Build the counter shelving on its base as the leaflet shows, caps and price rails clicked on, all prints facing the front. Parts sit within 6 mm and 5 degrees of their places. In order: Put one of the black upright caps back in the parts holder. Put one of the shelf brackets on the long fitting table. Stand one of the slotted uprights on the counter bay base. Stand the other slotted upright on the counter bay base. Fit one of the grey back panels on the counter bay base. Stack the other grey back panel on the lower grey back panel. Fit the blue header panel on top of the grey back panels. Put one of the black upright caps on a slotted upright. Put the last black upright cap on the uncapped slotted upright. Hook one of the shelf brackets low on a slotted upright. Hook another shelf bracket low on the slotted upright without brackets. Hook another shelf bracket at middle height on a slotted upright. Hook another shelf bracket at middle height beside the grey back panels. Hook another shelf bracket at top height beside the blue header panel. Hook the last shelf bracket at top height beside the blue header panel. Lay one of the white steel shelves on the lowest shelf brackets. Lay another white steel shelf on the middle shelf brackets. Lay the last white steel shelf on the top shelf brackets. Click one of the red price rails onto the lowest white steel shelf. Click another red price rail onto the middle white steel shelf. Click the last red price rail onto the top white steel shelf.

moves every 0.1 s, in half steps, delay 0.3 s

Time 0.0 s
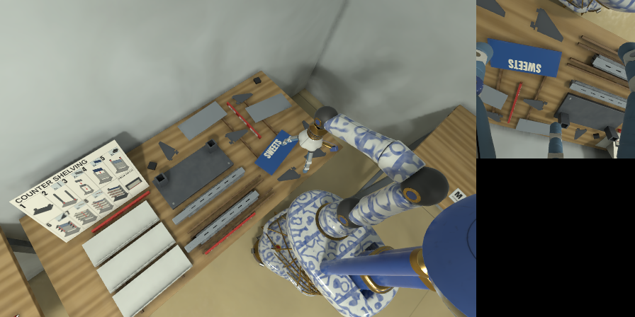C565 R578726361499600500417499445142t500418647i571541647m429541647e621636298

hold
R500494500
R500482500e500482500
R500464500e500464500
R500452500e500456500
R500450500e501458499
R500454500e501458499
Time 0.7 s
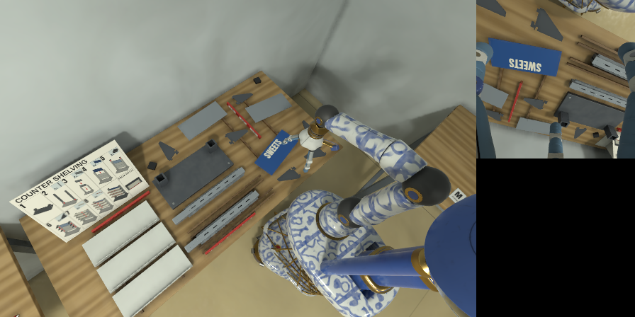C565 R578723361499600500417499445142t500418647i571541647m429541647e621635297

R500458500e500458500
R500460500e500458500
R500468500e497458503
R500484500e497470503
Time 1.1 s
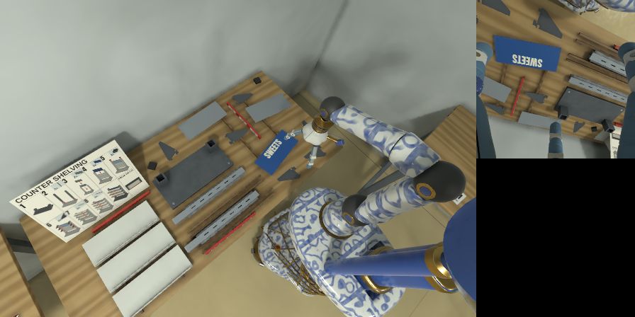C565 R578712361499600500417499445142t500418647i571541647m429541647e621626297

hold
hold
hold
hold
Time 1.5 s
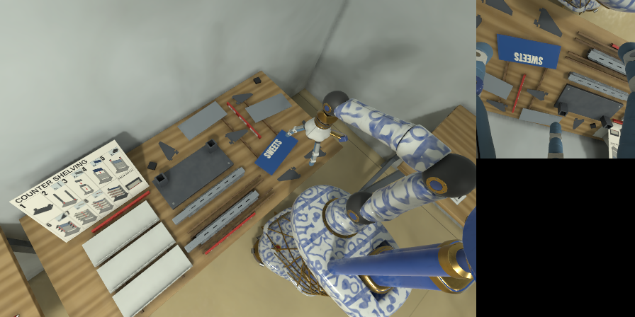C565 R578707361499600500417499445142t500418647i571541647m429541647e621618298

hold
B503503501
B510509504
B519518507
R496500501 B527525510
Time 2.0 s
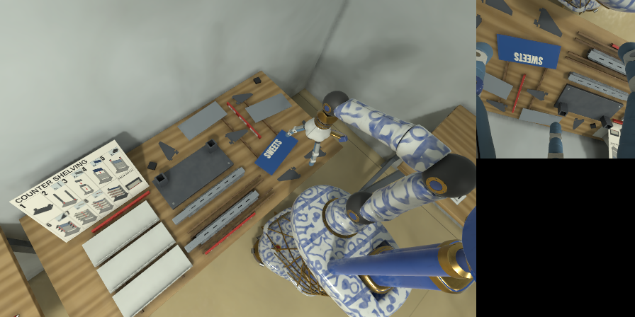C565 R578707361499600500417499445142t500418647i571541647m429541647e621618298

B533531512
B538536514
B541540515
B544542516
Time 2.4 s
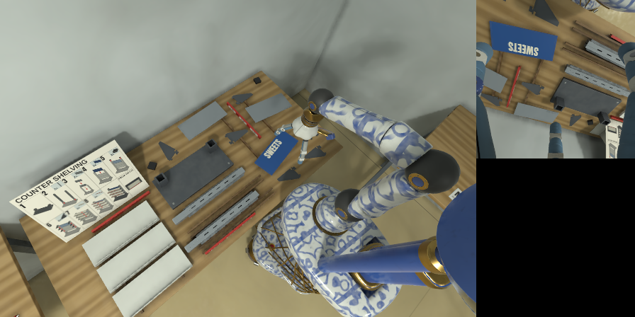C565 R565707363499600500418499443142t500418647i571541647m429541647e611618300

B544541517
B541539516
B538537514
B534532512
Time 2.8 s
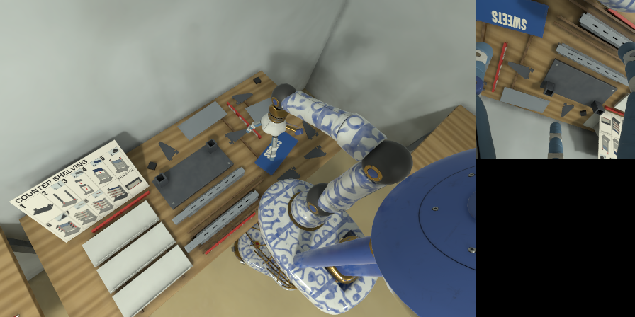C565 R536707365499600500421499439142t500418647i571541647m429541647e587618304

B527525510
B520519508
B511511504
hold
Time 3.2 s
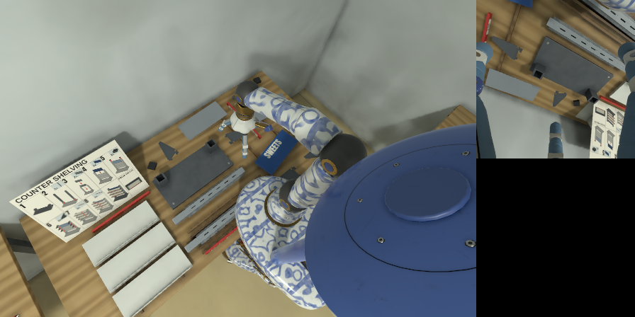C565 R512707366499600500423500436142t500418647i571541647m429541647e564618307

hold
hold
hold
R493506502500508500500t500502500i499499500m501499500
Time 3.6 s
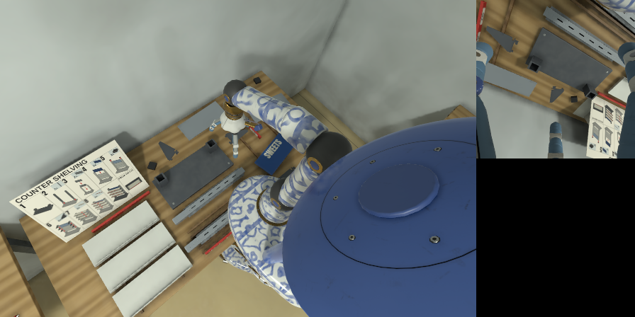C565 R506707366499600500424499435142t500418647i571541647m429541647e556618308

R487514504500518500500t500507500i494497500m506497500
R478524509500530500500t500512500i490494500m510494500
R468532510500544500500t500511500i490495500m510495500
R458542512500556500500t500509500i491495500m509495500
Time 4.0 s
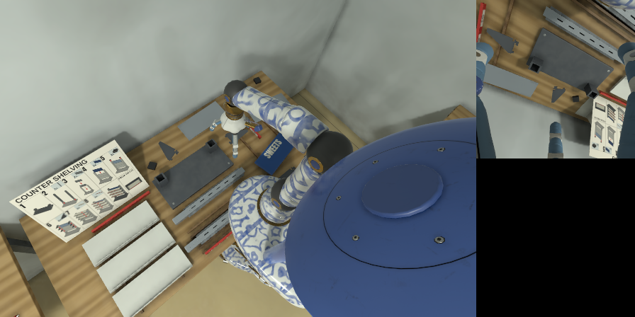C565 R505708366499600500421499438142t500419647i570540647m430540647e555618308

R451548514500562500500t500506500i491495500m509495500
R445550517500566500500t500505500i491494500m509494500
R442548517503568500500t500505500i491495500m509495500
R442550514503568500500t500506500i491495500m509495500
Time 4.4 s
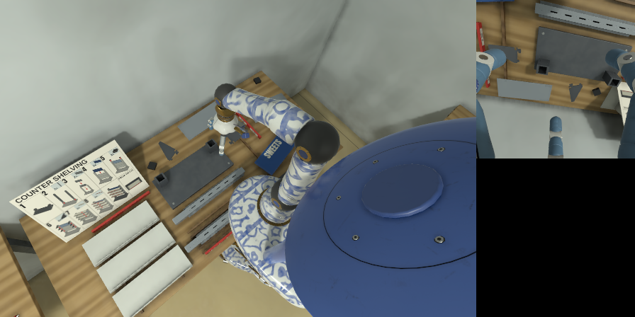C565 R498716368500600500405500469118t500433647i558534647m442534647e549618315

R441550512501568501500t500507500i491495500m509495500
R439550514501568501500t500508500i491494500m510494500
R438548512501566501500t500508500i490494500m510494500
R437548511501566501500t500508500i496498500m504498500
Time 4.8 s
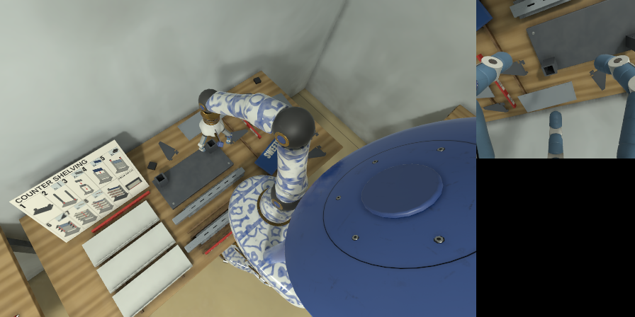C565 R485727372501600500402501519097t500439647i547528647m453528647e538621325

R437548511501568501500t500508500i496498500m504498500
R437546511501568501500t500509500
R435546510503568503500t500503500i494496499m506496499
R435548507503568503500t500514497i479488494m520488494
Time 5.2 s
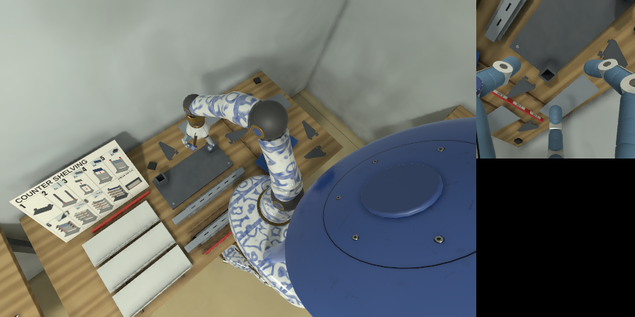C565 R472737374501600500423501564077t500449647i539522647m462522647e525626333

R436546505500566503500t500503500i500500499m500500499
R436546505500566503500i505503501m495503501
R436546505501568501500t500496501
R438544504501568501500i505503501
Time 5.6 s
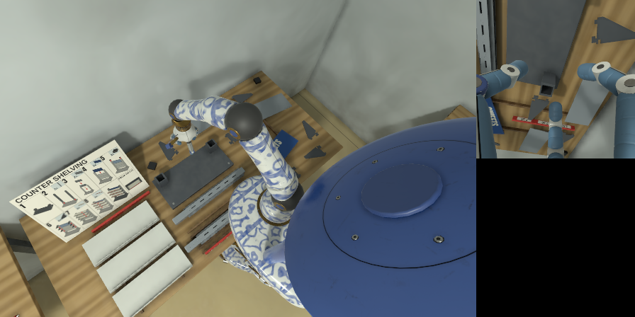C565 R458747376501600500464500593053t500460646i527516645m473516645e511635337

R439544502501566501500
R441544501501566501500
R439544500501568501500
R441544498501568501500
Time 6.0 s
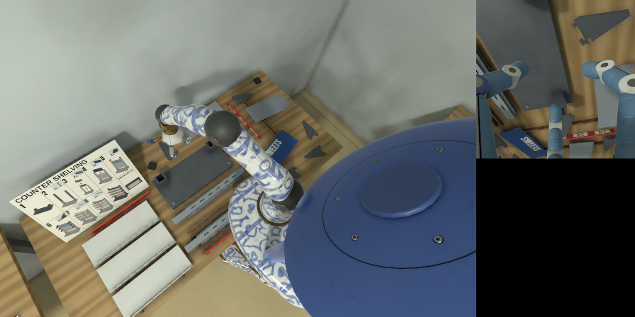C565 R444757377500600499513500599068t500458647i536521647m464521647e497646338

R445544497501566501500
R446542495501566501500
R446542495501568501500
R448542494501568501500
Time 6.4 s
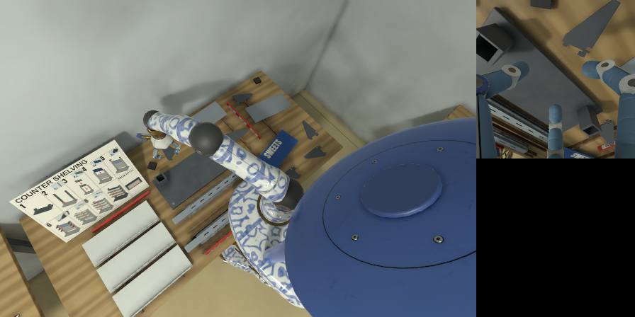C565 R431767376501600500560500580068t500458647i536521647m464521647e486659336

R450542494501566501500
R453542491501566501500
R455542489500566500500
R460536489500560500500
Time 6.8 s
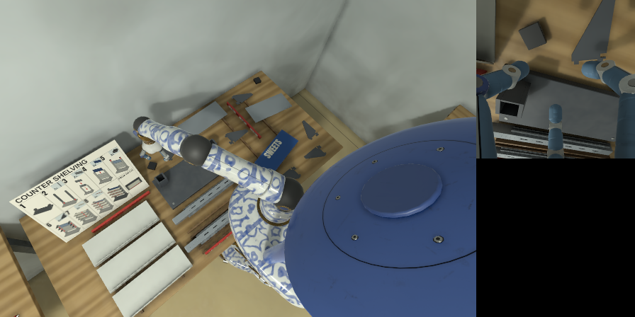C565 R420776375501600500591500541068t500458647i536521647m464521647e478674334

R467530491501550501500
R476522493501536501500
R484514496501524501500
hold
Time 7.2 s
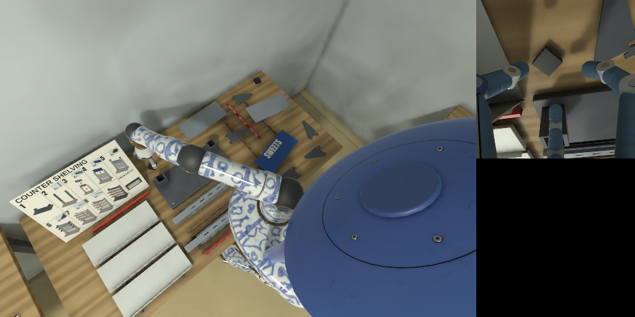C565 R410785373501600500600499496068t500458647i536521647m464521647e474690334

hold
R500498500499500501500
R500500500
hold
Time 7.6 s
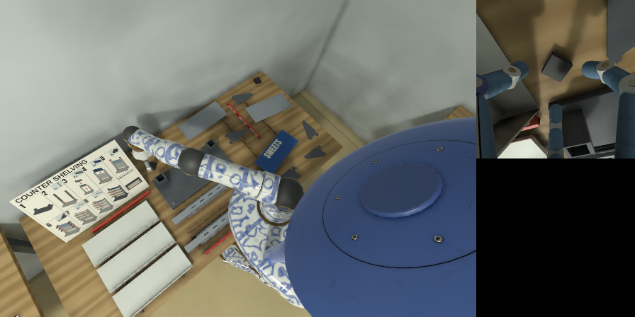C565 R407787372500600500598500481068t500458647i536521647m464521647e473696334

R501506499
R501514499
R500526497
R501532496500502500500
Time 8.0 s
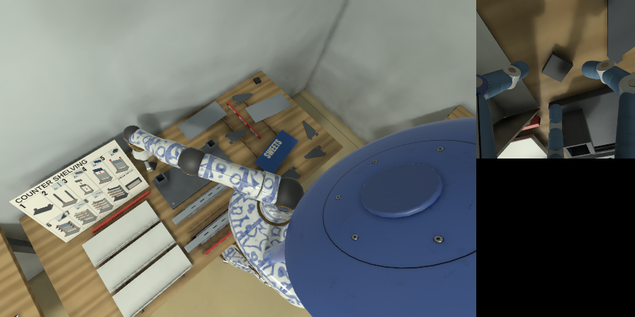C565 R407788372500600500598500481068t500458647i536521647m464521647e473696335

R503538497
R501538499
R501532499
R501524499
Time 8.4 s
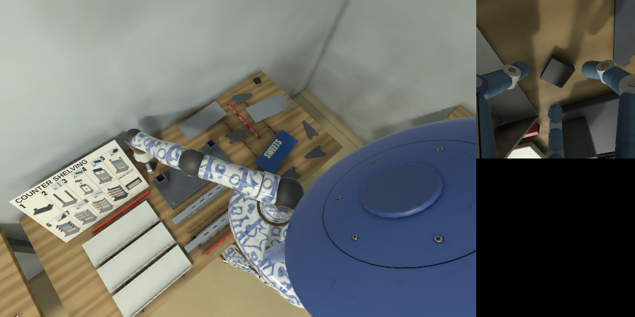C565 R408793371500600500598500481068t500458647i536521647m464521647e473700335

R500514500
R500506500
R500502500
hold
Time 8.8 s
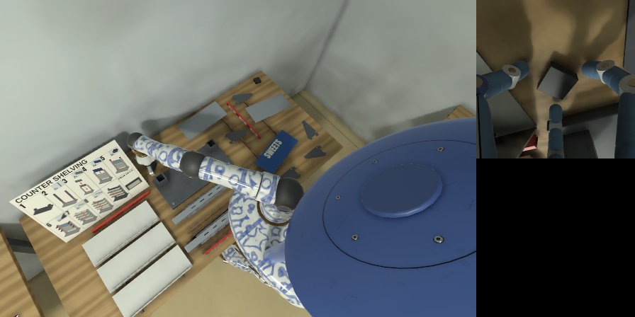C565 R408800371500600500598500481068t500458647i536521647m464521647e473705336

hold
Rt500503500i498499500m503498500
R500500500t500509500i493496500m508496500
Rt500512500i490494500m511494500
Rt500512500i489494500m511494500
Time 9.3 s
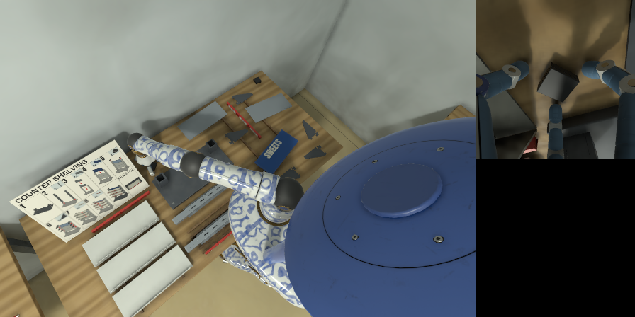C565 R408800371500600500598500481068t500458647i536521647m464521647e473706336

Rt500512500i489494500m511493500
Rt500512500i489494500m511493500
Rt500510500i499499500m502499500
Rt500503498i493497497m508497496
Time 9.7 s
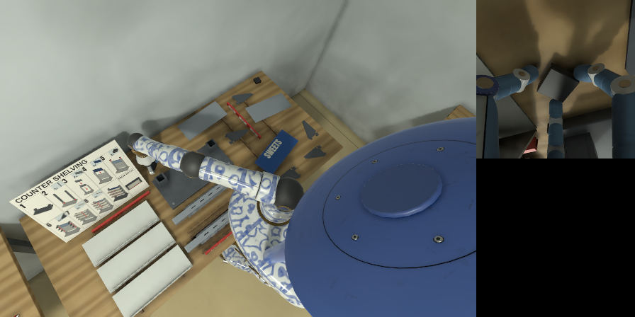C565 R408801371500600500598500481044t500471647i527515647m474515647e473706336

Rt500508495i484492492m516492492
Rt500512492i476487487m523487487
Ri478488489m522489489
Ri479490490
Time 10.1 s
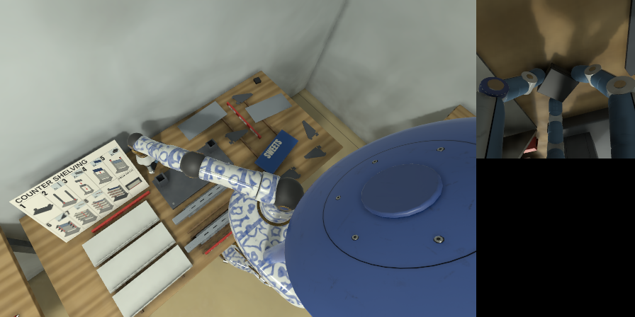C565 R408800371500600500598500481037t500477647i525514647m476513647e473706336

hold
hold
R501492501i478491490
R504482501
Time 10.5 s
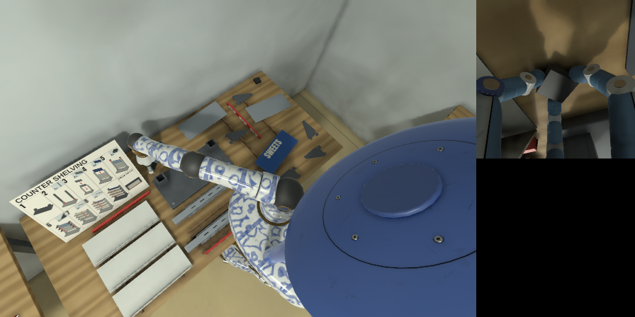C565 R408801371500600500598500481034t500478645i524512646m477512646e473706336

R517468505499502499500
R533456512499504499500
R557448519499508499500
R578444523499510499500t500511495m522491489
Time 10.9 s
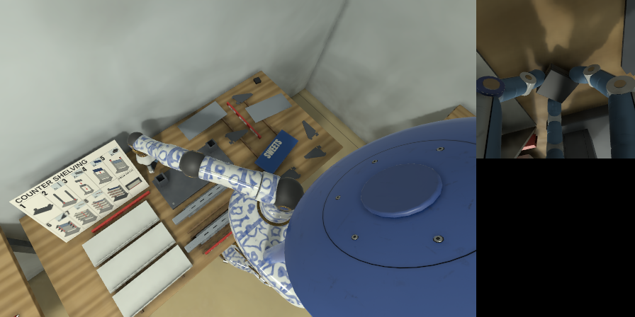C565 R408798371500600500598500480034t500478645i524513646m477512646e473704335

R597446524500512497500
R608452521500512494500
R613456515500512494500
R618462511501512496500m522492490
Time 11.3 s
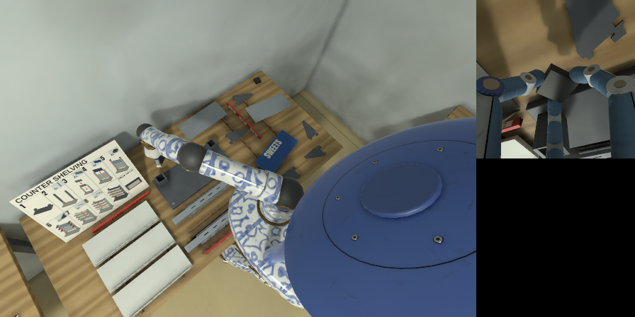C565 R422787376500600499597500474034t500478645i524513646m477512646e474685333

R623468505501514496500
R622476501500514497500
R623484499501514499500
R624492501503512497500
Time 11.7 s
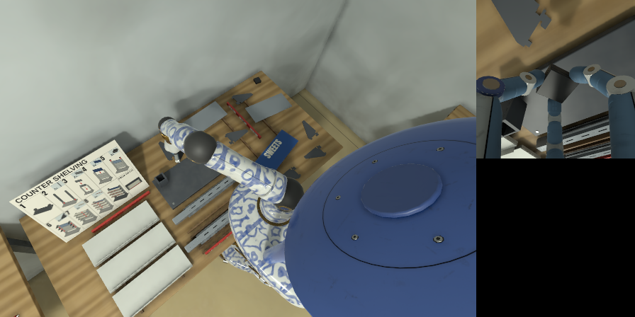C565 R447779379502600499594498465034t500478645i524513646m477512646e481664332

R626502502503514497500
R625510506501514499500
R620520513500514500500t500511496i477492490m523492490
R616530521501516501500
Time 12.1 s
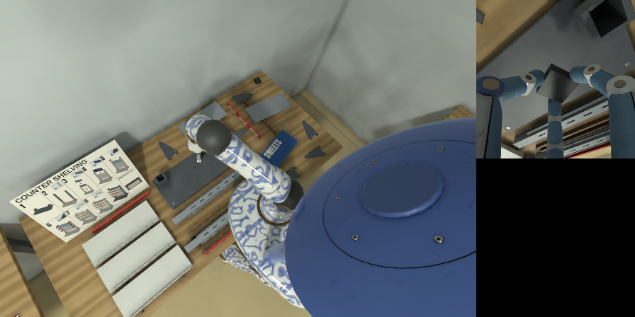C565 R474776379502600501590499456034t500478645i524513646m477512646e491650333

R611540532501516501500
R604546542499516501500
R586546544497514503500
R569542544499512501500
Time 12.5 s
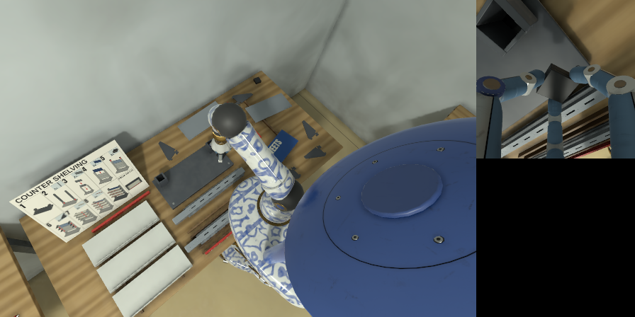C565 R499781383501600502584500446034t500478645i524513646m477512646e501646345

R549530536499508501500m524493489
R530520524499506501500
R514510511
hold
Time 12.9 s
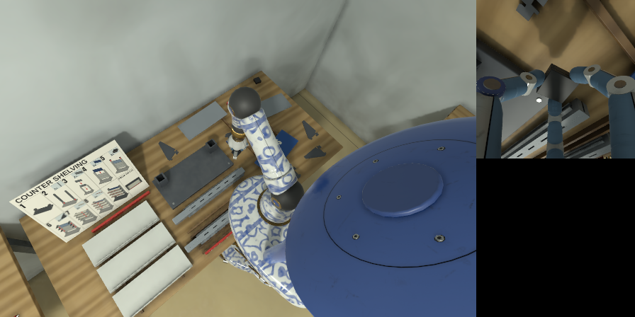C565 R516791392500600500578500438034t500478645i524513646m477512646e513651363

R500500500
R500500500
hold
R500504500501500499500
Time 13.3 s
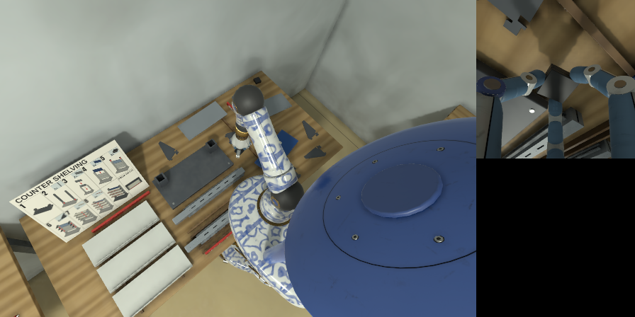C565 R519792394500600499577500436034t500478645i524513646m477513646e516654368

R501508501500500497500
R503514503497500494500
R504518504497500492500
R504522504497500492500
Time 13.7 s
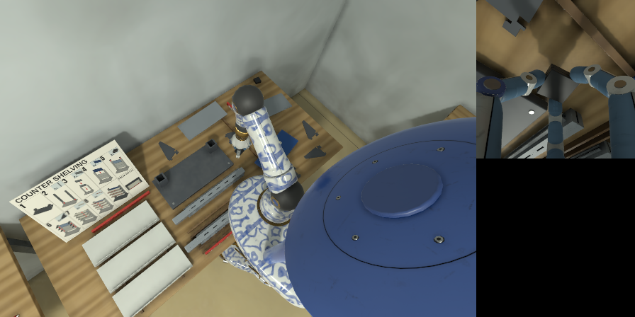C565 R519793394500600500577500436034t500478645i524513646m477513646e516654368

R503522503497500494500t500509496i477493489
R503518503
R501512501
R500508500501500499500
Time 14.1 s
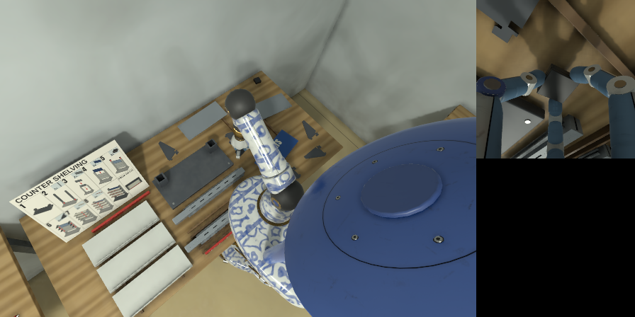C565 R520797395506600497577494436034t500478645i524513646m477513646e510659368

R500504500
R500502500
hold
hold
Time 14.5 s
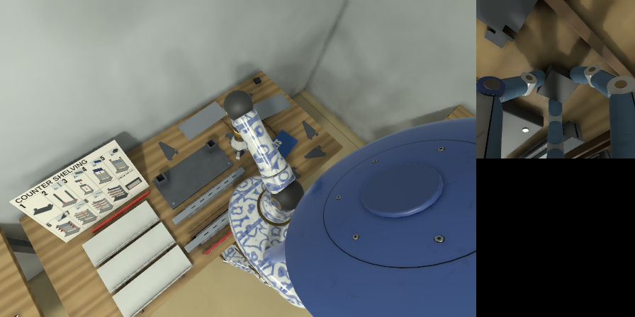C565 R520800395507600497577493436035t500478645i524514646m477513646e509662369

hold
Rt500504499i487496496m512496496
Rt500499500i499500500m501500500
Ri501500500m499500500
Rt500499500i501501500m499501500
Rt500498500i501501500m499501500
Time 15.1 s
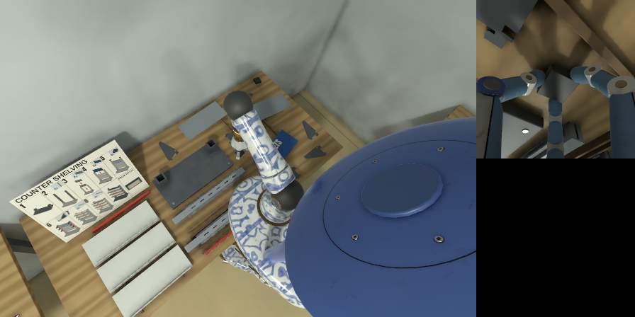C565 R520800395507600497577493436035t500478645i524514646m477513647e509662369

Rt500497500i502501500m498501500
Rt500490500i507504499m493504499
Rt500490501i506504500m494504500
Rt500492501i504503500m496503500
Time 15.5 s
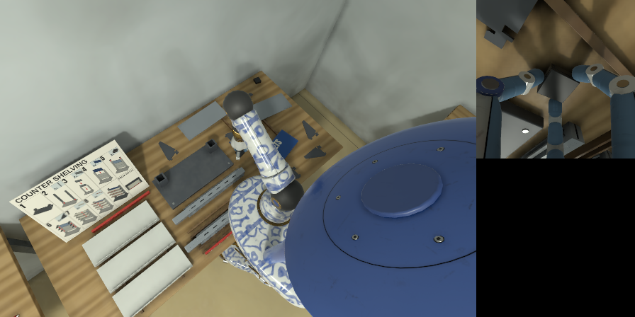C565 R520800395507600497577493436040t500476646i527515647m474514647e509662369

Ri500501500
Rt500498500
hold
hold
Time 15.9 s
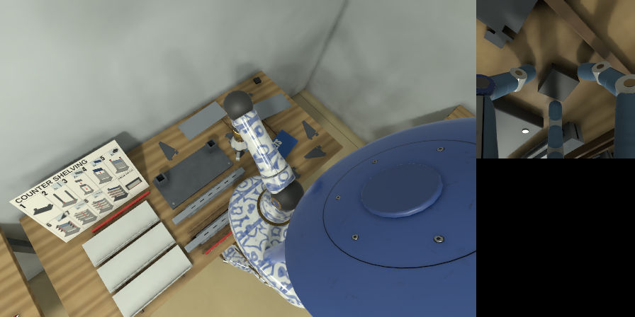C565 R520800395507600497577493436056t500465647i532519646m469518647e509662369

hold
R500492500t500497500i502501500m498502499
R500484500
R497474500499494501500m498501500
R496468501497488500500
R494462503497476500500
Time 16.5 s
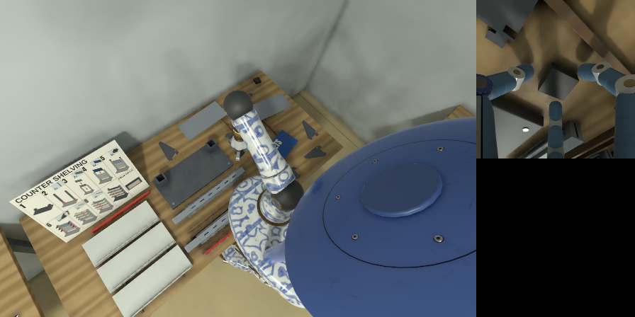C565 R520799396507600497577493436058t500463646i532519646m468518647e508662369

R487460504499462501500
R483462506497450503500
R477466506496440504500
R475470506496434504500
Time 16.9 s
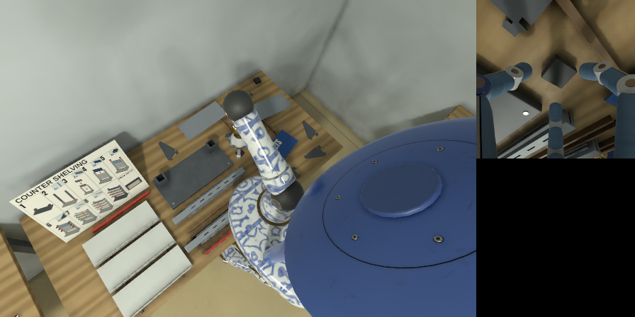C565 R519792396506600497585493447061t500461646i533520646m467519647e508657365

R473472505496432504500
R472476503496434504500
R470476502496434504500
R468478502496434504500
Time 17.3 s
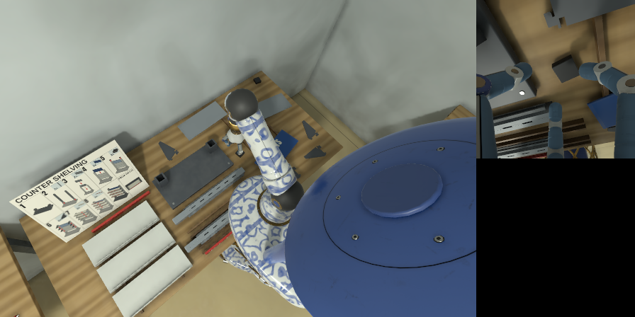C565 R514785397505600497599495491061t500461646i533520646m467519647e511651362

R466478501496434504500
R465482499496434504500
R463482498497434506500
R463484498499436504500
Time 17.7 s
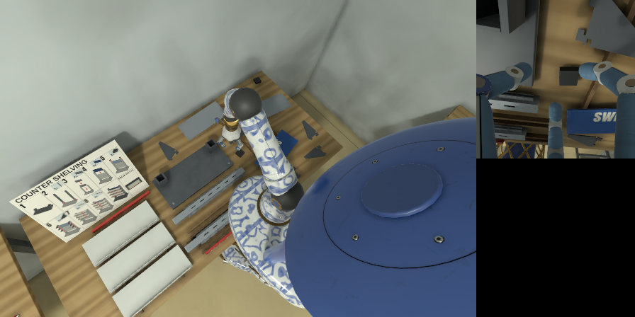C565 R507780397504600496592498540061t500461646i533520646m467519647e513648360

R462486499497434503500
R460488498497432503500
R460490495497432506500
R459490496497434506500
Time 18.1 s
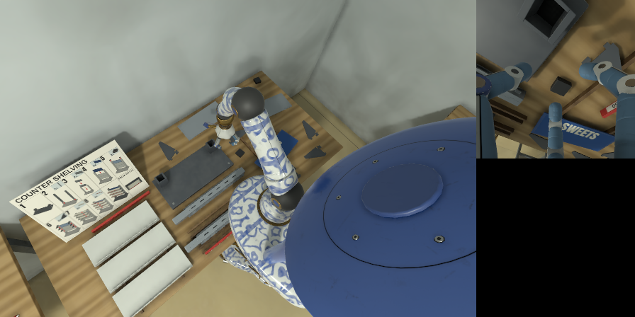C565 R499776397503600496562501579061t500461646i533520646m467519647e514646359

R459492496499434504500
R456494497499432504500
R455496495497434503500
R455498495497434503500
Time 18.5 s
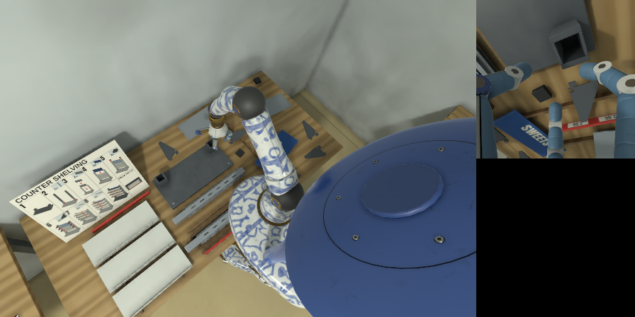C565 R490774396503600496515504599061t500461646i533520646m467519647e515646359

R455498495499434504500
R455500495497434506500
R455502495499434504500
R453504497499434504500
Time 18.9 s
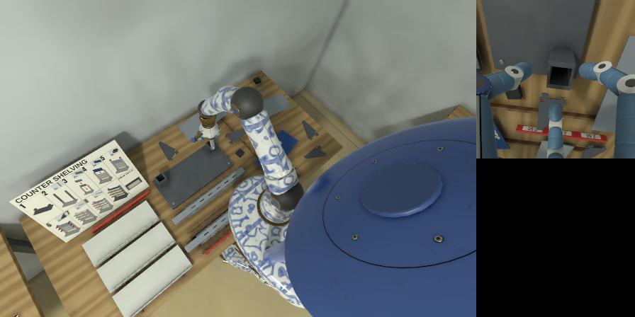C565 R481773395503600496465505594061t500461646i533520646m467519647e514647361

R453504497499434504500
R453508497499434504500
R455510495499434504500
R453510497501434504500
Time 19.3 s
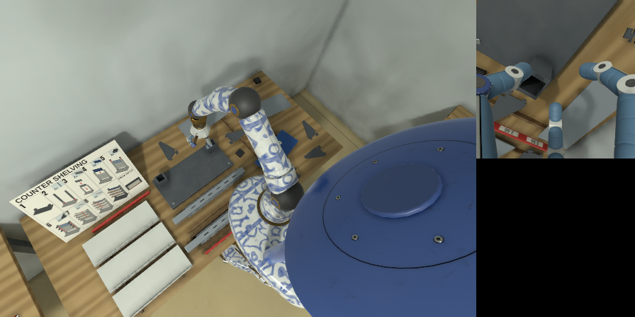C565 R471774394502600495424505565061t500461646i533520646m467519647e513651363

R453512497501434504500
R452514498500434503500
R453516499500434503500
R453518499501434504500
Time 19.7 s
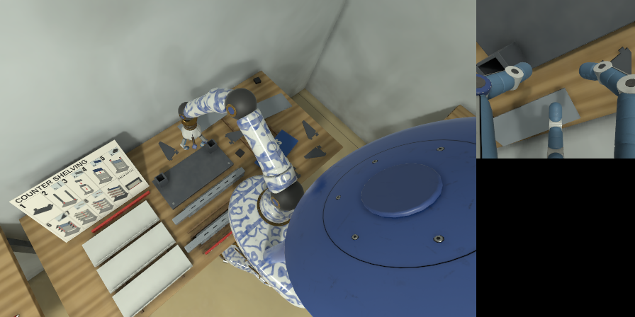C565 R460776393502600496402503520061t500461646i533520646m467519647e510656366

R452518498501434504500e489542517
R452522498500434503500e488546516
R455524501500434503500
R452526501501432504500
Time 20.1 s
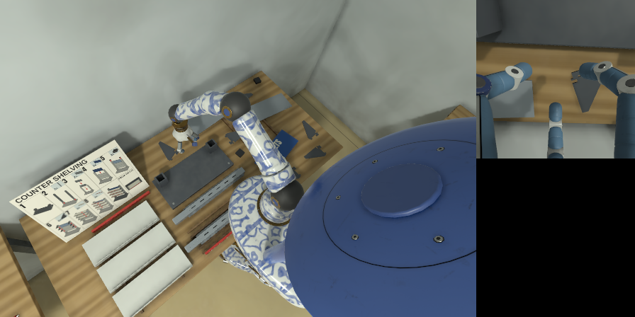C565 R450780392502600497404501470061t500461646i533520646m467519647e507664369

R453526502503434503500
R455528504503434503500
R453530502501434501500
R460530504501442501500
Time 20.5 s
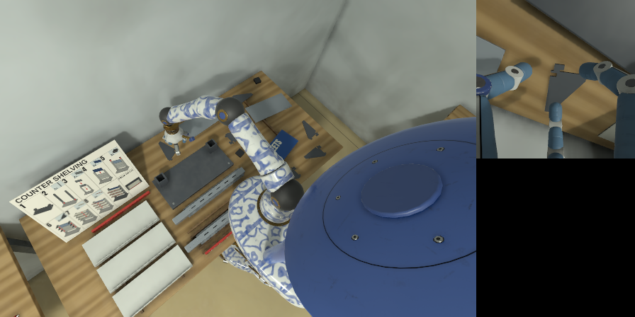C565 R440785392501600498431499428061t500461646i533520646m467519647e503675372

R469526503503452503500
R476518502503464503500
R484512502501476501500
R492506500
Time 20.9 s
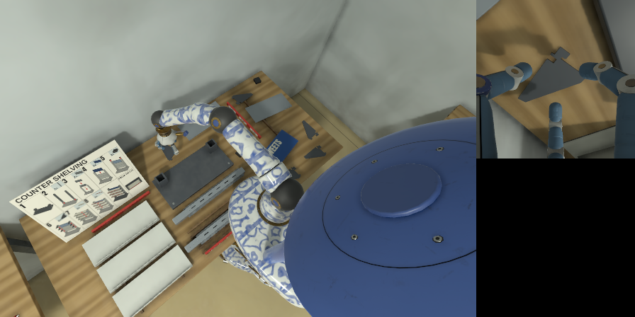C565 R430792393501600499470500405061t500461646i533520646m467519647e498687371

hold
hold
R500500500500500500500
hold
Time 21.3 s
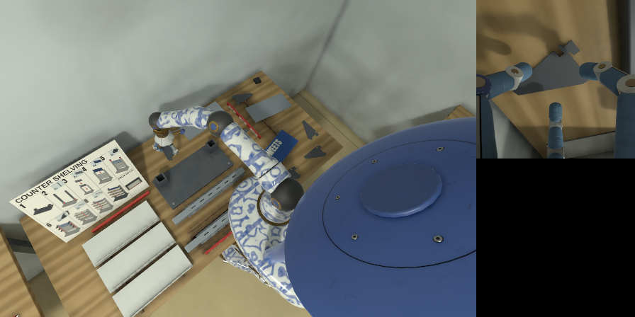C565 R427794393500600500485500401061t500461646i533520646m467519647e495693370

hold
R501506499
R500512497
R499520496
R499522496
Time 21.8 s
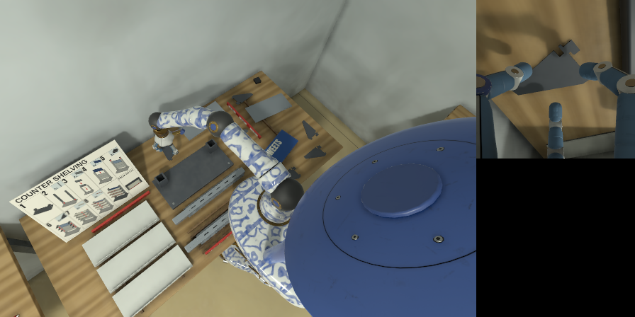C565 R427794393500600500485500401061t500461646i533520646m467519647e495693370

R500522497499500501500
R501522499
R500514500
R500506500
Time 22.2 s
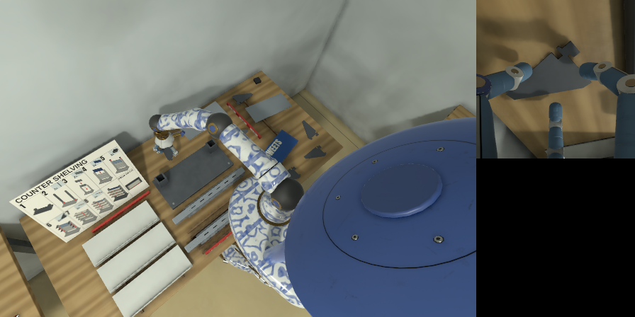C565 R427798392500600500485500401061t500461646i533520646m467519647e494695370

hold
hold
hold
R500502500
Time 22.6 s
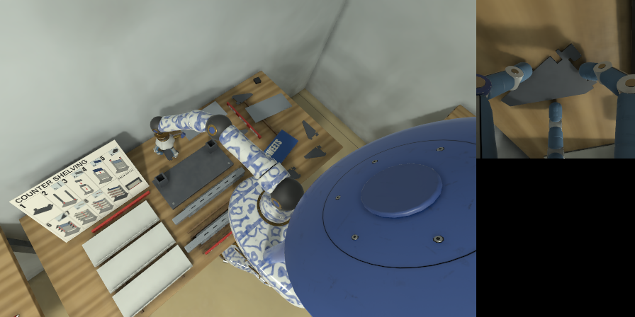C565 R427801392500600499485499401061t500461646i533520646m467519647e494698370

hold
hold
R500502500
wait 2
R503502500t500505500i496497500m505497500
Rt500511500i491494500m510495500
Rt500512500i490494500m511494500
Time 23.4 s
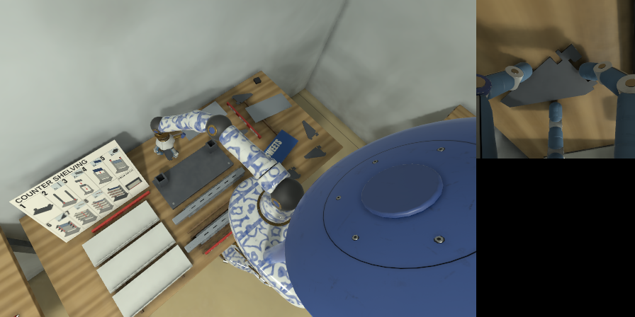C565 R427801392500600499485499401061t500461646i533520646m467519647e494698370

Ri490494500m511494500
Rt500503499i496498499m505497499
Rt500506498i490495496m510494496
Rt500511496i484492493m516491493
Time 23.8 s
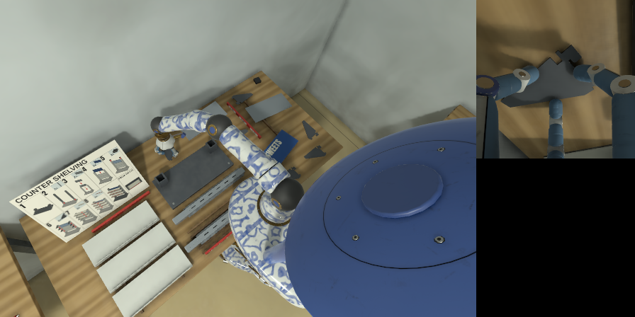C565 R427801392499600499485499401045t500471647i527515647m473516647e494698370

Rt500512496i483491493m517490493
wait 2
R501502501
R501500501
R501498501
R500490500
R500480500
R500472500
R500470500
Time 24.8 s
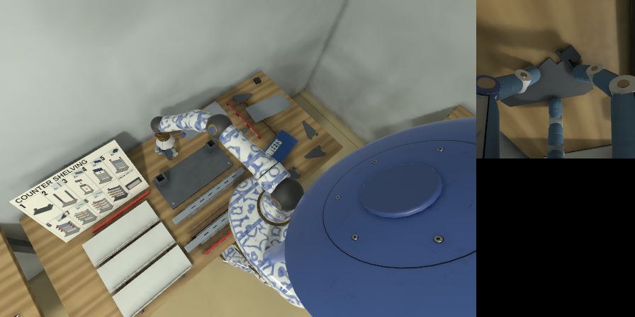C565 R427801392500600499485499401045t500471646i527515647m473516647e494697370

R500476500
R499480499
hold
hold
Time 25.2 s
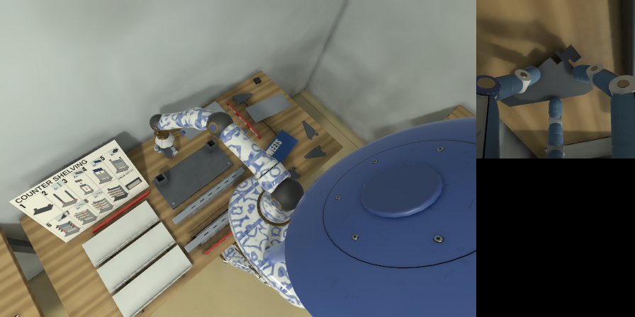C565 R427796392500600500485500401045t500471647i527515647m473515647e495694370

hold
R507496501499506501500
R513490504499516501500
R521484507500528500500
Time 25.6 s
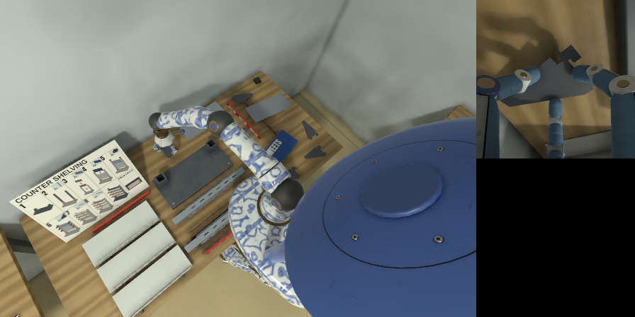C565 R427794392500600499485499401045t500471647i527515647m473515647e495692370

R528482508501538499500
R536478509500550500500
R541474509499558499500
R543472511499560499500
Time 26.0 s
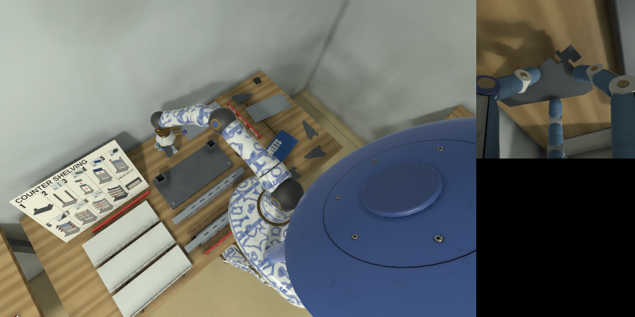C565 R430792393499600499473499404045t500471647i527515647m473515647e497688371

R540474511500560500500e526458505
R538476509500560500500
R541476509499560499500
R538478506499558499500
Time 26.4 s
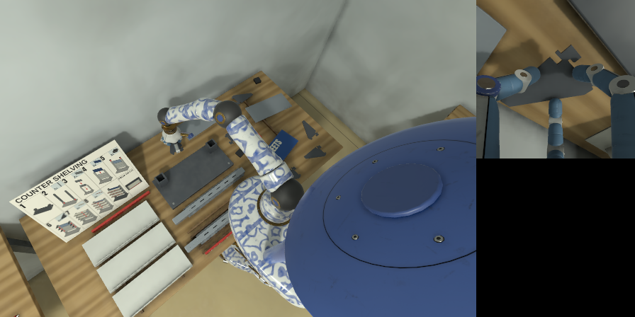C565 R438787395499600499437499422045t500471647i527515647m473515647e502679372

R537478508499558499500
R537478508499560499500
R535480506500560497500
R534480505500560497500
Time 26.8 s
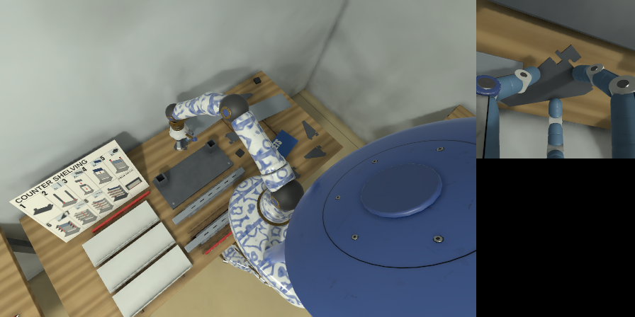C565 R446782397499600500409499458045t500471647i527515647m473515647e507670372

R534480505499560499500
R534482505500560500500
R534484505501560499500
R531484502500558497500
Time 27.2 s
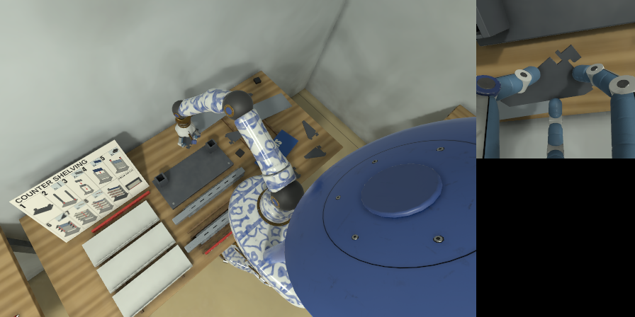C565 R454778399500600500400500502045t500471647i527515647m473515647e509663370

R531484502499558499500
R531486502499560499500
R531486502499560499500
R531488502501558499500
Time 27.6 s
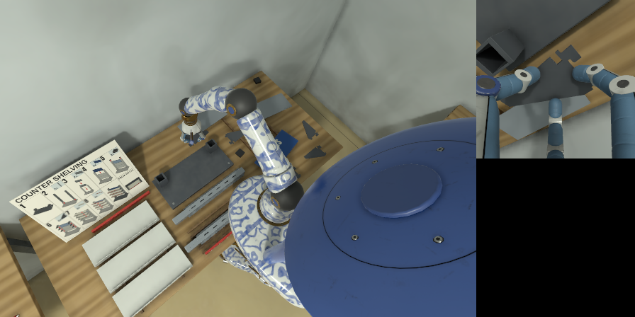C565 R461774400500600500411500546045t500471647i527515647m473515647e511657367

R531488502501560499500
R531490499500560497500
R530490501500558497500
R530492501500560500500
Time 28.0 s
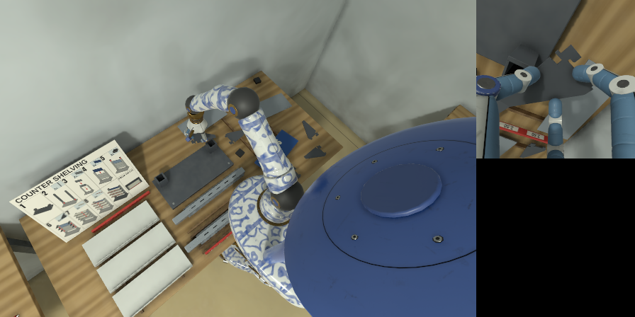C565 R468772401500600500440500580045t500471647i527515647m473515647e512652364

R528494500500560500500
R530494498501560499500
R530496498500560497500
R531498499501560499500
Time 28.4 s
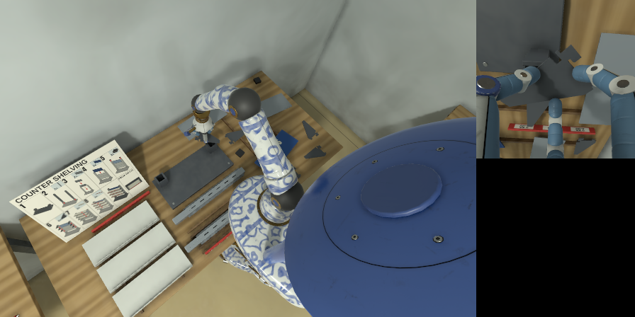C565 R475770401500600499481501598045t500471647i527515647m473515647e513648360

R531500499501560499500
R530500498500558500500
R531502497500560500500
R532504498500560497500
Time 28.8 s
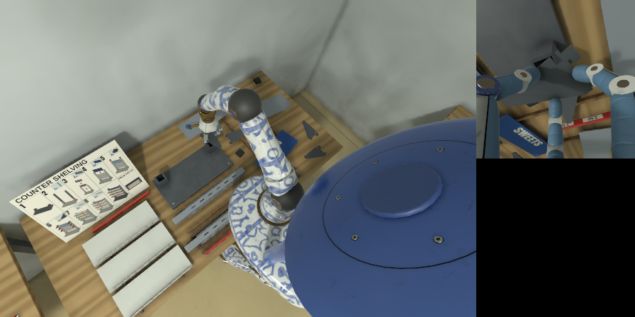C565 R481769401501600500527500596045t500471647i527515647m473515647e512646357

R532506498500558497500
R534510497501560499500
R535512498501560499500
R537516497500560500500
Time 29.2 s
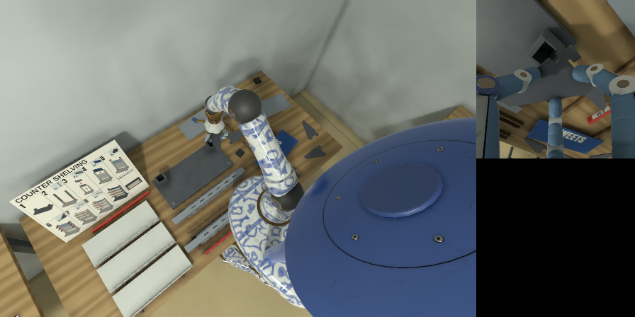C565 R488770400501600500566500575045t500471647i527515647m473515647e512645355

R540518496500560500500
R544522498501560499500
R544528498501558499500
R541528498501552499500
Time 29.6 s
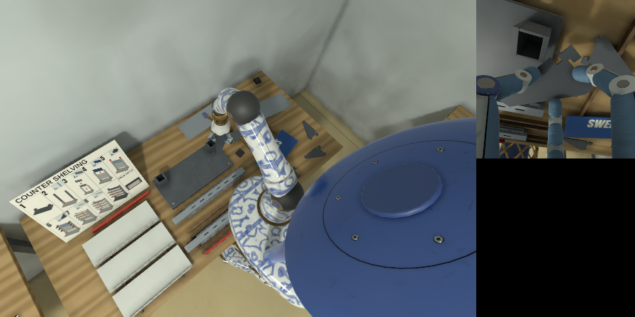C565 R495773400501600499592499539045t500471647i527515647m473515647e511645355

R538526498500544500500
R530520501500532500500
R521514498499522499500
R510506498
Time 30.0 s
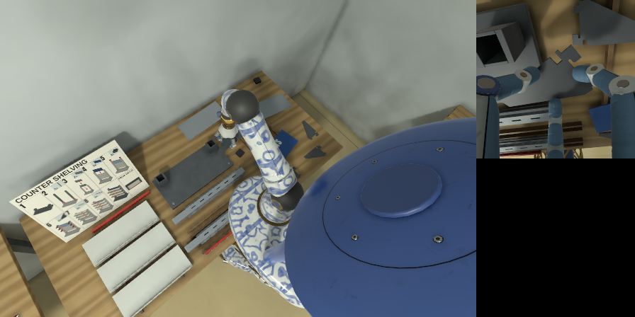C565 R505778400501600500600499496045t500471647i527515647m473515647e511647357

hold
hold
B499498500
R500500500 B495494500
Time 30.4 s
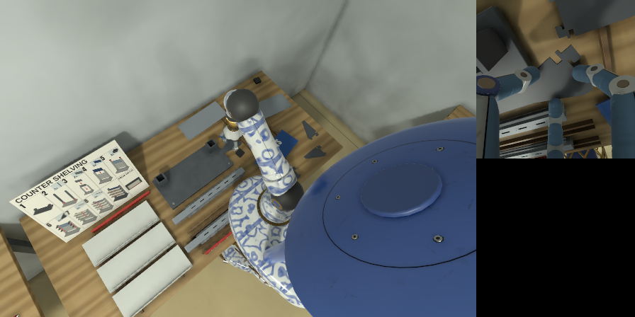C565 R509782399502600499598498479045t500471647i527515647m473515647e511649360

B489488500
R503498500501500501500 B483482500
B479477500
B475472500
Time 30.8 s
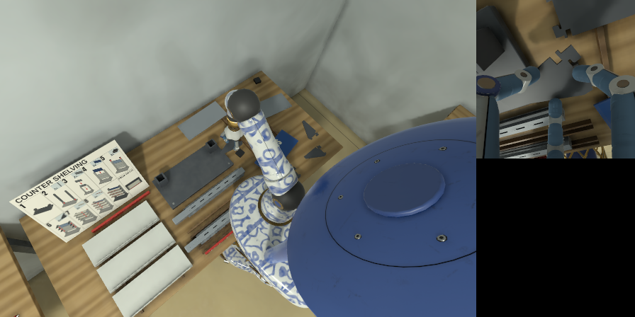C565 R511782400502600499598498479045t500471647i527515647m473515647e512649360

B471468501
B468465501
B467464500
B466463500
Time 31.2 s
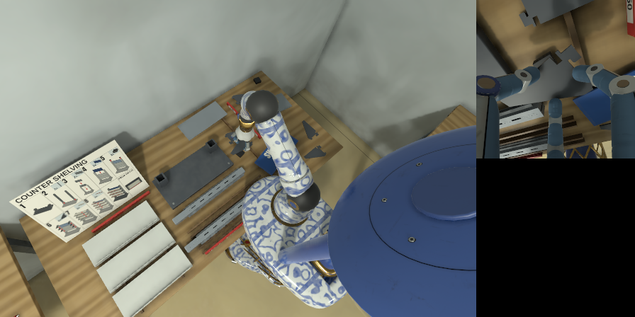C565 R526782399501600500598499479045t500471647i527515647m473515647e526649360

B467464500
B469465501
B471468501
B475471500
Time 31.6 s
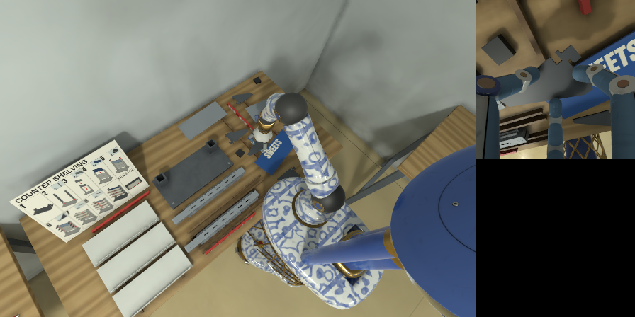C565 R547782398501600500598499479045t500471647i527515647m473515647e547649359

B479476500
B483481500
B488488500
B494494500
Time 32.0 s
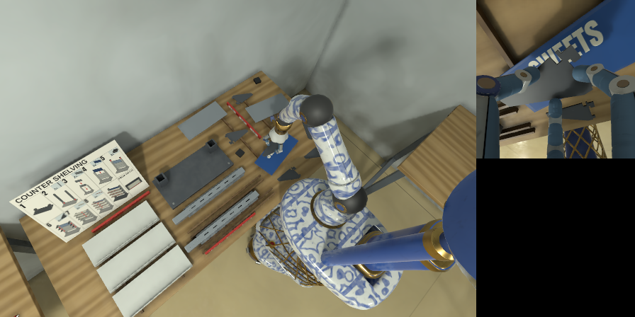C565 R565782398501600500598499479045t500471647i527515647m473515647e565649358

hold
hold
hold
hold
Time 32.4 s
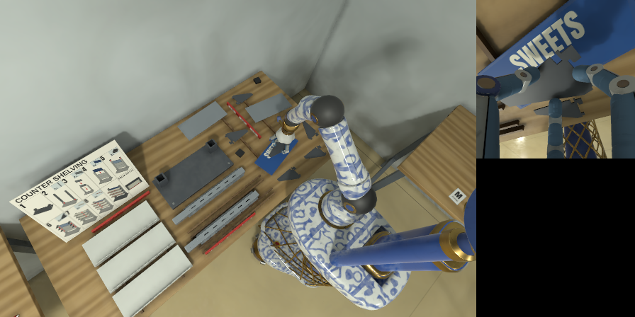C565 R572782398501600500598499479045t500471647i527515647m473515647e573649358

R513500501500494500500
R527502501500484500500
R548506502500472500500
R568508504500464500500
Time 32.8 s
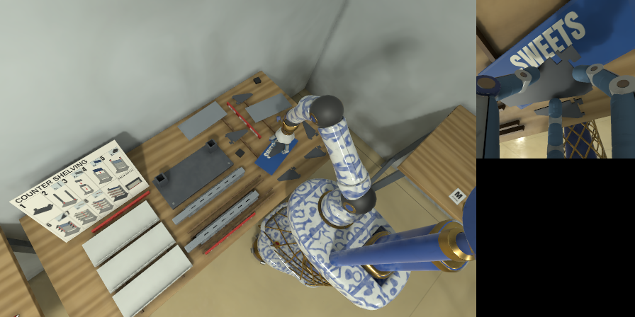C565 R571782398501600500598499480045t500471647i527515647m473515647e573649358

R586510508499454501500
R599512510499446501500
R606514511501444501500
R609514511501444501500
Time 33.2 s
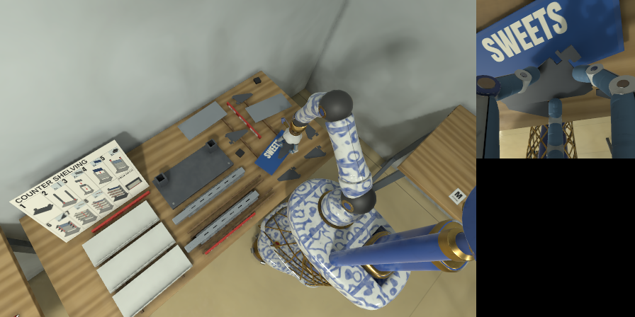C565 R583783399501600500600499502045t500471647i527515647m473515647e581648363

R610514509500444500500
R612514511500444500500
R611516512501444499500
R612516511501444499500
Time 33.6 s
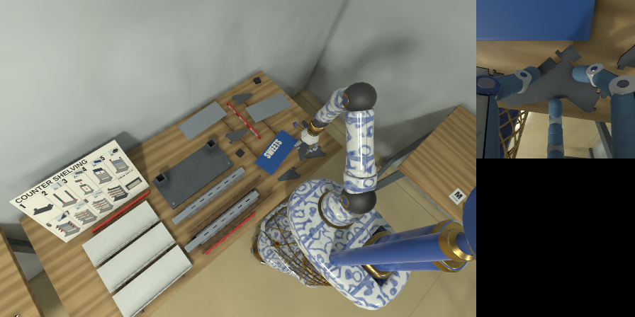C565 R606786401501600501590499543045t500471647i527515647m473515647e601648371

R610518509500444500500
R608518507500444500500
R598516505500450497500
R582512504500458497500
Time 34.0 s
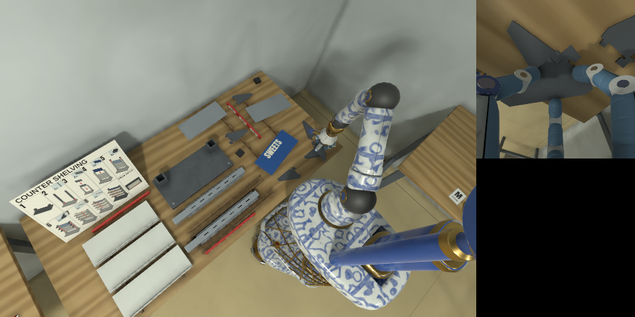C565 R630790404501600501564499577045t500471647i527515647m473515647e622651375

R557510502500470500500
R538506501500480500500
R518502501
R506500500501498499500
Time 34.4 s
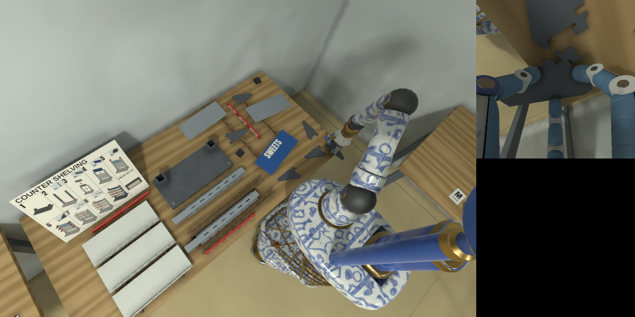C565 R650794405501600501534499594045t500471647i527515647m473515647e640656375

hold
hold
R499504501
R499510501499500501500
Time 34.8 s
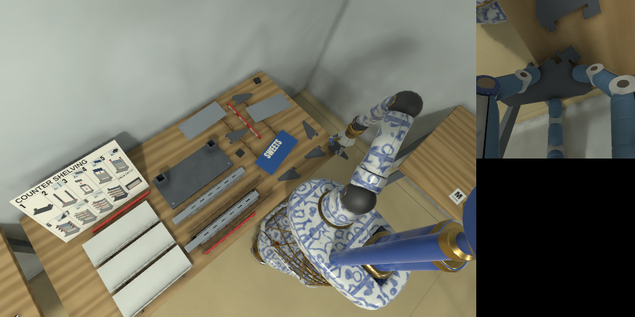C565 R653795406501600502528498596045t500471647i527515647m473515647e645657374

R499516501
R500518503
R499518501497500500500
R500516500
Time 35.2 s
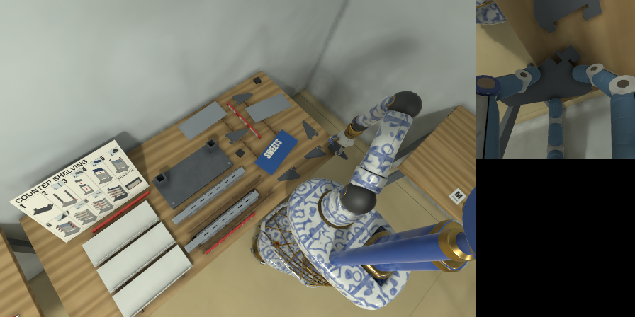C565 R653796406501600501528499596045t500471647i527515647m473515647e645658374

R500512500
R500506500
hold
hold
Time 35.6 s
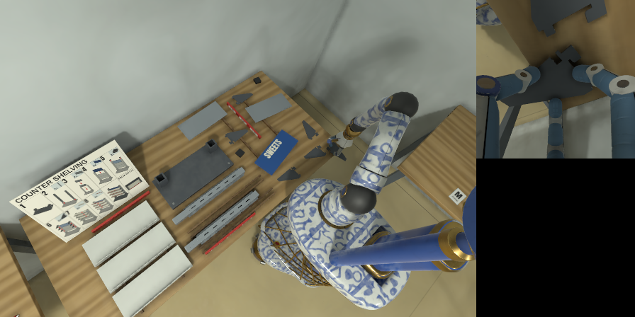C565 R653800406500600500528500596045t500471647i527515647m473515647e645662377

R500500500
R500502500
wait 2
Rt500510496i486492494m515492493
Rt500502498i495497497m506497497
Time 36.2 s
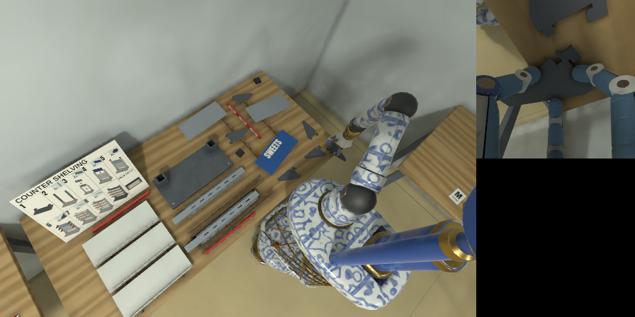C565 R653801406500600500528500596045t500471647i527515647m473515647e646663377

Rt500492500i504503500m496503499
Rt500489500i508505500m493505500
Rt500489501i509506501m491506501
R500500500t500495500i506504500m494503500
Rm498501500
hold
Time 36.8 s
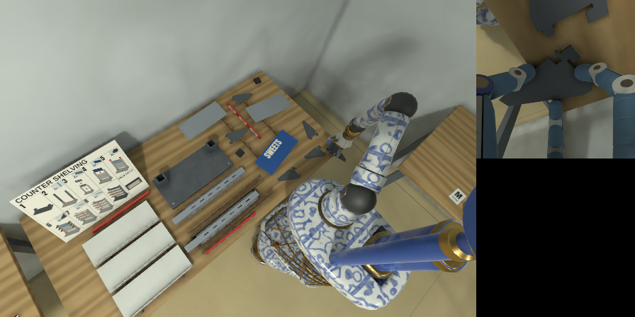C565 R653801406500600500528500596056t500463646i531518646m469518646e646663377

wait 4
R500492500t500494500i505503500m495503500
R499484499t500488500i510506500m490506500
R490476496501506501500t500487500i511506500m489507500
R477470495501512501500
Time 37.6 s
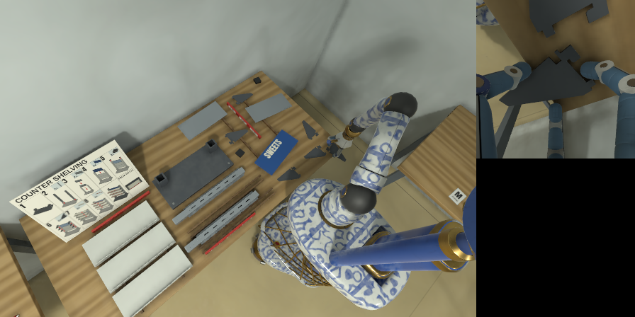C565 R653801406500600500528500596064t500460646i535520646m465520647e646663377

R455468489501524501500
R433470486503538503500i502501500m498501500
R411478480504550504500
R395486476503556506500
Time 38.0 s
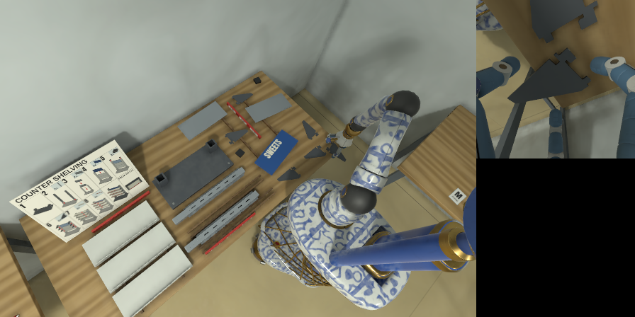C565 R650795405500600501534499594089t500447646i545526646m455526647e644659375

R386490474502560507500
R384492471503562508500
R382492470503560508500
R383492468503558508500
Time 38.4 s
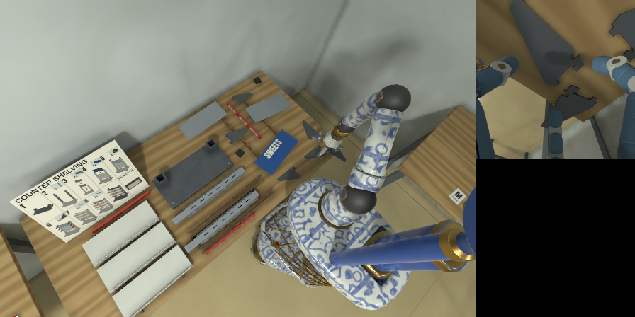C565 R630791400498600504567499574091t500446646i546527646m454527647e631652374

R383492465502558510500
R383490462502556510500
R385490461502554510500
R388490458500552511500
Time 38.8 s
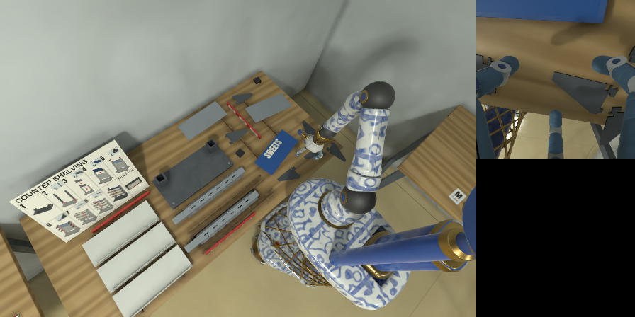C565 R605789393495600508593502538091t500446646i547527646m454527647e616648373

R389490454500550511500
R392490448499546510500e445498483
R393490444499544510500e440500481
R393490441497542509500
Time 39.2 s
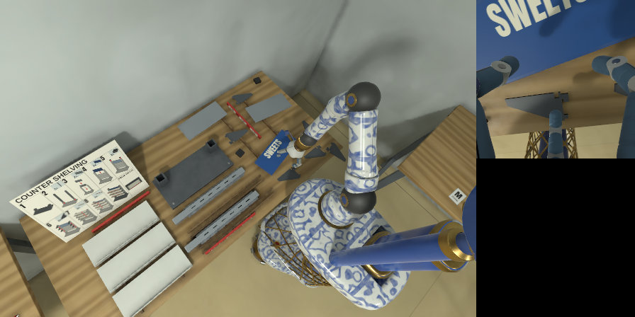C565 R580787384492599512600508498091t500446646i547527646m454527647e603646370

R398492435496538507500
R400494431496536507500
R407494427496534507500
R408494422494530506500
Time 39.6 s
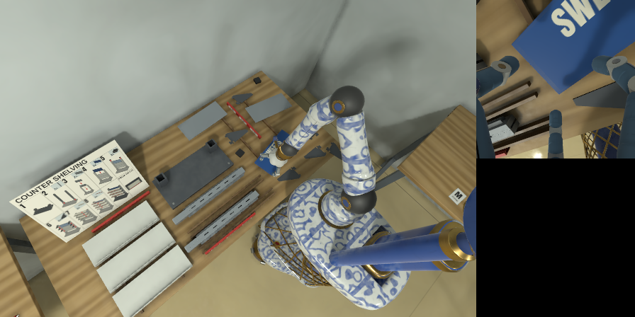C565 R558785372491598515593514466091t500446646i547527646m454527647e589646365

R412494418493526504500e449514473
R415496412493524502500e451518475
R421496409492522500500
R423498407490520499500
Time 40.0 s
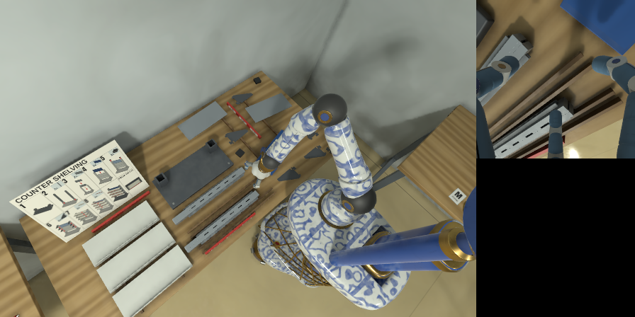C565 R538784356490599514581516444091t500446646i547527646m454527647e575647358

R429500406490516499500
R435500404491512497500
R436500399490510496500
R440502398489510495500
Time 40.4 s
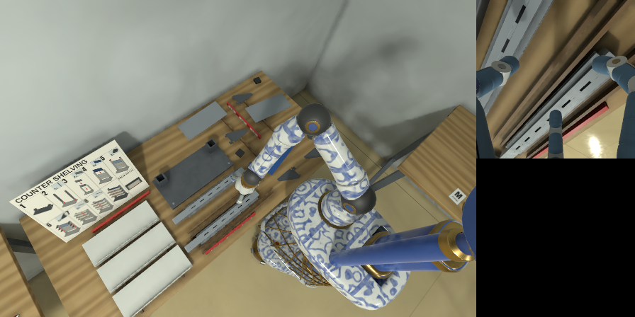C565 R521784336493599510571512431091t500446646i547527646m454527647e564652353

R450504408491506494500
R459502422493504496500
R472502445494502497500
R482502464496502499500
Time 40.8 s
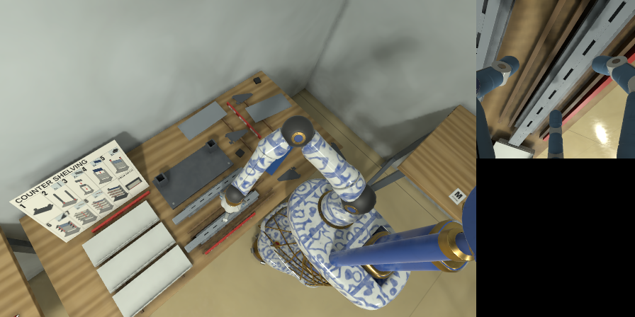C565 R509785314498600503566504425091t500446646i547527646m454527647e554660346

R493500482
R497498494497500500500
hold
hold
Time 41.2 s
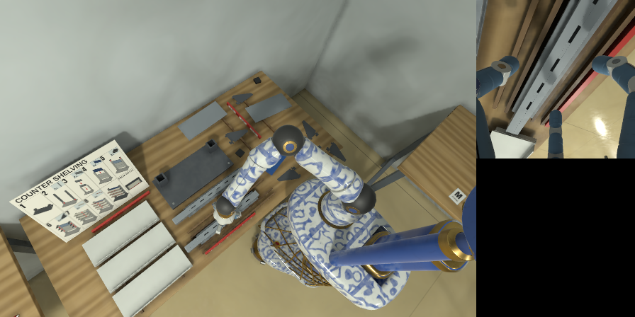C565 R503785302500600500565500424091t500446646i547527646m454527647e547665341

R501508501
R504518501501500501500
R507530501503500500500
R508540500
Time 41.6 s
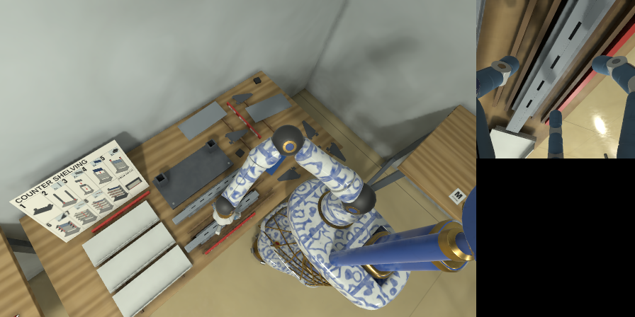C565 R503785302500600499565499424091t500446646i547527646m454527647e547666342

R507546501
R507546501501502501500
R504540501
R501530499
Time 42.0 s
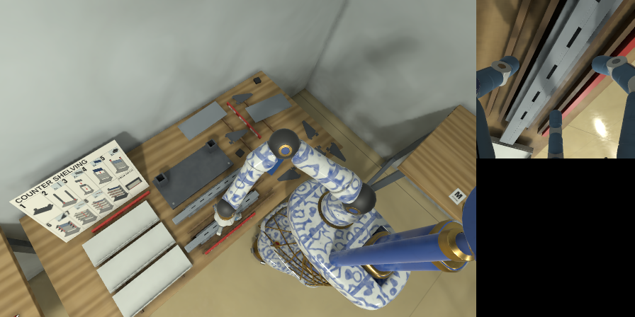C565 R504792302500600501565500424091t500446646i547527646m454527647e545669340

R501518501
R500520503503500497500
R500518503m499501502
hold
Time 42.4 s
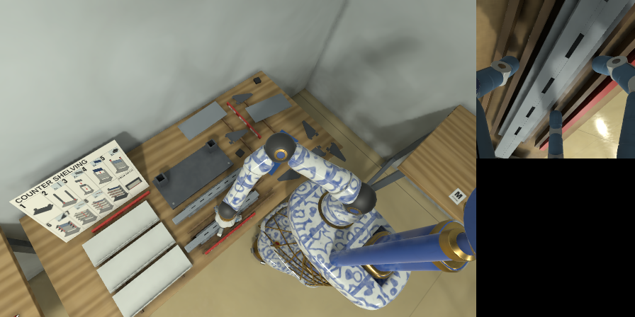C565 R505799302499600500564501423091t500446646i547527646m454526645e543673339

Rm498501503
hold
Ri498497501m503498503
Ri493495500m509495502
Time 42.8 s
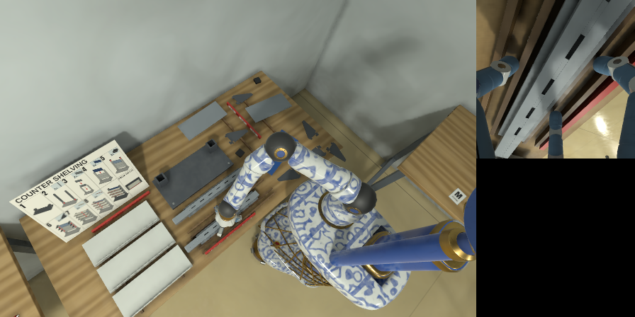C565 R505799302499600498564500423092t500446646i547528646m454527645e543674340

Ri490493500m511493502
Ri490493500m512493502
Ri490493500
Ri490493500
Ri491492500m511494501
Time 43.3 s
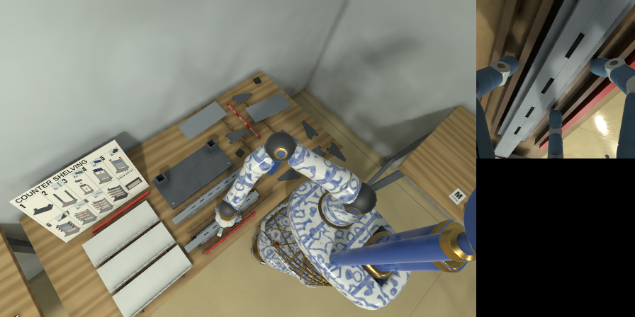C565 R505799302499600498564499423088t500446646i542526646m455525645e543674340

Ri491492500
Ri491491500
Ri490491499
Ri490491499
Rt500507500i494492498m508497501
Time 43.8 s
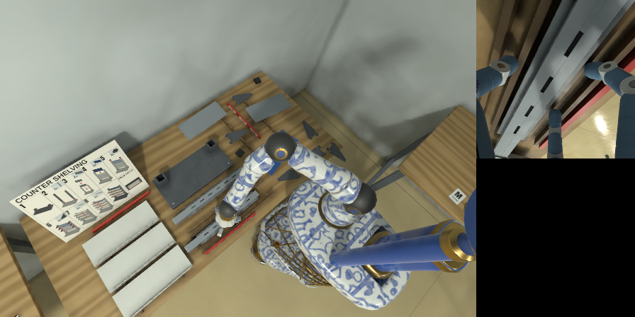C565 R505799302499600498564499423083t500445646i536524647m456524646e543674340

Rt500508500i494492497m509496500
Rt500508500i493491497m510496500
Rt500507500i493490498m511495500
Rt500507500i492490498m513494500
Rt500508500i490489498m514493500
Ri489488497m515492500
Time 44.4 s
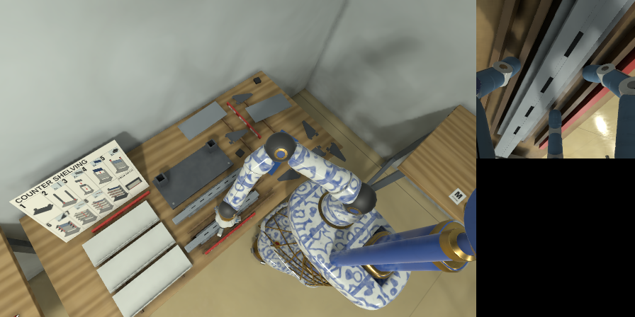C565 R505799302499600499564500423080t500448646i533525646m455525645e543674340

R500508508t500507499i489488496m516492499
R499498510506498497500t500507499i488487496m517491499
R490478513510496498500t500508499i489486496m514493499e503488497
R479452519516490501500t500508499i489485495m509495499
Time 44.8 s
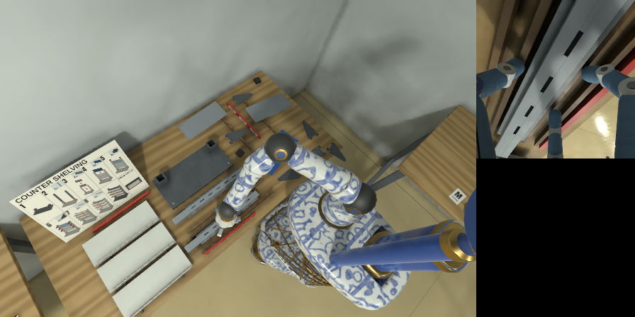C565 R505799302499600499564500423076t500453646i531524646m456524645e543673339

R464428529523482505500t500514498i484483494m513491497
R454418531530476507500t500514497i485488495m514492496
R454428528530478507500t500514497i486490495m513492496
R475464515517488503500t500512497i492495497m512493496
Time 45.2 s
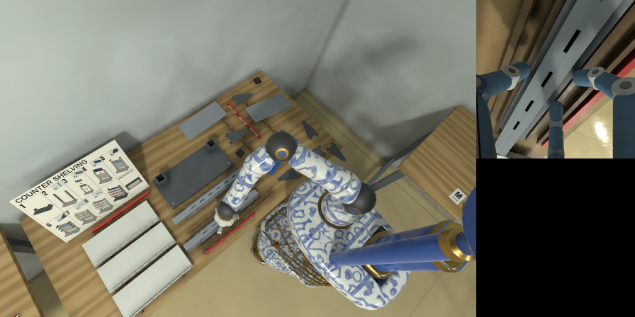C565 R503794304499600505567504426051t500460645i522516644m472517644e544670339

Rt500493503i516509507m491505505
Rt500495504
Rt500494504m487507506
R510502493497504500500t500494501i512507502m489506502
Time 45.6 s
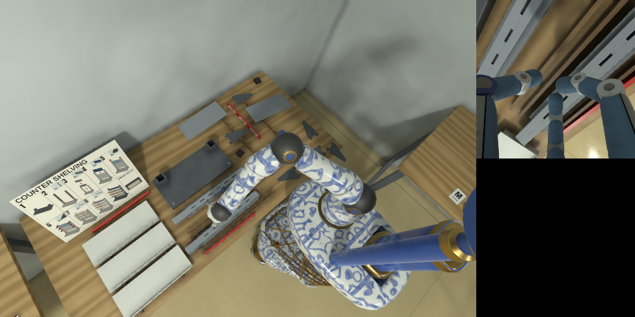C565 R495781310493597521576519438016t500476642i507504639m487508640e545663333

R522508483493508502500t500489501i512507501m488507501
R535512473489512503500t500484500i515509500m485509500
R543516467486516503500i512507500m488507500
R542516468486516503500
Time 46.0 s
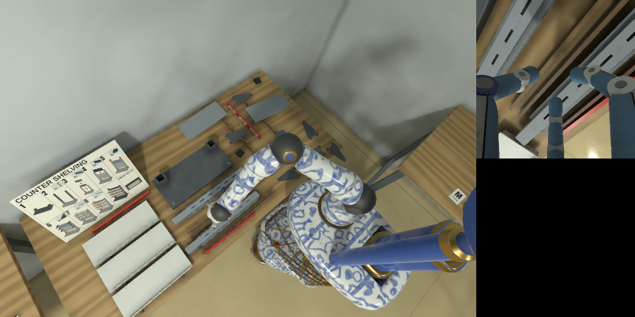C565 R496781309493598521575519437043t500469646i525514646m475514646e545663333

R535514473489512503500t500497500
R524508481493508502500
hold
hold
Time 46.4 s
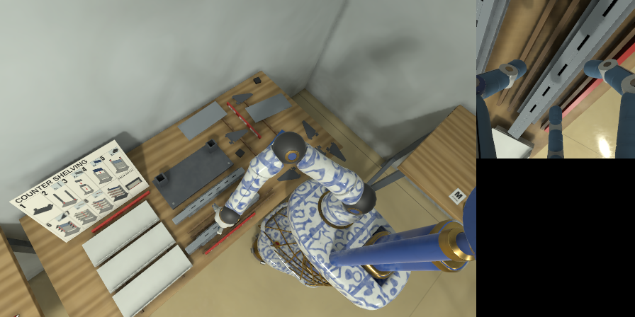C565 R504784303492599513568515428075t500454646i539523646m461523646e547660332

hold
R500510500497500500500
R500522503
R499534504
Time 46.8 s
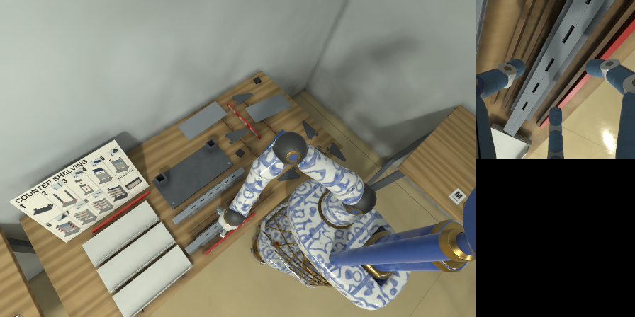C565 R507785300492599510565513425077t500453646i540523646m460523646e547659332

R499540501499502499500
R499540501
R499536501
R499524499
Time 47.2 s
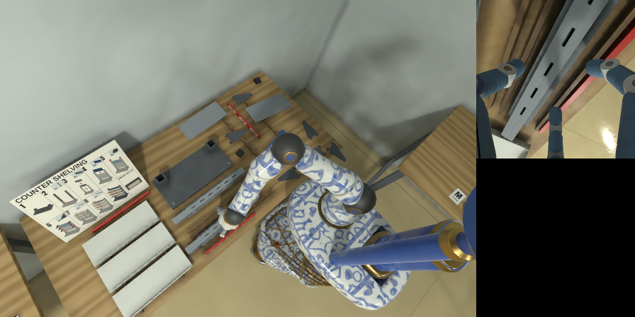C565 R507789301492599509565512425077t500453646i540523646m460523646e545662332

R500514500
R500506500
hold
hold
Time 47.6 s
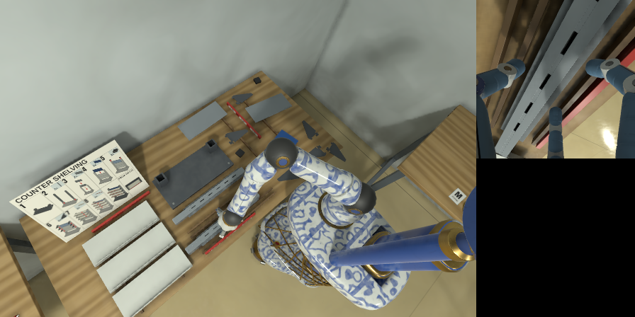C565 R506797301493599508564511424077t500453646i540523646m460523646e542668331

Rt500503500i498498500m502499500
Rt500508500i493496500m507496500
Rt500512500i490494500m510494500
Rt500512500i490494500m510494500
Rt500511500i497498500m510494500
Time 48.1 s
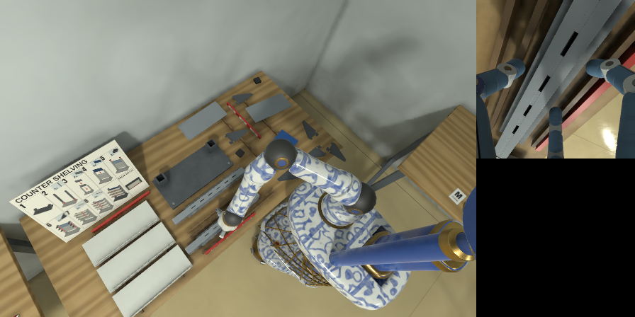C565 R506798301493599508564511424077t500453646i540523646m460523646e542669331

Rt500502499i496497499m504497499
Rt500511496i483489494m515489494
Rt500523490i469480484m528481485
Rt500530486i465477478m534477479
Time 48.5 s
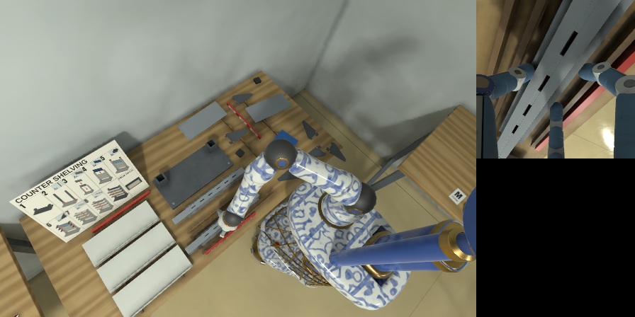C565 R506798301493599508564511424057t500465647i532520647m468520647e542669331

Ri476478484m526478483
Rt500537482i482476486m519476485
Rt500534485i479478484m521478484
hold
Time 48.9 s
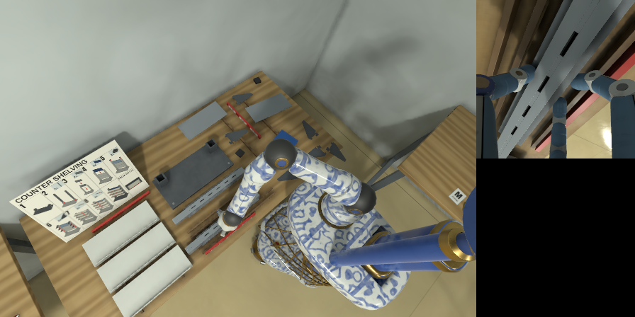C565 R506798301493599508564511424038t500466646i515517642m484517642e542669331

hold
Rt500531487i485479487m514480487
Rt500528489i489481490m510482490
R503494500t500525491i493483493m507483493
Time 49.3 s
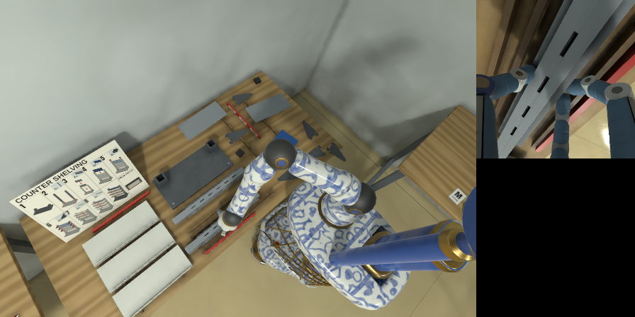C565 R506798301493599508564511424032t500467646i509517641m491517641e542669331

Rt500523492i495485494m505485494
R500496500t500521493i497486496m503486496
Rt500520493i498487496m502487496
Rt500520494i499487497m501487497
Rt500527489i491482491m509483491
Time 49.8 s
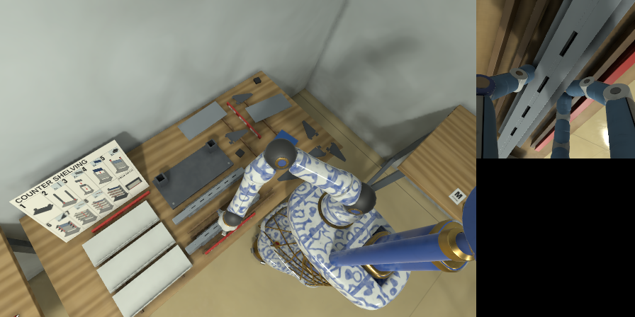C565 R507798301493599508564511424032t500466646i509517641m491517641e542668331

R500496500t500532486i486480487m514480487
R500494500t500535485i483478485m517478485
R500492500
R501488501
R501480501
R500474500
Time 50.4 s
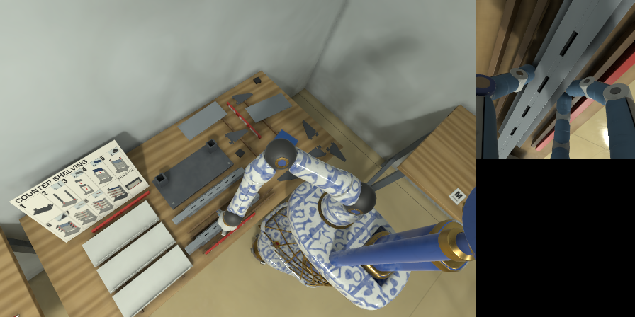C565 R506797301493599508564511424032t500467646i509517641m491517641e542668331

R500472500
R500472500
R501476499
R501486499
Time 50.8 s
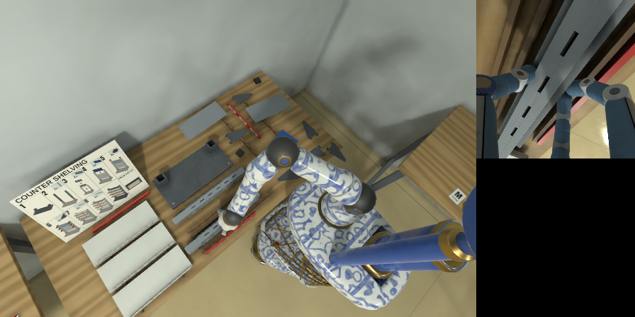C565 R506794301493599508564511424032t500467646i508518642m492518642e543666332

hold
R500496503
R501496501
hold
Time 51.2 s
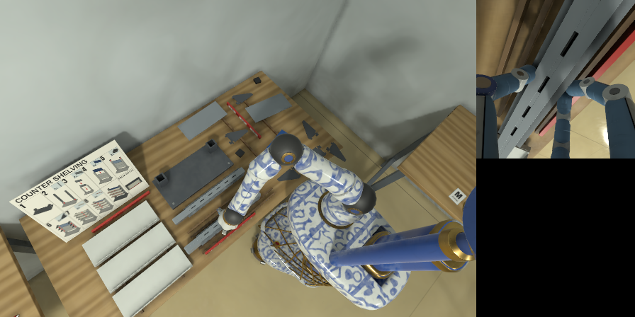C565 R506790301493599508564511424032t500467646i508518642m492518642e545663332

hold
hold
R500500500
hold
hold
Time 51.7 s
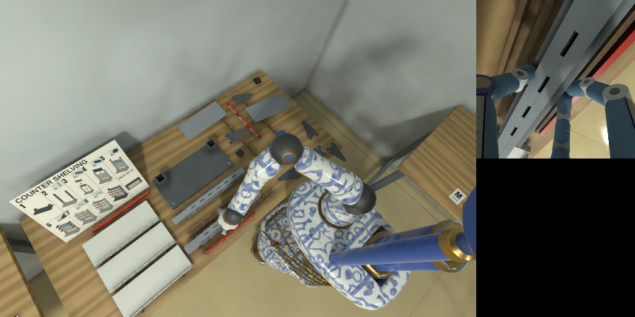C565 R506790301493599508564511424032t500467646i508518642m492518642e545663333

hold
R494488506504496501500
R486476514509492503500
R475460523516484507500
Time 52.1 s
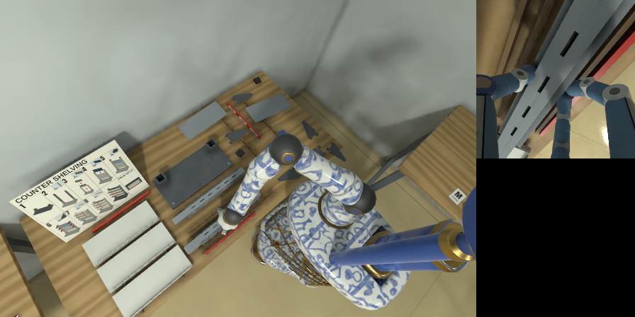C565 R506790301493599508564511424032t500467646i508518642m492518642e545663332

R462446533523478508500
R448432542530470509500
R439424549536466509500
R432418554540464511500
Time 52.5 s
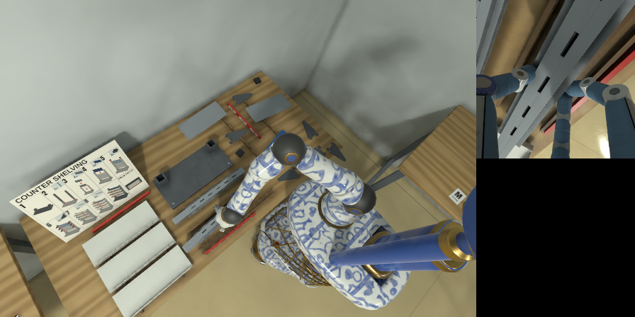C565 R502784305488598516570519431032t500468646i508518642m492518642e546660331

R429418551543464511500
R426418548543464511500
R424420547543464508500
R424424544544466506500
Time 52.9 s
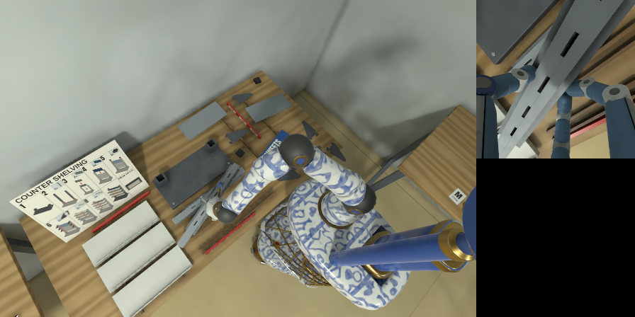C565 R488768316475590536582539459032t500468646i508518642m492518642e549654327

R424426544547466506500
R424430544547468506500
R426432542547468506500
R429440539547468503500
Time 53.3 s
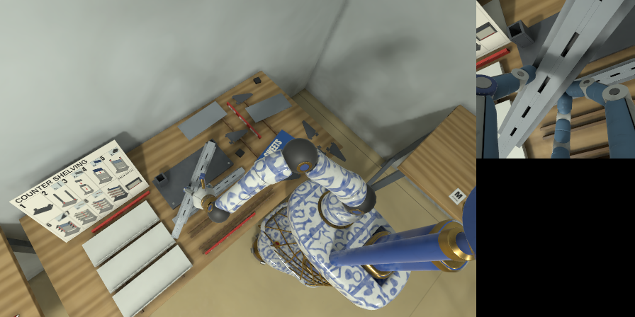C565 R471751326459574553586550495032t500468646i508518642m492518642e550651322

R430444541547470503500
R431450539550470503500
R437456539550472503500
R443464536550472503500
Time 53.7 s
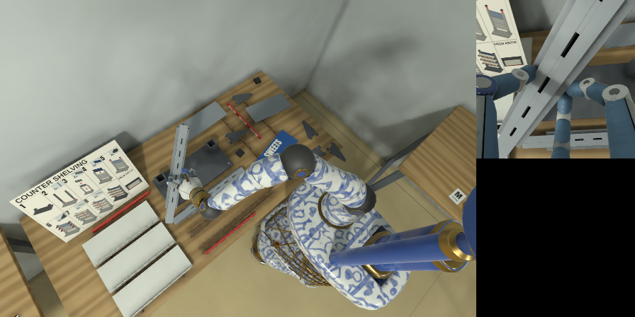C565 R454737335444553563582548532032t500468646i508518642m492518642e549652318

R447470535548472502500
R454478533548472502500i485476484
R460486530547472503500
R471494525544474503500
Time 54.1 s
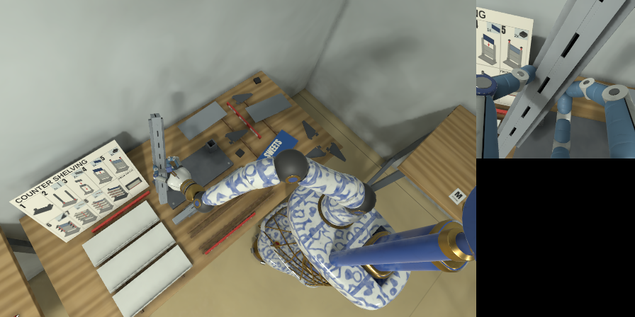C565 R440728343430529565571532563032t500468646i507518641m492518642e545657316

R479500519537478502500
R486502514526484502500
R492502509517490503500
R497498506
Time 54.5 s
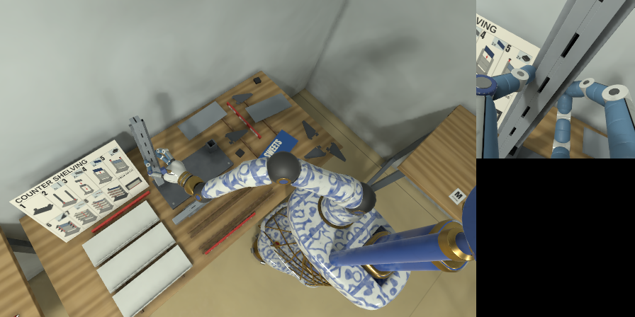C565 R431724349418507556557508582032t500468646i507518641m492518642e542663317

R501498501503498500500
R501498501
hold
Ri485475484m515476484
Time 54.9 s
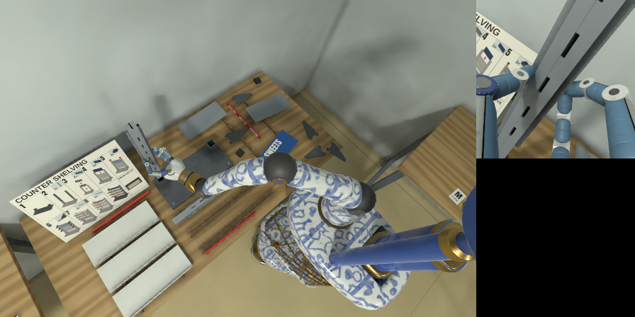C565 R429725350414500551551500586032t500468646i507518641m492518642e540666319

R501502499
R501508496
R500514494
R500518494500498500500
R503522494
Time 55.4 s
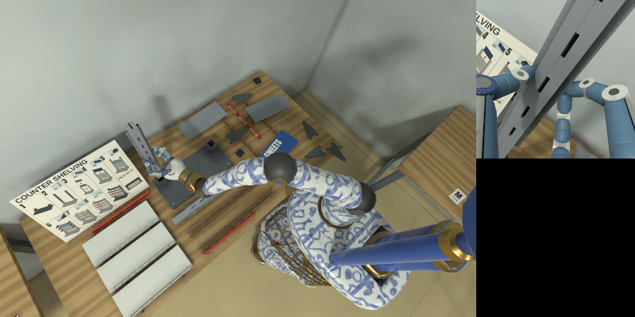C565 R430725350414500551551500586031t500468646i507518641m492518641e540667319

R501524496
R500520497
R501514499
R501510499
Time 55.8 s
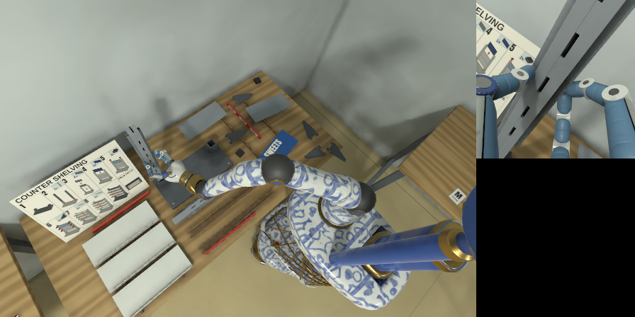C565 R430729349414501550550499586031t500468646i507518641m492518641e539669319

R501504499i486475485m515476485
R500500500
hold
hold
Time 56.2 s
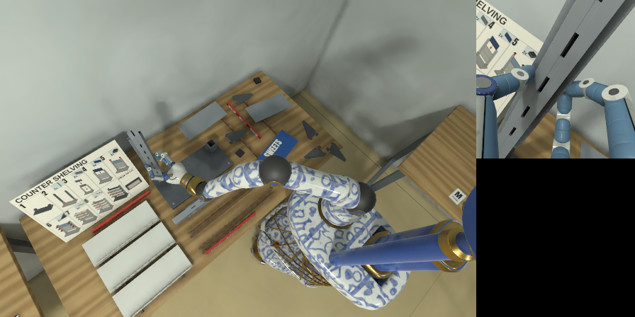C565 R429733349414501550550499586031t500468646i507518641m492518641e537672319

hold
hold
hold
R501496499
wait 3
R503504500t500534484i487474485m514476485
R503512500
R500522500
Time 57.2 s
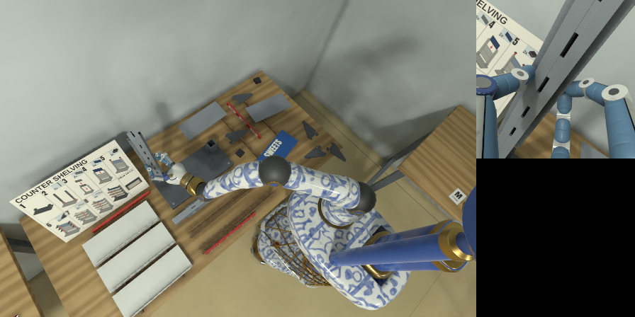C565 R429734349414501550550499586031t500468646i507518641m492518641e537672319

R500530500
R501538499
R501540499
R501534499
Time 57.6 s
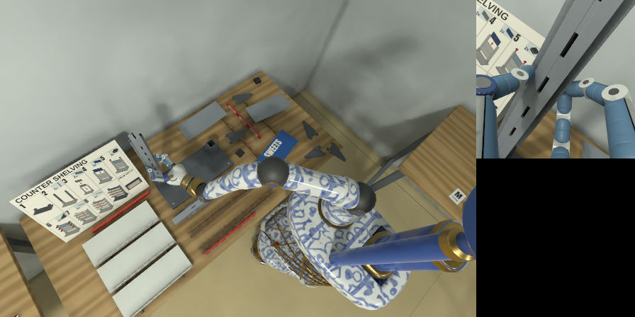C565 R429737349414501550550499586031t500467646i507518641m492517641e537675319

R501526499
R501516499
R500506500
R500506500
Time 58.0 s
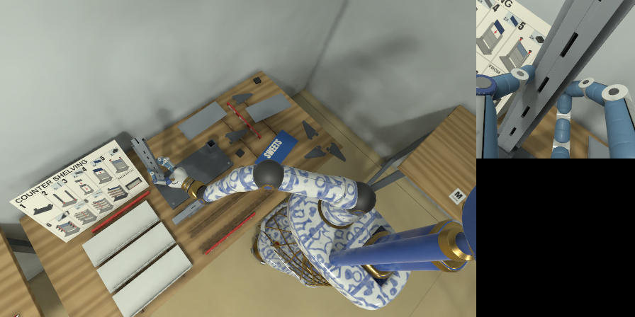C565 R430745349414500550550499586031t500467646i507518641m492517641e535681319

hold
hold
R500498500500500500500
hold
hold
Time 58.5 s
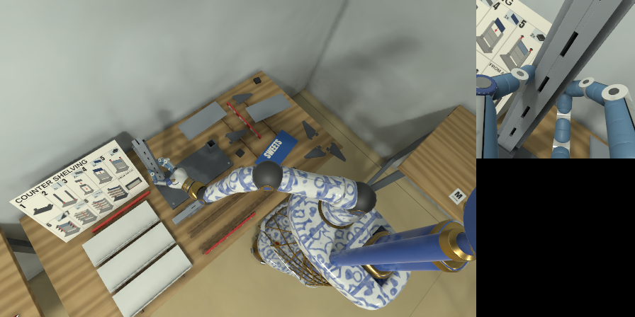C565 R429746349414500550550499586031t500467646i508517641m493517641e534683319

R500500500i484478485m515478485
R500498500
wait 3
R500500500t500533485i483481485m517482485
R500502500t500521492i492487493m507488493
R501506499t500500499i513500503m487500503
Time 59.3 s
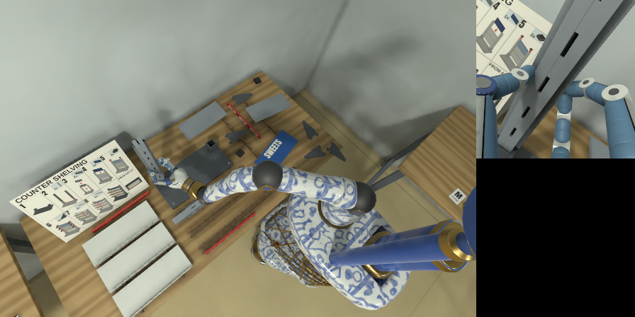C565 R429746349414500550550499586031t500467646i507518641m493518641e534683319

R503506500499500499500t500485500i530509505m470509505
Rt500483500i535511505m465511505
Rt500483500i533512502m467512502
Rt500494500i515501500m485501500
Rt500500501i504497500m496497500
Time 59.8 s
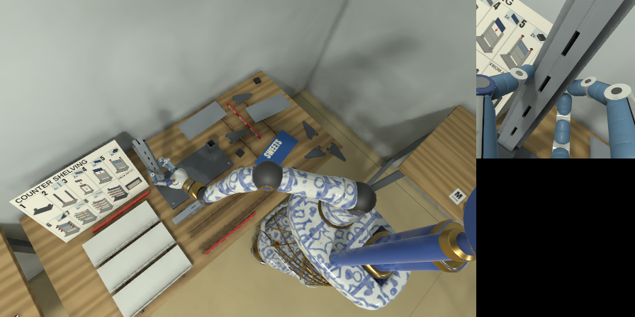C565 R430747349414500550550500586041t500464646i515519643m484519643e534683319

Rt500502500
Rt500502500
hold
R500498500i499499500
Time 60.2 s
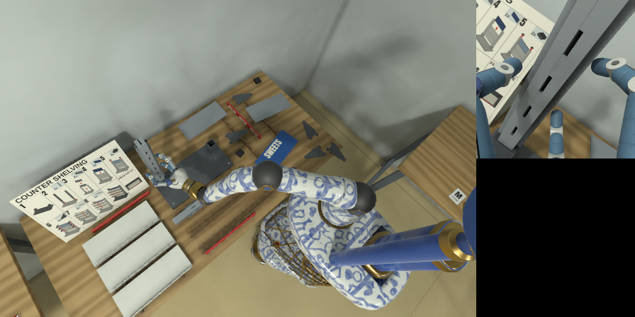C565 R430747349414500550550500586086t500450647i544526646m456526646e534683319

hold
Rm501499500
hold
hold
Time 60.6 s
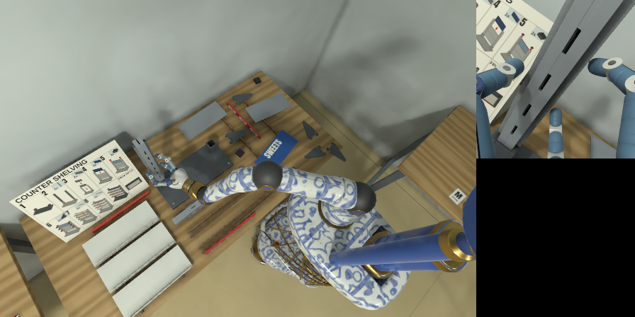C565 R430747349414500550550500586081t500452647i542525646m458525646e534683319

hold
hold
hold
hold
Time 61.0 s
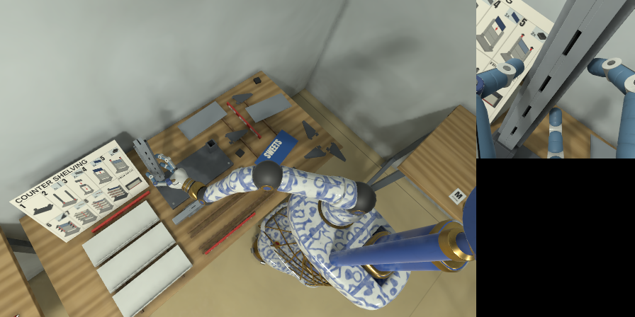C565 R430747349414500550550500586080t500452647i542524646m458524646e534683319

hold
hold
hold
hold
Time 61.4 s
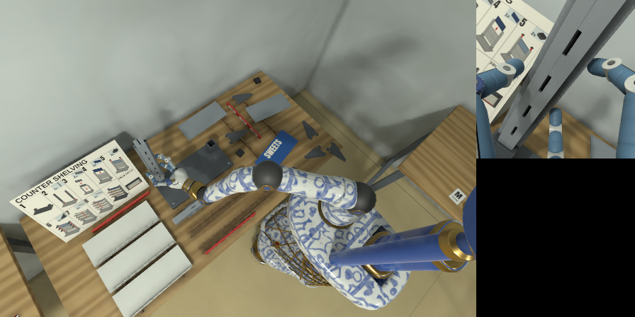C565 R430747349414500550550500586080t500452647i542524646m458524646e534683319

R504500499t500494500i505503500m495503500
R508500494
R521500487
R531504480499502501500
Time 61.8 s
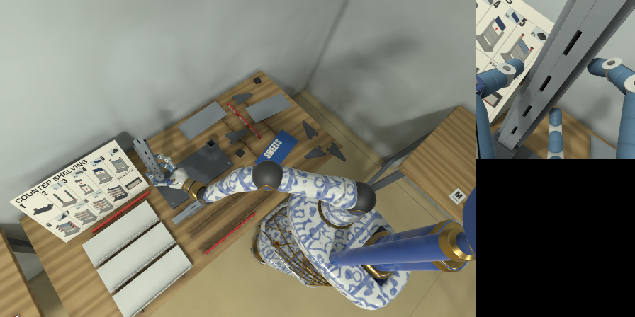C565 R430747349414500550550500586080t500452647i542524646m458524646e534683319

R542514474493510502500
R549528469486518500500
R553544468476530499500
R553556471469540498500
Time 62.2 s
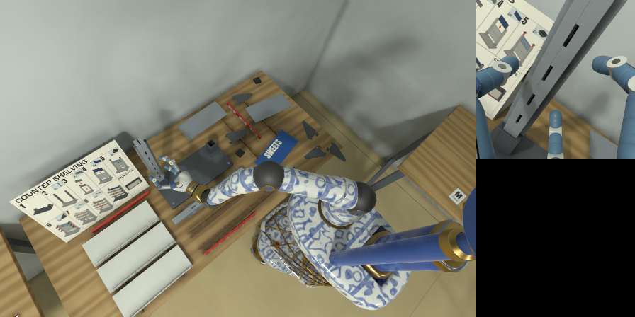C565 R435748345414501551551501586091t500446647i546527646m454527646e535681318

R550560474460546498500
R546558478455548498500
R545554482452548495500
R545546485450548494500
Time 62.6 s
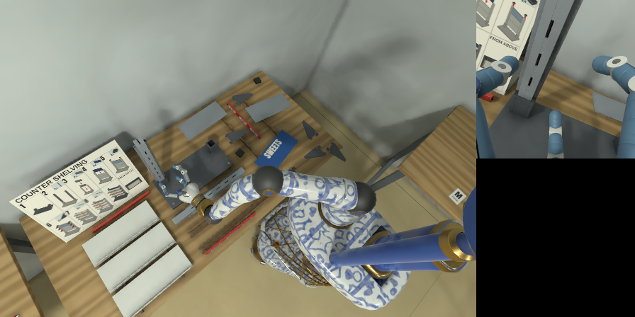C565 R447758340428513568570515570092t500446647i547527646m454527646e534682314

R545538488448546494500
R545532491448544494500
R545526491448542494500
R545522494446542495500
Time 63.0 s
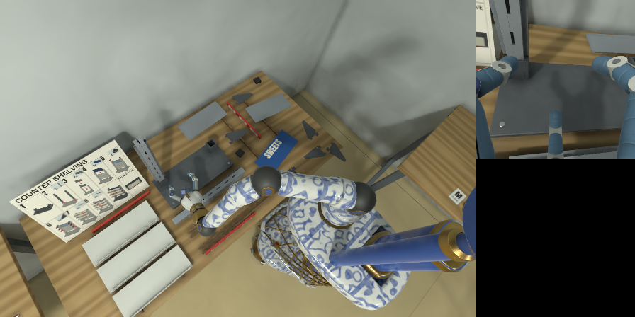C565 R457770336456542579589531534092t500446647i547527646m454527646e533685315

R544518498445542497500
R544518501445540497500
R544518501445540500500
R545516502446542501500
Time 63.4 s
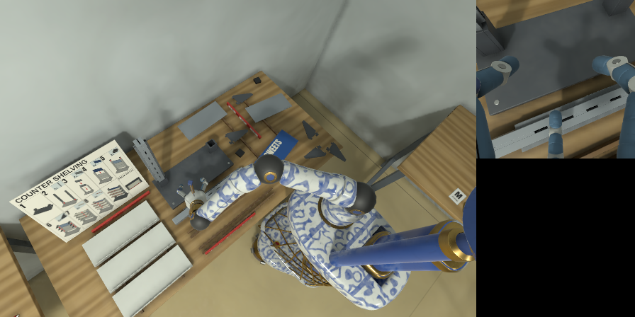C565 R468777334481572567594532491092t500446647i547527646m454527646e535683324

R545514505445542502500
R544516506446542504500
R538514509453540505500
R533512509462534505500
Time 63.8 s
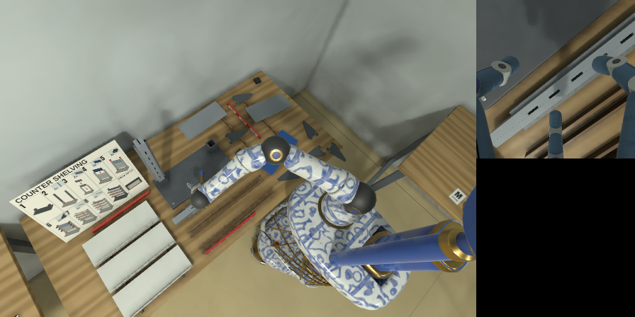C565 R478781333498593536586520453092t500446647i547527646m454527646e541680340

R526510508472524503500
R519508507482516502500
R509504503490508502500
hold
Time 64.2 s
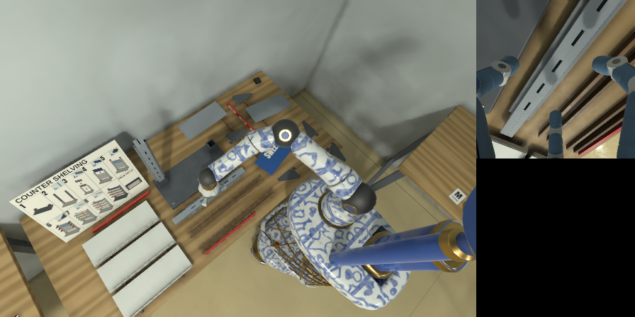C565 R486785333500600506569504428092t500446647i547527646m454527646e550681357

hold
hold
hold
hold
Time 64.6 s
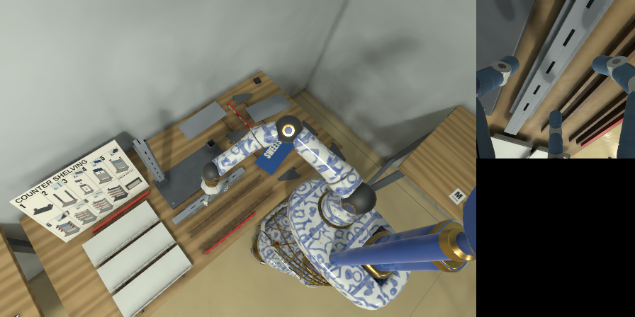C565 R488785333500600499565500424092t500446647i547527646m454527646e554682362

R500502500
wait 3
R500506500
R499516499501500499500
R500528497
R499538496
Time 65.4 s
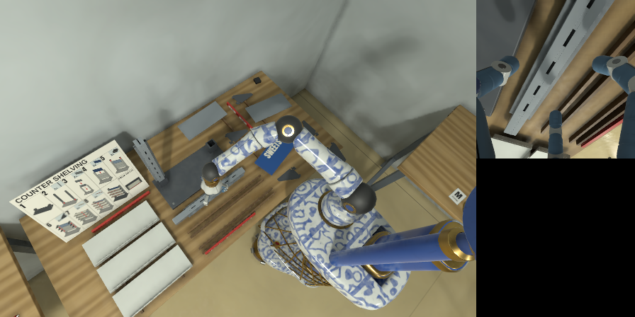C565 R488786333500600499565500424092t500446647i547527646m454527646e553682362

R499544496503500500500
R500546497
R500536497
R501526499
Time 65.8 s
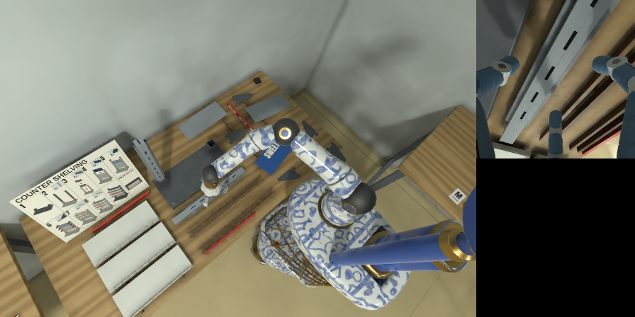C565 R488791333501600500565499424092t500446647i547527646m454527646e551686360

R500516500
R500510500
hold
hold
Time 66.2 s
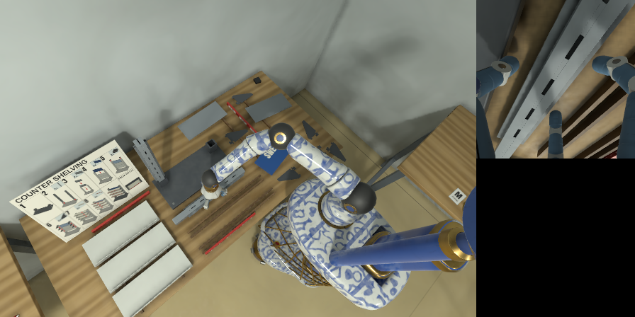C565 R488799332501600501565500424092t500446647i547527646m454527646e549690359

hold
Rt500506500i495497500m505497500
Rt500511500i490494500m510494500
Rt500512500i489494500m511494500
Rt500512500i490494500m510494500
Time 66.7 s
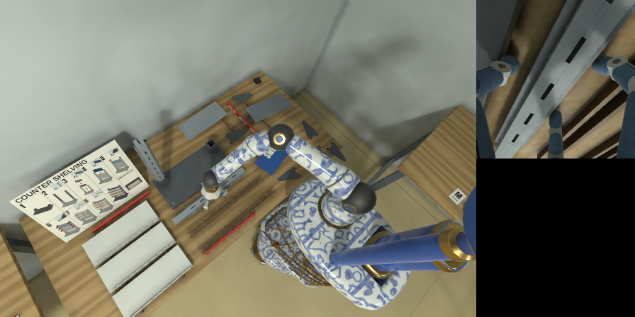C565 R488801332501600501565500424092t500446647i547527646m454527646e549691359

Rt500512500i490494500m510494500
Rt500512500i493496500m510494500
Rt500501500i500499500m504497500
Rt500513495i486490495m513490495
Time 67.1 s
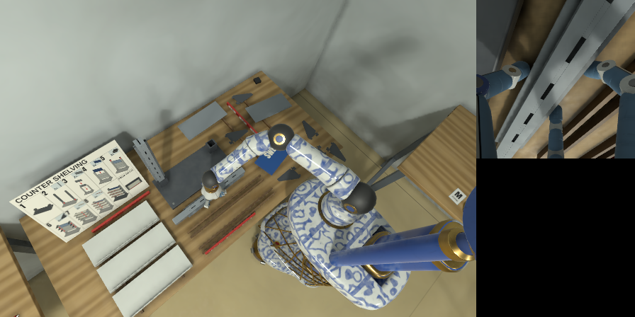C565 R488801332501600501565500424066t500460647i536521647m464521646e549691359

Rt500526490i472481487m526481487
Rt500535484i463476478m535476478
Rt500534486i470478481m529478481
Rt500537485i478478485m523478485
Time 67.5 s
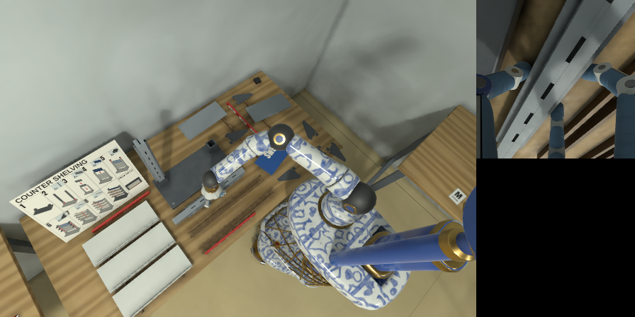C565 R488801332500600501565500424057t500461647i529520646m471520646e549691359

Ri484479488m516479488
Ri487479489m513479489
hold
R500498500
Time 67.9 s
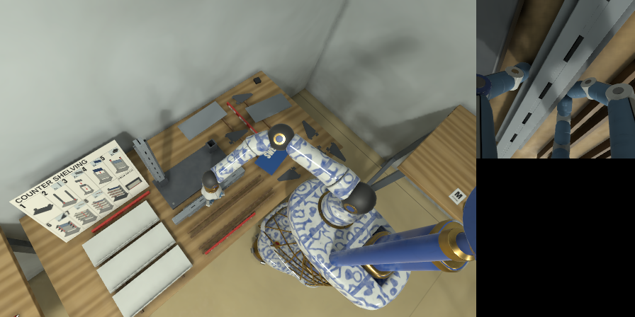C565 R488801332500600501565501424036t500461646i508518639m492518639e549691359

R500490500
R500474506503498500500
R499454516508494500500
R499438530517490500500
R498426545527484498500
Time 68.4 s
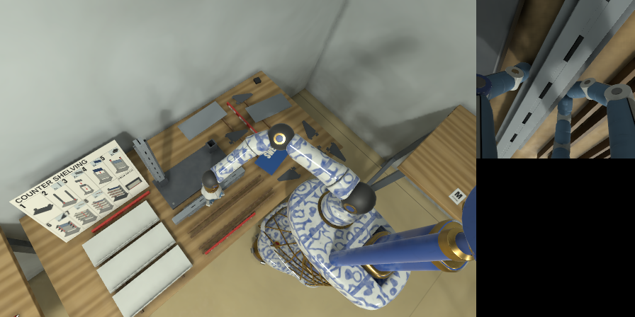C565 R488800332501600501565501424036t500461646i508518639m493518639e549691359

R495418559537476499500
R493416571544472501500
R494414578548470499500e508440474
R493410579549468498500
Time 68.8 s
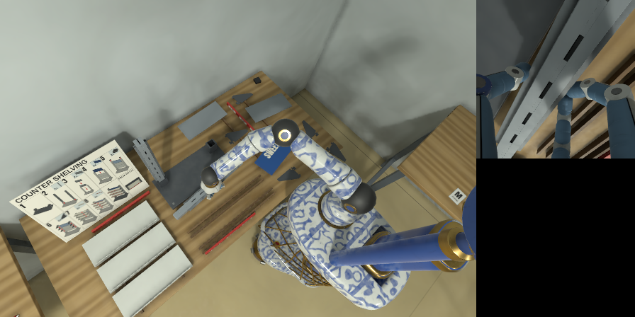C565 R487786341500599517573512432036t500462646i508518639m493518639e550681357

R493408579551468496500
R493408577549470498500
R493408574549468498500
R496410571549468495500
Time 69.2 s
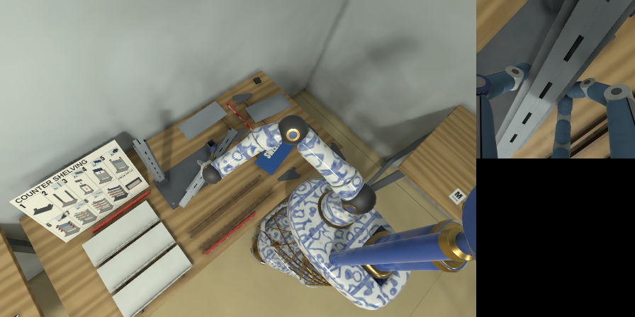C565 R485768358492587548585530458036t500462646i507518639m493518639e553667352

R497416567549468495500
R500420564549468495500
R504430559548468496500
R507438556548468496500e521478501
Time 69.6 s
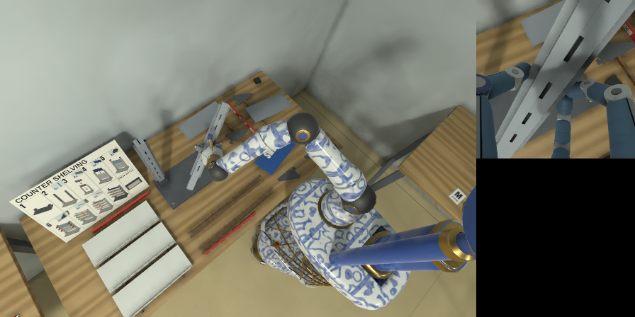C565 R483748375480566572592537492036t500462646i507518639m493518639e556656347

R509448551547468495500
R511456546548468494500
R509466539545466494500
R510476532544464495500
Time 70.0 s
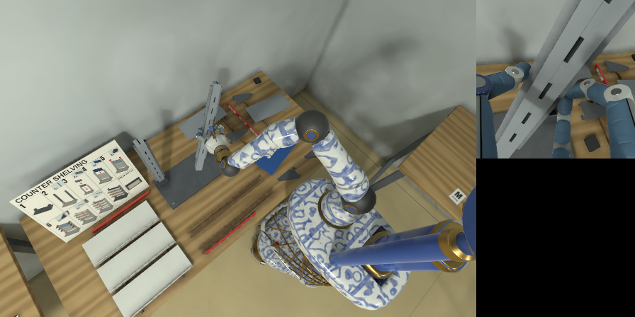C565 R483733388462539584591532527036t500462646i507518639m492518639e561650345

R510486524541466495500
R509492517535470495500
R504496510528476497500
R503500506518482498500
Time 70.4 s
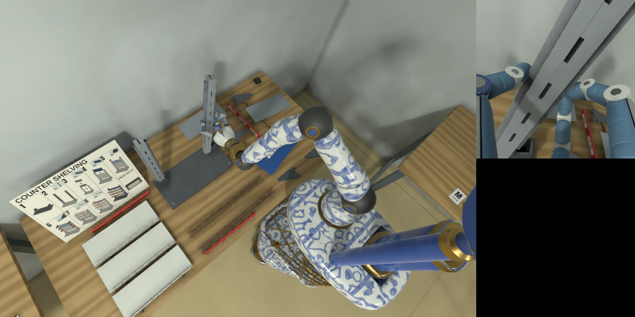C565 R485726396441513580581513557035t500462646i506518639m493518639e564648347

R503500503510490498500
hold
hold
R500498500
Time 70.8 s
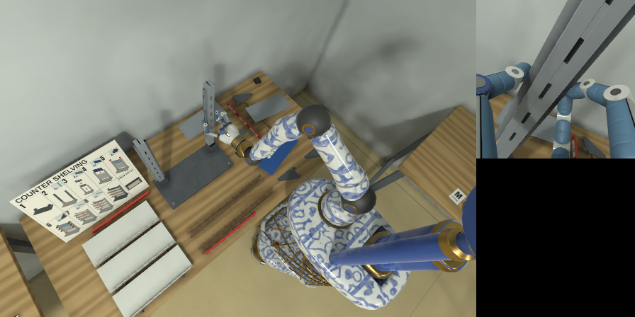C565 R485725397429501570570500571035t500462646i506518639m492518639e564651351

hold
R500500500
R501504501
R500510503i490478489m513479488
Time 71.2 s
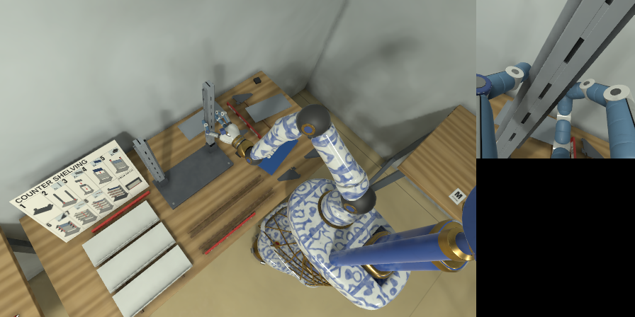C565 R485725398429501570570499571035t500462646i506518639m492518639e564651351

R500516503501498499500
R500520503
R503522503
R503522503
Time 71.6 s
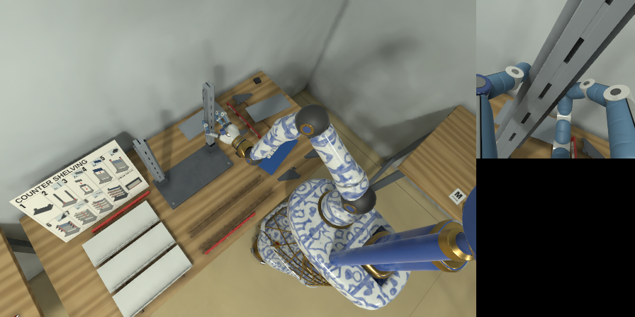C565 R485727398429500570570499571035t500462646i506518639m493518639e563653352

R501516501
R500510500
R500506500
R500502500
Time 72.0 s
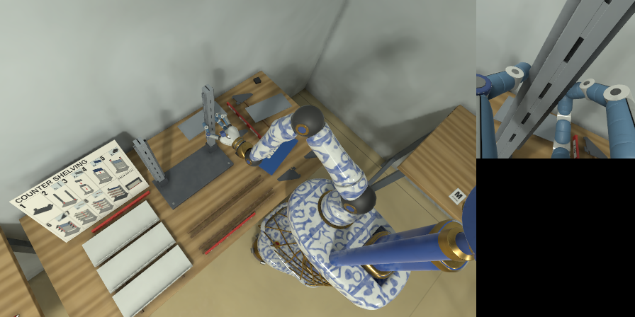C565 R485732399428501569569498572035t500461646i506518639m493518639e561656354

hold
hold
R501504499
R501512499
R500522500
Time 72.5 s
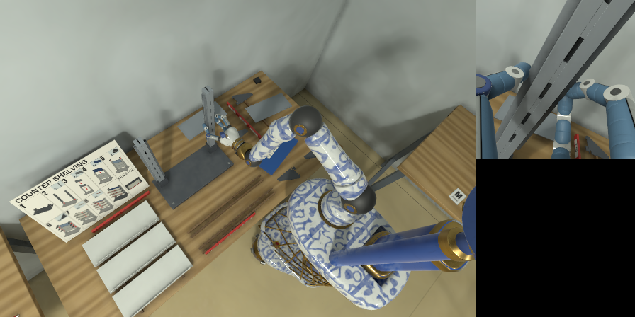C565 R485734399428501569569498572035t500461646i506518639m493518639e560658354

R500530500
R500536500t500537484i490477489
R500540500
R501536499
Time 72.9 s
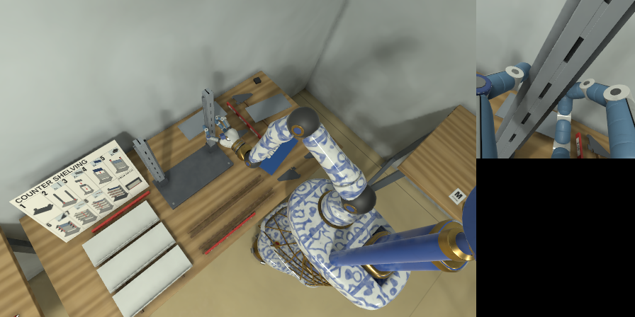C565 R485737399428501569569498572035t500461646i506518639m493518639e559660355

R501528499
R500516500
R500508500
R500506500499500499500
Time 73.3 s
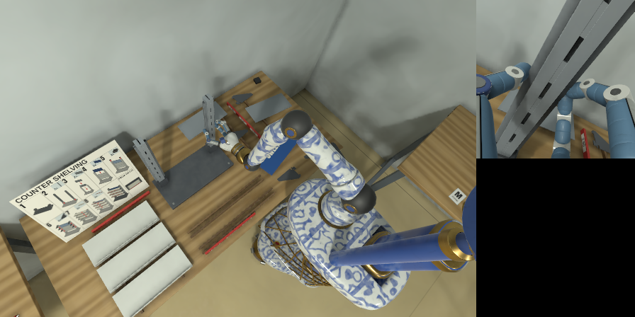C565 R485745399428500570569498572035t500461646i506518639m493518639e556668357

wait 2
R500500500500500500500
Ri490476489m510478489
hold
R500500500
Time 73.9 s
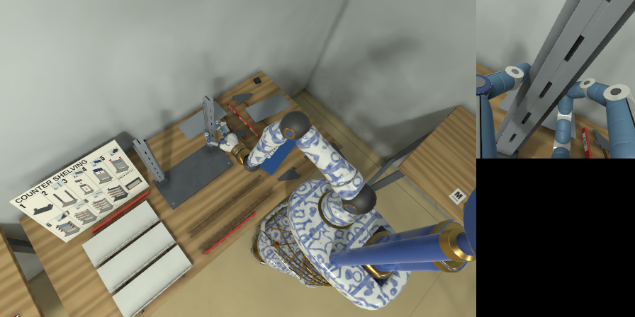C565 R485747399428500570570499572035t500461646i507518639m494518639e556670358

R500498500500500500500
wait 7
R500500500t500531489i491481491m510483491
R500502500t500512497i496494497m504494497
R500506500500500497500t500499500i500500501m499500500
Rt500499500i501500500m499500500
Rt500498500i501500500m498500500
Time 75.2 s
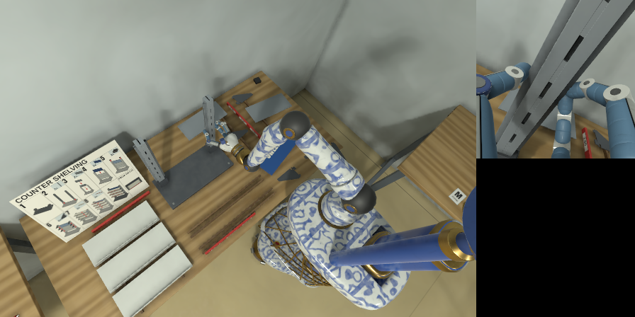C565 R485746399428500570570499572035t500461646i507518639m494518639e556670358

Rt500499500i502501500m498501501
Rt500496500i507502501m492502502
Rt500490500i525507505m476510505
R500500500t500488500i530507506m471506506
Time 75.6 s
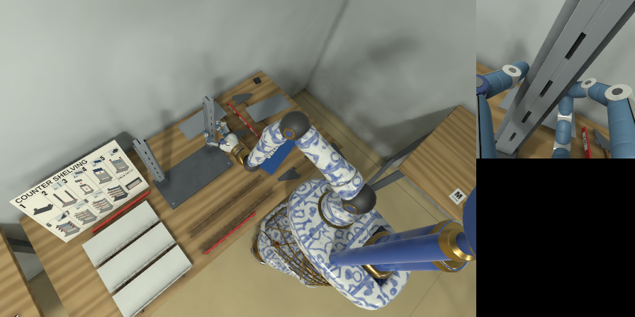C565 R485747399428501570570498572040t500458647i508519640m492519639e555670358

Rt500493500i525504505m476504505
Rt500499500i514501502m485499502
Rt500503500i506499501
Rt500504500i503499500
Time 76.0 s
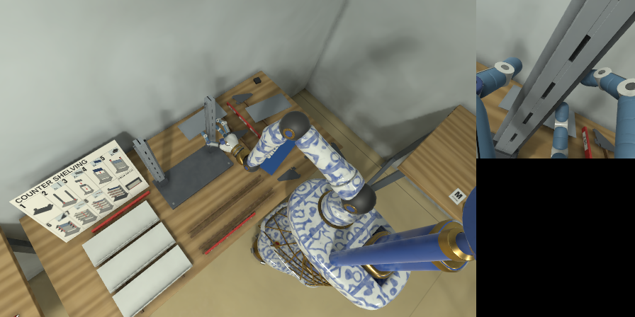C565 R485747399428501570570498572072t500448647i532525645m470525645e555670358

Rt500504500m498500500
hold
hold
hold
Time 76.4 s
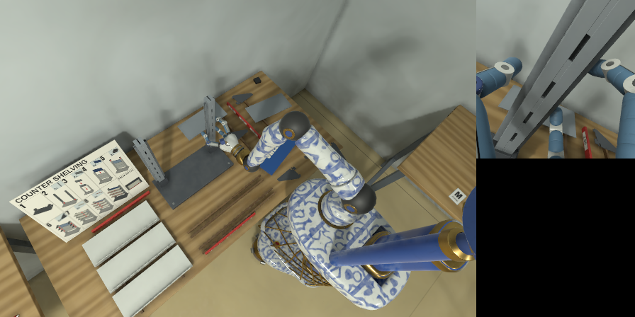C565 R485747399428501570570498572080t500450647i541524647m460524646e555670358

hold
hold
hold
hold
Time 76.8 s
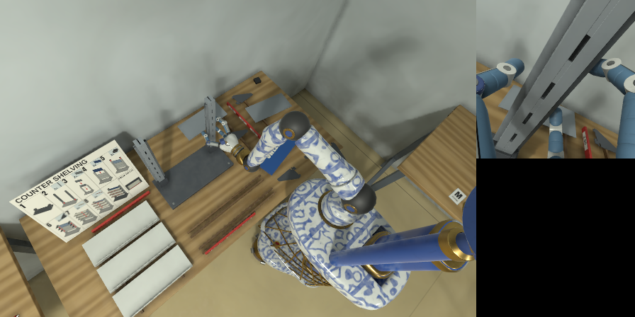C565 R485747399428501570570498572080t500452647i541524647m459524646e555670358

hold
hold
hold
hold
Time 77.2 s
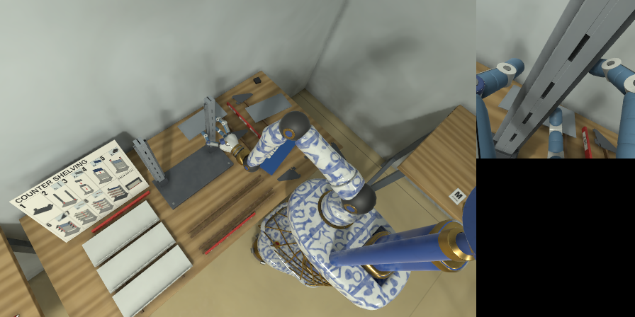C565 R485747399428501570570498572080t500452647i541524647m459524646e555670358

R503498497t500497500i503501500m497501500
R507498493t500492500i507504500m492504500
R515500484t500487500i512507500m488507500
R525502477499500499500t500483500i515509500m485509500
R539506468497498492500t500482500i516509500m484509500
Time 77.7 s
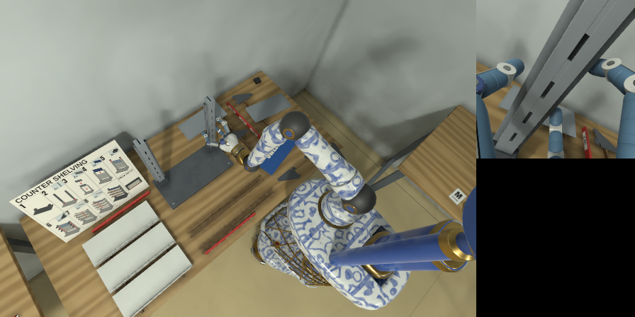C565 R485747398428501570570498572080t500452647i542524647m459524646e555670358

R550510462495496482500t500481500i516509500m484509500
R560520458492494470500t500484500i514508500m486508500
R567528456488492461500t500491500
R569534458484490451500
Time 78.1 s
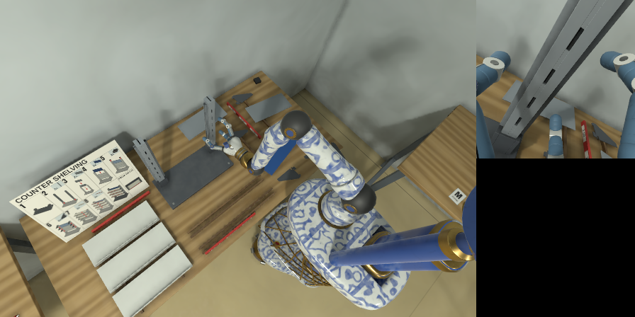C565 R491748393428504569569497572116t500433647i557533647m443533647e556667357

R569538458482486444500
R567540456481484440500
R566542455481484440500
R566542449479482441500
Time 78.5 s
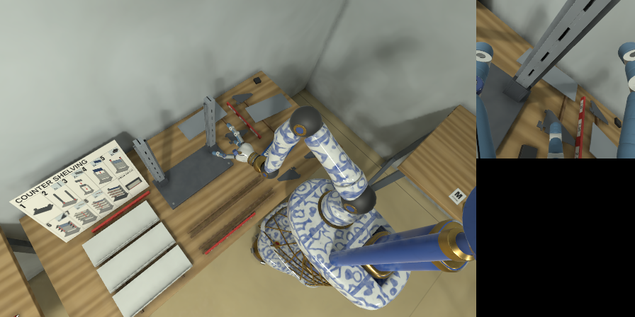C565 R504754384429529564562484577142t500418647i571541647m429541647e561656354

R565540444479480441500
R567538442479478441500
R568538438481476442500
R563534444482478449500
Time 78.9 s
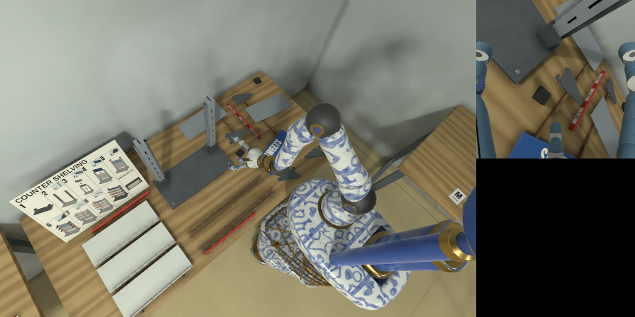C565 R519764374442565550542472586142t500418647i571541647m429541647e569644347

R556530451485480458500
R540522464488484469500
R526514475493488479500
R514508488496494487500
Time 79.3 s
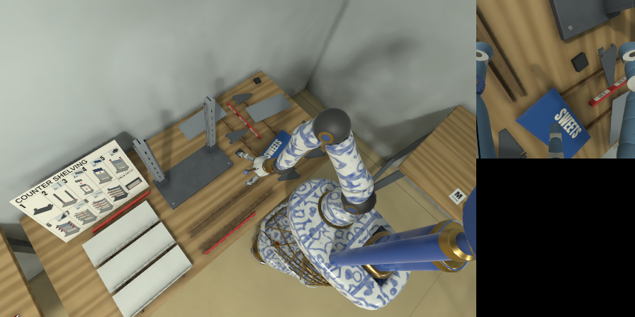C565 R534773362466588532516472595142t500418647i571541647m429541647e570638338

hold
R500500500
hold
hold
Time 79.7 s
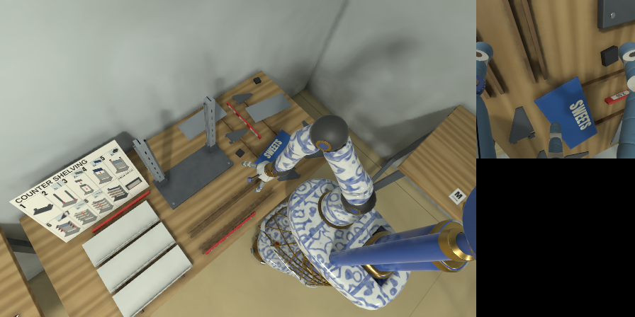C565 R541777356479595525503475597142t500418647i571541647m429541647e567638333

B504499500
B511497500
B519495500
B526493500
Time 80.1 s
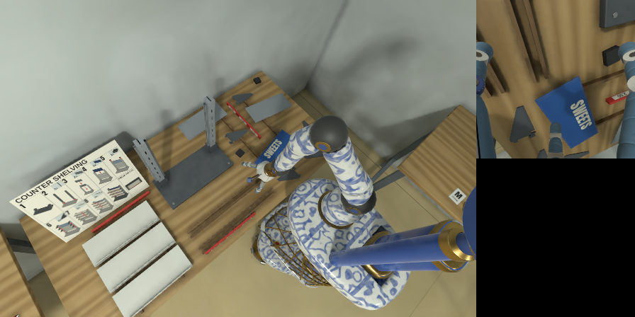C565 R541777356479595524503476597142t500418647i571541647m429541647e567638333

B532492500
B537491500
B540490499
B543489499
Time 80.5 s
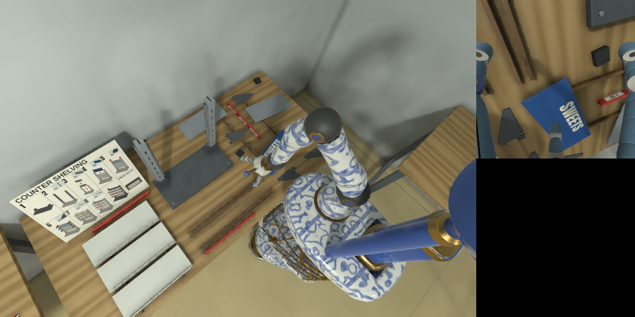C565 R537777364479595525503476597142t500418647i571541647m429541647e564638339

B543489500
B543489500
B540490500
B536491500
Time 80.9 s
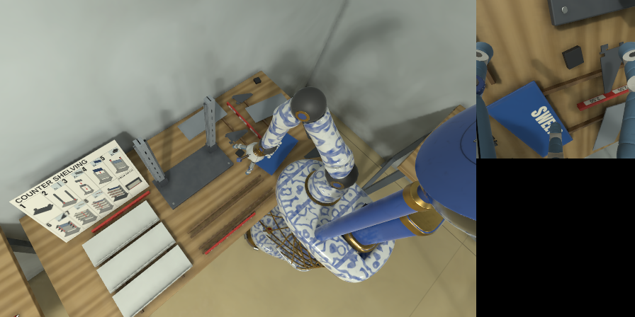C565 R529777381480595524503476597142t500418647i571541647m429541647e556638355

B530492500
B524494499
B517496499
B509498500
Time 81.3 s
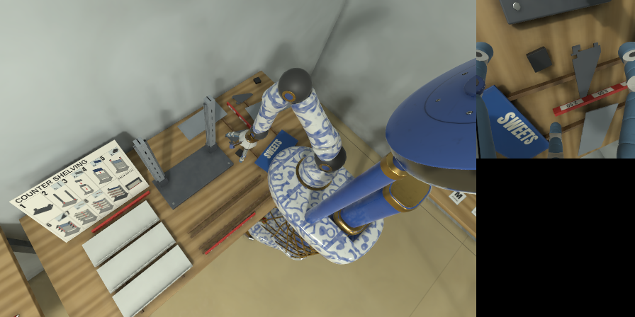C565 R521777396480595524503476597142t500418647i571541647m429541647e548638371

hold
hold
hold
hold
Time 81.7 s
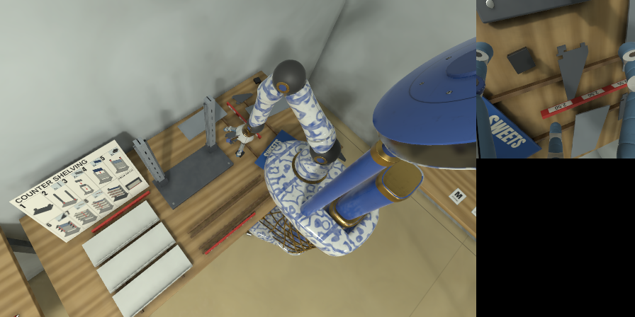C565 R518777402480595524503476597142t500418647i571541647m429541647e544638378

R495502514497498500500
R489506531493496499500
R480514556487494496500
R472518575483490495500
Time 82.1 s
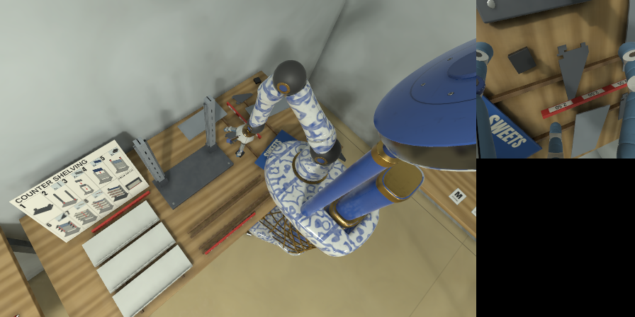C565 R518777402480595524503476597142t500418647i571541647m429541647e544638378

R462520597480488492500
R454522611479486488500
R444520613480484483500
R437516609484484476500
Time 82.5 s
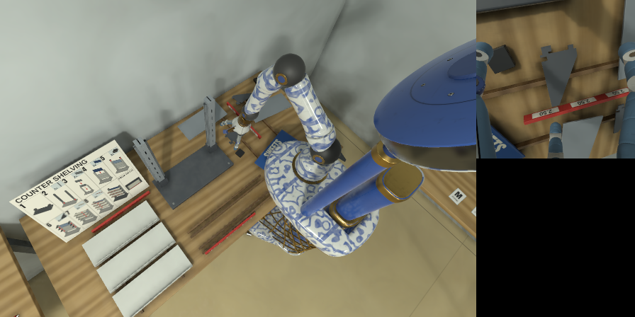C565 R513780414482597513497486599142t500418647i571541647m429541647e546641389

R427512599492486470500
R417510589502488466500
R415506571514494469500
R422504552521498476500
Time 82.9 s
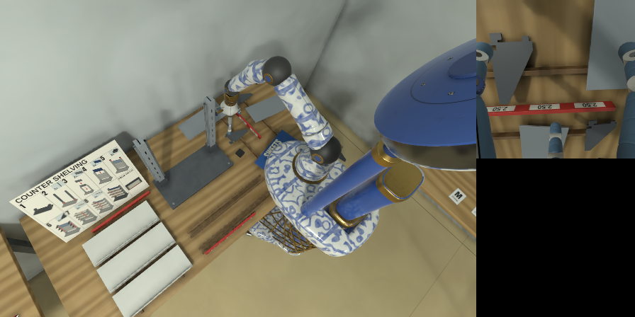C565 R500784437497600498484502599142t500418647i571541647m429541647e540657401

R441502532521500487500
R459504519518502493500
R479500510
R490500502
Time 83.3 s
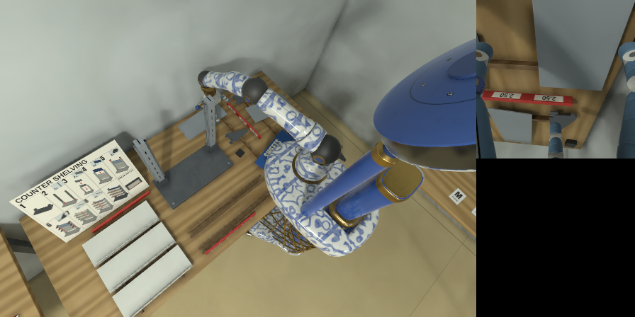C565 R484786451518598507480497598142t500418647i571541647m429541647e526682401

hold
hold
R499508499503500503500
R499520499504500504500
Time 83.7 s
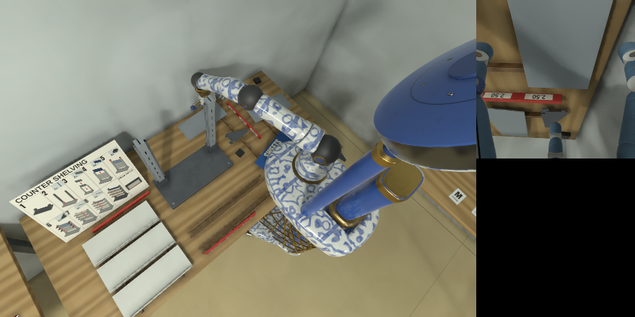C565 R480786453520597512481492598142t500418647i571541647m429541647e523689399

R499532499504500504500
R499538499504500504500
R497538497
R497536497501500501500
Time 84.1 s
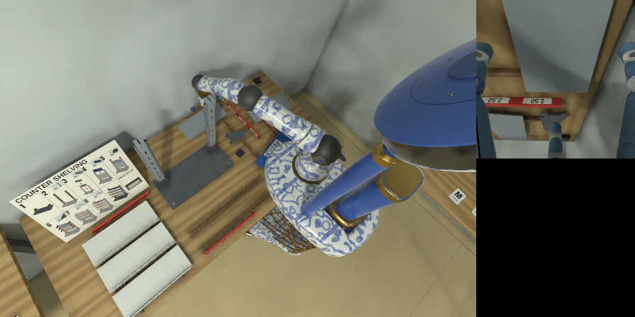C565 R480789453518597514481489598142t500418647i571541647m429541647e522689398

R499526499501500501500
R500514500
hold
hold
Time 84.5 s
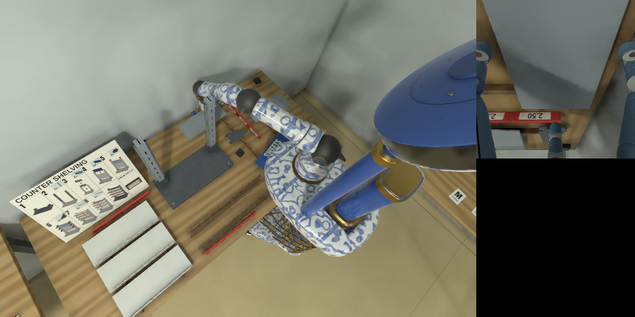C565 R479797453517597516481487597142t500418647i571541647m429541647e521694398

hold
Rt500505500i495497500m505497500
Rt500511500i490494500m510494500
Rt500511499
Rt500509499i492495499m509495499
Rt500496500i503501500m509495500
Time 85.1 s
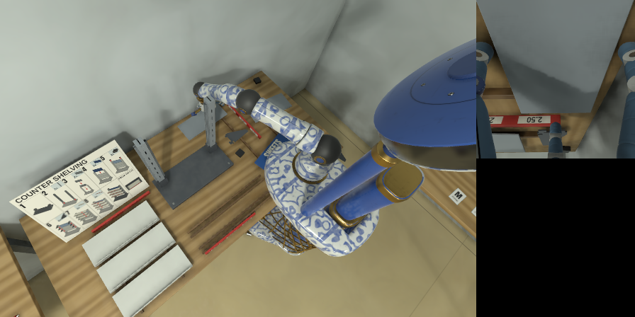C565 R479798453517597516481487597142t500419647i570540647m430540647e521695398

Rt500494500m509495499
Rm510494500
Rt500508501i488493502m506497501
Rt500518502i477487502m513493501
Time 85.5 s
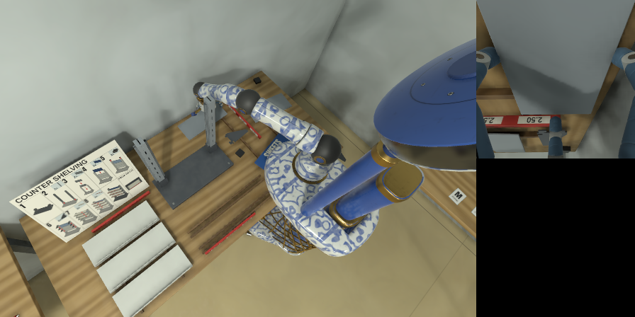C565 R479798453517597516481487597126t500427646i563538646m443533647e521695398

Rt500507500i501501499m502499500
Rt500506501i499496501m505497499
Rt500513502i491487503m510494499
Rt500518502i476481503m520488497
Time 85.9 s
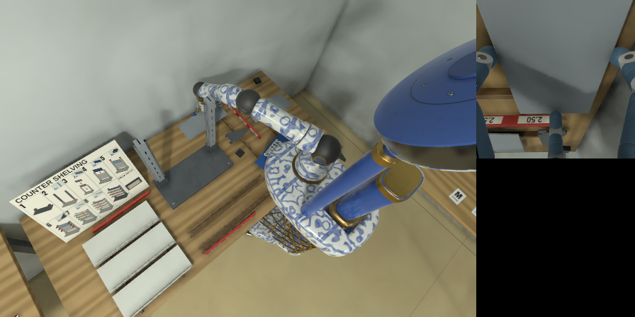C565 R479798453517597516481487597116t500427647i560537648m452528647e521695398

Rm517490497
Rt500524500i473478500m516491496
Ri476476499m508495497
Ri479474500
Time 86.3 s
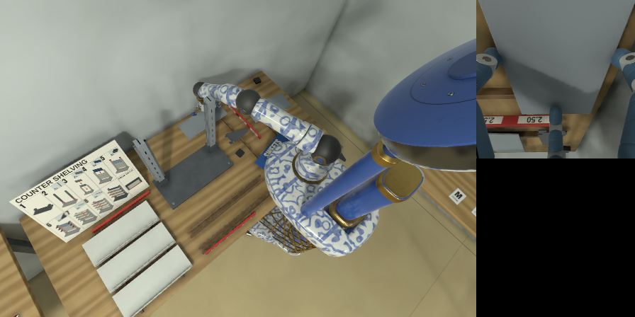C565 R479798453517597516481487597107t500430647i561538647m464521646e521695398

Ri482471500m501499500
hold
Rt500521501i485472501m497502502
Rt500518501i487474501m495503502
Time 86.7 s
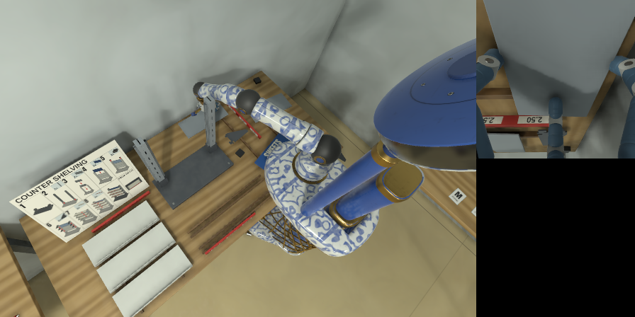C565 R479798453517597516481487597093t500431646i555542647m478513642e521695398

Rt499516501i489476501m493504502
Rt499514501i490478501m493504501
hold
Rt500517501i484478502m500500499
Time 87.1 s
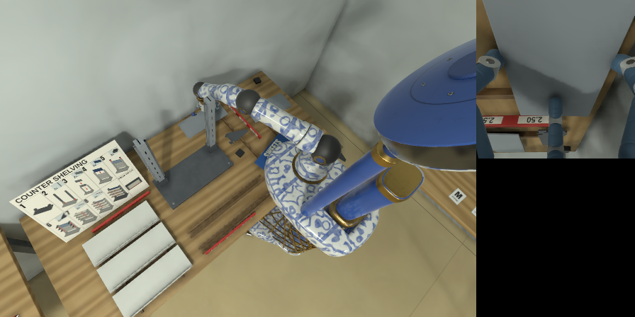C565 R479798453517597516481487597095t500432646i558541646m476514644e521695398

Rt500521501i476474501m507496498
R500498500t500522501i473473501m509495498
R500494500i475474501
R500490500t500521501i477475502m502499500
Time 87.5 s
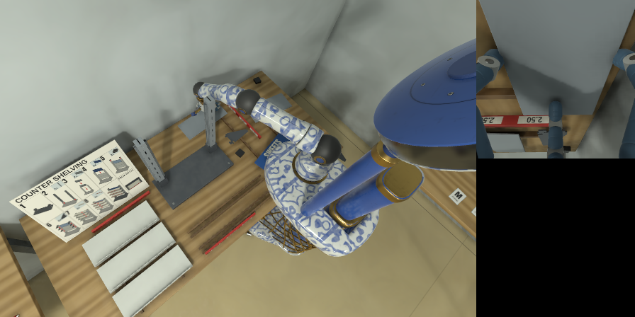C565 R479798453517597516481487597102t500432646i562539646m470517645e521695398

R499480499t500518501i481477502m496502501
R497468497t500515501i486479502m492507502
R494450492500496506500t500512501i489482502m490508502
R488434483499492510500t500511501i489483502m493507502
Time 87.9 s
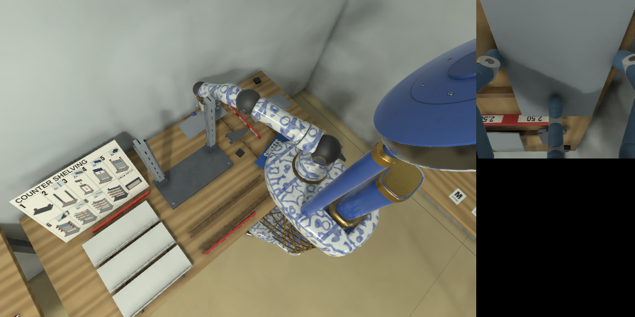C565 R479797453517597516481487597095t500432646i561539646m478513643e521694398

R481418471499488516500t500515502i485481503m501501500
R471408461499482521500t500520502i476477502m512493497
R464398454499478527500t499521501i473476501m514491495
R461394451499476530500i473475501
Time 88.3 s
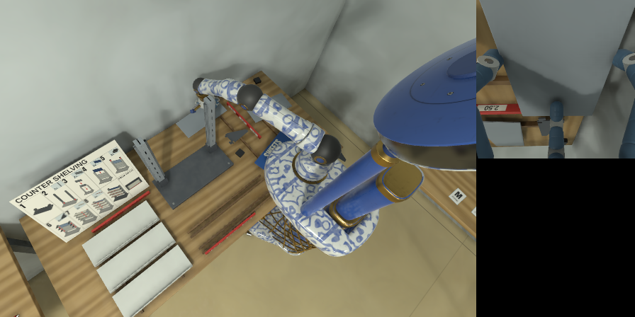C565 R478788451513598517479486597103t500431646i562539645m470519645e522684395

R458392448499474533500i478475501m501499500
R458394448499474533500t499518502i484476502m492505504
R457392453501476534500t499515502i489479502m487509505
R458392454502478535500t499512501i492483502m487509503
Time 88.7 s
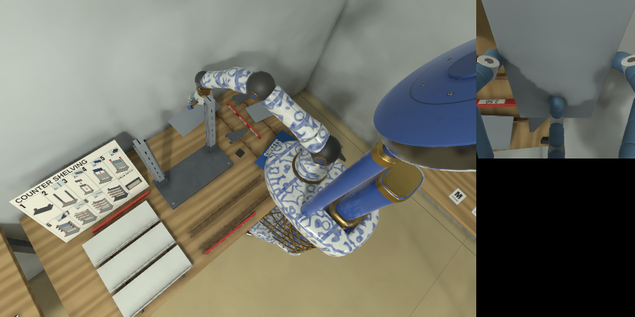C565 R470767441491598517467481593092t500431646i559540646m481513641e529660390

R458392454503478537500t499510501i492485502
R460392455505480538500t499514501i486482502m502499499
R462392455508482538500t499519502i478478502m513492496
R462390455509486539500t499522501i474476501m517490494
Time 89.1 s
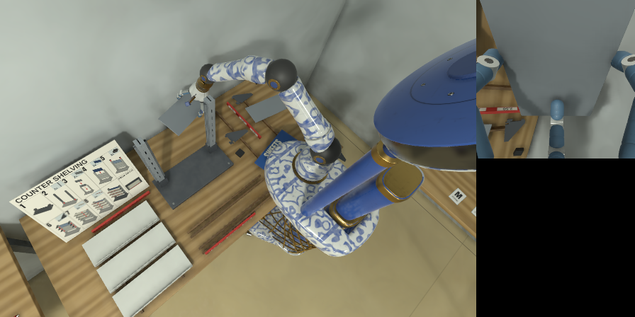C565 R460744430464592515457470585101t500431646i561539646m472519645e542643386

R464390454509490542500t499522501i474476501m511493496
R468390455511494544500t499522501i477476501m501499500
R474388455513502541500t499520502i483476502m492504504
R479392449515510539500t499516502i489478502m487507505
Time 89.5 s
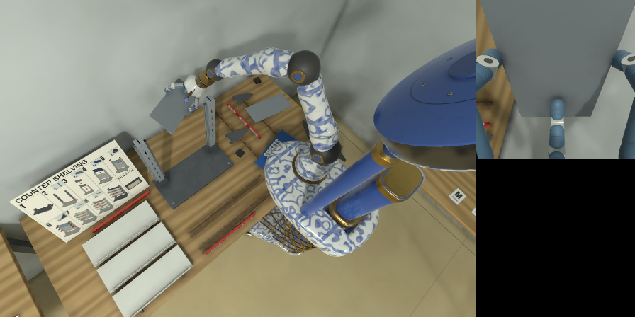C565 R451720420438578514457452577095t500430646i560539646m479515642e555633384

R486398442515518537500t499513502i492482502m487508504
R496406441516526532500t499511502i493484502e520472408
R509418442515534525500t499514502i488482502m501501499e520478411
R522438449510540515500t499519502i479479502m511493496e519486435
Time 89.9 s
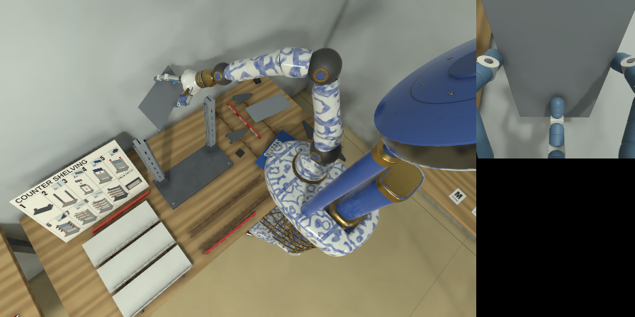C565 R445696410418554522476434571096t500431646i559540646m477516644e566626378

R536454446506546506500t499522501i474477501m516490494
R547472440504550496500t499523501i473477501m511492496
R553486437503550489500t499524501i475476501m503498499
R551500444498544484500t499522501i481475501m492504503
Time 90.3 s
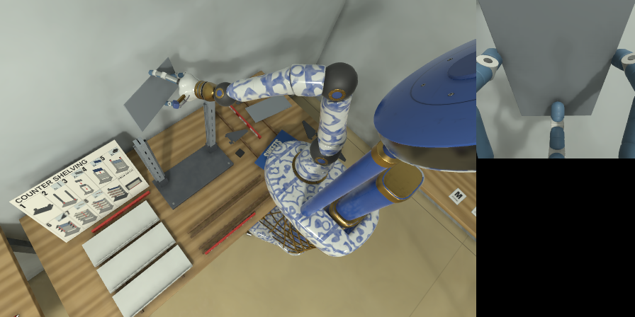C565 R447678399418534546505425566101t500430646i561538646m473519644e571621361

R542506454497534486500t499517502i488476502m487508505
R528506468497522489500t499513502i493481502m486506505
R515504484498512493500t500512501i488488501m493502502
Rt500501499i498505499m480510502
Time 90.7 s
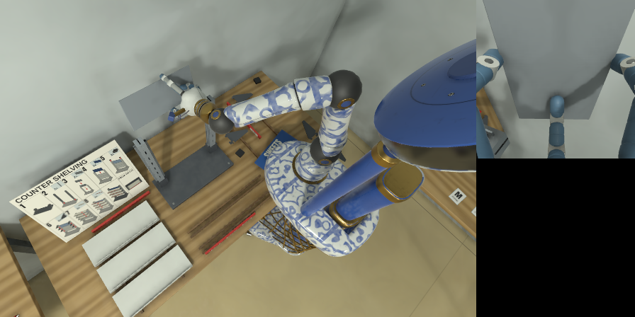C565 R460674388441538571522423560092t500431646i557540646m481513641e571621355

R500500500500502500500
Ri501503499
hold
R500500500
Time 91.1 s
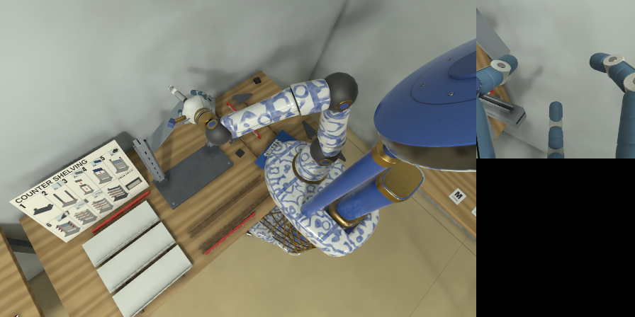C565 R464675384451542576524422558082t500444647i546525648m467519646e569621353

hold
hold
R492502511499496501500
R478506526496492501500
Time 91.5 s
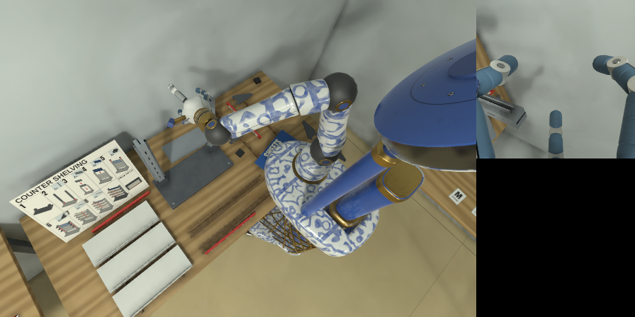C565 R464675384452542577524422558094t500445647i547527647m453528647e569621353

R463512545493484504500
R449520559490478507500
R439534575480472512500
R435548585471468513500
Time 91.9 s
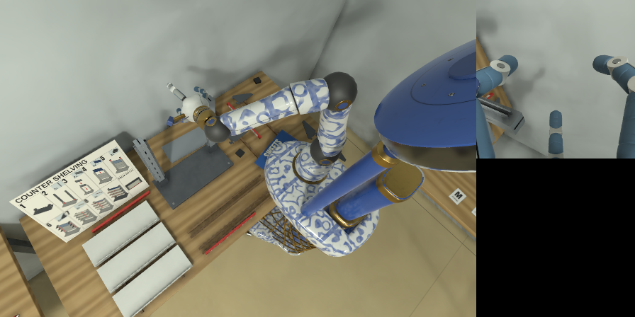C565 R462676386449543575523423560094t500445647i547528647m453528647e568621354

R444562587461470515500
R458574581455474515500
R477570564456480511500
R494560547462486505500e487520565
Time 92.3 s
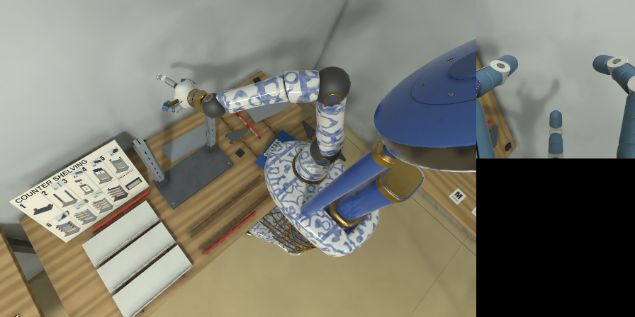C565 R449683400434548558516434573094t500445647i547528647m453528647e565623360

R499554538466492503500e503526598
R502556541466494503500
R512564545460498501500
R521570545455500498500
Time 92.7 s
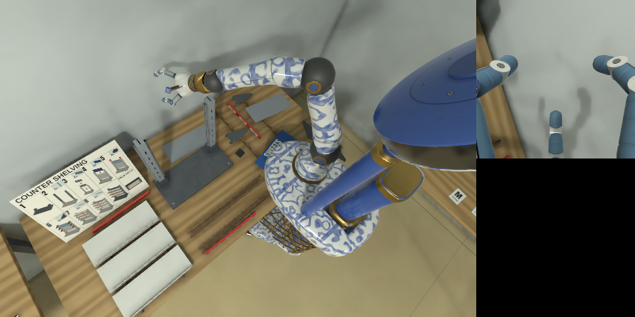C565 R442698413424557532508460591094t500445647i547528647m453528647e559627373

R531580546450504494500
R540592547447508488500
R550604543445510483500e539618604
R556608540446514478500
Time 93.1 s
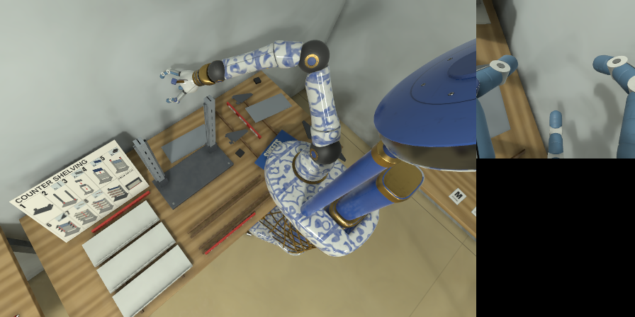C565 R444713421424564513507487599094t500445647i547528647m453528647e565640404

R559608534449520473500
R560608530453524468500
R561608526454526467500
R561610523456530465500
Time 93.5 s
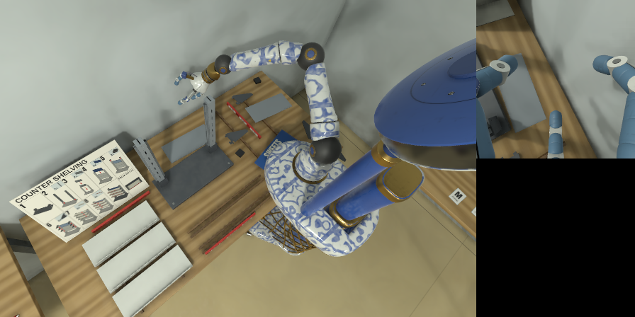C565 R454735429433574492516525595094t500445647i547528647m452528647e574664427

R555604517461530465500
R547592512470528468500
R535572506477522475500
R524550501484516482500e494536506
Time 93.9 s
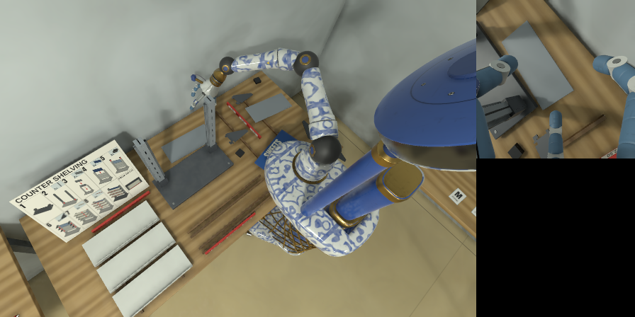C565 R467758435449583476542548577094t500445647i547528647m452528647e575679433

R513528501491508489500e499528504
R504510501497504494500e501514501
Re500504500
R500498500
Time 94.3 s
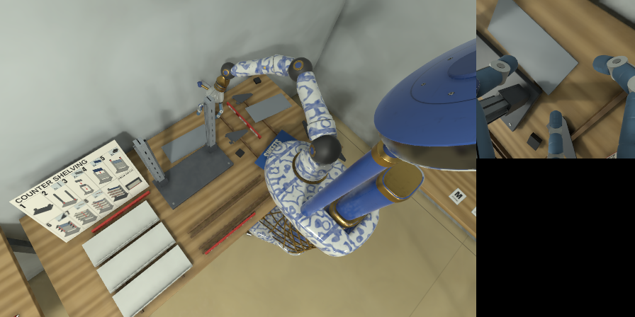C565 R475774436461586468564551558094t500445647i547528647m453528647e573688435

hold
R501502493501500501500t500506500i496497500m504497500
R502510480503500503500t500512500i491494500m509494500
R504520459507500504500t500512500i490494500m510494500
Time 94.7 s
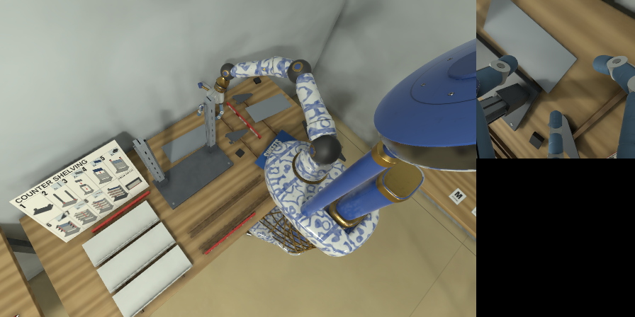C565 R476775436462587467566550556094t500445647i547528647m453528647e573690435

R505534438509502506500t500502500i498499500m503499500
R509542425510502507500t500507499i490495498m510494498
R510548423510502507500t500502500i497499500m503498500
R509542433509502506500t500507499i492495498m508495498
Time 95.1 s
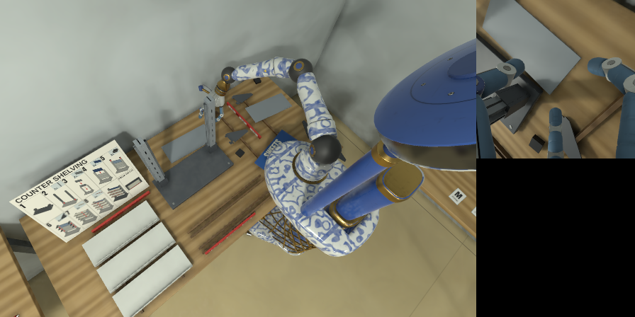C565 R477778432461587470565550557077t500455647i541523647m459523647e574689435

R508532452506502506500t500500501i501500501m499501501
R505518472t500499500
Ri503502501m497502501
Rt500499500
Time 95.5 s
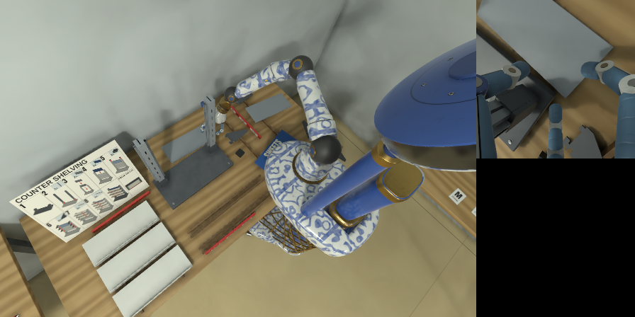C565 R479788417456587477564548560065t500459646i535520646m465520646e571683433

hold
hold
hold
hold
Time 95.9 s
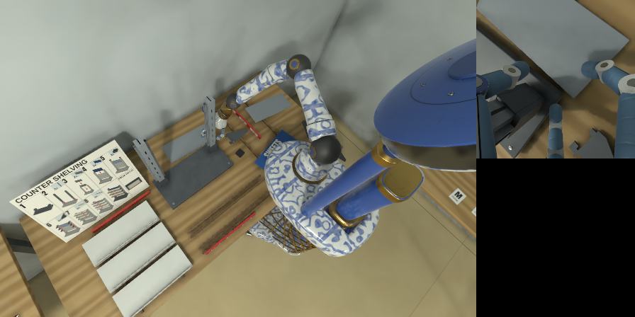C565 R480790413455586478564549560068t500458646i536521647m464521647e569681432

R499502501
hold
R500500500
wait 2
R503506503
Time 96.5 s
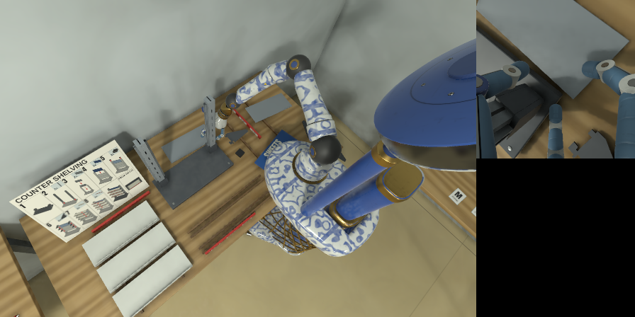C565 R479790414455586478564549560068t500458647i536521647m464521647e569682432

R504512504501502499500
R503520506
R501526504
R501526501
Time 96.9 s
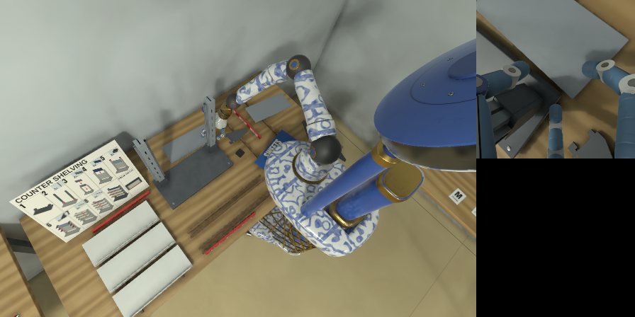C565 R480791414455587478564548560068t500458647i536521647m464521647e569682432

R500520500
R500514500
R500508500
hold
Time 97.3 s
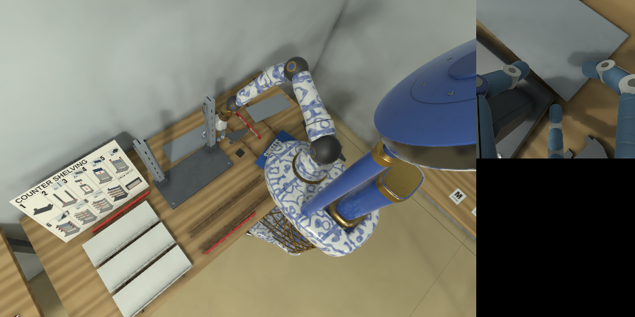C565 R480796415455587479564548560068t500458647i536521647m464521647e568685433

hold
R500500503
R499500504
R496500510e497504500
R492500514
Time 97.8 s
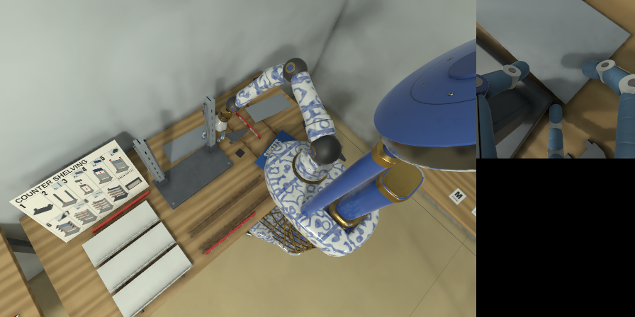C565 R480798415455587479564548560068t500458647i536521647m464521647e567686433

R490500519
R489498523
R486500526
R485500527
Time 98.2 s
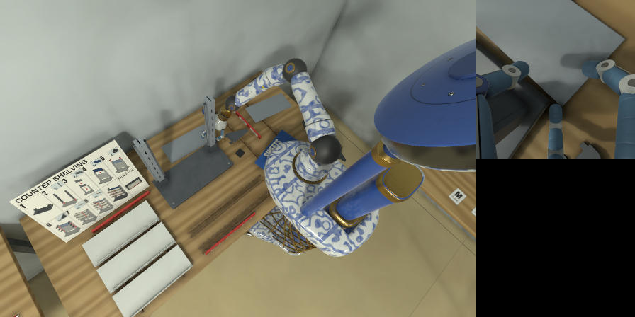C565 R479798417455587479564548560068t500458647i536521647m464521647e567688433

R485500527
R486500526
R486498526
R488498524
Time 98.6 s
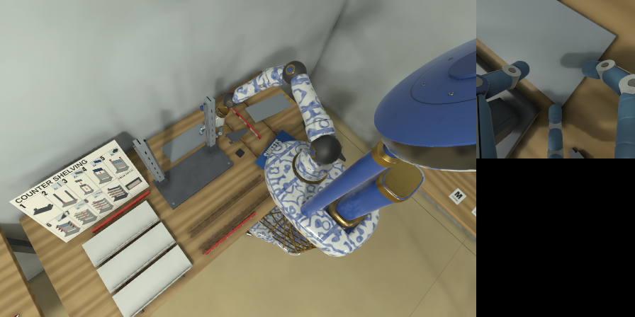C565 R476798422455587478564548560068t500458647i536521647m463521647e568692434

R489494520m501500500
R493488513
R496482507
R499478504
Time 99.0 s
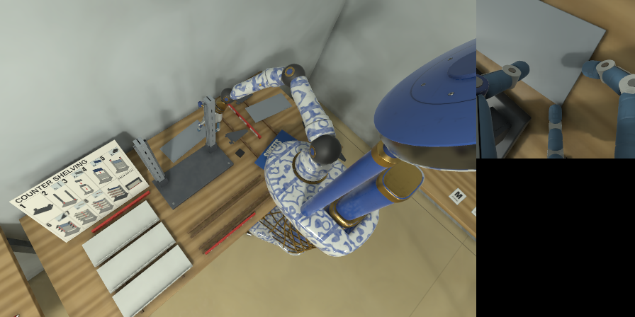C565 R473797427455587478564548560068t500458647i536521647m463521647e568696434

R500478500
R500478497
R500480497
R500484500
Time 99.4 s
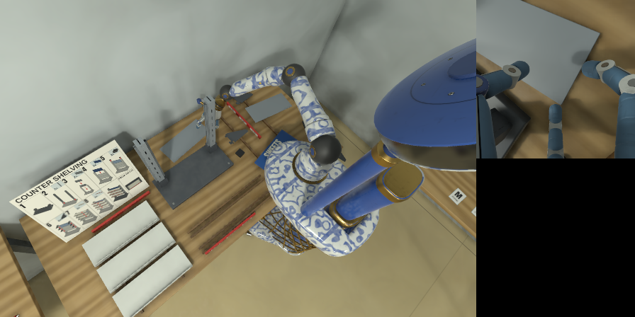C565 R472794429455587479564548560068t500458647i536521647m464521647e568695434

R500488500
R500492500
hold
R500498500
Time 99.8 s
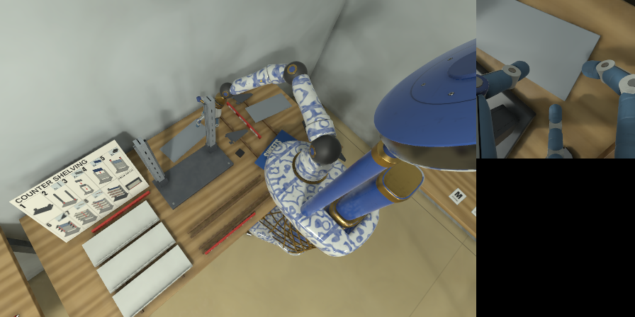C565 R472790429455587479564548560068t500458647i536521647m464521647e569692434

hold
hold
R490500493t500497500i502501500m498501500
R477500483497496500500t500492500i507504500m493504500
R460500470493492499500t500486500i512507500m488507500
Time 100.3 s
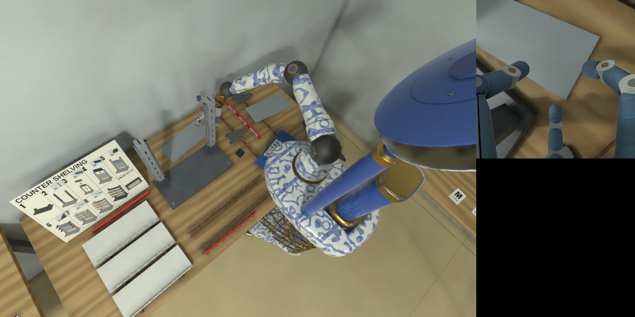C565 R472789429455587479564548560068t500458647i536521647m464521647e569692434

R446502459490490499500t500483500i515509500m485509500
R430502446487488499500t500482500i516509500m484509500e436536477
R423502439487486499500t500483500i515509500m485509500e427546472
R425502442487486499500t500489500e431544464
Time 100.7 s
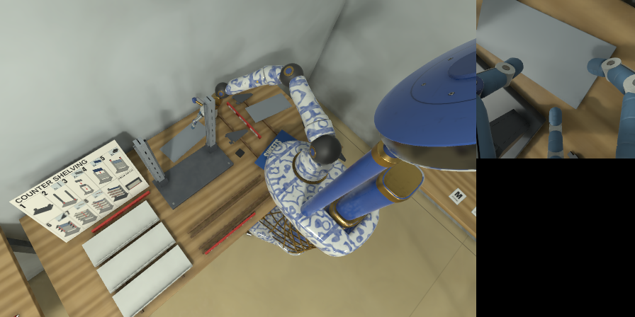C565 R466789424457586474562550561087t500448647i544526647m456525647e566694433

R438504452489488500500i506503499e441544466
R456502465492492500500e458530471
R471500478496496501500
R486500489499498501500
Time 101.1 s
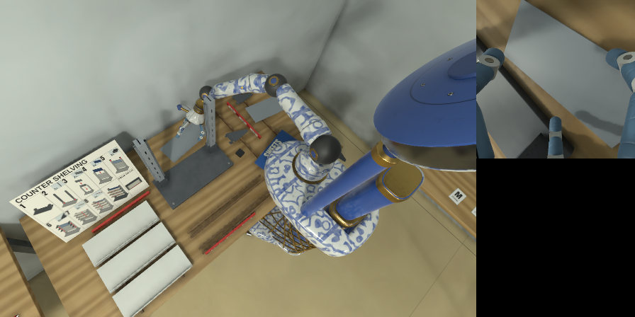C565 R450789411461584461557555562124t500429647i561535647m440535647e551704427

R496500496
hold
hold
R499506499
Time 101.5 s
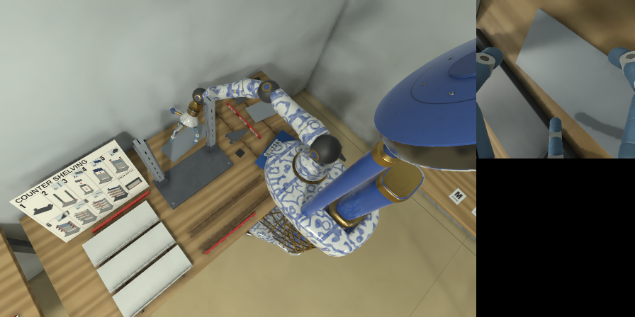C565 R445790407462582457554557562126t500429647i562536646m439535647e544708423

R497512497499500499500
R499518496
R499522496500498497500
R500522497500498497500
R499520499
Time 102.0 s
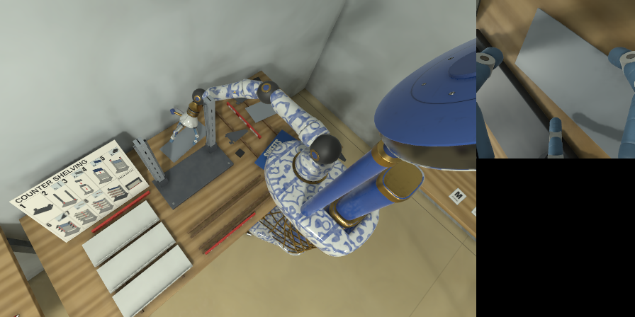C565 R444791406462582457554557562127t500429647i562536646m439535647e544709422

R500512500
R500508497
R500502500
hold
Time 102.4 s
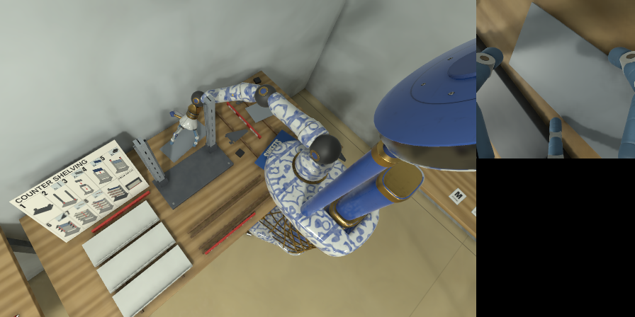C565 R444795406464583456555556562127t500429647i562536646m439535647e542713420

R500500500
hold
R500500500
R500502500m499501499
hold
R500502500
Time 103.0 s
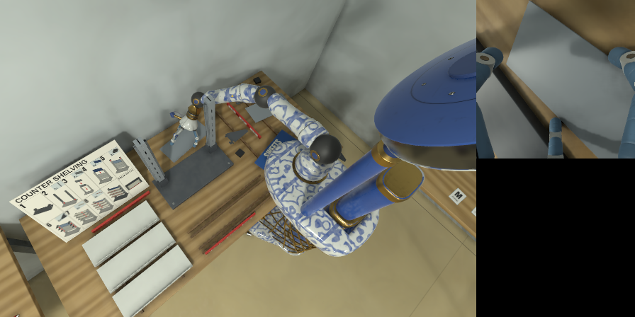C565 R444796406464583457555556562127t500429647i562535646m438535647e541714420

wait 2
R500502500t500506500i494497500m505497500
R500504500t500511500i489495500m510495500
Rt500511500i489494500m511494500
Rt500508500i488494501m512494501
Rt500505500i498500501m502501501
Rt500504500
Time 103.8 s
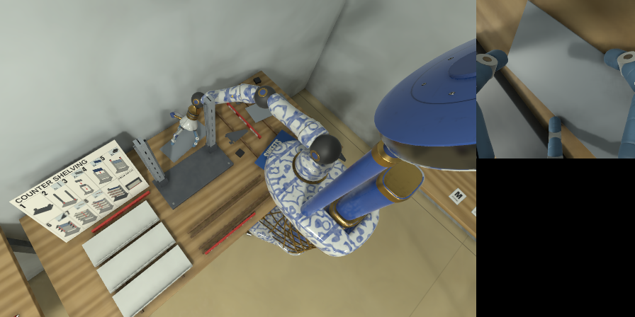C565 R444797406464583457555556562114t500436647i557532646m443532646e541714420

Rt500505500
Rt500506500i498502500
Rt500506500i499502500m501502500
Rt500505500
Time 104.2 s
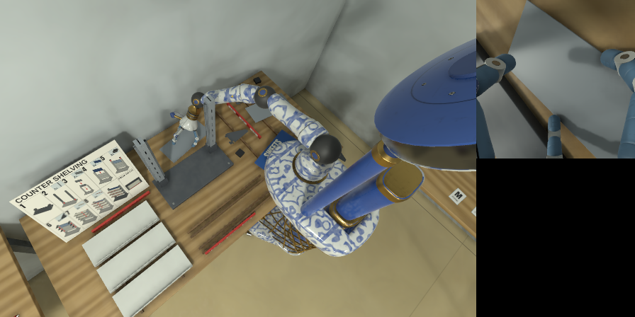C565 R444797406464583457555556562108t500443647i557530647m443530647e541714420

Rt500504500
hold
Rt500502500
Rt500502500i499501500
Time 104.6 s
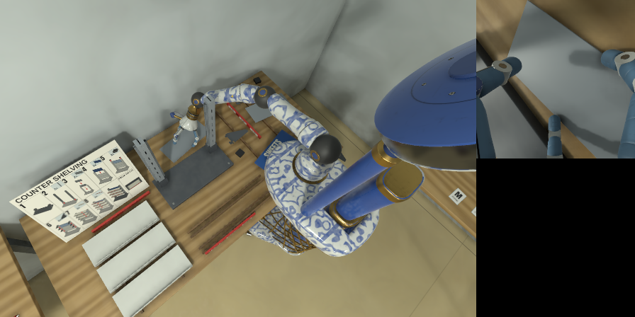C565 R444797406464583457555556562103t500450647i556531646m443531647e541714420

Rt500502500
Rt500502500
hold
Rt500499499i497500500m502500500
Rt500503499i491497501m508497501
Rt500509499i484493501m516493501
Rt500514498i477489500m523489500
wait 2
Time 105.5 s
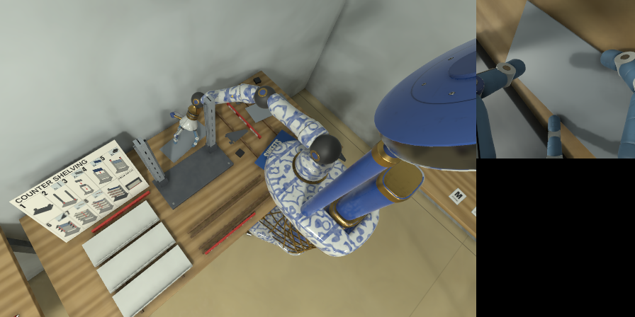C565 R444797406464583457555556562100t500455646i556530646m443530647e541714420

R500494500
R500490500
R500482500
R500472500
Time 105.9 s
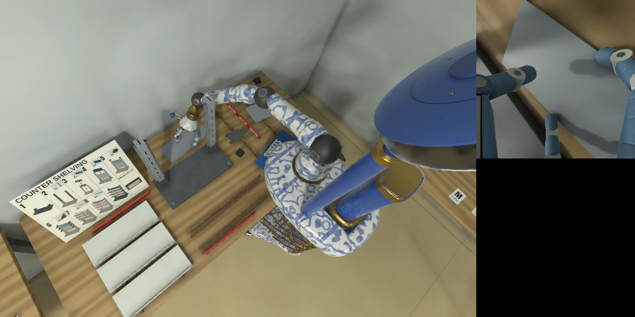C565 R444797406464583457555556562088t500467644i556525647m443526647e541714420

R500466500
R500464500
R500470500
R500478500
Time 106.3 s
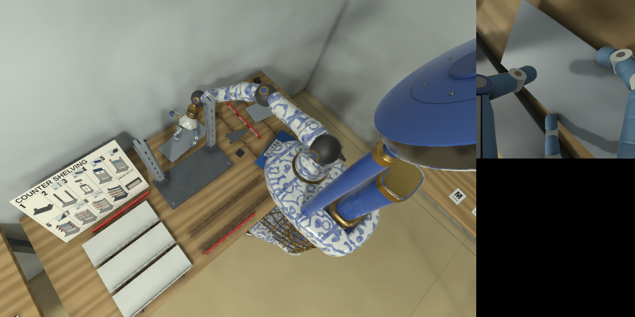C565 R444793406464583457555556562088t500467644i556525647m443525647e542712420

R500486500
hold
hold
hold
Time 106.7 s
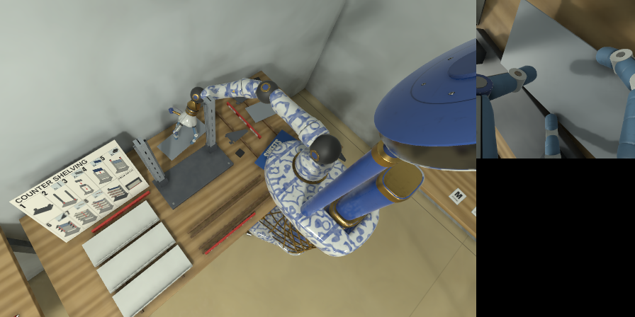C565 R444787406464583457555556562088t500467644i556525647m443525647e543708422

hold
hold
hold
hold
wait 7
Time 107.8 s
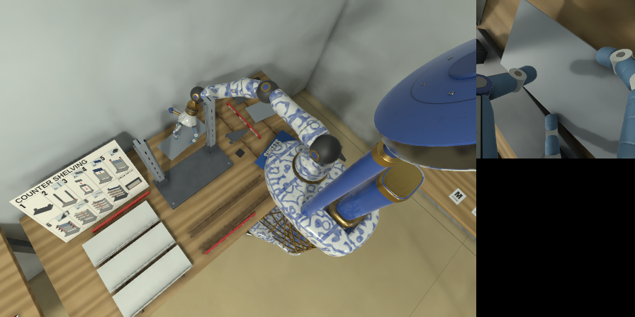C565 R444787406464583457555556562088t500467644i556525647m443525647e543707422

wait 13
R500486500
R499468499503500503500
R497442497504500507500
R496420496506500508500
R494398494509500511500
R494384494510500513500e526412505
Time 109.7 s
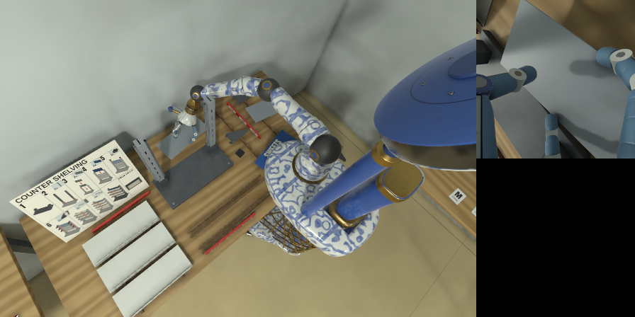C565 R444783405463583458554556563088t500467644i556525647m443525647e544705422

R494374492512500514500
R496376490513500513500
R494378489513500513500
R493376490513500515500
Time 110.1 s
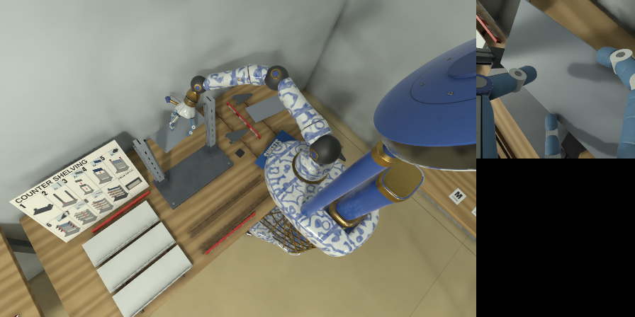C565 R442761404456582464549556566088t500467644i556525647m443525647e549690425

R494376489514500517500
R494378489516500515500
R494376486517502517500e523422467
R494378486517502517500e525424463
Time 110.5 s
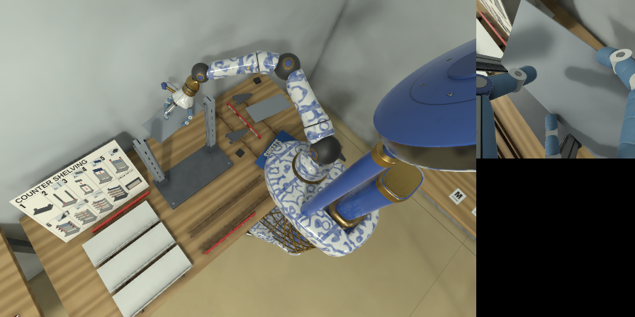C565 R441734403447580472544554572088t500467644i556525647m443525647e554672422

R495378485520502517500
R494378486523502519500
R493378482527504521500
R493384482527504521500
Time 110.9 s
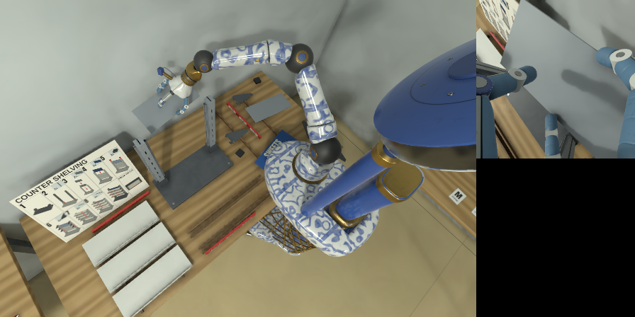C565 R439708400437576483538549578088t500467644i556525647m443525647e560655416

R493394482526504519500
R494416486524504518500
R497438489520504514500
R497460492513504510500
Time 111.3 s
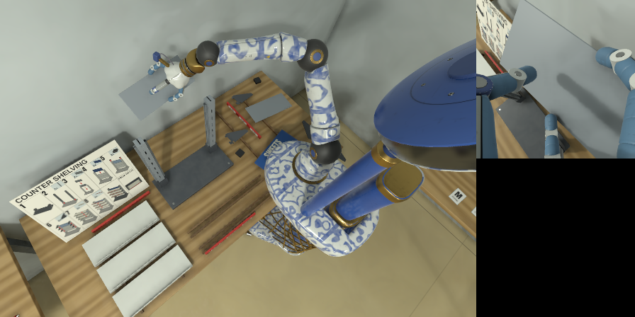C565 R437683397426567499534539586088t500467644i555525647m443525647e565641405

R499482499
R500494500
hold
hold
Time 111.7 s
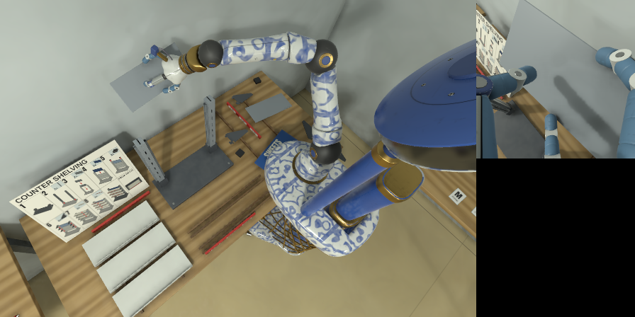C565 R436671395420559509533531589088t500467644i555524647m443525647e568633396

hold
B494500500
B481501500
B465502500
B453502501
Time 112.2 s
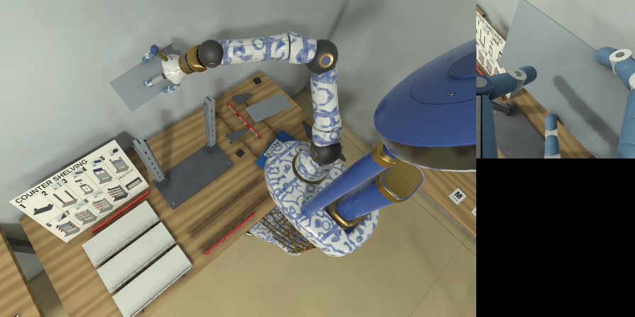C565 R436671395420559509533531589088t500467644i555524647m442525647e568633396

B449502501
B453502500
B463502500
B478501500
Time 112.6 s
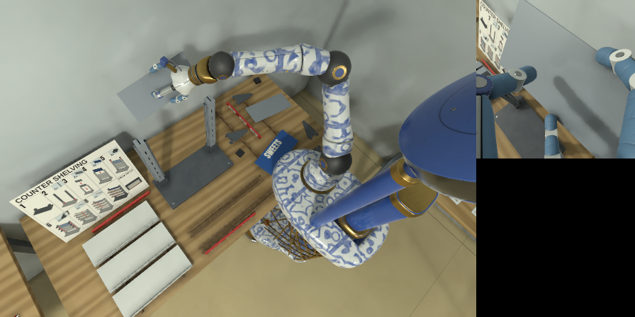C565 R446671382420559509533531589088t500467644i555524647m442525647e576633385

hold
hold
hold
hold
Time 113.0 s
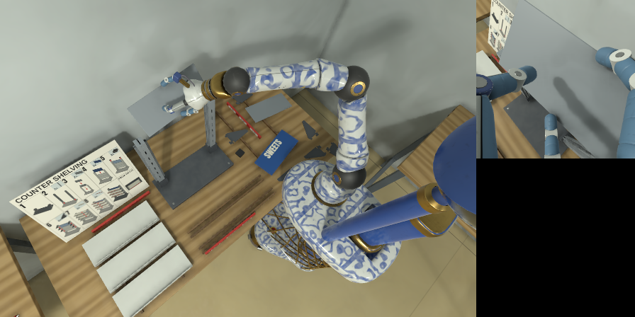C565 R455671371420559509533531589088t500467644i555524647m442525647e586633372

hold
hold
hold
hold
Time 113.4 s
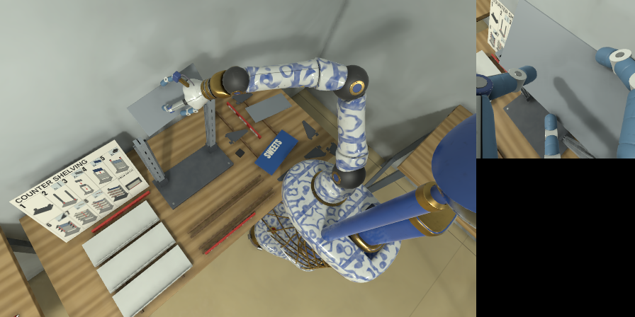C565 R454671372420559509533531589088t500467644i555524647m442525647e586633372

hold
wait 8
R499500496503500503500
R496502490509502506500
R491504483514502511500
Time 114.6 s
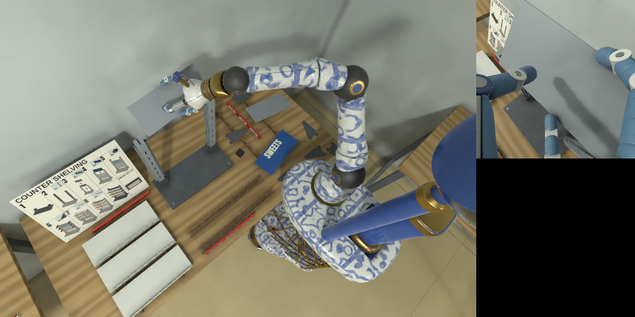C565 R454671372420559509533531589088t500467644i555524647m442525647e586633372

R491508480520502517500
R493510482522502518500
R495508485521500515500
R500504492519500512500
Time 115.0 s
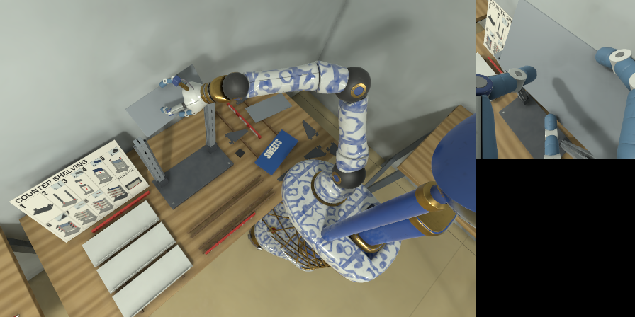C565 R453671371417555513533528590088t500467644i555524647m442525647e586631368

R503502497511500508500
R504500499504500504500
hold
R500498500
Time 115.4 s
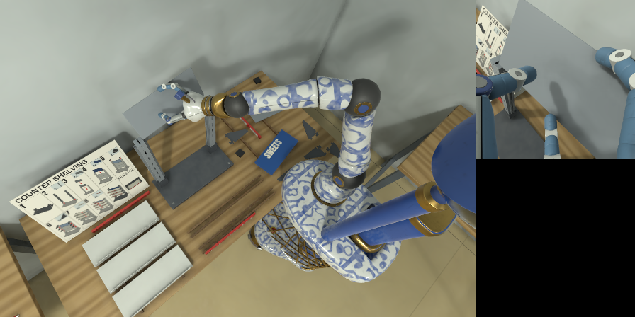C565 R452673368411542521530518594088t500467644i555524647m442525647e585625352

hold
hold
hold
hold
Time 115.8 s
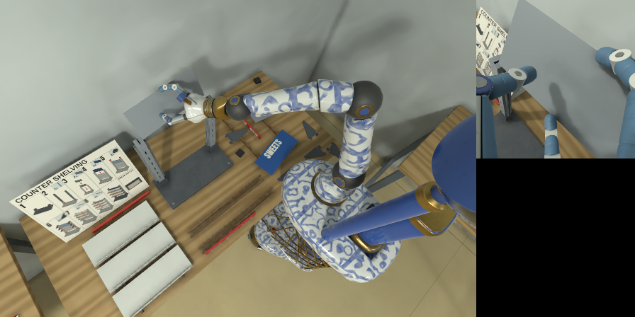C565 R452672368411539521530517594088t500467644i555524647m442525647e586624351

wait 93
R501500501
R501504501500502500500
R503506503499504499500
R503508503497504500500
R503508503499504501500
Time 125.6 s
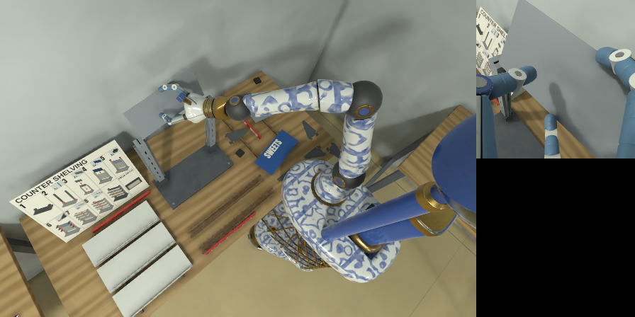C565 R452673369411539522530517594088t500467644i555524647m442525647e586624351

R504510504500504500500
R503510503499504499500
R501510499
R500510497
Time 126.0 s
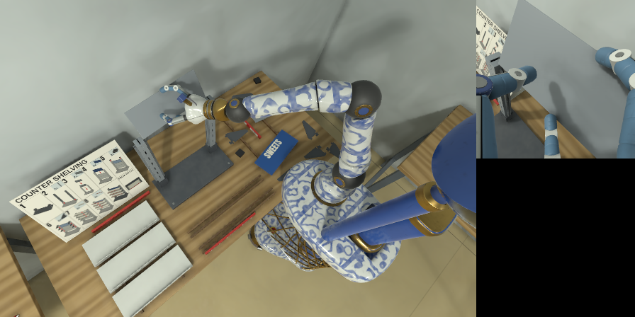C565 R453675369411540524533518593088t500467644i555524647m442525647e585624351

R499508499
R497506497
R496506496499500501500
R497508497497502503500
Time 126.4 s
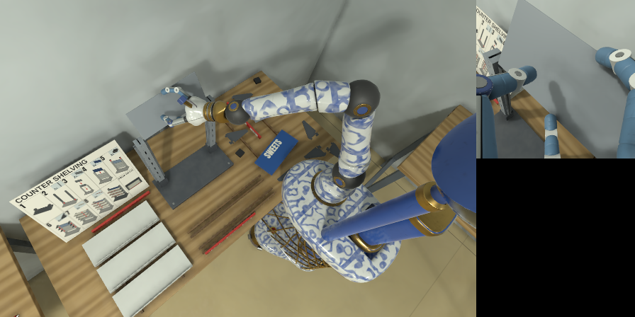C565 R453677369412540525535519592088t500467644i555524647m442525647e585625352

R501508501499502504500e499502507
R503508503497500506500e502502510
R506510503496500504500
R504510504497500503500
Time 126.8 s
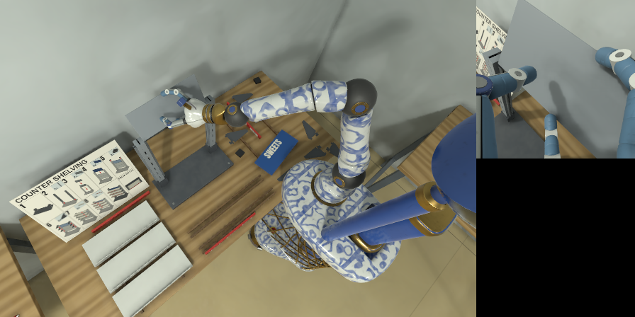C565 R452679369412539525535520591088t500467644i555524647m442525647e584626354

R504510501500500503500
R503510500504500504500
R501508504507500507500
R500508503509500508500
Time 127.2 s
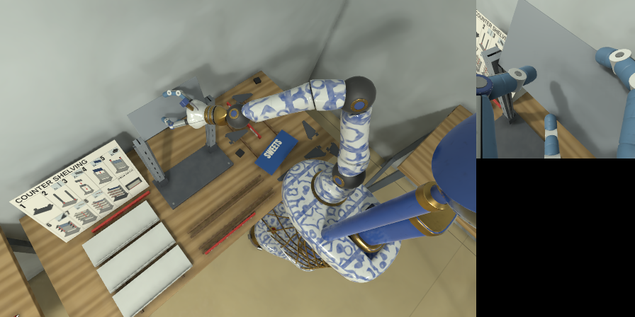C565 R453681369410537524534523591088t500467644i555524647m442525647e584626356

R503506500513500510500
R504504496516500512500
R506504494514500514500
R507506493513500513500
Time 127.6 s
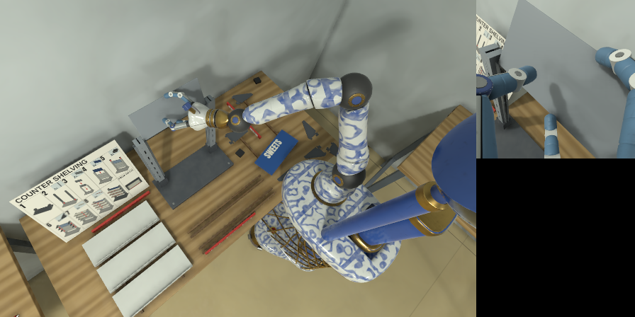C565 R453683370409531526533520592088t500467644i555524647m442524647e584628361

R507506493514500511500
R507506493514500511500
R507506493513500510500
R507506493513500510500
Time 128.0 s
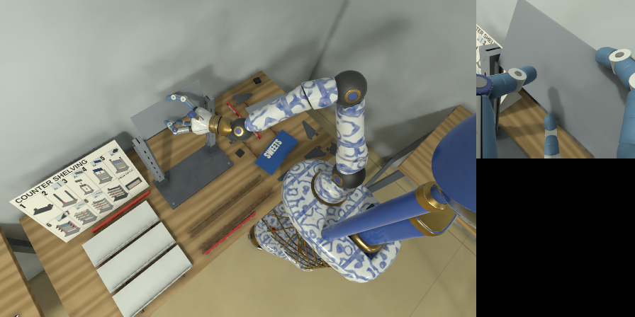C565 R454684368406519529532513594088t500467644i555524647m442524647e582630365

R507506493511500508500
R506506491509500508500
R506508491507500507500
R504508493507500507500
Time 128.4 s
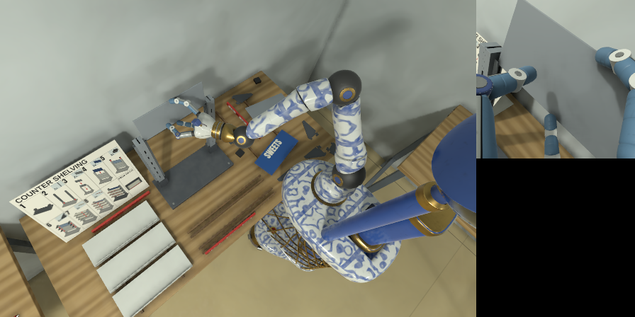C565 R455685367405509530531506595088t500467644i555524647m442524647e580633367

R506508494507500504500
R504508496504500504500
R501506499
hold
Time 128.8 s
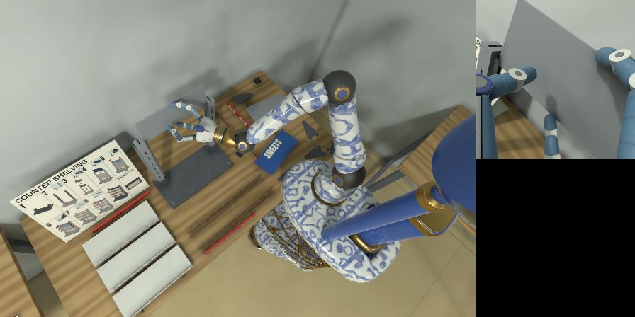C565 R457686365405503530530502595088t500467644i555524647m442524647e577635369

hold
hold
hold
hold
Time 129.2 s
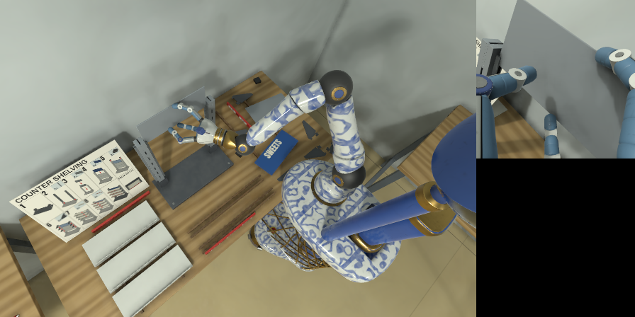C565 R457687365405501530530502595088t500467644i555524647m442524647e576636370

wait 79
R501510499
R501524499
R500544500
R500560500
R500576500
R500588500
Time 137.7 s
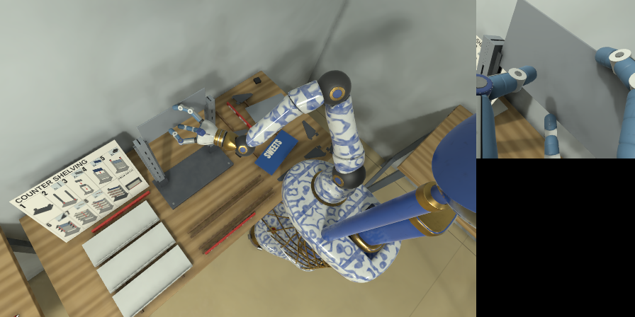C565 R457690365405501530530502595088t500467644i555524647m442524647e575637371

R500594500
R499592501
R500594500
R500592500
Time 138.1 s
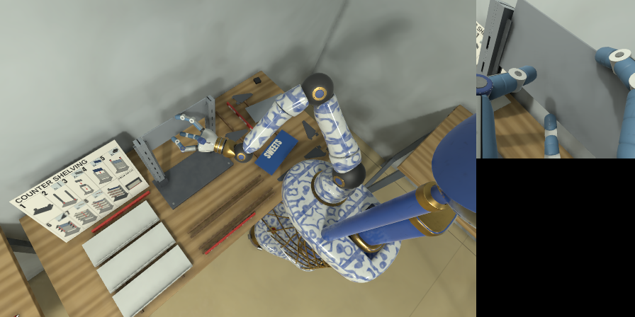C565 R457706365405501530530502595088t500467644i555524647m442524647e566648377

R500592500
R501592499
R501592499
R501592499501500501500
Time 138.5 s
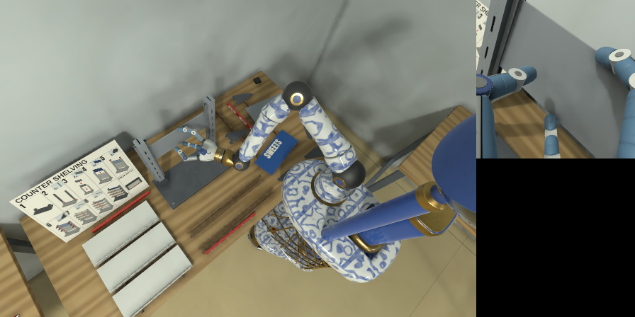C565 R457726365405501530530502595088t500467644i555524647m442524647e556663381

R500592500
R500590500
R501582499
R501568499
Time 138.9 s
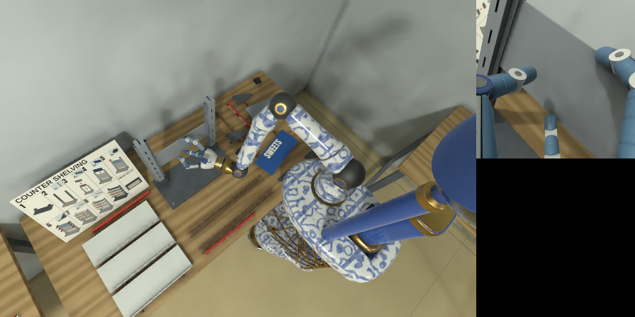C565 R457746365405500530530501595088t500467644i555524647m442524647e548680383

R500552500
R500534500
R501520499
R501508499
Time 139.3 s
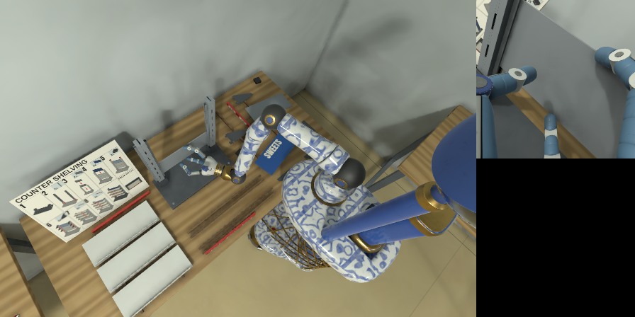C565 R456763364405499530530501595088t500467644i555524647m442524647e544696382

hold
R500500500
hold
hold
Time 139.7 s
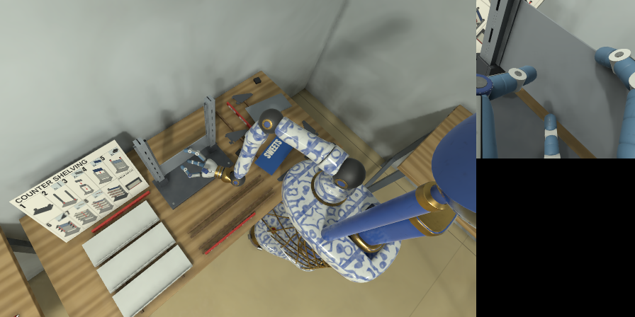C565 R456769364405500530530501595088t500467644i555524647m442524647e543701381

R501498499t500499500i480492499m522491499
R503498497t500494501i484495500m518493500
R504498496t500479504i495501501m507500501
R508500491t500470503i506508500m497506500
R511500488t500469501i509509500m494508500
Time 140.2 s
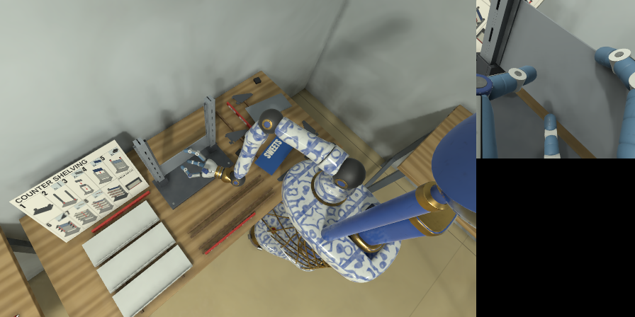C565 R457769364405500530530501595088t500467644i555523647m442524647e543701381

R508500489i508512499m494509499
R507500490i503507499m498508499
R507500493500502500500
R506500494m501502500
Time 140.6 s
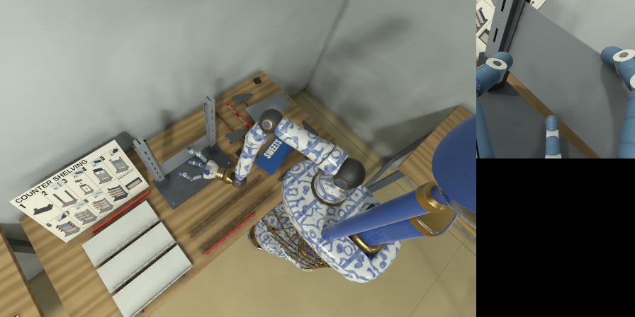C565 R458769363405500530530501595118t500435648i561530647m439529647e543701381

hold
R501500499
hold
hold
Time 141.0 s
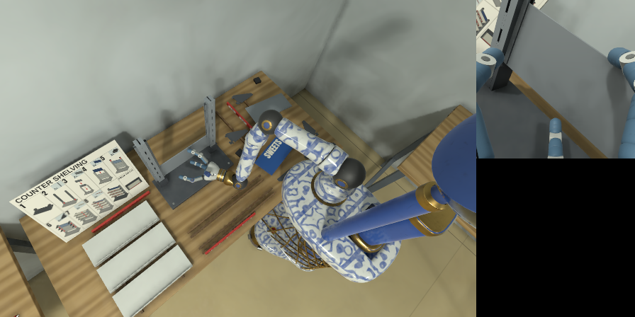C565 R459769361405500531531501595126t500429647i561535647m438536646e543701380

hold
R510498490501498499500t500494500i505503500m496503500
R522492480503496500500t500489500i510505500m491506500
R538482472511492503500
R552474469520486502500i505503500m495503500
R566466478531478502500
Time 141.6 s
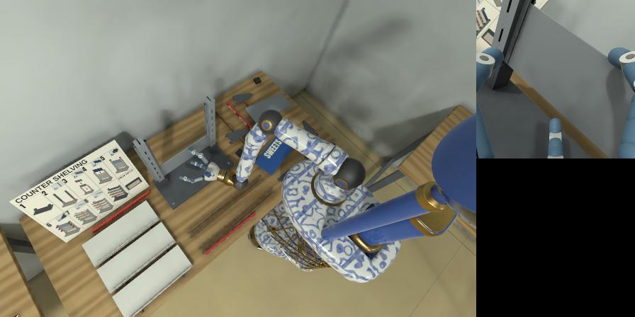C565 R460769360405500530530501595128t500428647i562536647m437536646e543701380

R578462492542472502500
R582466513550466501500
R581474531554464499500
R581482545555462498500
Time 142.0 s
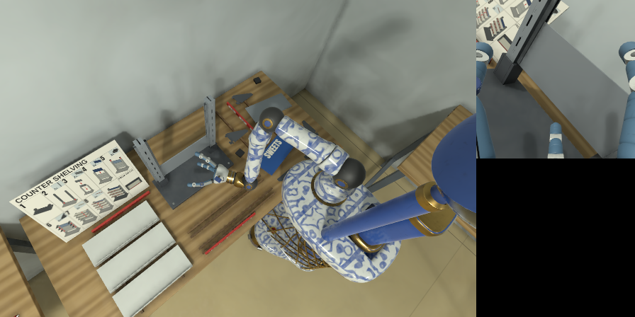C565 R471764355402496520520487597142t500418647i572541646m429541646e543695381

R580490552554462496500e520452505
R577498561555464495500e518460504
R576502565557464496500e523468511
R578506572557464496500e539470529
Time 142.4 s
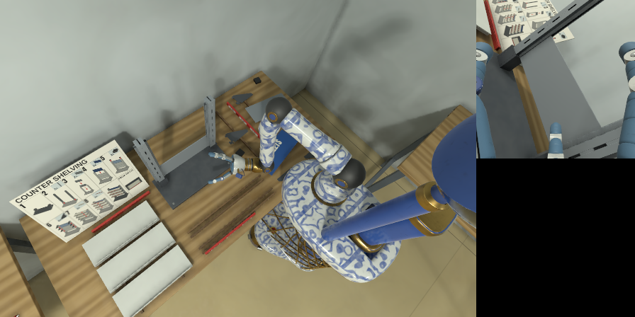C565 R489758359401494492496451587142t500418647i571541647m429541646e547682382

R578510578556462493500e540474530
R576514582556462493500e529480519
R571518582556464493500
R571520585556462493500
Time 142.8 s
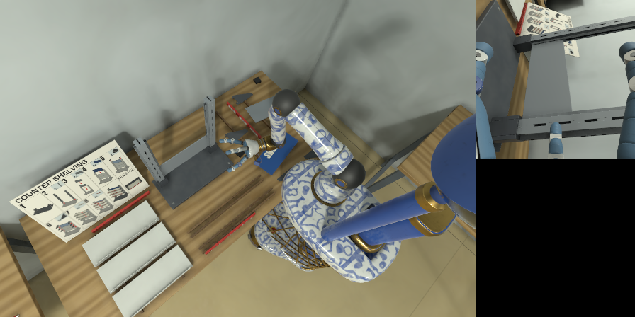C565 R505758372406506466474422557142t500418647i571541647m429541646e553675385

R568520588554462493500
R567522592554462493500
R564526595555462492500e507514513
R560526597555462492500e503518511
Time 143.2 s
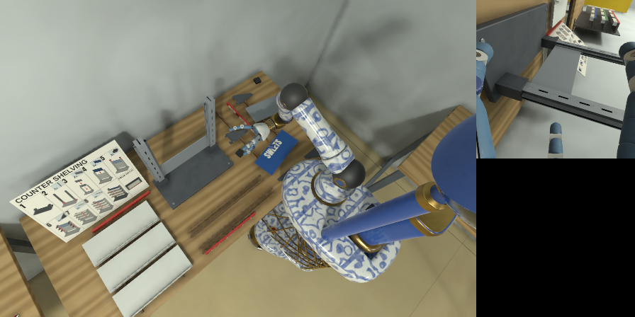C565 R521762389419527448461409512142t500418647i571541647m429541646e558672389

R557526599555460492500
R553528601554460491500
R548530602552458489500
R543530603552458489500
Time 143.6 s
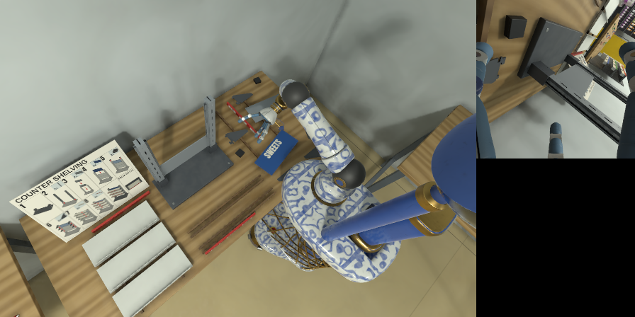C565 R534768409436552443461415466142t500418647i571541647m429541646e560675393

R536532604552460489500
R524534601554460488500
R516536599552460486500
R504534588548464488500
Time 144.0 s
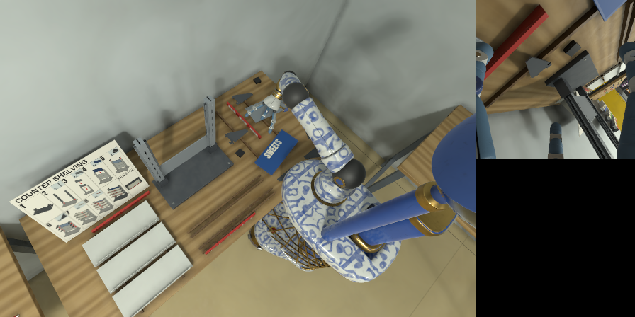C565 R545775431457576451473438427142t500418647i571541647m429541646e562681396

R497530575542470491500
R495522554532478492500
R493514533521486495500
R495506517511494497500
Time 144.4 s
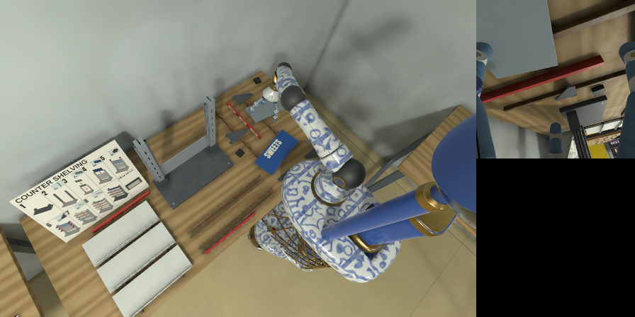C565 R549782451475592472494469405142t500418647i571541647m429541646e562687398

hold
hold
hold
R500510503501500501500
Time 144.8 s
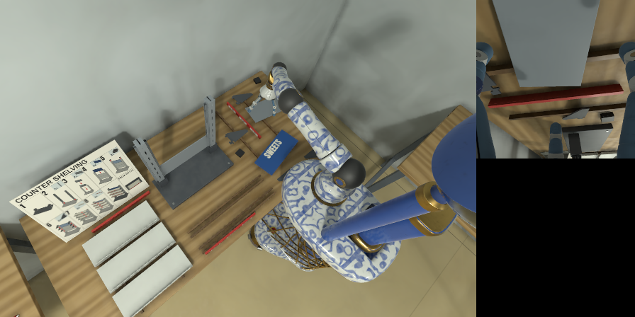C565 R548786460481597484504485401142t500418647i571541647m429541646e560690397

R502520507
R502530510500500503500
R500538508500502503500
R502540507500502503500
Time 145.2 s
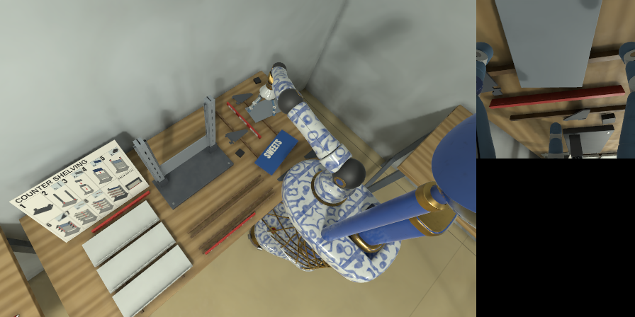C565 R548787460481597485504486401142t500418647i571541647m429541646e560691397

R501538504
R503526503501500501500
R500512500
R499504499
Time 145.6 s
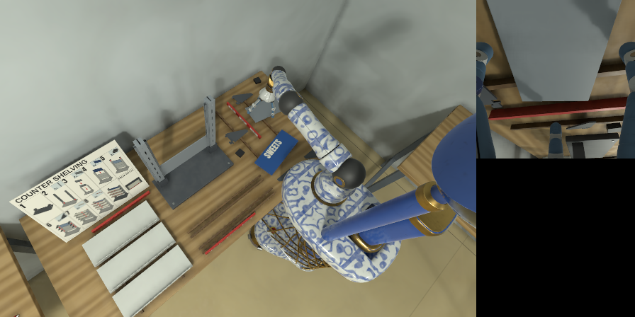C565 R548794462479597485504485401142t500418647i571541647m429541646e563697400

hold
R500500500
hold
Rt500503500i497498500m503498500
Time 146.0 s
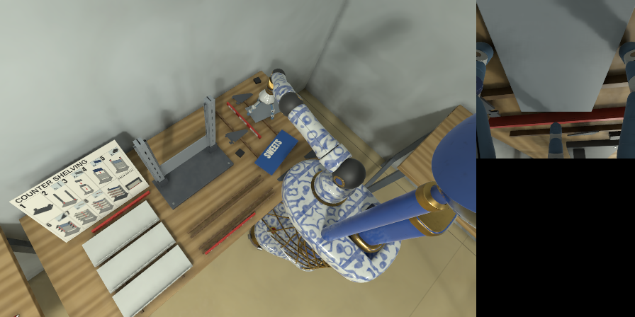C565 R549798462479597486504486401142t500418647i571541647m429541646e564699400

Rt500509500i492496500m508495500
Rt500512500i490494500m510494500
Rt500510500i490494500m510494500
Rt500506500i501500500m510494500
Rt500494500m510494500
Rt500494500m510494500
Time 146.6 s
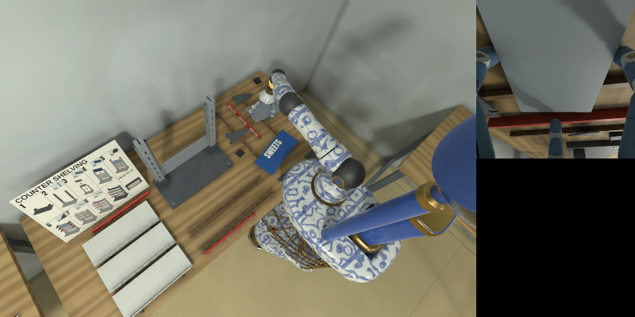C565 R549798462479597486504486401129t500427647i564537647m438536647e564699400

Rt500501501i492494502m503498501
Rt500514502i481489502m510494501
Rt500522502i472484501m518490499
Rt500521502i475484501m519489499
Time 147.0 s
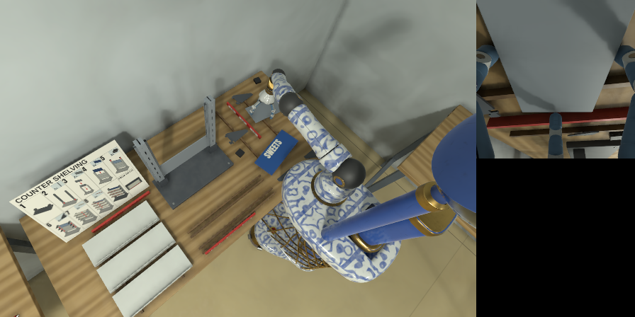C565 R549798462479597486504486401125t500423647i566538647m449529647e564699400

Rt500524500i477478499m516491497
Ri480474500m508496499
Ri481472500m503499500
Rt500521501i483470500m498501501
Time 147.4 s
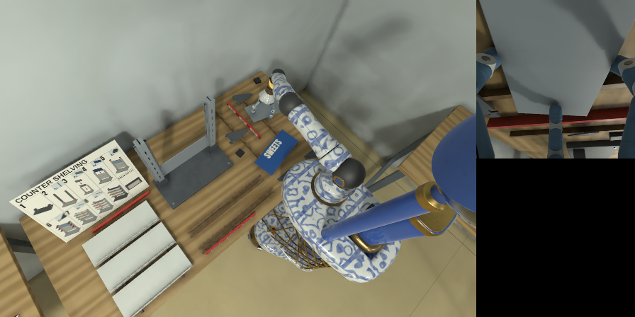C565 R549798462479597486504486401103t500430647i555541647m465520647e564699400

Ri483469500m498502501
Ri484468499
R500498500500500500500
R500496500i483468499
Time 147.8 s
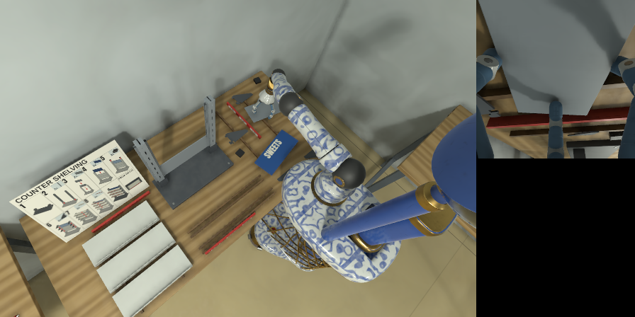C565 R549798462478597486504486401100t500430646i555540647m469518646e564699401

R500492500
R500482500
R501472501
R501466501
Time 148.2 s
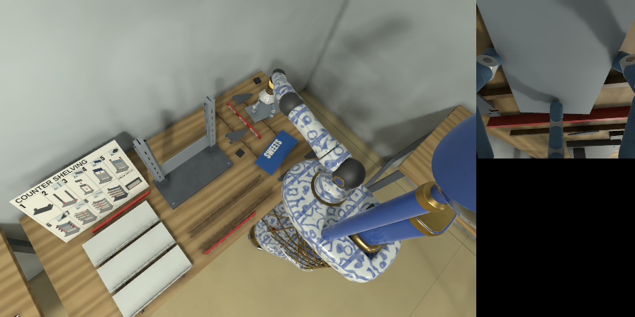C565 R548798462478596485504486401103t500429646i559537646m468519646e564699401

R501464501m498501500
R501468501
R503476500
R501488499
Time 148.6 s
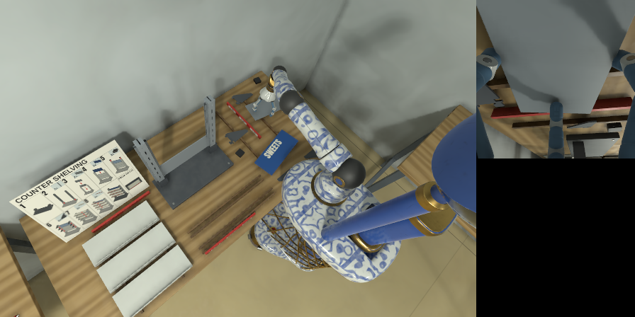C565 R549792462478596485504486401103t500429646i560537646m468520646e563696400

hold
hold
hold
R494488497503500500500
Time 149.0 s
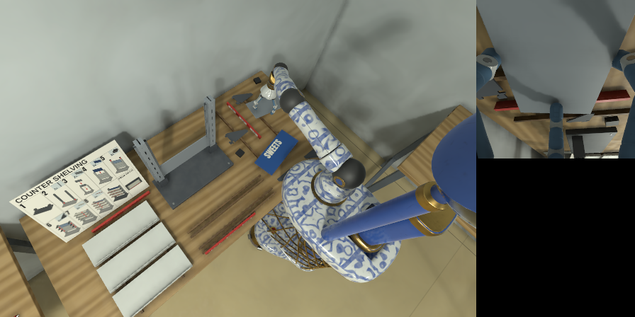C565 R549788462478596485504486401104t500429646i560537646m467520646e563692399

R484474493506500503500
R470456485510498504500t501523502i479472500m499500500
R459440480514498505500
R447420474519498510500
R437410470521498512500e466416434
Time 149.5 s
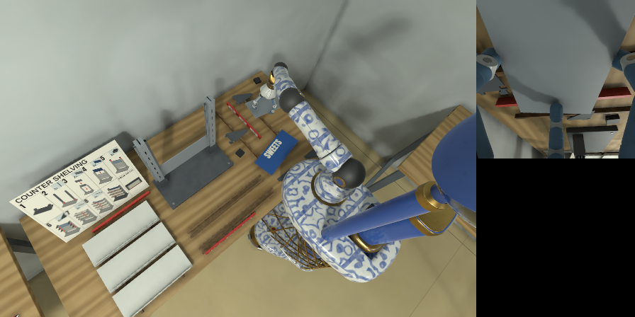C565 R547786462477596487504488401104t500429646i560537646m467520646e561689398

R434404467521496512500e472418426
R433402469521496512500
R434404470523496514500
R434404470524496515500
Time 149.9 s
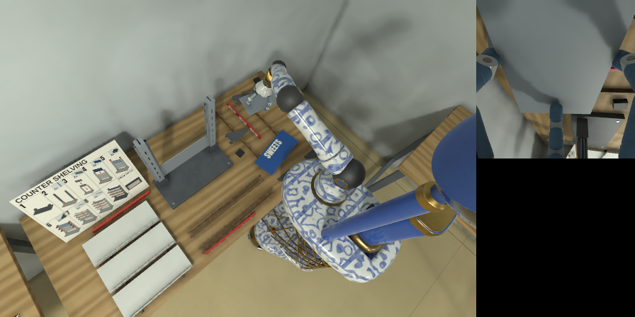C565 R536770457470595500506501400105t500429646i560537646m466520646e554673386

R434402467524496515500
R434402467523496517500t501523502i478472500m499500500
R436404469523496517500t501523502
R437402470523496517500t501523502
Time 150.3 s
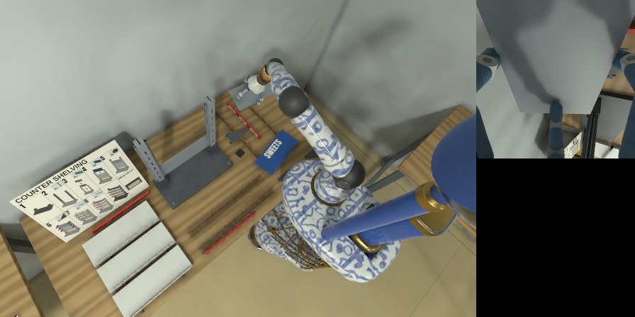C565 R522749450459590515507519402105t500429646i560537646m466520646e553656370

R437402467523494517500t501523502m499501500e522454440
R437404467523496517500t501523502
R436404466524496518500t501523502
R439404463523498519500t502523502m499500500
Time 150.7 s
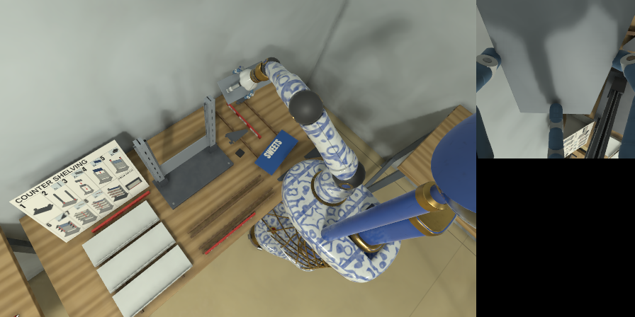C565 R508728443448580528506537407105t500429646i560537646m466520646e557643355

R440406459523498519500t501523502i478473500m500499500
R438406454522498518500t501523502i477475501m506495499
R437410450522498518500
R437414447522500518500e528480460
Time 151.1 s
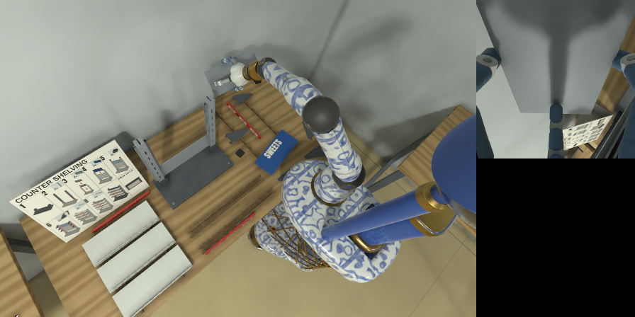C565 R494708436437567539502552415106t500429646i560537646m465521646e563634344

R438420440520500514500t501522502i479471500m497503501
R437428430519500512500t501522502
R435438421516502510500t501522502i478473501m501500500
R436450413513502507500t501522501i479471500m498501500
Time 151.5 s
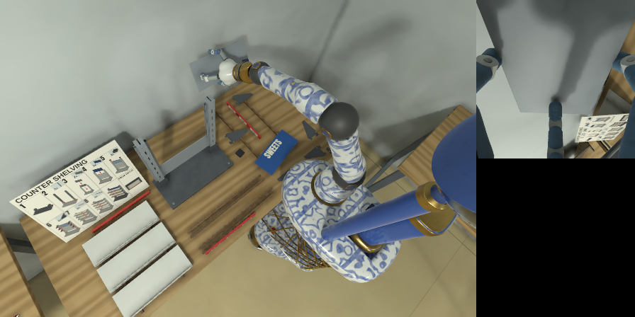C565 R481688426429551548495565424101t500430646i559538646m470517645e571628335

R435462406510500504500t501522502i478473501m504497499
R436474402510500501500
R437484401508502497500
R439498396506500494500
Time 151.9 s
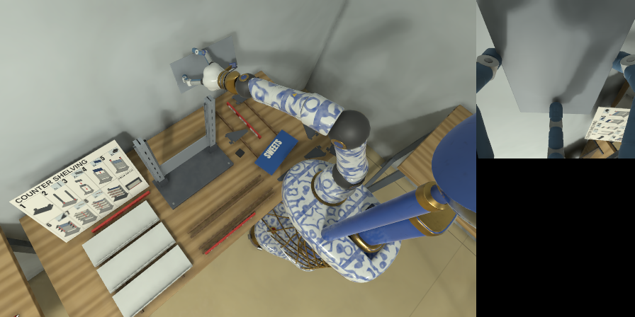C565 R467675409426540554490573432103t500430646i559538646m468519646e574626328

R442508396506498491500
R444512399504498490500
R450516408503500491500
R458516423503498491500
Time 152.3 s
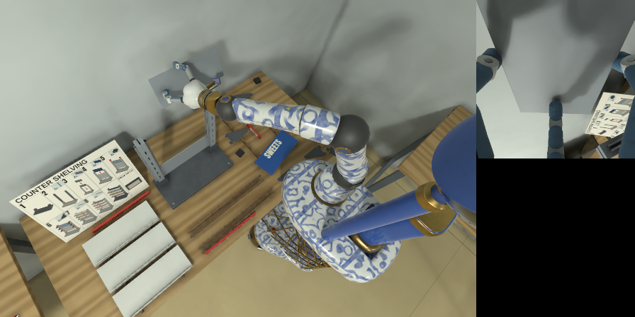C565 R454672388427538557490577436101t500430646i559538646m471517646e573627326

R471512447503498494500
R481508465501498496500
R490502482
hold
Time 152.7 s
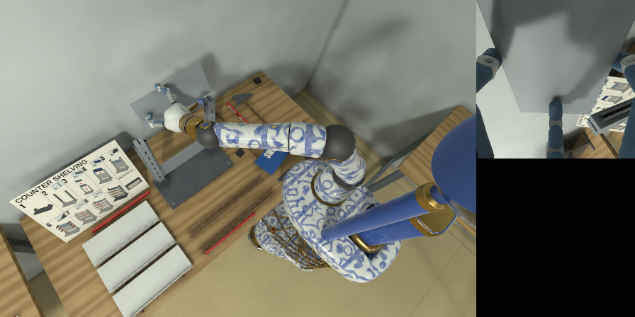C565 R443675368429541557496579438100t500430646i559539646m471517645e566632321

hold
hold
hold
hold
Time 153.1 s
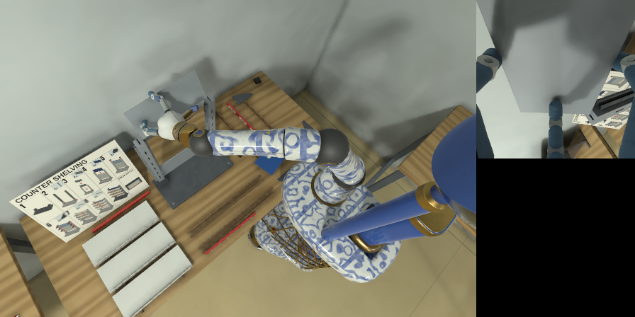C565 R441676363430542557498579439100t500430646i559539646m471517645e563633320

R501502501
R503504503501500501500
R503506506500500503500
R504508507500498503500
R503508506
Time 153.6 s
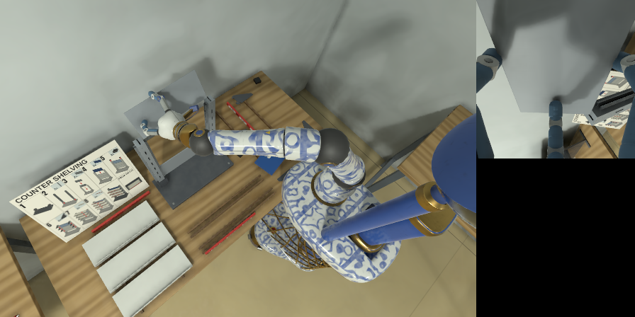C565 R441676363430542557498579439100t500430646i559539646m471517645e564633320

R503508503t501522502i479470500m496503501
R500510500499500501500i478472500m500499500
R497510497
R496508496
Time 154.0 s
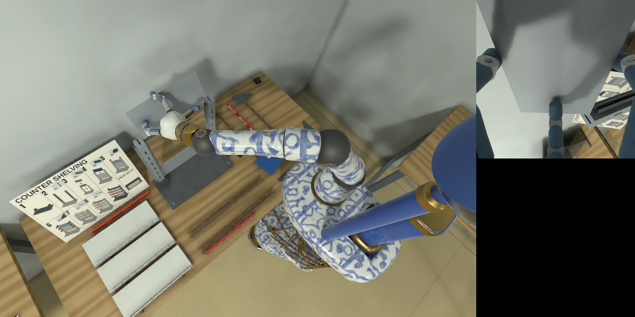C565 R441678364428541556497579439100t500430646i559539646m471517645e564633319

R496506496
R499504499500500503500
R501504499497500506500
R503506500496500504500
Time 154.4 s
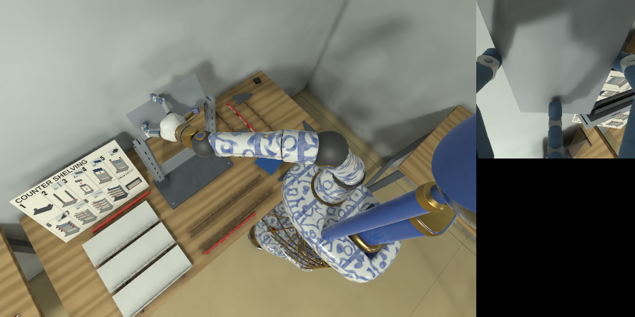C565 R440681364428541556497578438100t500430646i559538646m470517646e563634319

R504506501496500504500
R504508501499500504500
R503508500503500503500t501522502i479470500m497504501
R501508504507500504500i478472500m501500499
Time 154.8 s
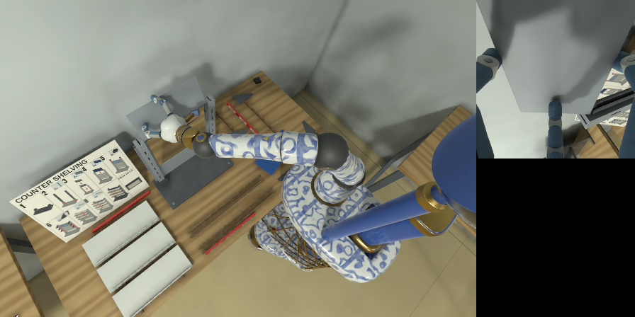C565 R440682364427540555494577436100t500430646i559538646m470516646e563634317

R500508503509500508500e492516462
R500506500512500511500e491522449
R501502496516500512500t501522501i479470500m496503501
R506502494519500512500i478472500m500500501
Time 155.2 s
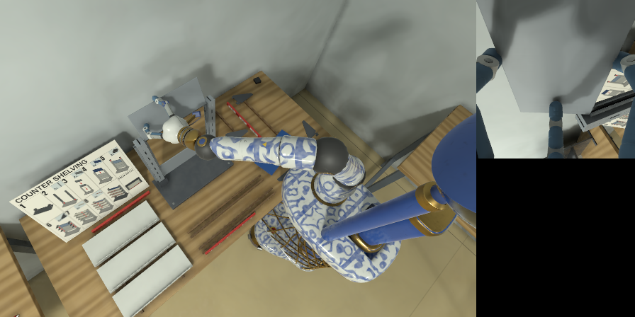C565 R441684365425536556491578438101t500430646i559538646m470518645e563635315

R508502491517500514500
R508502491517500514500
R508504491517500514500
R506506491516500512500t500521502i479473501
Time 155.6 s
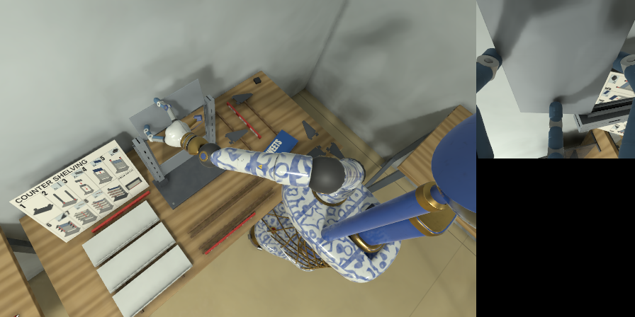C565 R441684364423523559484583447101t500430646i559539646m469518646e561640304

R507504490513500513500t500520502i480473501m499501500
R507506490510500510500t500519502i481474501m498501500e493516482
R506506491510500507500i481475501
R506508494509500506500i481473501m496503501
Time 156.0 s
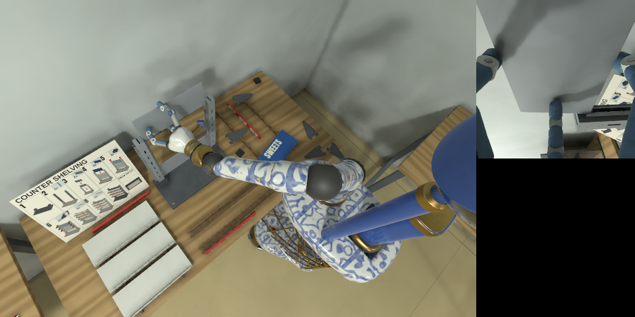C565 R443685362421508561475587457100t500430646i559539646m471517646e560642301

R506508494506500506500t501521501i480471500m498502500
R504506496504500504500t500522502i479471500m500502500
R503506497i479470500m501500500
hold
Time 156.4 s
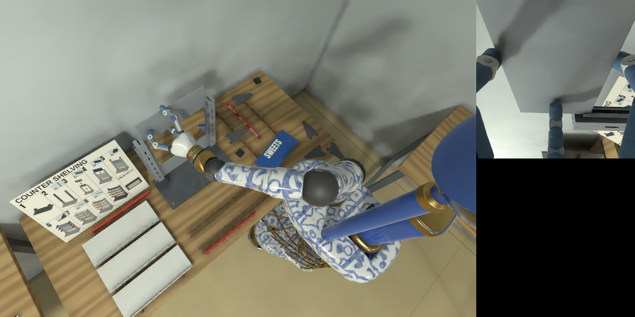C565 R444686361421500561470588462103t500430646i559538646m468519646e559645298

hold
hold
R500510500
R501524501
R501542501
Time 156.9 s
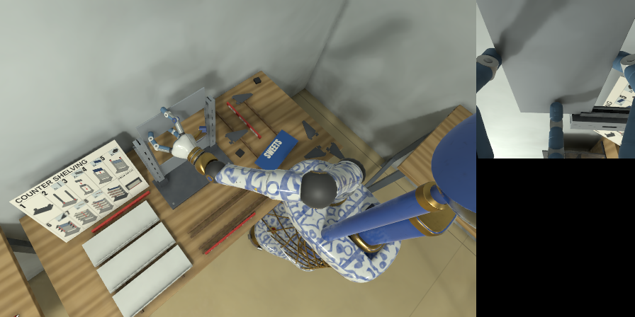C565 R445687360421498561469588463103t500430646i559538646m468520646e558646297

R501558501
R500576500i478472500m503497499
R500586500i479470500m499500500
R501588501i478472500m502498499e464558485
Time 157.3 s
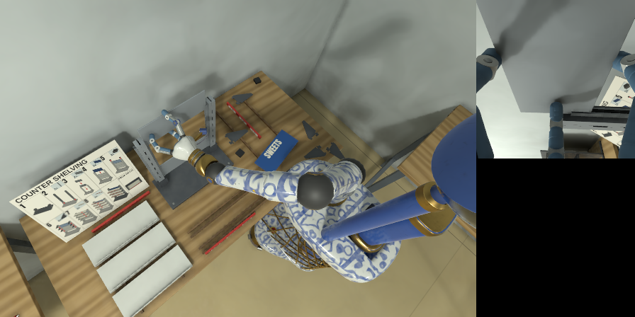C565 R445692360421498561469588463103t500429646i559538646m469519646e556649296

R501590501i479470500m499502500
R500590500i478472500m502498500
R501590501500502497500i479470500m498502501
R501578501
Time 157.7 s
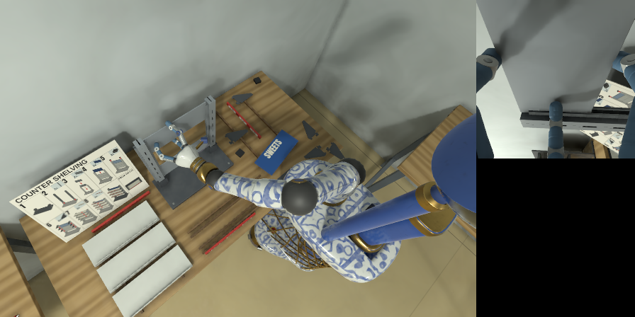C565 R445710360421497561469588464102t500429646i559538646m469518646e548659294

R503564500
R503550500m500501500
R501534501
R501518501
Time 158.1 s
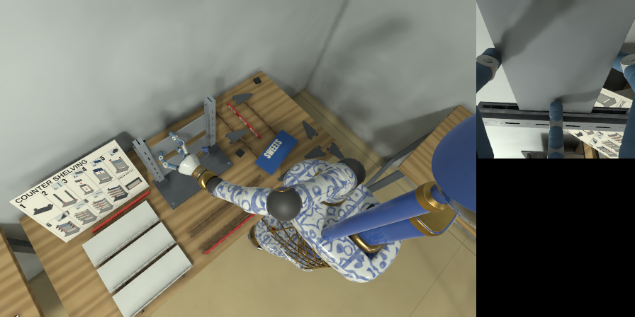C565 R445728360421498562469588464102t500429646i559538646m469519646e542672293

R500508500
hold
R501500499i478472500m503497499
hold
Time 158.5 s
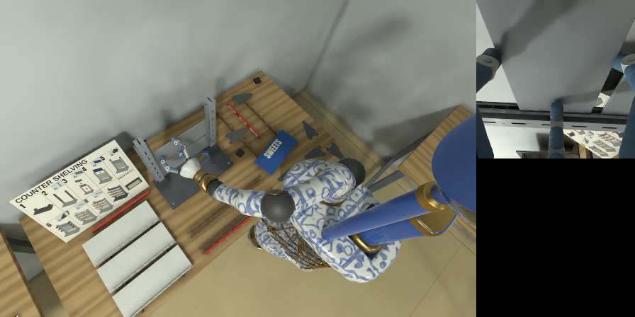C565 R445737361421498562469588464103t500429646i559538646m469520646e539678293

Ri479470500m499500500
hold
hold
hold
Rm500502500
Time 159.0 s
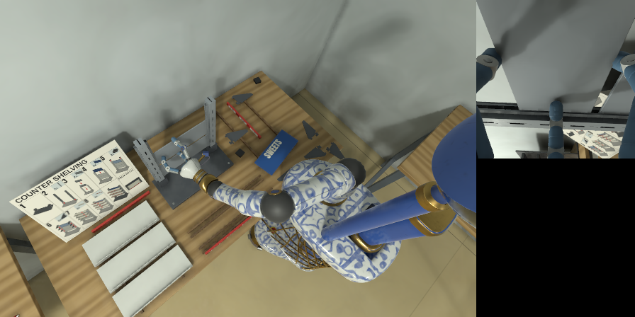C565 R445737360421498562469588464102t500429646i559538646m470519646e539678293

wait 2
R501498499500500500500t500511502i487487502m501500500
R503498497t500501500i500500501m500499500
R506500494t500499500i501500500m499499500
R507502493t500498500i502500500m498500500
R510502490t500498500i502499500m497501500
R510504490500500500500t500498500i503501500m496502500e507502487
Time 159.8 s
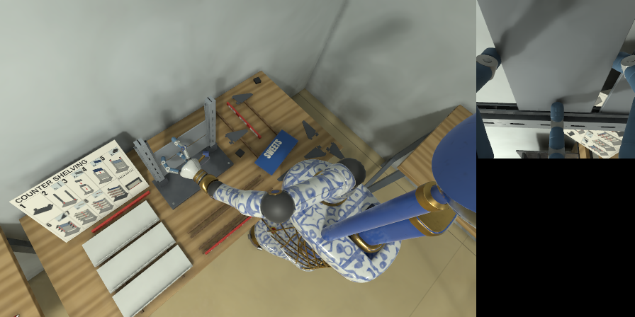C565 R445737360421498562469588464104t500429646i560540646m469520646e539678293

R510504490t500497500i509503500m488506501
R507502493t500494500i512504500m479511501
R506500494t500493501i510502500m471516501
Ri503499500m473515500
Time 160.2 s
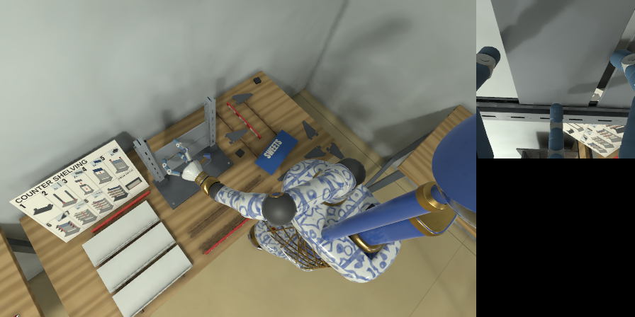C565 R447738358421498562469588464110t500426646i562540646m466521646e540678291

R501500499i498498501
Rt500501500m492504499
Rt500502500
hold
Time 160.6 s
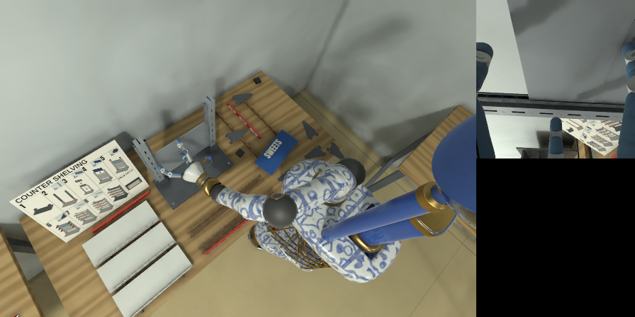C565 R448738357421498562469588464142t500418647i573542646m435538648e541678290

R501500499t500499500m498501500
R510498493t500498500
R520498486500504497500
R538502484498510490500
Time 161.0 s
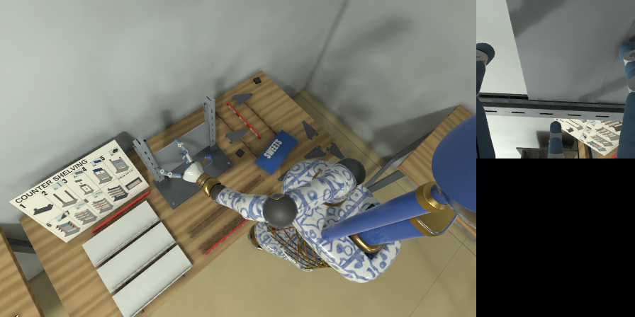C565 R448738357421498562469588464142t500420647i571541647m431540647e541678290

R554510488495516482500
R569518500492524470500
R578526511489530462500
R585532524485534455500
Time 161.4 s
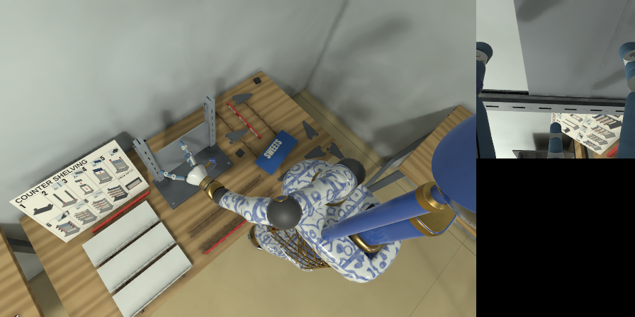C565 R454739354424502565472589464142t500418647i571541647m429541647e543675288

R588538532481536451500
R590540539474534450500
R588542541469532451500
R590542542465528453500
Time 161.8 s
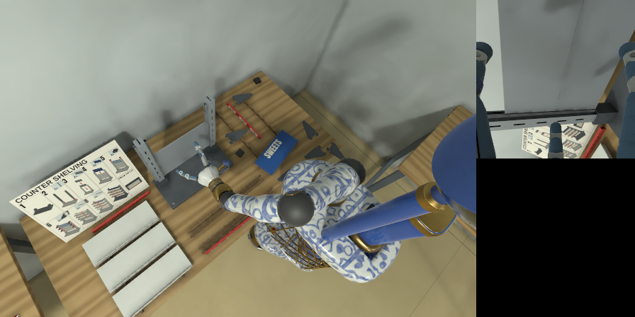C565 R472745358444527578490591461142t500418647i571541647m429541647e549664289

R591542541458524454500
R596542542453518457500
R596542542450514463500
R600544541446510467500
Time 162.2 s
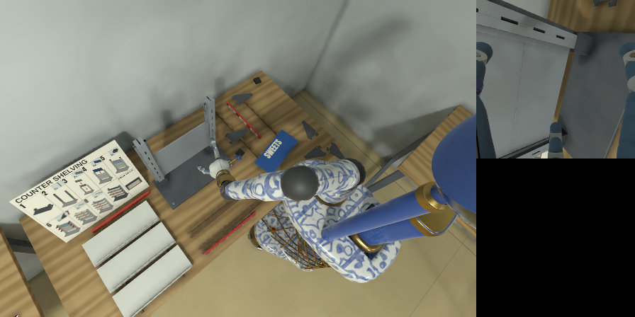C565 R491756366476559577511580441142t500418647i571541647m429541647e549652303

R600544541443506476500
R603542541442500483500
R605542538443496490500
R608542535448494500500
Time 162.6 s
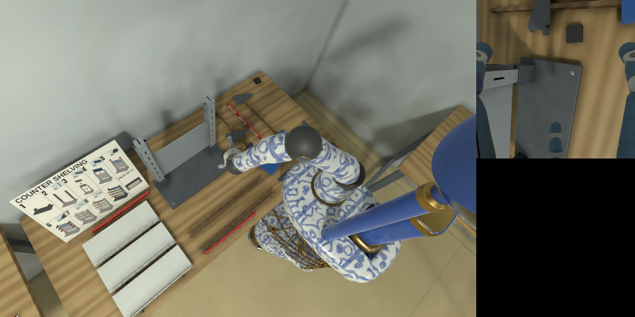C565 R513766374500586551523549416142t500418647i571541647m429541647e551643327

R611540535451492508500
R614538532456488513500
R612538528462488516500
R599532521471490516500
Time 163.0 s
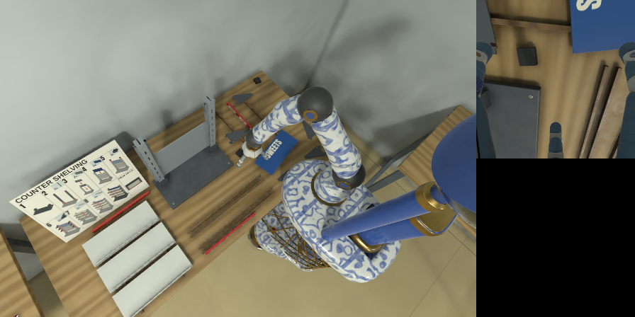C565 R535775380504599515528513405142t500418647i571541647m429541647e561639357

R585526515479492516500
R562520510487494513500
R541512506493496507500
R520506502496498504500
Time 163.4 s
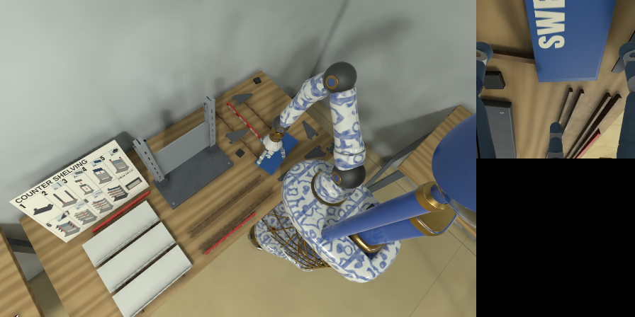C565 R557783385493599490536493407142t500418647i571541647m429541647e585643386

R507502501
R501500501500500500500
hold
hold
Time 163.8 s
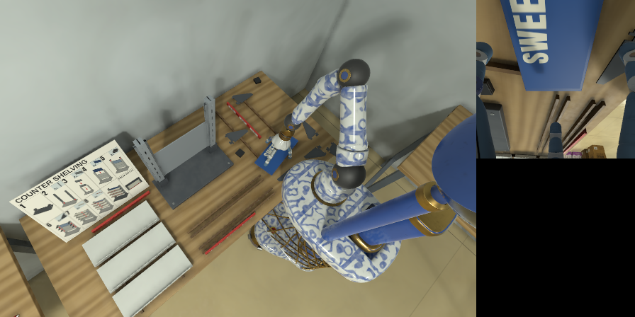C565 R564785386488598485539491408142t500418647i571541647m429541647e600647394

hold
R500506500
R499516501
R497526506499500499500
R499534507
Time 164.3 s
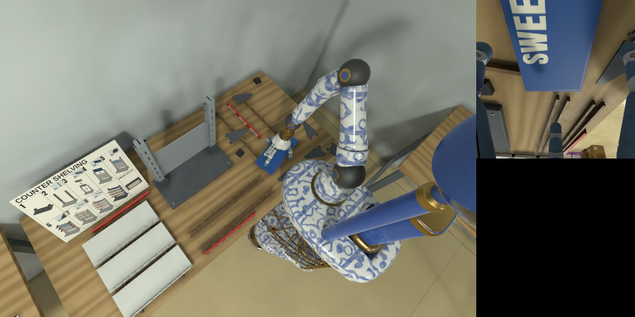C565 R564785386488598485539491408142t500418647i571541647m429541647e600647394

R499538504
R499540504500502500500
R500532503
R501524501
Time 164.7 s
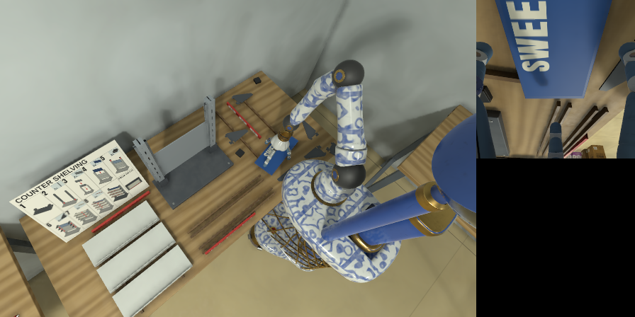C565 R564790387489598484539490409142t500418647i571541647m429541647e597652397

R500514500500500500500
R500508500
R500504500
hold
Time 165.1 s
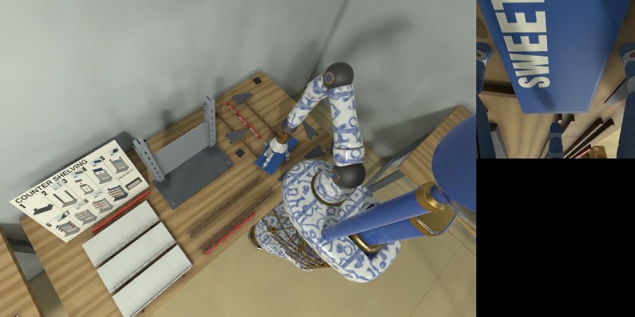C565 R564797388489598484538489408142t500418647i571541647m429541647e593658400

hold
hold
Rt500506500i495497500m505497500
Rt500511500i490494500m510494500
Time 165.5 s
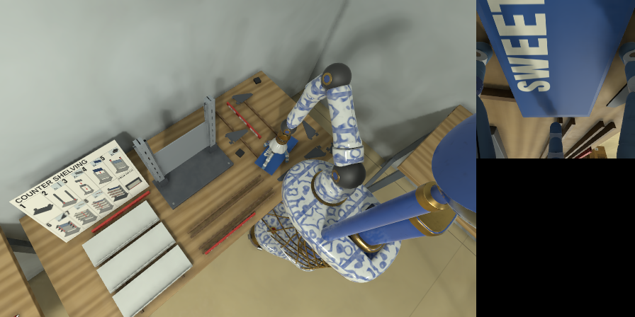C565 R564799388489598484538489408142t500418647i571541647m429541647e592659401

Rt500512500
Rt500510499i492495499m509495499
Rt500498500i502501499m509495499
Rt500494500m509494499
Rm510494500
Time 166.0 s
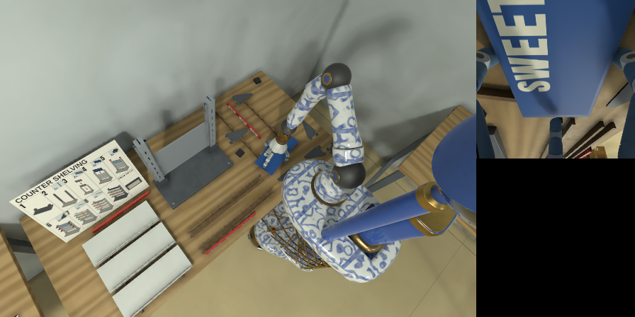C565 R564799388489598484538489408128t500428647i563537647m439535647e592659401

Rt500508501i488492502m506496501
Rt500519502i477486502m514492501
Rt500524502i470482501m519489499
Ri475481501
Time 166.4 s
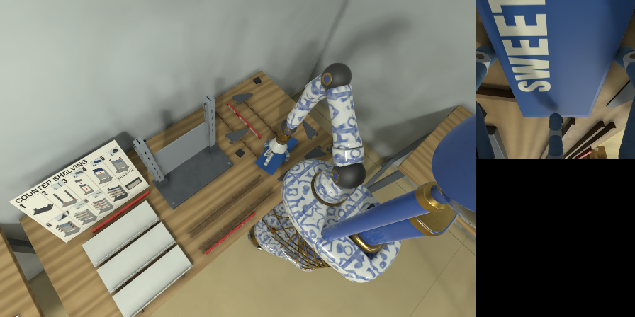C565 R564799388488598484538489408124t500423646i565538646m450529646e592659401

Rt500523501i476476500m513493498
Ri479472499m505497499
Ri481471499m501500500
Ri481469499m499501501
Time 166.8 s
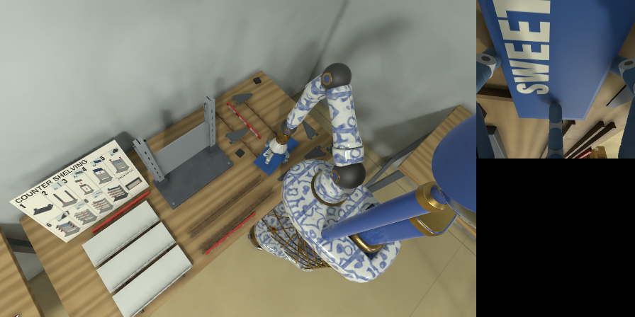C565 R564799388488598484538489408102t500430647i554541646m466519646e592659401

Ri482468499
Ri483467499
R500498500i483467499m498502501
R500494500
R500486500
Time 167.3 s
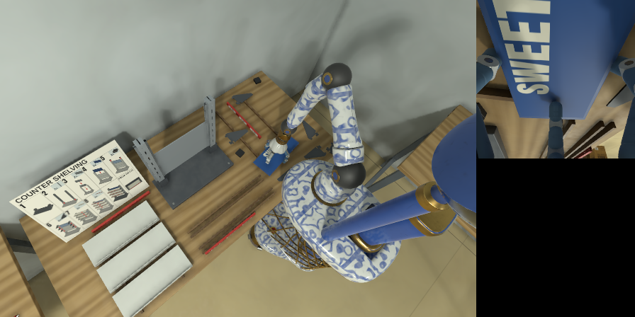C565 R564799388488598484538489408101t500429646i555540646m469518646e592659401

R500476500m502500499
R500468500
R501464501
R501466501
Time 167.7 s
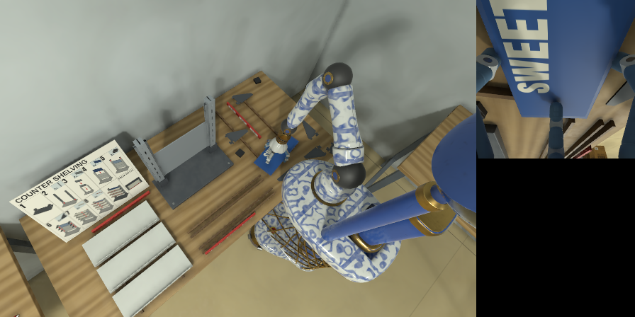C565 R564797388488598484538489408103t500429646i558538646m468520647e593658400

R500474500
R500484500
hold
hold
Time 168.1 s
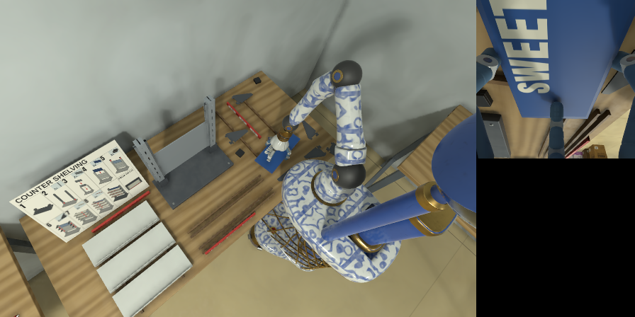C565 R564790388488598484538489408102t500429646i559538646m470519646e598652398

R499498501i478471499m502497499
hold
R500498500
R494494497501500499500
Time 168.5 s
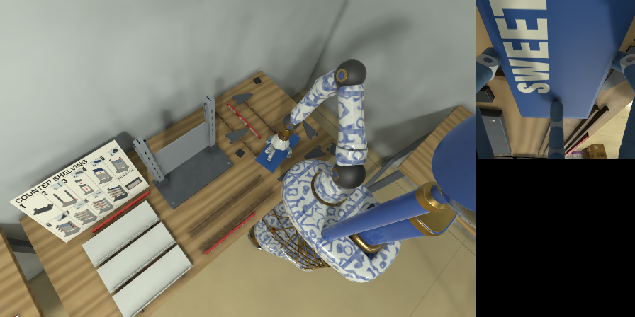C565 R564789388488598484538489408102t500429646i559538646m470519646e600651397

R484488493504500496500i479470499m498502501
R470474488507500493500
R453460480511502488500i478471499m500499500
R434446473517502486500i479470499m500501500
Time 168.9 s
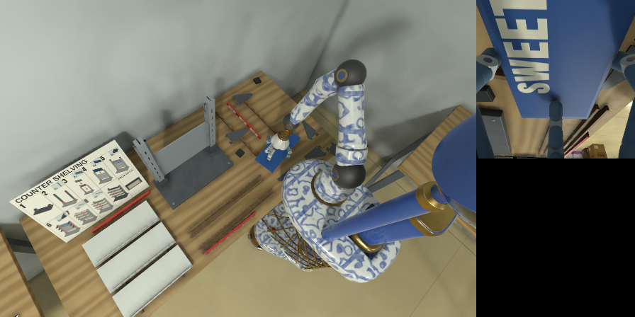C565 R563788388489598484538489408100t500429646i559538646m471517645e599651397

R420434467521500484500
R415424468527500487500i478471499m501499500e430446382
R413420469531500491500
R412418470532500498500
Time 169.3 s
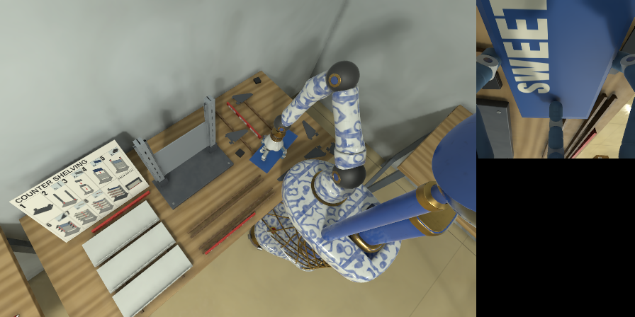C565 R554780384496600492537494407101t500429646i559538646m470518645e586642385

R415418473534498502500
R419418477533498507500
R416414477531498511500
R419416480531496514500
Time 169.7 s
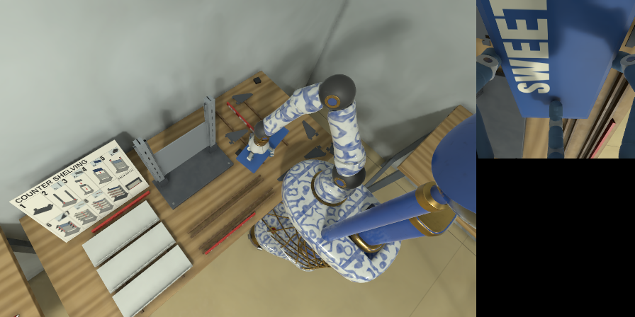C565 R536764378502599514536512408101t500429646i559538646m471517645e575632361

R420418482529496516500
R419416483526496519500
R419416486524496521500
R419418486523496522500t499522501i481472500
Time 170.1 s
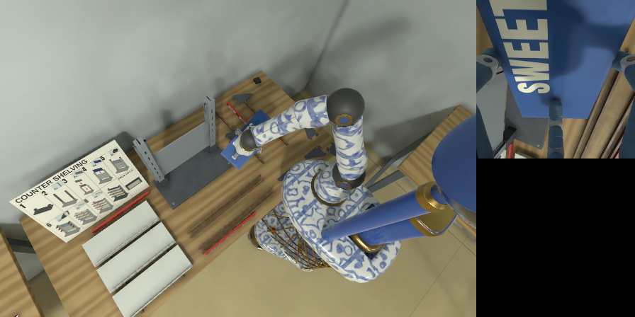C565 R518746373495593536536536414100t500429646i559538646m471517645e575627345

R418418487522494524500i482473500m498501500
R418418487520494525500t499521502i482474501m498501501
R419420489517494528500t499520502i483475501m497502501
R418418490516492529500t499519502m497502501
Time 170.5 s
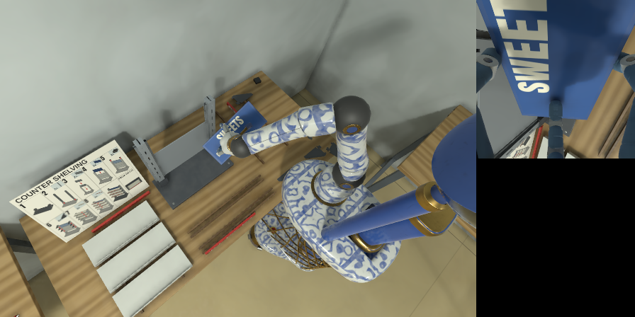C565 R500728370480583552531555423100t500429646i558537646m471517645e576626339

R418418493515492528500t499520502m499501500
R418418496510492530500t499521502i481473501m501499500
R416420497508492530500t499523502i480472500m503498499
R417422500506492528500t499523502i479472500
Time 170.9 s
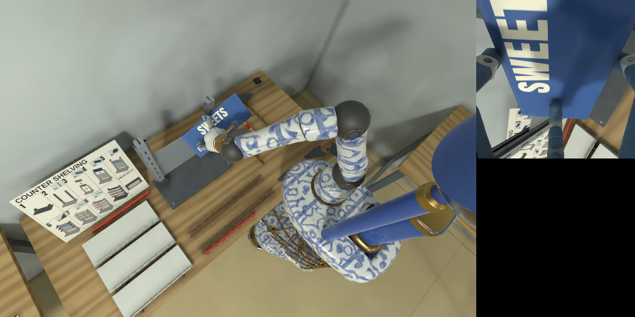C565 R481710368462570560522570432102t500429646i558537646m469518646e576626336

R415422501505490530500t499523502
R421428504503490528500t499522502i480472500
R429436504500492525500i481472500m499500500
R443450504500494520500t499521502i482473501m499501501
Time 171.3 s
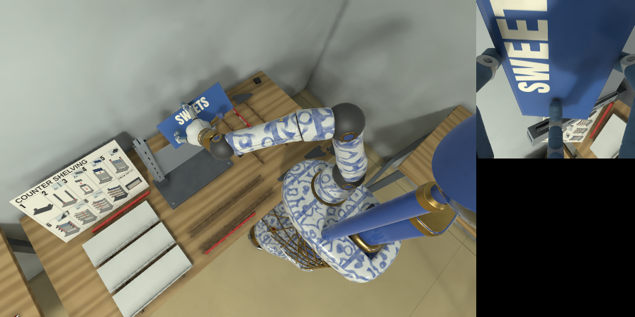C565 R463692367445557561510577437101t500429646i558537646m470517645e572627335

R462466505500494514500t499520502i482474501m498501501
R480480503500496508500t499520502
R493490502t499520502
Rt499520502
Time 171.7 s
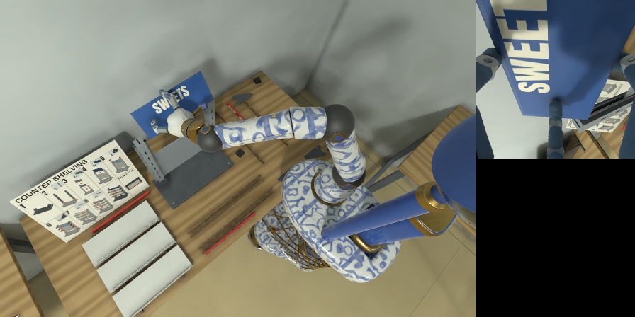C565 R447678367433546558500578438100t500429646i559537646m470517645e567630336

hold
hold
hold
hold
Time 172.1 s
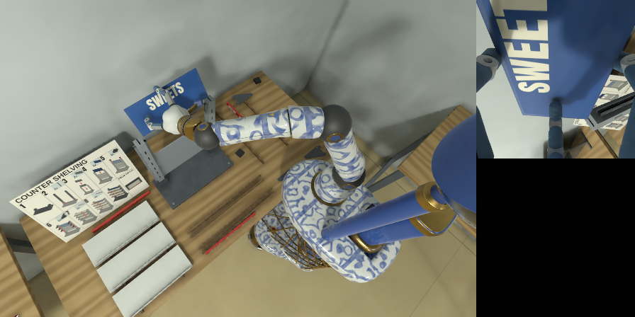C565 R444675367430544557498578438101t500429646i559537646m469518646e567631336

R501502501
hold
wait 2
R501500499501500501500t499521502
R501502499503498503500
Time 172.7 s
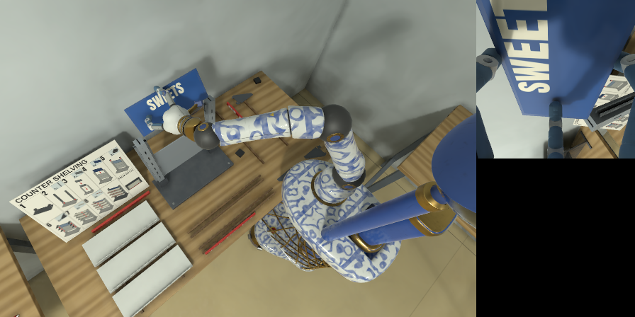C565 R444676367430543557498578438102t500429646i559537646m469518646e567631336

R500506497504496504500
R500508500503494506500
R501510499503494506500
R500510497501496504500
R500510497503498503500
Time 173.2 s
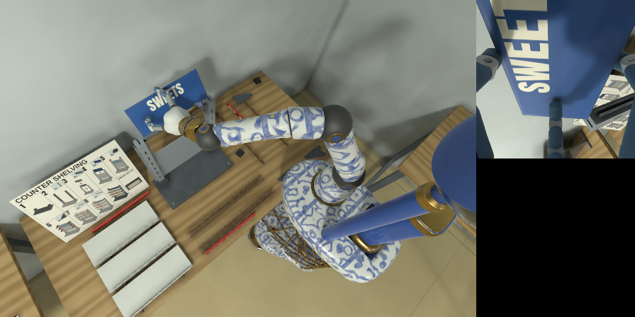C565 R444676367429541557497579439102t500429646i559537646m469518646e567630335

R499510499
R499508499500500500500
R496506496
R496506496499500501500
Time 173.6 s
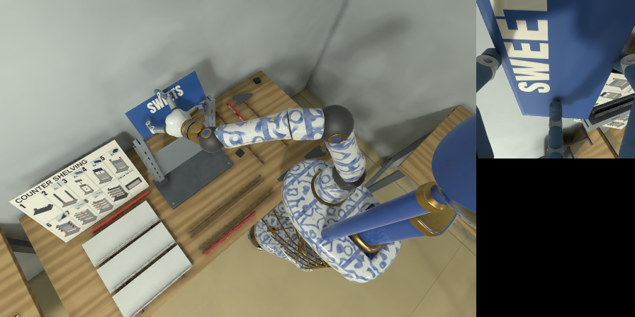C565 R444679366426538555496580440102t500429646i559537646m469518646e567630335

R499506499497500503500
R501508501497500506500
R503508503497500506500
R503508500499500504500
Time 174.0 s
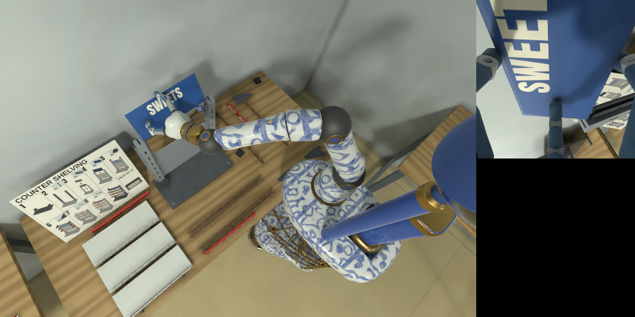C565 R443681366425538555496579439102t500429646i559537646m469518646e566631335

R503508500499500504500
R504508501501500504500
R503508503504500504500
R500506503510500507500
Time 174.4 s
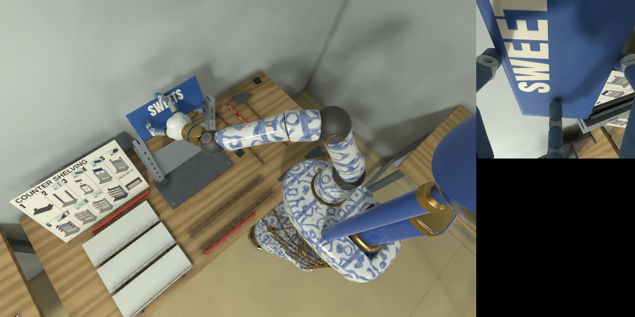C565 R443682366424536554493578438102t500429646i559537646m469518646e566631335

R500504500514500511500t499521502i482472500m501501500
R503504497516500512500t499521502
R506502494517500514500t499521502
R508504491517500514500t499521502
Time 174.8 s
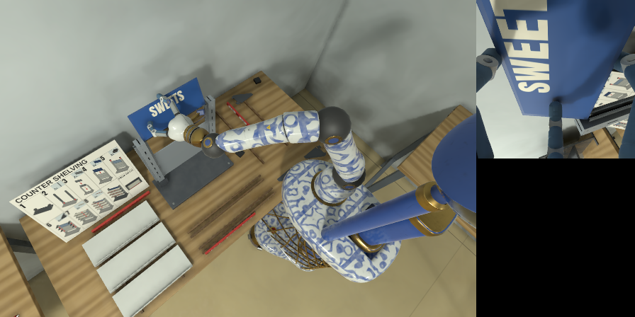C565 R443684367423531555489580440102t500429646i559537646m469518646e566631334

R508506491516500515500t499521502
R507504493516500515500t499521502i481474501m500499500
R507504493516500512500t499521502m500501500
R508506491514500511500t499520502i481476501m499500500
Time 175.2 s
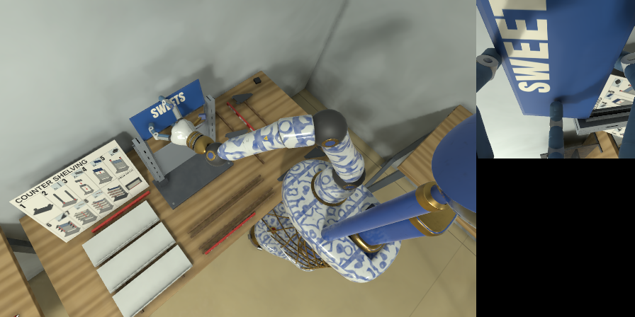C565 R444685366420517558481585450102t500429646i560536646m470519646e564632333

R507506490511500508500t499520502i482477501
R506506491507502507500t499519502m498500500
R507506493506502506500t499520502m499500500
R506506494506502506500t499521502i480477501m500499500
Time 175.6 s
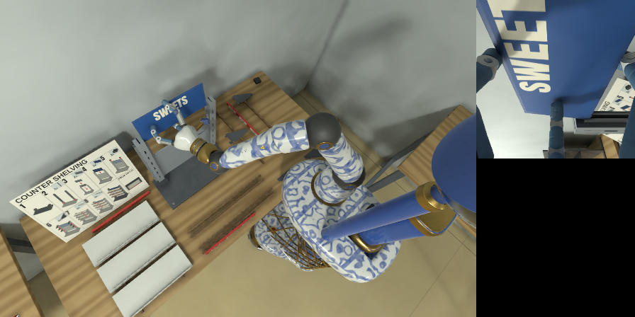C565 R446686364419502559473587460101t500430646i560535646m470519646e560635332

R504506496503502503500t499522501i479476500m501499500
R503506497t499522501i478475500m502498500
Rt499523501
Rt499522501
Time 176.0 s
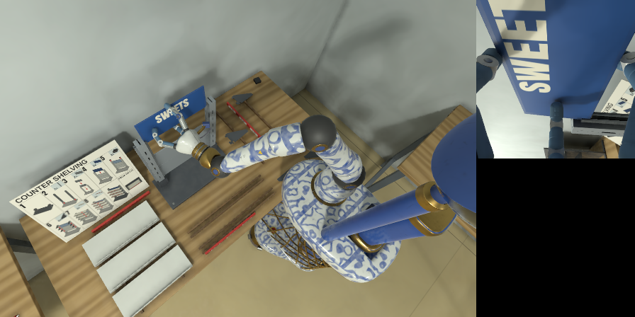C565 R447687363419495558469588464101t500430646i560535646m469519645e558636331

Rt499521501i479476500m501498500
Rt499521502i480477501
Rt499520502m500499501
R501502499501502501500t499520502i482478501m499500501
R501506499t499520502
R501512499501500504500t500522499i473486498m505496498
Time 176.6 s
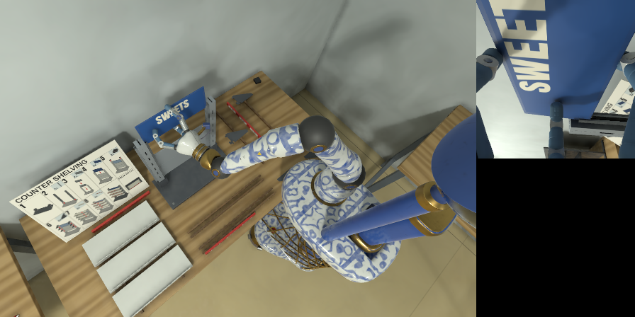C565 R447688363419495558469588465101t500430646i559535645m469519645e558637331

R503520500503500506500t500519499i479490499m501498499
R500530500501500504500t500516500i486491500m497501500
R501546499500500503500t500514500i491492500m493504501
R500558500499500501500t500514501i493494500m492505501
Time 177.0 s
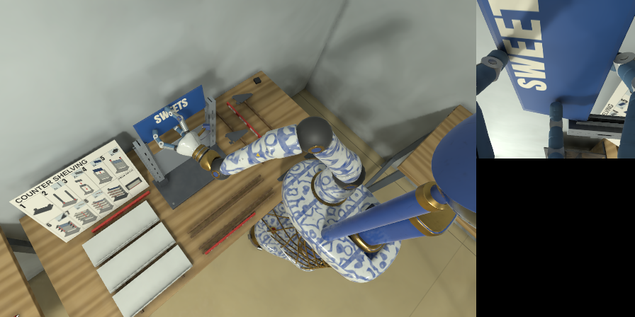C565 R447689363419492558467588466093t500434647i553530646m469518646e556638331

R499562499t500514501i495495500m493504501
R499556496t500514501i498495500
R499548496t500514502i500495501m496503501
R497540497t500514502i500495500
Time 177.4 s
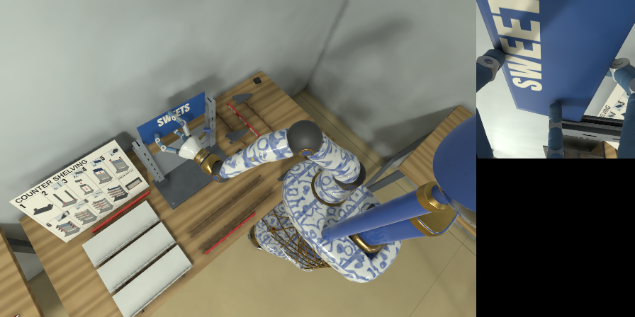C565 R447696363419487557464588469093t500431645i546531646m465520646e551643331

R497528497m498502500
R499516499i498495500m498501500
R499510499t500515502i495494500m501500500
Rt500517502i492492500m505497500
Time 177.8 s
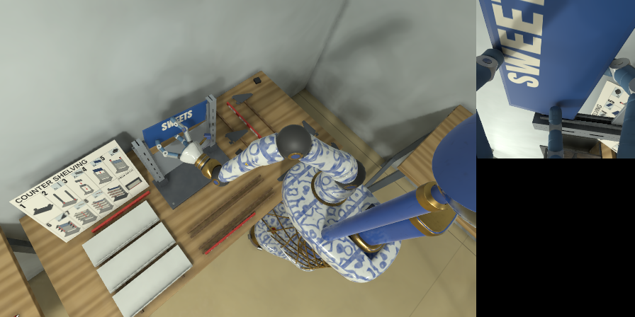C565 R447705363419486558463587469099t500430645i547531647m460523647e546649331

Rt500520502i488490500m508495499
R500504497497500497500i488490499
Rt500518501i491492499m502499499
Rt500516501i493492500m497501500
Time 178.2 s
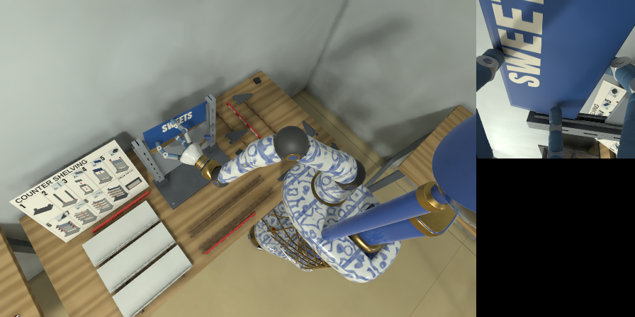C565 R447707363419486558463588469100t500431645i549531647m460523647e545650331

R500506497t500514502i496494501m494504501
Rt500504503i506500502m483510503
R503506494t500493502i517506501m472516502
R504504493t500489501i519508499m471517499
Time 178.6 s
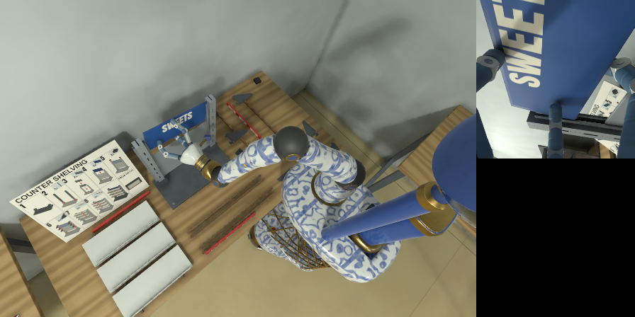C565 R447707363420486558463588469095t500431645i548531646m465520646e545650331

R507502493t500488499i517508498
R508500491t500493499i511504498
R508500491
R508502491500500500500t500499500
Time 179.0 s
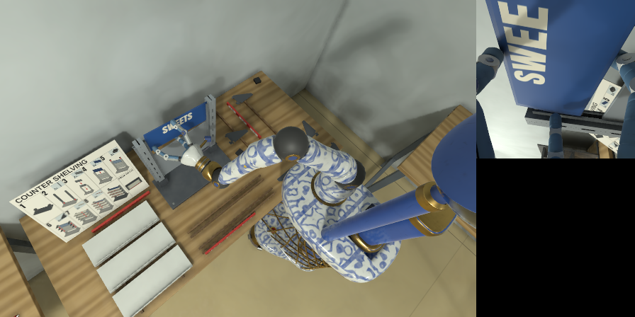C565 R448708362419487558464588468129t500426647i563538648m440535649e545650330

R510504490t500501500i502500499
R510504490i501500499
R510502490
R510502487i501502498
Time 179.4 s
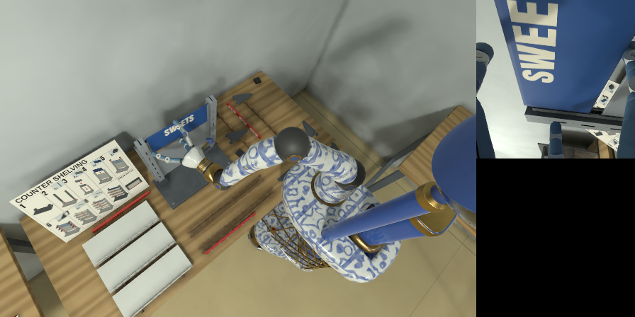C565 R449708360419488558464587468142t500419646i572541647m431540646e545649330

R510500487
R510500487
R510500487
R510500487i501503498
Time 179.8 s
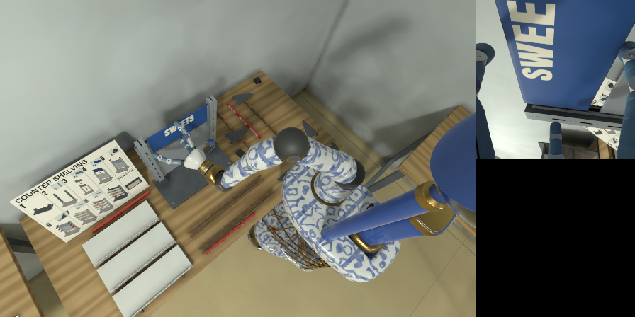C565 R450709359419486557463587468142t500420647i570539647m431540646e545650329

Ri501504499
hold
Ri501504499
R508500489i500504499
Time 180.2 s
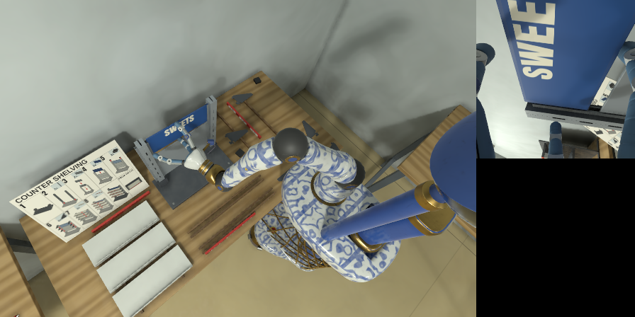C565 R450709359419485556462587469142t500420647i570539646m431540646e545650329

R506500491496502496500i500505499
R503498494497502497500
R501498499
R499498501497502500500i499504499
R497496503
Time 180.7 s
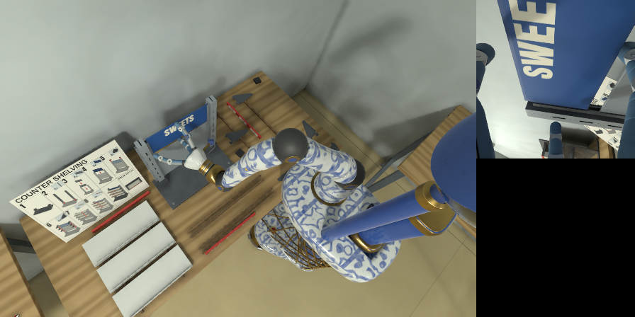C565 R451709359418484556462588470142t500420647i571539646m431540646e545650329

R499494501499500499500
R501492499i499502500
R506494494i499500500
R507496490i498498501
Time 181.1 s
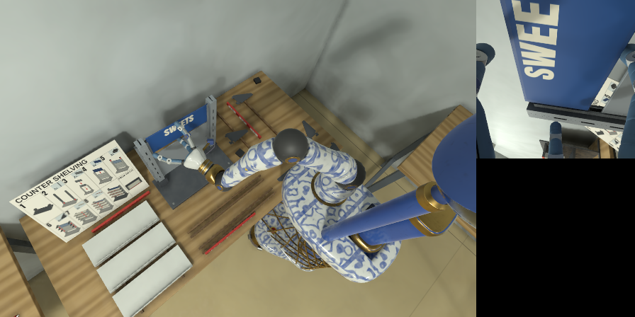C565 R450708359419484556462587470142t500420647i570543646m431540646e544650329

R510498487i498497501
R512498484i497496502
R515498481i497495502
R518498478i497495502
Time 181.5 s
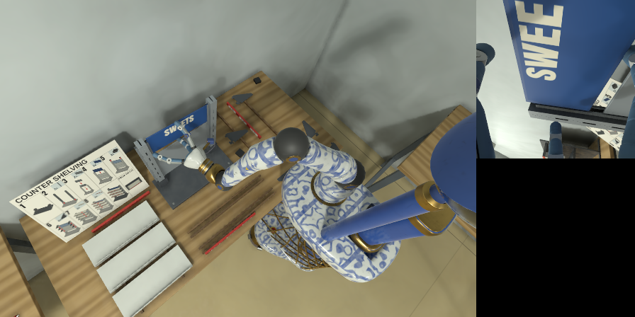C565 R450708359419484556462587470142t500420647i571545645m431540646e545650329

R519496477i497494502
R521496476
Ri496494502
R519494477
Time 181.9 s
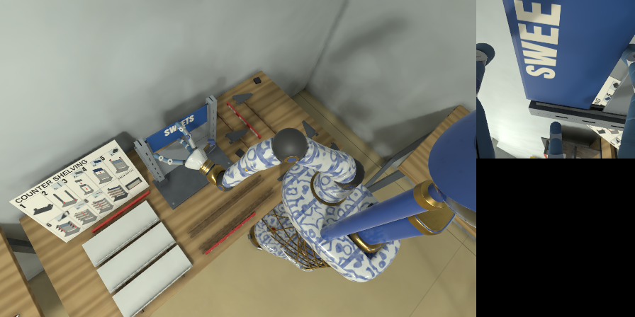C565 R451708359418481554460587471142t500420646i571543646m431540646e545650329

hold
Ri495494502
hold
R517492480i494494503
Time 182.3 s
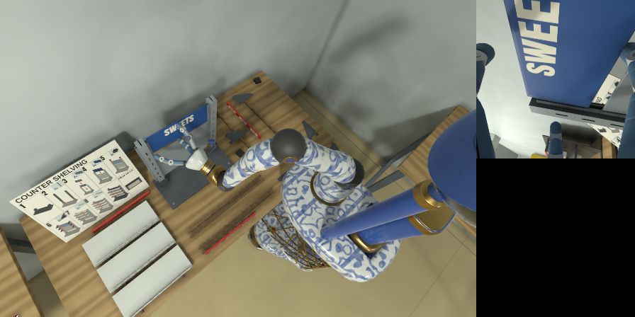C565 R451708358418479553460587471142t500420646i571541646m431540646e544651329

R514492483i493494503
R511494488i493495503
R496502510i499500500
R488504516i503503498
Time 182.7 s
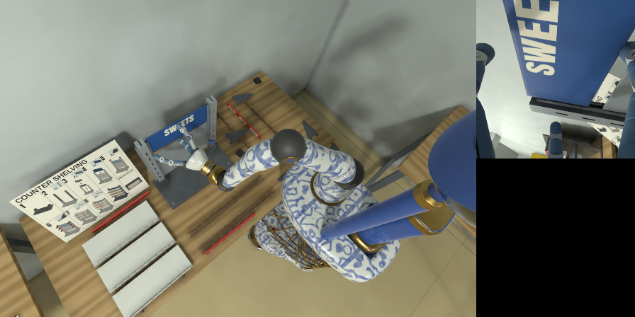C565 R452708356418480553460587471142t500420646i570539647m431540646e544651328

R490500513i504504498
R492500514
R490502516
R493502513
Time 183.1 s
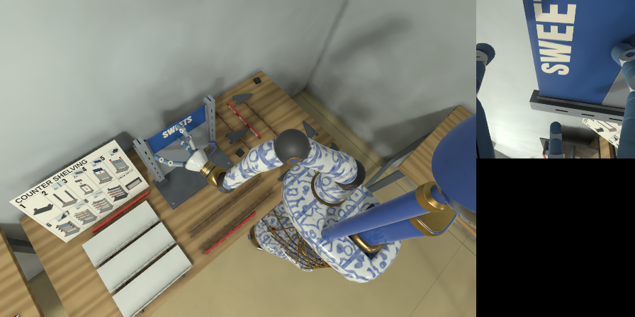C565 R452708357419484556462587470142t500420647i567537647m431540646e545650328

R490500516i502502499
R490500516i503503499
hold
R492502514i504503499
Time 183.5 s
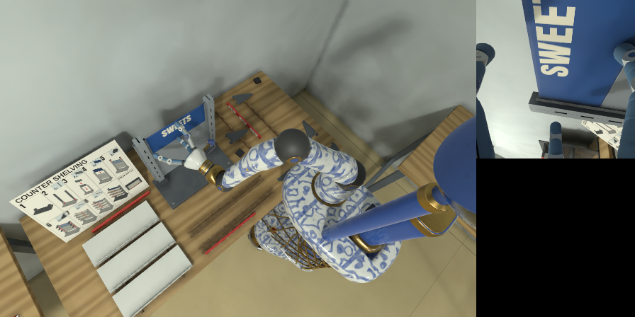C565 R451708359419486557463588469142t500420647i567538647m431540646e545650329

Ri505503499
hold
R492502511t500506500i498499499m505497500
R494502509t500512500i493496499m510494500
R506502500t500512500i492495499m511494500
R520502486503498503500t500509500i490494500m510494500
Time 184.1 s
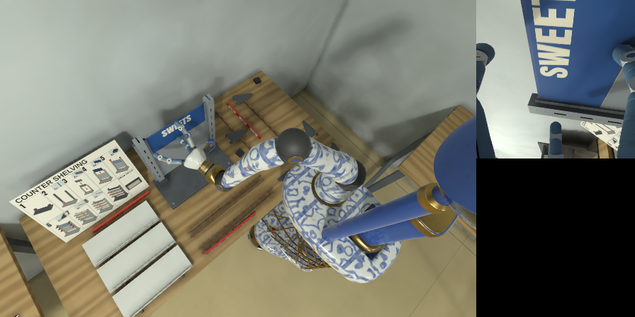C565 R451708359419487558464588468142t500420646i566538648m431540646e545649329

R535510475499506499500t500506500i490493500m510494500
R551520476491516492500t500505500i490494500m510494500
R559536493484526482500t500505500i490494500m510494500
R565548513477536475500t500506500i489494500m510494500
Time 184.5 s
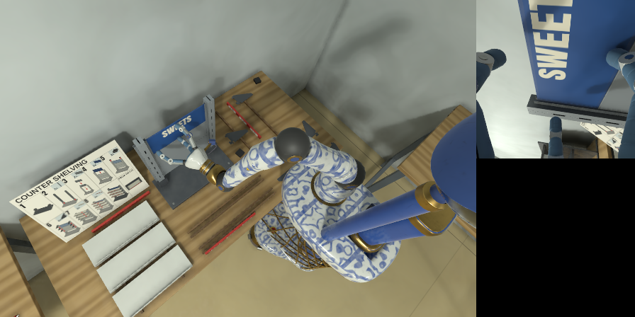C565 R453709359419487557463588469119t500433647i559534647m442534647e546649329

R567560531471544469500t500507500i490494500m510494500
R567568543465546467500t500508500i490494500m510494500
R569574550460546467500t500509500i496498500m504498500
R570576554456544468500t500509500i496498500m504498500
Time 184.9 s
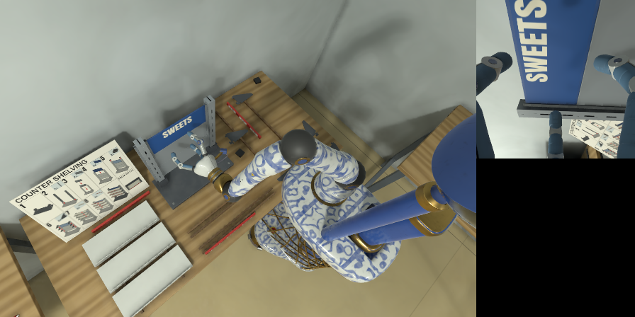C565 R465717357430502572468588465096t500440647i547527647m454527647e549646326

R569578555453542468500t500508500
R569582558449540470500t500501500i497498500m503498500
R567584557444538477500t500506499i489494498m510494498
R567586557443536481500t500504500i499499500m501500500
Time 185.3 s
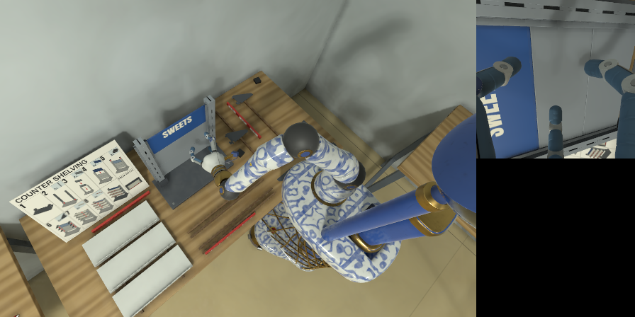C565 R481733368460537584475584451077t500450647i539522647m462522647e550644331

R563586555442534485500t500507499i494496499m506496499
R560588556439532491500t500502500i504502501m496502501
R558592558438532501500e530530621
R558596558439532508500e542542632
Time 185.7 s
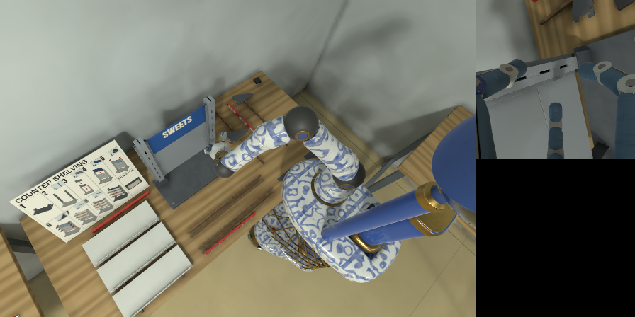C565 R496752379493572569472565429062t500456646i532519646m468519646e551644346

R552590553446530512500
R545580546454528516500i501501500
R533562538465524516500
R525544526478518512500
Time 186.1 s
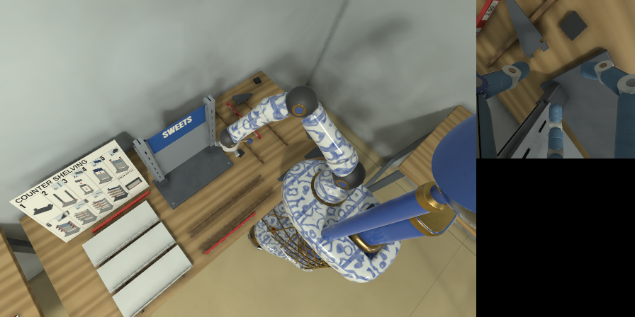C565 R508773390506595531454531417066t500458646i535520647m465520647e557651370

R516526515487510507500
R506510506494504503500
hold
hold
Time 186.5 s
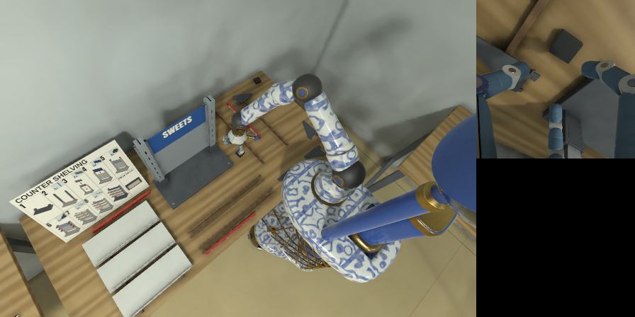C565 R515787398500600505438503422067t500458646i536521647m464520647e566661389

R504504496
R510510493499500499500
R514520488
R520528486497502497500
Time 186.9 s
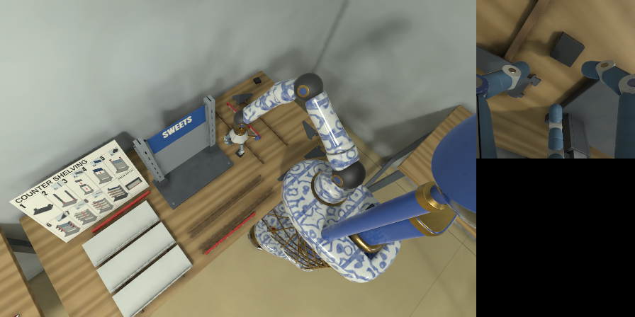C565 R516788398498600502436501423067t500458646i536521647m464520647e568662391

R519532483
R518534484497500497500
R513528490
R507522496
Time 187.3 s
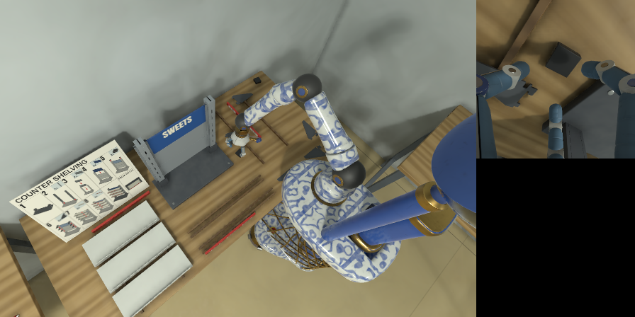C565 R519792396500600501436500423067t500458646i536521647m464520647e567664391

R504514499
R501508499500502500500
hold
hold
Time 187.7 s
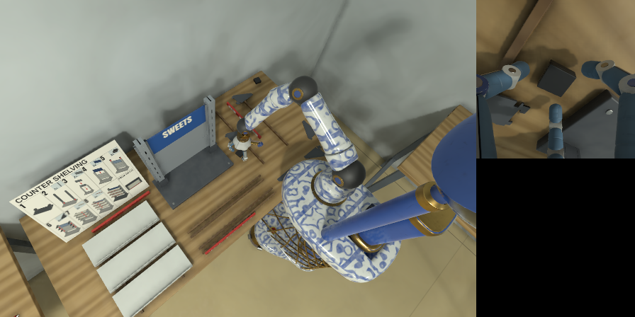C565 R522798394501600500436500423067t500458646i536521647m464520647e565667392

R500500500
hold
Rt500502500i497498500m503499500
Rt500508500i493496500m507496500
Rt500511500i489494500m511494500
Rt500511500i489494500m511494500
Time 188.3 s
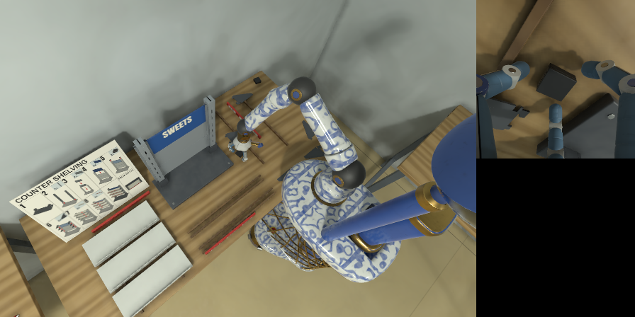C565 R522800394501600500435500424067t500458646i536521647m464520647e564668392

Rt500511500i489494500m511494500
Rt500511500i489494500m511494500
Rt500511500i500500499m500500499
Rt500502499i493497497m507497497
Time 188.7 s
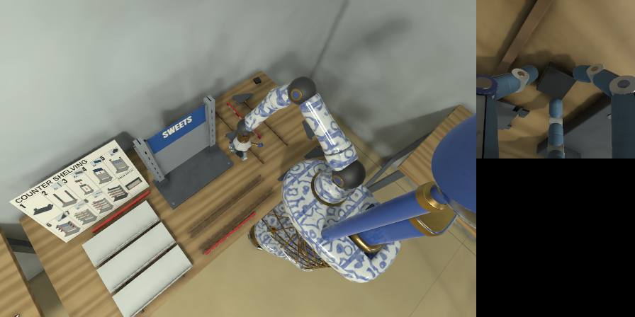C565 R522800394501600500435500424044t500470646i526515647m475515647e564668392

Rt500507496i485492493m515492493
Rt500510494i477487489m523487489
Rt500513493i476488488m524488488
Ri477490489
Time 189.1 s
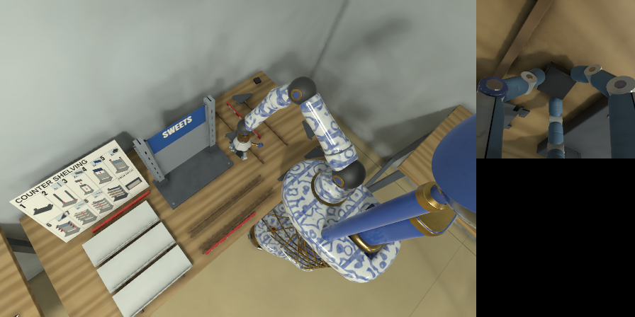C565 R522799394501600500435500424037t500477647i525514647m475514647e564668392

Rt500510496i480493491m522492490
Rt500504499i483495493m517494493
Rt500505498i482494492m518494492
R500504500t500506498i481493492m519493492
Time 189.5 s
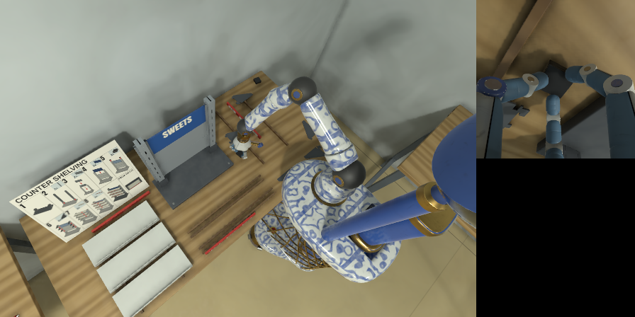C565 R522799394501600500435500424028t500482643i522509645m478509645e564667392

R500498500t500507497i480493491m520493491
R501488501
R501468501i479493490m520493490
R500446500
R500436500
R500438500
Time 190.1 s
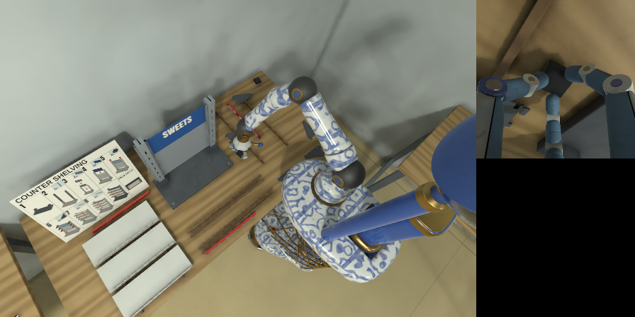C565 R522798394501600500435500424027t500482644i522508646m478508646e565666392

R500450500
R500464500
R500480500
hold
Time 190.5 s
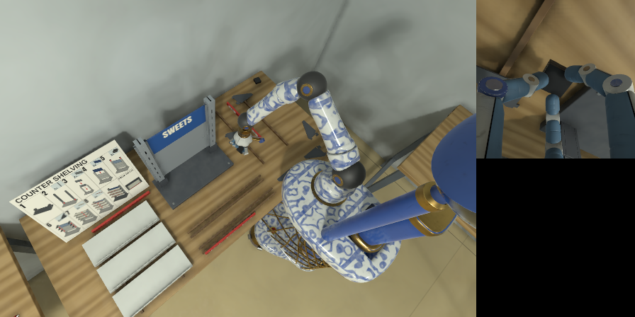C565 R522785394501600500435500424027t500482644i522508645m478508646e570658390

hold
hold
B503500500
B510500500
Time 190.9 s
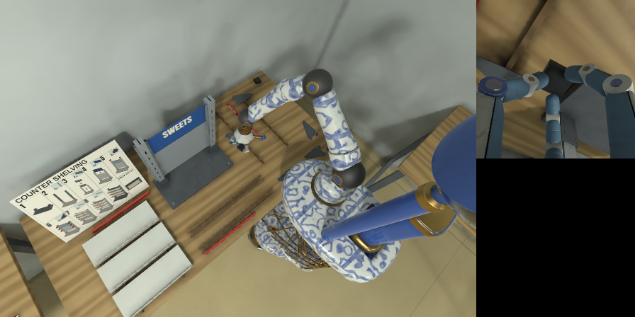C565 R522781394501600500435500424027t500482644i522508645m478508646e572655389

B520500500
B528500501
B532500501
B531500500
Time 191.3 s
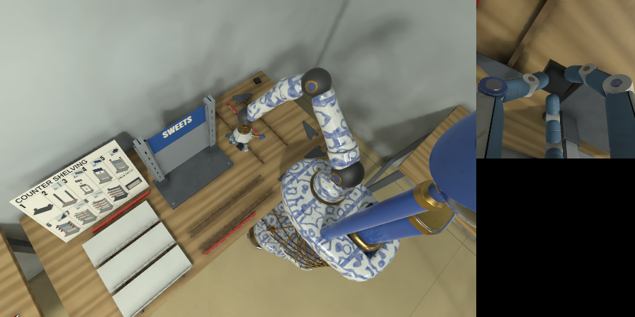C565 R520781396501600500435500424027t500482644i522508645m478508646e571655390

B526500500
B518500500
hold
hold
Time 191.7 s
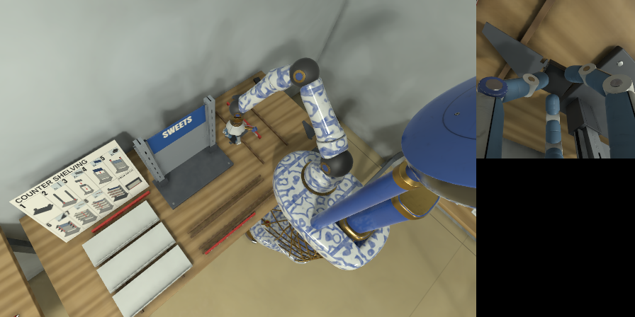C565 R511781406501600500435500424027t500482644i522508645m478508646e563655400

hold
hold
hold
hold
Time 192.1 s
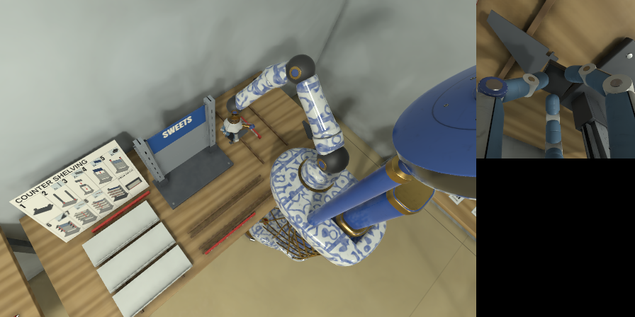C565 R510781408501600500435500424027t500482644i522508645m478508646e560655403

R500498500
R499486504
R494470509501500501500
R492448511500500503500
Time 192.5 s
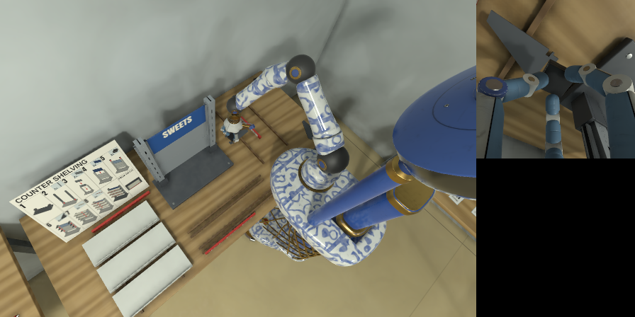C565 R510781408501600500435500424027t500482644i522508645m478508646e560655403

R490428516500500503500
R489408517500500503500
R488394516500502503500
R489388512
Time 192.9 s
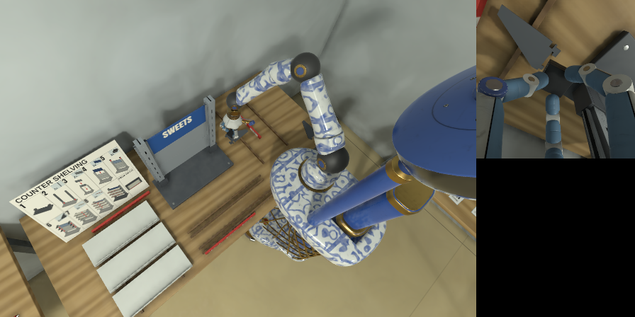C565 R508772410500600500435500424027t500482644i522508645m478508646e563651402

R489384509499502501500
R490384504
R490384502499504501500
R489384497497504500500
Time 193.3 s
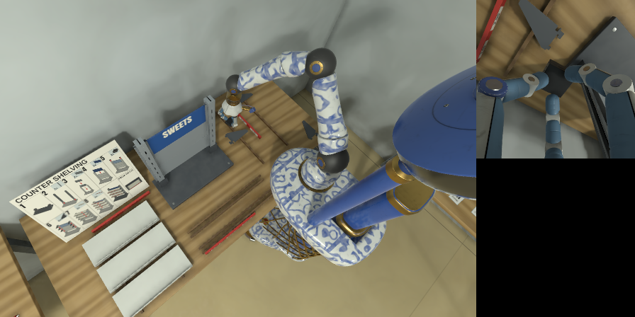C565 R505750413498600500435499424027t500482644i522508645m478508646e571642397

R489386495497504500500
R487386490497506500500
R486384486497506500500e508484477
R481386482497506503500
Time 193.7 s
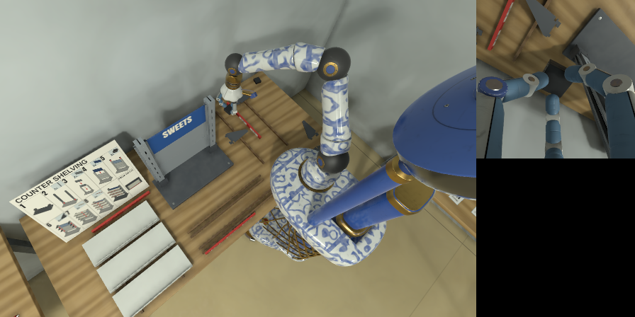C565 R503725413497600500433497426027t500482644i522508645m478508646e577634390

R476392479499506504500
R467404468499508504500
R458422460500508506500
R454446458500508508500
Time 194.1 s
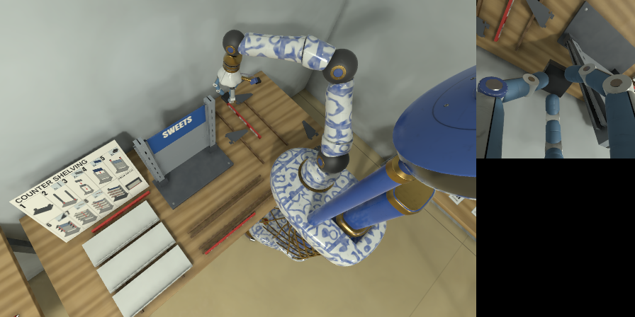C565 R499701410495600499430495429027t500482644i522508645m478508646e579630384

R455468460502508510500
R464488468503506508500
R474500478503504506500
R487504487
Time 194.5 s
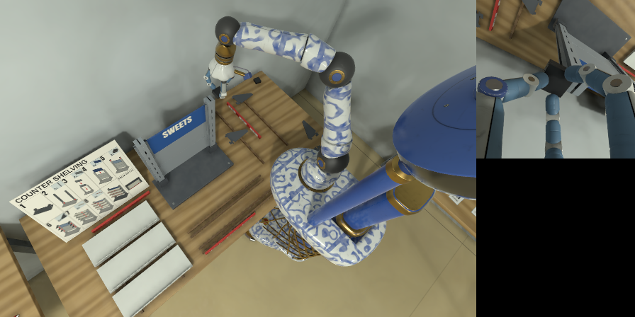C565 R491686401490599499426492433027t500482644i522508645m478508646e576629379

hold
R500500500
hold
hold
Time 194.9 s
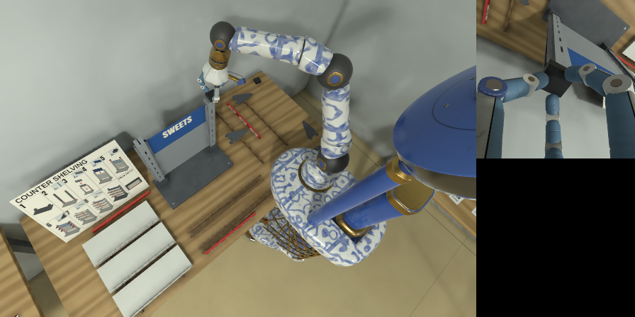C565 R486685397487599501425491435027t500482644i522508645m478508646e574628377

R497500497502500507500
R494502494504502510500
R496504496503502508500
R496506499
R494506500
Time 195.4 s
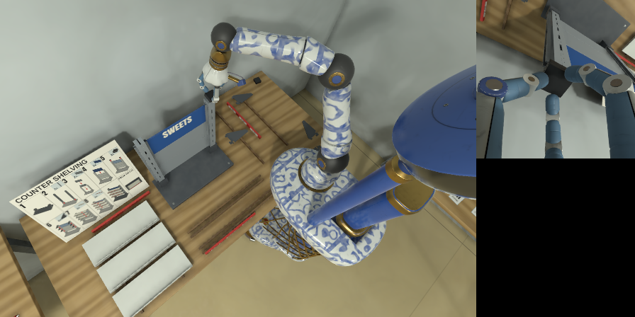C565 R485685397483599502425489435027t500482644i522508645m478508646e574628377

R492504500
R490502502501500493500
R492504503500500486500
R490506502498500479500
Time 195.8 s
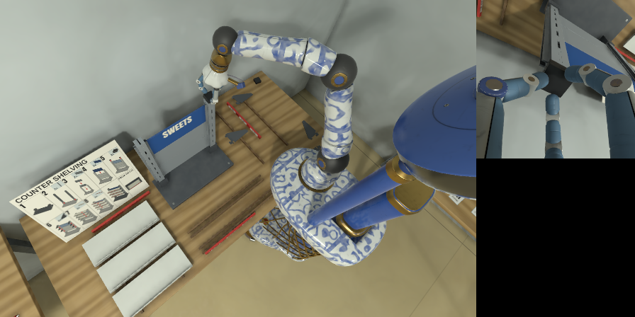C565 R484687396481598503425487435027t500482644i522508645m478508646e576627376

R492506500497500477500
R494506500498500482500
R497504500500500486500
hold
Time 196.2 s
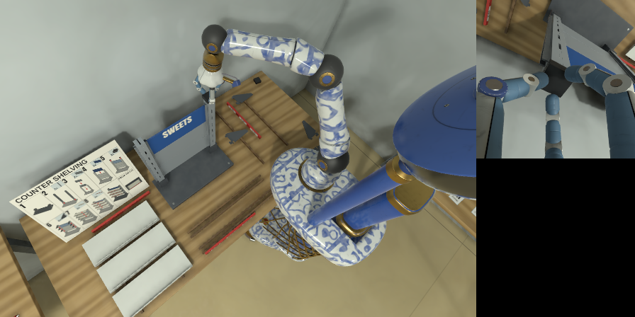C565 R482687396492600502424496435027t500482644i522508645m478507646e568631379

R497504500500500497500
hold
hold
hold
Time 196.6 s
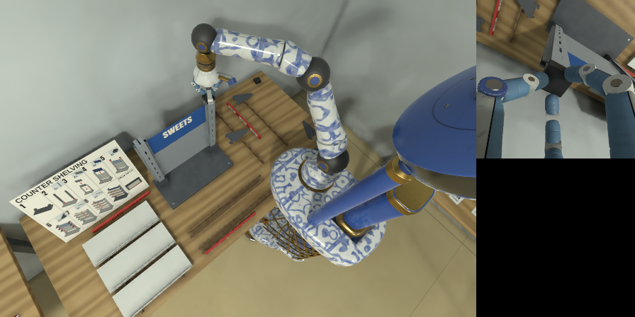C565 R482688396501600502424502435027t500482644i522508645m478507645e561635381

R503506500
R503508500
R503512500
R501516501
R500520503i480494491
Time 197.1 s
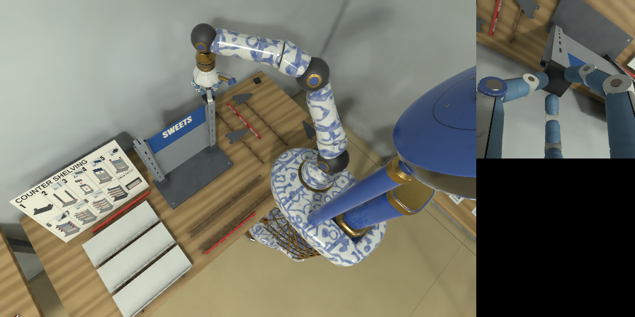C565 R482688396501600502424502435027t500482644i522508645m478507645e561636381

R499524501
R499500501500500500500
R499500501m521494491
hold
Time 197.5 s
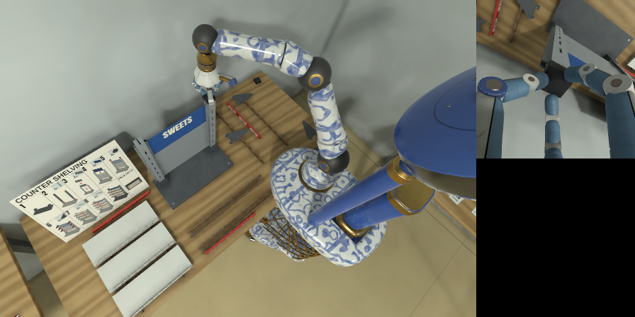C565 R483688396500600502424501435027t500482643i522507645m478507645e562635381

hold
hold
hold
hold
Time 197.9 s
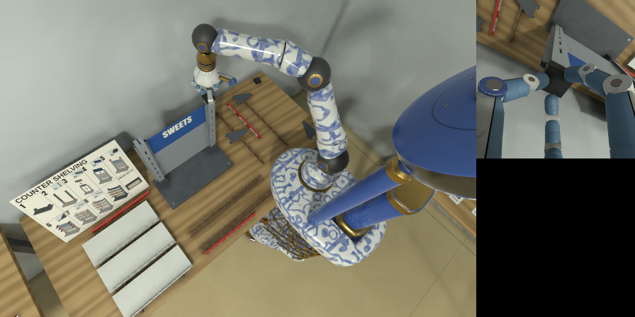C565 R482688396500600502424501435027t500482643i522507645m478507645e562635380

hold
R503498500500500503500
R504494499502500507500
R511492497505500521500
R517494497506500531500
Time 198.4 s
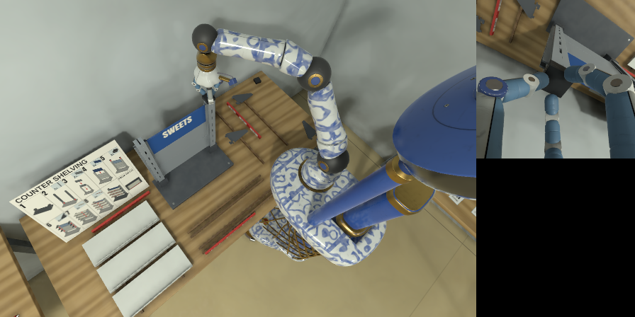C565 R482688396500600502424501435027t500482643i522507645m478507645e562635380

R517498497505500527500
R508504500503500517500
R499506501
R493502502
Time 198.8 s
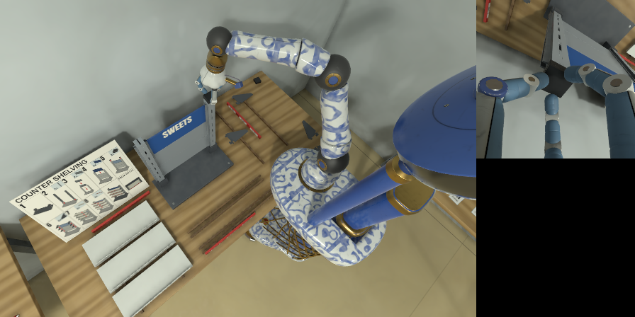C565 R485687396484599505424491435027t500482643i522507645m478507645e572629377

R492502500498500493500
R490502502497500486500
R490506502497500480500
R492506500498502476500
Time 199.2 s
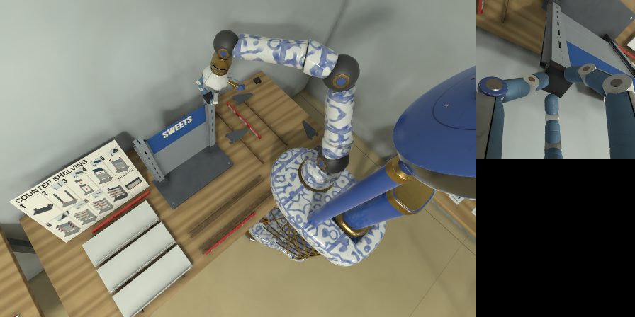C565 R484688396480598506425488435027t500482643i522507645m478507645e576626374

R494506500500502480500
R496504501500500486500
hold
R500500500500500497500
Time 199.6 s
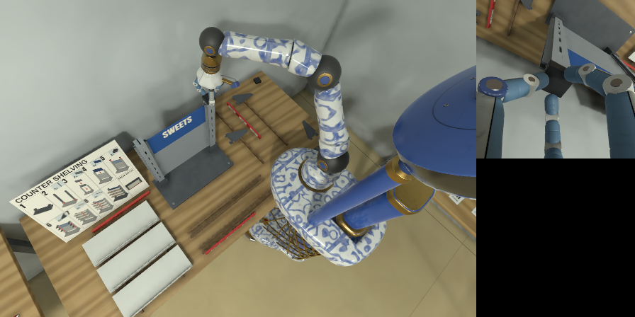C565 R483689396495600504423499436027t500482643i522507645m478507645e567632379

hold
hold
hold
R501502499
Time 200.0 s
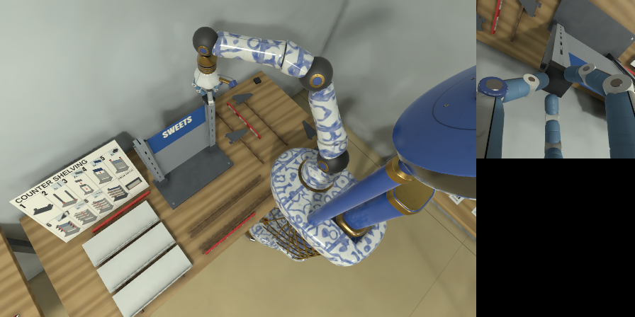C565 R482689396500600504424502436027t500482643i522507645m478507646e563634380

R503506500
R503508500
R500510500
R500512500
R500516500
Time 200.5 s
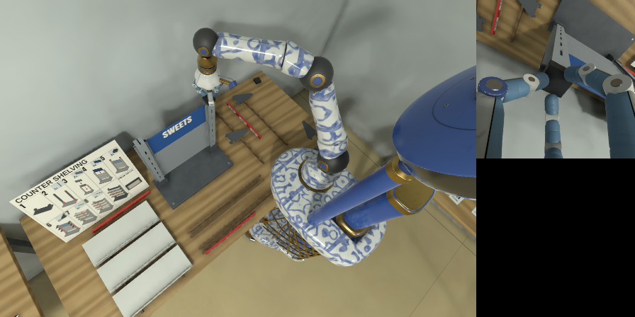C565 R483690396500600504424502436027t500482643i522507645m478507646e563634380

R499520501
R499500501500500500500
hold
hold
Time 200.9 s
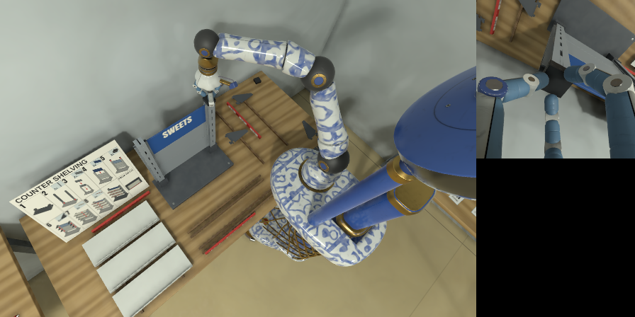C565 R483690396499600504424502436027t500482643i522507645m478506645e563634380

hold
hold
hold
hold
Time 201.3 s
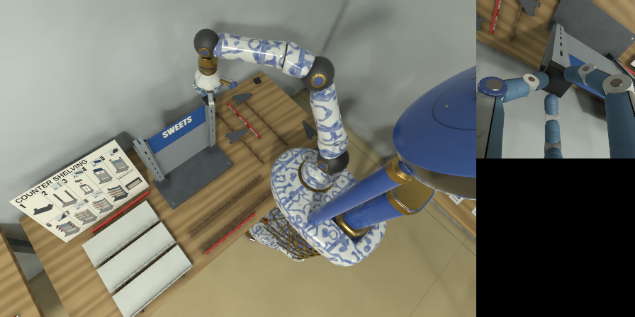C565 R483690396499600504424502436027t500482643i522507645m478506645e563634380

R500500500499500499500
R500498500
hold
R500496500
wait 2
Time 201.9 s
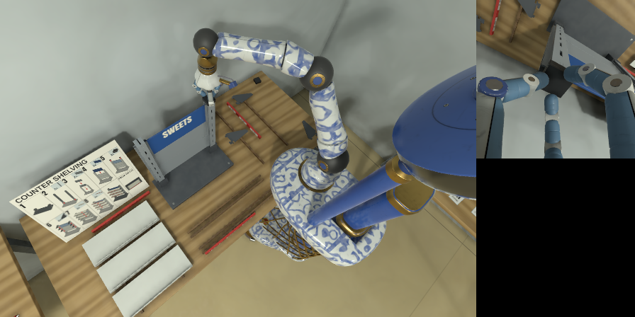C565 R483690396500600503424502436027t500482644i522507645m478506646e563634380

R500500500
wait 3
Ri481493491m520493490
R501498499t500502498i486496494m514496493
R501498501t500493501i498502499m502502498
Rt500485503i507508501m493508501
R500498500t500484504i509509502m491509502
Rt500490502i509510502m492510502
Ri504505501m496505501
Rt500499500m500503500
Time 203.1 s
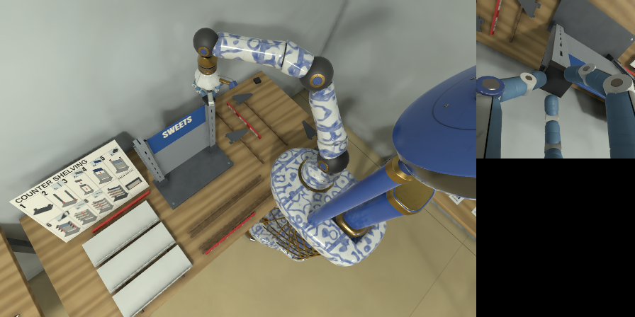C565 R483690396500600503424502436032t500476644i522509645m477508645e563634380

Ri499500500
hold
hold
hold
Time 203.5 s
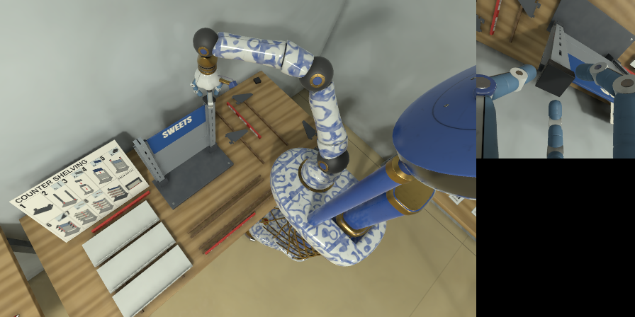C565 R483690396499600503424502436052t500466646i530517647m470517647e563634380

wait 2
R501492501t500498500i502501500m498501500
R501484501
R506476506500506500500
R513472513499516499500
R522474524497528500500
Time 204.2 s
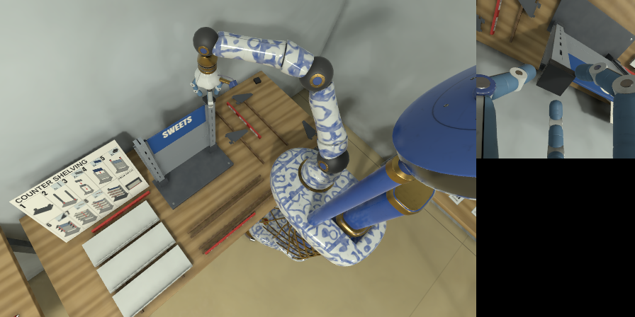C565 R483689396499600503424502436053t500465647i530517647m470518647e563634380

R530484532496540499500
R539496543493552499500
R545508552493560499500
R546516556493564499500
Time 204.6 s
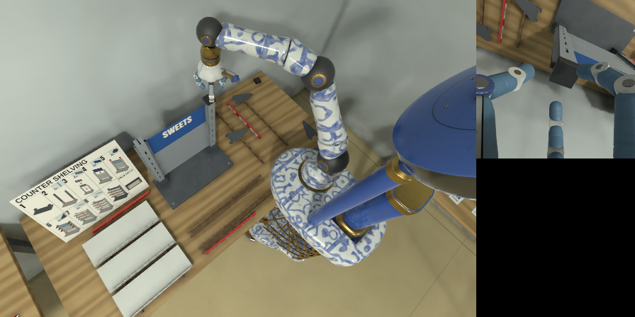C565 R486684400500600502415501448056t500464647i531518647m469518647e564634379

R545522554493564499500
R542526554492564500500
R542530554492564500500
R542534554492564500500
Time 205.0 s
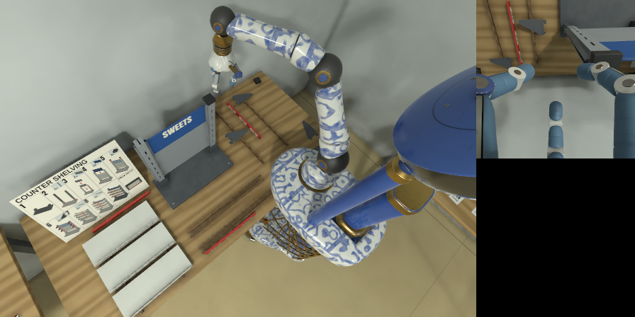C565 R495686411500600496400500491056t500464647i531518647m469518647e569632381

R539538554492564500500
R538542556492564500500
R538544556492564500500
R536546555492564500500
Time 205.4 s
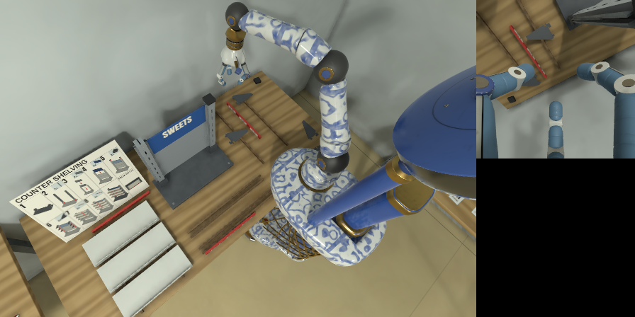C565 R504693423497599490408501538056t500464647i531518647m469518647e573632384

R535546553492564500500
R535550556492564500500
R534552557493564502500
R532554556493564502500e515516528
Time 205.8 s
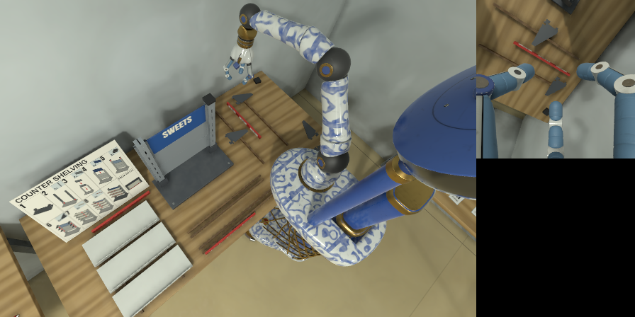C565 R511703435491599486436505577056t500464647i531518647m469518647e576633388

R532554556492564500500
R531554555492562500500
R529556556492564500500
R529558556493564502500
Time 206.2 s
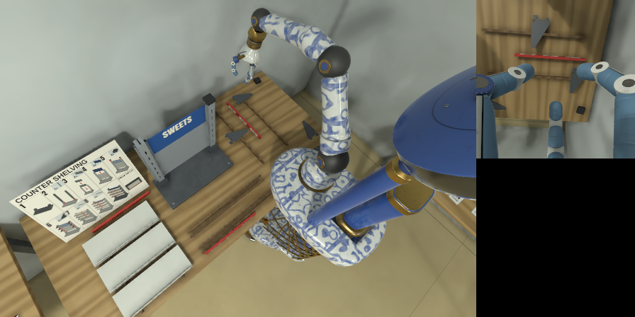C565 R518714447484598486480511597056t500464647i531518647m469518647e579636394

R529558556493564502500
R529558556493564502500
R528560555493564502500
R526560556493564502500
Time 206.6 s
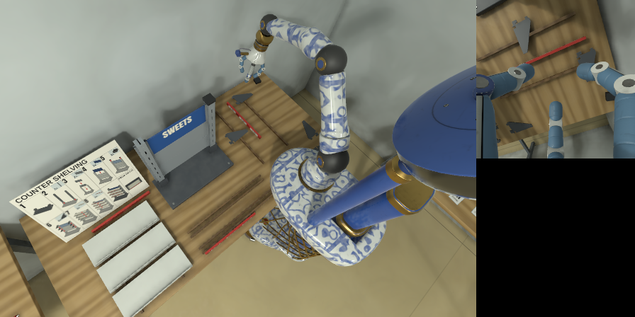C565 R524726460477597488527518595056t500464647i531518647m469518647e580642401

R528560558493564502500
R525560558494564503500
R524560556494564503500
R525562558494564503500
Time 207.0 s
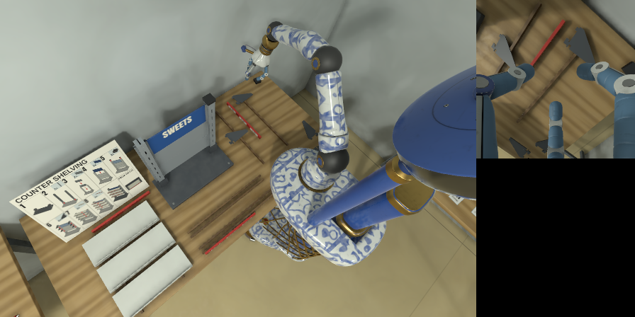C565 R530739472472596494568524570056t500464647i531518647m469518647e580648407

R525562558496564504500
R525562558496566504500
R524562556496566504500
R522562555497564506500
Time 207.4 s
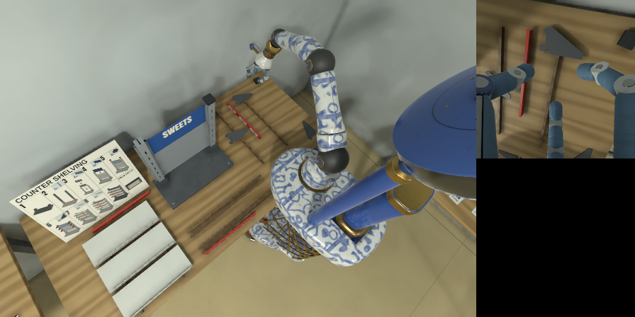C565 R535753485469595503591528529056t500464647i531518647m469518647e579657413

R522564558499564507500
R522562558499564507500
R521562556499564507500
R519564558500566508500
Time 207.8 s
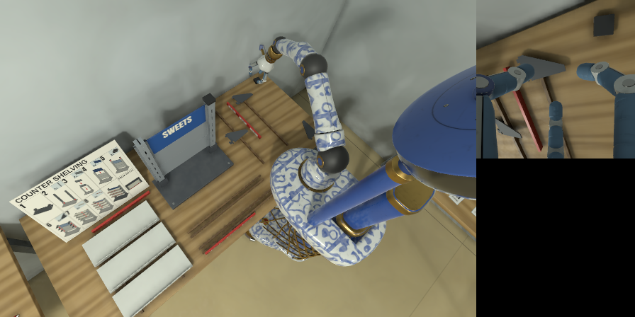C565 R540766498470594515593532481056t500464647i531518647m469518647e577668419

R518562556502564507500
R516554549502556507500
R512546542502548507500
R506532531503534506500
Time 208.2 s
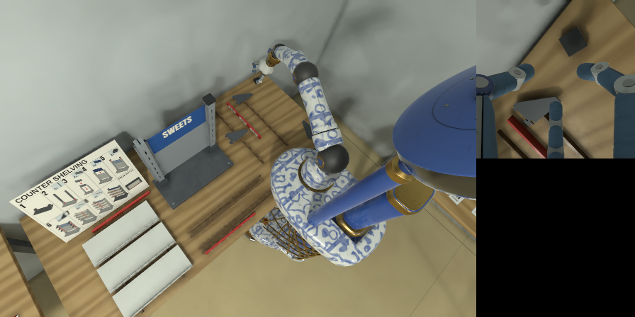C565 R545780511475593527571537440056t500464647i531518647m469518647e575682423

R503520520503522503500
R502510510501512501500
hold
hold
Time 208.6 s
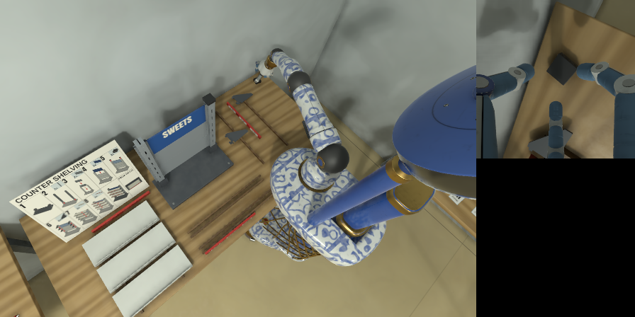C565 R548789519480592534547540421056t500464647i531518647m469518647e573696425

hold
R499504501
R497510503
R496518504500502500500
R494524503
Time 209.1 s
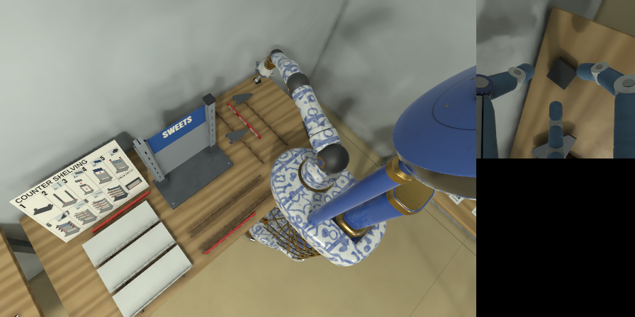C565 R548790520481592535544540420056t500464647i531518647m469518647e573699425

R494528503
R494526503
R499522501501502501500
R500514500
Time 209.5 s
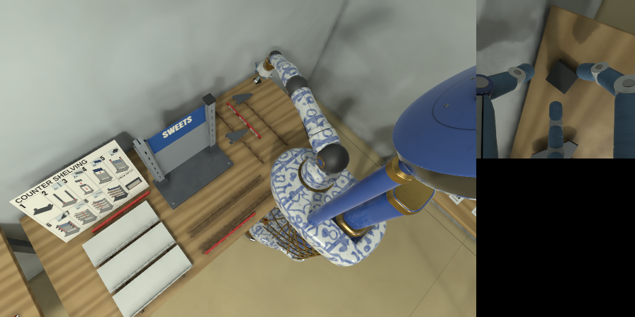C565 R547793521481592535544540419056t500464647i531518647m469518647e573704426

R500506500
hold
hold
R500500500
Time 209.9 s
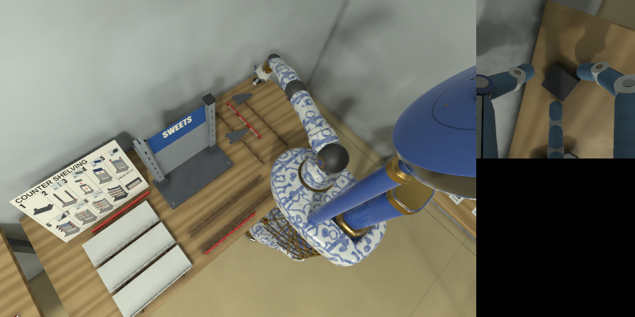C565 R546798521481591536543541419056t500464647i531518647m469518647e574710425

hold
hold
R500500500
R500504500
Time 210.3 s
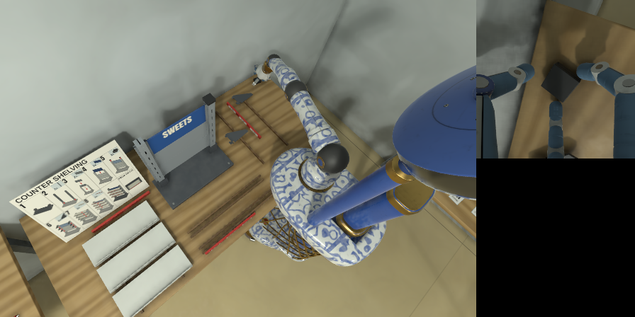C565 R546798521481591536543541419056t500464647i531518647m469518647e574710425

R500508500
R500508500
R500500500
hold
hold
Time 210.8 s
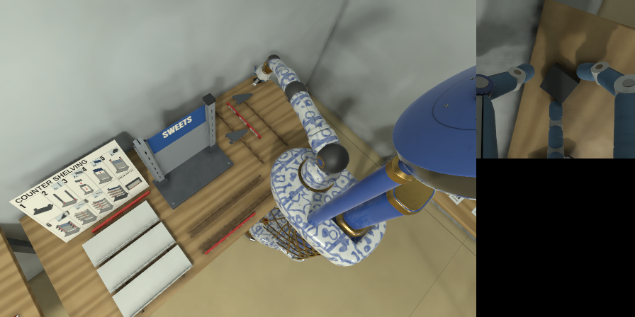C565 R546799521481591536543541419056t500464647i531518647m469518647e574711425

Ri500501500
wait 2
Rt500502500i498499500m502499500
R499498501t500508500i493496500m507496500
Rt500512500i490494500m510494500
Rt500512500i490494500m510494500
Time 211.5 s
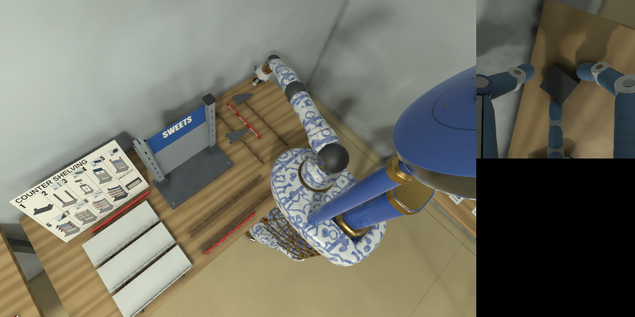C565 R546799521481591536543541419056t500464647i531518646m469518647e574711425

Rt500512500i489494500m511494500
R500500500t500500499i497499498m503499498
Rt500501498i493498496m507498496
Rt500502497i488496494m512496494
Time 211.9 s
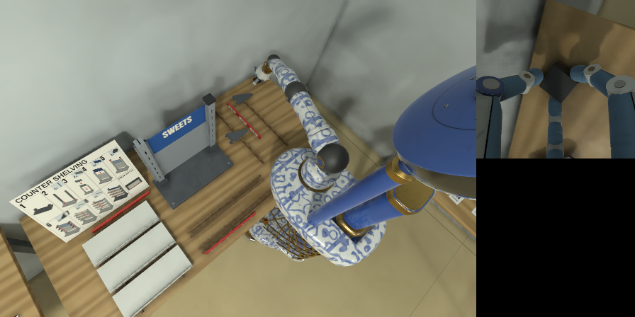C565 R546799522481591536543541419037t500477647i525513647m475513647e574712425

hold
hold
hold
hold
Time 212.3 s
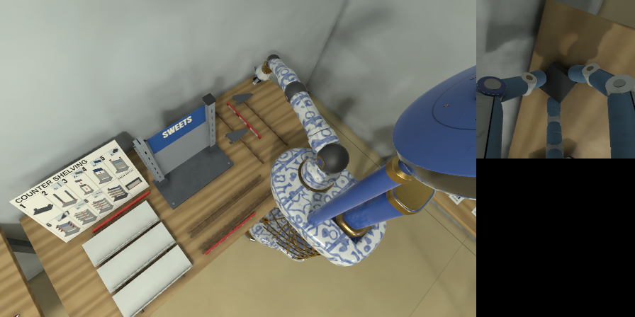C565 R546799522481591536543541419033t500480644i524510646m476511646e574712425

hold
R501500496499500499500
R503500489
R505500480497500497500
R508498472493500496500
R509498464489500495500
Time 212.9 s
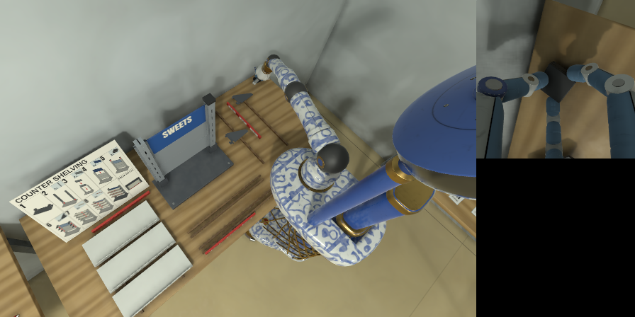C565 R546799521481592536543540419031t500482644i524510646m476510646e574711425

R509500459487500493500
R511500457483500492500
R512500459477500489500
R511500460474500486500
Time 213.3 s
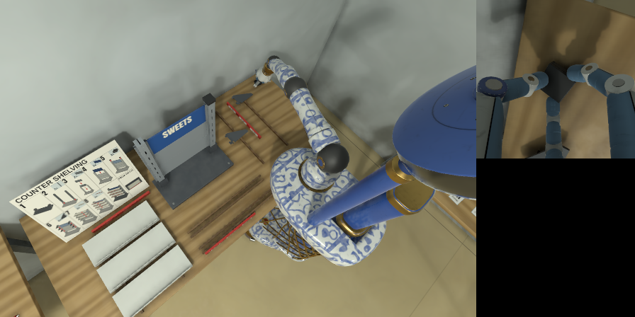C565 R548799515484594531544535417031t500482644i524509646m476510646e571703425

R511502460474500486500
R512504462474500486500
R511506466476500488500
R508508474481500490500
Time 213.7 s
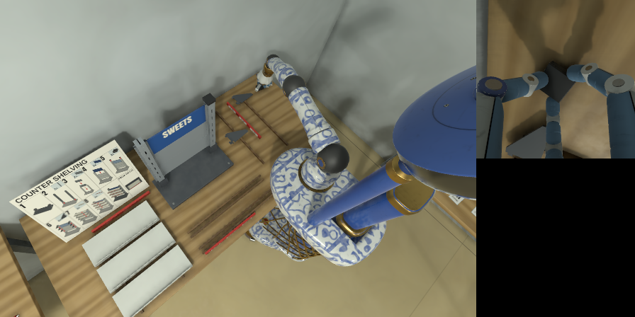C565 R550799506491598518546520413031t500481644i524509646m476510646e569702424

R507510481487500493500
R505510486
hold
hold
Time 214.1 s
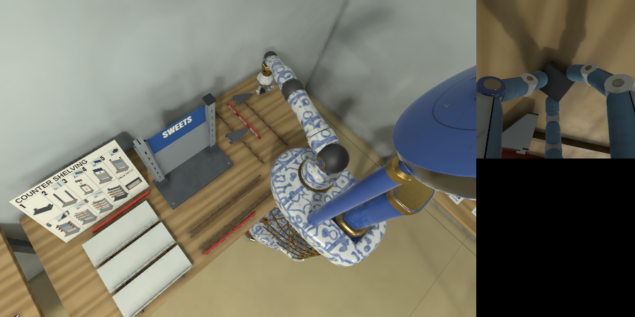C565 R552798500499600503547504412031t500481644i524509646m476509646e570707424

hold
R503508494
R501506496499500499500
R501502499
R500498500500500500500
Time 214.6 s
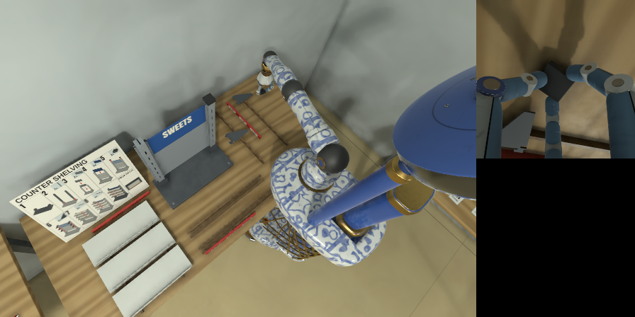C565 R552798499500600502547501412031t500480643i524509646m476509646e570708424

hold
hold
hold
Ri489498496m511498496
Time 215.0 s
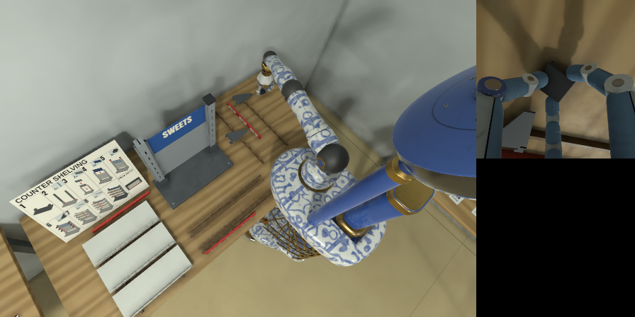C565 R552798499500600502547502412031t500482644i524509646m476509646e570708424

R500502500t500497500i492499497m508499497
Rt500489502i500504499m500504499
R500504500t500482503i508508501m493508501
Rt500483503i509509501m491509501
R500502500i508509501m492508501
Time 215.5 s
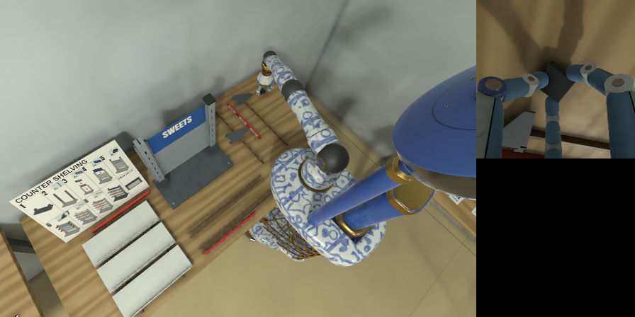C565 R552798499500600502547501412031t500482643i524509646m476509646e570708424

Ri504505500m496504500
R500502500t500499500i501502500
hold
hold
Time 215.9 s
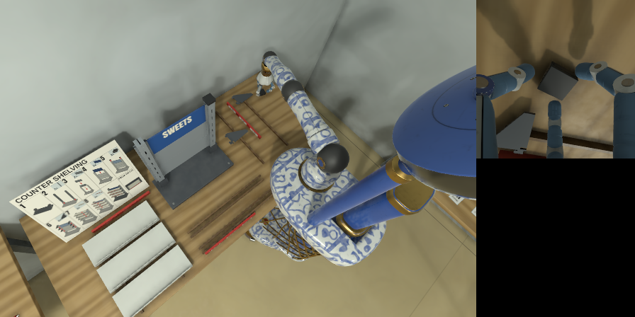C565 R552799499500600502547501412057t500463647i532517646m468517646e570709424

hold
R500504500
R500510500
hold
hold
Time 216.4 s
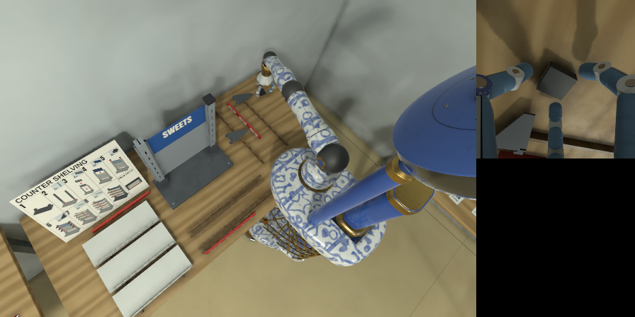C565 R552799499500600502547501412060t500462647i533519646m467519646e570709424

hold
R500500500
Rt500503500i498498500m502499500
Rt500509500i493496500m507496500
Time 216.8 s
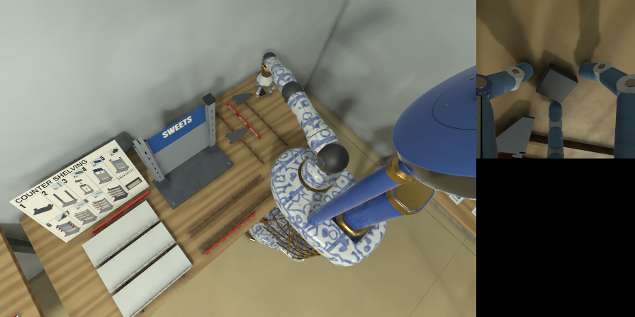C565 R552801499500600502547501412060t500462647i533519646m467519646e570711424

Rt500512500i490494500m510494500
Rt500512500i490494500m510494500
Rt500512500i490494500m510494500
Rt500502499i498499499m501500499
Rt500505497i491495496m509496496
Rt500511494i483491491m517491491
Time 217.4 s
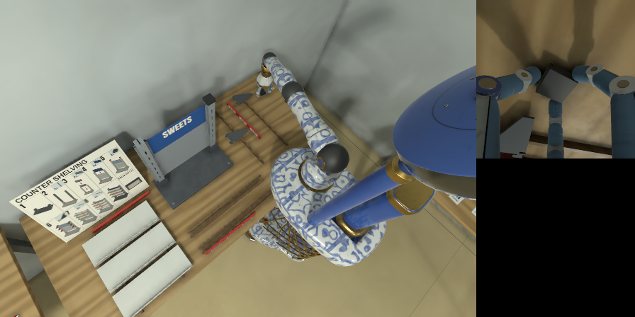C565 R552801499500600502547501412041t500474647i525514647m475514647e570711424

Rt500515493i479489490m521489490
hold
Rt500513494
Rt500512495
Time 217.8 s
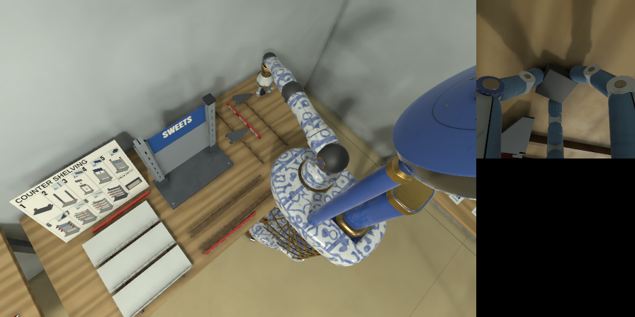C565 R552801499500600502547501412037t500476646i524513646m476513646e570711424

hold
R500498500i480491491m520491491
R500490500
R499480496500502497500
R490466485500506494500
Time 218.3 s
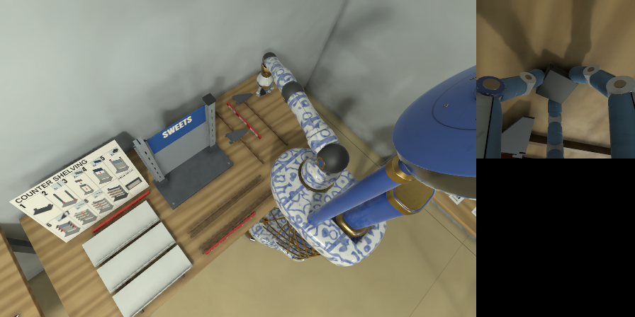C565 R552801499500600502547501412035t500477645i524513646m476513646e570711424

R480452472498514493500
R469440451498522490500
R462434430500528489500
R459434410500532489500e400414423
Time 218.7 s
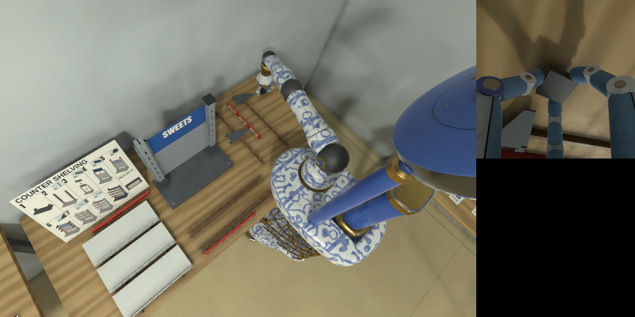C565 R552797498502600502545501411035t500477645i524513646m476513646e567705423

R460438397498532490500e385442400
R467438393500526497500e409432396
R477440391504518504500e445412402
R490450401504508510500i479492490
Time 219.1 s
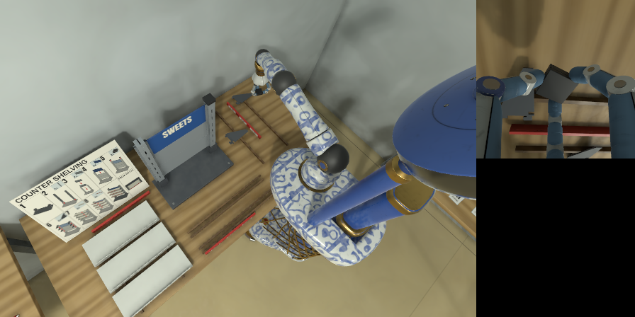C565 R545783484509600501526499404035t500477645i524513646m476513646e551685412

R496460412503500511500
R500472436502496510500
R502482458500494508500
R502492480m521492491
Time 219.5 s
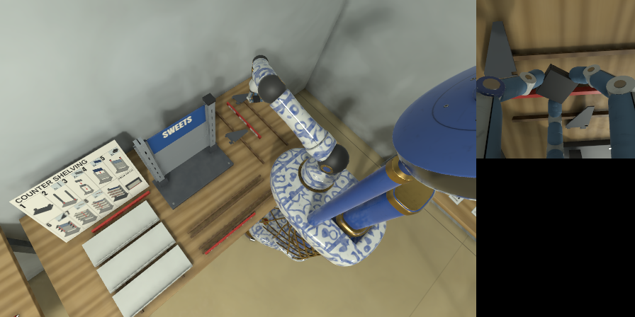C565 R540771462506600503512503401035t500477645i524513646m476513646e538667391

hold
R500498500
R500498500500500500500
hold
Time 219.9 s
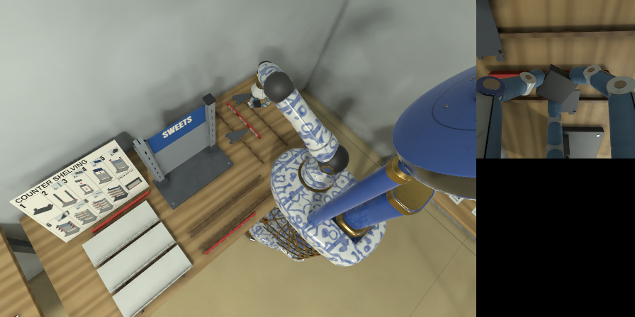C565 R540767452499600505515505401035t500478645i523513646m476512646e540656384

R500500500
B500501500
B503508500
Rt500511495m522493490 B507522500
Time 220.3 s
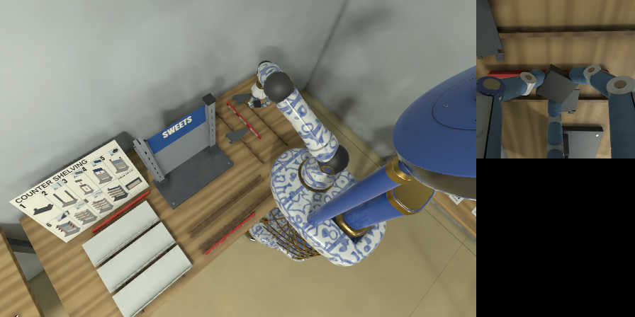C565 R540767451499600505515505401035t500478645i523513646m476513646e540656384

B512536500
B515546500
B517552500
B516551500
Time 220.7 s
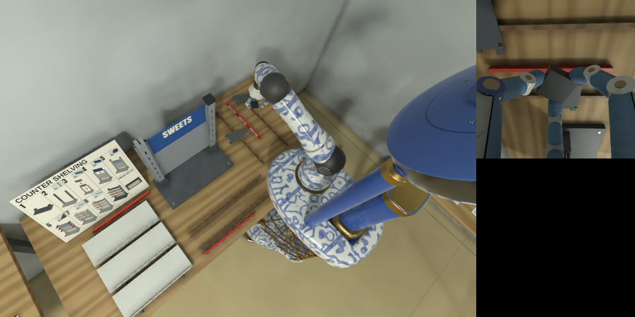C565 R535767449499600504515505401035t500478645i523513646m476513646e536656383

B514544500
B511534500
B506519500
hold
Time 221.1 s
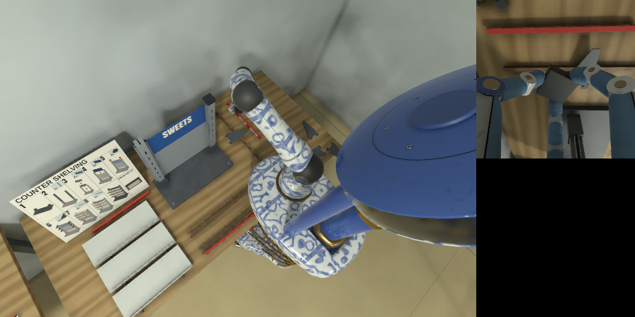C565 R513767440499600505515505401035t500478645i524513646m476513646e516656374

hold
Rt500510496i478492490
hold
hold
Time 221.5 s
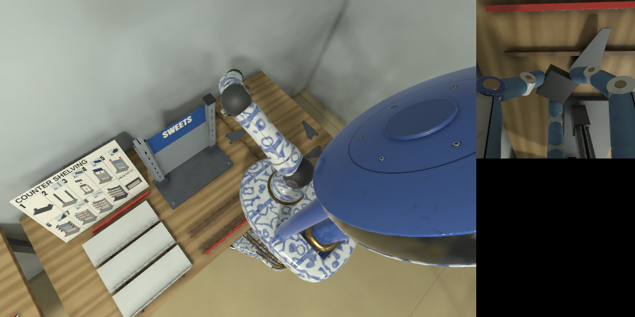C565 R507767437499600505515505401035t500478645i524513646m476513646e507656370

hold
R501494496500492500500
R506486491500482500500
R510476484500468497500
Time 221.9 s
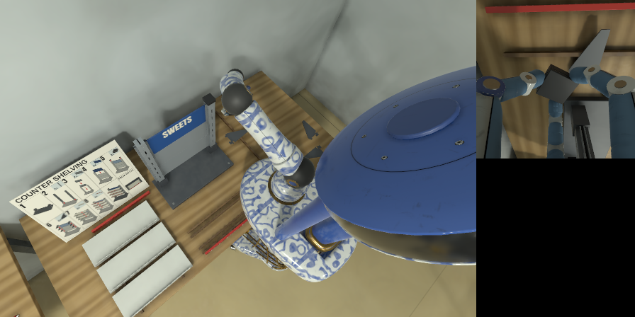C565 R507767437499600505515505401035t500478645i524513646m476513646e507656370

R514468477500458497500
R515458470500446497500
R518450467501436496500
R518446464500432494500i477493490m522492490
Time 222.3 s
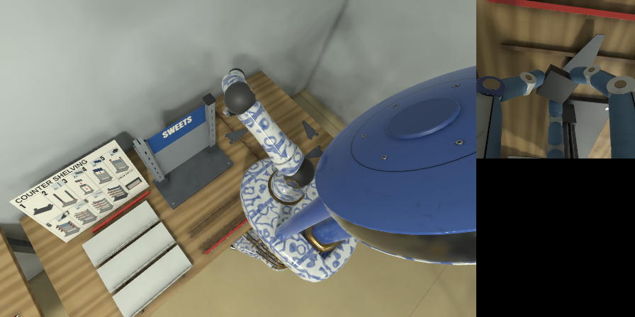C565 R509763435500600505532505405035t500478645i524513646m476513646e509653369

R518446464499434496500
R519444463499434496500
R519442463500434494500
R516440463500434494500
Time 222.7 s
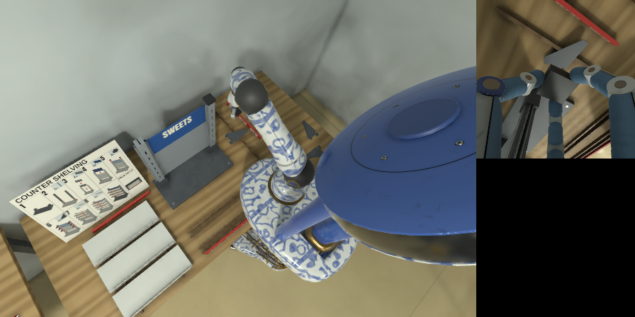C565 R512753428500600505572504430035t500478645i523514646m476513646e517641363

R515438462499434496500
R513438460497434494500
R509438459498434493500
R506436459500434494500
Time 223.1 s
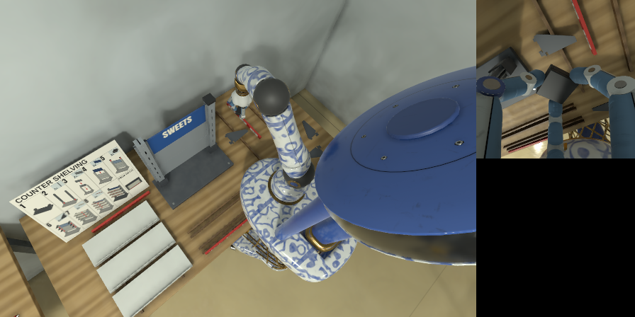C565 R516740419500600506596501473035t500478645i523514646m476513646e528630354

R506436456497434494500
R501438456497436494500
R495436456497434494500
R491436455497434494500
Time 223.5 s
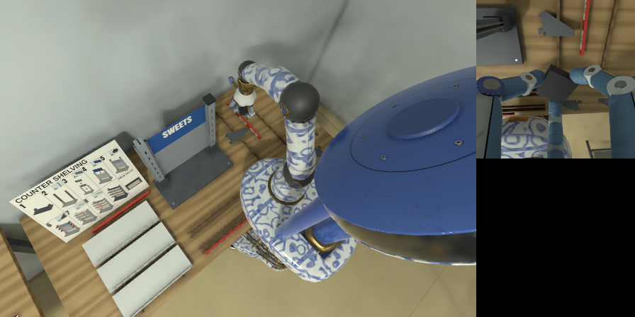C565 R518727410501600506597498523035t500478645i523514646m476513646e544622345

R485440455498436493500
R478444457500436494500t500509497m522493490
R474446455497434494500
R468448455497434494500
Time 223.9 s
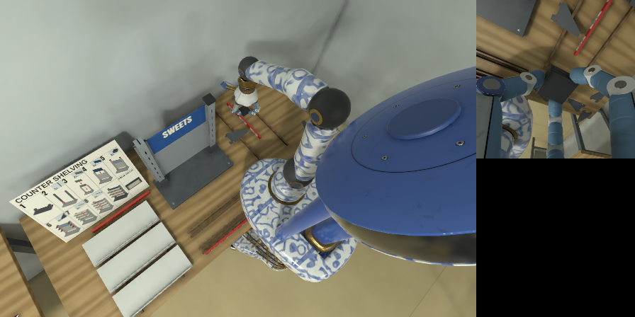C565 R517714401502600506574495567035t500478645i523514646m476513646e560618338

R462452455497434494500
R458456457497436494500
R454458456497434494500
R448462456499434496500
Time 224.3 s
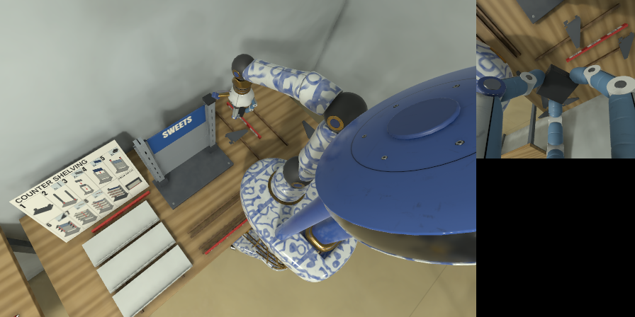C565 R512702391502600508533492594035t500478646i523514646m476513646e569618336

R444466457499434496500
R436468457498434493500
R431472459498434493500
R430476460499434496500
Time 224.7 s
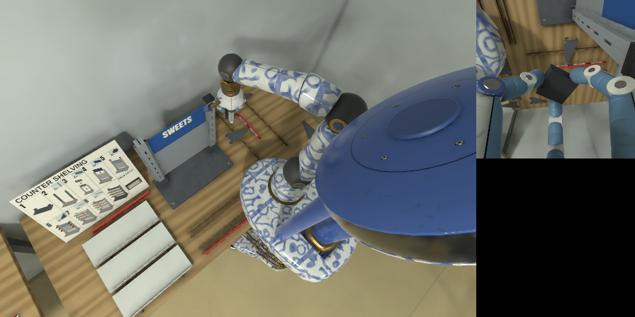C565 R501693381502600508484492598035t500478646i523514646m476514646e569618335

R430480460499434496500
R426484462500434494500
R420486462500434494500
R417488462500436494500
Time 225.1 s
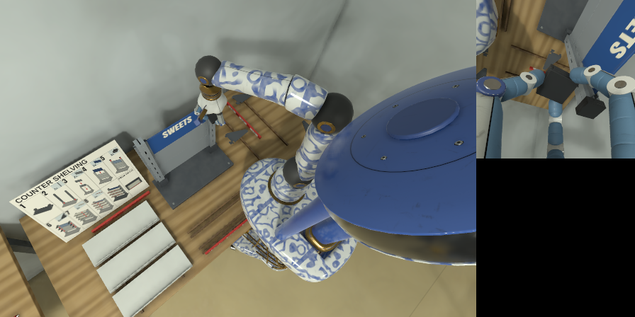C565 R487687372502600509438494578035t500478646i523514646m476514646e561618335

R417490462498434493500e426516484
R413494463498432493500
R413496463500434494500
R413498466500434494500
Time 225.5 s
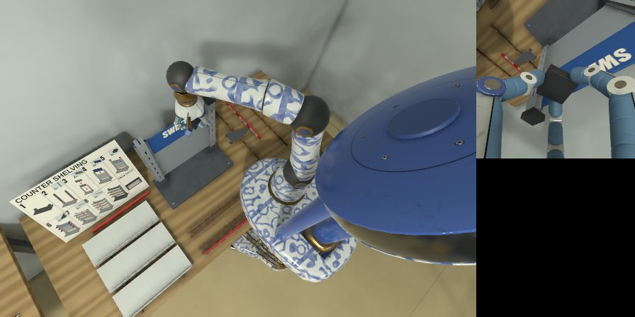C565 R470684364502599511408498539035t500478646i523514646m476514646e548620333

R409500468500434494500
R405504466500434494500
R409504468500436494500
R419504472500442494500
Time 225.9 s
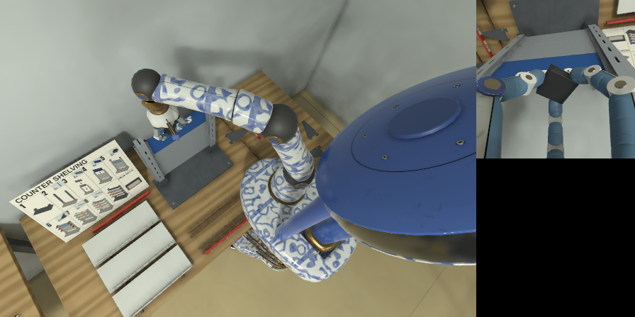C565 R451683356502599512401503490035t500478646i523514646m476514646e530626331

R429504479501450496500
R449504484500464497500
R469502489500478497500
R484500496500488500500
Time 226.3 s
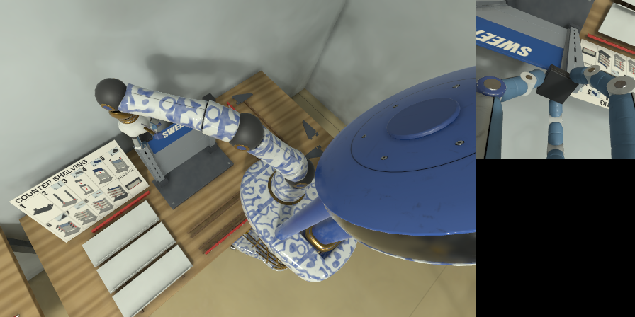C565 R432684349502599513415509448035t500478646i523514646m476514646e511638331

Rt500508497i477494490m523493490
hold
hold
R500508497506502500500
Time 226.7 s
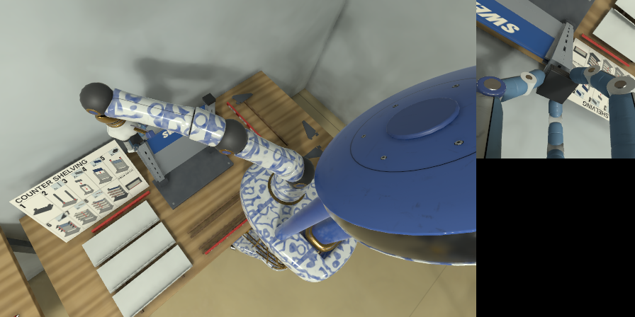C565 R426684347501599514425510435035t500478646i523514646m476514646e502647332

R500516497511502500500
R503520497513502498500
R503520500511504500500
R501514501
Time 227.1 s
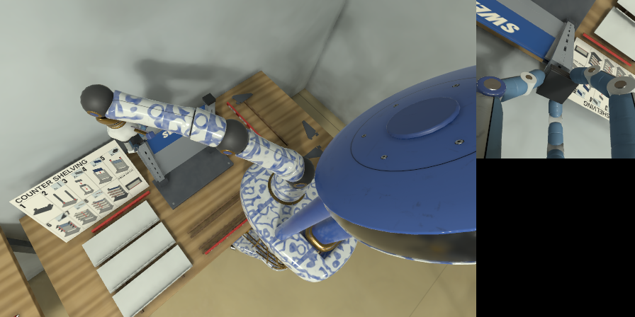C565 R426685346501599516424511436035t500478646i523514646m476513646e503646331

R501508504
R500504508494500500500
R502504510487500502500
R502504510480498503500
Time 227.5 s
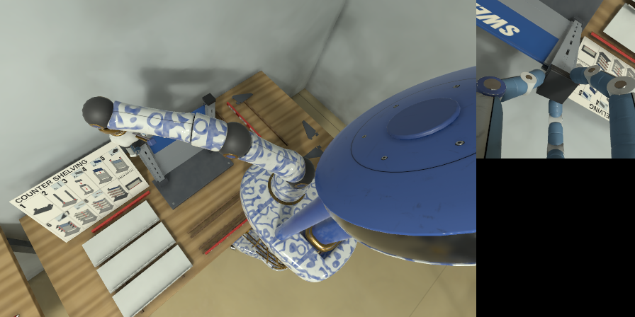C565 R426689347502597522423515438035t500478646i523514646m476513646e504644328

R503504508476498502500
R502502507479500502500m523494490
R500502506484500502500t500507497
R501500501490500502500
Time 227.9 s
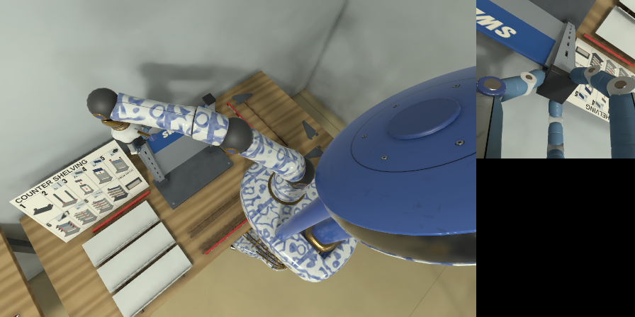C565 R426690348500599512423508437035t500478646i523514646m476514646e505644331

hold
hold
R500500500
R500502500
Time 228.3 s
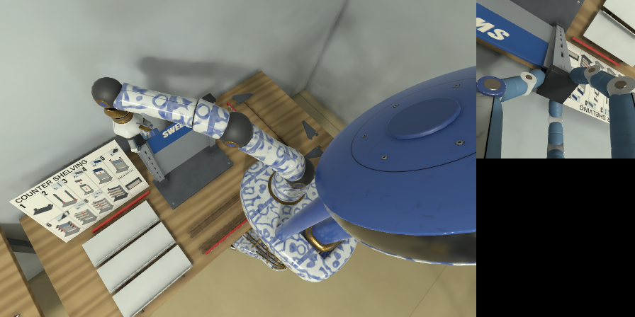C565 R426691348500600502423501436035t500478646i523514646m476514646e505644336

R500506497
R500508497
R500510500
R500510500
R500510500
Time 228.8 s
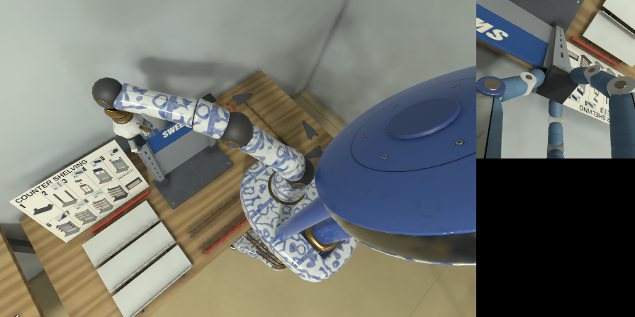C565 R426691348500600502423501436035t500478646i523514646m476514646e505643336

R500512500
R500512500i477494490
R499512501501500499500
hold
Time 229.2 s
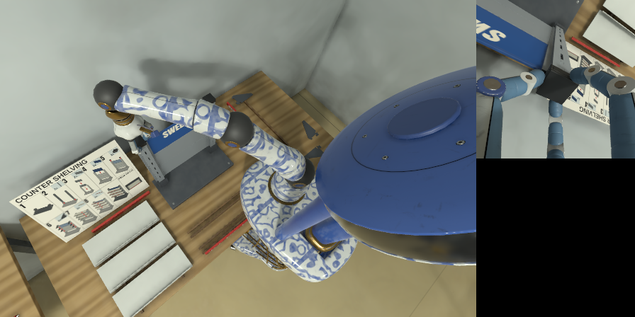C565 R426693348499600502423501436035t500478645i523514646m476514646e506643336

hold
hold
R500508500
R500504500
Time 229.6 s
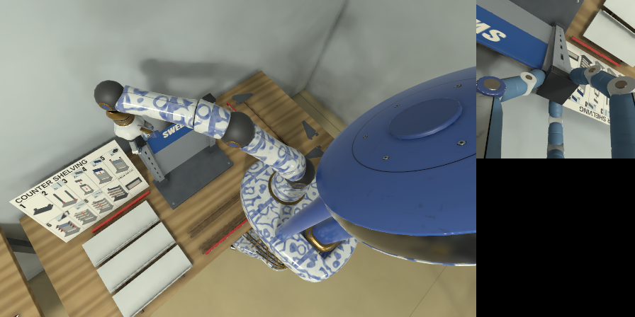C565 R426693348499600502423501436035t500478645i523514645m476514645e506643335

R499500501
R499496501
R500496500
hold
Rm524495490
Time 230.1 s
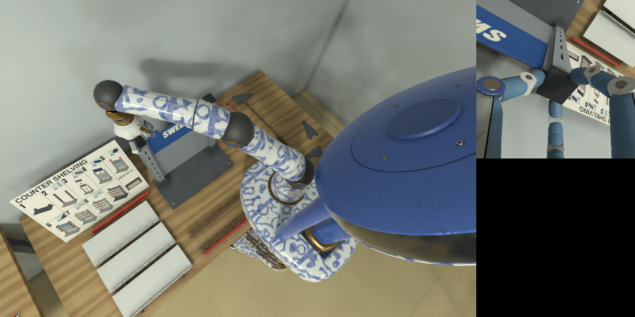C565 R426693348500600502423501436035t500478645i523514645m476514646e506643335

hold
Rt500505498i483494493m517494493
R500498500t500502499i494498498m506498498
Rt500499500i500501500m499500500
Rt500499500i501501500m499501500
Rt500498500i501501500m499501500
Rt500498500i501501500m499501500
Rt500493500i504503500m496503500
Rt500492500i505503500m496503500
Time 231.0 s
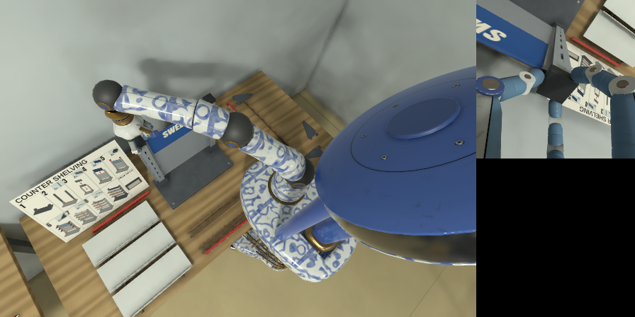C565 R426692348500600502423501436040t500476646i526515646m474515646e505643335

hold
Rt500496501i501500501m500500501
hold
hold
R500502500
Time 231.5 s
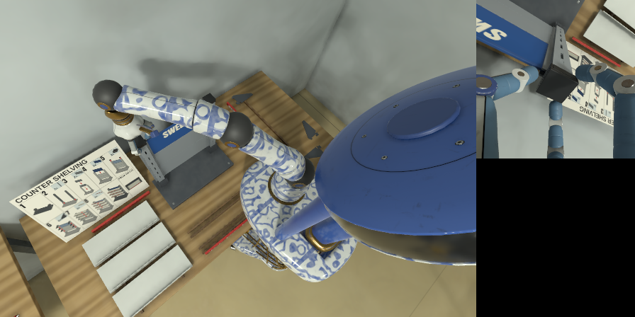C565 R426692348500600502423501436051t500468646i530518646m470517646e505643335

hold
hold
hold
R501492501t500495500i504502500m495503500
R501482501
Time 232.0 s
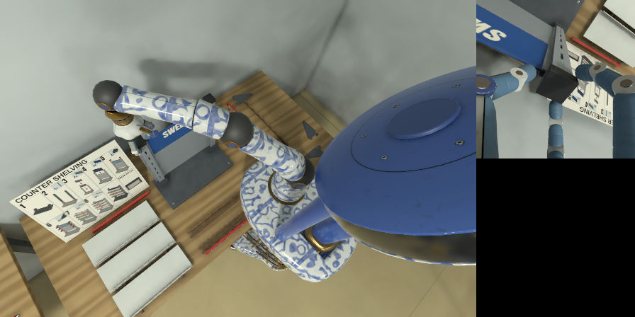C565 R426693348500600502423501436052t500466647i529517647m471517647e505643335

R506474511500502500500
R509468525499504499500
R518466548499506499500
R525468569497508500500
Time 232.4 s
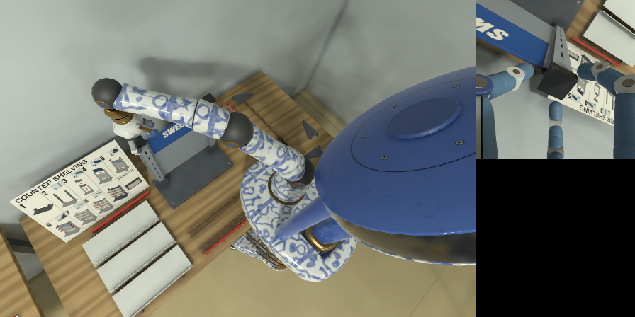C565 R426690348500600502423501436059t500462647i532519647m467519647e505643336

R537478588496512499500
R546488602496514499500
R551500605497516497500
R558508604499518499500
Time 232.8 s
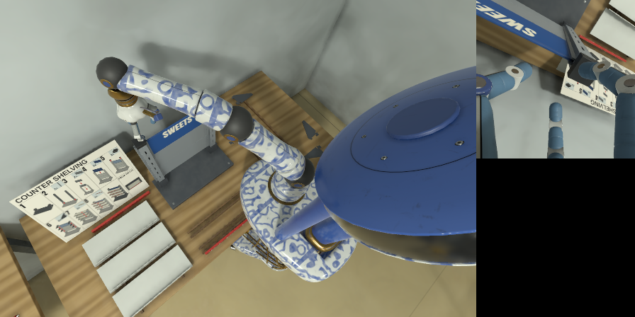C565 R431683360500600501420500440061t500461647i533519647m466520647e506644341

R561518601499520499500e532482528
R564526598499520499500
R565536594499522499500
R568542588499522499500
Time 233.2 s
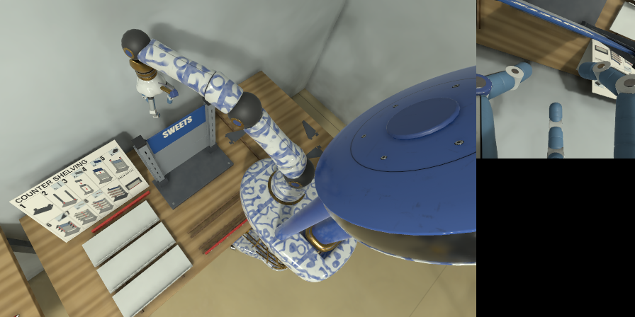C565 R442684383501600498413500451062t500461647i533519647m466520647e512640350

R569548584500522500500
R569554581500522500500
R568560577500522500500
R566564575500524500500
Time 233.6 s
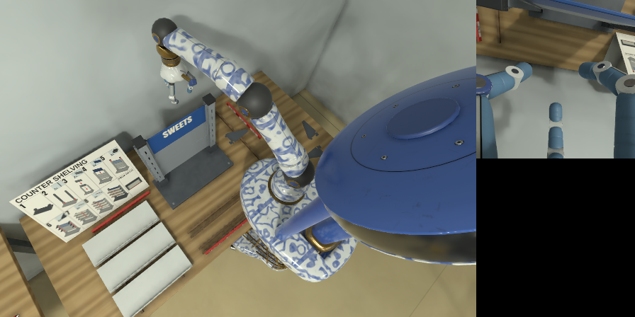C565 R456692403501600496406500466062t500461647i533519647m466520647e518637356

R566568572500524500500
R566572570501522499500e505510527
R565574568501522499500e500516528
R563578567500522500500
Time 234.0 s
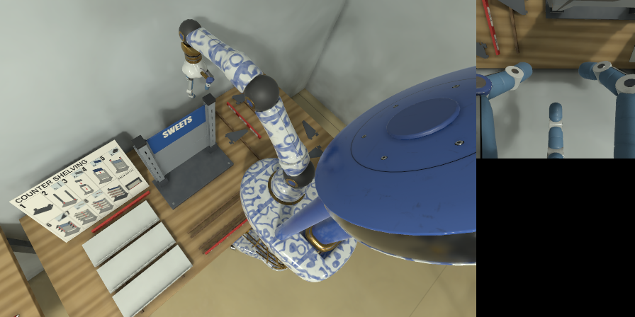C565 R470706420500600495401499483062t500461647i533519647m466520647e523636362

R562580565501522501500
R559580563503522500500
R556582563501520499500
R555586564501520499500
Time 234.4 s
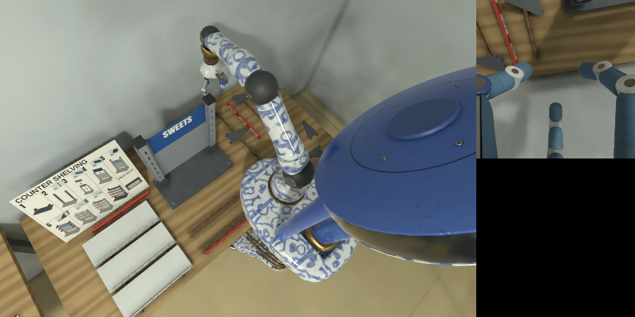C565 R484723435499600494400499499062t500461647i533519647m466520647e524640369

R555588564503522500500
R552586561503522500500
R551586560503520500500
R551592563504520499500
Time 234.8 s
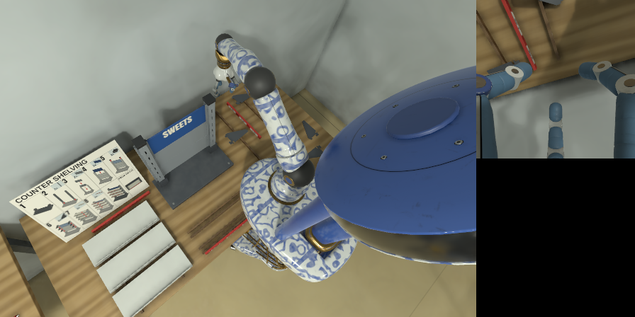C565 R496741449499600495401500515062t500461647i533519647m466520647e524648380

R548592563504518499500
R545590563503518500500e511582552
R544590564504518501500
R541590562506518500500
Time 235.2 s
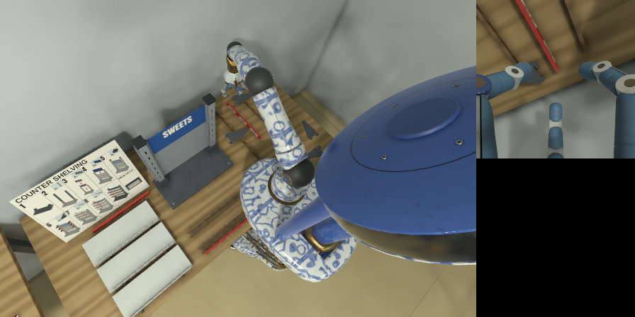C565 R507760463500600497405501530062t500461647i533519647m466520647e526661393

R535580556504516499500
R528568549503514500500
R520550536504510501500
R512532522504506501500
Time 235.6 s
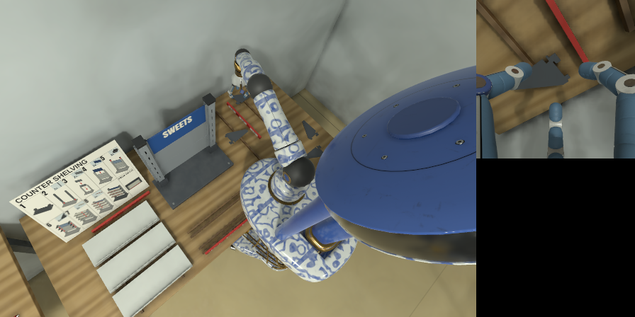C565 R516780476500600498410501543062t500461647i533519647m466520647e530681404

R504514510
hold
hold
hold
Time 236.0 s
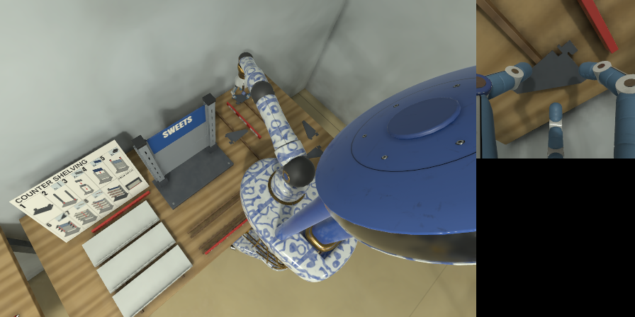C565 R520790483500600500413500549062t500461647i533519647m466520647e535696409

hold
R499506501
R497514500500502497500
R497522500
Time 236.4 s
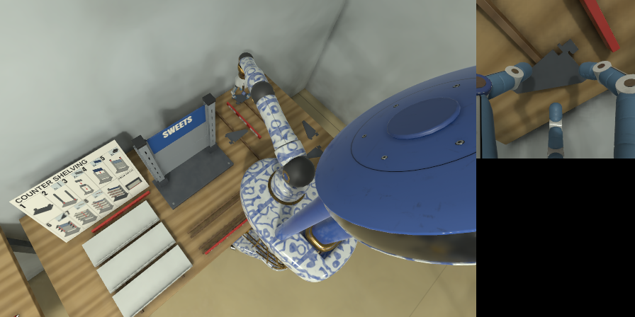C565 R520790483500600500413500548062t500461647i533519647m466520647e535697410

R499526499
R500526500
R500522500
R500514500501502499500
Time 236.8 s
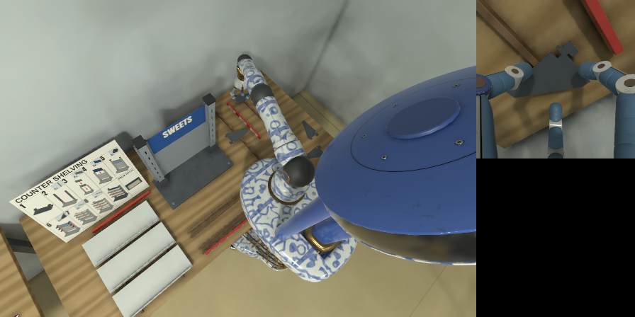C565 R520793483501600500413501549062t500461647i533519647m466520647e535700410

R500506500
R500504500500500500500
hold
hold
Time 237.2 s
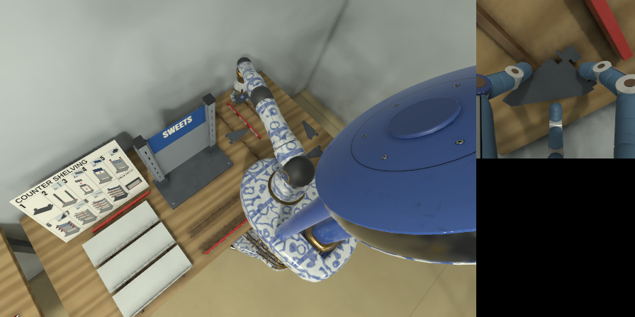C565 R520797484502600501413501550062t500461647i533519647m466520647e536704410

hold
R500498500
hold
R500498500
hold
R500498500
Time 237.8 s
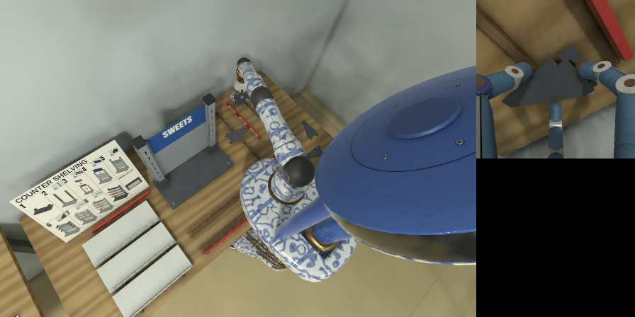C565 R520797484501600500413501550062t500461647i533519647m466520647e536705410

hold
hold
hold
R500502500
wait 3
R500500500
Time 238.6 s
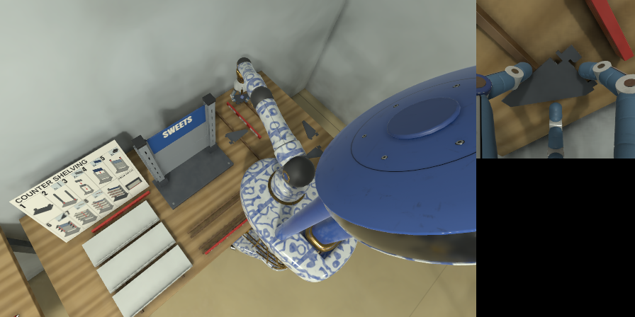C565 R520798484501600500413501550062t500461647i533519647m466520647e536705410

R500502500
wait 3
R500502500
hold
hold
R499502499t500505500i494497499m506497499
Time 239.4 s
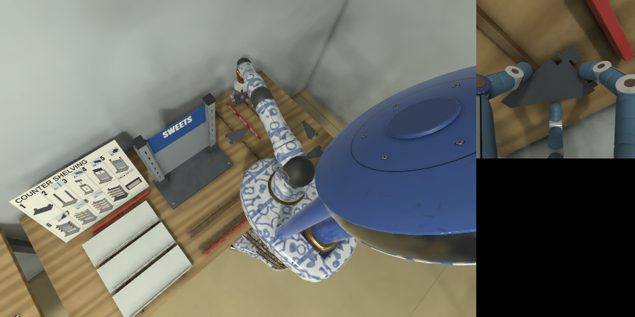C565 R520798484501600500413501550062t500461647i533519647m466520647e536705410

Rt500511500i490494499m511494499
R499502499t500512500i489494500m511493500
Rt500512500i501500500m499500500
Rt500501499i497499499m504497498
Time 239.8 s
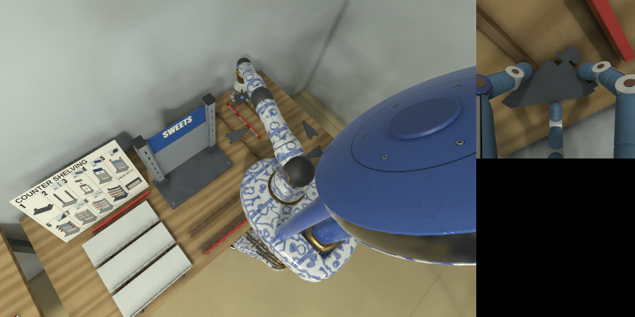C565 R520798483502600500413501550057t500463647i531518647m468519647e536705410

Rt500501498i494497497m508495497
Rm508495497
Rt500503499i493496498m508496498
Rt500504499i492496498m509496498
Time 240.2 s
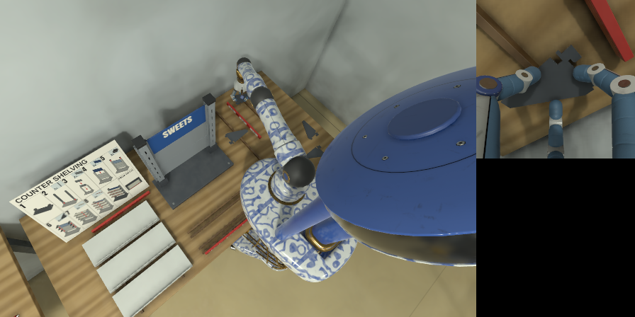C565 R520797483502600501413501550046t500471647i527515646m471517647e536705410

Rt500505498i491496497m510495497
Rt500506498i489495497m511494497
Rt500507498i488495496m512494496
Rt500508497i487494495m513493495
Rt500509497i486493495m514493495
Rm515492495
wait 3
R501504499
R501502499
hold
R501500499
R501496499
R500488500
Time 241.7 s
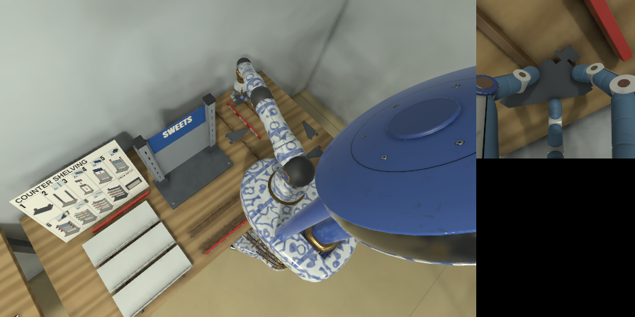C565 R520798484501600501413501550045t500470646i527514646m472515646e536704410

R500480500
R500474500
R499472501499500499500
R497476500
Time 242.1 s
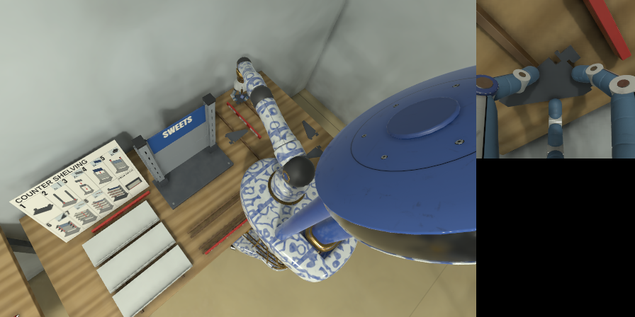C565 R520796483501600501413501550045t500470646i526514646m473515646e535703410

R500482500
R500488500
hold
hold
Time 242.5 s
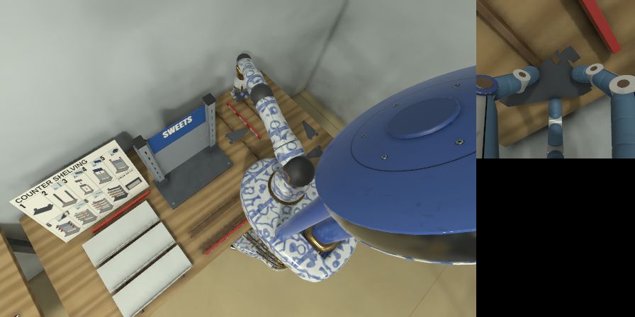C565 R519791483502600500413502550045t500470646i526514646m473515646e535700410

hold
hold
hold
R500500500
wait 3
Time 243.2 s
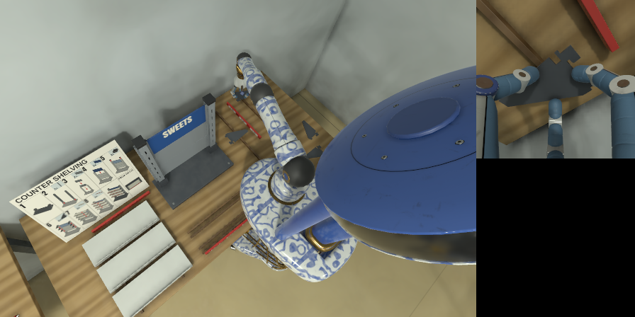C565 R519790484502600500413502550045t500470646i526514646m473515646e535699410

R514496494500506500500
R530494490500514500500
R548486479500524500500
R563482466500534500500
R578476451500540500500e498414482
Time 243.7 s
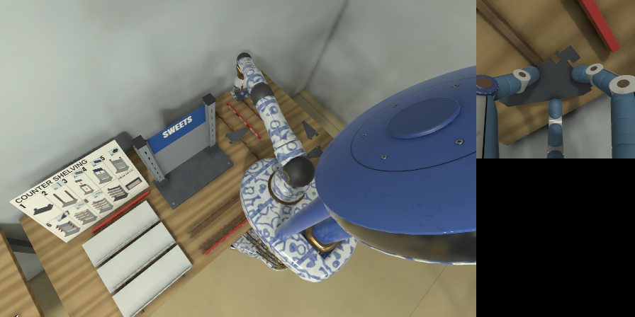C565 R520790483502600500414502551045t500470646i526514646m473515646e535698409

R587472439499544499500
R588472429499544499500
R585476424499540499500
R574480427499534499500
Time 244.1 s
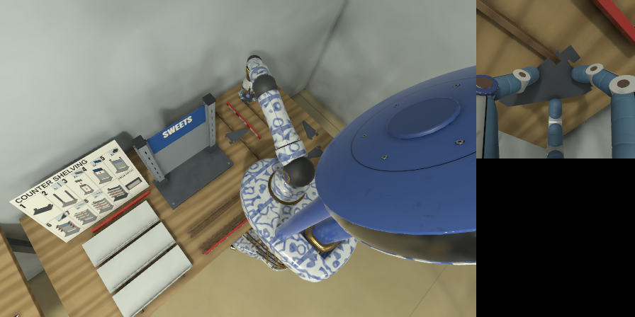C565 R534787476501600500428501570045t500470646i526514646m473515646e535683407

R558484437499528499500
R544488454499522499500
R529492470499514499500
R514496486497506500500
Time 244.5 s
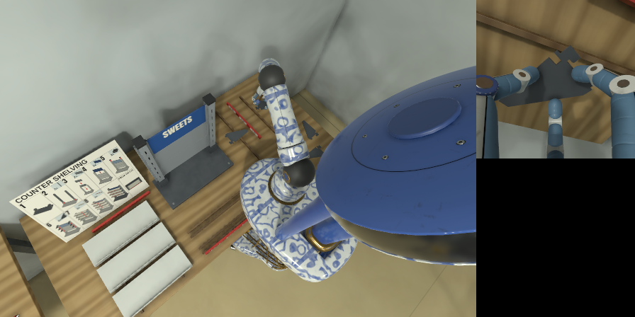C565 R552782461501600500452501588045t500470646i526514646m473515646e539666402

hold
R500500500499500499500
hold
hold
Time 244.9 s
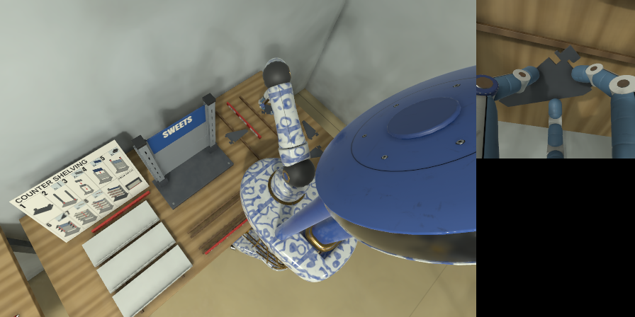C565 R559780454501600499463501593045t500470646i526514646m473515646e541660400

hold
B495502500
B485507500
B474512500
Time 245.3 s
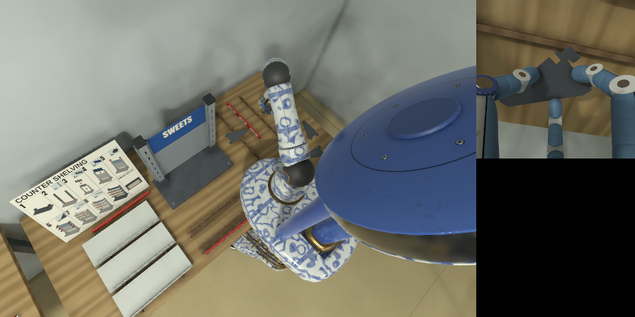C565 R559780454502600499463502593045t500470646i526514646m473515646e541661400

B465516499
B458519499
B453522499
B450524499
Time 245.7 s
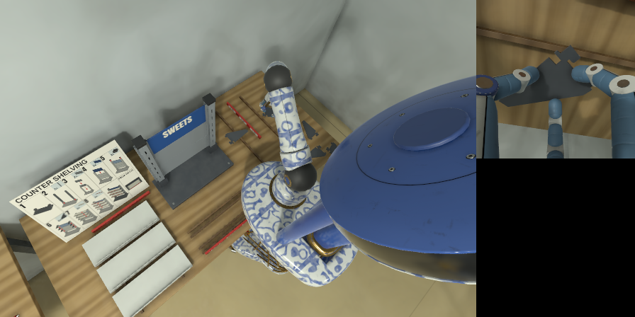C565 R560780448502600498463502593045t500470646i526514646m473515646e542661394

B450524499
B452522499
B456520499
B463517500
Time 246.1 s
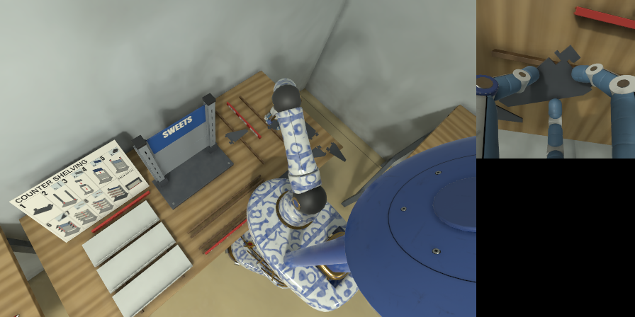C565 R567780427502600499463502593045t500470646i526514646m473515646e549661373

B472513500
B481509500
B492504499
hold
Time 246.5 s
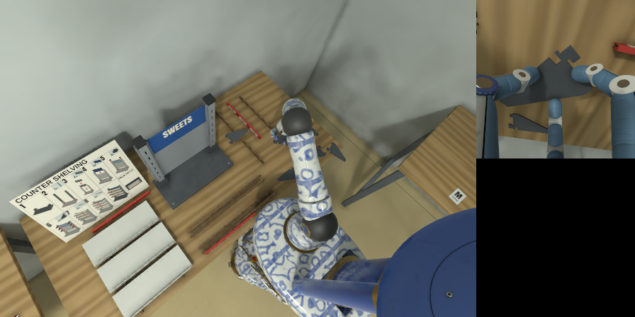C565 R573780407501600499463502593045t500470646i526514646m473515646e554661353

hold
hold
hold
R511504491500506500500
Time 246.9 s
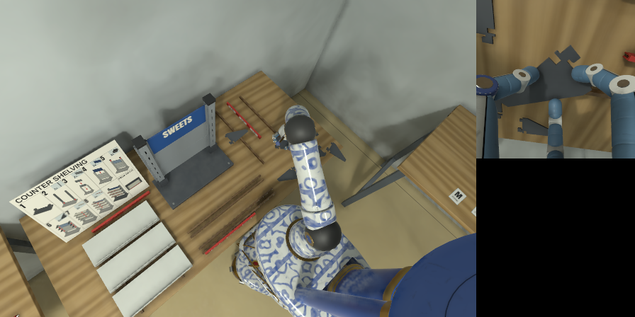C565 R574780402502600499463502593045t500470646i526514646m473515646e556661348

R524508481500512500500
R542514468500520500500
R557522455500528500500
R571528444500536500500
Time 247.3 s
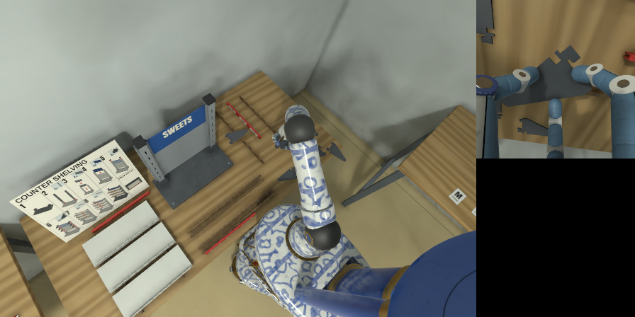C565 R575781401502600498465502594045t500470646i526514646m473515646e556661348

R582530435500542500500
R589532431500544500500
R588532432500542500500e564504512
R578528439500538500500e560506510
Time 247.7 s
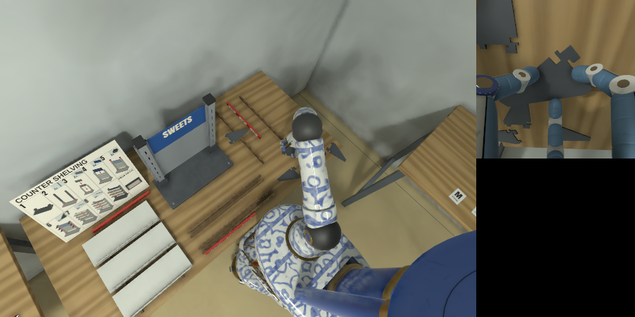C565 R587785392501600498484502599045t500470646i526514646m473515646e563659349

R564524448500534500500e555506506
R546516461500524500500e541506504
R532510475500514500500e528506502
R514504488499508499500e513504501
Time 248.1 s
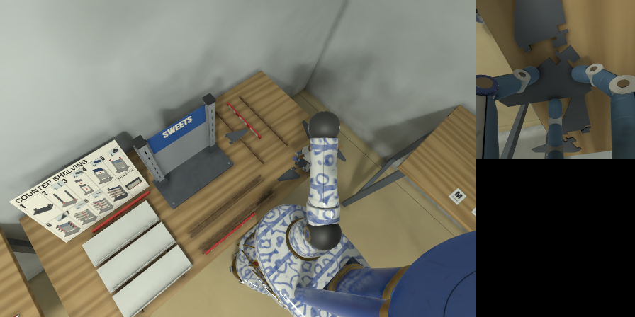C565 R605792378500600499515501599045t500470646i526514646m473515646e576660352

Re503502500
R500498500
hold
R500500500
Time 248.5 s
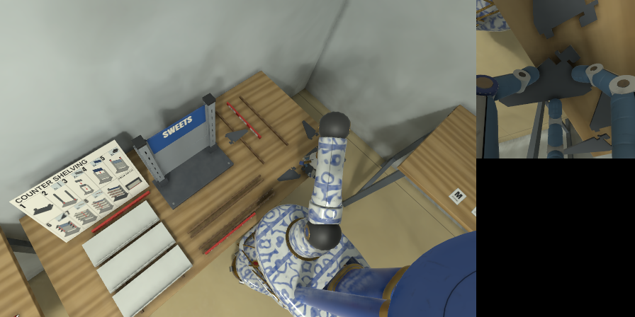C565 R613795372500600498528502596045t500470646i526514646m473515646e583660352

R501504501501498501500
R503508500
R503512500503498500500
R501516499503496500500
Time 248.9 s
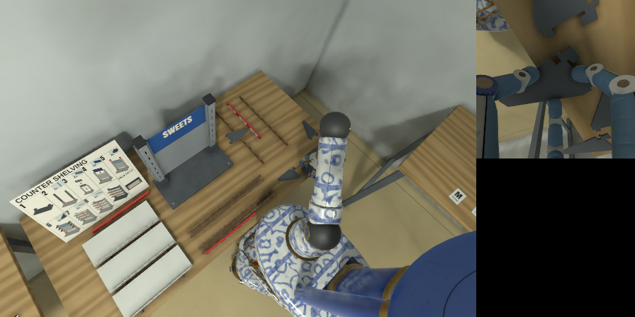C565 R613795372500600498528502596045t500470646i526514646m473515646e583660352

R501518499503496500500
R503516500
R500510500
R500506500
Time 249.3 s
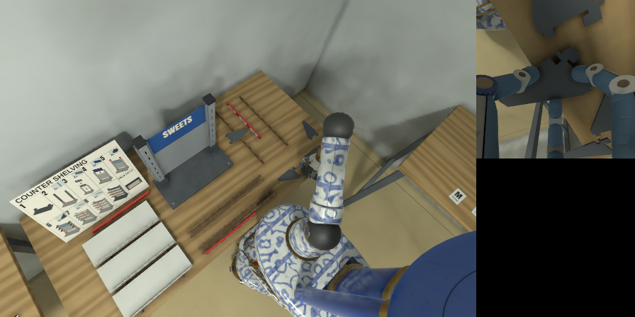C565 R613798372500600500526500597045t500470646i526514646m473515646e587662353

hold
hold
hold
hold
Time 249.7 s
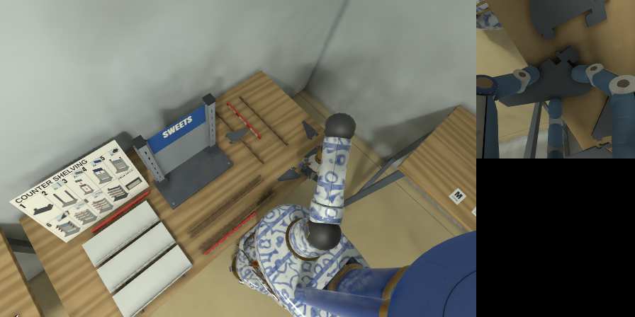C565 R614801372500600500526500597045t500470646i526514646m473515646e589663353

R500502500
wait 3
Rt500505498i491496496m509495496
Rt500497500i501501499m500501499
Rt500491500i508505500m494504500
Rt500490501i509506501m492505501
Rt500491501m492505501
Rt500497501m496502501
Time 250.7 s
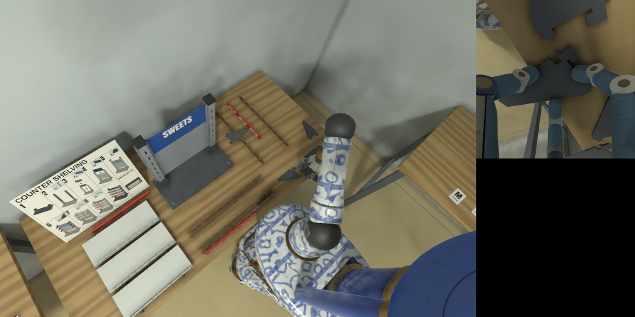C565 R614801372500600501526499597046t500469646i527514645m473515646e589664353

Ri501501500m499501500
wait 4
R500492500t500506500i495497500m505497500
R501484499t500512500i490495500m510494500
R503474494499504504500t500513500i490494500m510494500
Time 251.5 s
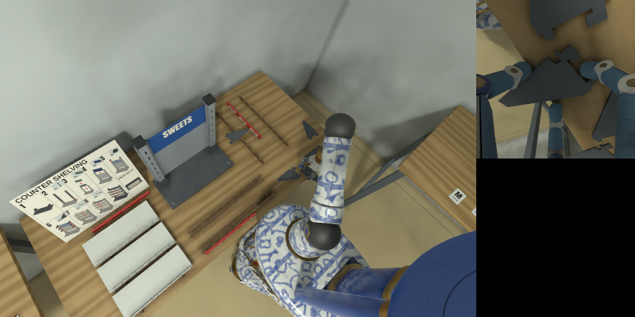C565 R614801372500600500526500597064t500460647i535520647m466520647e589664353

R507466490496510510500t500508500i490494500m510494500
R514464483492520520500t500506500i496497500m505497500e511486491
R521468476489530528500i496498500m504498500
R525478468488540536500t500505498i496498498m504498498
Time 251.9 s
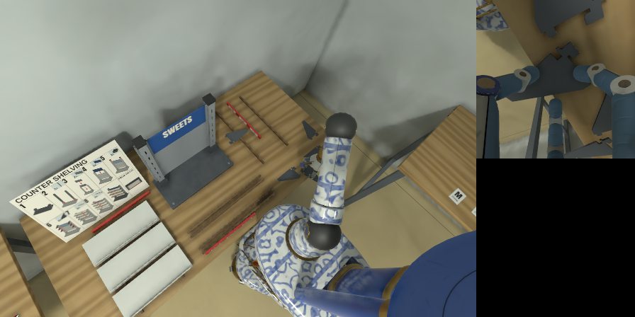C565 R614797371498600500528501596043t500472647i526515647m474515647e589661352

R528490463488548538500t500501500i498499500m501499500
R529496461488552541500
R528498463491552541500
R526500464491552541500
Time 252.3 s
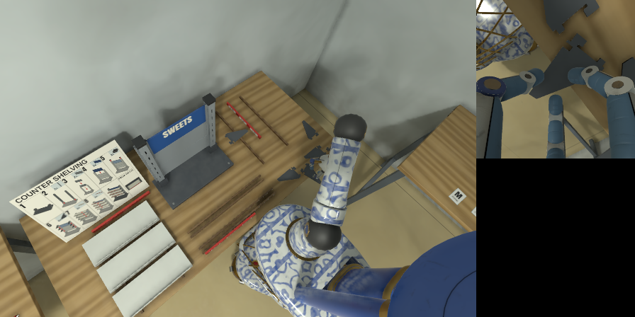C565 R618791366476597496549516586031t500477646i521512646m480512646e595660350

R525502466491554541500
R523506467491552541500
R524508470492552543500
R521510473491550544500
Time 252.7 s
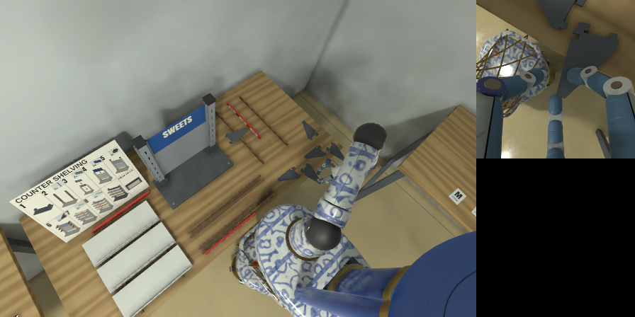C565 R623791358447585504569540560032t500476647i521512647m479512647e614666347

R518512476492548545500
R518514478494548547500
R518518481494548550500
R515522487495544551500
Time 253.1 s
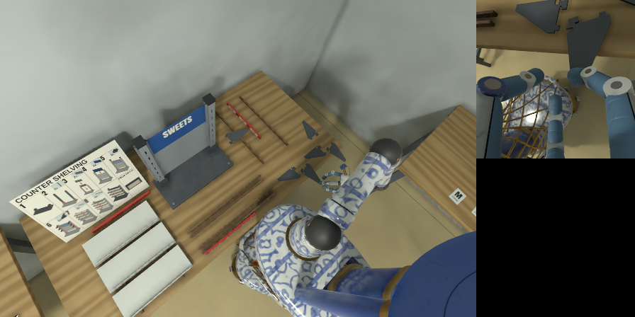C565 R627792353428566522569566529032t500476647i521512647m479512647e633677341

R513526490498542551500
R508530494501542551500
R504536499504542551500
R501538504505538547500
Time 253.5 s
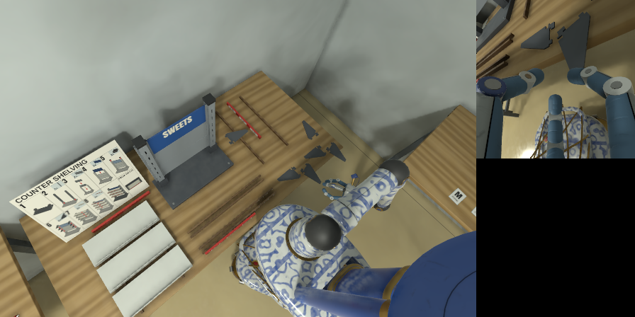C565 R630795350420539546546589505032t500476647i521512647m479512647e648695330

R500534506506532539500
R499528507506522528500e506564450
R497520506505516518500e505542460
Re502520480
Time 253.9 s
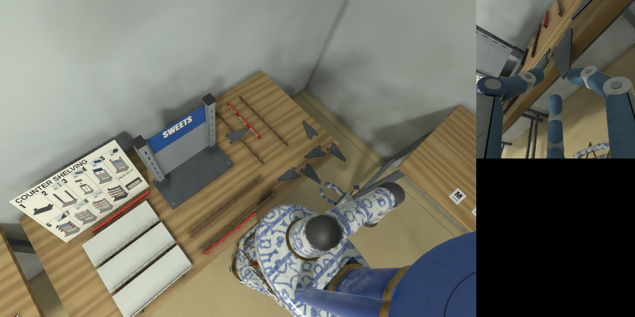C565 R632802351428509569511599498032t500476647i521512647m479512647e655716316

hold
hold
hold
R496500504
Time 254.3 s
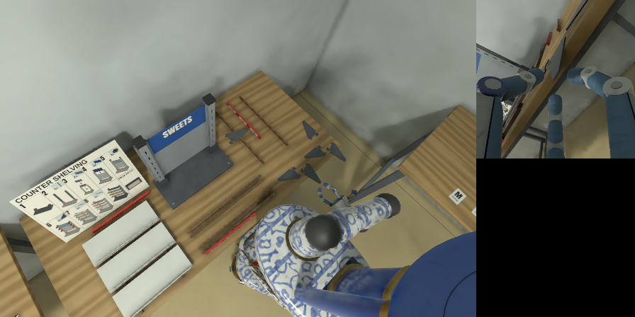C565 R631805352434499575499600500032t500476647i521512647m479512647e656727308

R492500511
R486500520497498500500
R482500524
R475500529497498500500
R474500530497498500500
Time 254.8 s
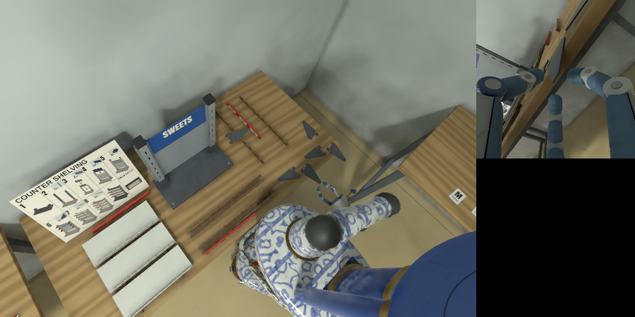C565 R630805354434500575500600500032t500476647i521512647m479512647e656726309

R478502526
R483502520
R489500514
R494500509
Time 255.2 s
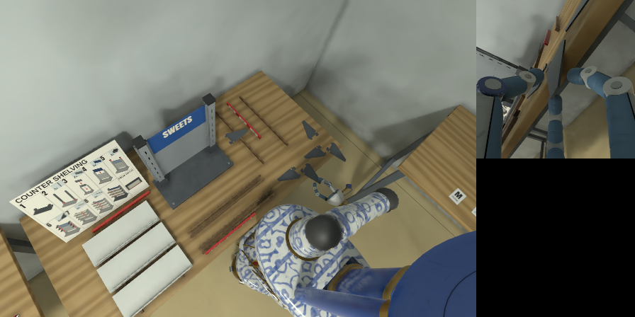C565 R625805360433501574500600498032t500476647i521512647m479512647e655725313

hold
hold
hold
Rt500506500i496498500m505498500
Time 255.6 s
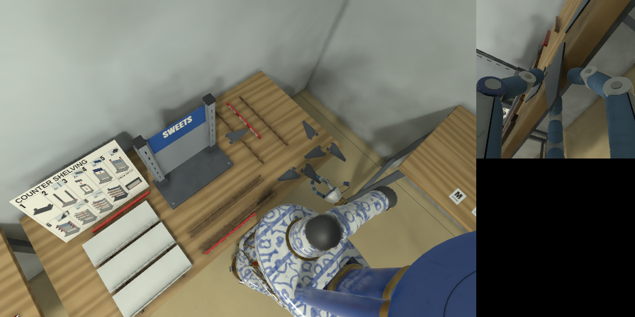C565 R623806362433501574500600498032t500476647i521512647m479512647e654725315

hold
Rt500506500i496498500m505498500
Rt500506500i495497500m505497500
Rt500506500m504497500
Rt500506500i495497500m505497500
Rt500506500i495497500m505497500
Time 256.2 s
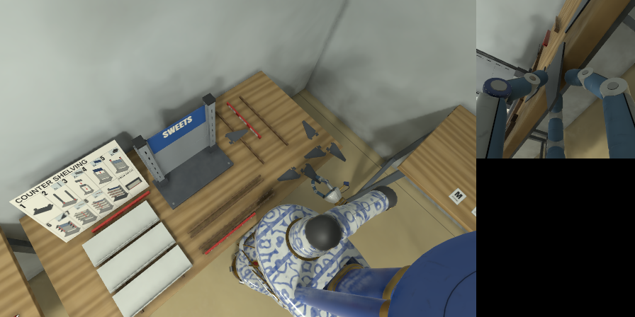C565 R623806362433502574500600498023t500482647i518510647m483510647e654725315

Rt500506500i495497500m505497500
Ri495497500m505497500
Rt500500499i497498499m506497499
Ri500499499m506496499
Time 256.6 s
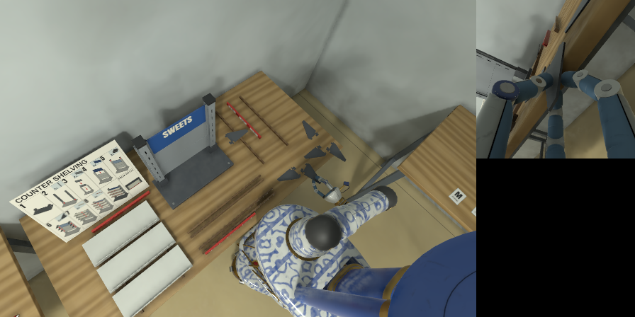C565 R623806362433502574500600498011t500489647i513507647m488507647e654725315

Rt500510495i491494495m509494495
Rt500524487i477486483m521486483
Rt500533478i465480468m533479466
Rt500534474i465478463m535477460
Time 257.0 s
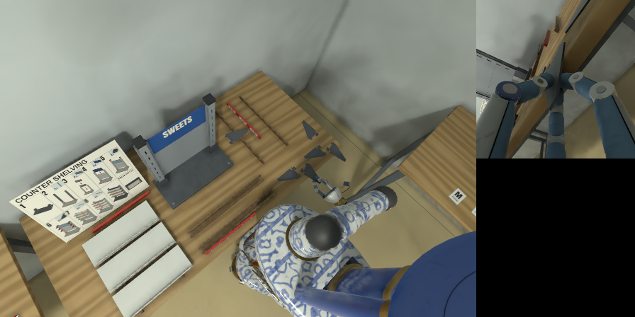C565 R623806362433502574500600498005t500489647i509506647m493506648e654725315

Rt500533475m534477462
Rm534478462
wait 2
R500494497
R501484496
R501472496506498494500
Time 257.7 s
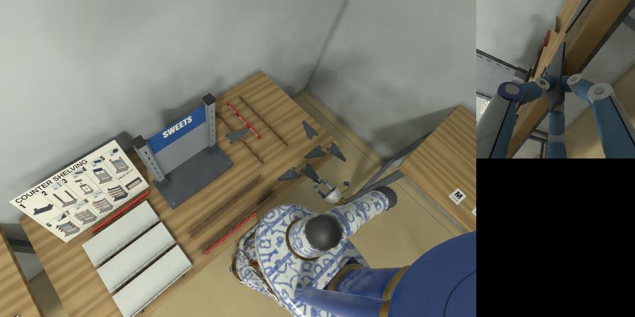C565 R623806362433501574499600498000t500493646i505505645m496505646e654725315

R496462496511496488500i466478464
R486454497521494478500
R477452500529492470500
R469458503538490461500
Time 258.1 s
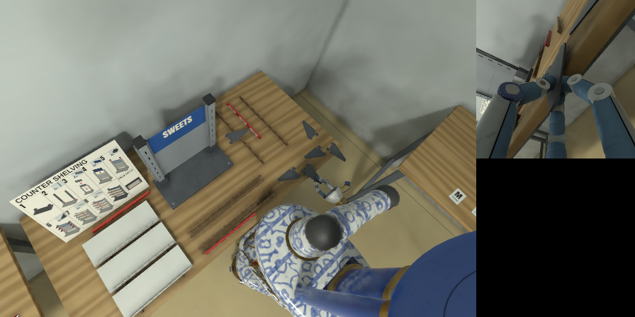C565 R623802362433502574501600499000t500493646i505505645m496505646e655721315

R463466506546490455500
R461470509549488452500
R461474512549488452500
R461474512550488454500
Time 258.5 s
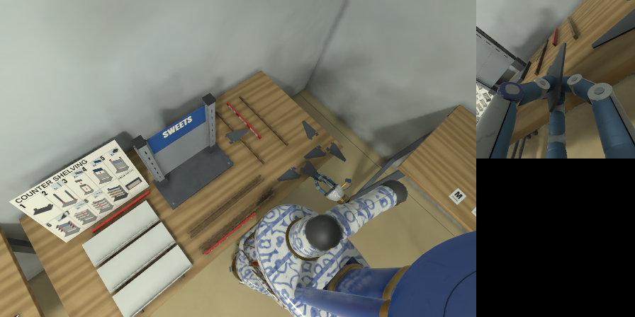C565 R618793361429502571522596519000t500493646i505505645m496505646e655711317

R462472511550490454500e493470516
R463472512552490455500
R465474513552488455500
R466476515552490455500
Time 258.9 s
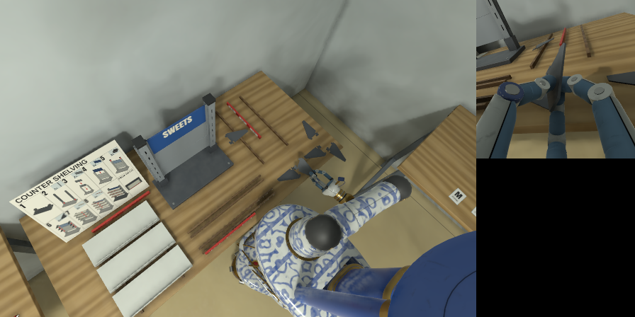C565 R609787363424503565548569554000t500493646i505505645m496505646e655705319

R466476515550490457500
R466474515553490457500
R466476515553490457500
R466476515552490458500
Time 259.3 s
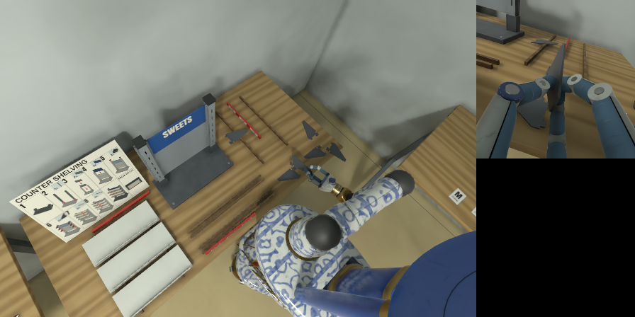C565 R602782366420505560559525577000t500493646i505505645m496505646e654698322

R466476515552490458500
R468476516554488458500
R468476516554488458500
R466476515554488458500
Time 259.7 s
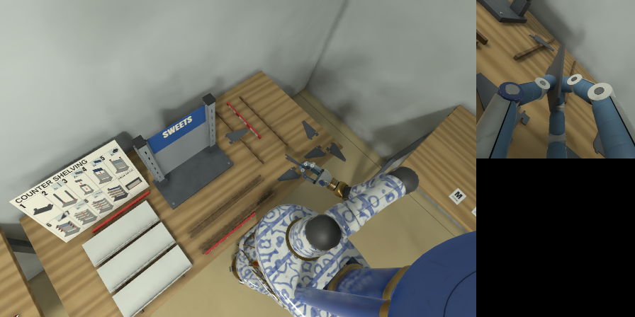C565 R594777369418508556553475581000t500493646i505505645m496505646e653692322

R466478515554490458500
R466478515554490461500
R466478518554488461500
R465478516554488461500
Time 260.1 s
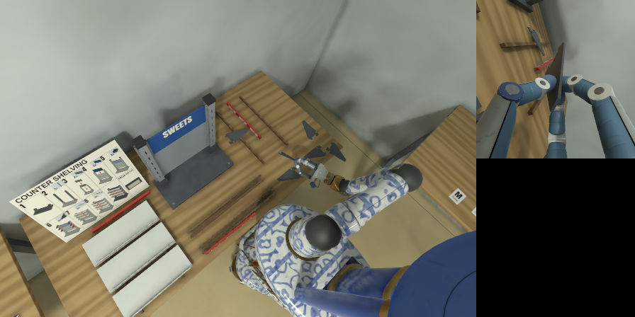C565 R586772372416512553531431566000t500493646i505505645m496505646e651686322

R465482513552488461500e505490486
R465482511549488464500e550534420
R470482510545488468500e573576376
R479480513546490467500e557590383
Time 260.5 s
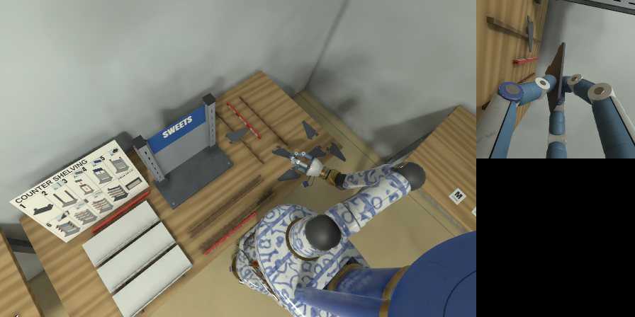C565 R579768375415515550503406533000t500493646i505505645m496505646e651682322

R472482515549490464500e532586415
R465482516553488462500
R462480513554486461500
R458480512553486459500
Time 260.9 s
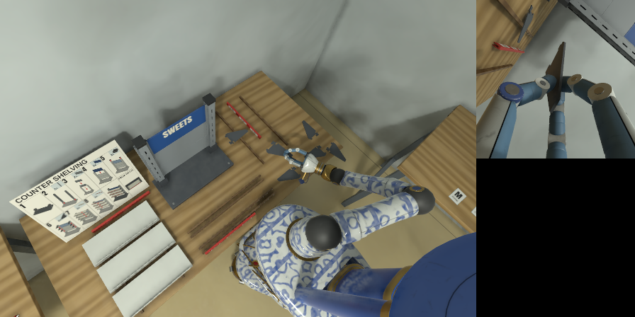C565 R572764377414519548477403497000t500493646i505505645m496505646e661694303

R454482511554484461500
R453482508553484462500
R452484506552484461500
R443484504553484459500
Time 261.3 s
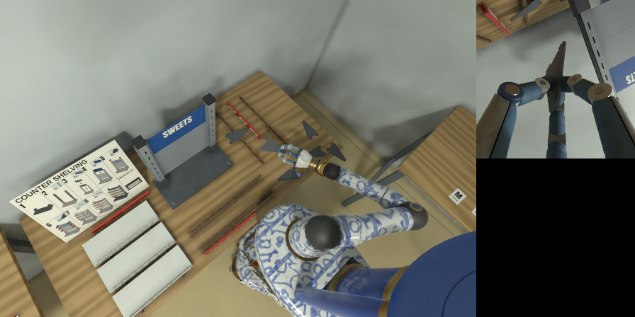C565 R563761380416524548453423457000t500493646i505505645m496505646e664708295

R439484502553484459500
R432484498552484461500
R423486493553482459500e470436591
R412488487550484460500e440398623
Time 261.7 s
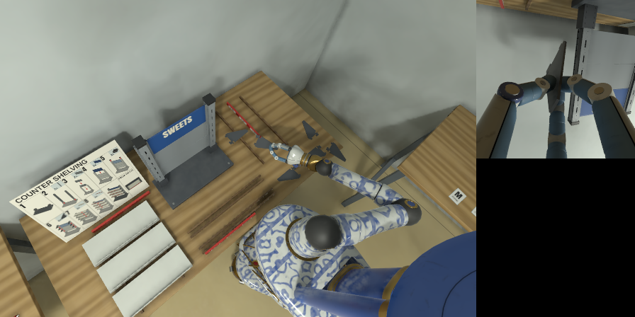C565 R552757382417529548444462426000t500493646i505505645m496505646e662711300

R399488478547484462500e401366646
R391490469542488465500e354358651
R383490460536492471500e306368641
R380496454528498477500e274396616
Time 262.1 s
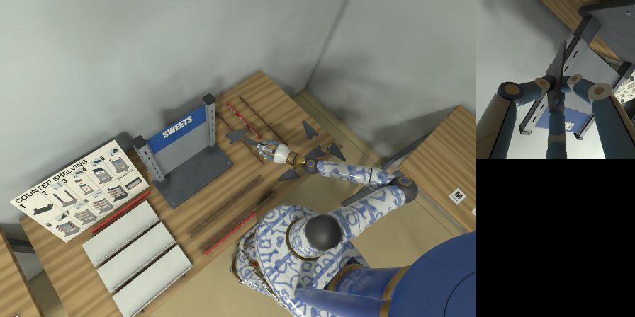C565 R536754380420534550450510414000t500493646i505505645m496505646e654698320

R379498447518502484500e265428582
R382504438510506490500e265456548
R386508434503512497500e271478518
R388510431496516504500e285492490
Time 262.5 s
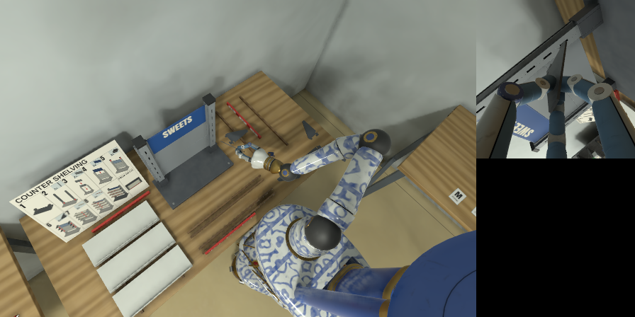C565 R513753372424536554462543418000t500493646i505505645m496505646e616671349

R391512428489518509500e306502465
R391512423485520516500e337528465
R397514423483522520500e374560475
R398516421479524524500e395580479
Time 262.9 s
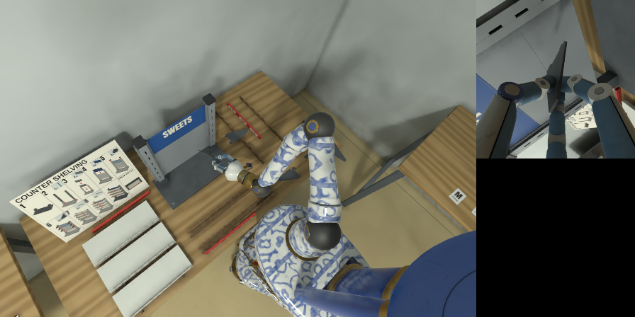C565 R489754359428536560458547422000t500493646i505505645m496505646e568665354

R397516420478524529500e400590471
R405514422478522532500e412586465
R418512432481520529500e426576462
R437510447483516523500e444560463
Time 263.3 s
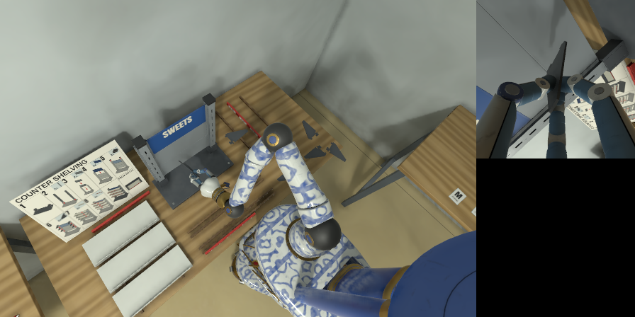C565 R466756342433533567441530426000t500493646i505505645m496505646e539676347

R457508464489510517500e466540475
R476504479495504511500
R490500490497502506500
hold
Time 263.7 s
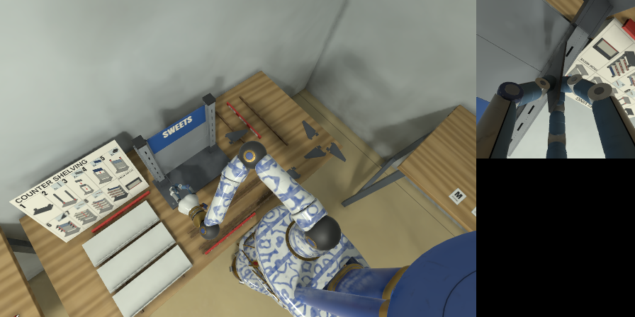C565 R448759327438531572426506433000t500493646i505505645m496505646e522692339

hold
hold
hold
R500500500
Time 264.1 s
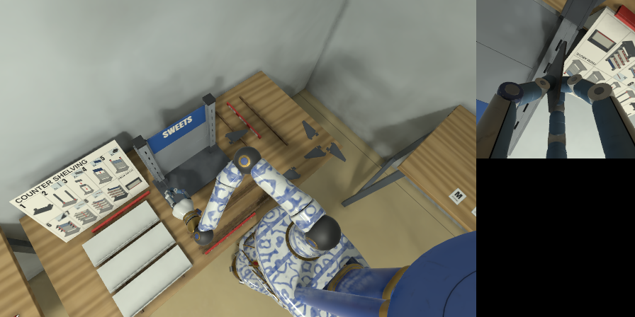C565 R445759324438530573424500435000t500493646i505505645m496505646e520695337

R500500503500500503500
R497500506501500504500
R496500507501500504500
R496498507501500504500
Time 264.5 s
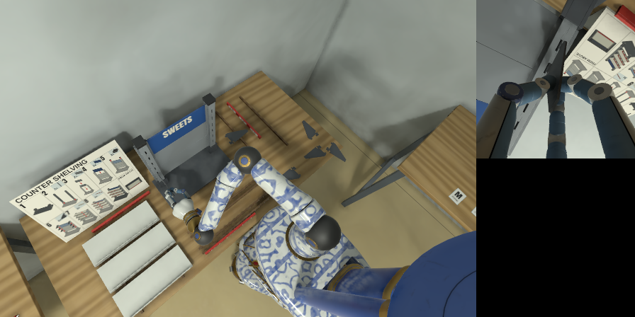C565 R445759324438529573424500435000t500493646i505505645m496505646e520695337

R496498510501500504500
R493498510
R493500510
R494500509
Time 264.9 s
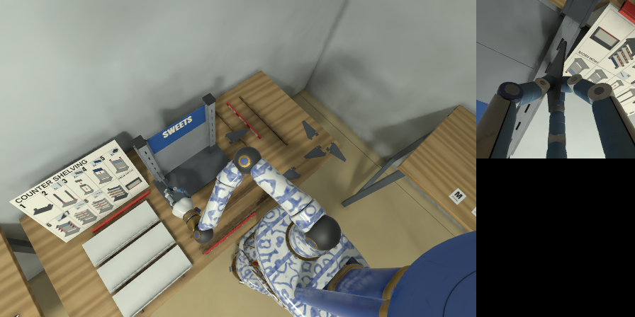C565 R444759326437527573424498435000t500493646i505505645m496505646e520696337

R494498509
R493498507
R494500506
R496500504
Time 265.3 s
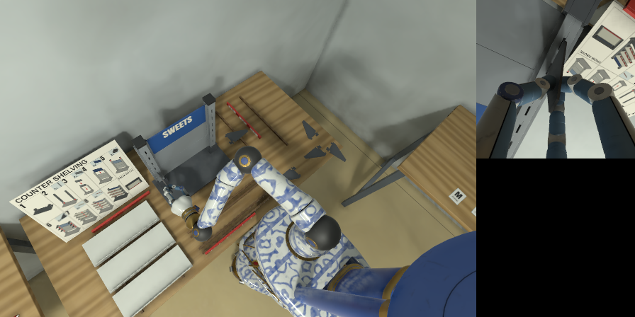C565 R443759328437526573424498435000t500493646i505505645m496505646e520695337

hold
R500498503
hold
hold
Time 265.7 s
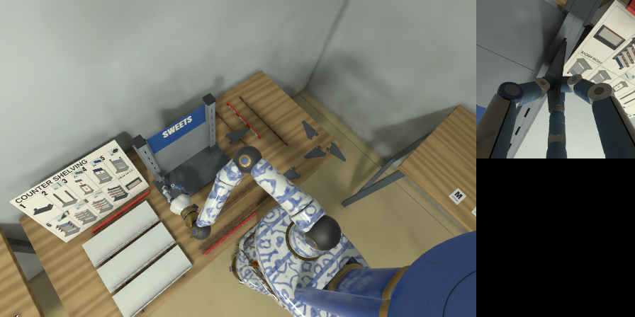C565 R441759329437526573424498435000t500493646i505505645m496505646e520695337

hold
R500502500
R500504500
R500508500
R500510500e499514499
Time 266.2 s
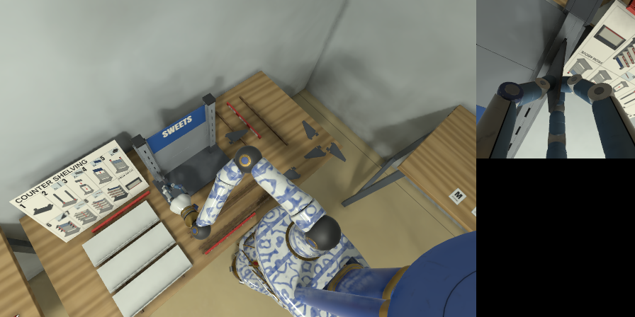C565 R441759330437526573424498435000t500493646i505505645m496505646e520695338

R500510500e500514503
R500506500
hold
hold
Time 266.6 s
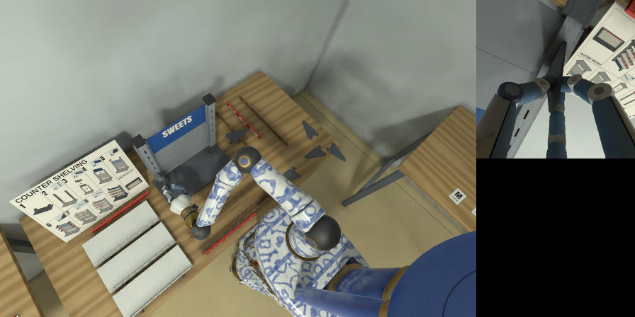C565 R441761329437526573424498435000t500493646i505505645m496505646e520697337

hold
hold
R500500500t500526483i472482475m528482474
Rt500509495i489493493m511493493
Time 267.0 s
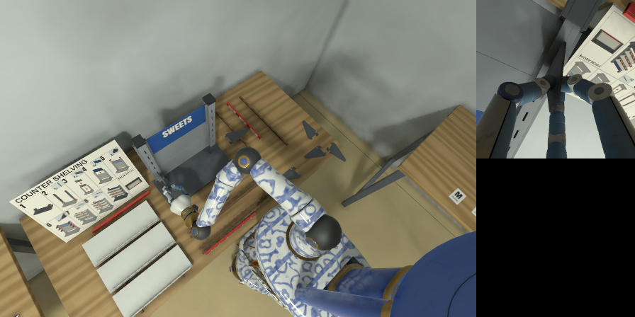C565 R441762329437526573424498435000t500493646i505505645m496505646e520698338

Rt500499500i501500500m499500500
Rt500499500i501501500m499500500
Rt500499499i501501499m499501499
Rt500499499i501501499m499501499
Rt500495499i504502500m495502499
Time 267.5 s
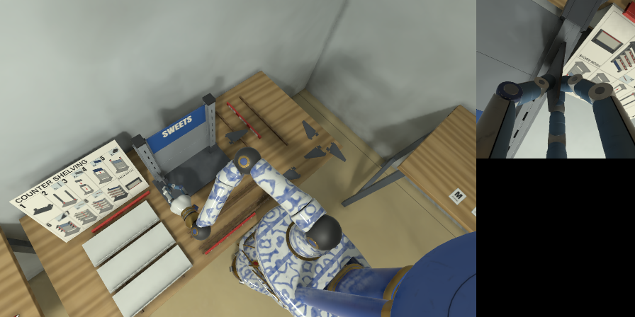C565 R441762329437526573424498435002t500491647i507506646m494506647e520698338

Rt500488500i510504501m490504500
Rt500488500i510504501m489504501
Rt500493500
Rt500498500i504501501m495501501
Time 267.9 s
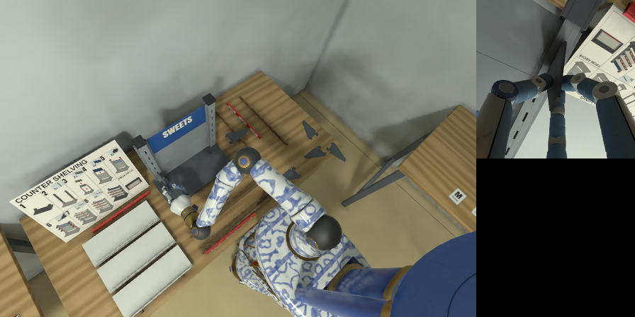C565 R441762329437526573424498435009t500487646i509508645m491508646e520698338

Rm498500500
hold
hold
hold
hold
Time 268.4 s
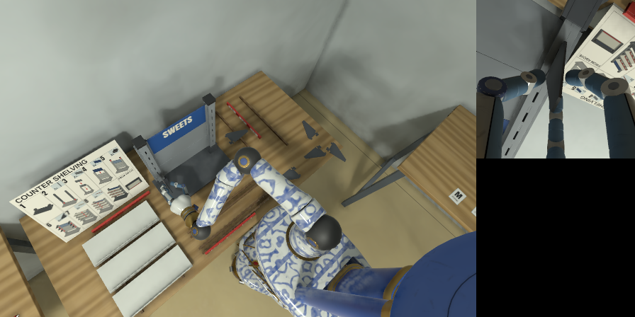C565 R441762329437526573424498435028t500478646i519511647m481511647e520698338

R500498500
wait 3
R504498496t500495500i505503500m495503500
R510496493t500489500i510506500m490506500
R519494483t500484500i514508500m486508500
R529492475499498501500
R542492482493492502500e523490522
R551496502487486504500
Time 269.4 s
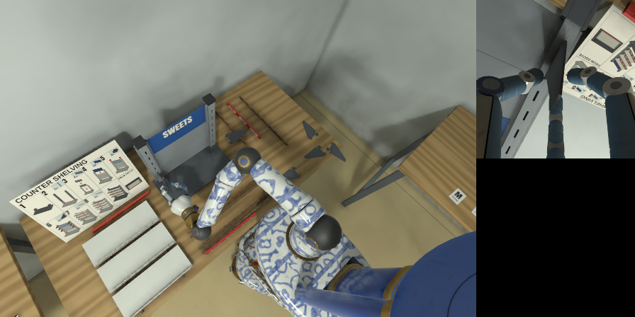C565 R442762329437526573424498435036t500473647i522513647m478513647e520697338

R559506532482480507500
R566516558479472507500e613460576
R574522579477470503500e644456578
R581526589480470498500e652448561
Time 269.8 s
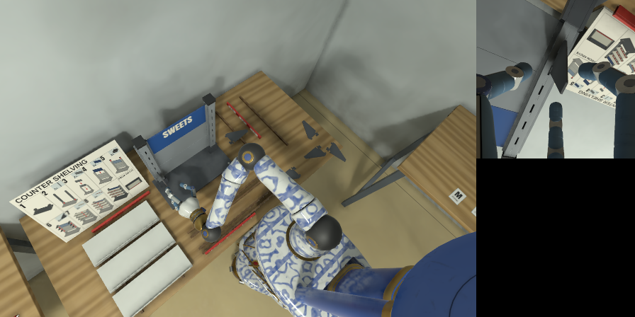C565 R451760326433529568428494431061t500461646i533519647m467519647e525695342

R588530588483472492500e648444540
R595532580487476487500e635448522
R602532576490482482500e619452506
R603530572491488480500e606454497
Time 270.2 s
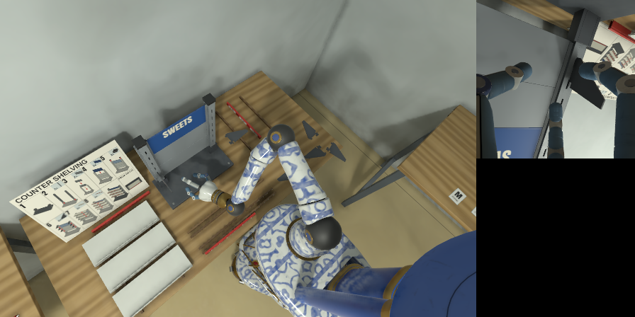C565 R465765341420537548443480420061t500461646i533519647m467519647e552686357

R606528566493492479500e592456488
R606528560493496476500e580460483
R610526556492498473500e573462479
R611526552492502473500
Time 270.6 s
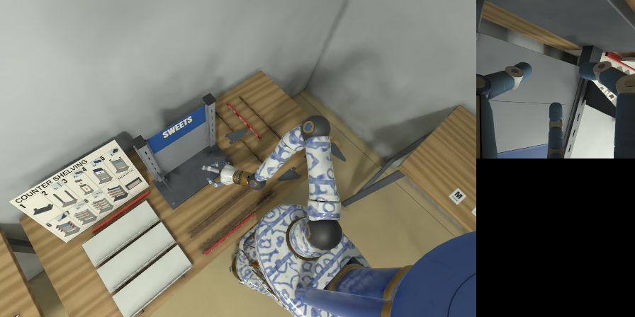C565 R486772356420549533452479415061t500461646i533519647m467519647e578675359

R611524549493504476500
R610524545493506476500
R614522543491508475500
R615520542490508473500e548480474
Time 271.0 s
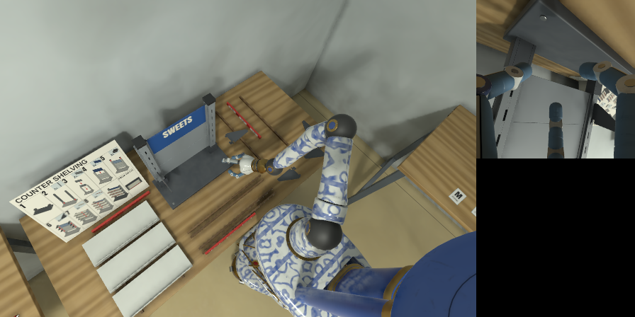C565 R510779369429564529449483415061t500461646i533519647m467519647e594667355

R612518539490510476500e546486475
R615518539490512476500
R615518536488512478500
R615518533487512476500
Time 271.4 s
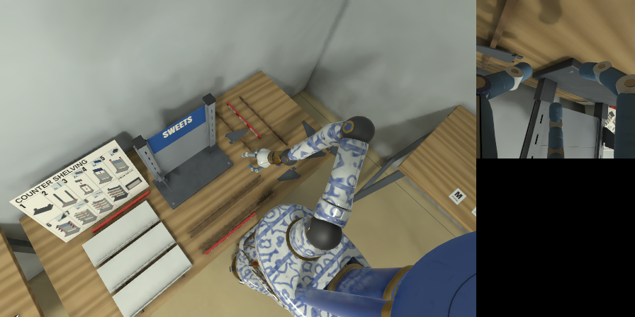C565 R534784378444578528443487419061t500461646i533519647m467519647e605663350

R618516530487514476500
R618514530485516478500
R619512532484516479500
R621512530484516479500
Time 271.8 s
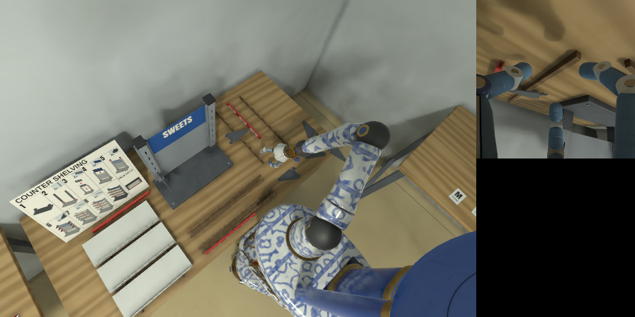C565 R560788386460588525434491425061t500461646i533519647m467519647e614661345

R618512528484516479500
R618510528484516479500
R618508528483518481500
R618508528481518482500
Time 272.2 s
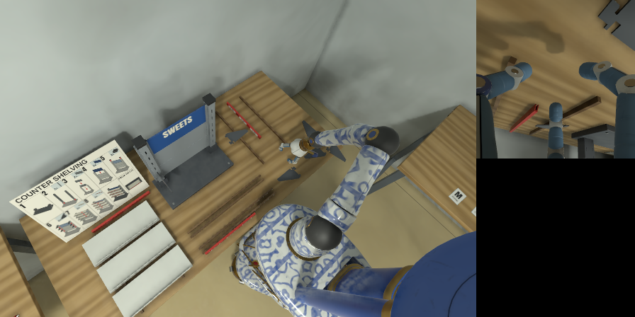C565 R586791393476595518425494434061t500461646i533519647m467519647e622663342

R605508524484516485500
R589506520486514486500
R564502514491510489500
R541502509494506492500
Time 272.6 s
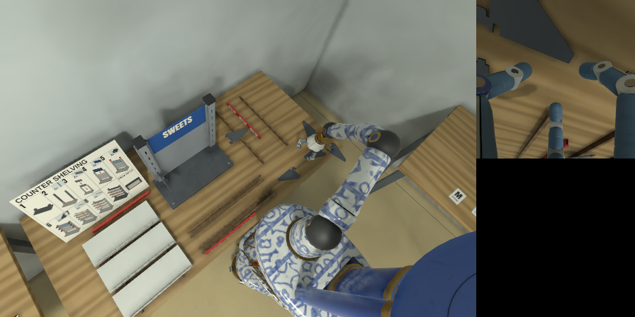C565 R611793399491599508417497445061t500461646i533519647m467519647e626669343

R520502505
hold
hold
R500498500500500500500
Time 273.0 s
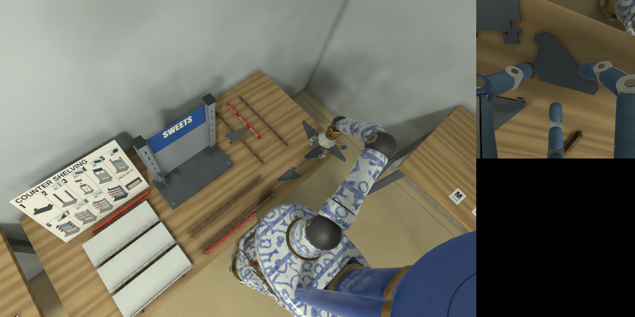C565 R627794402499600500412499452061t500461646i533519647m467519647e627674344

hold
hold
R499506499
R497512497
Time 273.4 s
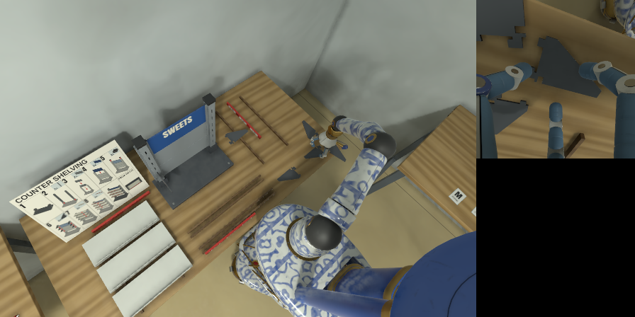C565 R627794403500600500412500452061t500461646i533519647m467519647e627675345

R497520497500502500500
R499522499
R499522499
R499520499
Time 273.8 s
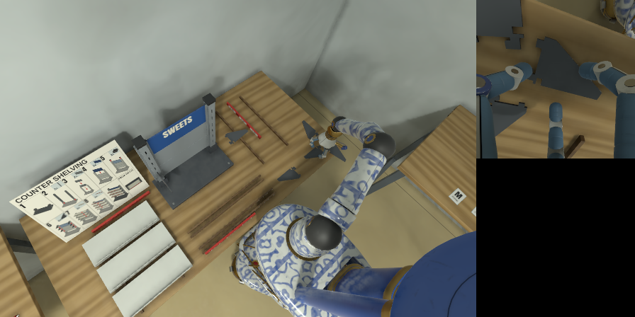C565 R627796402500600500412500452061t500461646i533519647m467519647e627676345

R499514499
hold
R500502500
hold
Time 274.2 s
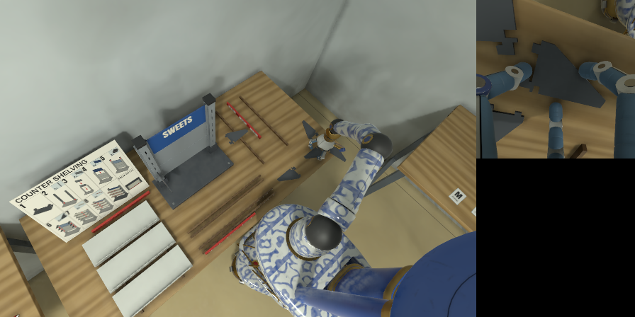C565 R627801402500600500412500453061t500461646i533519647m467519647e627679346

hold
hold
R500502500
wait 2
Rt500505500i495497500m505497500
R500502497t500511500i490494500m509494500
Rt500512500i490494500m510494500
Ri489494500m510494500
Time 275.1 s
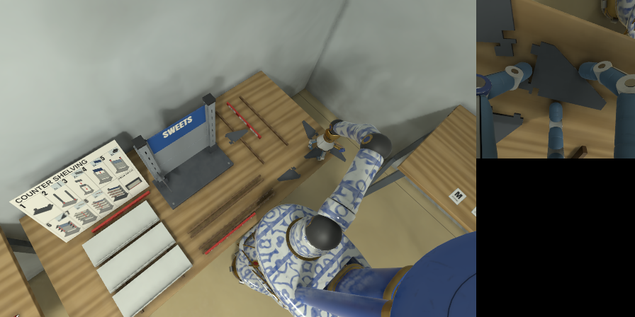C565 R627801402500600500412500453061t500461646i533519647m467519646e627680346

Rt500503499i496497499m504498499
Rt500505498i490495496m510495496
Rt500510496i485491493m516492493
Rt500511496i483491493m517491493
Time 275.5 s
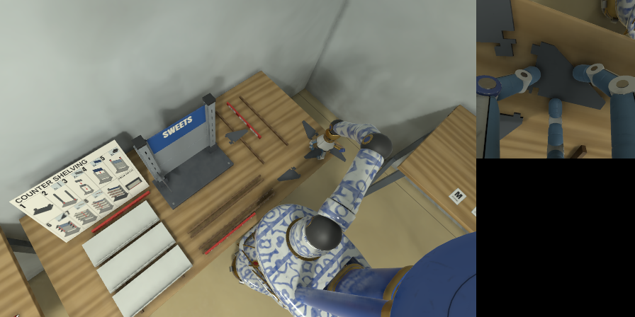C565 R627801402500600500412500453045t500471647i527515648m473515648e627679346

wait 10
R500502500
hold
R500500500
R501496499
R500488500
R500480500
R500476500
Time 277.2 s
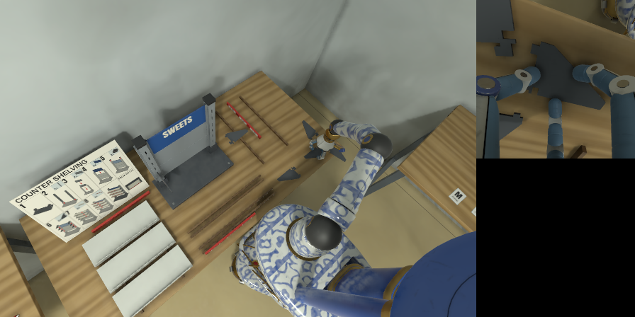C565 R627801402500600500412500452045t500471646i527515647m472515647e627679346

R500472500
R500476500
R500482500
R500490500
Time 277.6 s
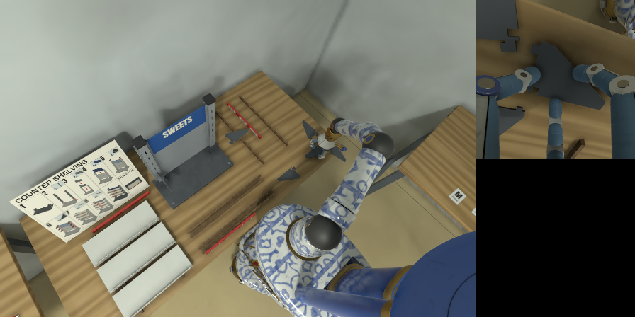C565 R627797402500600500412500453045t500471646i527515647m472515647e627676345

hold
hold
hold
R497496494500494500500
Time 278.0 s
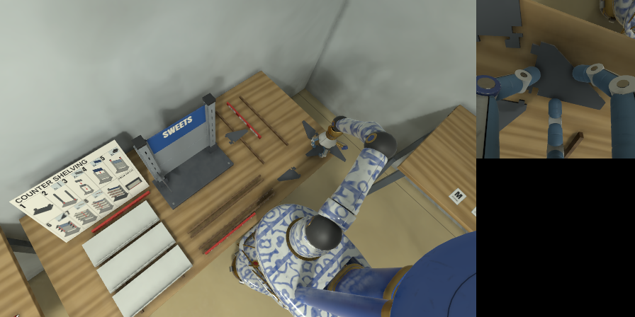C565 R627794402500600500412500453045t500471646i527515647m472515647e627674344

R491492489500484500500
R486488480500472500500
R480484472500462500500
R474480464500452500500
R471476461500446500500
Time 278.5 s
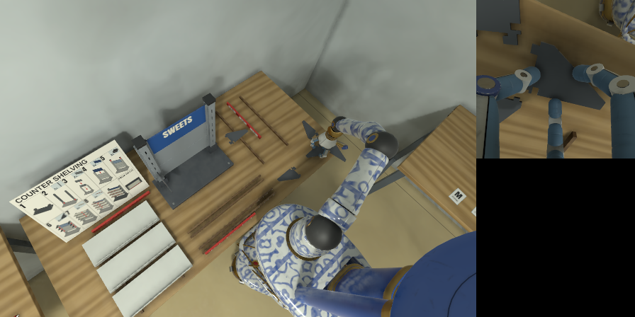C565 R626793400500600500416500446045t500471646i527515647m472515647e627672344

R471476458500444500500
R470476457500442500500
R470476457499442501500
R470476460499442501500
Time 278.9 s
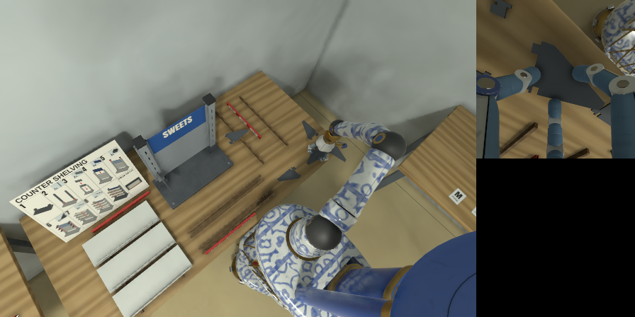C565 R620789392500600500441500419045t500471646i527515647m472515647e627665340

R473478465500450500500
R475482468499458499500
R484486476497468500500
R491492486499480501500
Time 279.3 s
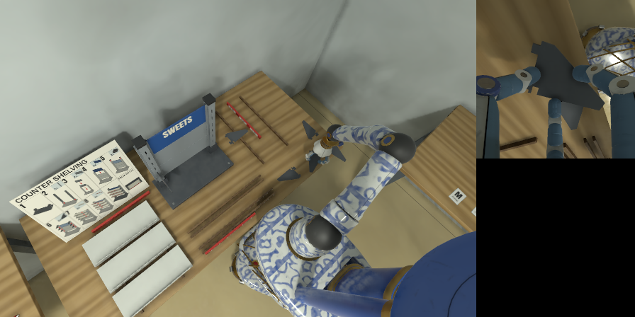C565 R614784383500600500480500402045t500471646i527515647m472515647e628658334

R494496492499490501500
hold
hold
hold
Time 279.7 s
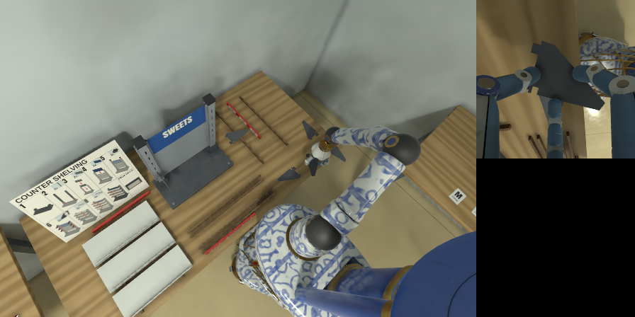C565 R611781378500600500501500400045t500471646i527515647m472515647e628654331

B500498500
B500491500
B500482500
B500473500
B500465500
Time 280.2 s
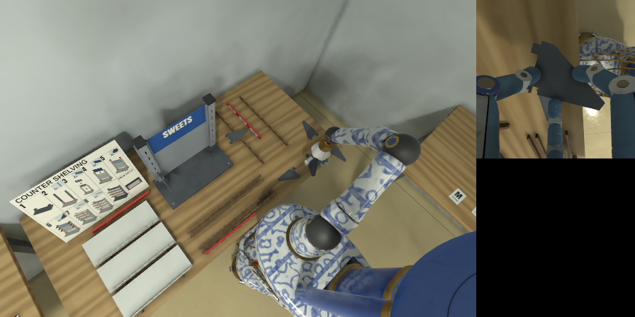C565 R611781379500600500502500400045t500471646i527515647m472515647e628654331

B500459501
B499456501
B499454501
B500455500
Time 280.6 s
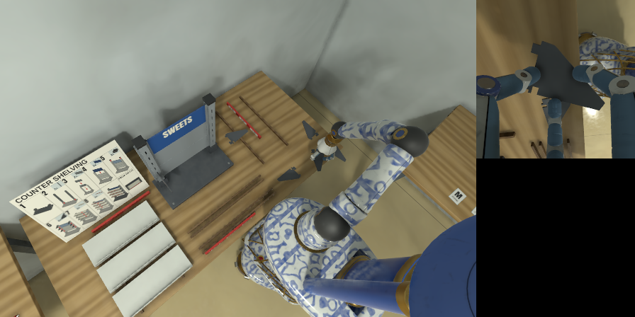C565 R621781387500600500502500400045t500471646i527515647m472515647e636654338

B500457500
B500461500
B500469501
R499498499 B500476501
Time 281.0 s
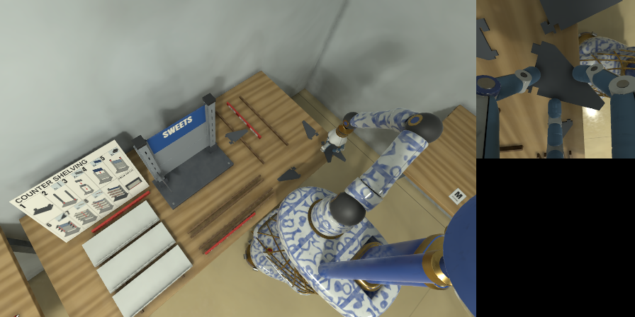C565 R636781399500600500502500400045t500471646i527515647m472515647e651654351

B499485500
hold
hold
R499498499501500499500
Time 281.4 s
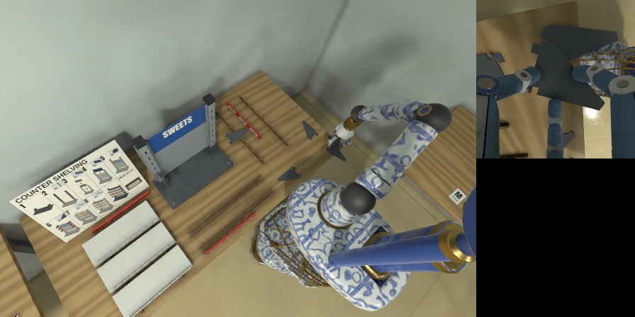C565 R645781408500600499502499400045t500471646i527515647m472515647e662654360

hold
hold
hold
R490508499500496500500
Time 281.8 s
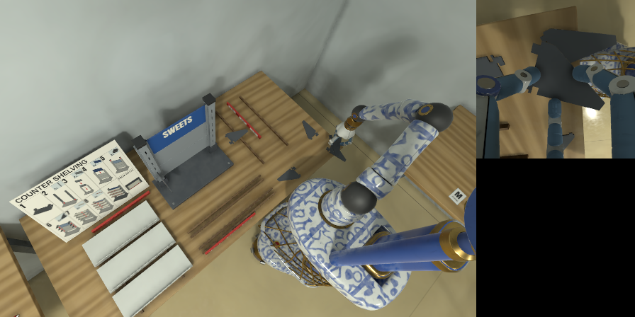C565 R646781408500600500502500400045t500471646i527515647m472515647e663654361

R479520496500492500500
R464534488500486500500
R451542475500478500500
R440542459500468500500
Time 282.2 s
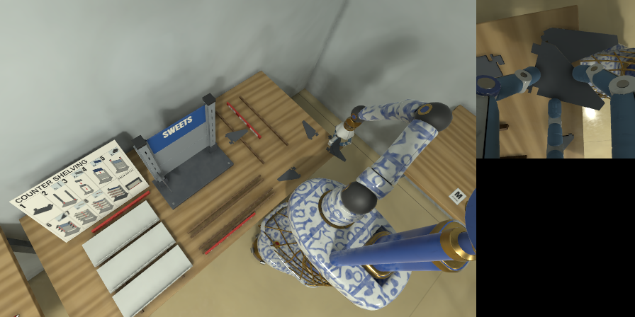C565 R645783408500600500504500400045t500471646i527515647m472515647e662654361

R434538442500462500500
R438526429500456500500
R449514426500450500500
R468506436500448500500
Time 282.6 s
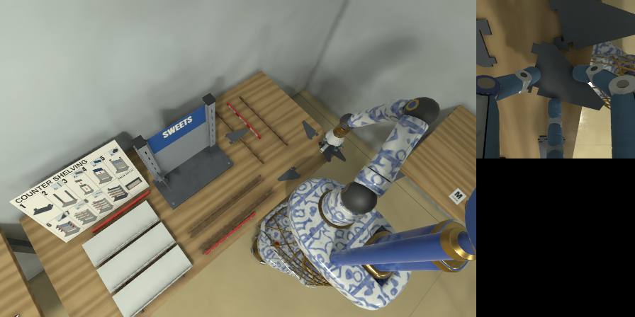C565 R634791401500600500523500403045t500471646i527515647m472515647e657657368

R482502447500446500500
R499498466500444500500e494494497
R511500483497444500500e500496497
R518502495497452500500e490496502
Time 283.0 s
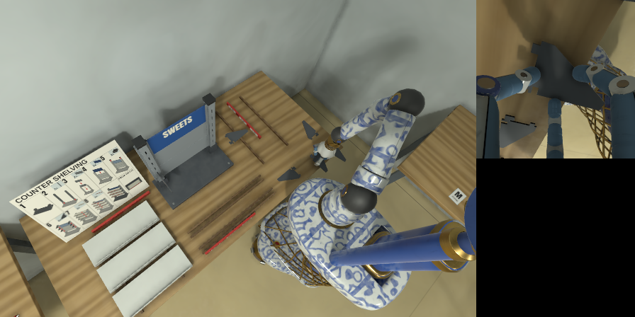C565 R625794386500600501557500418045t500471646i527515647m472515647e643654373

R520502505500460500500e483496503
R517500508500470500500e490498502
R514500508500480500500
hold
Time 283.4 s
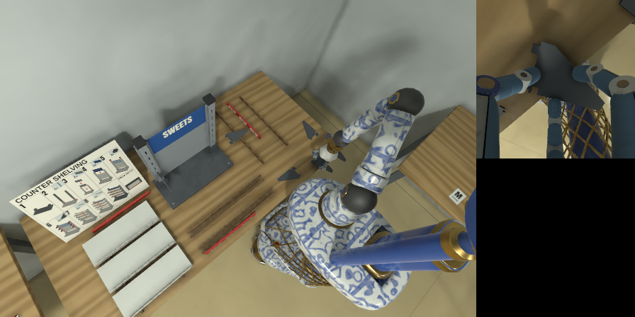C565 R627794383500600500583500445045t500471646i527515647m472515647e642652372

hold
R500498500501500499500
hold
hold
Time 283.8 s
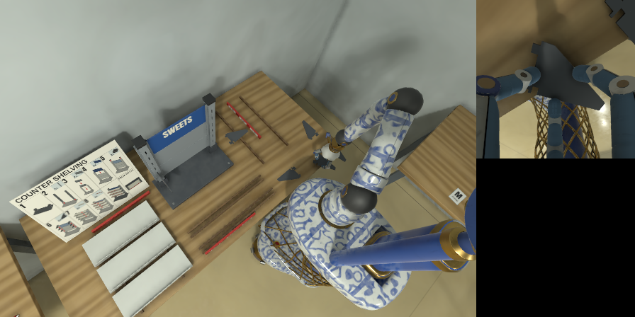C565 R629795384499600500590501456045t500471646i527515647m472515647e641652373

R500500500
hold
hold
R497504500500498500500
R494510500
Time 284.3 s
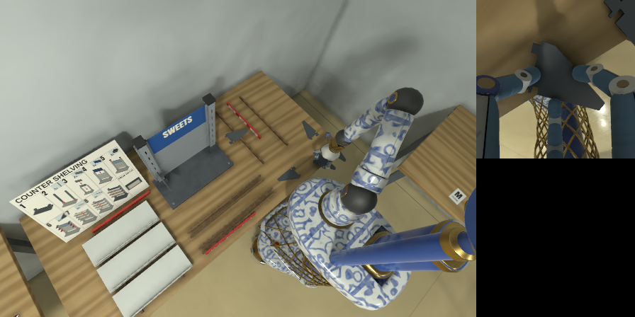C565 R629795384500600501590500456045t500471646i527515647m472515647e641652373

R494518500499498499500
R493522499500498500500
R494522500500498500500
R496520501500498500500
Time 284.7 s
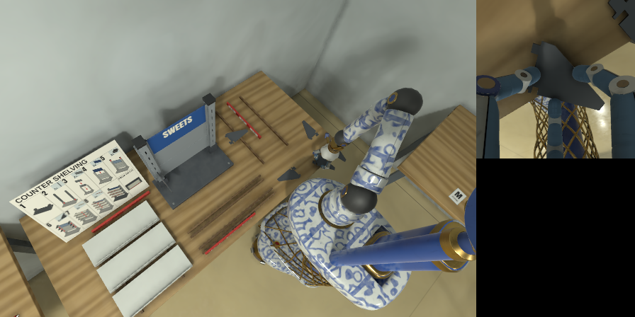C565 R629796384500600501590500457045t500471646i527515647m472515647e641653373

R496514501
R497508500
R500506500
hold
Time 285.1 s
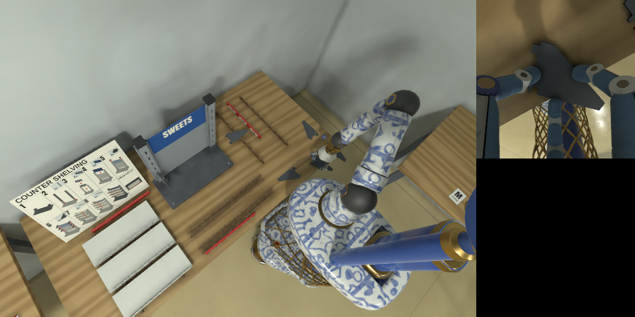C565 R628801384500600500591500458045t500472646i527515647m472515647e644659376

hold
R500500500
hold
hold
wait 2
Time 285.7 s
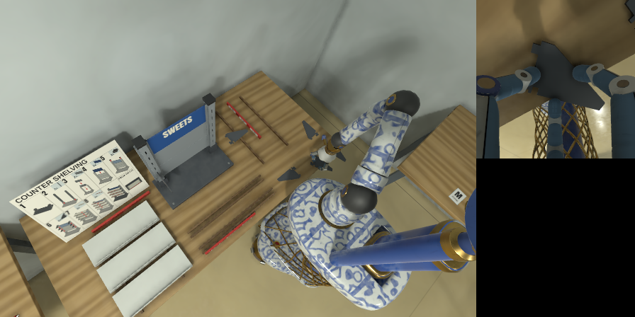C565 R628801384500600500591500458045t500471646i527515647m472515647e644659376

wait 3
Ri484491493
R500504500t500505498i490494496m511495496
R500506500t500495500i500501499m500501499
Rt500489501i507504500m494505500
Rt500488501i508505500m492506500
Rt500488501i509506501m491507501
Ri507504500
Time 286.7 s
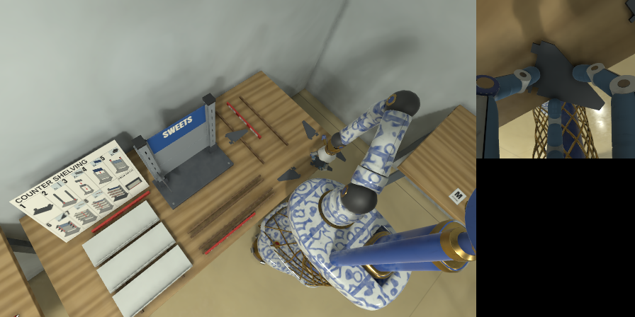C565 R628801384500600500591500458046t500470646i527515646m472515646e645659376

Rt500494500i505504500m498501500
Rm501499500
Rt500500499i499500500m503498499
Rt500508499i491495499m509495498
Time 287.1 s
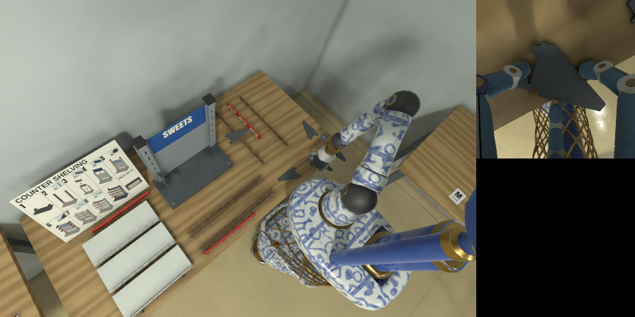C565 R627801384500600500591500458066t500459647i534520646m464521647e645660376

Rt500513498i485491497m514492497
Rt500513498i483490496m514492496
Rt500496501i505503501m494503501
Rt500491502i509506502m492504502
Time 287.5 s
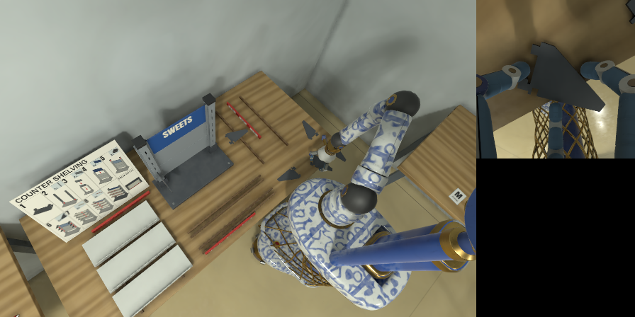C565 R628801384500600500591500458059t500461646i533519646m469518646e645660376

Rt500488503i511507502m491506502
Rt500492502i506504501m495503501
R500500500t500501501i498499501m504498500
R500496500t500509500i490494500m510494500
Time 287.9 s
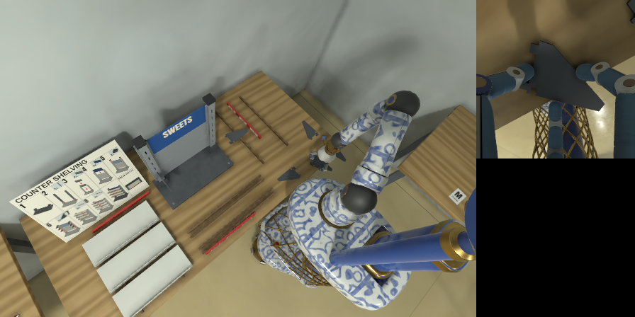C565 R627801384500600500591500458059t500462646i531518646m467519646e645660376

R500486500t500513500m511494500
R504474499499506499500t500513500i489494500m511494500
R510468496499516496500t500505499i495497499m505497499
R517464494497528494500t500509497i489494496m511494496
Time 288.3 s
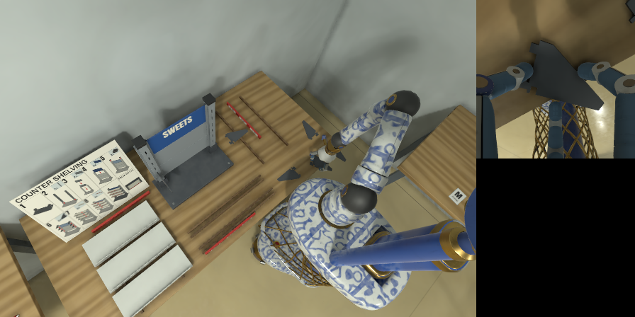C565 R627801384500600500591500458054t500465647i530517647m470517647e645659376

R524466490496540493500t500503500i497498500m503499500
R531476488496552490500t500505499i496497499m505497499e510482481
R535488487496560487500t500499501i502501502m498501502e517492488
R537492488494564486500e515498493
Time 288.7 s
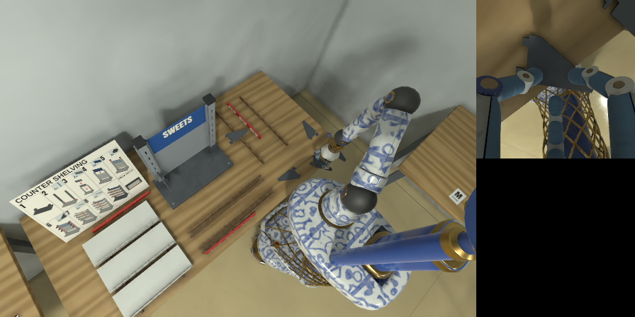C565 R630794384503600499583497445030t500476645i520511645m480511645e639652373

R535492487493564487500t500498501
R535492484493564487500
R535492484491564486500
R534492485490562485500
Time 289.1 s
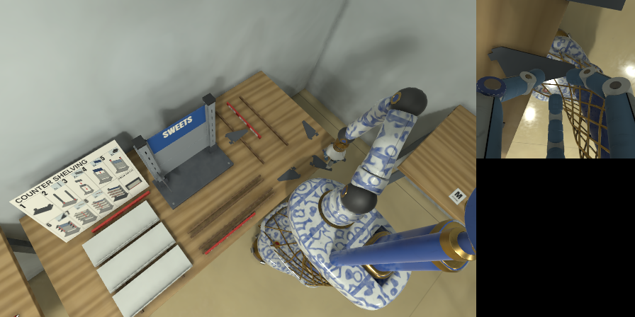C565 R638791381510599492550488414030t500477646i520511646m480512647e641649370

R532494484490564485500
R531494485490564485500
R528494485490562485500
R528496485488562483500
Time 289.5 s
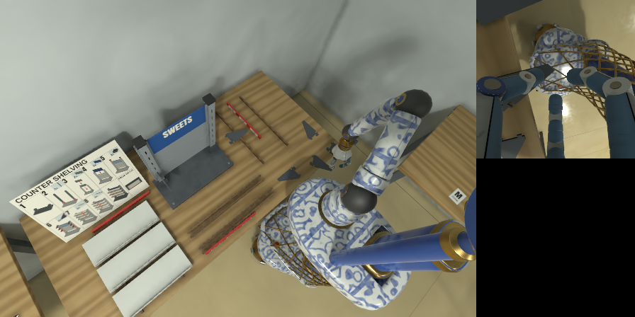C565 R646789377514597480503480402031t500476647i520512647m480512647e645650369

R527496484487560482500
R525496485486560483500
R524496487486562483500
R522498485483562483500
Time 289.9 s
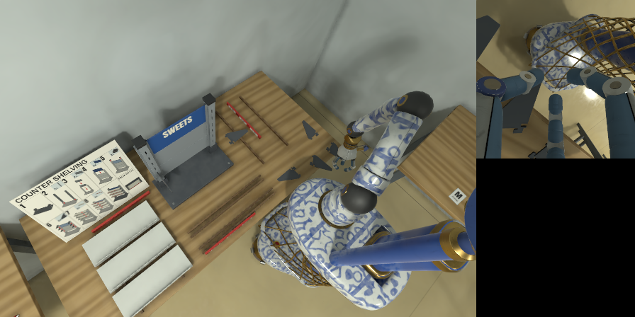C565 R652788374513593466456475414031t500476647i520512647m480512647e648652369

R520498486483560483500
R518498487483560483500
R518498487481560482500
R515500487478560482500
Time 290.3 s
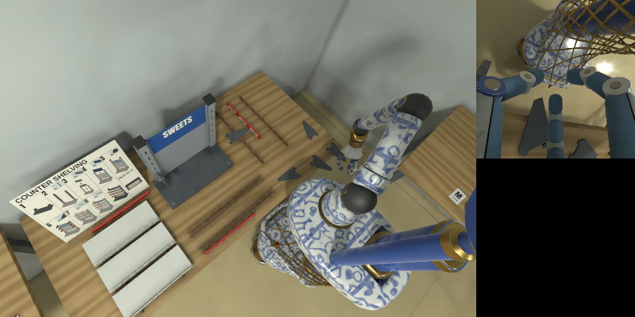C565 R657787370505587452420475446031t500476647i520512647m480512647e651656371

R513502490477560483500
R513502490477558483500
R511502491476558482500
R510502493474556483500
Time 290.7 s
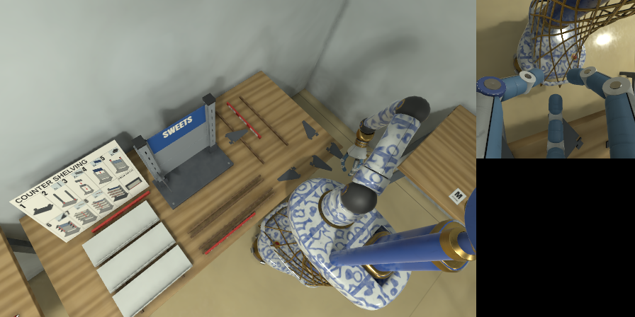C565 R660786367491580440402483491031t500476647i520512647m480512647e654662373

R507504493473558485500
R507504493471558486500
R504504496471556486500
R503506497469556486500
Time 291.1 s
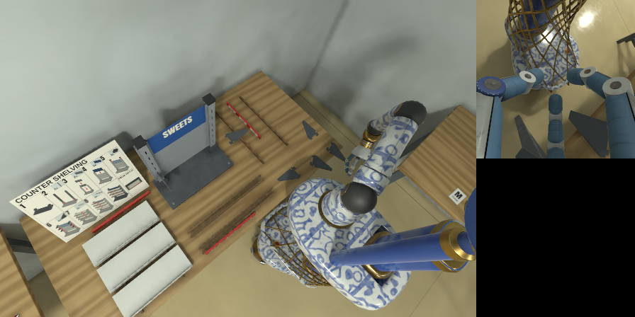C565 R661787366473570434407498536031t500476647i520512647m480512647e658670374

R503506497467556488500
R501508499466554489500
R499508499466554492500
R499510501465554494500
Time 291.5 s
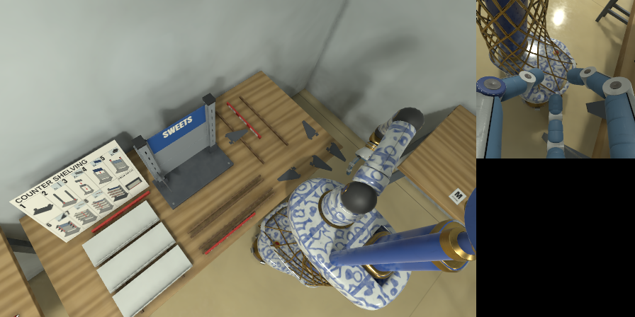C565 R662787365452559435431519570031t500476647i520512647m480512647e664680375

R497510503465554494500
R497512503463554495500
R496514504463554498500
R493514504462554502500
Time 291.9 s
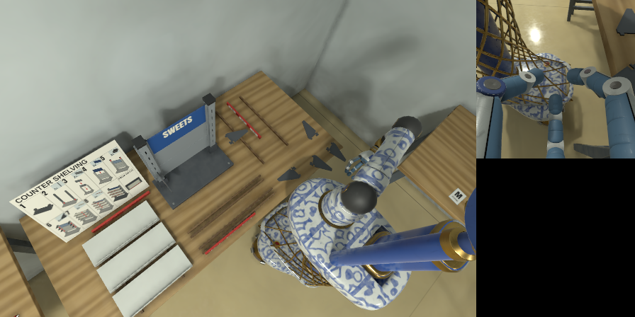C565 R661789366431547445464543583031t500476647i520512647m480512647e669690373

R493514504460554504500
R493516504462552505500
R492518506462552508500
R492520506462552511500
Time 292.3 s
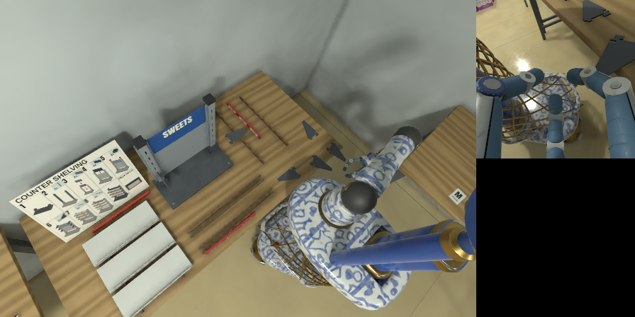C565 R659792367413535465497567574031t500476647i520512647m480512647e675700368

R490522507462552513500
R489524506464550518500
R487524504465550522500
R486526503468550525500
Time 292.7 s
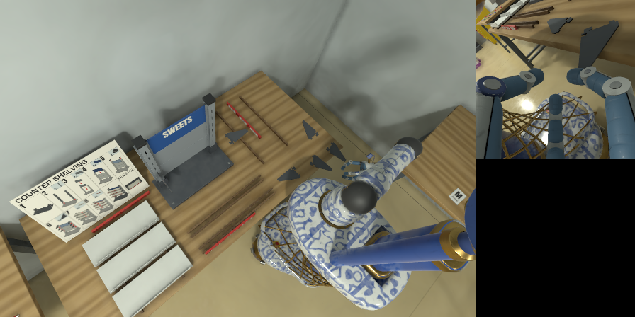C565 R657795370403523493517586548031t500476647i520512647m480512647e681709362

R484528502469550526500
R486526500474544525500
R489522500479536522500e515532456
R490516499486526517500e515522456
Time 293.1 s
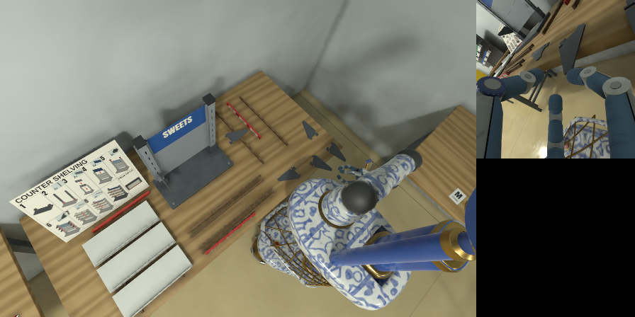C565 R655801372404509525514597517031t500476647i520512647m480512647e685719353

R494510497492516511500e511514469
R497504500496508504500
hold
R500500500
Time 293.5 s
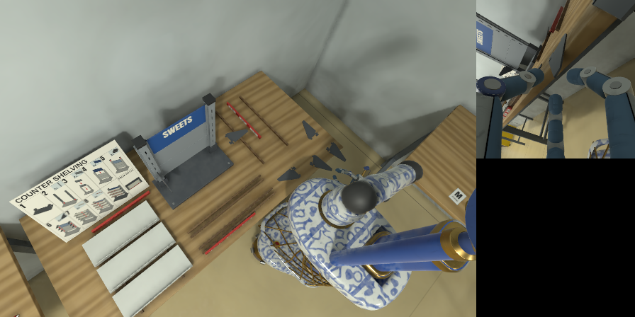C565 R653805372412500547501600501031t500476647i520512647m480512647e689726344

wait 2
R494498503
R489498509497498500500
R480498514
R472498517
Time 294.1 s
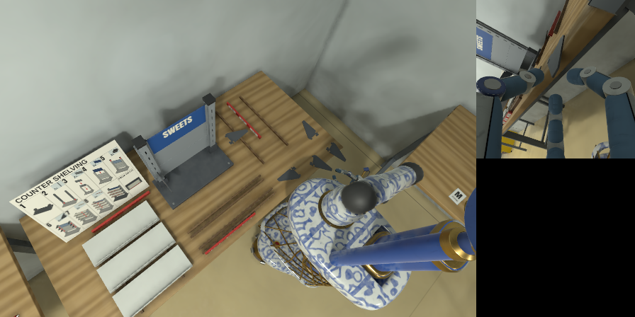C565 R652805372413500549500600500031t500476647i520512647m480512647e689726342

R466500520499498499500
R465500522
R469502518
R476502513
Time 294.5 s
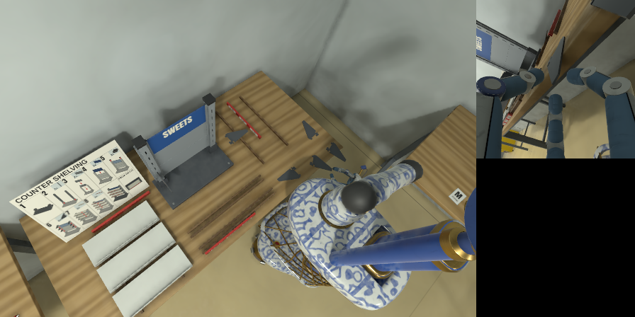C565 R648805375412501548500600499031t500476647i520512647m480512647e688725345

R486502509
R492500506
hold
R500500500
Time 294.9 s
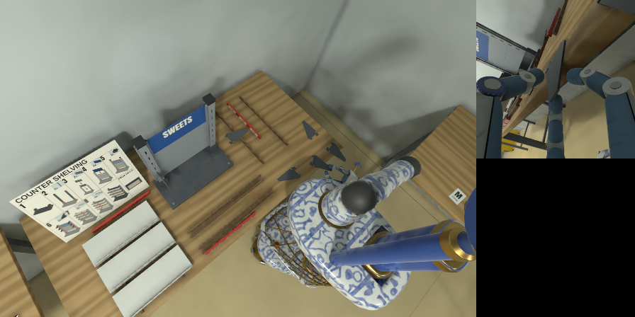C565 R642805378412502547501600498031t500476647i520512647m480512647e687724348

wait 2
Rt500504500i497498500m503498500
Rt500505500i496498500m505497500
Rt500505500i496498500
Rt500505500i496498500m505497500
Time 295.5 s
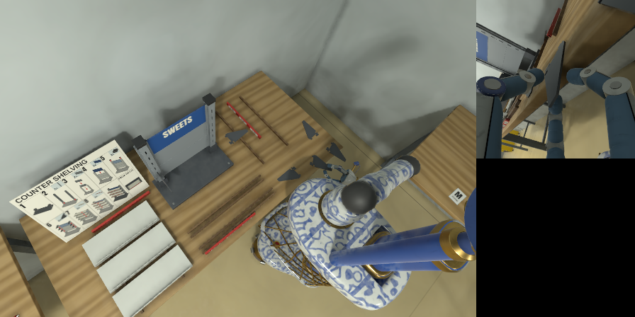C565 R641806379412502547501600498031t500476647i520512647m480512647e686724349

Rt500505500i496498500m505497500
Rt500505500i496497500m505497500
Rt500505500i496497500m505497500
Rt500505500i495497500m505497500
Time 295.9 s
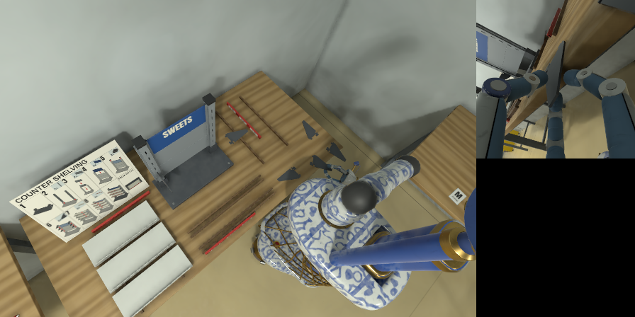C565 R641806379412502547501600498021t500482647i516510647m484509647e686724349

Rt500505500i495498500m505497500
Rt500505500i495497500m506497499
Rt500500499i499499500m506496499
Rt500514492i484490489m518489488
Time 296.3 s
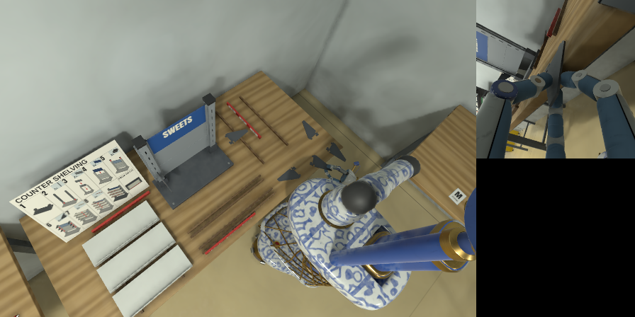C565 R641806379412502547501600498009t500488647i512507647m489506647e686724349

Rt500526482i470482474m529481473
Rt500533475i464479462m534478461
Rm533478463
Rm534479462
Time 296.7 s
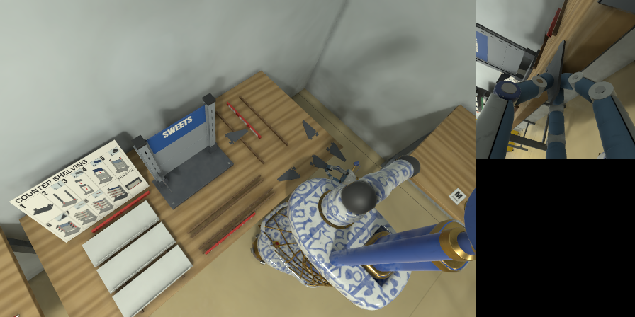C565 R641806379412502547501600498002t500490647i508505647m495505647e686724349

Rt500531477i466479465
hold
hold
R501494499
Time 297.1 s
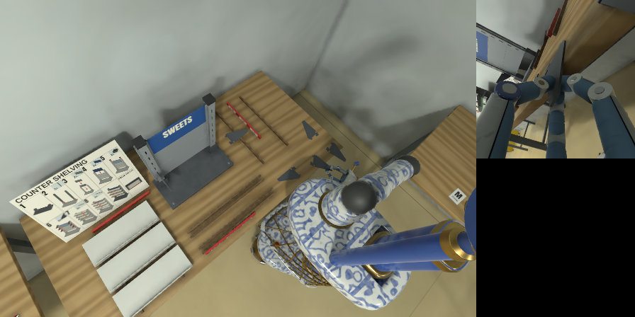C565 R641806379412502547501600498000t500492645i506504645m496504646e686724349

R501484499
R496468499501496496500
R489454500504490490500
R470442505507482481500
R452438509509472476500
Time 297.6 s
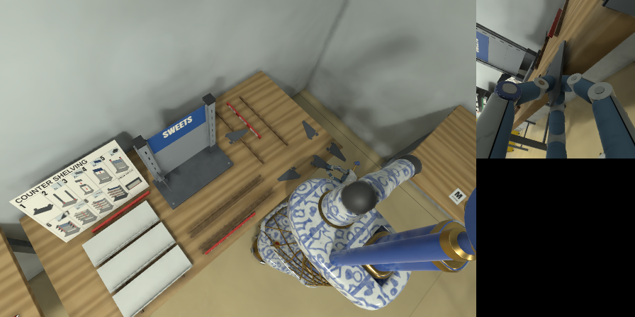C565 R641803379412502547501600498000t500492645i506504645m497504646e687723349

R432438513516462469500
R420444514521456464500
R414450514522452463500
R417456514523450464500
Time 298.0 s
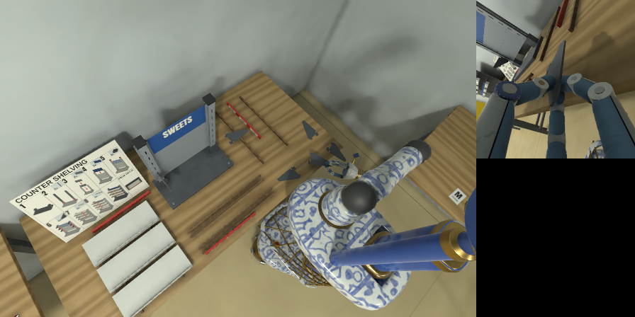C565 R633792379407514533516599505000t500492645i506504645m497504646e685705357

R420462511526450467500
R422468511529450470500
R425472508531450471500
R429474507531450474500
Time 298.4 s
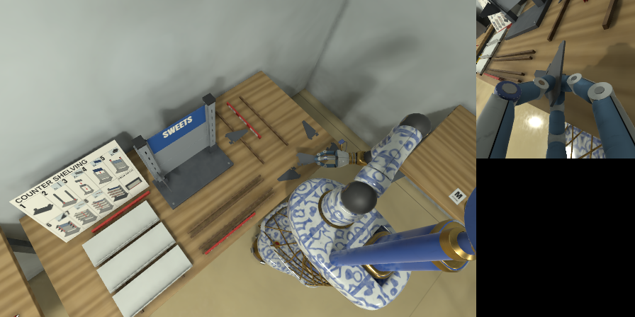C565 R615782381407536504536588531000t500492645i506504645m497504646e670681370

R431476505532450475500
R434480505532450475500
R435484507534450477500
R436486505534452480500
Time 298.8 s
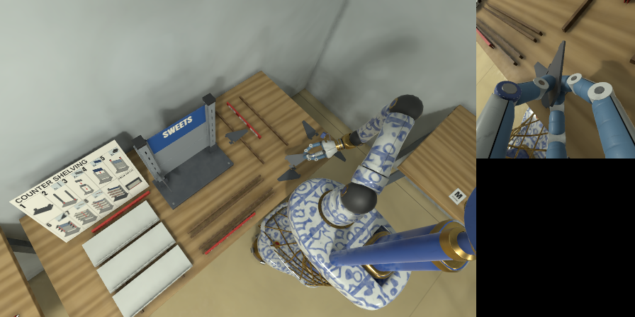C565 R600777382419557482535569563000t500492645i506504645m497504646e651664376

R438488504535450481500
R441488504536450482500
R442490505536452482500
R442492505538452484500
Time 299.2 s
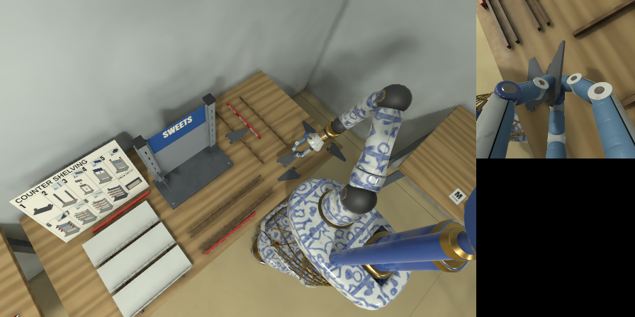C565 R586774382439575472515545588000t500492645i506504645m497504646e632652375

R441494504538450484500
R441494504539450485500
R442496502539452485500
R443496504541452487500
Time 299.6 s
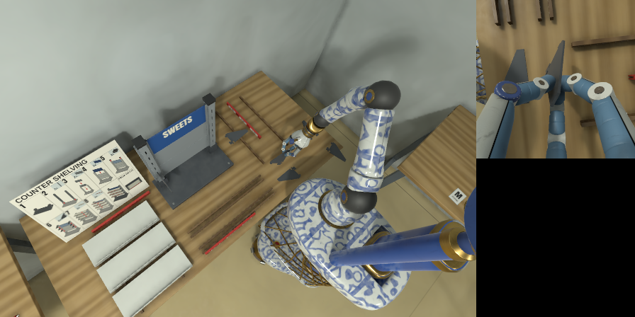C565 R574773383460588476484519597000t500492645i506504645m497504646e616644370

R442496502541452487500
R441496501541454487500
R443496501542454488500
R442496500544452489500
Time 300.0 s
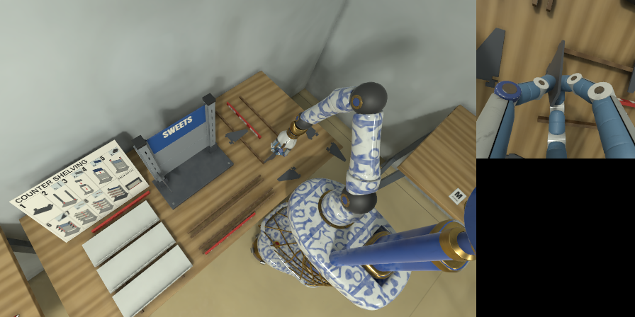C565 R562773385476597493450494586000t500492645i506504645m497504646e601639364

R441494498544454489500
R441494498544456489500
R439494497546456489500
R440494493548456491500
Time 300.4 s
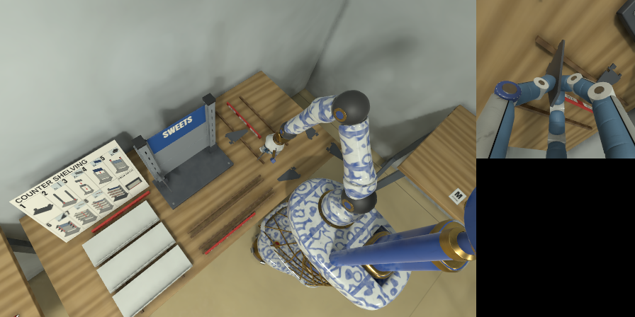C565 R550772385482597516422476558000t500492645i506504645m497504646e585637353

R440494490548456491500e419524411
R439492488549458492500e426532412
R439490488551460493500
R440488484551460493500
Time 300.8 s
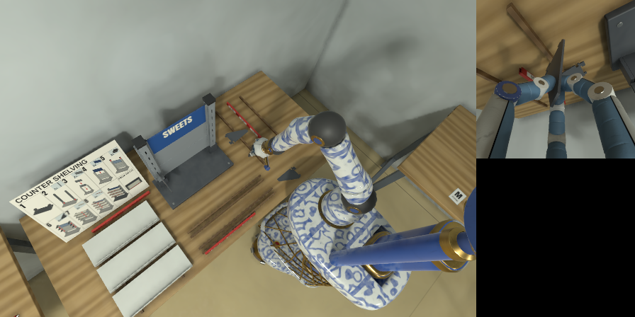C565 R536770385478589541407468520000t500492645i506504645m497504646e567638336

R442488480552460495500
R442486477552460498500
R443482476554464499500
R446480473554464499500
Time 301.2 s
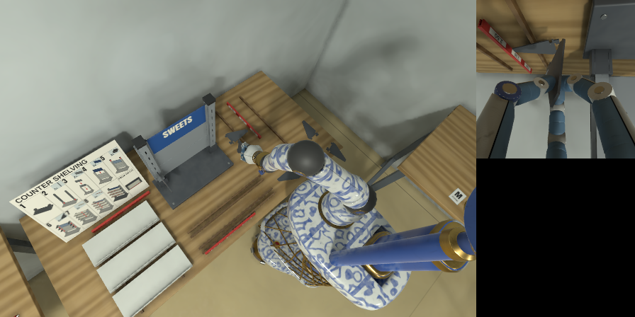C565 R522767382466571562406473479000t500492645i506504645m497504646e553646318

R450482471548468502500
R460484475541474504500
R473488482530482501500
R483490489520488502500
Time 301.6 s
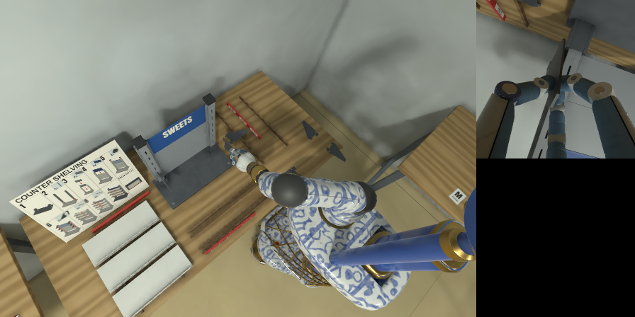C565 R509762376447545572417489446000t500492645i506504645m497504646e543659300

R491494494510494501500
hold
R501500499501500501500
hold
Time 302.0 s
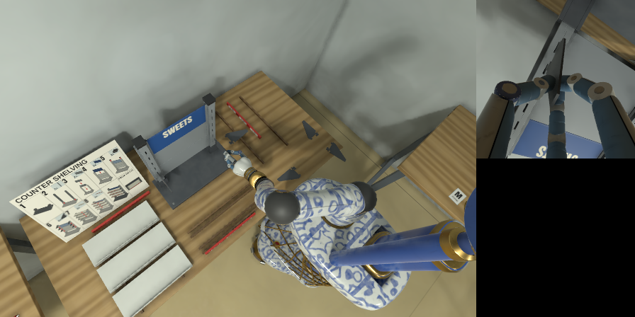C565 R503759373437530572424499435000t500492645i506504645m497504646e540669290

hold
hold
R499498504
R497496506500500503500
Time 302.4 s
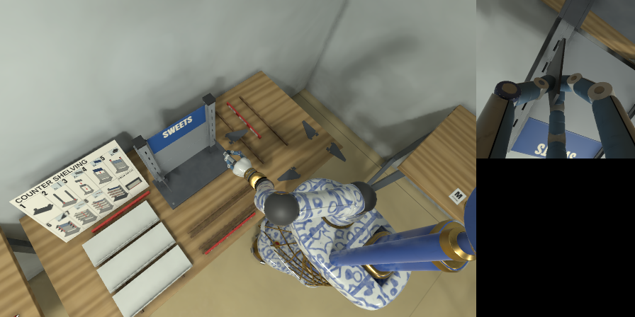C565 R503759372437529572424500434000t500492645i506504645m497504646e540670290

R497494509499502504500
R497494509497502506500
R496494510497500506500
R494494509499500504500
R494494509
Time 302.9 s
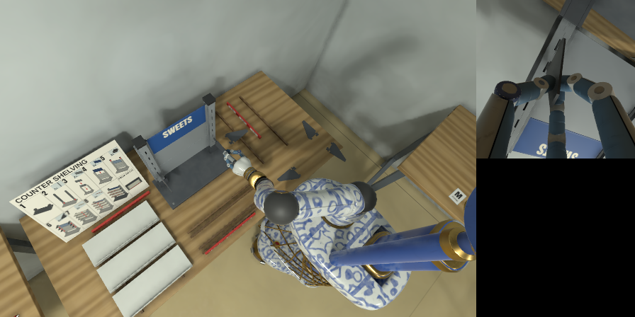C565 R503758373437528572424498435000t500492645i506504645m497504646e540669290

R494496509500500503500
R493498510
R492500509
R494500509
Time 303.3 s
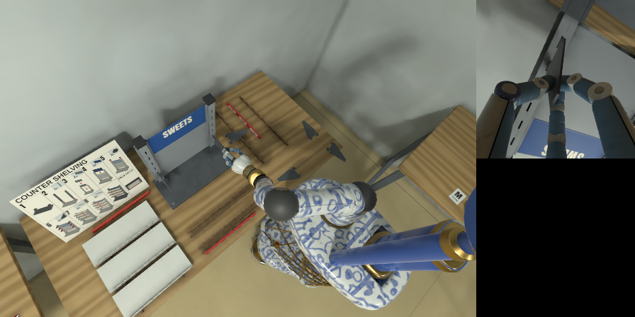C565 R501757375437527572424495435000t500492645i506504645m497504645e539669292

R494498509
R494498509
R494498506
hold
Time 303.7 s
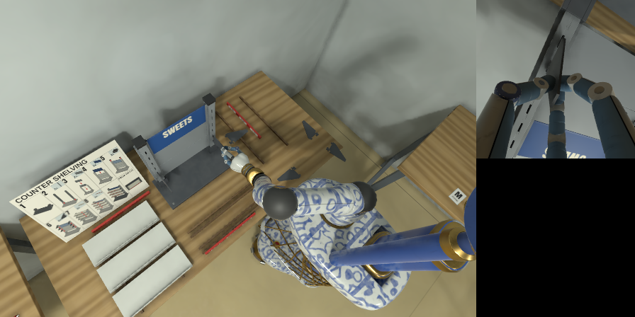C565 R500757377436527572424494435000t500492645i506504645m497504646e539669294

hold
hold
R499502501
R500504503
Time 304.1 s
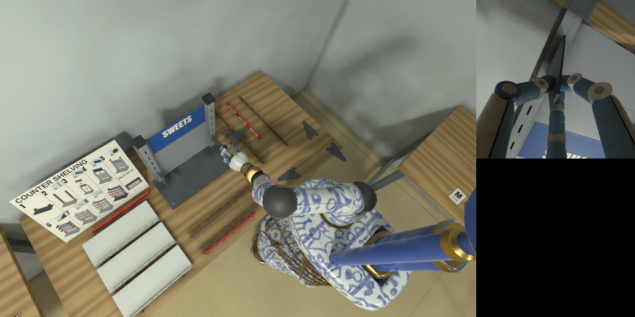C565 R499757378436527572424494435000t500492645i506504645m497504645e539669295

R501506501
R500510500
R500512500
R499510501
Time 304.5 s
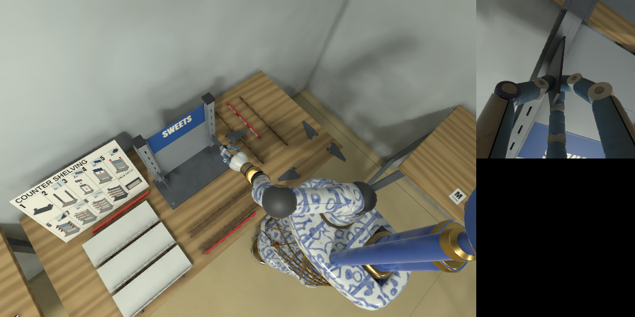C565 R499757378436527572424494435000t500492645i506504645m497504645e538670295

R499506501
hold
hold
hold
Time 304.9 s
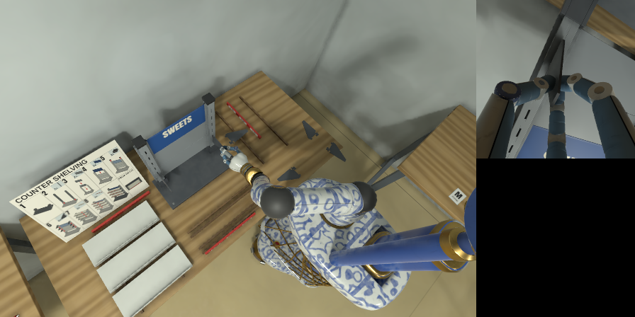C565 R499760378436526572424494435000t500492645i506504645m497504645e538672295

Rt500518489i478487483m521486482
Rt500502499i498499499m502498499
Rt500499500i501500500m499500500
Rt500499500i501500500m499500500
Rt500499499i501500499m499500499
Rt500498499i501501499m498501499
Rt500492500i507503500m490505500
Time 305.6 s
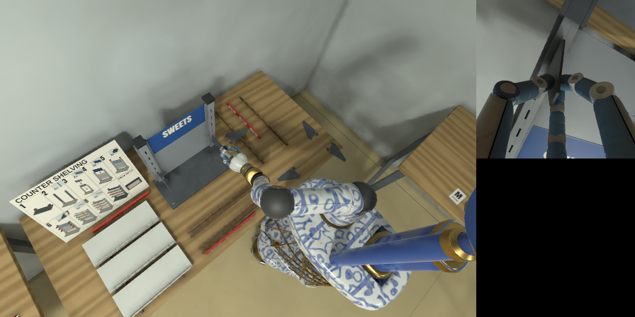C565 R499760378436527572424494435003t500490646i508506646m495506646e537672295

Rt500487500i509505501m485507500
Rt500490501m487505501
Rt500496501i505503501m493502501
Ri503501501
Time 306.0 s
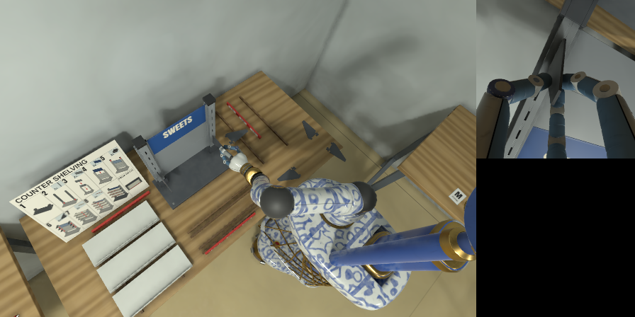C565 R499760379436527572424494435012t500485646i512507645m490508646e537672295

hold
hold
hold
hold
hold
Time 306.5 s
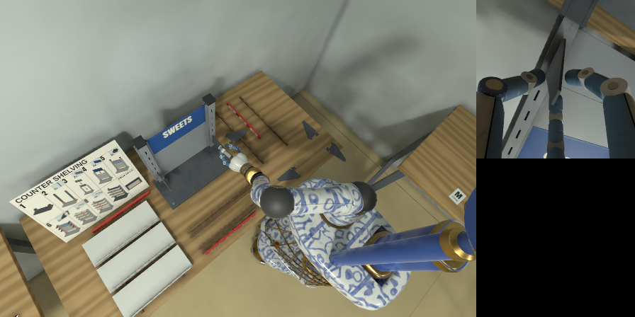C565 R499760378436527572424494435028t500478647i519510647m480512647e537672295

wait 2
R506498497t500495500i504503500m497502500
R510496493t500490500i509506500m492505500
R519492483499502499500t500485500i513508500m487507500
R529490475497502497500t500484500i515508500m486508500
R535494481493504493500
R535500498487510487500
R533510526477514478500
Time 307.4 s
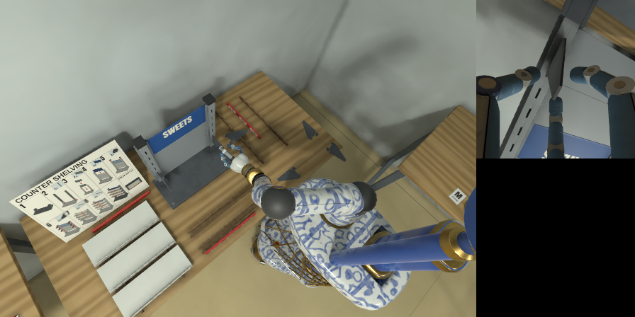C565 R501759377437527572424494435045t500469647i526515647m474515647e538671294

R529520553468518469500
R520528577460518467500m499500500
R512534592453514463500
R509534597448508461500
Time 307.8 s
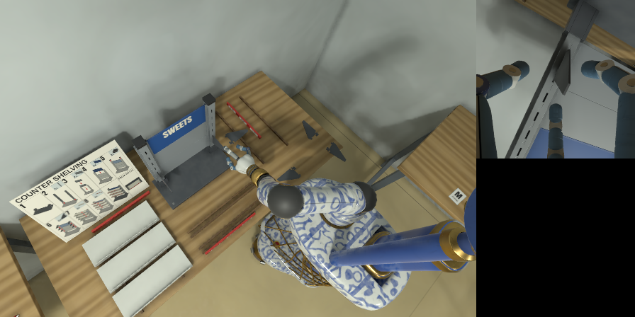C565 R509760377445540573419496441067t500458647i536520647m464521647e542662295

R509534595446504464500
R509534589444498471500
R510534588443492478500
R518536585440484487500e604556692
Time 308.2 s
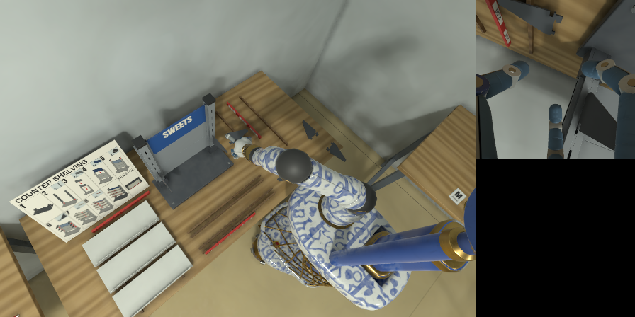C565 R512769394467574558413501450068t500458647i537521647m464521647e547653319

R528540580439478494500
R535542567445476502500
R539540552453478508500
R533532532466484509500
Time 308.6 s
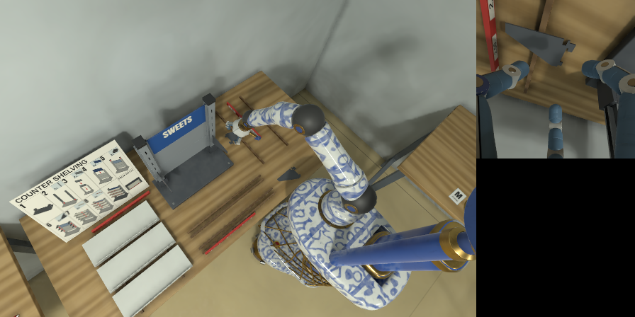C565 R514777412482596523416497446068t500458647i537521647m464521647e564658359

R524522518478490509500
R513510507489494506500
hold
hold
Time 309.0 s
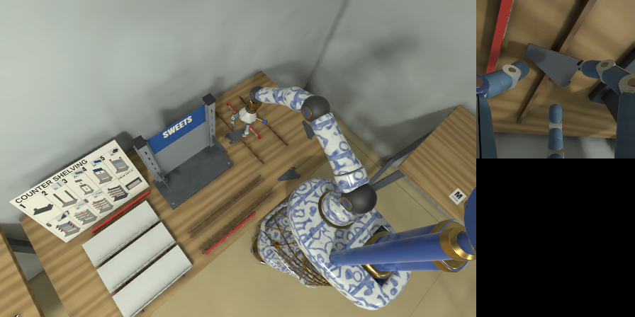C565 R522785423480597487425476438068t500458647i537521647m464521647e579679381

hold
hold
hold
R501510496
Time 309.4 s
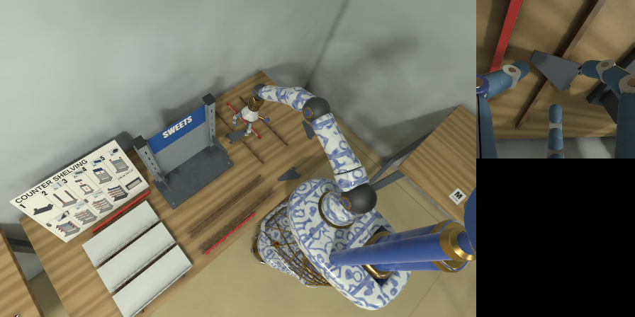C565 R523786424478596481427471438068t500458647i537521647m464521647e581683383

R504522493500500497500
R507530493500502497500
R506532494
R503526497
R500516500
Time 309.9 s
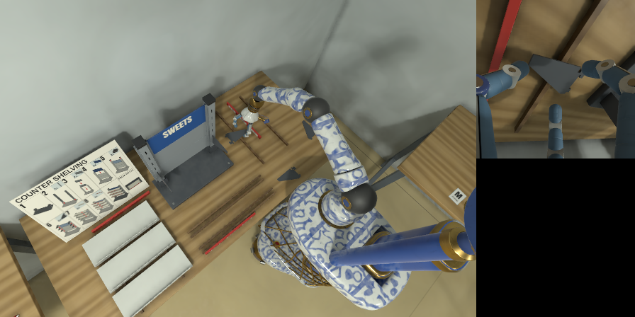C565 R524789423478596481427471438068t500458647i537521647m464521647e581684383

R500506500
hold
hold
R500500497
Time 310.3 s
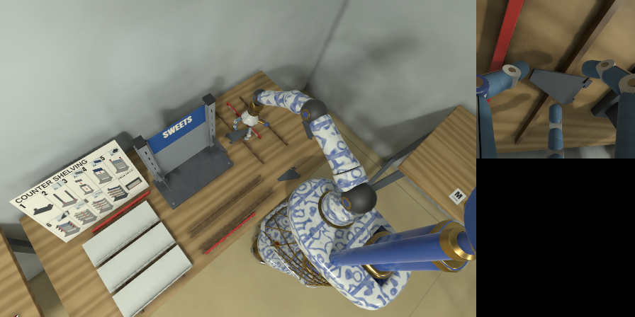C565 R524794422479596481427472438068t500458647i537521647m464521647e580687384

R497500494
R496498493
R494498492
R493500490
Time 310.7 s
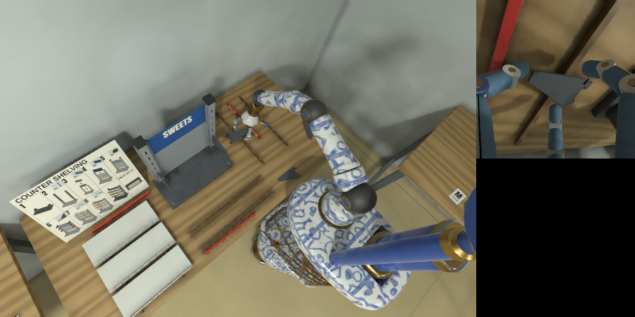C565 R524795422479596481427472438068t500458647i537521647m464521647e580687384

R493500490
R493500490
R494498489
R494498489
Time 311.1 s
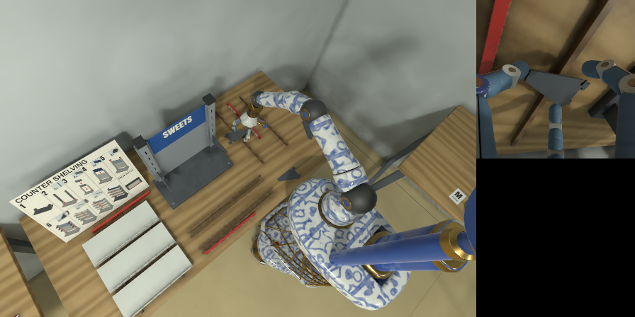C565 R523795420479596481426472438068t500458647i537521647m464521647e580686383

R493500490
R493500490
R496500490
R496500490
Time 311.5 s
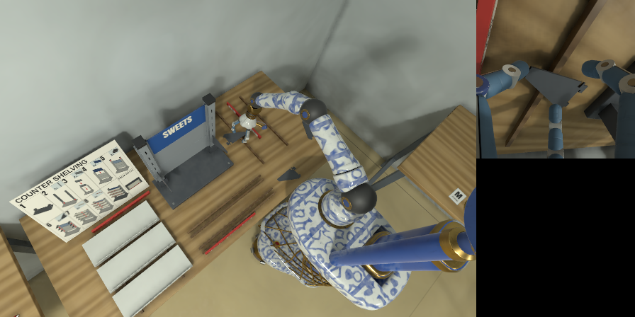C565 R522795418479596481427472438068t500457647i537521647m464521647e579685383

R493500490
R493500490
R493498490
R493498490
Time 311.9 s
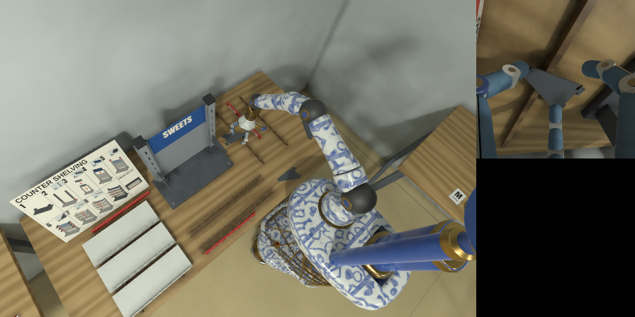C565 R520795416479596482426472438068t500457647i537521647m464521647e578684382

R494500489
R494500489
R494500489
R493500490
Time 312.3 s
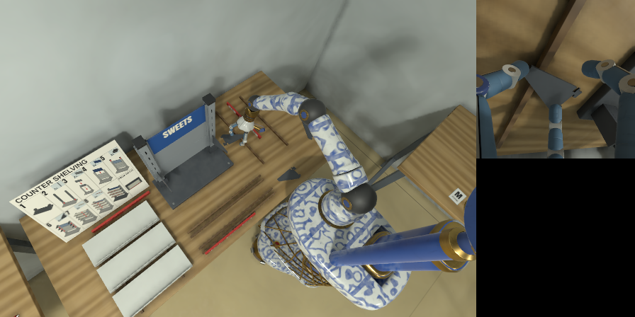C565 R519795414479596482426472438068t500457647i537521647m464521647e577683381

R494500492
R494500492t500501500
R494500489
R494500489
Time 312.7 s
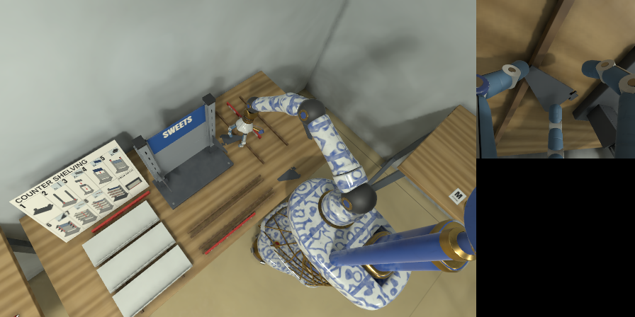C565 R518795411479596481426472438068t500457647i537521647m464521647e576682381

R494502492
R494502492
R494500489
R493500487
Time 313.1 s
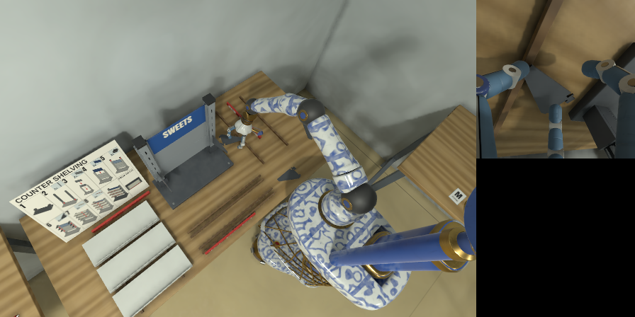C565 R516795409479596482426472438068t500458647i537521647m464521647e576682380

R491502486
R491502486t500506499
R500500500500500500500t500508499
R503502503t500511499
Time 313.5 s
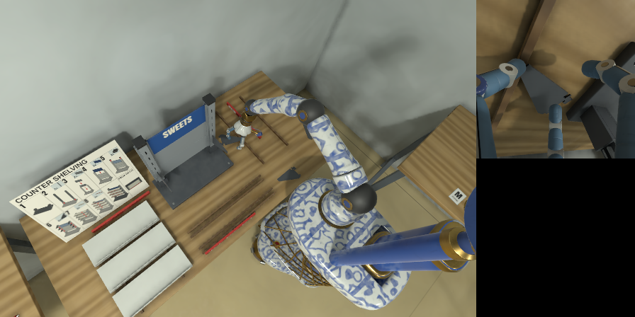C565 R515795408479596482426472438071t500453647i537521647m464521647e575681379

Rt500511499
Rt500511499
Rt500511498
Rt500511498
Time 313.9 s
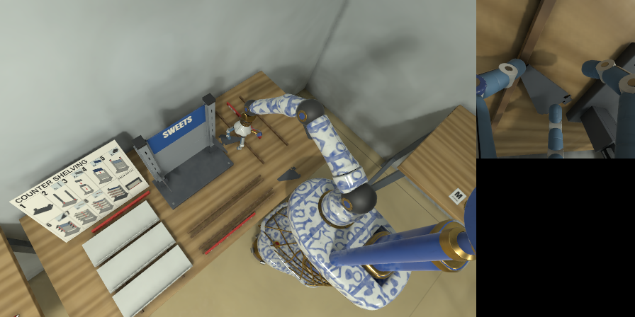C565 R516795408479596483426473438071t500454647i537521647m464521647e574681379

Rt500512498
R497496497497500503500t500512498
R496494499497500500500
R487490502500500497500t500513498
R480488506506500494500t500503500
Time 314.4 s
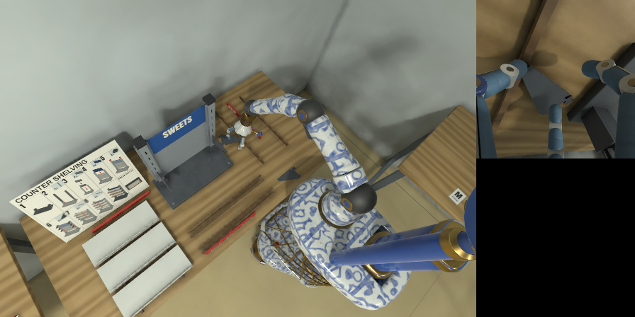C565 R516795408479596483426473438070t500455647i537521647m464521647e574681379

R469486515511500488500t500494501
R458488521515500481500t500492502
R449492521517500480500t500494501
R451496519515500481500
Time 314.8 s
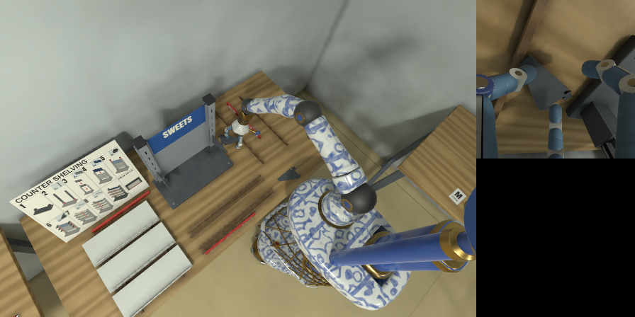C565 R513793409482597484426476437063t500466645i537521647m464521647e572681378

R462498513512500484500
R475500509510500490500t500499500
R487500504
hold
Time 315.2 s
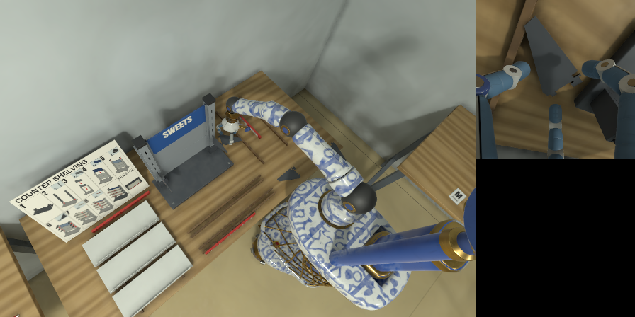C565 R503791414496600495424494436068t500459647i537521647m464521647e560688371

R500500500501500499500
hold
hold
hold
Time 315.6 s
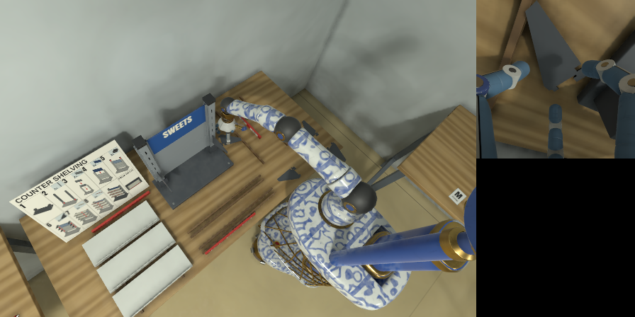C565 R501791415499600498423498436068t500458647i537521647m464521647e557693368

hold
R500500500500492500500t500501500i499500500m501500500
R500500497500484497500t500510498i488493497m512493497
R499502496501474493500t500503500i498499500m502499500
R498502493503466491500t500509498i489494497m511494497
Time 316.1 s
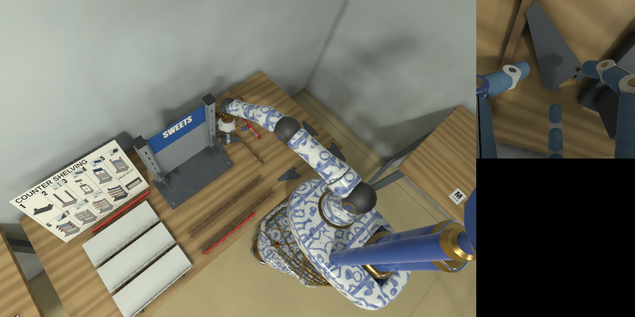C565 R501791415500600499424499435068t500458647i537521647m464521647e556693368

R497502494503460491500t500497501i503502501m497502501
R498502493500462492500m497502501
R497502494500470492500
R499502496500480494500
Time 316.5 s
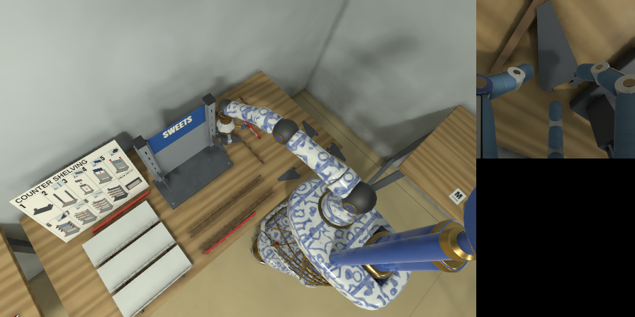C565 R500792414504600500440503420051t500465646i529516645m471516645e555695367

R500502497500490497500
hold
hold
R501506501
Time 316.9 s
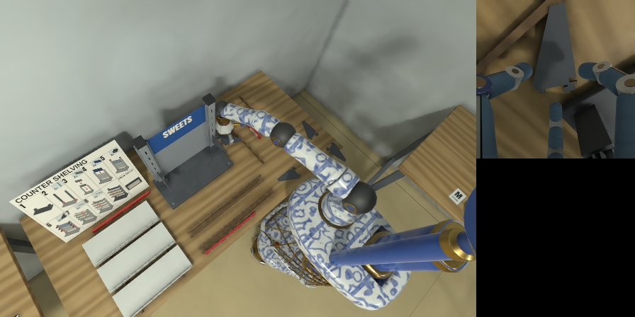C565 R500793413509600502457506410060t500461647i533519646m467519647e553699365

R501512501
R501520501
R501524501
R503524500
R503520500
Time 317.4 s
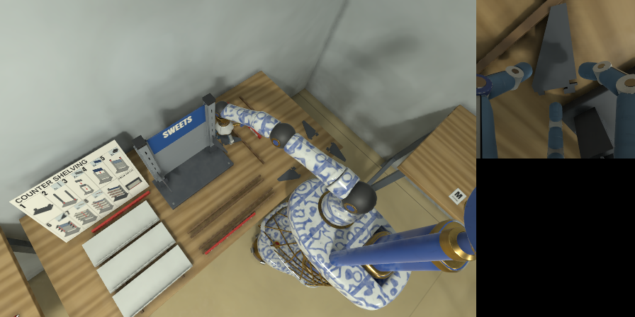C565 R500794413510600502457506410061t500461647i533519647m467519647e553700365

R501514501
R499508501
R500502500
hold
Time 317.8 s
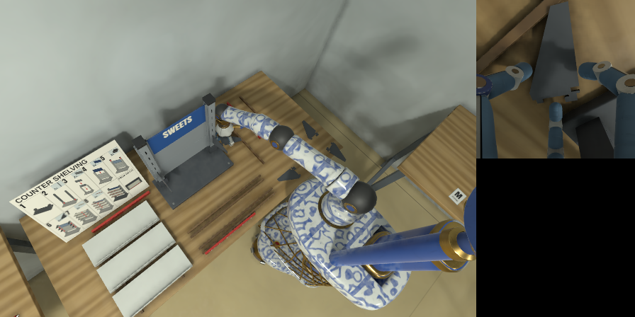C565 R501799413510600502457506410061t500461647i533519647m467519647e553705365

hold
hold
R500502500
hold
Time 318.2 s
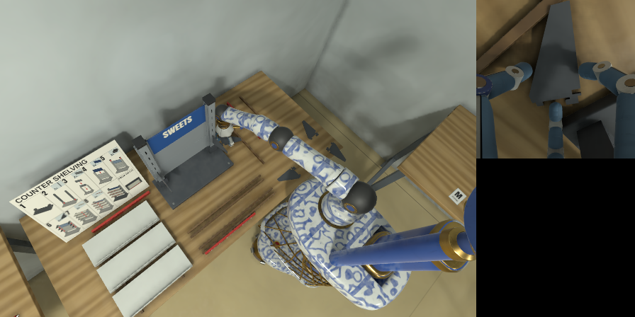C565 R501800413510600502457506410061t500461647i533519647m467519647e553706365

hold
hold
R500500500
R500502500
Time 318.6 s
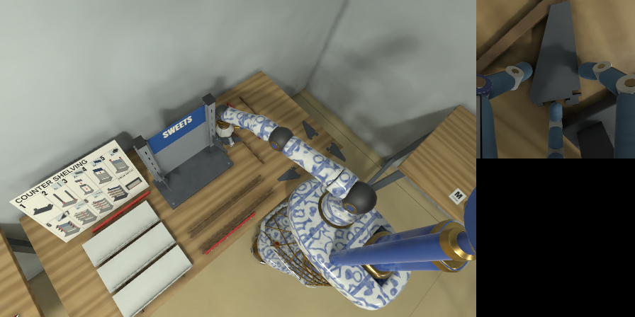C565 R501800413510600502457506410061t500461647i533519647m467519647e553707365

hold
hold
R501502499
hold
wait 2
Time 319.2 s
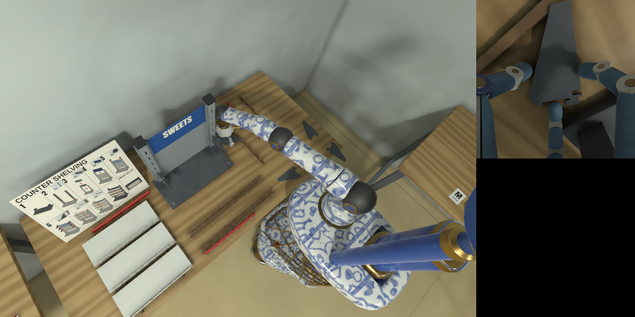C565 R501800413509600502457506410061t500461647i533519647m467519647e553707365

R503502500t500506500i495497500m505498500
Rt500512500i490495500m510495500
Rt500512500i490494500m510494500
Rt500501500i499499500m504497500
R501504499t500504498i494495497m504497498
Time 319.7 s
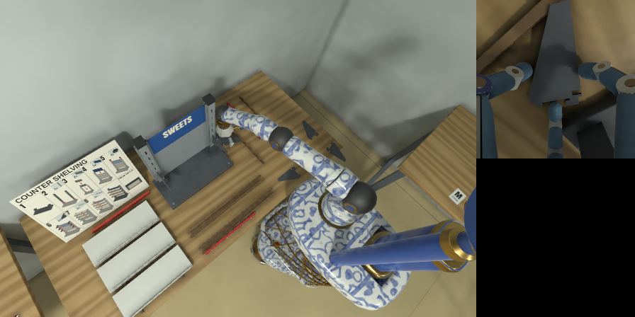C565 R501800413509600502457506410059t500462647i532519647m467519647e553706365

Rt500505497i493495497m506496497
Rt500508497i491495497m507496497
Rt500508498i491495498m509495497
Ri490494497m510495497
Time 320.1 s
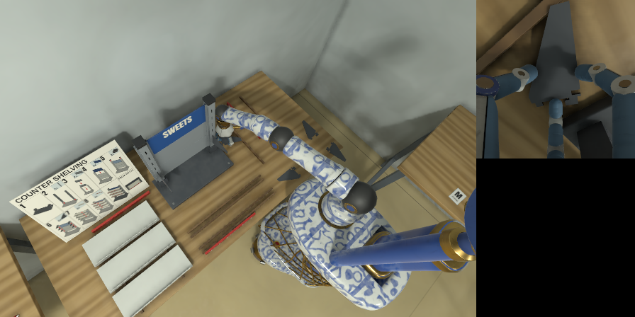C565 R501800413509600502457506410049t500468647i529517647m472516647e553706365

Rt500507499i489494497m511494497
Rt500508498i488493496m512493496
Rt500509497i487492495m513493495
Ri486491495m514492495
Rt500510496i485491494m516491494
Rt500511497i484490494
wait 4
R503504500
hold
R503500500
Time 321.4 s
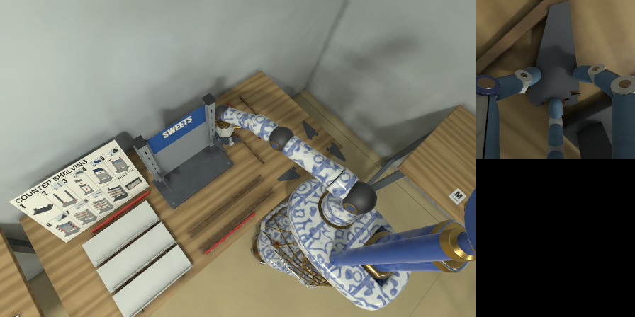C565 R501800413510600502457506410045t500472646i527516646m472516647e553706365

R501498499
R500490500500500503500
R500480500500500506500
R501472501499500507500
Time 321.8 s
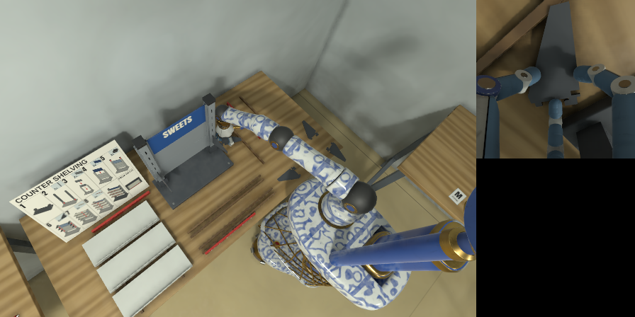C565 R501800413510600502457506410045t500472646i527516646m472516647e553706365

R501470501497500509500
R500474500499500507500
R500480500500500506500
R500488500
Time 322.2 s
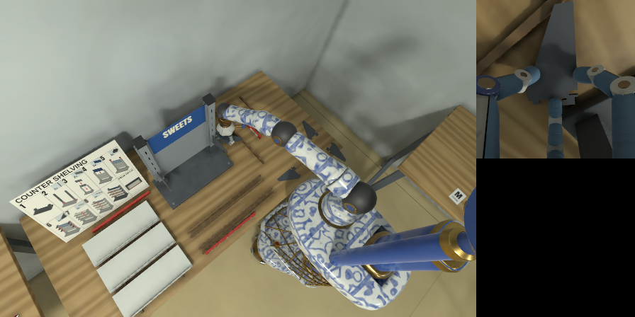C565 R501796413506600502457504410044t500471647i526517646m473515647e554699366

hold
hold
hold
R514498500500502500500
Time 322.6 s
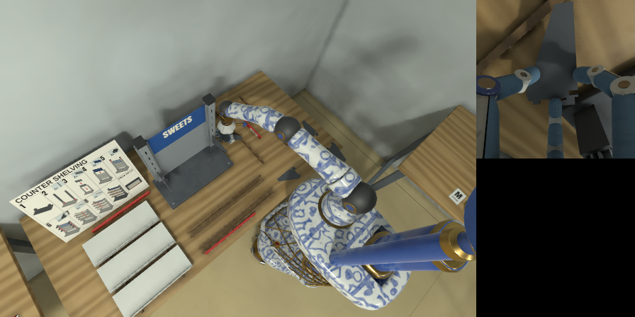C565 R501792413502600501457502410044t500471647i526517646m473515647e556692367

R531496502500506500500
R554494502500508500500
R576494499499512501500
R599494493499514501500
R613494487501516501500
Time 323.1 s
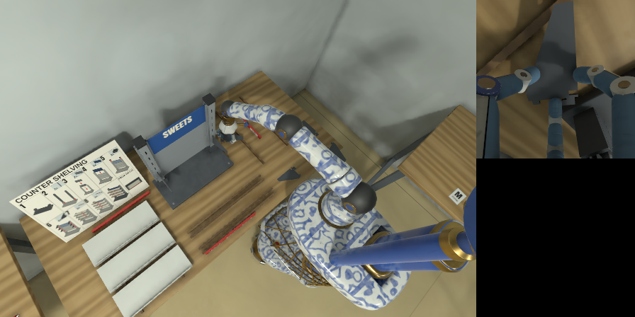C565 R504792413502600501455502411044t500471647i526517646m473515647e558689368

R620496482501516501500
R618498478499514501500
R616500473497512500500
R617500468499512499500
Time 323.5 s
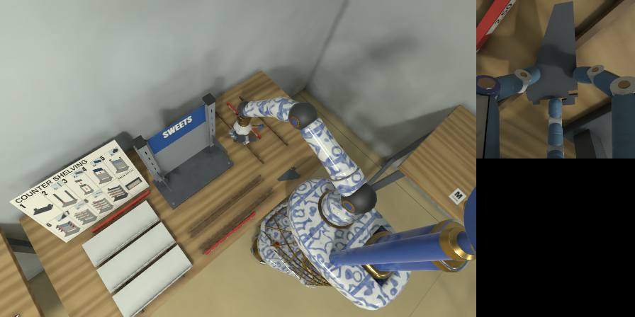C565 R524791412501600502446502416044t500471647i526517646m473515647e567673371

R617500465499512499500
R617502465499512499500
R614504465499512501500
R613506464499512501500
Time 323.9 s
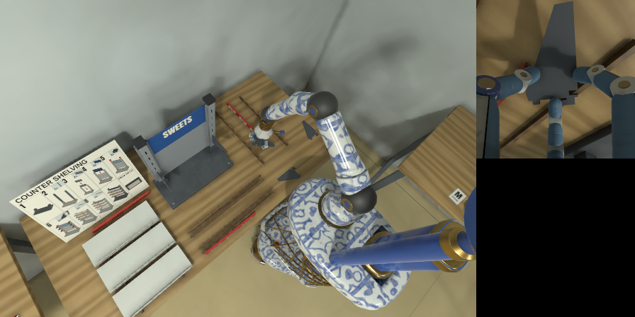C565 R550791407500600502438501422044t500471647i526517646m473515647e579661373

R614506463500512500500
R614506463500512500500
R614508463497514500500
R615508464497514500500
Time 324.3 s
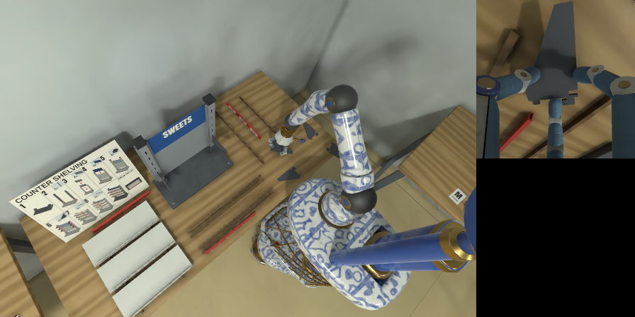C565 R575792400499600502431500428044t500471647i526517646m473515647e592654374

R615508464500514500500
R611510466500514500500
R601510470499514499500
R584508476499512499500
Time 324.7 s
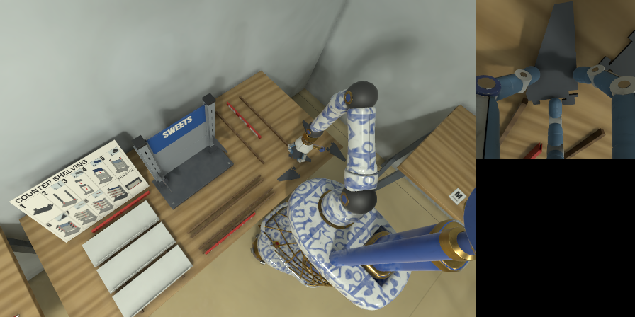C565 R600794392498600501424499435044t500471647i526517646m473515647e608652376

R562504482500508500500
R541502489500506500500
R521502495
hold
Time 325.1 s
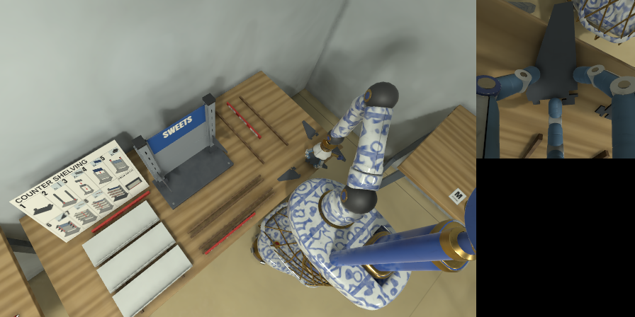C565 R621796386498600501418499443044t500471647i526517646m473515647e624653377

hold
hold
R501500499500496497500
R504504499501494496500
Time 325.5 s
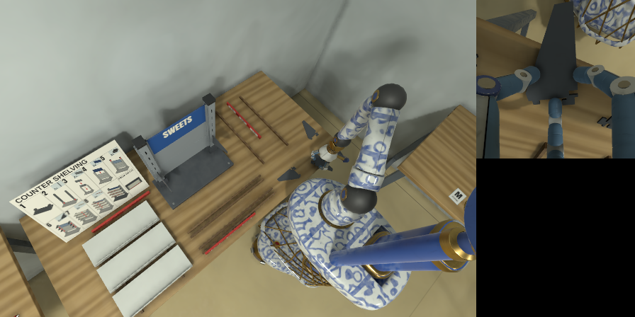C565 R627797385498600502416499445044t500471647i526517646m473515647e629653377

R506510497503492497500
R507512498503492497500
R504512499500494497500
R501512499500496497500
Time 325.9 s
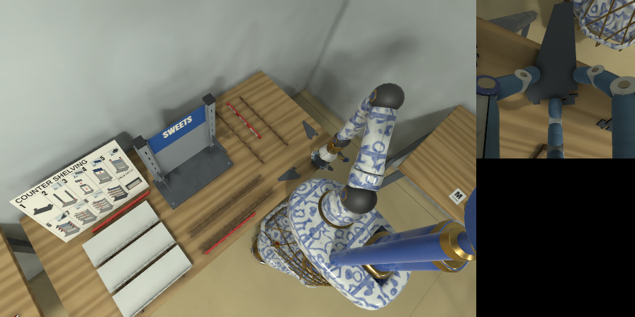C565 R628797384499600502418501443044t500471647i526517646m473515647e627654377

R501510499501498499500
R501506499t500507498i492495498m508496498
Rt500495503i508504505m493504505
R500500500t500499504i504502506m496502506
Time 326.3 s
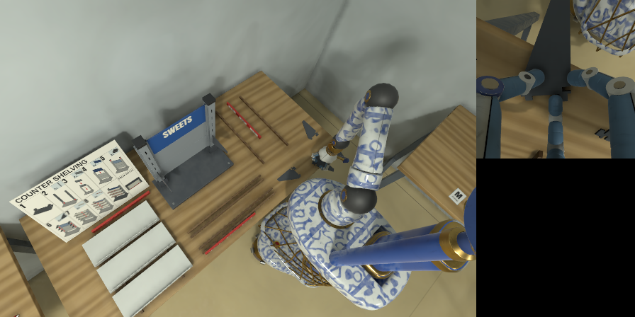C565 R629800384501600503421502439023t500480644i516510642m484509643e625656379

Rt500504504i499500505m501499505
Rt500501500i499499500m502499500
Rt500507496i490494495m510494495
Rt500512494i484491491m516491491
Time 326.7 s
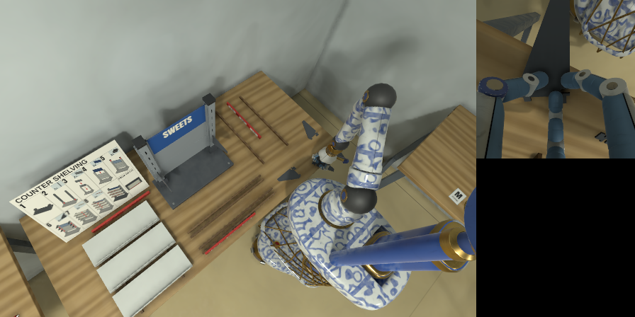C565 R629801384501600503421503439022t500480645i516509645m484509645e624657380

Ri486492493
Ri491495496m509495496
Rt500496504i504503505m496503505
Rt500497502i503502502m498502502
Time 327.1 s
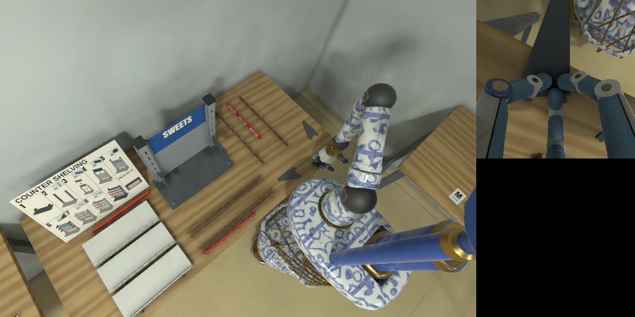C565 R629801384501600503421503439003t500488643i507504642m493504642e624657380

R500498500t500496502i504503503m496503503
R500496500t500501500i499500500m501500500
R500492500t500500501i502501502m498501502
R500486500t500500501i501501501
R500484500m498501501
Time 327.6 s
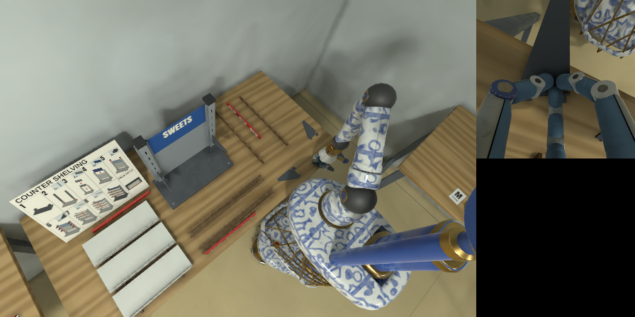C565 R629800384501600503421503439006t500488646i509505645m491505645e624657380

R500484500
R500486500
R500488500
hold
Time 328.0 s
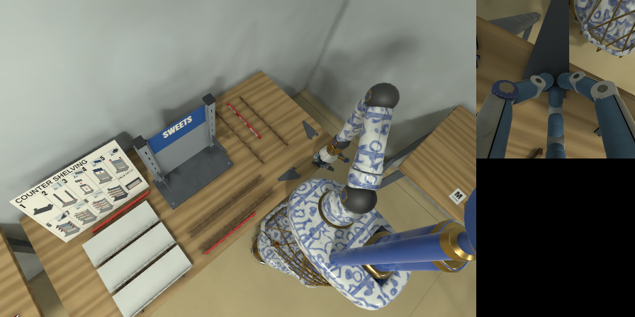C565 R629798384501600503421503439008t500488647i510506646m490506647e625655378

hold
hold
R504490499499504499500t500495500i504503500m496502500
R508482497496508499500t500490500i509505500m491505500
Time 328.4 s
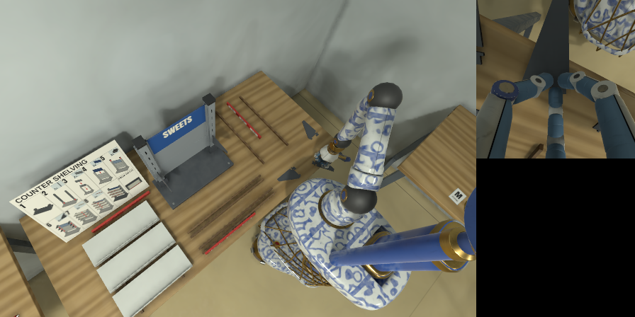C565 R629796384501600503421503439008t500488647i510506646m490506647e625652377

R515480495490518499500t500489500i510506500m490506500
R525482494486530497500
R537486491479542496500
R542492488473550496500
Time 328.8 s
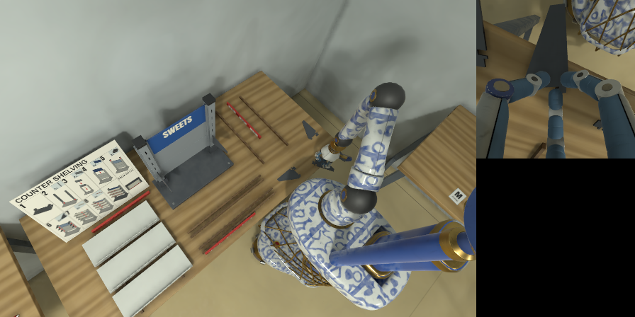C565 R630793383502600501418502443019t500482647i515509646m485509647e626651375

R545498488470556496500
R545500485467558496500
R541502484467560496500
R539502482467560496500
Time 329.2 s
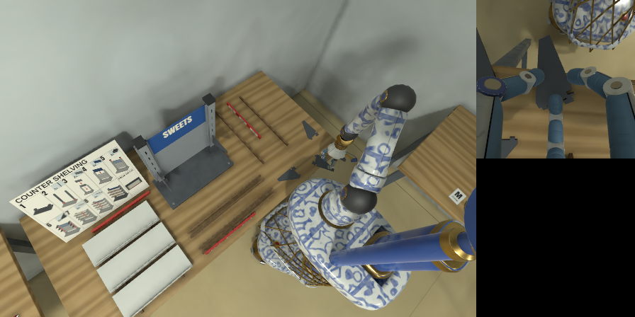C565 R638791381502599484404497472032t500476647i521512646m479512647e633650373

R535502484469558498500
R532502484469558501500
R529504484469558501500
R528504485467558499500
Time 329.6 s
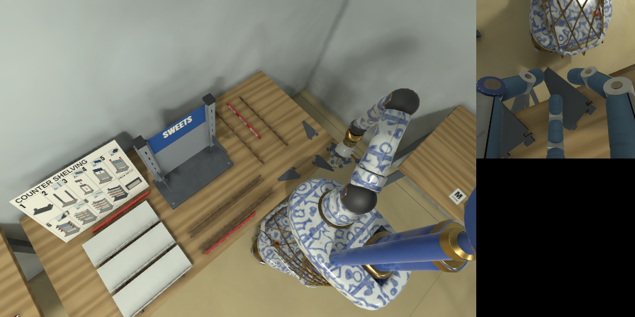C565 R646791377492592462402499518032t500476647i521512646m479512647e641656375

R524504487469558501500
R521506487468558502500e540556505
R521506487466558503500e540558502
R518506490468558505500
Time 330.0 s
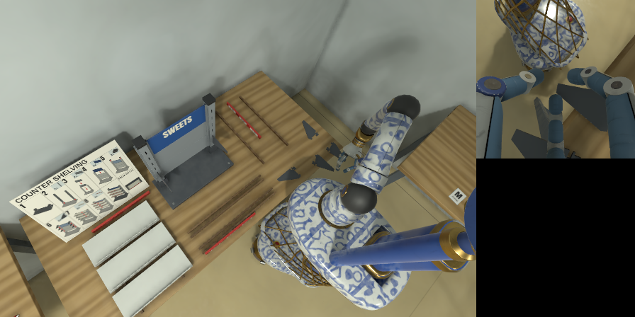C565 R652791374472581449419508557032t500476647i521512646m479512647e650666377

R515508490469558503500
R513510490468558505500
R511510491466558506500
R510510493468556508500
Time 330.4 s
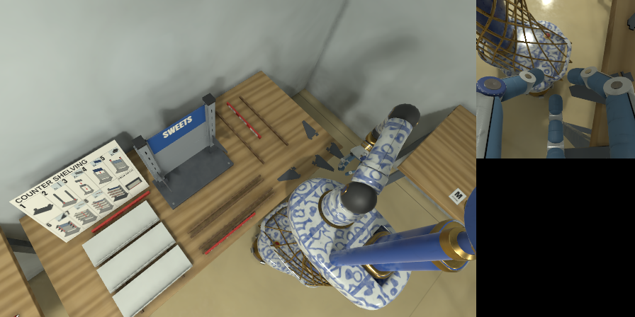C565 R655792371447567448450524583032t500476647i521512646m479512647e659678377

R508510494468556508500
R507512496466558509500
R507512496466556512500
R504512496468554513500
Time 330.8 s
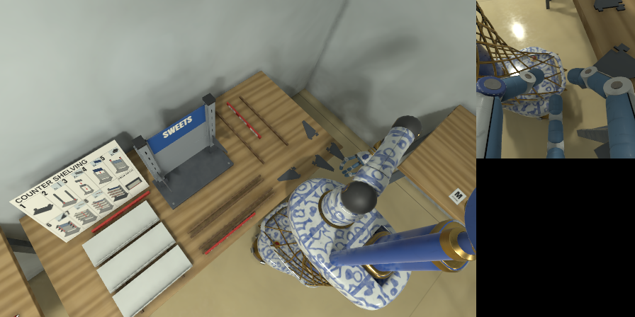C565 R657794370425553461486545588032t500476647i521512646m479512647e669690373

R503514497466556515500
R501516499465556516500
R499516499465554519500
R496516499466552523500
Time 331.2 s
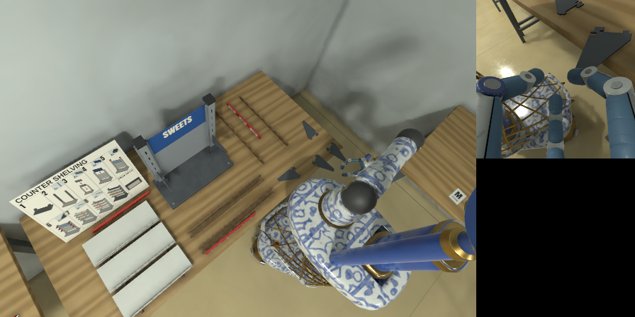C565 R658796370409539484516567573032t500476647i521512646m479512647e678700366

R493518499467550526500
R491520497467550529500
R489520497467548532500
R489520497468546536500
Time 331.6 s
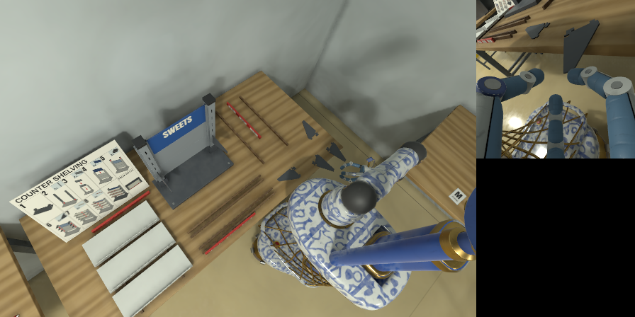C565 R657800371404524514527586543032t500476647i521512646m479512647e684710357

R489518497474538533500
R489516497478532529500
R490510499483522523500
R492508500490514516500e509516467
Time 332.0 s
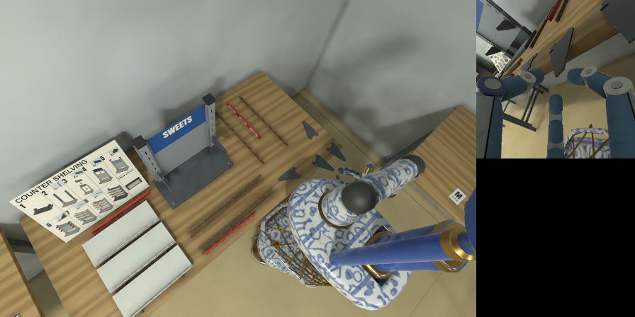C565 R655804371410508542514598512032t500476647i521512646m479512647e688720348

R496504499496508507500
hold
hold
hold
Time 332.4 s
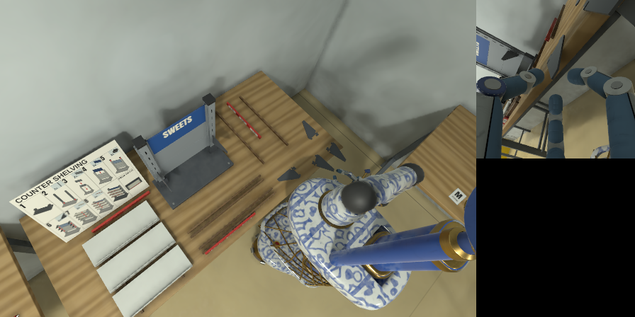C565 R654806372416500555500600500032t500476647i521512646m479512647e690726341

R496498504499498499500
R490498510
R485498516499498499500
R478496520499498499500
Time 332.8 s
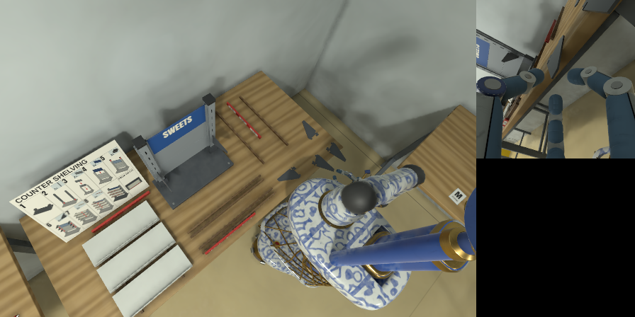C565 R654806371417500555500600500032t500476647i521512646m479512647e690726340

R471496522497498500500
R469500523
R473502519
R478502515
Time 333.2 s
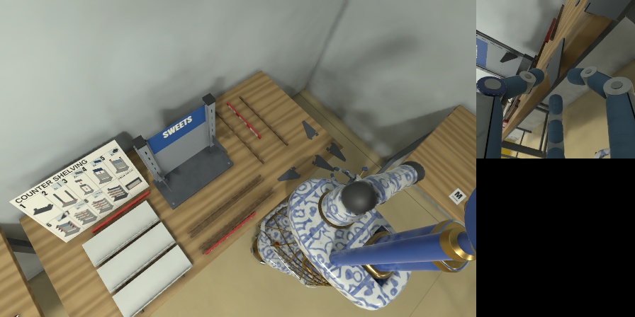C565 R650805375416502554501600499032t500476647i521512646m479512647e690725343

R485500510
R492500506
hold
hold
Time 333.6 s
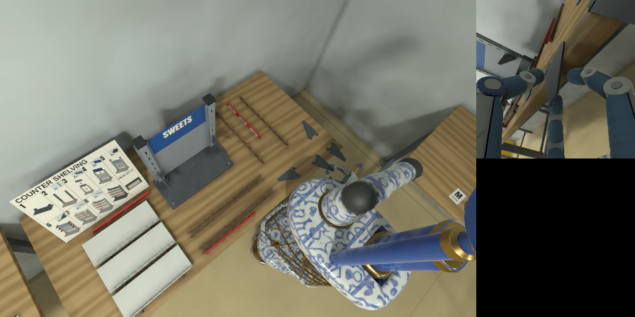C565 R644805379416502554501600498032t500476647i521512646m479512647e688724346

hold
Rt500505500i496498500m505497500
hold
Rt500505500i496498500
Rt500505500i496497500m505497500
Rt500505500i496497500m505497500
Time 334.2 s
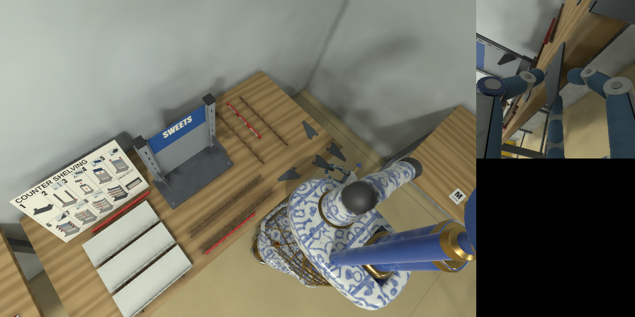C565 R643805379416502554501600498031t500477647i520512646m480512647e688724347

Rt500505500i496497500m505497500
Rt500505500i496498500m505497500
Rt500505500i496498500m505497500
Rt500505500i496498500m505497499
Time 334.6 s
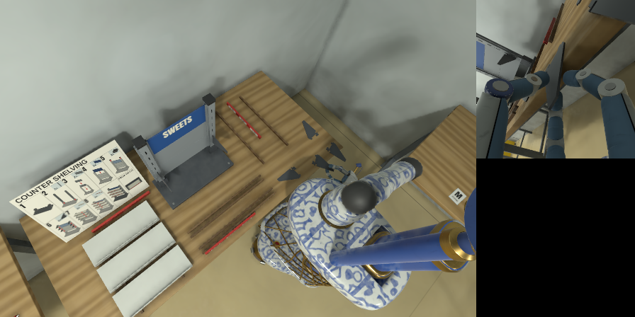C565 R643805379416502554501600498018t500484647i515509647m486508647e688724347

Rt500505500i496497500m506496499
Rt500500499i495497500m506496499
Rt500513492i485491490m516490489
Rt500525483i472483476m528482475
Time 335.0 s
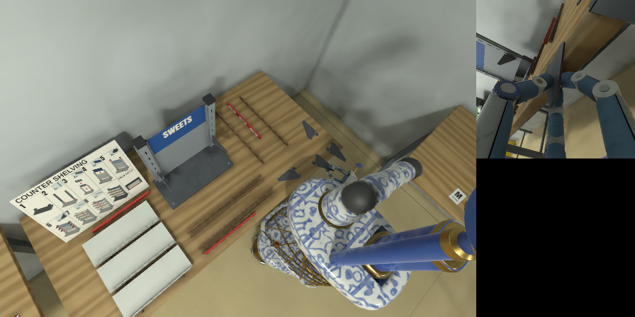C565 R643806379416502554501600498007t500489647i511507647m491506648e688724347

Rt500534474i466479463m535478461
Rt500532475m533478463
Rt500531476i467480465m534478462
Rt500531477
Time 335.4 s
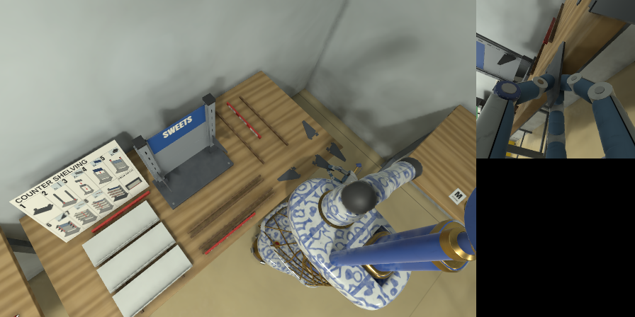C565 R643806379416502554501600498000t500491646i506504645m496504646e688724347

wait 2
R501494499
R501484499501498499500
R497468500504496496500
R490454504508492491500
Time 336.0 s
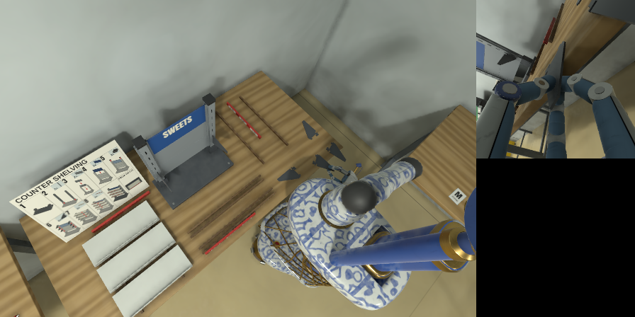C565 R643805379416502554501600498000t500492645i506505645m496505645e688724347

R476440510515486484500
R459434516522480477500
R440434522531474468500
R425438525535468464500
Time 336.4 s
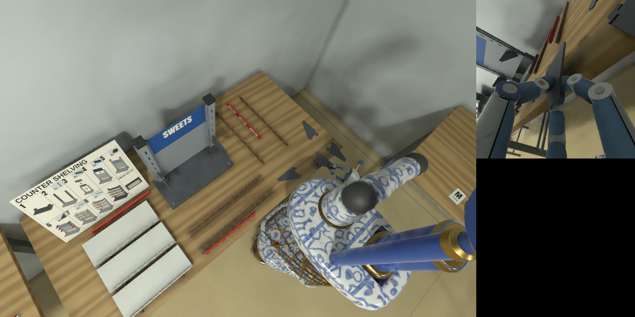C565 R642798379414504550506600502000t500492645i506505645m496505645e689717349

R418444524536464463500
R417448520539462463500
R417454514539462465500
R418458510539460468500
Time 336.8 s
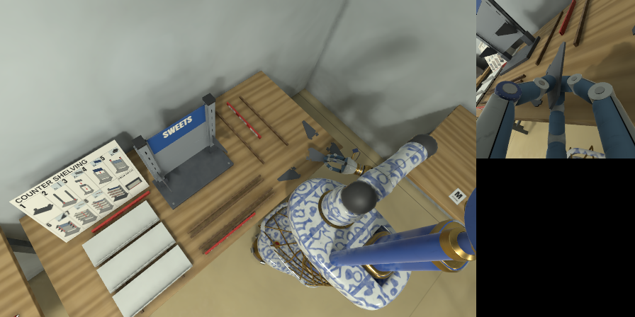C565 R628785383407516534526592528000t500492645i506505645m496505645e684696358

R419464506538458470500
R419466503538456470500
R424470499539458471500
R425474494539456471500
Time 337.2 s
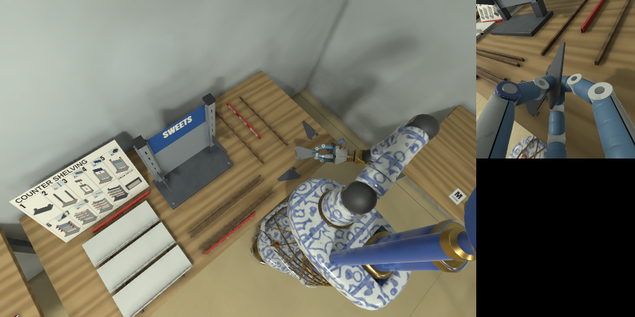C565 R610776385407533514534571561000t500492645i506505645m496505645e673677366

R426478493538456472500
R431482491536456474500
R435486490536456474500
R436488488538454475500
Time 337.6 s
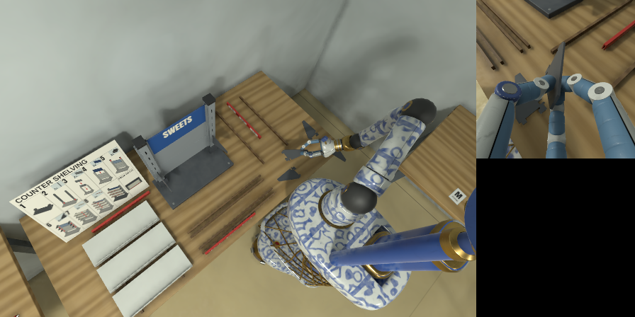C565 R594770384415552496522542588000t500492645i506505645m496505645e657660370

R439490488538454475500
R442492488536456477500
R445494491536456477500
R446496492538454478500
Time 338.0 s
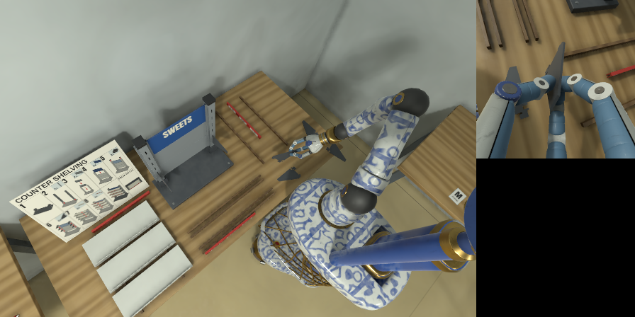C565 R580768381429570487495514599000t500492645i506505645m496505645e642649369

R446496495541454478500
R448496497541456478500
R448496497541456478500
R448496500539456480500
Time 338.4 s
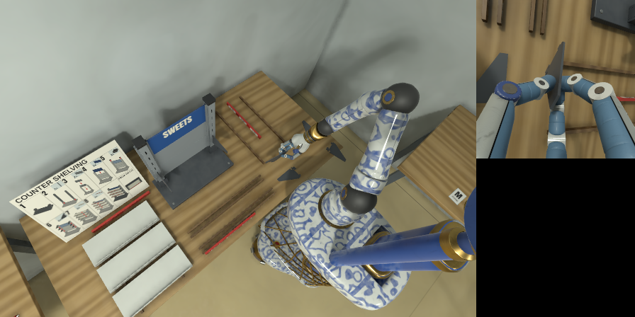C565 R569768379447584487462490592000t500492645i506505645m496505645e627641366

R448496502541456481500
R446494504544456481500
R445490505545458482500
R442486508546458484500
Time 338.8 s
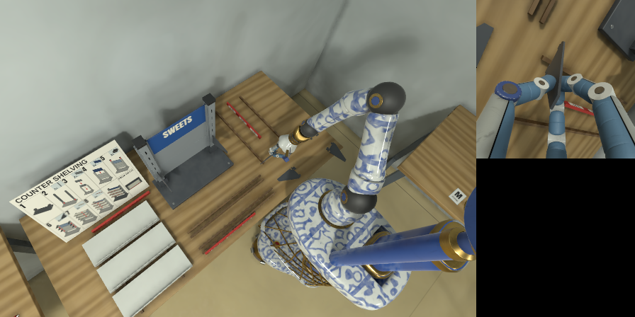C565 R558768379464593500431473567000t500492645i506505645m496505645e612636362

R441484507545458485500
R438480507546458486500e434496453
R434474505549460489500
R434470503551462491500
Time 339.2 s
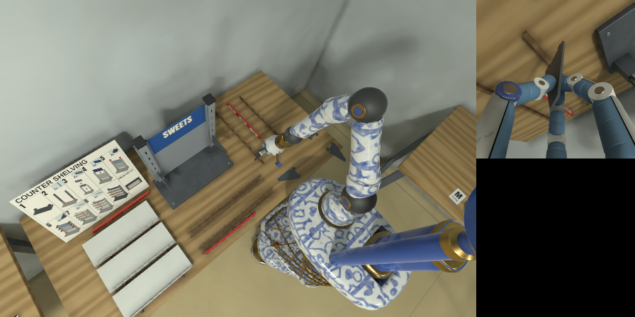C565 R546765381472594521411466531000t500492645i506505645m496505645e595633353

R431464500552462492500
R431460497552464495500
R429454493555464498500
R429448484555466500500
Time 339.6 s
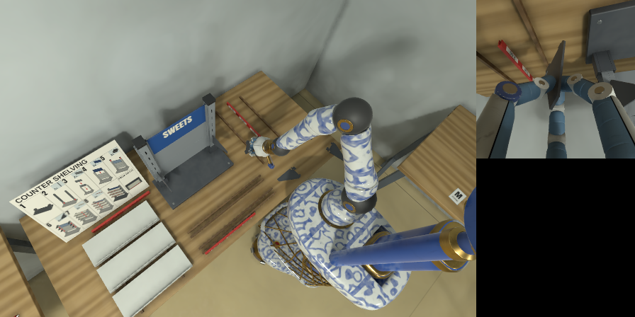C565 R532759383469584545405470491000t500492645i506505645m496505645e582632344

R432442476555468503500
R436438471555470506500
R444442471551474508500e470514482
R454450473543478508500
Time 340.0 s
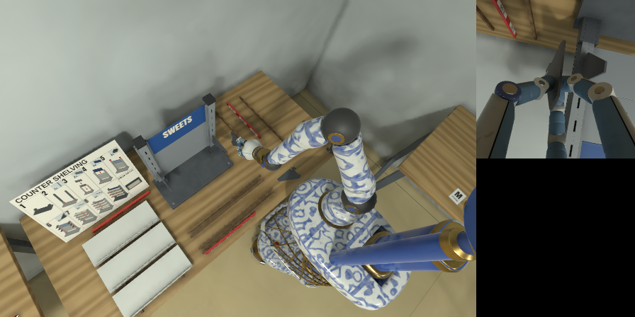C565 R516748381455562565412482456000t500492645i506505645m496505645e574633336

R467460479531484508500
R480472486520490505500
R491488492511496503500
hold
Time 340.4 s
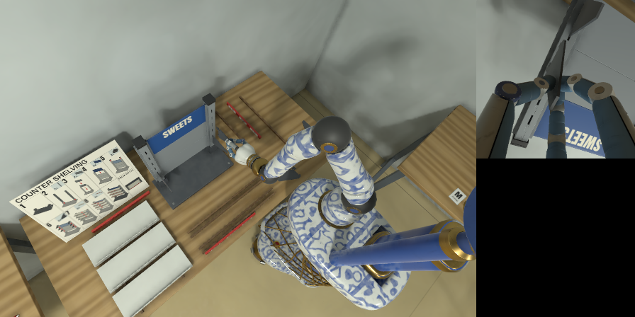C565 R504735375440536572423497437000t500492645i506505645m496505645e568636331

R500500500
hold
hold
R500500503500500503500
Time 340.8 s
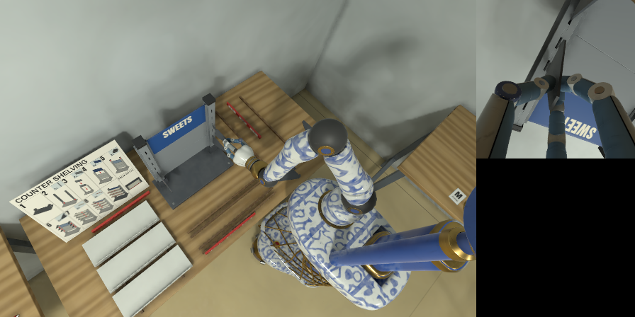C565 R502733373438530572424500435000t500492645i506505645m496505645e566637329

R497500506499500504500
R497500509499500504500
R496500510500500506500
R496500510
R494500509
R494500509
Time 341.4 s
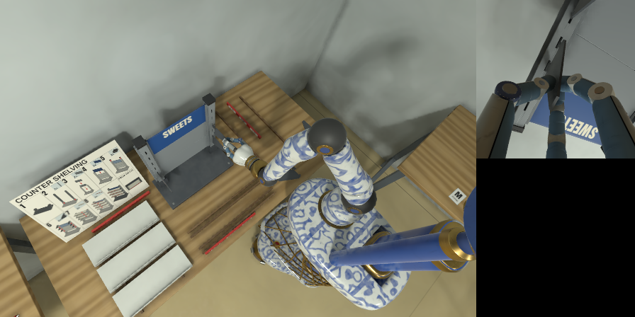C565 R502733374437529572424498435000t500492645i506505645m496505645e565637330

R493500510
R493500510
R493498507
R494498506
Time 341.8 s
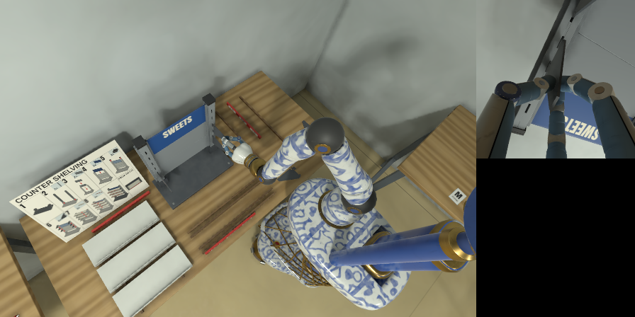C565 R501733376437528572424497435000t500492645i506505645m496505645e564638331

R497500506
R499500504
R499498501
hold
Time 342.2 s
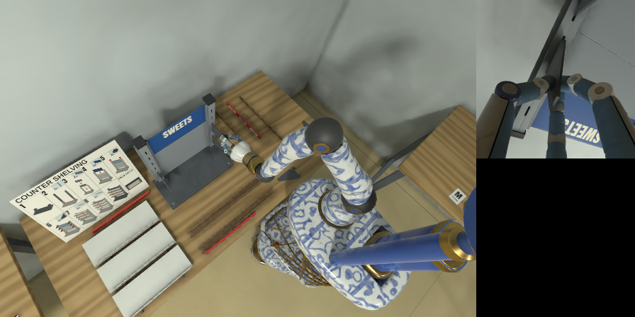C565 R499733378437528572424497435000t500492645i506505645m496505645e564639332

hold
hold
R500502500
R500506500
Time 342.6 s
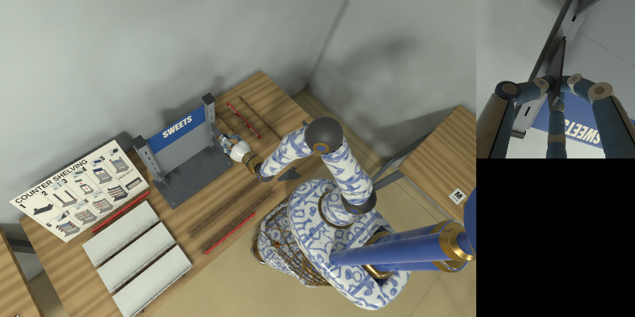C565 R499733379437528572424497435000t500492645i506505645m496505645e564639332

R500510500
R500510500
R500510500
R500508500
hold
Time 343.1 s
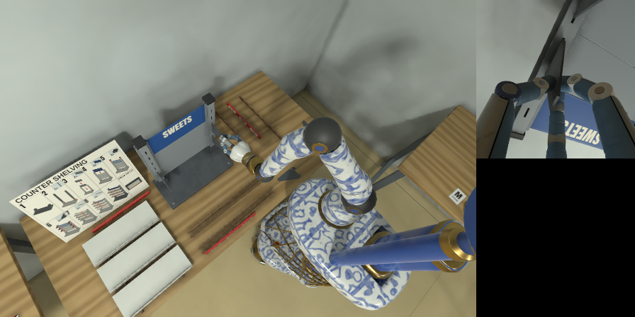C565 R499734378436527572424497435000t500492645i506505645m496505645e563640332

hold
hold
Rt500517490i481488485m520487484
Rt500501500i499500500m501500500
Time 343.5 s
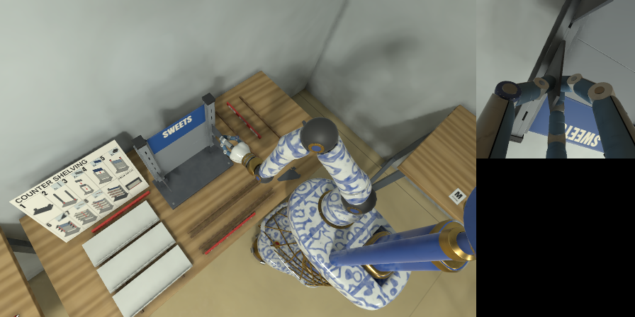C565 R499736378436527572424497435000t500492645i506505645m496505645e562641333

Rt500499500i501500500m499500500
Rt500499500i501500500m499500500
Rt500499499i501500499m499500499
Rt500498499i501501499m498500499
Rt500491499i507504500m491504500
Rt500487500i509504501m487505500
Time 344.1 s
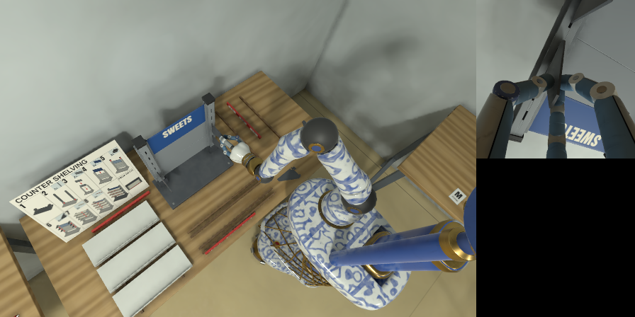C565 R499736378436527572424497435004t500489646i508506646m494506646e562641333

Rt500490501
Rt500496501i506502501m493502501
hold
hold
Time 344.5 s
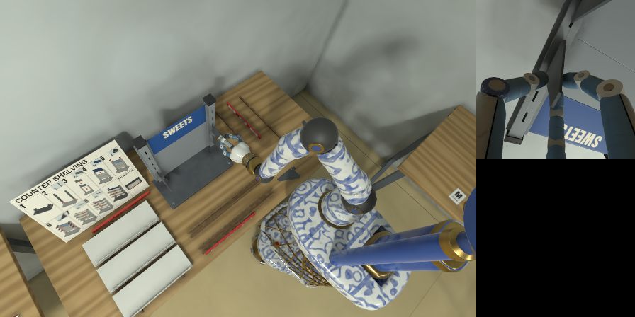C565 R499736378436527572424497435021t500479646i515509646m486510646e562641333

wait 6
R504498499t500498500i502501500m498501500
R510496493
R519492483
R531490474
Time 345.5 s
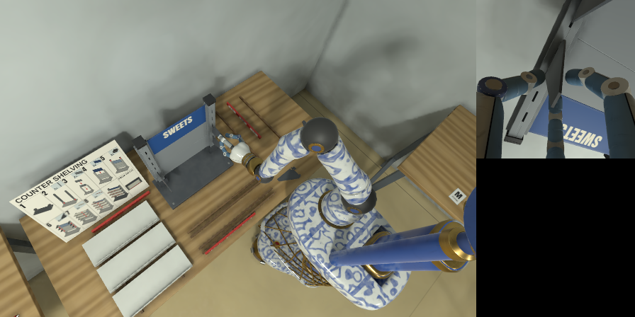C565 R499736378436527572424497435028t500478647i519511646m481511647e562641333

R545492482
R555498498501500501500
R566508527
R572516552503498503500
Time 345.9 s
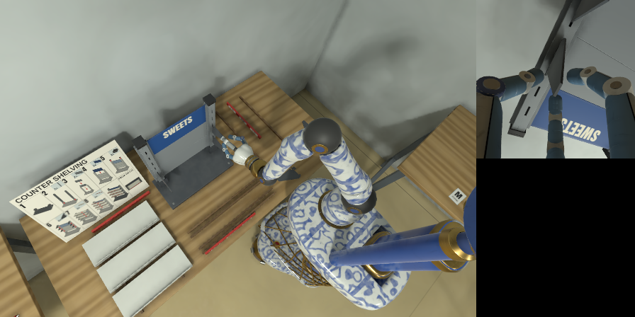C565 R503735375436527572424497435032t500476647i520512646m479512647e564639331

R575522575504498504500e505526569
R578524586504496504500
R584522589507494504500
R591516585510494504500
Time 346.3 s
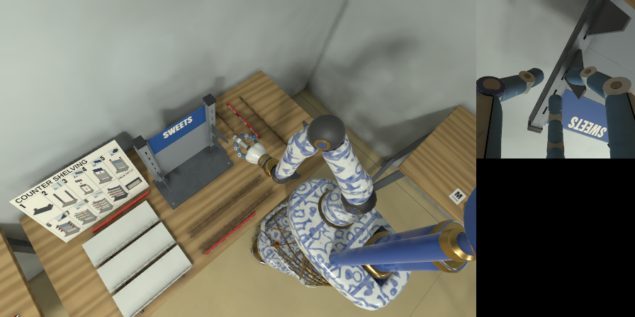C565 R516736380436526572425497434032t500476647i521512646m479512647e566639336

R598508577511494503500
R603502569513494501500
R608492555516492501500
R614486543518490501500
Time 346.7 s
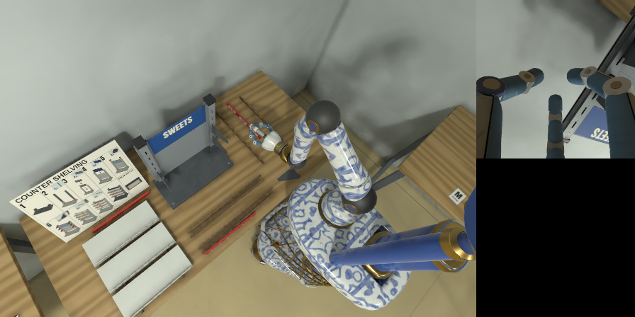C565 R534740398432520571428498431032t500476647i521512646m479512647e569647353

R618480528523490500500e566528564
R618474513525492497500e600516560
R620470496528494494500e631502551
R617470482530494492500e643498536
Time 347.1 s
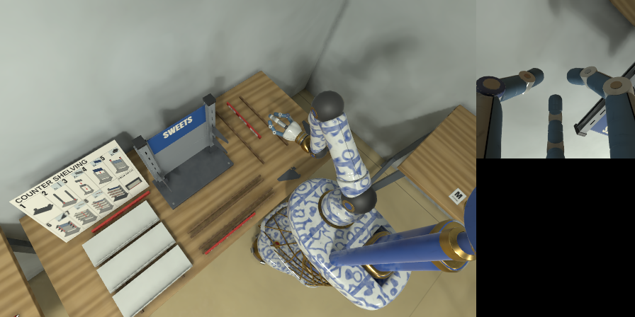C565 R557738411428512568432505427032t500476647i521512646m479512647e578654367

R617472471531494491500e649498521
R614478463534494488500e653500506
R612486453535496487500e658506492
R611496449536498482500e658512475
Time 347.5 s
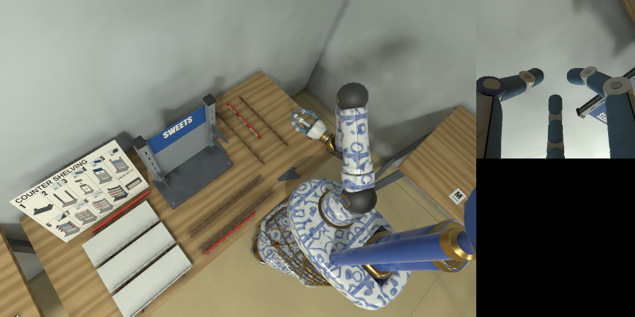C565 R582732411425502566436523427032t500476647i521512646m479512647e604655378

R607510447536500480500e654520462
R605524446538502478500e655528446
R602538446538504475500e653538431
R597552452533504474500e641546417
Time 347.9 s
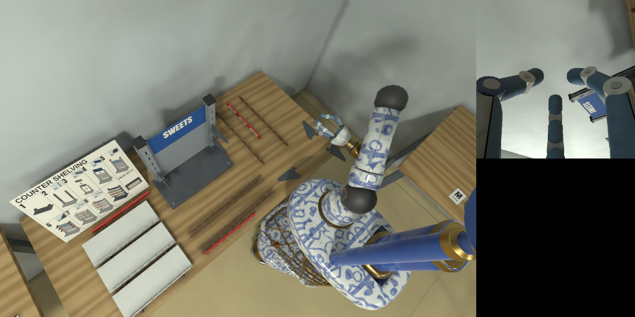C565 R607729402424493565440546435032t500476647i521512646m479512647e637656377

R590566459532506473500e629556407
R584578465531508471500e616564398
R580588472528510471500e600576396
R575592477525512471500e572582420
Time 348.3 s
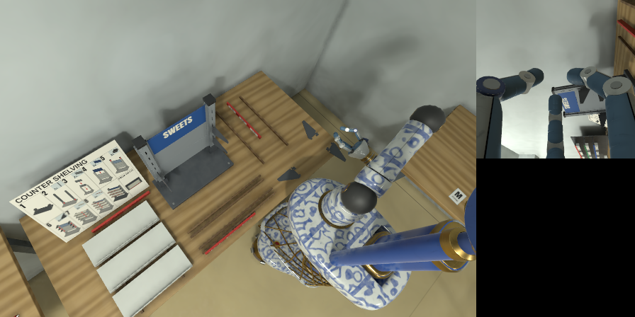C565 R629737391424489565448571452032t500476647i521512646m479512647e669664363

R569600483522512471500e546588453
R562606490519510471500e531592468
R558610495516510471500e521592476
R554610499515512473500
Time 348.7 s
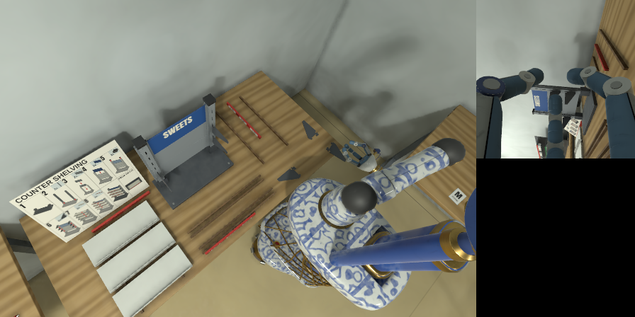C565 R646755385427489567462588473032t500476647i521512646m479512647e691681343

R550610503514510474500
R545610508511510474500
R540600508508510477500
R531582508508508480500e492574473
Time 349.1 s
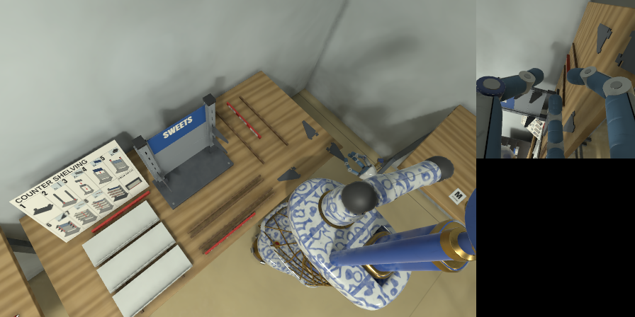C565 R659779383430493571480597489032t500476647i521512646m479512647e696702337

R523562508505506486500e493558476
R514540505503504491500e493532485
R509520503500504494500
hold
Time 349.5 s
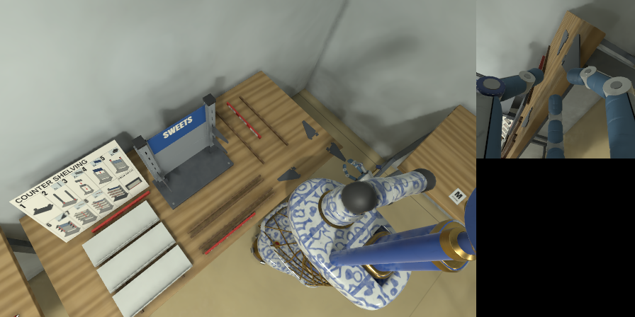C565 R668800385433498574495600498032t500476647i521512646m479512647e694723332

hold
hold
hold
R496498504
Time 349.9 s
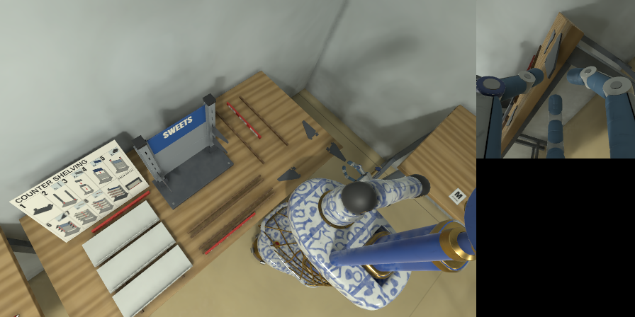C565 R671806386434500576500600500032t500476647i521512646m479512647e693728330

R493494510
R488492519
R483492526499500501500
R481494529e500492508
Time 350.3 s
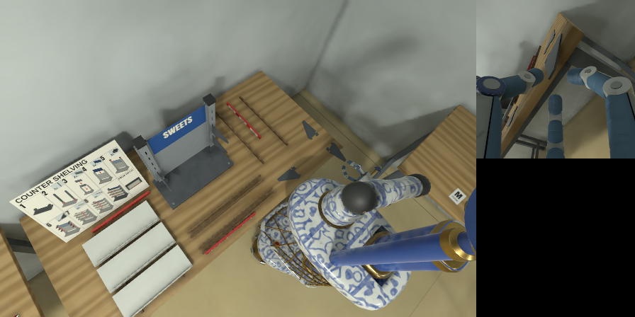C565 R670806386435500576500600500032t500476647i521512646m479512647e694727330

R478496529e500496503
R479498524e500498503
R483500520e499498504
R489500514e500502500
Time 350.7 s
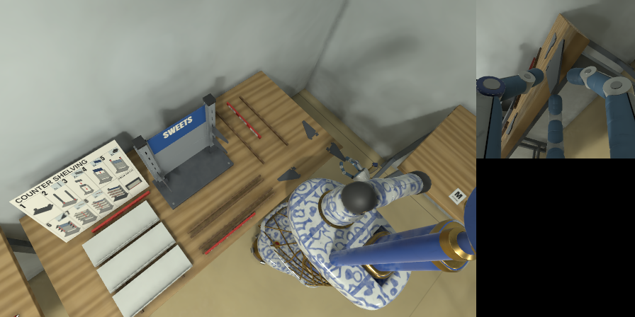C565 R666804392435500576499600499032t500476647i521512646m479512647e693725332

R493500507
hold
R500500500
hold
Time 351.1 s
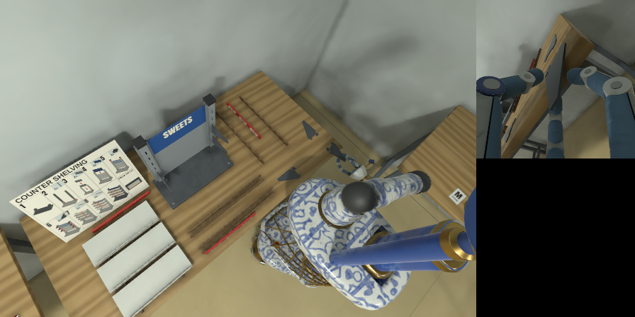C565 R663804395435500576499600499032t500476647i521512646m479512647e693725333

hold
Rt500503500i498499500m503499500
Rt500505500i496498500m505498500
Rt500505500m505497500
Rt500505500i496498500m505497500
Rt500505500i496498500m505497500
Rt500505500i496498500m505497500
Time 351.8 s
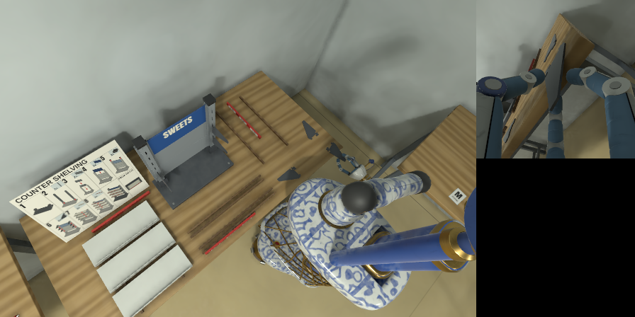C565 R663804396435500576499600499028t500478647i519511646m481511647e693725333

Rt500505500i496498500m505497500
Rt500505500i496497500m505497499
Rt500505500i496497500m505497499
Rt500505500i496497500m505497499
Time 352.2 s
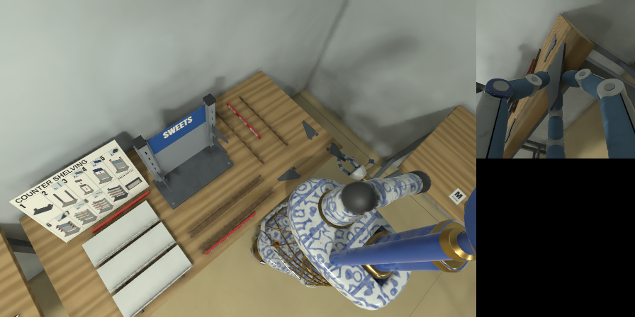C565 R663804396435500576499600499017t500484647i515509647m486508647e693725333

Rt500505500i495497500m504497500
Rt500500499i500500499m505496500
Rt500502499i498499499m503497499
Rt500515492i484490489m516489488
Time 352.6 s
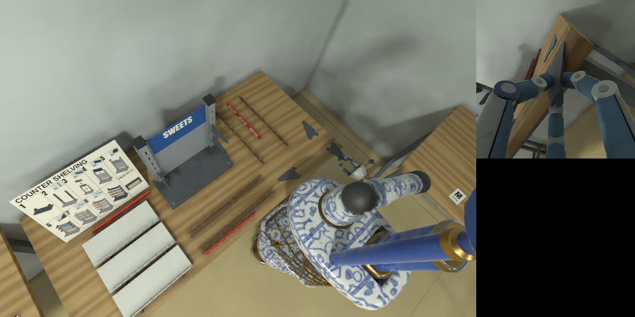C565 R663804396435500576499600499007t500489647i511506647m491506647e693725333

Rt500527483i470482475m529482473
Rt500534474i464478463m536477460
Rt500532475m534478462
hold
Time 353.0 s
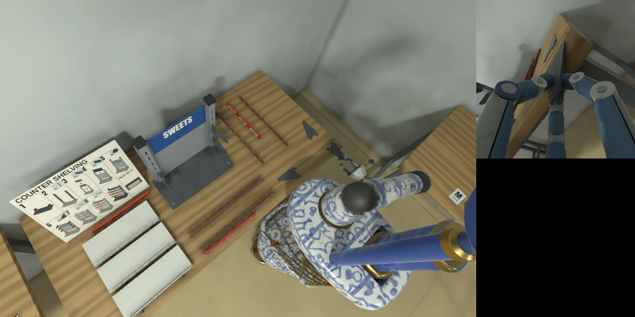C565 R663804396435500576499600499002t500490647i508505646m494505647e693725333

Rt500531476
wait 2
R501492499
R500484497500498500500
R496470493497494503500
R486456492494488509500
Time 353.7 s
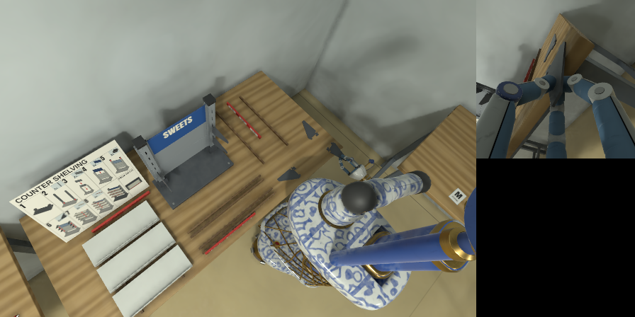C565 R663804396435500576499600499000t500493646i505505645m496505646e693725333

R469444489490478513500e505446518
R453438488483468517500
R433438488475460520500
R418442487469454523500
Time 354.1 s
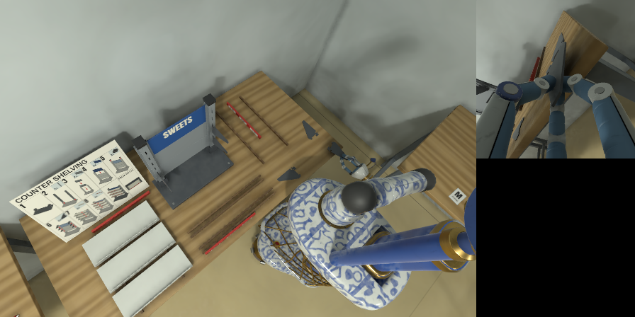C565 R661798394431500573496600497000t500493646i505505645m496505646e695719334

R408446486464450523500
R405448483459450519500
R404450482456452513500
R403452479455456506500
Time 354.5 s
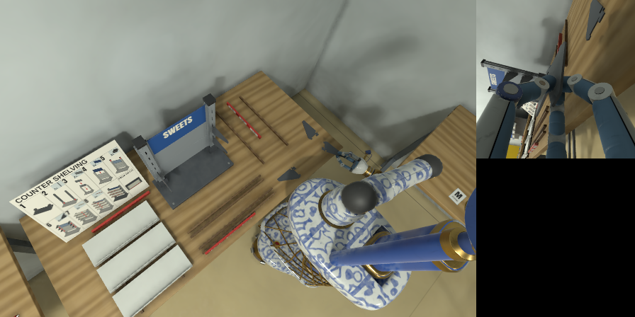C565 R647785391414500552486596477000t500493646i505505645m496505646e692706344

R398454476452456501500
R396456475450458497500
R392458474449460490500
R392460471450464482500
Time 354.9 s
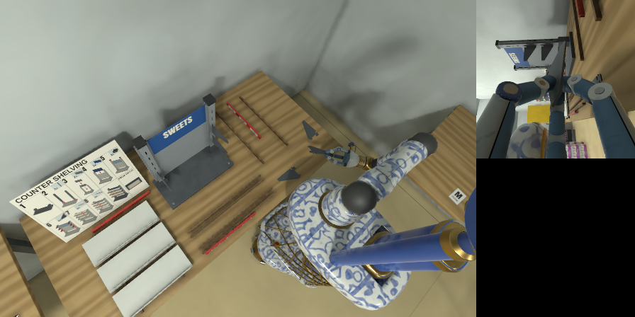C565 R627775385402503519491582443000t500493646i505505645m496505646e682693361

R388460469453468477500
R386462468456472471500
R386464465460476464500
R385466464464480460500
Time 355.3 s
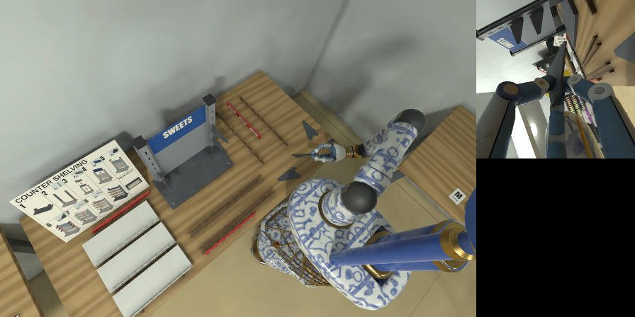C565 R604766378401512488517555418000t500493646i505505645m496505646e663678375

R386468462468488458500e382416484
R385470464474494455500e386418468
R386472462481500454500e389420451
R385474461485504452500e394424437
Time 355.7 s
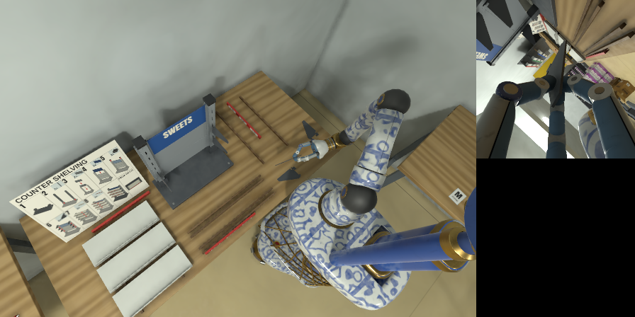C565 R580759370411530465542521412000t500493646i505505645m496505646e637660379

R385474461489512454500
R383474462495518456500
R383474462502524460500
R382476461506528465500
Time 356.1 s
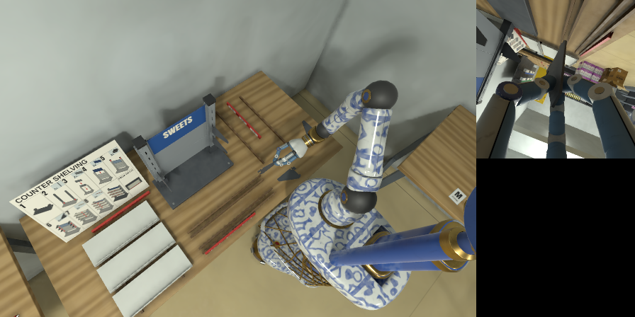C565 R555754361426552457545491411000t500493646i505505645m496505646e612643369

R382476461512532470500
R383476462515536476500
R382476464519542483500
R385476464521542490500
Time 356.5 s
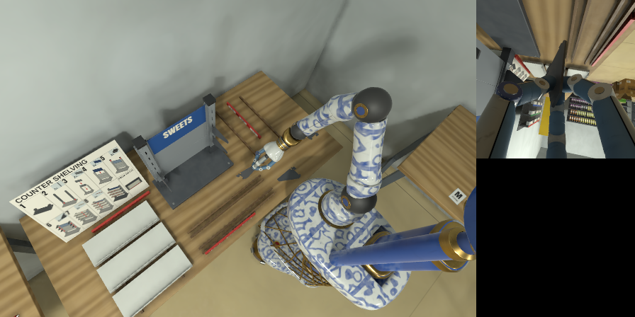C565 R531750352440574468526480406000t500493646i505505645m496505646e596631350

R412482470517534494500e470508482
R430484480514528500500e483516526
R436480488514526505500e482520530
R439482486514524505500e469518509
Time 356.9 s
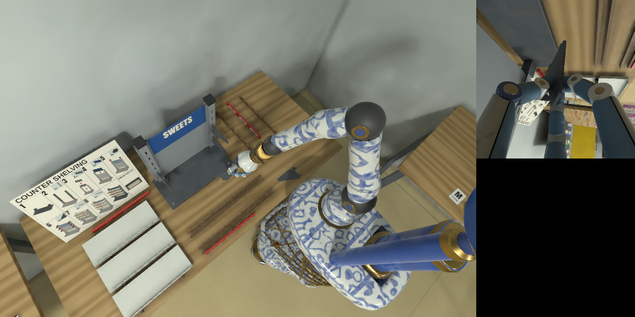C565 R506746344447584494496491400000t500493646i505505645m496505646e585627336

R418480476519530512500e445526488
R398480465523540519500
R389480462526544528500
R386478460527544535500
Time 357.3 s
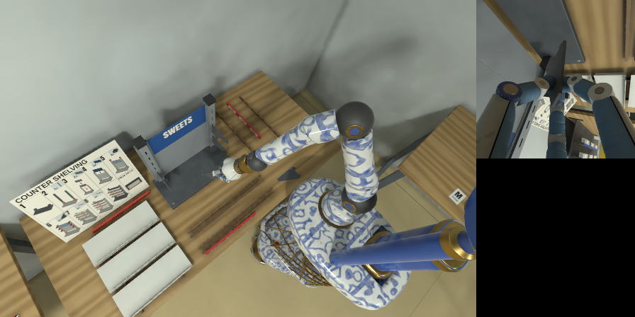C565 R493744340447584514477502403000t500493646i505505645m496505646e580631338

R390480461529540542500
R397484462528536546500
R410486466525532546500
R427490474522524541500
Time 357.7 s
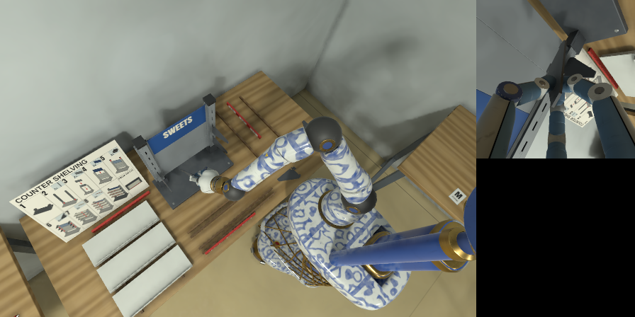C565 R470739333442568544448511415000t500493646i505505645m496505646e561641331

R447494483518516531500
R466496489512510522500
R484498496507504513500
hold
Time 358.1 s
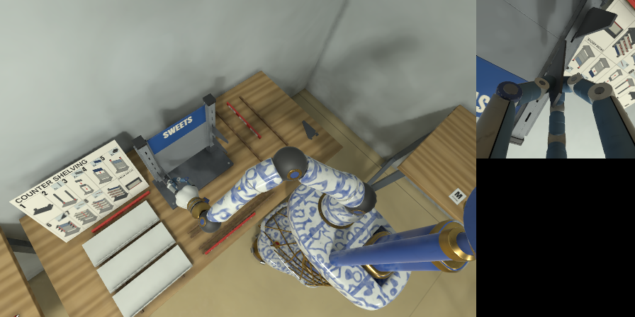C565 R450735326438540568427504431000t500493646i505505645m496505646e543659317

hold
hold
hold
R499498501499500501500
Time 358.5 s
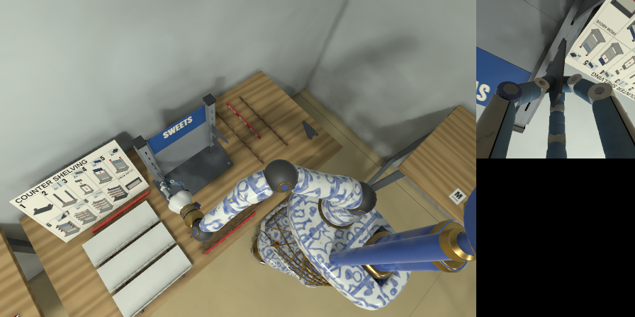C565 R446734324438530573424500435000t500493646i505505645m496505646e540665312

R497498503
R496498504497500500500
R494498506496502501500
R493498507
R493500507
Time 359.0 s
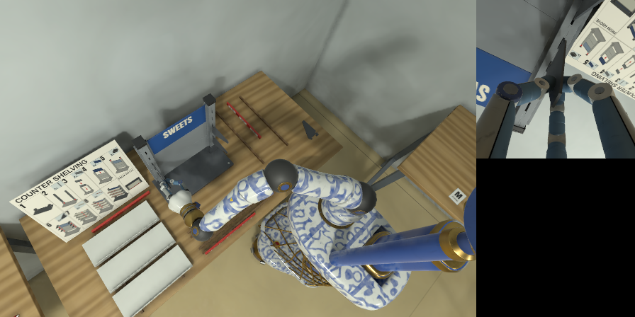C565 R445734325438530572424499435000t500493646i505505645m496505646e540665312

R493498507
R494498509
R494498509
R494500509
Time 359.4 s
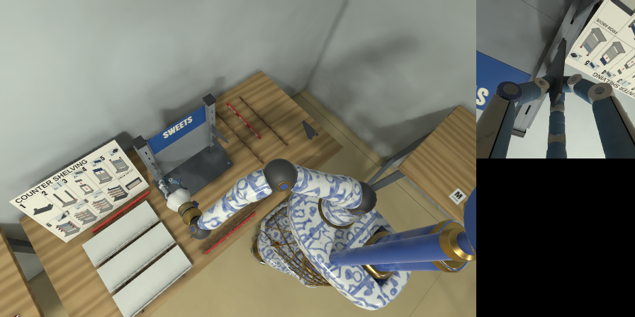C565 R444734326438531572424498436000t500493646i505505645m496505646e539666313

R494500509
R496500507
R497498503
R499498501
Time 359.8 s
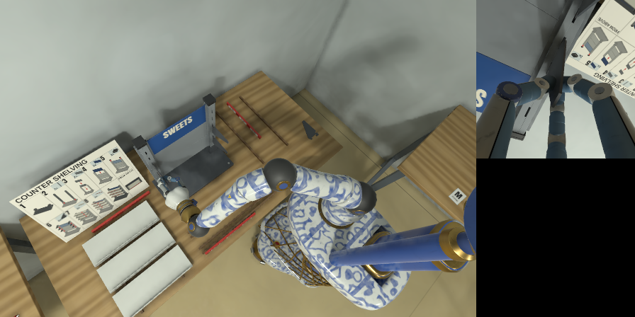C565 R442734328438531572424498436000t500493646i505505645m496505646e539666313

hold
hold
hold
hold
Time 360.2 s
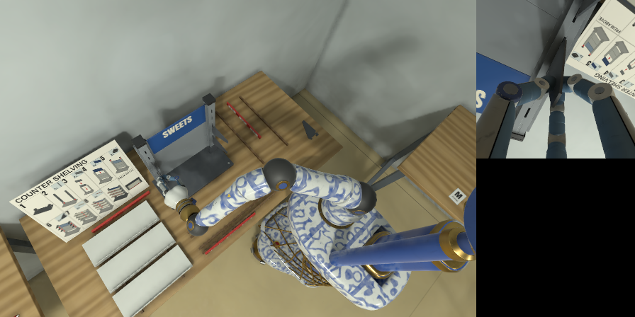C565 R441734328438531572424498435000t500493646i505505645m496505646e539667314

R500502500
R500506500
R500510500
R501510501
R501508501
R500506500
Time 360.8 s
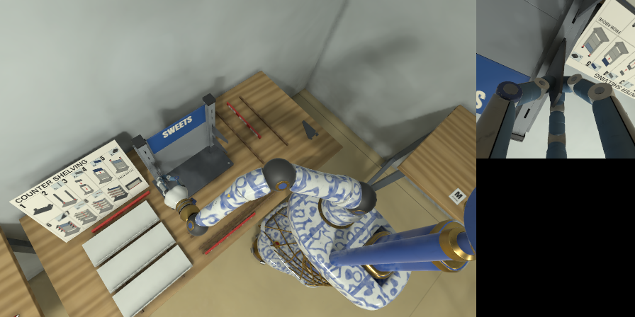C565 R441734328438531572424498435000t500493646i505505645m496505646e539667314

R500504500
hold
hold
Rt500519488i479487483m522486482
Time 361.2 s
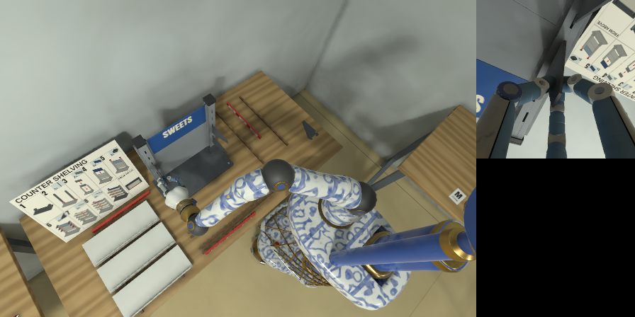C565 R441736329438531572424498435000t500493646i505505645m496505646e538668313

Rt500502499i498498499m502498499
Rt500499500i501500500m499500500
Rt500499500i501501500m499500500
Rt500499499i501501499m499501499
Rt500498499i501501499m499501499
Rt500492499i507503500m491504499
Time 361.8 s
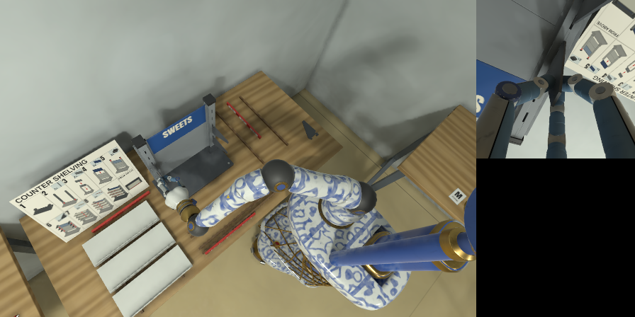C565 R442737328438531572424498435002t500490647i507506645m494506646e538668313

Rt500487500i510504501m489504500
Rt500490501m489504501
Rt500495501i506502501
Ri503501501m497501501
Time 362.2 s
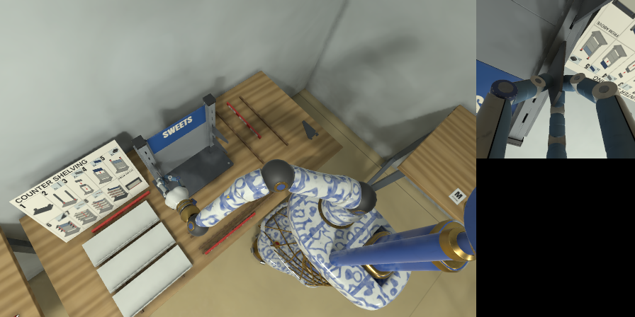C565 R441737329438531572424498436008t500487646i509507645m492507646e538668313

hold
hold
hold
R500498500
hold
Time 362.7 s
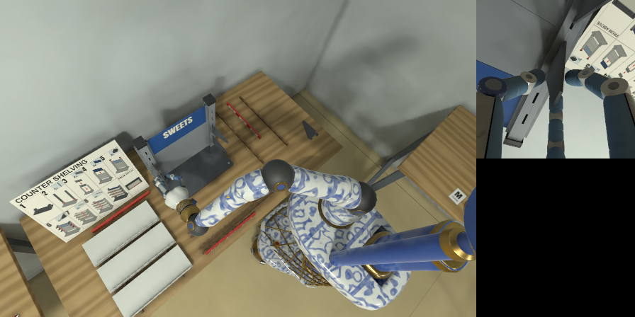C565 R441737329438531572424498435028t500477647i518511646m481511647e538668313

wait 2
R503498497t500496500i505503500m495502500
R510496493t500490500i510505500m490505500
R521492481t500485500i514508500m486508500e507486504
R532488473500500497500t500488500
R549490475504500490500i507504500
R565494482510502481500
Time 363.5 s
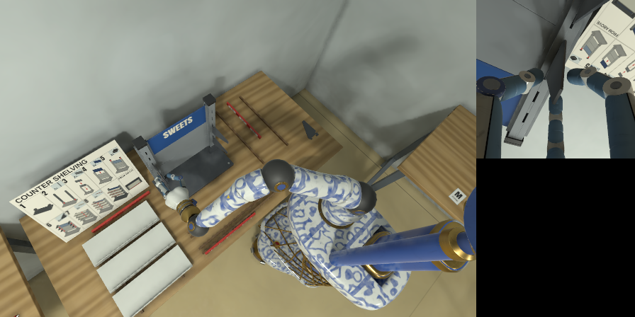C565 R442736328438531572424497435036t500474647i522513646m478513647e538668313

R579502501515504473500t500499500
R590512522519504463500
R596522545520504456500
R599526559520506450500
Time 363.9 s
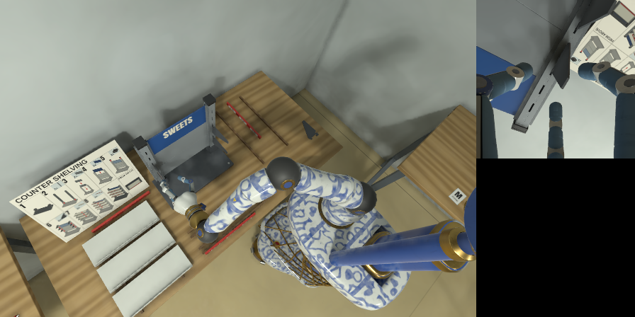C565 R453734323440532573424505435060t500462647i533519647m467519647e541661313

R599528565519506446500e516480527
R600530566516506446500e515484531
R600530566512508447500e516484529
R599530568508508446500e518486531
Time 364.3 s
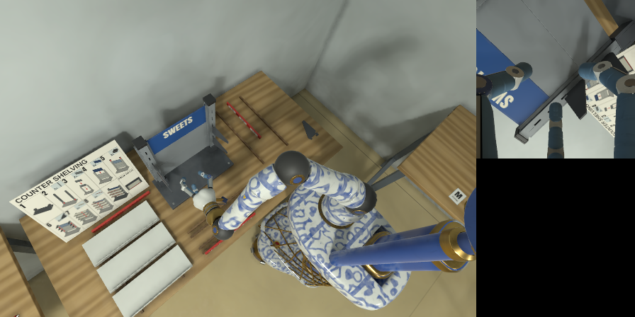C565 R473738332452537580429537440061t500462647i533519647m467519647e546654315

R600530569502508446500
R597530569499506449500
R597528569496506449500
R597530569492508451500
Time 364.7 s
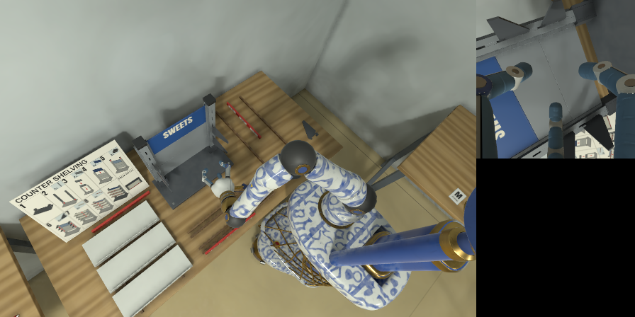C565 R495745346471544585448567448061t500462647i533519647m467519647e550650321

R597530569488508452500
R596528568484508454500e529492553
R596528568479508458500e534492557
R597530569477508461500e536492557
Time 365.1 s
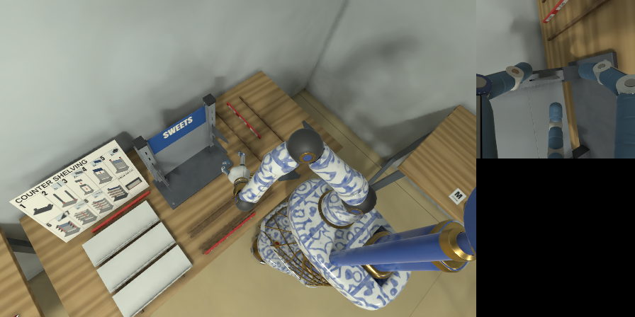C565 R516751361492552585473581448061t500462647i533519647m467519647e554647329

R597530569473508465500e542494557
R599530568468510467500
R599530568466512472500
R599532568461512477500
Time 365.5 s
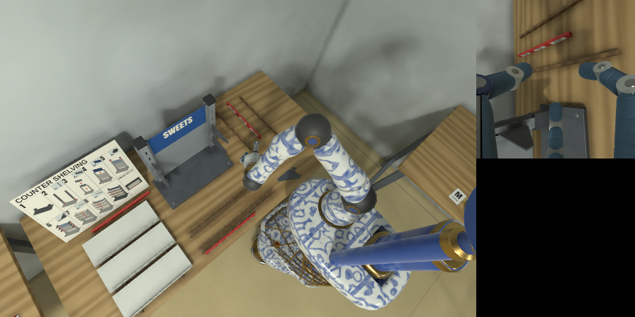C565 R537758376515562577496578437061t500462647i533519647m467519647e561646341

R597534569459512482500
R599534568457512489500
R600536569458514498500e588514573
R599536568459516505500e596522573
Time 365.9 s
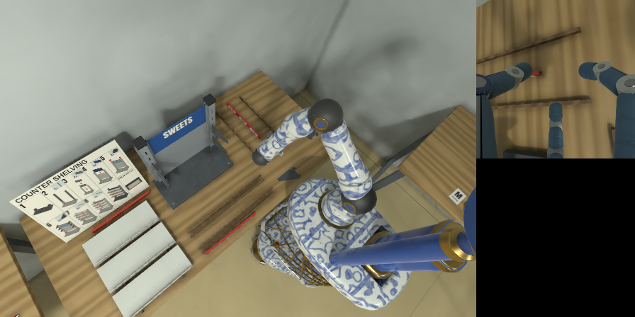C565 R559765390535574557505559419061t500462647i533519647m467519647e572645354

R600538569461520512500e607530570
R597540569464522520500
R599542570471524527500
R600544569479526533500
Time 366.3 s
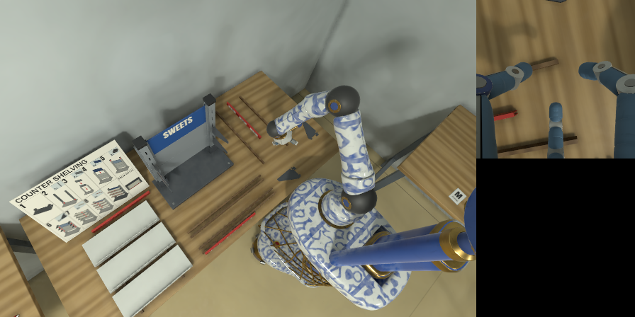C565 R580774404542587527497531405061t500462647i533519647m467519647e590649369

R599544568489528534500
R597544566498530534500
R589540558505528530500
R572534547509524525500
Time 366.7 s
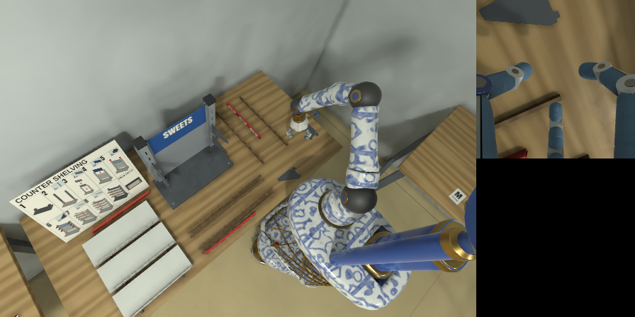C565 R600783419527596500476506403061t500462647i533519647m467519647e616658381

R551526533509518517500
R533516521507512510500
R517508511
hold
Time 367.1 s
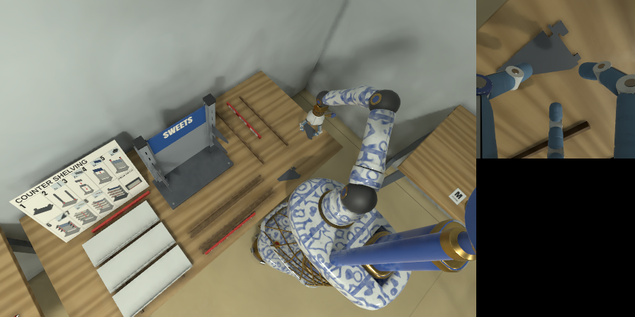C565 R618792432505600497456499410061t500462647i533519647m467519647e639670383

hold
hold
hold
R500506497
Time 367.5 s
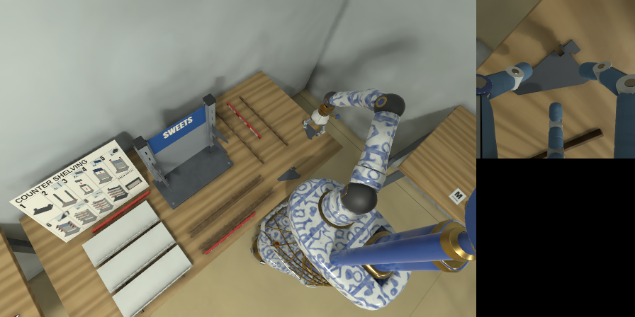C565 R622794435500600500451500413061t500462647i533519647m467519647e643673383

R499512496
R497518494501502499500
R497522494
R497522497
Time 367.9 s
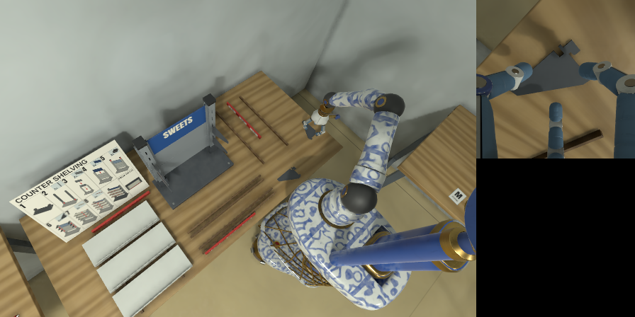C565 R622795434500600500452500412061t500462647i533519647m467519647e643673383

R499520499
R500514500
R500506500
hold
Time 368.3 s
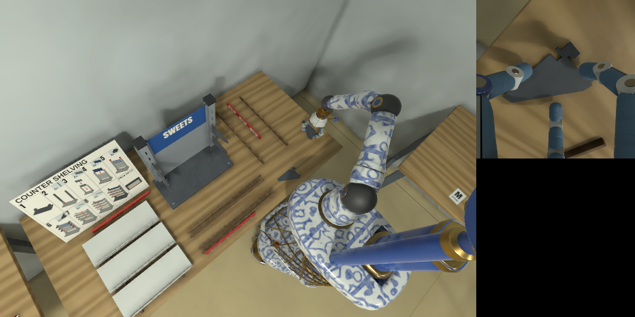C565 R622800434501600500451501413061t500462647i533519647m467519647e642675384

hold
R500502500
hold
hold
hold
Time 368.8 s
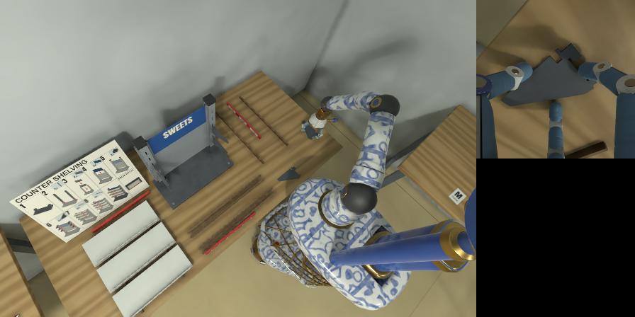C565 R622801434501600500451501413061t500462647i533519647m467519647e642676385

R501502499
hold
hold
R500502500
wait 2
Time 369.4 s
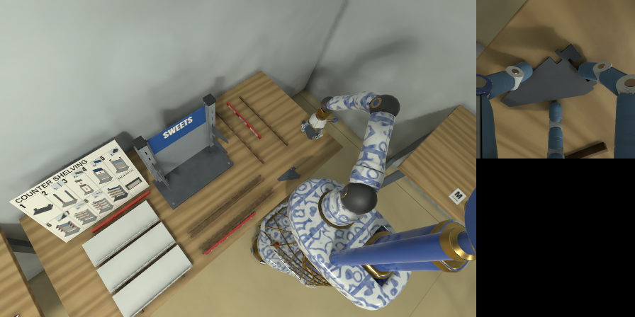C565 R622801434500600500451501413061t500462647i533519647m466519647e642676385

Rt500506500i495497500m505497500
R501502499t500512500i490494500m510494500
Rt500512500i490494500m510494500
Rt500513500i489494500m510494500
Rt500513500i502501500m499501500
Rt500505498i494497498m506496498
Rt500509495i488493495m512492495
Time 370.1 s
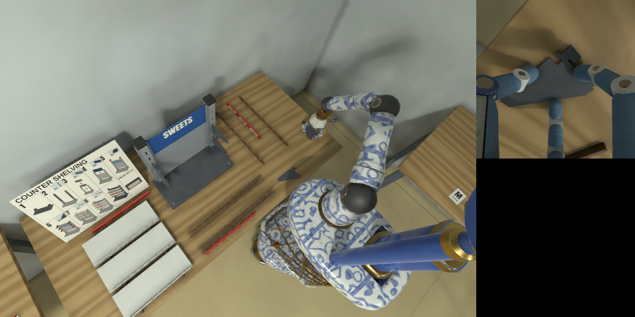C565 R622801434500600501451501413046t500471647i527516647m472516647e642676385

Rt500511493i483489492m518488492
hold
Ri483491493
hold
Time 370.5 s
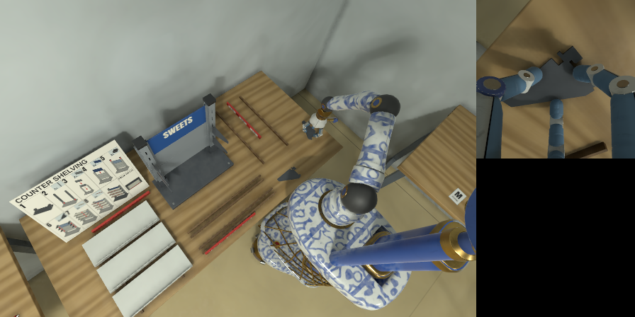C565 R622801434501600501451501413045t500473647i527515647m472517647e642676385

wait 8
R500502500
R500500500
R500498500
R500490500
R500480500
R500474500
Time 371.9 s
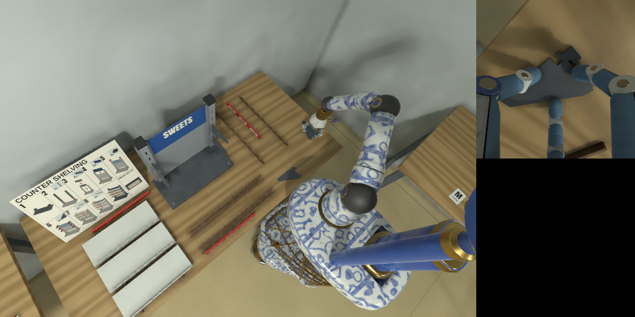C565 R622801433500600500451500413045t500472647i527514647m472516647e642676385

R500472500
R500476500499500501500
R500480500
hold
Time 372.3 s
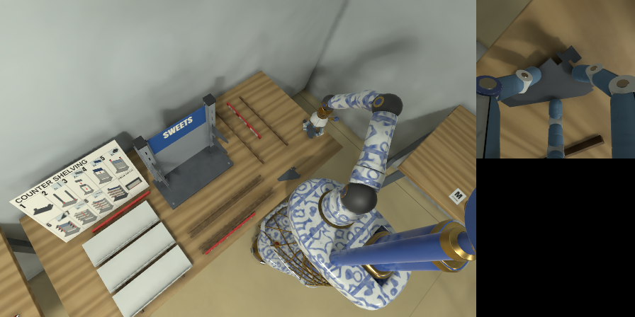C565 R622797433501600500451501413045t500472647i527514647m472516647e642674384

hold
hold
hold
R501496501500506500500
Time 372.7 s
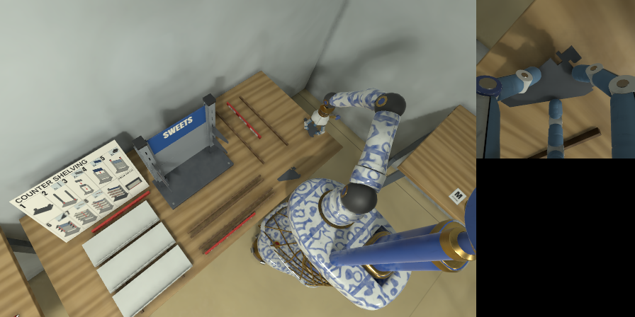C565 R622794433500600500451500413045t500472647i527514647m472516647e643671383

R504494504500514500500
R509492506500526500500
R511488508501536501500
R514484511501546501500
R517482514500552500500e500494497
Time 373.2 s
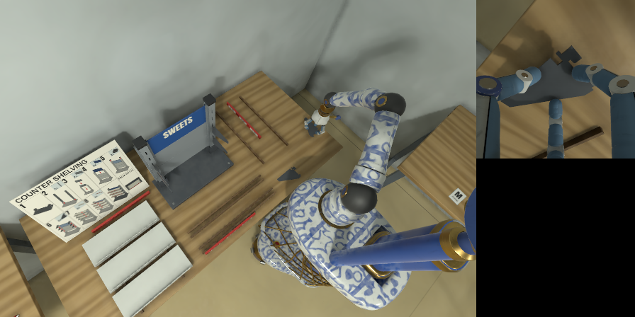C565 R622793434500600500447500415045t500472647i527514647m472516647e643671383

R517484514500554500500
R519484512500556500500
R519482512500556500500
R519482512500554500500
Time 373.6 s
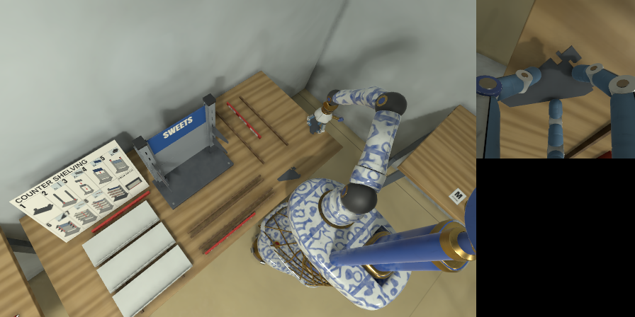C565 R625790436500600500422500437045t500472647i527514647m472516647e642669382

R517482514500552500500
R517482514500554500500
R517484511500554500500
R519484512500554500500
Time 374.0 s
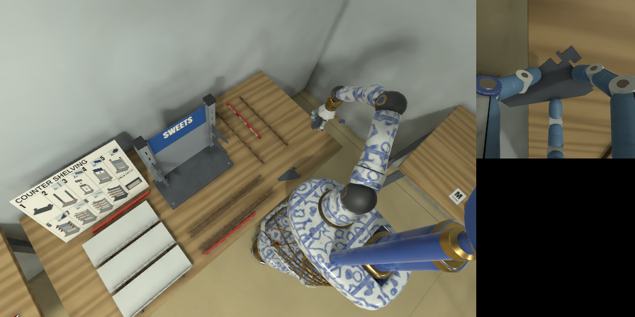C565 R629787439500600500403500474045t500472647i527514647m472516647e641668382

R517484511500550500500
R513486510500540500500
R510490507500528500500
R506494506500520500500
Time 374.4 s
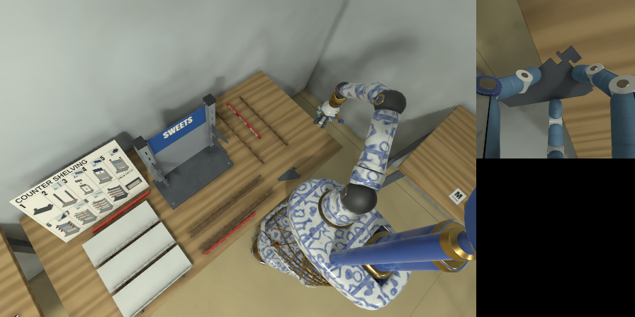C565 R633784442500600500401500514045t500472647i527514647m472516647e639666382

hold
hold
hold
R500498500500500500500 B499501500
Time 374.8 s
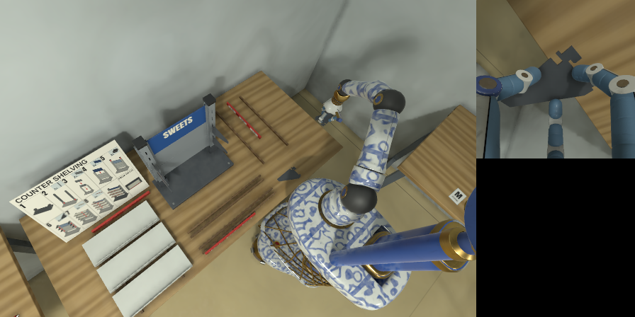C565 R635781444500600500407499538045t500472647i527514647m472516647e638666382

B497505500
B495511500
B492517500
B489523500
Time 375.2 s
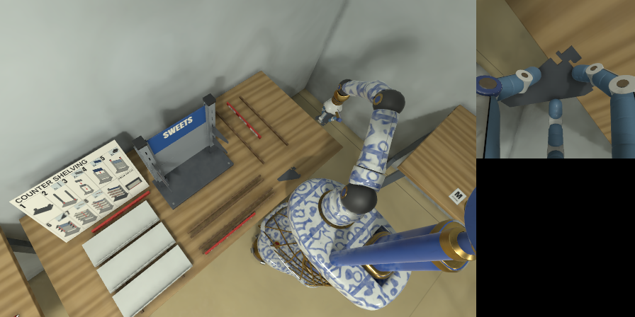C565 R635781443500600500408499539045t500472647i527514647m472516647e638666382

B486528500
B483532500
B481536500
B480540501
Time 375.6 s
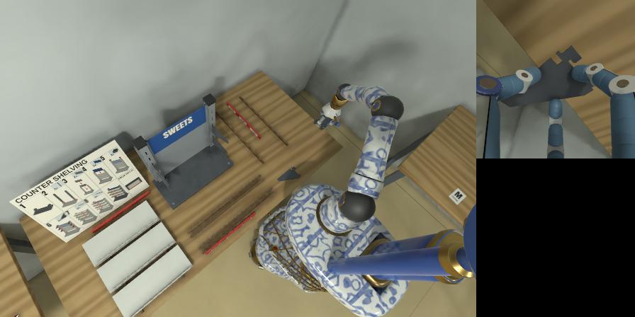C565 R632781435499600500408499538045t500472647i527514647m472516647e635666375

B479543501
B478544500
B476547500
B476548500
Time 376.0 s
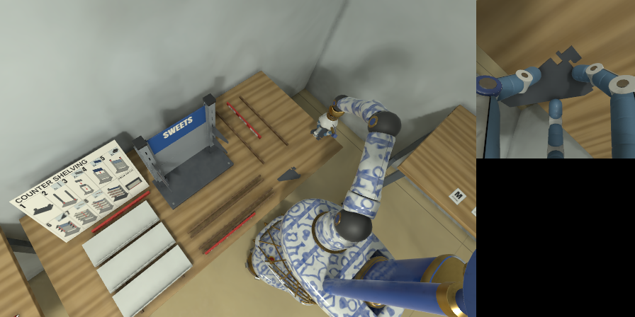C565 R624781418500600500408499538045t500472647i527514647m472516647e629666359

B476547500
B477546500
B478544501
B479542501
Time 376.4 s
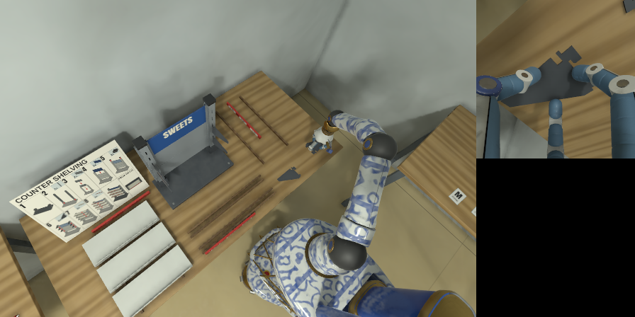C565 R616781398500600500408499538045t500472647i527514647m472516647e620666338

B480539500
B482536500
B484531500
B486526500
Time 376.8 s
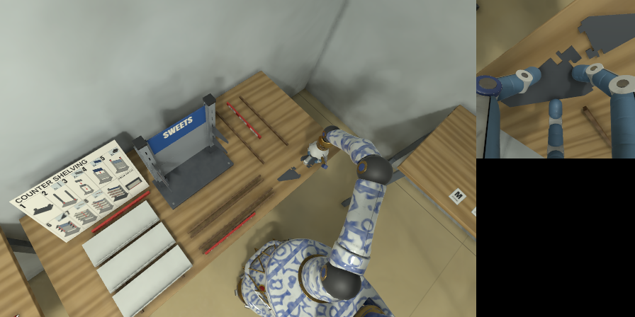C565 R607781378500600500408499538045t500472647i527514647m472516647e612666319

B489522500
B492516500
B495510500
hold
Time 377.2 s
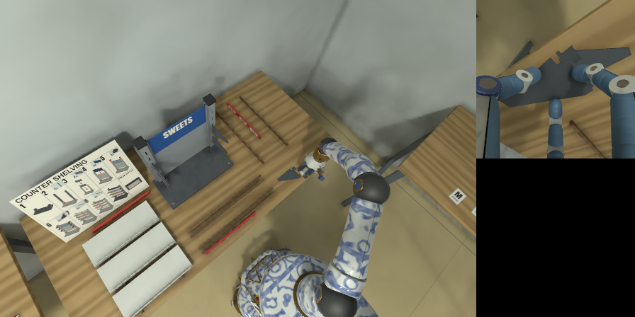C565 R602781365500600500408499538045t500472647i527514647m472516647e606666304

hold
hold
hold
hold
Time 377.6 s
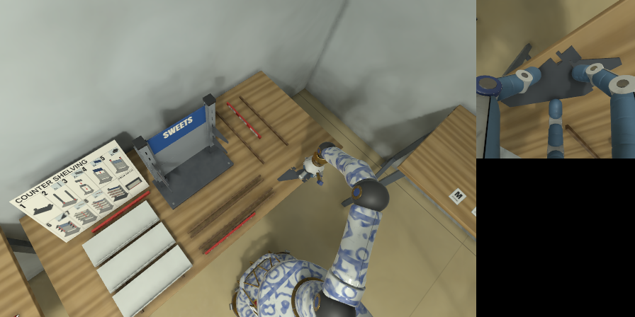C565 R601781361500600500408499538045t500472647i527514647m472516647e604666299

R501502501500506500500
R504504504500514500500
R509506506500526500500
R511510508500536500500
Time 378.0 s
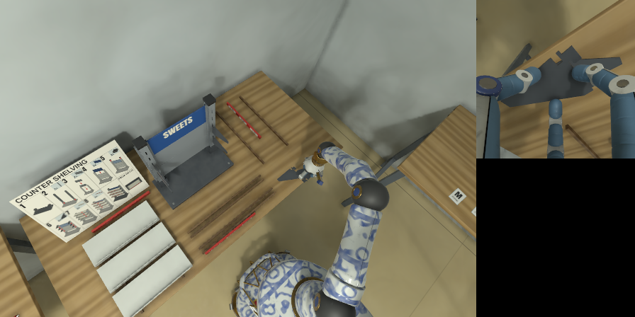C565 R601781361500600500408499539045t500472647i527514647m472516647e604666299

R514514511500546500500
R516516512500552500500
R516516512501554499500
R516518512500554500500
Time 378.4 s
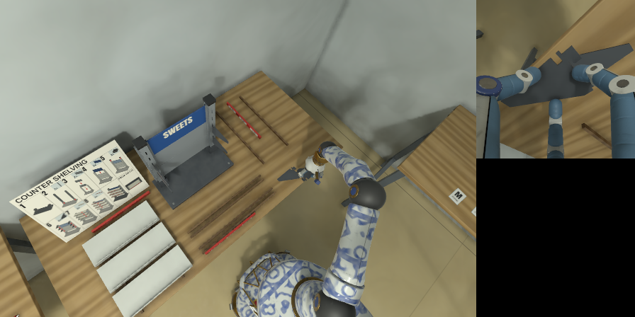C565 R603783363500600500418499558045t500472647i527514647m472516647e603668300

R517518514500556500500
R517518514500556500500
R516516512501556499500
R517516511501554499500
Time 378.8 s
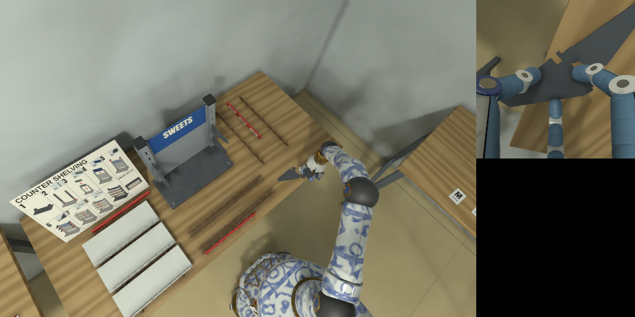C565 R606787366500600500448500586045t500472647i527514647m472516647e601672303

R516516512500554500500
R516516512500554500500
R516514512501548499500
R513512510501540499500
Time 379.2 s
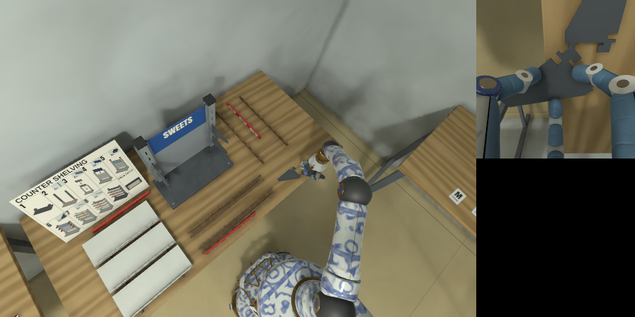C565 R610791369500600500487500599045t500472647i527514647m472516647e600678305

R510510507500530500500
R504506504501520501500
R504502501
R501500499500502500500
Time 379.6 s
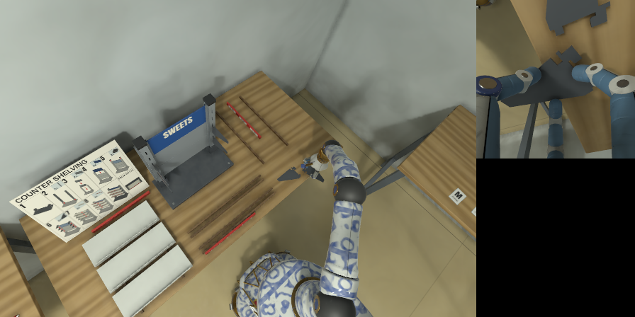C565 R613794371500600500521499598045t500472647i527514647m472516647e599683306

R500498500
hold
R500500500
R497504500
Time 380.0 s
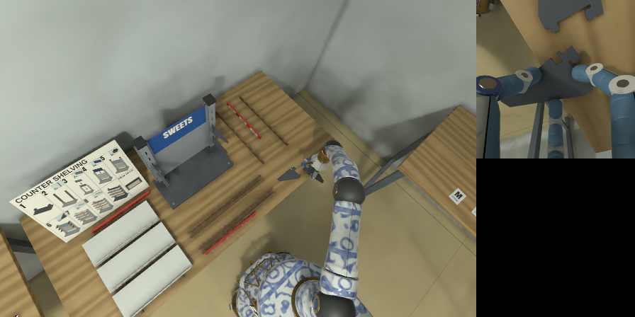C565 R613795371500600501527499596045t500472647i527514647m472516647e599685307

R496508501
R494512503
R497516503
R497516503
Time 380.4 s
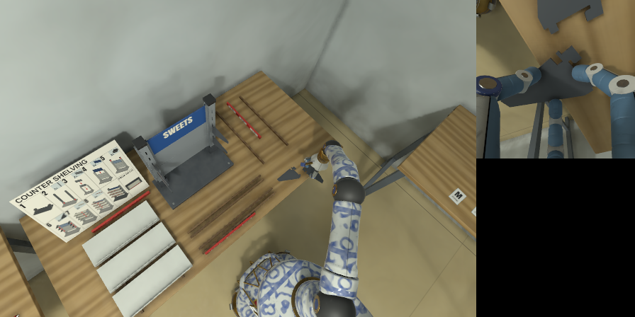C565 R613795372500600501527499596045t500472647i527514647m472516647e599685307

R497516500
R499510501
R500504500
R500502500
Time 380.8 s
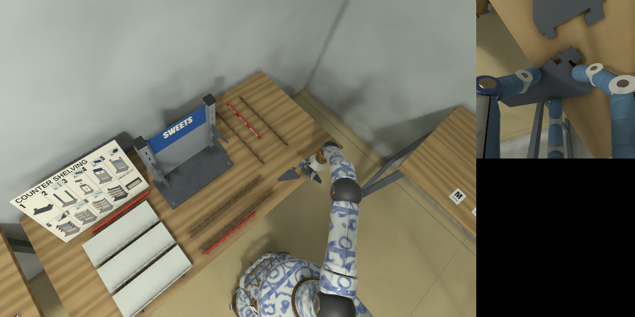C565 R612799372500600501527500596045t500472647i527514647m472516647e598689308

hold
R500498500497500500500
hold
R500500500500500500500
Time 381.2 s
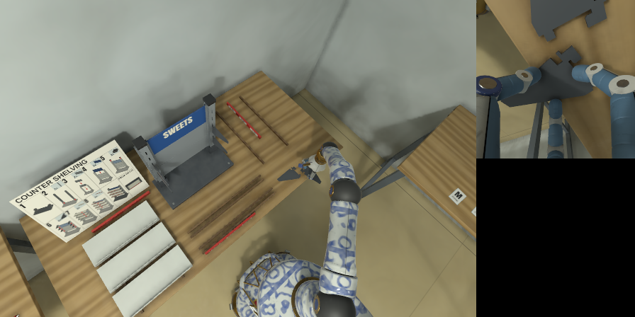C565 R612800372500600501527499596045t500472647i527514647m472516647e598690308

R500500500
hold
hold
R500500500
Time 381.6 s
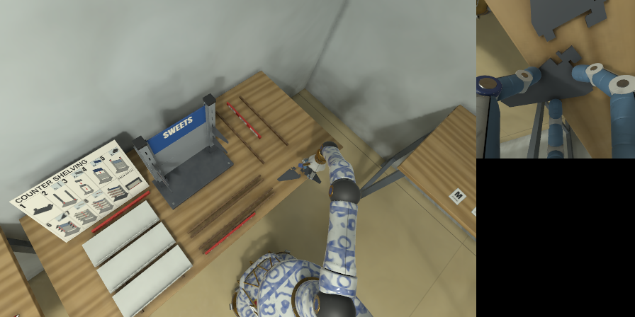C565 R612800372500600500527500596045t500472647i527514647m472516647e598691308

hold
hold
R500500500
hold
hold
R500500500
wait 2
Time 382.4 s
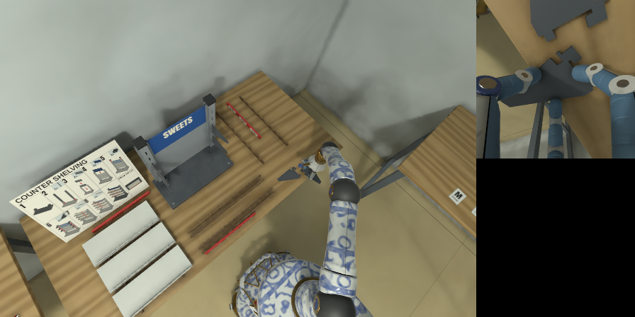C565 R612801372500600500527500596045t500472647i527514647m472516647e598691308

R499502499m517490493
Rt500507497i489495496m512493496
Rt500496499i500501498m502499498
Rt500489500i507505500m495503500
R501500499t500487500i509506500m493504500
Rm492505501
Rt500496500i504502500m495503500
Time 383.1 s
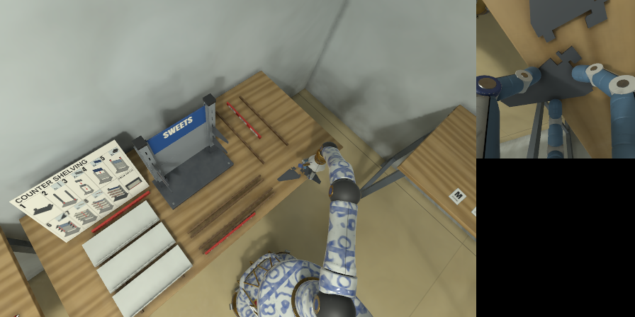C565 R612801372500600500527500596045t500472646i527514646m472516647e598691308

Rm499501500
Rt500501500
hold
hold
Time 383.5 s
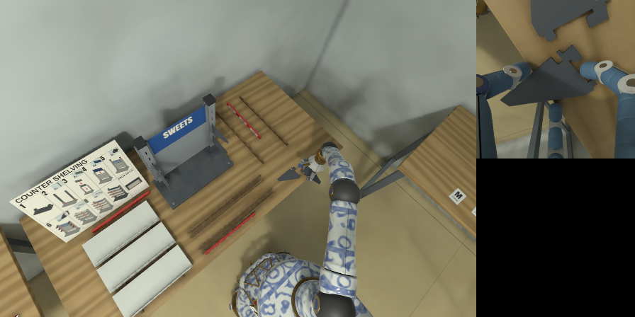C565 R612801372500600500527500596065t500459646i535520646m465520647e598691308

hold
R500494500t500505500i495498500m505497500
R500486500t500510500i491495500m510494500
R506474494503498497500t500511500i490494500m511494500
R514466486508496491500t500511500i490494500m510494500
R529462473517490486500t500502500i497498500m503498499
R543464458524486481500t500506499i492496498m508495497
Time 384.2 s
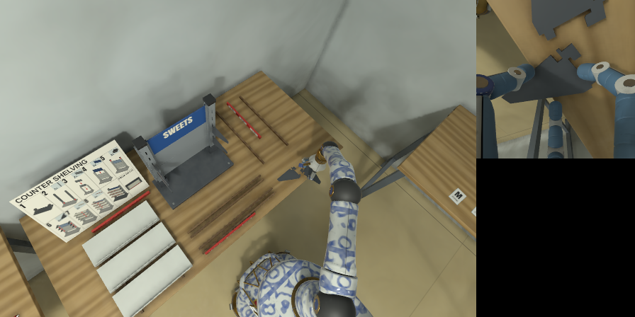C565 R612799372500600500527500596052t500467646i530517646m471517647e598690308

R554474444534480477500t500503500i497499500m502499500
R557486433542472477500t500504499i496498499m505498499
R551502430545468482500t500500501i501500501m499501501
R540512436545468491500t500502499i497498499m503498499
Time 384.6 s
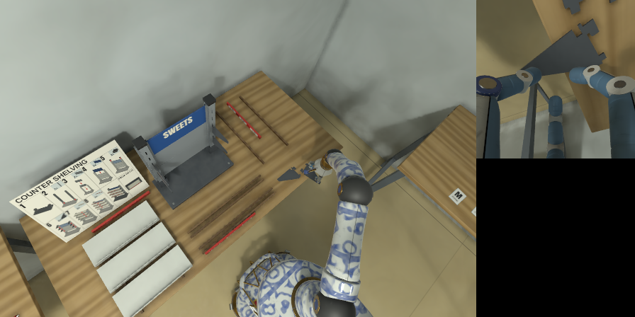C565 R620791366511598516518482597034t500474646i522513646m479512645e598674304

R526522447549466498500t500507498i491495497m508495497e624518455
R513528460551466505500t500500501i500500501m499501501
R501532473553470512500t500498501
R497532483555472517500
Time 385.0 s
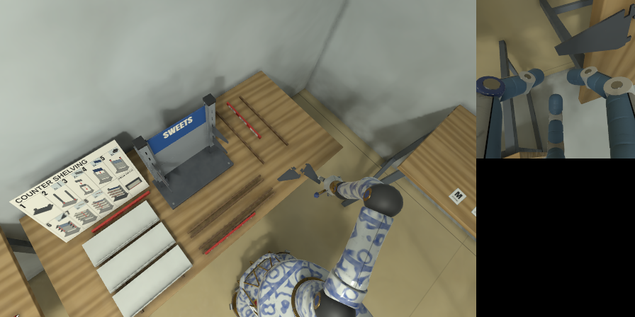C565 R631792352514585550493450587029t500477646i520511646m481511645e610662295

R493532490556474520500m497501501
R490532496556476523500
R489530500556478523500
R492528500554480522500
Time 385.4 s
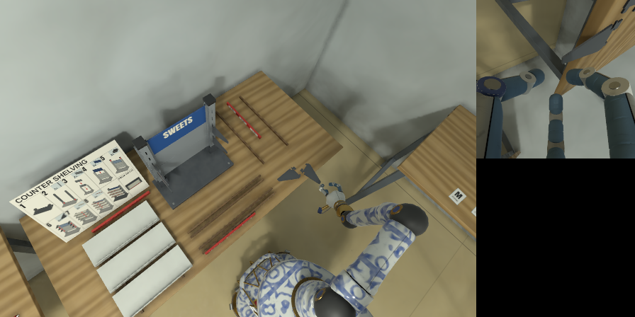C565 R631797348493560579483421559030t500477646i520512647m480512646e637677285

R493524502550484520500
R494520500541486518500
R494516500531490514500
R497510500520494508500
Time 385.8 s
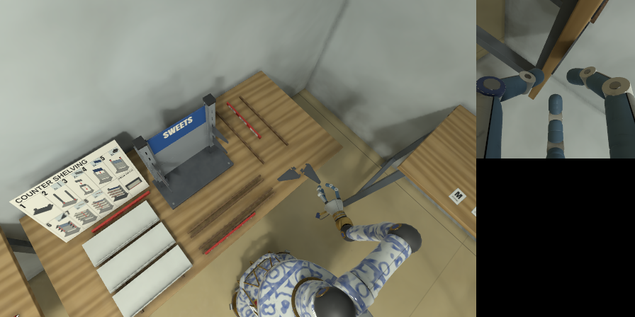C565 R627802349472523593491403521031t500476646i520512647m480512647e650705275

R497506500510498504500
hold
R500500500
hold
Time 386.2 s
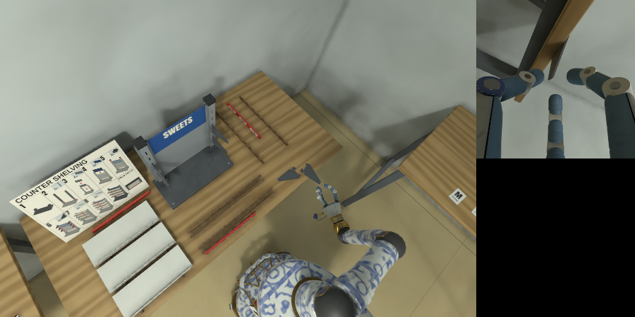C565 R626803349465501594499400501031t500476646i520512647m480512647e649723272

hold
R497500506500498500500
R496500513
R493502521499498501500
R489502528499498501500
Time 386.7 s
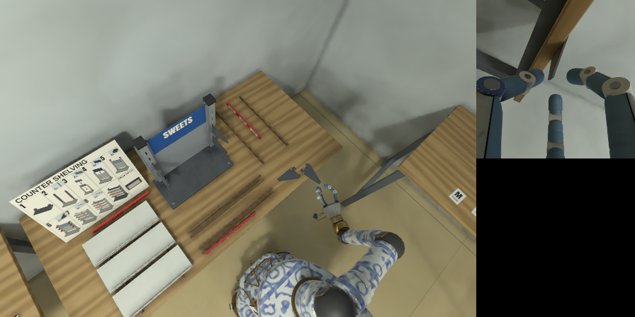C565 R626804349465500594500400500031t500476646i520512647m480512647e649725271

R486500534500498500500
R488500536500498500500
R491498530
R492498523
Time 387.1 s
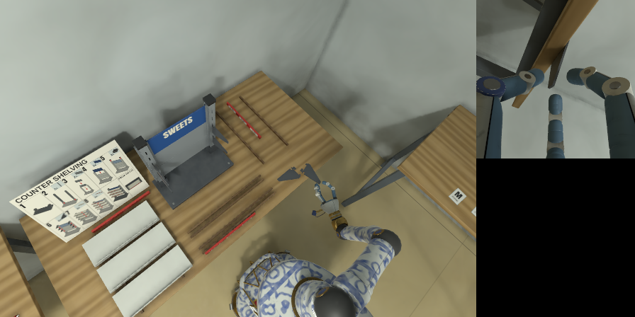C565 R624804354463500593501400500031t500476646i520512647m480512647e647725274

R493498516
R497498509
R499498504
hold
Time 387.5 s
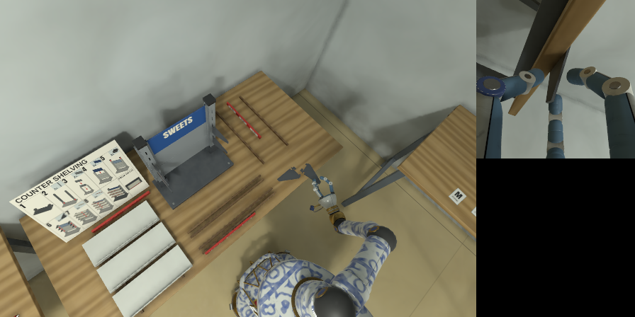C565 R622804360462500593501400500031t500476646i520512647m480512647e644726277

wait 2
Rt500504500i495497500m504498500
hold
Rt500504500i495497500m505498500
Rt500504500i495497500m505497500
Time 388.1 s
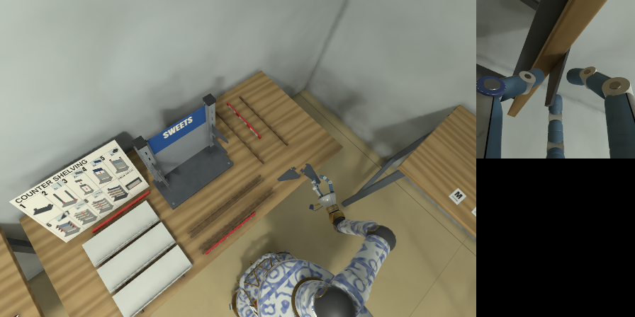C565 R622803361462500593501400500031t500476646i520512647m480512647e644726277

Rt500504500i495497500m505497500
Rt500504501i495497500m505497500
Rt500504501i495497500m505497500
Rt500505500i495497500m505497500
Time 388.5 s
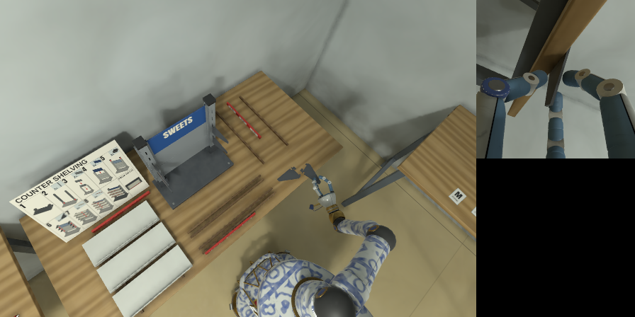C565 R622803361462500593501400500021t500481646i515509647m484509647e644726277

Rt500506500i495497500m505497500
Rt500506499i494497499m505497499
Rt500501500i495497499m505497500
Rt500513493i484490489m515491490
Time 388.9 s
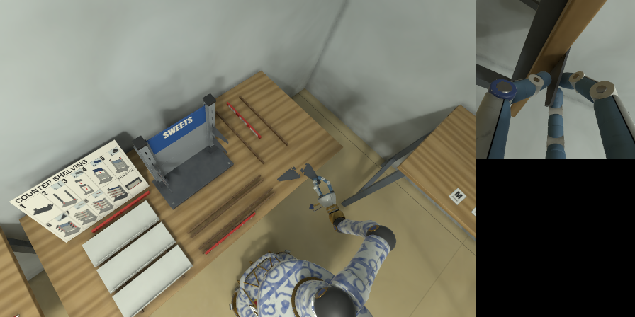C565 R622803361462500593501400500009t500486647i509506647m490506647e644726277

Rt500524484i471482474m529483475
Rt500533474i463478458m537479459
Rt500532476i464479460m535479461
Ri464478460m535479461
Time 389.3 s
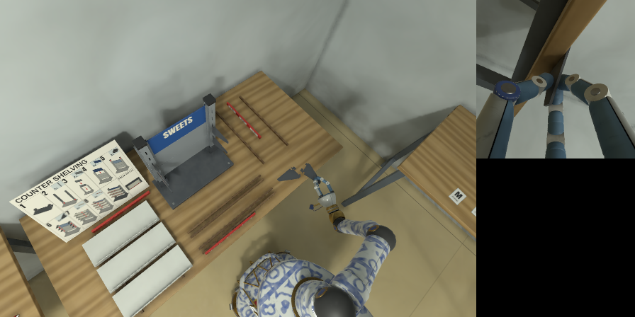C565 R622803361462500593501400500000t500489647i505504647m494504647e644726277

Rm535479462
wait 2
R500492497
R500484494
R493468493496498501500
R480452492492496503500e517436503
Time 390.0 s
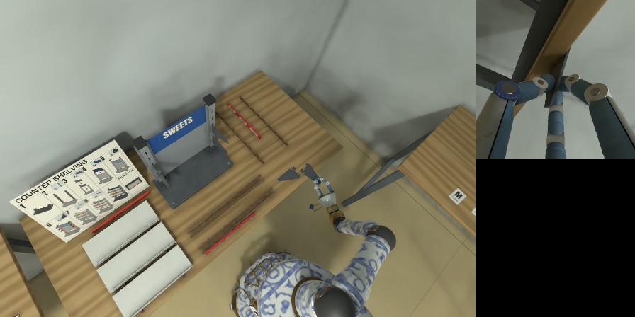C565 R622803361462500593501400500000t500491646i504503646m495503646e644726277

R457436492486492506500e514414508
R436428494478490509500e505398515
R415428499471492513500
R400428500468492516500
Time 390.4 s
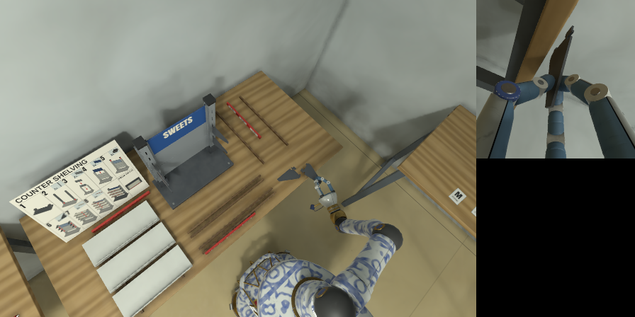C565 R620797359462503592501400504000t500491646i505503646m495503646e646718278

R393430502469492518500
R393432502468496519500
R391434500469498520500
R390434499471500519500
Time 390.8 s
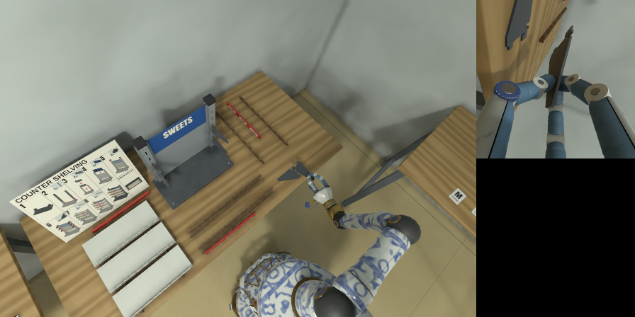C565 R603783358456518588509403524000t500491646i505503646m495503646e645694282

R390434499472502517500
R391434498472502517500
R391436498473504519500
R390436496473506519500
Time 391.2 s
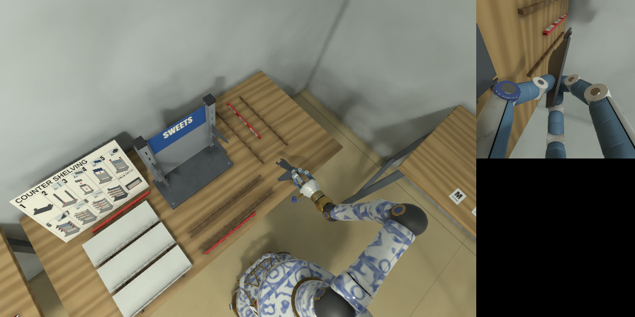C565 R579769358452532582522414546000t500491646i504503646m495503646e635675286

R391438492473506519500
R388438489475506517500
R389440488476508516500
R388440486475510517500
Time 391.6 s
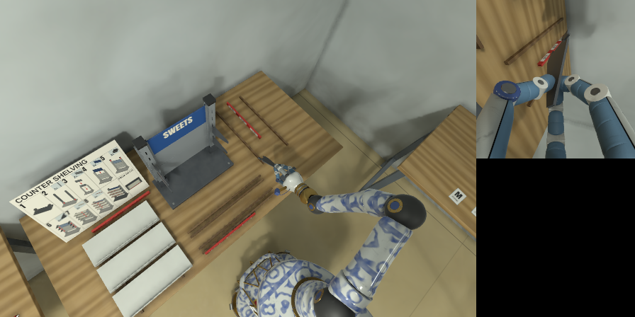C565 R556756356450542576534429561000t500491646i504503646m495503646e621659287

R389444485478510517500
R387444482478510517500e425458483
R386444479478510515500e423460479
R388446475479510513500
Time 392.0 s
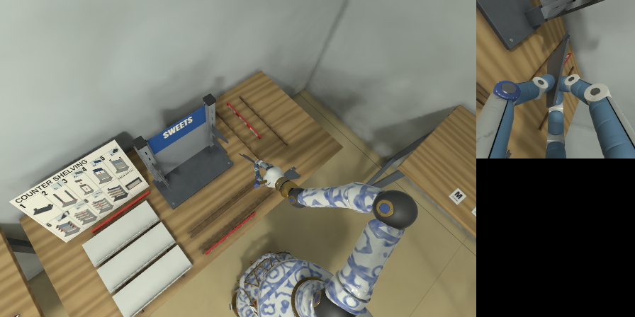C565 R532744353449550570546446571000t500491646i504503646m495503646e604646285

R391448475480512514500
R388448472482512516500
R388450469483510514500
R391454467485510513500
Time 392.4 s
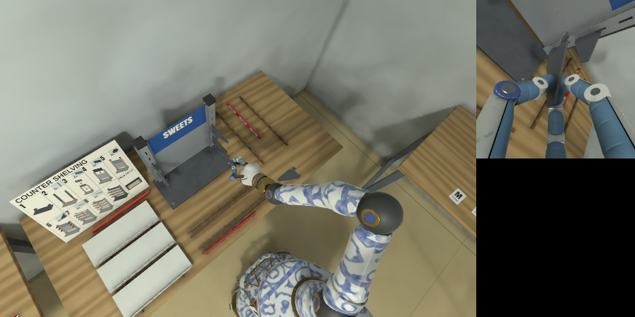C565 R508732348449555566556464574000t500491646i504503646m495503646e587637280

R389456462485512513500e423488462
R389456460485512513500e427494463
R390458455486510512500e433500469
R395460454489510512500e443508481
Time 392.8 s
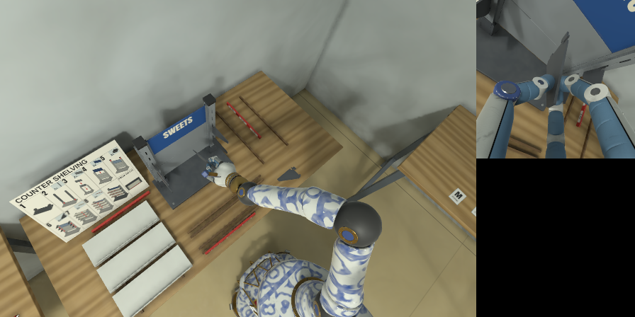C565 R484722342448558563566480573000t500491646i504503646m495503646e570632272

R404466458489510512500
R420474465490508510500
R443480473496504507500
R463486481497502506500
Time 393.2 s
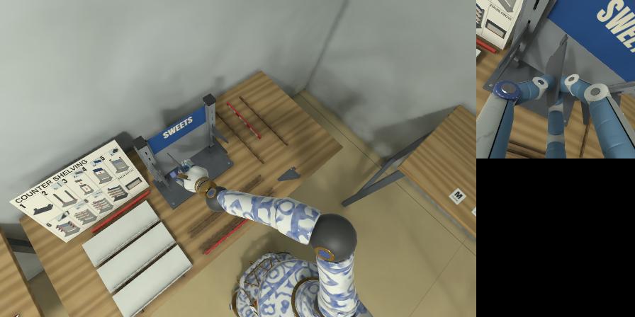C565 R460713332448560561572493569000t500491646i504503646m495503646e555632266

R484494490
R494496497
R500498500
hold
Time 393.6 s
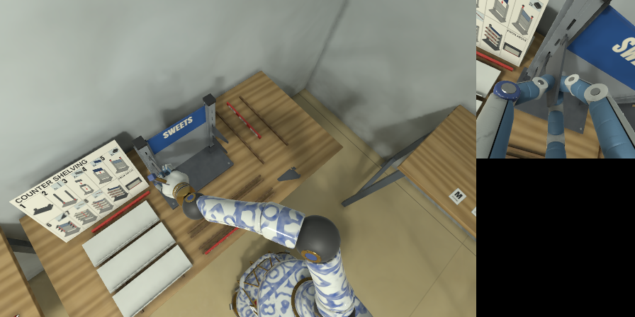C565 R447709326448561560575500566000t500491646i504503646m495503646e549634266

hold
hold
R501500501503502503500
R503500500507502504500
R501502499511502505500
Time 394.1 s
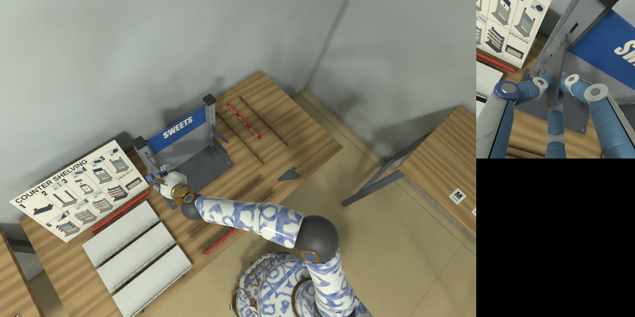C565 R446709325447561560575501566000t500491646i504503646m495503646e549634266

R501504499514504508500
R501506499517504511500
R504504499517502511500
R501502499513502510500
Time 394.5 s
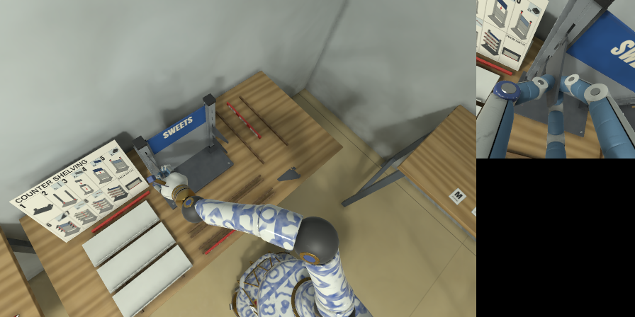C565 R447709326447556563576500565000t500491646i504503646m495503646e548634264

R501502499507502507500
hold
R500498500501500501500
hold
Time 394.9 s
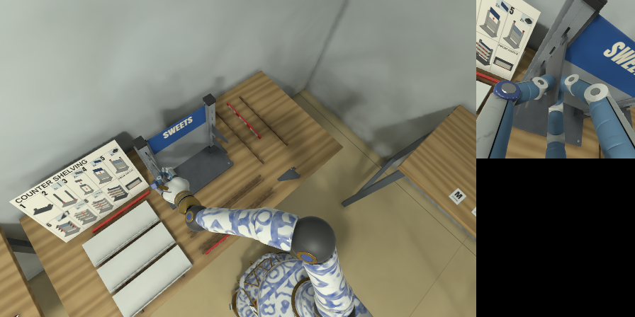C565 R447709326444545570578498563000t500491646i504503646m495503646e547635265

hold
hold
R499498501
R496498501503500500500
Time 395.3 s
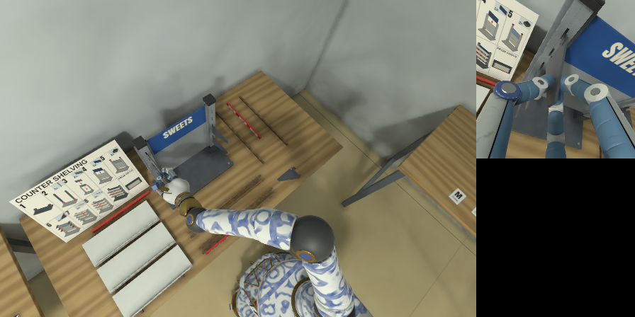C565 R447709326444543571578499563000t500491646i504503646m495503646e547636266

R494498503
R493498504501502501500
R493498507
R494498509
R494498509
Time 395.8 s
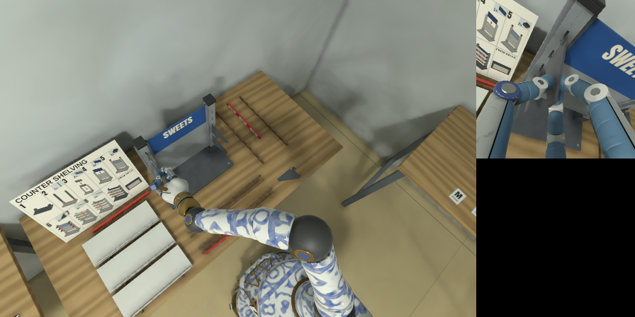C565 R446709326444542571578498563000t500491646i504503646m495503646e546636266

R494500506
R494500506
R494498509
R496498507
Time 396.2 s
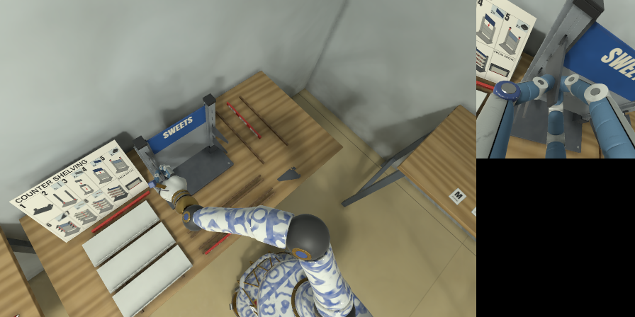C565 R444709328444542572578498562000t500491646i504503646m495503646e545637267

R496498504
hold
hold
hold
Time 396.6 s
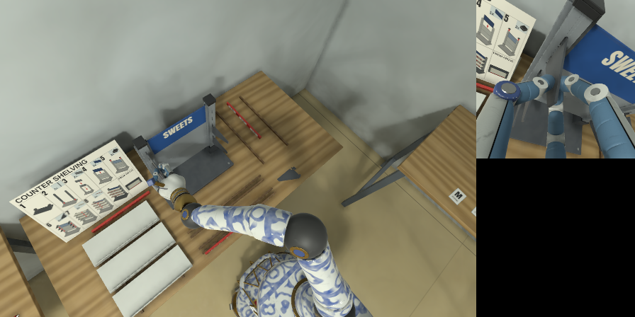C565 R443709329444542572578498562000t500491646i504503646m495503646e544638267

R500502500
R500504500
R500508500
R501510499
R501510499
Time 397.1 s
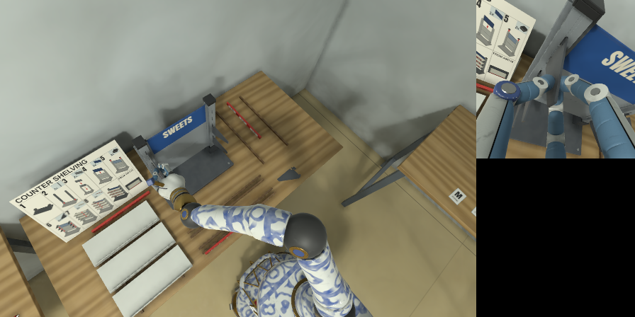C565 R443709329444542572578498562000t500491646i504503646m495503646e544638268

R501508501
R501506501
R500502500
hold
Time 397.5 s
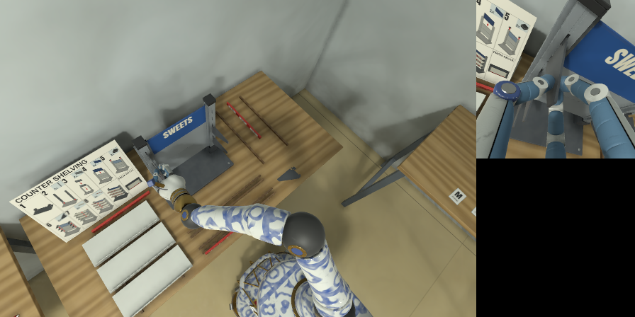C565 R443711329444542572578498562000t500491646i504503646m495503646e543639268

hold
hold
Rt500519489i477486481m522487482
Rt500502499i497498499m503498499
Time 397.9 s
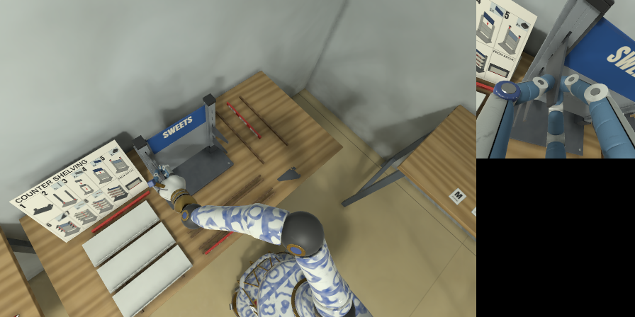C565 R443712329444541572578498562000t500491646i505504646m495504646e543640269

Rt500499500i501500500m499500500
Rt500499500i501500500m499500500
Rt500499499i501500499m499500499
Rt500499499i501501499m499501499
Rt500492499i508504499m493504499
Rt500487500i512506500m489506500
Rt500489500
Rt500496501
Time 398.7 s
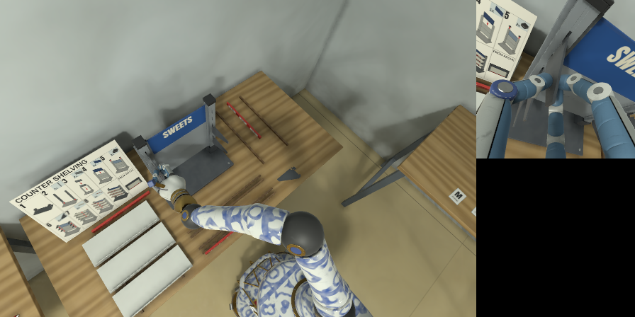C565 R443712329444541572578498562005t500487646i507505647m492505646e543640269

Rt500501500
hold
hold
Rt500501500
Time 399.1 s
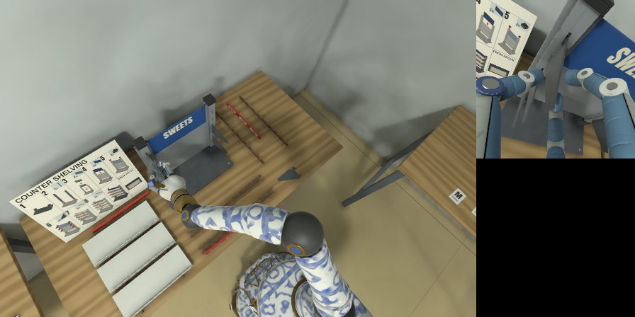C565 R443712329444541572578498562028t500476646i518510646m482510646e543640269

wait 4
R503496497t500494500i505503500m495503500
R506494491t500489500i510505500m490506500
R514490480t500484500i514508500m486508500
R525486471499500499500
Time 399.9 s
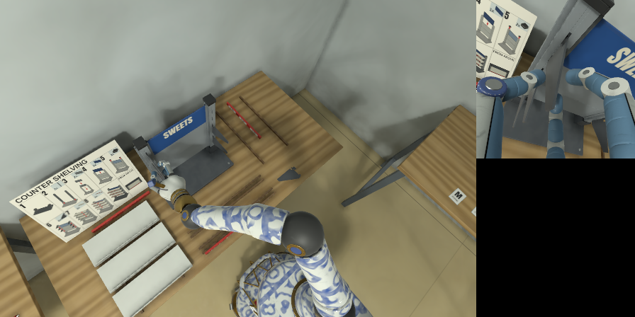C565 R443712329444541572578498562028t500478646i519511647m481511646e543640269

R542488468499498496500
R558496472497496492500
R573514487497496486500
R584530503494496480500
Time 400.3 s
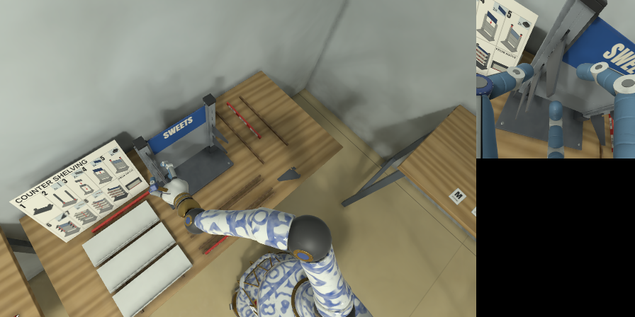C565 R447710325444542571578498562058t500462646i532518647m469518646e546636266

R591544518493494479500
R595554531491492478500
R598560536491490475500
R595560537491490475500
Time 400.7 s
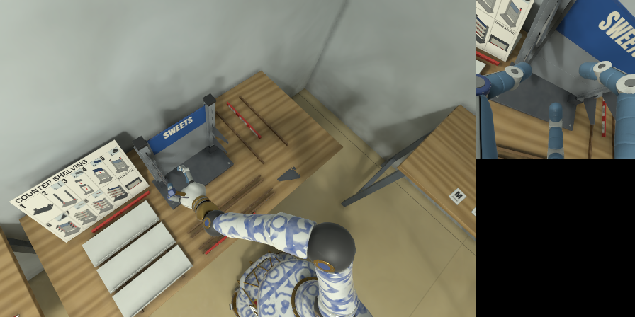C565 R463714323447550568575491565061t500461646i533519647m467519646e554630261

R595558537491490475500
R597560538490490473500
R597558538488488475500
R598560536490488476500
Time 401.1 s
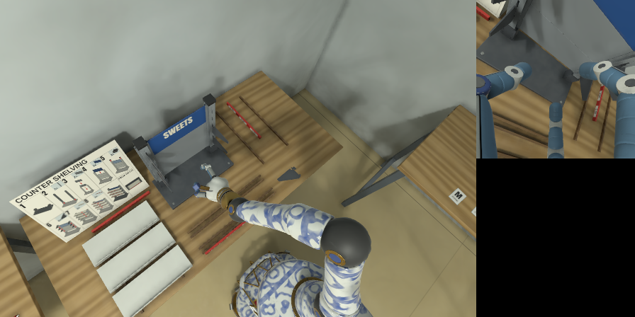C565 R484727331452563561568482571061t500461646i533519647m467519646e562628263

R598560536490488476500
R597558538490486476500
R595558537487486476500
R598560536487486476500
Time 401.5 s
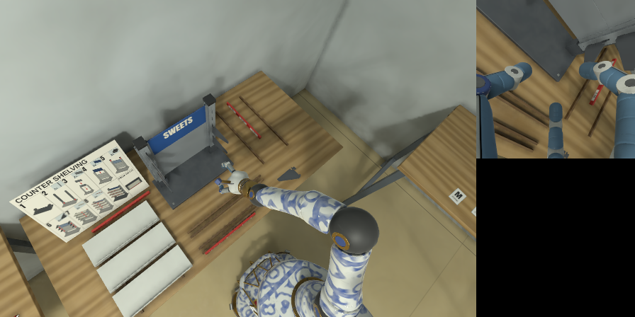C565 R505740338459575552557477579061t500461646i533519647m467519646e568630270

R597560535488484478500
R597560535488484478500
R597560535487486479500
R594558535485486478500
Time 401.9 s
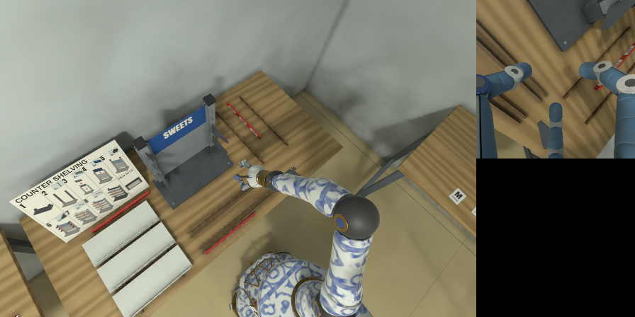C565 R526753346468586541544475586061t500461646i533519647m467519646e573635278

R597560535484484479500
R597560535486484480500
R598562534486484480500
R595560534483484481500
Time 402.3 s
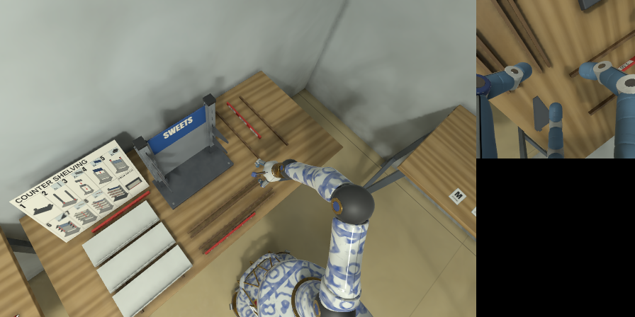C565 R547766354478593528529478593061t500461646i533519647m467519646e577643287

R594560532481484482500
R594560532483484483500
R585554527484486485500
R573546523487488487500
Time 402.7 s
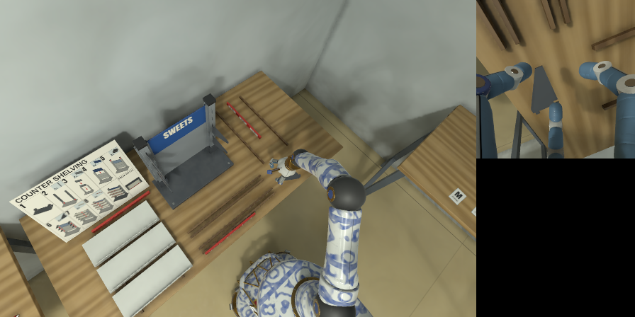C565 R568780361489598514514488598061t500461646i533519647m467519646e582656297

R550532518493492490500
R534520511496496493500
R517510505
R504504501499500499500
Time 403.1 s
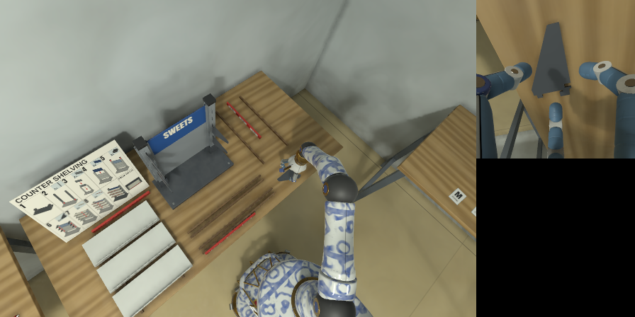C565 R585791367498600502503498600061t500461646i533519647m467519646e586672305

hold
hold
R500506500
R500514500
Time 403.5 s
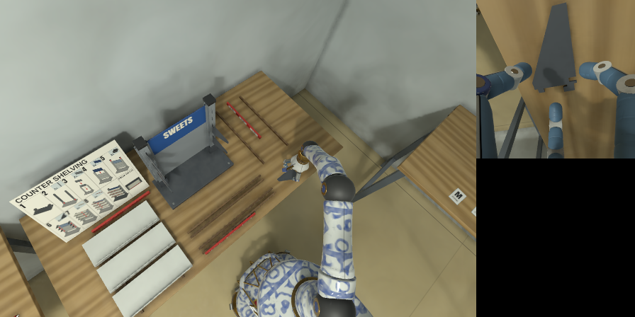C565 R588793368500600500502500600061t500461646i533519647m467519646e587677307

R500520500
R500524500501500501500
R500524500
R499522499
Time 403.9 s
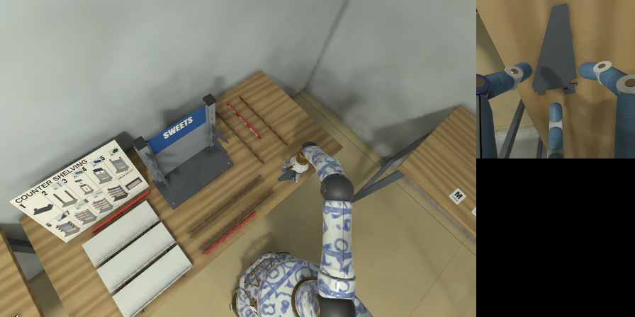C565 R588795368500600500502500600061t500461646i533519647m467519646e586678307

R499514499
R500508500
hold
hold
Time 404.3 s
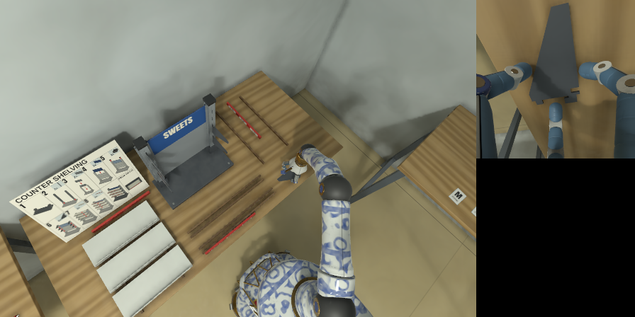C565 R588800368500600500502500600061t500461646i533519647m467519646e587682308

hold
R500500500
R500502500
hold
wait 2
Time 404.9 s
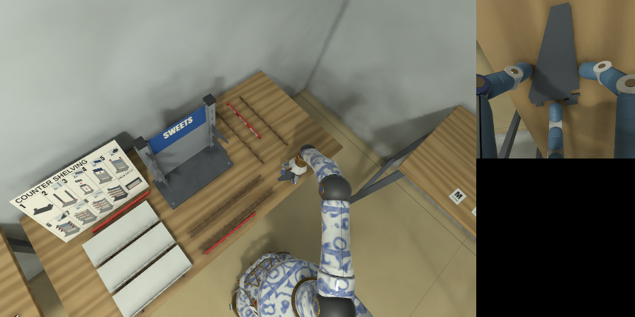C565 R588801368500600500502500600061t500461646i533519647m467519646e587683308

R500500500
R500502500
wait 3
R500502500
hold
Rm499500501
hold
hold
R499502499t500505500i495497500m504498500
Rt500511500i490494500m509495500
Rt500511500i490494500m510494500
Rt500511500i489494500m510494500
R499504499t500512500i489494500m499501500
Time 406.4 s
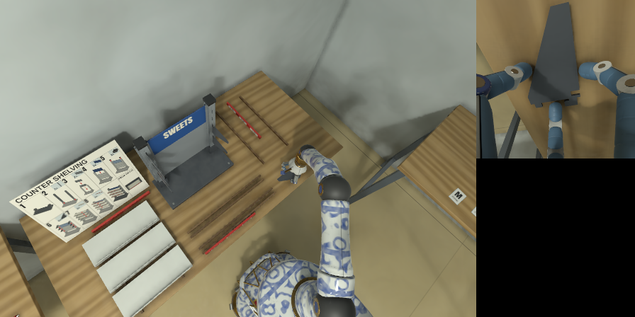C565 R588801368500600501502499600060t500462646i533519647m467519647e587683308

Rt500502499i496498498m504498498
Rt500506497i490494495m510494496
Rt500510495i485490492m516490494
Rt500512495i483489492m518490493
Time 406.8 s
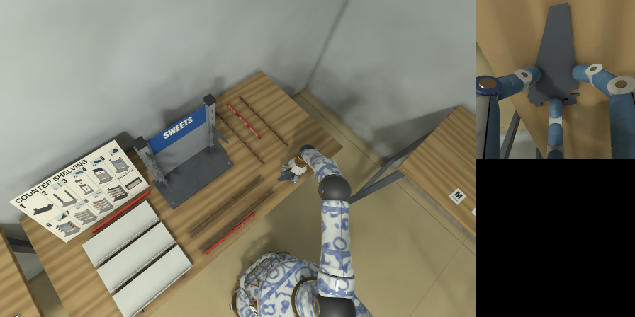C565 R588801368500600501502499600045t500472648i526516648m472516648e587683308

hold
hold
hold
hold
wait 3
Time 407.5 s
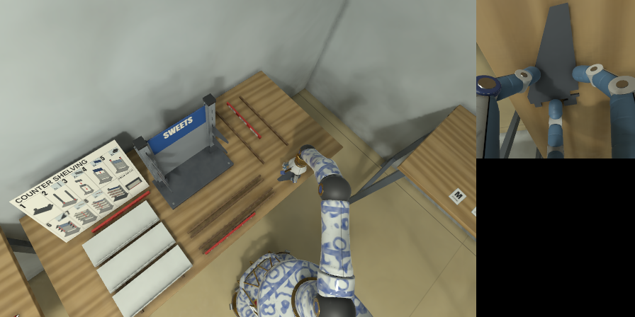C565 R588801368500600501502499600045t500471647i526516647m472516647e587683308

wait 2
R499504499
hold
R499502499
R499498499
R500490500
R500480500
R500474500
R500472500501500499500
R500476500
R500480500
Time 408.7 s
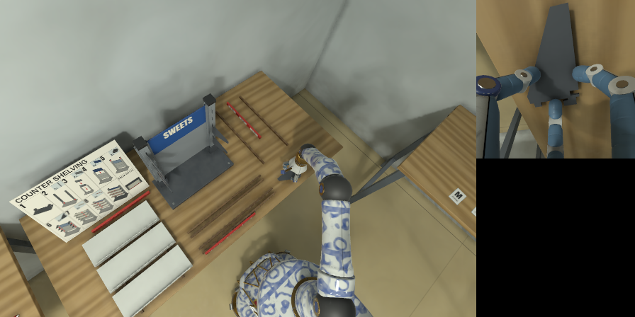C565 R588798368500600501502499600045t500471647i526516647m472516647e587681308

hold
R500496500
hold
hold
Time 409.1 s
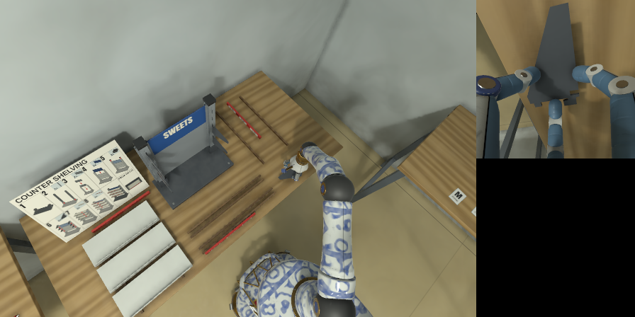C565 R588794368500600501502499600045t500471647i526516647m472516647e586677307

R501500499500492500500
R501500496500484500500
R503498491500474500500
R505498489500464500500
R507500487500454500500
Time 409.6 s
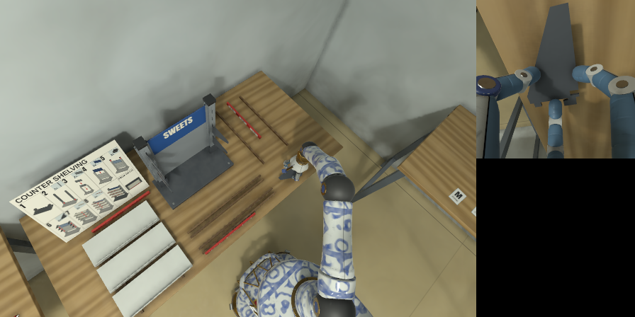C565 R588794368500600501498499600045t500471647i526516647m472516647e586677306

R505500486500448500500
R508500483500444500500
R507500481500444500500
R508500483500442500500
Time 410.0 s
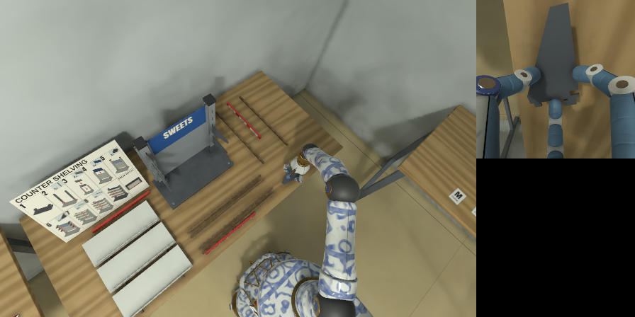C565 R589794365500600501469499595045t500471647i526516647m472516647e589675306

R507500484500442500500
R507500484500444500500
R507500484500444500500
R507500484500444500500
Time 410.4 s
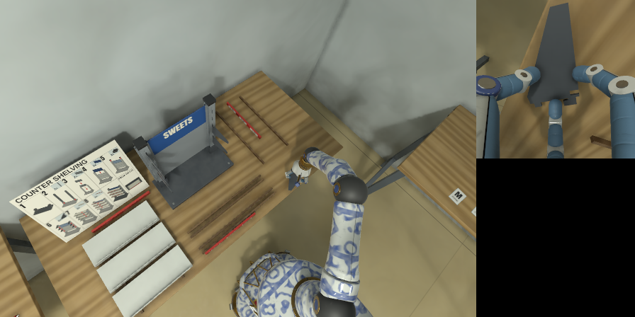C565 R590794361500600501433499574045t500471647i526516647m472516647e594673304

R508502483500446500500
R505500486500450500500
R504500487500458500500
R504498490500470500500
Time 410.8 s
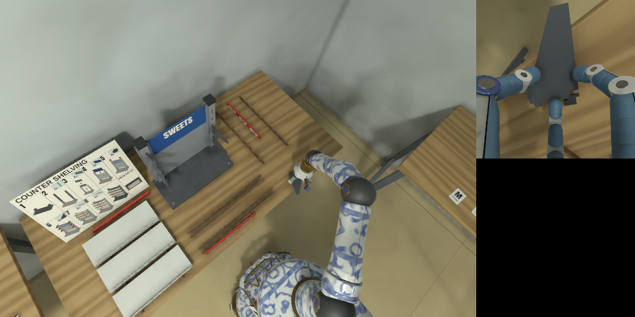C565 R592794358499600501408499539045t500471647i526516647m472516647e599672303

R503498494500482500500
R501500499500492500500
R500500500
hold
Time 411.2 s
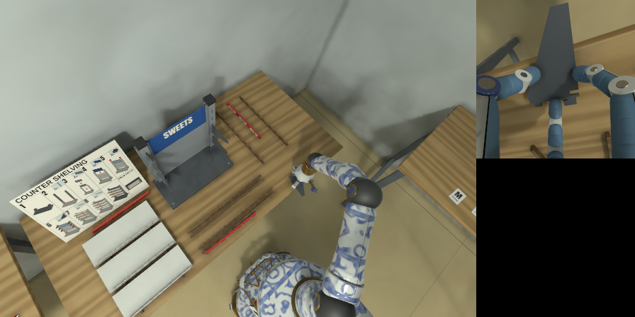C565 R593794355499600501401499512045t500471647i526516647m472516647e603671302

R500498500500500500500
hold
R501504499499500499500
R503508497
R503514494499500499500
R503516494497500500500
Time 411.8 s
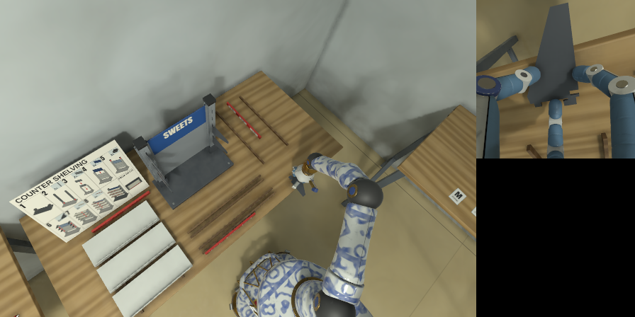C565 R593795355499600501400499510045t500471647i526516647m472516647e603671302

R501516496
R501516499
R500510500
R500506500
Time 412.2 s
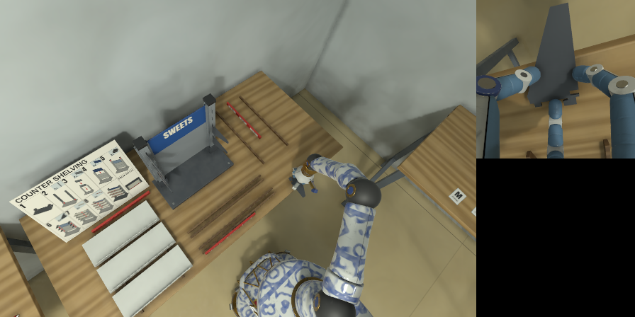C565 R594797354500600500400500510045t500471647i526516647m472516647e603673302

R500502500
hold
hold
R500500500
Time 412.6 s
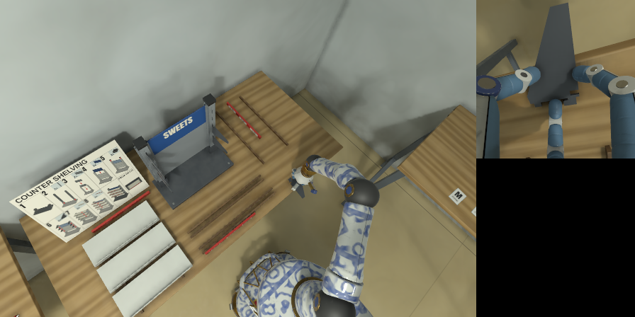C565 R594800354500600499400500510045t500471647i526516647m472516647e603675303

R500502500
hold
hold
hold
R500500500
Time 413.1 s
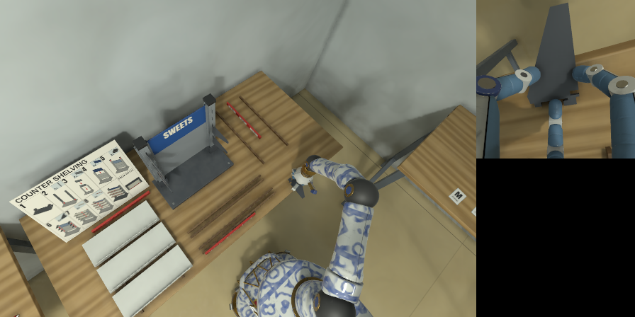C565 R594801354500600499400500510045t500471647i526516647m472516647e603676303

hold
hold
R500500500
hold
hold
Ri483490493
Rt500507497i489493495m512493496
Rt500497499i500499498m502499499
Rt500490500i508504499m495504500
Rt500489500i509505500m493505500
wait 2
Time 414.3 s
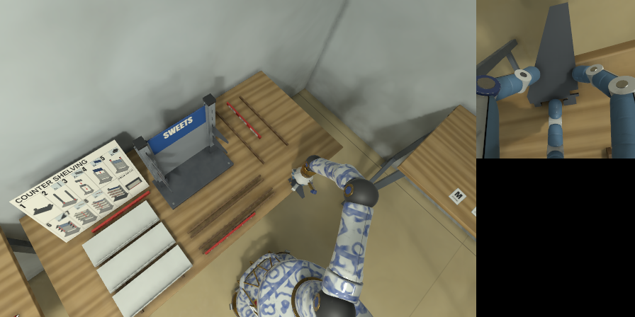C565 R594801354500600500400500510045t500470646i526515647m472515647e603676303

Rt500499500
hold
hold
hold
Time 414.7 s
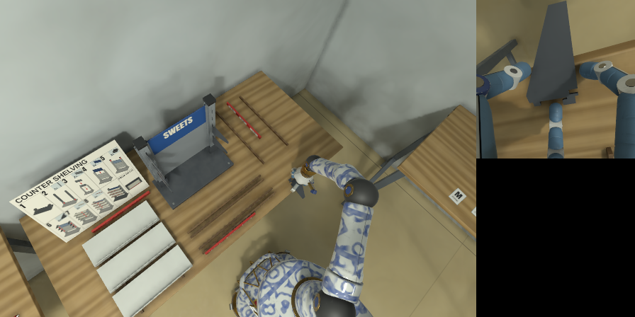C565 R594801354500600500400500510064t500460646i535520647m466520647e603676303

hold
R500492500t500505500i495497500m505497500
R500484500t500511500i490494500m510494500
R500474497506500500500t500511500i489494500m510494500
R501468496514504500500t500511500i490494500m510494500
R507464490524510504500t500502500i496498499m504498499
R512466484534516508500t500506498i491495497m509495497
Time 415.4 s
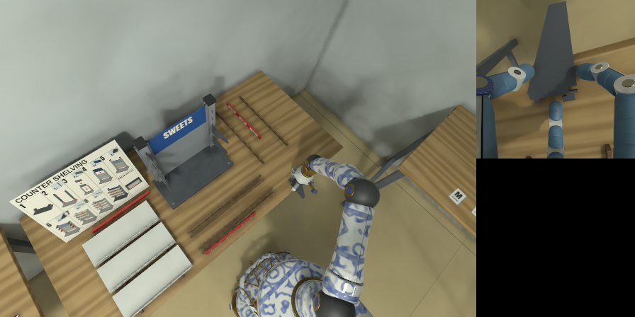C565 R594799354500600500400500510051t500467646i529517647m471517647e603675303

R521474473544522515500t500503500i498499500m502499500
R526484461548528522500t500504499i496498499m504498499
R533490451547532529500t500499501i502501501m498501501
R536494448545532537500t500501500i498499500m502499500
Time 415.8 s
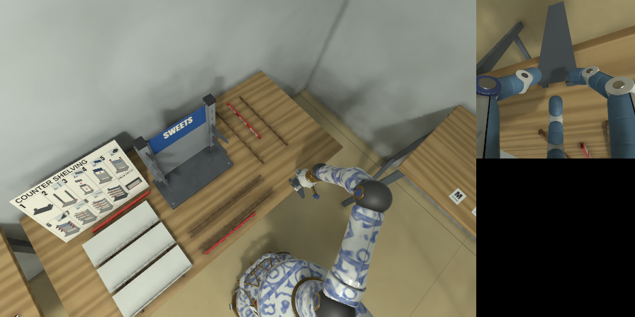C565 R596791352497598521402493518032t500474646i520512645m480512645e604663298

R536500448542530543500t500505498i493496497m507496497
R532506450539528546500t500501500i499499500m500499500
R523512456538526550500t500499501i503501501m497501501
R518518462536522555500i505503502
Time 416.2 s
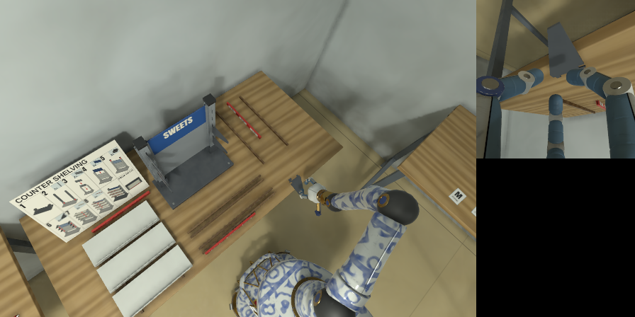C565 R603789343485583554414462533030t500476646i519511646m481511646e617658289

R512524467536518555500
R505530472538516556500m499501501
R495538479538514556500
R490544485536512555500
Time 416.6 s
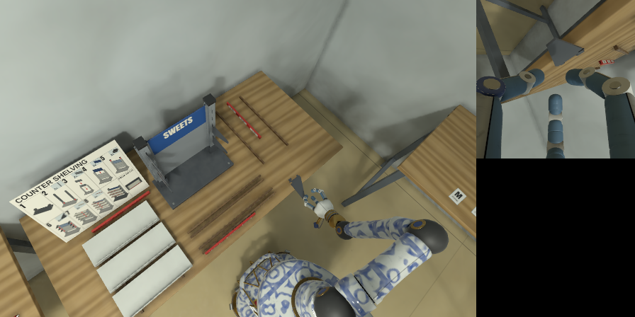C565 R607791334470557577441426532030t500476646i520511646m480511646e647676273

R486544489533510549500
R484540493529508539500
R487530496522506529500
R490520499514504520500
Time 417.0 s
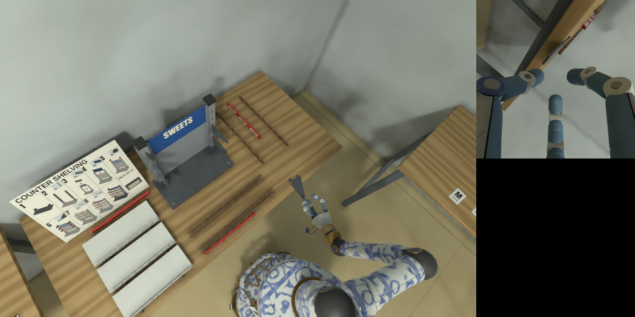C565 R606798331463521591480403514032t500476646i520512646m479512647e660708256

R494510500
R497504500501500501500
hold
hold
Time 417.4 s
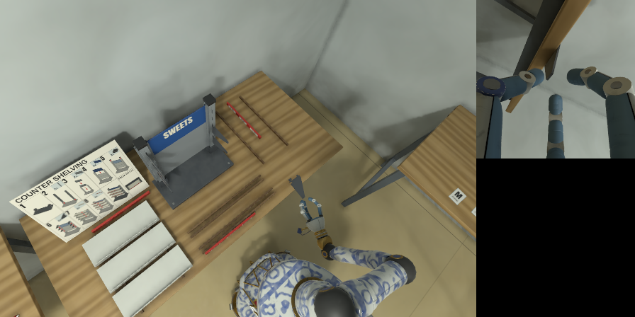C565 R603803330464500593500400500032t500476646i520512646m479512647e657729252

R500500506
R502502513
R499504521499500501500e496508504
R496504527
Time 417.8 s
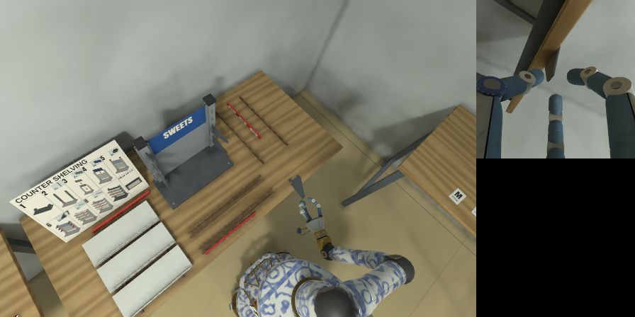C565 R603803330464500593500400500032t500476646i520512646m479512647e657730252

R493502533
R491502533
R489500528
R492498523
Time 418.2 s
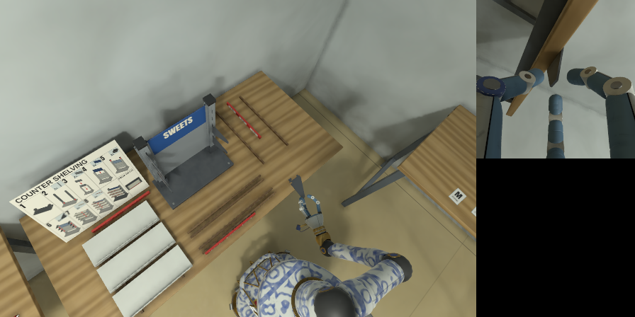C565 R602804335464500593500400500032t500476646i520512646m479512647e656731254

R495498514
R497498509
hold
hold
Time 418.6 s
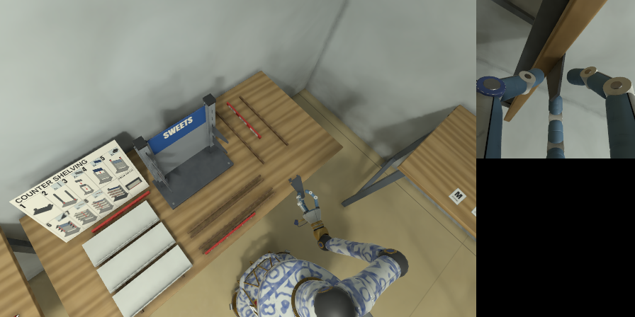C565 R600804341464500593500400500032t500476646i520512646m479512647e654732257

hold
Rt500505500i497498500m505497500
hold
Rt500505500i496498500
Rt500505500i496498500m505497500
Rt500505500i496498500m505497500
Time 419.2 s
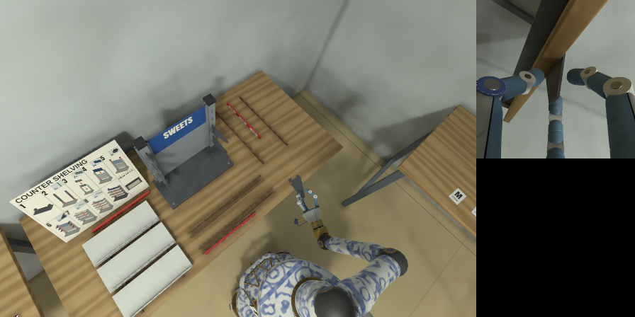C565 R600804341464500593500400500031t500477646i520512646m480512647e653732258

Rt500505500i496498500m505497500
Rt500505500i496498500m505497499
Rt500505500i496498500m505497499
Rt500505500i496497500m505497500
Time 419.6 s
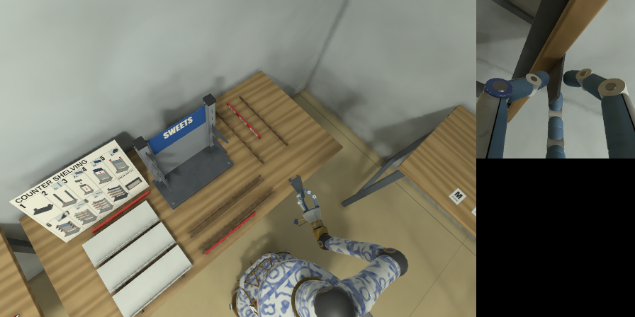C565 R600804341464500593500400500018t500484646i516509646m486508647e653732258

Rt500503500i496497500
Rt500499500i496497500m499500500
Ri496497500
Ri495497500
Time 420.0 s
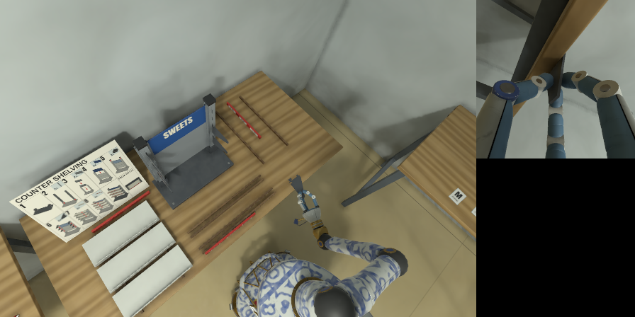C565 R600804341464500593500400500008t500489647i511507646m491506647e653732258

Ri495497500
Rt500514493i485491489m516491490
Rt500526484i473483474m530483476
Rt500533475i465479460m537479462
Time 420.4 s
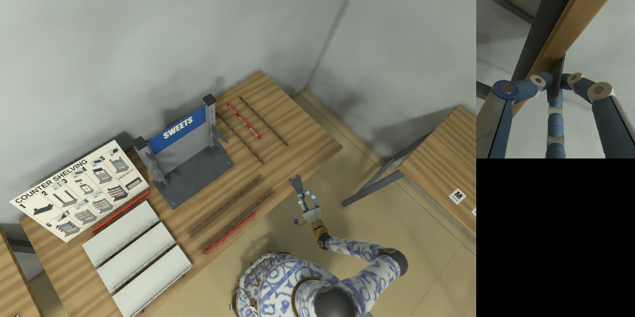C565 R600804341464500593500400500006t500487647i508505647m490506647e653732258

Rt500531476i466479462m535480464
Rt500531477
Rm534480465
hold
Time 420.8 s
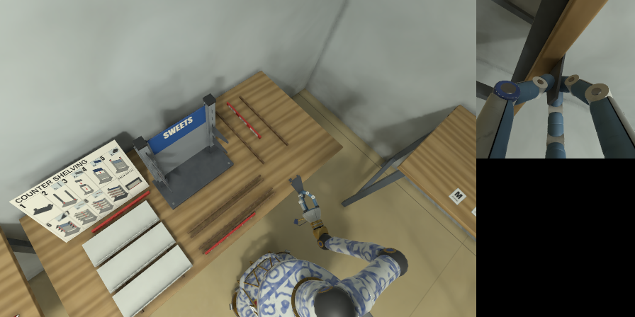C565 R600804341464500593500400500000t500491646i504503645m494504645e653732258

hold
R501492499
R500482497
R493466499496496501500
R483448500490492504500
R466430509479486507500e519410515
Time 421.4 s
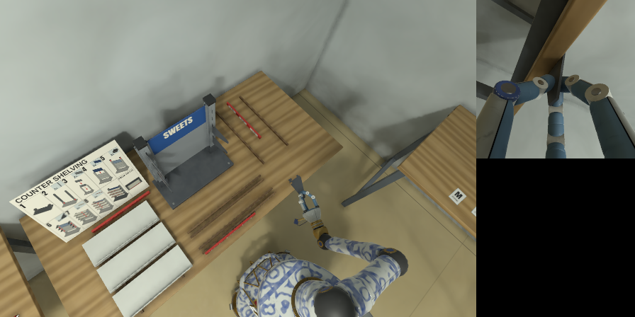C565 R600803341464500593500400500000t500491645i504504645m494504644e654732258

R451416519468480510500e510382530
R434410528456474513500e497356547
R423410534448474514500
R417408537444480512500
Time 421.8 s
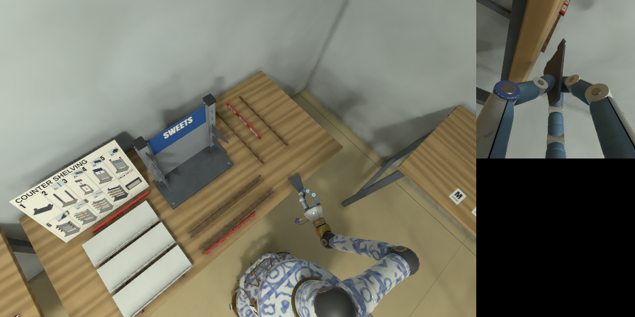C565 R596793342459507591503400509000t500491645i504504645m494504644e657719259

R417406537444486512500
R417406537445494511500
R417406540448502508500
R416410541455510509500
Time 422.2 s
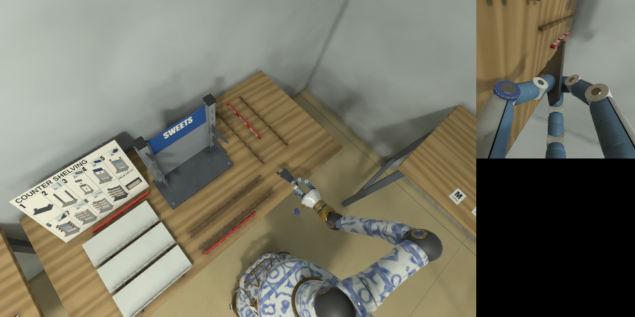C565 R580775347443534575507411546000t500491645i504504645m494504644e652687270

R416410541461516512500
R413412538468522513500
R412416537476526516500
R409420537482528522500
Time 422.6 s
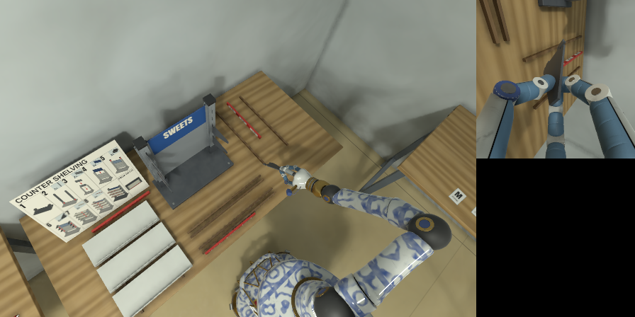C565 R562756355441556558513436576000t500491645i504504645m494504644e638663276

R409424537486530526500
R406424534491530533500
R403428531495530537500
R403430529497528544500
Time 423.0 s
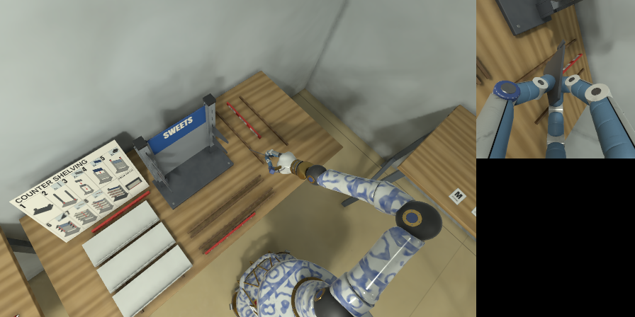C565 R543738363444561556534455583000t500491645i504504645m494504644e620648280

R403432526497524550500
R416444524498520548500
R427452521499516544500
R446466512501512534500
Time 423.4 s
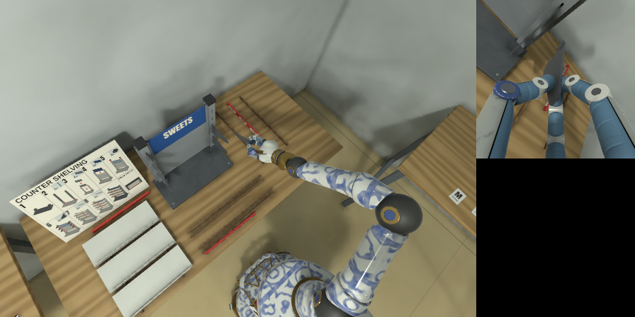C565 R522722370442550565561474575000t500491645i504504645m494504644e603642282

R468478508500506523500
R485490505500502511500
R496496501
R499498499501500501500
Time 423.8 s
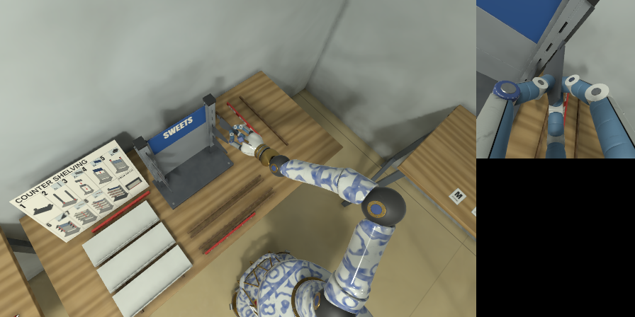C565 R506711374438533571575496566000t500491645i504504645m494504644e597645287

hold
hold
R499500499500502500500
R496500499
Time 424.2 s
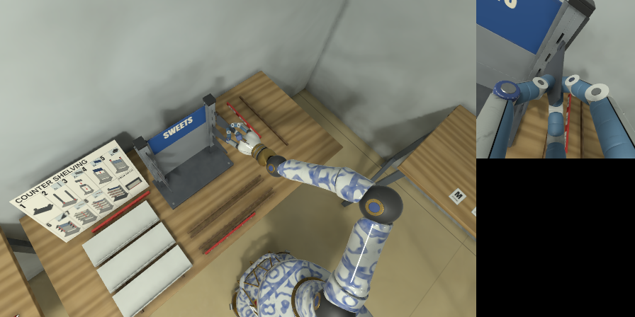C565 R503710374437529572575500566000t500491645i504504645m494504644e597646288

R491500497503502500500
R492498500504504499500
R490498499504504499500
R491498497
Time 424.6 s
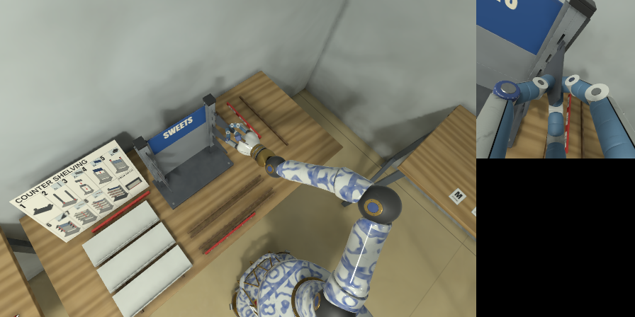C565 R503710374438529573576500565000t500491645i504504645m494504644e596646288

hold
R500500500500502500500
hold
hold
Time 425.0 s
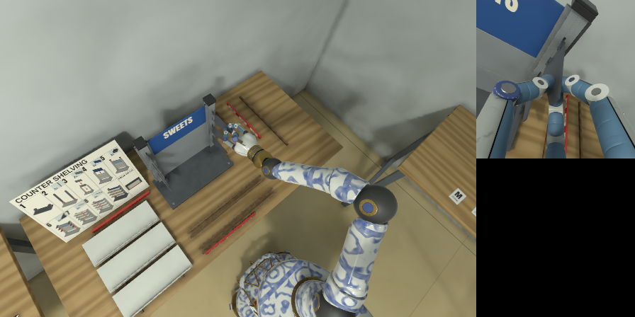C565 R501710374440528575577498563000t500491645i504504645m494504644e593645288

R500498500
R500498503501498501500
R500498506501496501500
R499498507
R494498506
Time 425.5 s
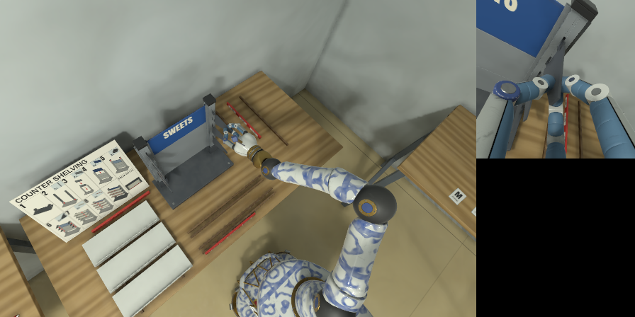C565 R501710374440528575578498563000t500491645i504504645m494504644e592645288

R493498507
R494500509
R494500509
R493498507
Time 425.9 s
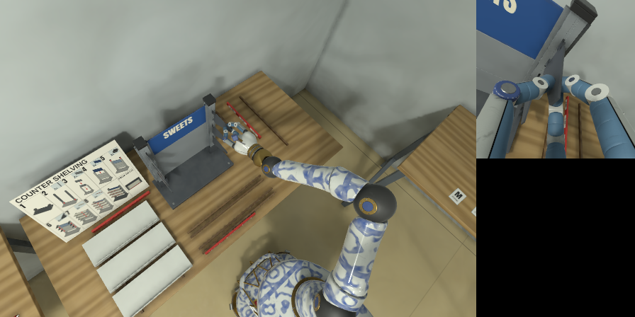C565 R500710375439527574577498564000t500491645i504504645m494504644e593646289

R493498507
R496500504
hold
hold
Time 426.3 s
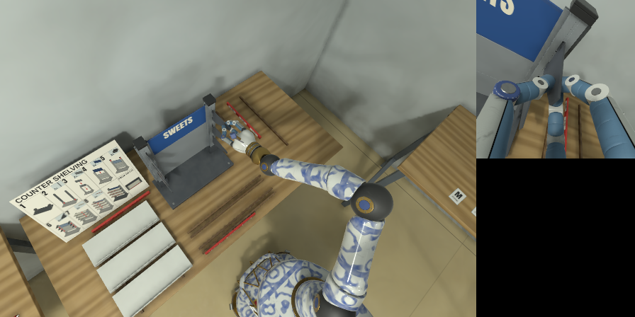C565 R499710377439527574577498564000t500491645i504504645m494504644e592647290

R500498500
hold
R500500500
R500504500
R500508500
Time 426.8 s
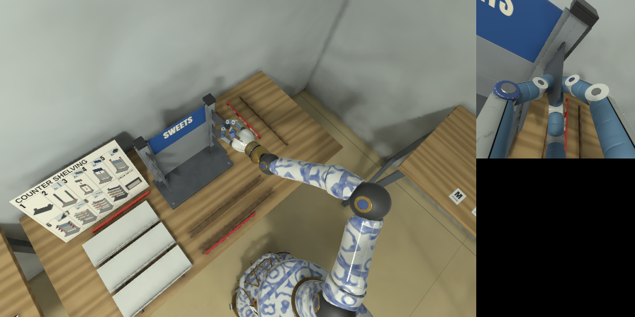C565 R498710378439527574577498564000t500491645i504504645m494504644e591648290

R500510500
R500510500
R500508500
R500506500
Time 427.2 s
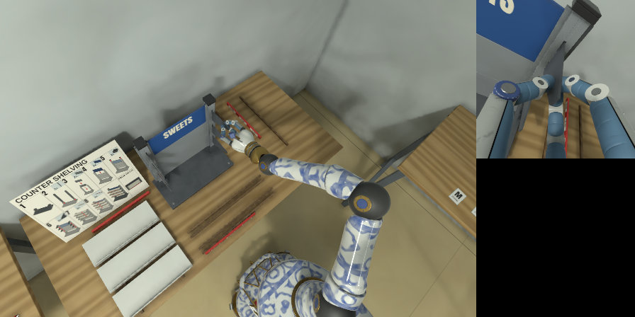C565 R498711378439527574577498564000t500491645i504504645m494504644e591648291

hold
hold
hold
Rt500516490i480488484m520488485
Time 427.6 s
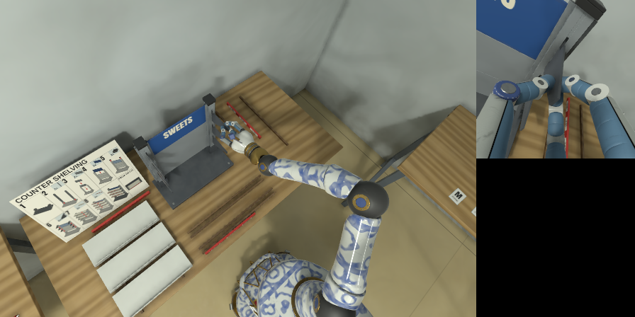C565 R498713378439527574577498564000t500491645i504504645m494504644e591649292

Rt500500499i499500500m501500500
Rt500499500i501500500m499500500
Rt500499500i501501500m499501500
Rt500499499i501501499m499501499
Rt500498499i501501499m499501499
Rt500491500i510505500m493504500
Rt500488501i512505501m491505501
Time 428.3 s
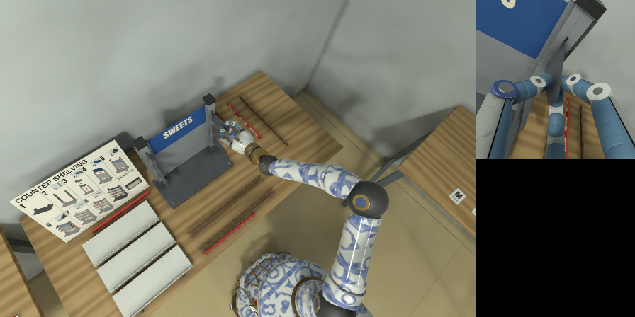C565 R498713378439527574577498564003t500488646i506505646m492505645e591649292

Rt500492501m491505502
Rt500498501
Rt500501500m497501501
hold
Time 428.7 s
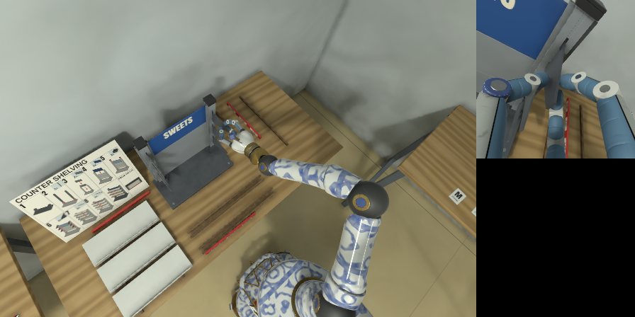C565 R498713378439527574577498564017t500481646i513508646m487508645e591649292

Rm499500500
hold
hold
R500498500
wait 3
R504498496t500494500i505503500m495503500
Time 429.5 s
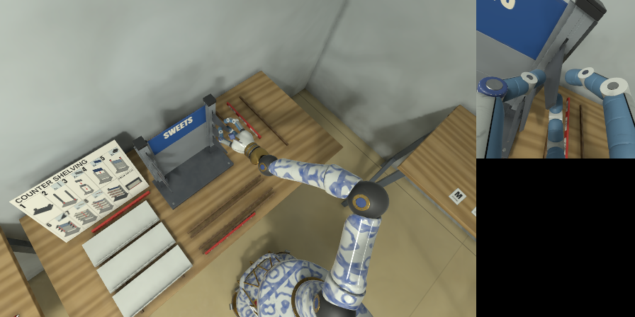C565 R498712378439527574577498564027t500479646i518511647m481511647e591649292

R507496490i506503500m494503500
R514494477
R519492463500498497500t500498500
R519492443499496496500
R513500426497494494500
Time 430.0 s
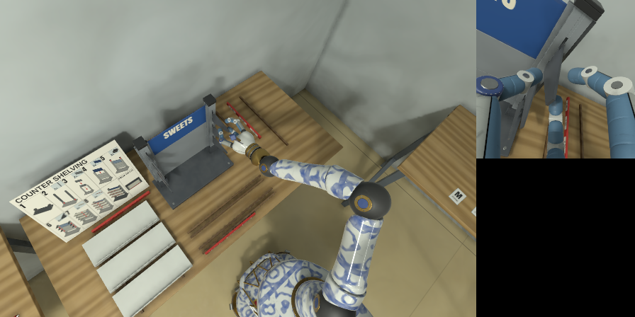C565 R499712377439527574577498564036t500474646i522513647m477513647e592649291

R497514414497490489500
R479526407497486486500
R460536403497484480500
R450544402497484477500
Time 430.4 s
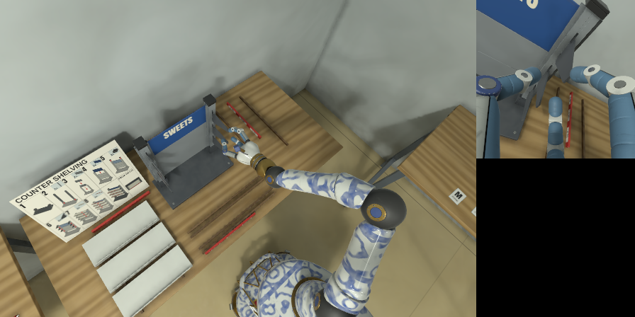C565 R503712363438530572575496566040t500472646i524514647m476514647e595642284

R444546399498482476500
R443546401501482473500
R443546401502482472500
R445546402504482470500
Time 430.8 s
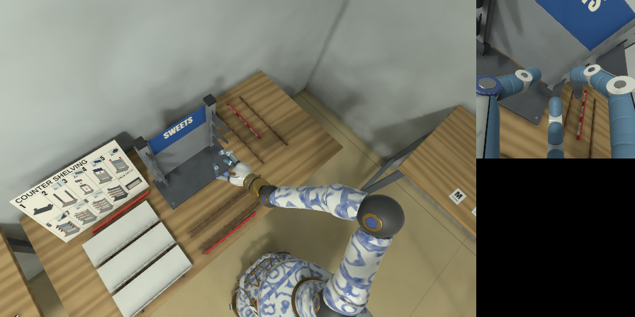C565 R495720342435540564565487574040t500472646i524514647m476514647e588636279

R445546402507482470500
R446546401508480472500
R446548401509480470500
R446550401512480470500
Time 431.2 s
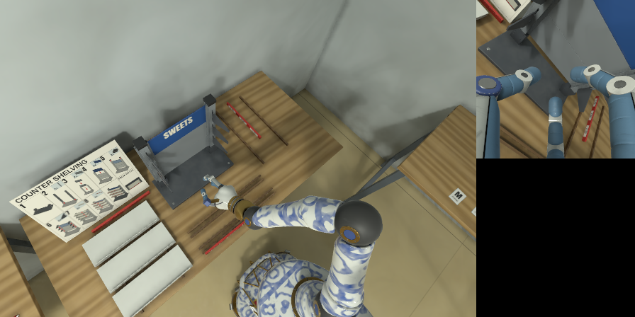C565 R484730321437552557551472582040t500472646i524514647m476514647e572632274

R446550401514480471500
R447552399515480470500
R450552399516482471500e412532470
R450556399518480473500e412542470
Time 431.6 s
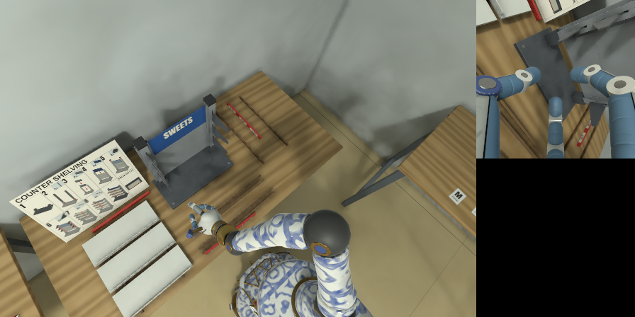C565 R473741299440560553530455584040t500472646i524514647m476514647e555633268

R452558403519480474500e412548465
R453558402519480474500e412552456
R454560400519480477500e414558451
R454562403521480478500e420564445
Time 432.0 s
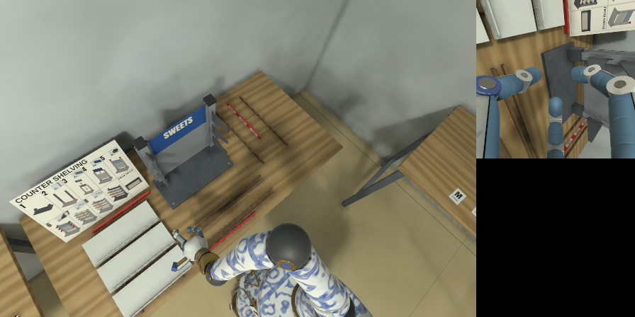C565 R462753278446565554507440580040t500472646i524514647m476514647e536640262

R457562406519480480500e427570440
R457564403521480481500e432576435
R459566405521482484500
R459568407520482486500
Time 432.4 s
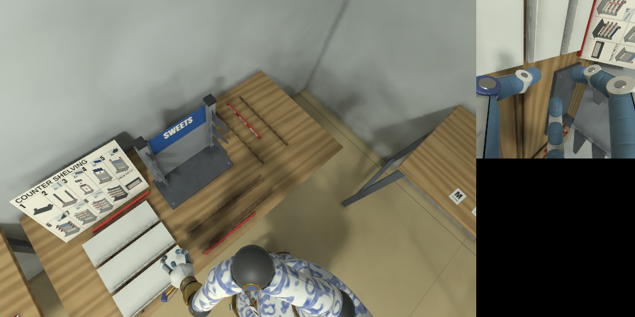C565 R453766257449565556485429569040t500472646i524514647m476514647e517653251

R465560419517484488500
R473550433514486491500
R481536451510488493500
R487522471506492497500
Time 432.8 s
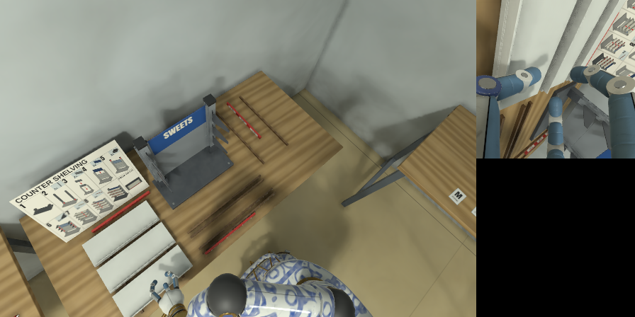C565 R444780237450563560467422554040t500472646i524514647m476514647e504670236

R493512485503496500500
hold
hold
hold
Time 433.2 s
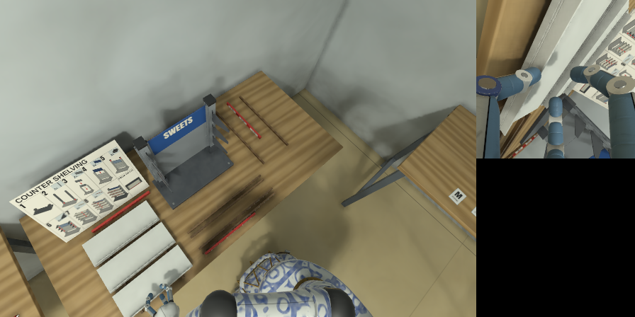C565 R440787228448560560461420546040t500472646i524514647m476514647e499681226

R503506503
R506514506
R506522508
R506528508
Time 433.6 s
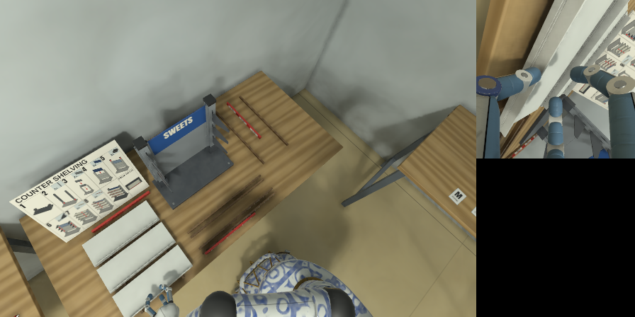C565 R440788227448560560461420546040t500472646i524514647m476514647e499682225

R506528506501502501500
R504526504
R501518501
R501512501
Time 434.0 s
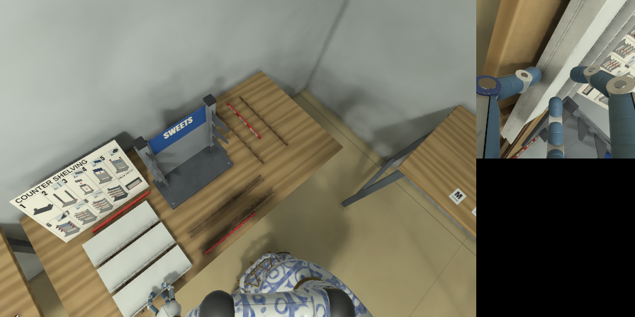C565 R441793229448560561461420546040t500472646i524514647m476514647e499685226

hold
hold
hold
R500504500t500505501i494497500m505497500
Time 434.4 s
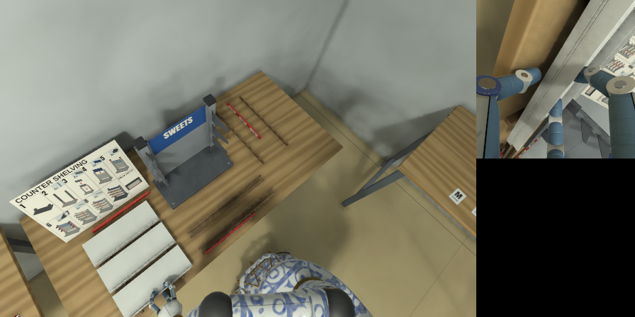C565 R441796229448559561462420545040t500473646i524514647m476514647e498689225

R500506500t500510501i490494500m510495500
R500506500t500511501i489494500m510494500
Rt500512500i488493500m511493500
Rt500507496i491493495m508494496
Rt500519488i477484483m523484484
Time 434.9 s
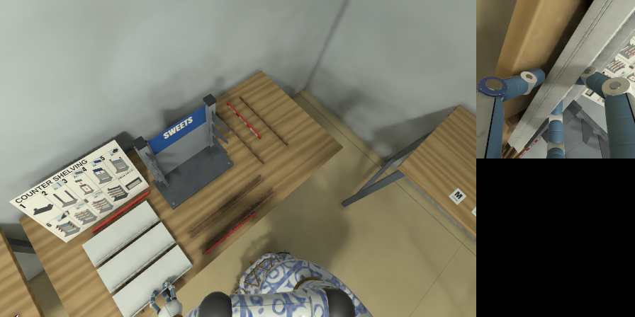C565 R441797229448559561462420545029t500479647i519512648m481512647e498689225

Rt500530479i467477468m534477469
Rt500533477i468476467m532477468
R500498500t500533478i474477473m526478473
R500500503t500524485i477480479m523480479
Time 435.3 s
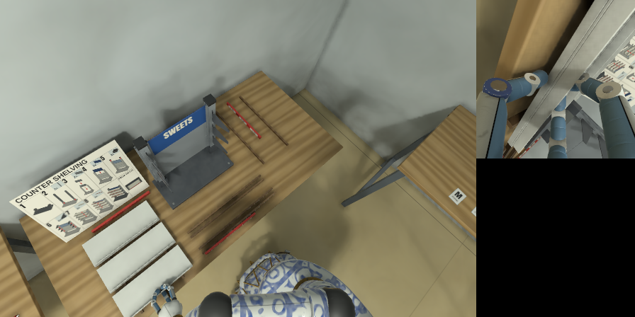C565 R441797229448559561462420545014t500481646i507511643m492511643e498690224

R501498501i476480478m524480478
R501490501t500525484i476480477m524480477
R500484503t500526482i475480475m525480475
R502472507t500527482
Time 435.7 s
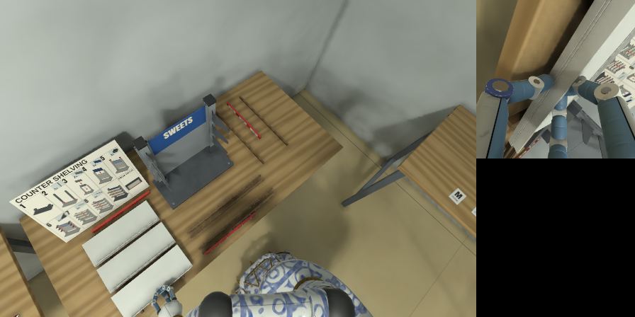C565 R441797229448560561461420546006t500488643i505508641m495509641e498689225

R506464514
R515456528500500500500
R523456545e513452538
R531460563500500500500
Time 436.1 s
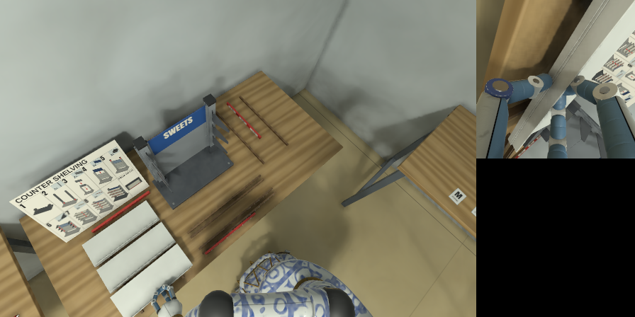C565 R442793230448560561461420546005t500487644i504507641m495508641e498686226

R537466574
R541466581499500499500
R544466581
R544464581499500499500
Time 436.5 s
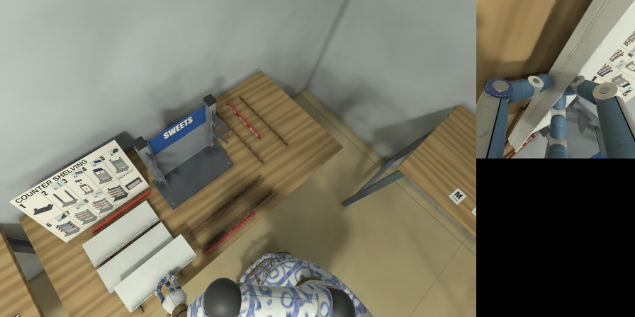C565 R447785241448561560461421546005t500487644i504507641m495508641e501676233

R544464578
R545464580499500499500
R547464578e545456549
R548462577499500499500
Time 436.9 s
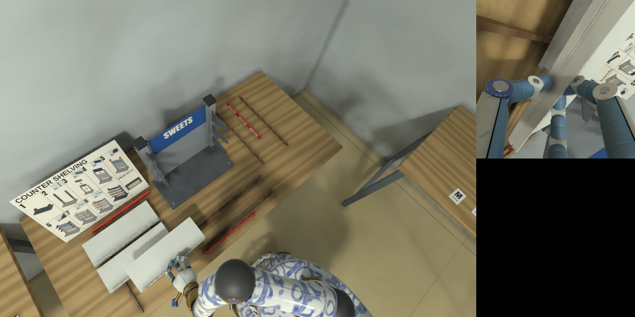C565 R456777259449563559459422548005t500487644i504507641m495508641e508664244

R548462577497500497500
R548462577
R548462577500502497500
R548462577499502496500
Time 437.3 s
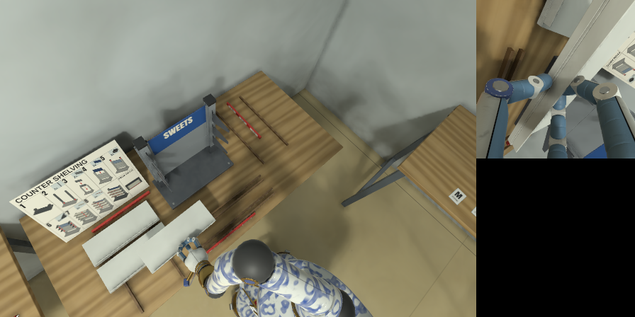C565 R466770276449565557458424549005t500487644i504507641m495508641e518654254

R548462577497500497500
R548462580
R547464581499500499500
R545466583497500497500
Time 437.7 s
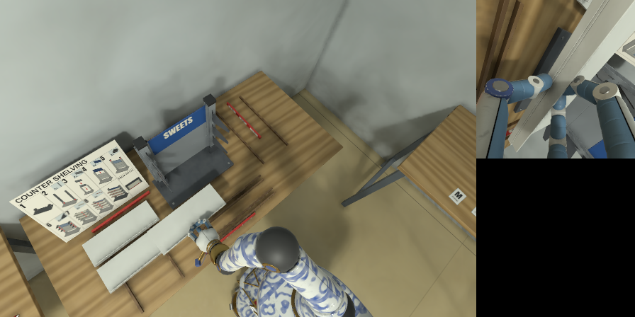C565 R476762292452567556456426551005t500487644i504507641m495508641e530644261

R544468581497500497500
R538470581
R528472583499500499500
R508478580
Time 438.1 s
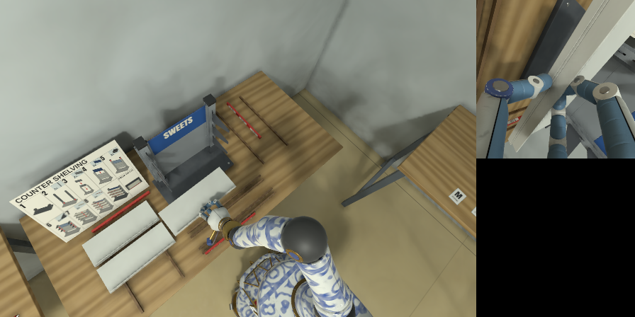C565 R486755310453570554455428553005t500487644i504507641m495508641e544637265

R490482577
R474490567
R467496554
R471496539
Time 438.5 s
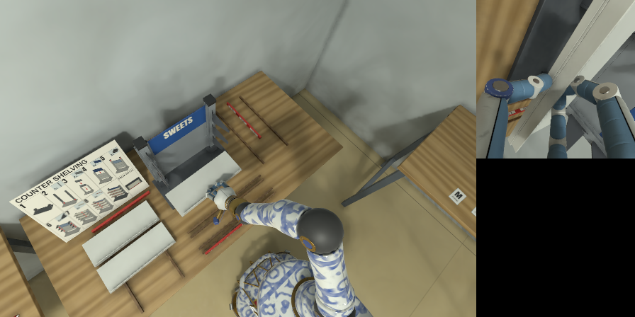C565 R490750327453571552454430554005t500487644i504507641m495508641e552636270

R479496524
R489498512
hold
hold
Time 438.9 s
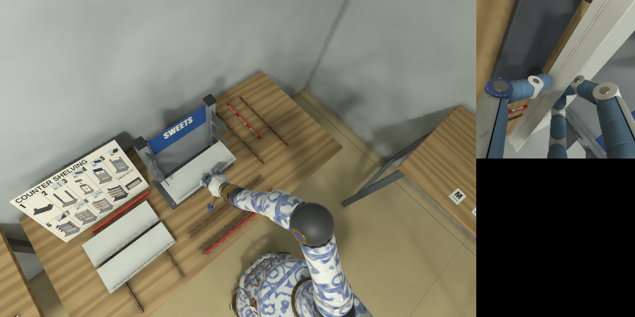C565 R483750338454571552454430554005t500487644i504507641m495508641e550640274

hold
R499498504500502500500
R496500513499502499500
R490502521499502496500
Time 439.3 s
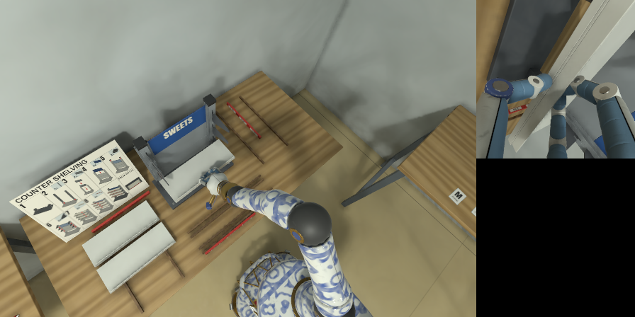C565 R482750339453571553454430554005t500487644i504507641m495508641e549641274

R486504529499502496500
R482506530499502499500
R484506529500502500500
R486508520
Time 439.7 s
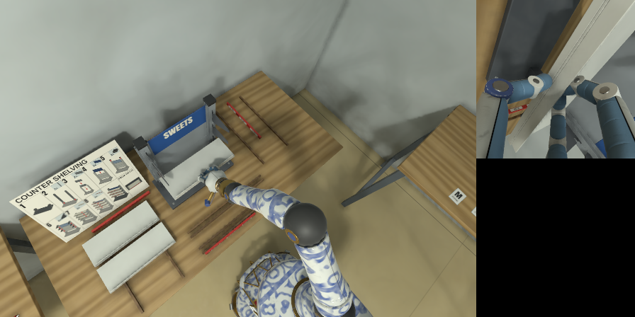C565 R481751343456573552453432556005t500487644i504507641m495508641e546642274

R487508513
R494510509
R499512504
R500510500
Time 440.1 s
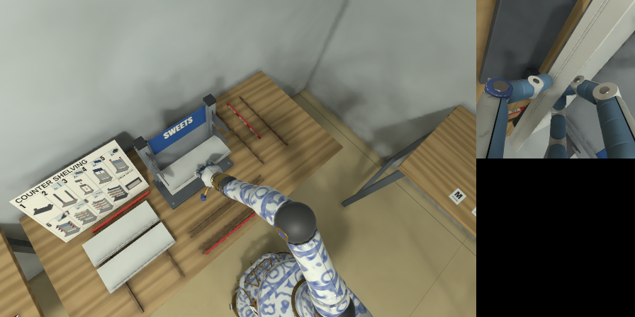C565 R477753348457574552453433557005t500487644i504507641m495508641e542646276

R500510500
R501508499
R501504499
hold
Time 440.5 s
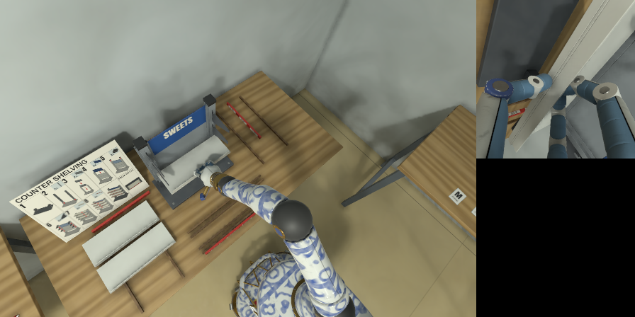C565 R476756349457574552453432557005t500487644i504507641m495508641e541648277

hold
hold
R500500500499500499500t500524484i478483479m523483479
Rt500509494i493492494m508492493
Rt500491501i513504504m488504503
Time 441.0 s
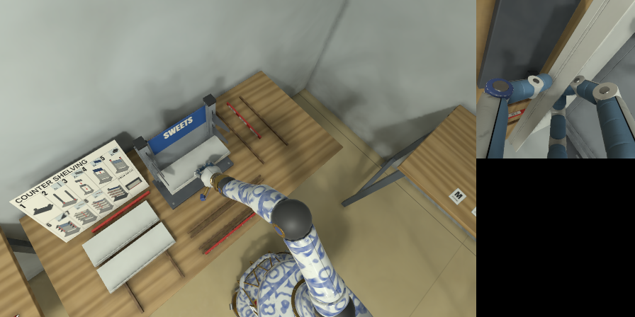C565 R476757349457574552453432556005t500487644i504507641m495508641e541649278

Rt500484502i521509505m480508505
Rt500482503i520508505
Rt500488502i514506503m487506503
Rt500497501m494502501
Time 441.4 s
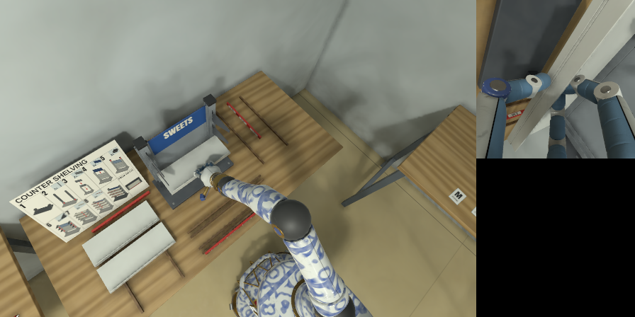C565 R476757349457574552452433557011t500483644i508508642m491508642e540649278

hold
Ri501500500
hold
hold
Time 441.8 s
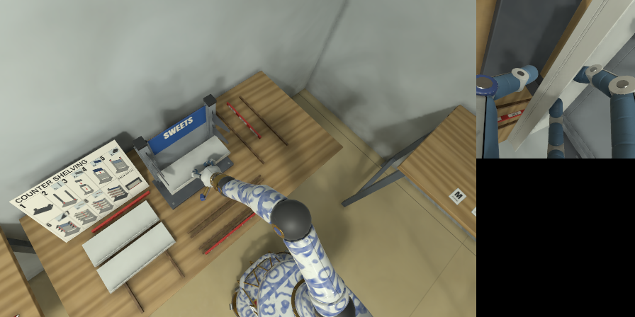C565 R476757349457574552452433557044t500469647i526515646m474515646e540649278

R500498500
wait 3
R501494499t500503499i497499499m502499499
R503488497t500511496i487493495m513493495
R510478487t500503499i497498499m503498499
R518468476t500510496i488493495m513493495
R523464459t500495502i505503503m495503503
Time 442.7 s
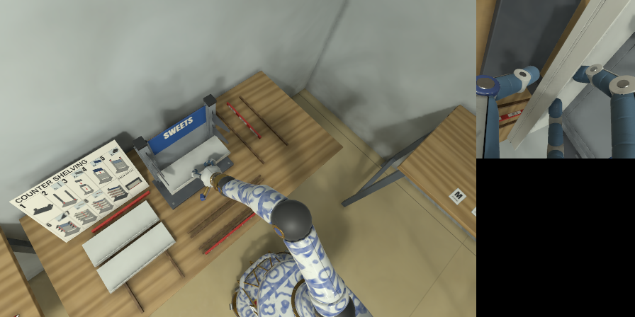C565 R477756348457574552452433557042t500471646i525514646m475514646e541649278

R522466443
R506482428501498501500e511466463
R487502415501496501500i504502501e492478465
R463520409503496500500e467496462
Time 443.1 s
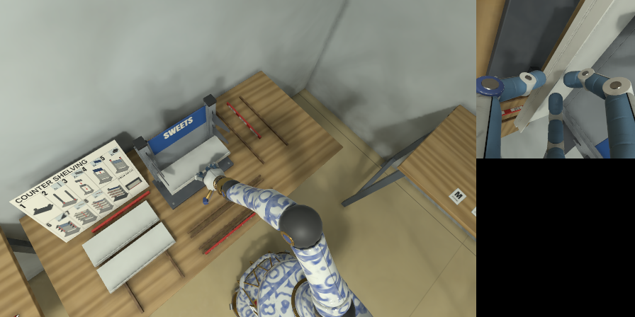C565 R481749342457574552453433557028t500477645i518511644m482511644e544643273

R443534406503496500500e447510463
R433540405501496501500
R433540405503498503500
R433540402
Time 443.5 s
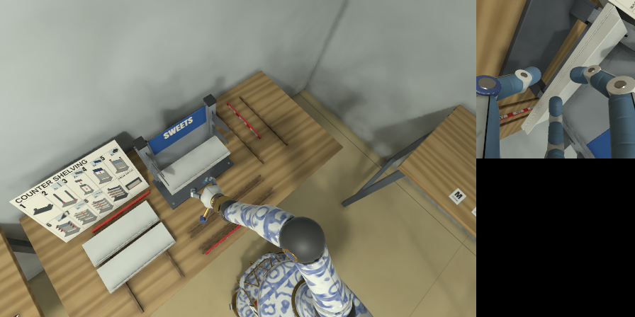C565 R476751324455573552452431554039t500472646i524514646m476514647e542638265

R430538405503500503500
R429538406504500504500
R429540406504500504500
R430540408504500504500
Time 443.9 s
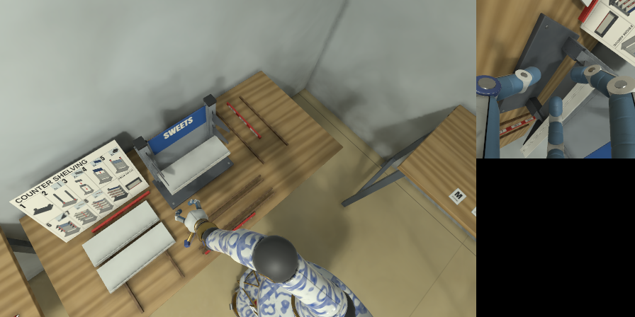C565 R462759303454571553452430552040t500472646i524514646m476514647e528643256

R429542409504500504500e448554447
R428544411504502504500e451560450
R426546415504502504500
R426550418503500506500
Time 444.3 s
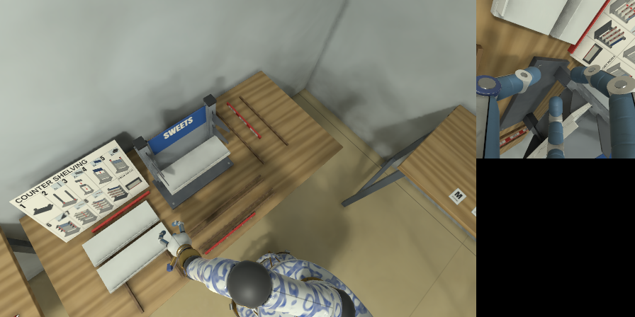C565 R447768283452568556454426550040t500472646i524514646m476514647e515652243

R426554421504500507500
R434548433506500506500
R442542444504500504500
R460532461501500504500
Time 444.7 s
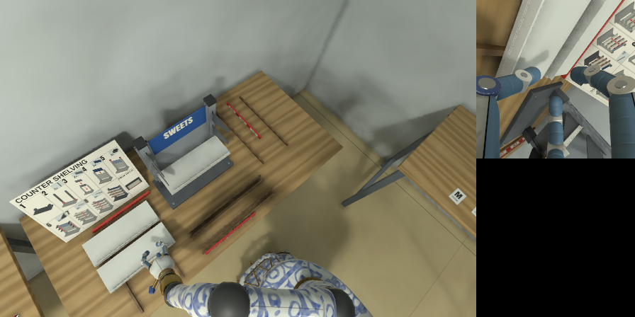C565 R431779265451564558457424548040t500472646i524514646m476514647e505666232

R474520475
R486508489
R494502497501498501500
hold
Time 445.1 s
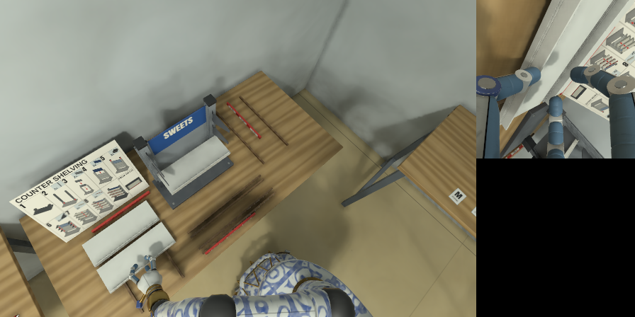C565 R421787254450562560460421547040t500472646i524514646m476514647e499682224

hold
hold
hold
R503506503
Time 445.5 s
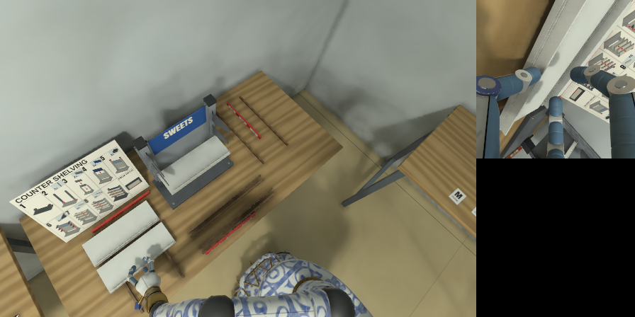C565 R419788253449561560460421546040t500472646i524514646m476514647e499684224

R503514503500502503500
R503524503
R503530503
R503530503501500501500
R503526503
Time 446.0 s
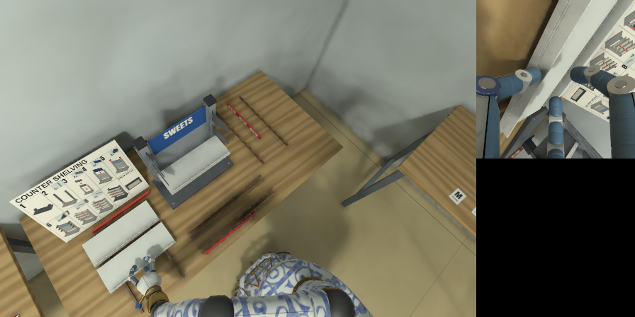C565 R419790253448560561461420546040t500472646i524514646m476514647e499685223

R501516501
R501510501
hold
hold
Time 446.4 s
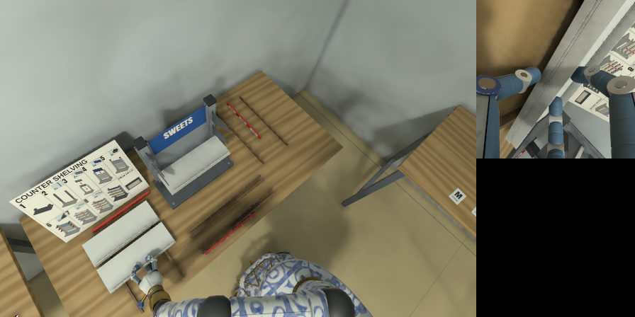C565 R420796254448560561462420546040t500472646i524514646m476514647e498691223

hold
R500504500t500504501i495497500m505497500
R500508500t500510501i491495500m510494500
Rt500511501i490494500m511494500
Rt500512500i489494500m511493500
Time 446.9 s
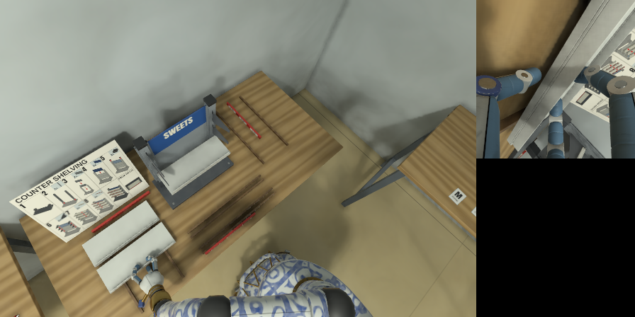C565 R420796254448560561462420546039t500473646i524514646m476514647e498692223

Rt500507497i493494497m508493496
Rt500519489i478485485m522484484
Rt500530479i467477470m534476469
Rt500533476i467476467m533476466
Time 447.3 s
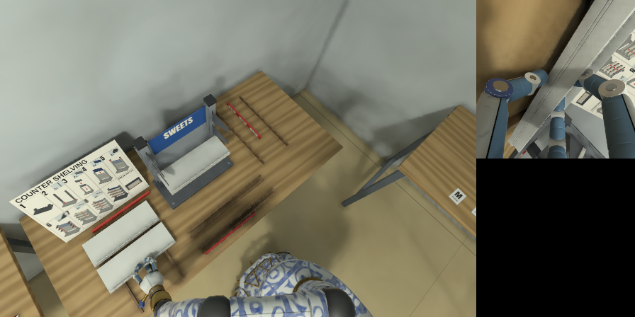C565 R420797254448559561462420546024t500481649i516513648m484513649e497693223

R500500500t500534477i473478473m527477472
R499500501t500525484i476480478m524479477
R500496500i475480477m525479476
R499490501t500526483i475480476m526479475
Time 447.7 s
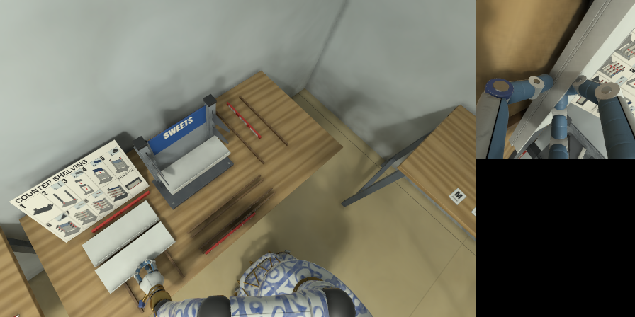C565 R420797254448560561462420546006t500488643i505509641m495509641e497693223

R500480503t500527482i474480475m526479474
R507466507
R516456512
R526448525
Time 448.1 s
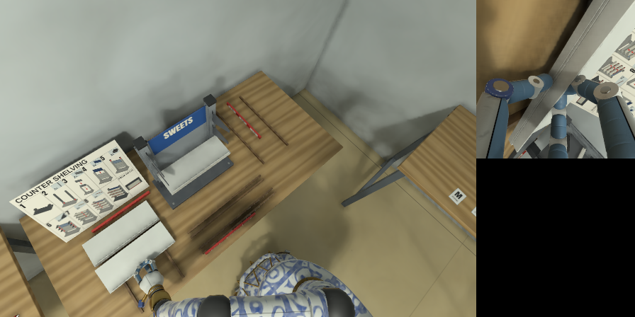C565 R420796254448560561461420546005t500487644i505507641m496508642e498692223

R539444538500500500500
R553442549
R565442554499500499500
R569444553
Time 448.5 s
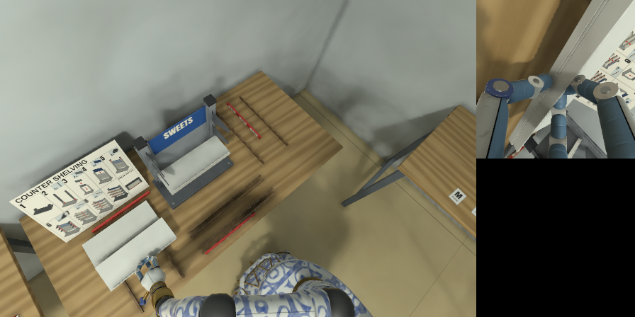C565 R424787258448560561461420546005t500487644i505507641m496508642e499682225

R569442553499502499500
R569440550499502499500
R572440550
R572440547499500499500
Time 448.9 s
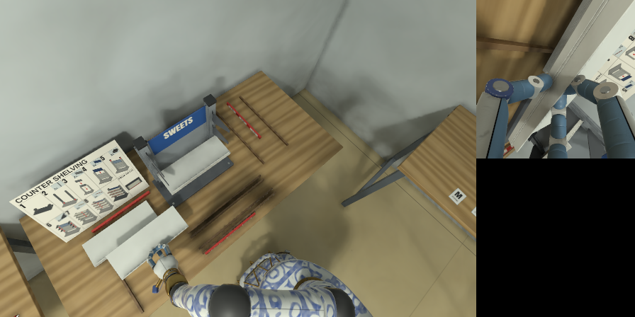C565 R438775269448562559460421547005t500487644i505507641m496508642e505665231

R570438545499500496500
R570438548499500496500
R570438551499502499500
R569438553499502499500
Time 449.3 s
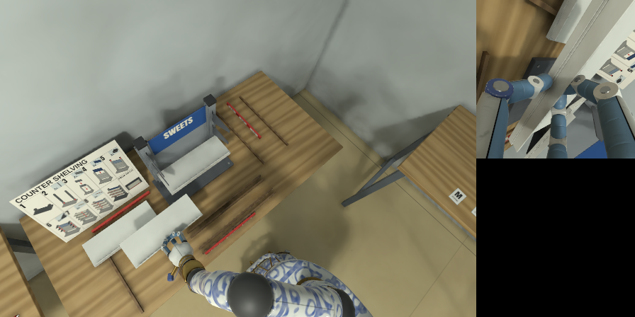C565 R453762279449564558459423549005t500487644i505507641m496508642e515650237

R567438554497500497500
R566438555497500497500
R563442558
R562442563500500497500
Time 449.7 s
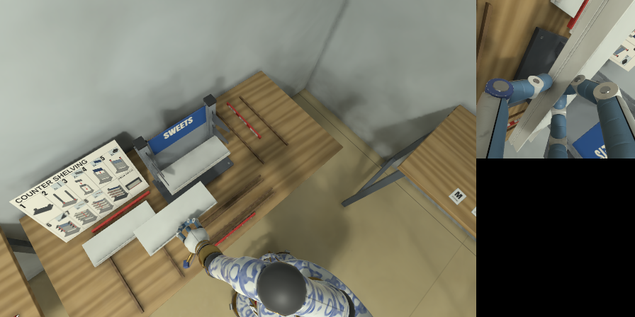C565 R468749290451566557458425550005t500487644i505507641m496508642e530637242

R559444568499500496500
R558446573497502497500
R552450575497502497500
R544454578499500499500
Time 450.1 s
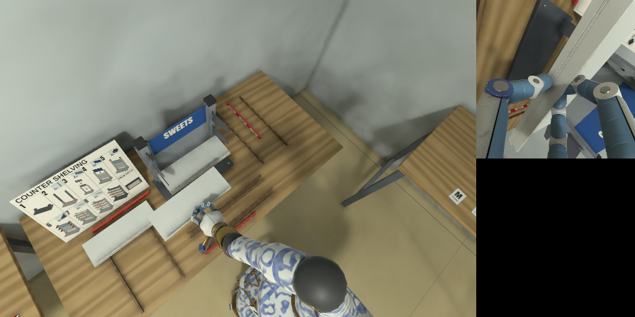C565 R481737303452568555456427552005t500487644i505507641m496508642e546627244

R535458581499500499500
R517466583
R494476581
R474486570t500528481
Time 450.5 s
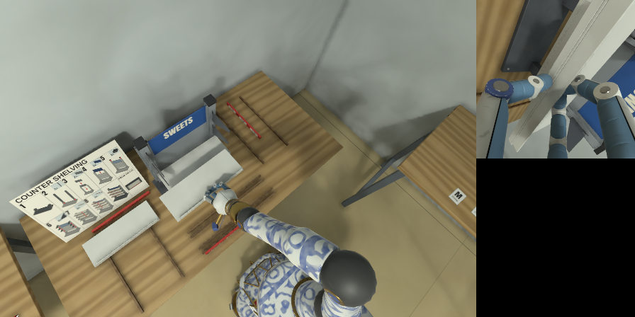C565 R491728319454571553454429554005t500487644i505507641m496508642e558623247

R467492557
R470496540
R478498526
R487498513
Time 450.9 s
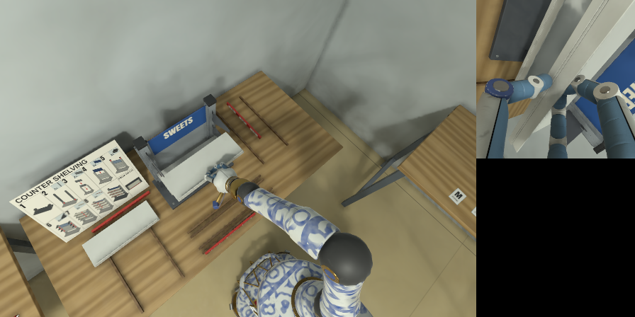C565 R489723335454572553454430555005t500487644i505507641m496508642e559625255

hold
hold
hold
R499500501
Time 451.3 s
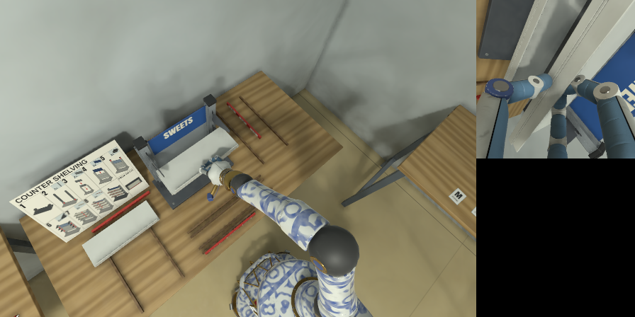C565 R484723340454571553454430554005t500487644i505507641m496508642e555628259

R494504506500500500500
R486512512499500499500
R482514516500502497500
R479514519
R479512522500500500500
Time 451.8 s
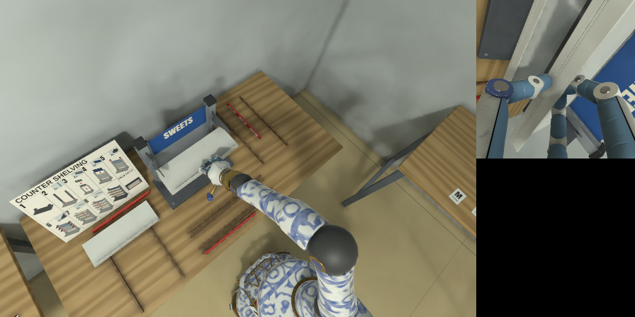C565 R484724341454571553454430555005t500487644i505507641m496508642e554629260

R482510522
R485508519
R489506514
R494508509
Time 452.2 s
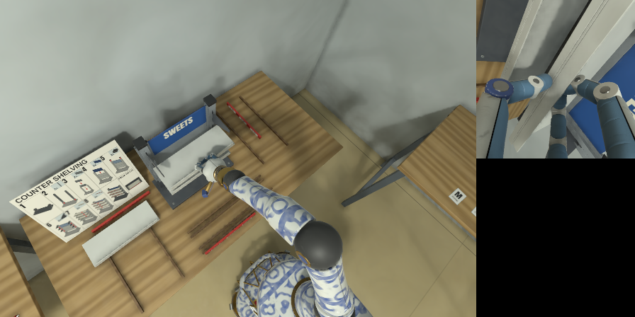C565 R479728345456573552453431556005t500487644i505507641m496508642e549633263

R499508504
R500512500
R500512500
R500510500
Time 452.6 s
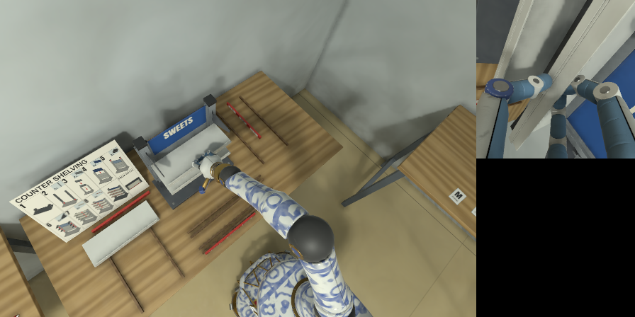C565 R477730348456573552453432556005t500487644i505507641m495507642e546636266

R499510499
Rt500522486i478484479m523483478
R499506501t500518489i481486484m519485483
Rt500514492i485488488m515487487
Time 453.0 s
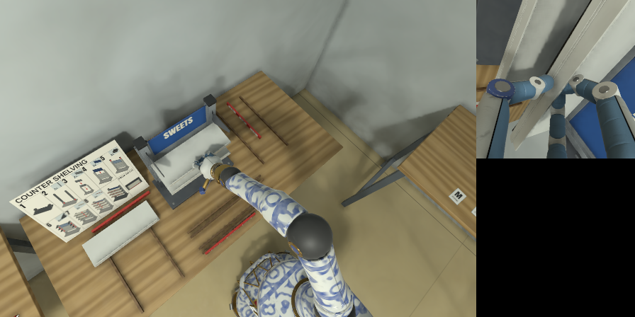C565 R477732348455573552453431555001t500490643i505506641m495506642e546637267

Rt500511495i490491493m511490492
Rt500507497i494494496m506492495
Rt500503499i499496499m502495499
R499504501t500499501i504499502m497498502
R499502501m496498502
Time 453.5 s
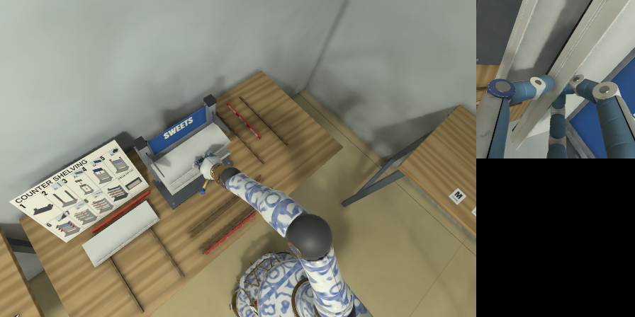C565 R477732348455572553453431555002t500490643i505506641m495507642e546637267

R499498501m497498501
R499492501
R497488500
R500486500
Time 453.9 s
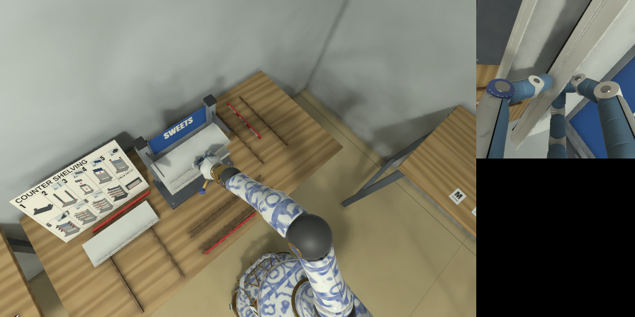C565 R477732348455572553453431555006t500487645i508507643m494507643e546637267

R500486500
hold
R500494500
hold
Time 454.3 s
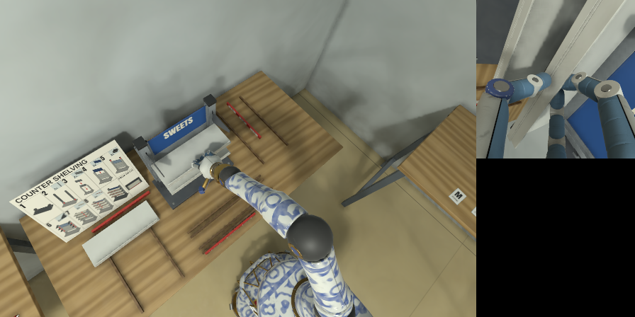C565 R476730348456573552453431555010t500485646i510507644m491507644e546636266

hold
hold
R501496499
R501492499501500501500
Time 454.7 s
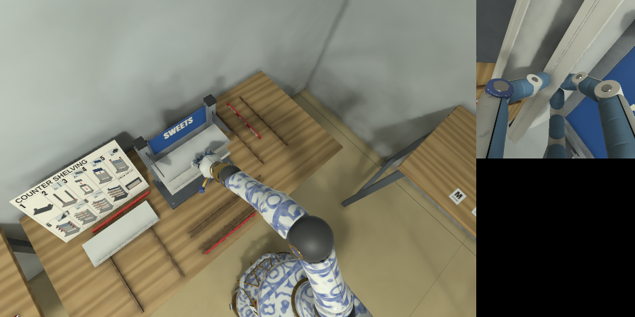C565 R476729348456573552453431555011t500485646i510507645m491507645e546636265

R503490497504498501500
R503492497
R501498499
R500506500501500501500
R500512500
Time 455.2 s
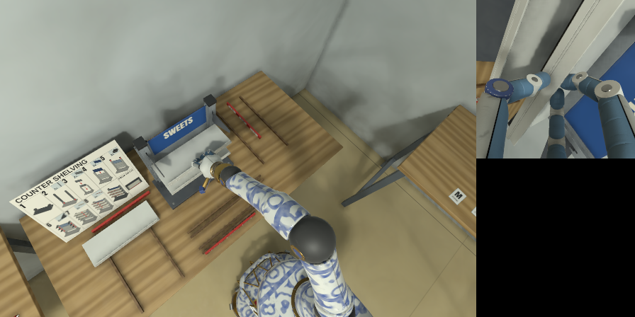C565 R477728348455572553453430554011t500484646i510508645m491508645e547635265

R501512499
R501508499t500506498i498497498m502497498
R500506500
hold
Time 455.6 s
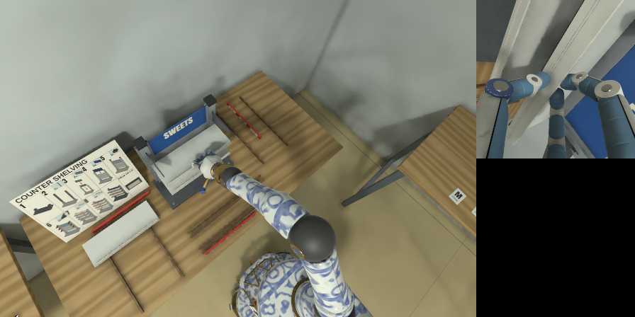C565 R477729348455571554453430554011t500484646i511507645m491507645e547635266

hold
hold
R500498500
hold
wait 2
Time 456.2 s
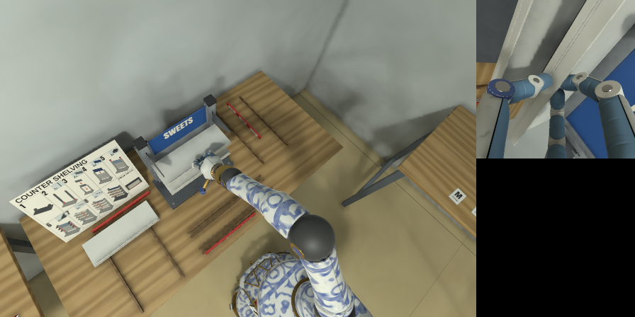C565 R477730348454571554453430553010t500487645i510508644m491508644e547636266

R500498500
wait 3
R500500500t500503499i499497499m501497499
R500502500t500498500i503500501m496499501
R500504500t500489501i511504502m488504502
Rt500485501i515507502m484507502
Rt500486501i515507502m485507502
Ri508504501m491505501
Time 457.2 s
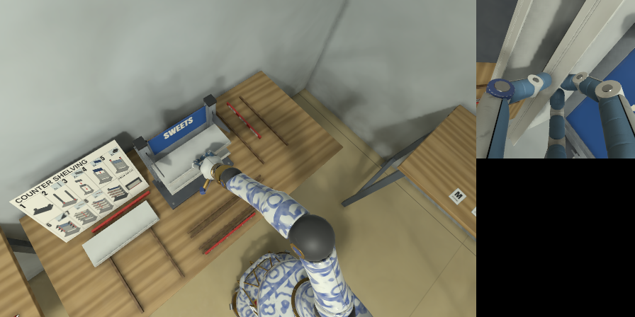C565 R477730348454571554453430553012t500485646i511508645m490508645e547636266

Rt500497500m496502500
hold
hold
hold
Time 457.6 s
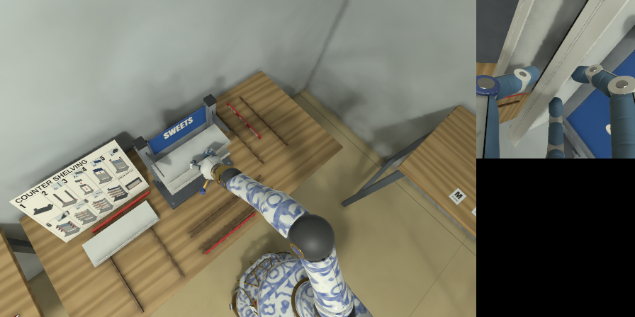C565 R477730348454571554453430553044t500470647i526515647m474515647e547636266

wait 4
R501494499t500502500i499499500m502499500
R503488497t500506498i492496497m507496497
R511478488t500502500i499499500m502499500
R518470478t500506498i492496497m507496497
R522468463t500498501i503501501m498501501
R522472449500498503500m498501501
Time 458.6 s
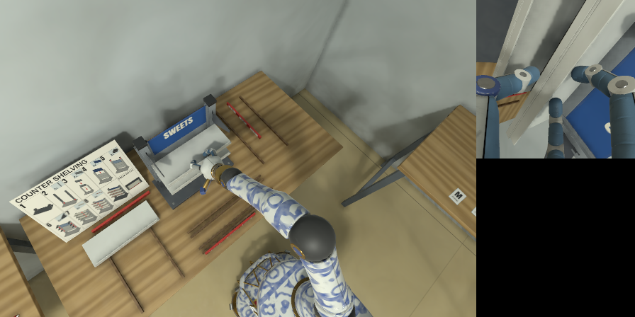C565 R477729348454571554453430553040t500472646i524514646m476514646e547635266

R509494439503496506500t500497501
R493518435504496507500
R463544434504494507500
R441562437506494508500
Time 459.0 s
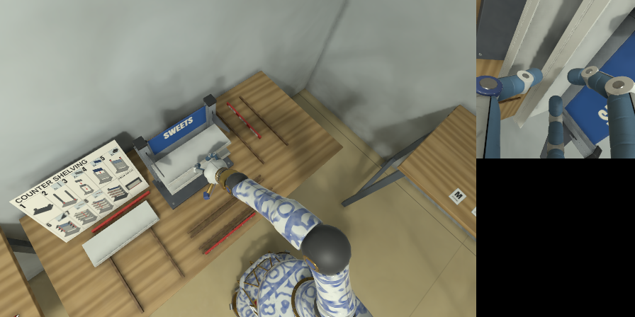C565 R481723340453570554454429553036t500473646i522513646m478513646e553629259

R427570440507494510500
R421568441509494508500
R416564441509496506500
R413560444507498504500
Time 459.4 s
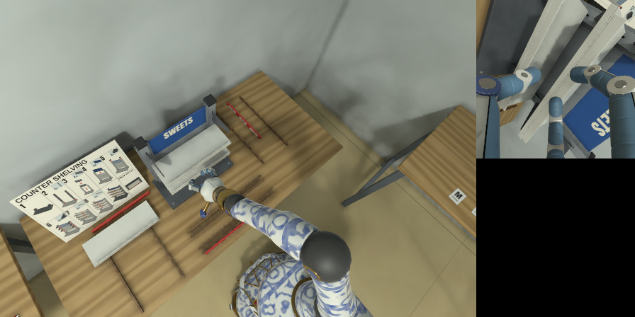C565 R475731326447565554456424548040t500472646i524513646m476514646e549630257

R410562444506498503500
R410558446507500501500e423562473
R409556448e426566465
R409558448503502500500e427570455
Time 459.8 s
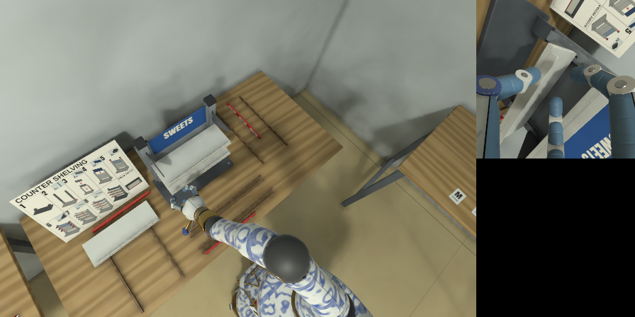C565 R457745314443560557458420542040t500472646i524513646m476514646e531640255

R409558448503502500500e431576450
R409560448501502499500e438582449
R410560449499504499500e445586450
R411560448e453592454
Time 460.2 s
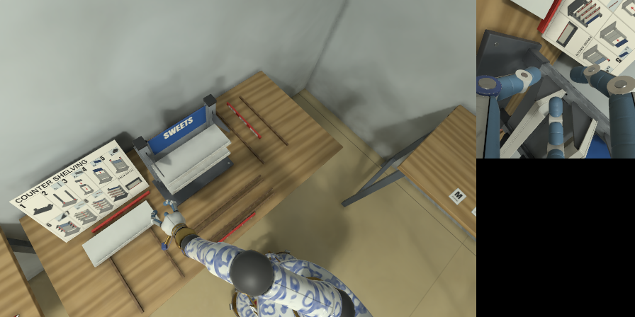C565 R438757303443557559459418540040t500472646i524513646m476514646e515655247

R414562448497504500500e461598468
R417564451496504501500e472604489
R426558456496504501500
R440548464496504501500
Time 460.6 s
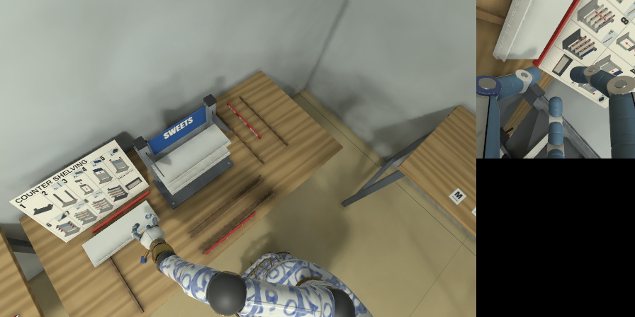C565 R418771291446558561459419541040t500472646i524513646m476514646e502673236

R456534474496502501500
R471522486
R486510495
R494502500499500501500
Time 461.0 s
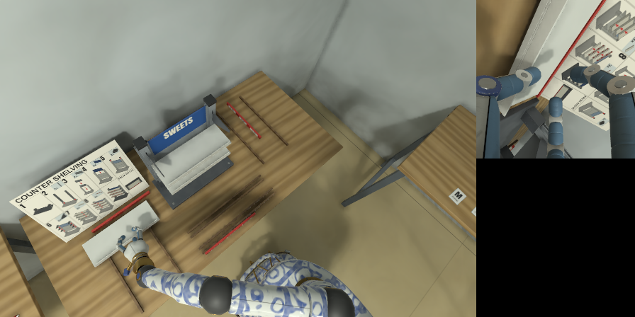C565 R403784281449560561460420545040t500472646i524513646m476514646e498695235

R497498500
hold
hold
hold
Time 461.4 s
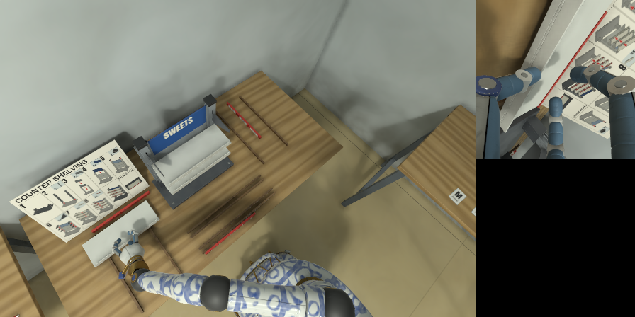C565 R399787278449561561460421546040t500472646i524513646m476514646e498703235

R500498503
hold
hold
R500498500
hold
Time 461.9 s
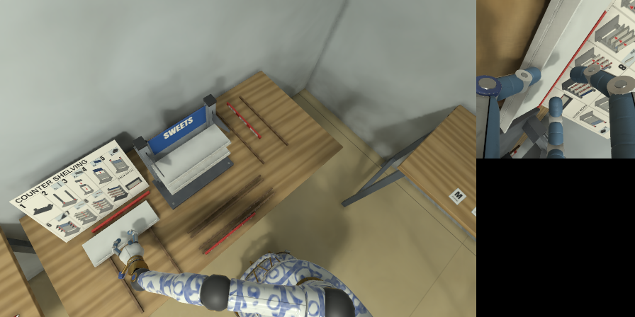C565 R399787279449561561460421546040t500472646i524513646m476514646e498703236

hold
R500508500
R500516497
R499524496501500501500
R497530497
R499532499500502503500
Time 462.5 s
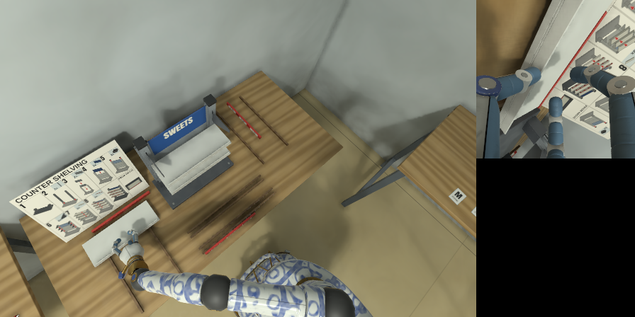C565 R399788279449561560460421546040t500472646i524513646m476514646e498703236

R500528500
R500518497
R500512500
hold
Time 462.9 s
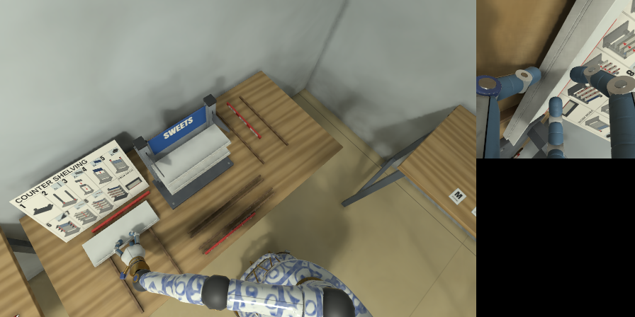C565 R398795278448560561462420546040t500472646i524513646m476514646e498711235

hold
hold
R500504500t500505500i495498500m504497500
R500506500t500510500i491495500m509495500
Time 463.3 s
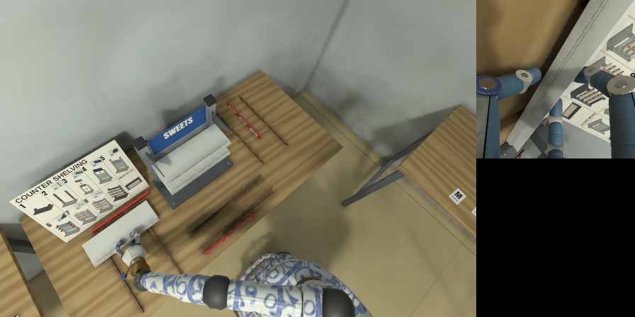C565 R398797278448560561462420546039t500472646i524513646m476514646e498714235

Rt500511500i490495500m510494500
R500502500t500511500i490494500m510494500
Rt500505498i493495497m507495497
Rt500518490i479486485m521485485
Rt500529480i467478470m533478470
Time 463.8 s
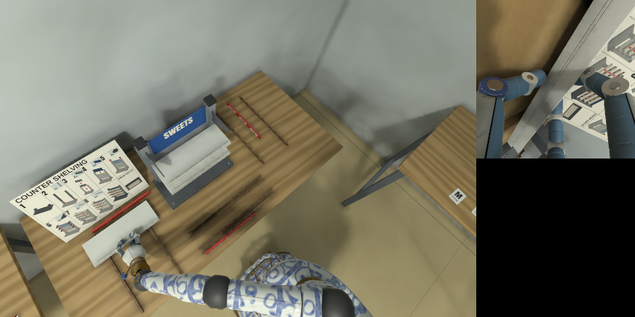C565 R398797278448560561462420546027t500479647i518512647m481512647e499716235

Rt500532478i467477468m533477468
R501498499t500531480i475479476m525479476
Rt500523486i478482480m523481480
R500498500t500524485i477481479m523481479
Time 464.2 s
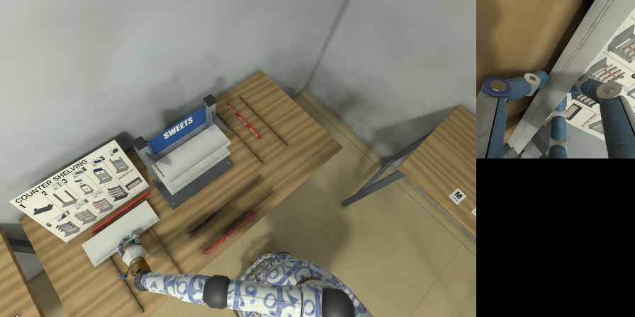C565 R398798278448560561462420546011t500482646i506510641m494510641e499716235

R501490501t500525484i476481478m524481477
R500482500t500526483i476481477m525481476
R499464499i475481476
R499448496t500527482m525481475
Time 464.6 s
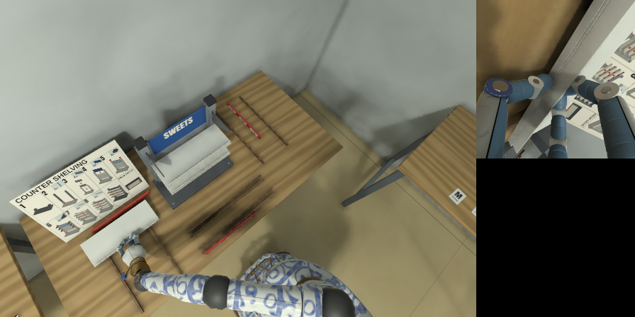C565 R398797278448560561462420546005t500487643i505508641m495508641e499715235

R501430493
R503416489500500500500
R505406486e501410490
R505402486499500499500e508410489
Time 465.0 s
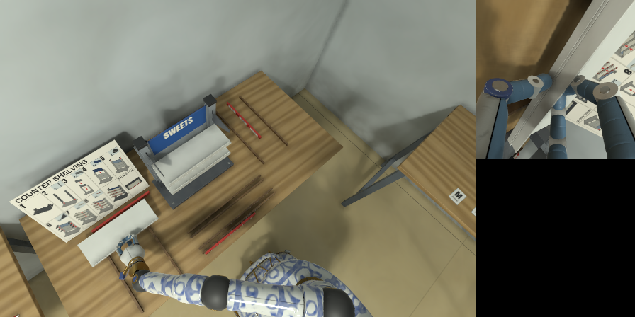C565 R398791278448560561462420546005t500487644i505507641m495507641e498707235

R505400486e513416496
R507398487e520418500
R510396490500500500500e520422502
R513398493499500499500e526424502
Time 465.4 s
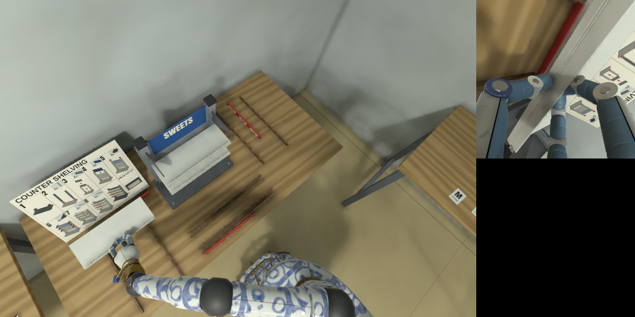C565 R399772275448561560461421547005t500487644i505507641m495507641e498688234

R514398497
R516398501
R519400507499500499500
R521400510
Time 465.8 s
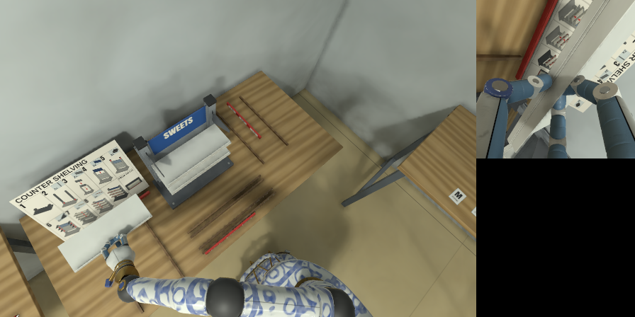C565 R402751273449562559460422548005t500487644i505507641m495507641e503670234

R527402515499500499500
R531404519
R534410528499502499500
R540414536
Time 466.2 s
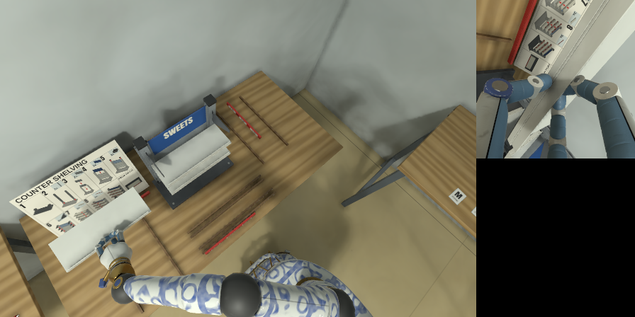C565 R406730274449564558459423549005t500487644i505507641m495507641e511656237

R547420543499500499500
R553428549497500497500
R558438556497500497500
R559450560
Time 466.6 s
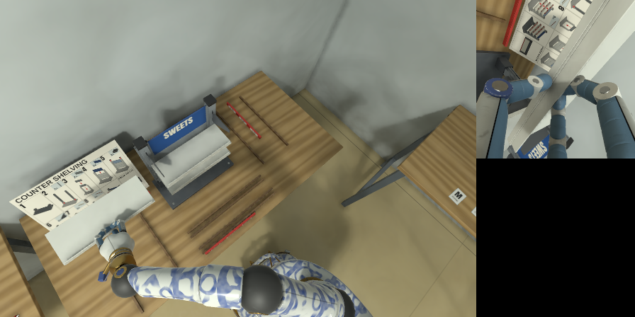C565 R413711279451565558458424550005t500487644i505507641m495507641e521644241

R562460563499500499500e553466512
R569466567
R569476567499500499500
R572484567
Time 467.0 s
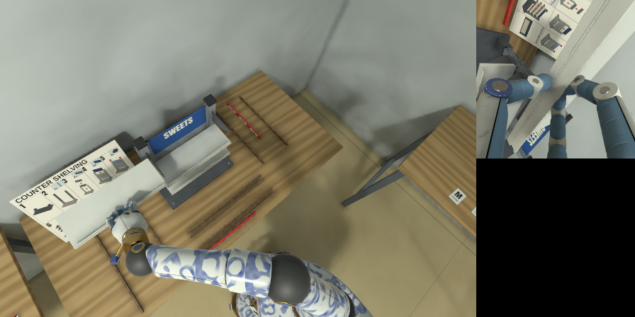C565 R425699290451567556457426551005t500486644i505507641m495507641e533635246

R572490567499500499500
R573494565
R576500565500500497500
R576504562
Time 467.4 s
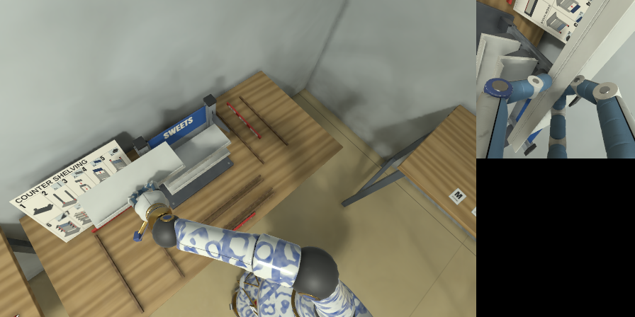C565 R440694305452569555456427553005t500486644i505507641m495507641e545629249

R579508562499502499500
R580510561
R579510559
R579512554
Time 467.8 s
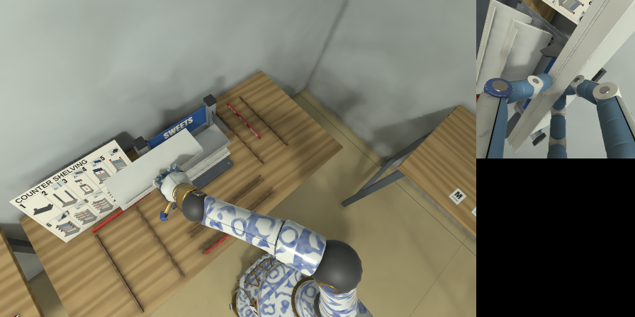C565 R456695319453570554454429553005t500486644i505507641m495507641e555626252

R572512547
R562508540e540500522
R546506530
R531504519500500500500
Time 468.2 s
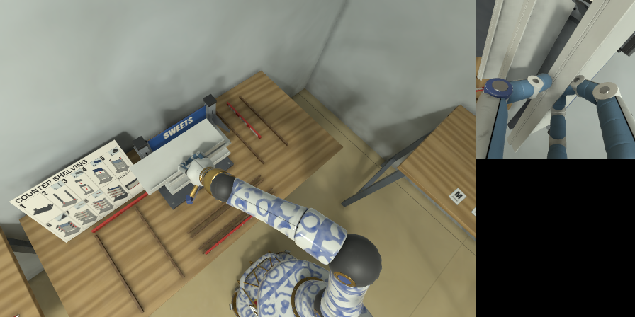C565 R472698332454571553454429554005t500486644i505507641m495507641e564624255

R514502505
R504498501
hold
hold
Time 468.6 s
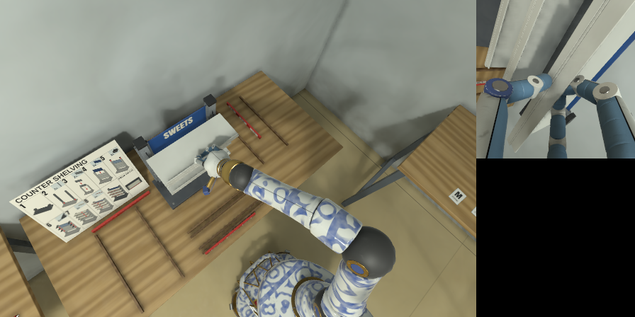C565 R483700338454571553454430554005t500486644i505507641m495507641e570624258

hold
hold
R499502504500500500500
R497506509e503508520
R493510516499500499500
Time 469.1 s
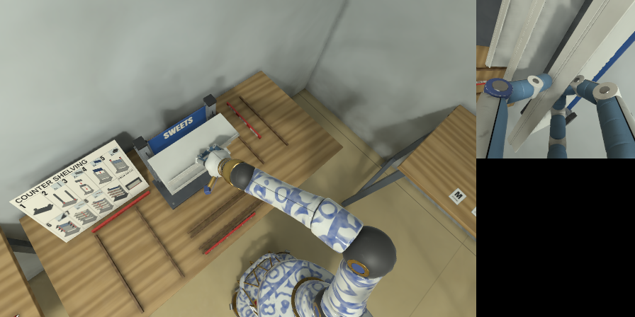C565 R483700339454571553454430554005t500486644i505507641m495507641e571624258

R489514523497502497500
R482514524497500497500
R482512524499500499500
R483508523
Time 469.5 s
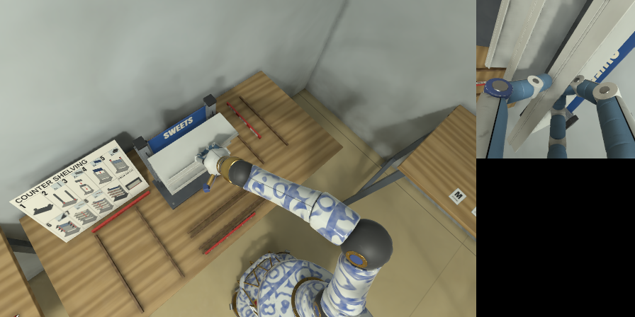C565 R482702341455573552453431555005t500486644i505507641m495507641e571626262

R485508519
R487508513
R494508509
R499510504
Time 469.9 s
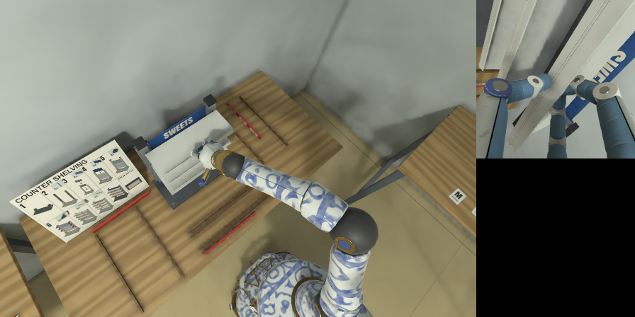C565 R478705346456574551452433556005t500486644i505507641m495507641e568630269

R499510501t500524484i477484478m525484477
R500510500t500520488i480486483m521486482
R500508500t500516491i484489487m517488487
R500510500t500512494i488491491m513490491
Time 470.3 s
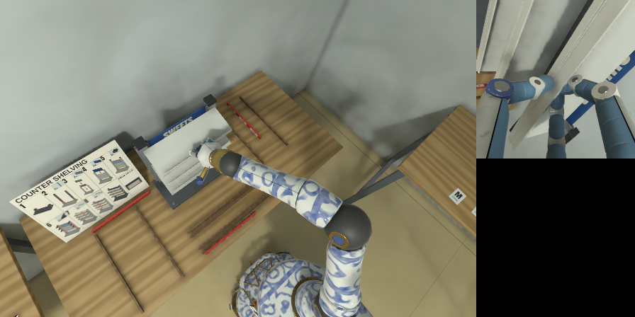C565 R476707348456574551452433556001t500489643i504505641m494505641e566632272

R500512503t500509496i493493495m509493494
Rt500505498i497496498m504495498
Rt500501500i502498500m499498500
Rt500498501i505499502m495499502
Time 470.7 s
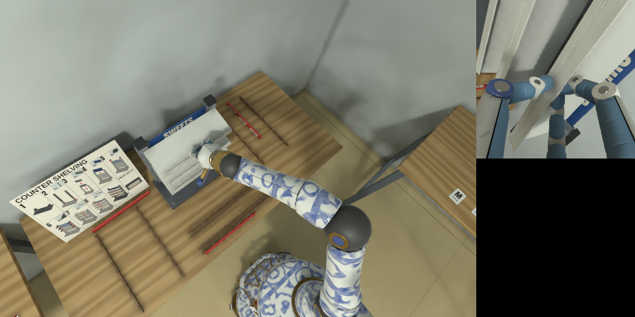C565 R476708348456573552452432556002t500489643i505506641m494506641e565632272

hold
hold
R497508503
R497504503i502497501m498497501
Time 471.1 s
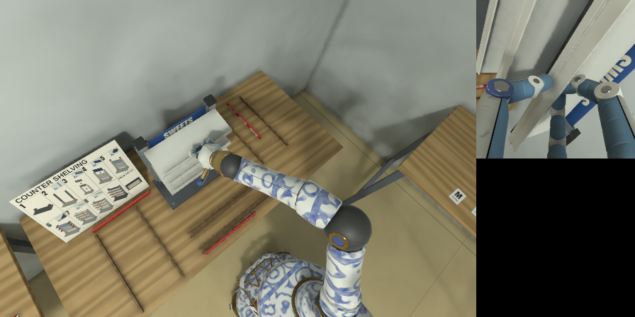C565 R477708348456573552452432556006t500487644i507508642m493508642e566632272

R499500504
R500494503
R500490503
R499488501t500502500
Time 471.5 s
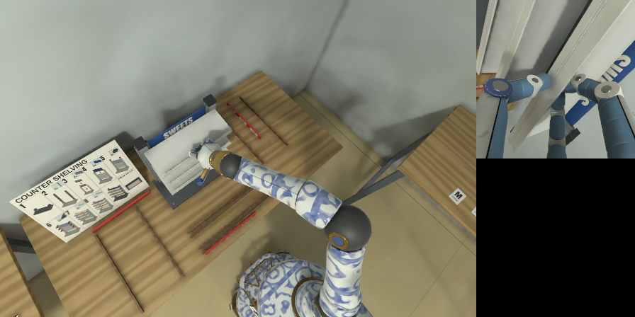C565 R476708348456573552452432556008t500486644i508507643m492507643e566632271

R500488500t500504499
R500490500
Rm501499500
hold
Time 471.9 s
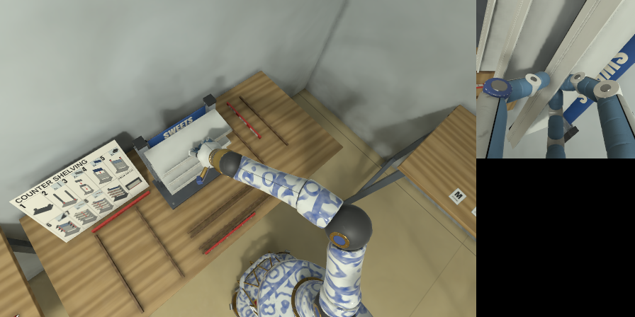C565 R476706348456574551452432556010t500483646i509506643m490506644e566632272

hold
hold
hold
R500496500
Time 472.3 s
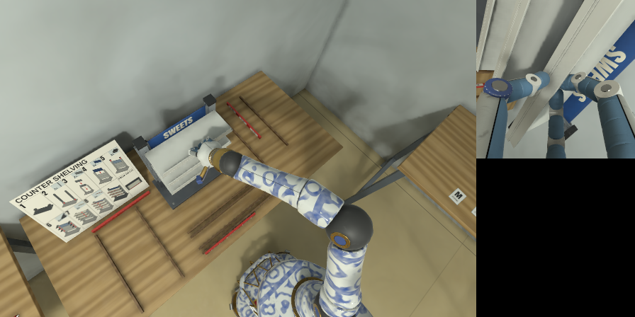C565 R476705348456574551452433556011t500483646i510507644m490507644e567632272

R499494499
R499490496503502503500
R499490496
R499494496
R499500499501500501500
R499506499
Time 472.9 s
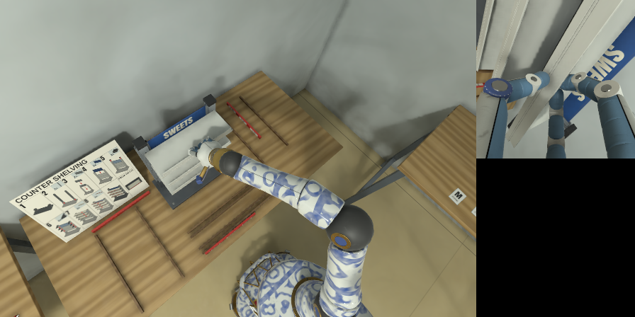C565 R476704348456573552453432556011t500483646i510507644m490507645e567631271

R499510499
R500510500
R500508500
R500506500
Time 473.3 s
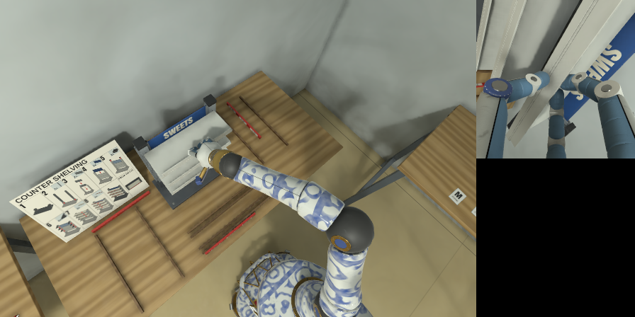C565 R476704347456573553454431556012t500483646i510507644m490507645e566631270

R500504500
hold
hold
R499502501
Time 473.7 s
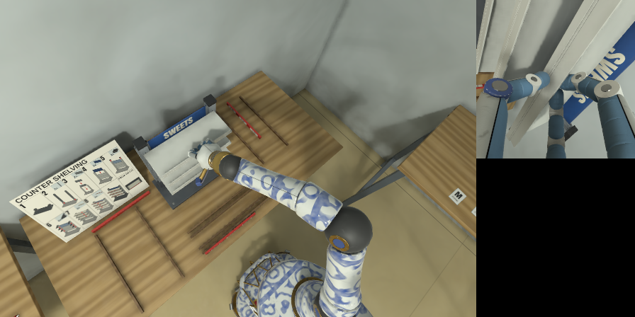C565 R476706347456572553454431556011t500484646i510507644m490507645e565631270

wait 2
R499498501
R499496501
R500490500
R501486501
R501484501
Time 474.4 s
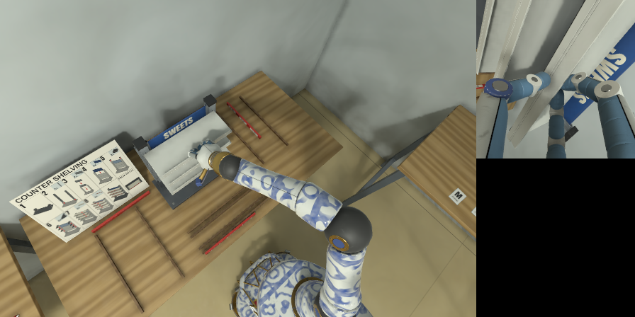C565 R476707347456572553454431556010t500484646i510507644m491507644e565631270

R500484500
R500486500
R500490500
hold
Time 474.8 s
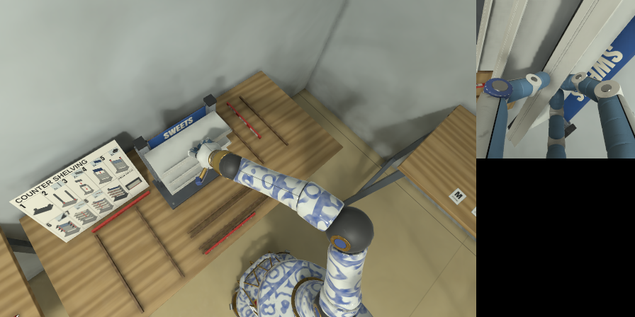C565 R476704347456573553454431556011t500484646i510507644m490507645e566631270

hold
hold
R500498500504502501500
R501498499506502503500
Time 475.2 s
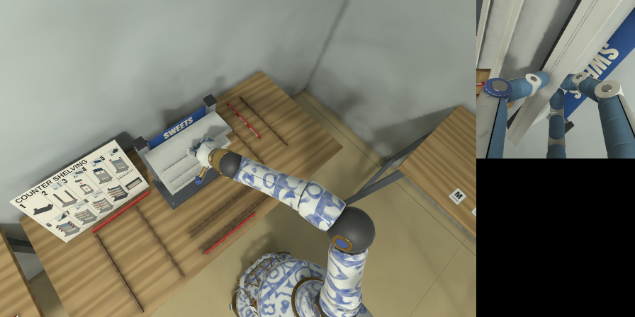C565 R476703347456573553453431556012t500483646i510508645m490508645e567631270

R500498497509500506500
R501500499510500507500
R500502497509500508500
R500508497506502506500t500505498i498498499
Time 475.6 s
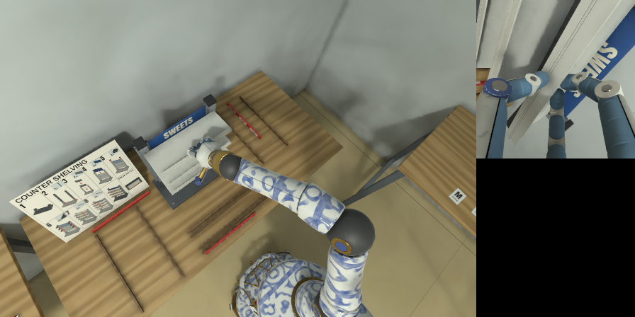C565 R476703347455571555455429554013t500483646i510508645m490508645e566630269

R500514500503500503500t500503499
R500512500
Rm501499499
hold
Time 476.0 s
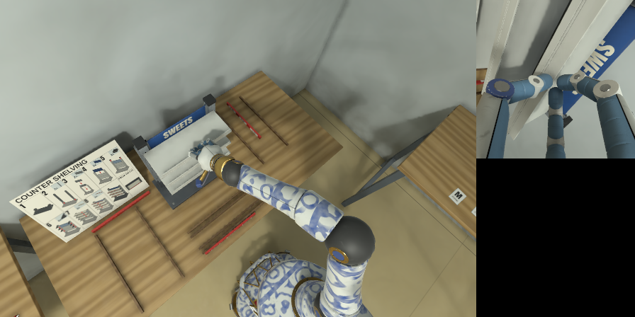C565 R476703347452565559459424551006t500488644i509505643m491505644e564628264

R499500501
hold
hold
Rt500501500
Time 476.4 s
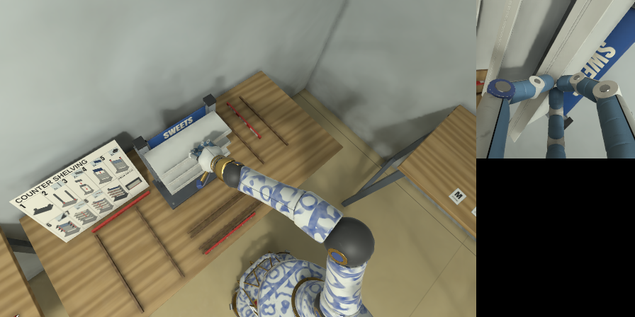C565 R476704347452565559459424550005t500489644i508505643m492506643e563628264

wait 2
R500504503m501499500
R499506504
R497508506t500501500
R497510506500502500500
R496514504
R496518504
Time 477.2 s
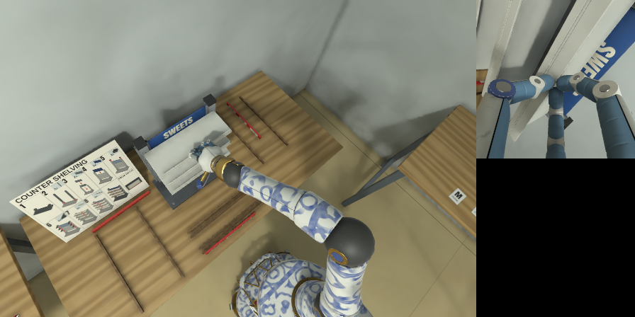C565 R476704346452565559459424550004t500489644i508505643m492505643e563628264

R497520506
hold
R496518507
hold
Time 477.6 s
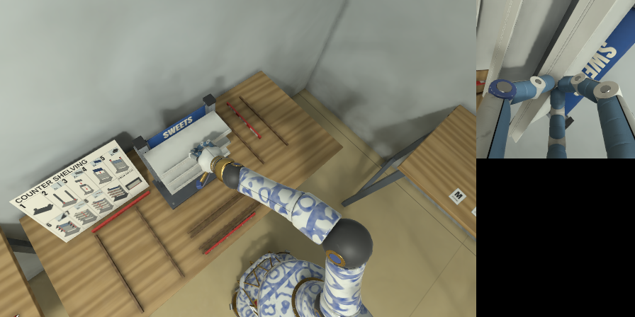C565 R476705347452564560460423550005t500490644i508508643m493508644e562628263

hold
hold
R497502503500500500500
hold
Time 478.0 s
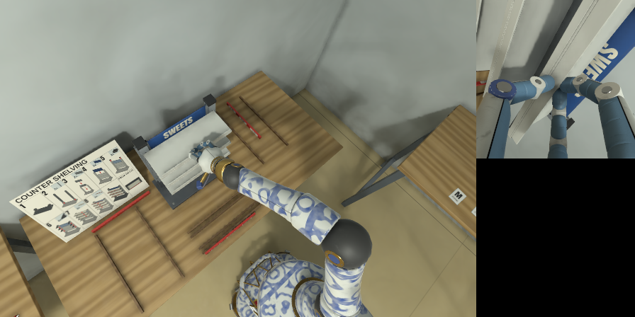C565 R476706346452564560459423550008t500490643i508510644m493510644e561628263

hold
hold
R499500501
hold
hold
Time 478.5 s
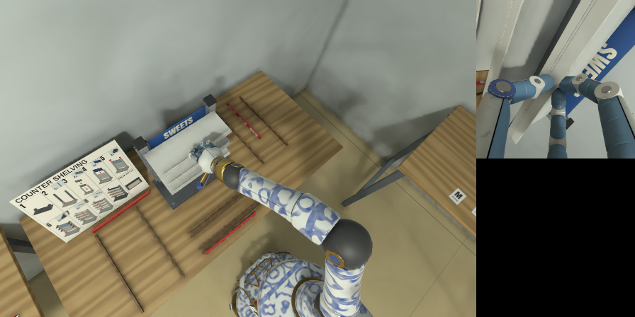C565 R476705346452564560459423550008t500489644i508509644m492509644e562628263

hold
hold
R500500500
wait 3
R499504501m500497499
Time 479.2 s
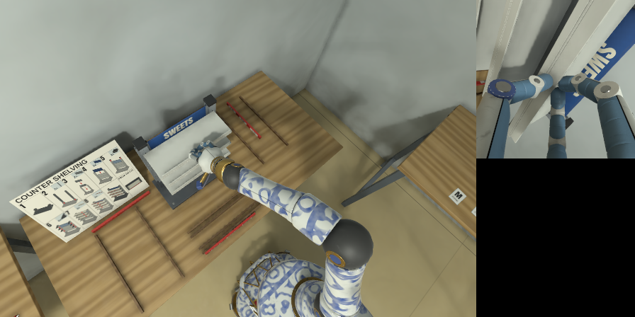C565 R476705346452564560459423550007t500488645i508508644m492508644e562628262

R497512506t500496501i505500501m495500501
R497518509499500499500t500487501i513505502m487505502
R497516509t500482502i517506502m483506502
R497512509t500482503i516506502m483505502
Rt500492501i509504501m490504501
Rm496502500
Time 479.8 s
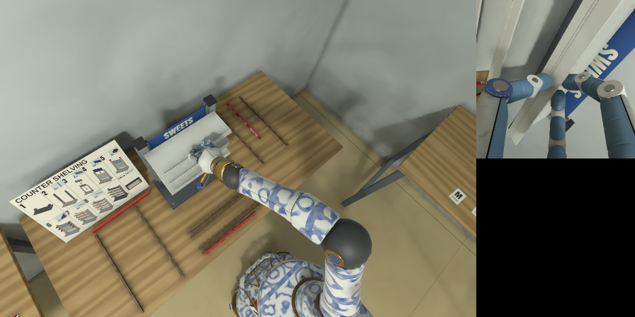C565 R476707347452565559459424550020t500482645i515511645m486511645e562628263

Ri501500500
Rm501500500
hold
hold
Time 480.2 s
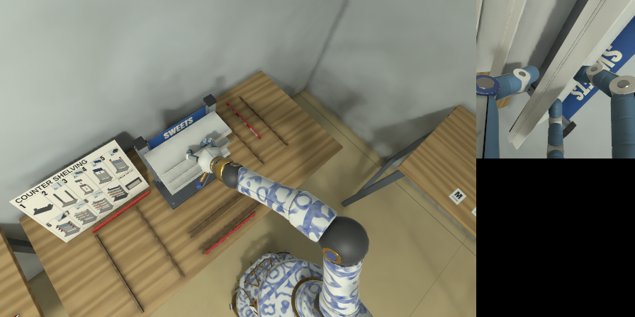C565 R476707347452565559459424550045t500470647i526515646m473515647e561629264

hold
hold
R500498500
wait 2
R501500499t500502500i499500500m501499500
Rt500505500i496498500m504497500
R501500499t500505500
Rt500505500i496498500m504498500
R501500499t500505500i496498500m505498500
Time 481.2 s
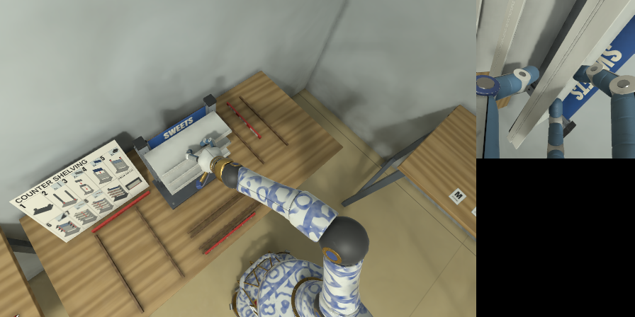C565 R476707347452565559459424550044t500470647i526515646m474515647e561629264

Ri496498500
Rt500504498i495497498m505497498
Rt500513495i485491493m515491493
Rt500499500i499499500m500499500
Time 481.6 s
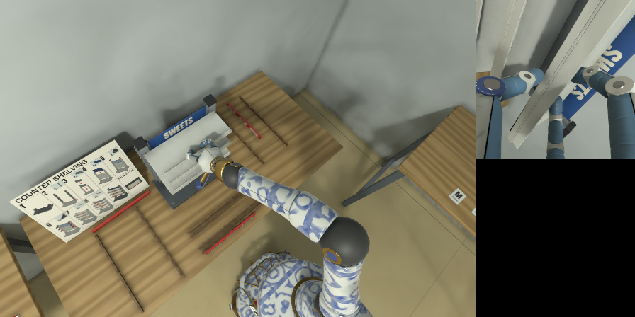C565 R476707347452565559459424550033t500476647i522513646m479512647e561629264

Rt500498501m499501501
R500500500t500501499i500499500m501498499
R500502500t500503499
Rt500504499i496498498m504496498
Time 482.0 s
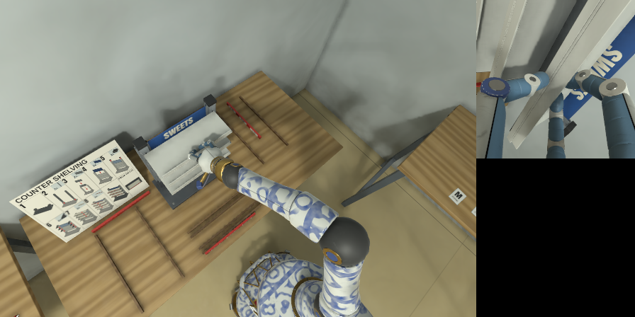C565 R476707347452565559459424550017t500483645i513508644m487509644e561629264

Rm503497499
hold
Rt500502500i499499500m501498500
Rt500501500i500499501
R500500500
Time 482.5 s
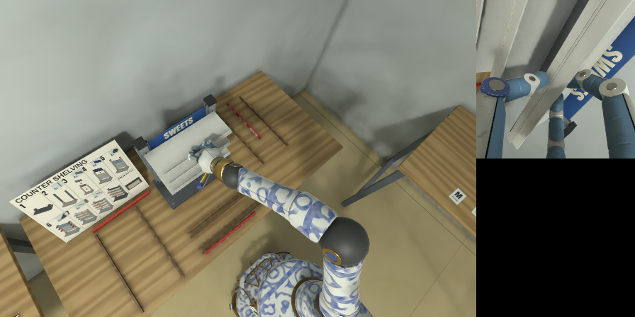C565 R476707347452565559459424550019t500482646i514509645m486509645e561629264

R500502500i500499500
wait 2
R501500501
R503500503
R504500504
R506500506t500501500
hold
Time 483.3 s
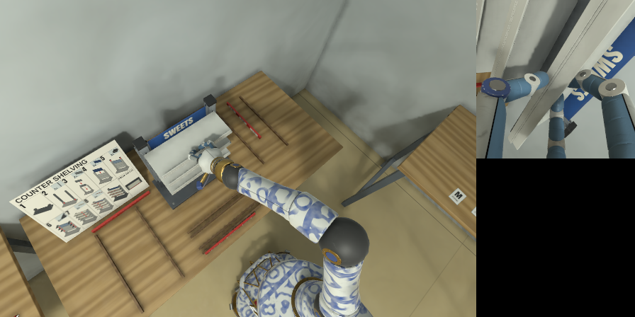C565 R476708347452565559459424550019t500482645i515509645m486510645e561629264

hold
hold
Rt500499500i500499500m500498500
Rt500495501i505502501m495501501
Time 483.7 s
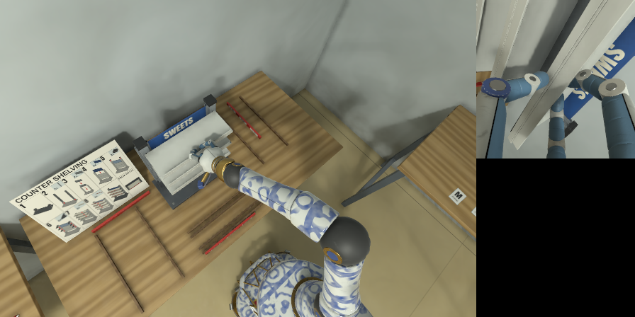C565 R477708347452565559459424550019t500483645i515509645m486510645e562629264

Rt500489501i509504501m490504501
Rt500489501i510505501m488505501
Rm490504501
Rm495502500
Ri502501500
hold
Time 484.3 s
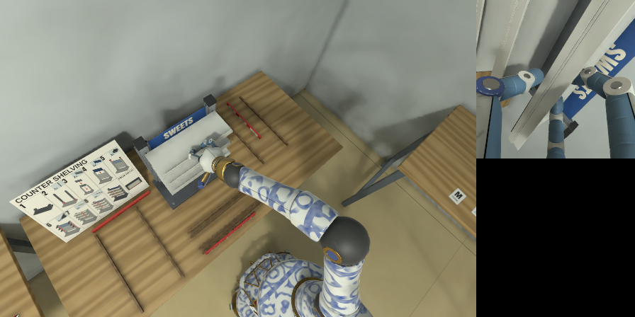C565 R477708348452565559459424550035t500473646i522513646m479513646e561629264

hold
hold
hold
R500498500
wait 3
R501494499t500501500i499499500m501500500
R503488497t500509497i489494496m511494496
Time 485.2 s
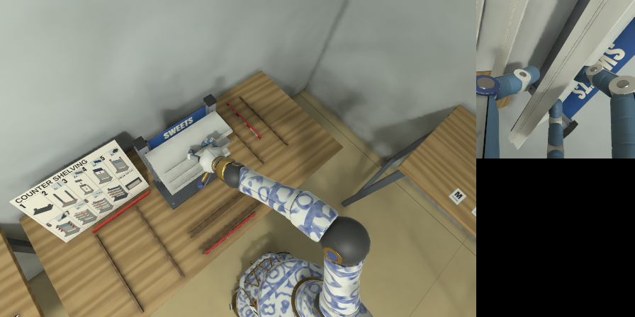C565 R477707348452565559459424550044t500470647i526515646m474515646e562629264

R511478488t500502500i498499500m502499500
R518468478t500506499i493496498m507496498
R523460461499504501500t500516493i481489490m519489490
R525460446494510503500t500503499i496497499m504497499
R510470432486518506500t500494502i506504503m494503503
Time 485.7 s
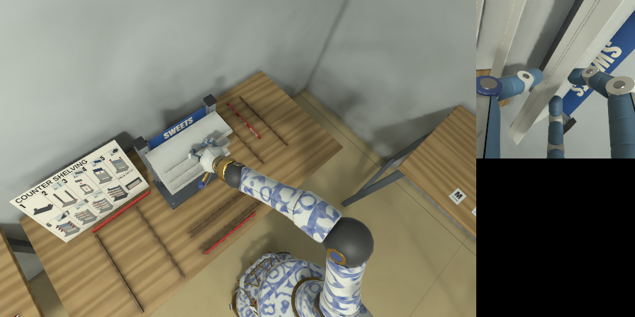C565 R478705347452565559459424550031t500476645i520512645m480512645e564628263

R494484425478526509500t500489505
R470502424473538513500
R452516423468546516500
R441528426468550519500
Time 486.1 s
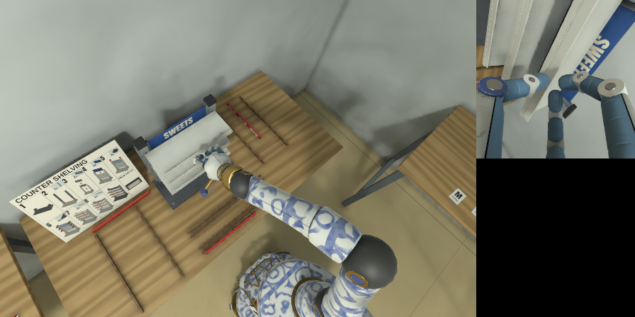C565 R483697336455566560465425557018t500480644i514508643m486508643e569622253

R438536432468552522500
R437542433471554522500
R437548436471554522500
R437556439474554525500
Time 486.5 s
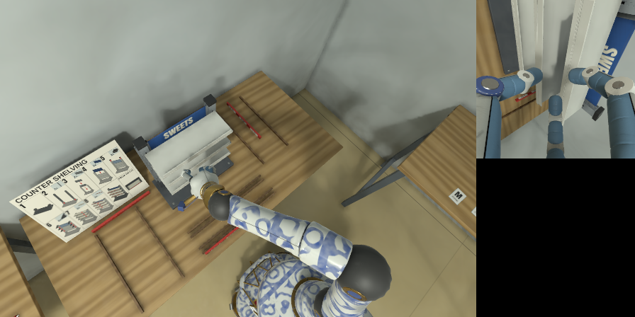C565 R475700319466574557495438578035t500474647i522513646m478512646e563622250

R438562443475554526500
R440568444475556526500
R441572446478556526500
R445576450479556527500e429544490
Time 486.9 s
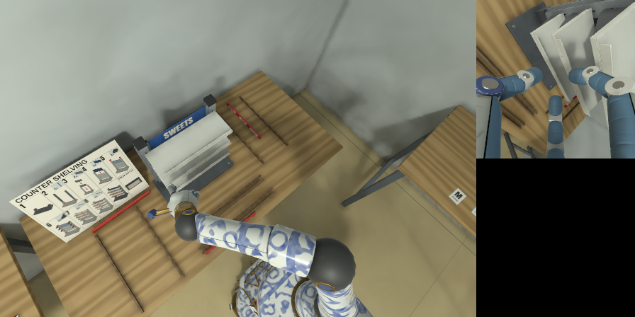C565 R462711305475581553537457583035t500474647i522513646m478512646e549628253

R448582450479556527500
R451586453482554527500
R455592457483556526500
R458596460485558527500
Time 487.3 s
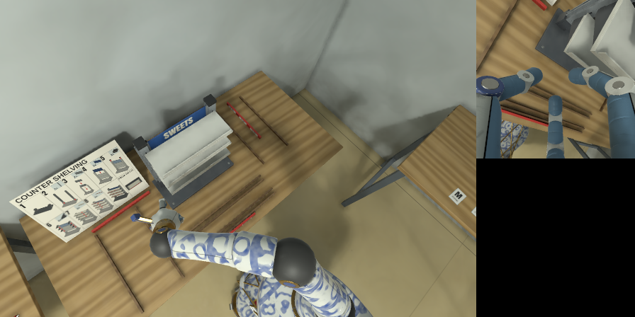C565 R449726294481585548575481564035t500474647i522513646m478512646e534637253

R461596462486556526500
R467590468488550524500
R473578474490542521500
R483558481493530516500
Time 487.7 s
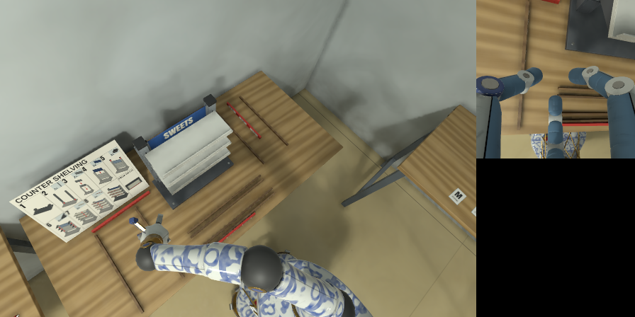C565 R439746284484588545596503528035t500474647i522513646m478512646e519650250

R490536487496520510500
R496518496497510506500
hold
hold
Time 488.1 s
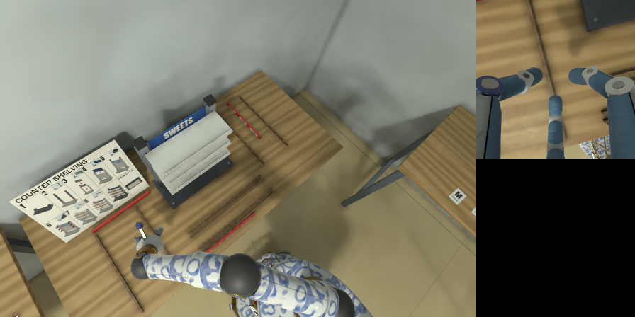C565 R433763278486589544598518496035t500474647i522513646m478512646e510662247

hold
hold
hold
B503499500
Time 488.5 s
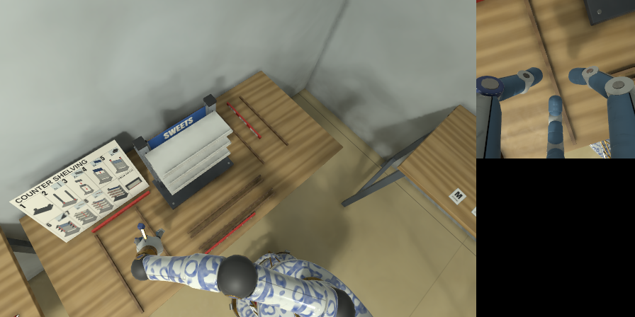C565 R433765277485589543598520491035t500474647i522513646m478512646e509664246

B509498500
B516497500
B522496500
B526494500
B531493500
B535492500
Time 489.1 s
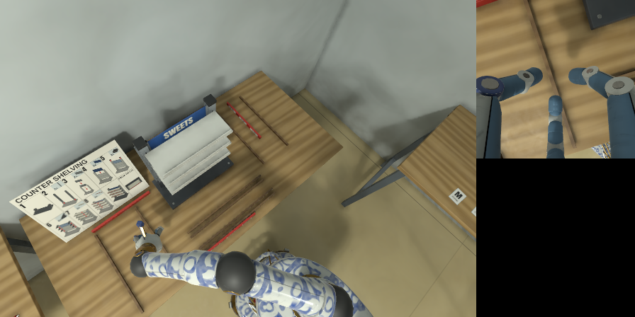C565 R431765280485589543598520492035t500474647i522513646m478512646e507663250

B539492500
B541492500
B542491500
B542491500
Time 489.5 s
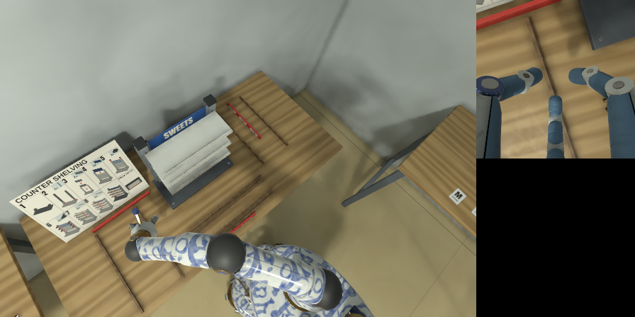C565 R425765292485589543598520492035t500474647i522513646m478512646e501663261

B542491500
B541491500
B538492500
B534493499
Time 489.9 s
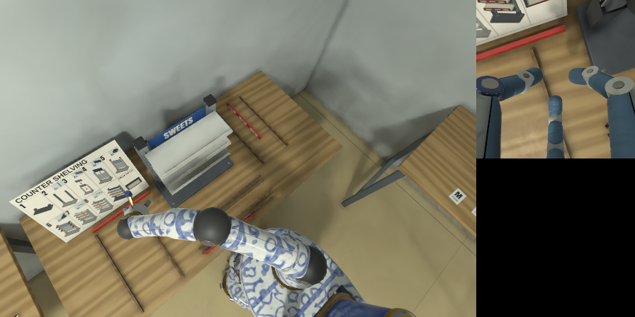C565 R416765308485589543598520492035t500474647i522513646m478512646e492663277

B529494499
B524495500
B520496501
B514497500
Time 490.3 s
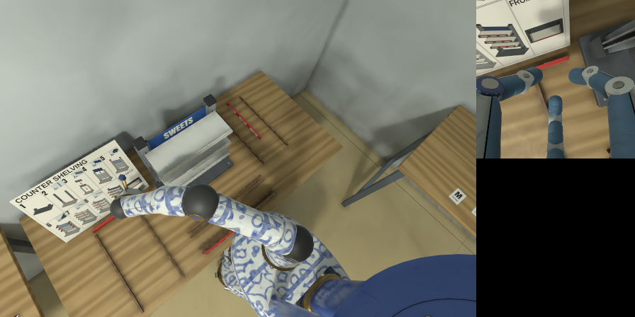C565 R408765323485589543598520491035t500474647i522513646m478512646e484663292

hold
hold
hold
hold
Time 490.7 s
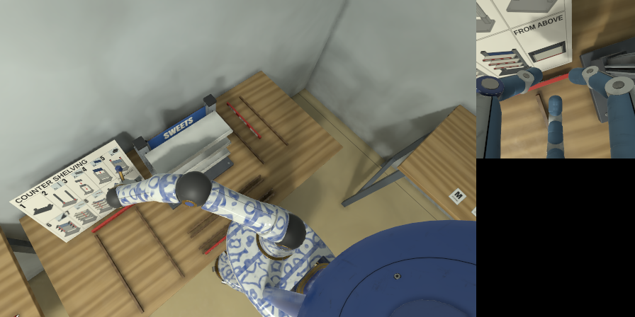C565 R403765331485589543598520491035t500474647i522513646m478512646e479663300

hold
hold
R499500499
R491508494499506504500
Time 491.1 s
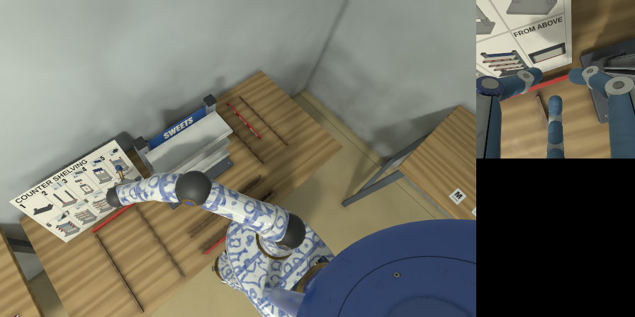C565 R403765331485589543598520491035t500474647i522513646m478512646e479663300

R483520486493514510500
R473534474489526517500
R463546464485536521500
R452560451479546527500
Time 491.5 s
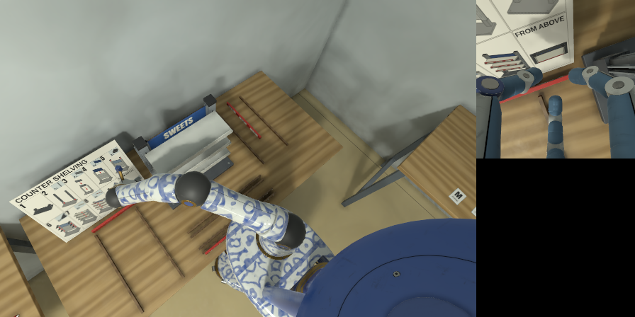C565 R402766330485589543597522488035t500474647i522513646m478512646e479664300

R448568444475552532500
R454562450475548529500
R462552458479540524500
R474538472485530516500
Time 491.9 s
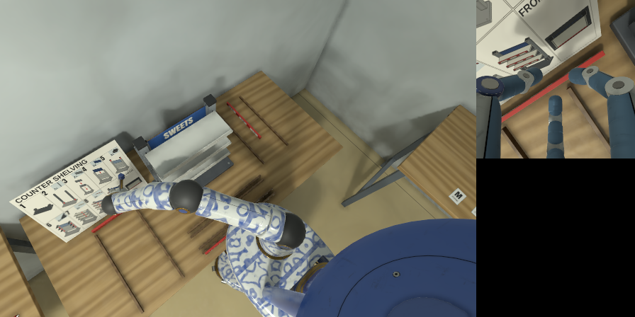C565 R393778321481591536584534457035t500474647i522513646m478512646e474674297

R481526482489520512500
R491512492494510506500
hold
R500498500
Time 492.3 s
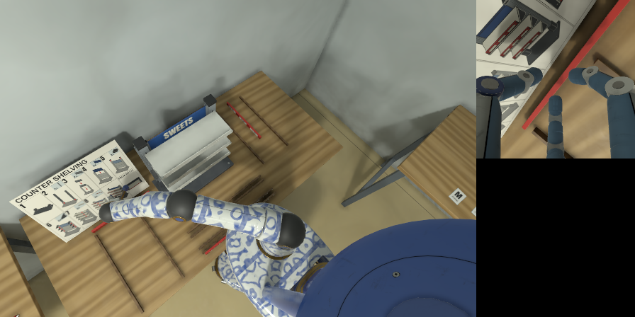C565 R386788313477593529563537432035t500474647i522513646m478512646e470687294

hold
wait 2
R499508499
R499516496
R498526493499498501500
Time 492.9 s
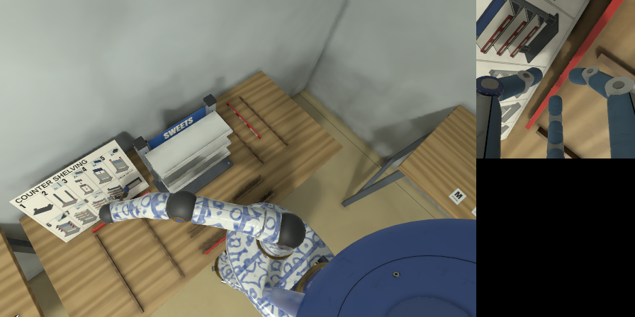C565 R385789312476593529560537430035t500474647i522513646m478512646e470688294

R498534493
R499536496
R499530496
R500520497
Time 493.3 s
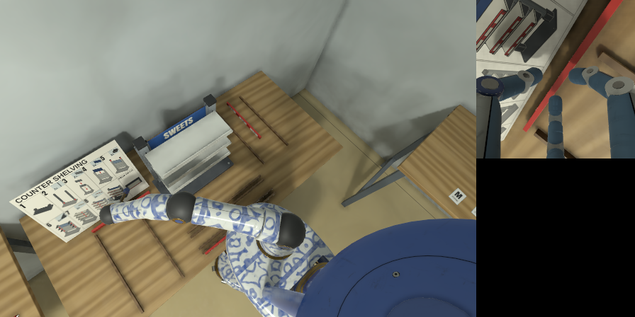C565 R385792311475593528561537430035t500474647i522513646m478512646e469691293

R500512500
hold
R500500500499500499500
hold
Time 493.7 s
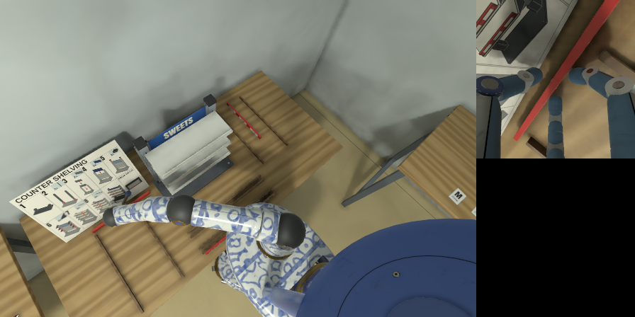C565 R384799310475593528561537430035t500474647i522513646m478512646e469697293

hold
Rt500503500i498498500m502499500
Rt500505500i496497500m504498500
Rt500505500
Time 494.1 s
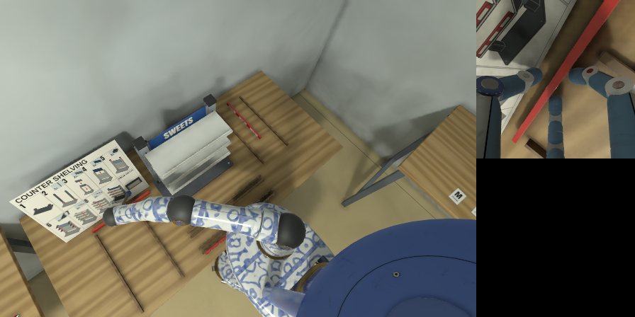C565 R384799310476593527561536430035t500474647i522513646m478512646e469698293

Rt500505500i496498500m504498500
Rt500505500i496498500m504498500
Rt500505500i496498500m504498500
Rt500505500i496498500m504498500
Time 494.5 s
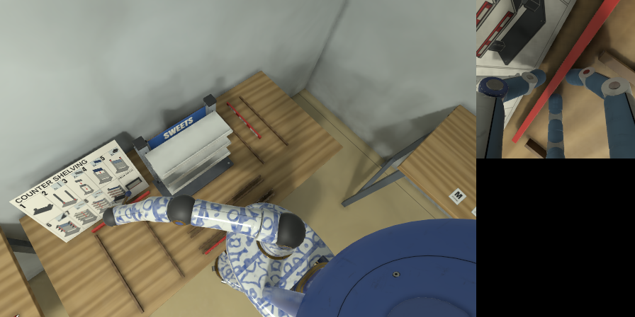C565 R384799310476593527561536430027t500479647i519511646m481511646e469698293

Rt500505500i496497500m504498500
Rt500500499i496497500m504497500
Ri495497500m505497500
Rt500500499i494496499m505496499
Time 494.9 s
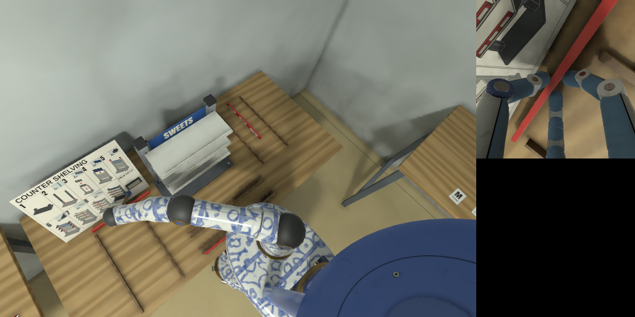C565 R384799310476593527561536430018t500484647i515509647m485509647e469698293

Ri494496499m505496499
Rt500501500i494496499m505496499
Rt500501500m505497500
Ri495496499m505497499
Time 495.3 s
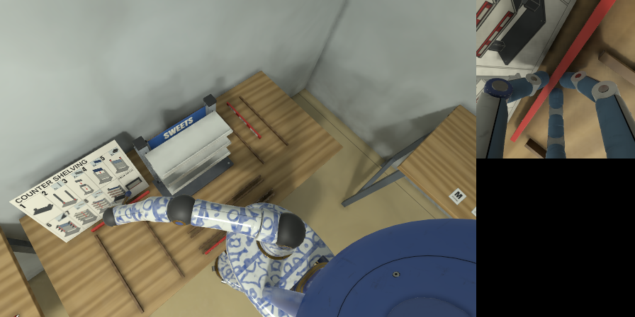C565 R384799310476593527561536430013t500482647i511507647m489507647e469698293

Ri495496499m505496499
Rt500506497i494495496m505496496
Rt500511495i489493492m510493493
Rt500514494i486491490m514492490
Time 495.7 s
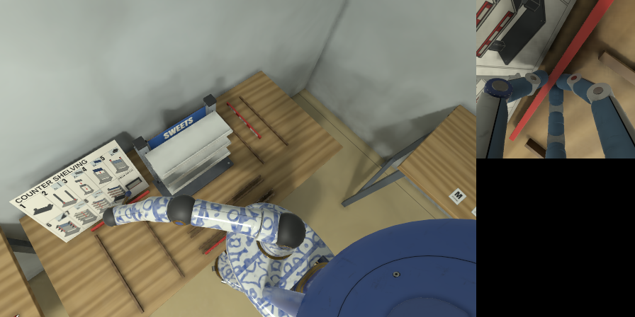C565 R384799310476593527561536430009t500481648i507505648m493505647e469698293

Rt500513494m513492491
hold
hold
Rt500506498i493495496m506496496
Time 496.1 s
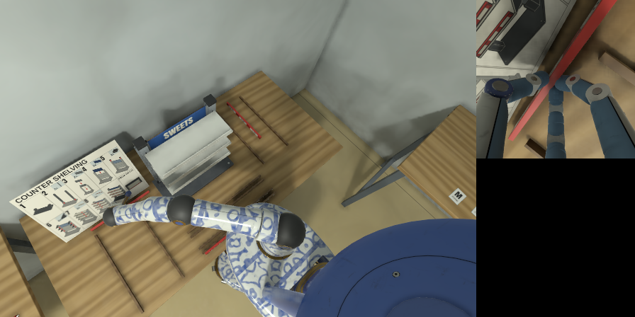C565 R384799310476593527561536430005t500483647i506505647m494505646e469698293

R500498500t500500501i499500500m500500501
Rt500499500i501500500m499500500
Rt500499500i501501500m499501500
Rt500498499i502501499m498501499
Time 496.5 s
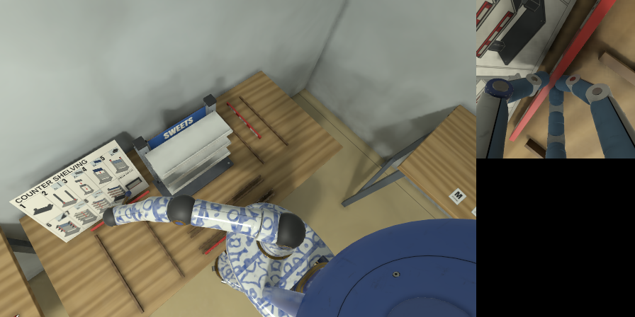C565 R384799310476593527561536430006t500483647i506505647m494505646e469698293

Rt500498499i502501499m498501499
Rt500492499i511505500m489506500
Rt500490499i515507500m486507500
Rt500493500
Rt500499500
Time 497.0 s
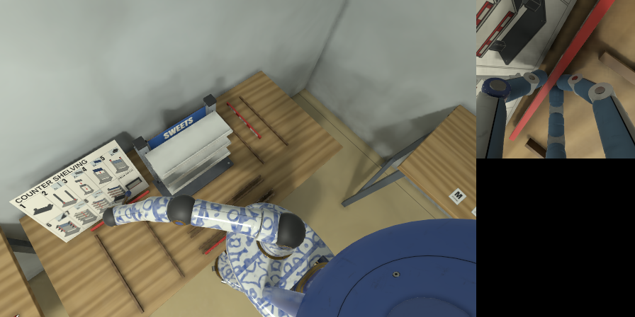C565 R384799310476593527561536430011t500480647i508506646m491506646e469698293

Rt500502500
hold
hold
Rt500501500
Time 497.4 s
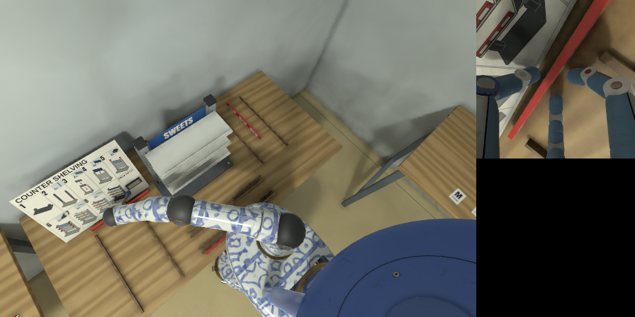C565 R384799310476593527561536430036t500472646i521513646m479513646e469698293

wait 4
R500494500
R500486500
R500476500
R500470500
R501468501
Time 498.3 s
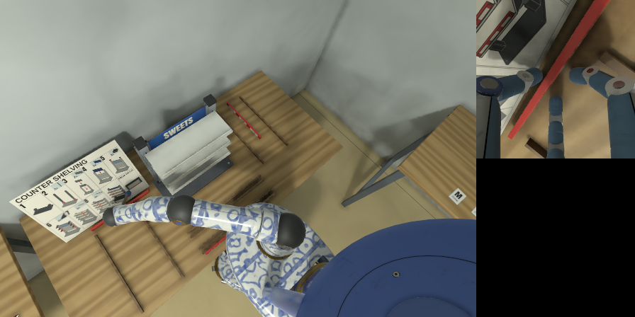C565 R384799310476593527561536430036t500474646i523513647m478513646e469698293

R501466501
R501474501
R500482500
hold
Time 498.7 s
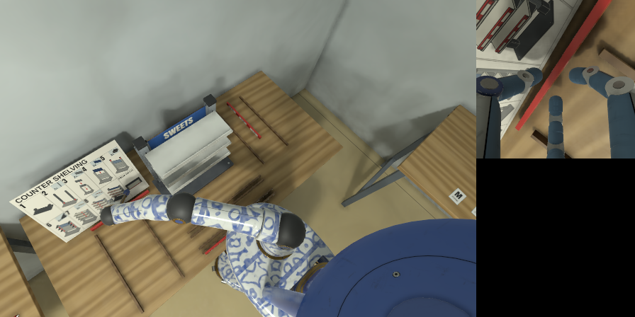C565 R384793311476593527561537430036t500474646i523513647m478513646e469692294

hold
hold
R496508501
R493518502501502501500
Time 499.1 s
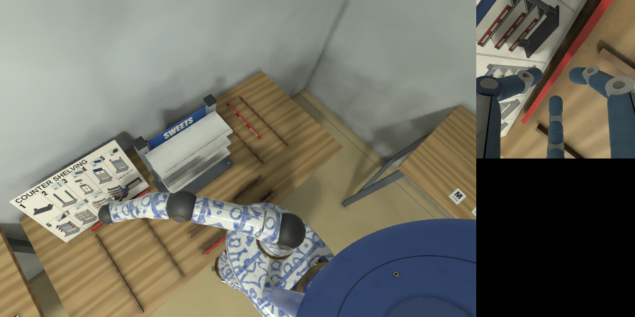C565 R384789311476593527561536430036t500474646i523513647m478513646e470689294

R492532503
R492538503500502500500
R494542503500502500500
R496538501
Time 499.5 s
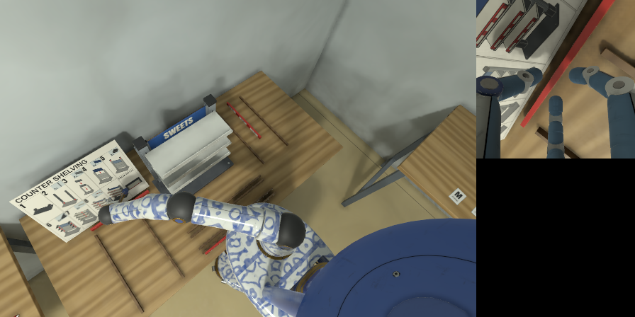C565 R383792311476593528560537429036t500474646i523513647m478513646e469692294

R499526501
R499514501
R500508500
hold
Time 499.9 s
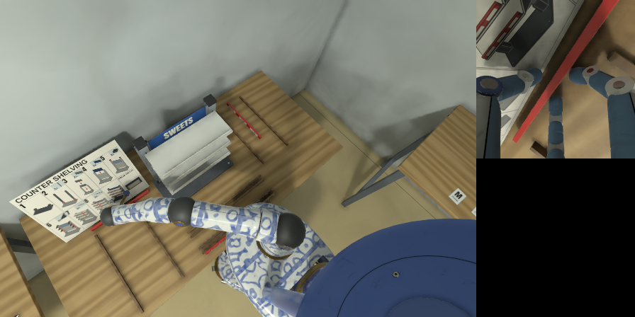C565 R382800311476593528560537429036t500474646i522513646m478513646e468702293

Rm499501501
hold
Rt500502500i499501501m501500501
Rt500504500i497500501m503499501
Rt500504500
Rt500504501i497500501m504499501
R500506503t500504500i496499500m504499500
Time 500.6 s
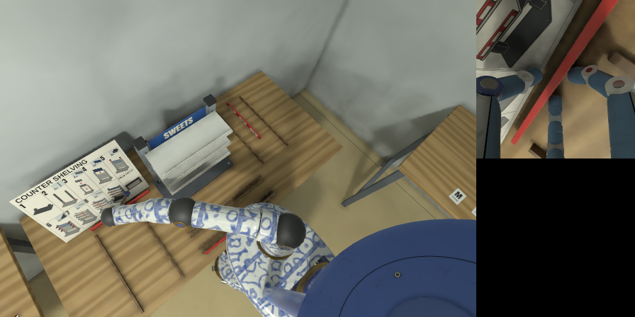C565 R382801311476593528560537429034t500474646i522511646m478512646e468704293

Rt500505500m504499500
Rt500506500i496499501m504498501
Rt500505500m504499501
Rt500500499i497499501m504499501
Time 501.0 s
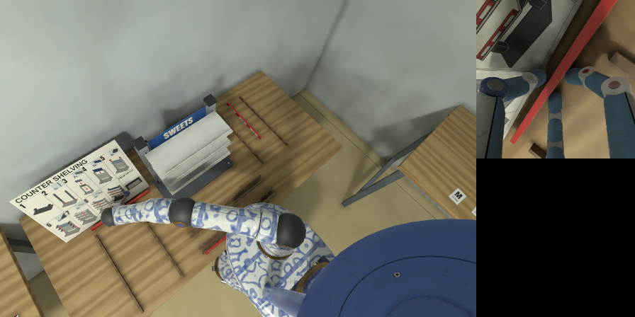C565 R382801311476593528560537429025t500480647i519509646m482509646e468704293

Rt500499499i495499500m505498500
Ri495498500m506497500
Ri495498500m501500500
Ri495498500
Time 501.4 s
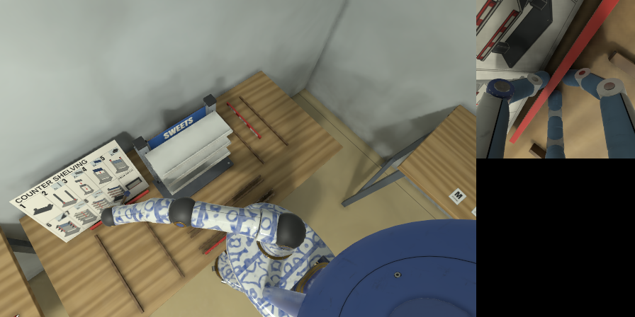C565 R382801311476593528560537429018t500483647i516508647m485508647e468704293

Ri495498500
Ri495498500
Rt500501500i495498500m500501500
Ri495497500
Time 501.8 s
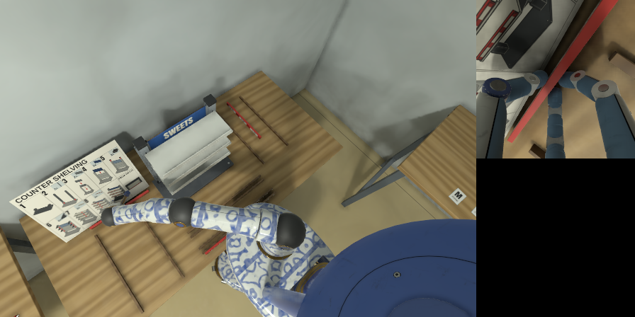C565 R382801311476593528560537429013t500481647i511506647m488506647e468704293

Rt500503499i496498498m504499499
Rt500508496i492496494m509496495
Rt500512494i488493490m513493492
Rt500512495i488493492m512493493
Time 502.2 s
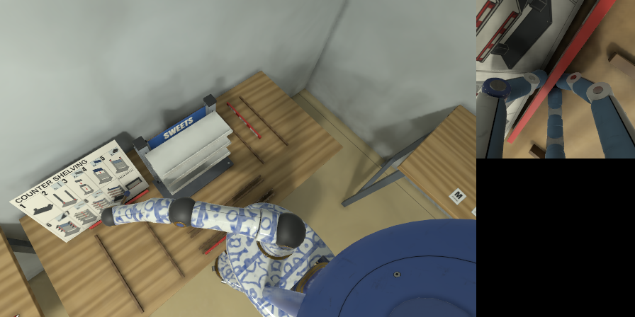C565 R382801311476593528560537429012t500480647i507504647m488506647e468704293

Rm510494494
Rt500510496
Ri489492492
hold
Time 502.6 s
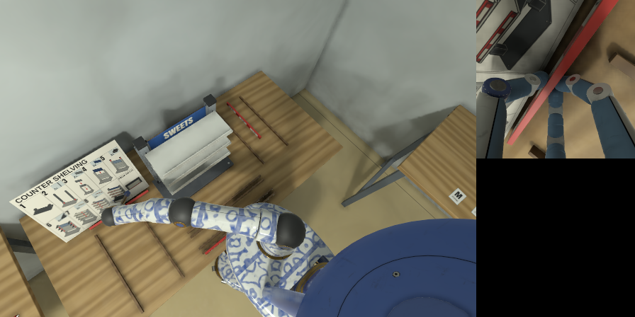C565 R382801311476593528560537429006t500483646i505504645m493504644e468704293

hold
R500494500
R501486499501500499500
R506474494503494497500
R511466488504484496500
R519458480507472496500
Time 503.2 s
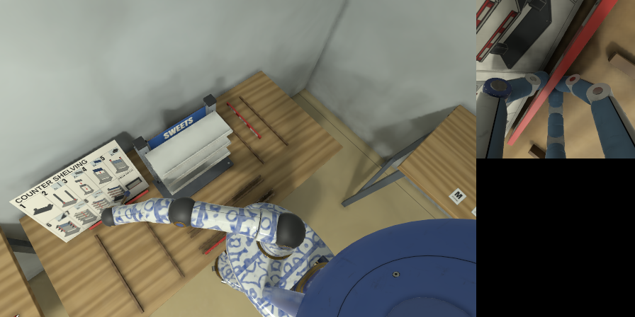C565 R382801311476593528560537429005t500483646i505504645m493504644e468704293

R528456471511460491500
R536456463514450488500e512414484
R542462460517442486500
R543466458518438484500
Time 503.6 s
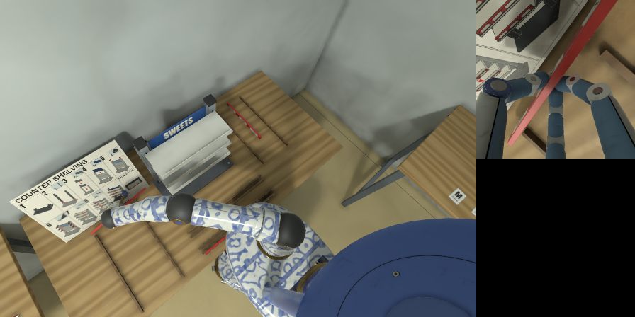C565 R385793308474592529571538441005t500483646i505504645m493504644e469693293

R542466460520438486500
R542468460521438484500
R542470460521438484500
R540474461521440484500
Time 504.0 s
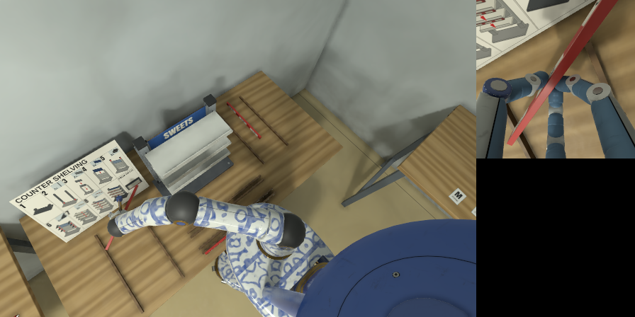C565 R394785300471591529592535482005t500483646i505504645m493504644e472676290

R539474463521440484500
R539474463522440483500
R539476465522440483500e521462481
R538480467522442483500
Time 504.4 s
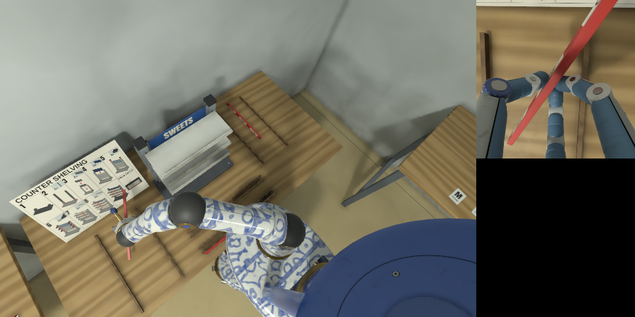C565 R403779292467590529592524530005t500483646i505504645m493504644e477664286

R535480467522442485500
R533480468524440484500
R535480470524442484500
R535482470524442484500
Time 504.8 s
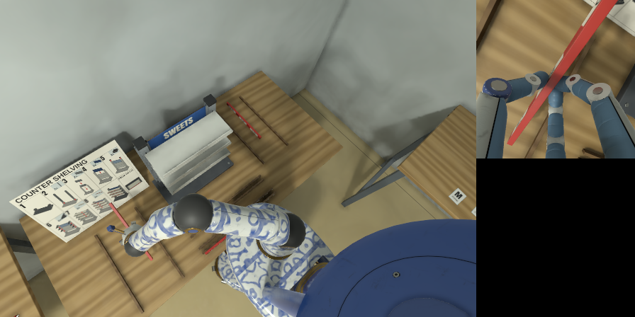C565 R411774285465589529571505570005t500483646i505504645m493504644e481655282

R533484471525440483500
R532484473527440484500
R531486474527442484500
R529486473527442484500
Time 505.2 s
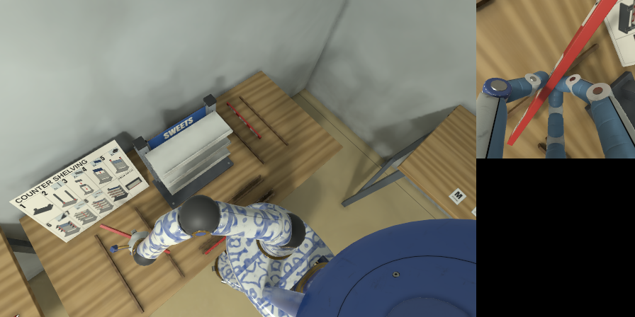C565 R418770278462588529533484593005t500483646i505504645m493504644e485649279

R528486474527442484500
R528488477527442484500
R526488478527442484500
R526490478528442483500
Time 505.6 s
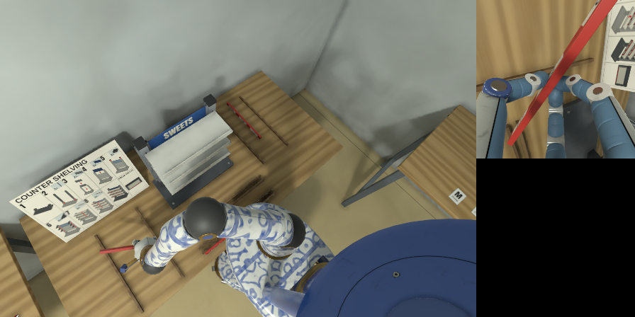C565 R425766272460587529487463592005t500483646i505504645m493504644e489645277

R525490480529442484500
R525490483529442484500
R524490484528444483500
R521490484529444484500
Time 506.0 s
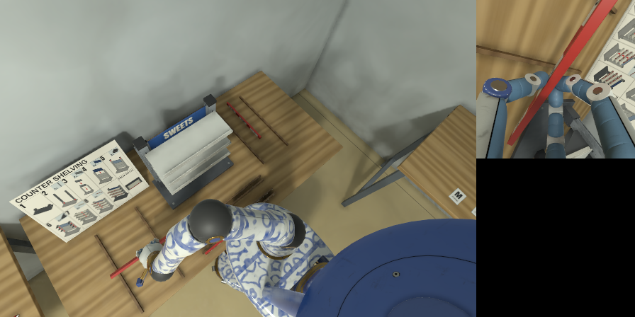C565 R431764268458586529446450568005t500483646i505504645m493504644e492642275

R521492484529442484500
R520494488529444484500
R518494490529444484500
R515494490531444485500
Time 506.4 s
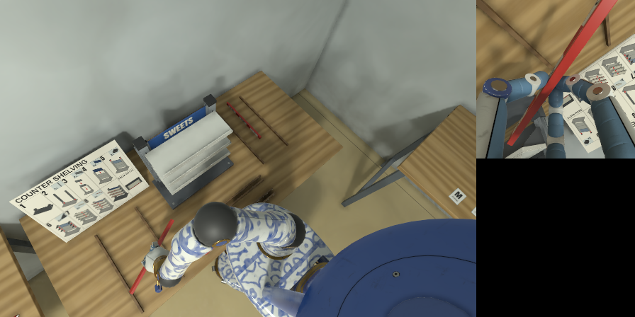C565 R436762264455585529419448526005t500483646i505504645m493504644e495639273

R515494493531444485500
R513494496532444484500
R513496496531446485500
R510496498528452485500
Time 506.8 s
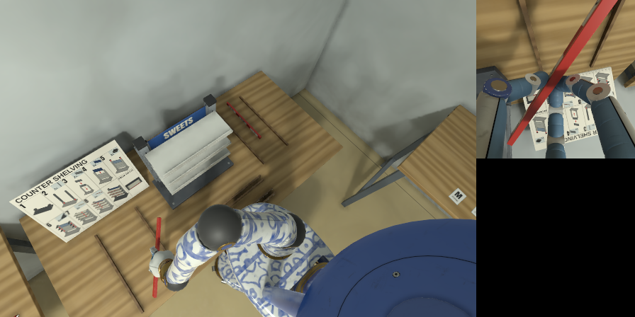C565 R439761262453583529412458479005t500483646i505504645m493504644e497637271

R508496500525458488500
R506498500518470493500
R503498500511480494500
hold
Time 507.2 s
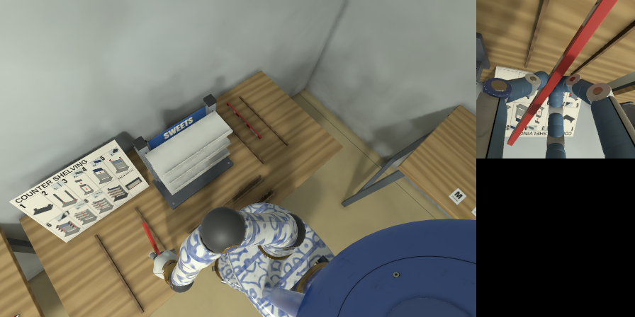C565 R441760262451582529424476439005t500483646i505504645m493504644e499636269

R501500501501498499500
hold
hold
hold
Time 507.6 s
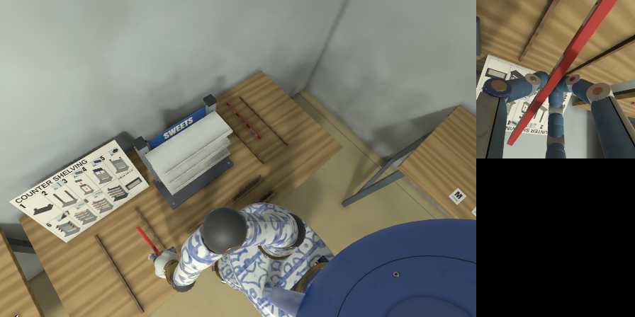C565 R442759262451582528432484428005t500483646i505504645m493504644e500636269

B499495500
B498487500
B496478500
B495469500
B493462500
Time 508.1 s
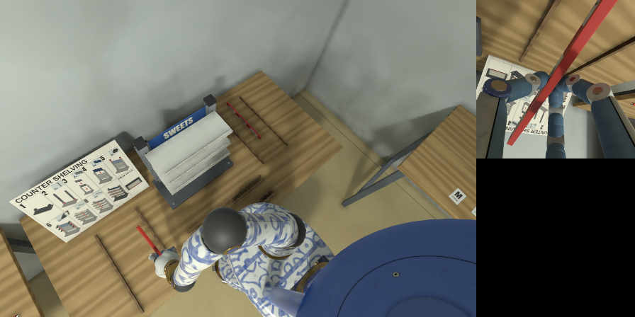C565 R443760262451582529432484429005t500483646i505504645m493504644e500636269

B492456500
B491451499
B491447499
B491445500
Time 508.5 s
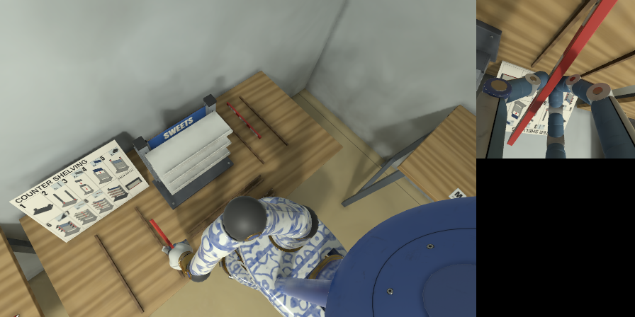C565 R456760270451582529432484429005t500483646i505504645m493504644e511636276

B491446500
B491448500
B491450500
B492455500
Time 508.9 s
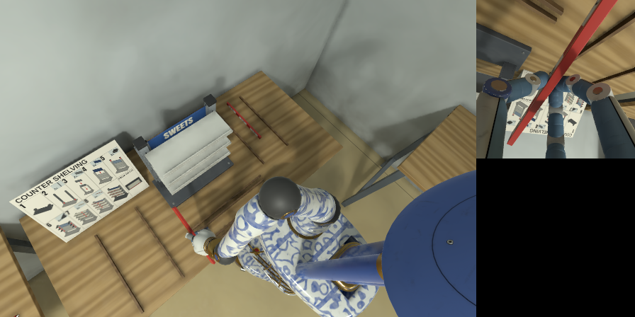C565 R476759282451582529432484429005t500483646i505504645m493504644e531636288

B494462500
B495468500
B496477499
B497485499
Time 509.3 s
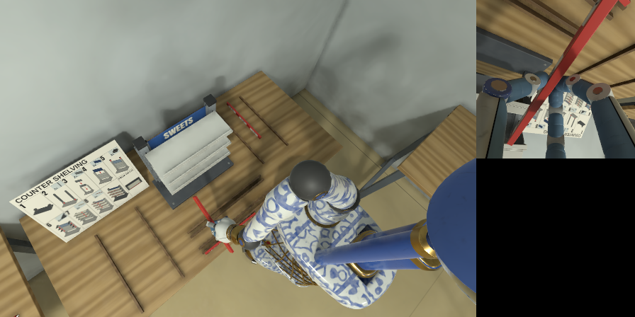C565 R494759292451582529432484429005t500483646i505504645m493504644e550636299

hold
hold
R499500501 B500500500
R496498507497506503500
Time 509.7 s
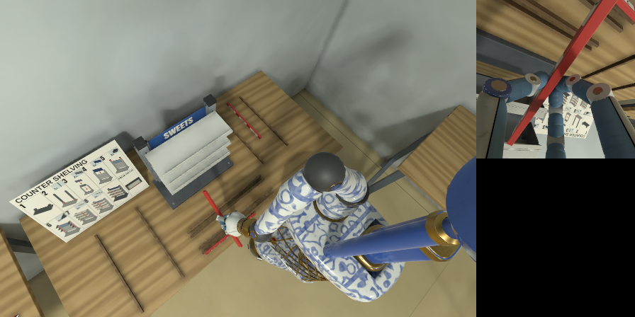C565 R501759297451582529432484429005t500483646i505504645m493504644e559636304

R493496516494514506500
R488494527492524509500
R482492538487534513500
R478488548485544516500
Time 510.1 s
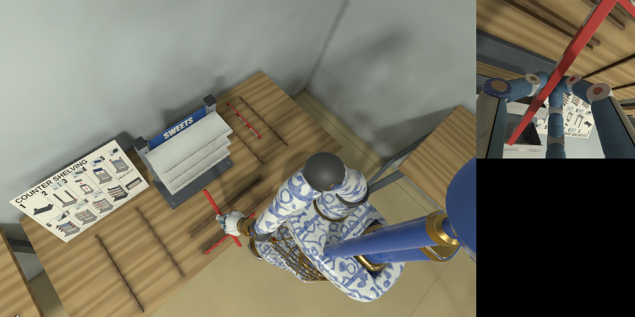C565 R501759298450582529430482431005t500483646i505504645m493504644e559636305

R474486556482550519500
R473486557481552523500
R473488557481552523500
R473488557482550524500
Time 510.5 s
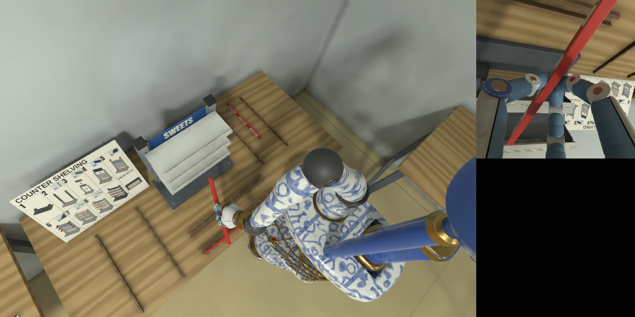C565 R497757307451580535416468455005t500483646i505504645m493504644e559636307

R473486557483550526500
R474486558482550527500
R474486558482548527500
R471486561481548529500
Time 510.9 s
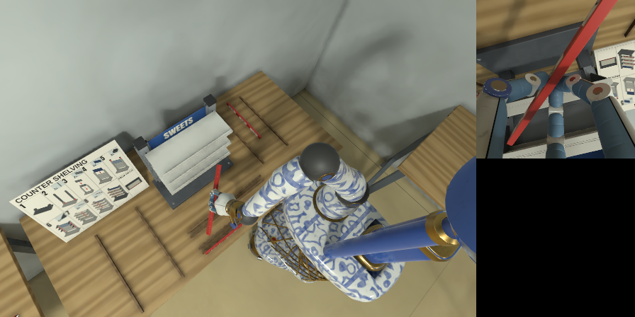C565 R490755320452577542414449495005t500483646i505504645m493504644e557636311

R473486560482546530500
R476488557485542527500
R480490547486536523500
R484492534490526516500
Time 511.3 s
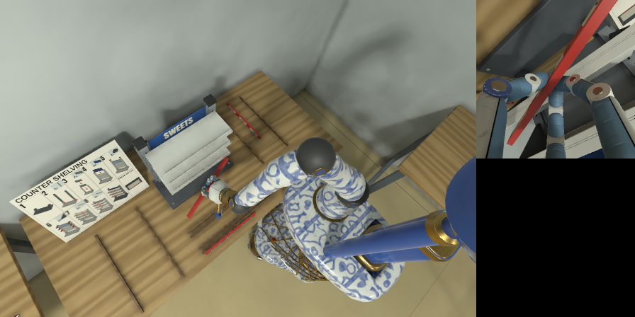C565 R484752333453573549431435532005t500483646i505504645m493504644e556637315

R489494523495516511500
R495496511
hold
hold
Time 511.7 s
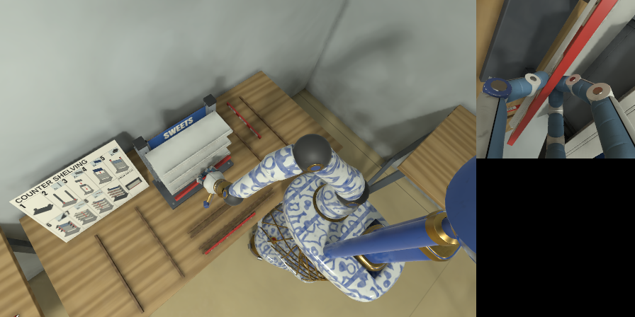C565 R480750342454571554452430552005t500483646i505504645m493504644e554639319

R501498504500502500500
R503498508499502499500
R503498511
R503496511500502497500
R503496511499502496500
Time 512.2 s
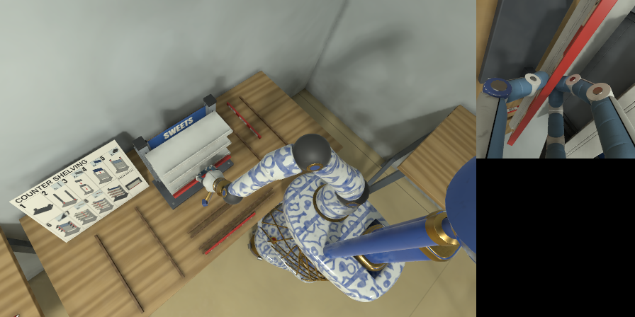C565 R480749343454571554454429554005t500483646i505504645m493504644e554639319

R502498510
hold
hold
hold
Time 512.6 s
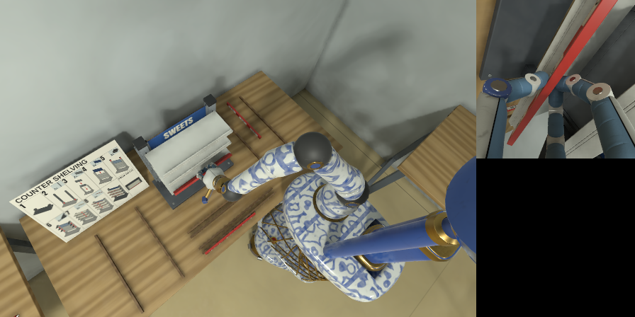C565 R480749345457572554453431555005t500483646i505504645m493504644e555639320

R501500501
R500502503
R497504506
R496506507
R496506504
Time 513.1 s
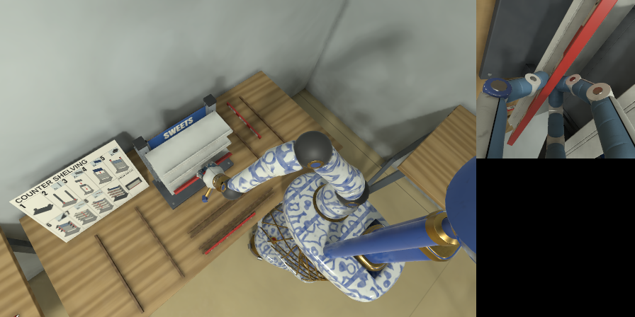C565 R481749346457572554453431555005t500483646i505504645m493504644e555639321

R496504504
R497504503
hold
R500500500
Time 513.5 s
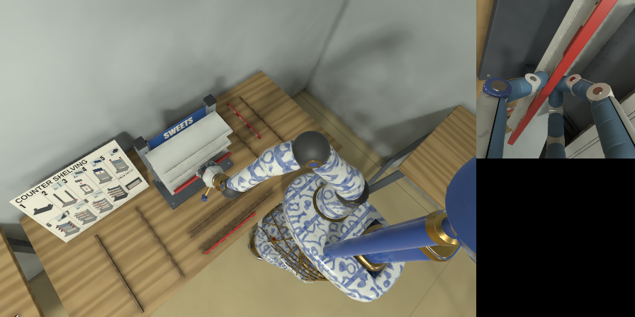C565 R480750347457572554453431555005t500483646i505504645m493504644e554639321

hold
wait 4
R503502500499500501500t500508496i491494494m508495495
R504504499497500503500t500503499i497498498m503498499
R503502500503500506500t500499500i501500500m499500500
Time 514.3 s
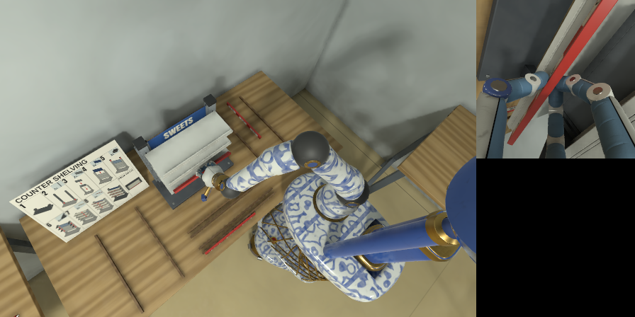C565 R479750347457572554453431555005t500483646i505504645m493504644e554640321

R499500501510500510500t500498500i501500500
R499498501516500512500t500498500i501500500m498500500
R499496501517500514500t500498500i502501500m498501500
R499494501517500514500t500497500i503502500m497502500
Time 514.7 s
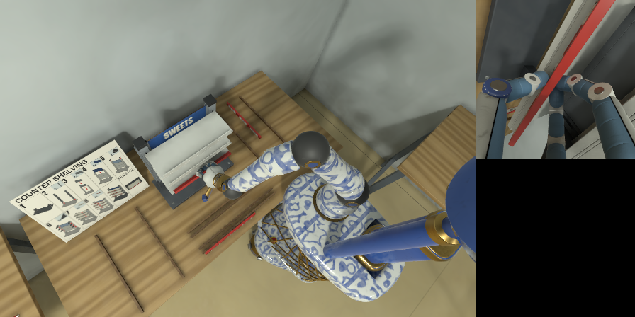C565 R480751347454570555455429554008t500481646i506505646m493505645e554640321

R500496500514500511500t500497500
R500498500509500508500
Rt500501500
R500500500500500500500t500503500
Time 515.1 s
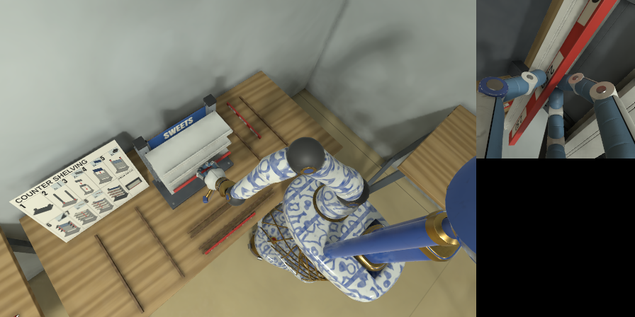C565 R479749348448558562463419545013t500478646i508506646m490506645e551642318

Rt500504500
hold
Rt500503499
Rt500503499
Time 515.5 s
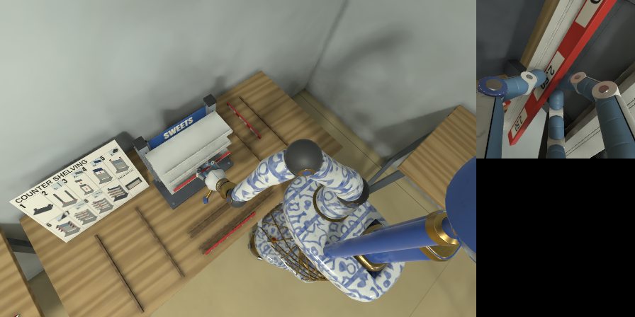C565 R479749348446556564465417543015t500478647i510507646m489507645e550643317

Rt500503499
R501498499t500503499
R503498497501500501500t500503499m499499500
Rt500503499
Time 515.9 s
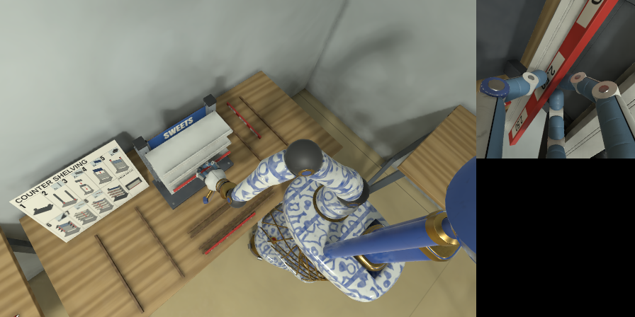C565 R479749348447556564465417543015t500480647i510507646m489508645e550643317

R500498500501500501500m499498499
R500498503501500501500
Rm500499499
R500502500
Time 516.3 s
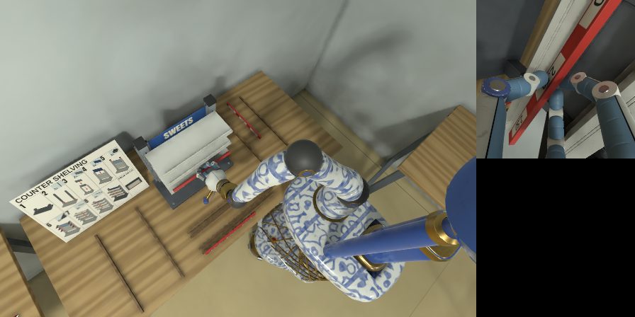C565 R479749348446555564465416542014t500481646i510507646m488507645e550643317

R501502499t500501499
R501502499m500501500
Rm500500501
hold
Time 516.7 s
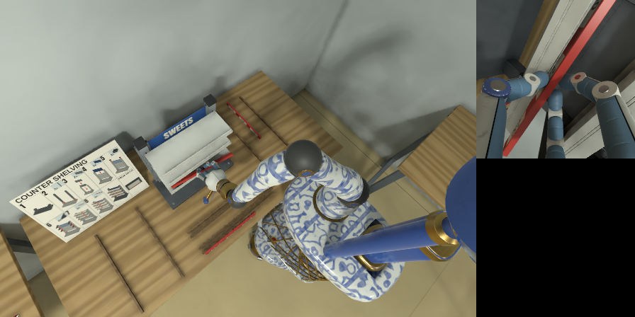C565 R479749348446554564466416542013t500482646i510507646m488506644e550643317

hold
Rt500499500m501500500
hold
R501498499
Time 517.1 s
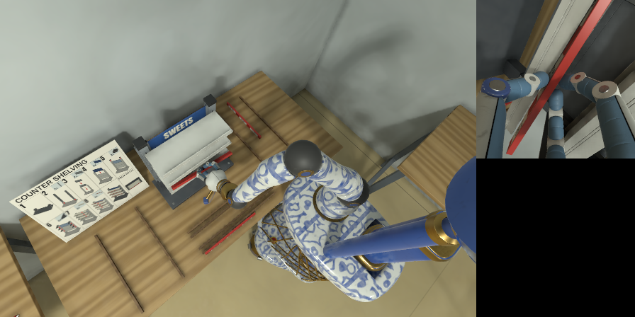C565 R479749348446554564466416542013t500482645i510507646m488507645e550643316

R501496499
R500496500t500500501
R499498501t500499501i505502500m496502501
R499500501i507503500m495502501
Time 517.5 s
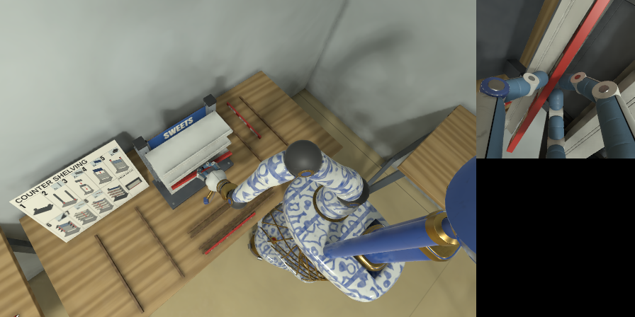C565 R480749348446554564466416542013t500481645i510507646m489507645e550643316

R500504500
Ri504502501m497501501
Rm498501501
Ri501500501
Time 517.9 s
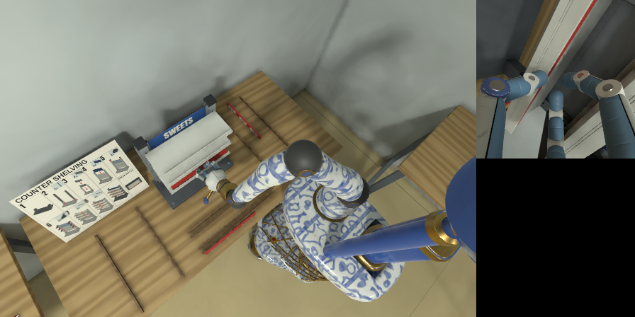C565 R479749348446554564466416542019t500481646i514509646m485509646e550643316

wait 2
R501502499
R503504497501500501500
R504506496
R506508494501500501500
R504508496
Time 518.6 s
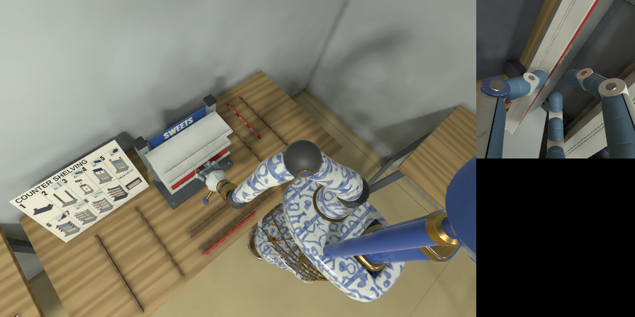C565 R479749348446554564466416542023t500480646i517510647m483510647e550644316

R501510499
R501510501
R501512501
R500512500
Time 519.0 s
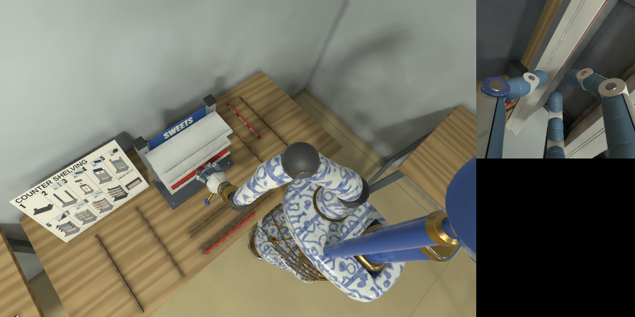C565 R480751346445553565466415541023t500480646i517510647m483510647e548645316

R500510500
R500512500
R500512500i501499499
R499514501i501497499
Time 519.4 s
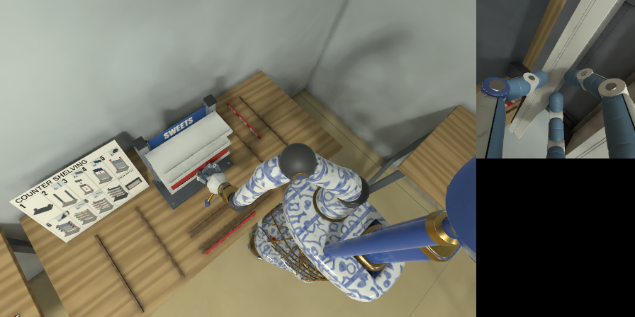C565 R480753346445553565467415541024t500480646i517511647m483511647e547647316

R500516503m499495499
R500518503
R499500501500500500500i501494500m499493500
R497498503i500493500m500492500
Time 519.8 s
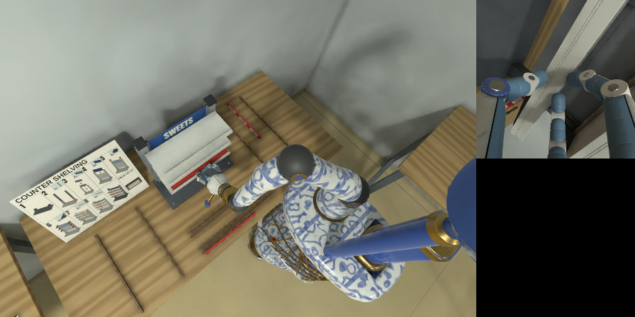C565 R480755346445552565467415541026t500480646i517514646m483514647e546648315

Ri500492500m500492500
Ri501492500m499492500
Rm498492499
Ri501492499m498492499
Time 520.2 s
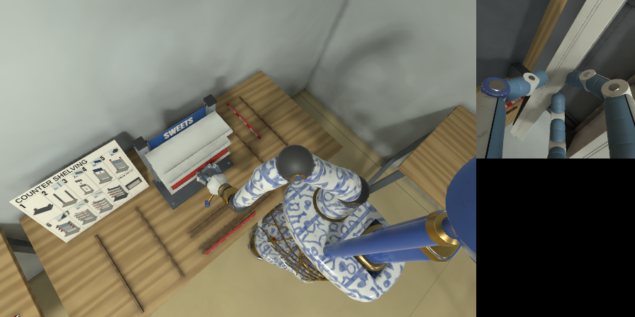C565 R480755346445551565468414540025t500480646i517513646m483513647e546648315

Rm498492499
R499502501499500496500
R499498501m498492499
R500492503i502493499
R500486503i502494500
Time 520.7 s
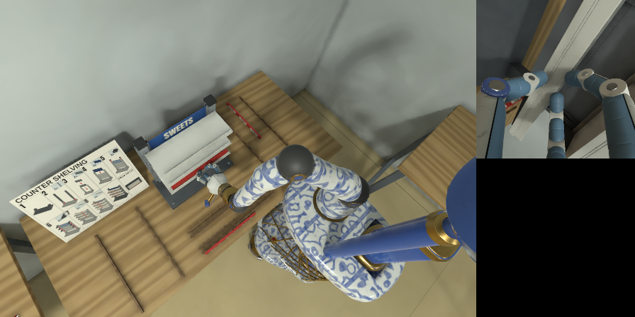C565 R480754347444551566468414540024t500480646i517511647m483511647e546648315

R500484500i502496500m499496500
R500484500m499497500
Ri499504500m501504500
R500496500i499506500m502506500
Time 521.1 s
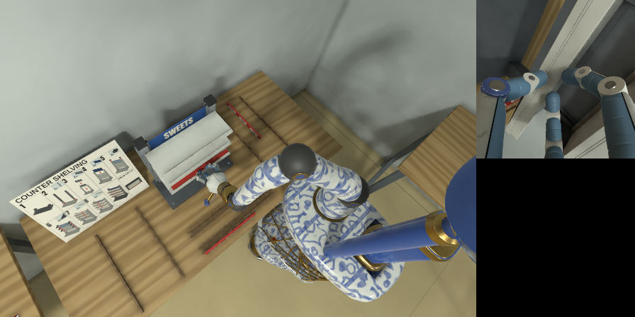C565 R480752347445553565466415540023t500480646i518505646m481505646e547646316

hold
hold
hold
hold
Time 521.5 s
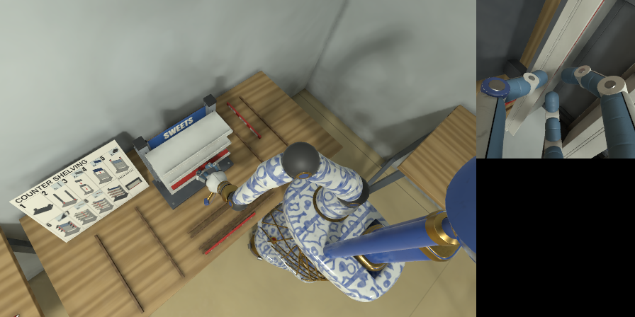C565 R480750347445553565466415541023t500480646i518507646m482507646e549645316

R499500504
R497500506
R496500504
R497500503
R497500506
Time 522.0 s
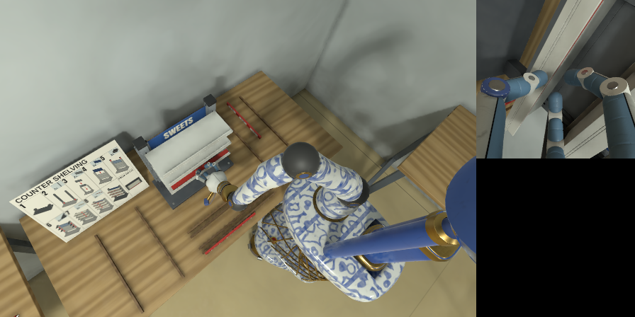C565 R480750347445553565466415541024t500480646i518509646m483509646e549645316

R497500506
R496500504
R497500503
R497500503
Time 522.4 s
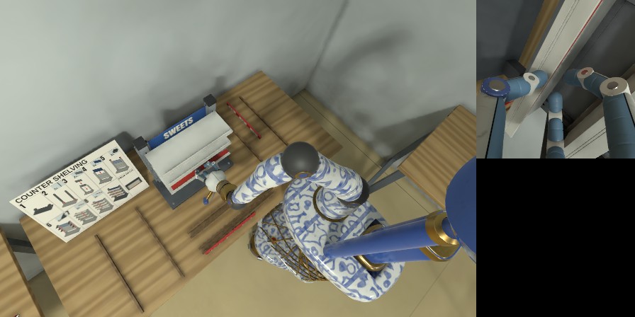C565 R479750348446553565466415541024t500480646i518509646m483509646e548645316

R499500504
Rt500499500
hold
Rm500501501
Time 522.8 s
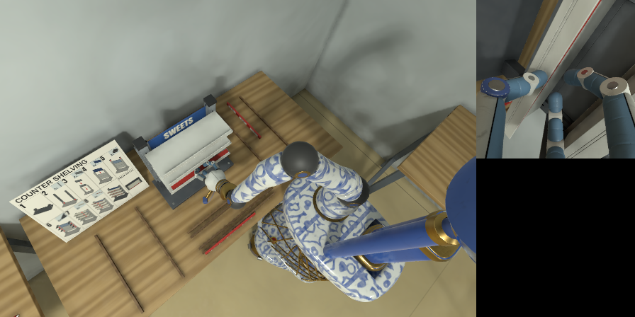C565 R478751349446553565466415541024t500480646i518509646m483509646e548645316

Rt500497501i502502501m498502501
Rt500491500i507505500m493505500
R500498497t500483500i511507500m488507500
R503498491t500486500i510506500
R504498487t500494500
R500498480
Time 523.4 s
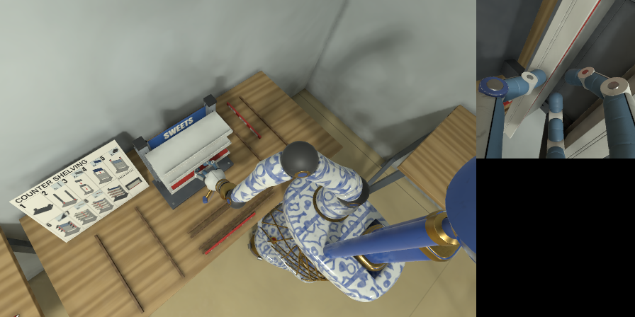C565 R478751349446553565466415541029t500477647i520511647m481511647e548645317

R492496470497500500500t500502500
R481498462494500497500
R470500457494500494500
R460500455493500493500
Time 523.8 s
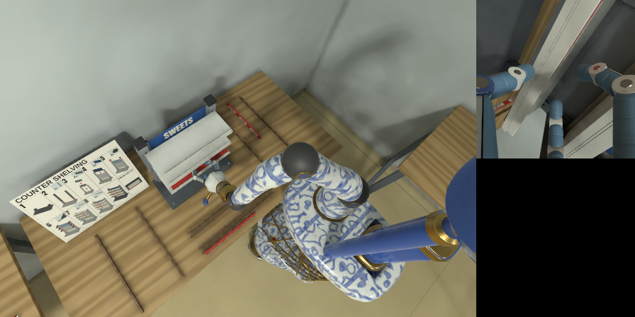C565 R479750346446553565466415541052t500465647i529517646m471517647e548645315

R453500454490500493500
R447500454490498493500
R445500456491498494500
R445500456493500496500
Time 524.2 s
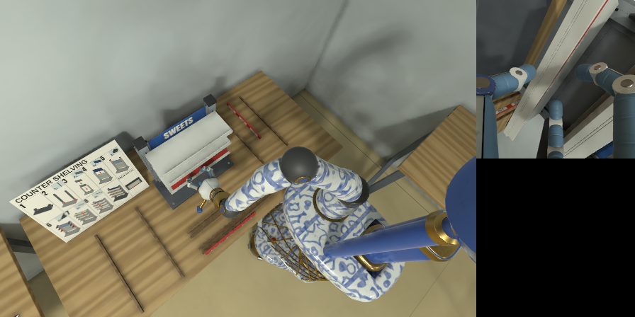C565 R473750338448557563464418544052t500466647i529517647m471517647e547646313

R446500459
R446500459
R446498459
R444498463
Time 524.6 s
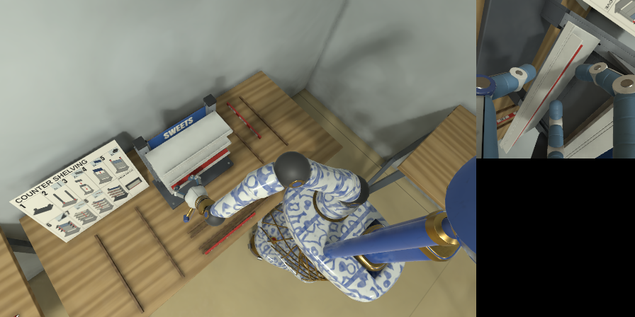C565 R461751327451564559460423549052t500466647i529517647m471517647e543651311

R446502467
R452506478
R456508488
R465512499
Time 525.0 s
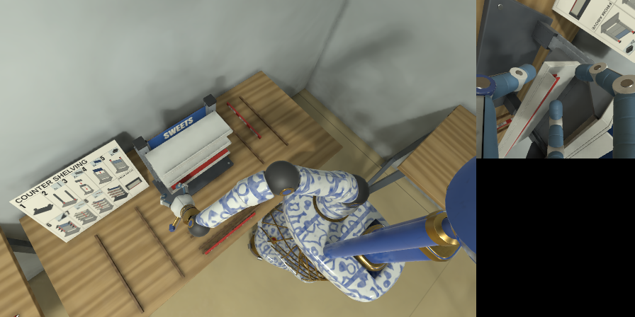C565 R450751318451564559459423550052t500466647i529517647m471517647e538660308

R472514506
R482514510
R490514510
R496510507
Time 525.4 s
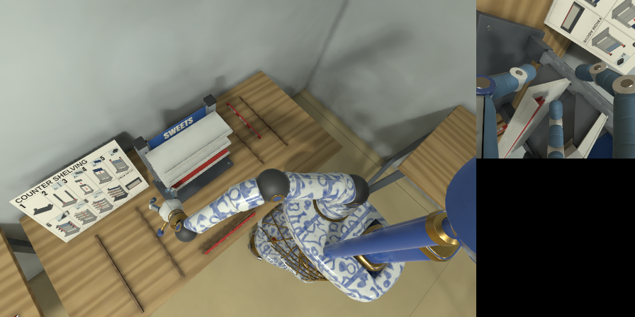C565 R440753315451564559459423550052t500466647i529517647m471517647e534669306

R499506504
hold
R499500501
hold
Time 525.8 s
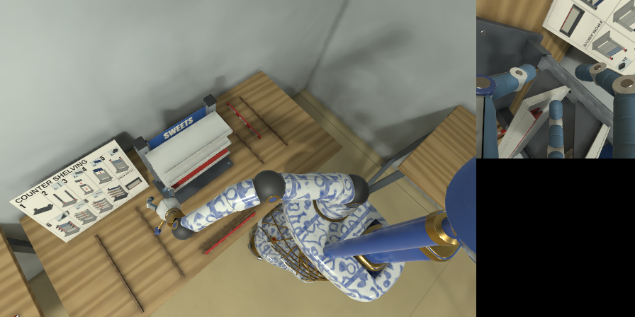C565 R437756317451564559459423550052t500466647i529517647m471517647e532673306

hold
R506504500
R511508500499500499500
R517506505
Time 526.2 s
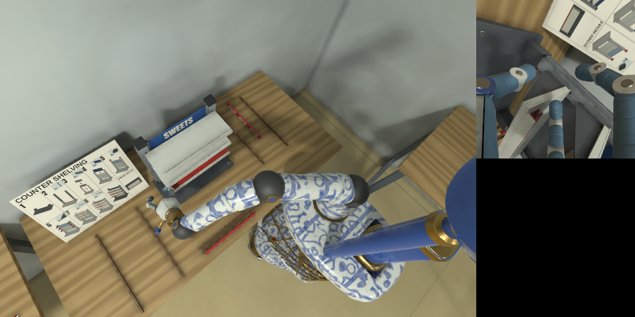C565 R437756317450564559459423550052t500466647i529517647m471517647e532673306

R520504511500500497500
R521502515
R520500517
R522500518
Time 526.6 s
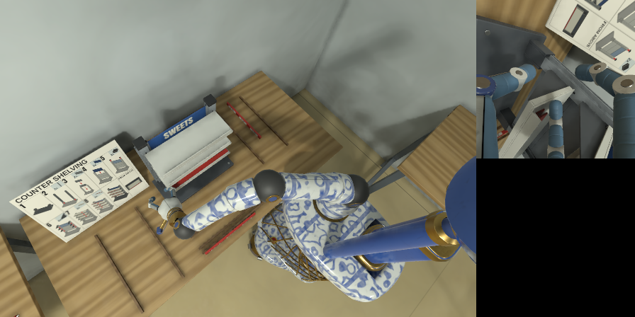C565 R439757317451565558459424550052t500466647i529517647m471517647e532672307

R522498518
R520498517
R520500517
R519500515
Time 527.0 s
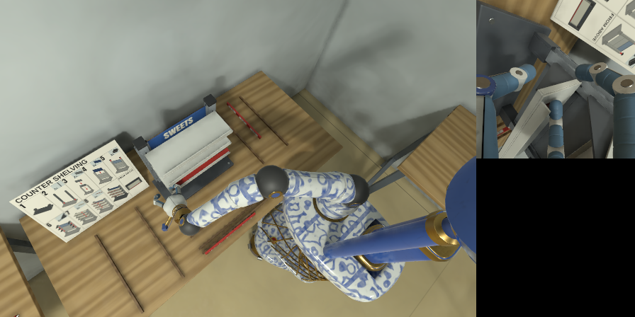C565 R443758321451565558458424550052t500466647i529517647m471517647e534668309

R514500511
R507500507
hold
hold
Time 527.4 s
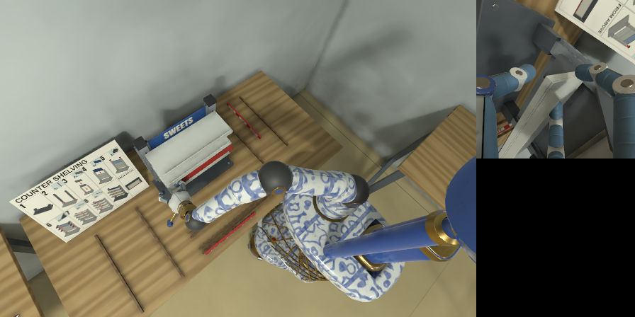C565 R448758325451565558458424550052t500466647i529517647m471517647e535664311

hold
R509498506
R516498512
R523498519
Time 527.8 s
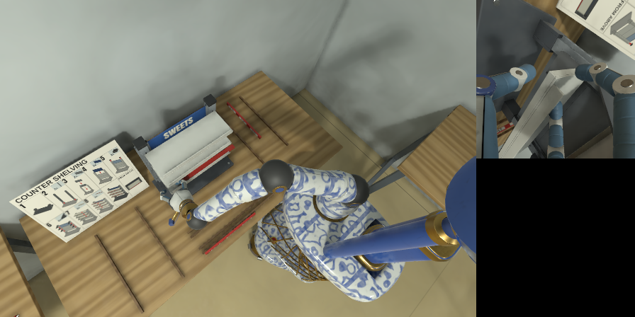C565 R449758326451565559458424550052t500466647i529517647m471517647e536663311

R527498524
R529498525
R529500525
R529500525500500500500
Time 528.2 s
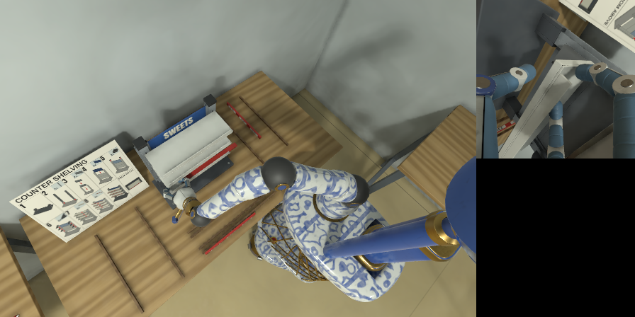C565 R452757329451565559458424550052t500466647i529517647m471517647e537661312

R529500525
R529500525
R527500524
R523500519
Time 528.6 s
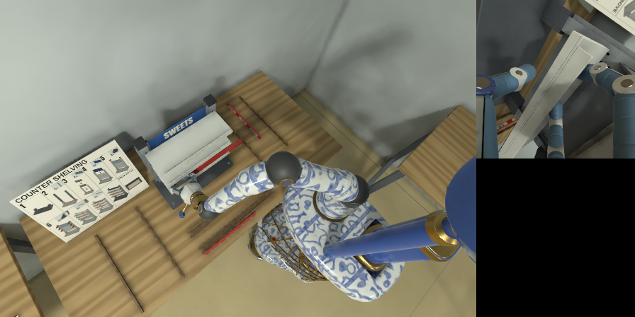C565 R458757334451565558458424550052t500466647i529517647m471517647e540656314

R519500515
R513500510
R510500507
R506500506
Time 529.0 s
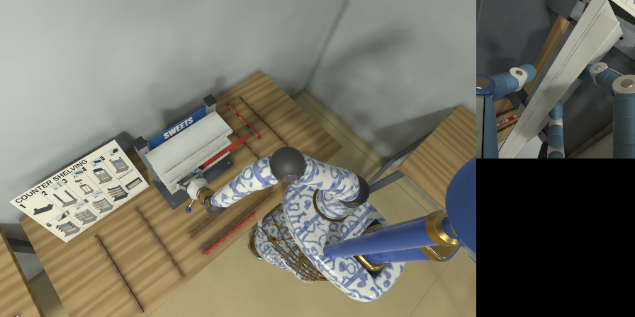C565 R464757339451565558459424550052t500466647i529517647m471517647e542653316

hold
hold
Rm499499500
hold
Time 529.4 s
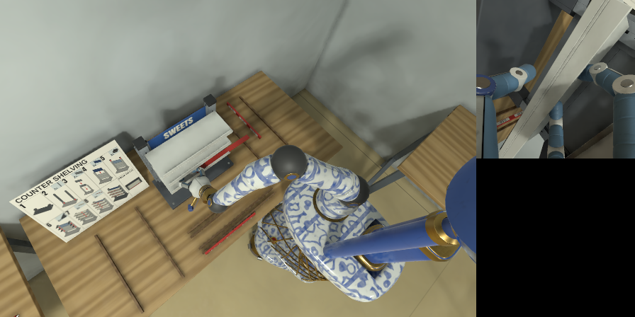C565 R465757340451565558458424550052t500466647i529517647m471517647e543652317

R503498503
R507498504
R510500507
R509498508
R504494504
R501490499
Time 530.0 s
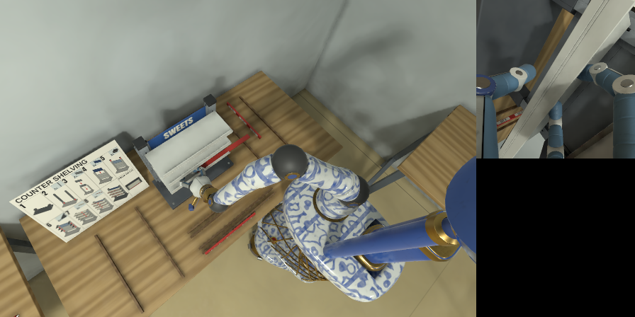C565 R466757341451565558458424550052t500466647i529517647m471517647e543651317

R504482490
R510476484
R525476474
R539478463
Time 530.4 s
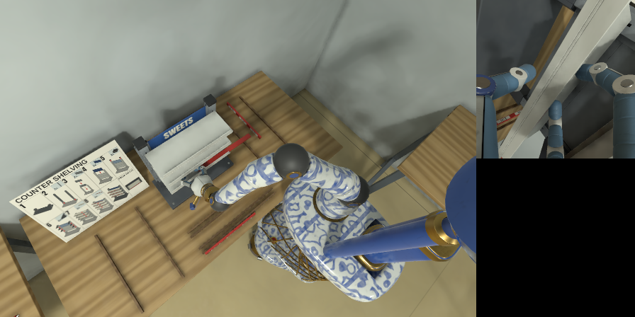C565 R467756341451565558458424550052t500466647i529517647m470516647e544650317

R552484458
R556490462
R549494469
R536496477
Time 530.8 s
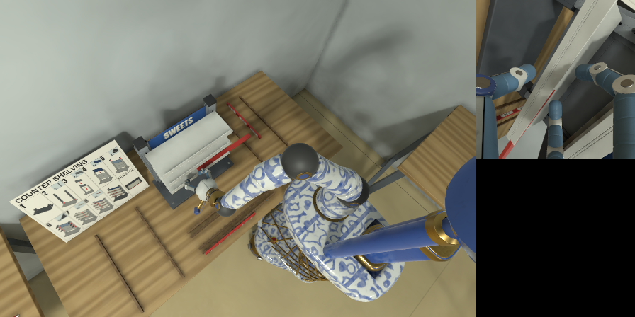C565 R474751335451565558459424550052t500466647i529517647m470516647e548645315

R520498488
hold
R500500500
hold
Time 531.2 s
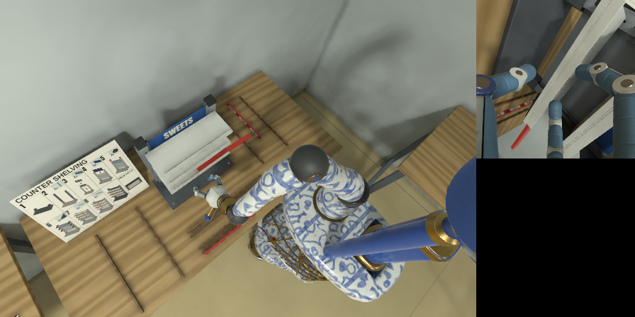C565 R483750329451565558459424549052t500466647i529517647m470516647e552641312

hold
B494495500
B484487500
B474479500
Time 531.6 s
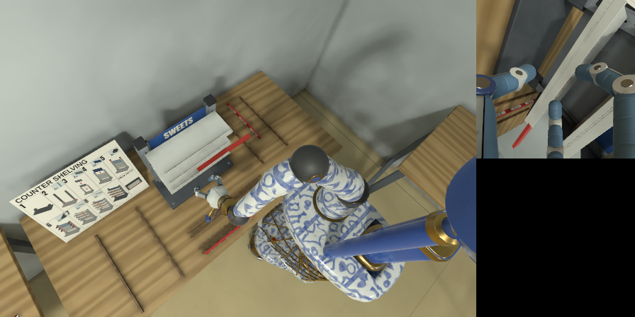C565 R483750329451565559459424550052t500466647i529517647m470516647e553641312

B468474501
B466472501
B469473500
B475479500
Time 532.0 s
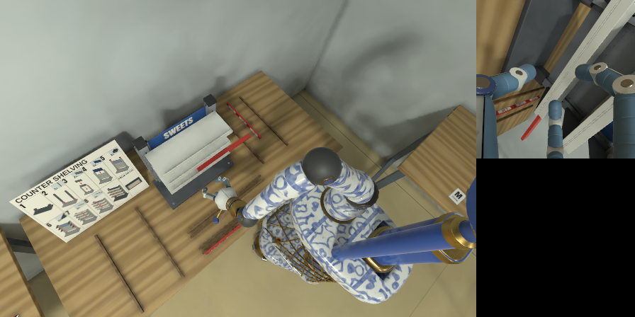C565 R493750327451565559459424550052t500466647i529517647m470516647e560641310

B484487500
hold
hold
hold
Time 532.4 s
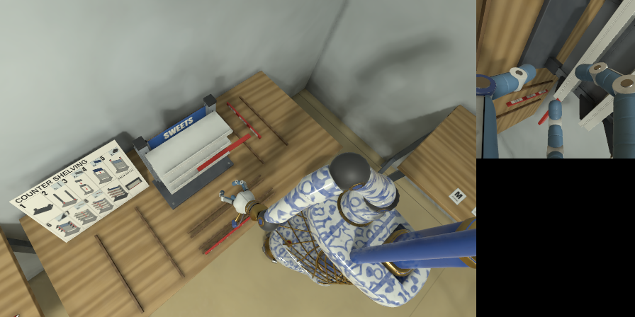C565 R509750324451565558459424550052t500466647i529517647m470516647e577641307

hold
hold
hold
R504502513503500503500t500502500i499499500m502500500
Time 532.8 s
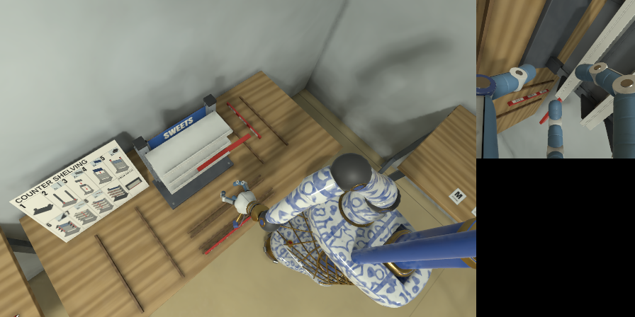C565 R510750324451565559458424550052t500466647i529517647m470516647e579641307

R509504528507500507500t500508500i494497500m507497500
R514506552514500511500t500512500i490494500m511495500
R520510572520500514500t500509497i489494496m511494496
R524514590526500519500t500501500i499500500m501499500
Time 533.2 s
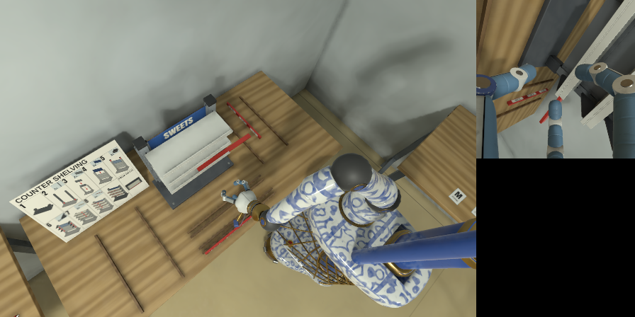C565 R510750326450563559460422548051t500467647i529517646m471516647e579641307

R527516604532500525500t500502500i498499500m502499500
R529520608534500528500t500508498i490494497m510494497
R530520607536502529500t500522489i474485484m526485484
R529518597536502529500t500500501i500500501m500500501
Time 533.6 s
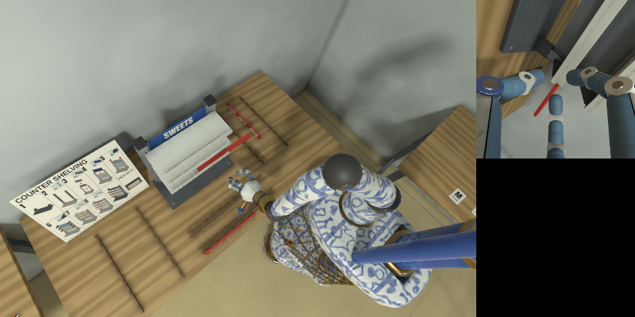C565 R514752343443546568470411535032t500476646i521512645m480512645e575645309

R525516580532502525500
R519512558523502519500
R515508539514502514500
R509502520509500508500
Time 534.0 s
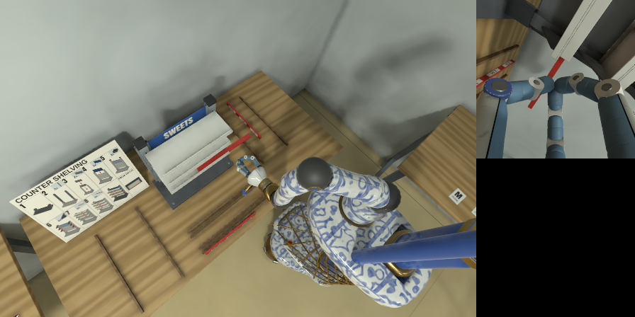C565 R519754364437515576490401512007t500486643i509505641m491505641e563661313

R503500506
hold
hold
R496498504
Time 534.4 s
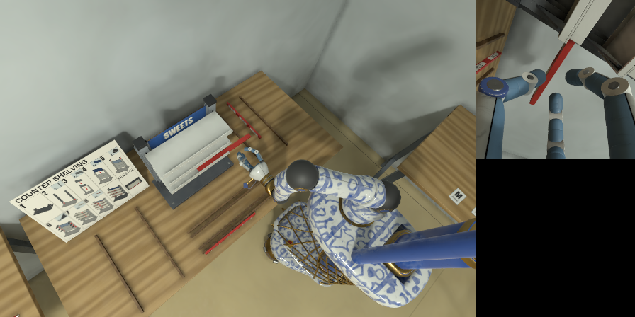C565 R522755372436503577499400502027t500479647i519511646m482511646e558673316

R489498509500502500500
R483498514
R479498522
R475498526501500501500
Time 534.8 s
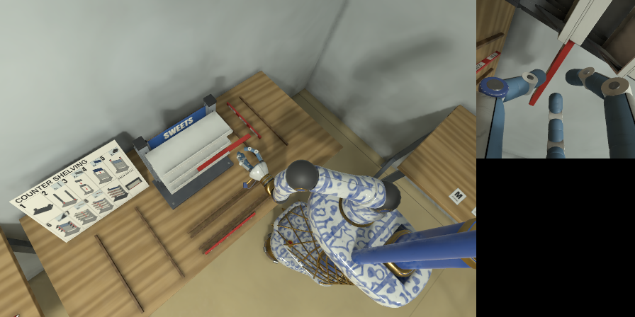C565 R521755372437502577499400502027t500479647i519511646m482511647e558673316

R476498527
R481498523
R486498517
R492500511
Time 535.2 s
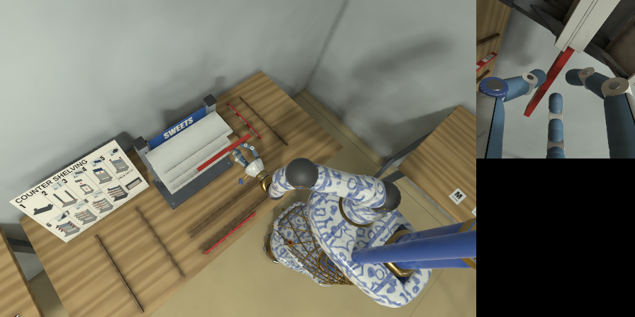C565 R516755377437501578499400501027t500479647i519511646m482511647e558674318

R496500507
R497498503
hold
hold
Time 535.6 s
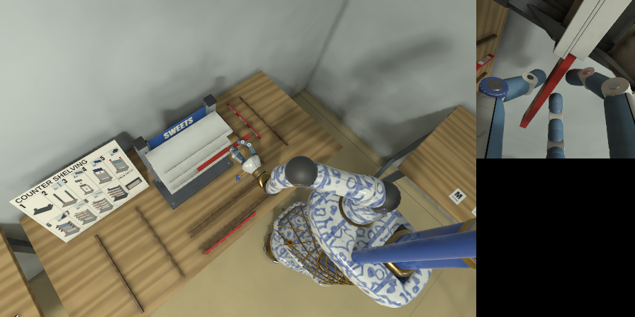C565 R513755380437501578499400501027t500479647i519511646m482511647e558674320

hold
Rt500505500i496498500m504498500
hold
Rt500505500i496498500m504497500
Rt500505500i496498500m504497500
Rt500505500i496498500m504497500
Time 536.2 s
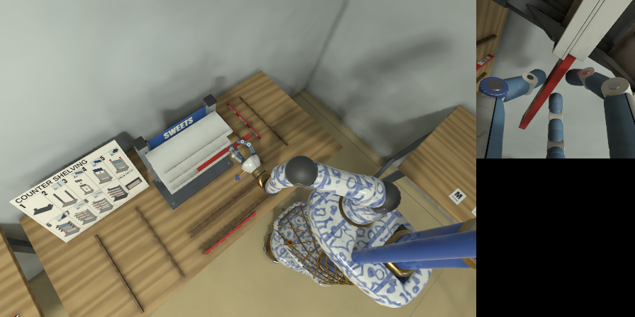C565 R513755380437501578499400501026t500479647i519511646m482511647e558674320

Rt500501500i496497500m505497500
Ri496497500m505497499
Ri500499500m506496499
Rm506496499
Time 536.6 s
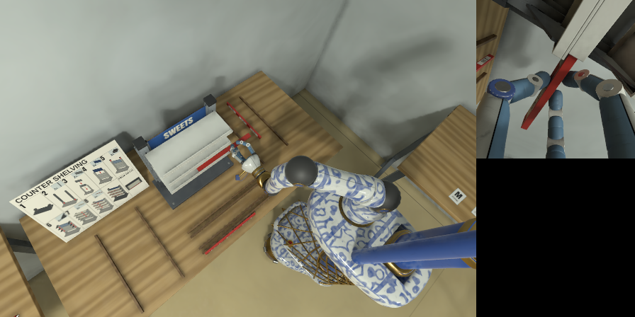C565 R513755380437501578499400501016t500485647i514508647m486508647e558674320

Rt500501499
Ri501501500m506496499
Rt500506498i495497498m505496497
Rt500512495i489494494m510493493
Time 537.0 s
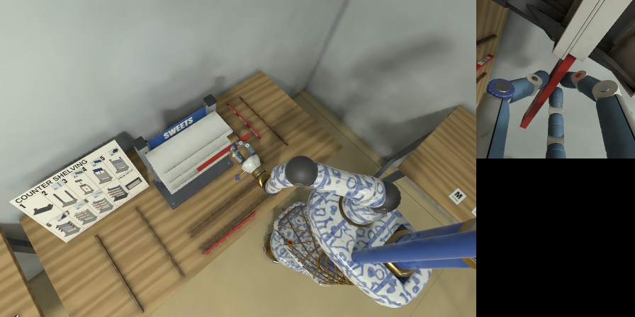C565 R513755380437501578499400501013t500483648i512507647m490506648e558674320

Rt500516493i484490491m515490489
Rt500515492i486491491m515489488
Rt500515492m514489489
Ri489492493
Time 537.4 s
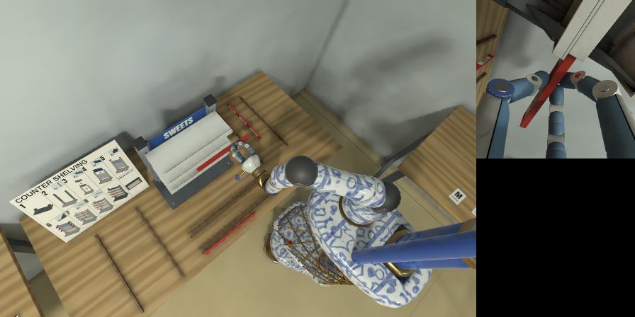C565 R513755380437501578499400501008t500484647i510506646m494506647e558674320

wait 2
R500498500
R500494500i490491493m513488490
R500488500
R500482500
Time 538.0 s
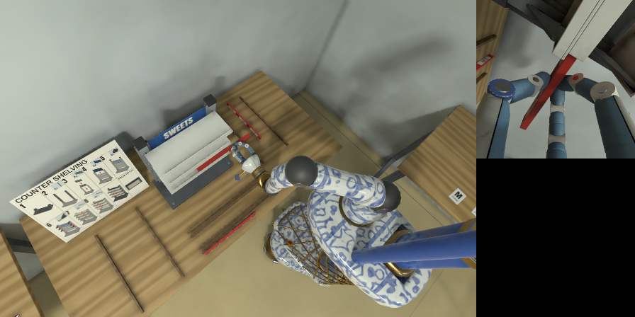C565 R513755380437501578499400501005t500485647i507506645m495506646e558674320

R500478500
R501476501
R501482501m512487490
R500488500
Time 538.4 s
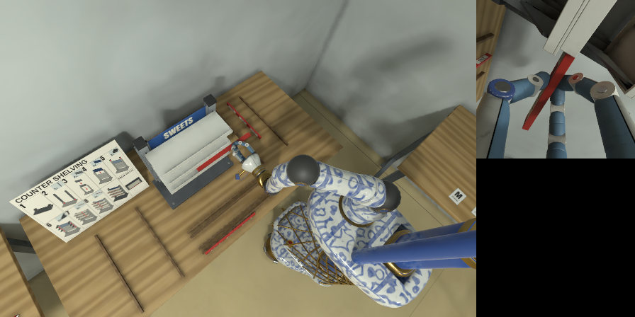C565 R513752380437501578499400501005t500485647i508505645m495506646e559672320

R500492500
R500496500
hold
hold
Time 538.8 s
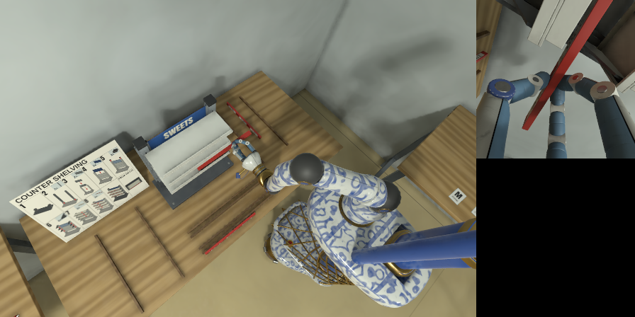C565 R513748380437502578499400501005t500485647i508505645m495505646e560668319

R501496499m511486490
R503494497
R508490489
R512488476
R513486460496500499500
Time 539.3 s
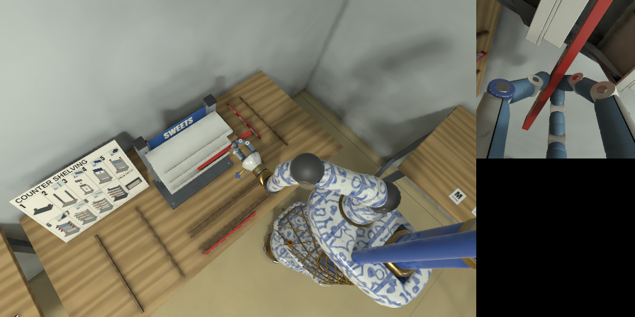C565 R513748380437501578499400501005t500485647i508505645m495505646e561668319

R510486446493500496500
R492488436487500490500t500516492i491491494
R469490431479500485500
R444492437471500478500
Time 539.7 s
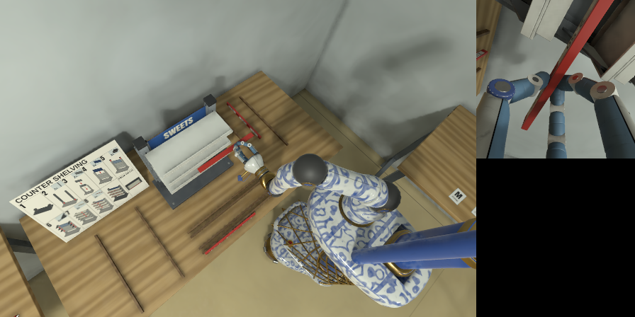C565 R515746375437503578499400503005t500485647i507505645m495505646e562664317

R426494448463500472500
R422498460456500468500i491492494m510486491
R429500470454498467500
R443502484458498468500
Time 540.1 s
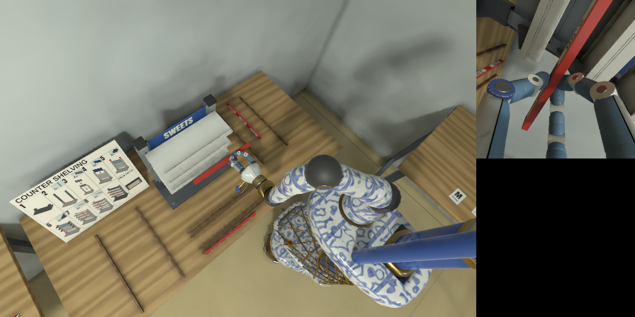C565 R510744361439521576488402517005t500485647i508505645m495505646e568653312

R457504495464498474500
R473506502471498481500
R486506506481498488500
hold
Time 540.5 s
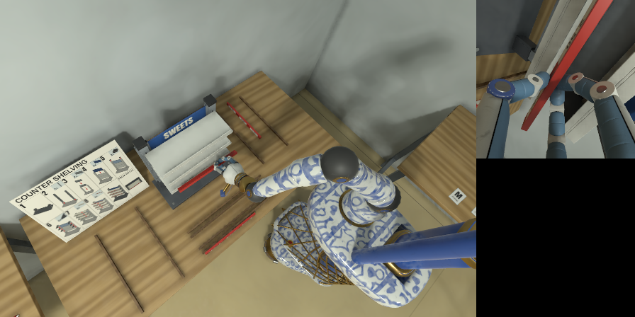C565 R495746354449557565466418545005t500484647i508505645m495505646e575645315

R499500501
R500500500
hold
R501500501499500499500i492492495m510485491
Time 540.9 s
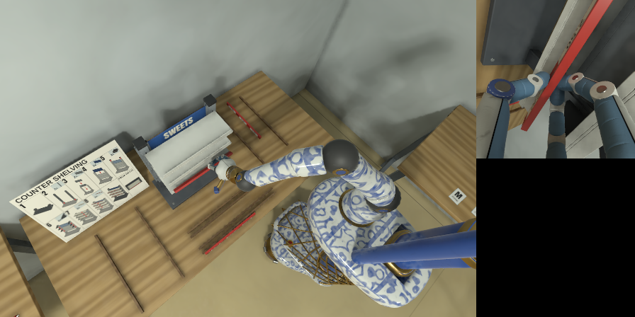C565 R491748355455570555458429556005t500485647i508505645m495505646e575645319

hold
R500502500500498503500
R500506500501498504500
R500508500501498504500
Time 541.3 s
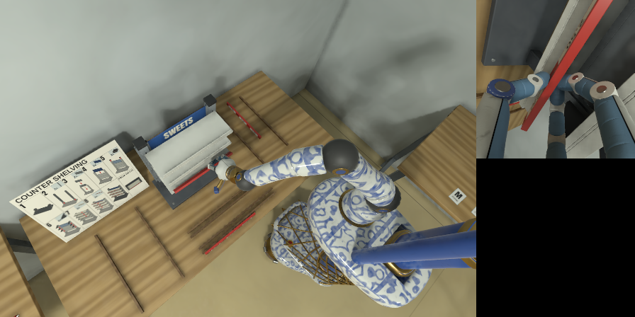C565 R491748355455571555457429556005t500484647i508505645m495505646e575645319

R497506503
R497504503
hold
hold
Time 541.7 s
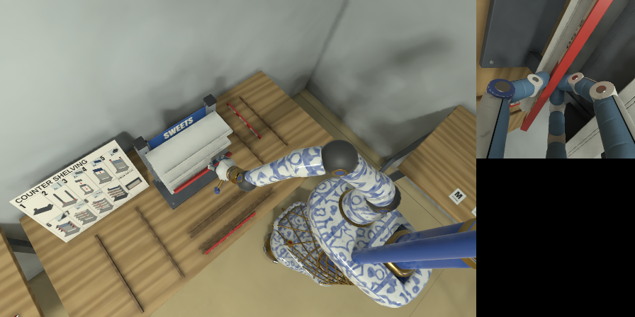C565 R491749355453569554458428555005t500484647i508505645m495505646e575645319

hold
R499500501500498500500
R496502501500496503500
R493502504t499517491i493492495m509485491
R494504506
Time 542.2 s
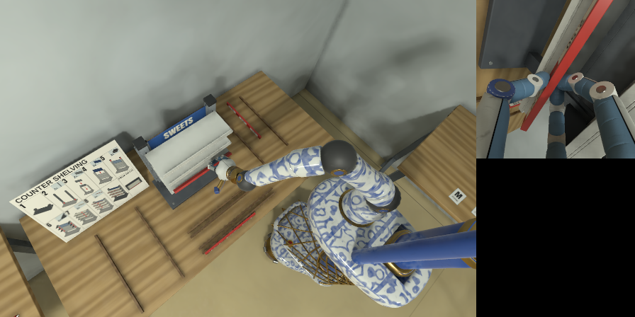C565 R491750355452569554458428555005t500484647i508505645m495505646e574646319

R497504506
hold
R500500500
hold
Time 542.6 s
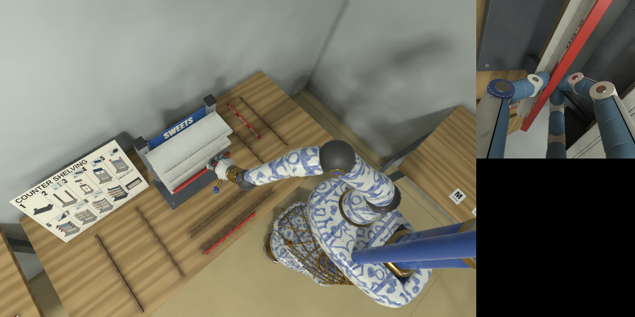C565 R489750356451569554458427555005t500484647i508505645m495505646e574647320

hold
hold
hold
hold
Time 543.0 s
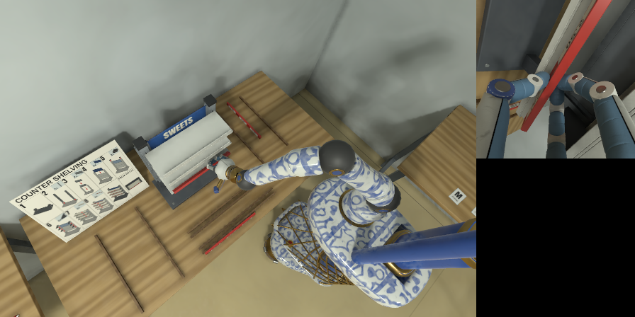C565 R489750356451569554458427554005t500484647i508505645m495505646e574647319

R500500500503500497500t499516492i494493495m510490492
R499500501506500494500t500507497i497497498m504494497
R499498501507500498500t500499500i501500500m499500500
R497496503511500505500i501500500m499500500
R497496506513500510500t500499500i502501500m498501500
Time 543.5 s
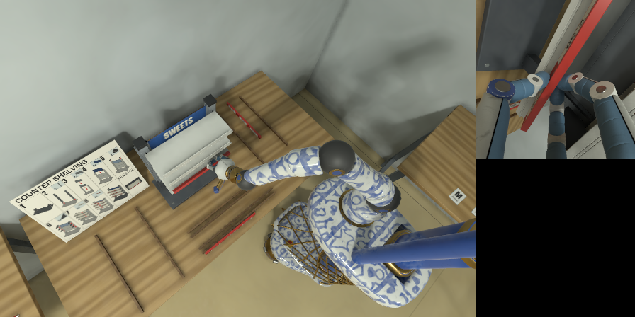C565 R489750356451569554458427554005t500484647i508505645m495505646e574647319

R499496504513500513500t500499500i502501500m498501500
R499498501513500513500t500497500i504502500m496502500
R499498501513500510500t500495499i507503501m489505500
Ri508504501m490504500
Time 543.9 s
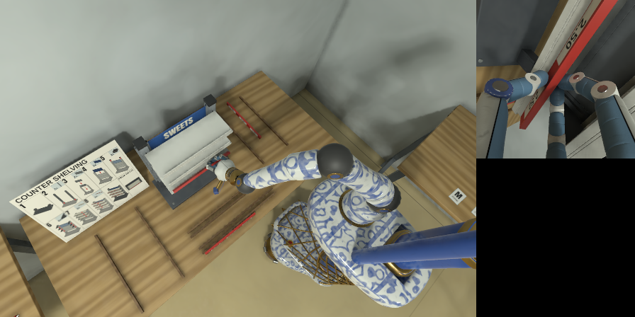C565 R489750356450563559459423548009t500482648i509506645m494506646e572648317

R499500501t500497499i506502501
Rt500501499i502501500m497501500
Rt500503500
Rt500504500
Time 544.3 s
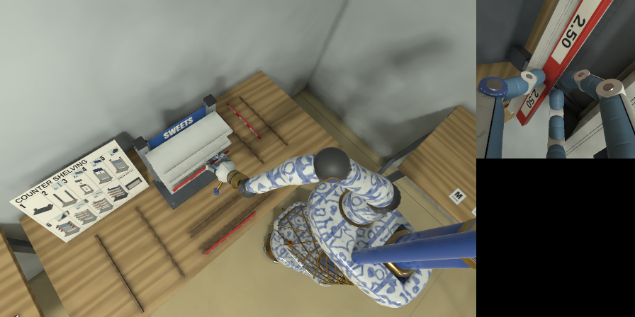C565 R489749357446555563465416542023t500477647i515509646m486509646e571650315

hold
hold
R499500496501500501500
R498502490503500503500
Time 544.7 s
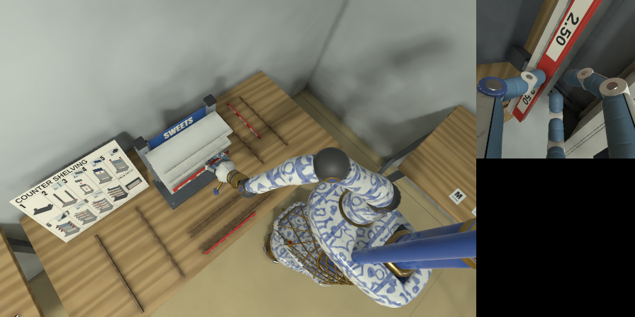C565 R488749357446555563465416542025t500479647i517510646m483511646e571650315

R494502483503500503500
R488502478503500503500
R481502476503500503500
R477504478
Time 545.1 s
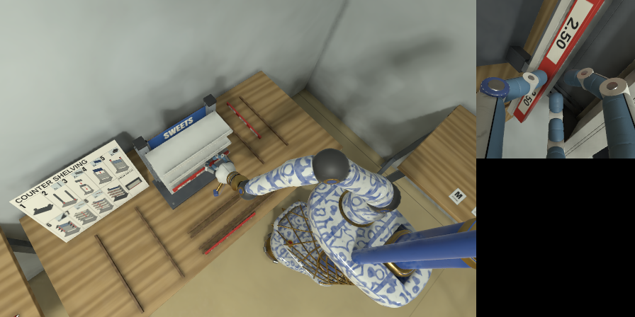C565 R488749355445553564466416541024t500480646i517510646m483511646e570650315

R476502482
R476502482
R478502482
R483502486
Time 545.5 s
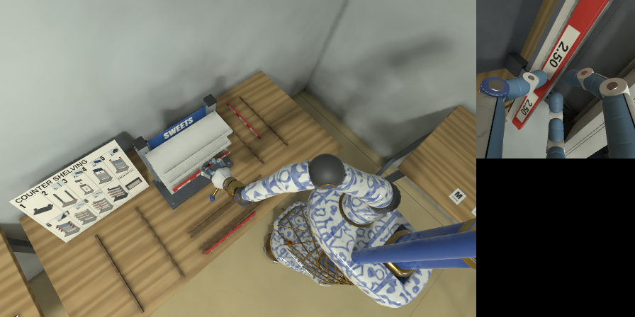C565 R484750350444552565467414540024t500480646i517510646m483511646e568653312

R491500492
R497500497
hold
hold
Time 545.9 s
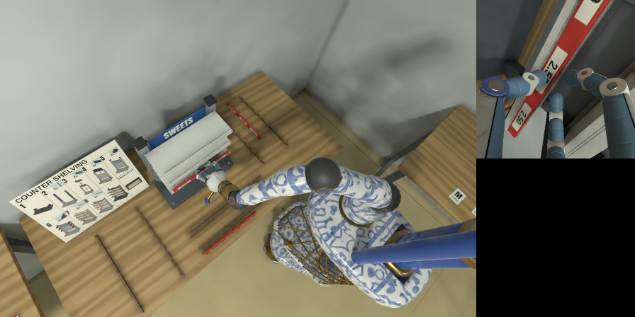C565 R480750347444552565467414540024t500480646i517510646m483511646e566656310

hold
R500502500
R500504500
R500508500
R500510500
R500510500
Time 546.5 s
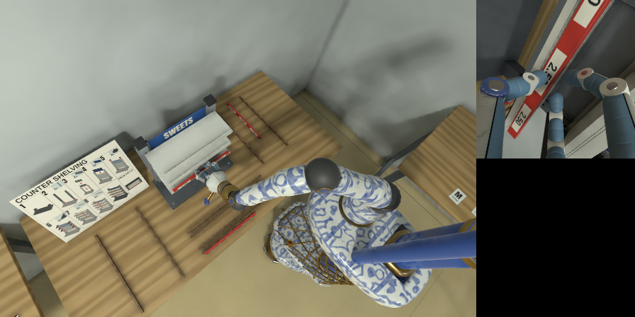C565 R479751347444552565467414540024t500480646i517510646m483511646e566656310

R500512500m500499500
R499514501
R499518504i501497500m500496500
R499520504i501495500
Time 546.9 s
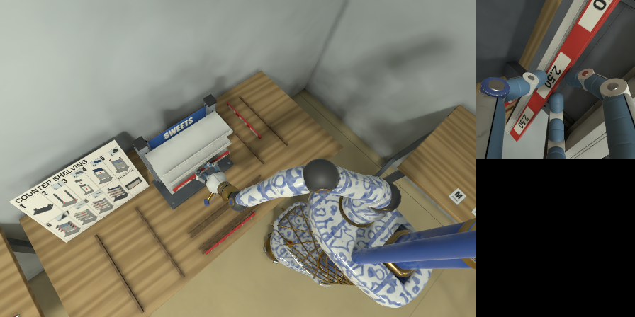C565 R479752347444552565467414540025t500480646i517512646m483512646e565657310

R499522504m501493500
R499500501500500500500
R499500501499500499500i500492500
Ri500492500m500492499
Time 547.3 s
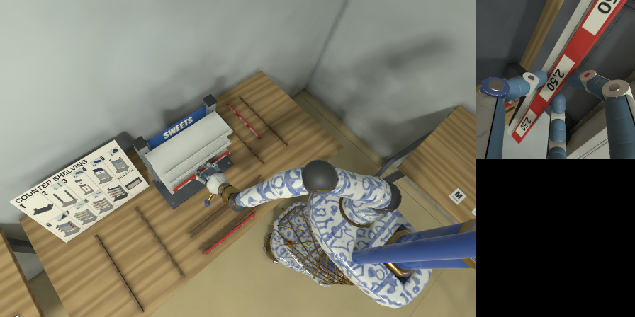C565 R479754347444551565467414539027t500480646i517515646m483515647e565659310

Ri501493500m500492499
Ri500492499m499492499
Rm499492499
Rm499492499
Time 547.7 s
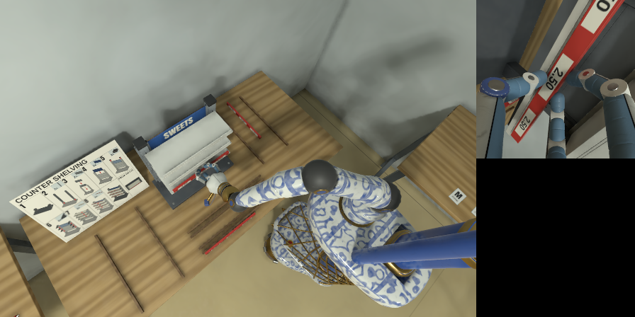C565 R479753347444551565468414539025t500480646i517512647m483512647e565658310

R500504503i501492499m499492499
R500498503
R500492503m499492498
R500488500
R500486500499500499500m499496499
R500484500m499498500
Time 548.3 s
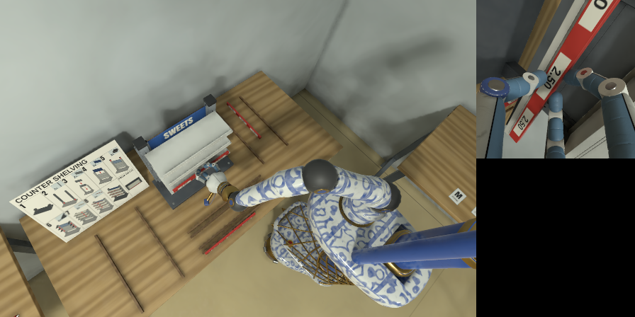C565 R479752347444551565468414539023t500480646i517509647m483509647e565658310

R500488500i499504500m500501500
Ri499506500m501505501
Rm501506501
Rt500501500
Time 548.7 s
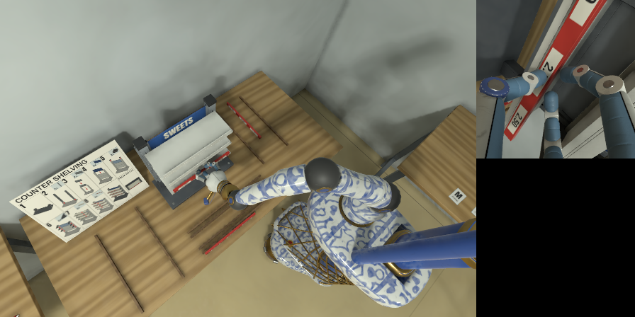C565 R479750347444552565467414540023t500479647i518504646m482504646e567656310

hold
hold
R499500501t500501500
R497500506
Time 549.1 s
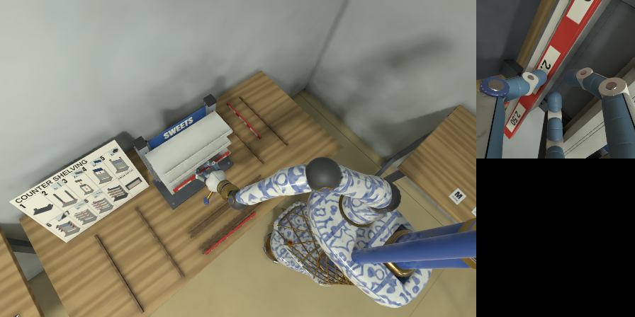C565 R479749347444552565467414540024t500480647i517509646m483509646e567655310

R497500506
R497500506
R496500504
R500500500
hold
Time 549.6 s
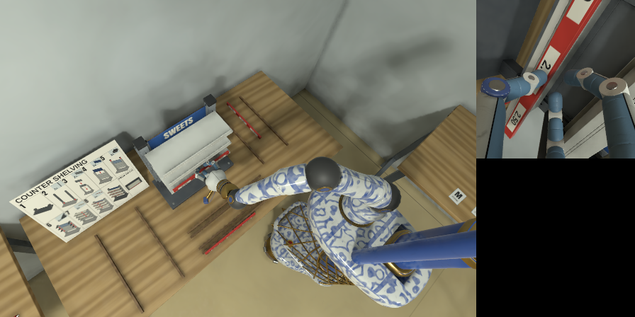C565 R479749348444552565467415540024t500480647i517509646m483509646e567656311

Rt500502499
hold
hold
hold
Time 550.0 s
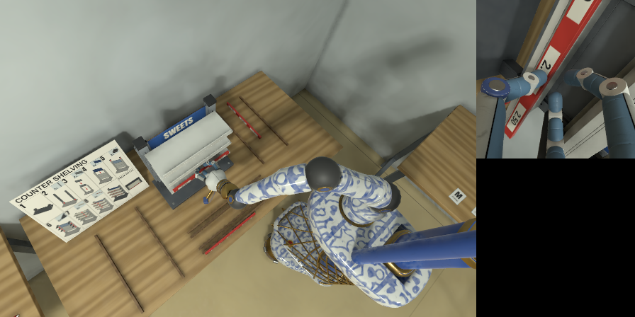C565 R479749348444552565467415540023t500480647i517509646m483509646e567656311

Rt500498499i503502500m497502500
Rt500497500
R500498500t500497500
hold
R501500499
R501500499
R503498497
R504498496
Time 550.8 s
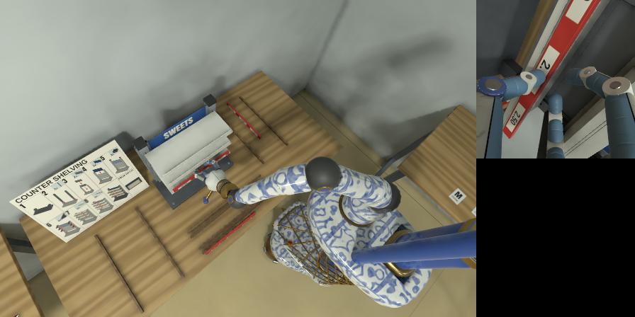C565 R479749348444552565467414540030t500477646i520511646m480511646e567656311

R507496493
R512496484
R519498477
R529504467493496502500
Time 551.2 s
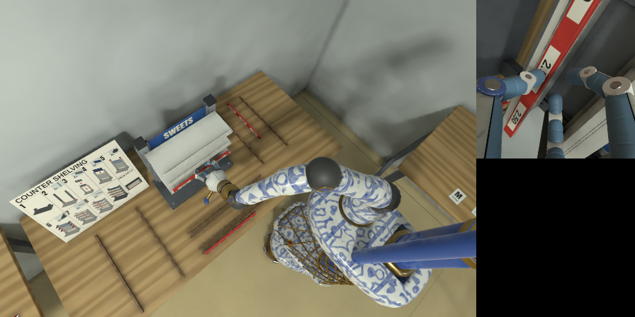C565 R479749347444552565467414540030t500477646i520511646m480511646e567655310

R537512458483490500500
R542522451472486500500
R543534450460482501500
R539548451452480495500
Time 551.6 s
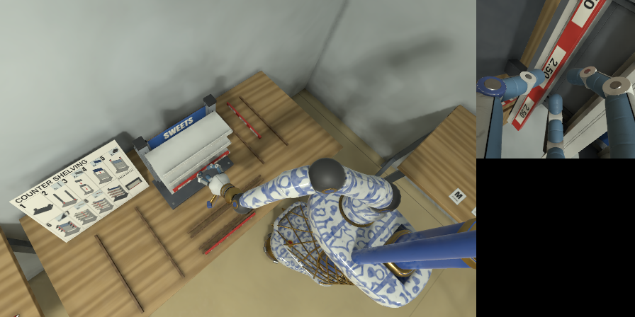C565 R483749342443553563467415541030t500477646i520511646m480511646e569652309

R537558450445480488500
R536564446443482478500
R536568443447486471500
R541576434454490461500
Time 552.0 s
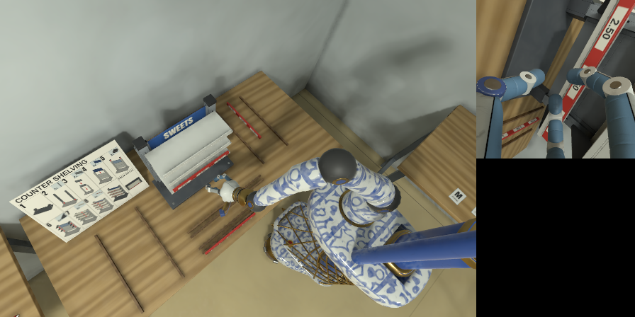C565 R492757331437567540460428557030t500477646i520511646m480511646e574646315

R540576427464494454500
R532566417477498452500e463546322
R527552417492500453500e474562331
R530548426502502455500e485572360
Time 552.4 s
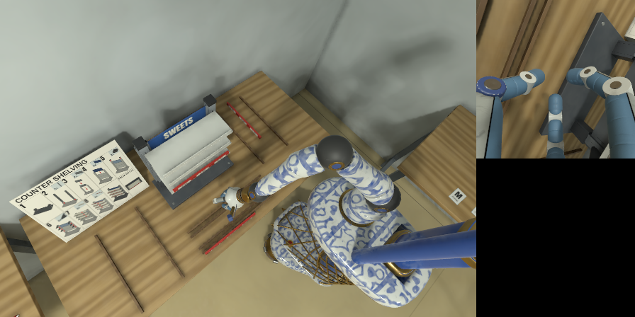C565 R501772318451587505443464574030t500477646i520511646m480511646e573649322

R524542429506504459500
R519530440508502469500
R513520457507502479500
R507510476
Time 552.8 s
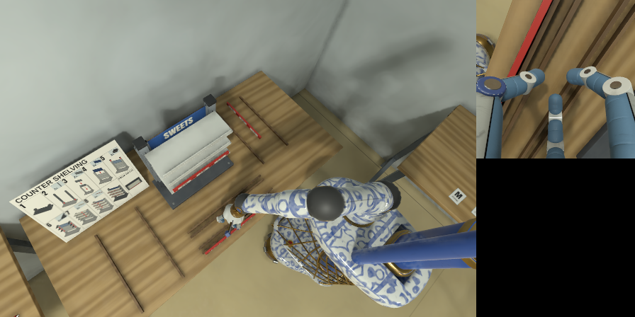C565 R508785300483598496436492576030t500477646i520511646m480511646e567661288

R503504491501500496500
hold
hold
R500504500499500501500
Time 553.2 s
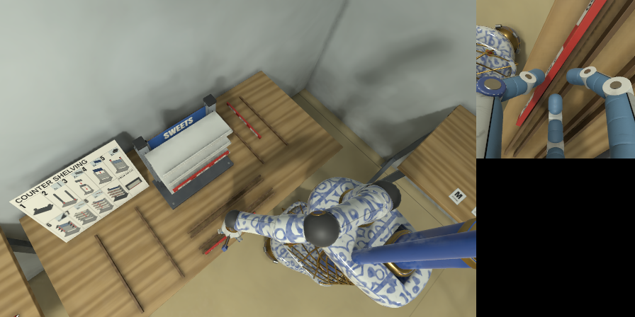C565 R511790290500600500436499577030t500477646i520511646m480511646e567670276

R497512500499502501500
R497518500
R497522500
R499522499499502501500
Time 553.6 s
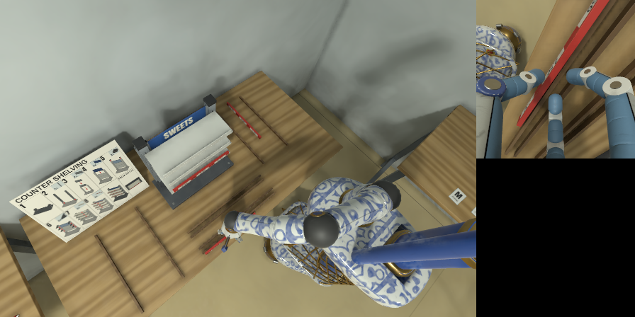C565 R511791290500600500436500577030t500477646i520511646m480511646e566671276

R500520500
R501516501
R500508500
hold
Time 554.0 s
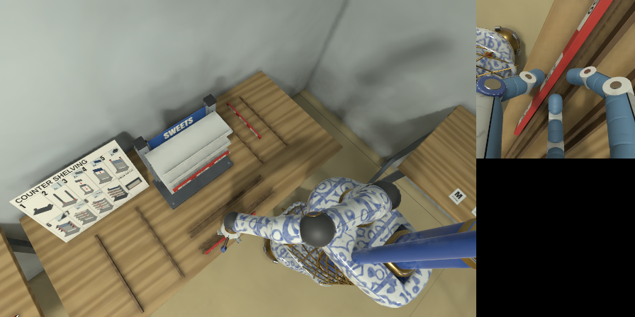C565 R511795290500600500437500578030t500477646i520511646m480511646e565674277

R500500500
hold
hold
R500500500
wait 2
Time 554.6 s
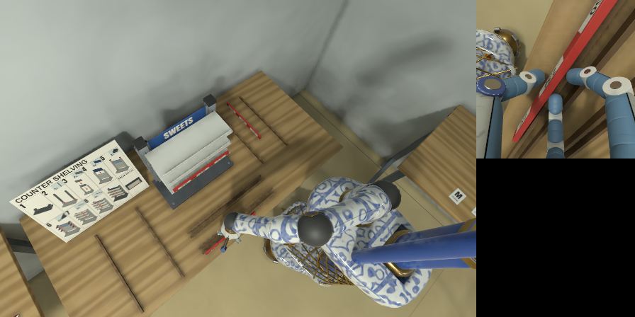C565 R511797290499600500437500578030t500477646i520511646m480511646e564676277

R500502500
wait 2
Rt500504500i496498500m504498500
R499500499
Rt500504500
Rt500504500i496498500m504498500
Rt500504500i496498500m504498500
Rt500504500i496498500m504498500
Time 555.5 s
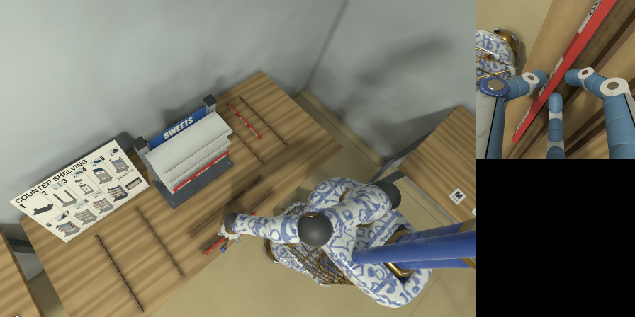C565 R510797290499600500438500578024t500480646i517510646m483510646e564676277

Rt500504500i496498500m504498500
Rt500499500i496498500m504498500
Rt500499500i496497500m504497500
Ri495497500m505497500
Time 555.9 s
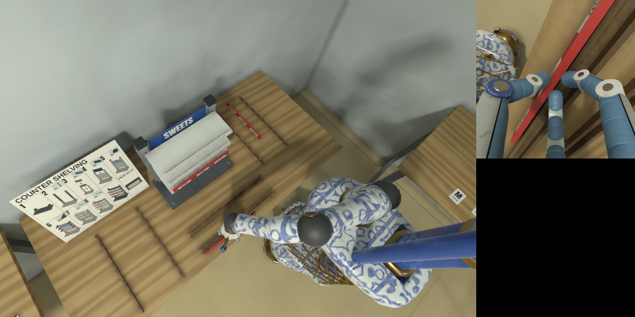C565 R510797290499600500437500578016t500484646i514508647m486508647e564676277

Ri495497500m505497500
Ri500499500m505497500
Rm505496499
Rt500502499i497498498m502498498
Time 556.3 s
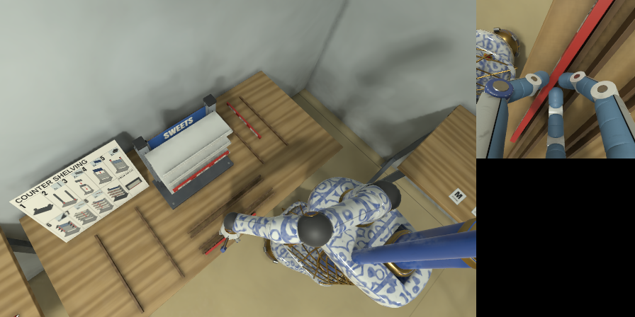C565 R510797290499600500437500578011t500483647i510506647m490506647e564676277

Rt500507497i491495495m507495495
hold
hold
hold
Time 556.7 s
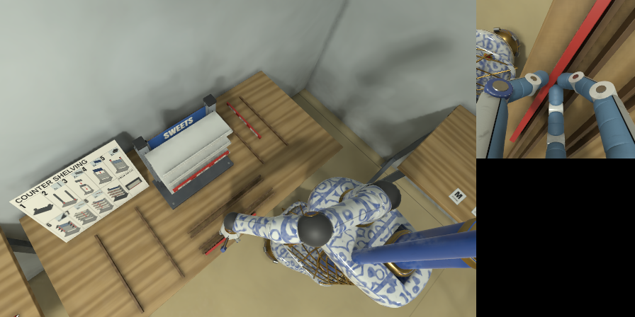C565 R510797290499600500437500578008t500482647i509505647m493505647e564676277

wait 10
R500498500
hold
hold
hold
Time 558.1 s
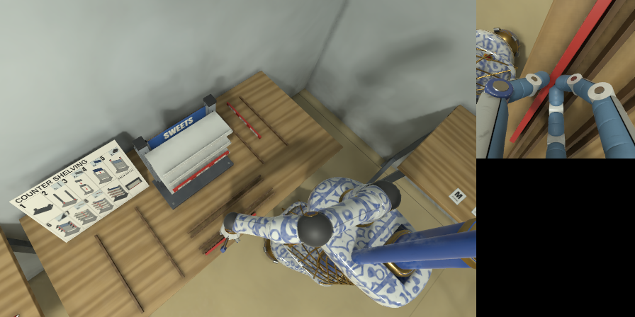C565 R510797290499600500437500578006t500483647i506505646m493505646e564676277

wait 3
R500498500
hold
R500496500
R500494500
R500492500
R501486501
R501480501
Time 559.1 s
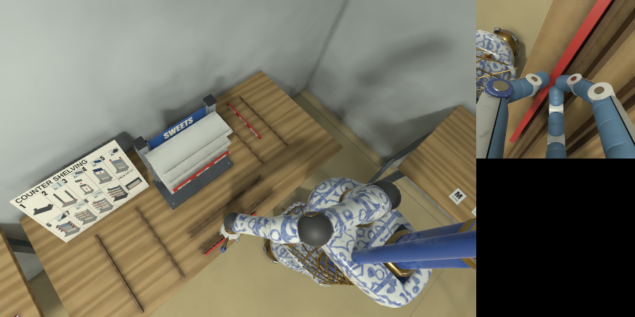C565 R510797290499600500437500578006t500483647i506505646m493505646e564676277

R501476499
R501476499
R500480500
R499486501
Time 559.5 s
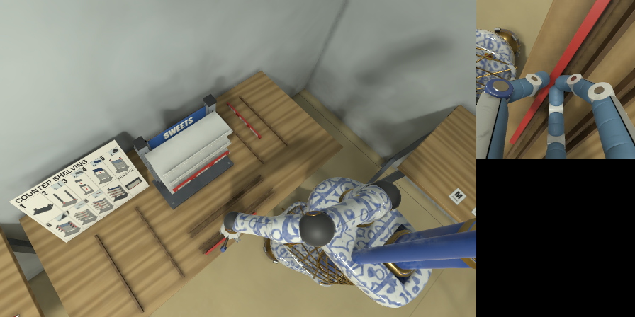C565 R510794290499600500437500578006t500484647i506505646m493505646e565673277

R499492501
hold
hold
R497496509
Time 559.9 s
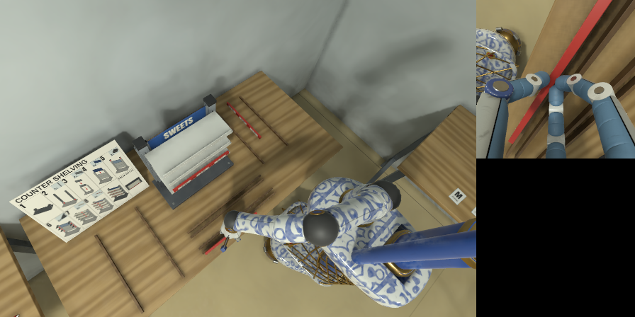C565 R510790290499600499437500578006t500484647i506505646m493505646e566671277

R493492516
R488490530499498499500
R481490543e486508526
R473492557497500497500e479516536
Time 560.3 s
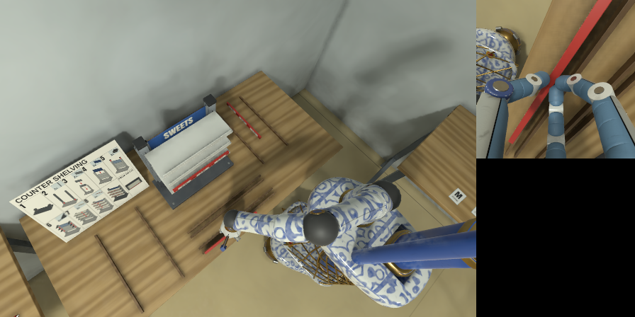C565 R510789291499600500438500578006t500484647i506505646m493505646e566670277

R469494564496498499500e475520546
R467500568496498499500
R467502568496498499500
R467502568496498499500
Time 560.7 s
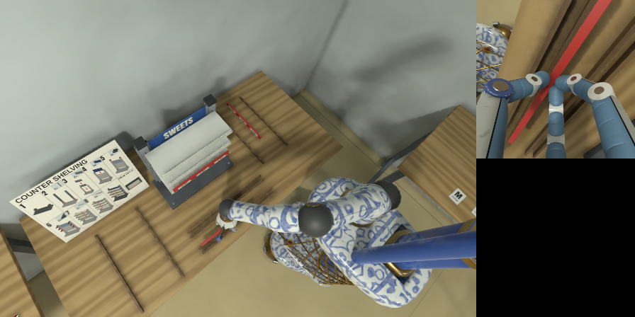C565 R505787301501600498437502577006t500484647i506505646m493505646e563672283

R464502569496498499500
R466504567496498499500
R469508567496498499500
R473510560496498499500
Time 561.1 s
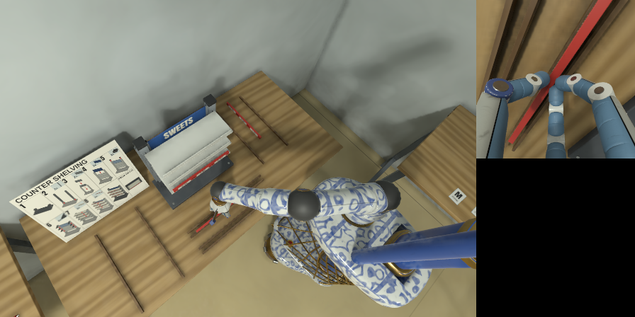C565 R497788315503600495436506576006t500484647i506505646m493505646e558677295

R475514549
R482518533499500499500
R489518523
R495514511
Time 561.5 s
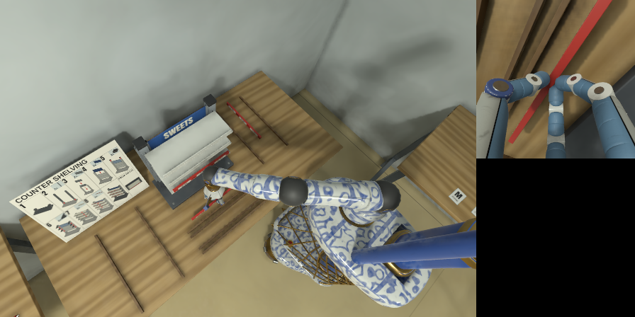C565 R491790329505600492434509575006t500484647i506505646m493505646e554687308

R497510503
R501506499
hold
hold
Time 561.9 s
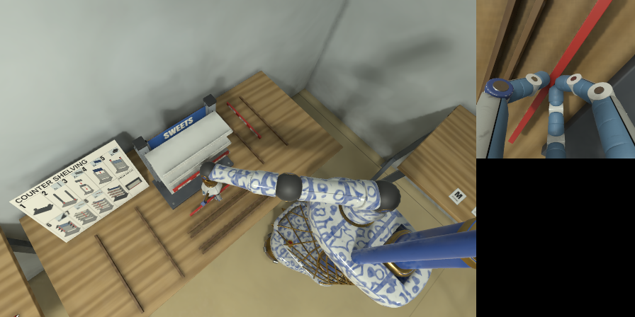C565 R488793333505599491435510575006t500484647i506505646m493505646e553695314

R500506500
R500510500
R500512500
R500510500
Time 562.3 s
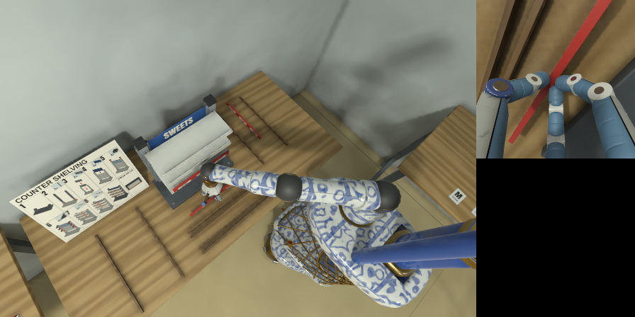C565 R488794333505599491434510575006t500484647i506505646m493505646e553695314

R500508500
R500506500
R501504501
hold
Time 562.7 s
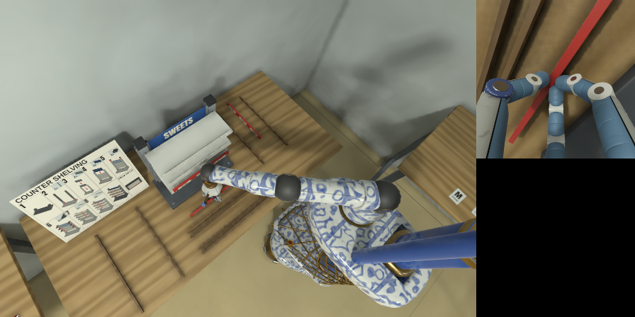C565 R488796333505599491434510575006t500484647i506505646m493505646e553697314

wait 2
Rt500504498i496497498m504497497
Rt500499499i504501500m496501499
Rt500493500i513506501m487506500
Rt500491500i516508501m485508501
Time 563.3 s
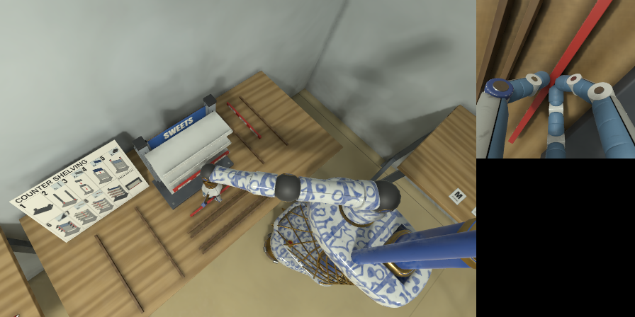C565 R488797333505599491434510575006t500484647i506505646m493505646e553698314

Rt500492501
hold
hold
hold
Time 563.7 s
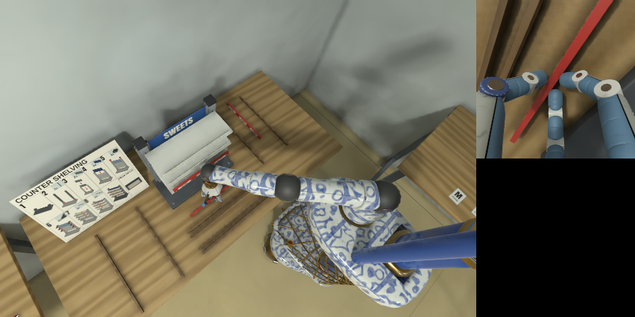C565 R488797333505599491434510575022t500478646i515509646m485509646e553698314

hold
hold
R500498500
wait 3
R501504499504500504500
R501508499510500507500
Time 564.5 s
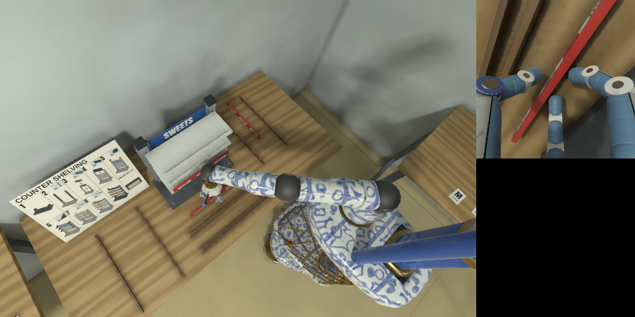C565 R488797333505599491434510575035t500474647i522513647m478513647e553698314

R500508497513500507500
R501508499511500505500
R501506499507500504500
R500502500503500503500
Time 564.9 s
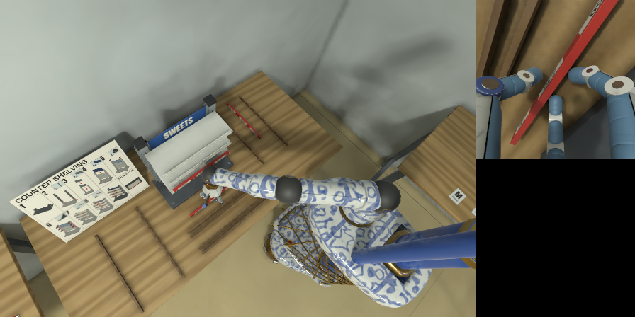C565 R489798333502600496434504575035t500474647i522513647m478513647e553696312

hold
hold
Rt500503500i497499500m503498500
Rt500506500i495497500m505497500
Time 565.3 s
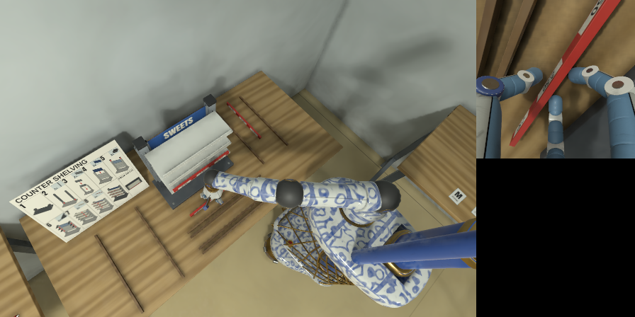C565 R489799333499600500434499575035t500474647i522513647m478513647e553694308

hold
Rt500506500i495497500m505497500
Rt500506500i495497500m505497500
Rt500506500i495497500m505497500
Rt500506500i495497500m505497500
Rt500501500i495497500m505497500
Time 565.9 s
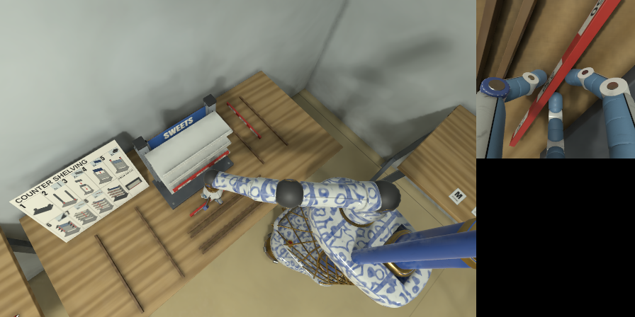C565 R489799333499600500434499575024t500480647i518510647m483510647e553694308

Rt500500499i499499499m506496499
Rm507496499
Ri501500499m504497499
Rt500507497i493496497m505496496
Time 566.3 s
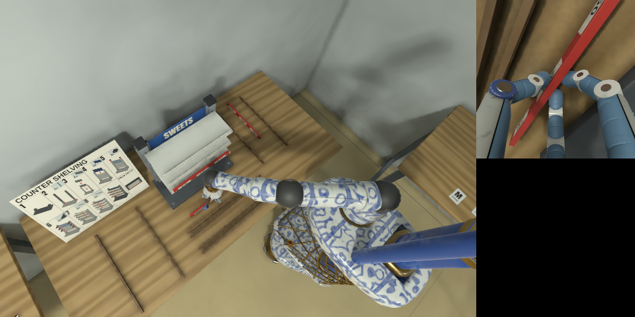C565 R489799333499600500434499575015t500485648i513508648m487508648e553694308

Rt500512495i488493494m509493493
Rt500514494i485491492m512491491
Ri489492494
Ri490492494m511491493
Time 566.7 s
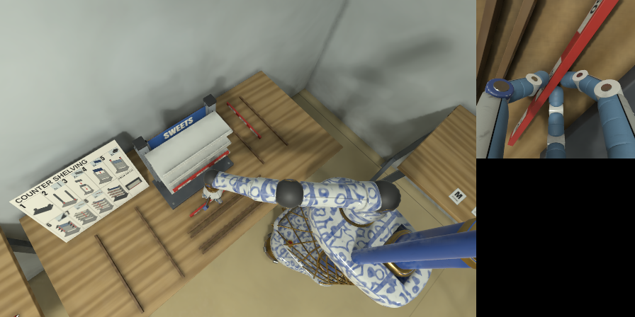C565 R489799333499600500434499575012t500483647i512507646m491506647e553694308

Ri491492494
hold
hold
R501492499
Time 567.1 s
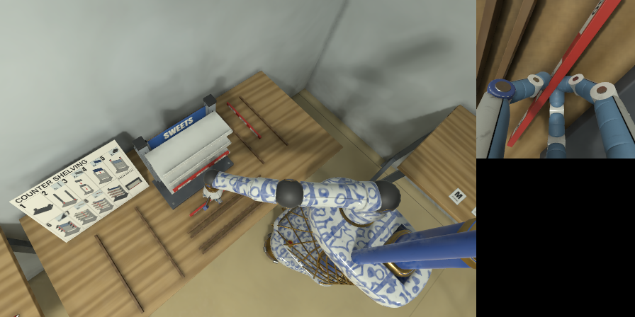C565 R489799333499600500434499575006t500485647i506506645m493506646e553694308

R503484497
R506468494501500501500
R506450494504500504500e507454470
R501426496509500506500
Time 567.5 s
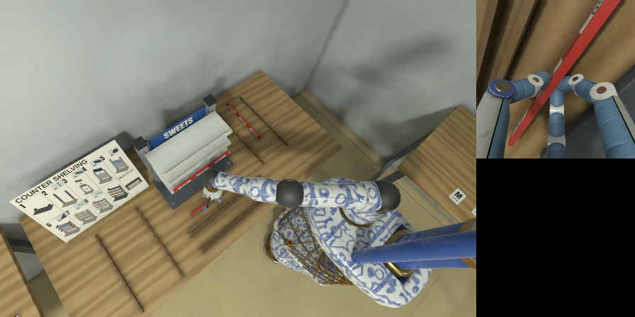C565 R489798332499600500434499575006t500485647i506506645m493506646e553694308

R499408499513500510500
R494400503517500514500
R492392506521500515500
R493390507524500518500
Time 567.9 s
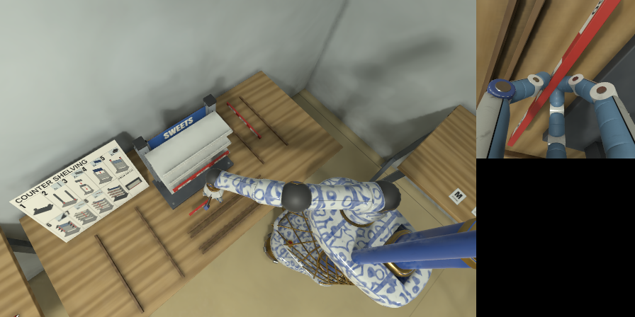C565 R489786332495600505434493575006t500485647i506506645m493506646e555684303

R494390509526500519500
R494390509527500521500i492491494e546444441
R492392511529500522500e546456441
R489394517530500524500e544466443
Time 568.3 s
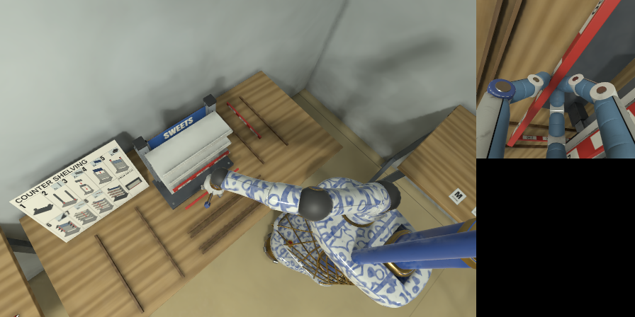C565 R487763333482596520437473573006t500485647i506506645m493506646e562667293

R486398523533500526500i491492494
R485412524532500525500
R485430524529500522500
R485450521523500517500
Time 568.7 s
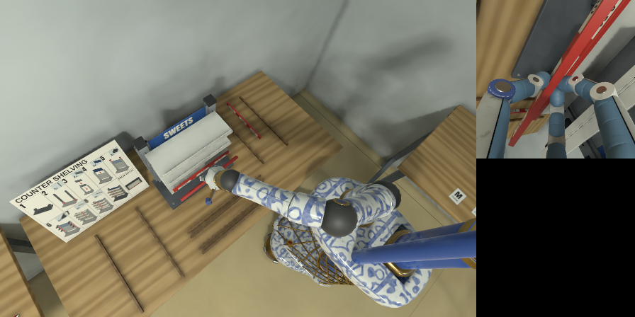C565 R485739337465586539444448564006t500485647i506506645m493506646e572656281

R489468514516500512500
R494486509510500507500
hold
hold
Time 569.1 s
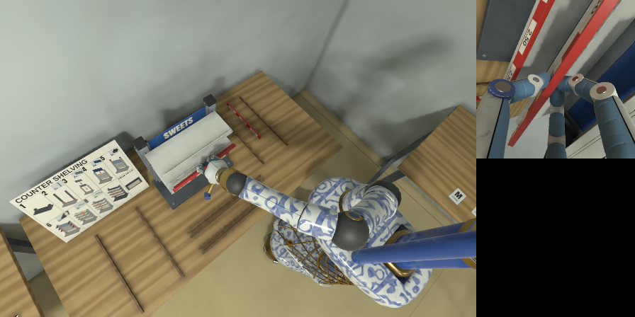C565 R482725342454571553453430553006t500485647i506506645m493506646e578655273

hold
R499498501499502499500
R494496503496502499500
R490498504
R490500504496500499500
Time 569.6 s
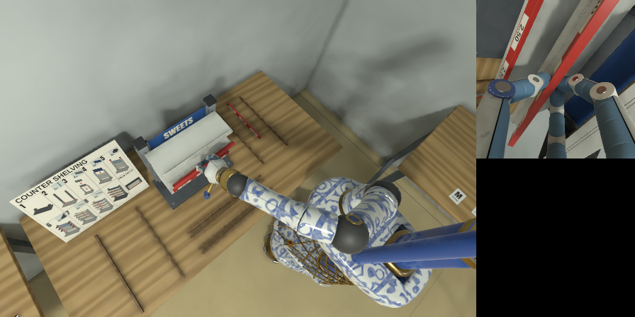C565 R481724343452569555454427551006t500485647i506506645m493506646e578656271

R493502502
R496502504
R497502503499500501500
hold
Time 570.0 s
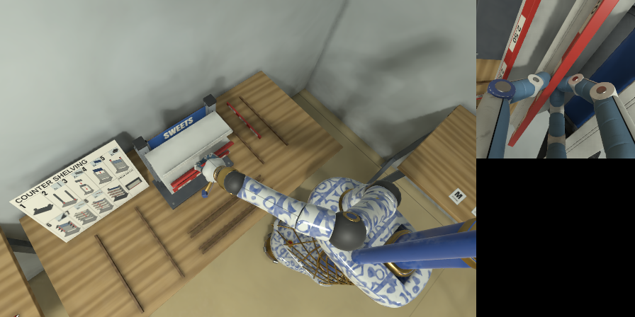C565 R480723344453571553454429554006t500485647i506506645m493506646e576656273

hold
hold
hold
R497500500
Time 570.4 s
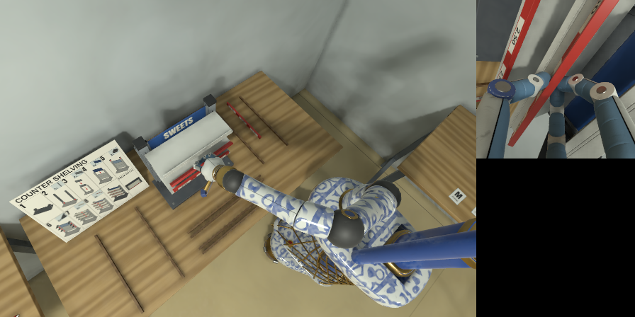C565 R479724344453571553454430554006t500485647i506506645m493506646e576656274

R496502501
R496504504
R497504506
R499502504
R497500503
hold
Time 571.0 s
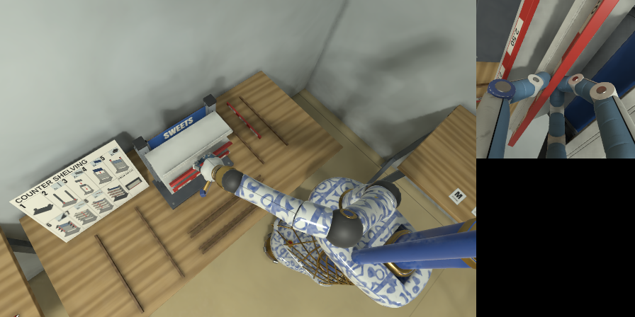C565 R478724344453571553454430554006t500485647i506506645m493506646e575657275

hold
hold
R500502500500502500500t500506497i495496497m506496496
R499502501500502503500t500501500i499500500m501500500
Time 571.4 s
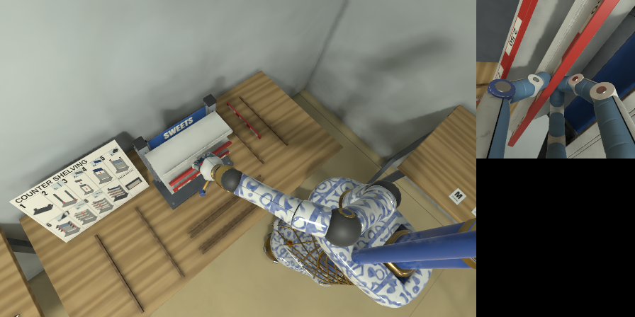C565 R478725345453571553454430554006t500485647i506506645m493506646e575657275

R497498503506502506500t500499500i501500500m499500500
R499496504511500508500t500498500i502501500m498501500
R499496504516500512500t500498499
R499496501517500514500t500498500i503501500m497501500
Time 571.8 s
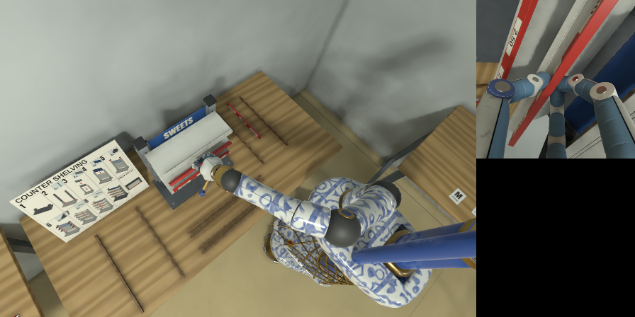C565 R477725345453571553455429555007t500484647i507506645m493506646e574657275

R500498500517500514500t500496499i508503500m492503500
R500500500513500513500t500496500i509503501
R500500500507500507500t500497499i507502501
Rt500501500m496501501
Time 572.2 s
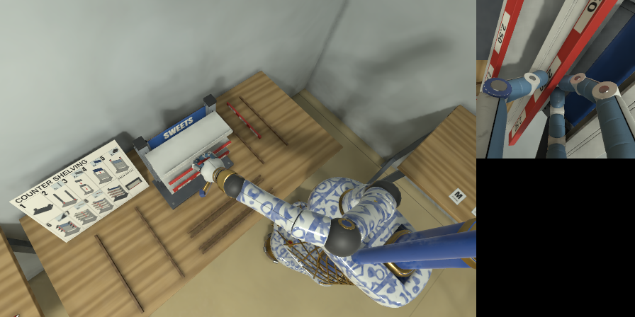C565 R477724346448561560462421547012t500481647i509508645m491508646e575662269

Ri501500501
hold
Rt500501500
hold
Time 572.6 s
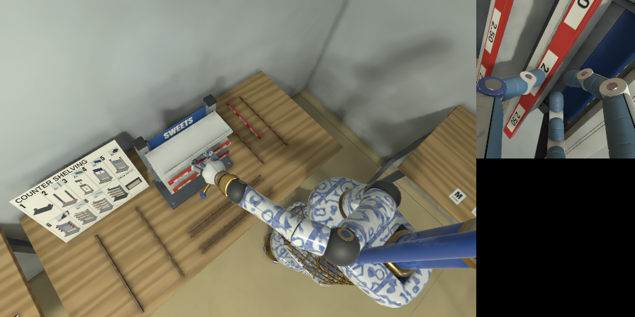C565 R477723346445554563466416542025t500477646i517510646m484510646e576666265

hold
R501502499501500501500
R503504497503500503500
R506506494503500503500
R506506494503500503500
R504508496
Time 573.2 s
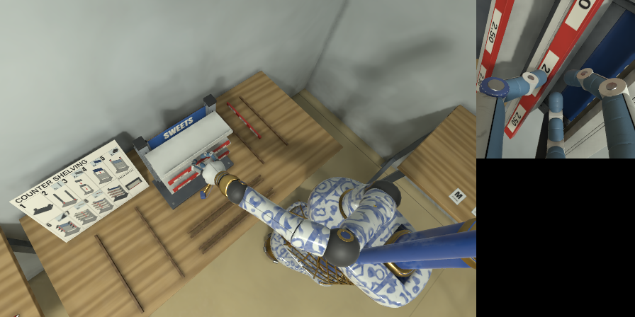C565 R477724346444553564467415542024t500480647i517510647m483510647e576666264

R503510497501502501500
R501512499
R500512500
R500512500
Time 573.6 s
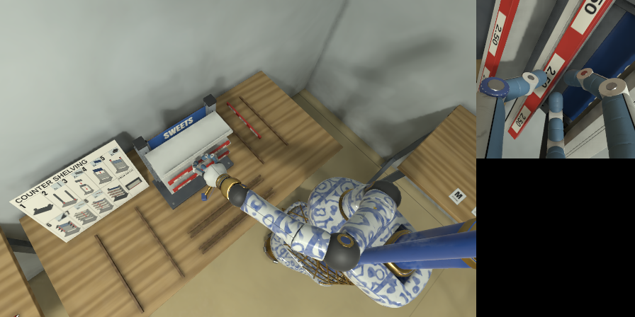C565 R478725344444551565468414541024t500480647i517510647m483510647e577668262

R499514501
R499516501m500497500
R499520504i501496500
R497522506m500494500
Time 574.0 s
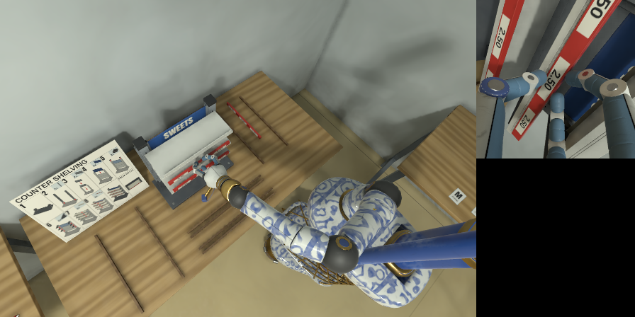C565 R478727344444551565469414540026t500480647i517512647m483513647e576670260

R497500503499500499500m500493499
Ri500493500m501492499
Ri501493499m500492498
Ri502493499m500492499
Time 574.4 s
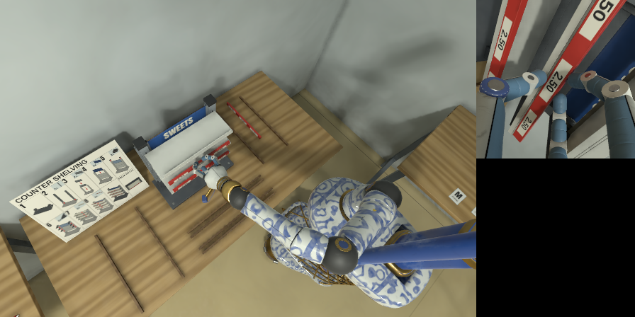C565 R478728344443550565470413539029t500480647i516516647m483516647e576672260

hold
Ri502493499m500492499
R500504500i502493500m499492499
R500500503m499492499
R500496503i501493500m499492499
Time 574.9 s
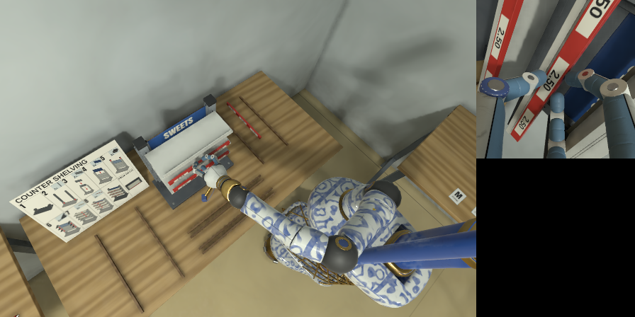C565 R478727344443550565470413540025t500480647i517511646m483512647e576671260

R499490501m499493499
R500486500500500497500
R500484500i500500499
R500486500i499504500m500504500
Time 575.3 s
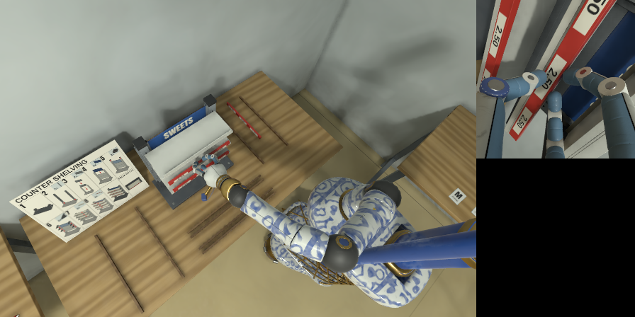C565 R478726345443550565469414540023t500480647i518507647m483507646e576670261

Ri499505500m501506501
hold
hold
R501498501i500501500
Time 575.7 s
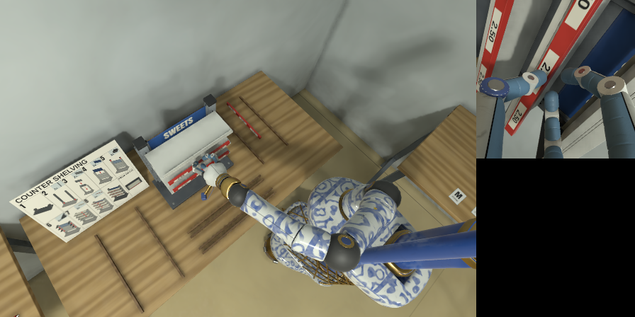C565 R478723345444551565468414540022t500480647i517507646m482505646e577668261

R500498503m500501500
R497500503
R496500504
R497500506
R499500504
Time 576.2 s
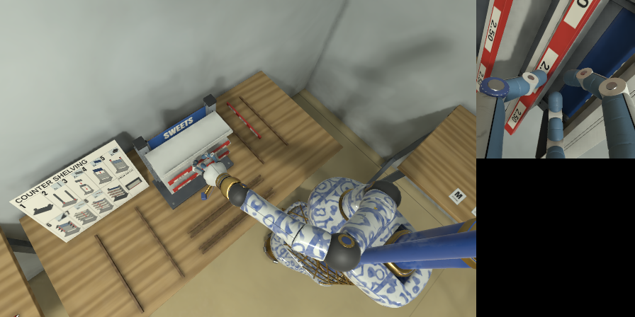C565 R478723345444551565468414540024t500480647i517510646m483509647e577668262

R497500503
R496500504
R496500504
R500500500
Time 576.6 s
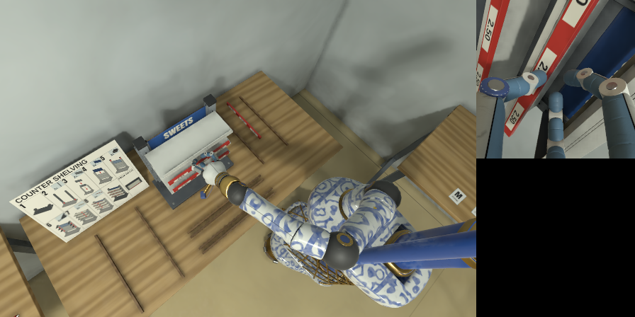C565 R477723346444551565468414540024t500480647i517510646m483510647e576668262

Rt500501500
hold
hold
hold
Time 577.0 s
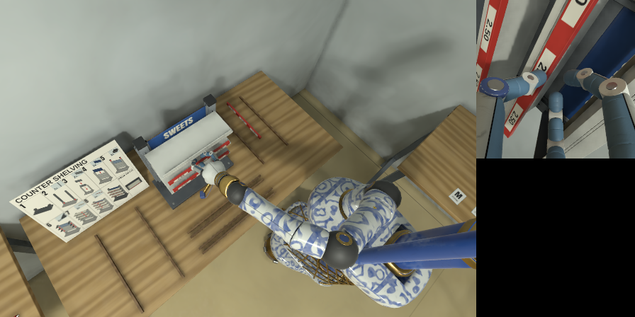C565 R477723346444551565468414540024t500479646i517510646m483510647e576668263

hold
Rt500499500i502501500m498501500
R500498500t500494500i506503500m494503500
Rt500493500
Rt500493500m496502500
Rt500498500
R501500499
R503498497
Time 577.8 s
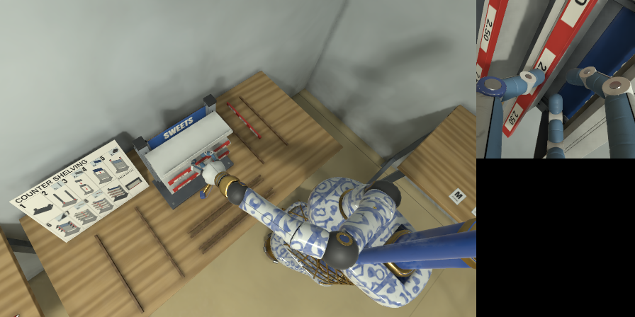C565 R477723346444551565468414540032t500475647i521512646m479512647e576668263

R504498496t500501500
R506496494
R513496487
R522498480
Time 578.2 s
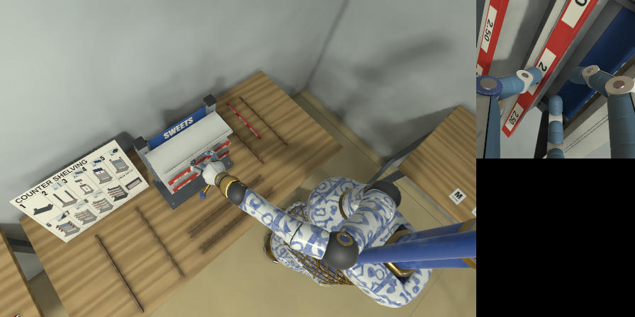C565 R477723346444551565468414540036t500473646i523513646m478513647e576668262

R538506478497502500500
R551516485493504499500
R565532502487506499500
R575544520482508499500
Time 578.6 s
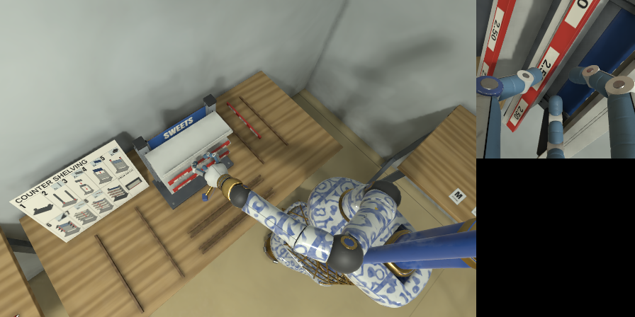C565 R480722343444551565468414540036t500474646i523513646m478513647e579667260

R578554540477512500500
R580560558472516500500
R576562571466520501500
R574560579465524502500
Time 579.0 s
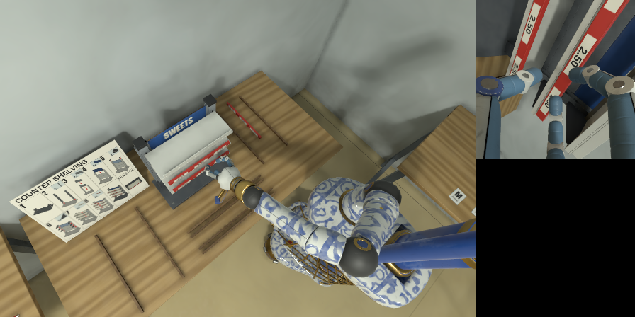C565 R493729343446557563470418549036t500474646i523513646m478513647e584660259

R568556585462528505500
R562550588460532504500
R560546597458538504500
R554544602458542504500
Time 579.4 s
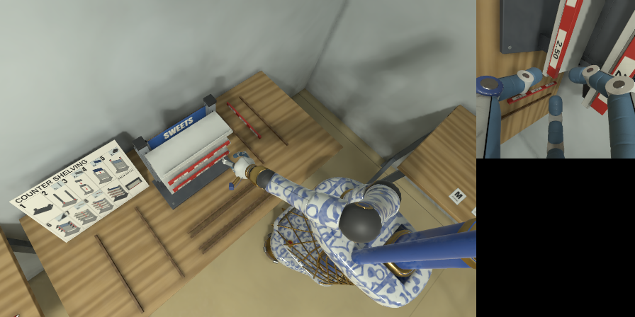C565 R510743358454569555480431569036t500474646i523513646m478513647e581646281

R550544607458546504500
R546544611459550502500
R542542612462552499500
R539542612463552498500
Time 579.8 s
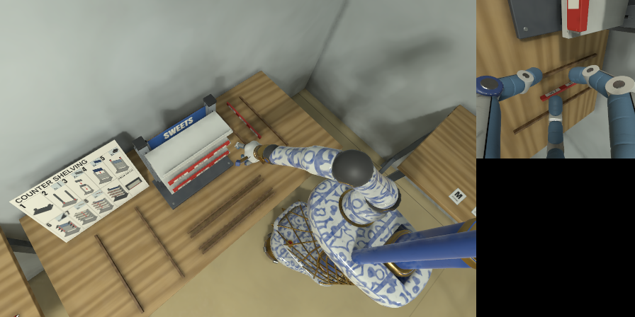C565 R522754377465583544503454589036t500474646i523513646m478513647e580640313

R539548612465552496500
R537552608467550493500
R539558604470546491500
R540564597473542488500
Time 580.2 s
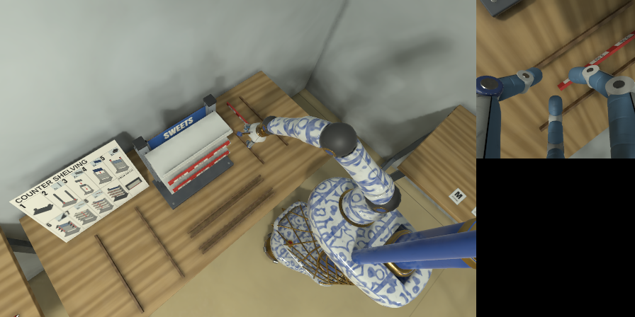C565 R531764401480594529538481590036t500474646i523513646m478513647e577648336

R538564584477532489500
R534558569483522492500
R526544548489514495500
R517532528491508497500
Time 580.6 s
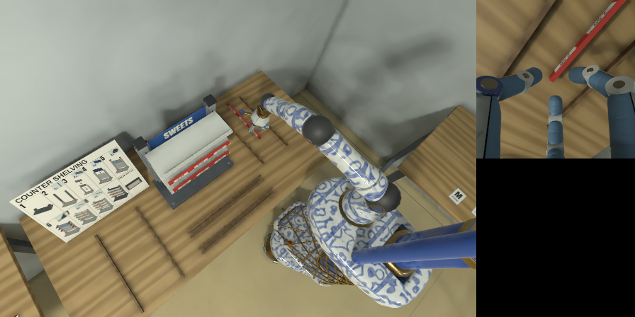C565 R540777423494599511567496574036t500474646i523513646m478513647e573671355

R507516513
R503504506500502500500
hold
hold
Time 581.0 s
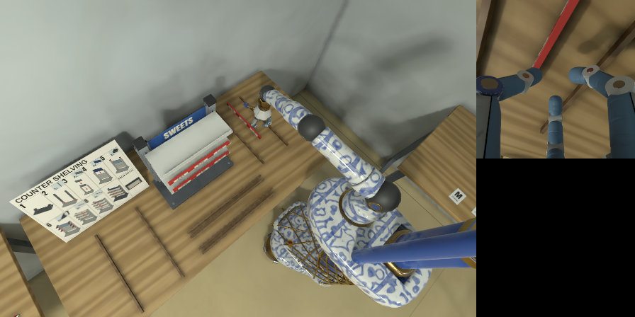C565 R545787433500600500575500566036t500474646i523513646m478513647e577689368

hold
hold
B501500500
B507502500
B516504500
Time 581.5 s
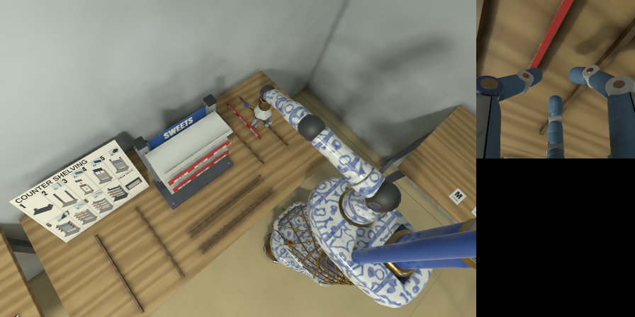C565 R546788434500600500576500565036t500474646i523513646m478513647e578690369

B525506500
B531507501
B534508501
B532507501
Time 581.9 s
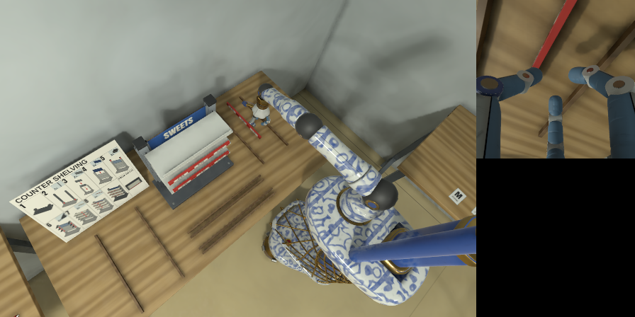C565 R542788437500600500576500565036t500474646i523513646m478513647e575690370

R500500500 B528506500
B521505500
B514504500
hold
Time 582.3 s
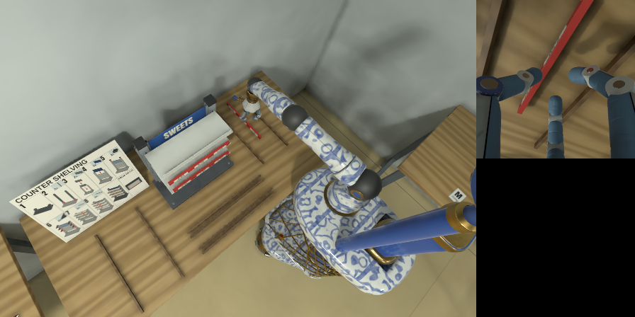C565 R530788445500600500576500565036t500474646i523513646m478513647e563690379

hold
hold
hold
hold
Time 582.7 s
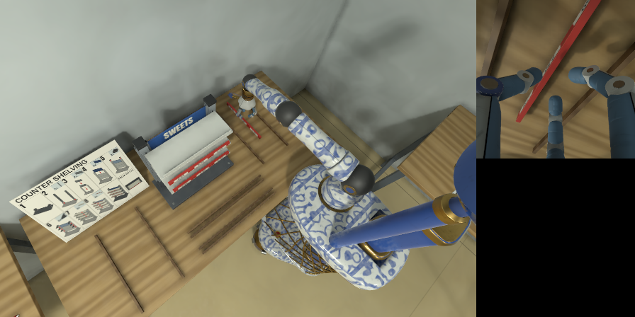C565 R526788448500600500576500565036t500474646i523513646m478513647e558690383

hold
R500508500
R497520500
R497530500500502500500
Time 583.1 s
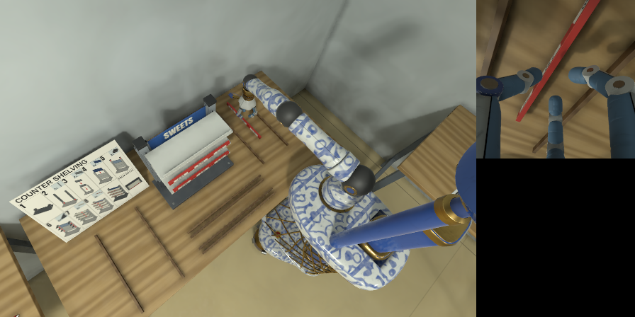C565 R526788448500600500576500565036t500474646i523513646m478513647e558690382

R497536500
R497538500501502501500
R499536499
R499524499
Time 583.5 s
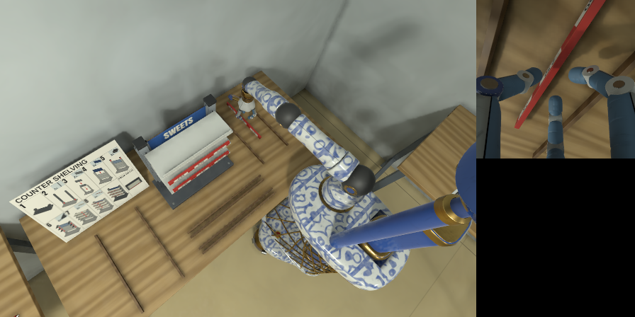C565 R526793448500600500576500565036t500474646i523513646m478513647e558693383

R500512500
R500504500
hold
hold
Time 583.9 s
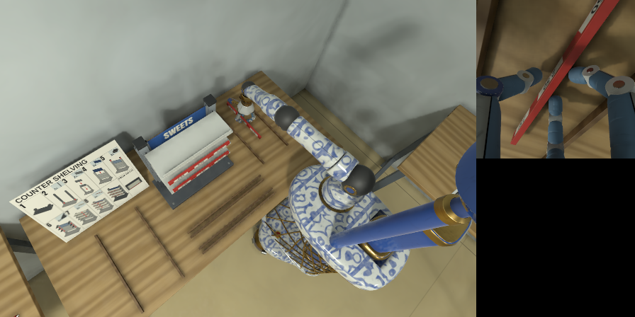C565 R525799448500600500577500564036t500474646i523513646m478513647e559699384

hold
Rt500505500i496498500m504498500
hold
Rt500505500i496498500m504498500
Rt500505500i496498500m505497500
Rt500505500i496498500
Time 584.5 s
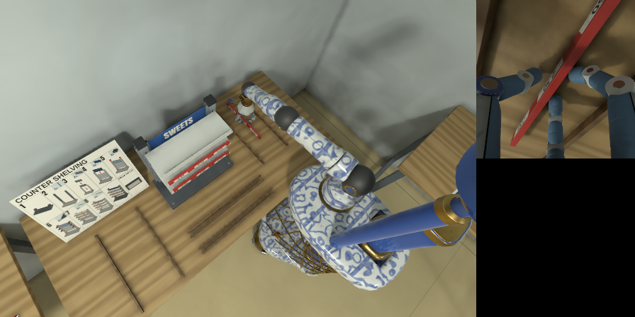C565 R525799448500600500577500564035t500475646i522512646m478513647e559699384

Rt500505500i496498500m505497500
Rt500505500i496498500m505497500
Rt500505500i496498500m505497500
Rt500499500i496498500m505497500
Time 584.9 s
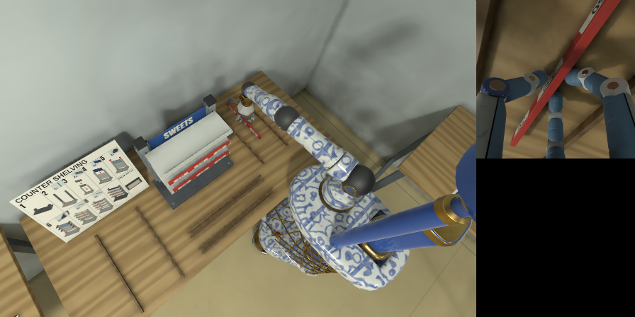C565 R525799448500600500577500564023t500482646i518510646m483510647e559699384

Rt500499500i500499500m506496499
Rt500503499i499499499m503498498
Rt500509497i494496497m506496496
Rt500513495i489494494m509493494
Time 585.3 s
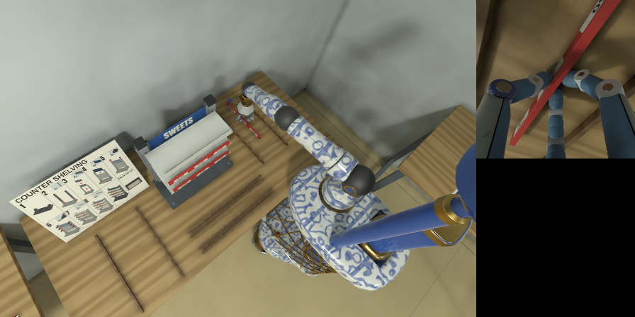C565 R525799448500600500577500564015t500485647i514508647m487508648e559699384

Rt500513493i487492492m512491492
Rt500512494i489492493m513491492
Rt500512494i493492495m511490492
Ri492492495m510491493
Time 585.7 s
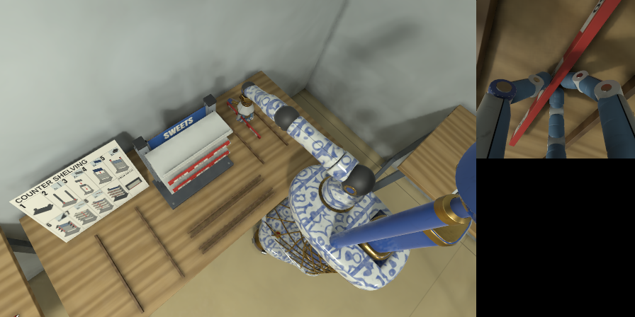C565 R525800448500600500577500564011t500486647i511508646m490508646e559699384

hold
hold
R500492500
R500484500
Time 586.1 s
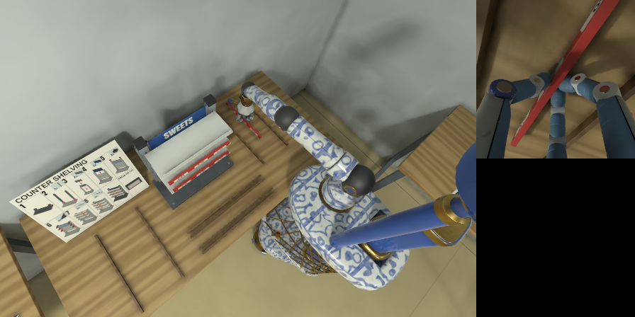C565 R525800448500600500577500564007t500486646i508507644m494507645e559699384

R501468496500498500500
R501452487503496500500
R504432476504492501500
R506416465503488503500m508490494
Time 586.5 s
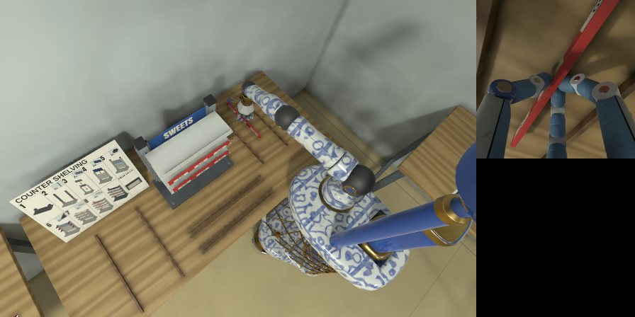C565 R525798448500600500577500564007t500486646i507507644m494507645e558698384

R513402455504486504500
R515396447507484504500
R515392442509480503500
R515392442509480503500
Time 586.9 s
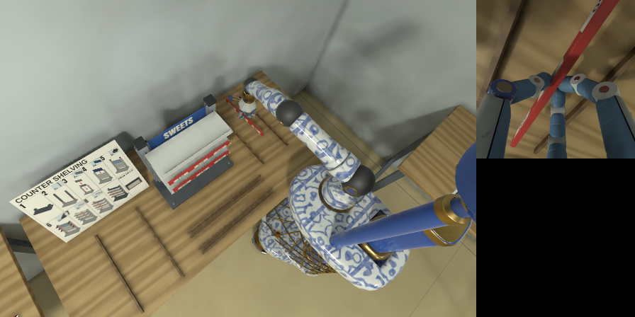C565 R526784443498600503573500568007t500486646i507507644m494507645e556681378

R515392442509480503500m509491493
R516392440509478503500e543406424
R516394440510476504500e550414423
R514394439511476503500e561418425
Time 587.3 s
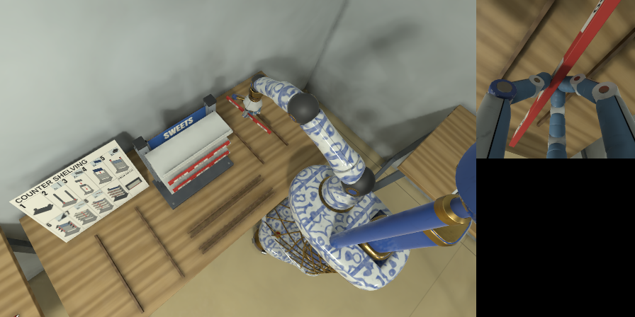C565 R529762431493599509563497577007t500486647i507507644m493507645e560655364

R513392438513474501500e572424425
R510394435514472503500
R507396432516470501500
R503398431518470501500
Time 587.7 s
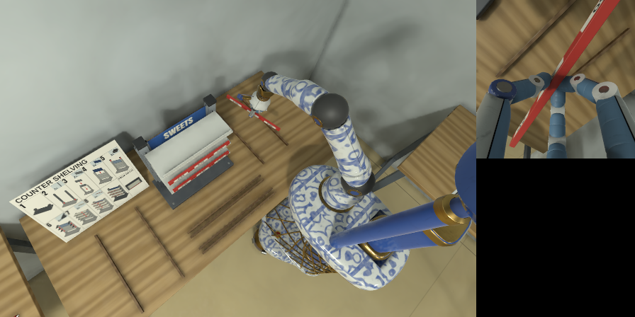C565 R533739418487598516549493587007t500486647i507507644m494507645e572635348

R496404427521468501500
R487408421521464501500
R476416418524462498500
R463426417527462498500
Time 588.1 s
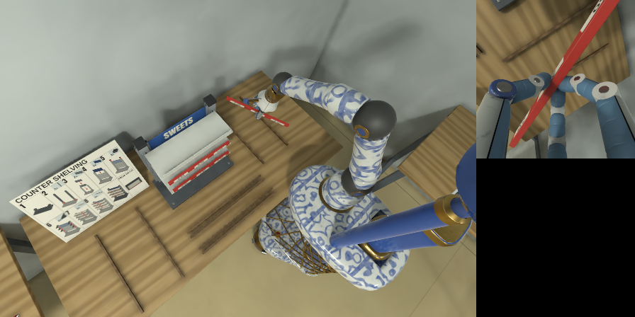C565 R534718403481595524530483594006t500486647i507507644m494507645e592621333

R448440413530462498500
R436454411530462498500
R425472414527464495500
R415484415527466495500
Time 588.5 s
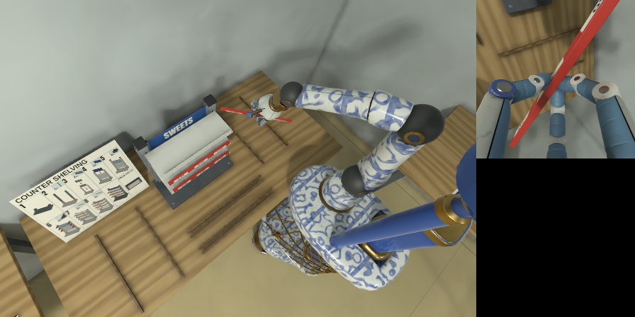C565 R529700386472590534503466594006t500486647i507507644m494507645e614617329

R409496418527470495500
R407504421524472495500
R404512427523474494500
R405516431521476495500
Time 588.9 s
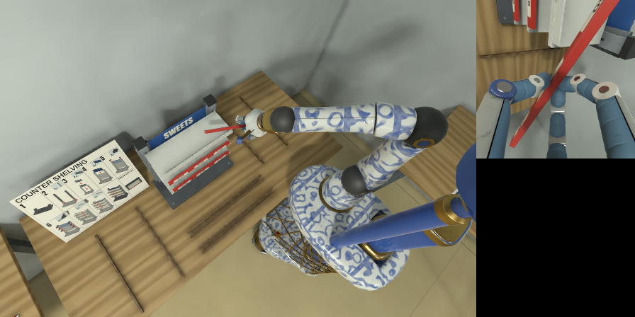C565 R514693367464582544478447582006t500486647i507507644m494507645e613617327

R414516439518480495500
R426514450516484498500
R447512466511488500500
R467508479507492498500
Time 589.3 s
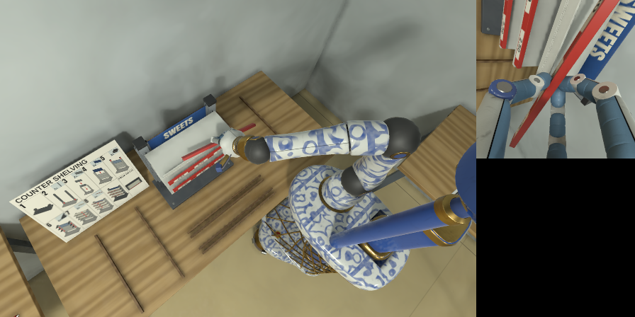C565 R494695351459576550461435565006t500486647i507507644m494507645e596620320

R484502490
hold
hold
R501500501
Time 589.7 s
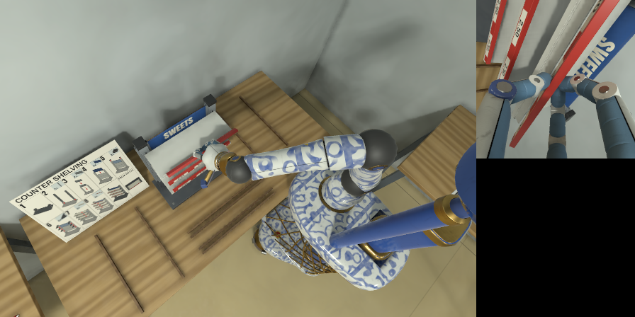C565 R481697343456572553454431555006t500486647i507507644m494507645e585624315

hold
R500504503499498501500
R499508504
R497510506497498503500
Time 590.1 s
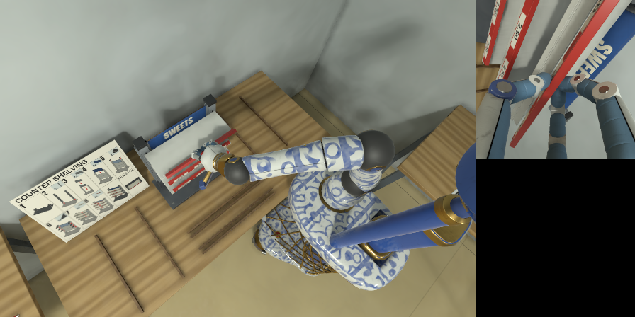C565 R481697342455572553454430555006t500486647i507507644m494507645e585625314

R497512506
R497510506497500500500
R496506504
R497504503
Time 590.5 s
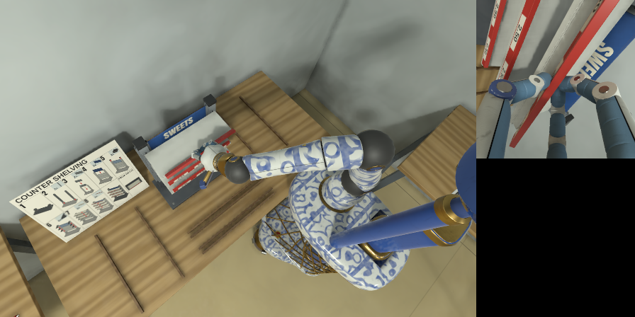C565 R480699343454572552454431555006t500486647i507507644m494507645e585625315

hold
hold
hold
R499498501
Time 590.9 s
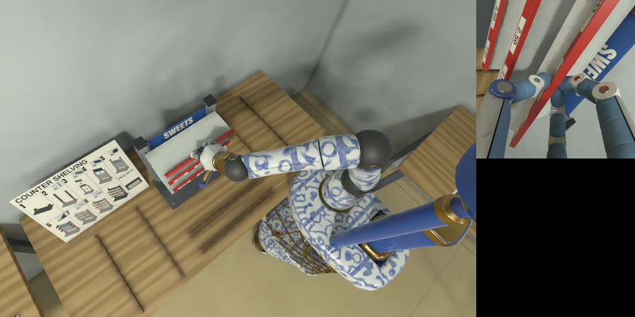C565 R480701344454573551454431556006t500486647i507507644m494507645e584625315

R497500503499500499500
R497502503
R497504506499500499500
R497502506
R497502506
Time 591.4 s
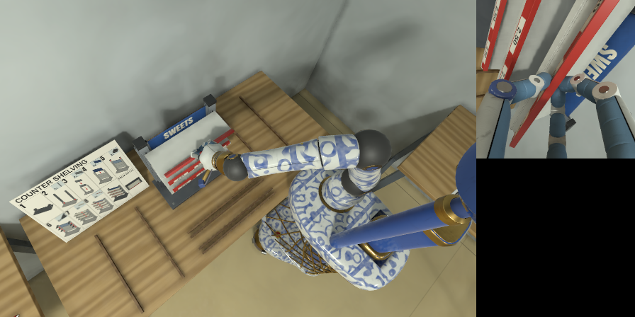C565 R479701344454573551454432557006t500486647i507507644m494507645e583625315

hold
hold
R497502503t500509496i494494496m506493496
R497500503503502500500t500503499i498498499m502498499
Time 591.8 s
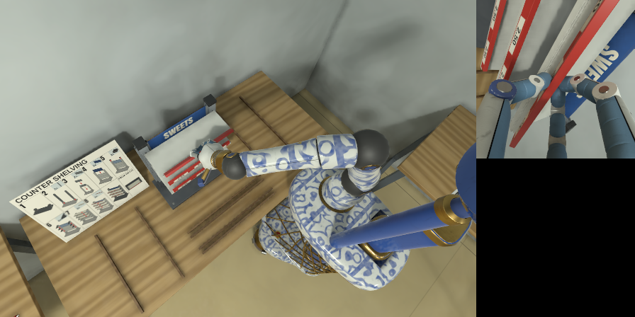C565 R479701345454574550453432557006t500486647i507507644m494507645e582625315

R496498504507502504500t500499500i501500500m499500500e498502484
R494496506511500508500t500499500i501501500m499501500
R496496504516500512500t500499500i502501500m498501500
R500494503519500515500t500498500i502501500m498501500
R500494500517500514500t500497499i505502500m494503500
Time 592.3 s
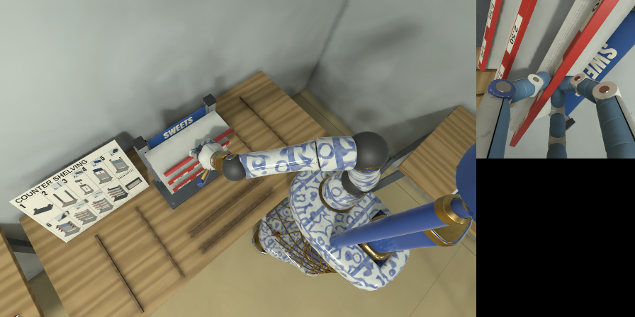C565 R478701345453571553455429555009t500484647i508508644m493508645e582626314

R499496499514500511500t500497499i508502501m491502500
R499498501509500508500i508501502m491501501
Ri505500502m495500501
hold
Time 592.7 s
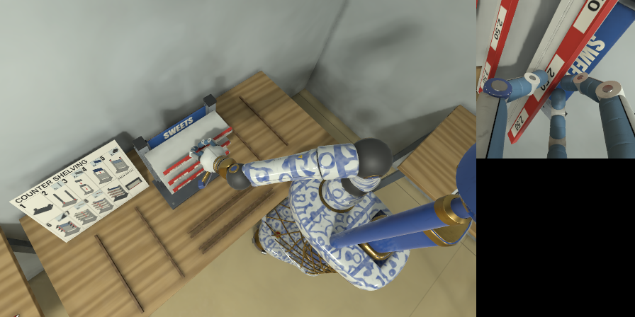C565 R478700346447560561462420546017t500481647i511510644m489510645e583626310

Rt500501500
hold
hold
R500500500
R500502497501500501500
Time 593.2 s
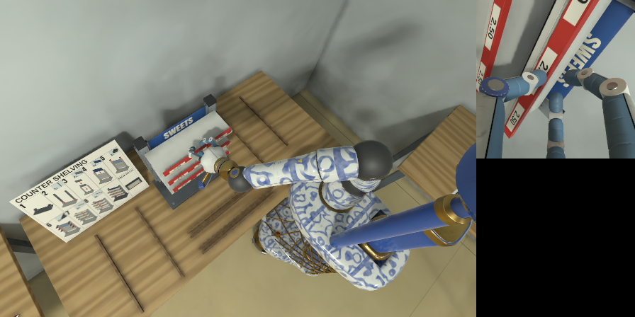C565 R478699346446557562464418544025t500480647i518510647m483510646e583626309

R501506493503500503500t500501500
R503508491504500504500
R503508494
R503508497503500500500
R501510499t500499500
R500512500
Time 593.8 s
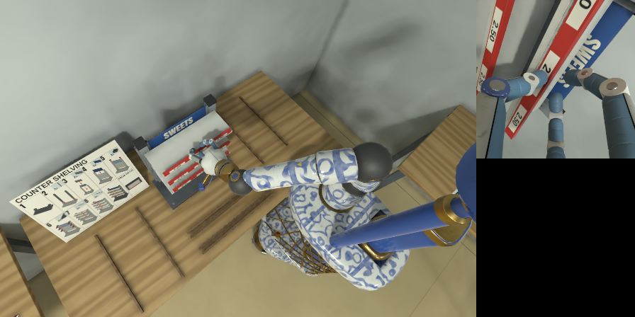C565 R478700345445554563466416543024t500481647i518510647m483510646e583626307

R500512500
R500510500
R500512500m500498500
R499516501i500497500
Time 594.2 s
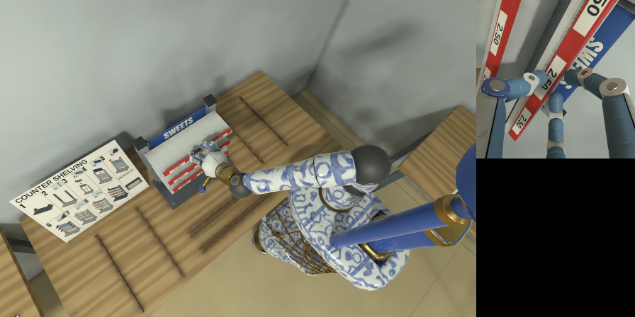C565 R478703344445554564466416542024t500480647i517510647m483510646e582627306

R499518504i500496500m500496500
R497520503m500494500
R497500503499500499500i499493499
R496498504m501492500
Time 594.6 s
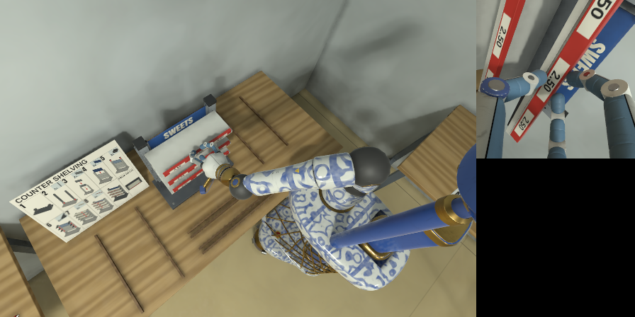C565 R479704344444553564467415541027t500480647i517514647m483514647e581628305

Ri499492499m501492499
Ri500492499m500492499
Ri500492499m500491499
Ri500491499
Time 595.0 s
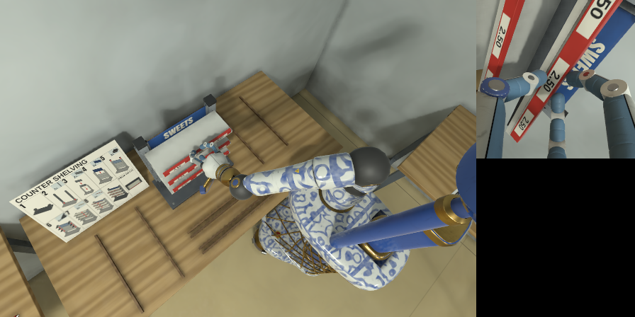C565 R478704344444553564467415541026t500480647i517513647m483513647e582628305

R499504504m500491498
R499500504i500491498
R499494504m499491498
R499490504
R499486501
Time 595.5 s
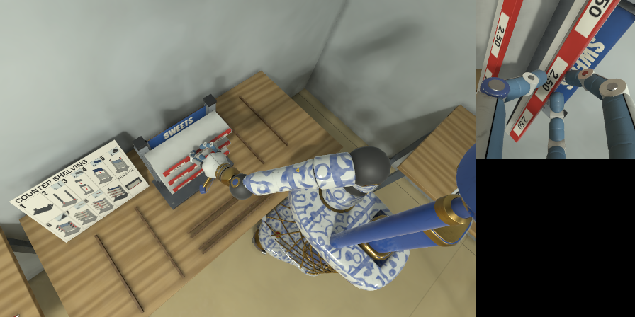C565 R478703344444553564467415541025t500480647i517511647m483511647e582627306

R500484500m499497500
R500486500i499505501m500504501
Ri500506501m501507501
Ri500506501
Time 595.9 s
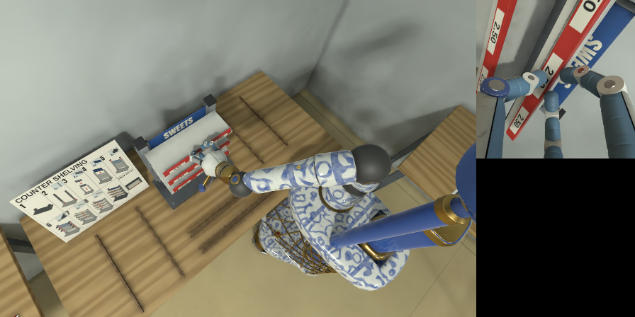C565 R478701345444553564466415541022t500480647i518504645m482503645e582627307

hold
hold
hold
R500500503
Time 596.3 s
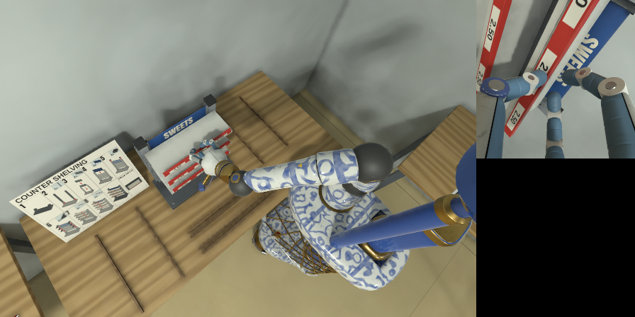C565 R478700345444554564466416542023t500480647i517508646m483508646e583626307

R499500504
R496500504
R496500504
R496500504
R497500506
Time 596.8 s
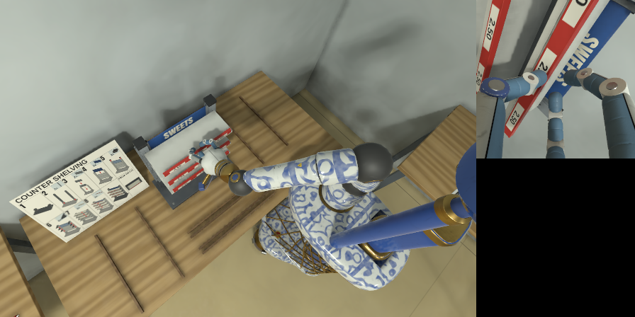C565 R478700346445554564466416542024t500480647i517510646m483510646e583626307

R500500500t500501500
hold
hold
hold
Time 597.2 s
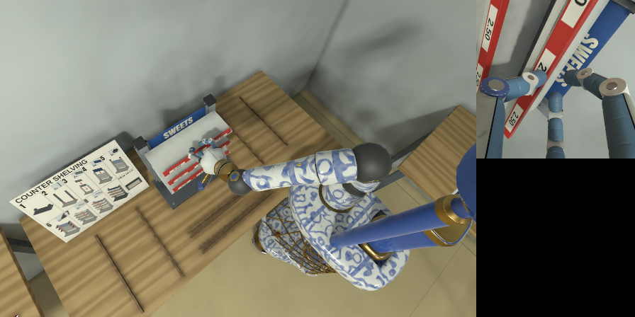C565 R477700346445554564466416542024t500480647i517510646m483510646e582627307

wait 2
Rt500496500i504502500m496502500
Rt500490499i508505500m491505500
R500498500t500482499i513508500m487508500
Rt500480499i515509500m485509500
Rt500484500i515509500m485509500
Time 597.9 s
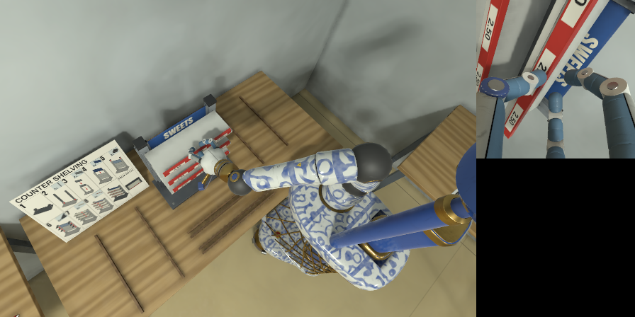C565 R477699346445554564466416542027t500478647i519510646m482510646e583627307

hold
hold
hold
hold
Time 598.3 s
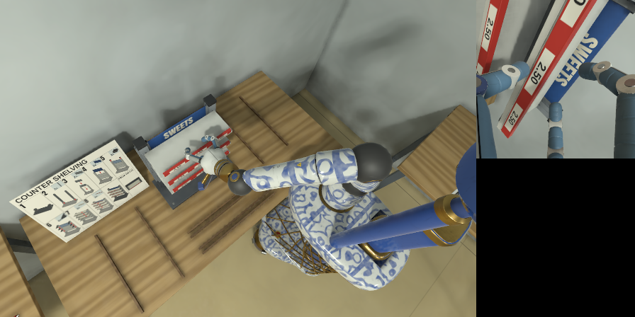C565 R477699346444554564466416542066t500457646i535520646m465520646e583627307

R501500499
R503498497
R506498494
R508496491
R514496486
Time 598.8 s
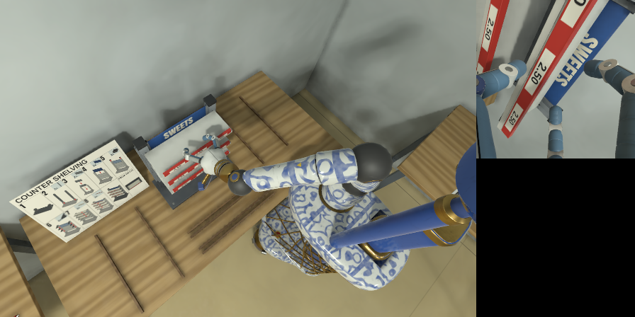C565 R477699345444554564466416542073t500455646i538522646m461522646e583627307

R521496478
R531494466
R537492453
R544490445
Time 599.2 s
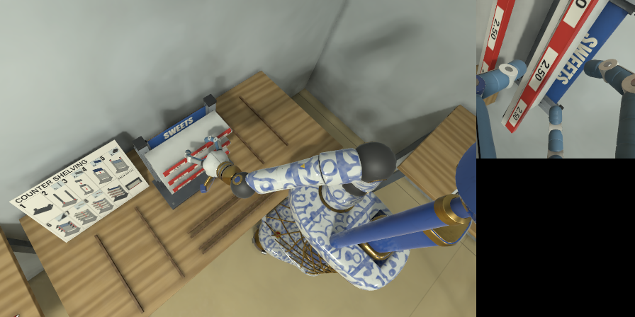C565 R480699343444554564466416542073t500455646i538522646m461522646e584626307

R548488441
R551486438
R550486440
R543488447
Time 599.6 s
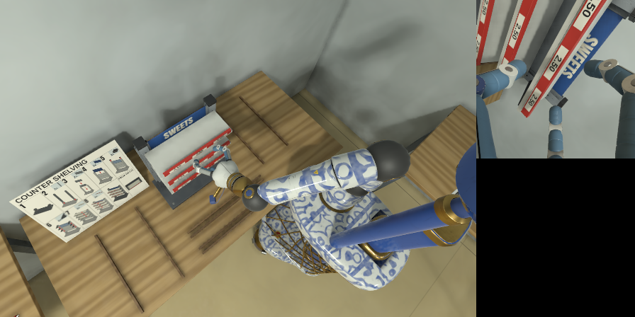C565 R488697333444553563466416541073t500455646i538522646m461522646e591623307

R536488457
R526490470
R517496480
R507498490
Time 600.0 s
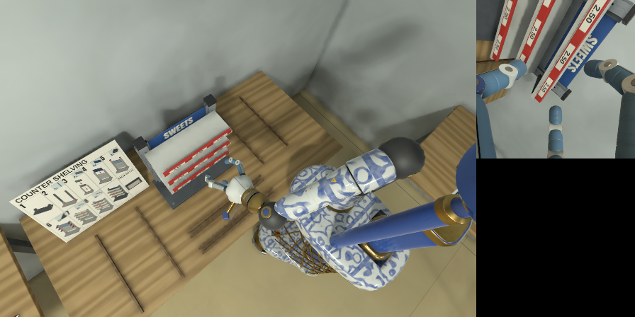C565 R499694321444553563466415541073t500455646i538522646m461522646e598621309

hold
hold
hold
hold
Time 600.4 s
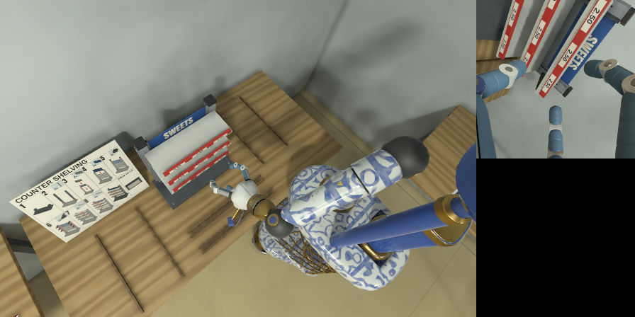C565 R502693317445554564466416541073t500455646i538522646m461522646e600620309

hold
hold
hold
hold
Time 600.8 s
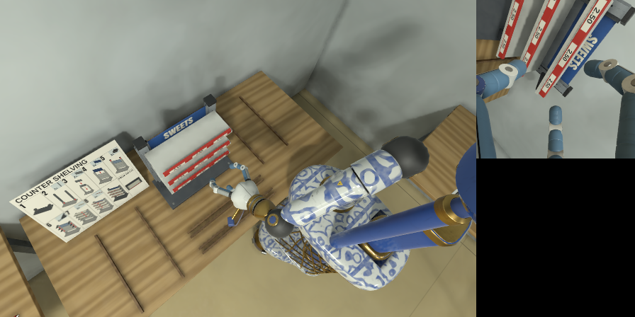C565 R502693317445554564466416541073t500455646i538522646m461522646e600620309

hold
hold
hold
hold
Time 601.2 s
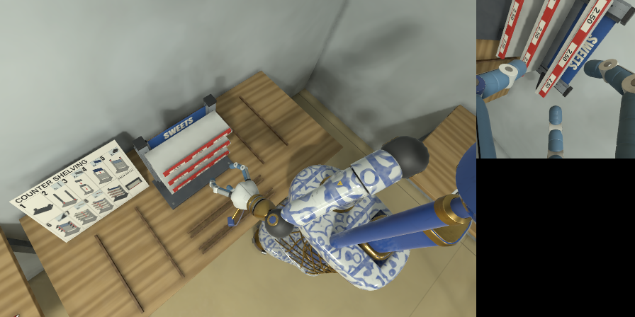C565 R502693317445554564466416541073t500455646i538522646m461522646e600620309

done
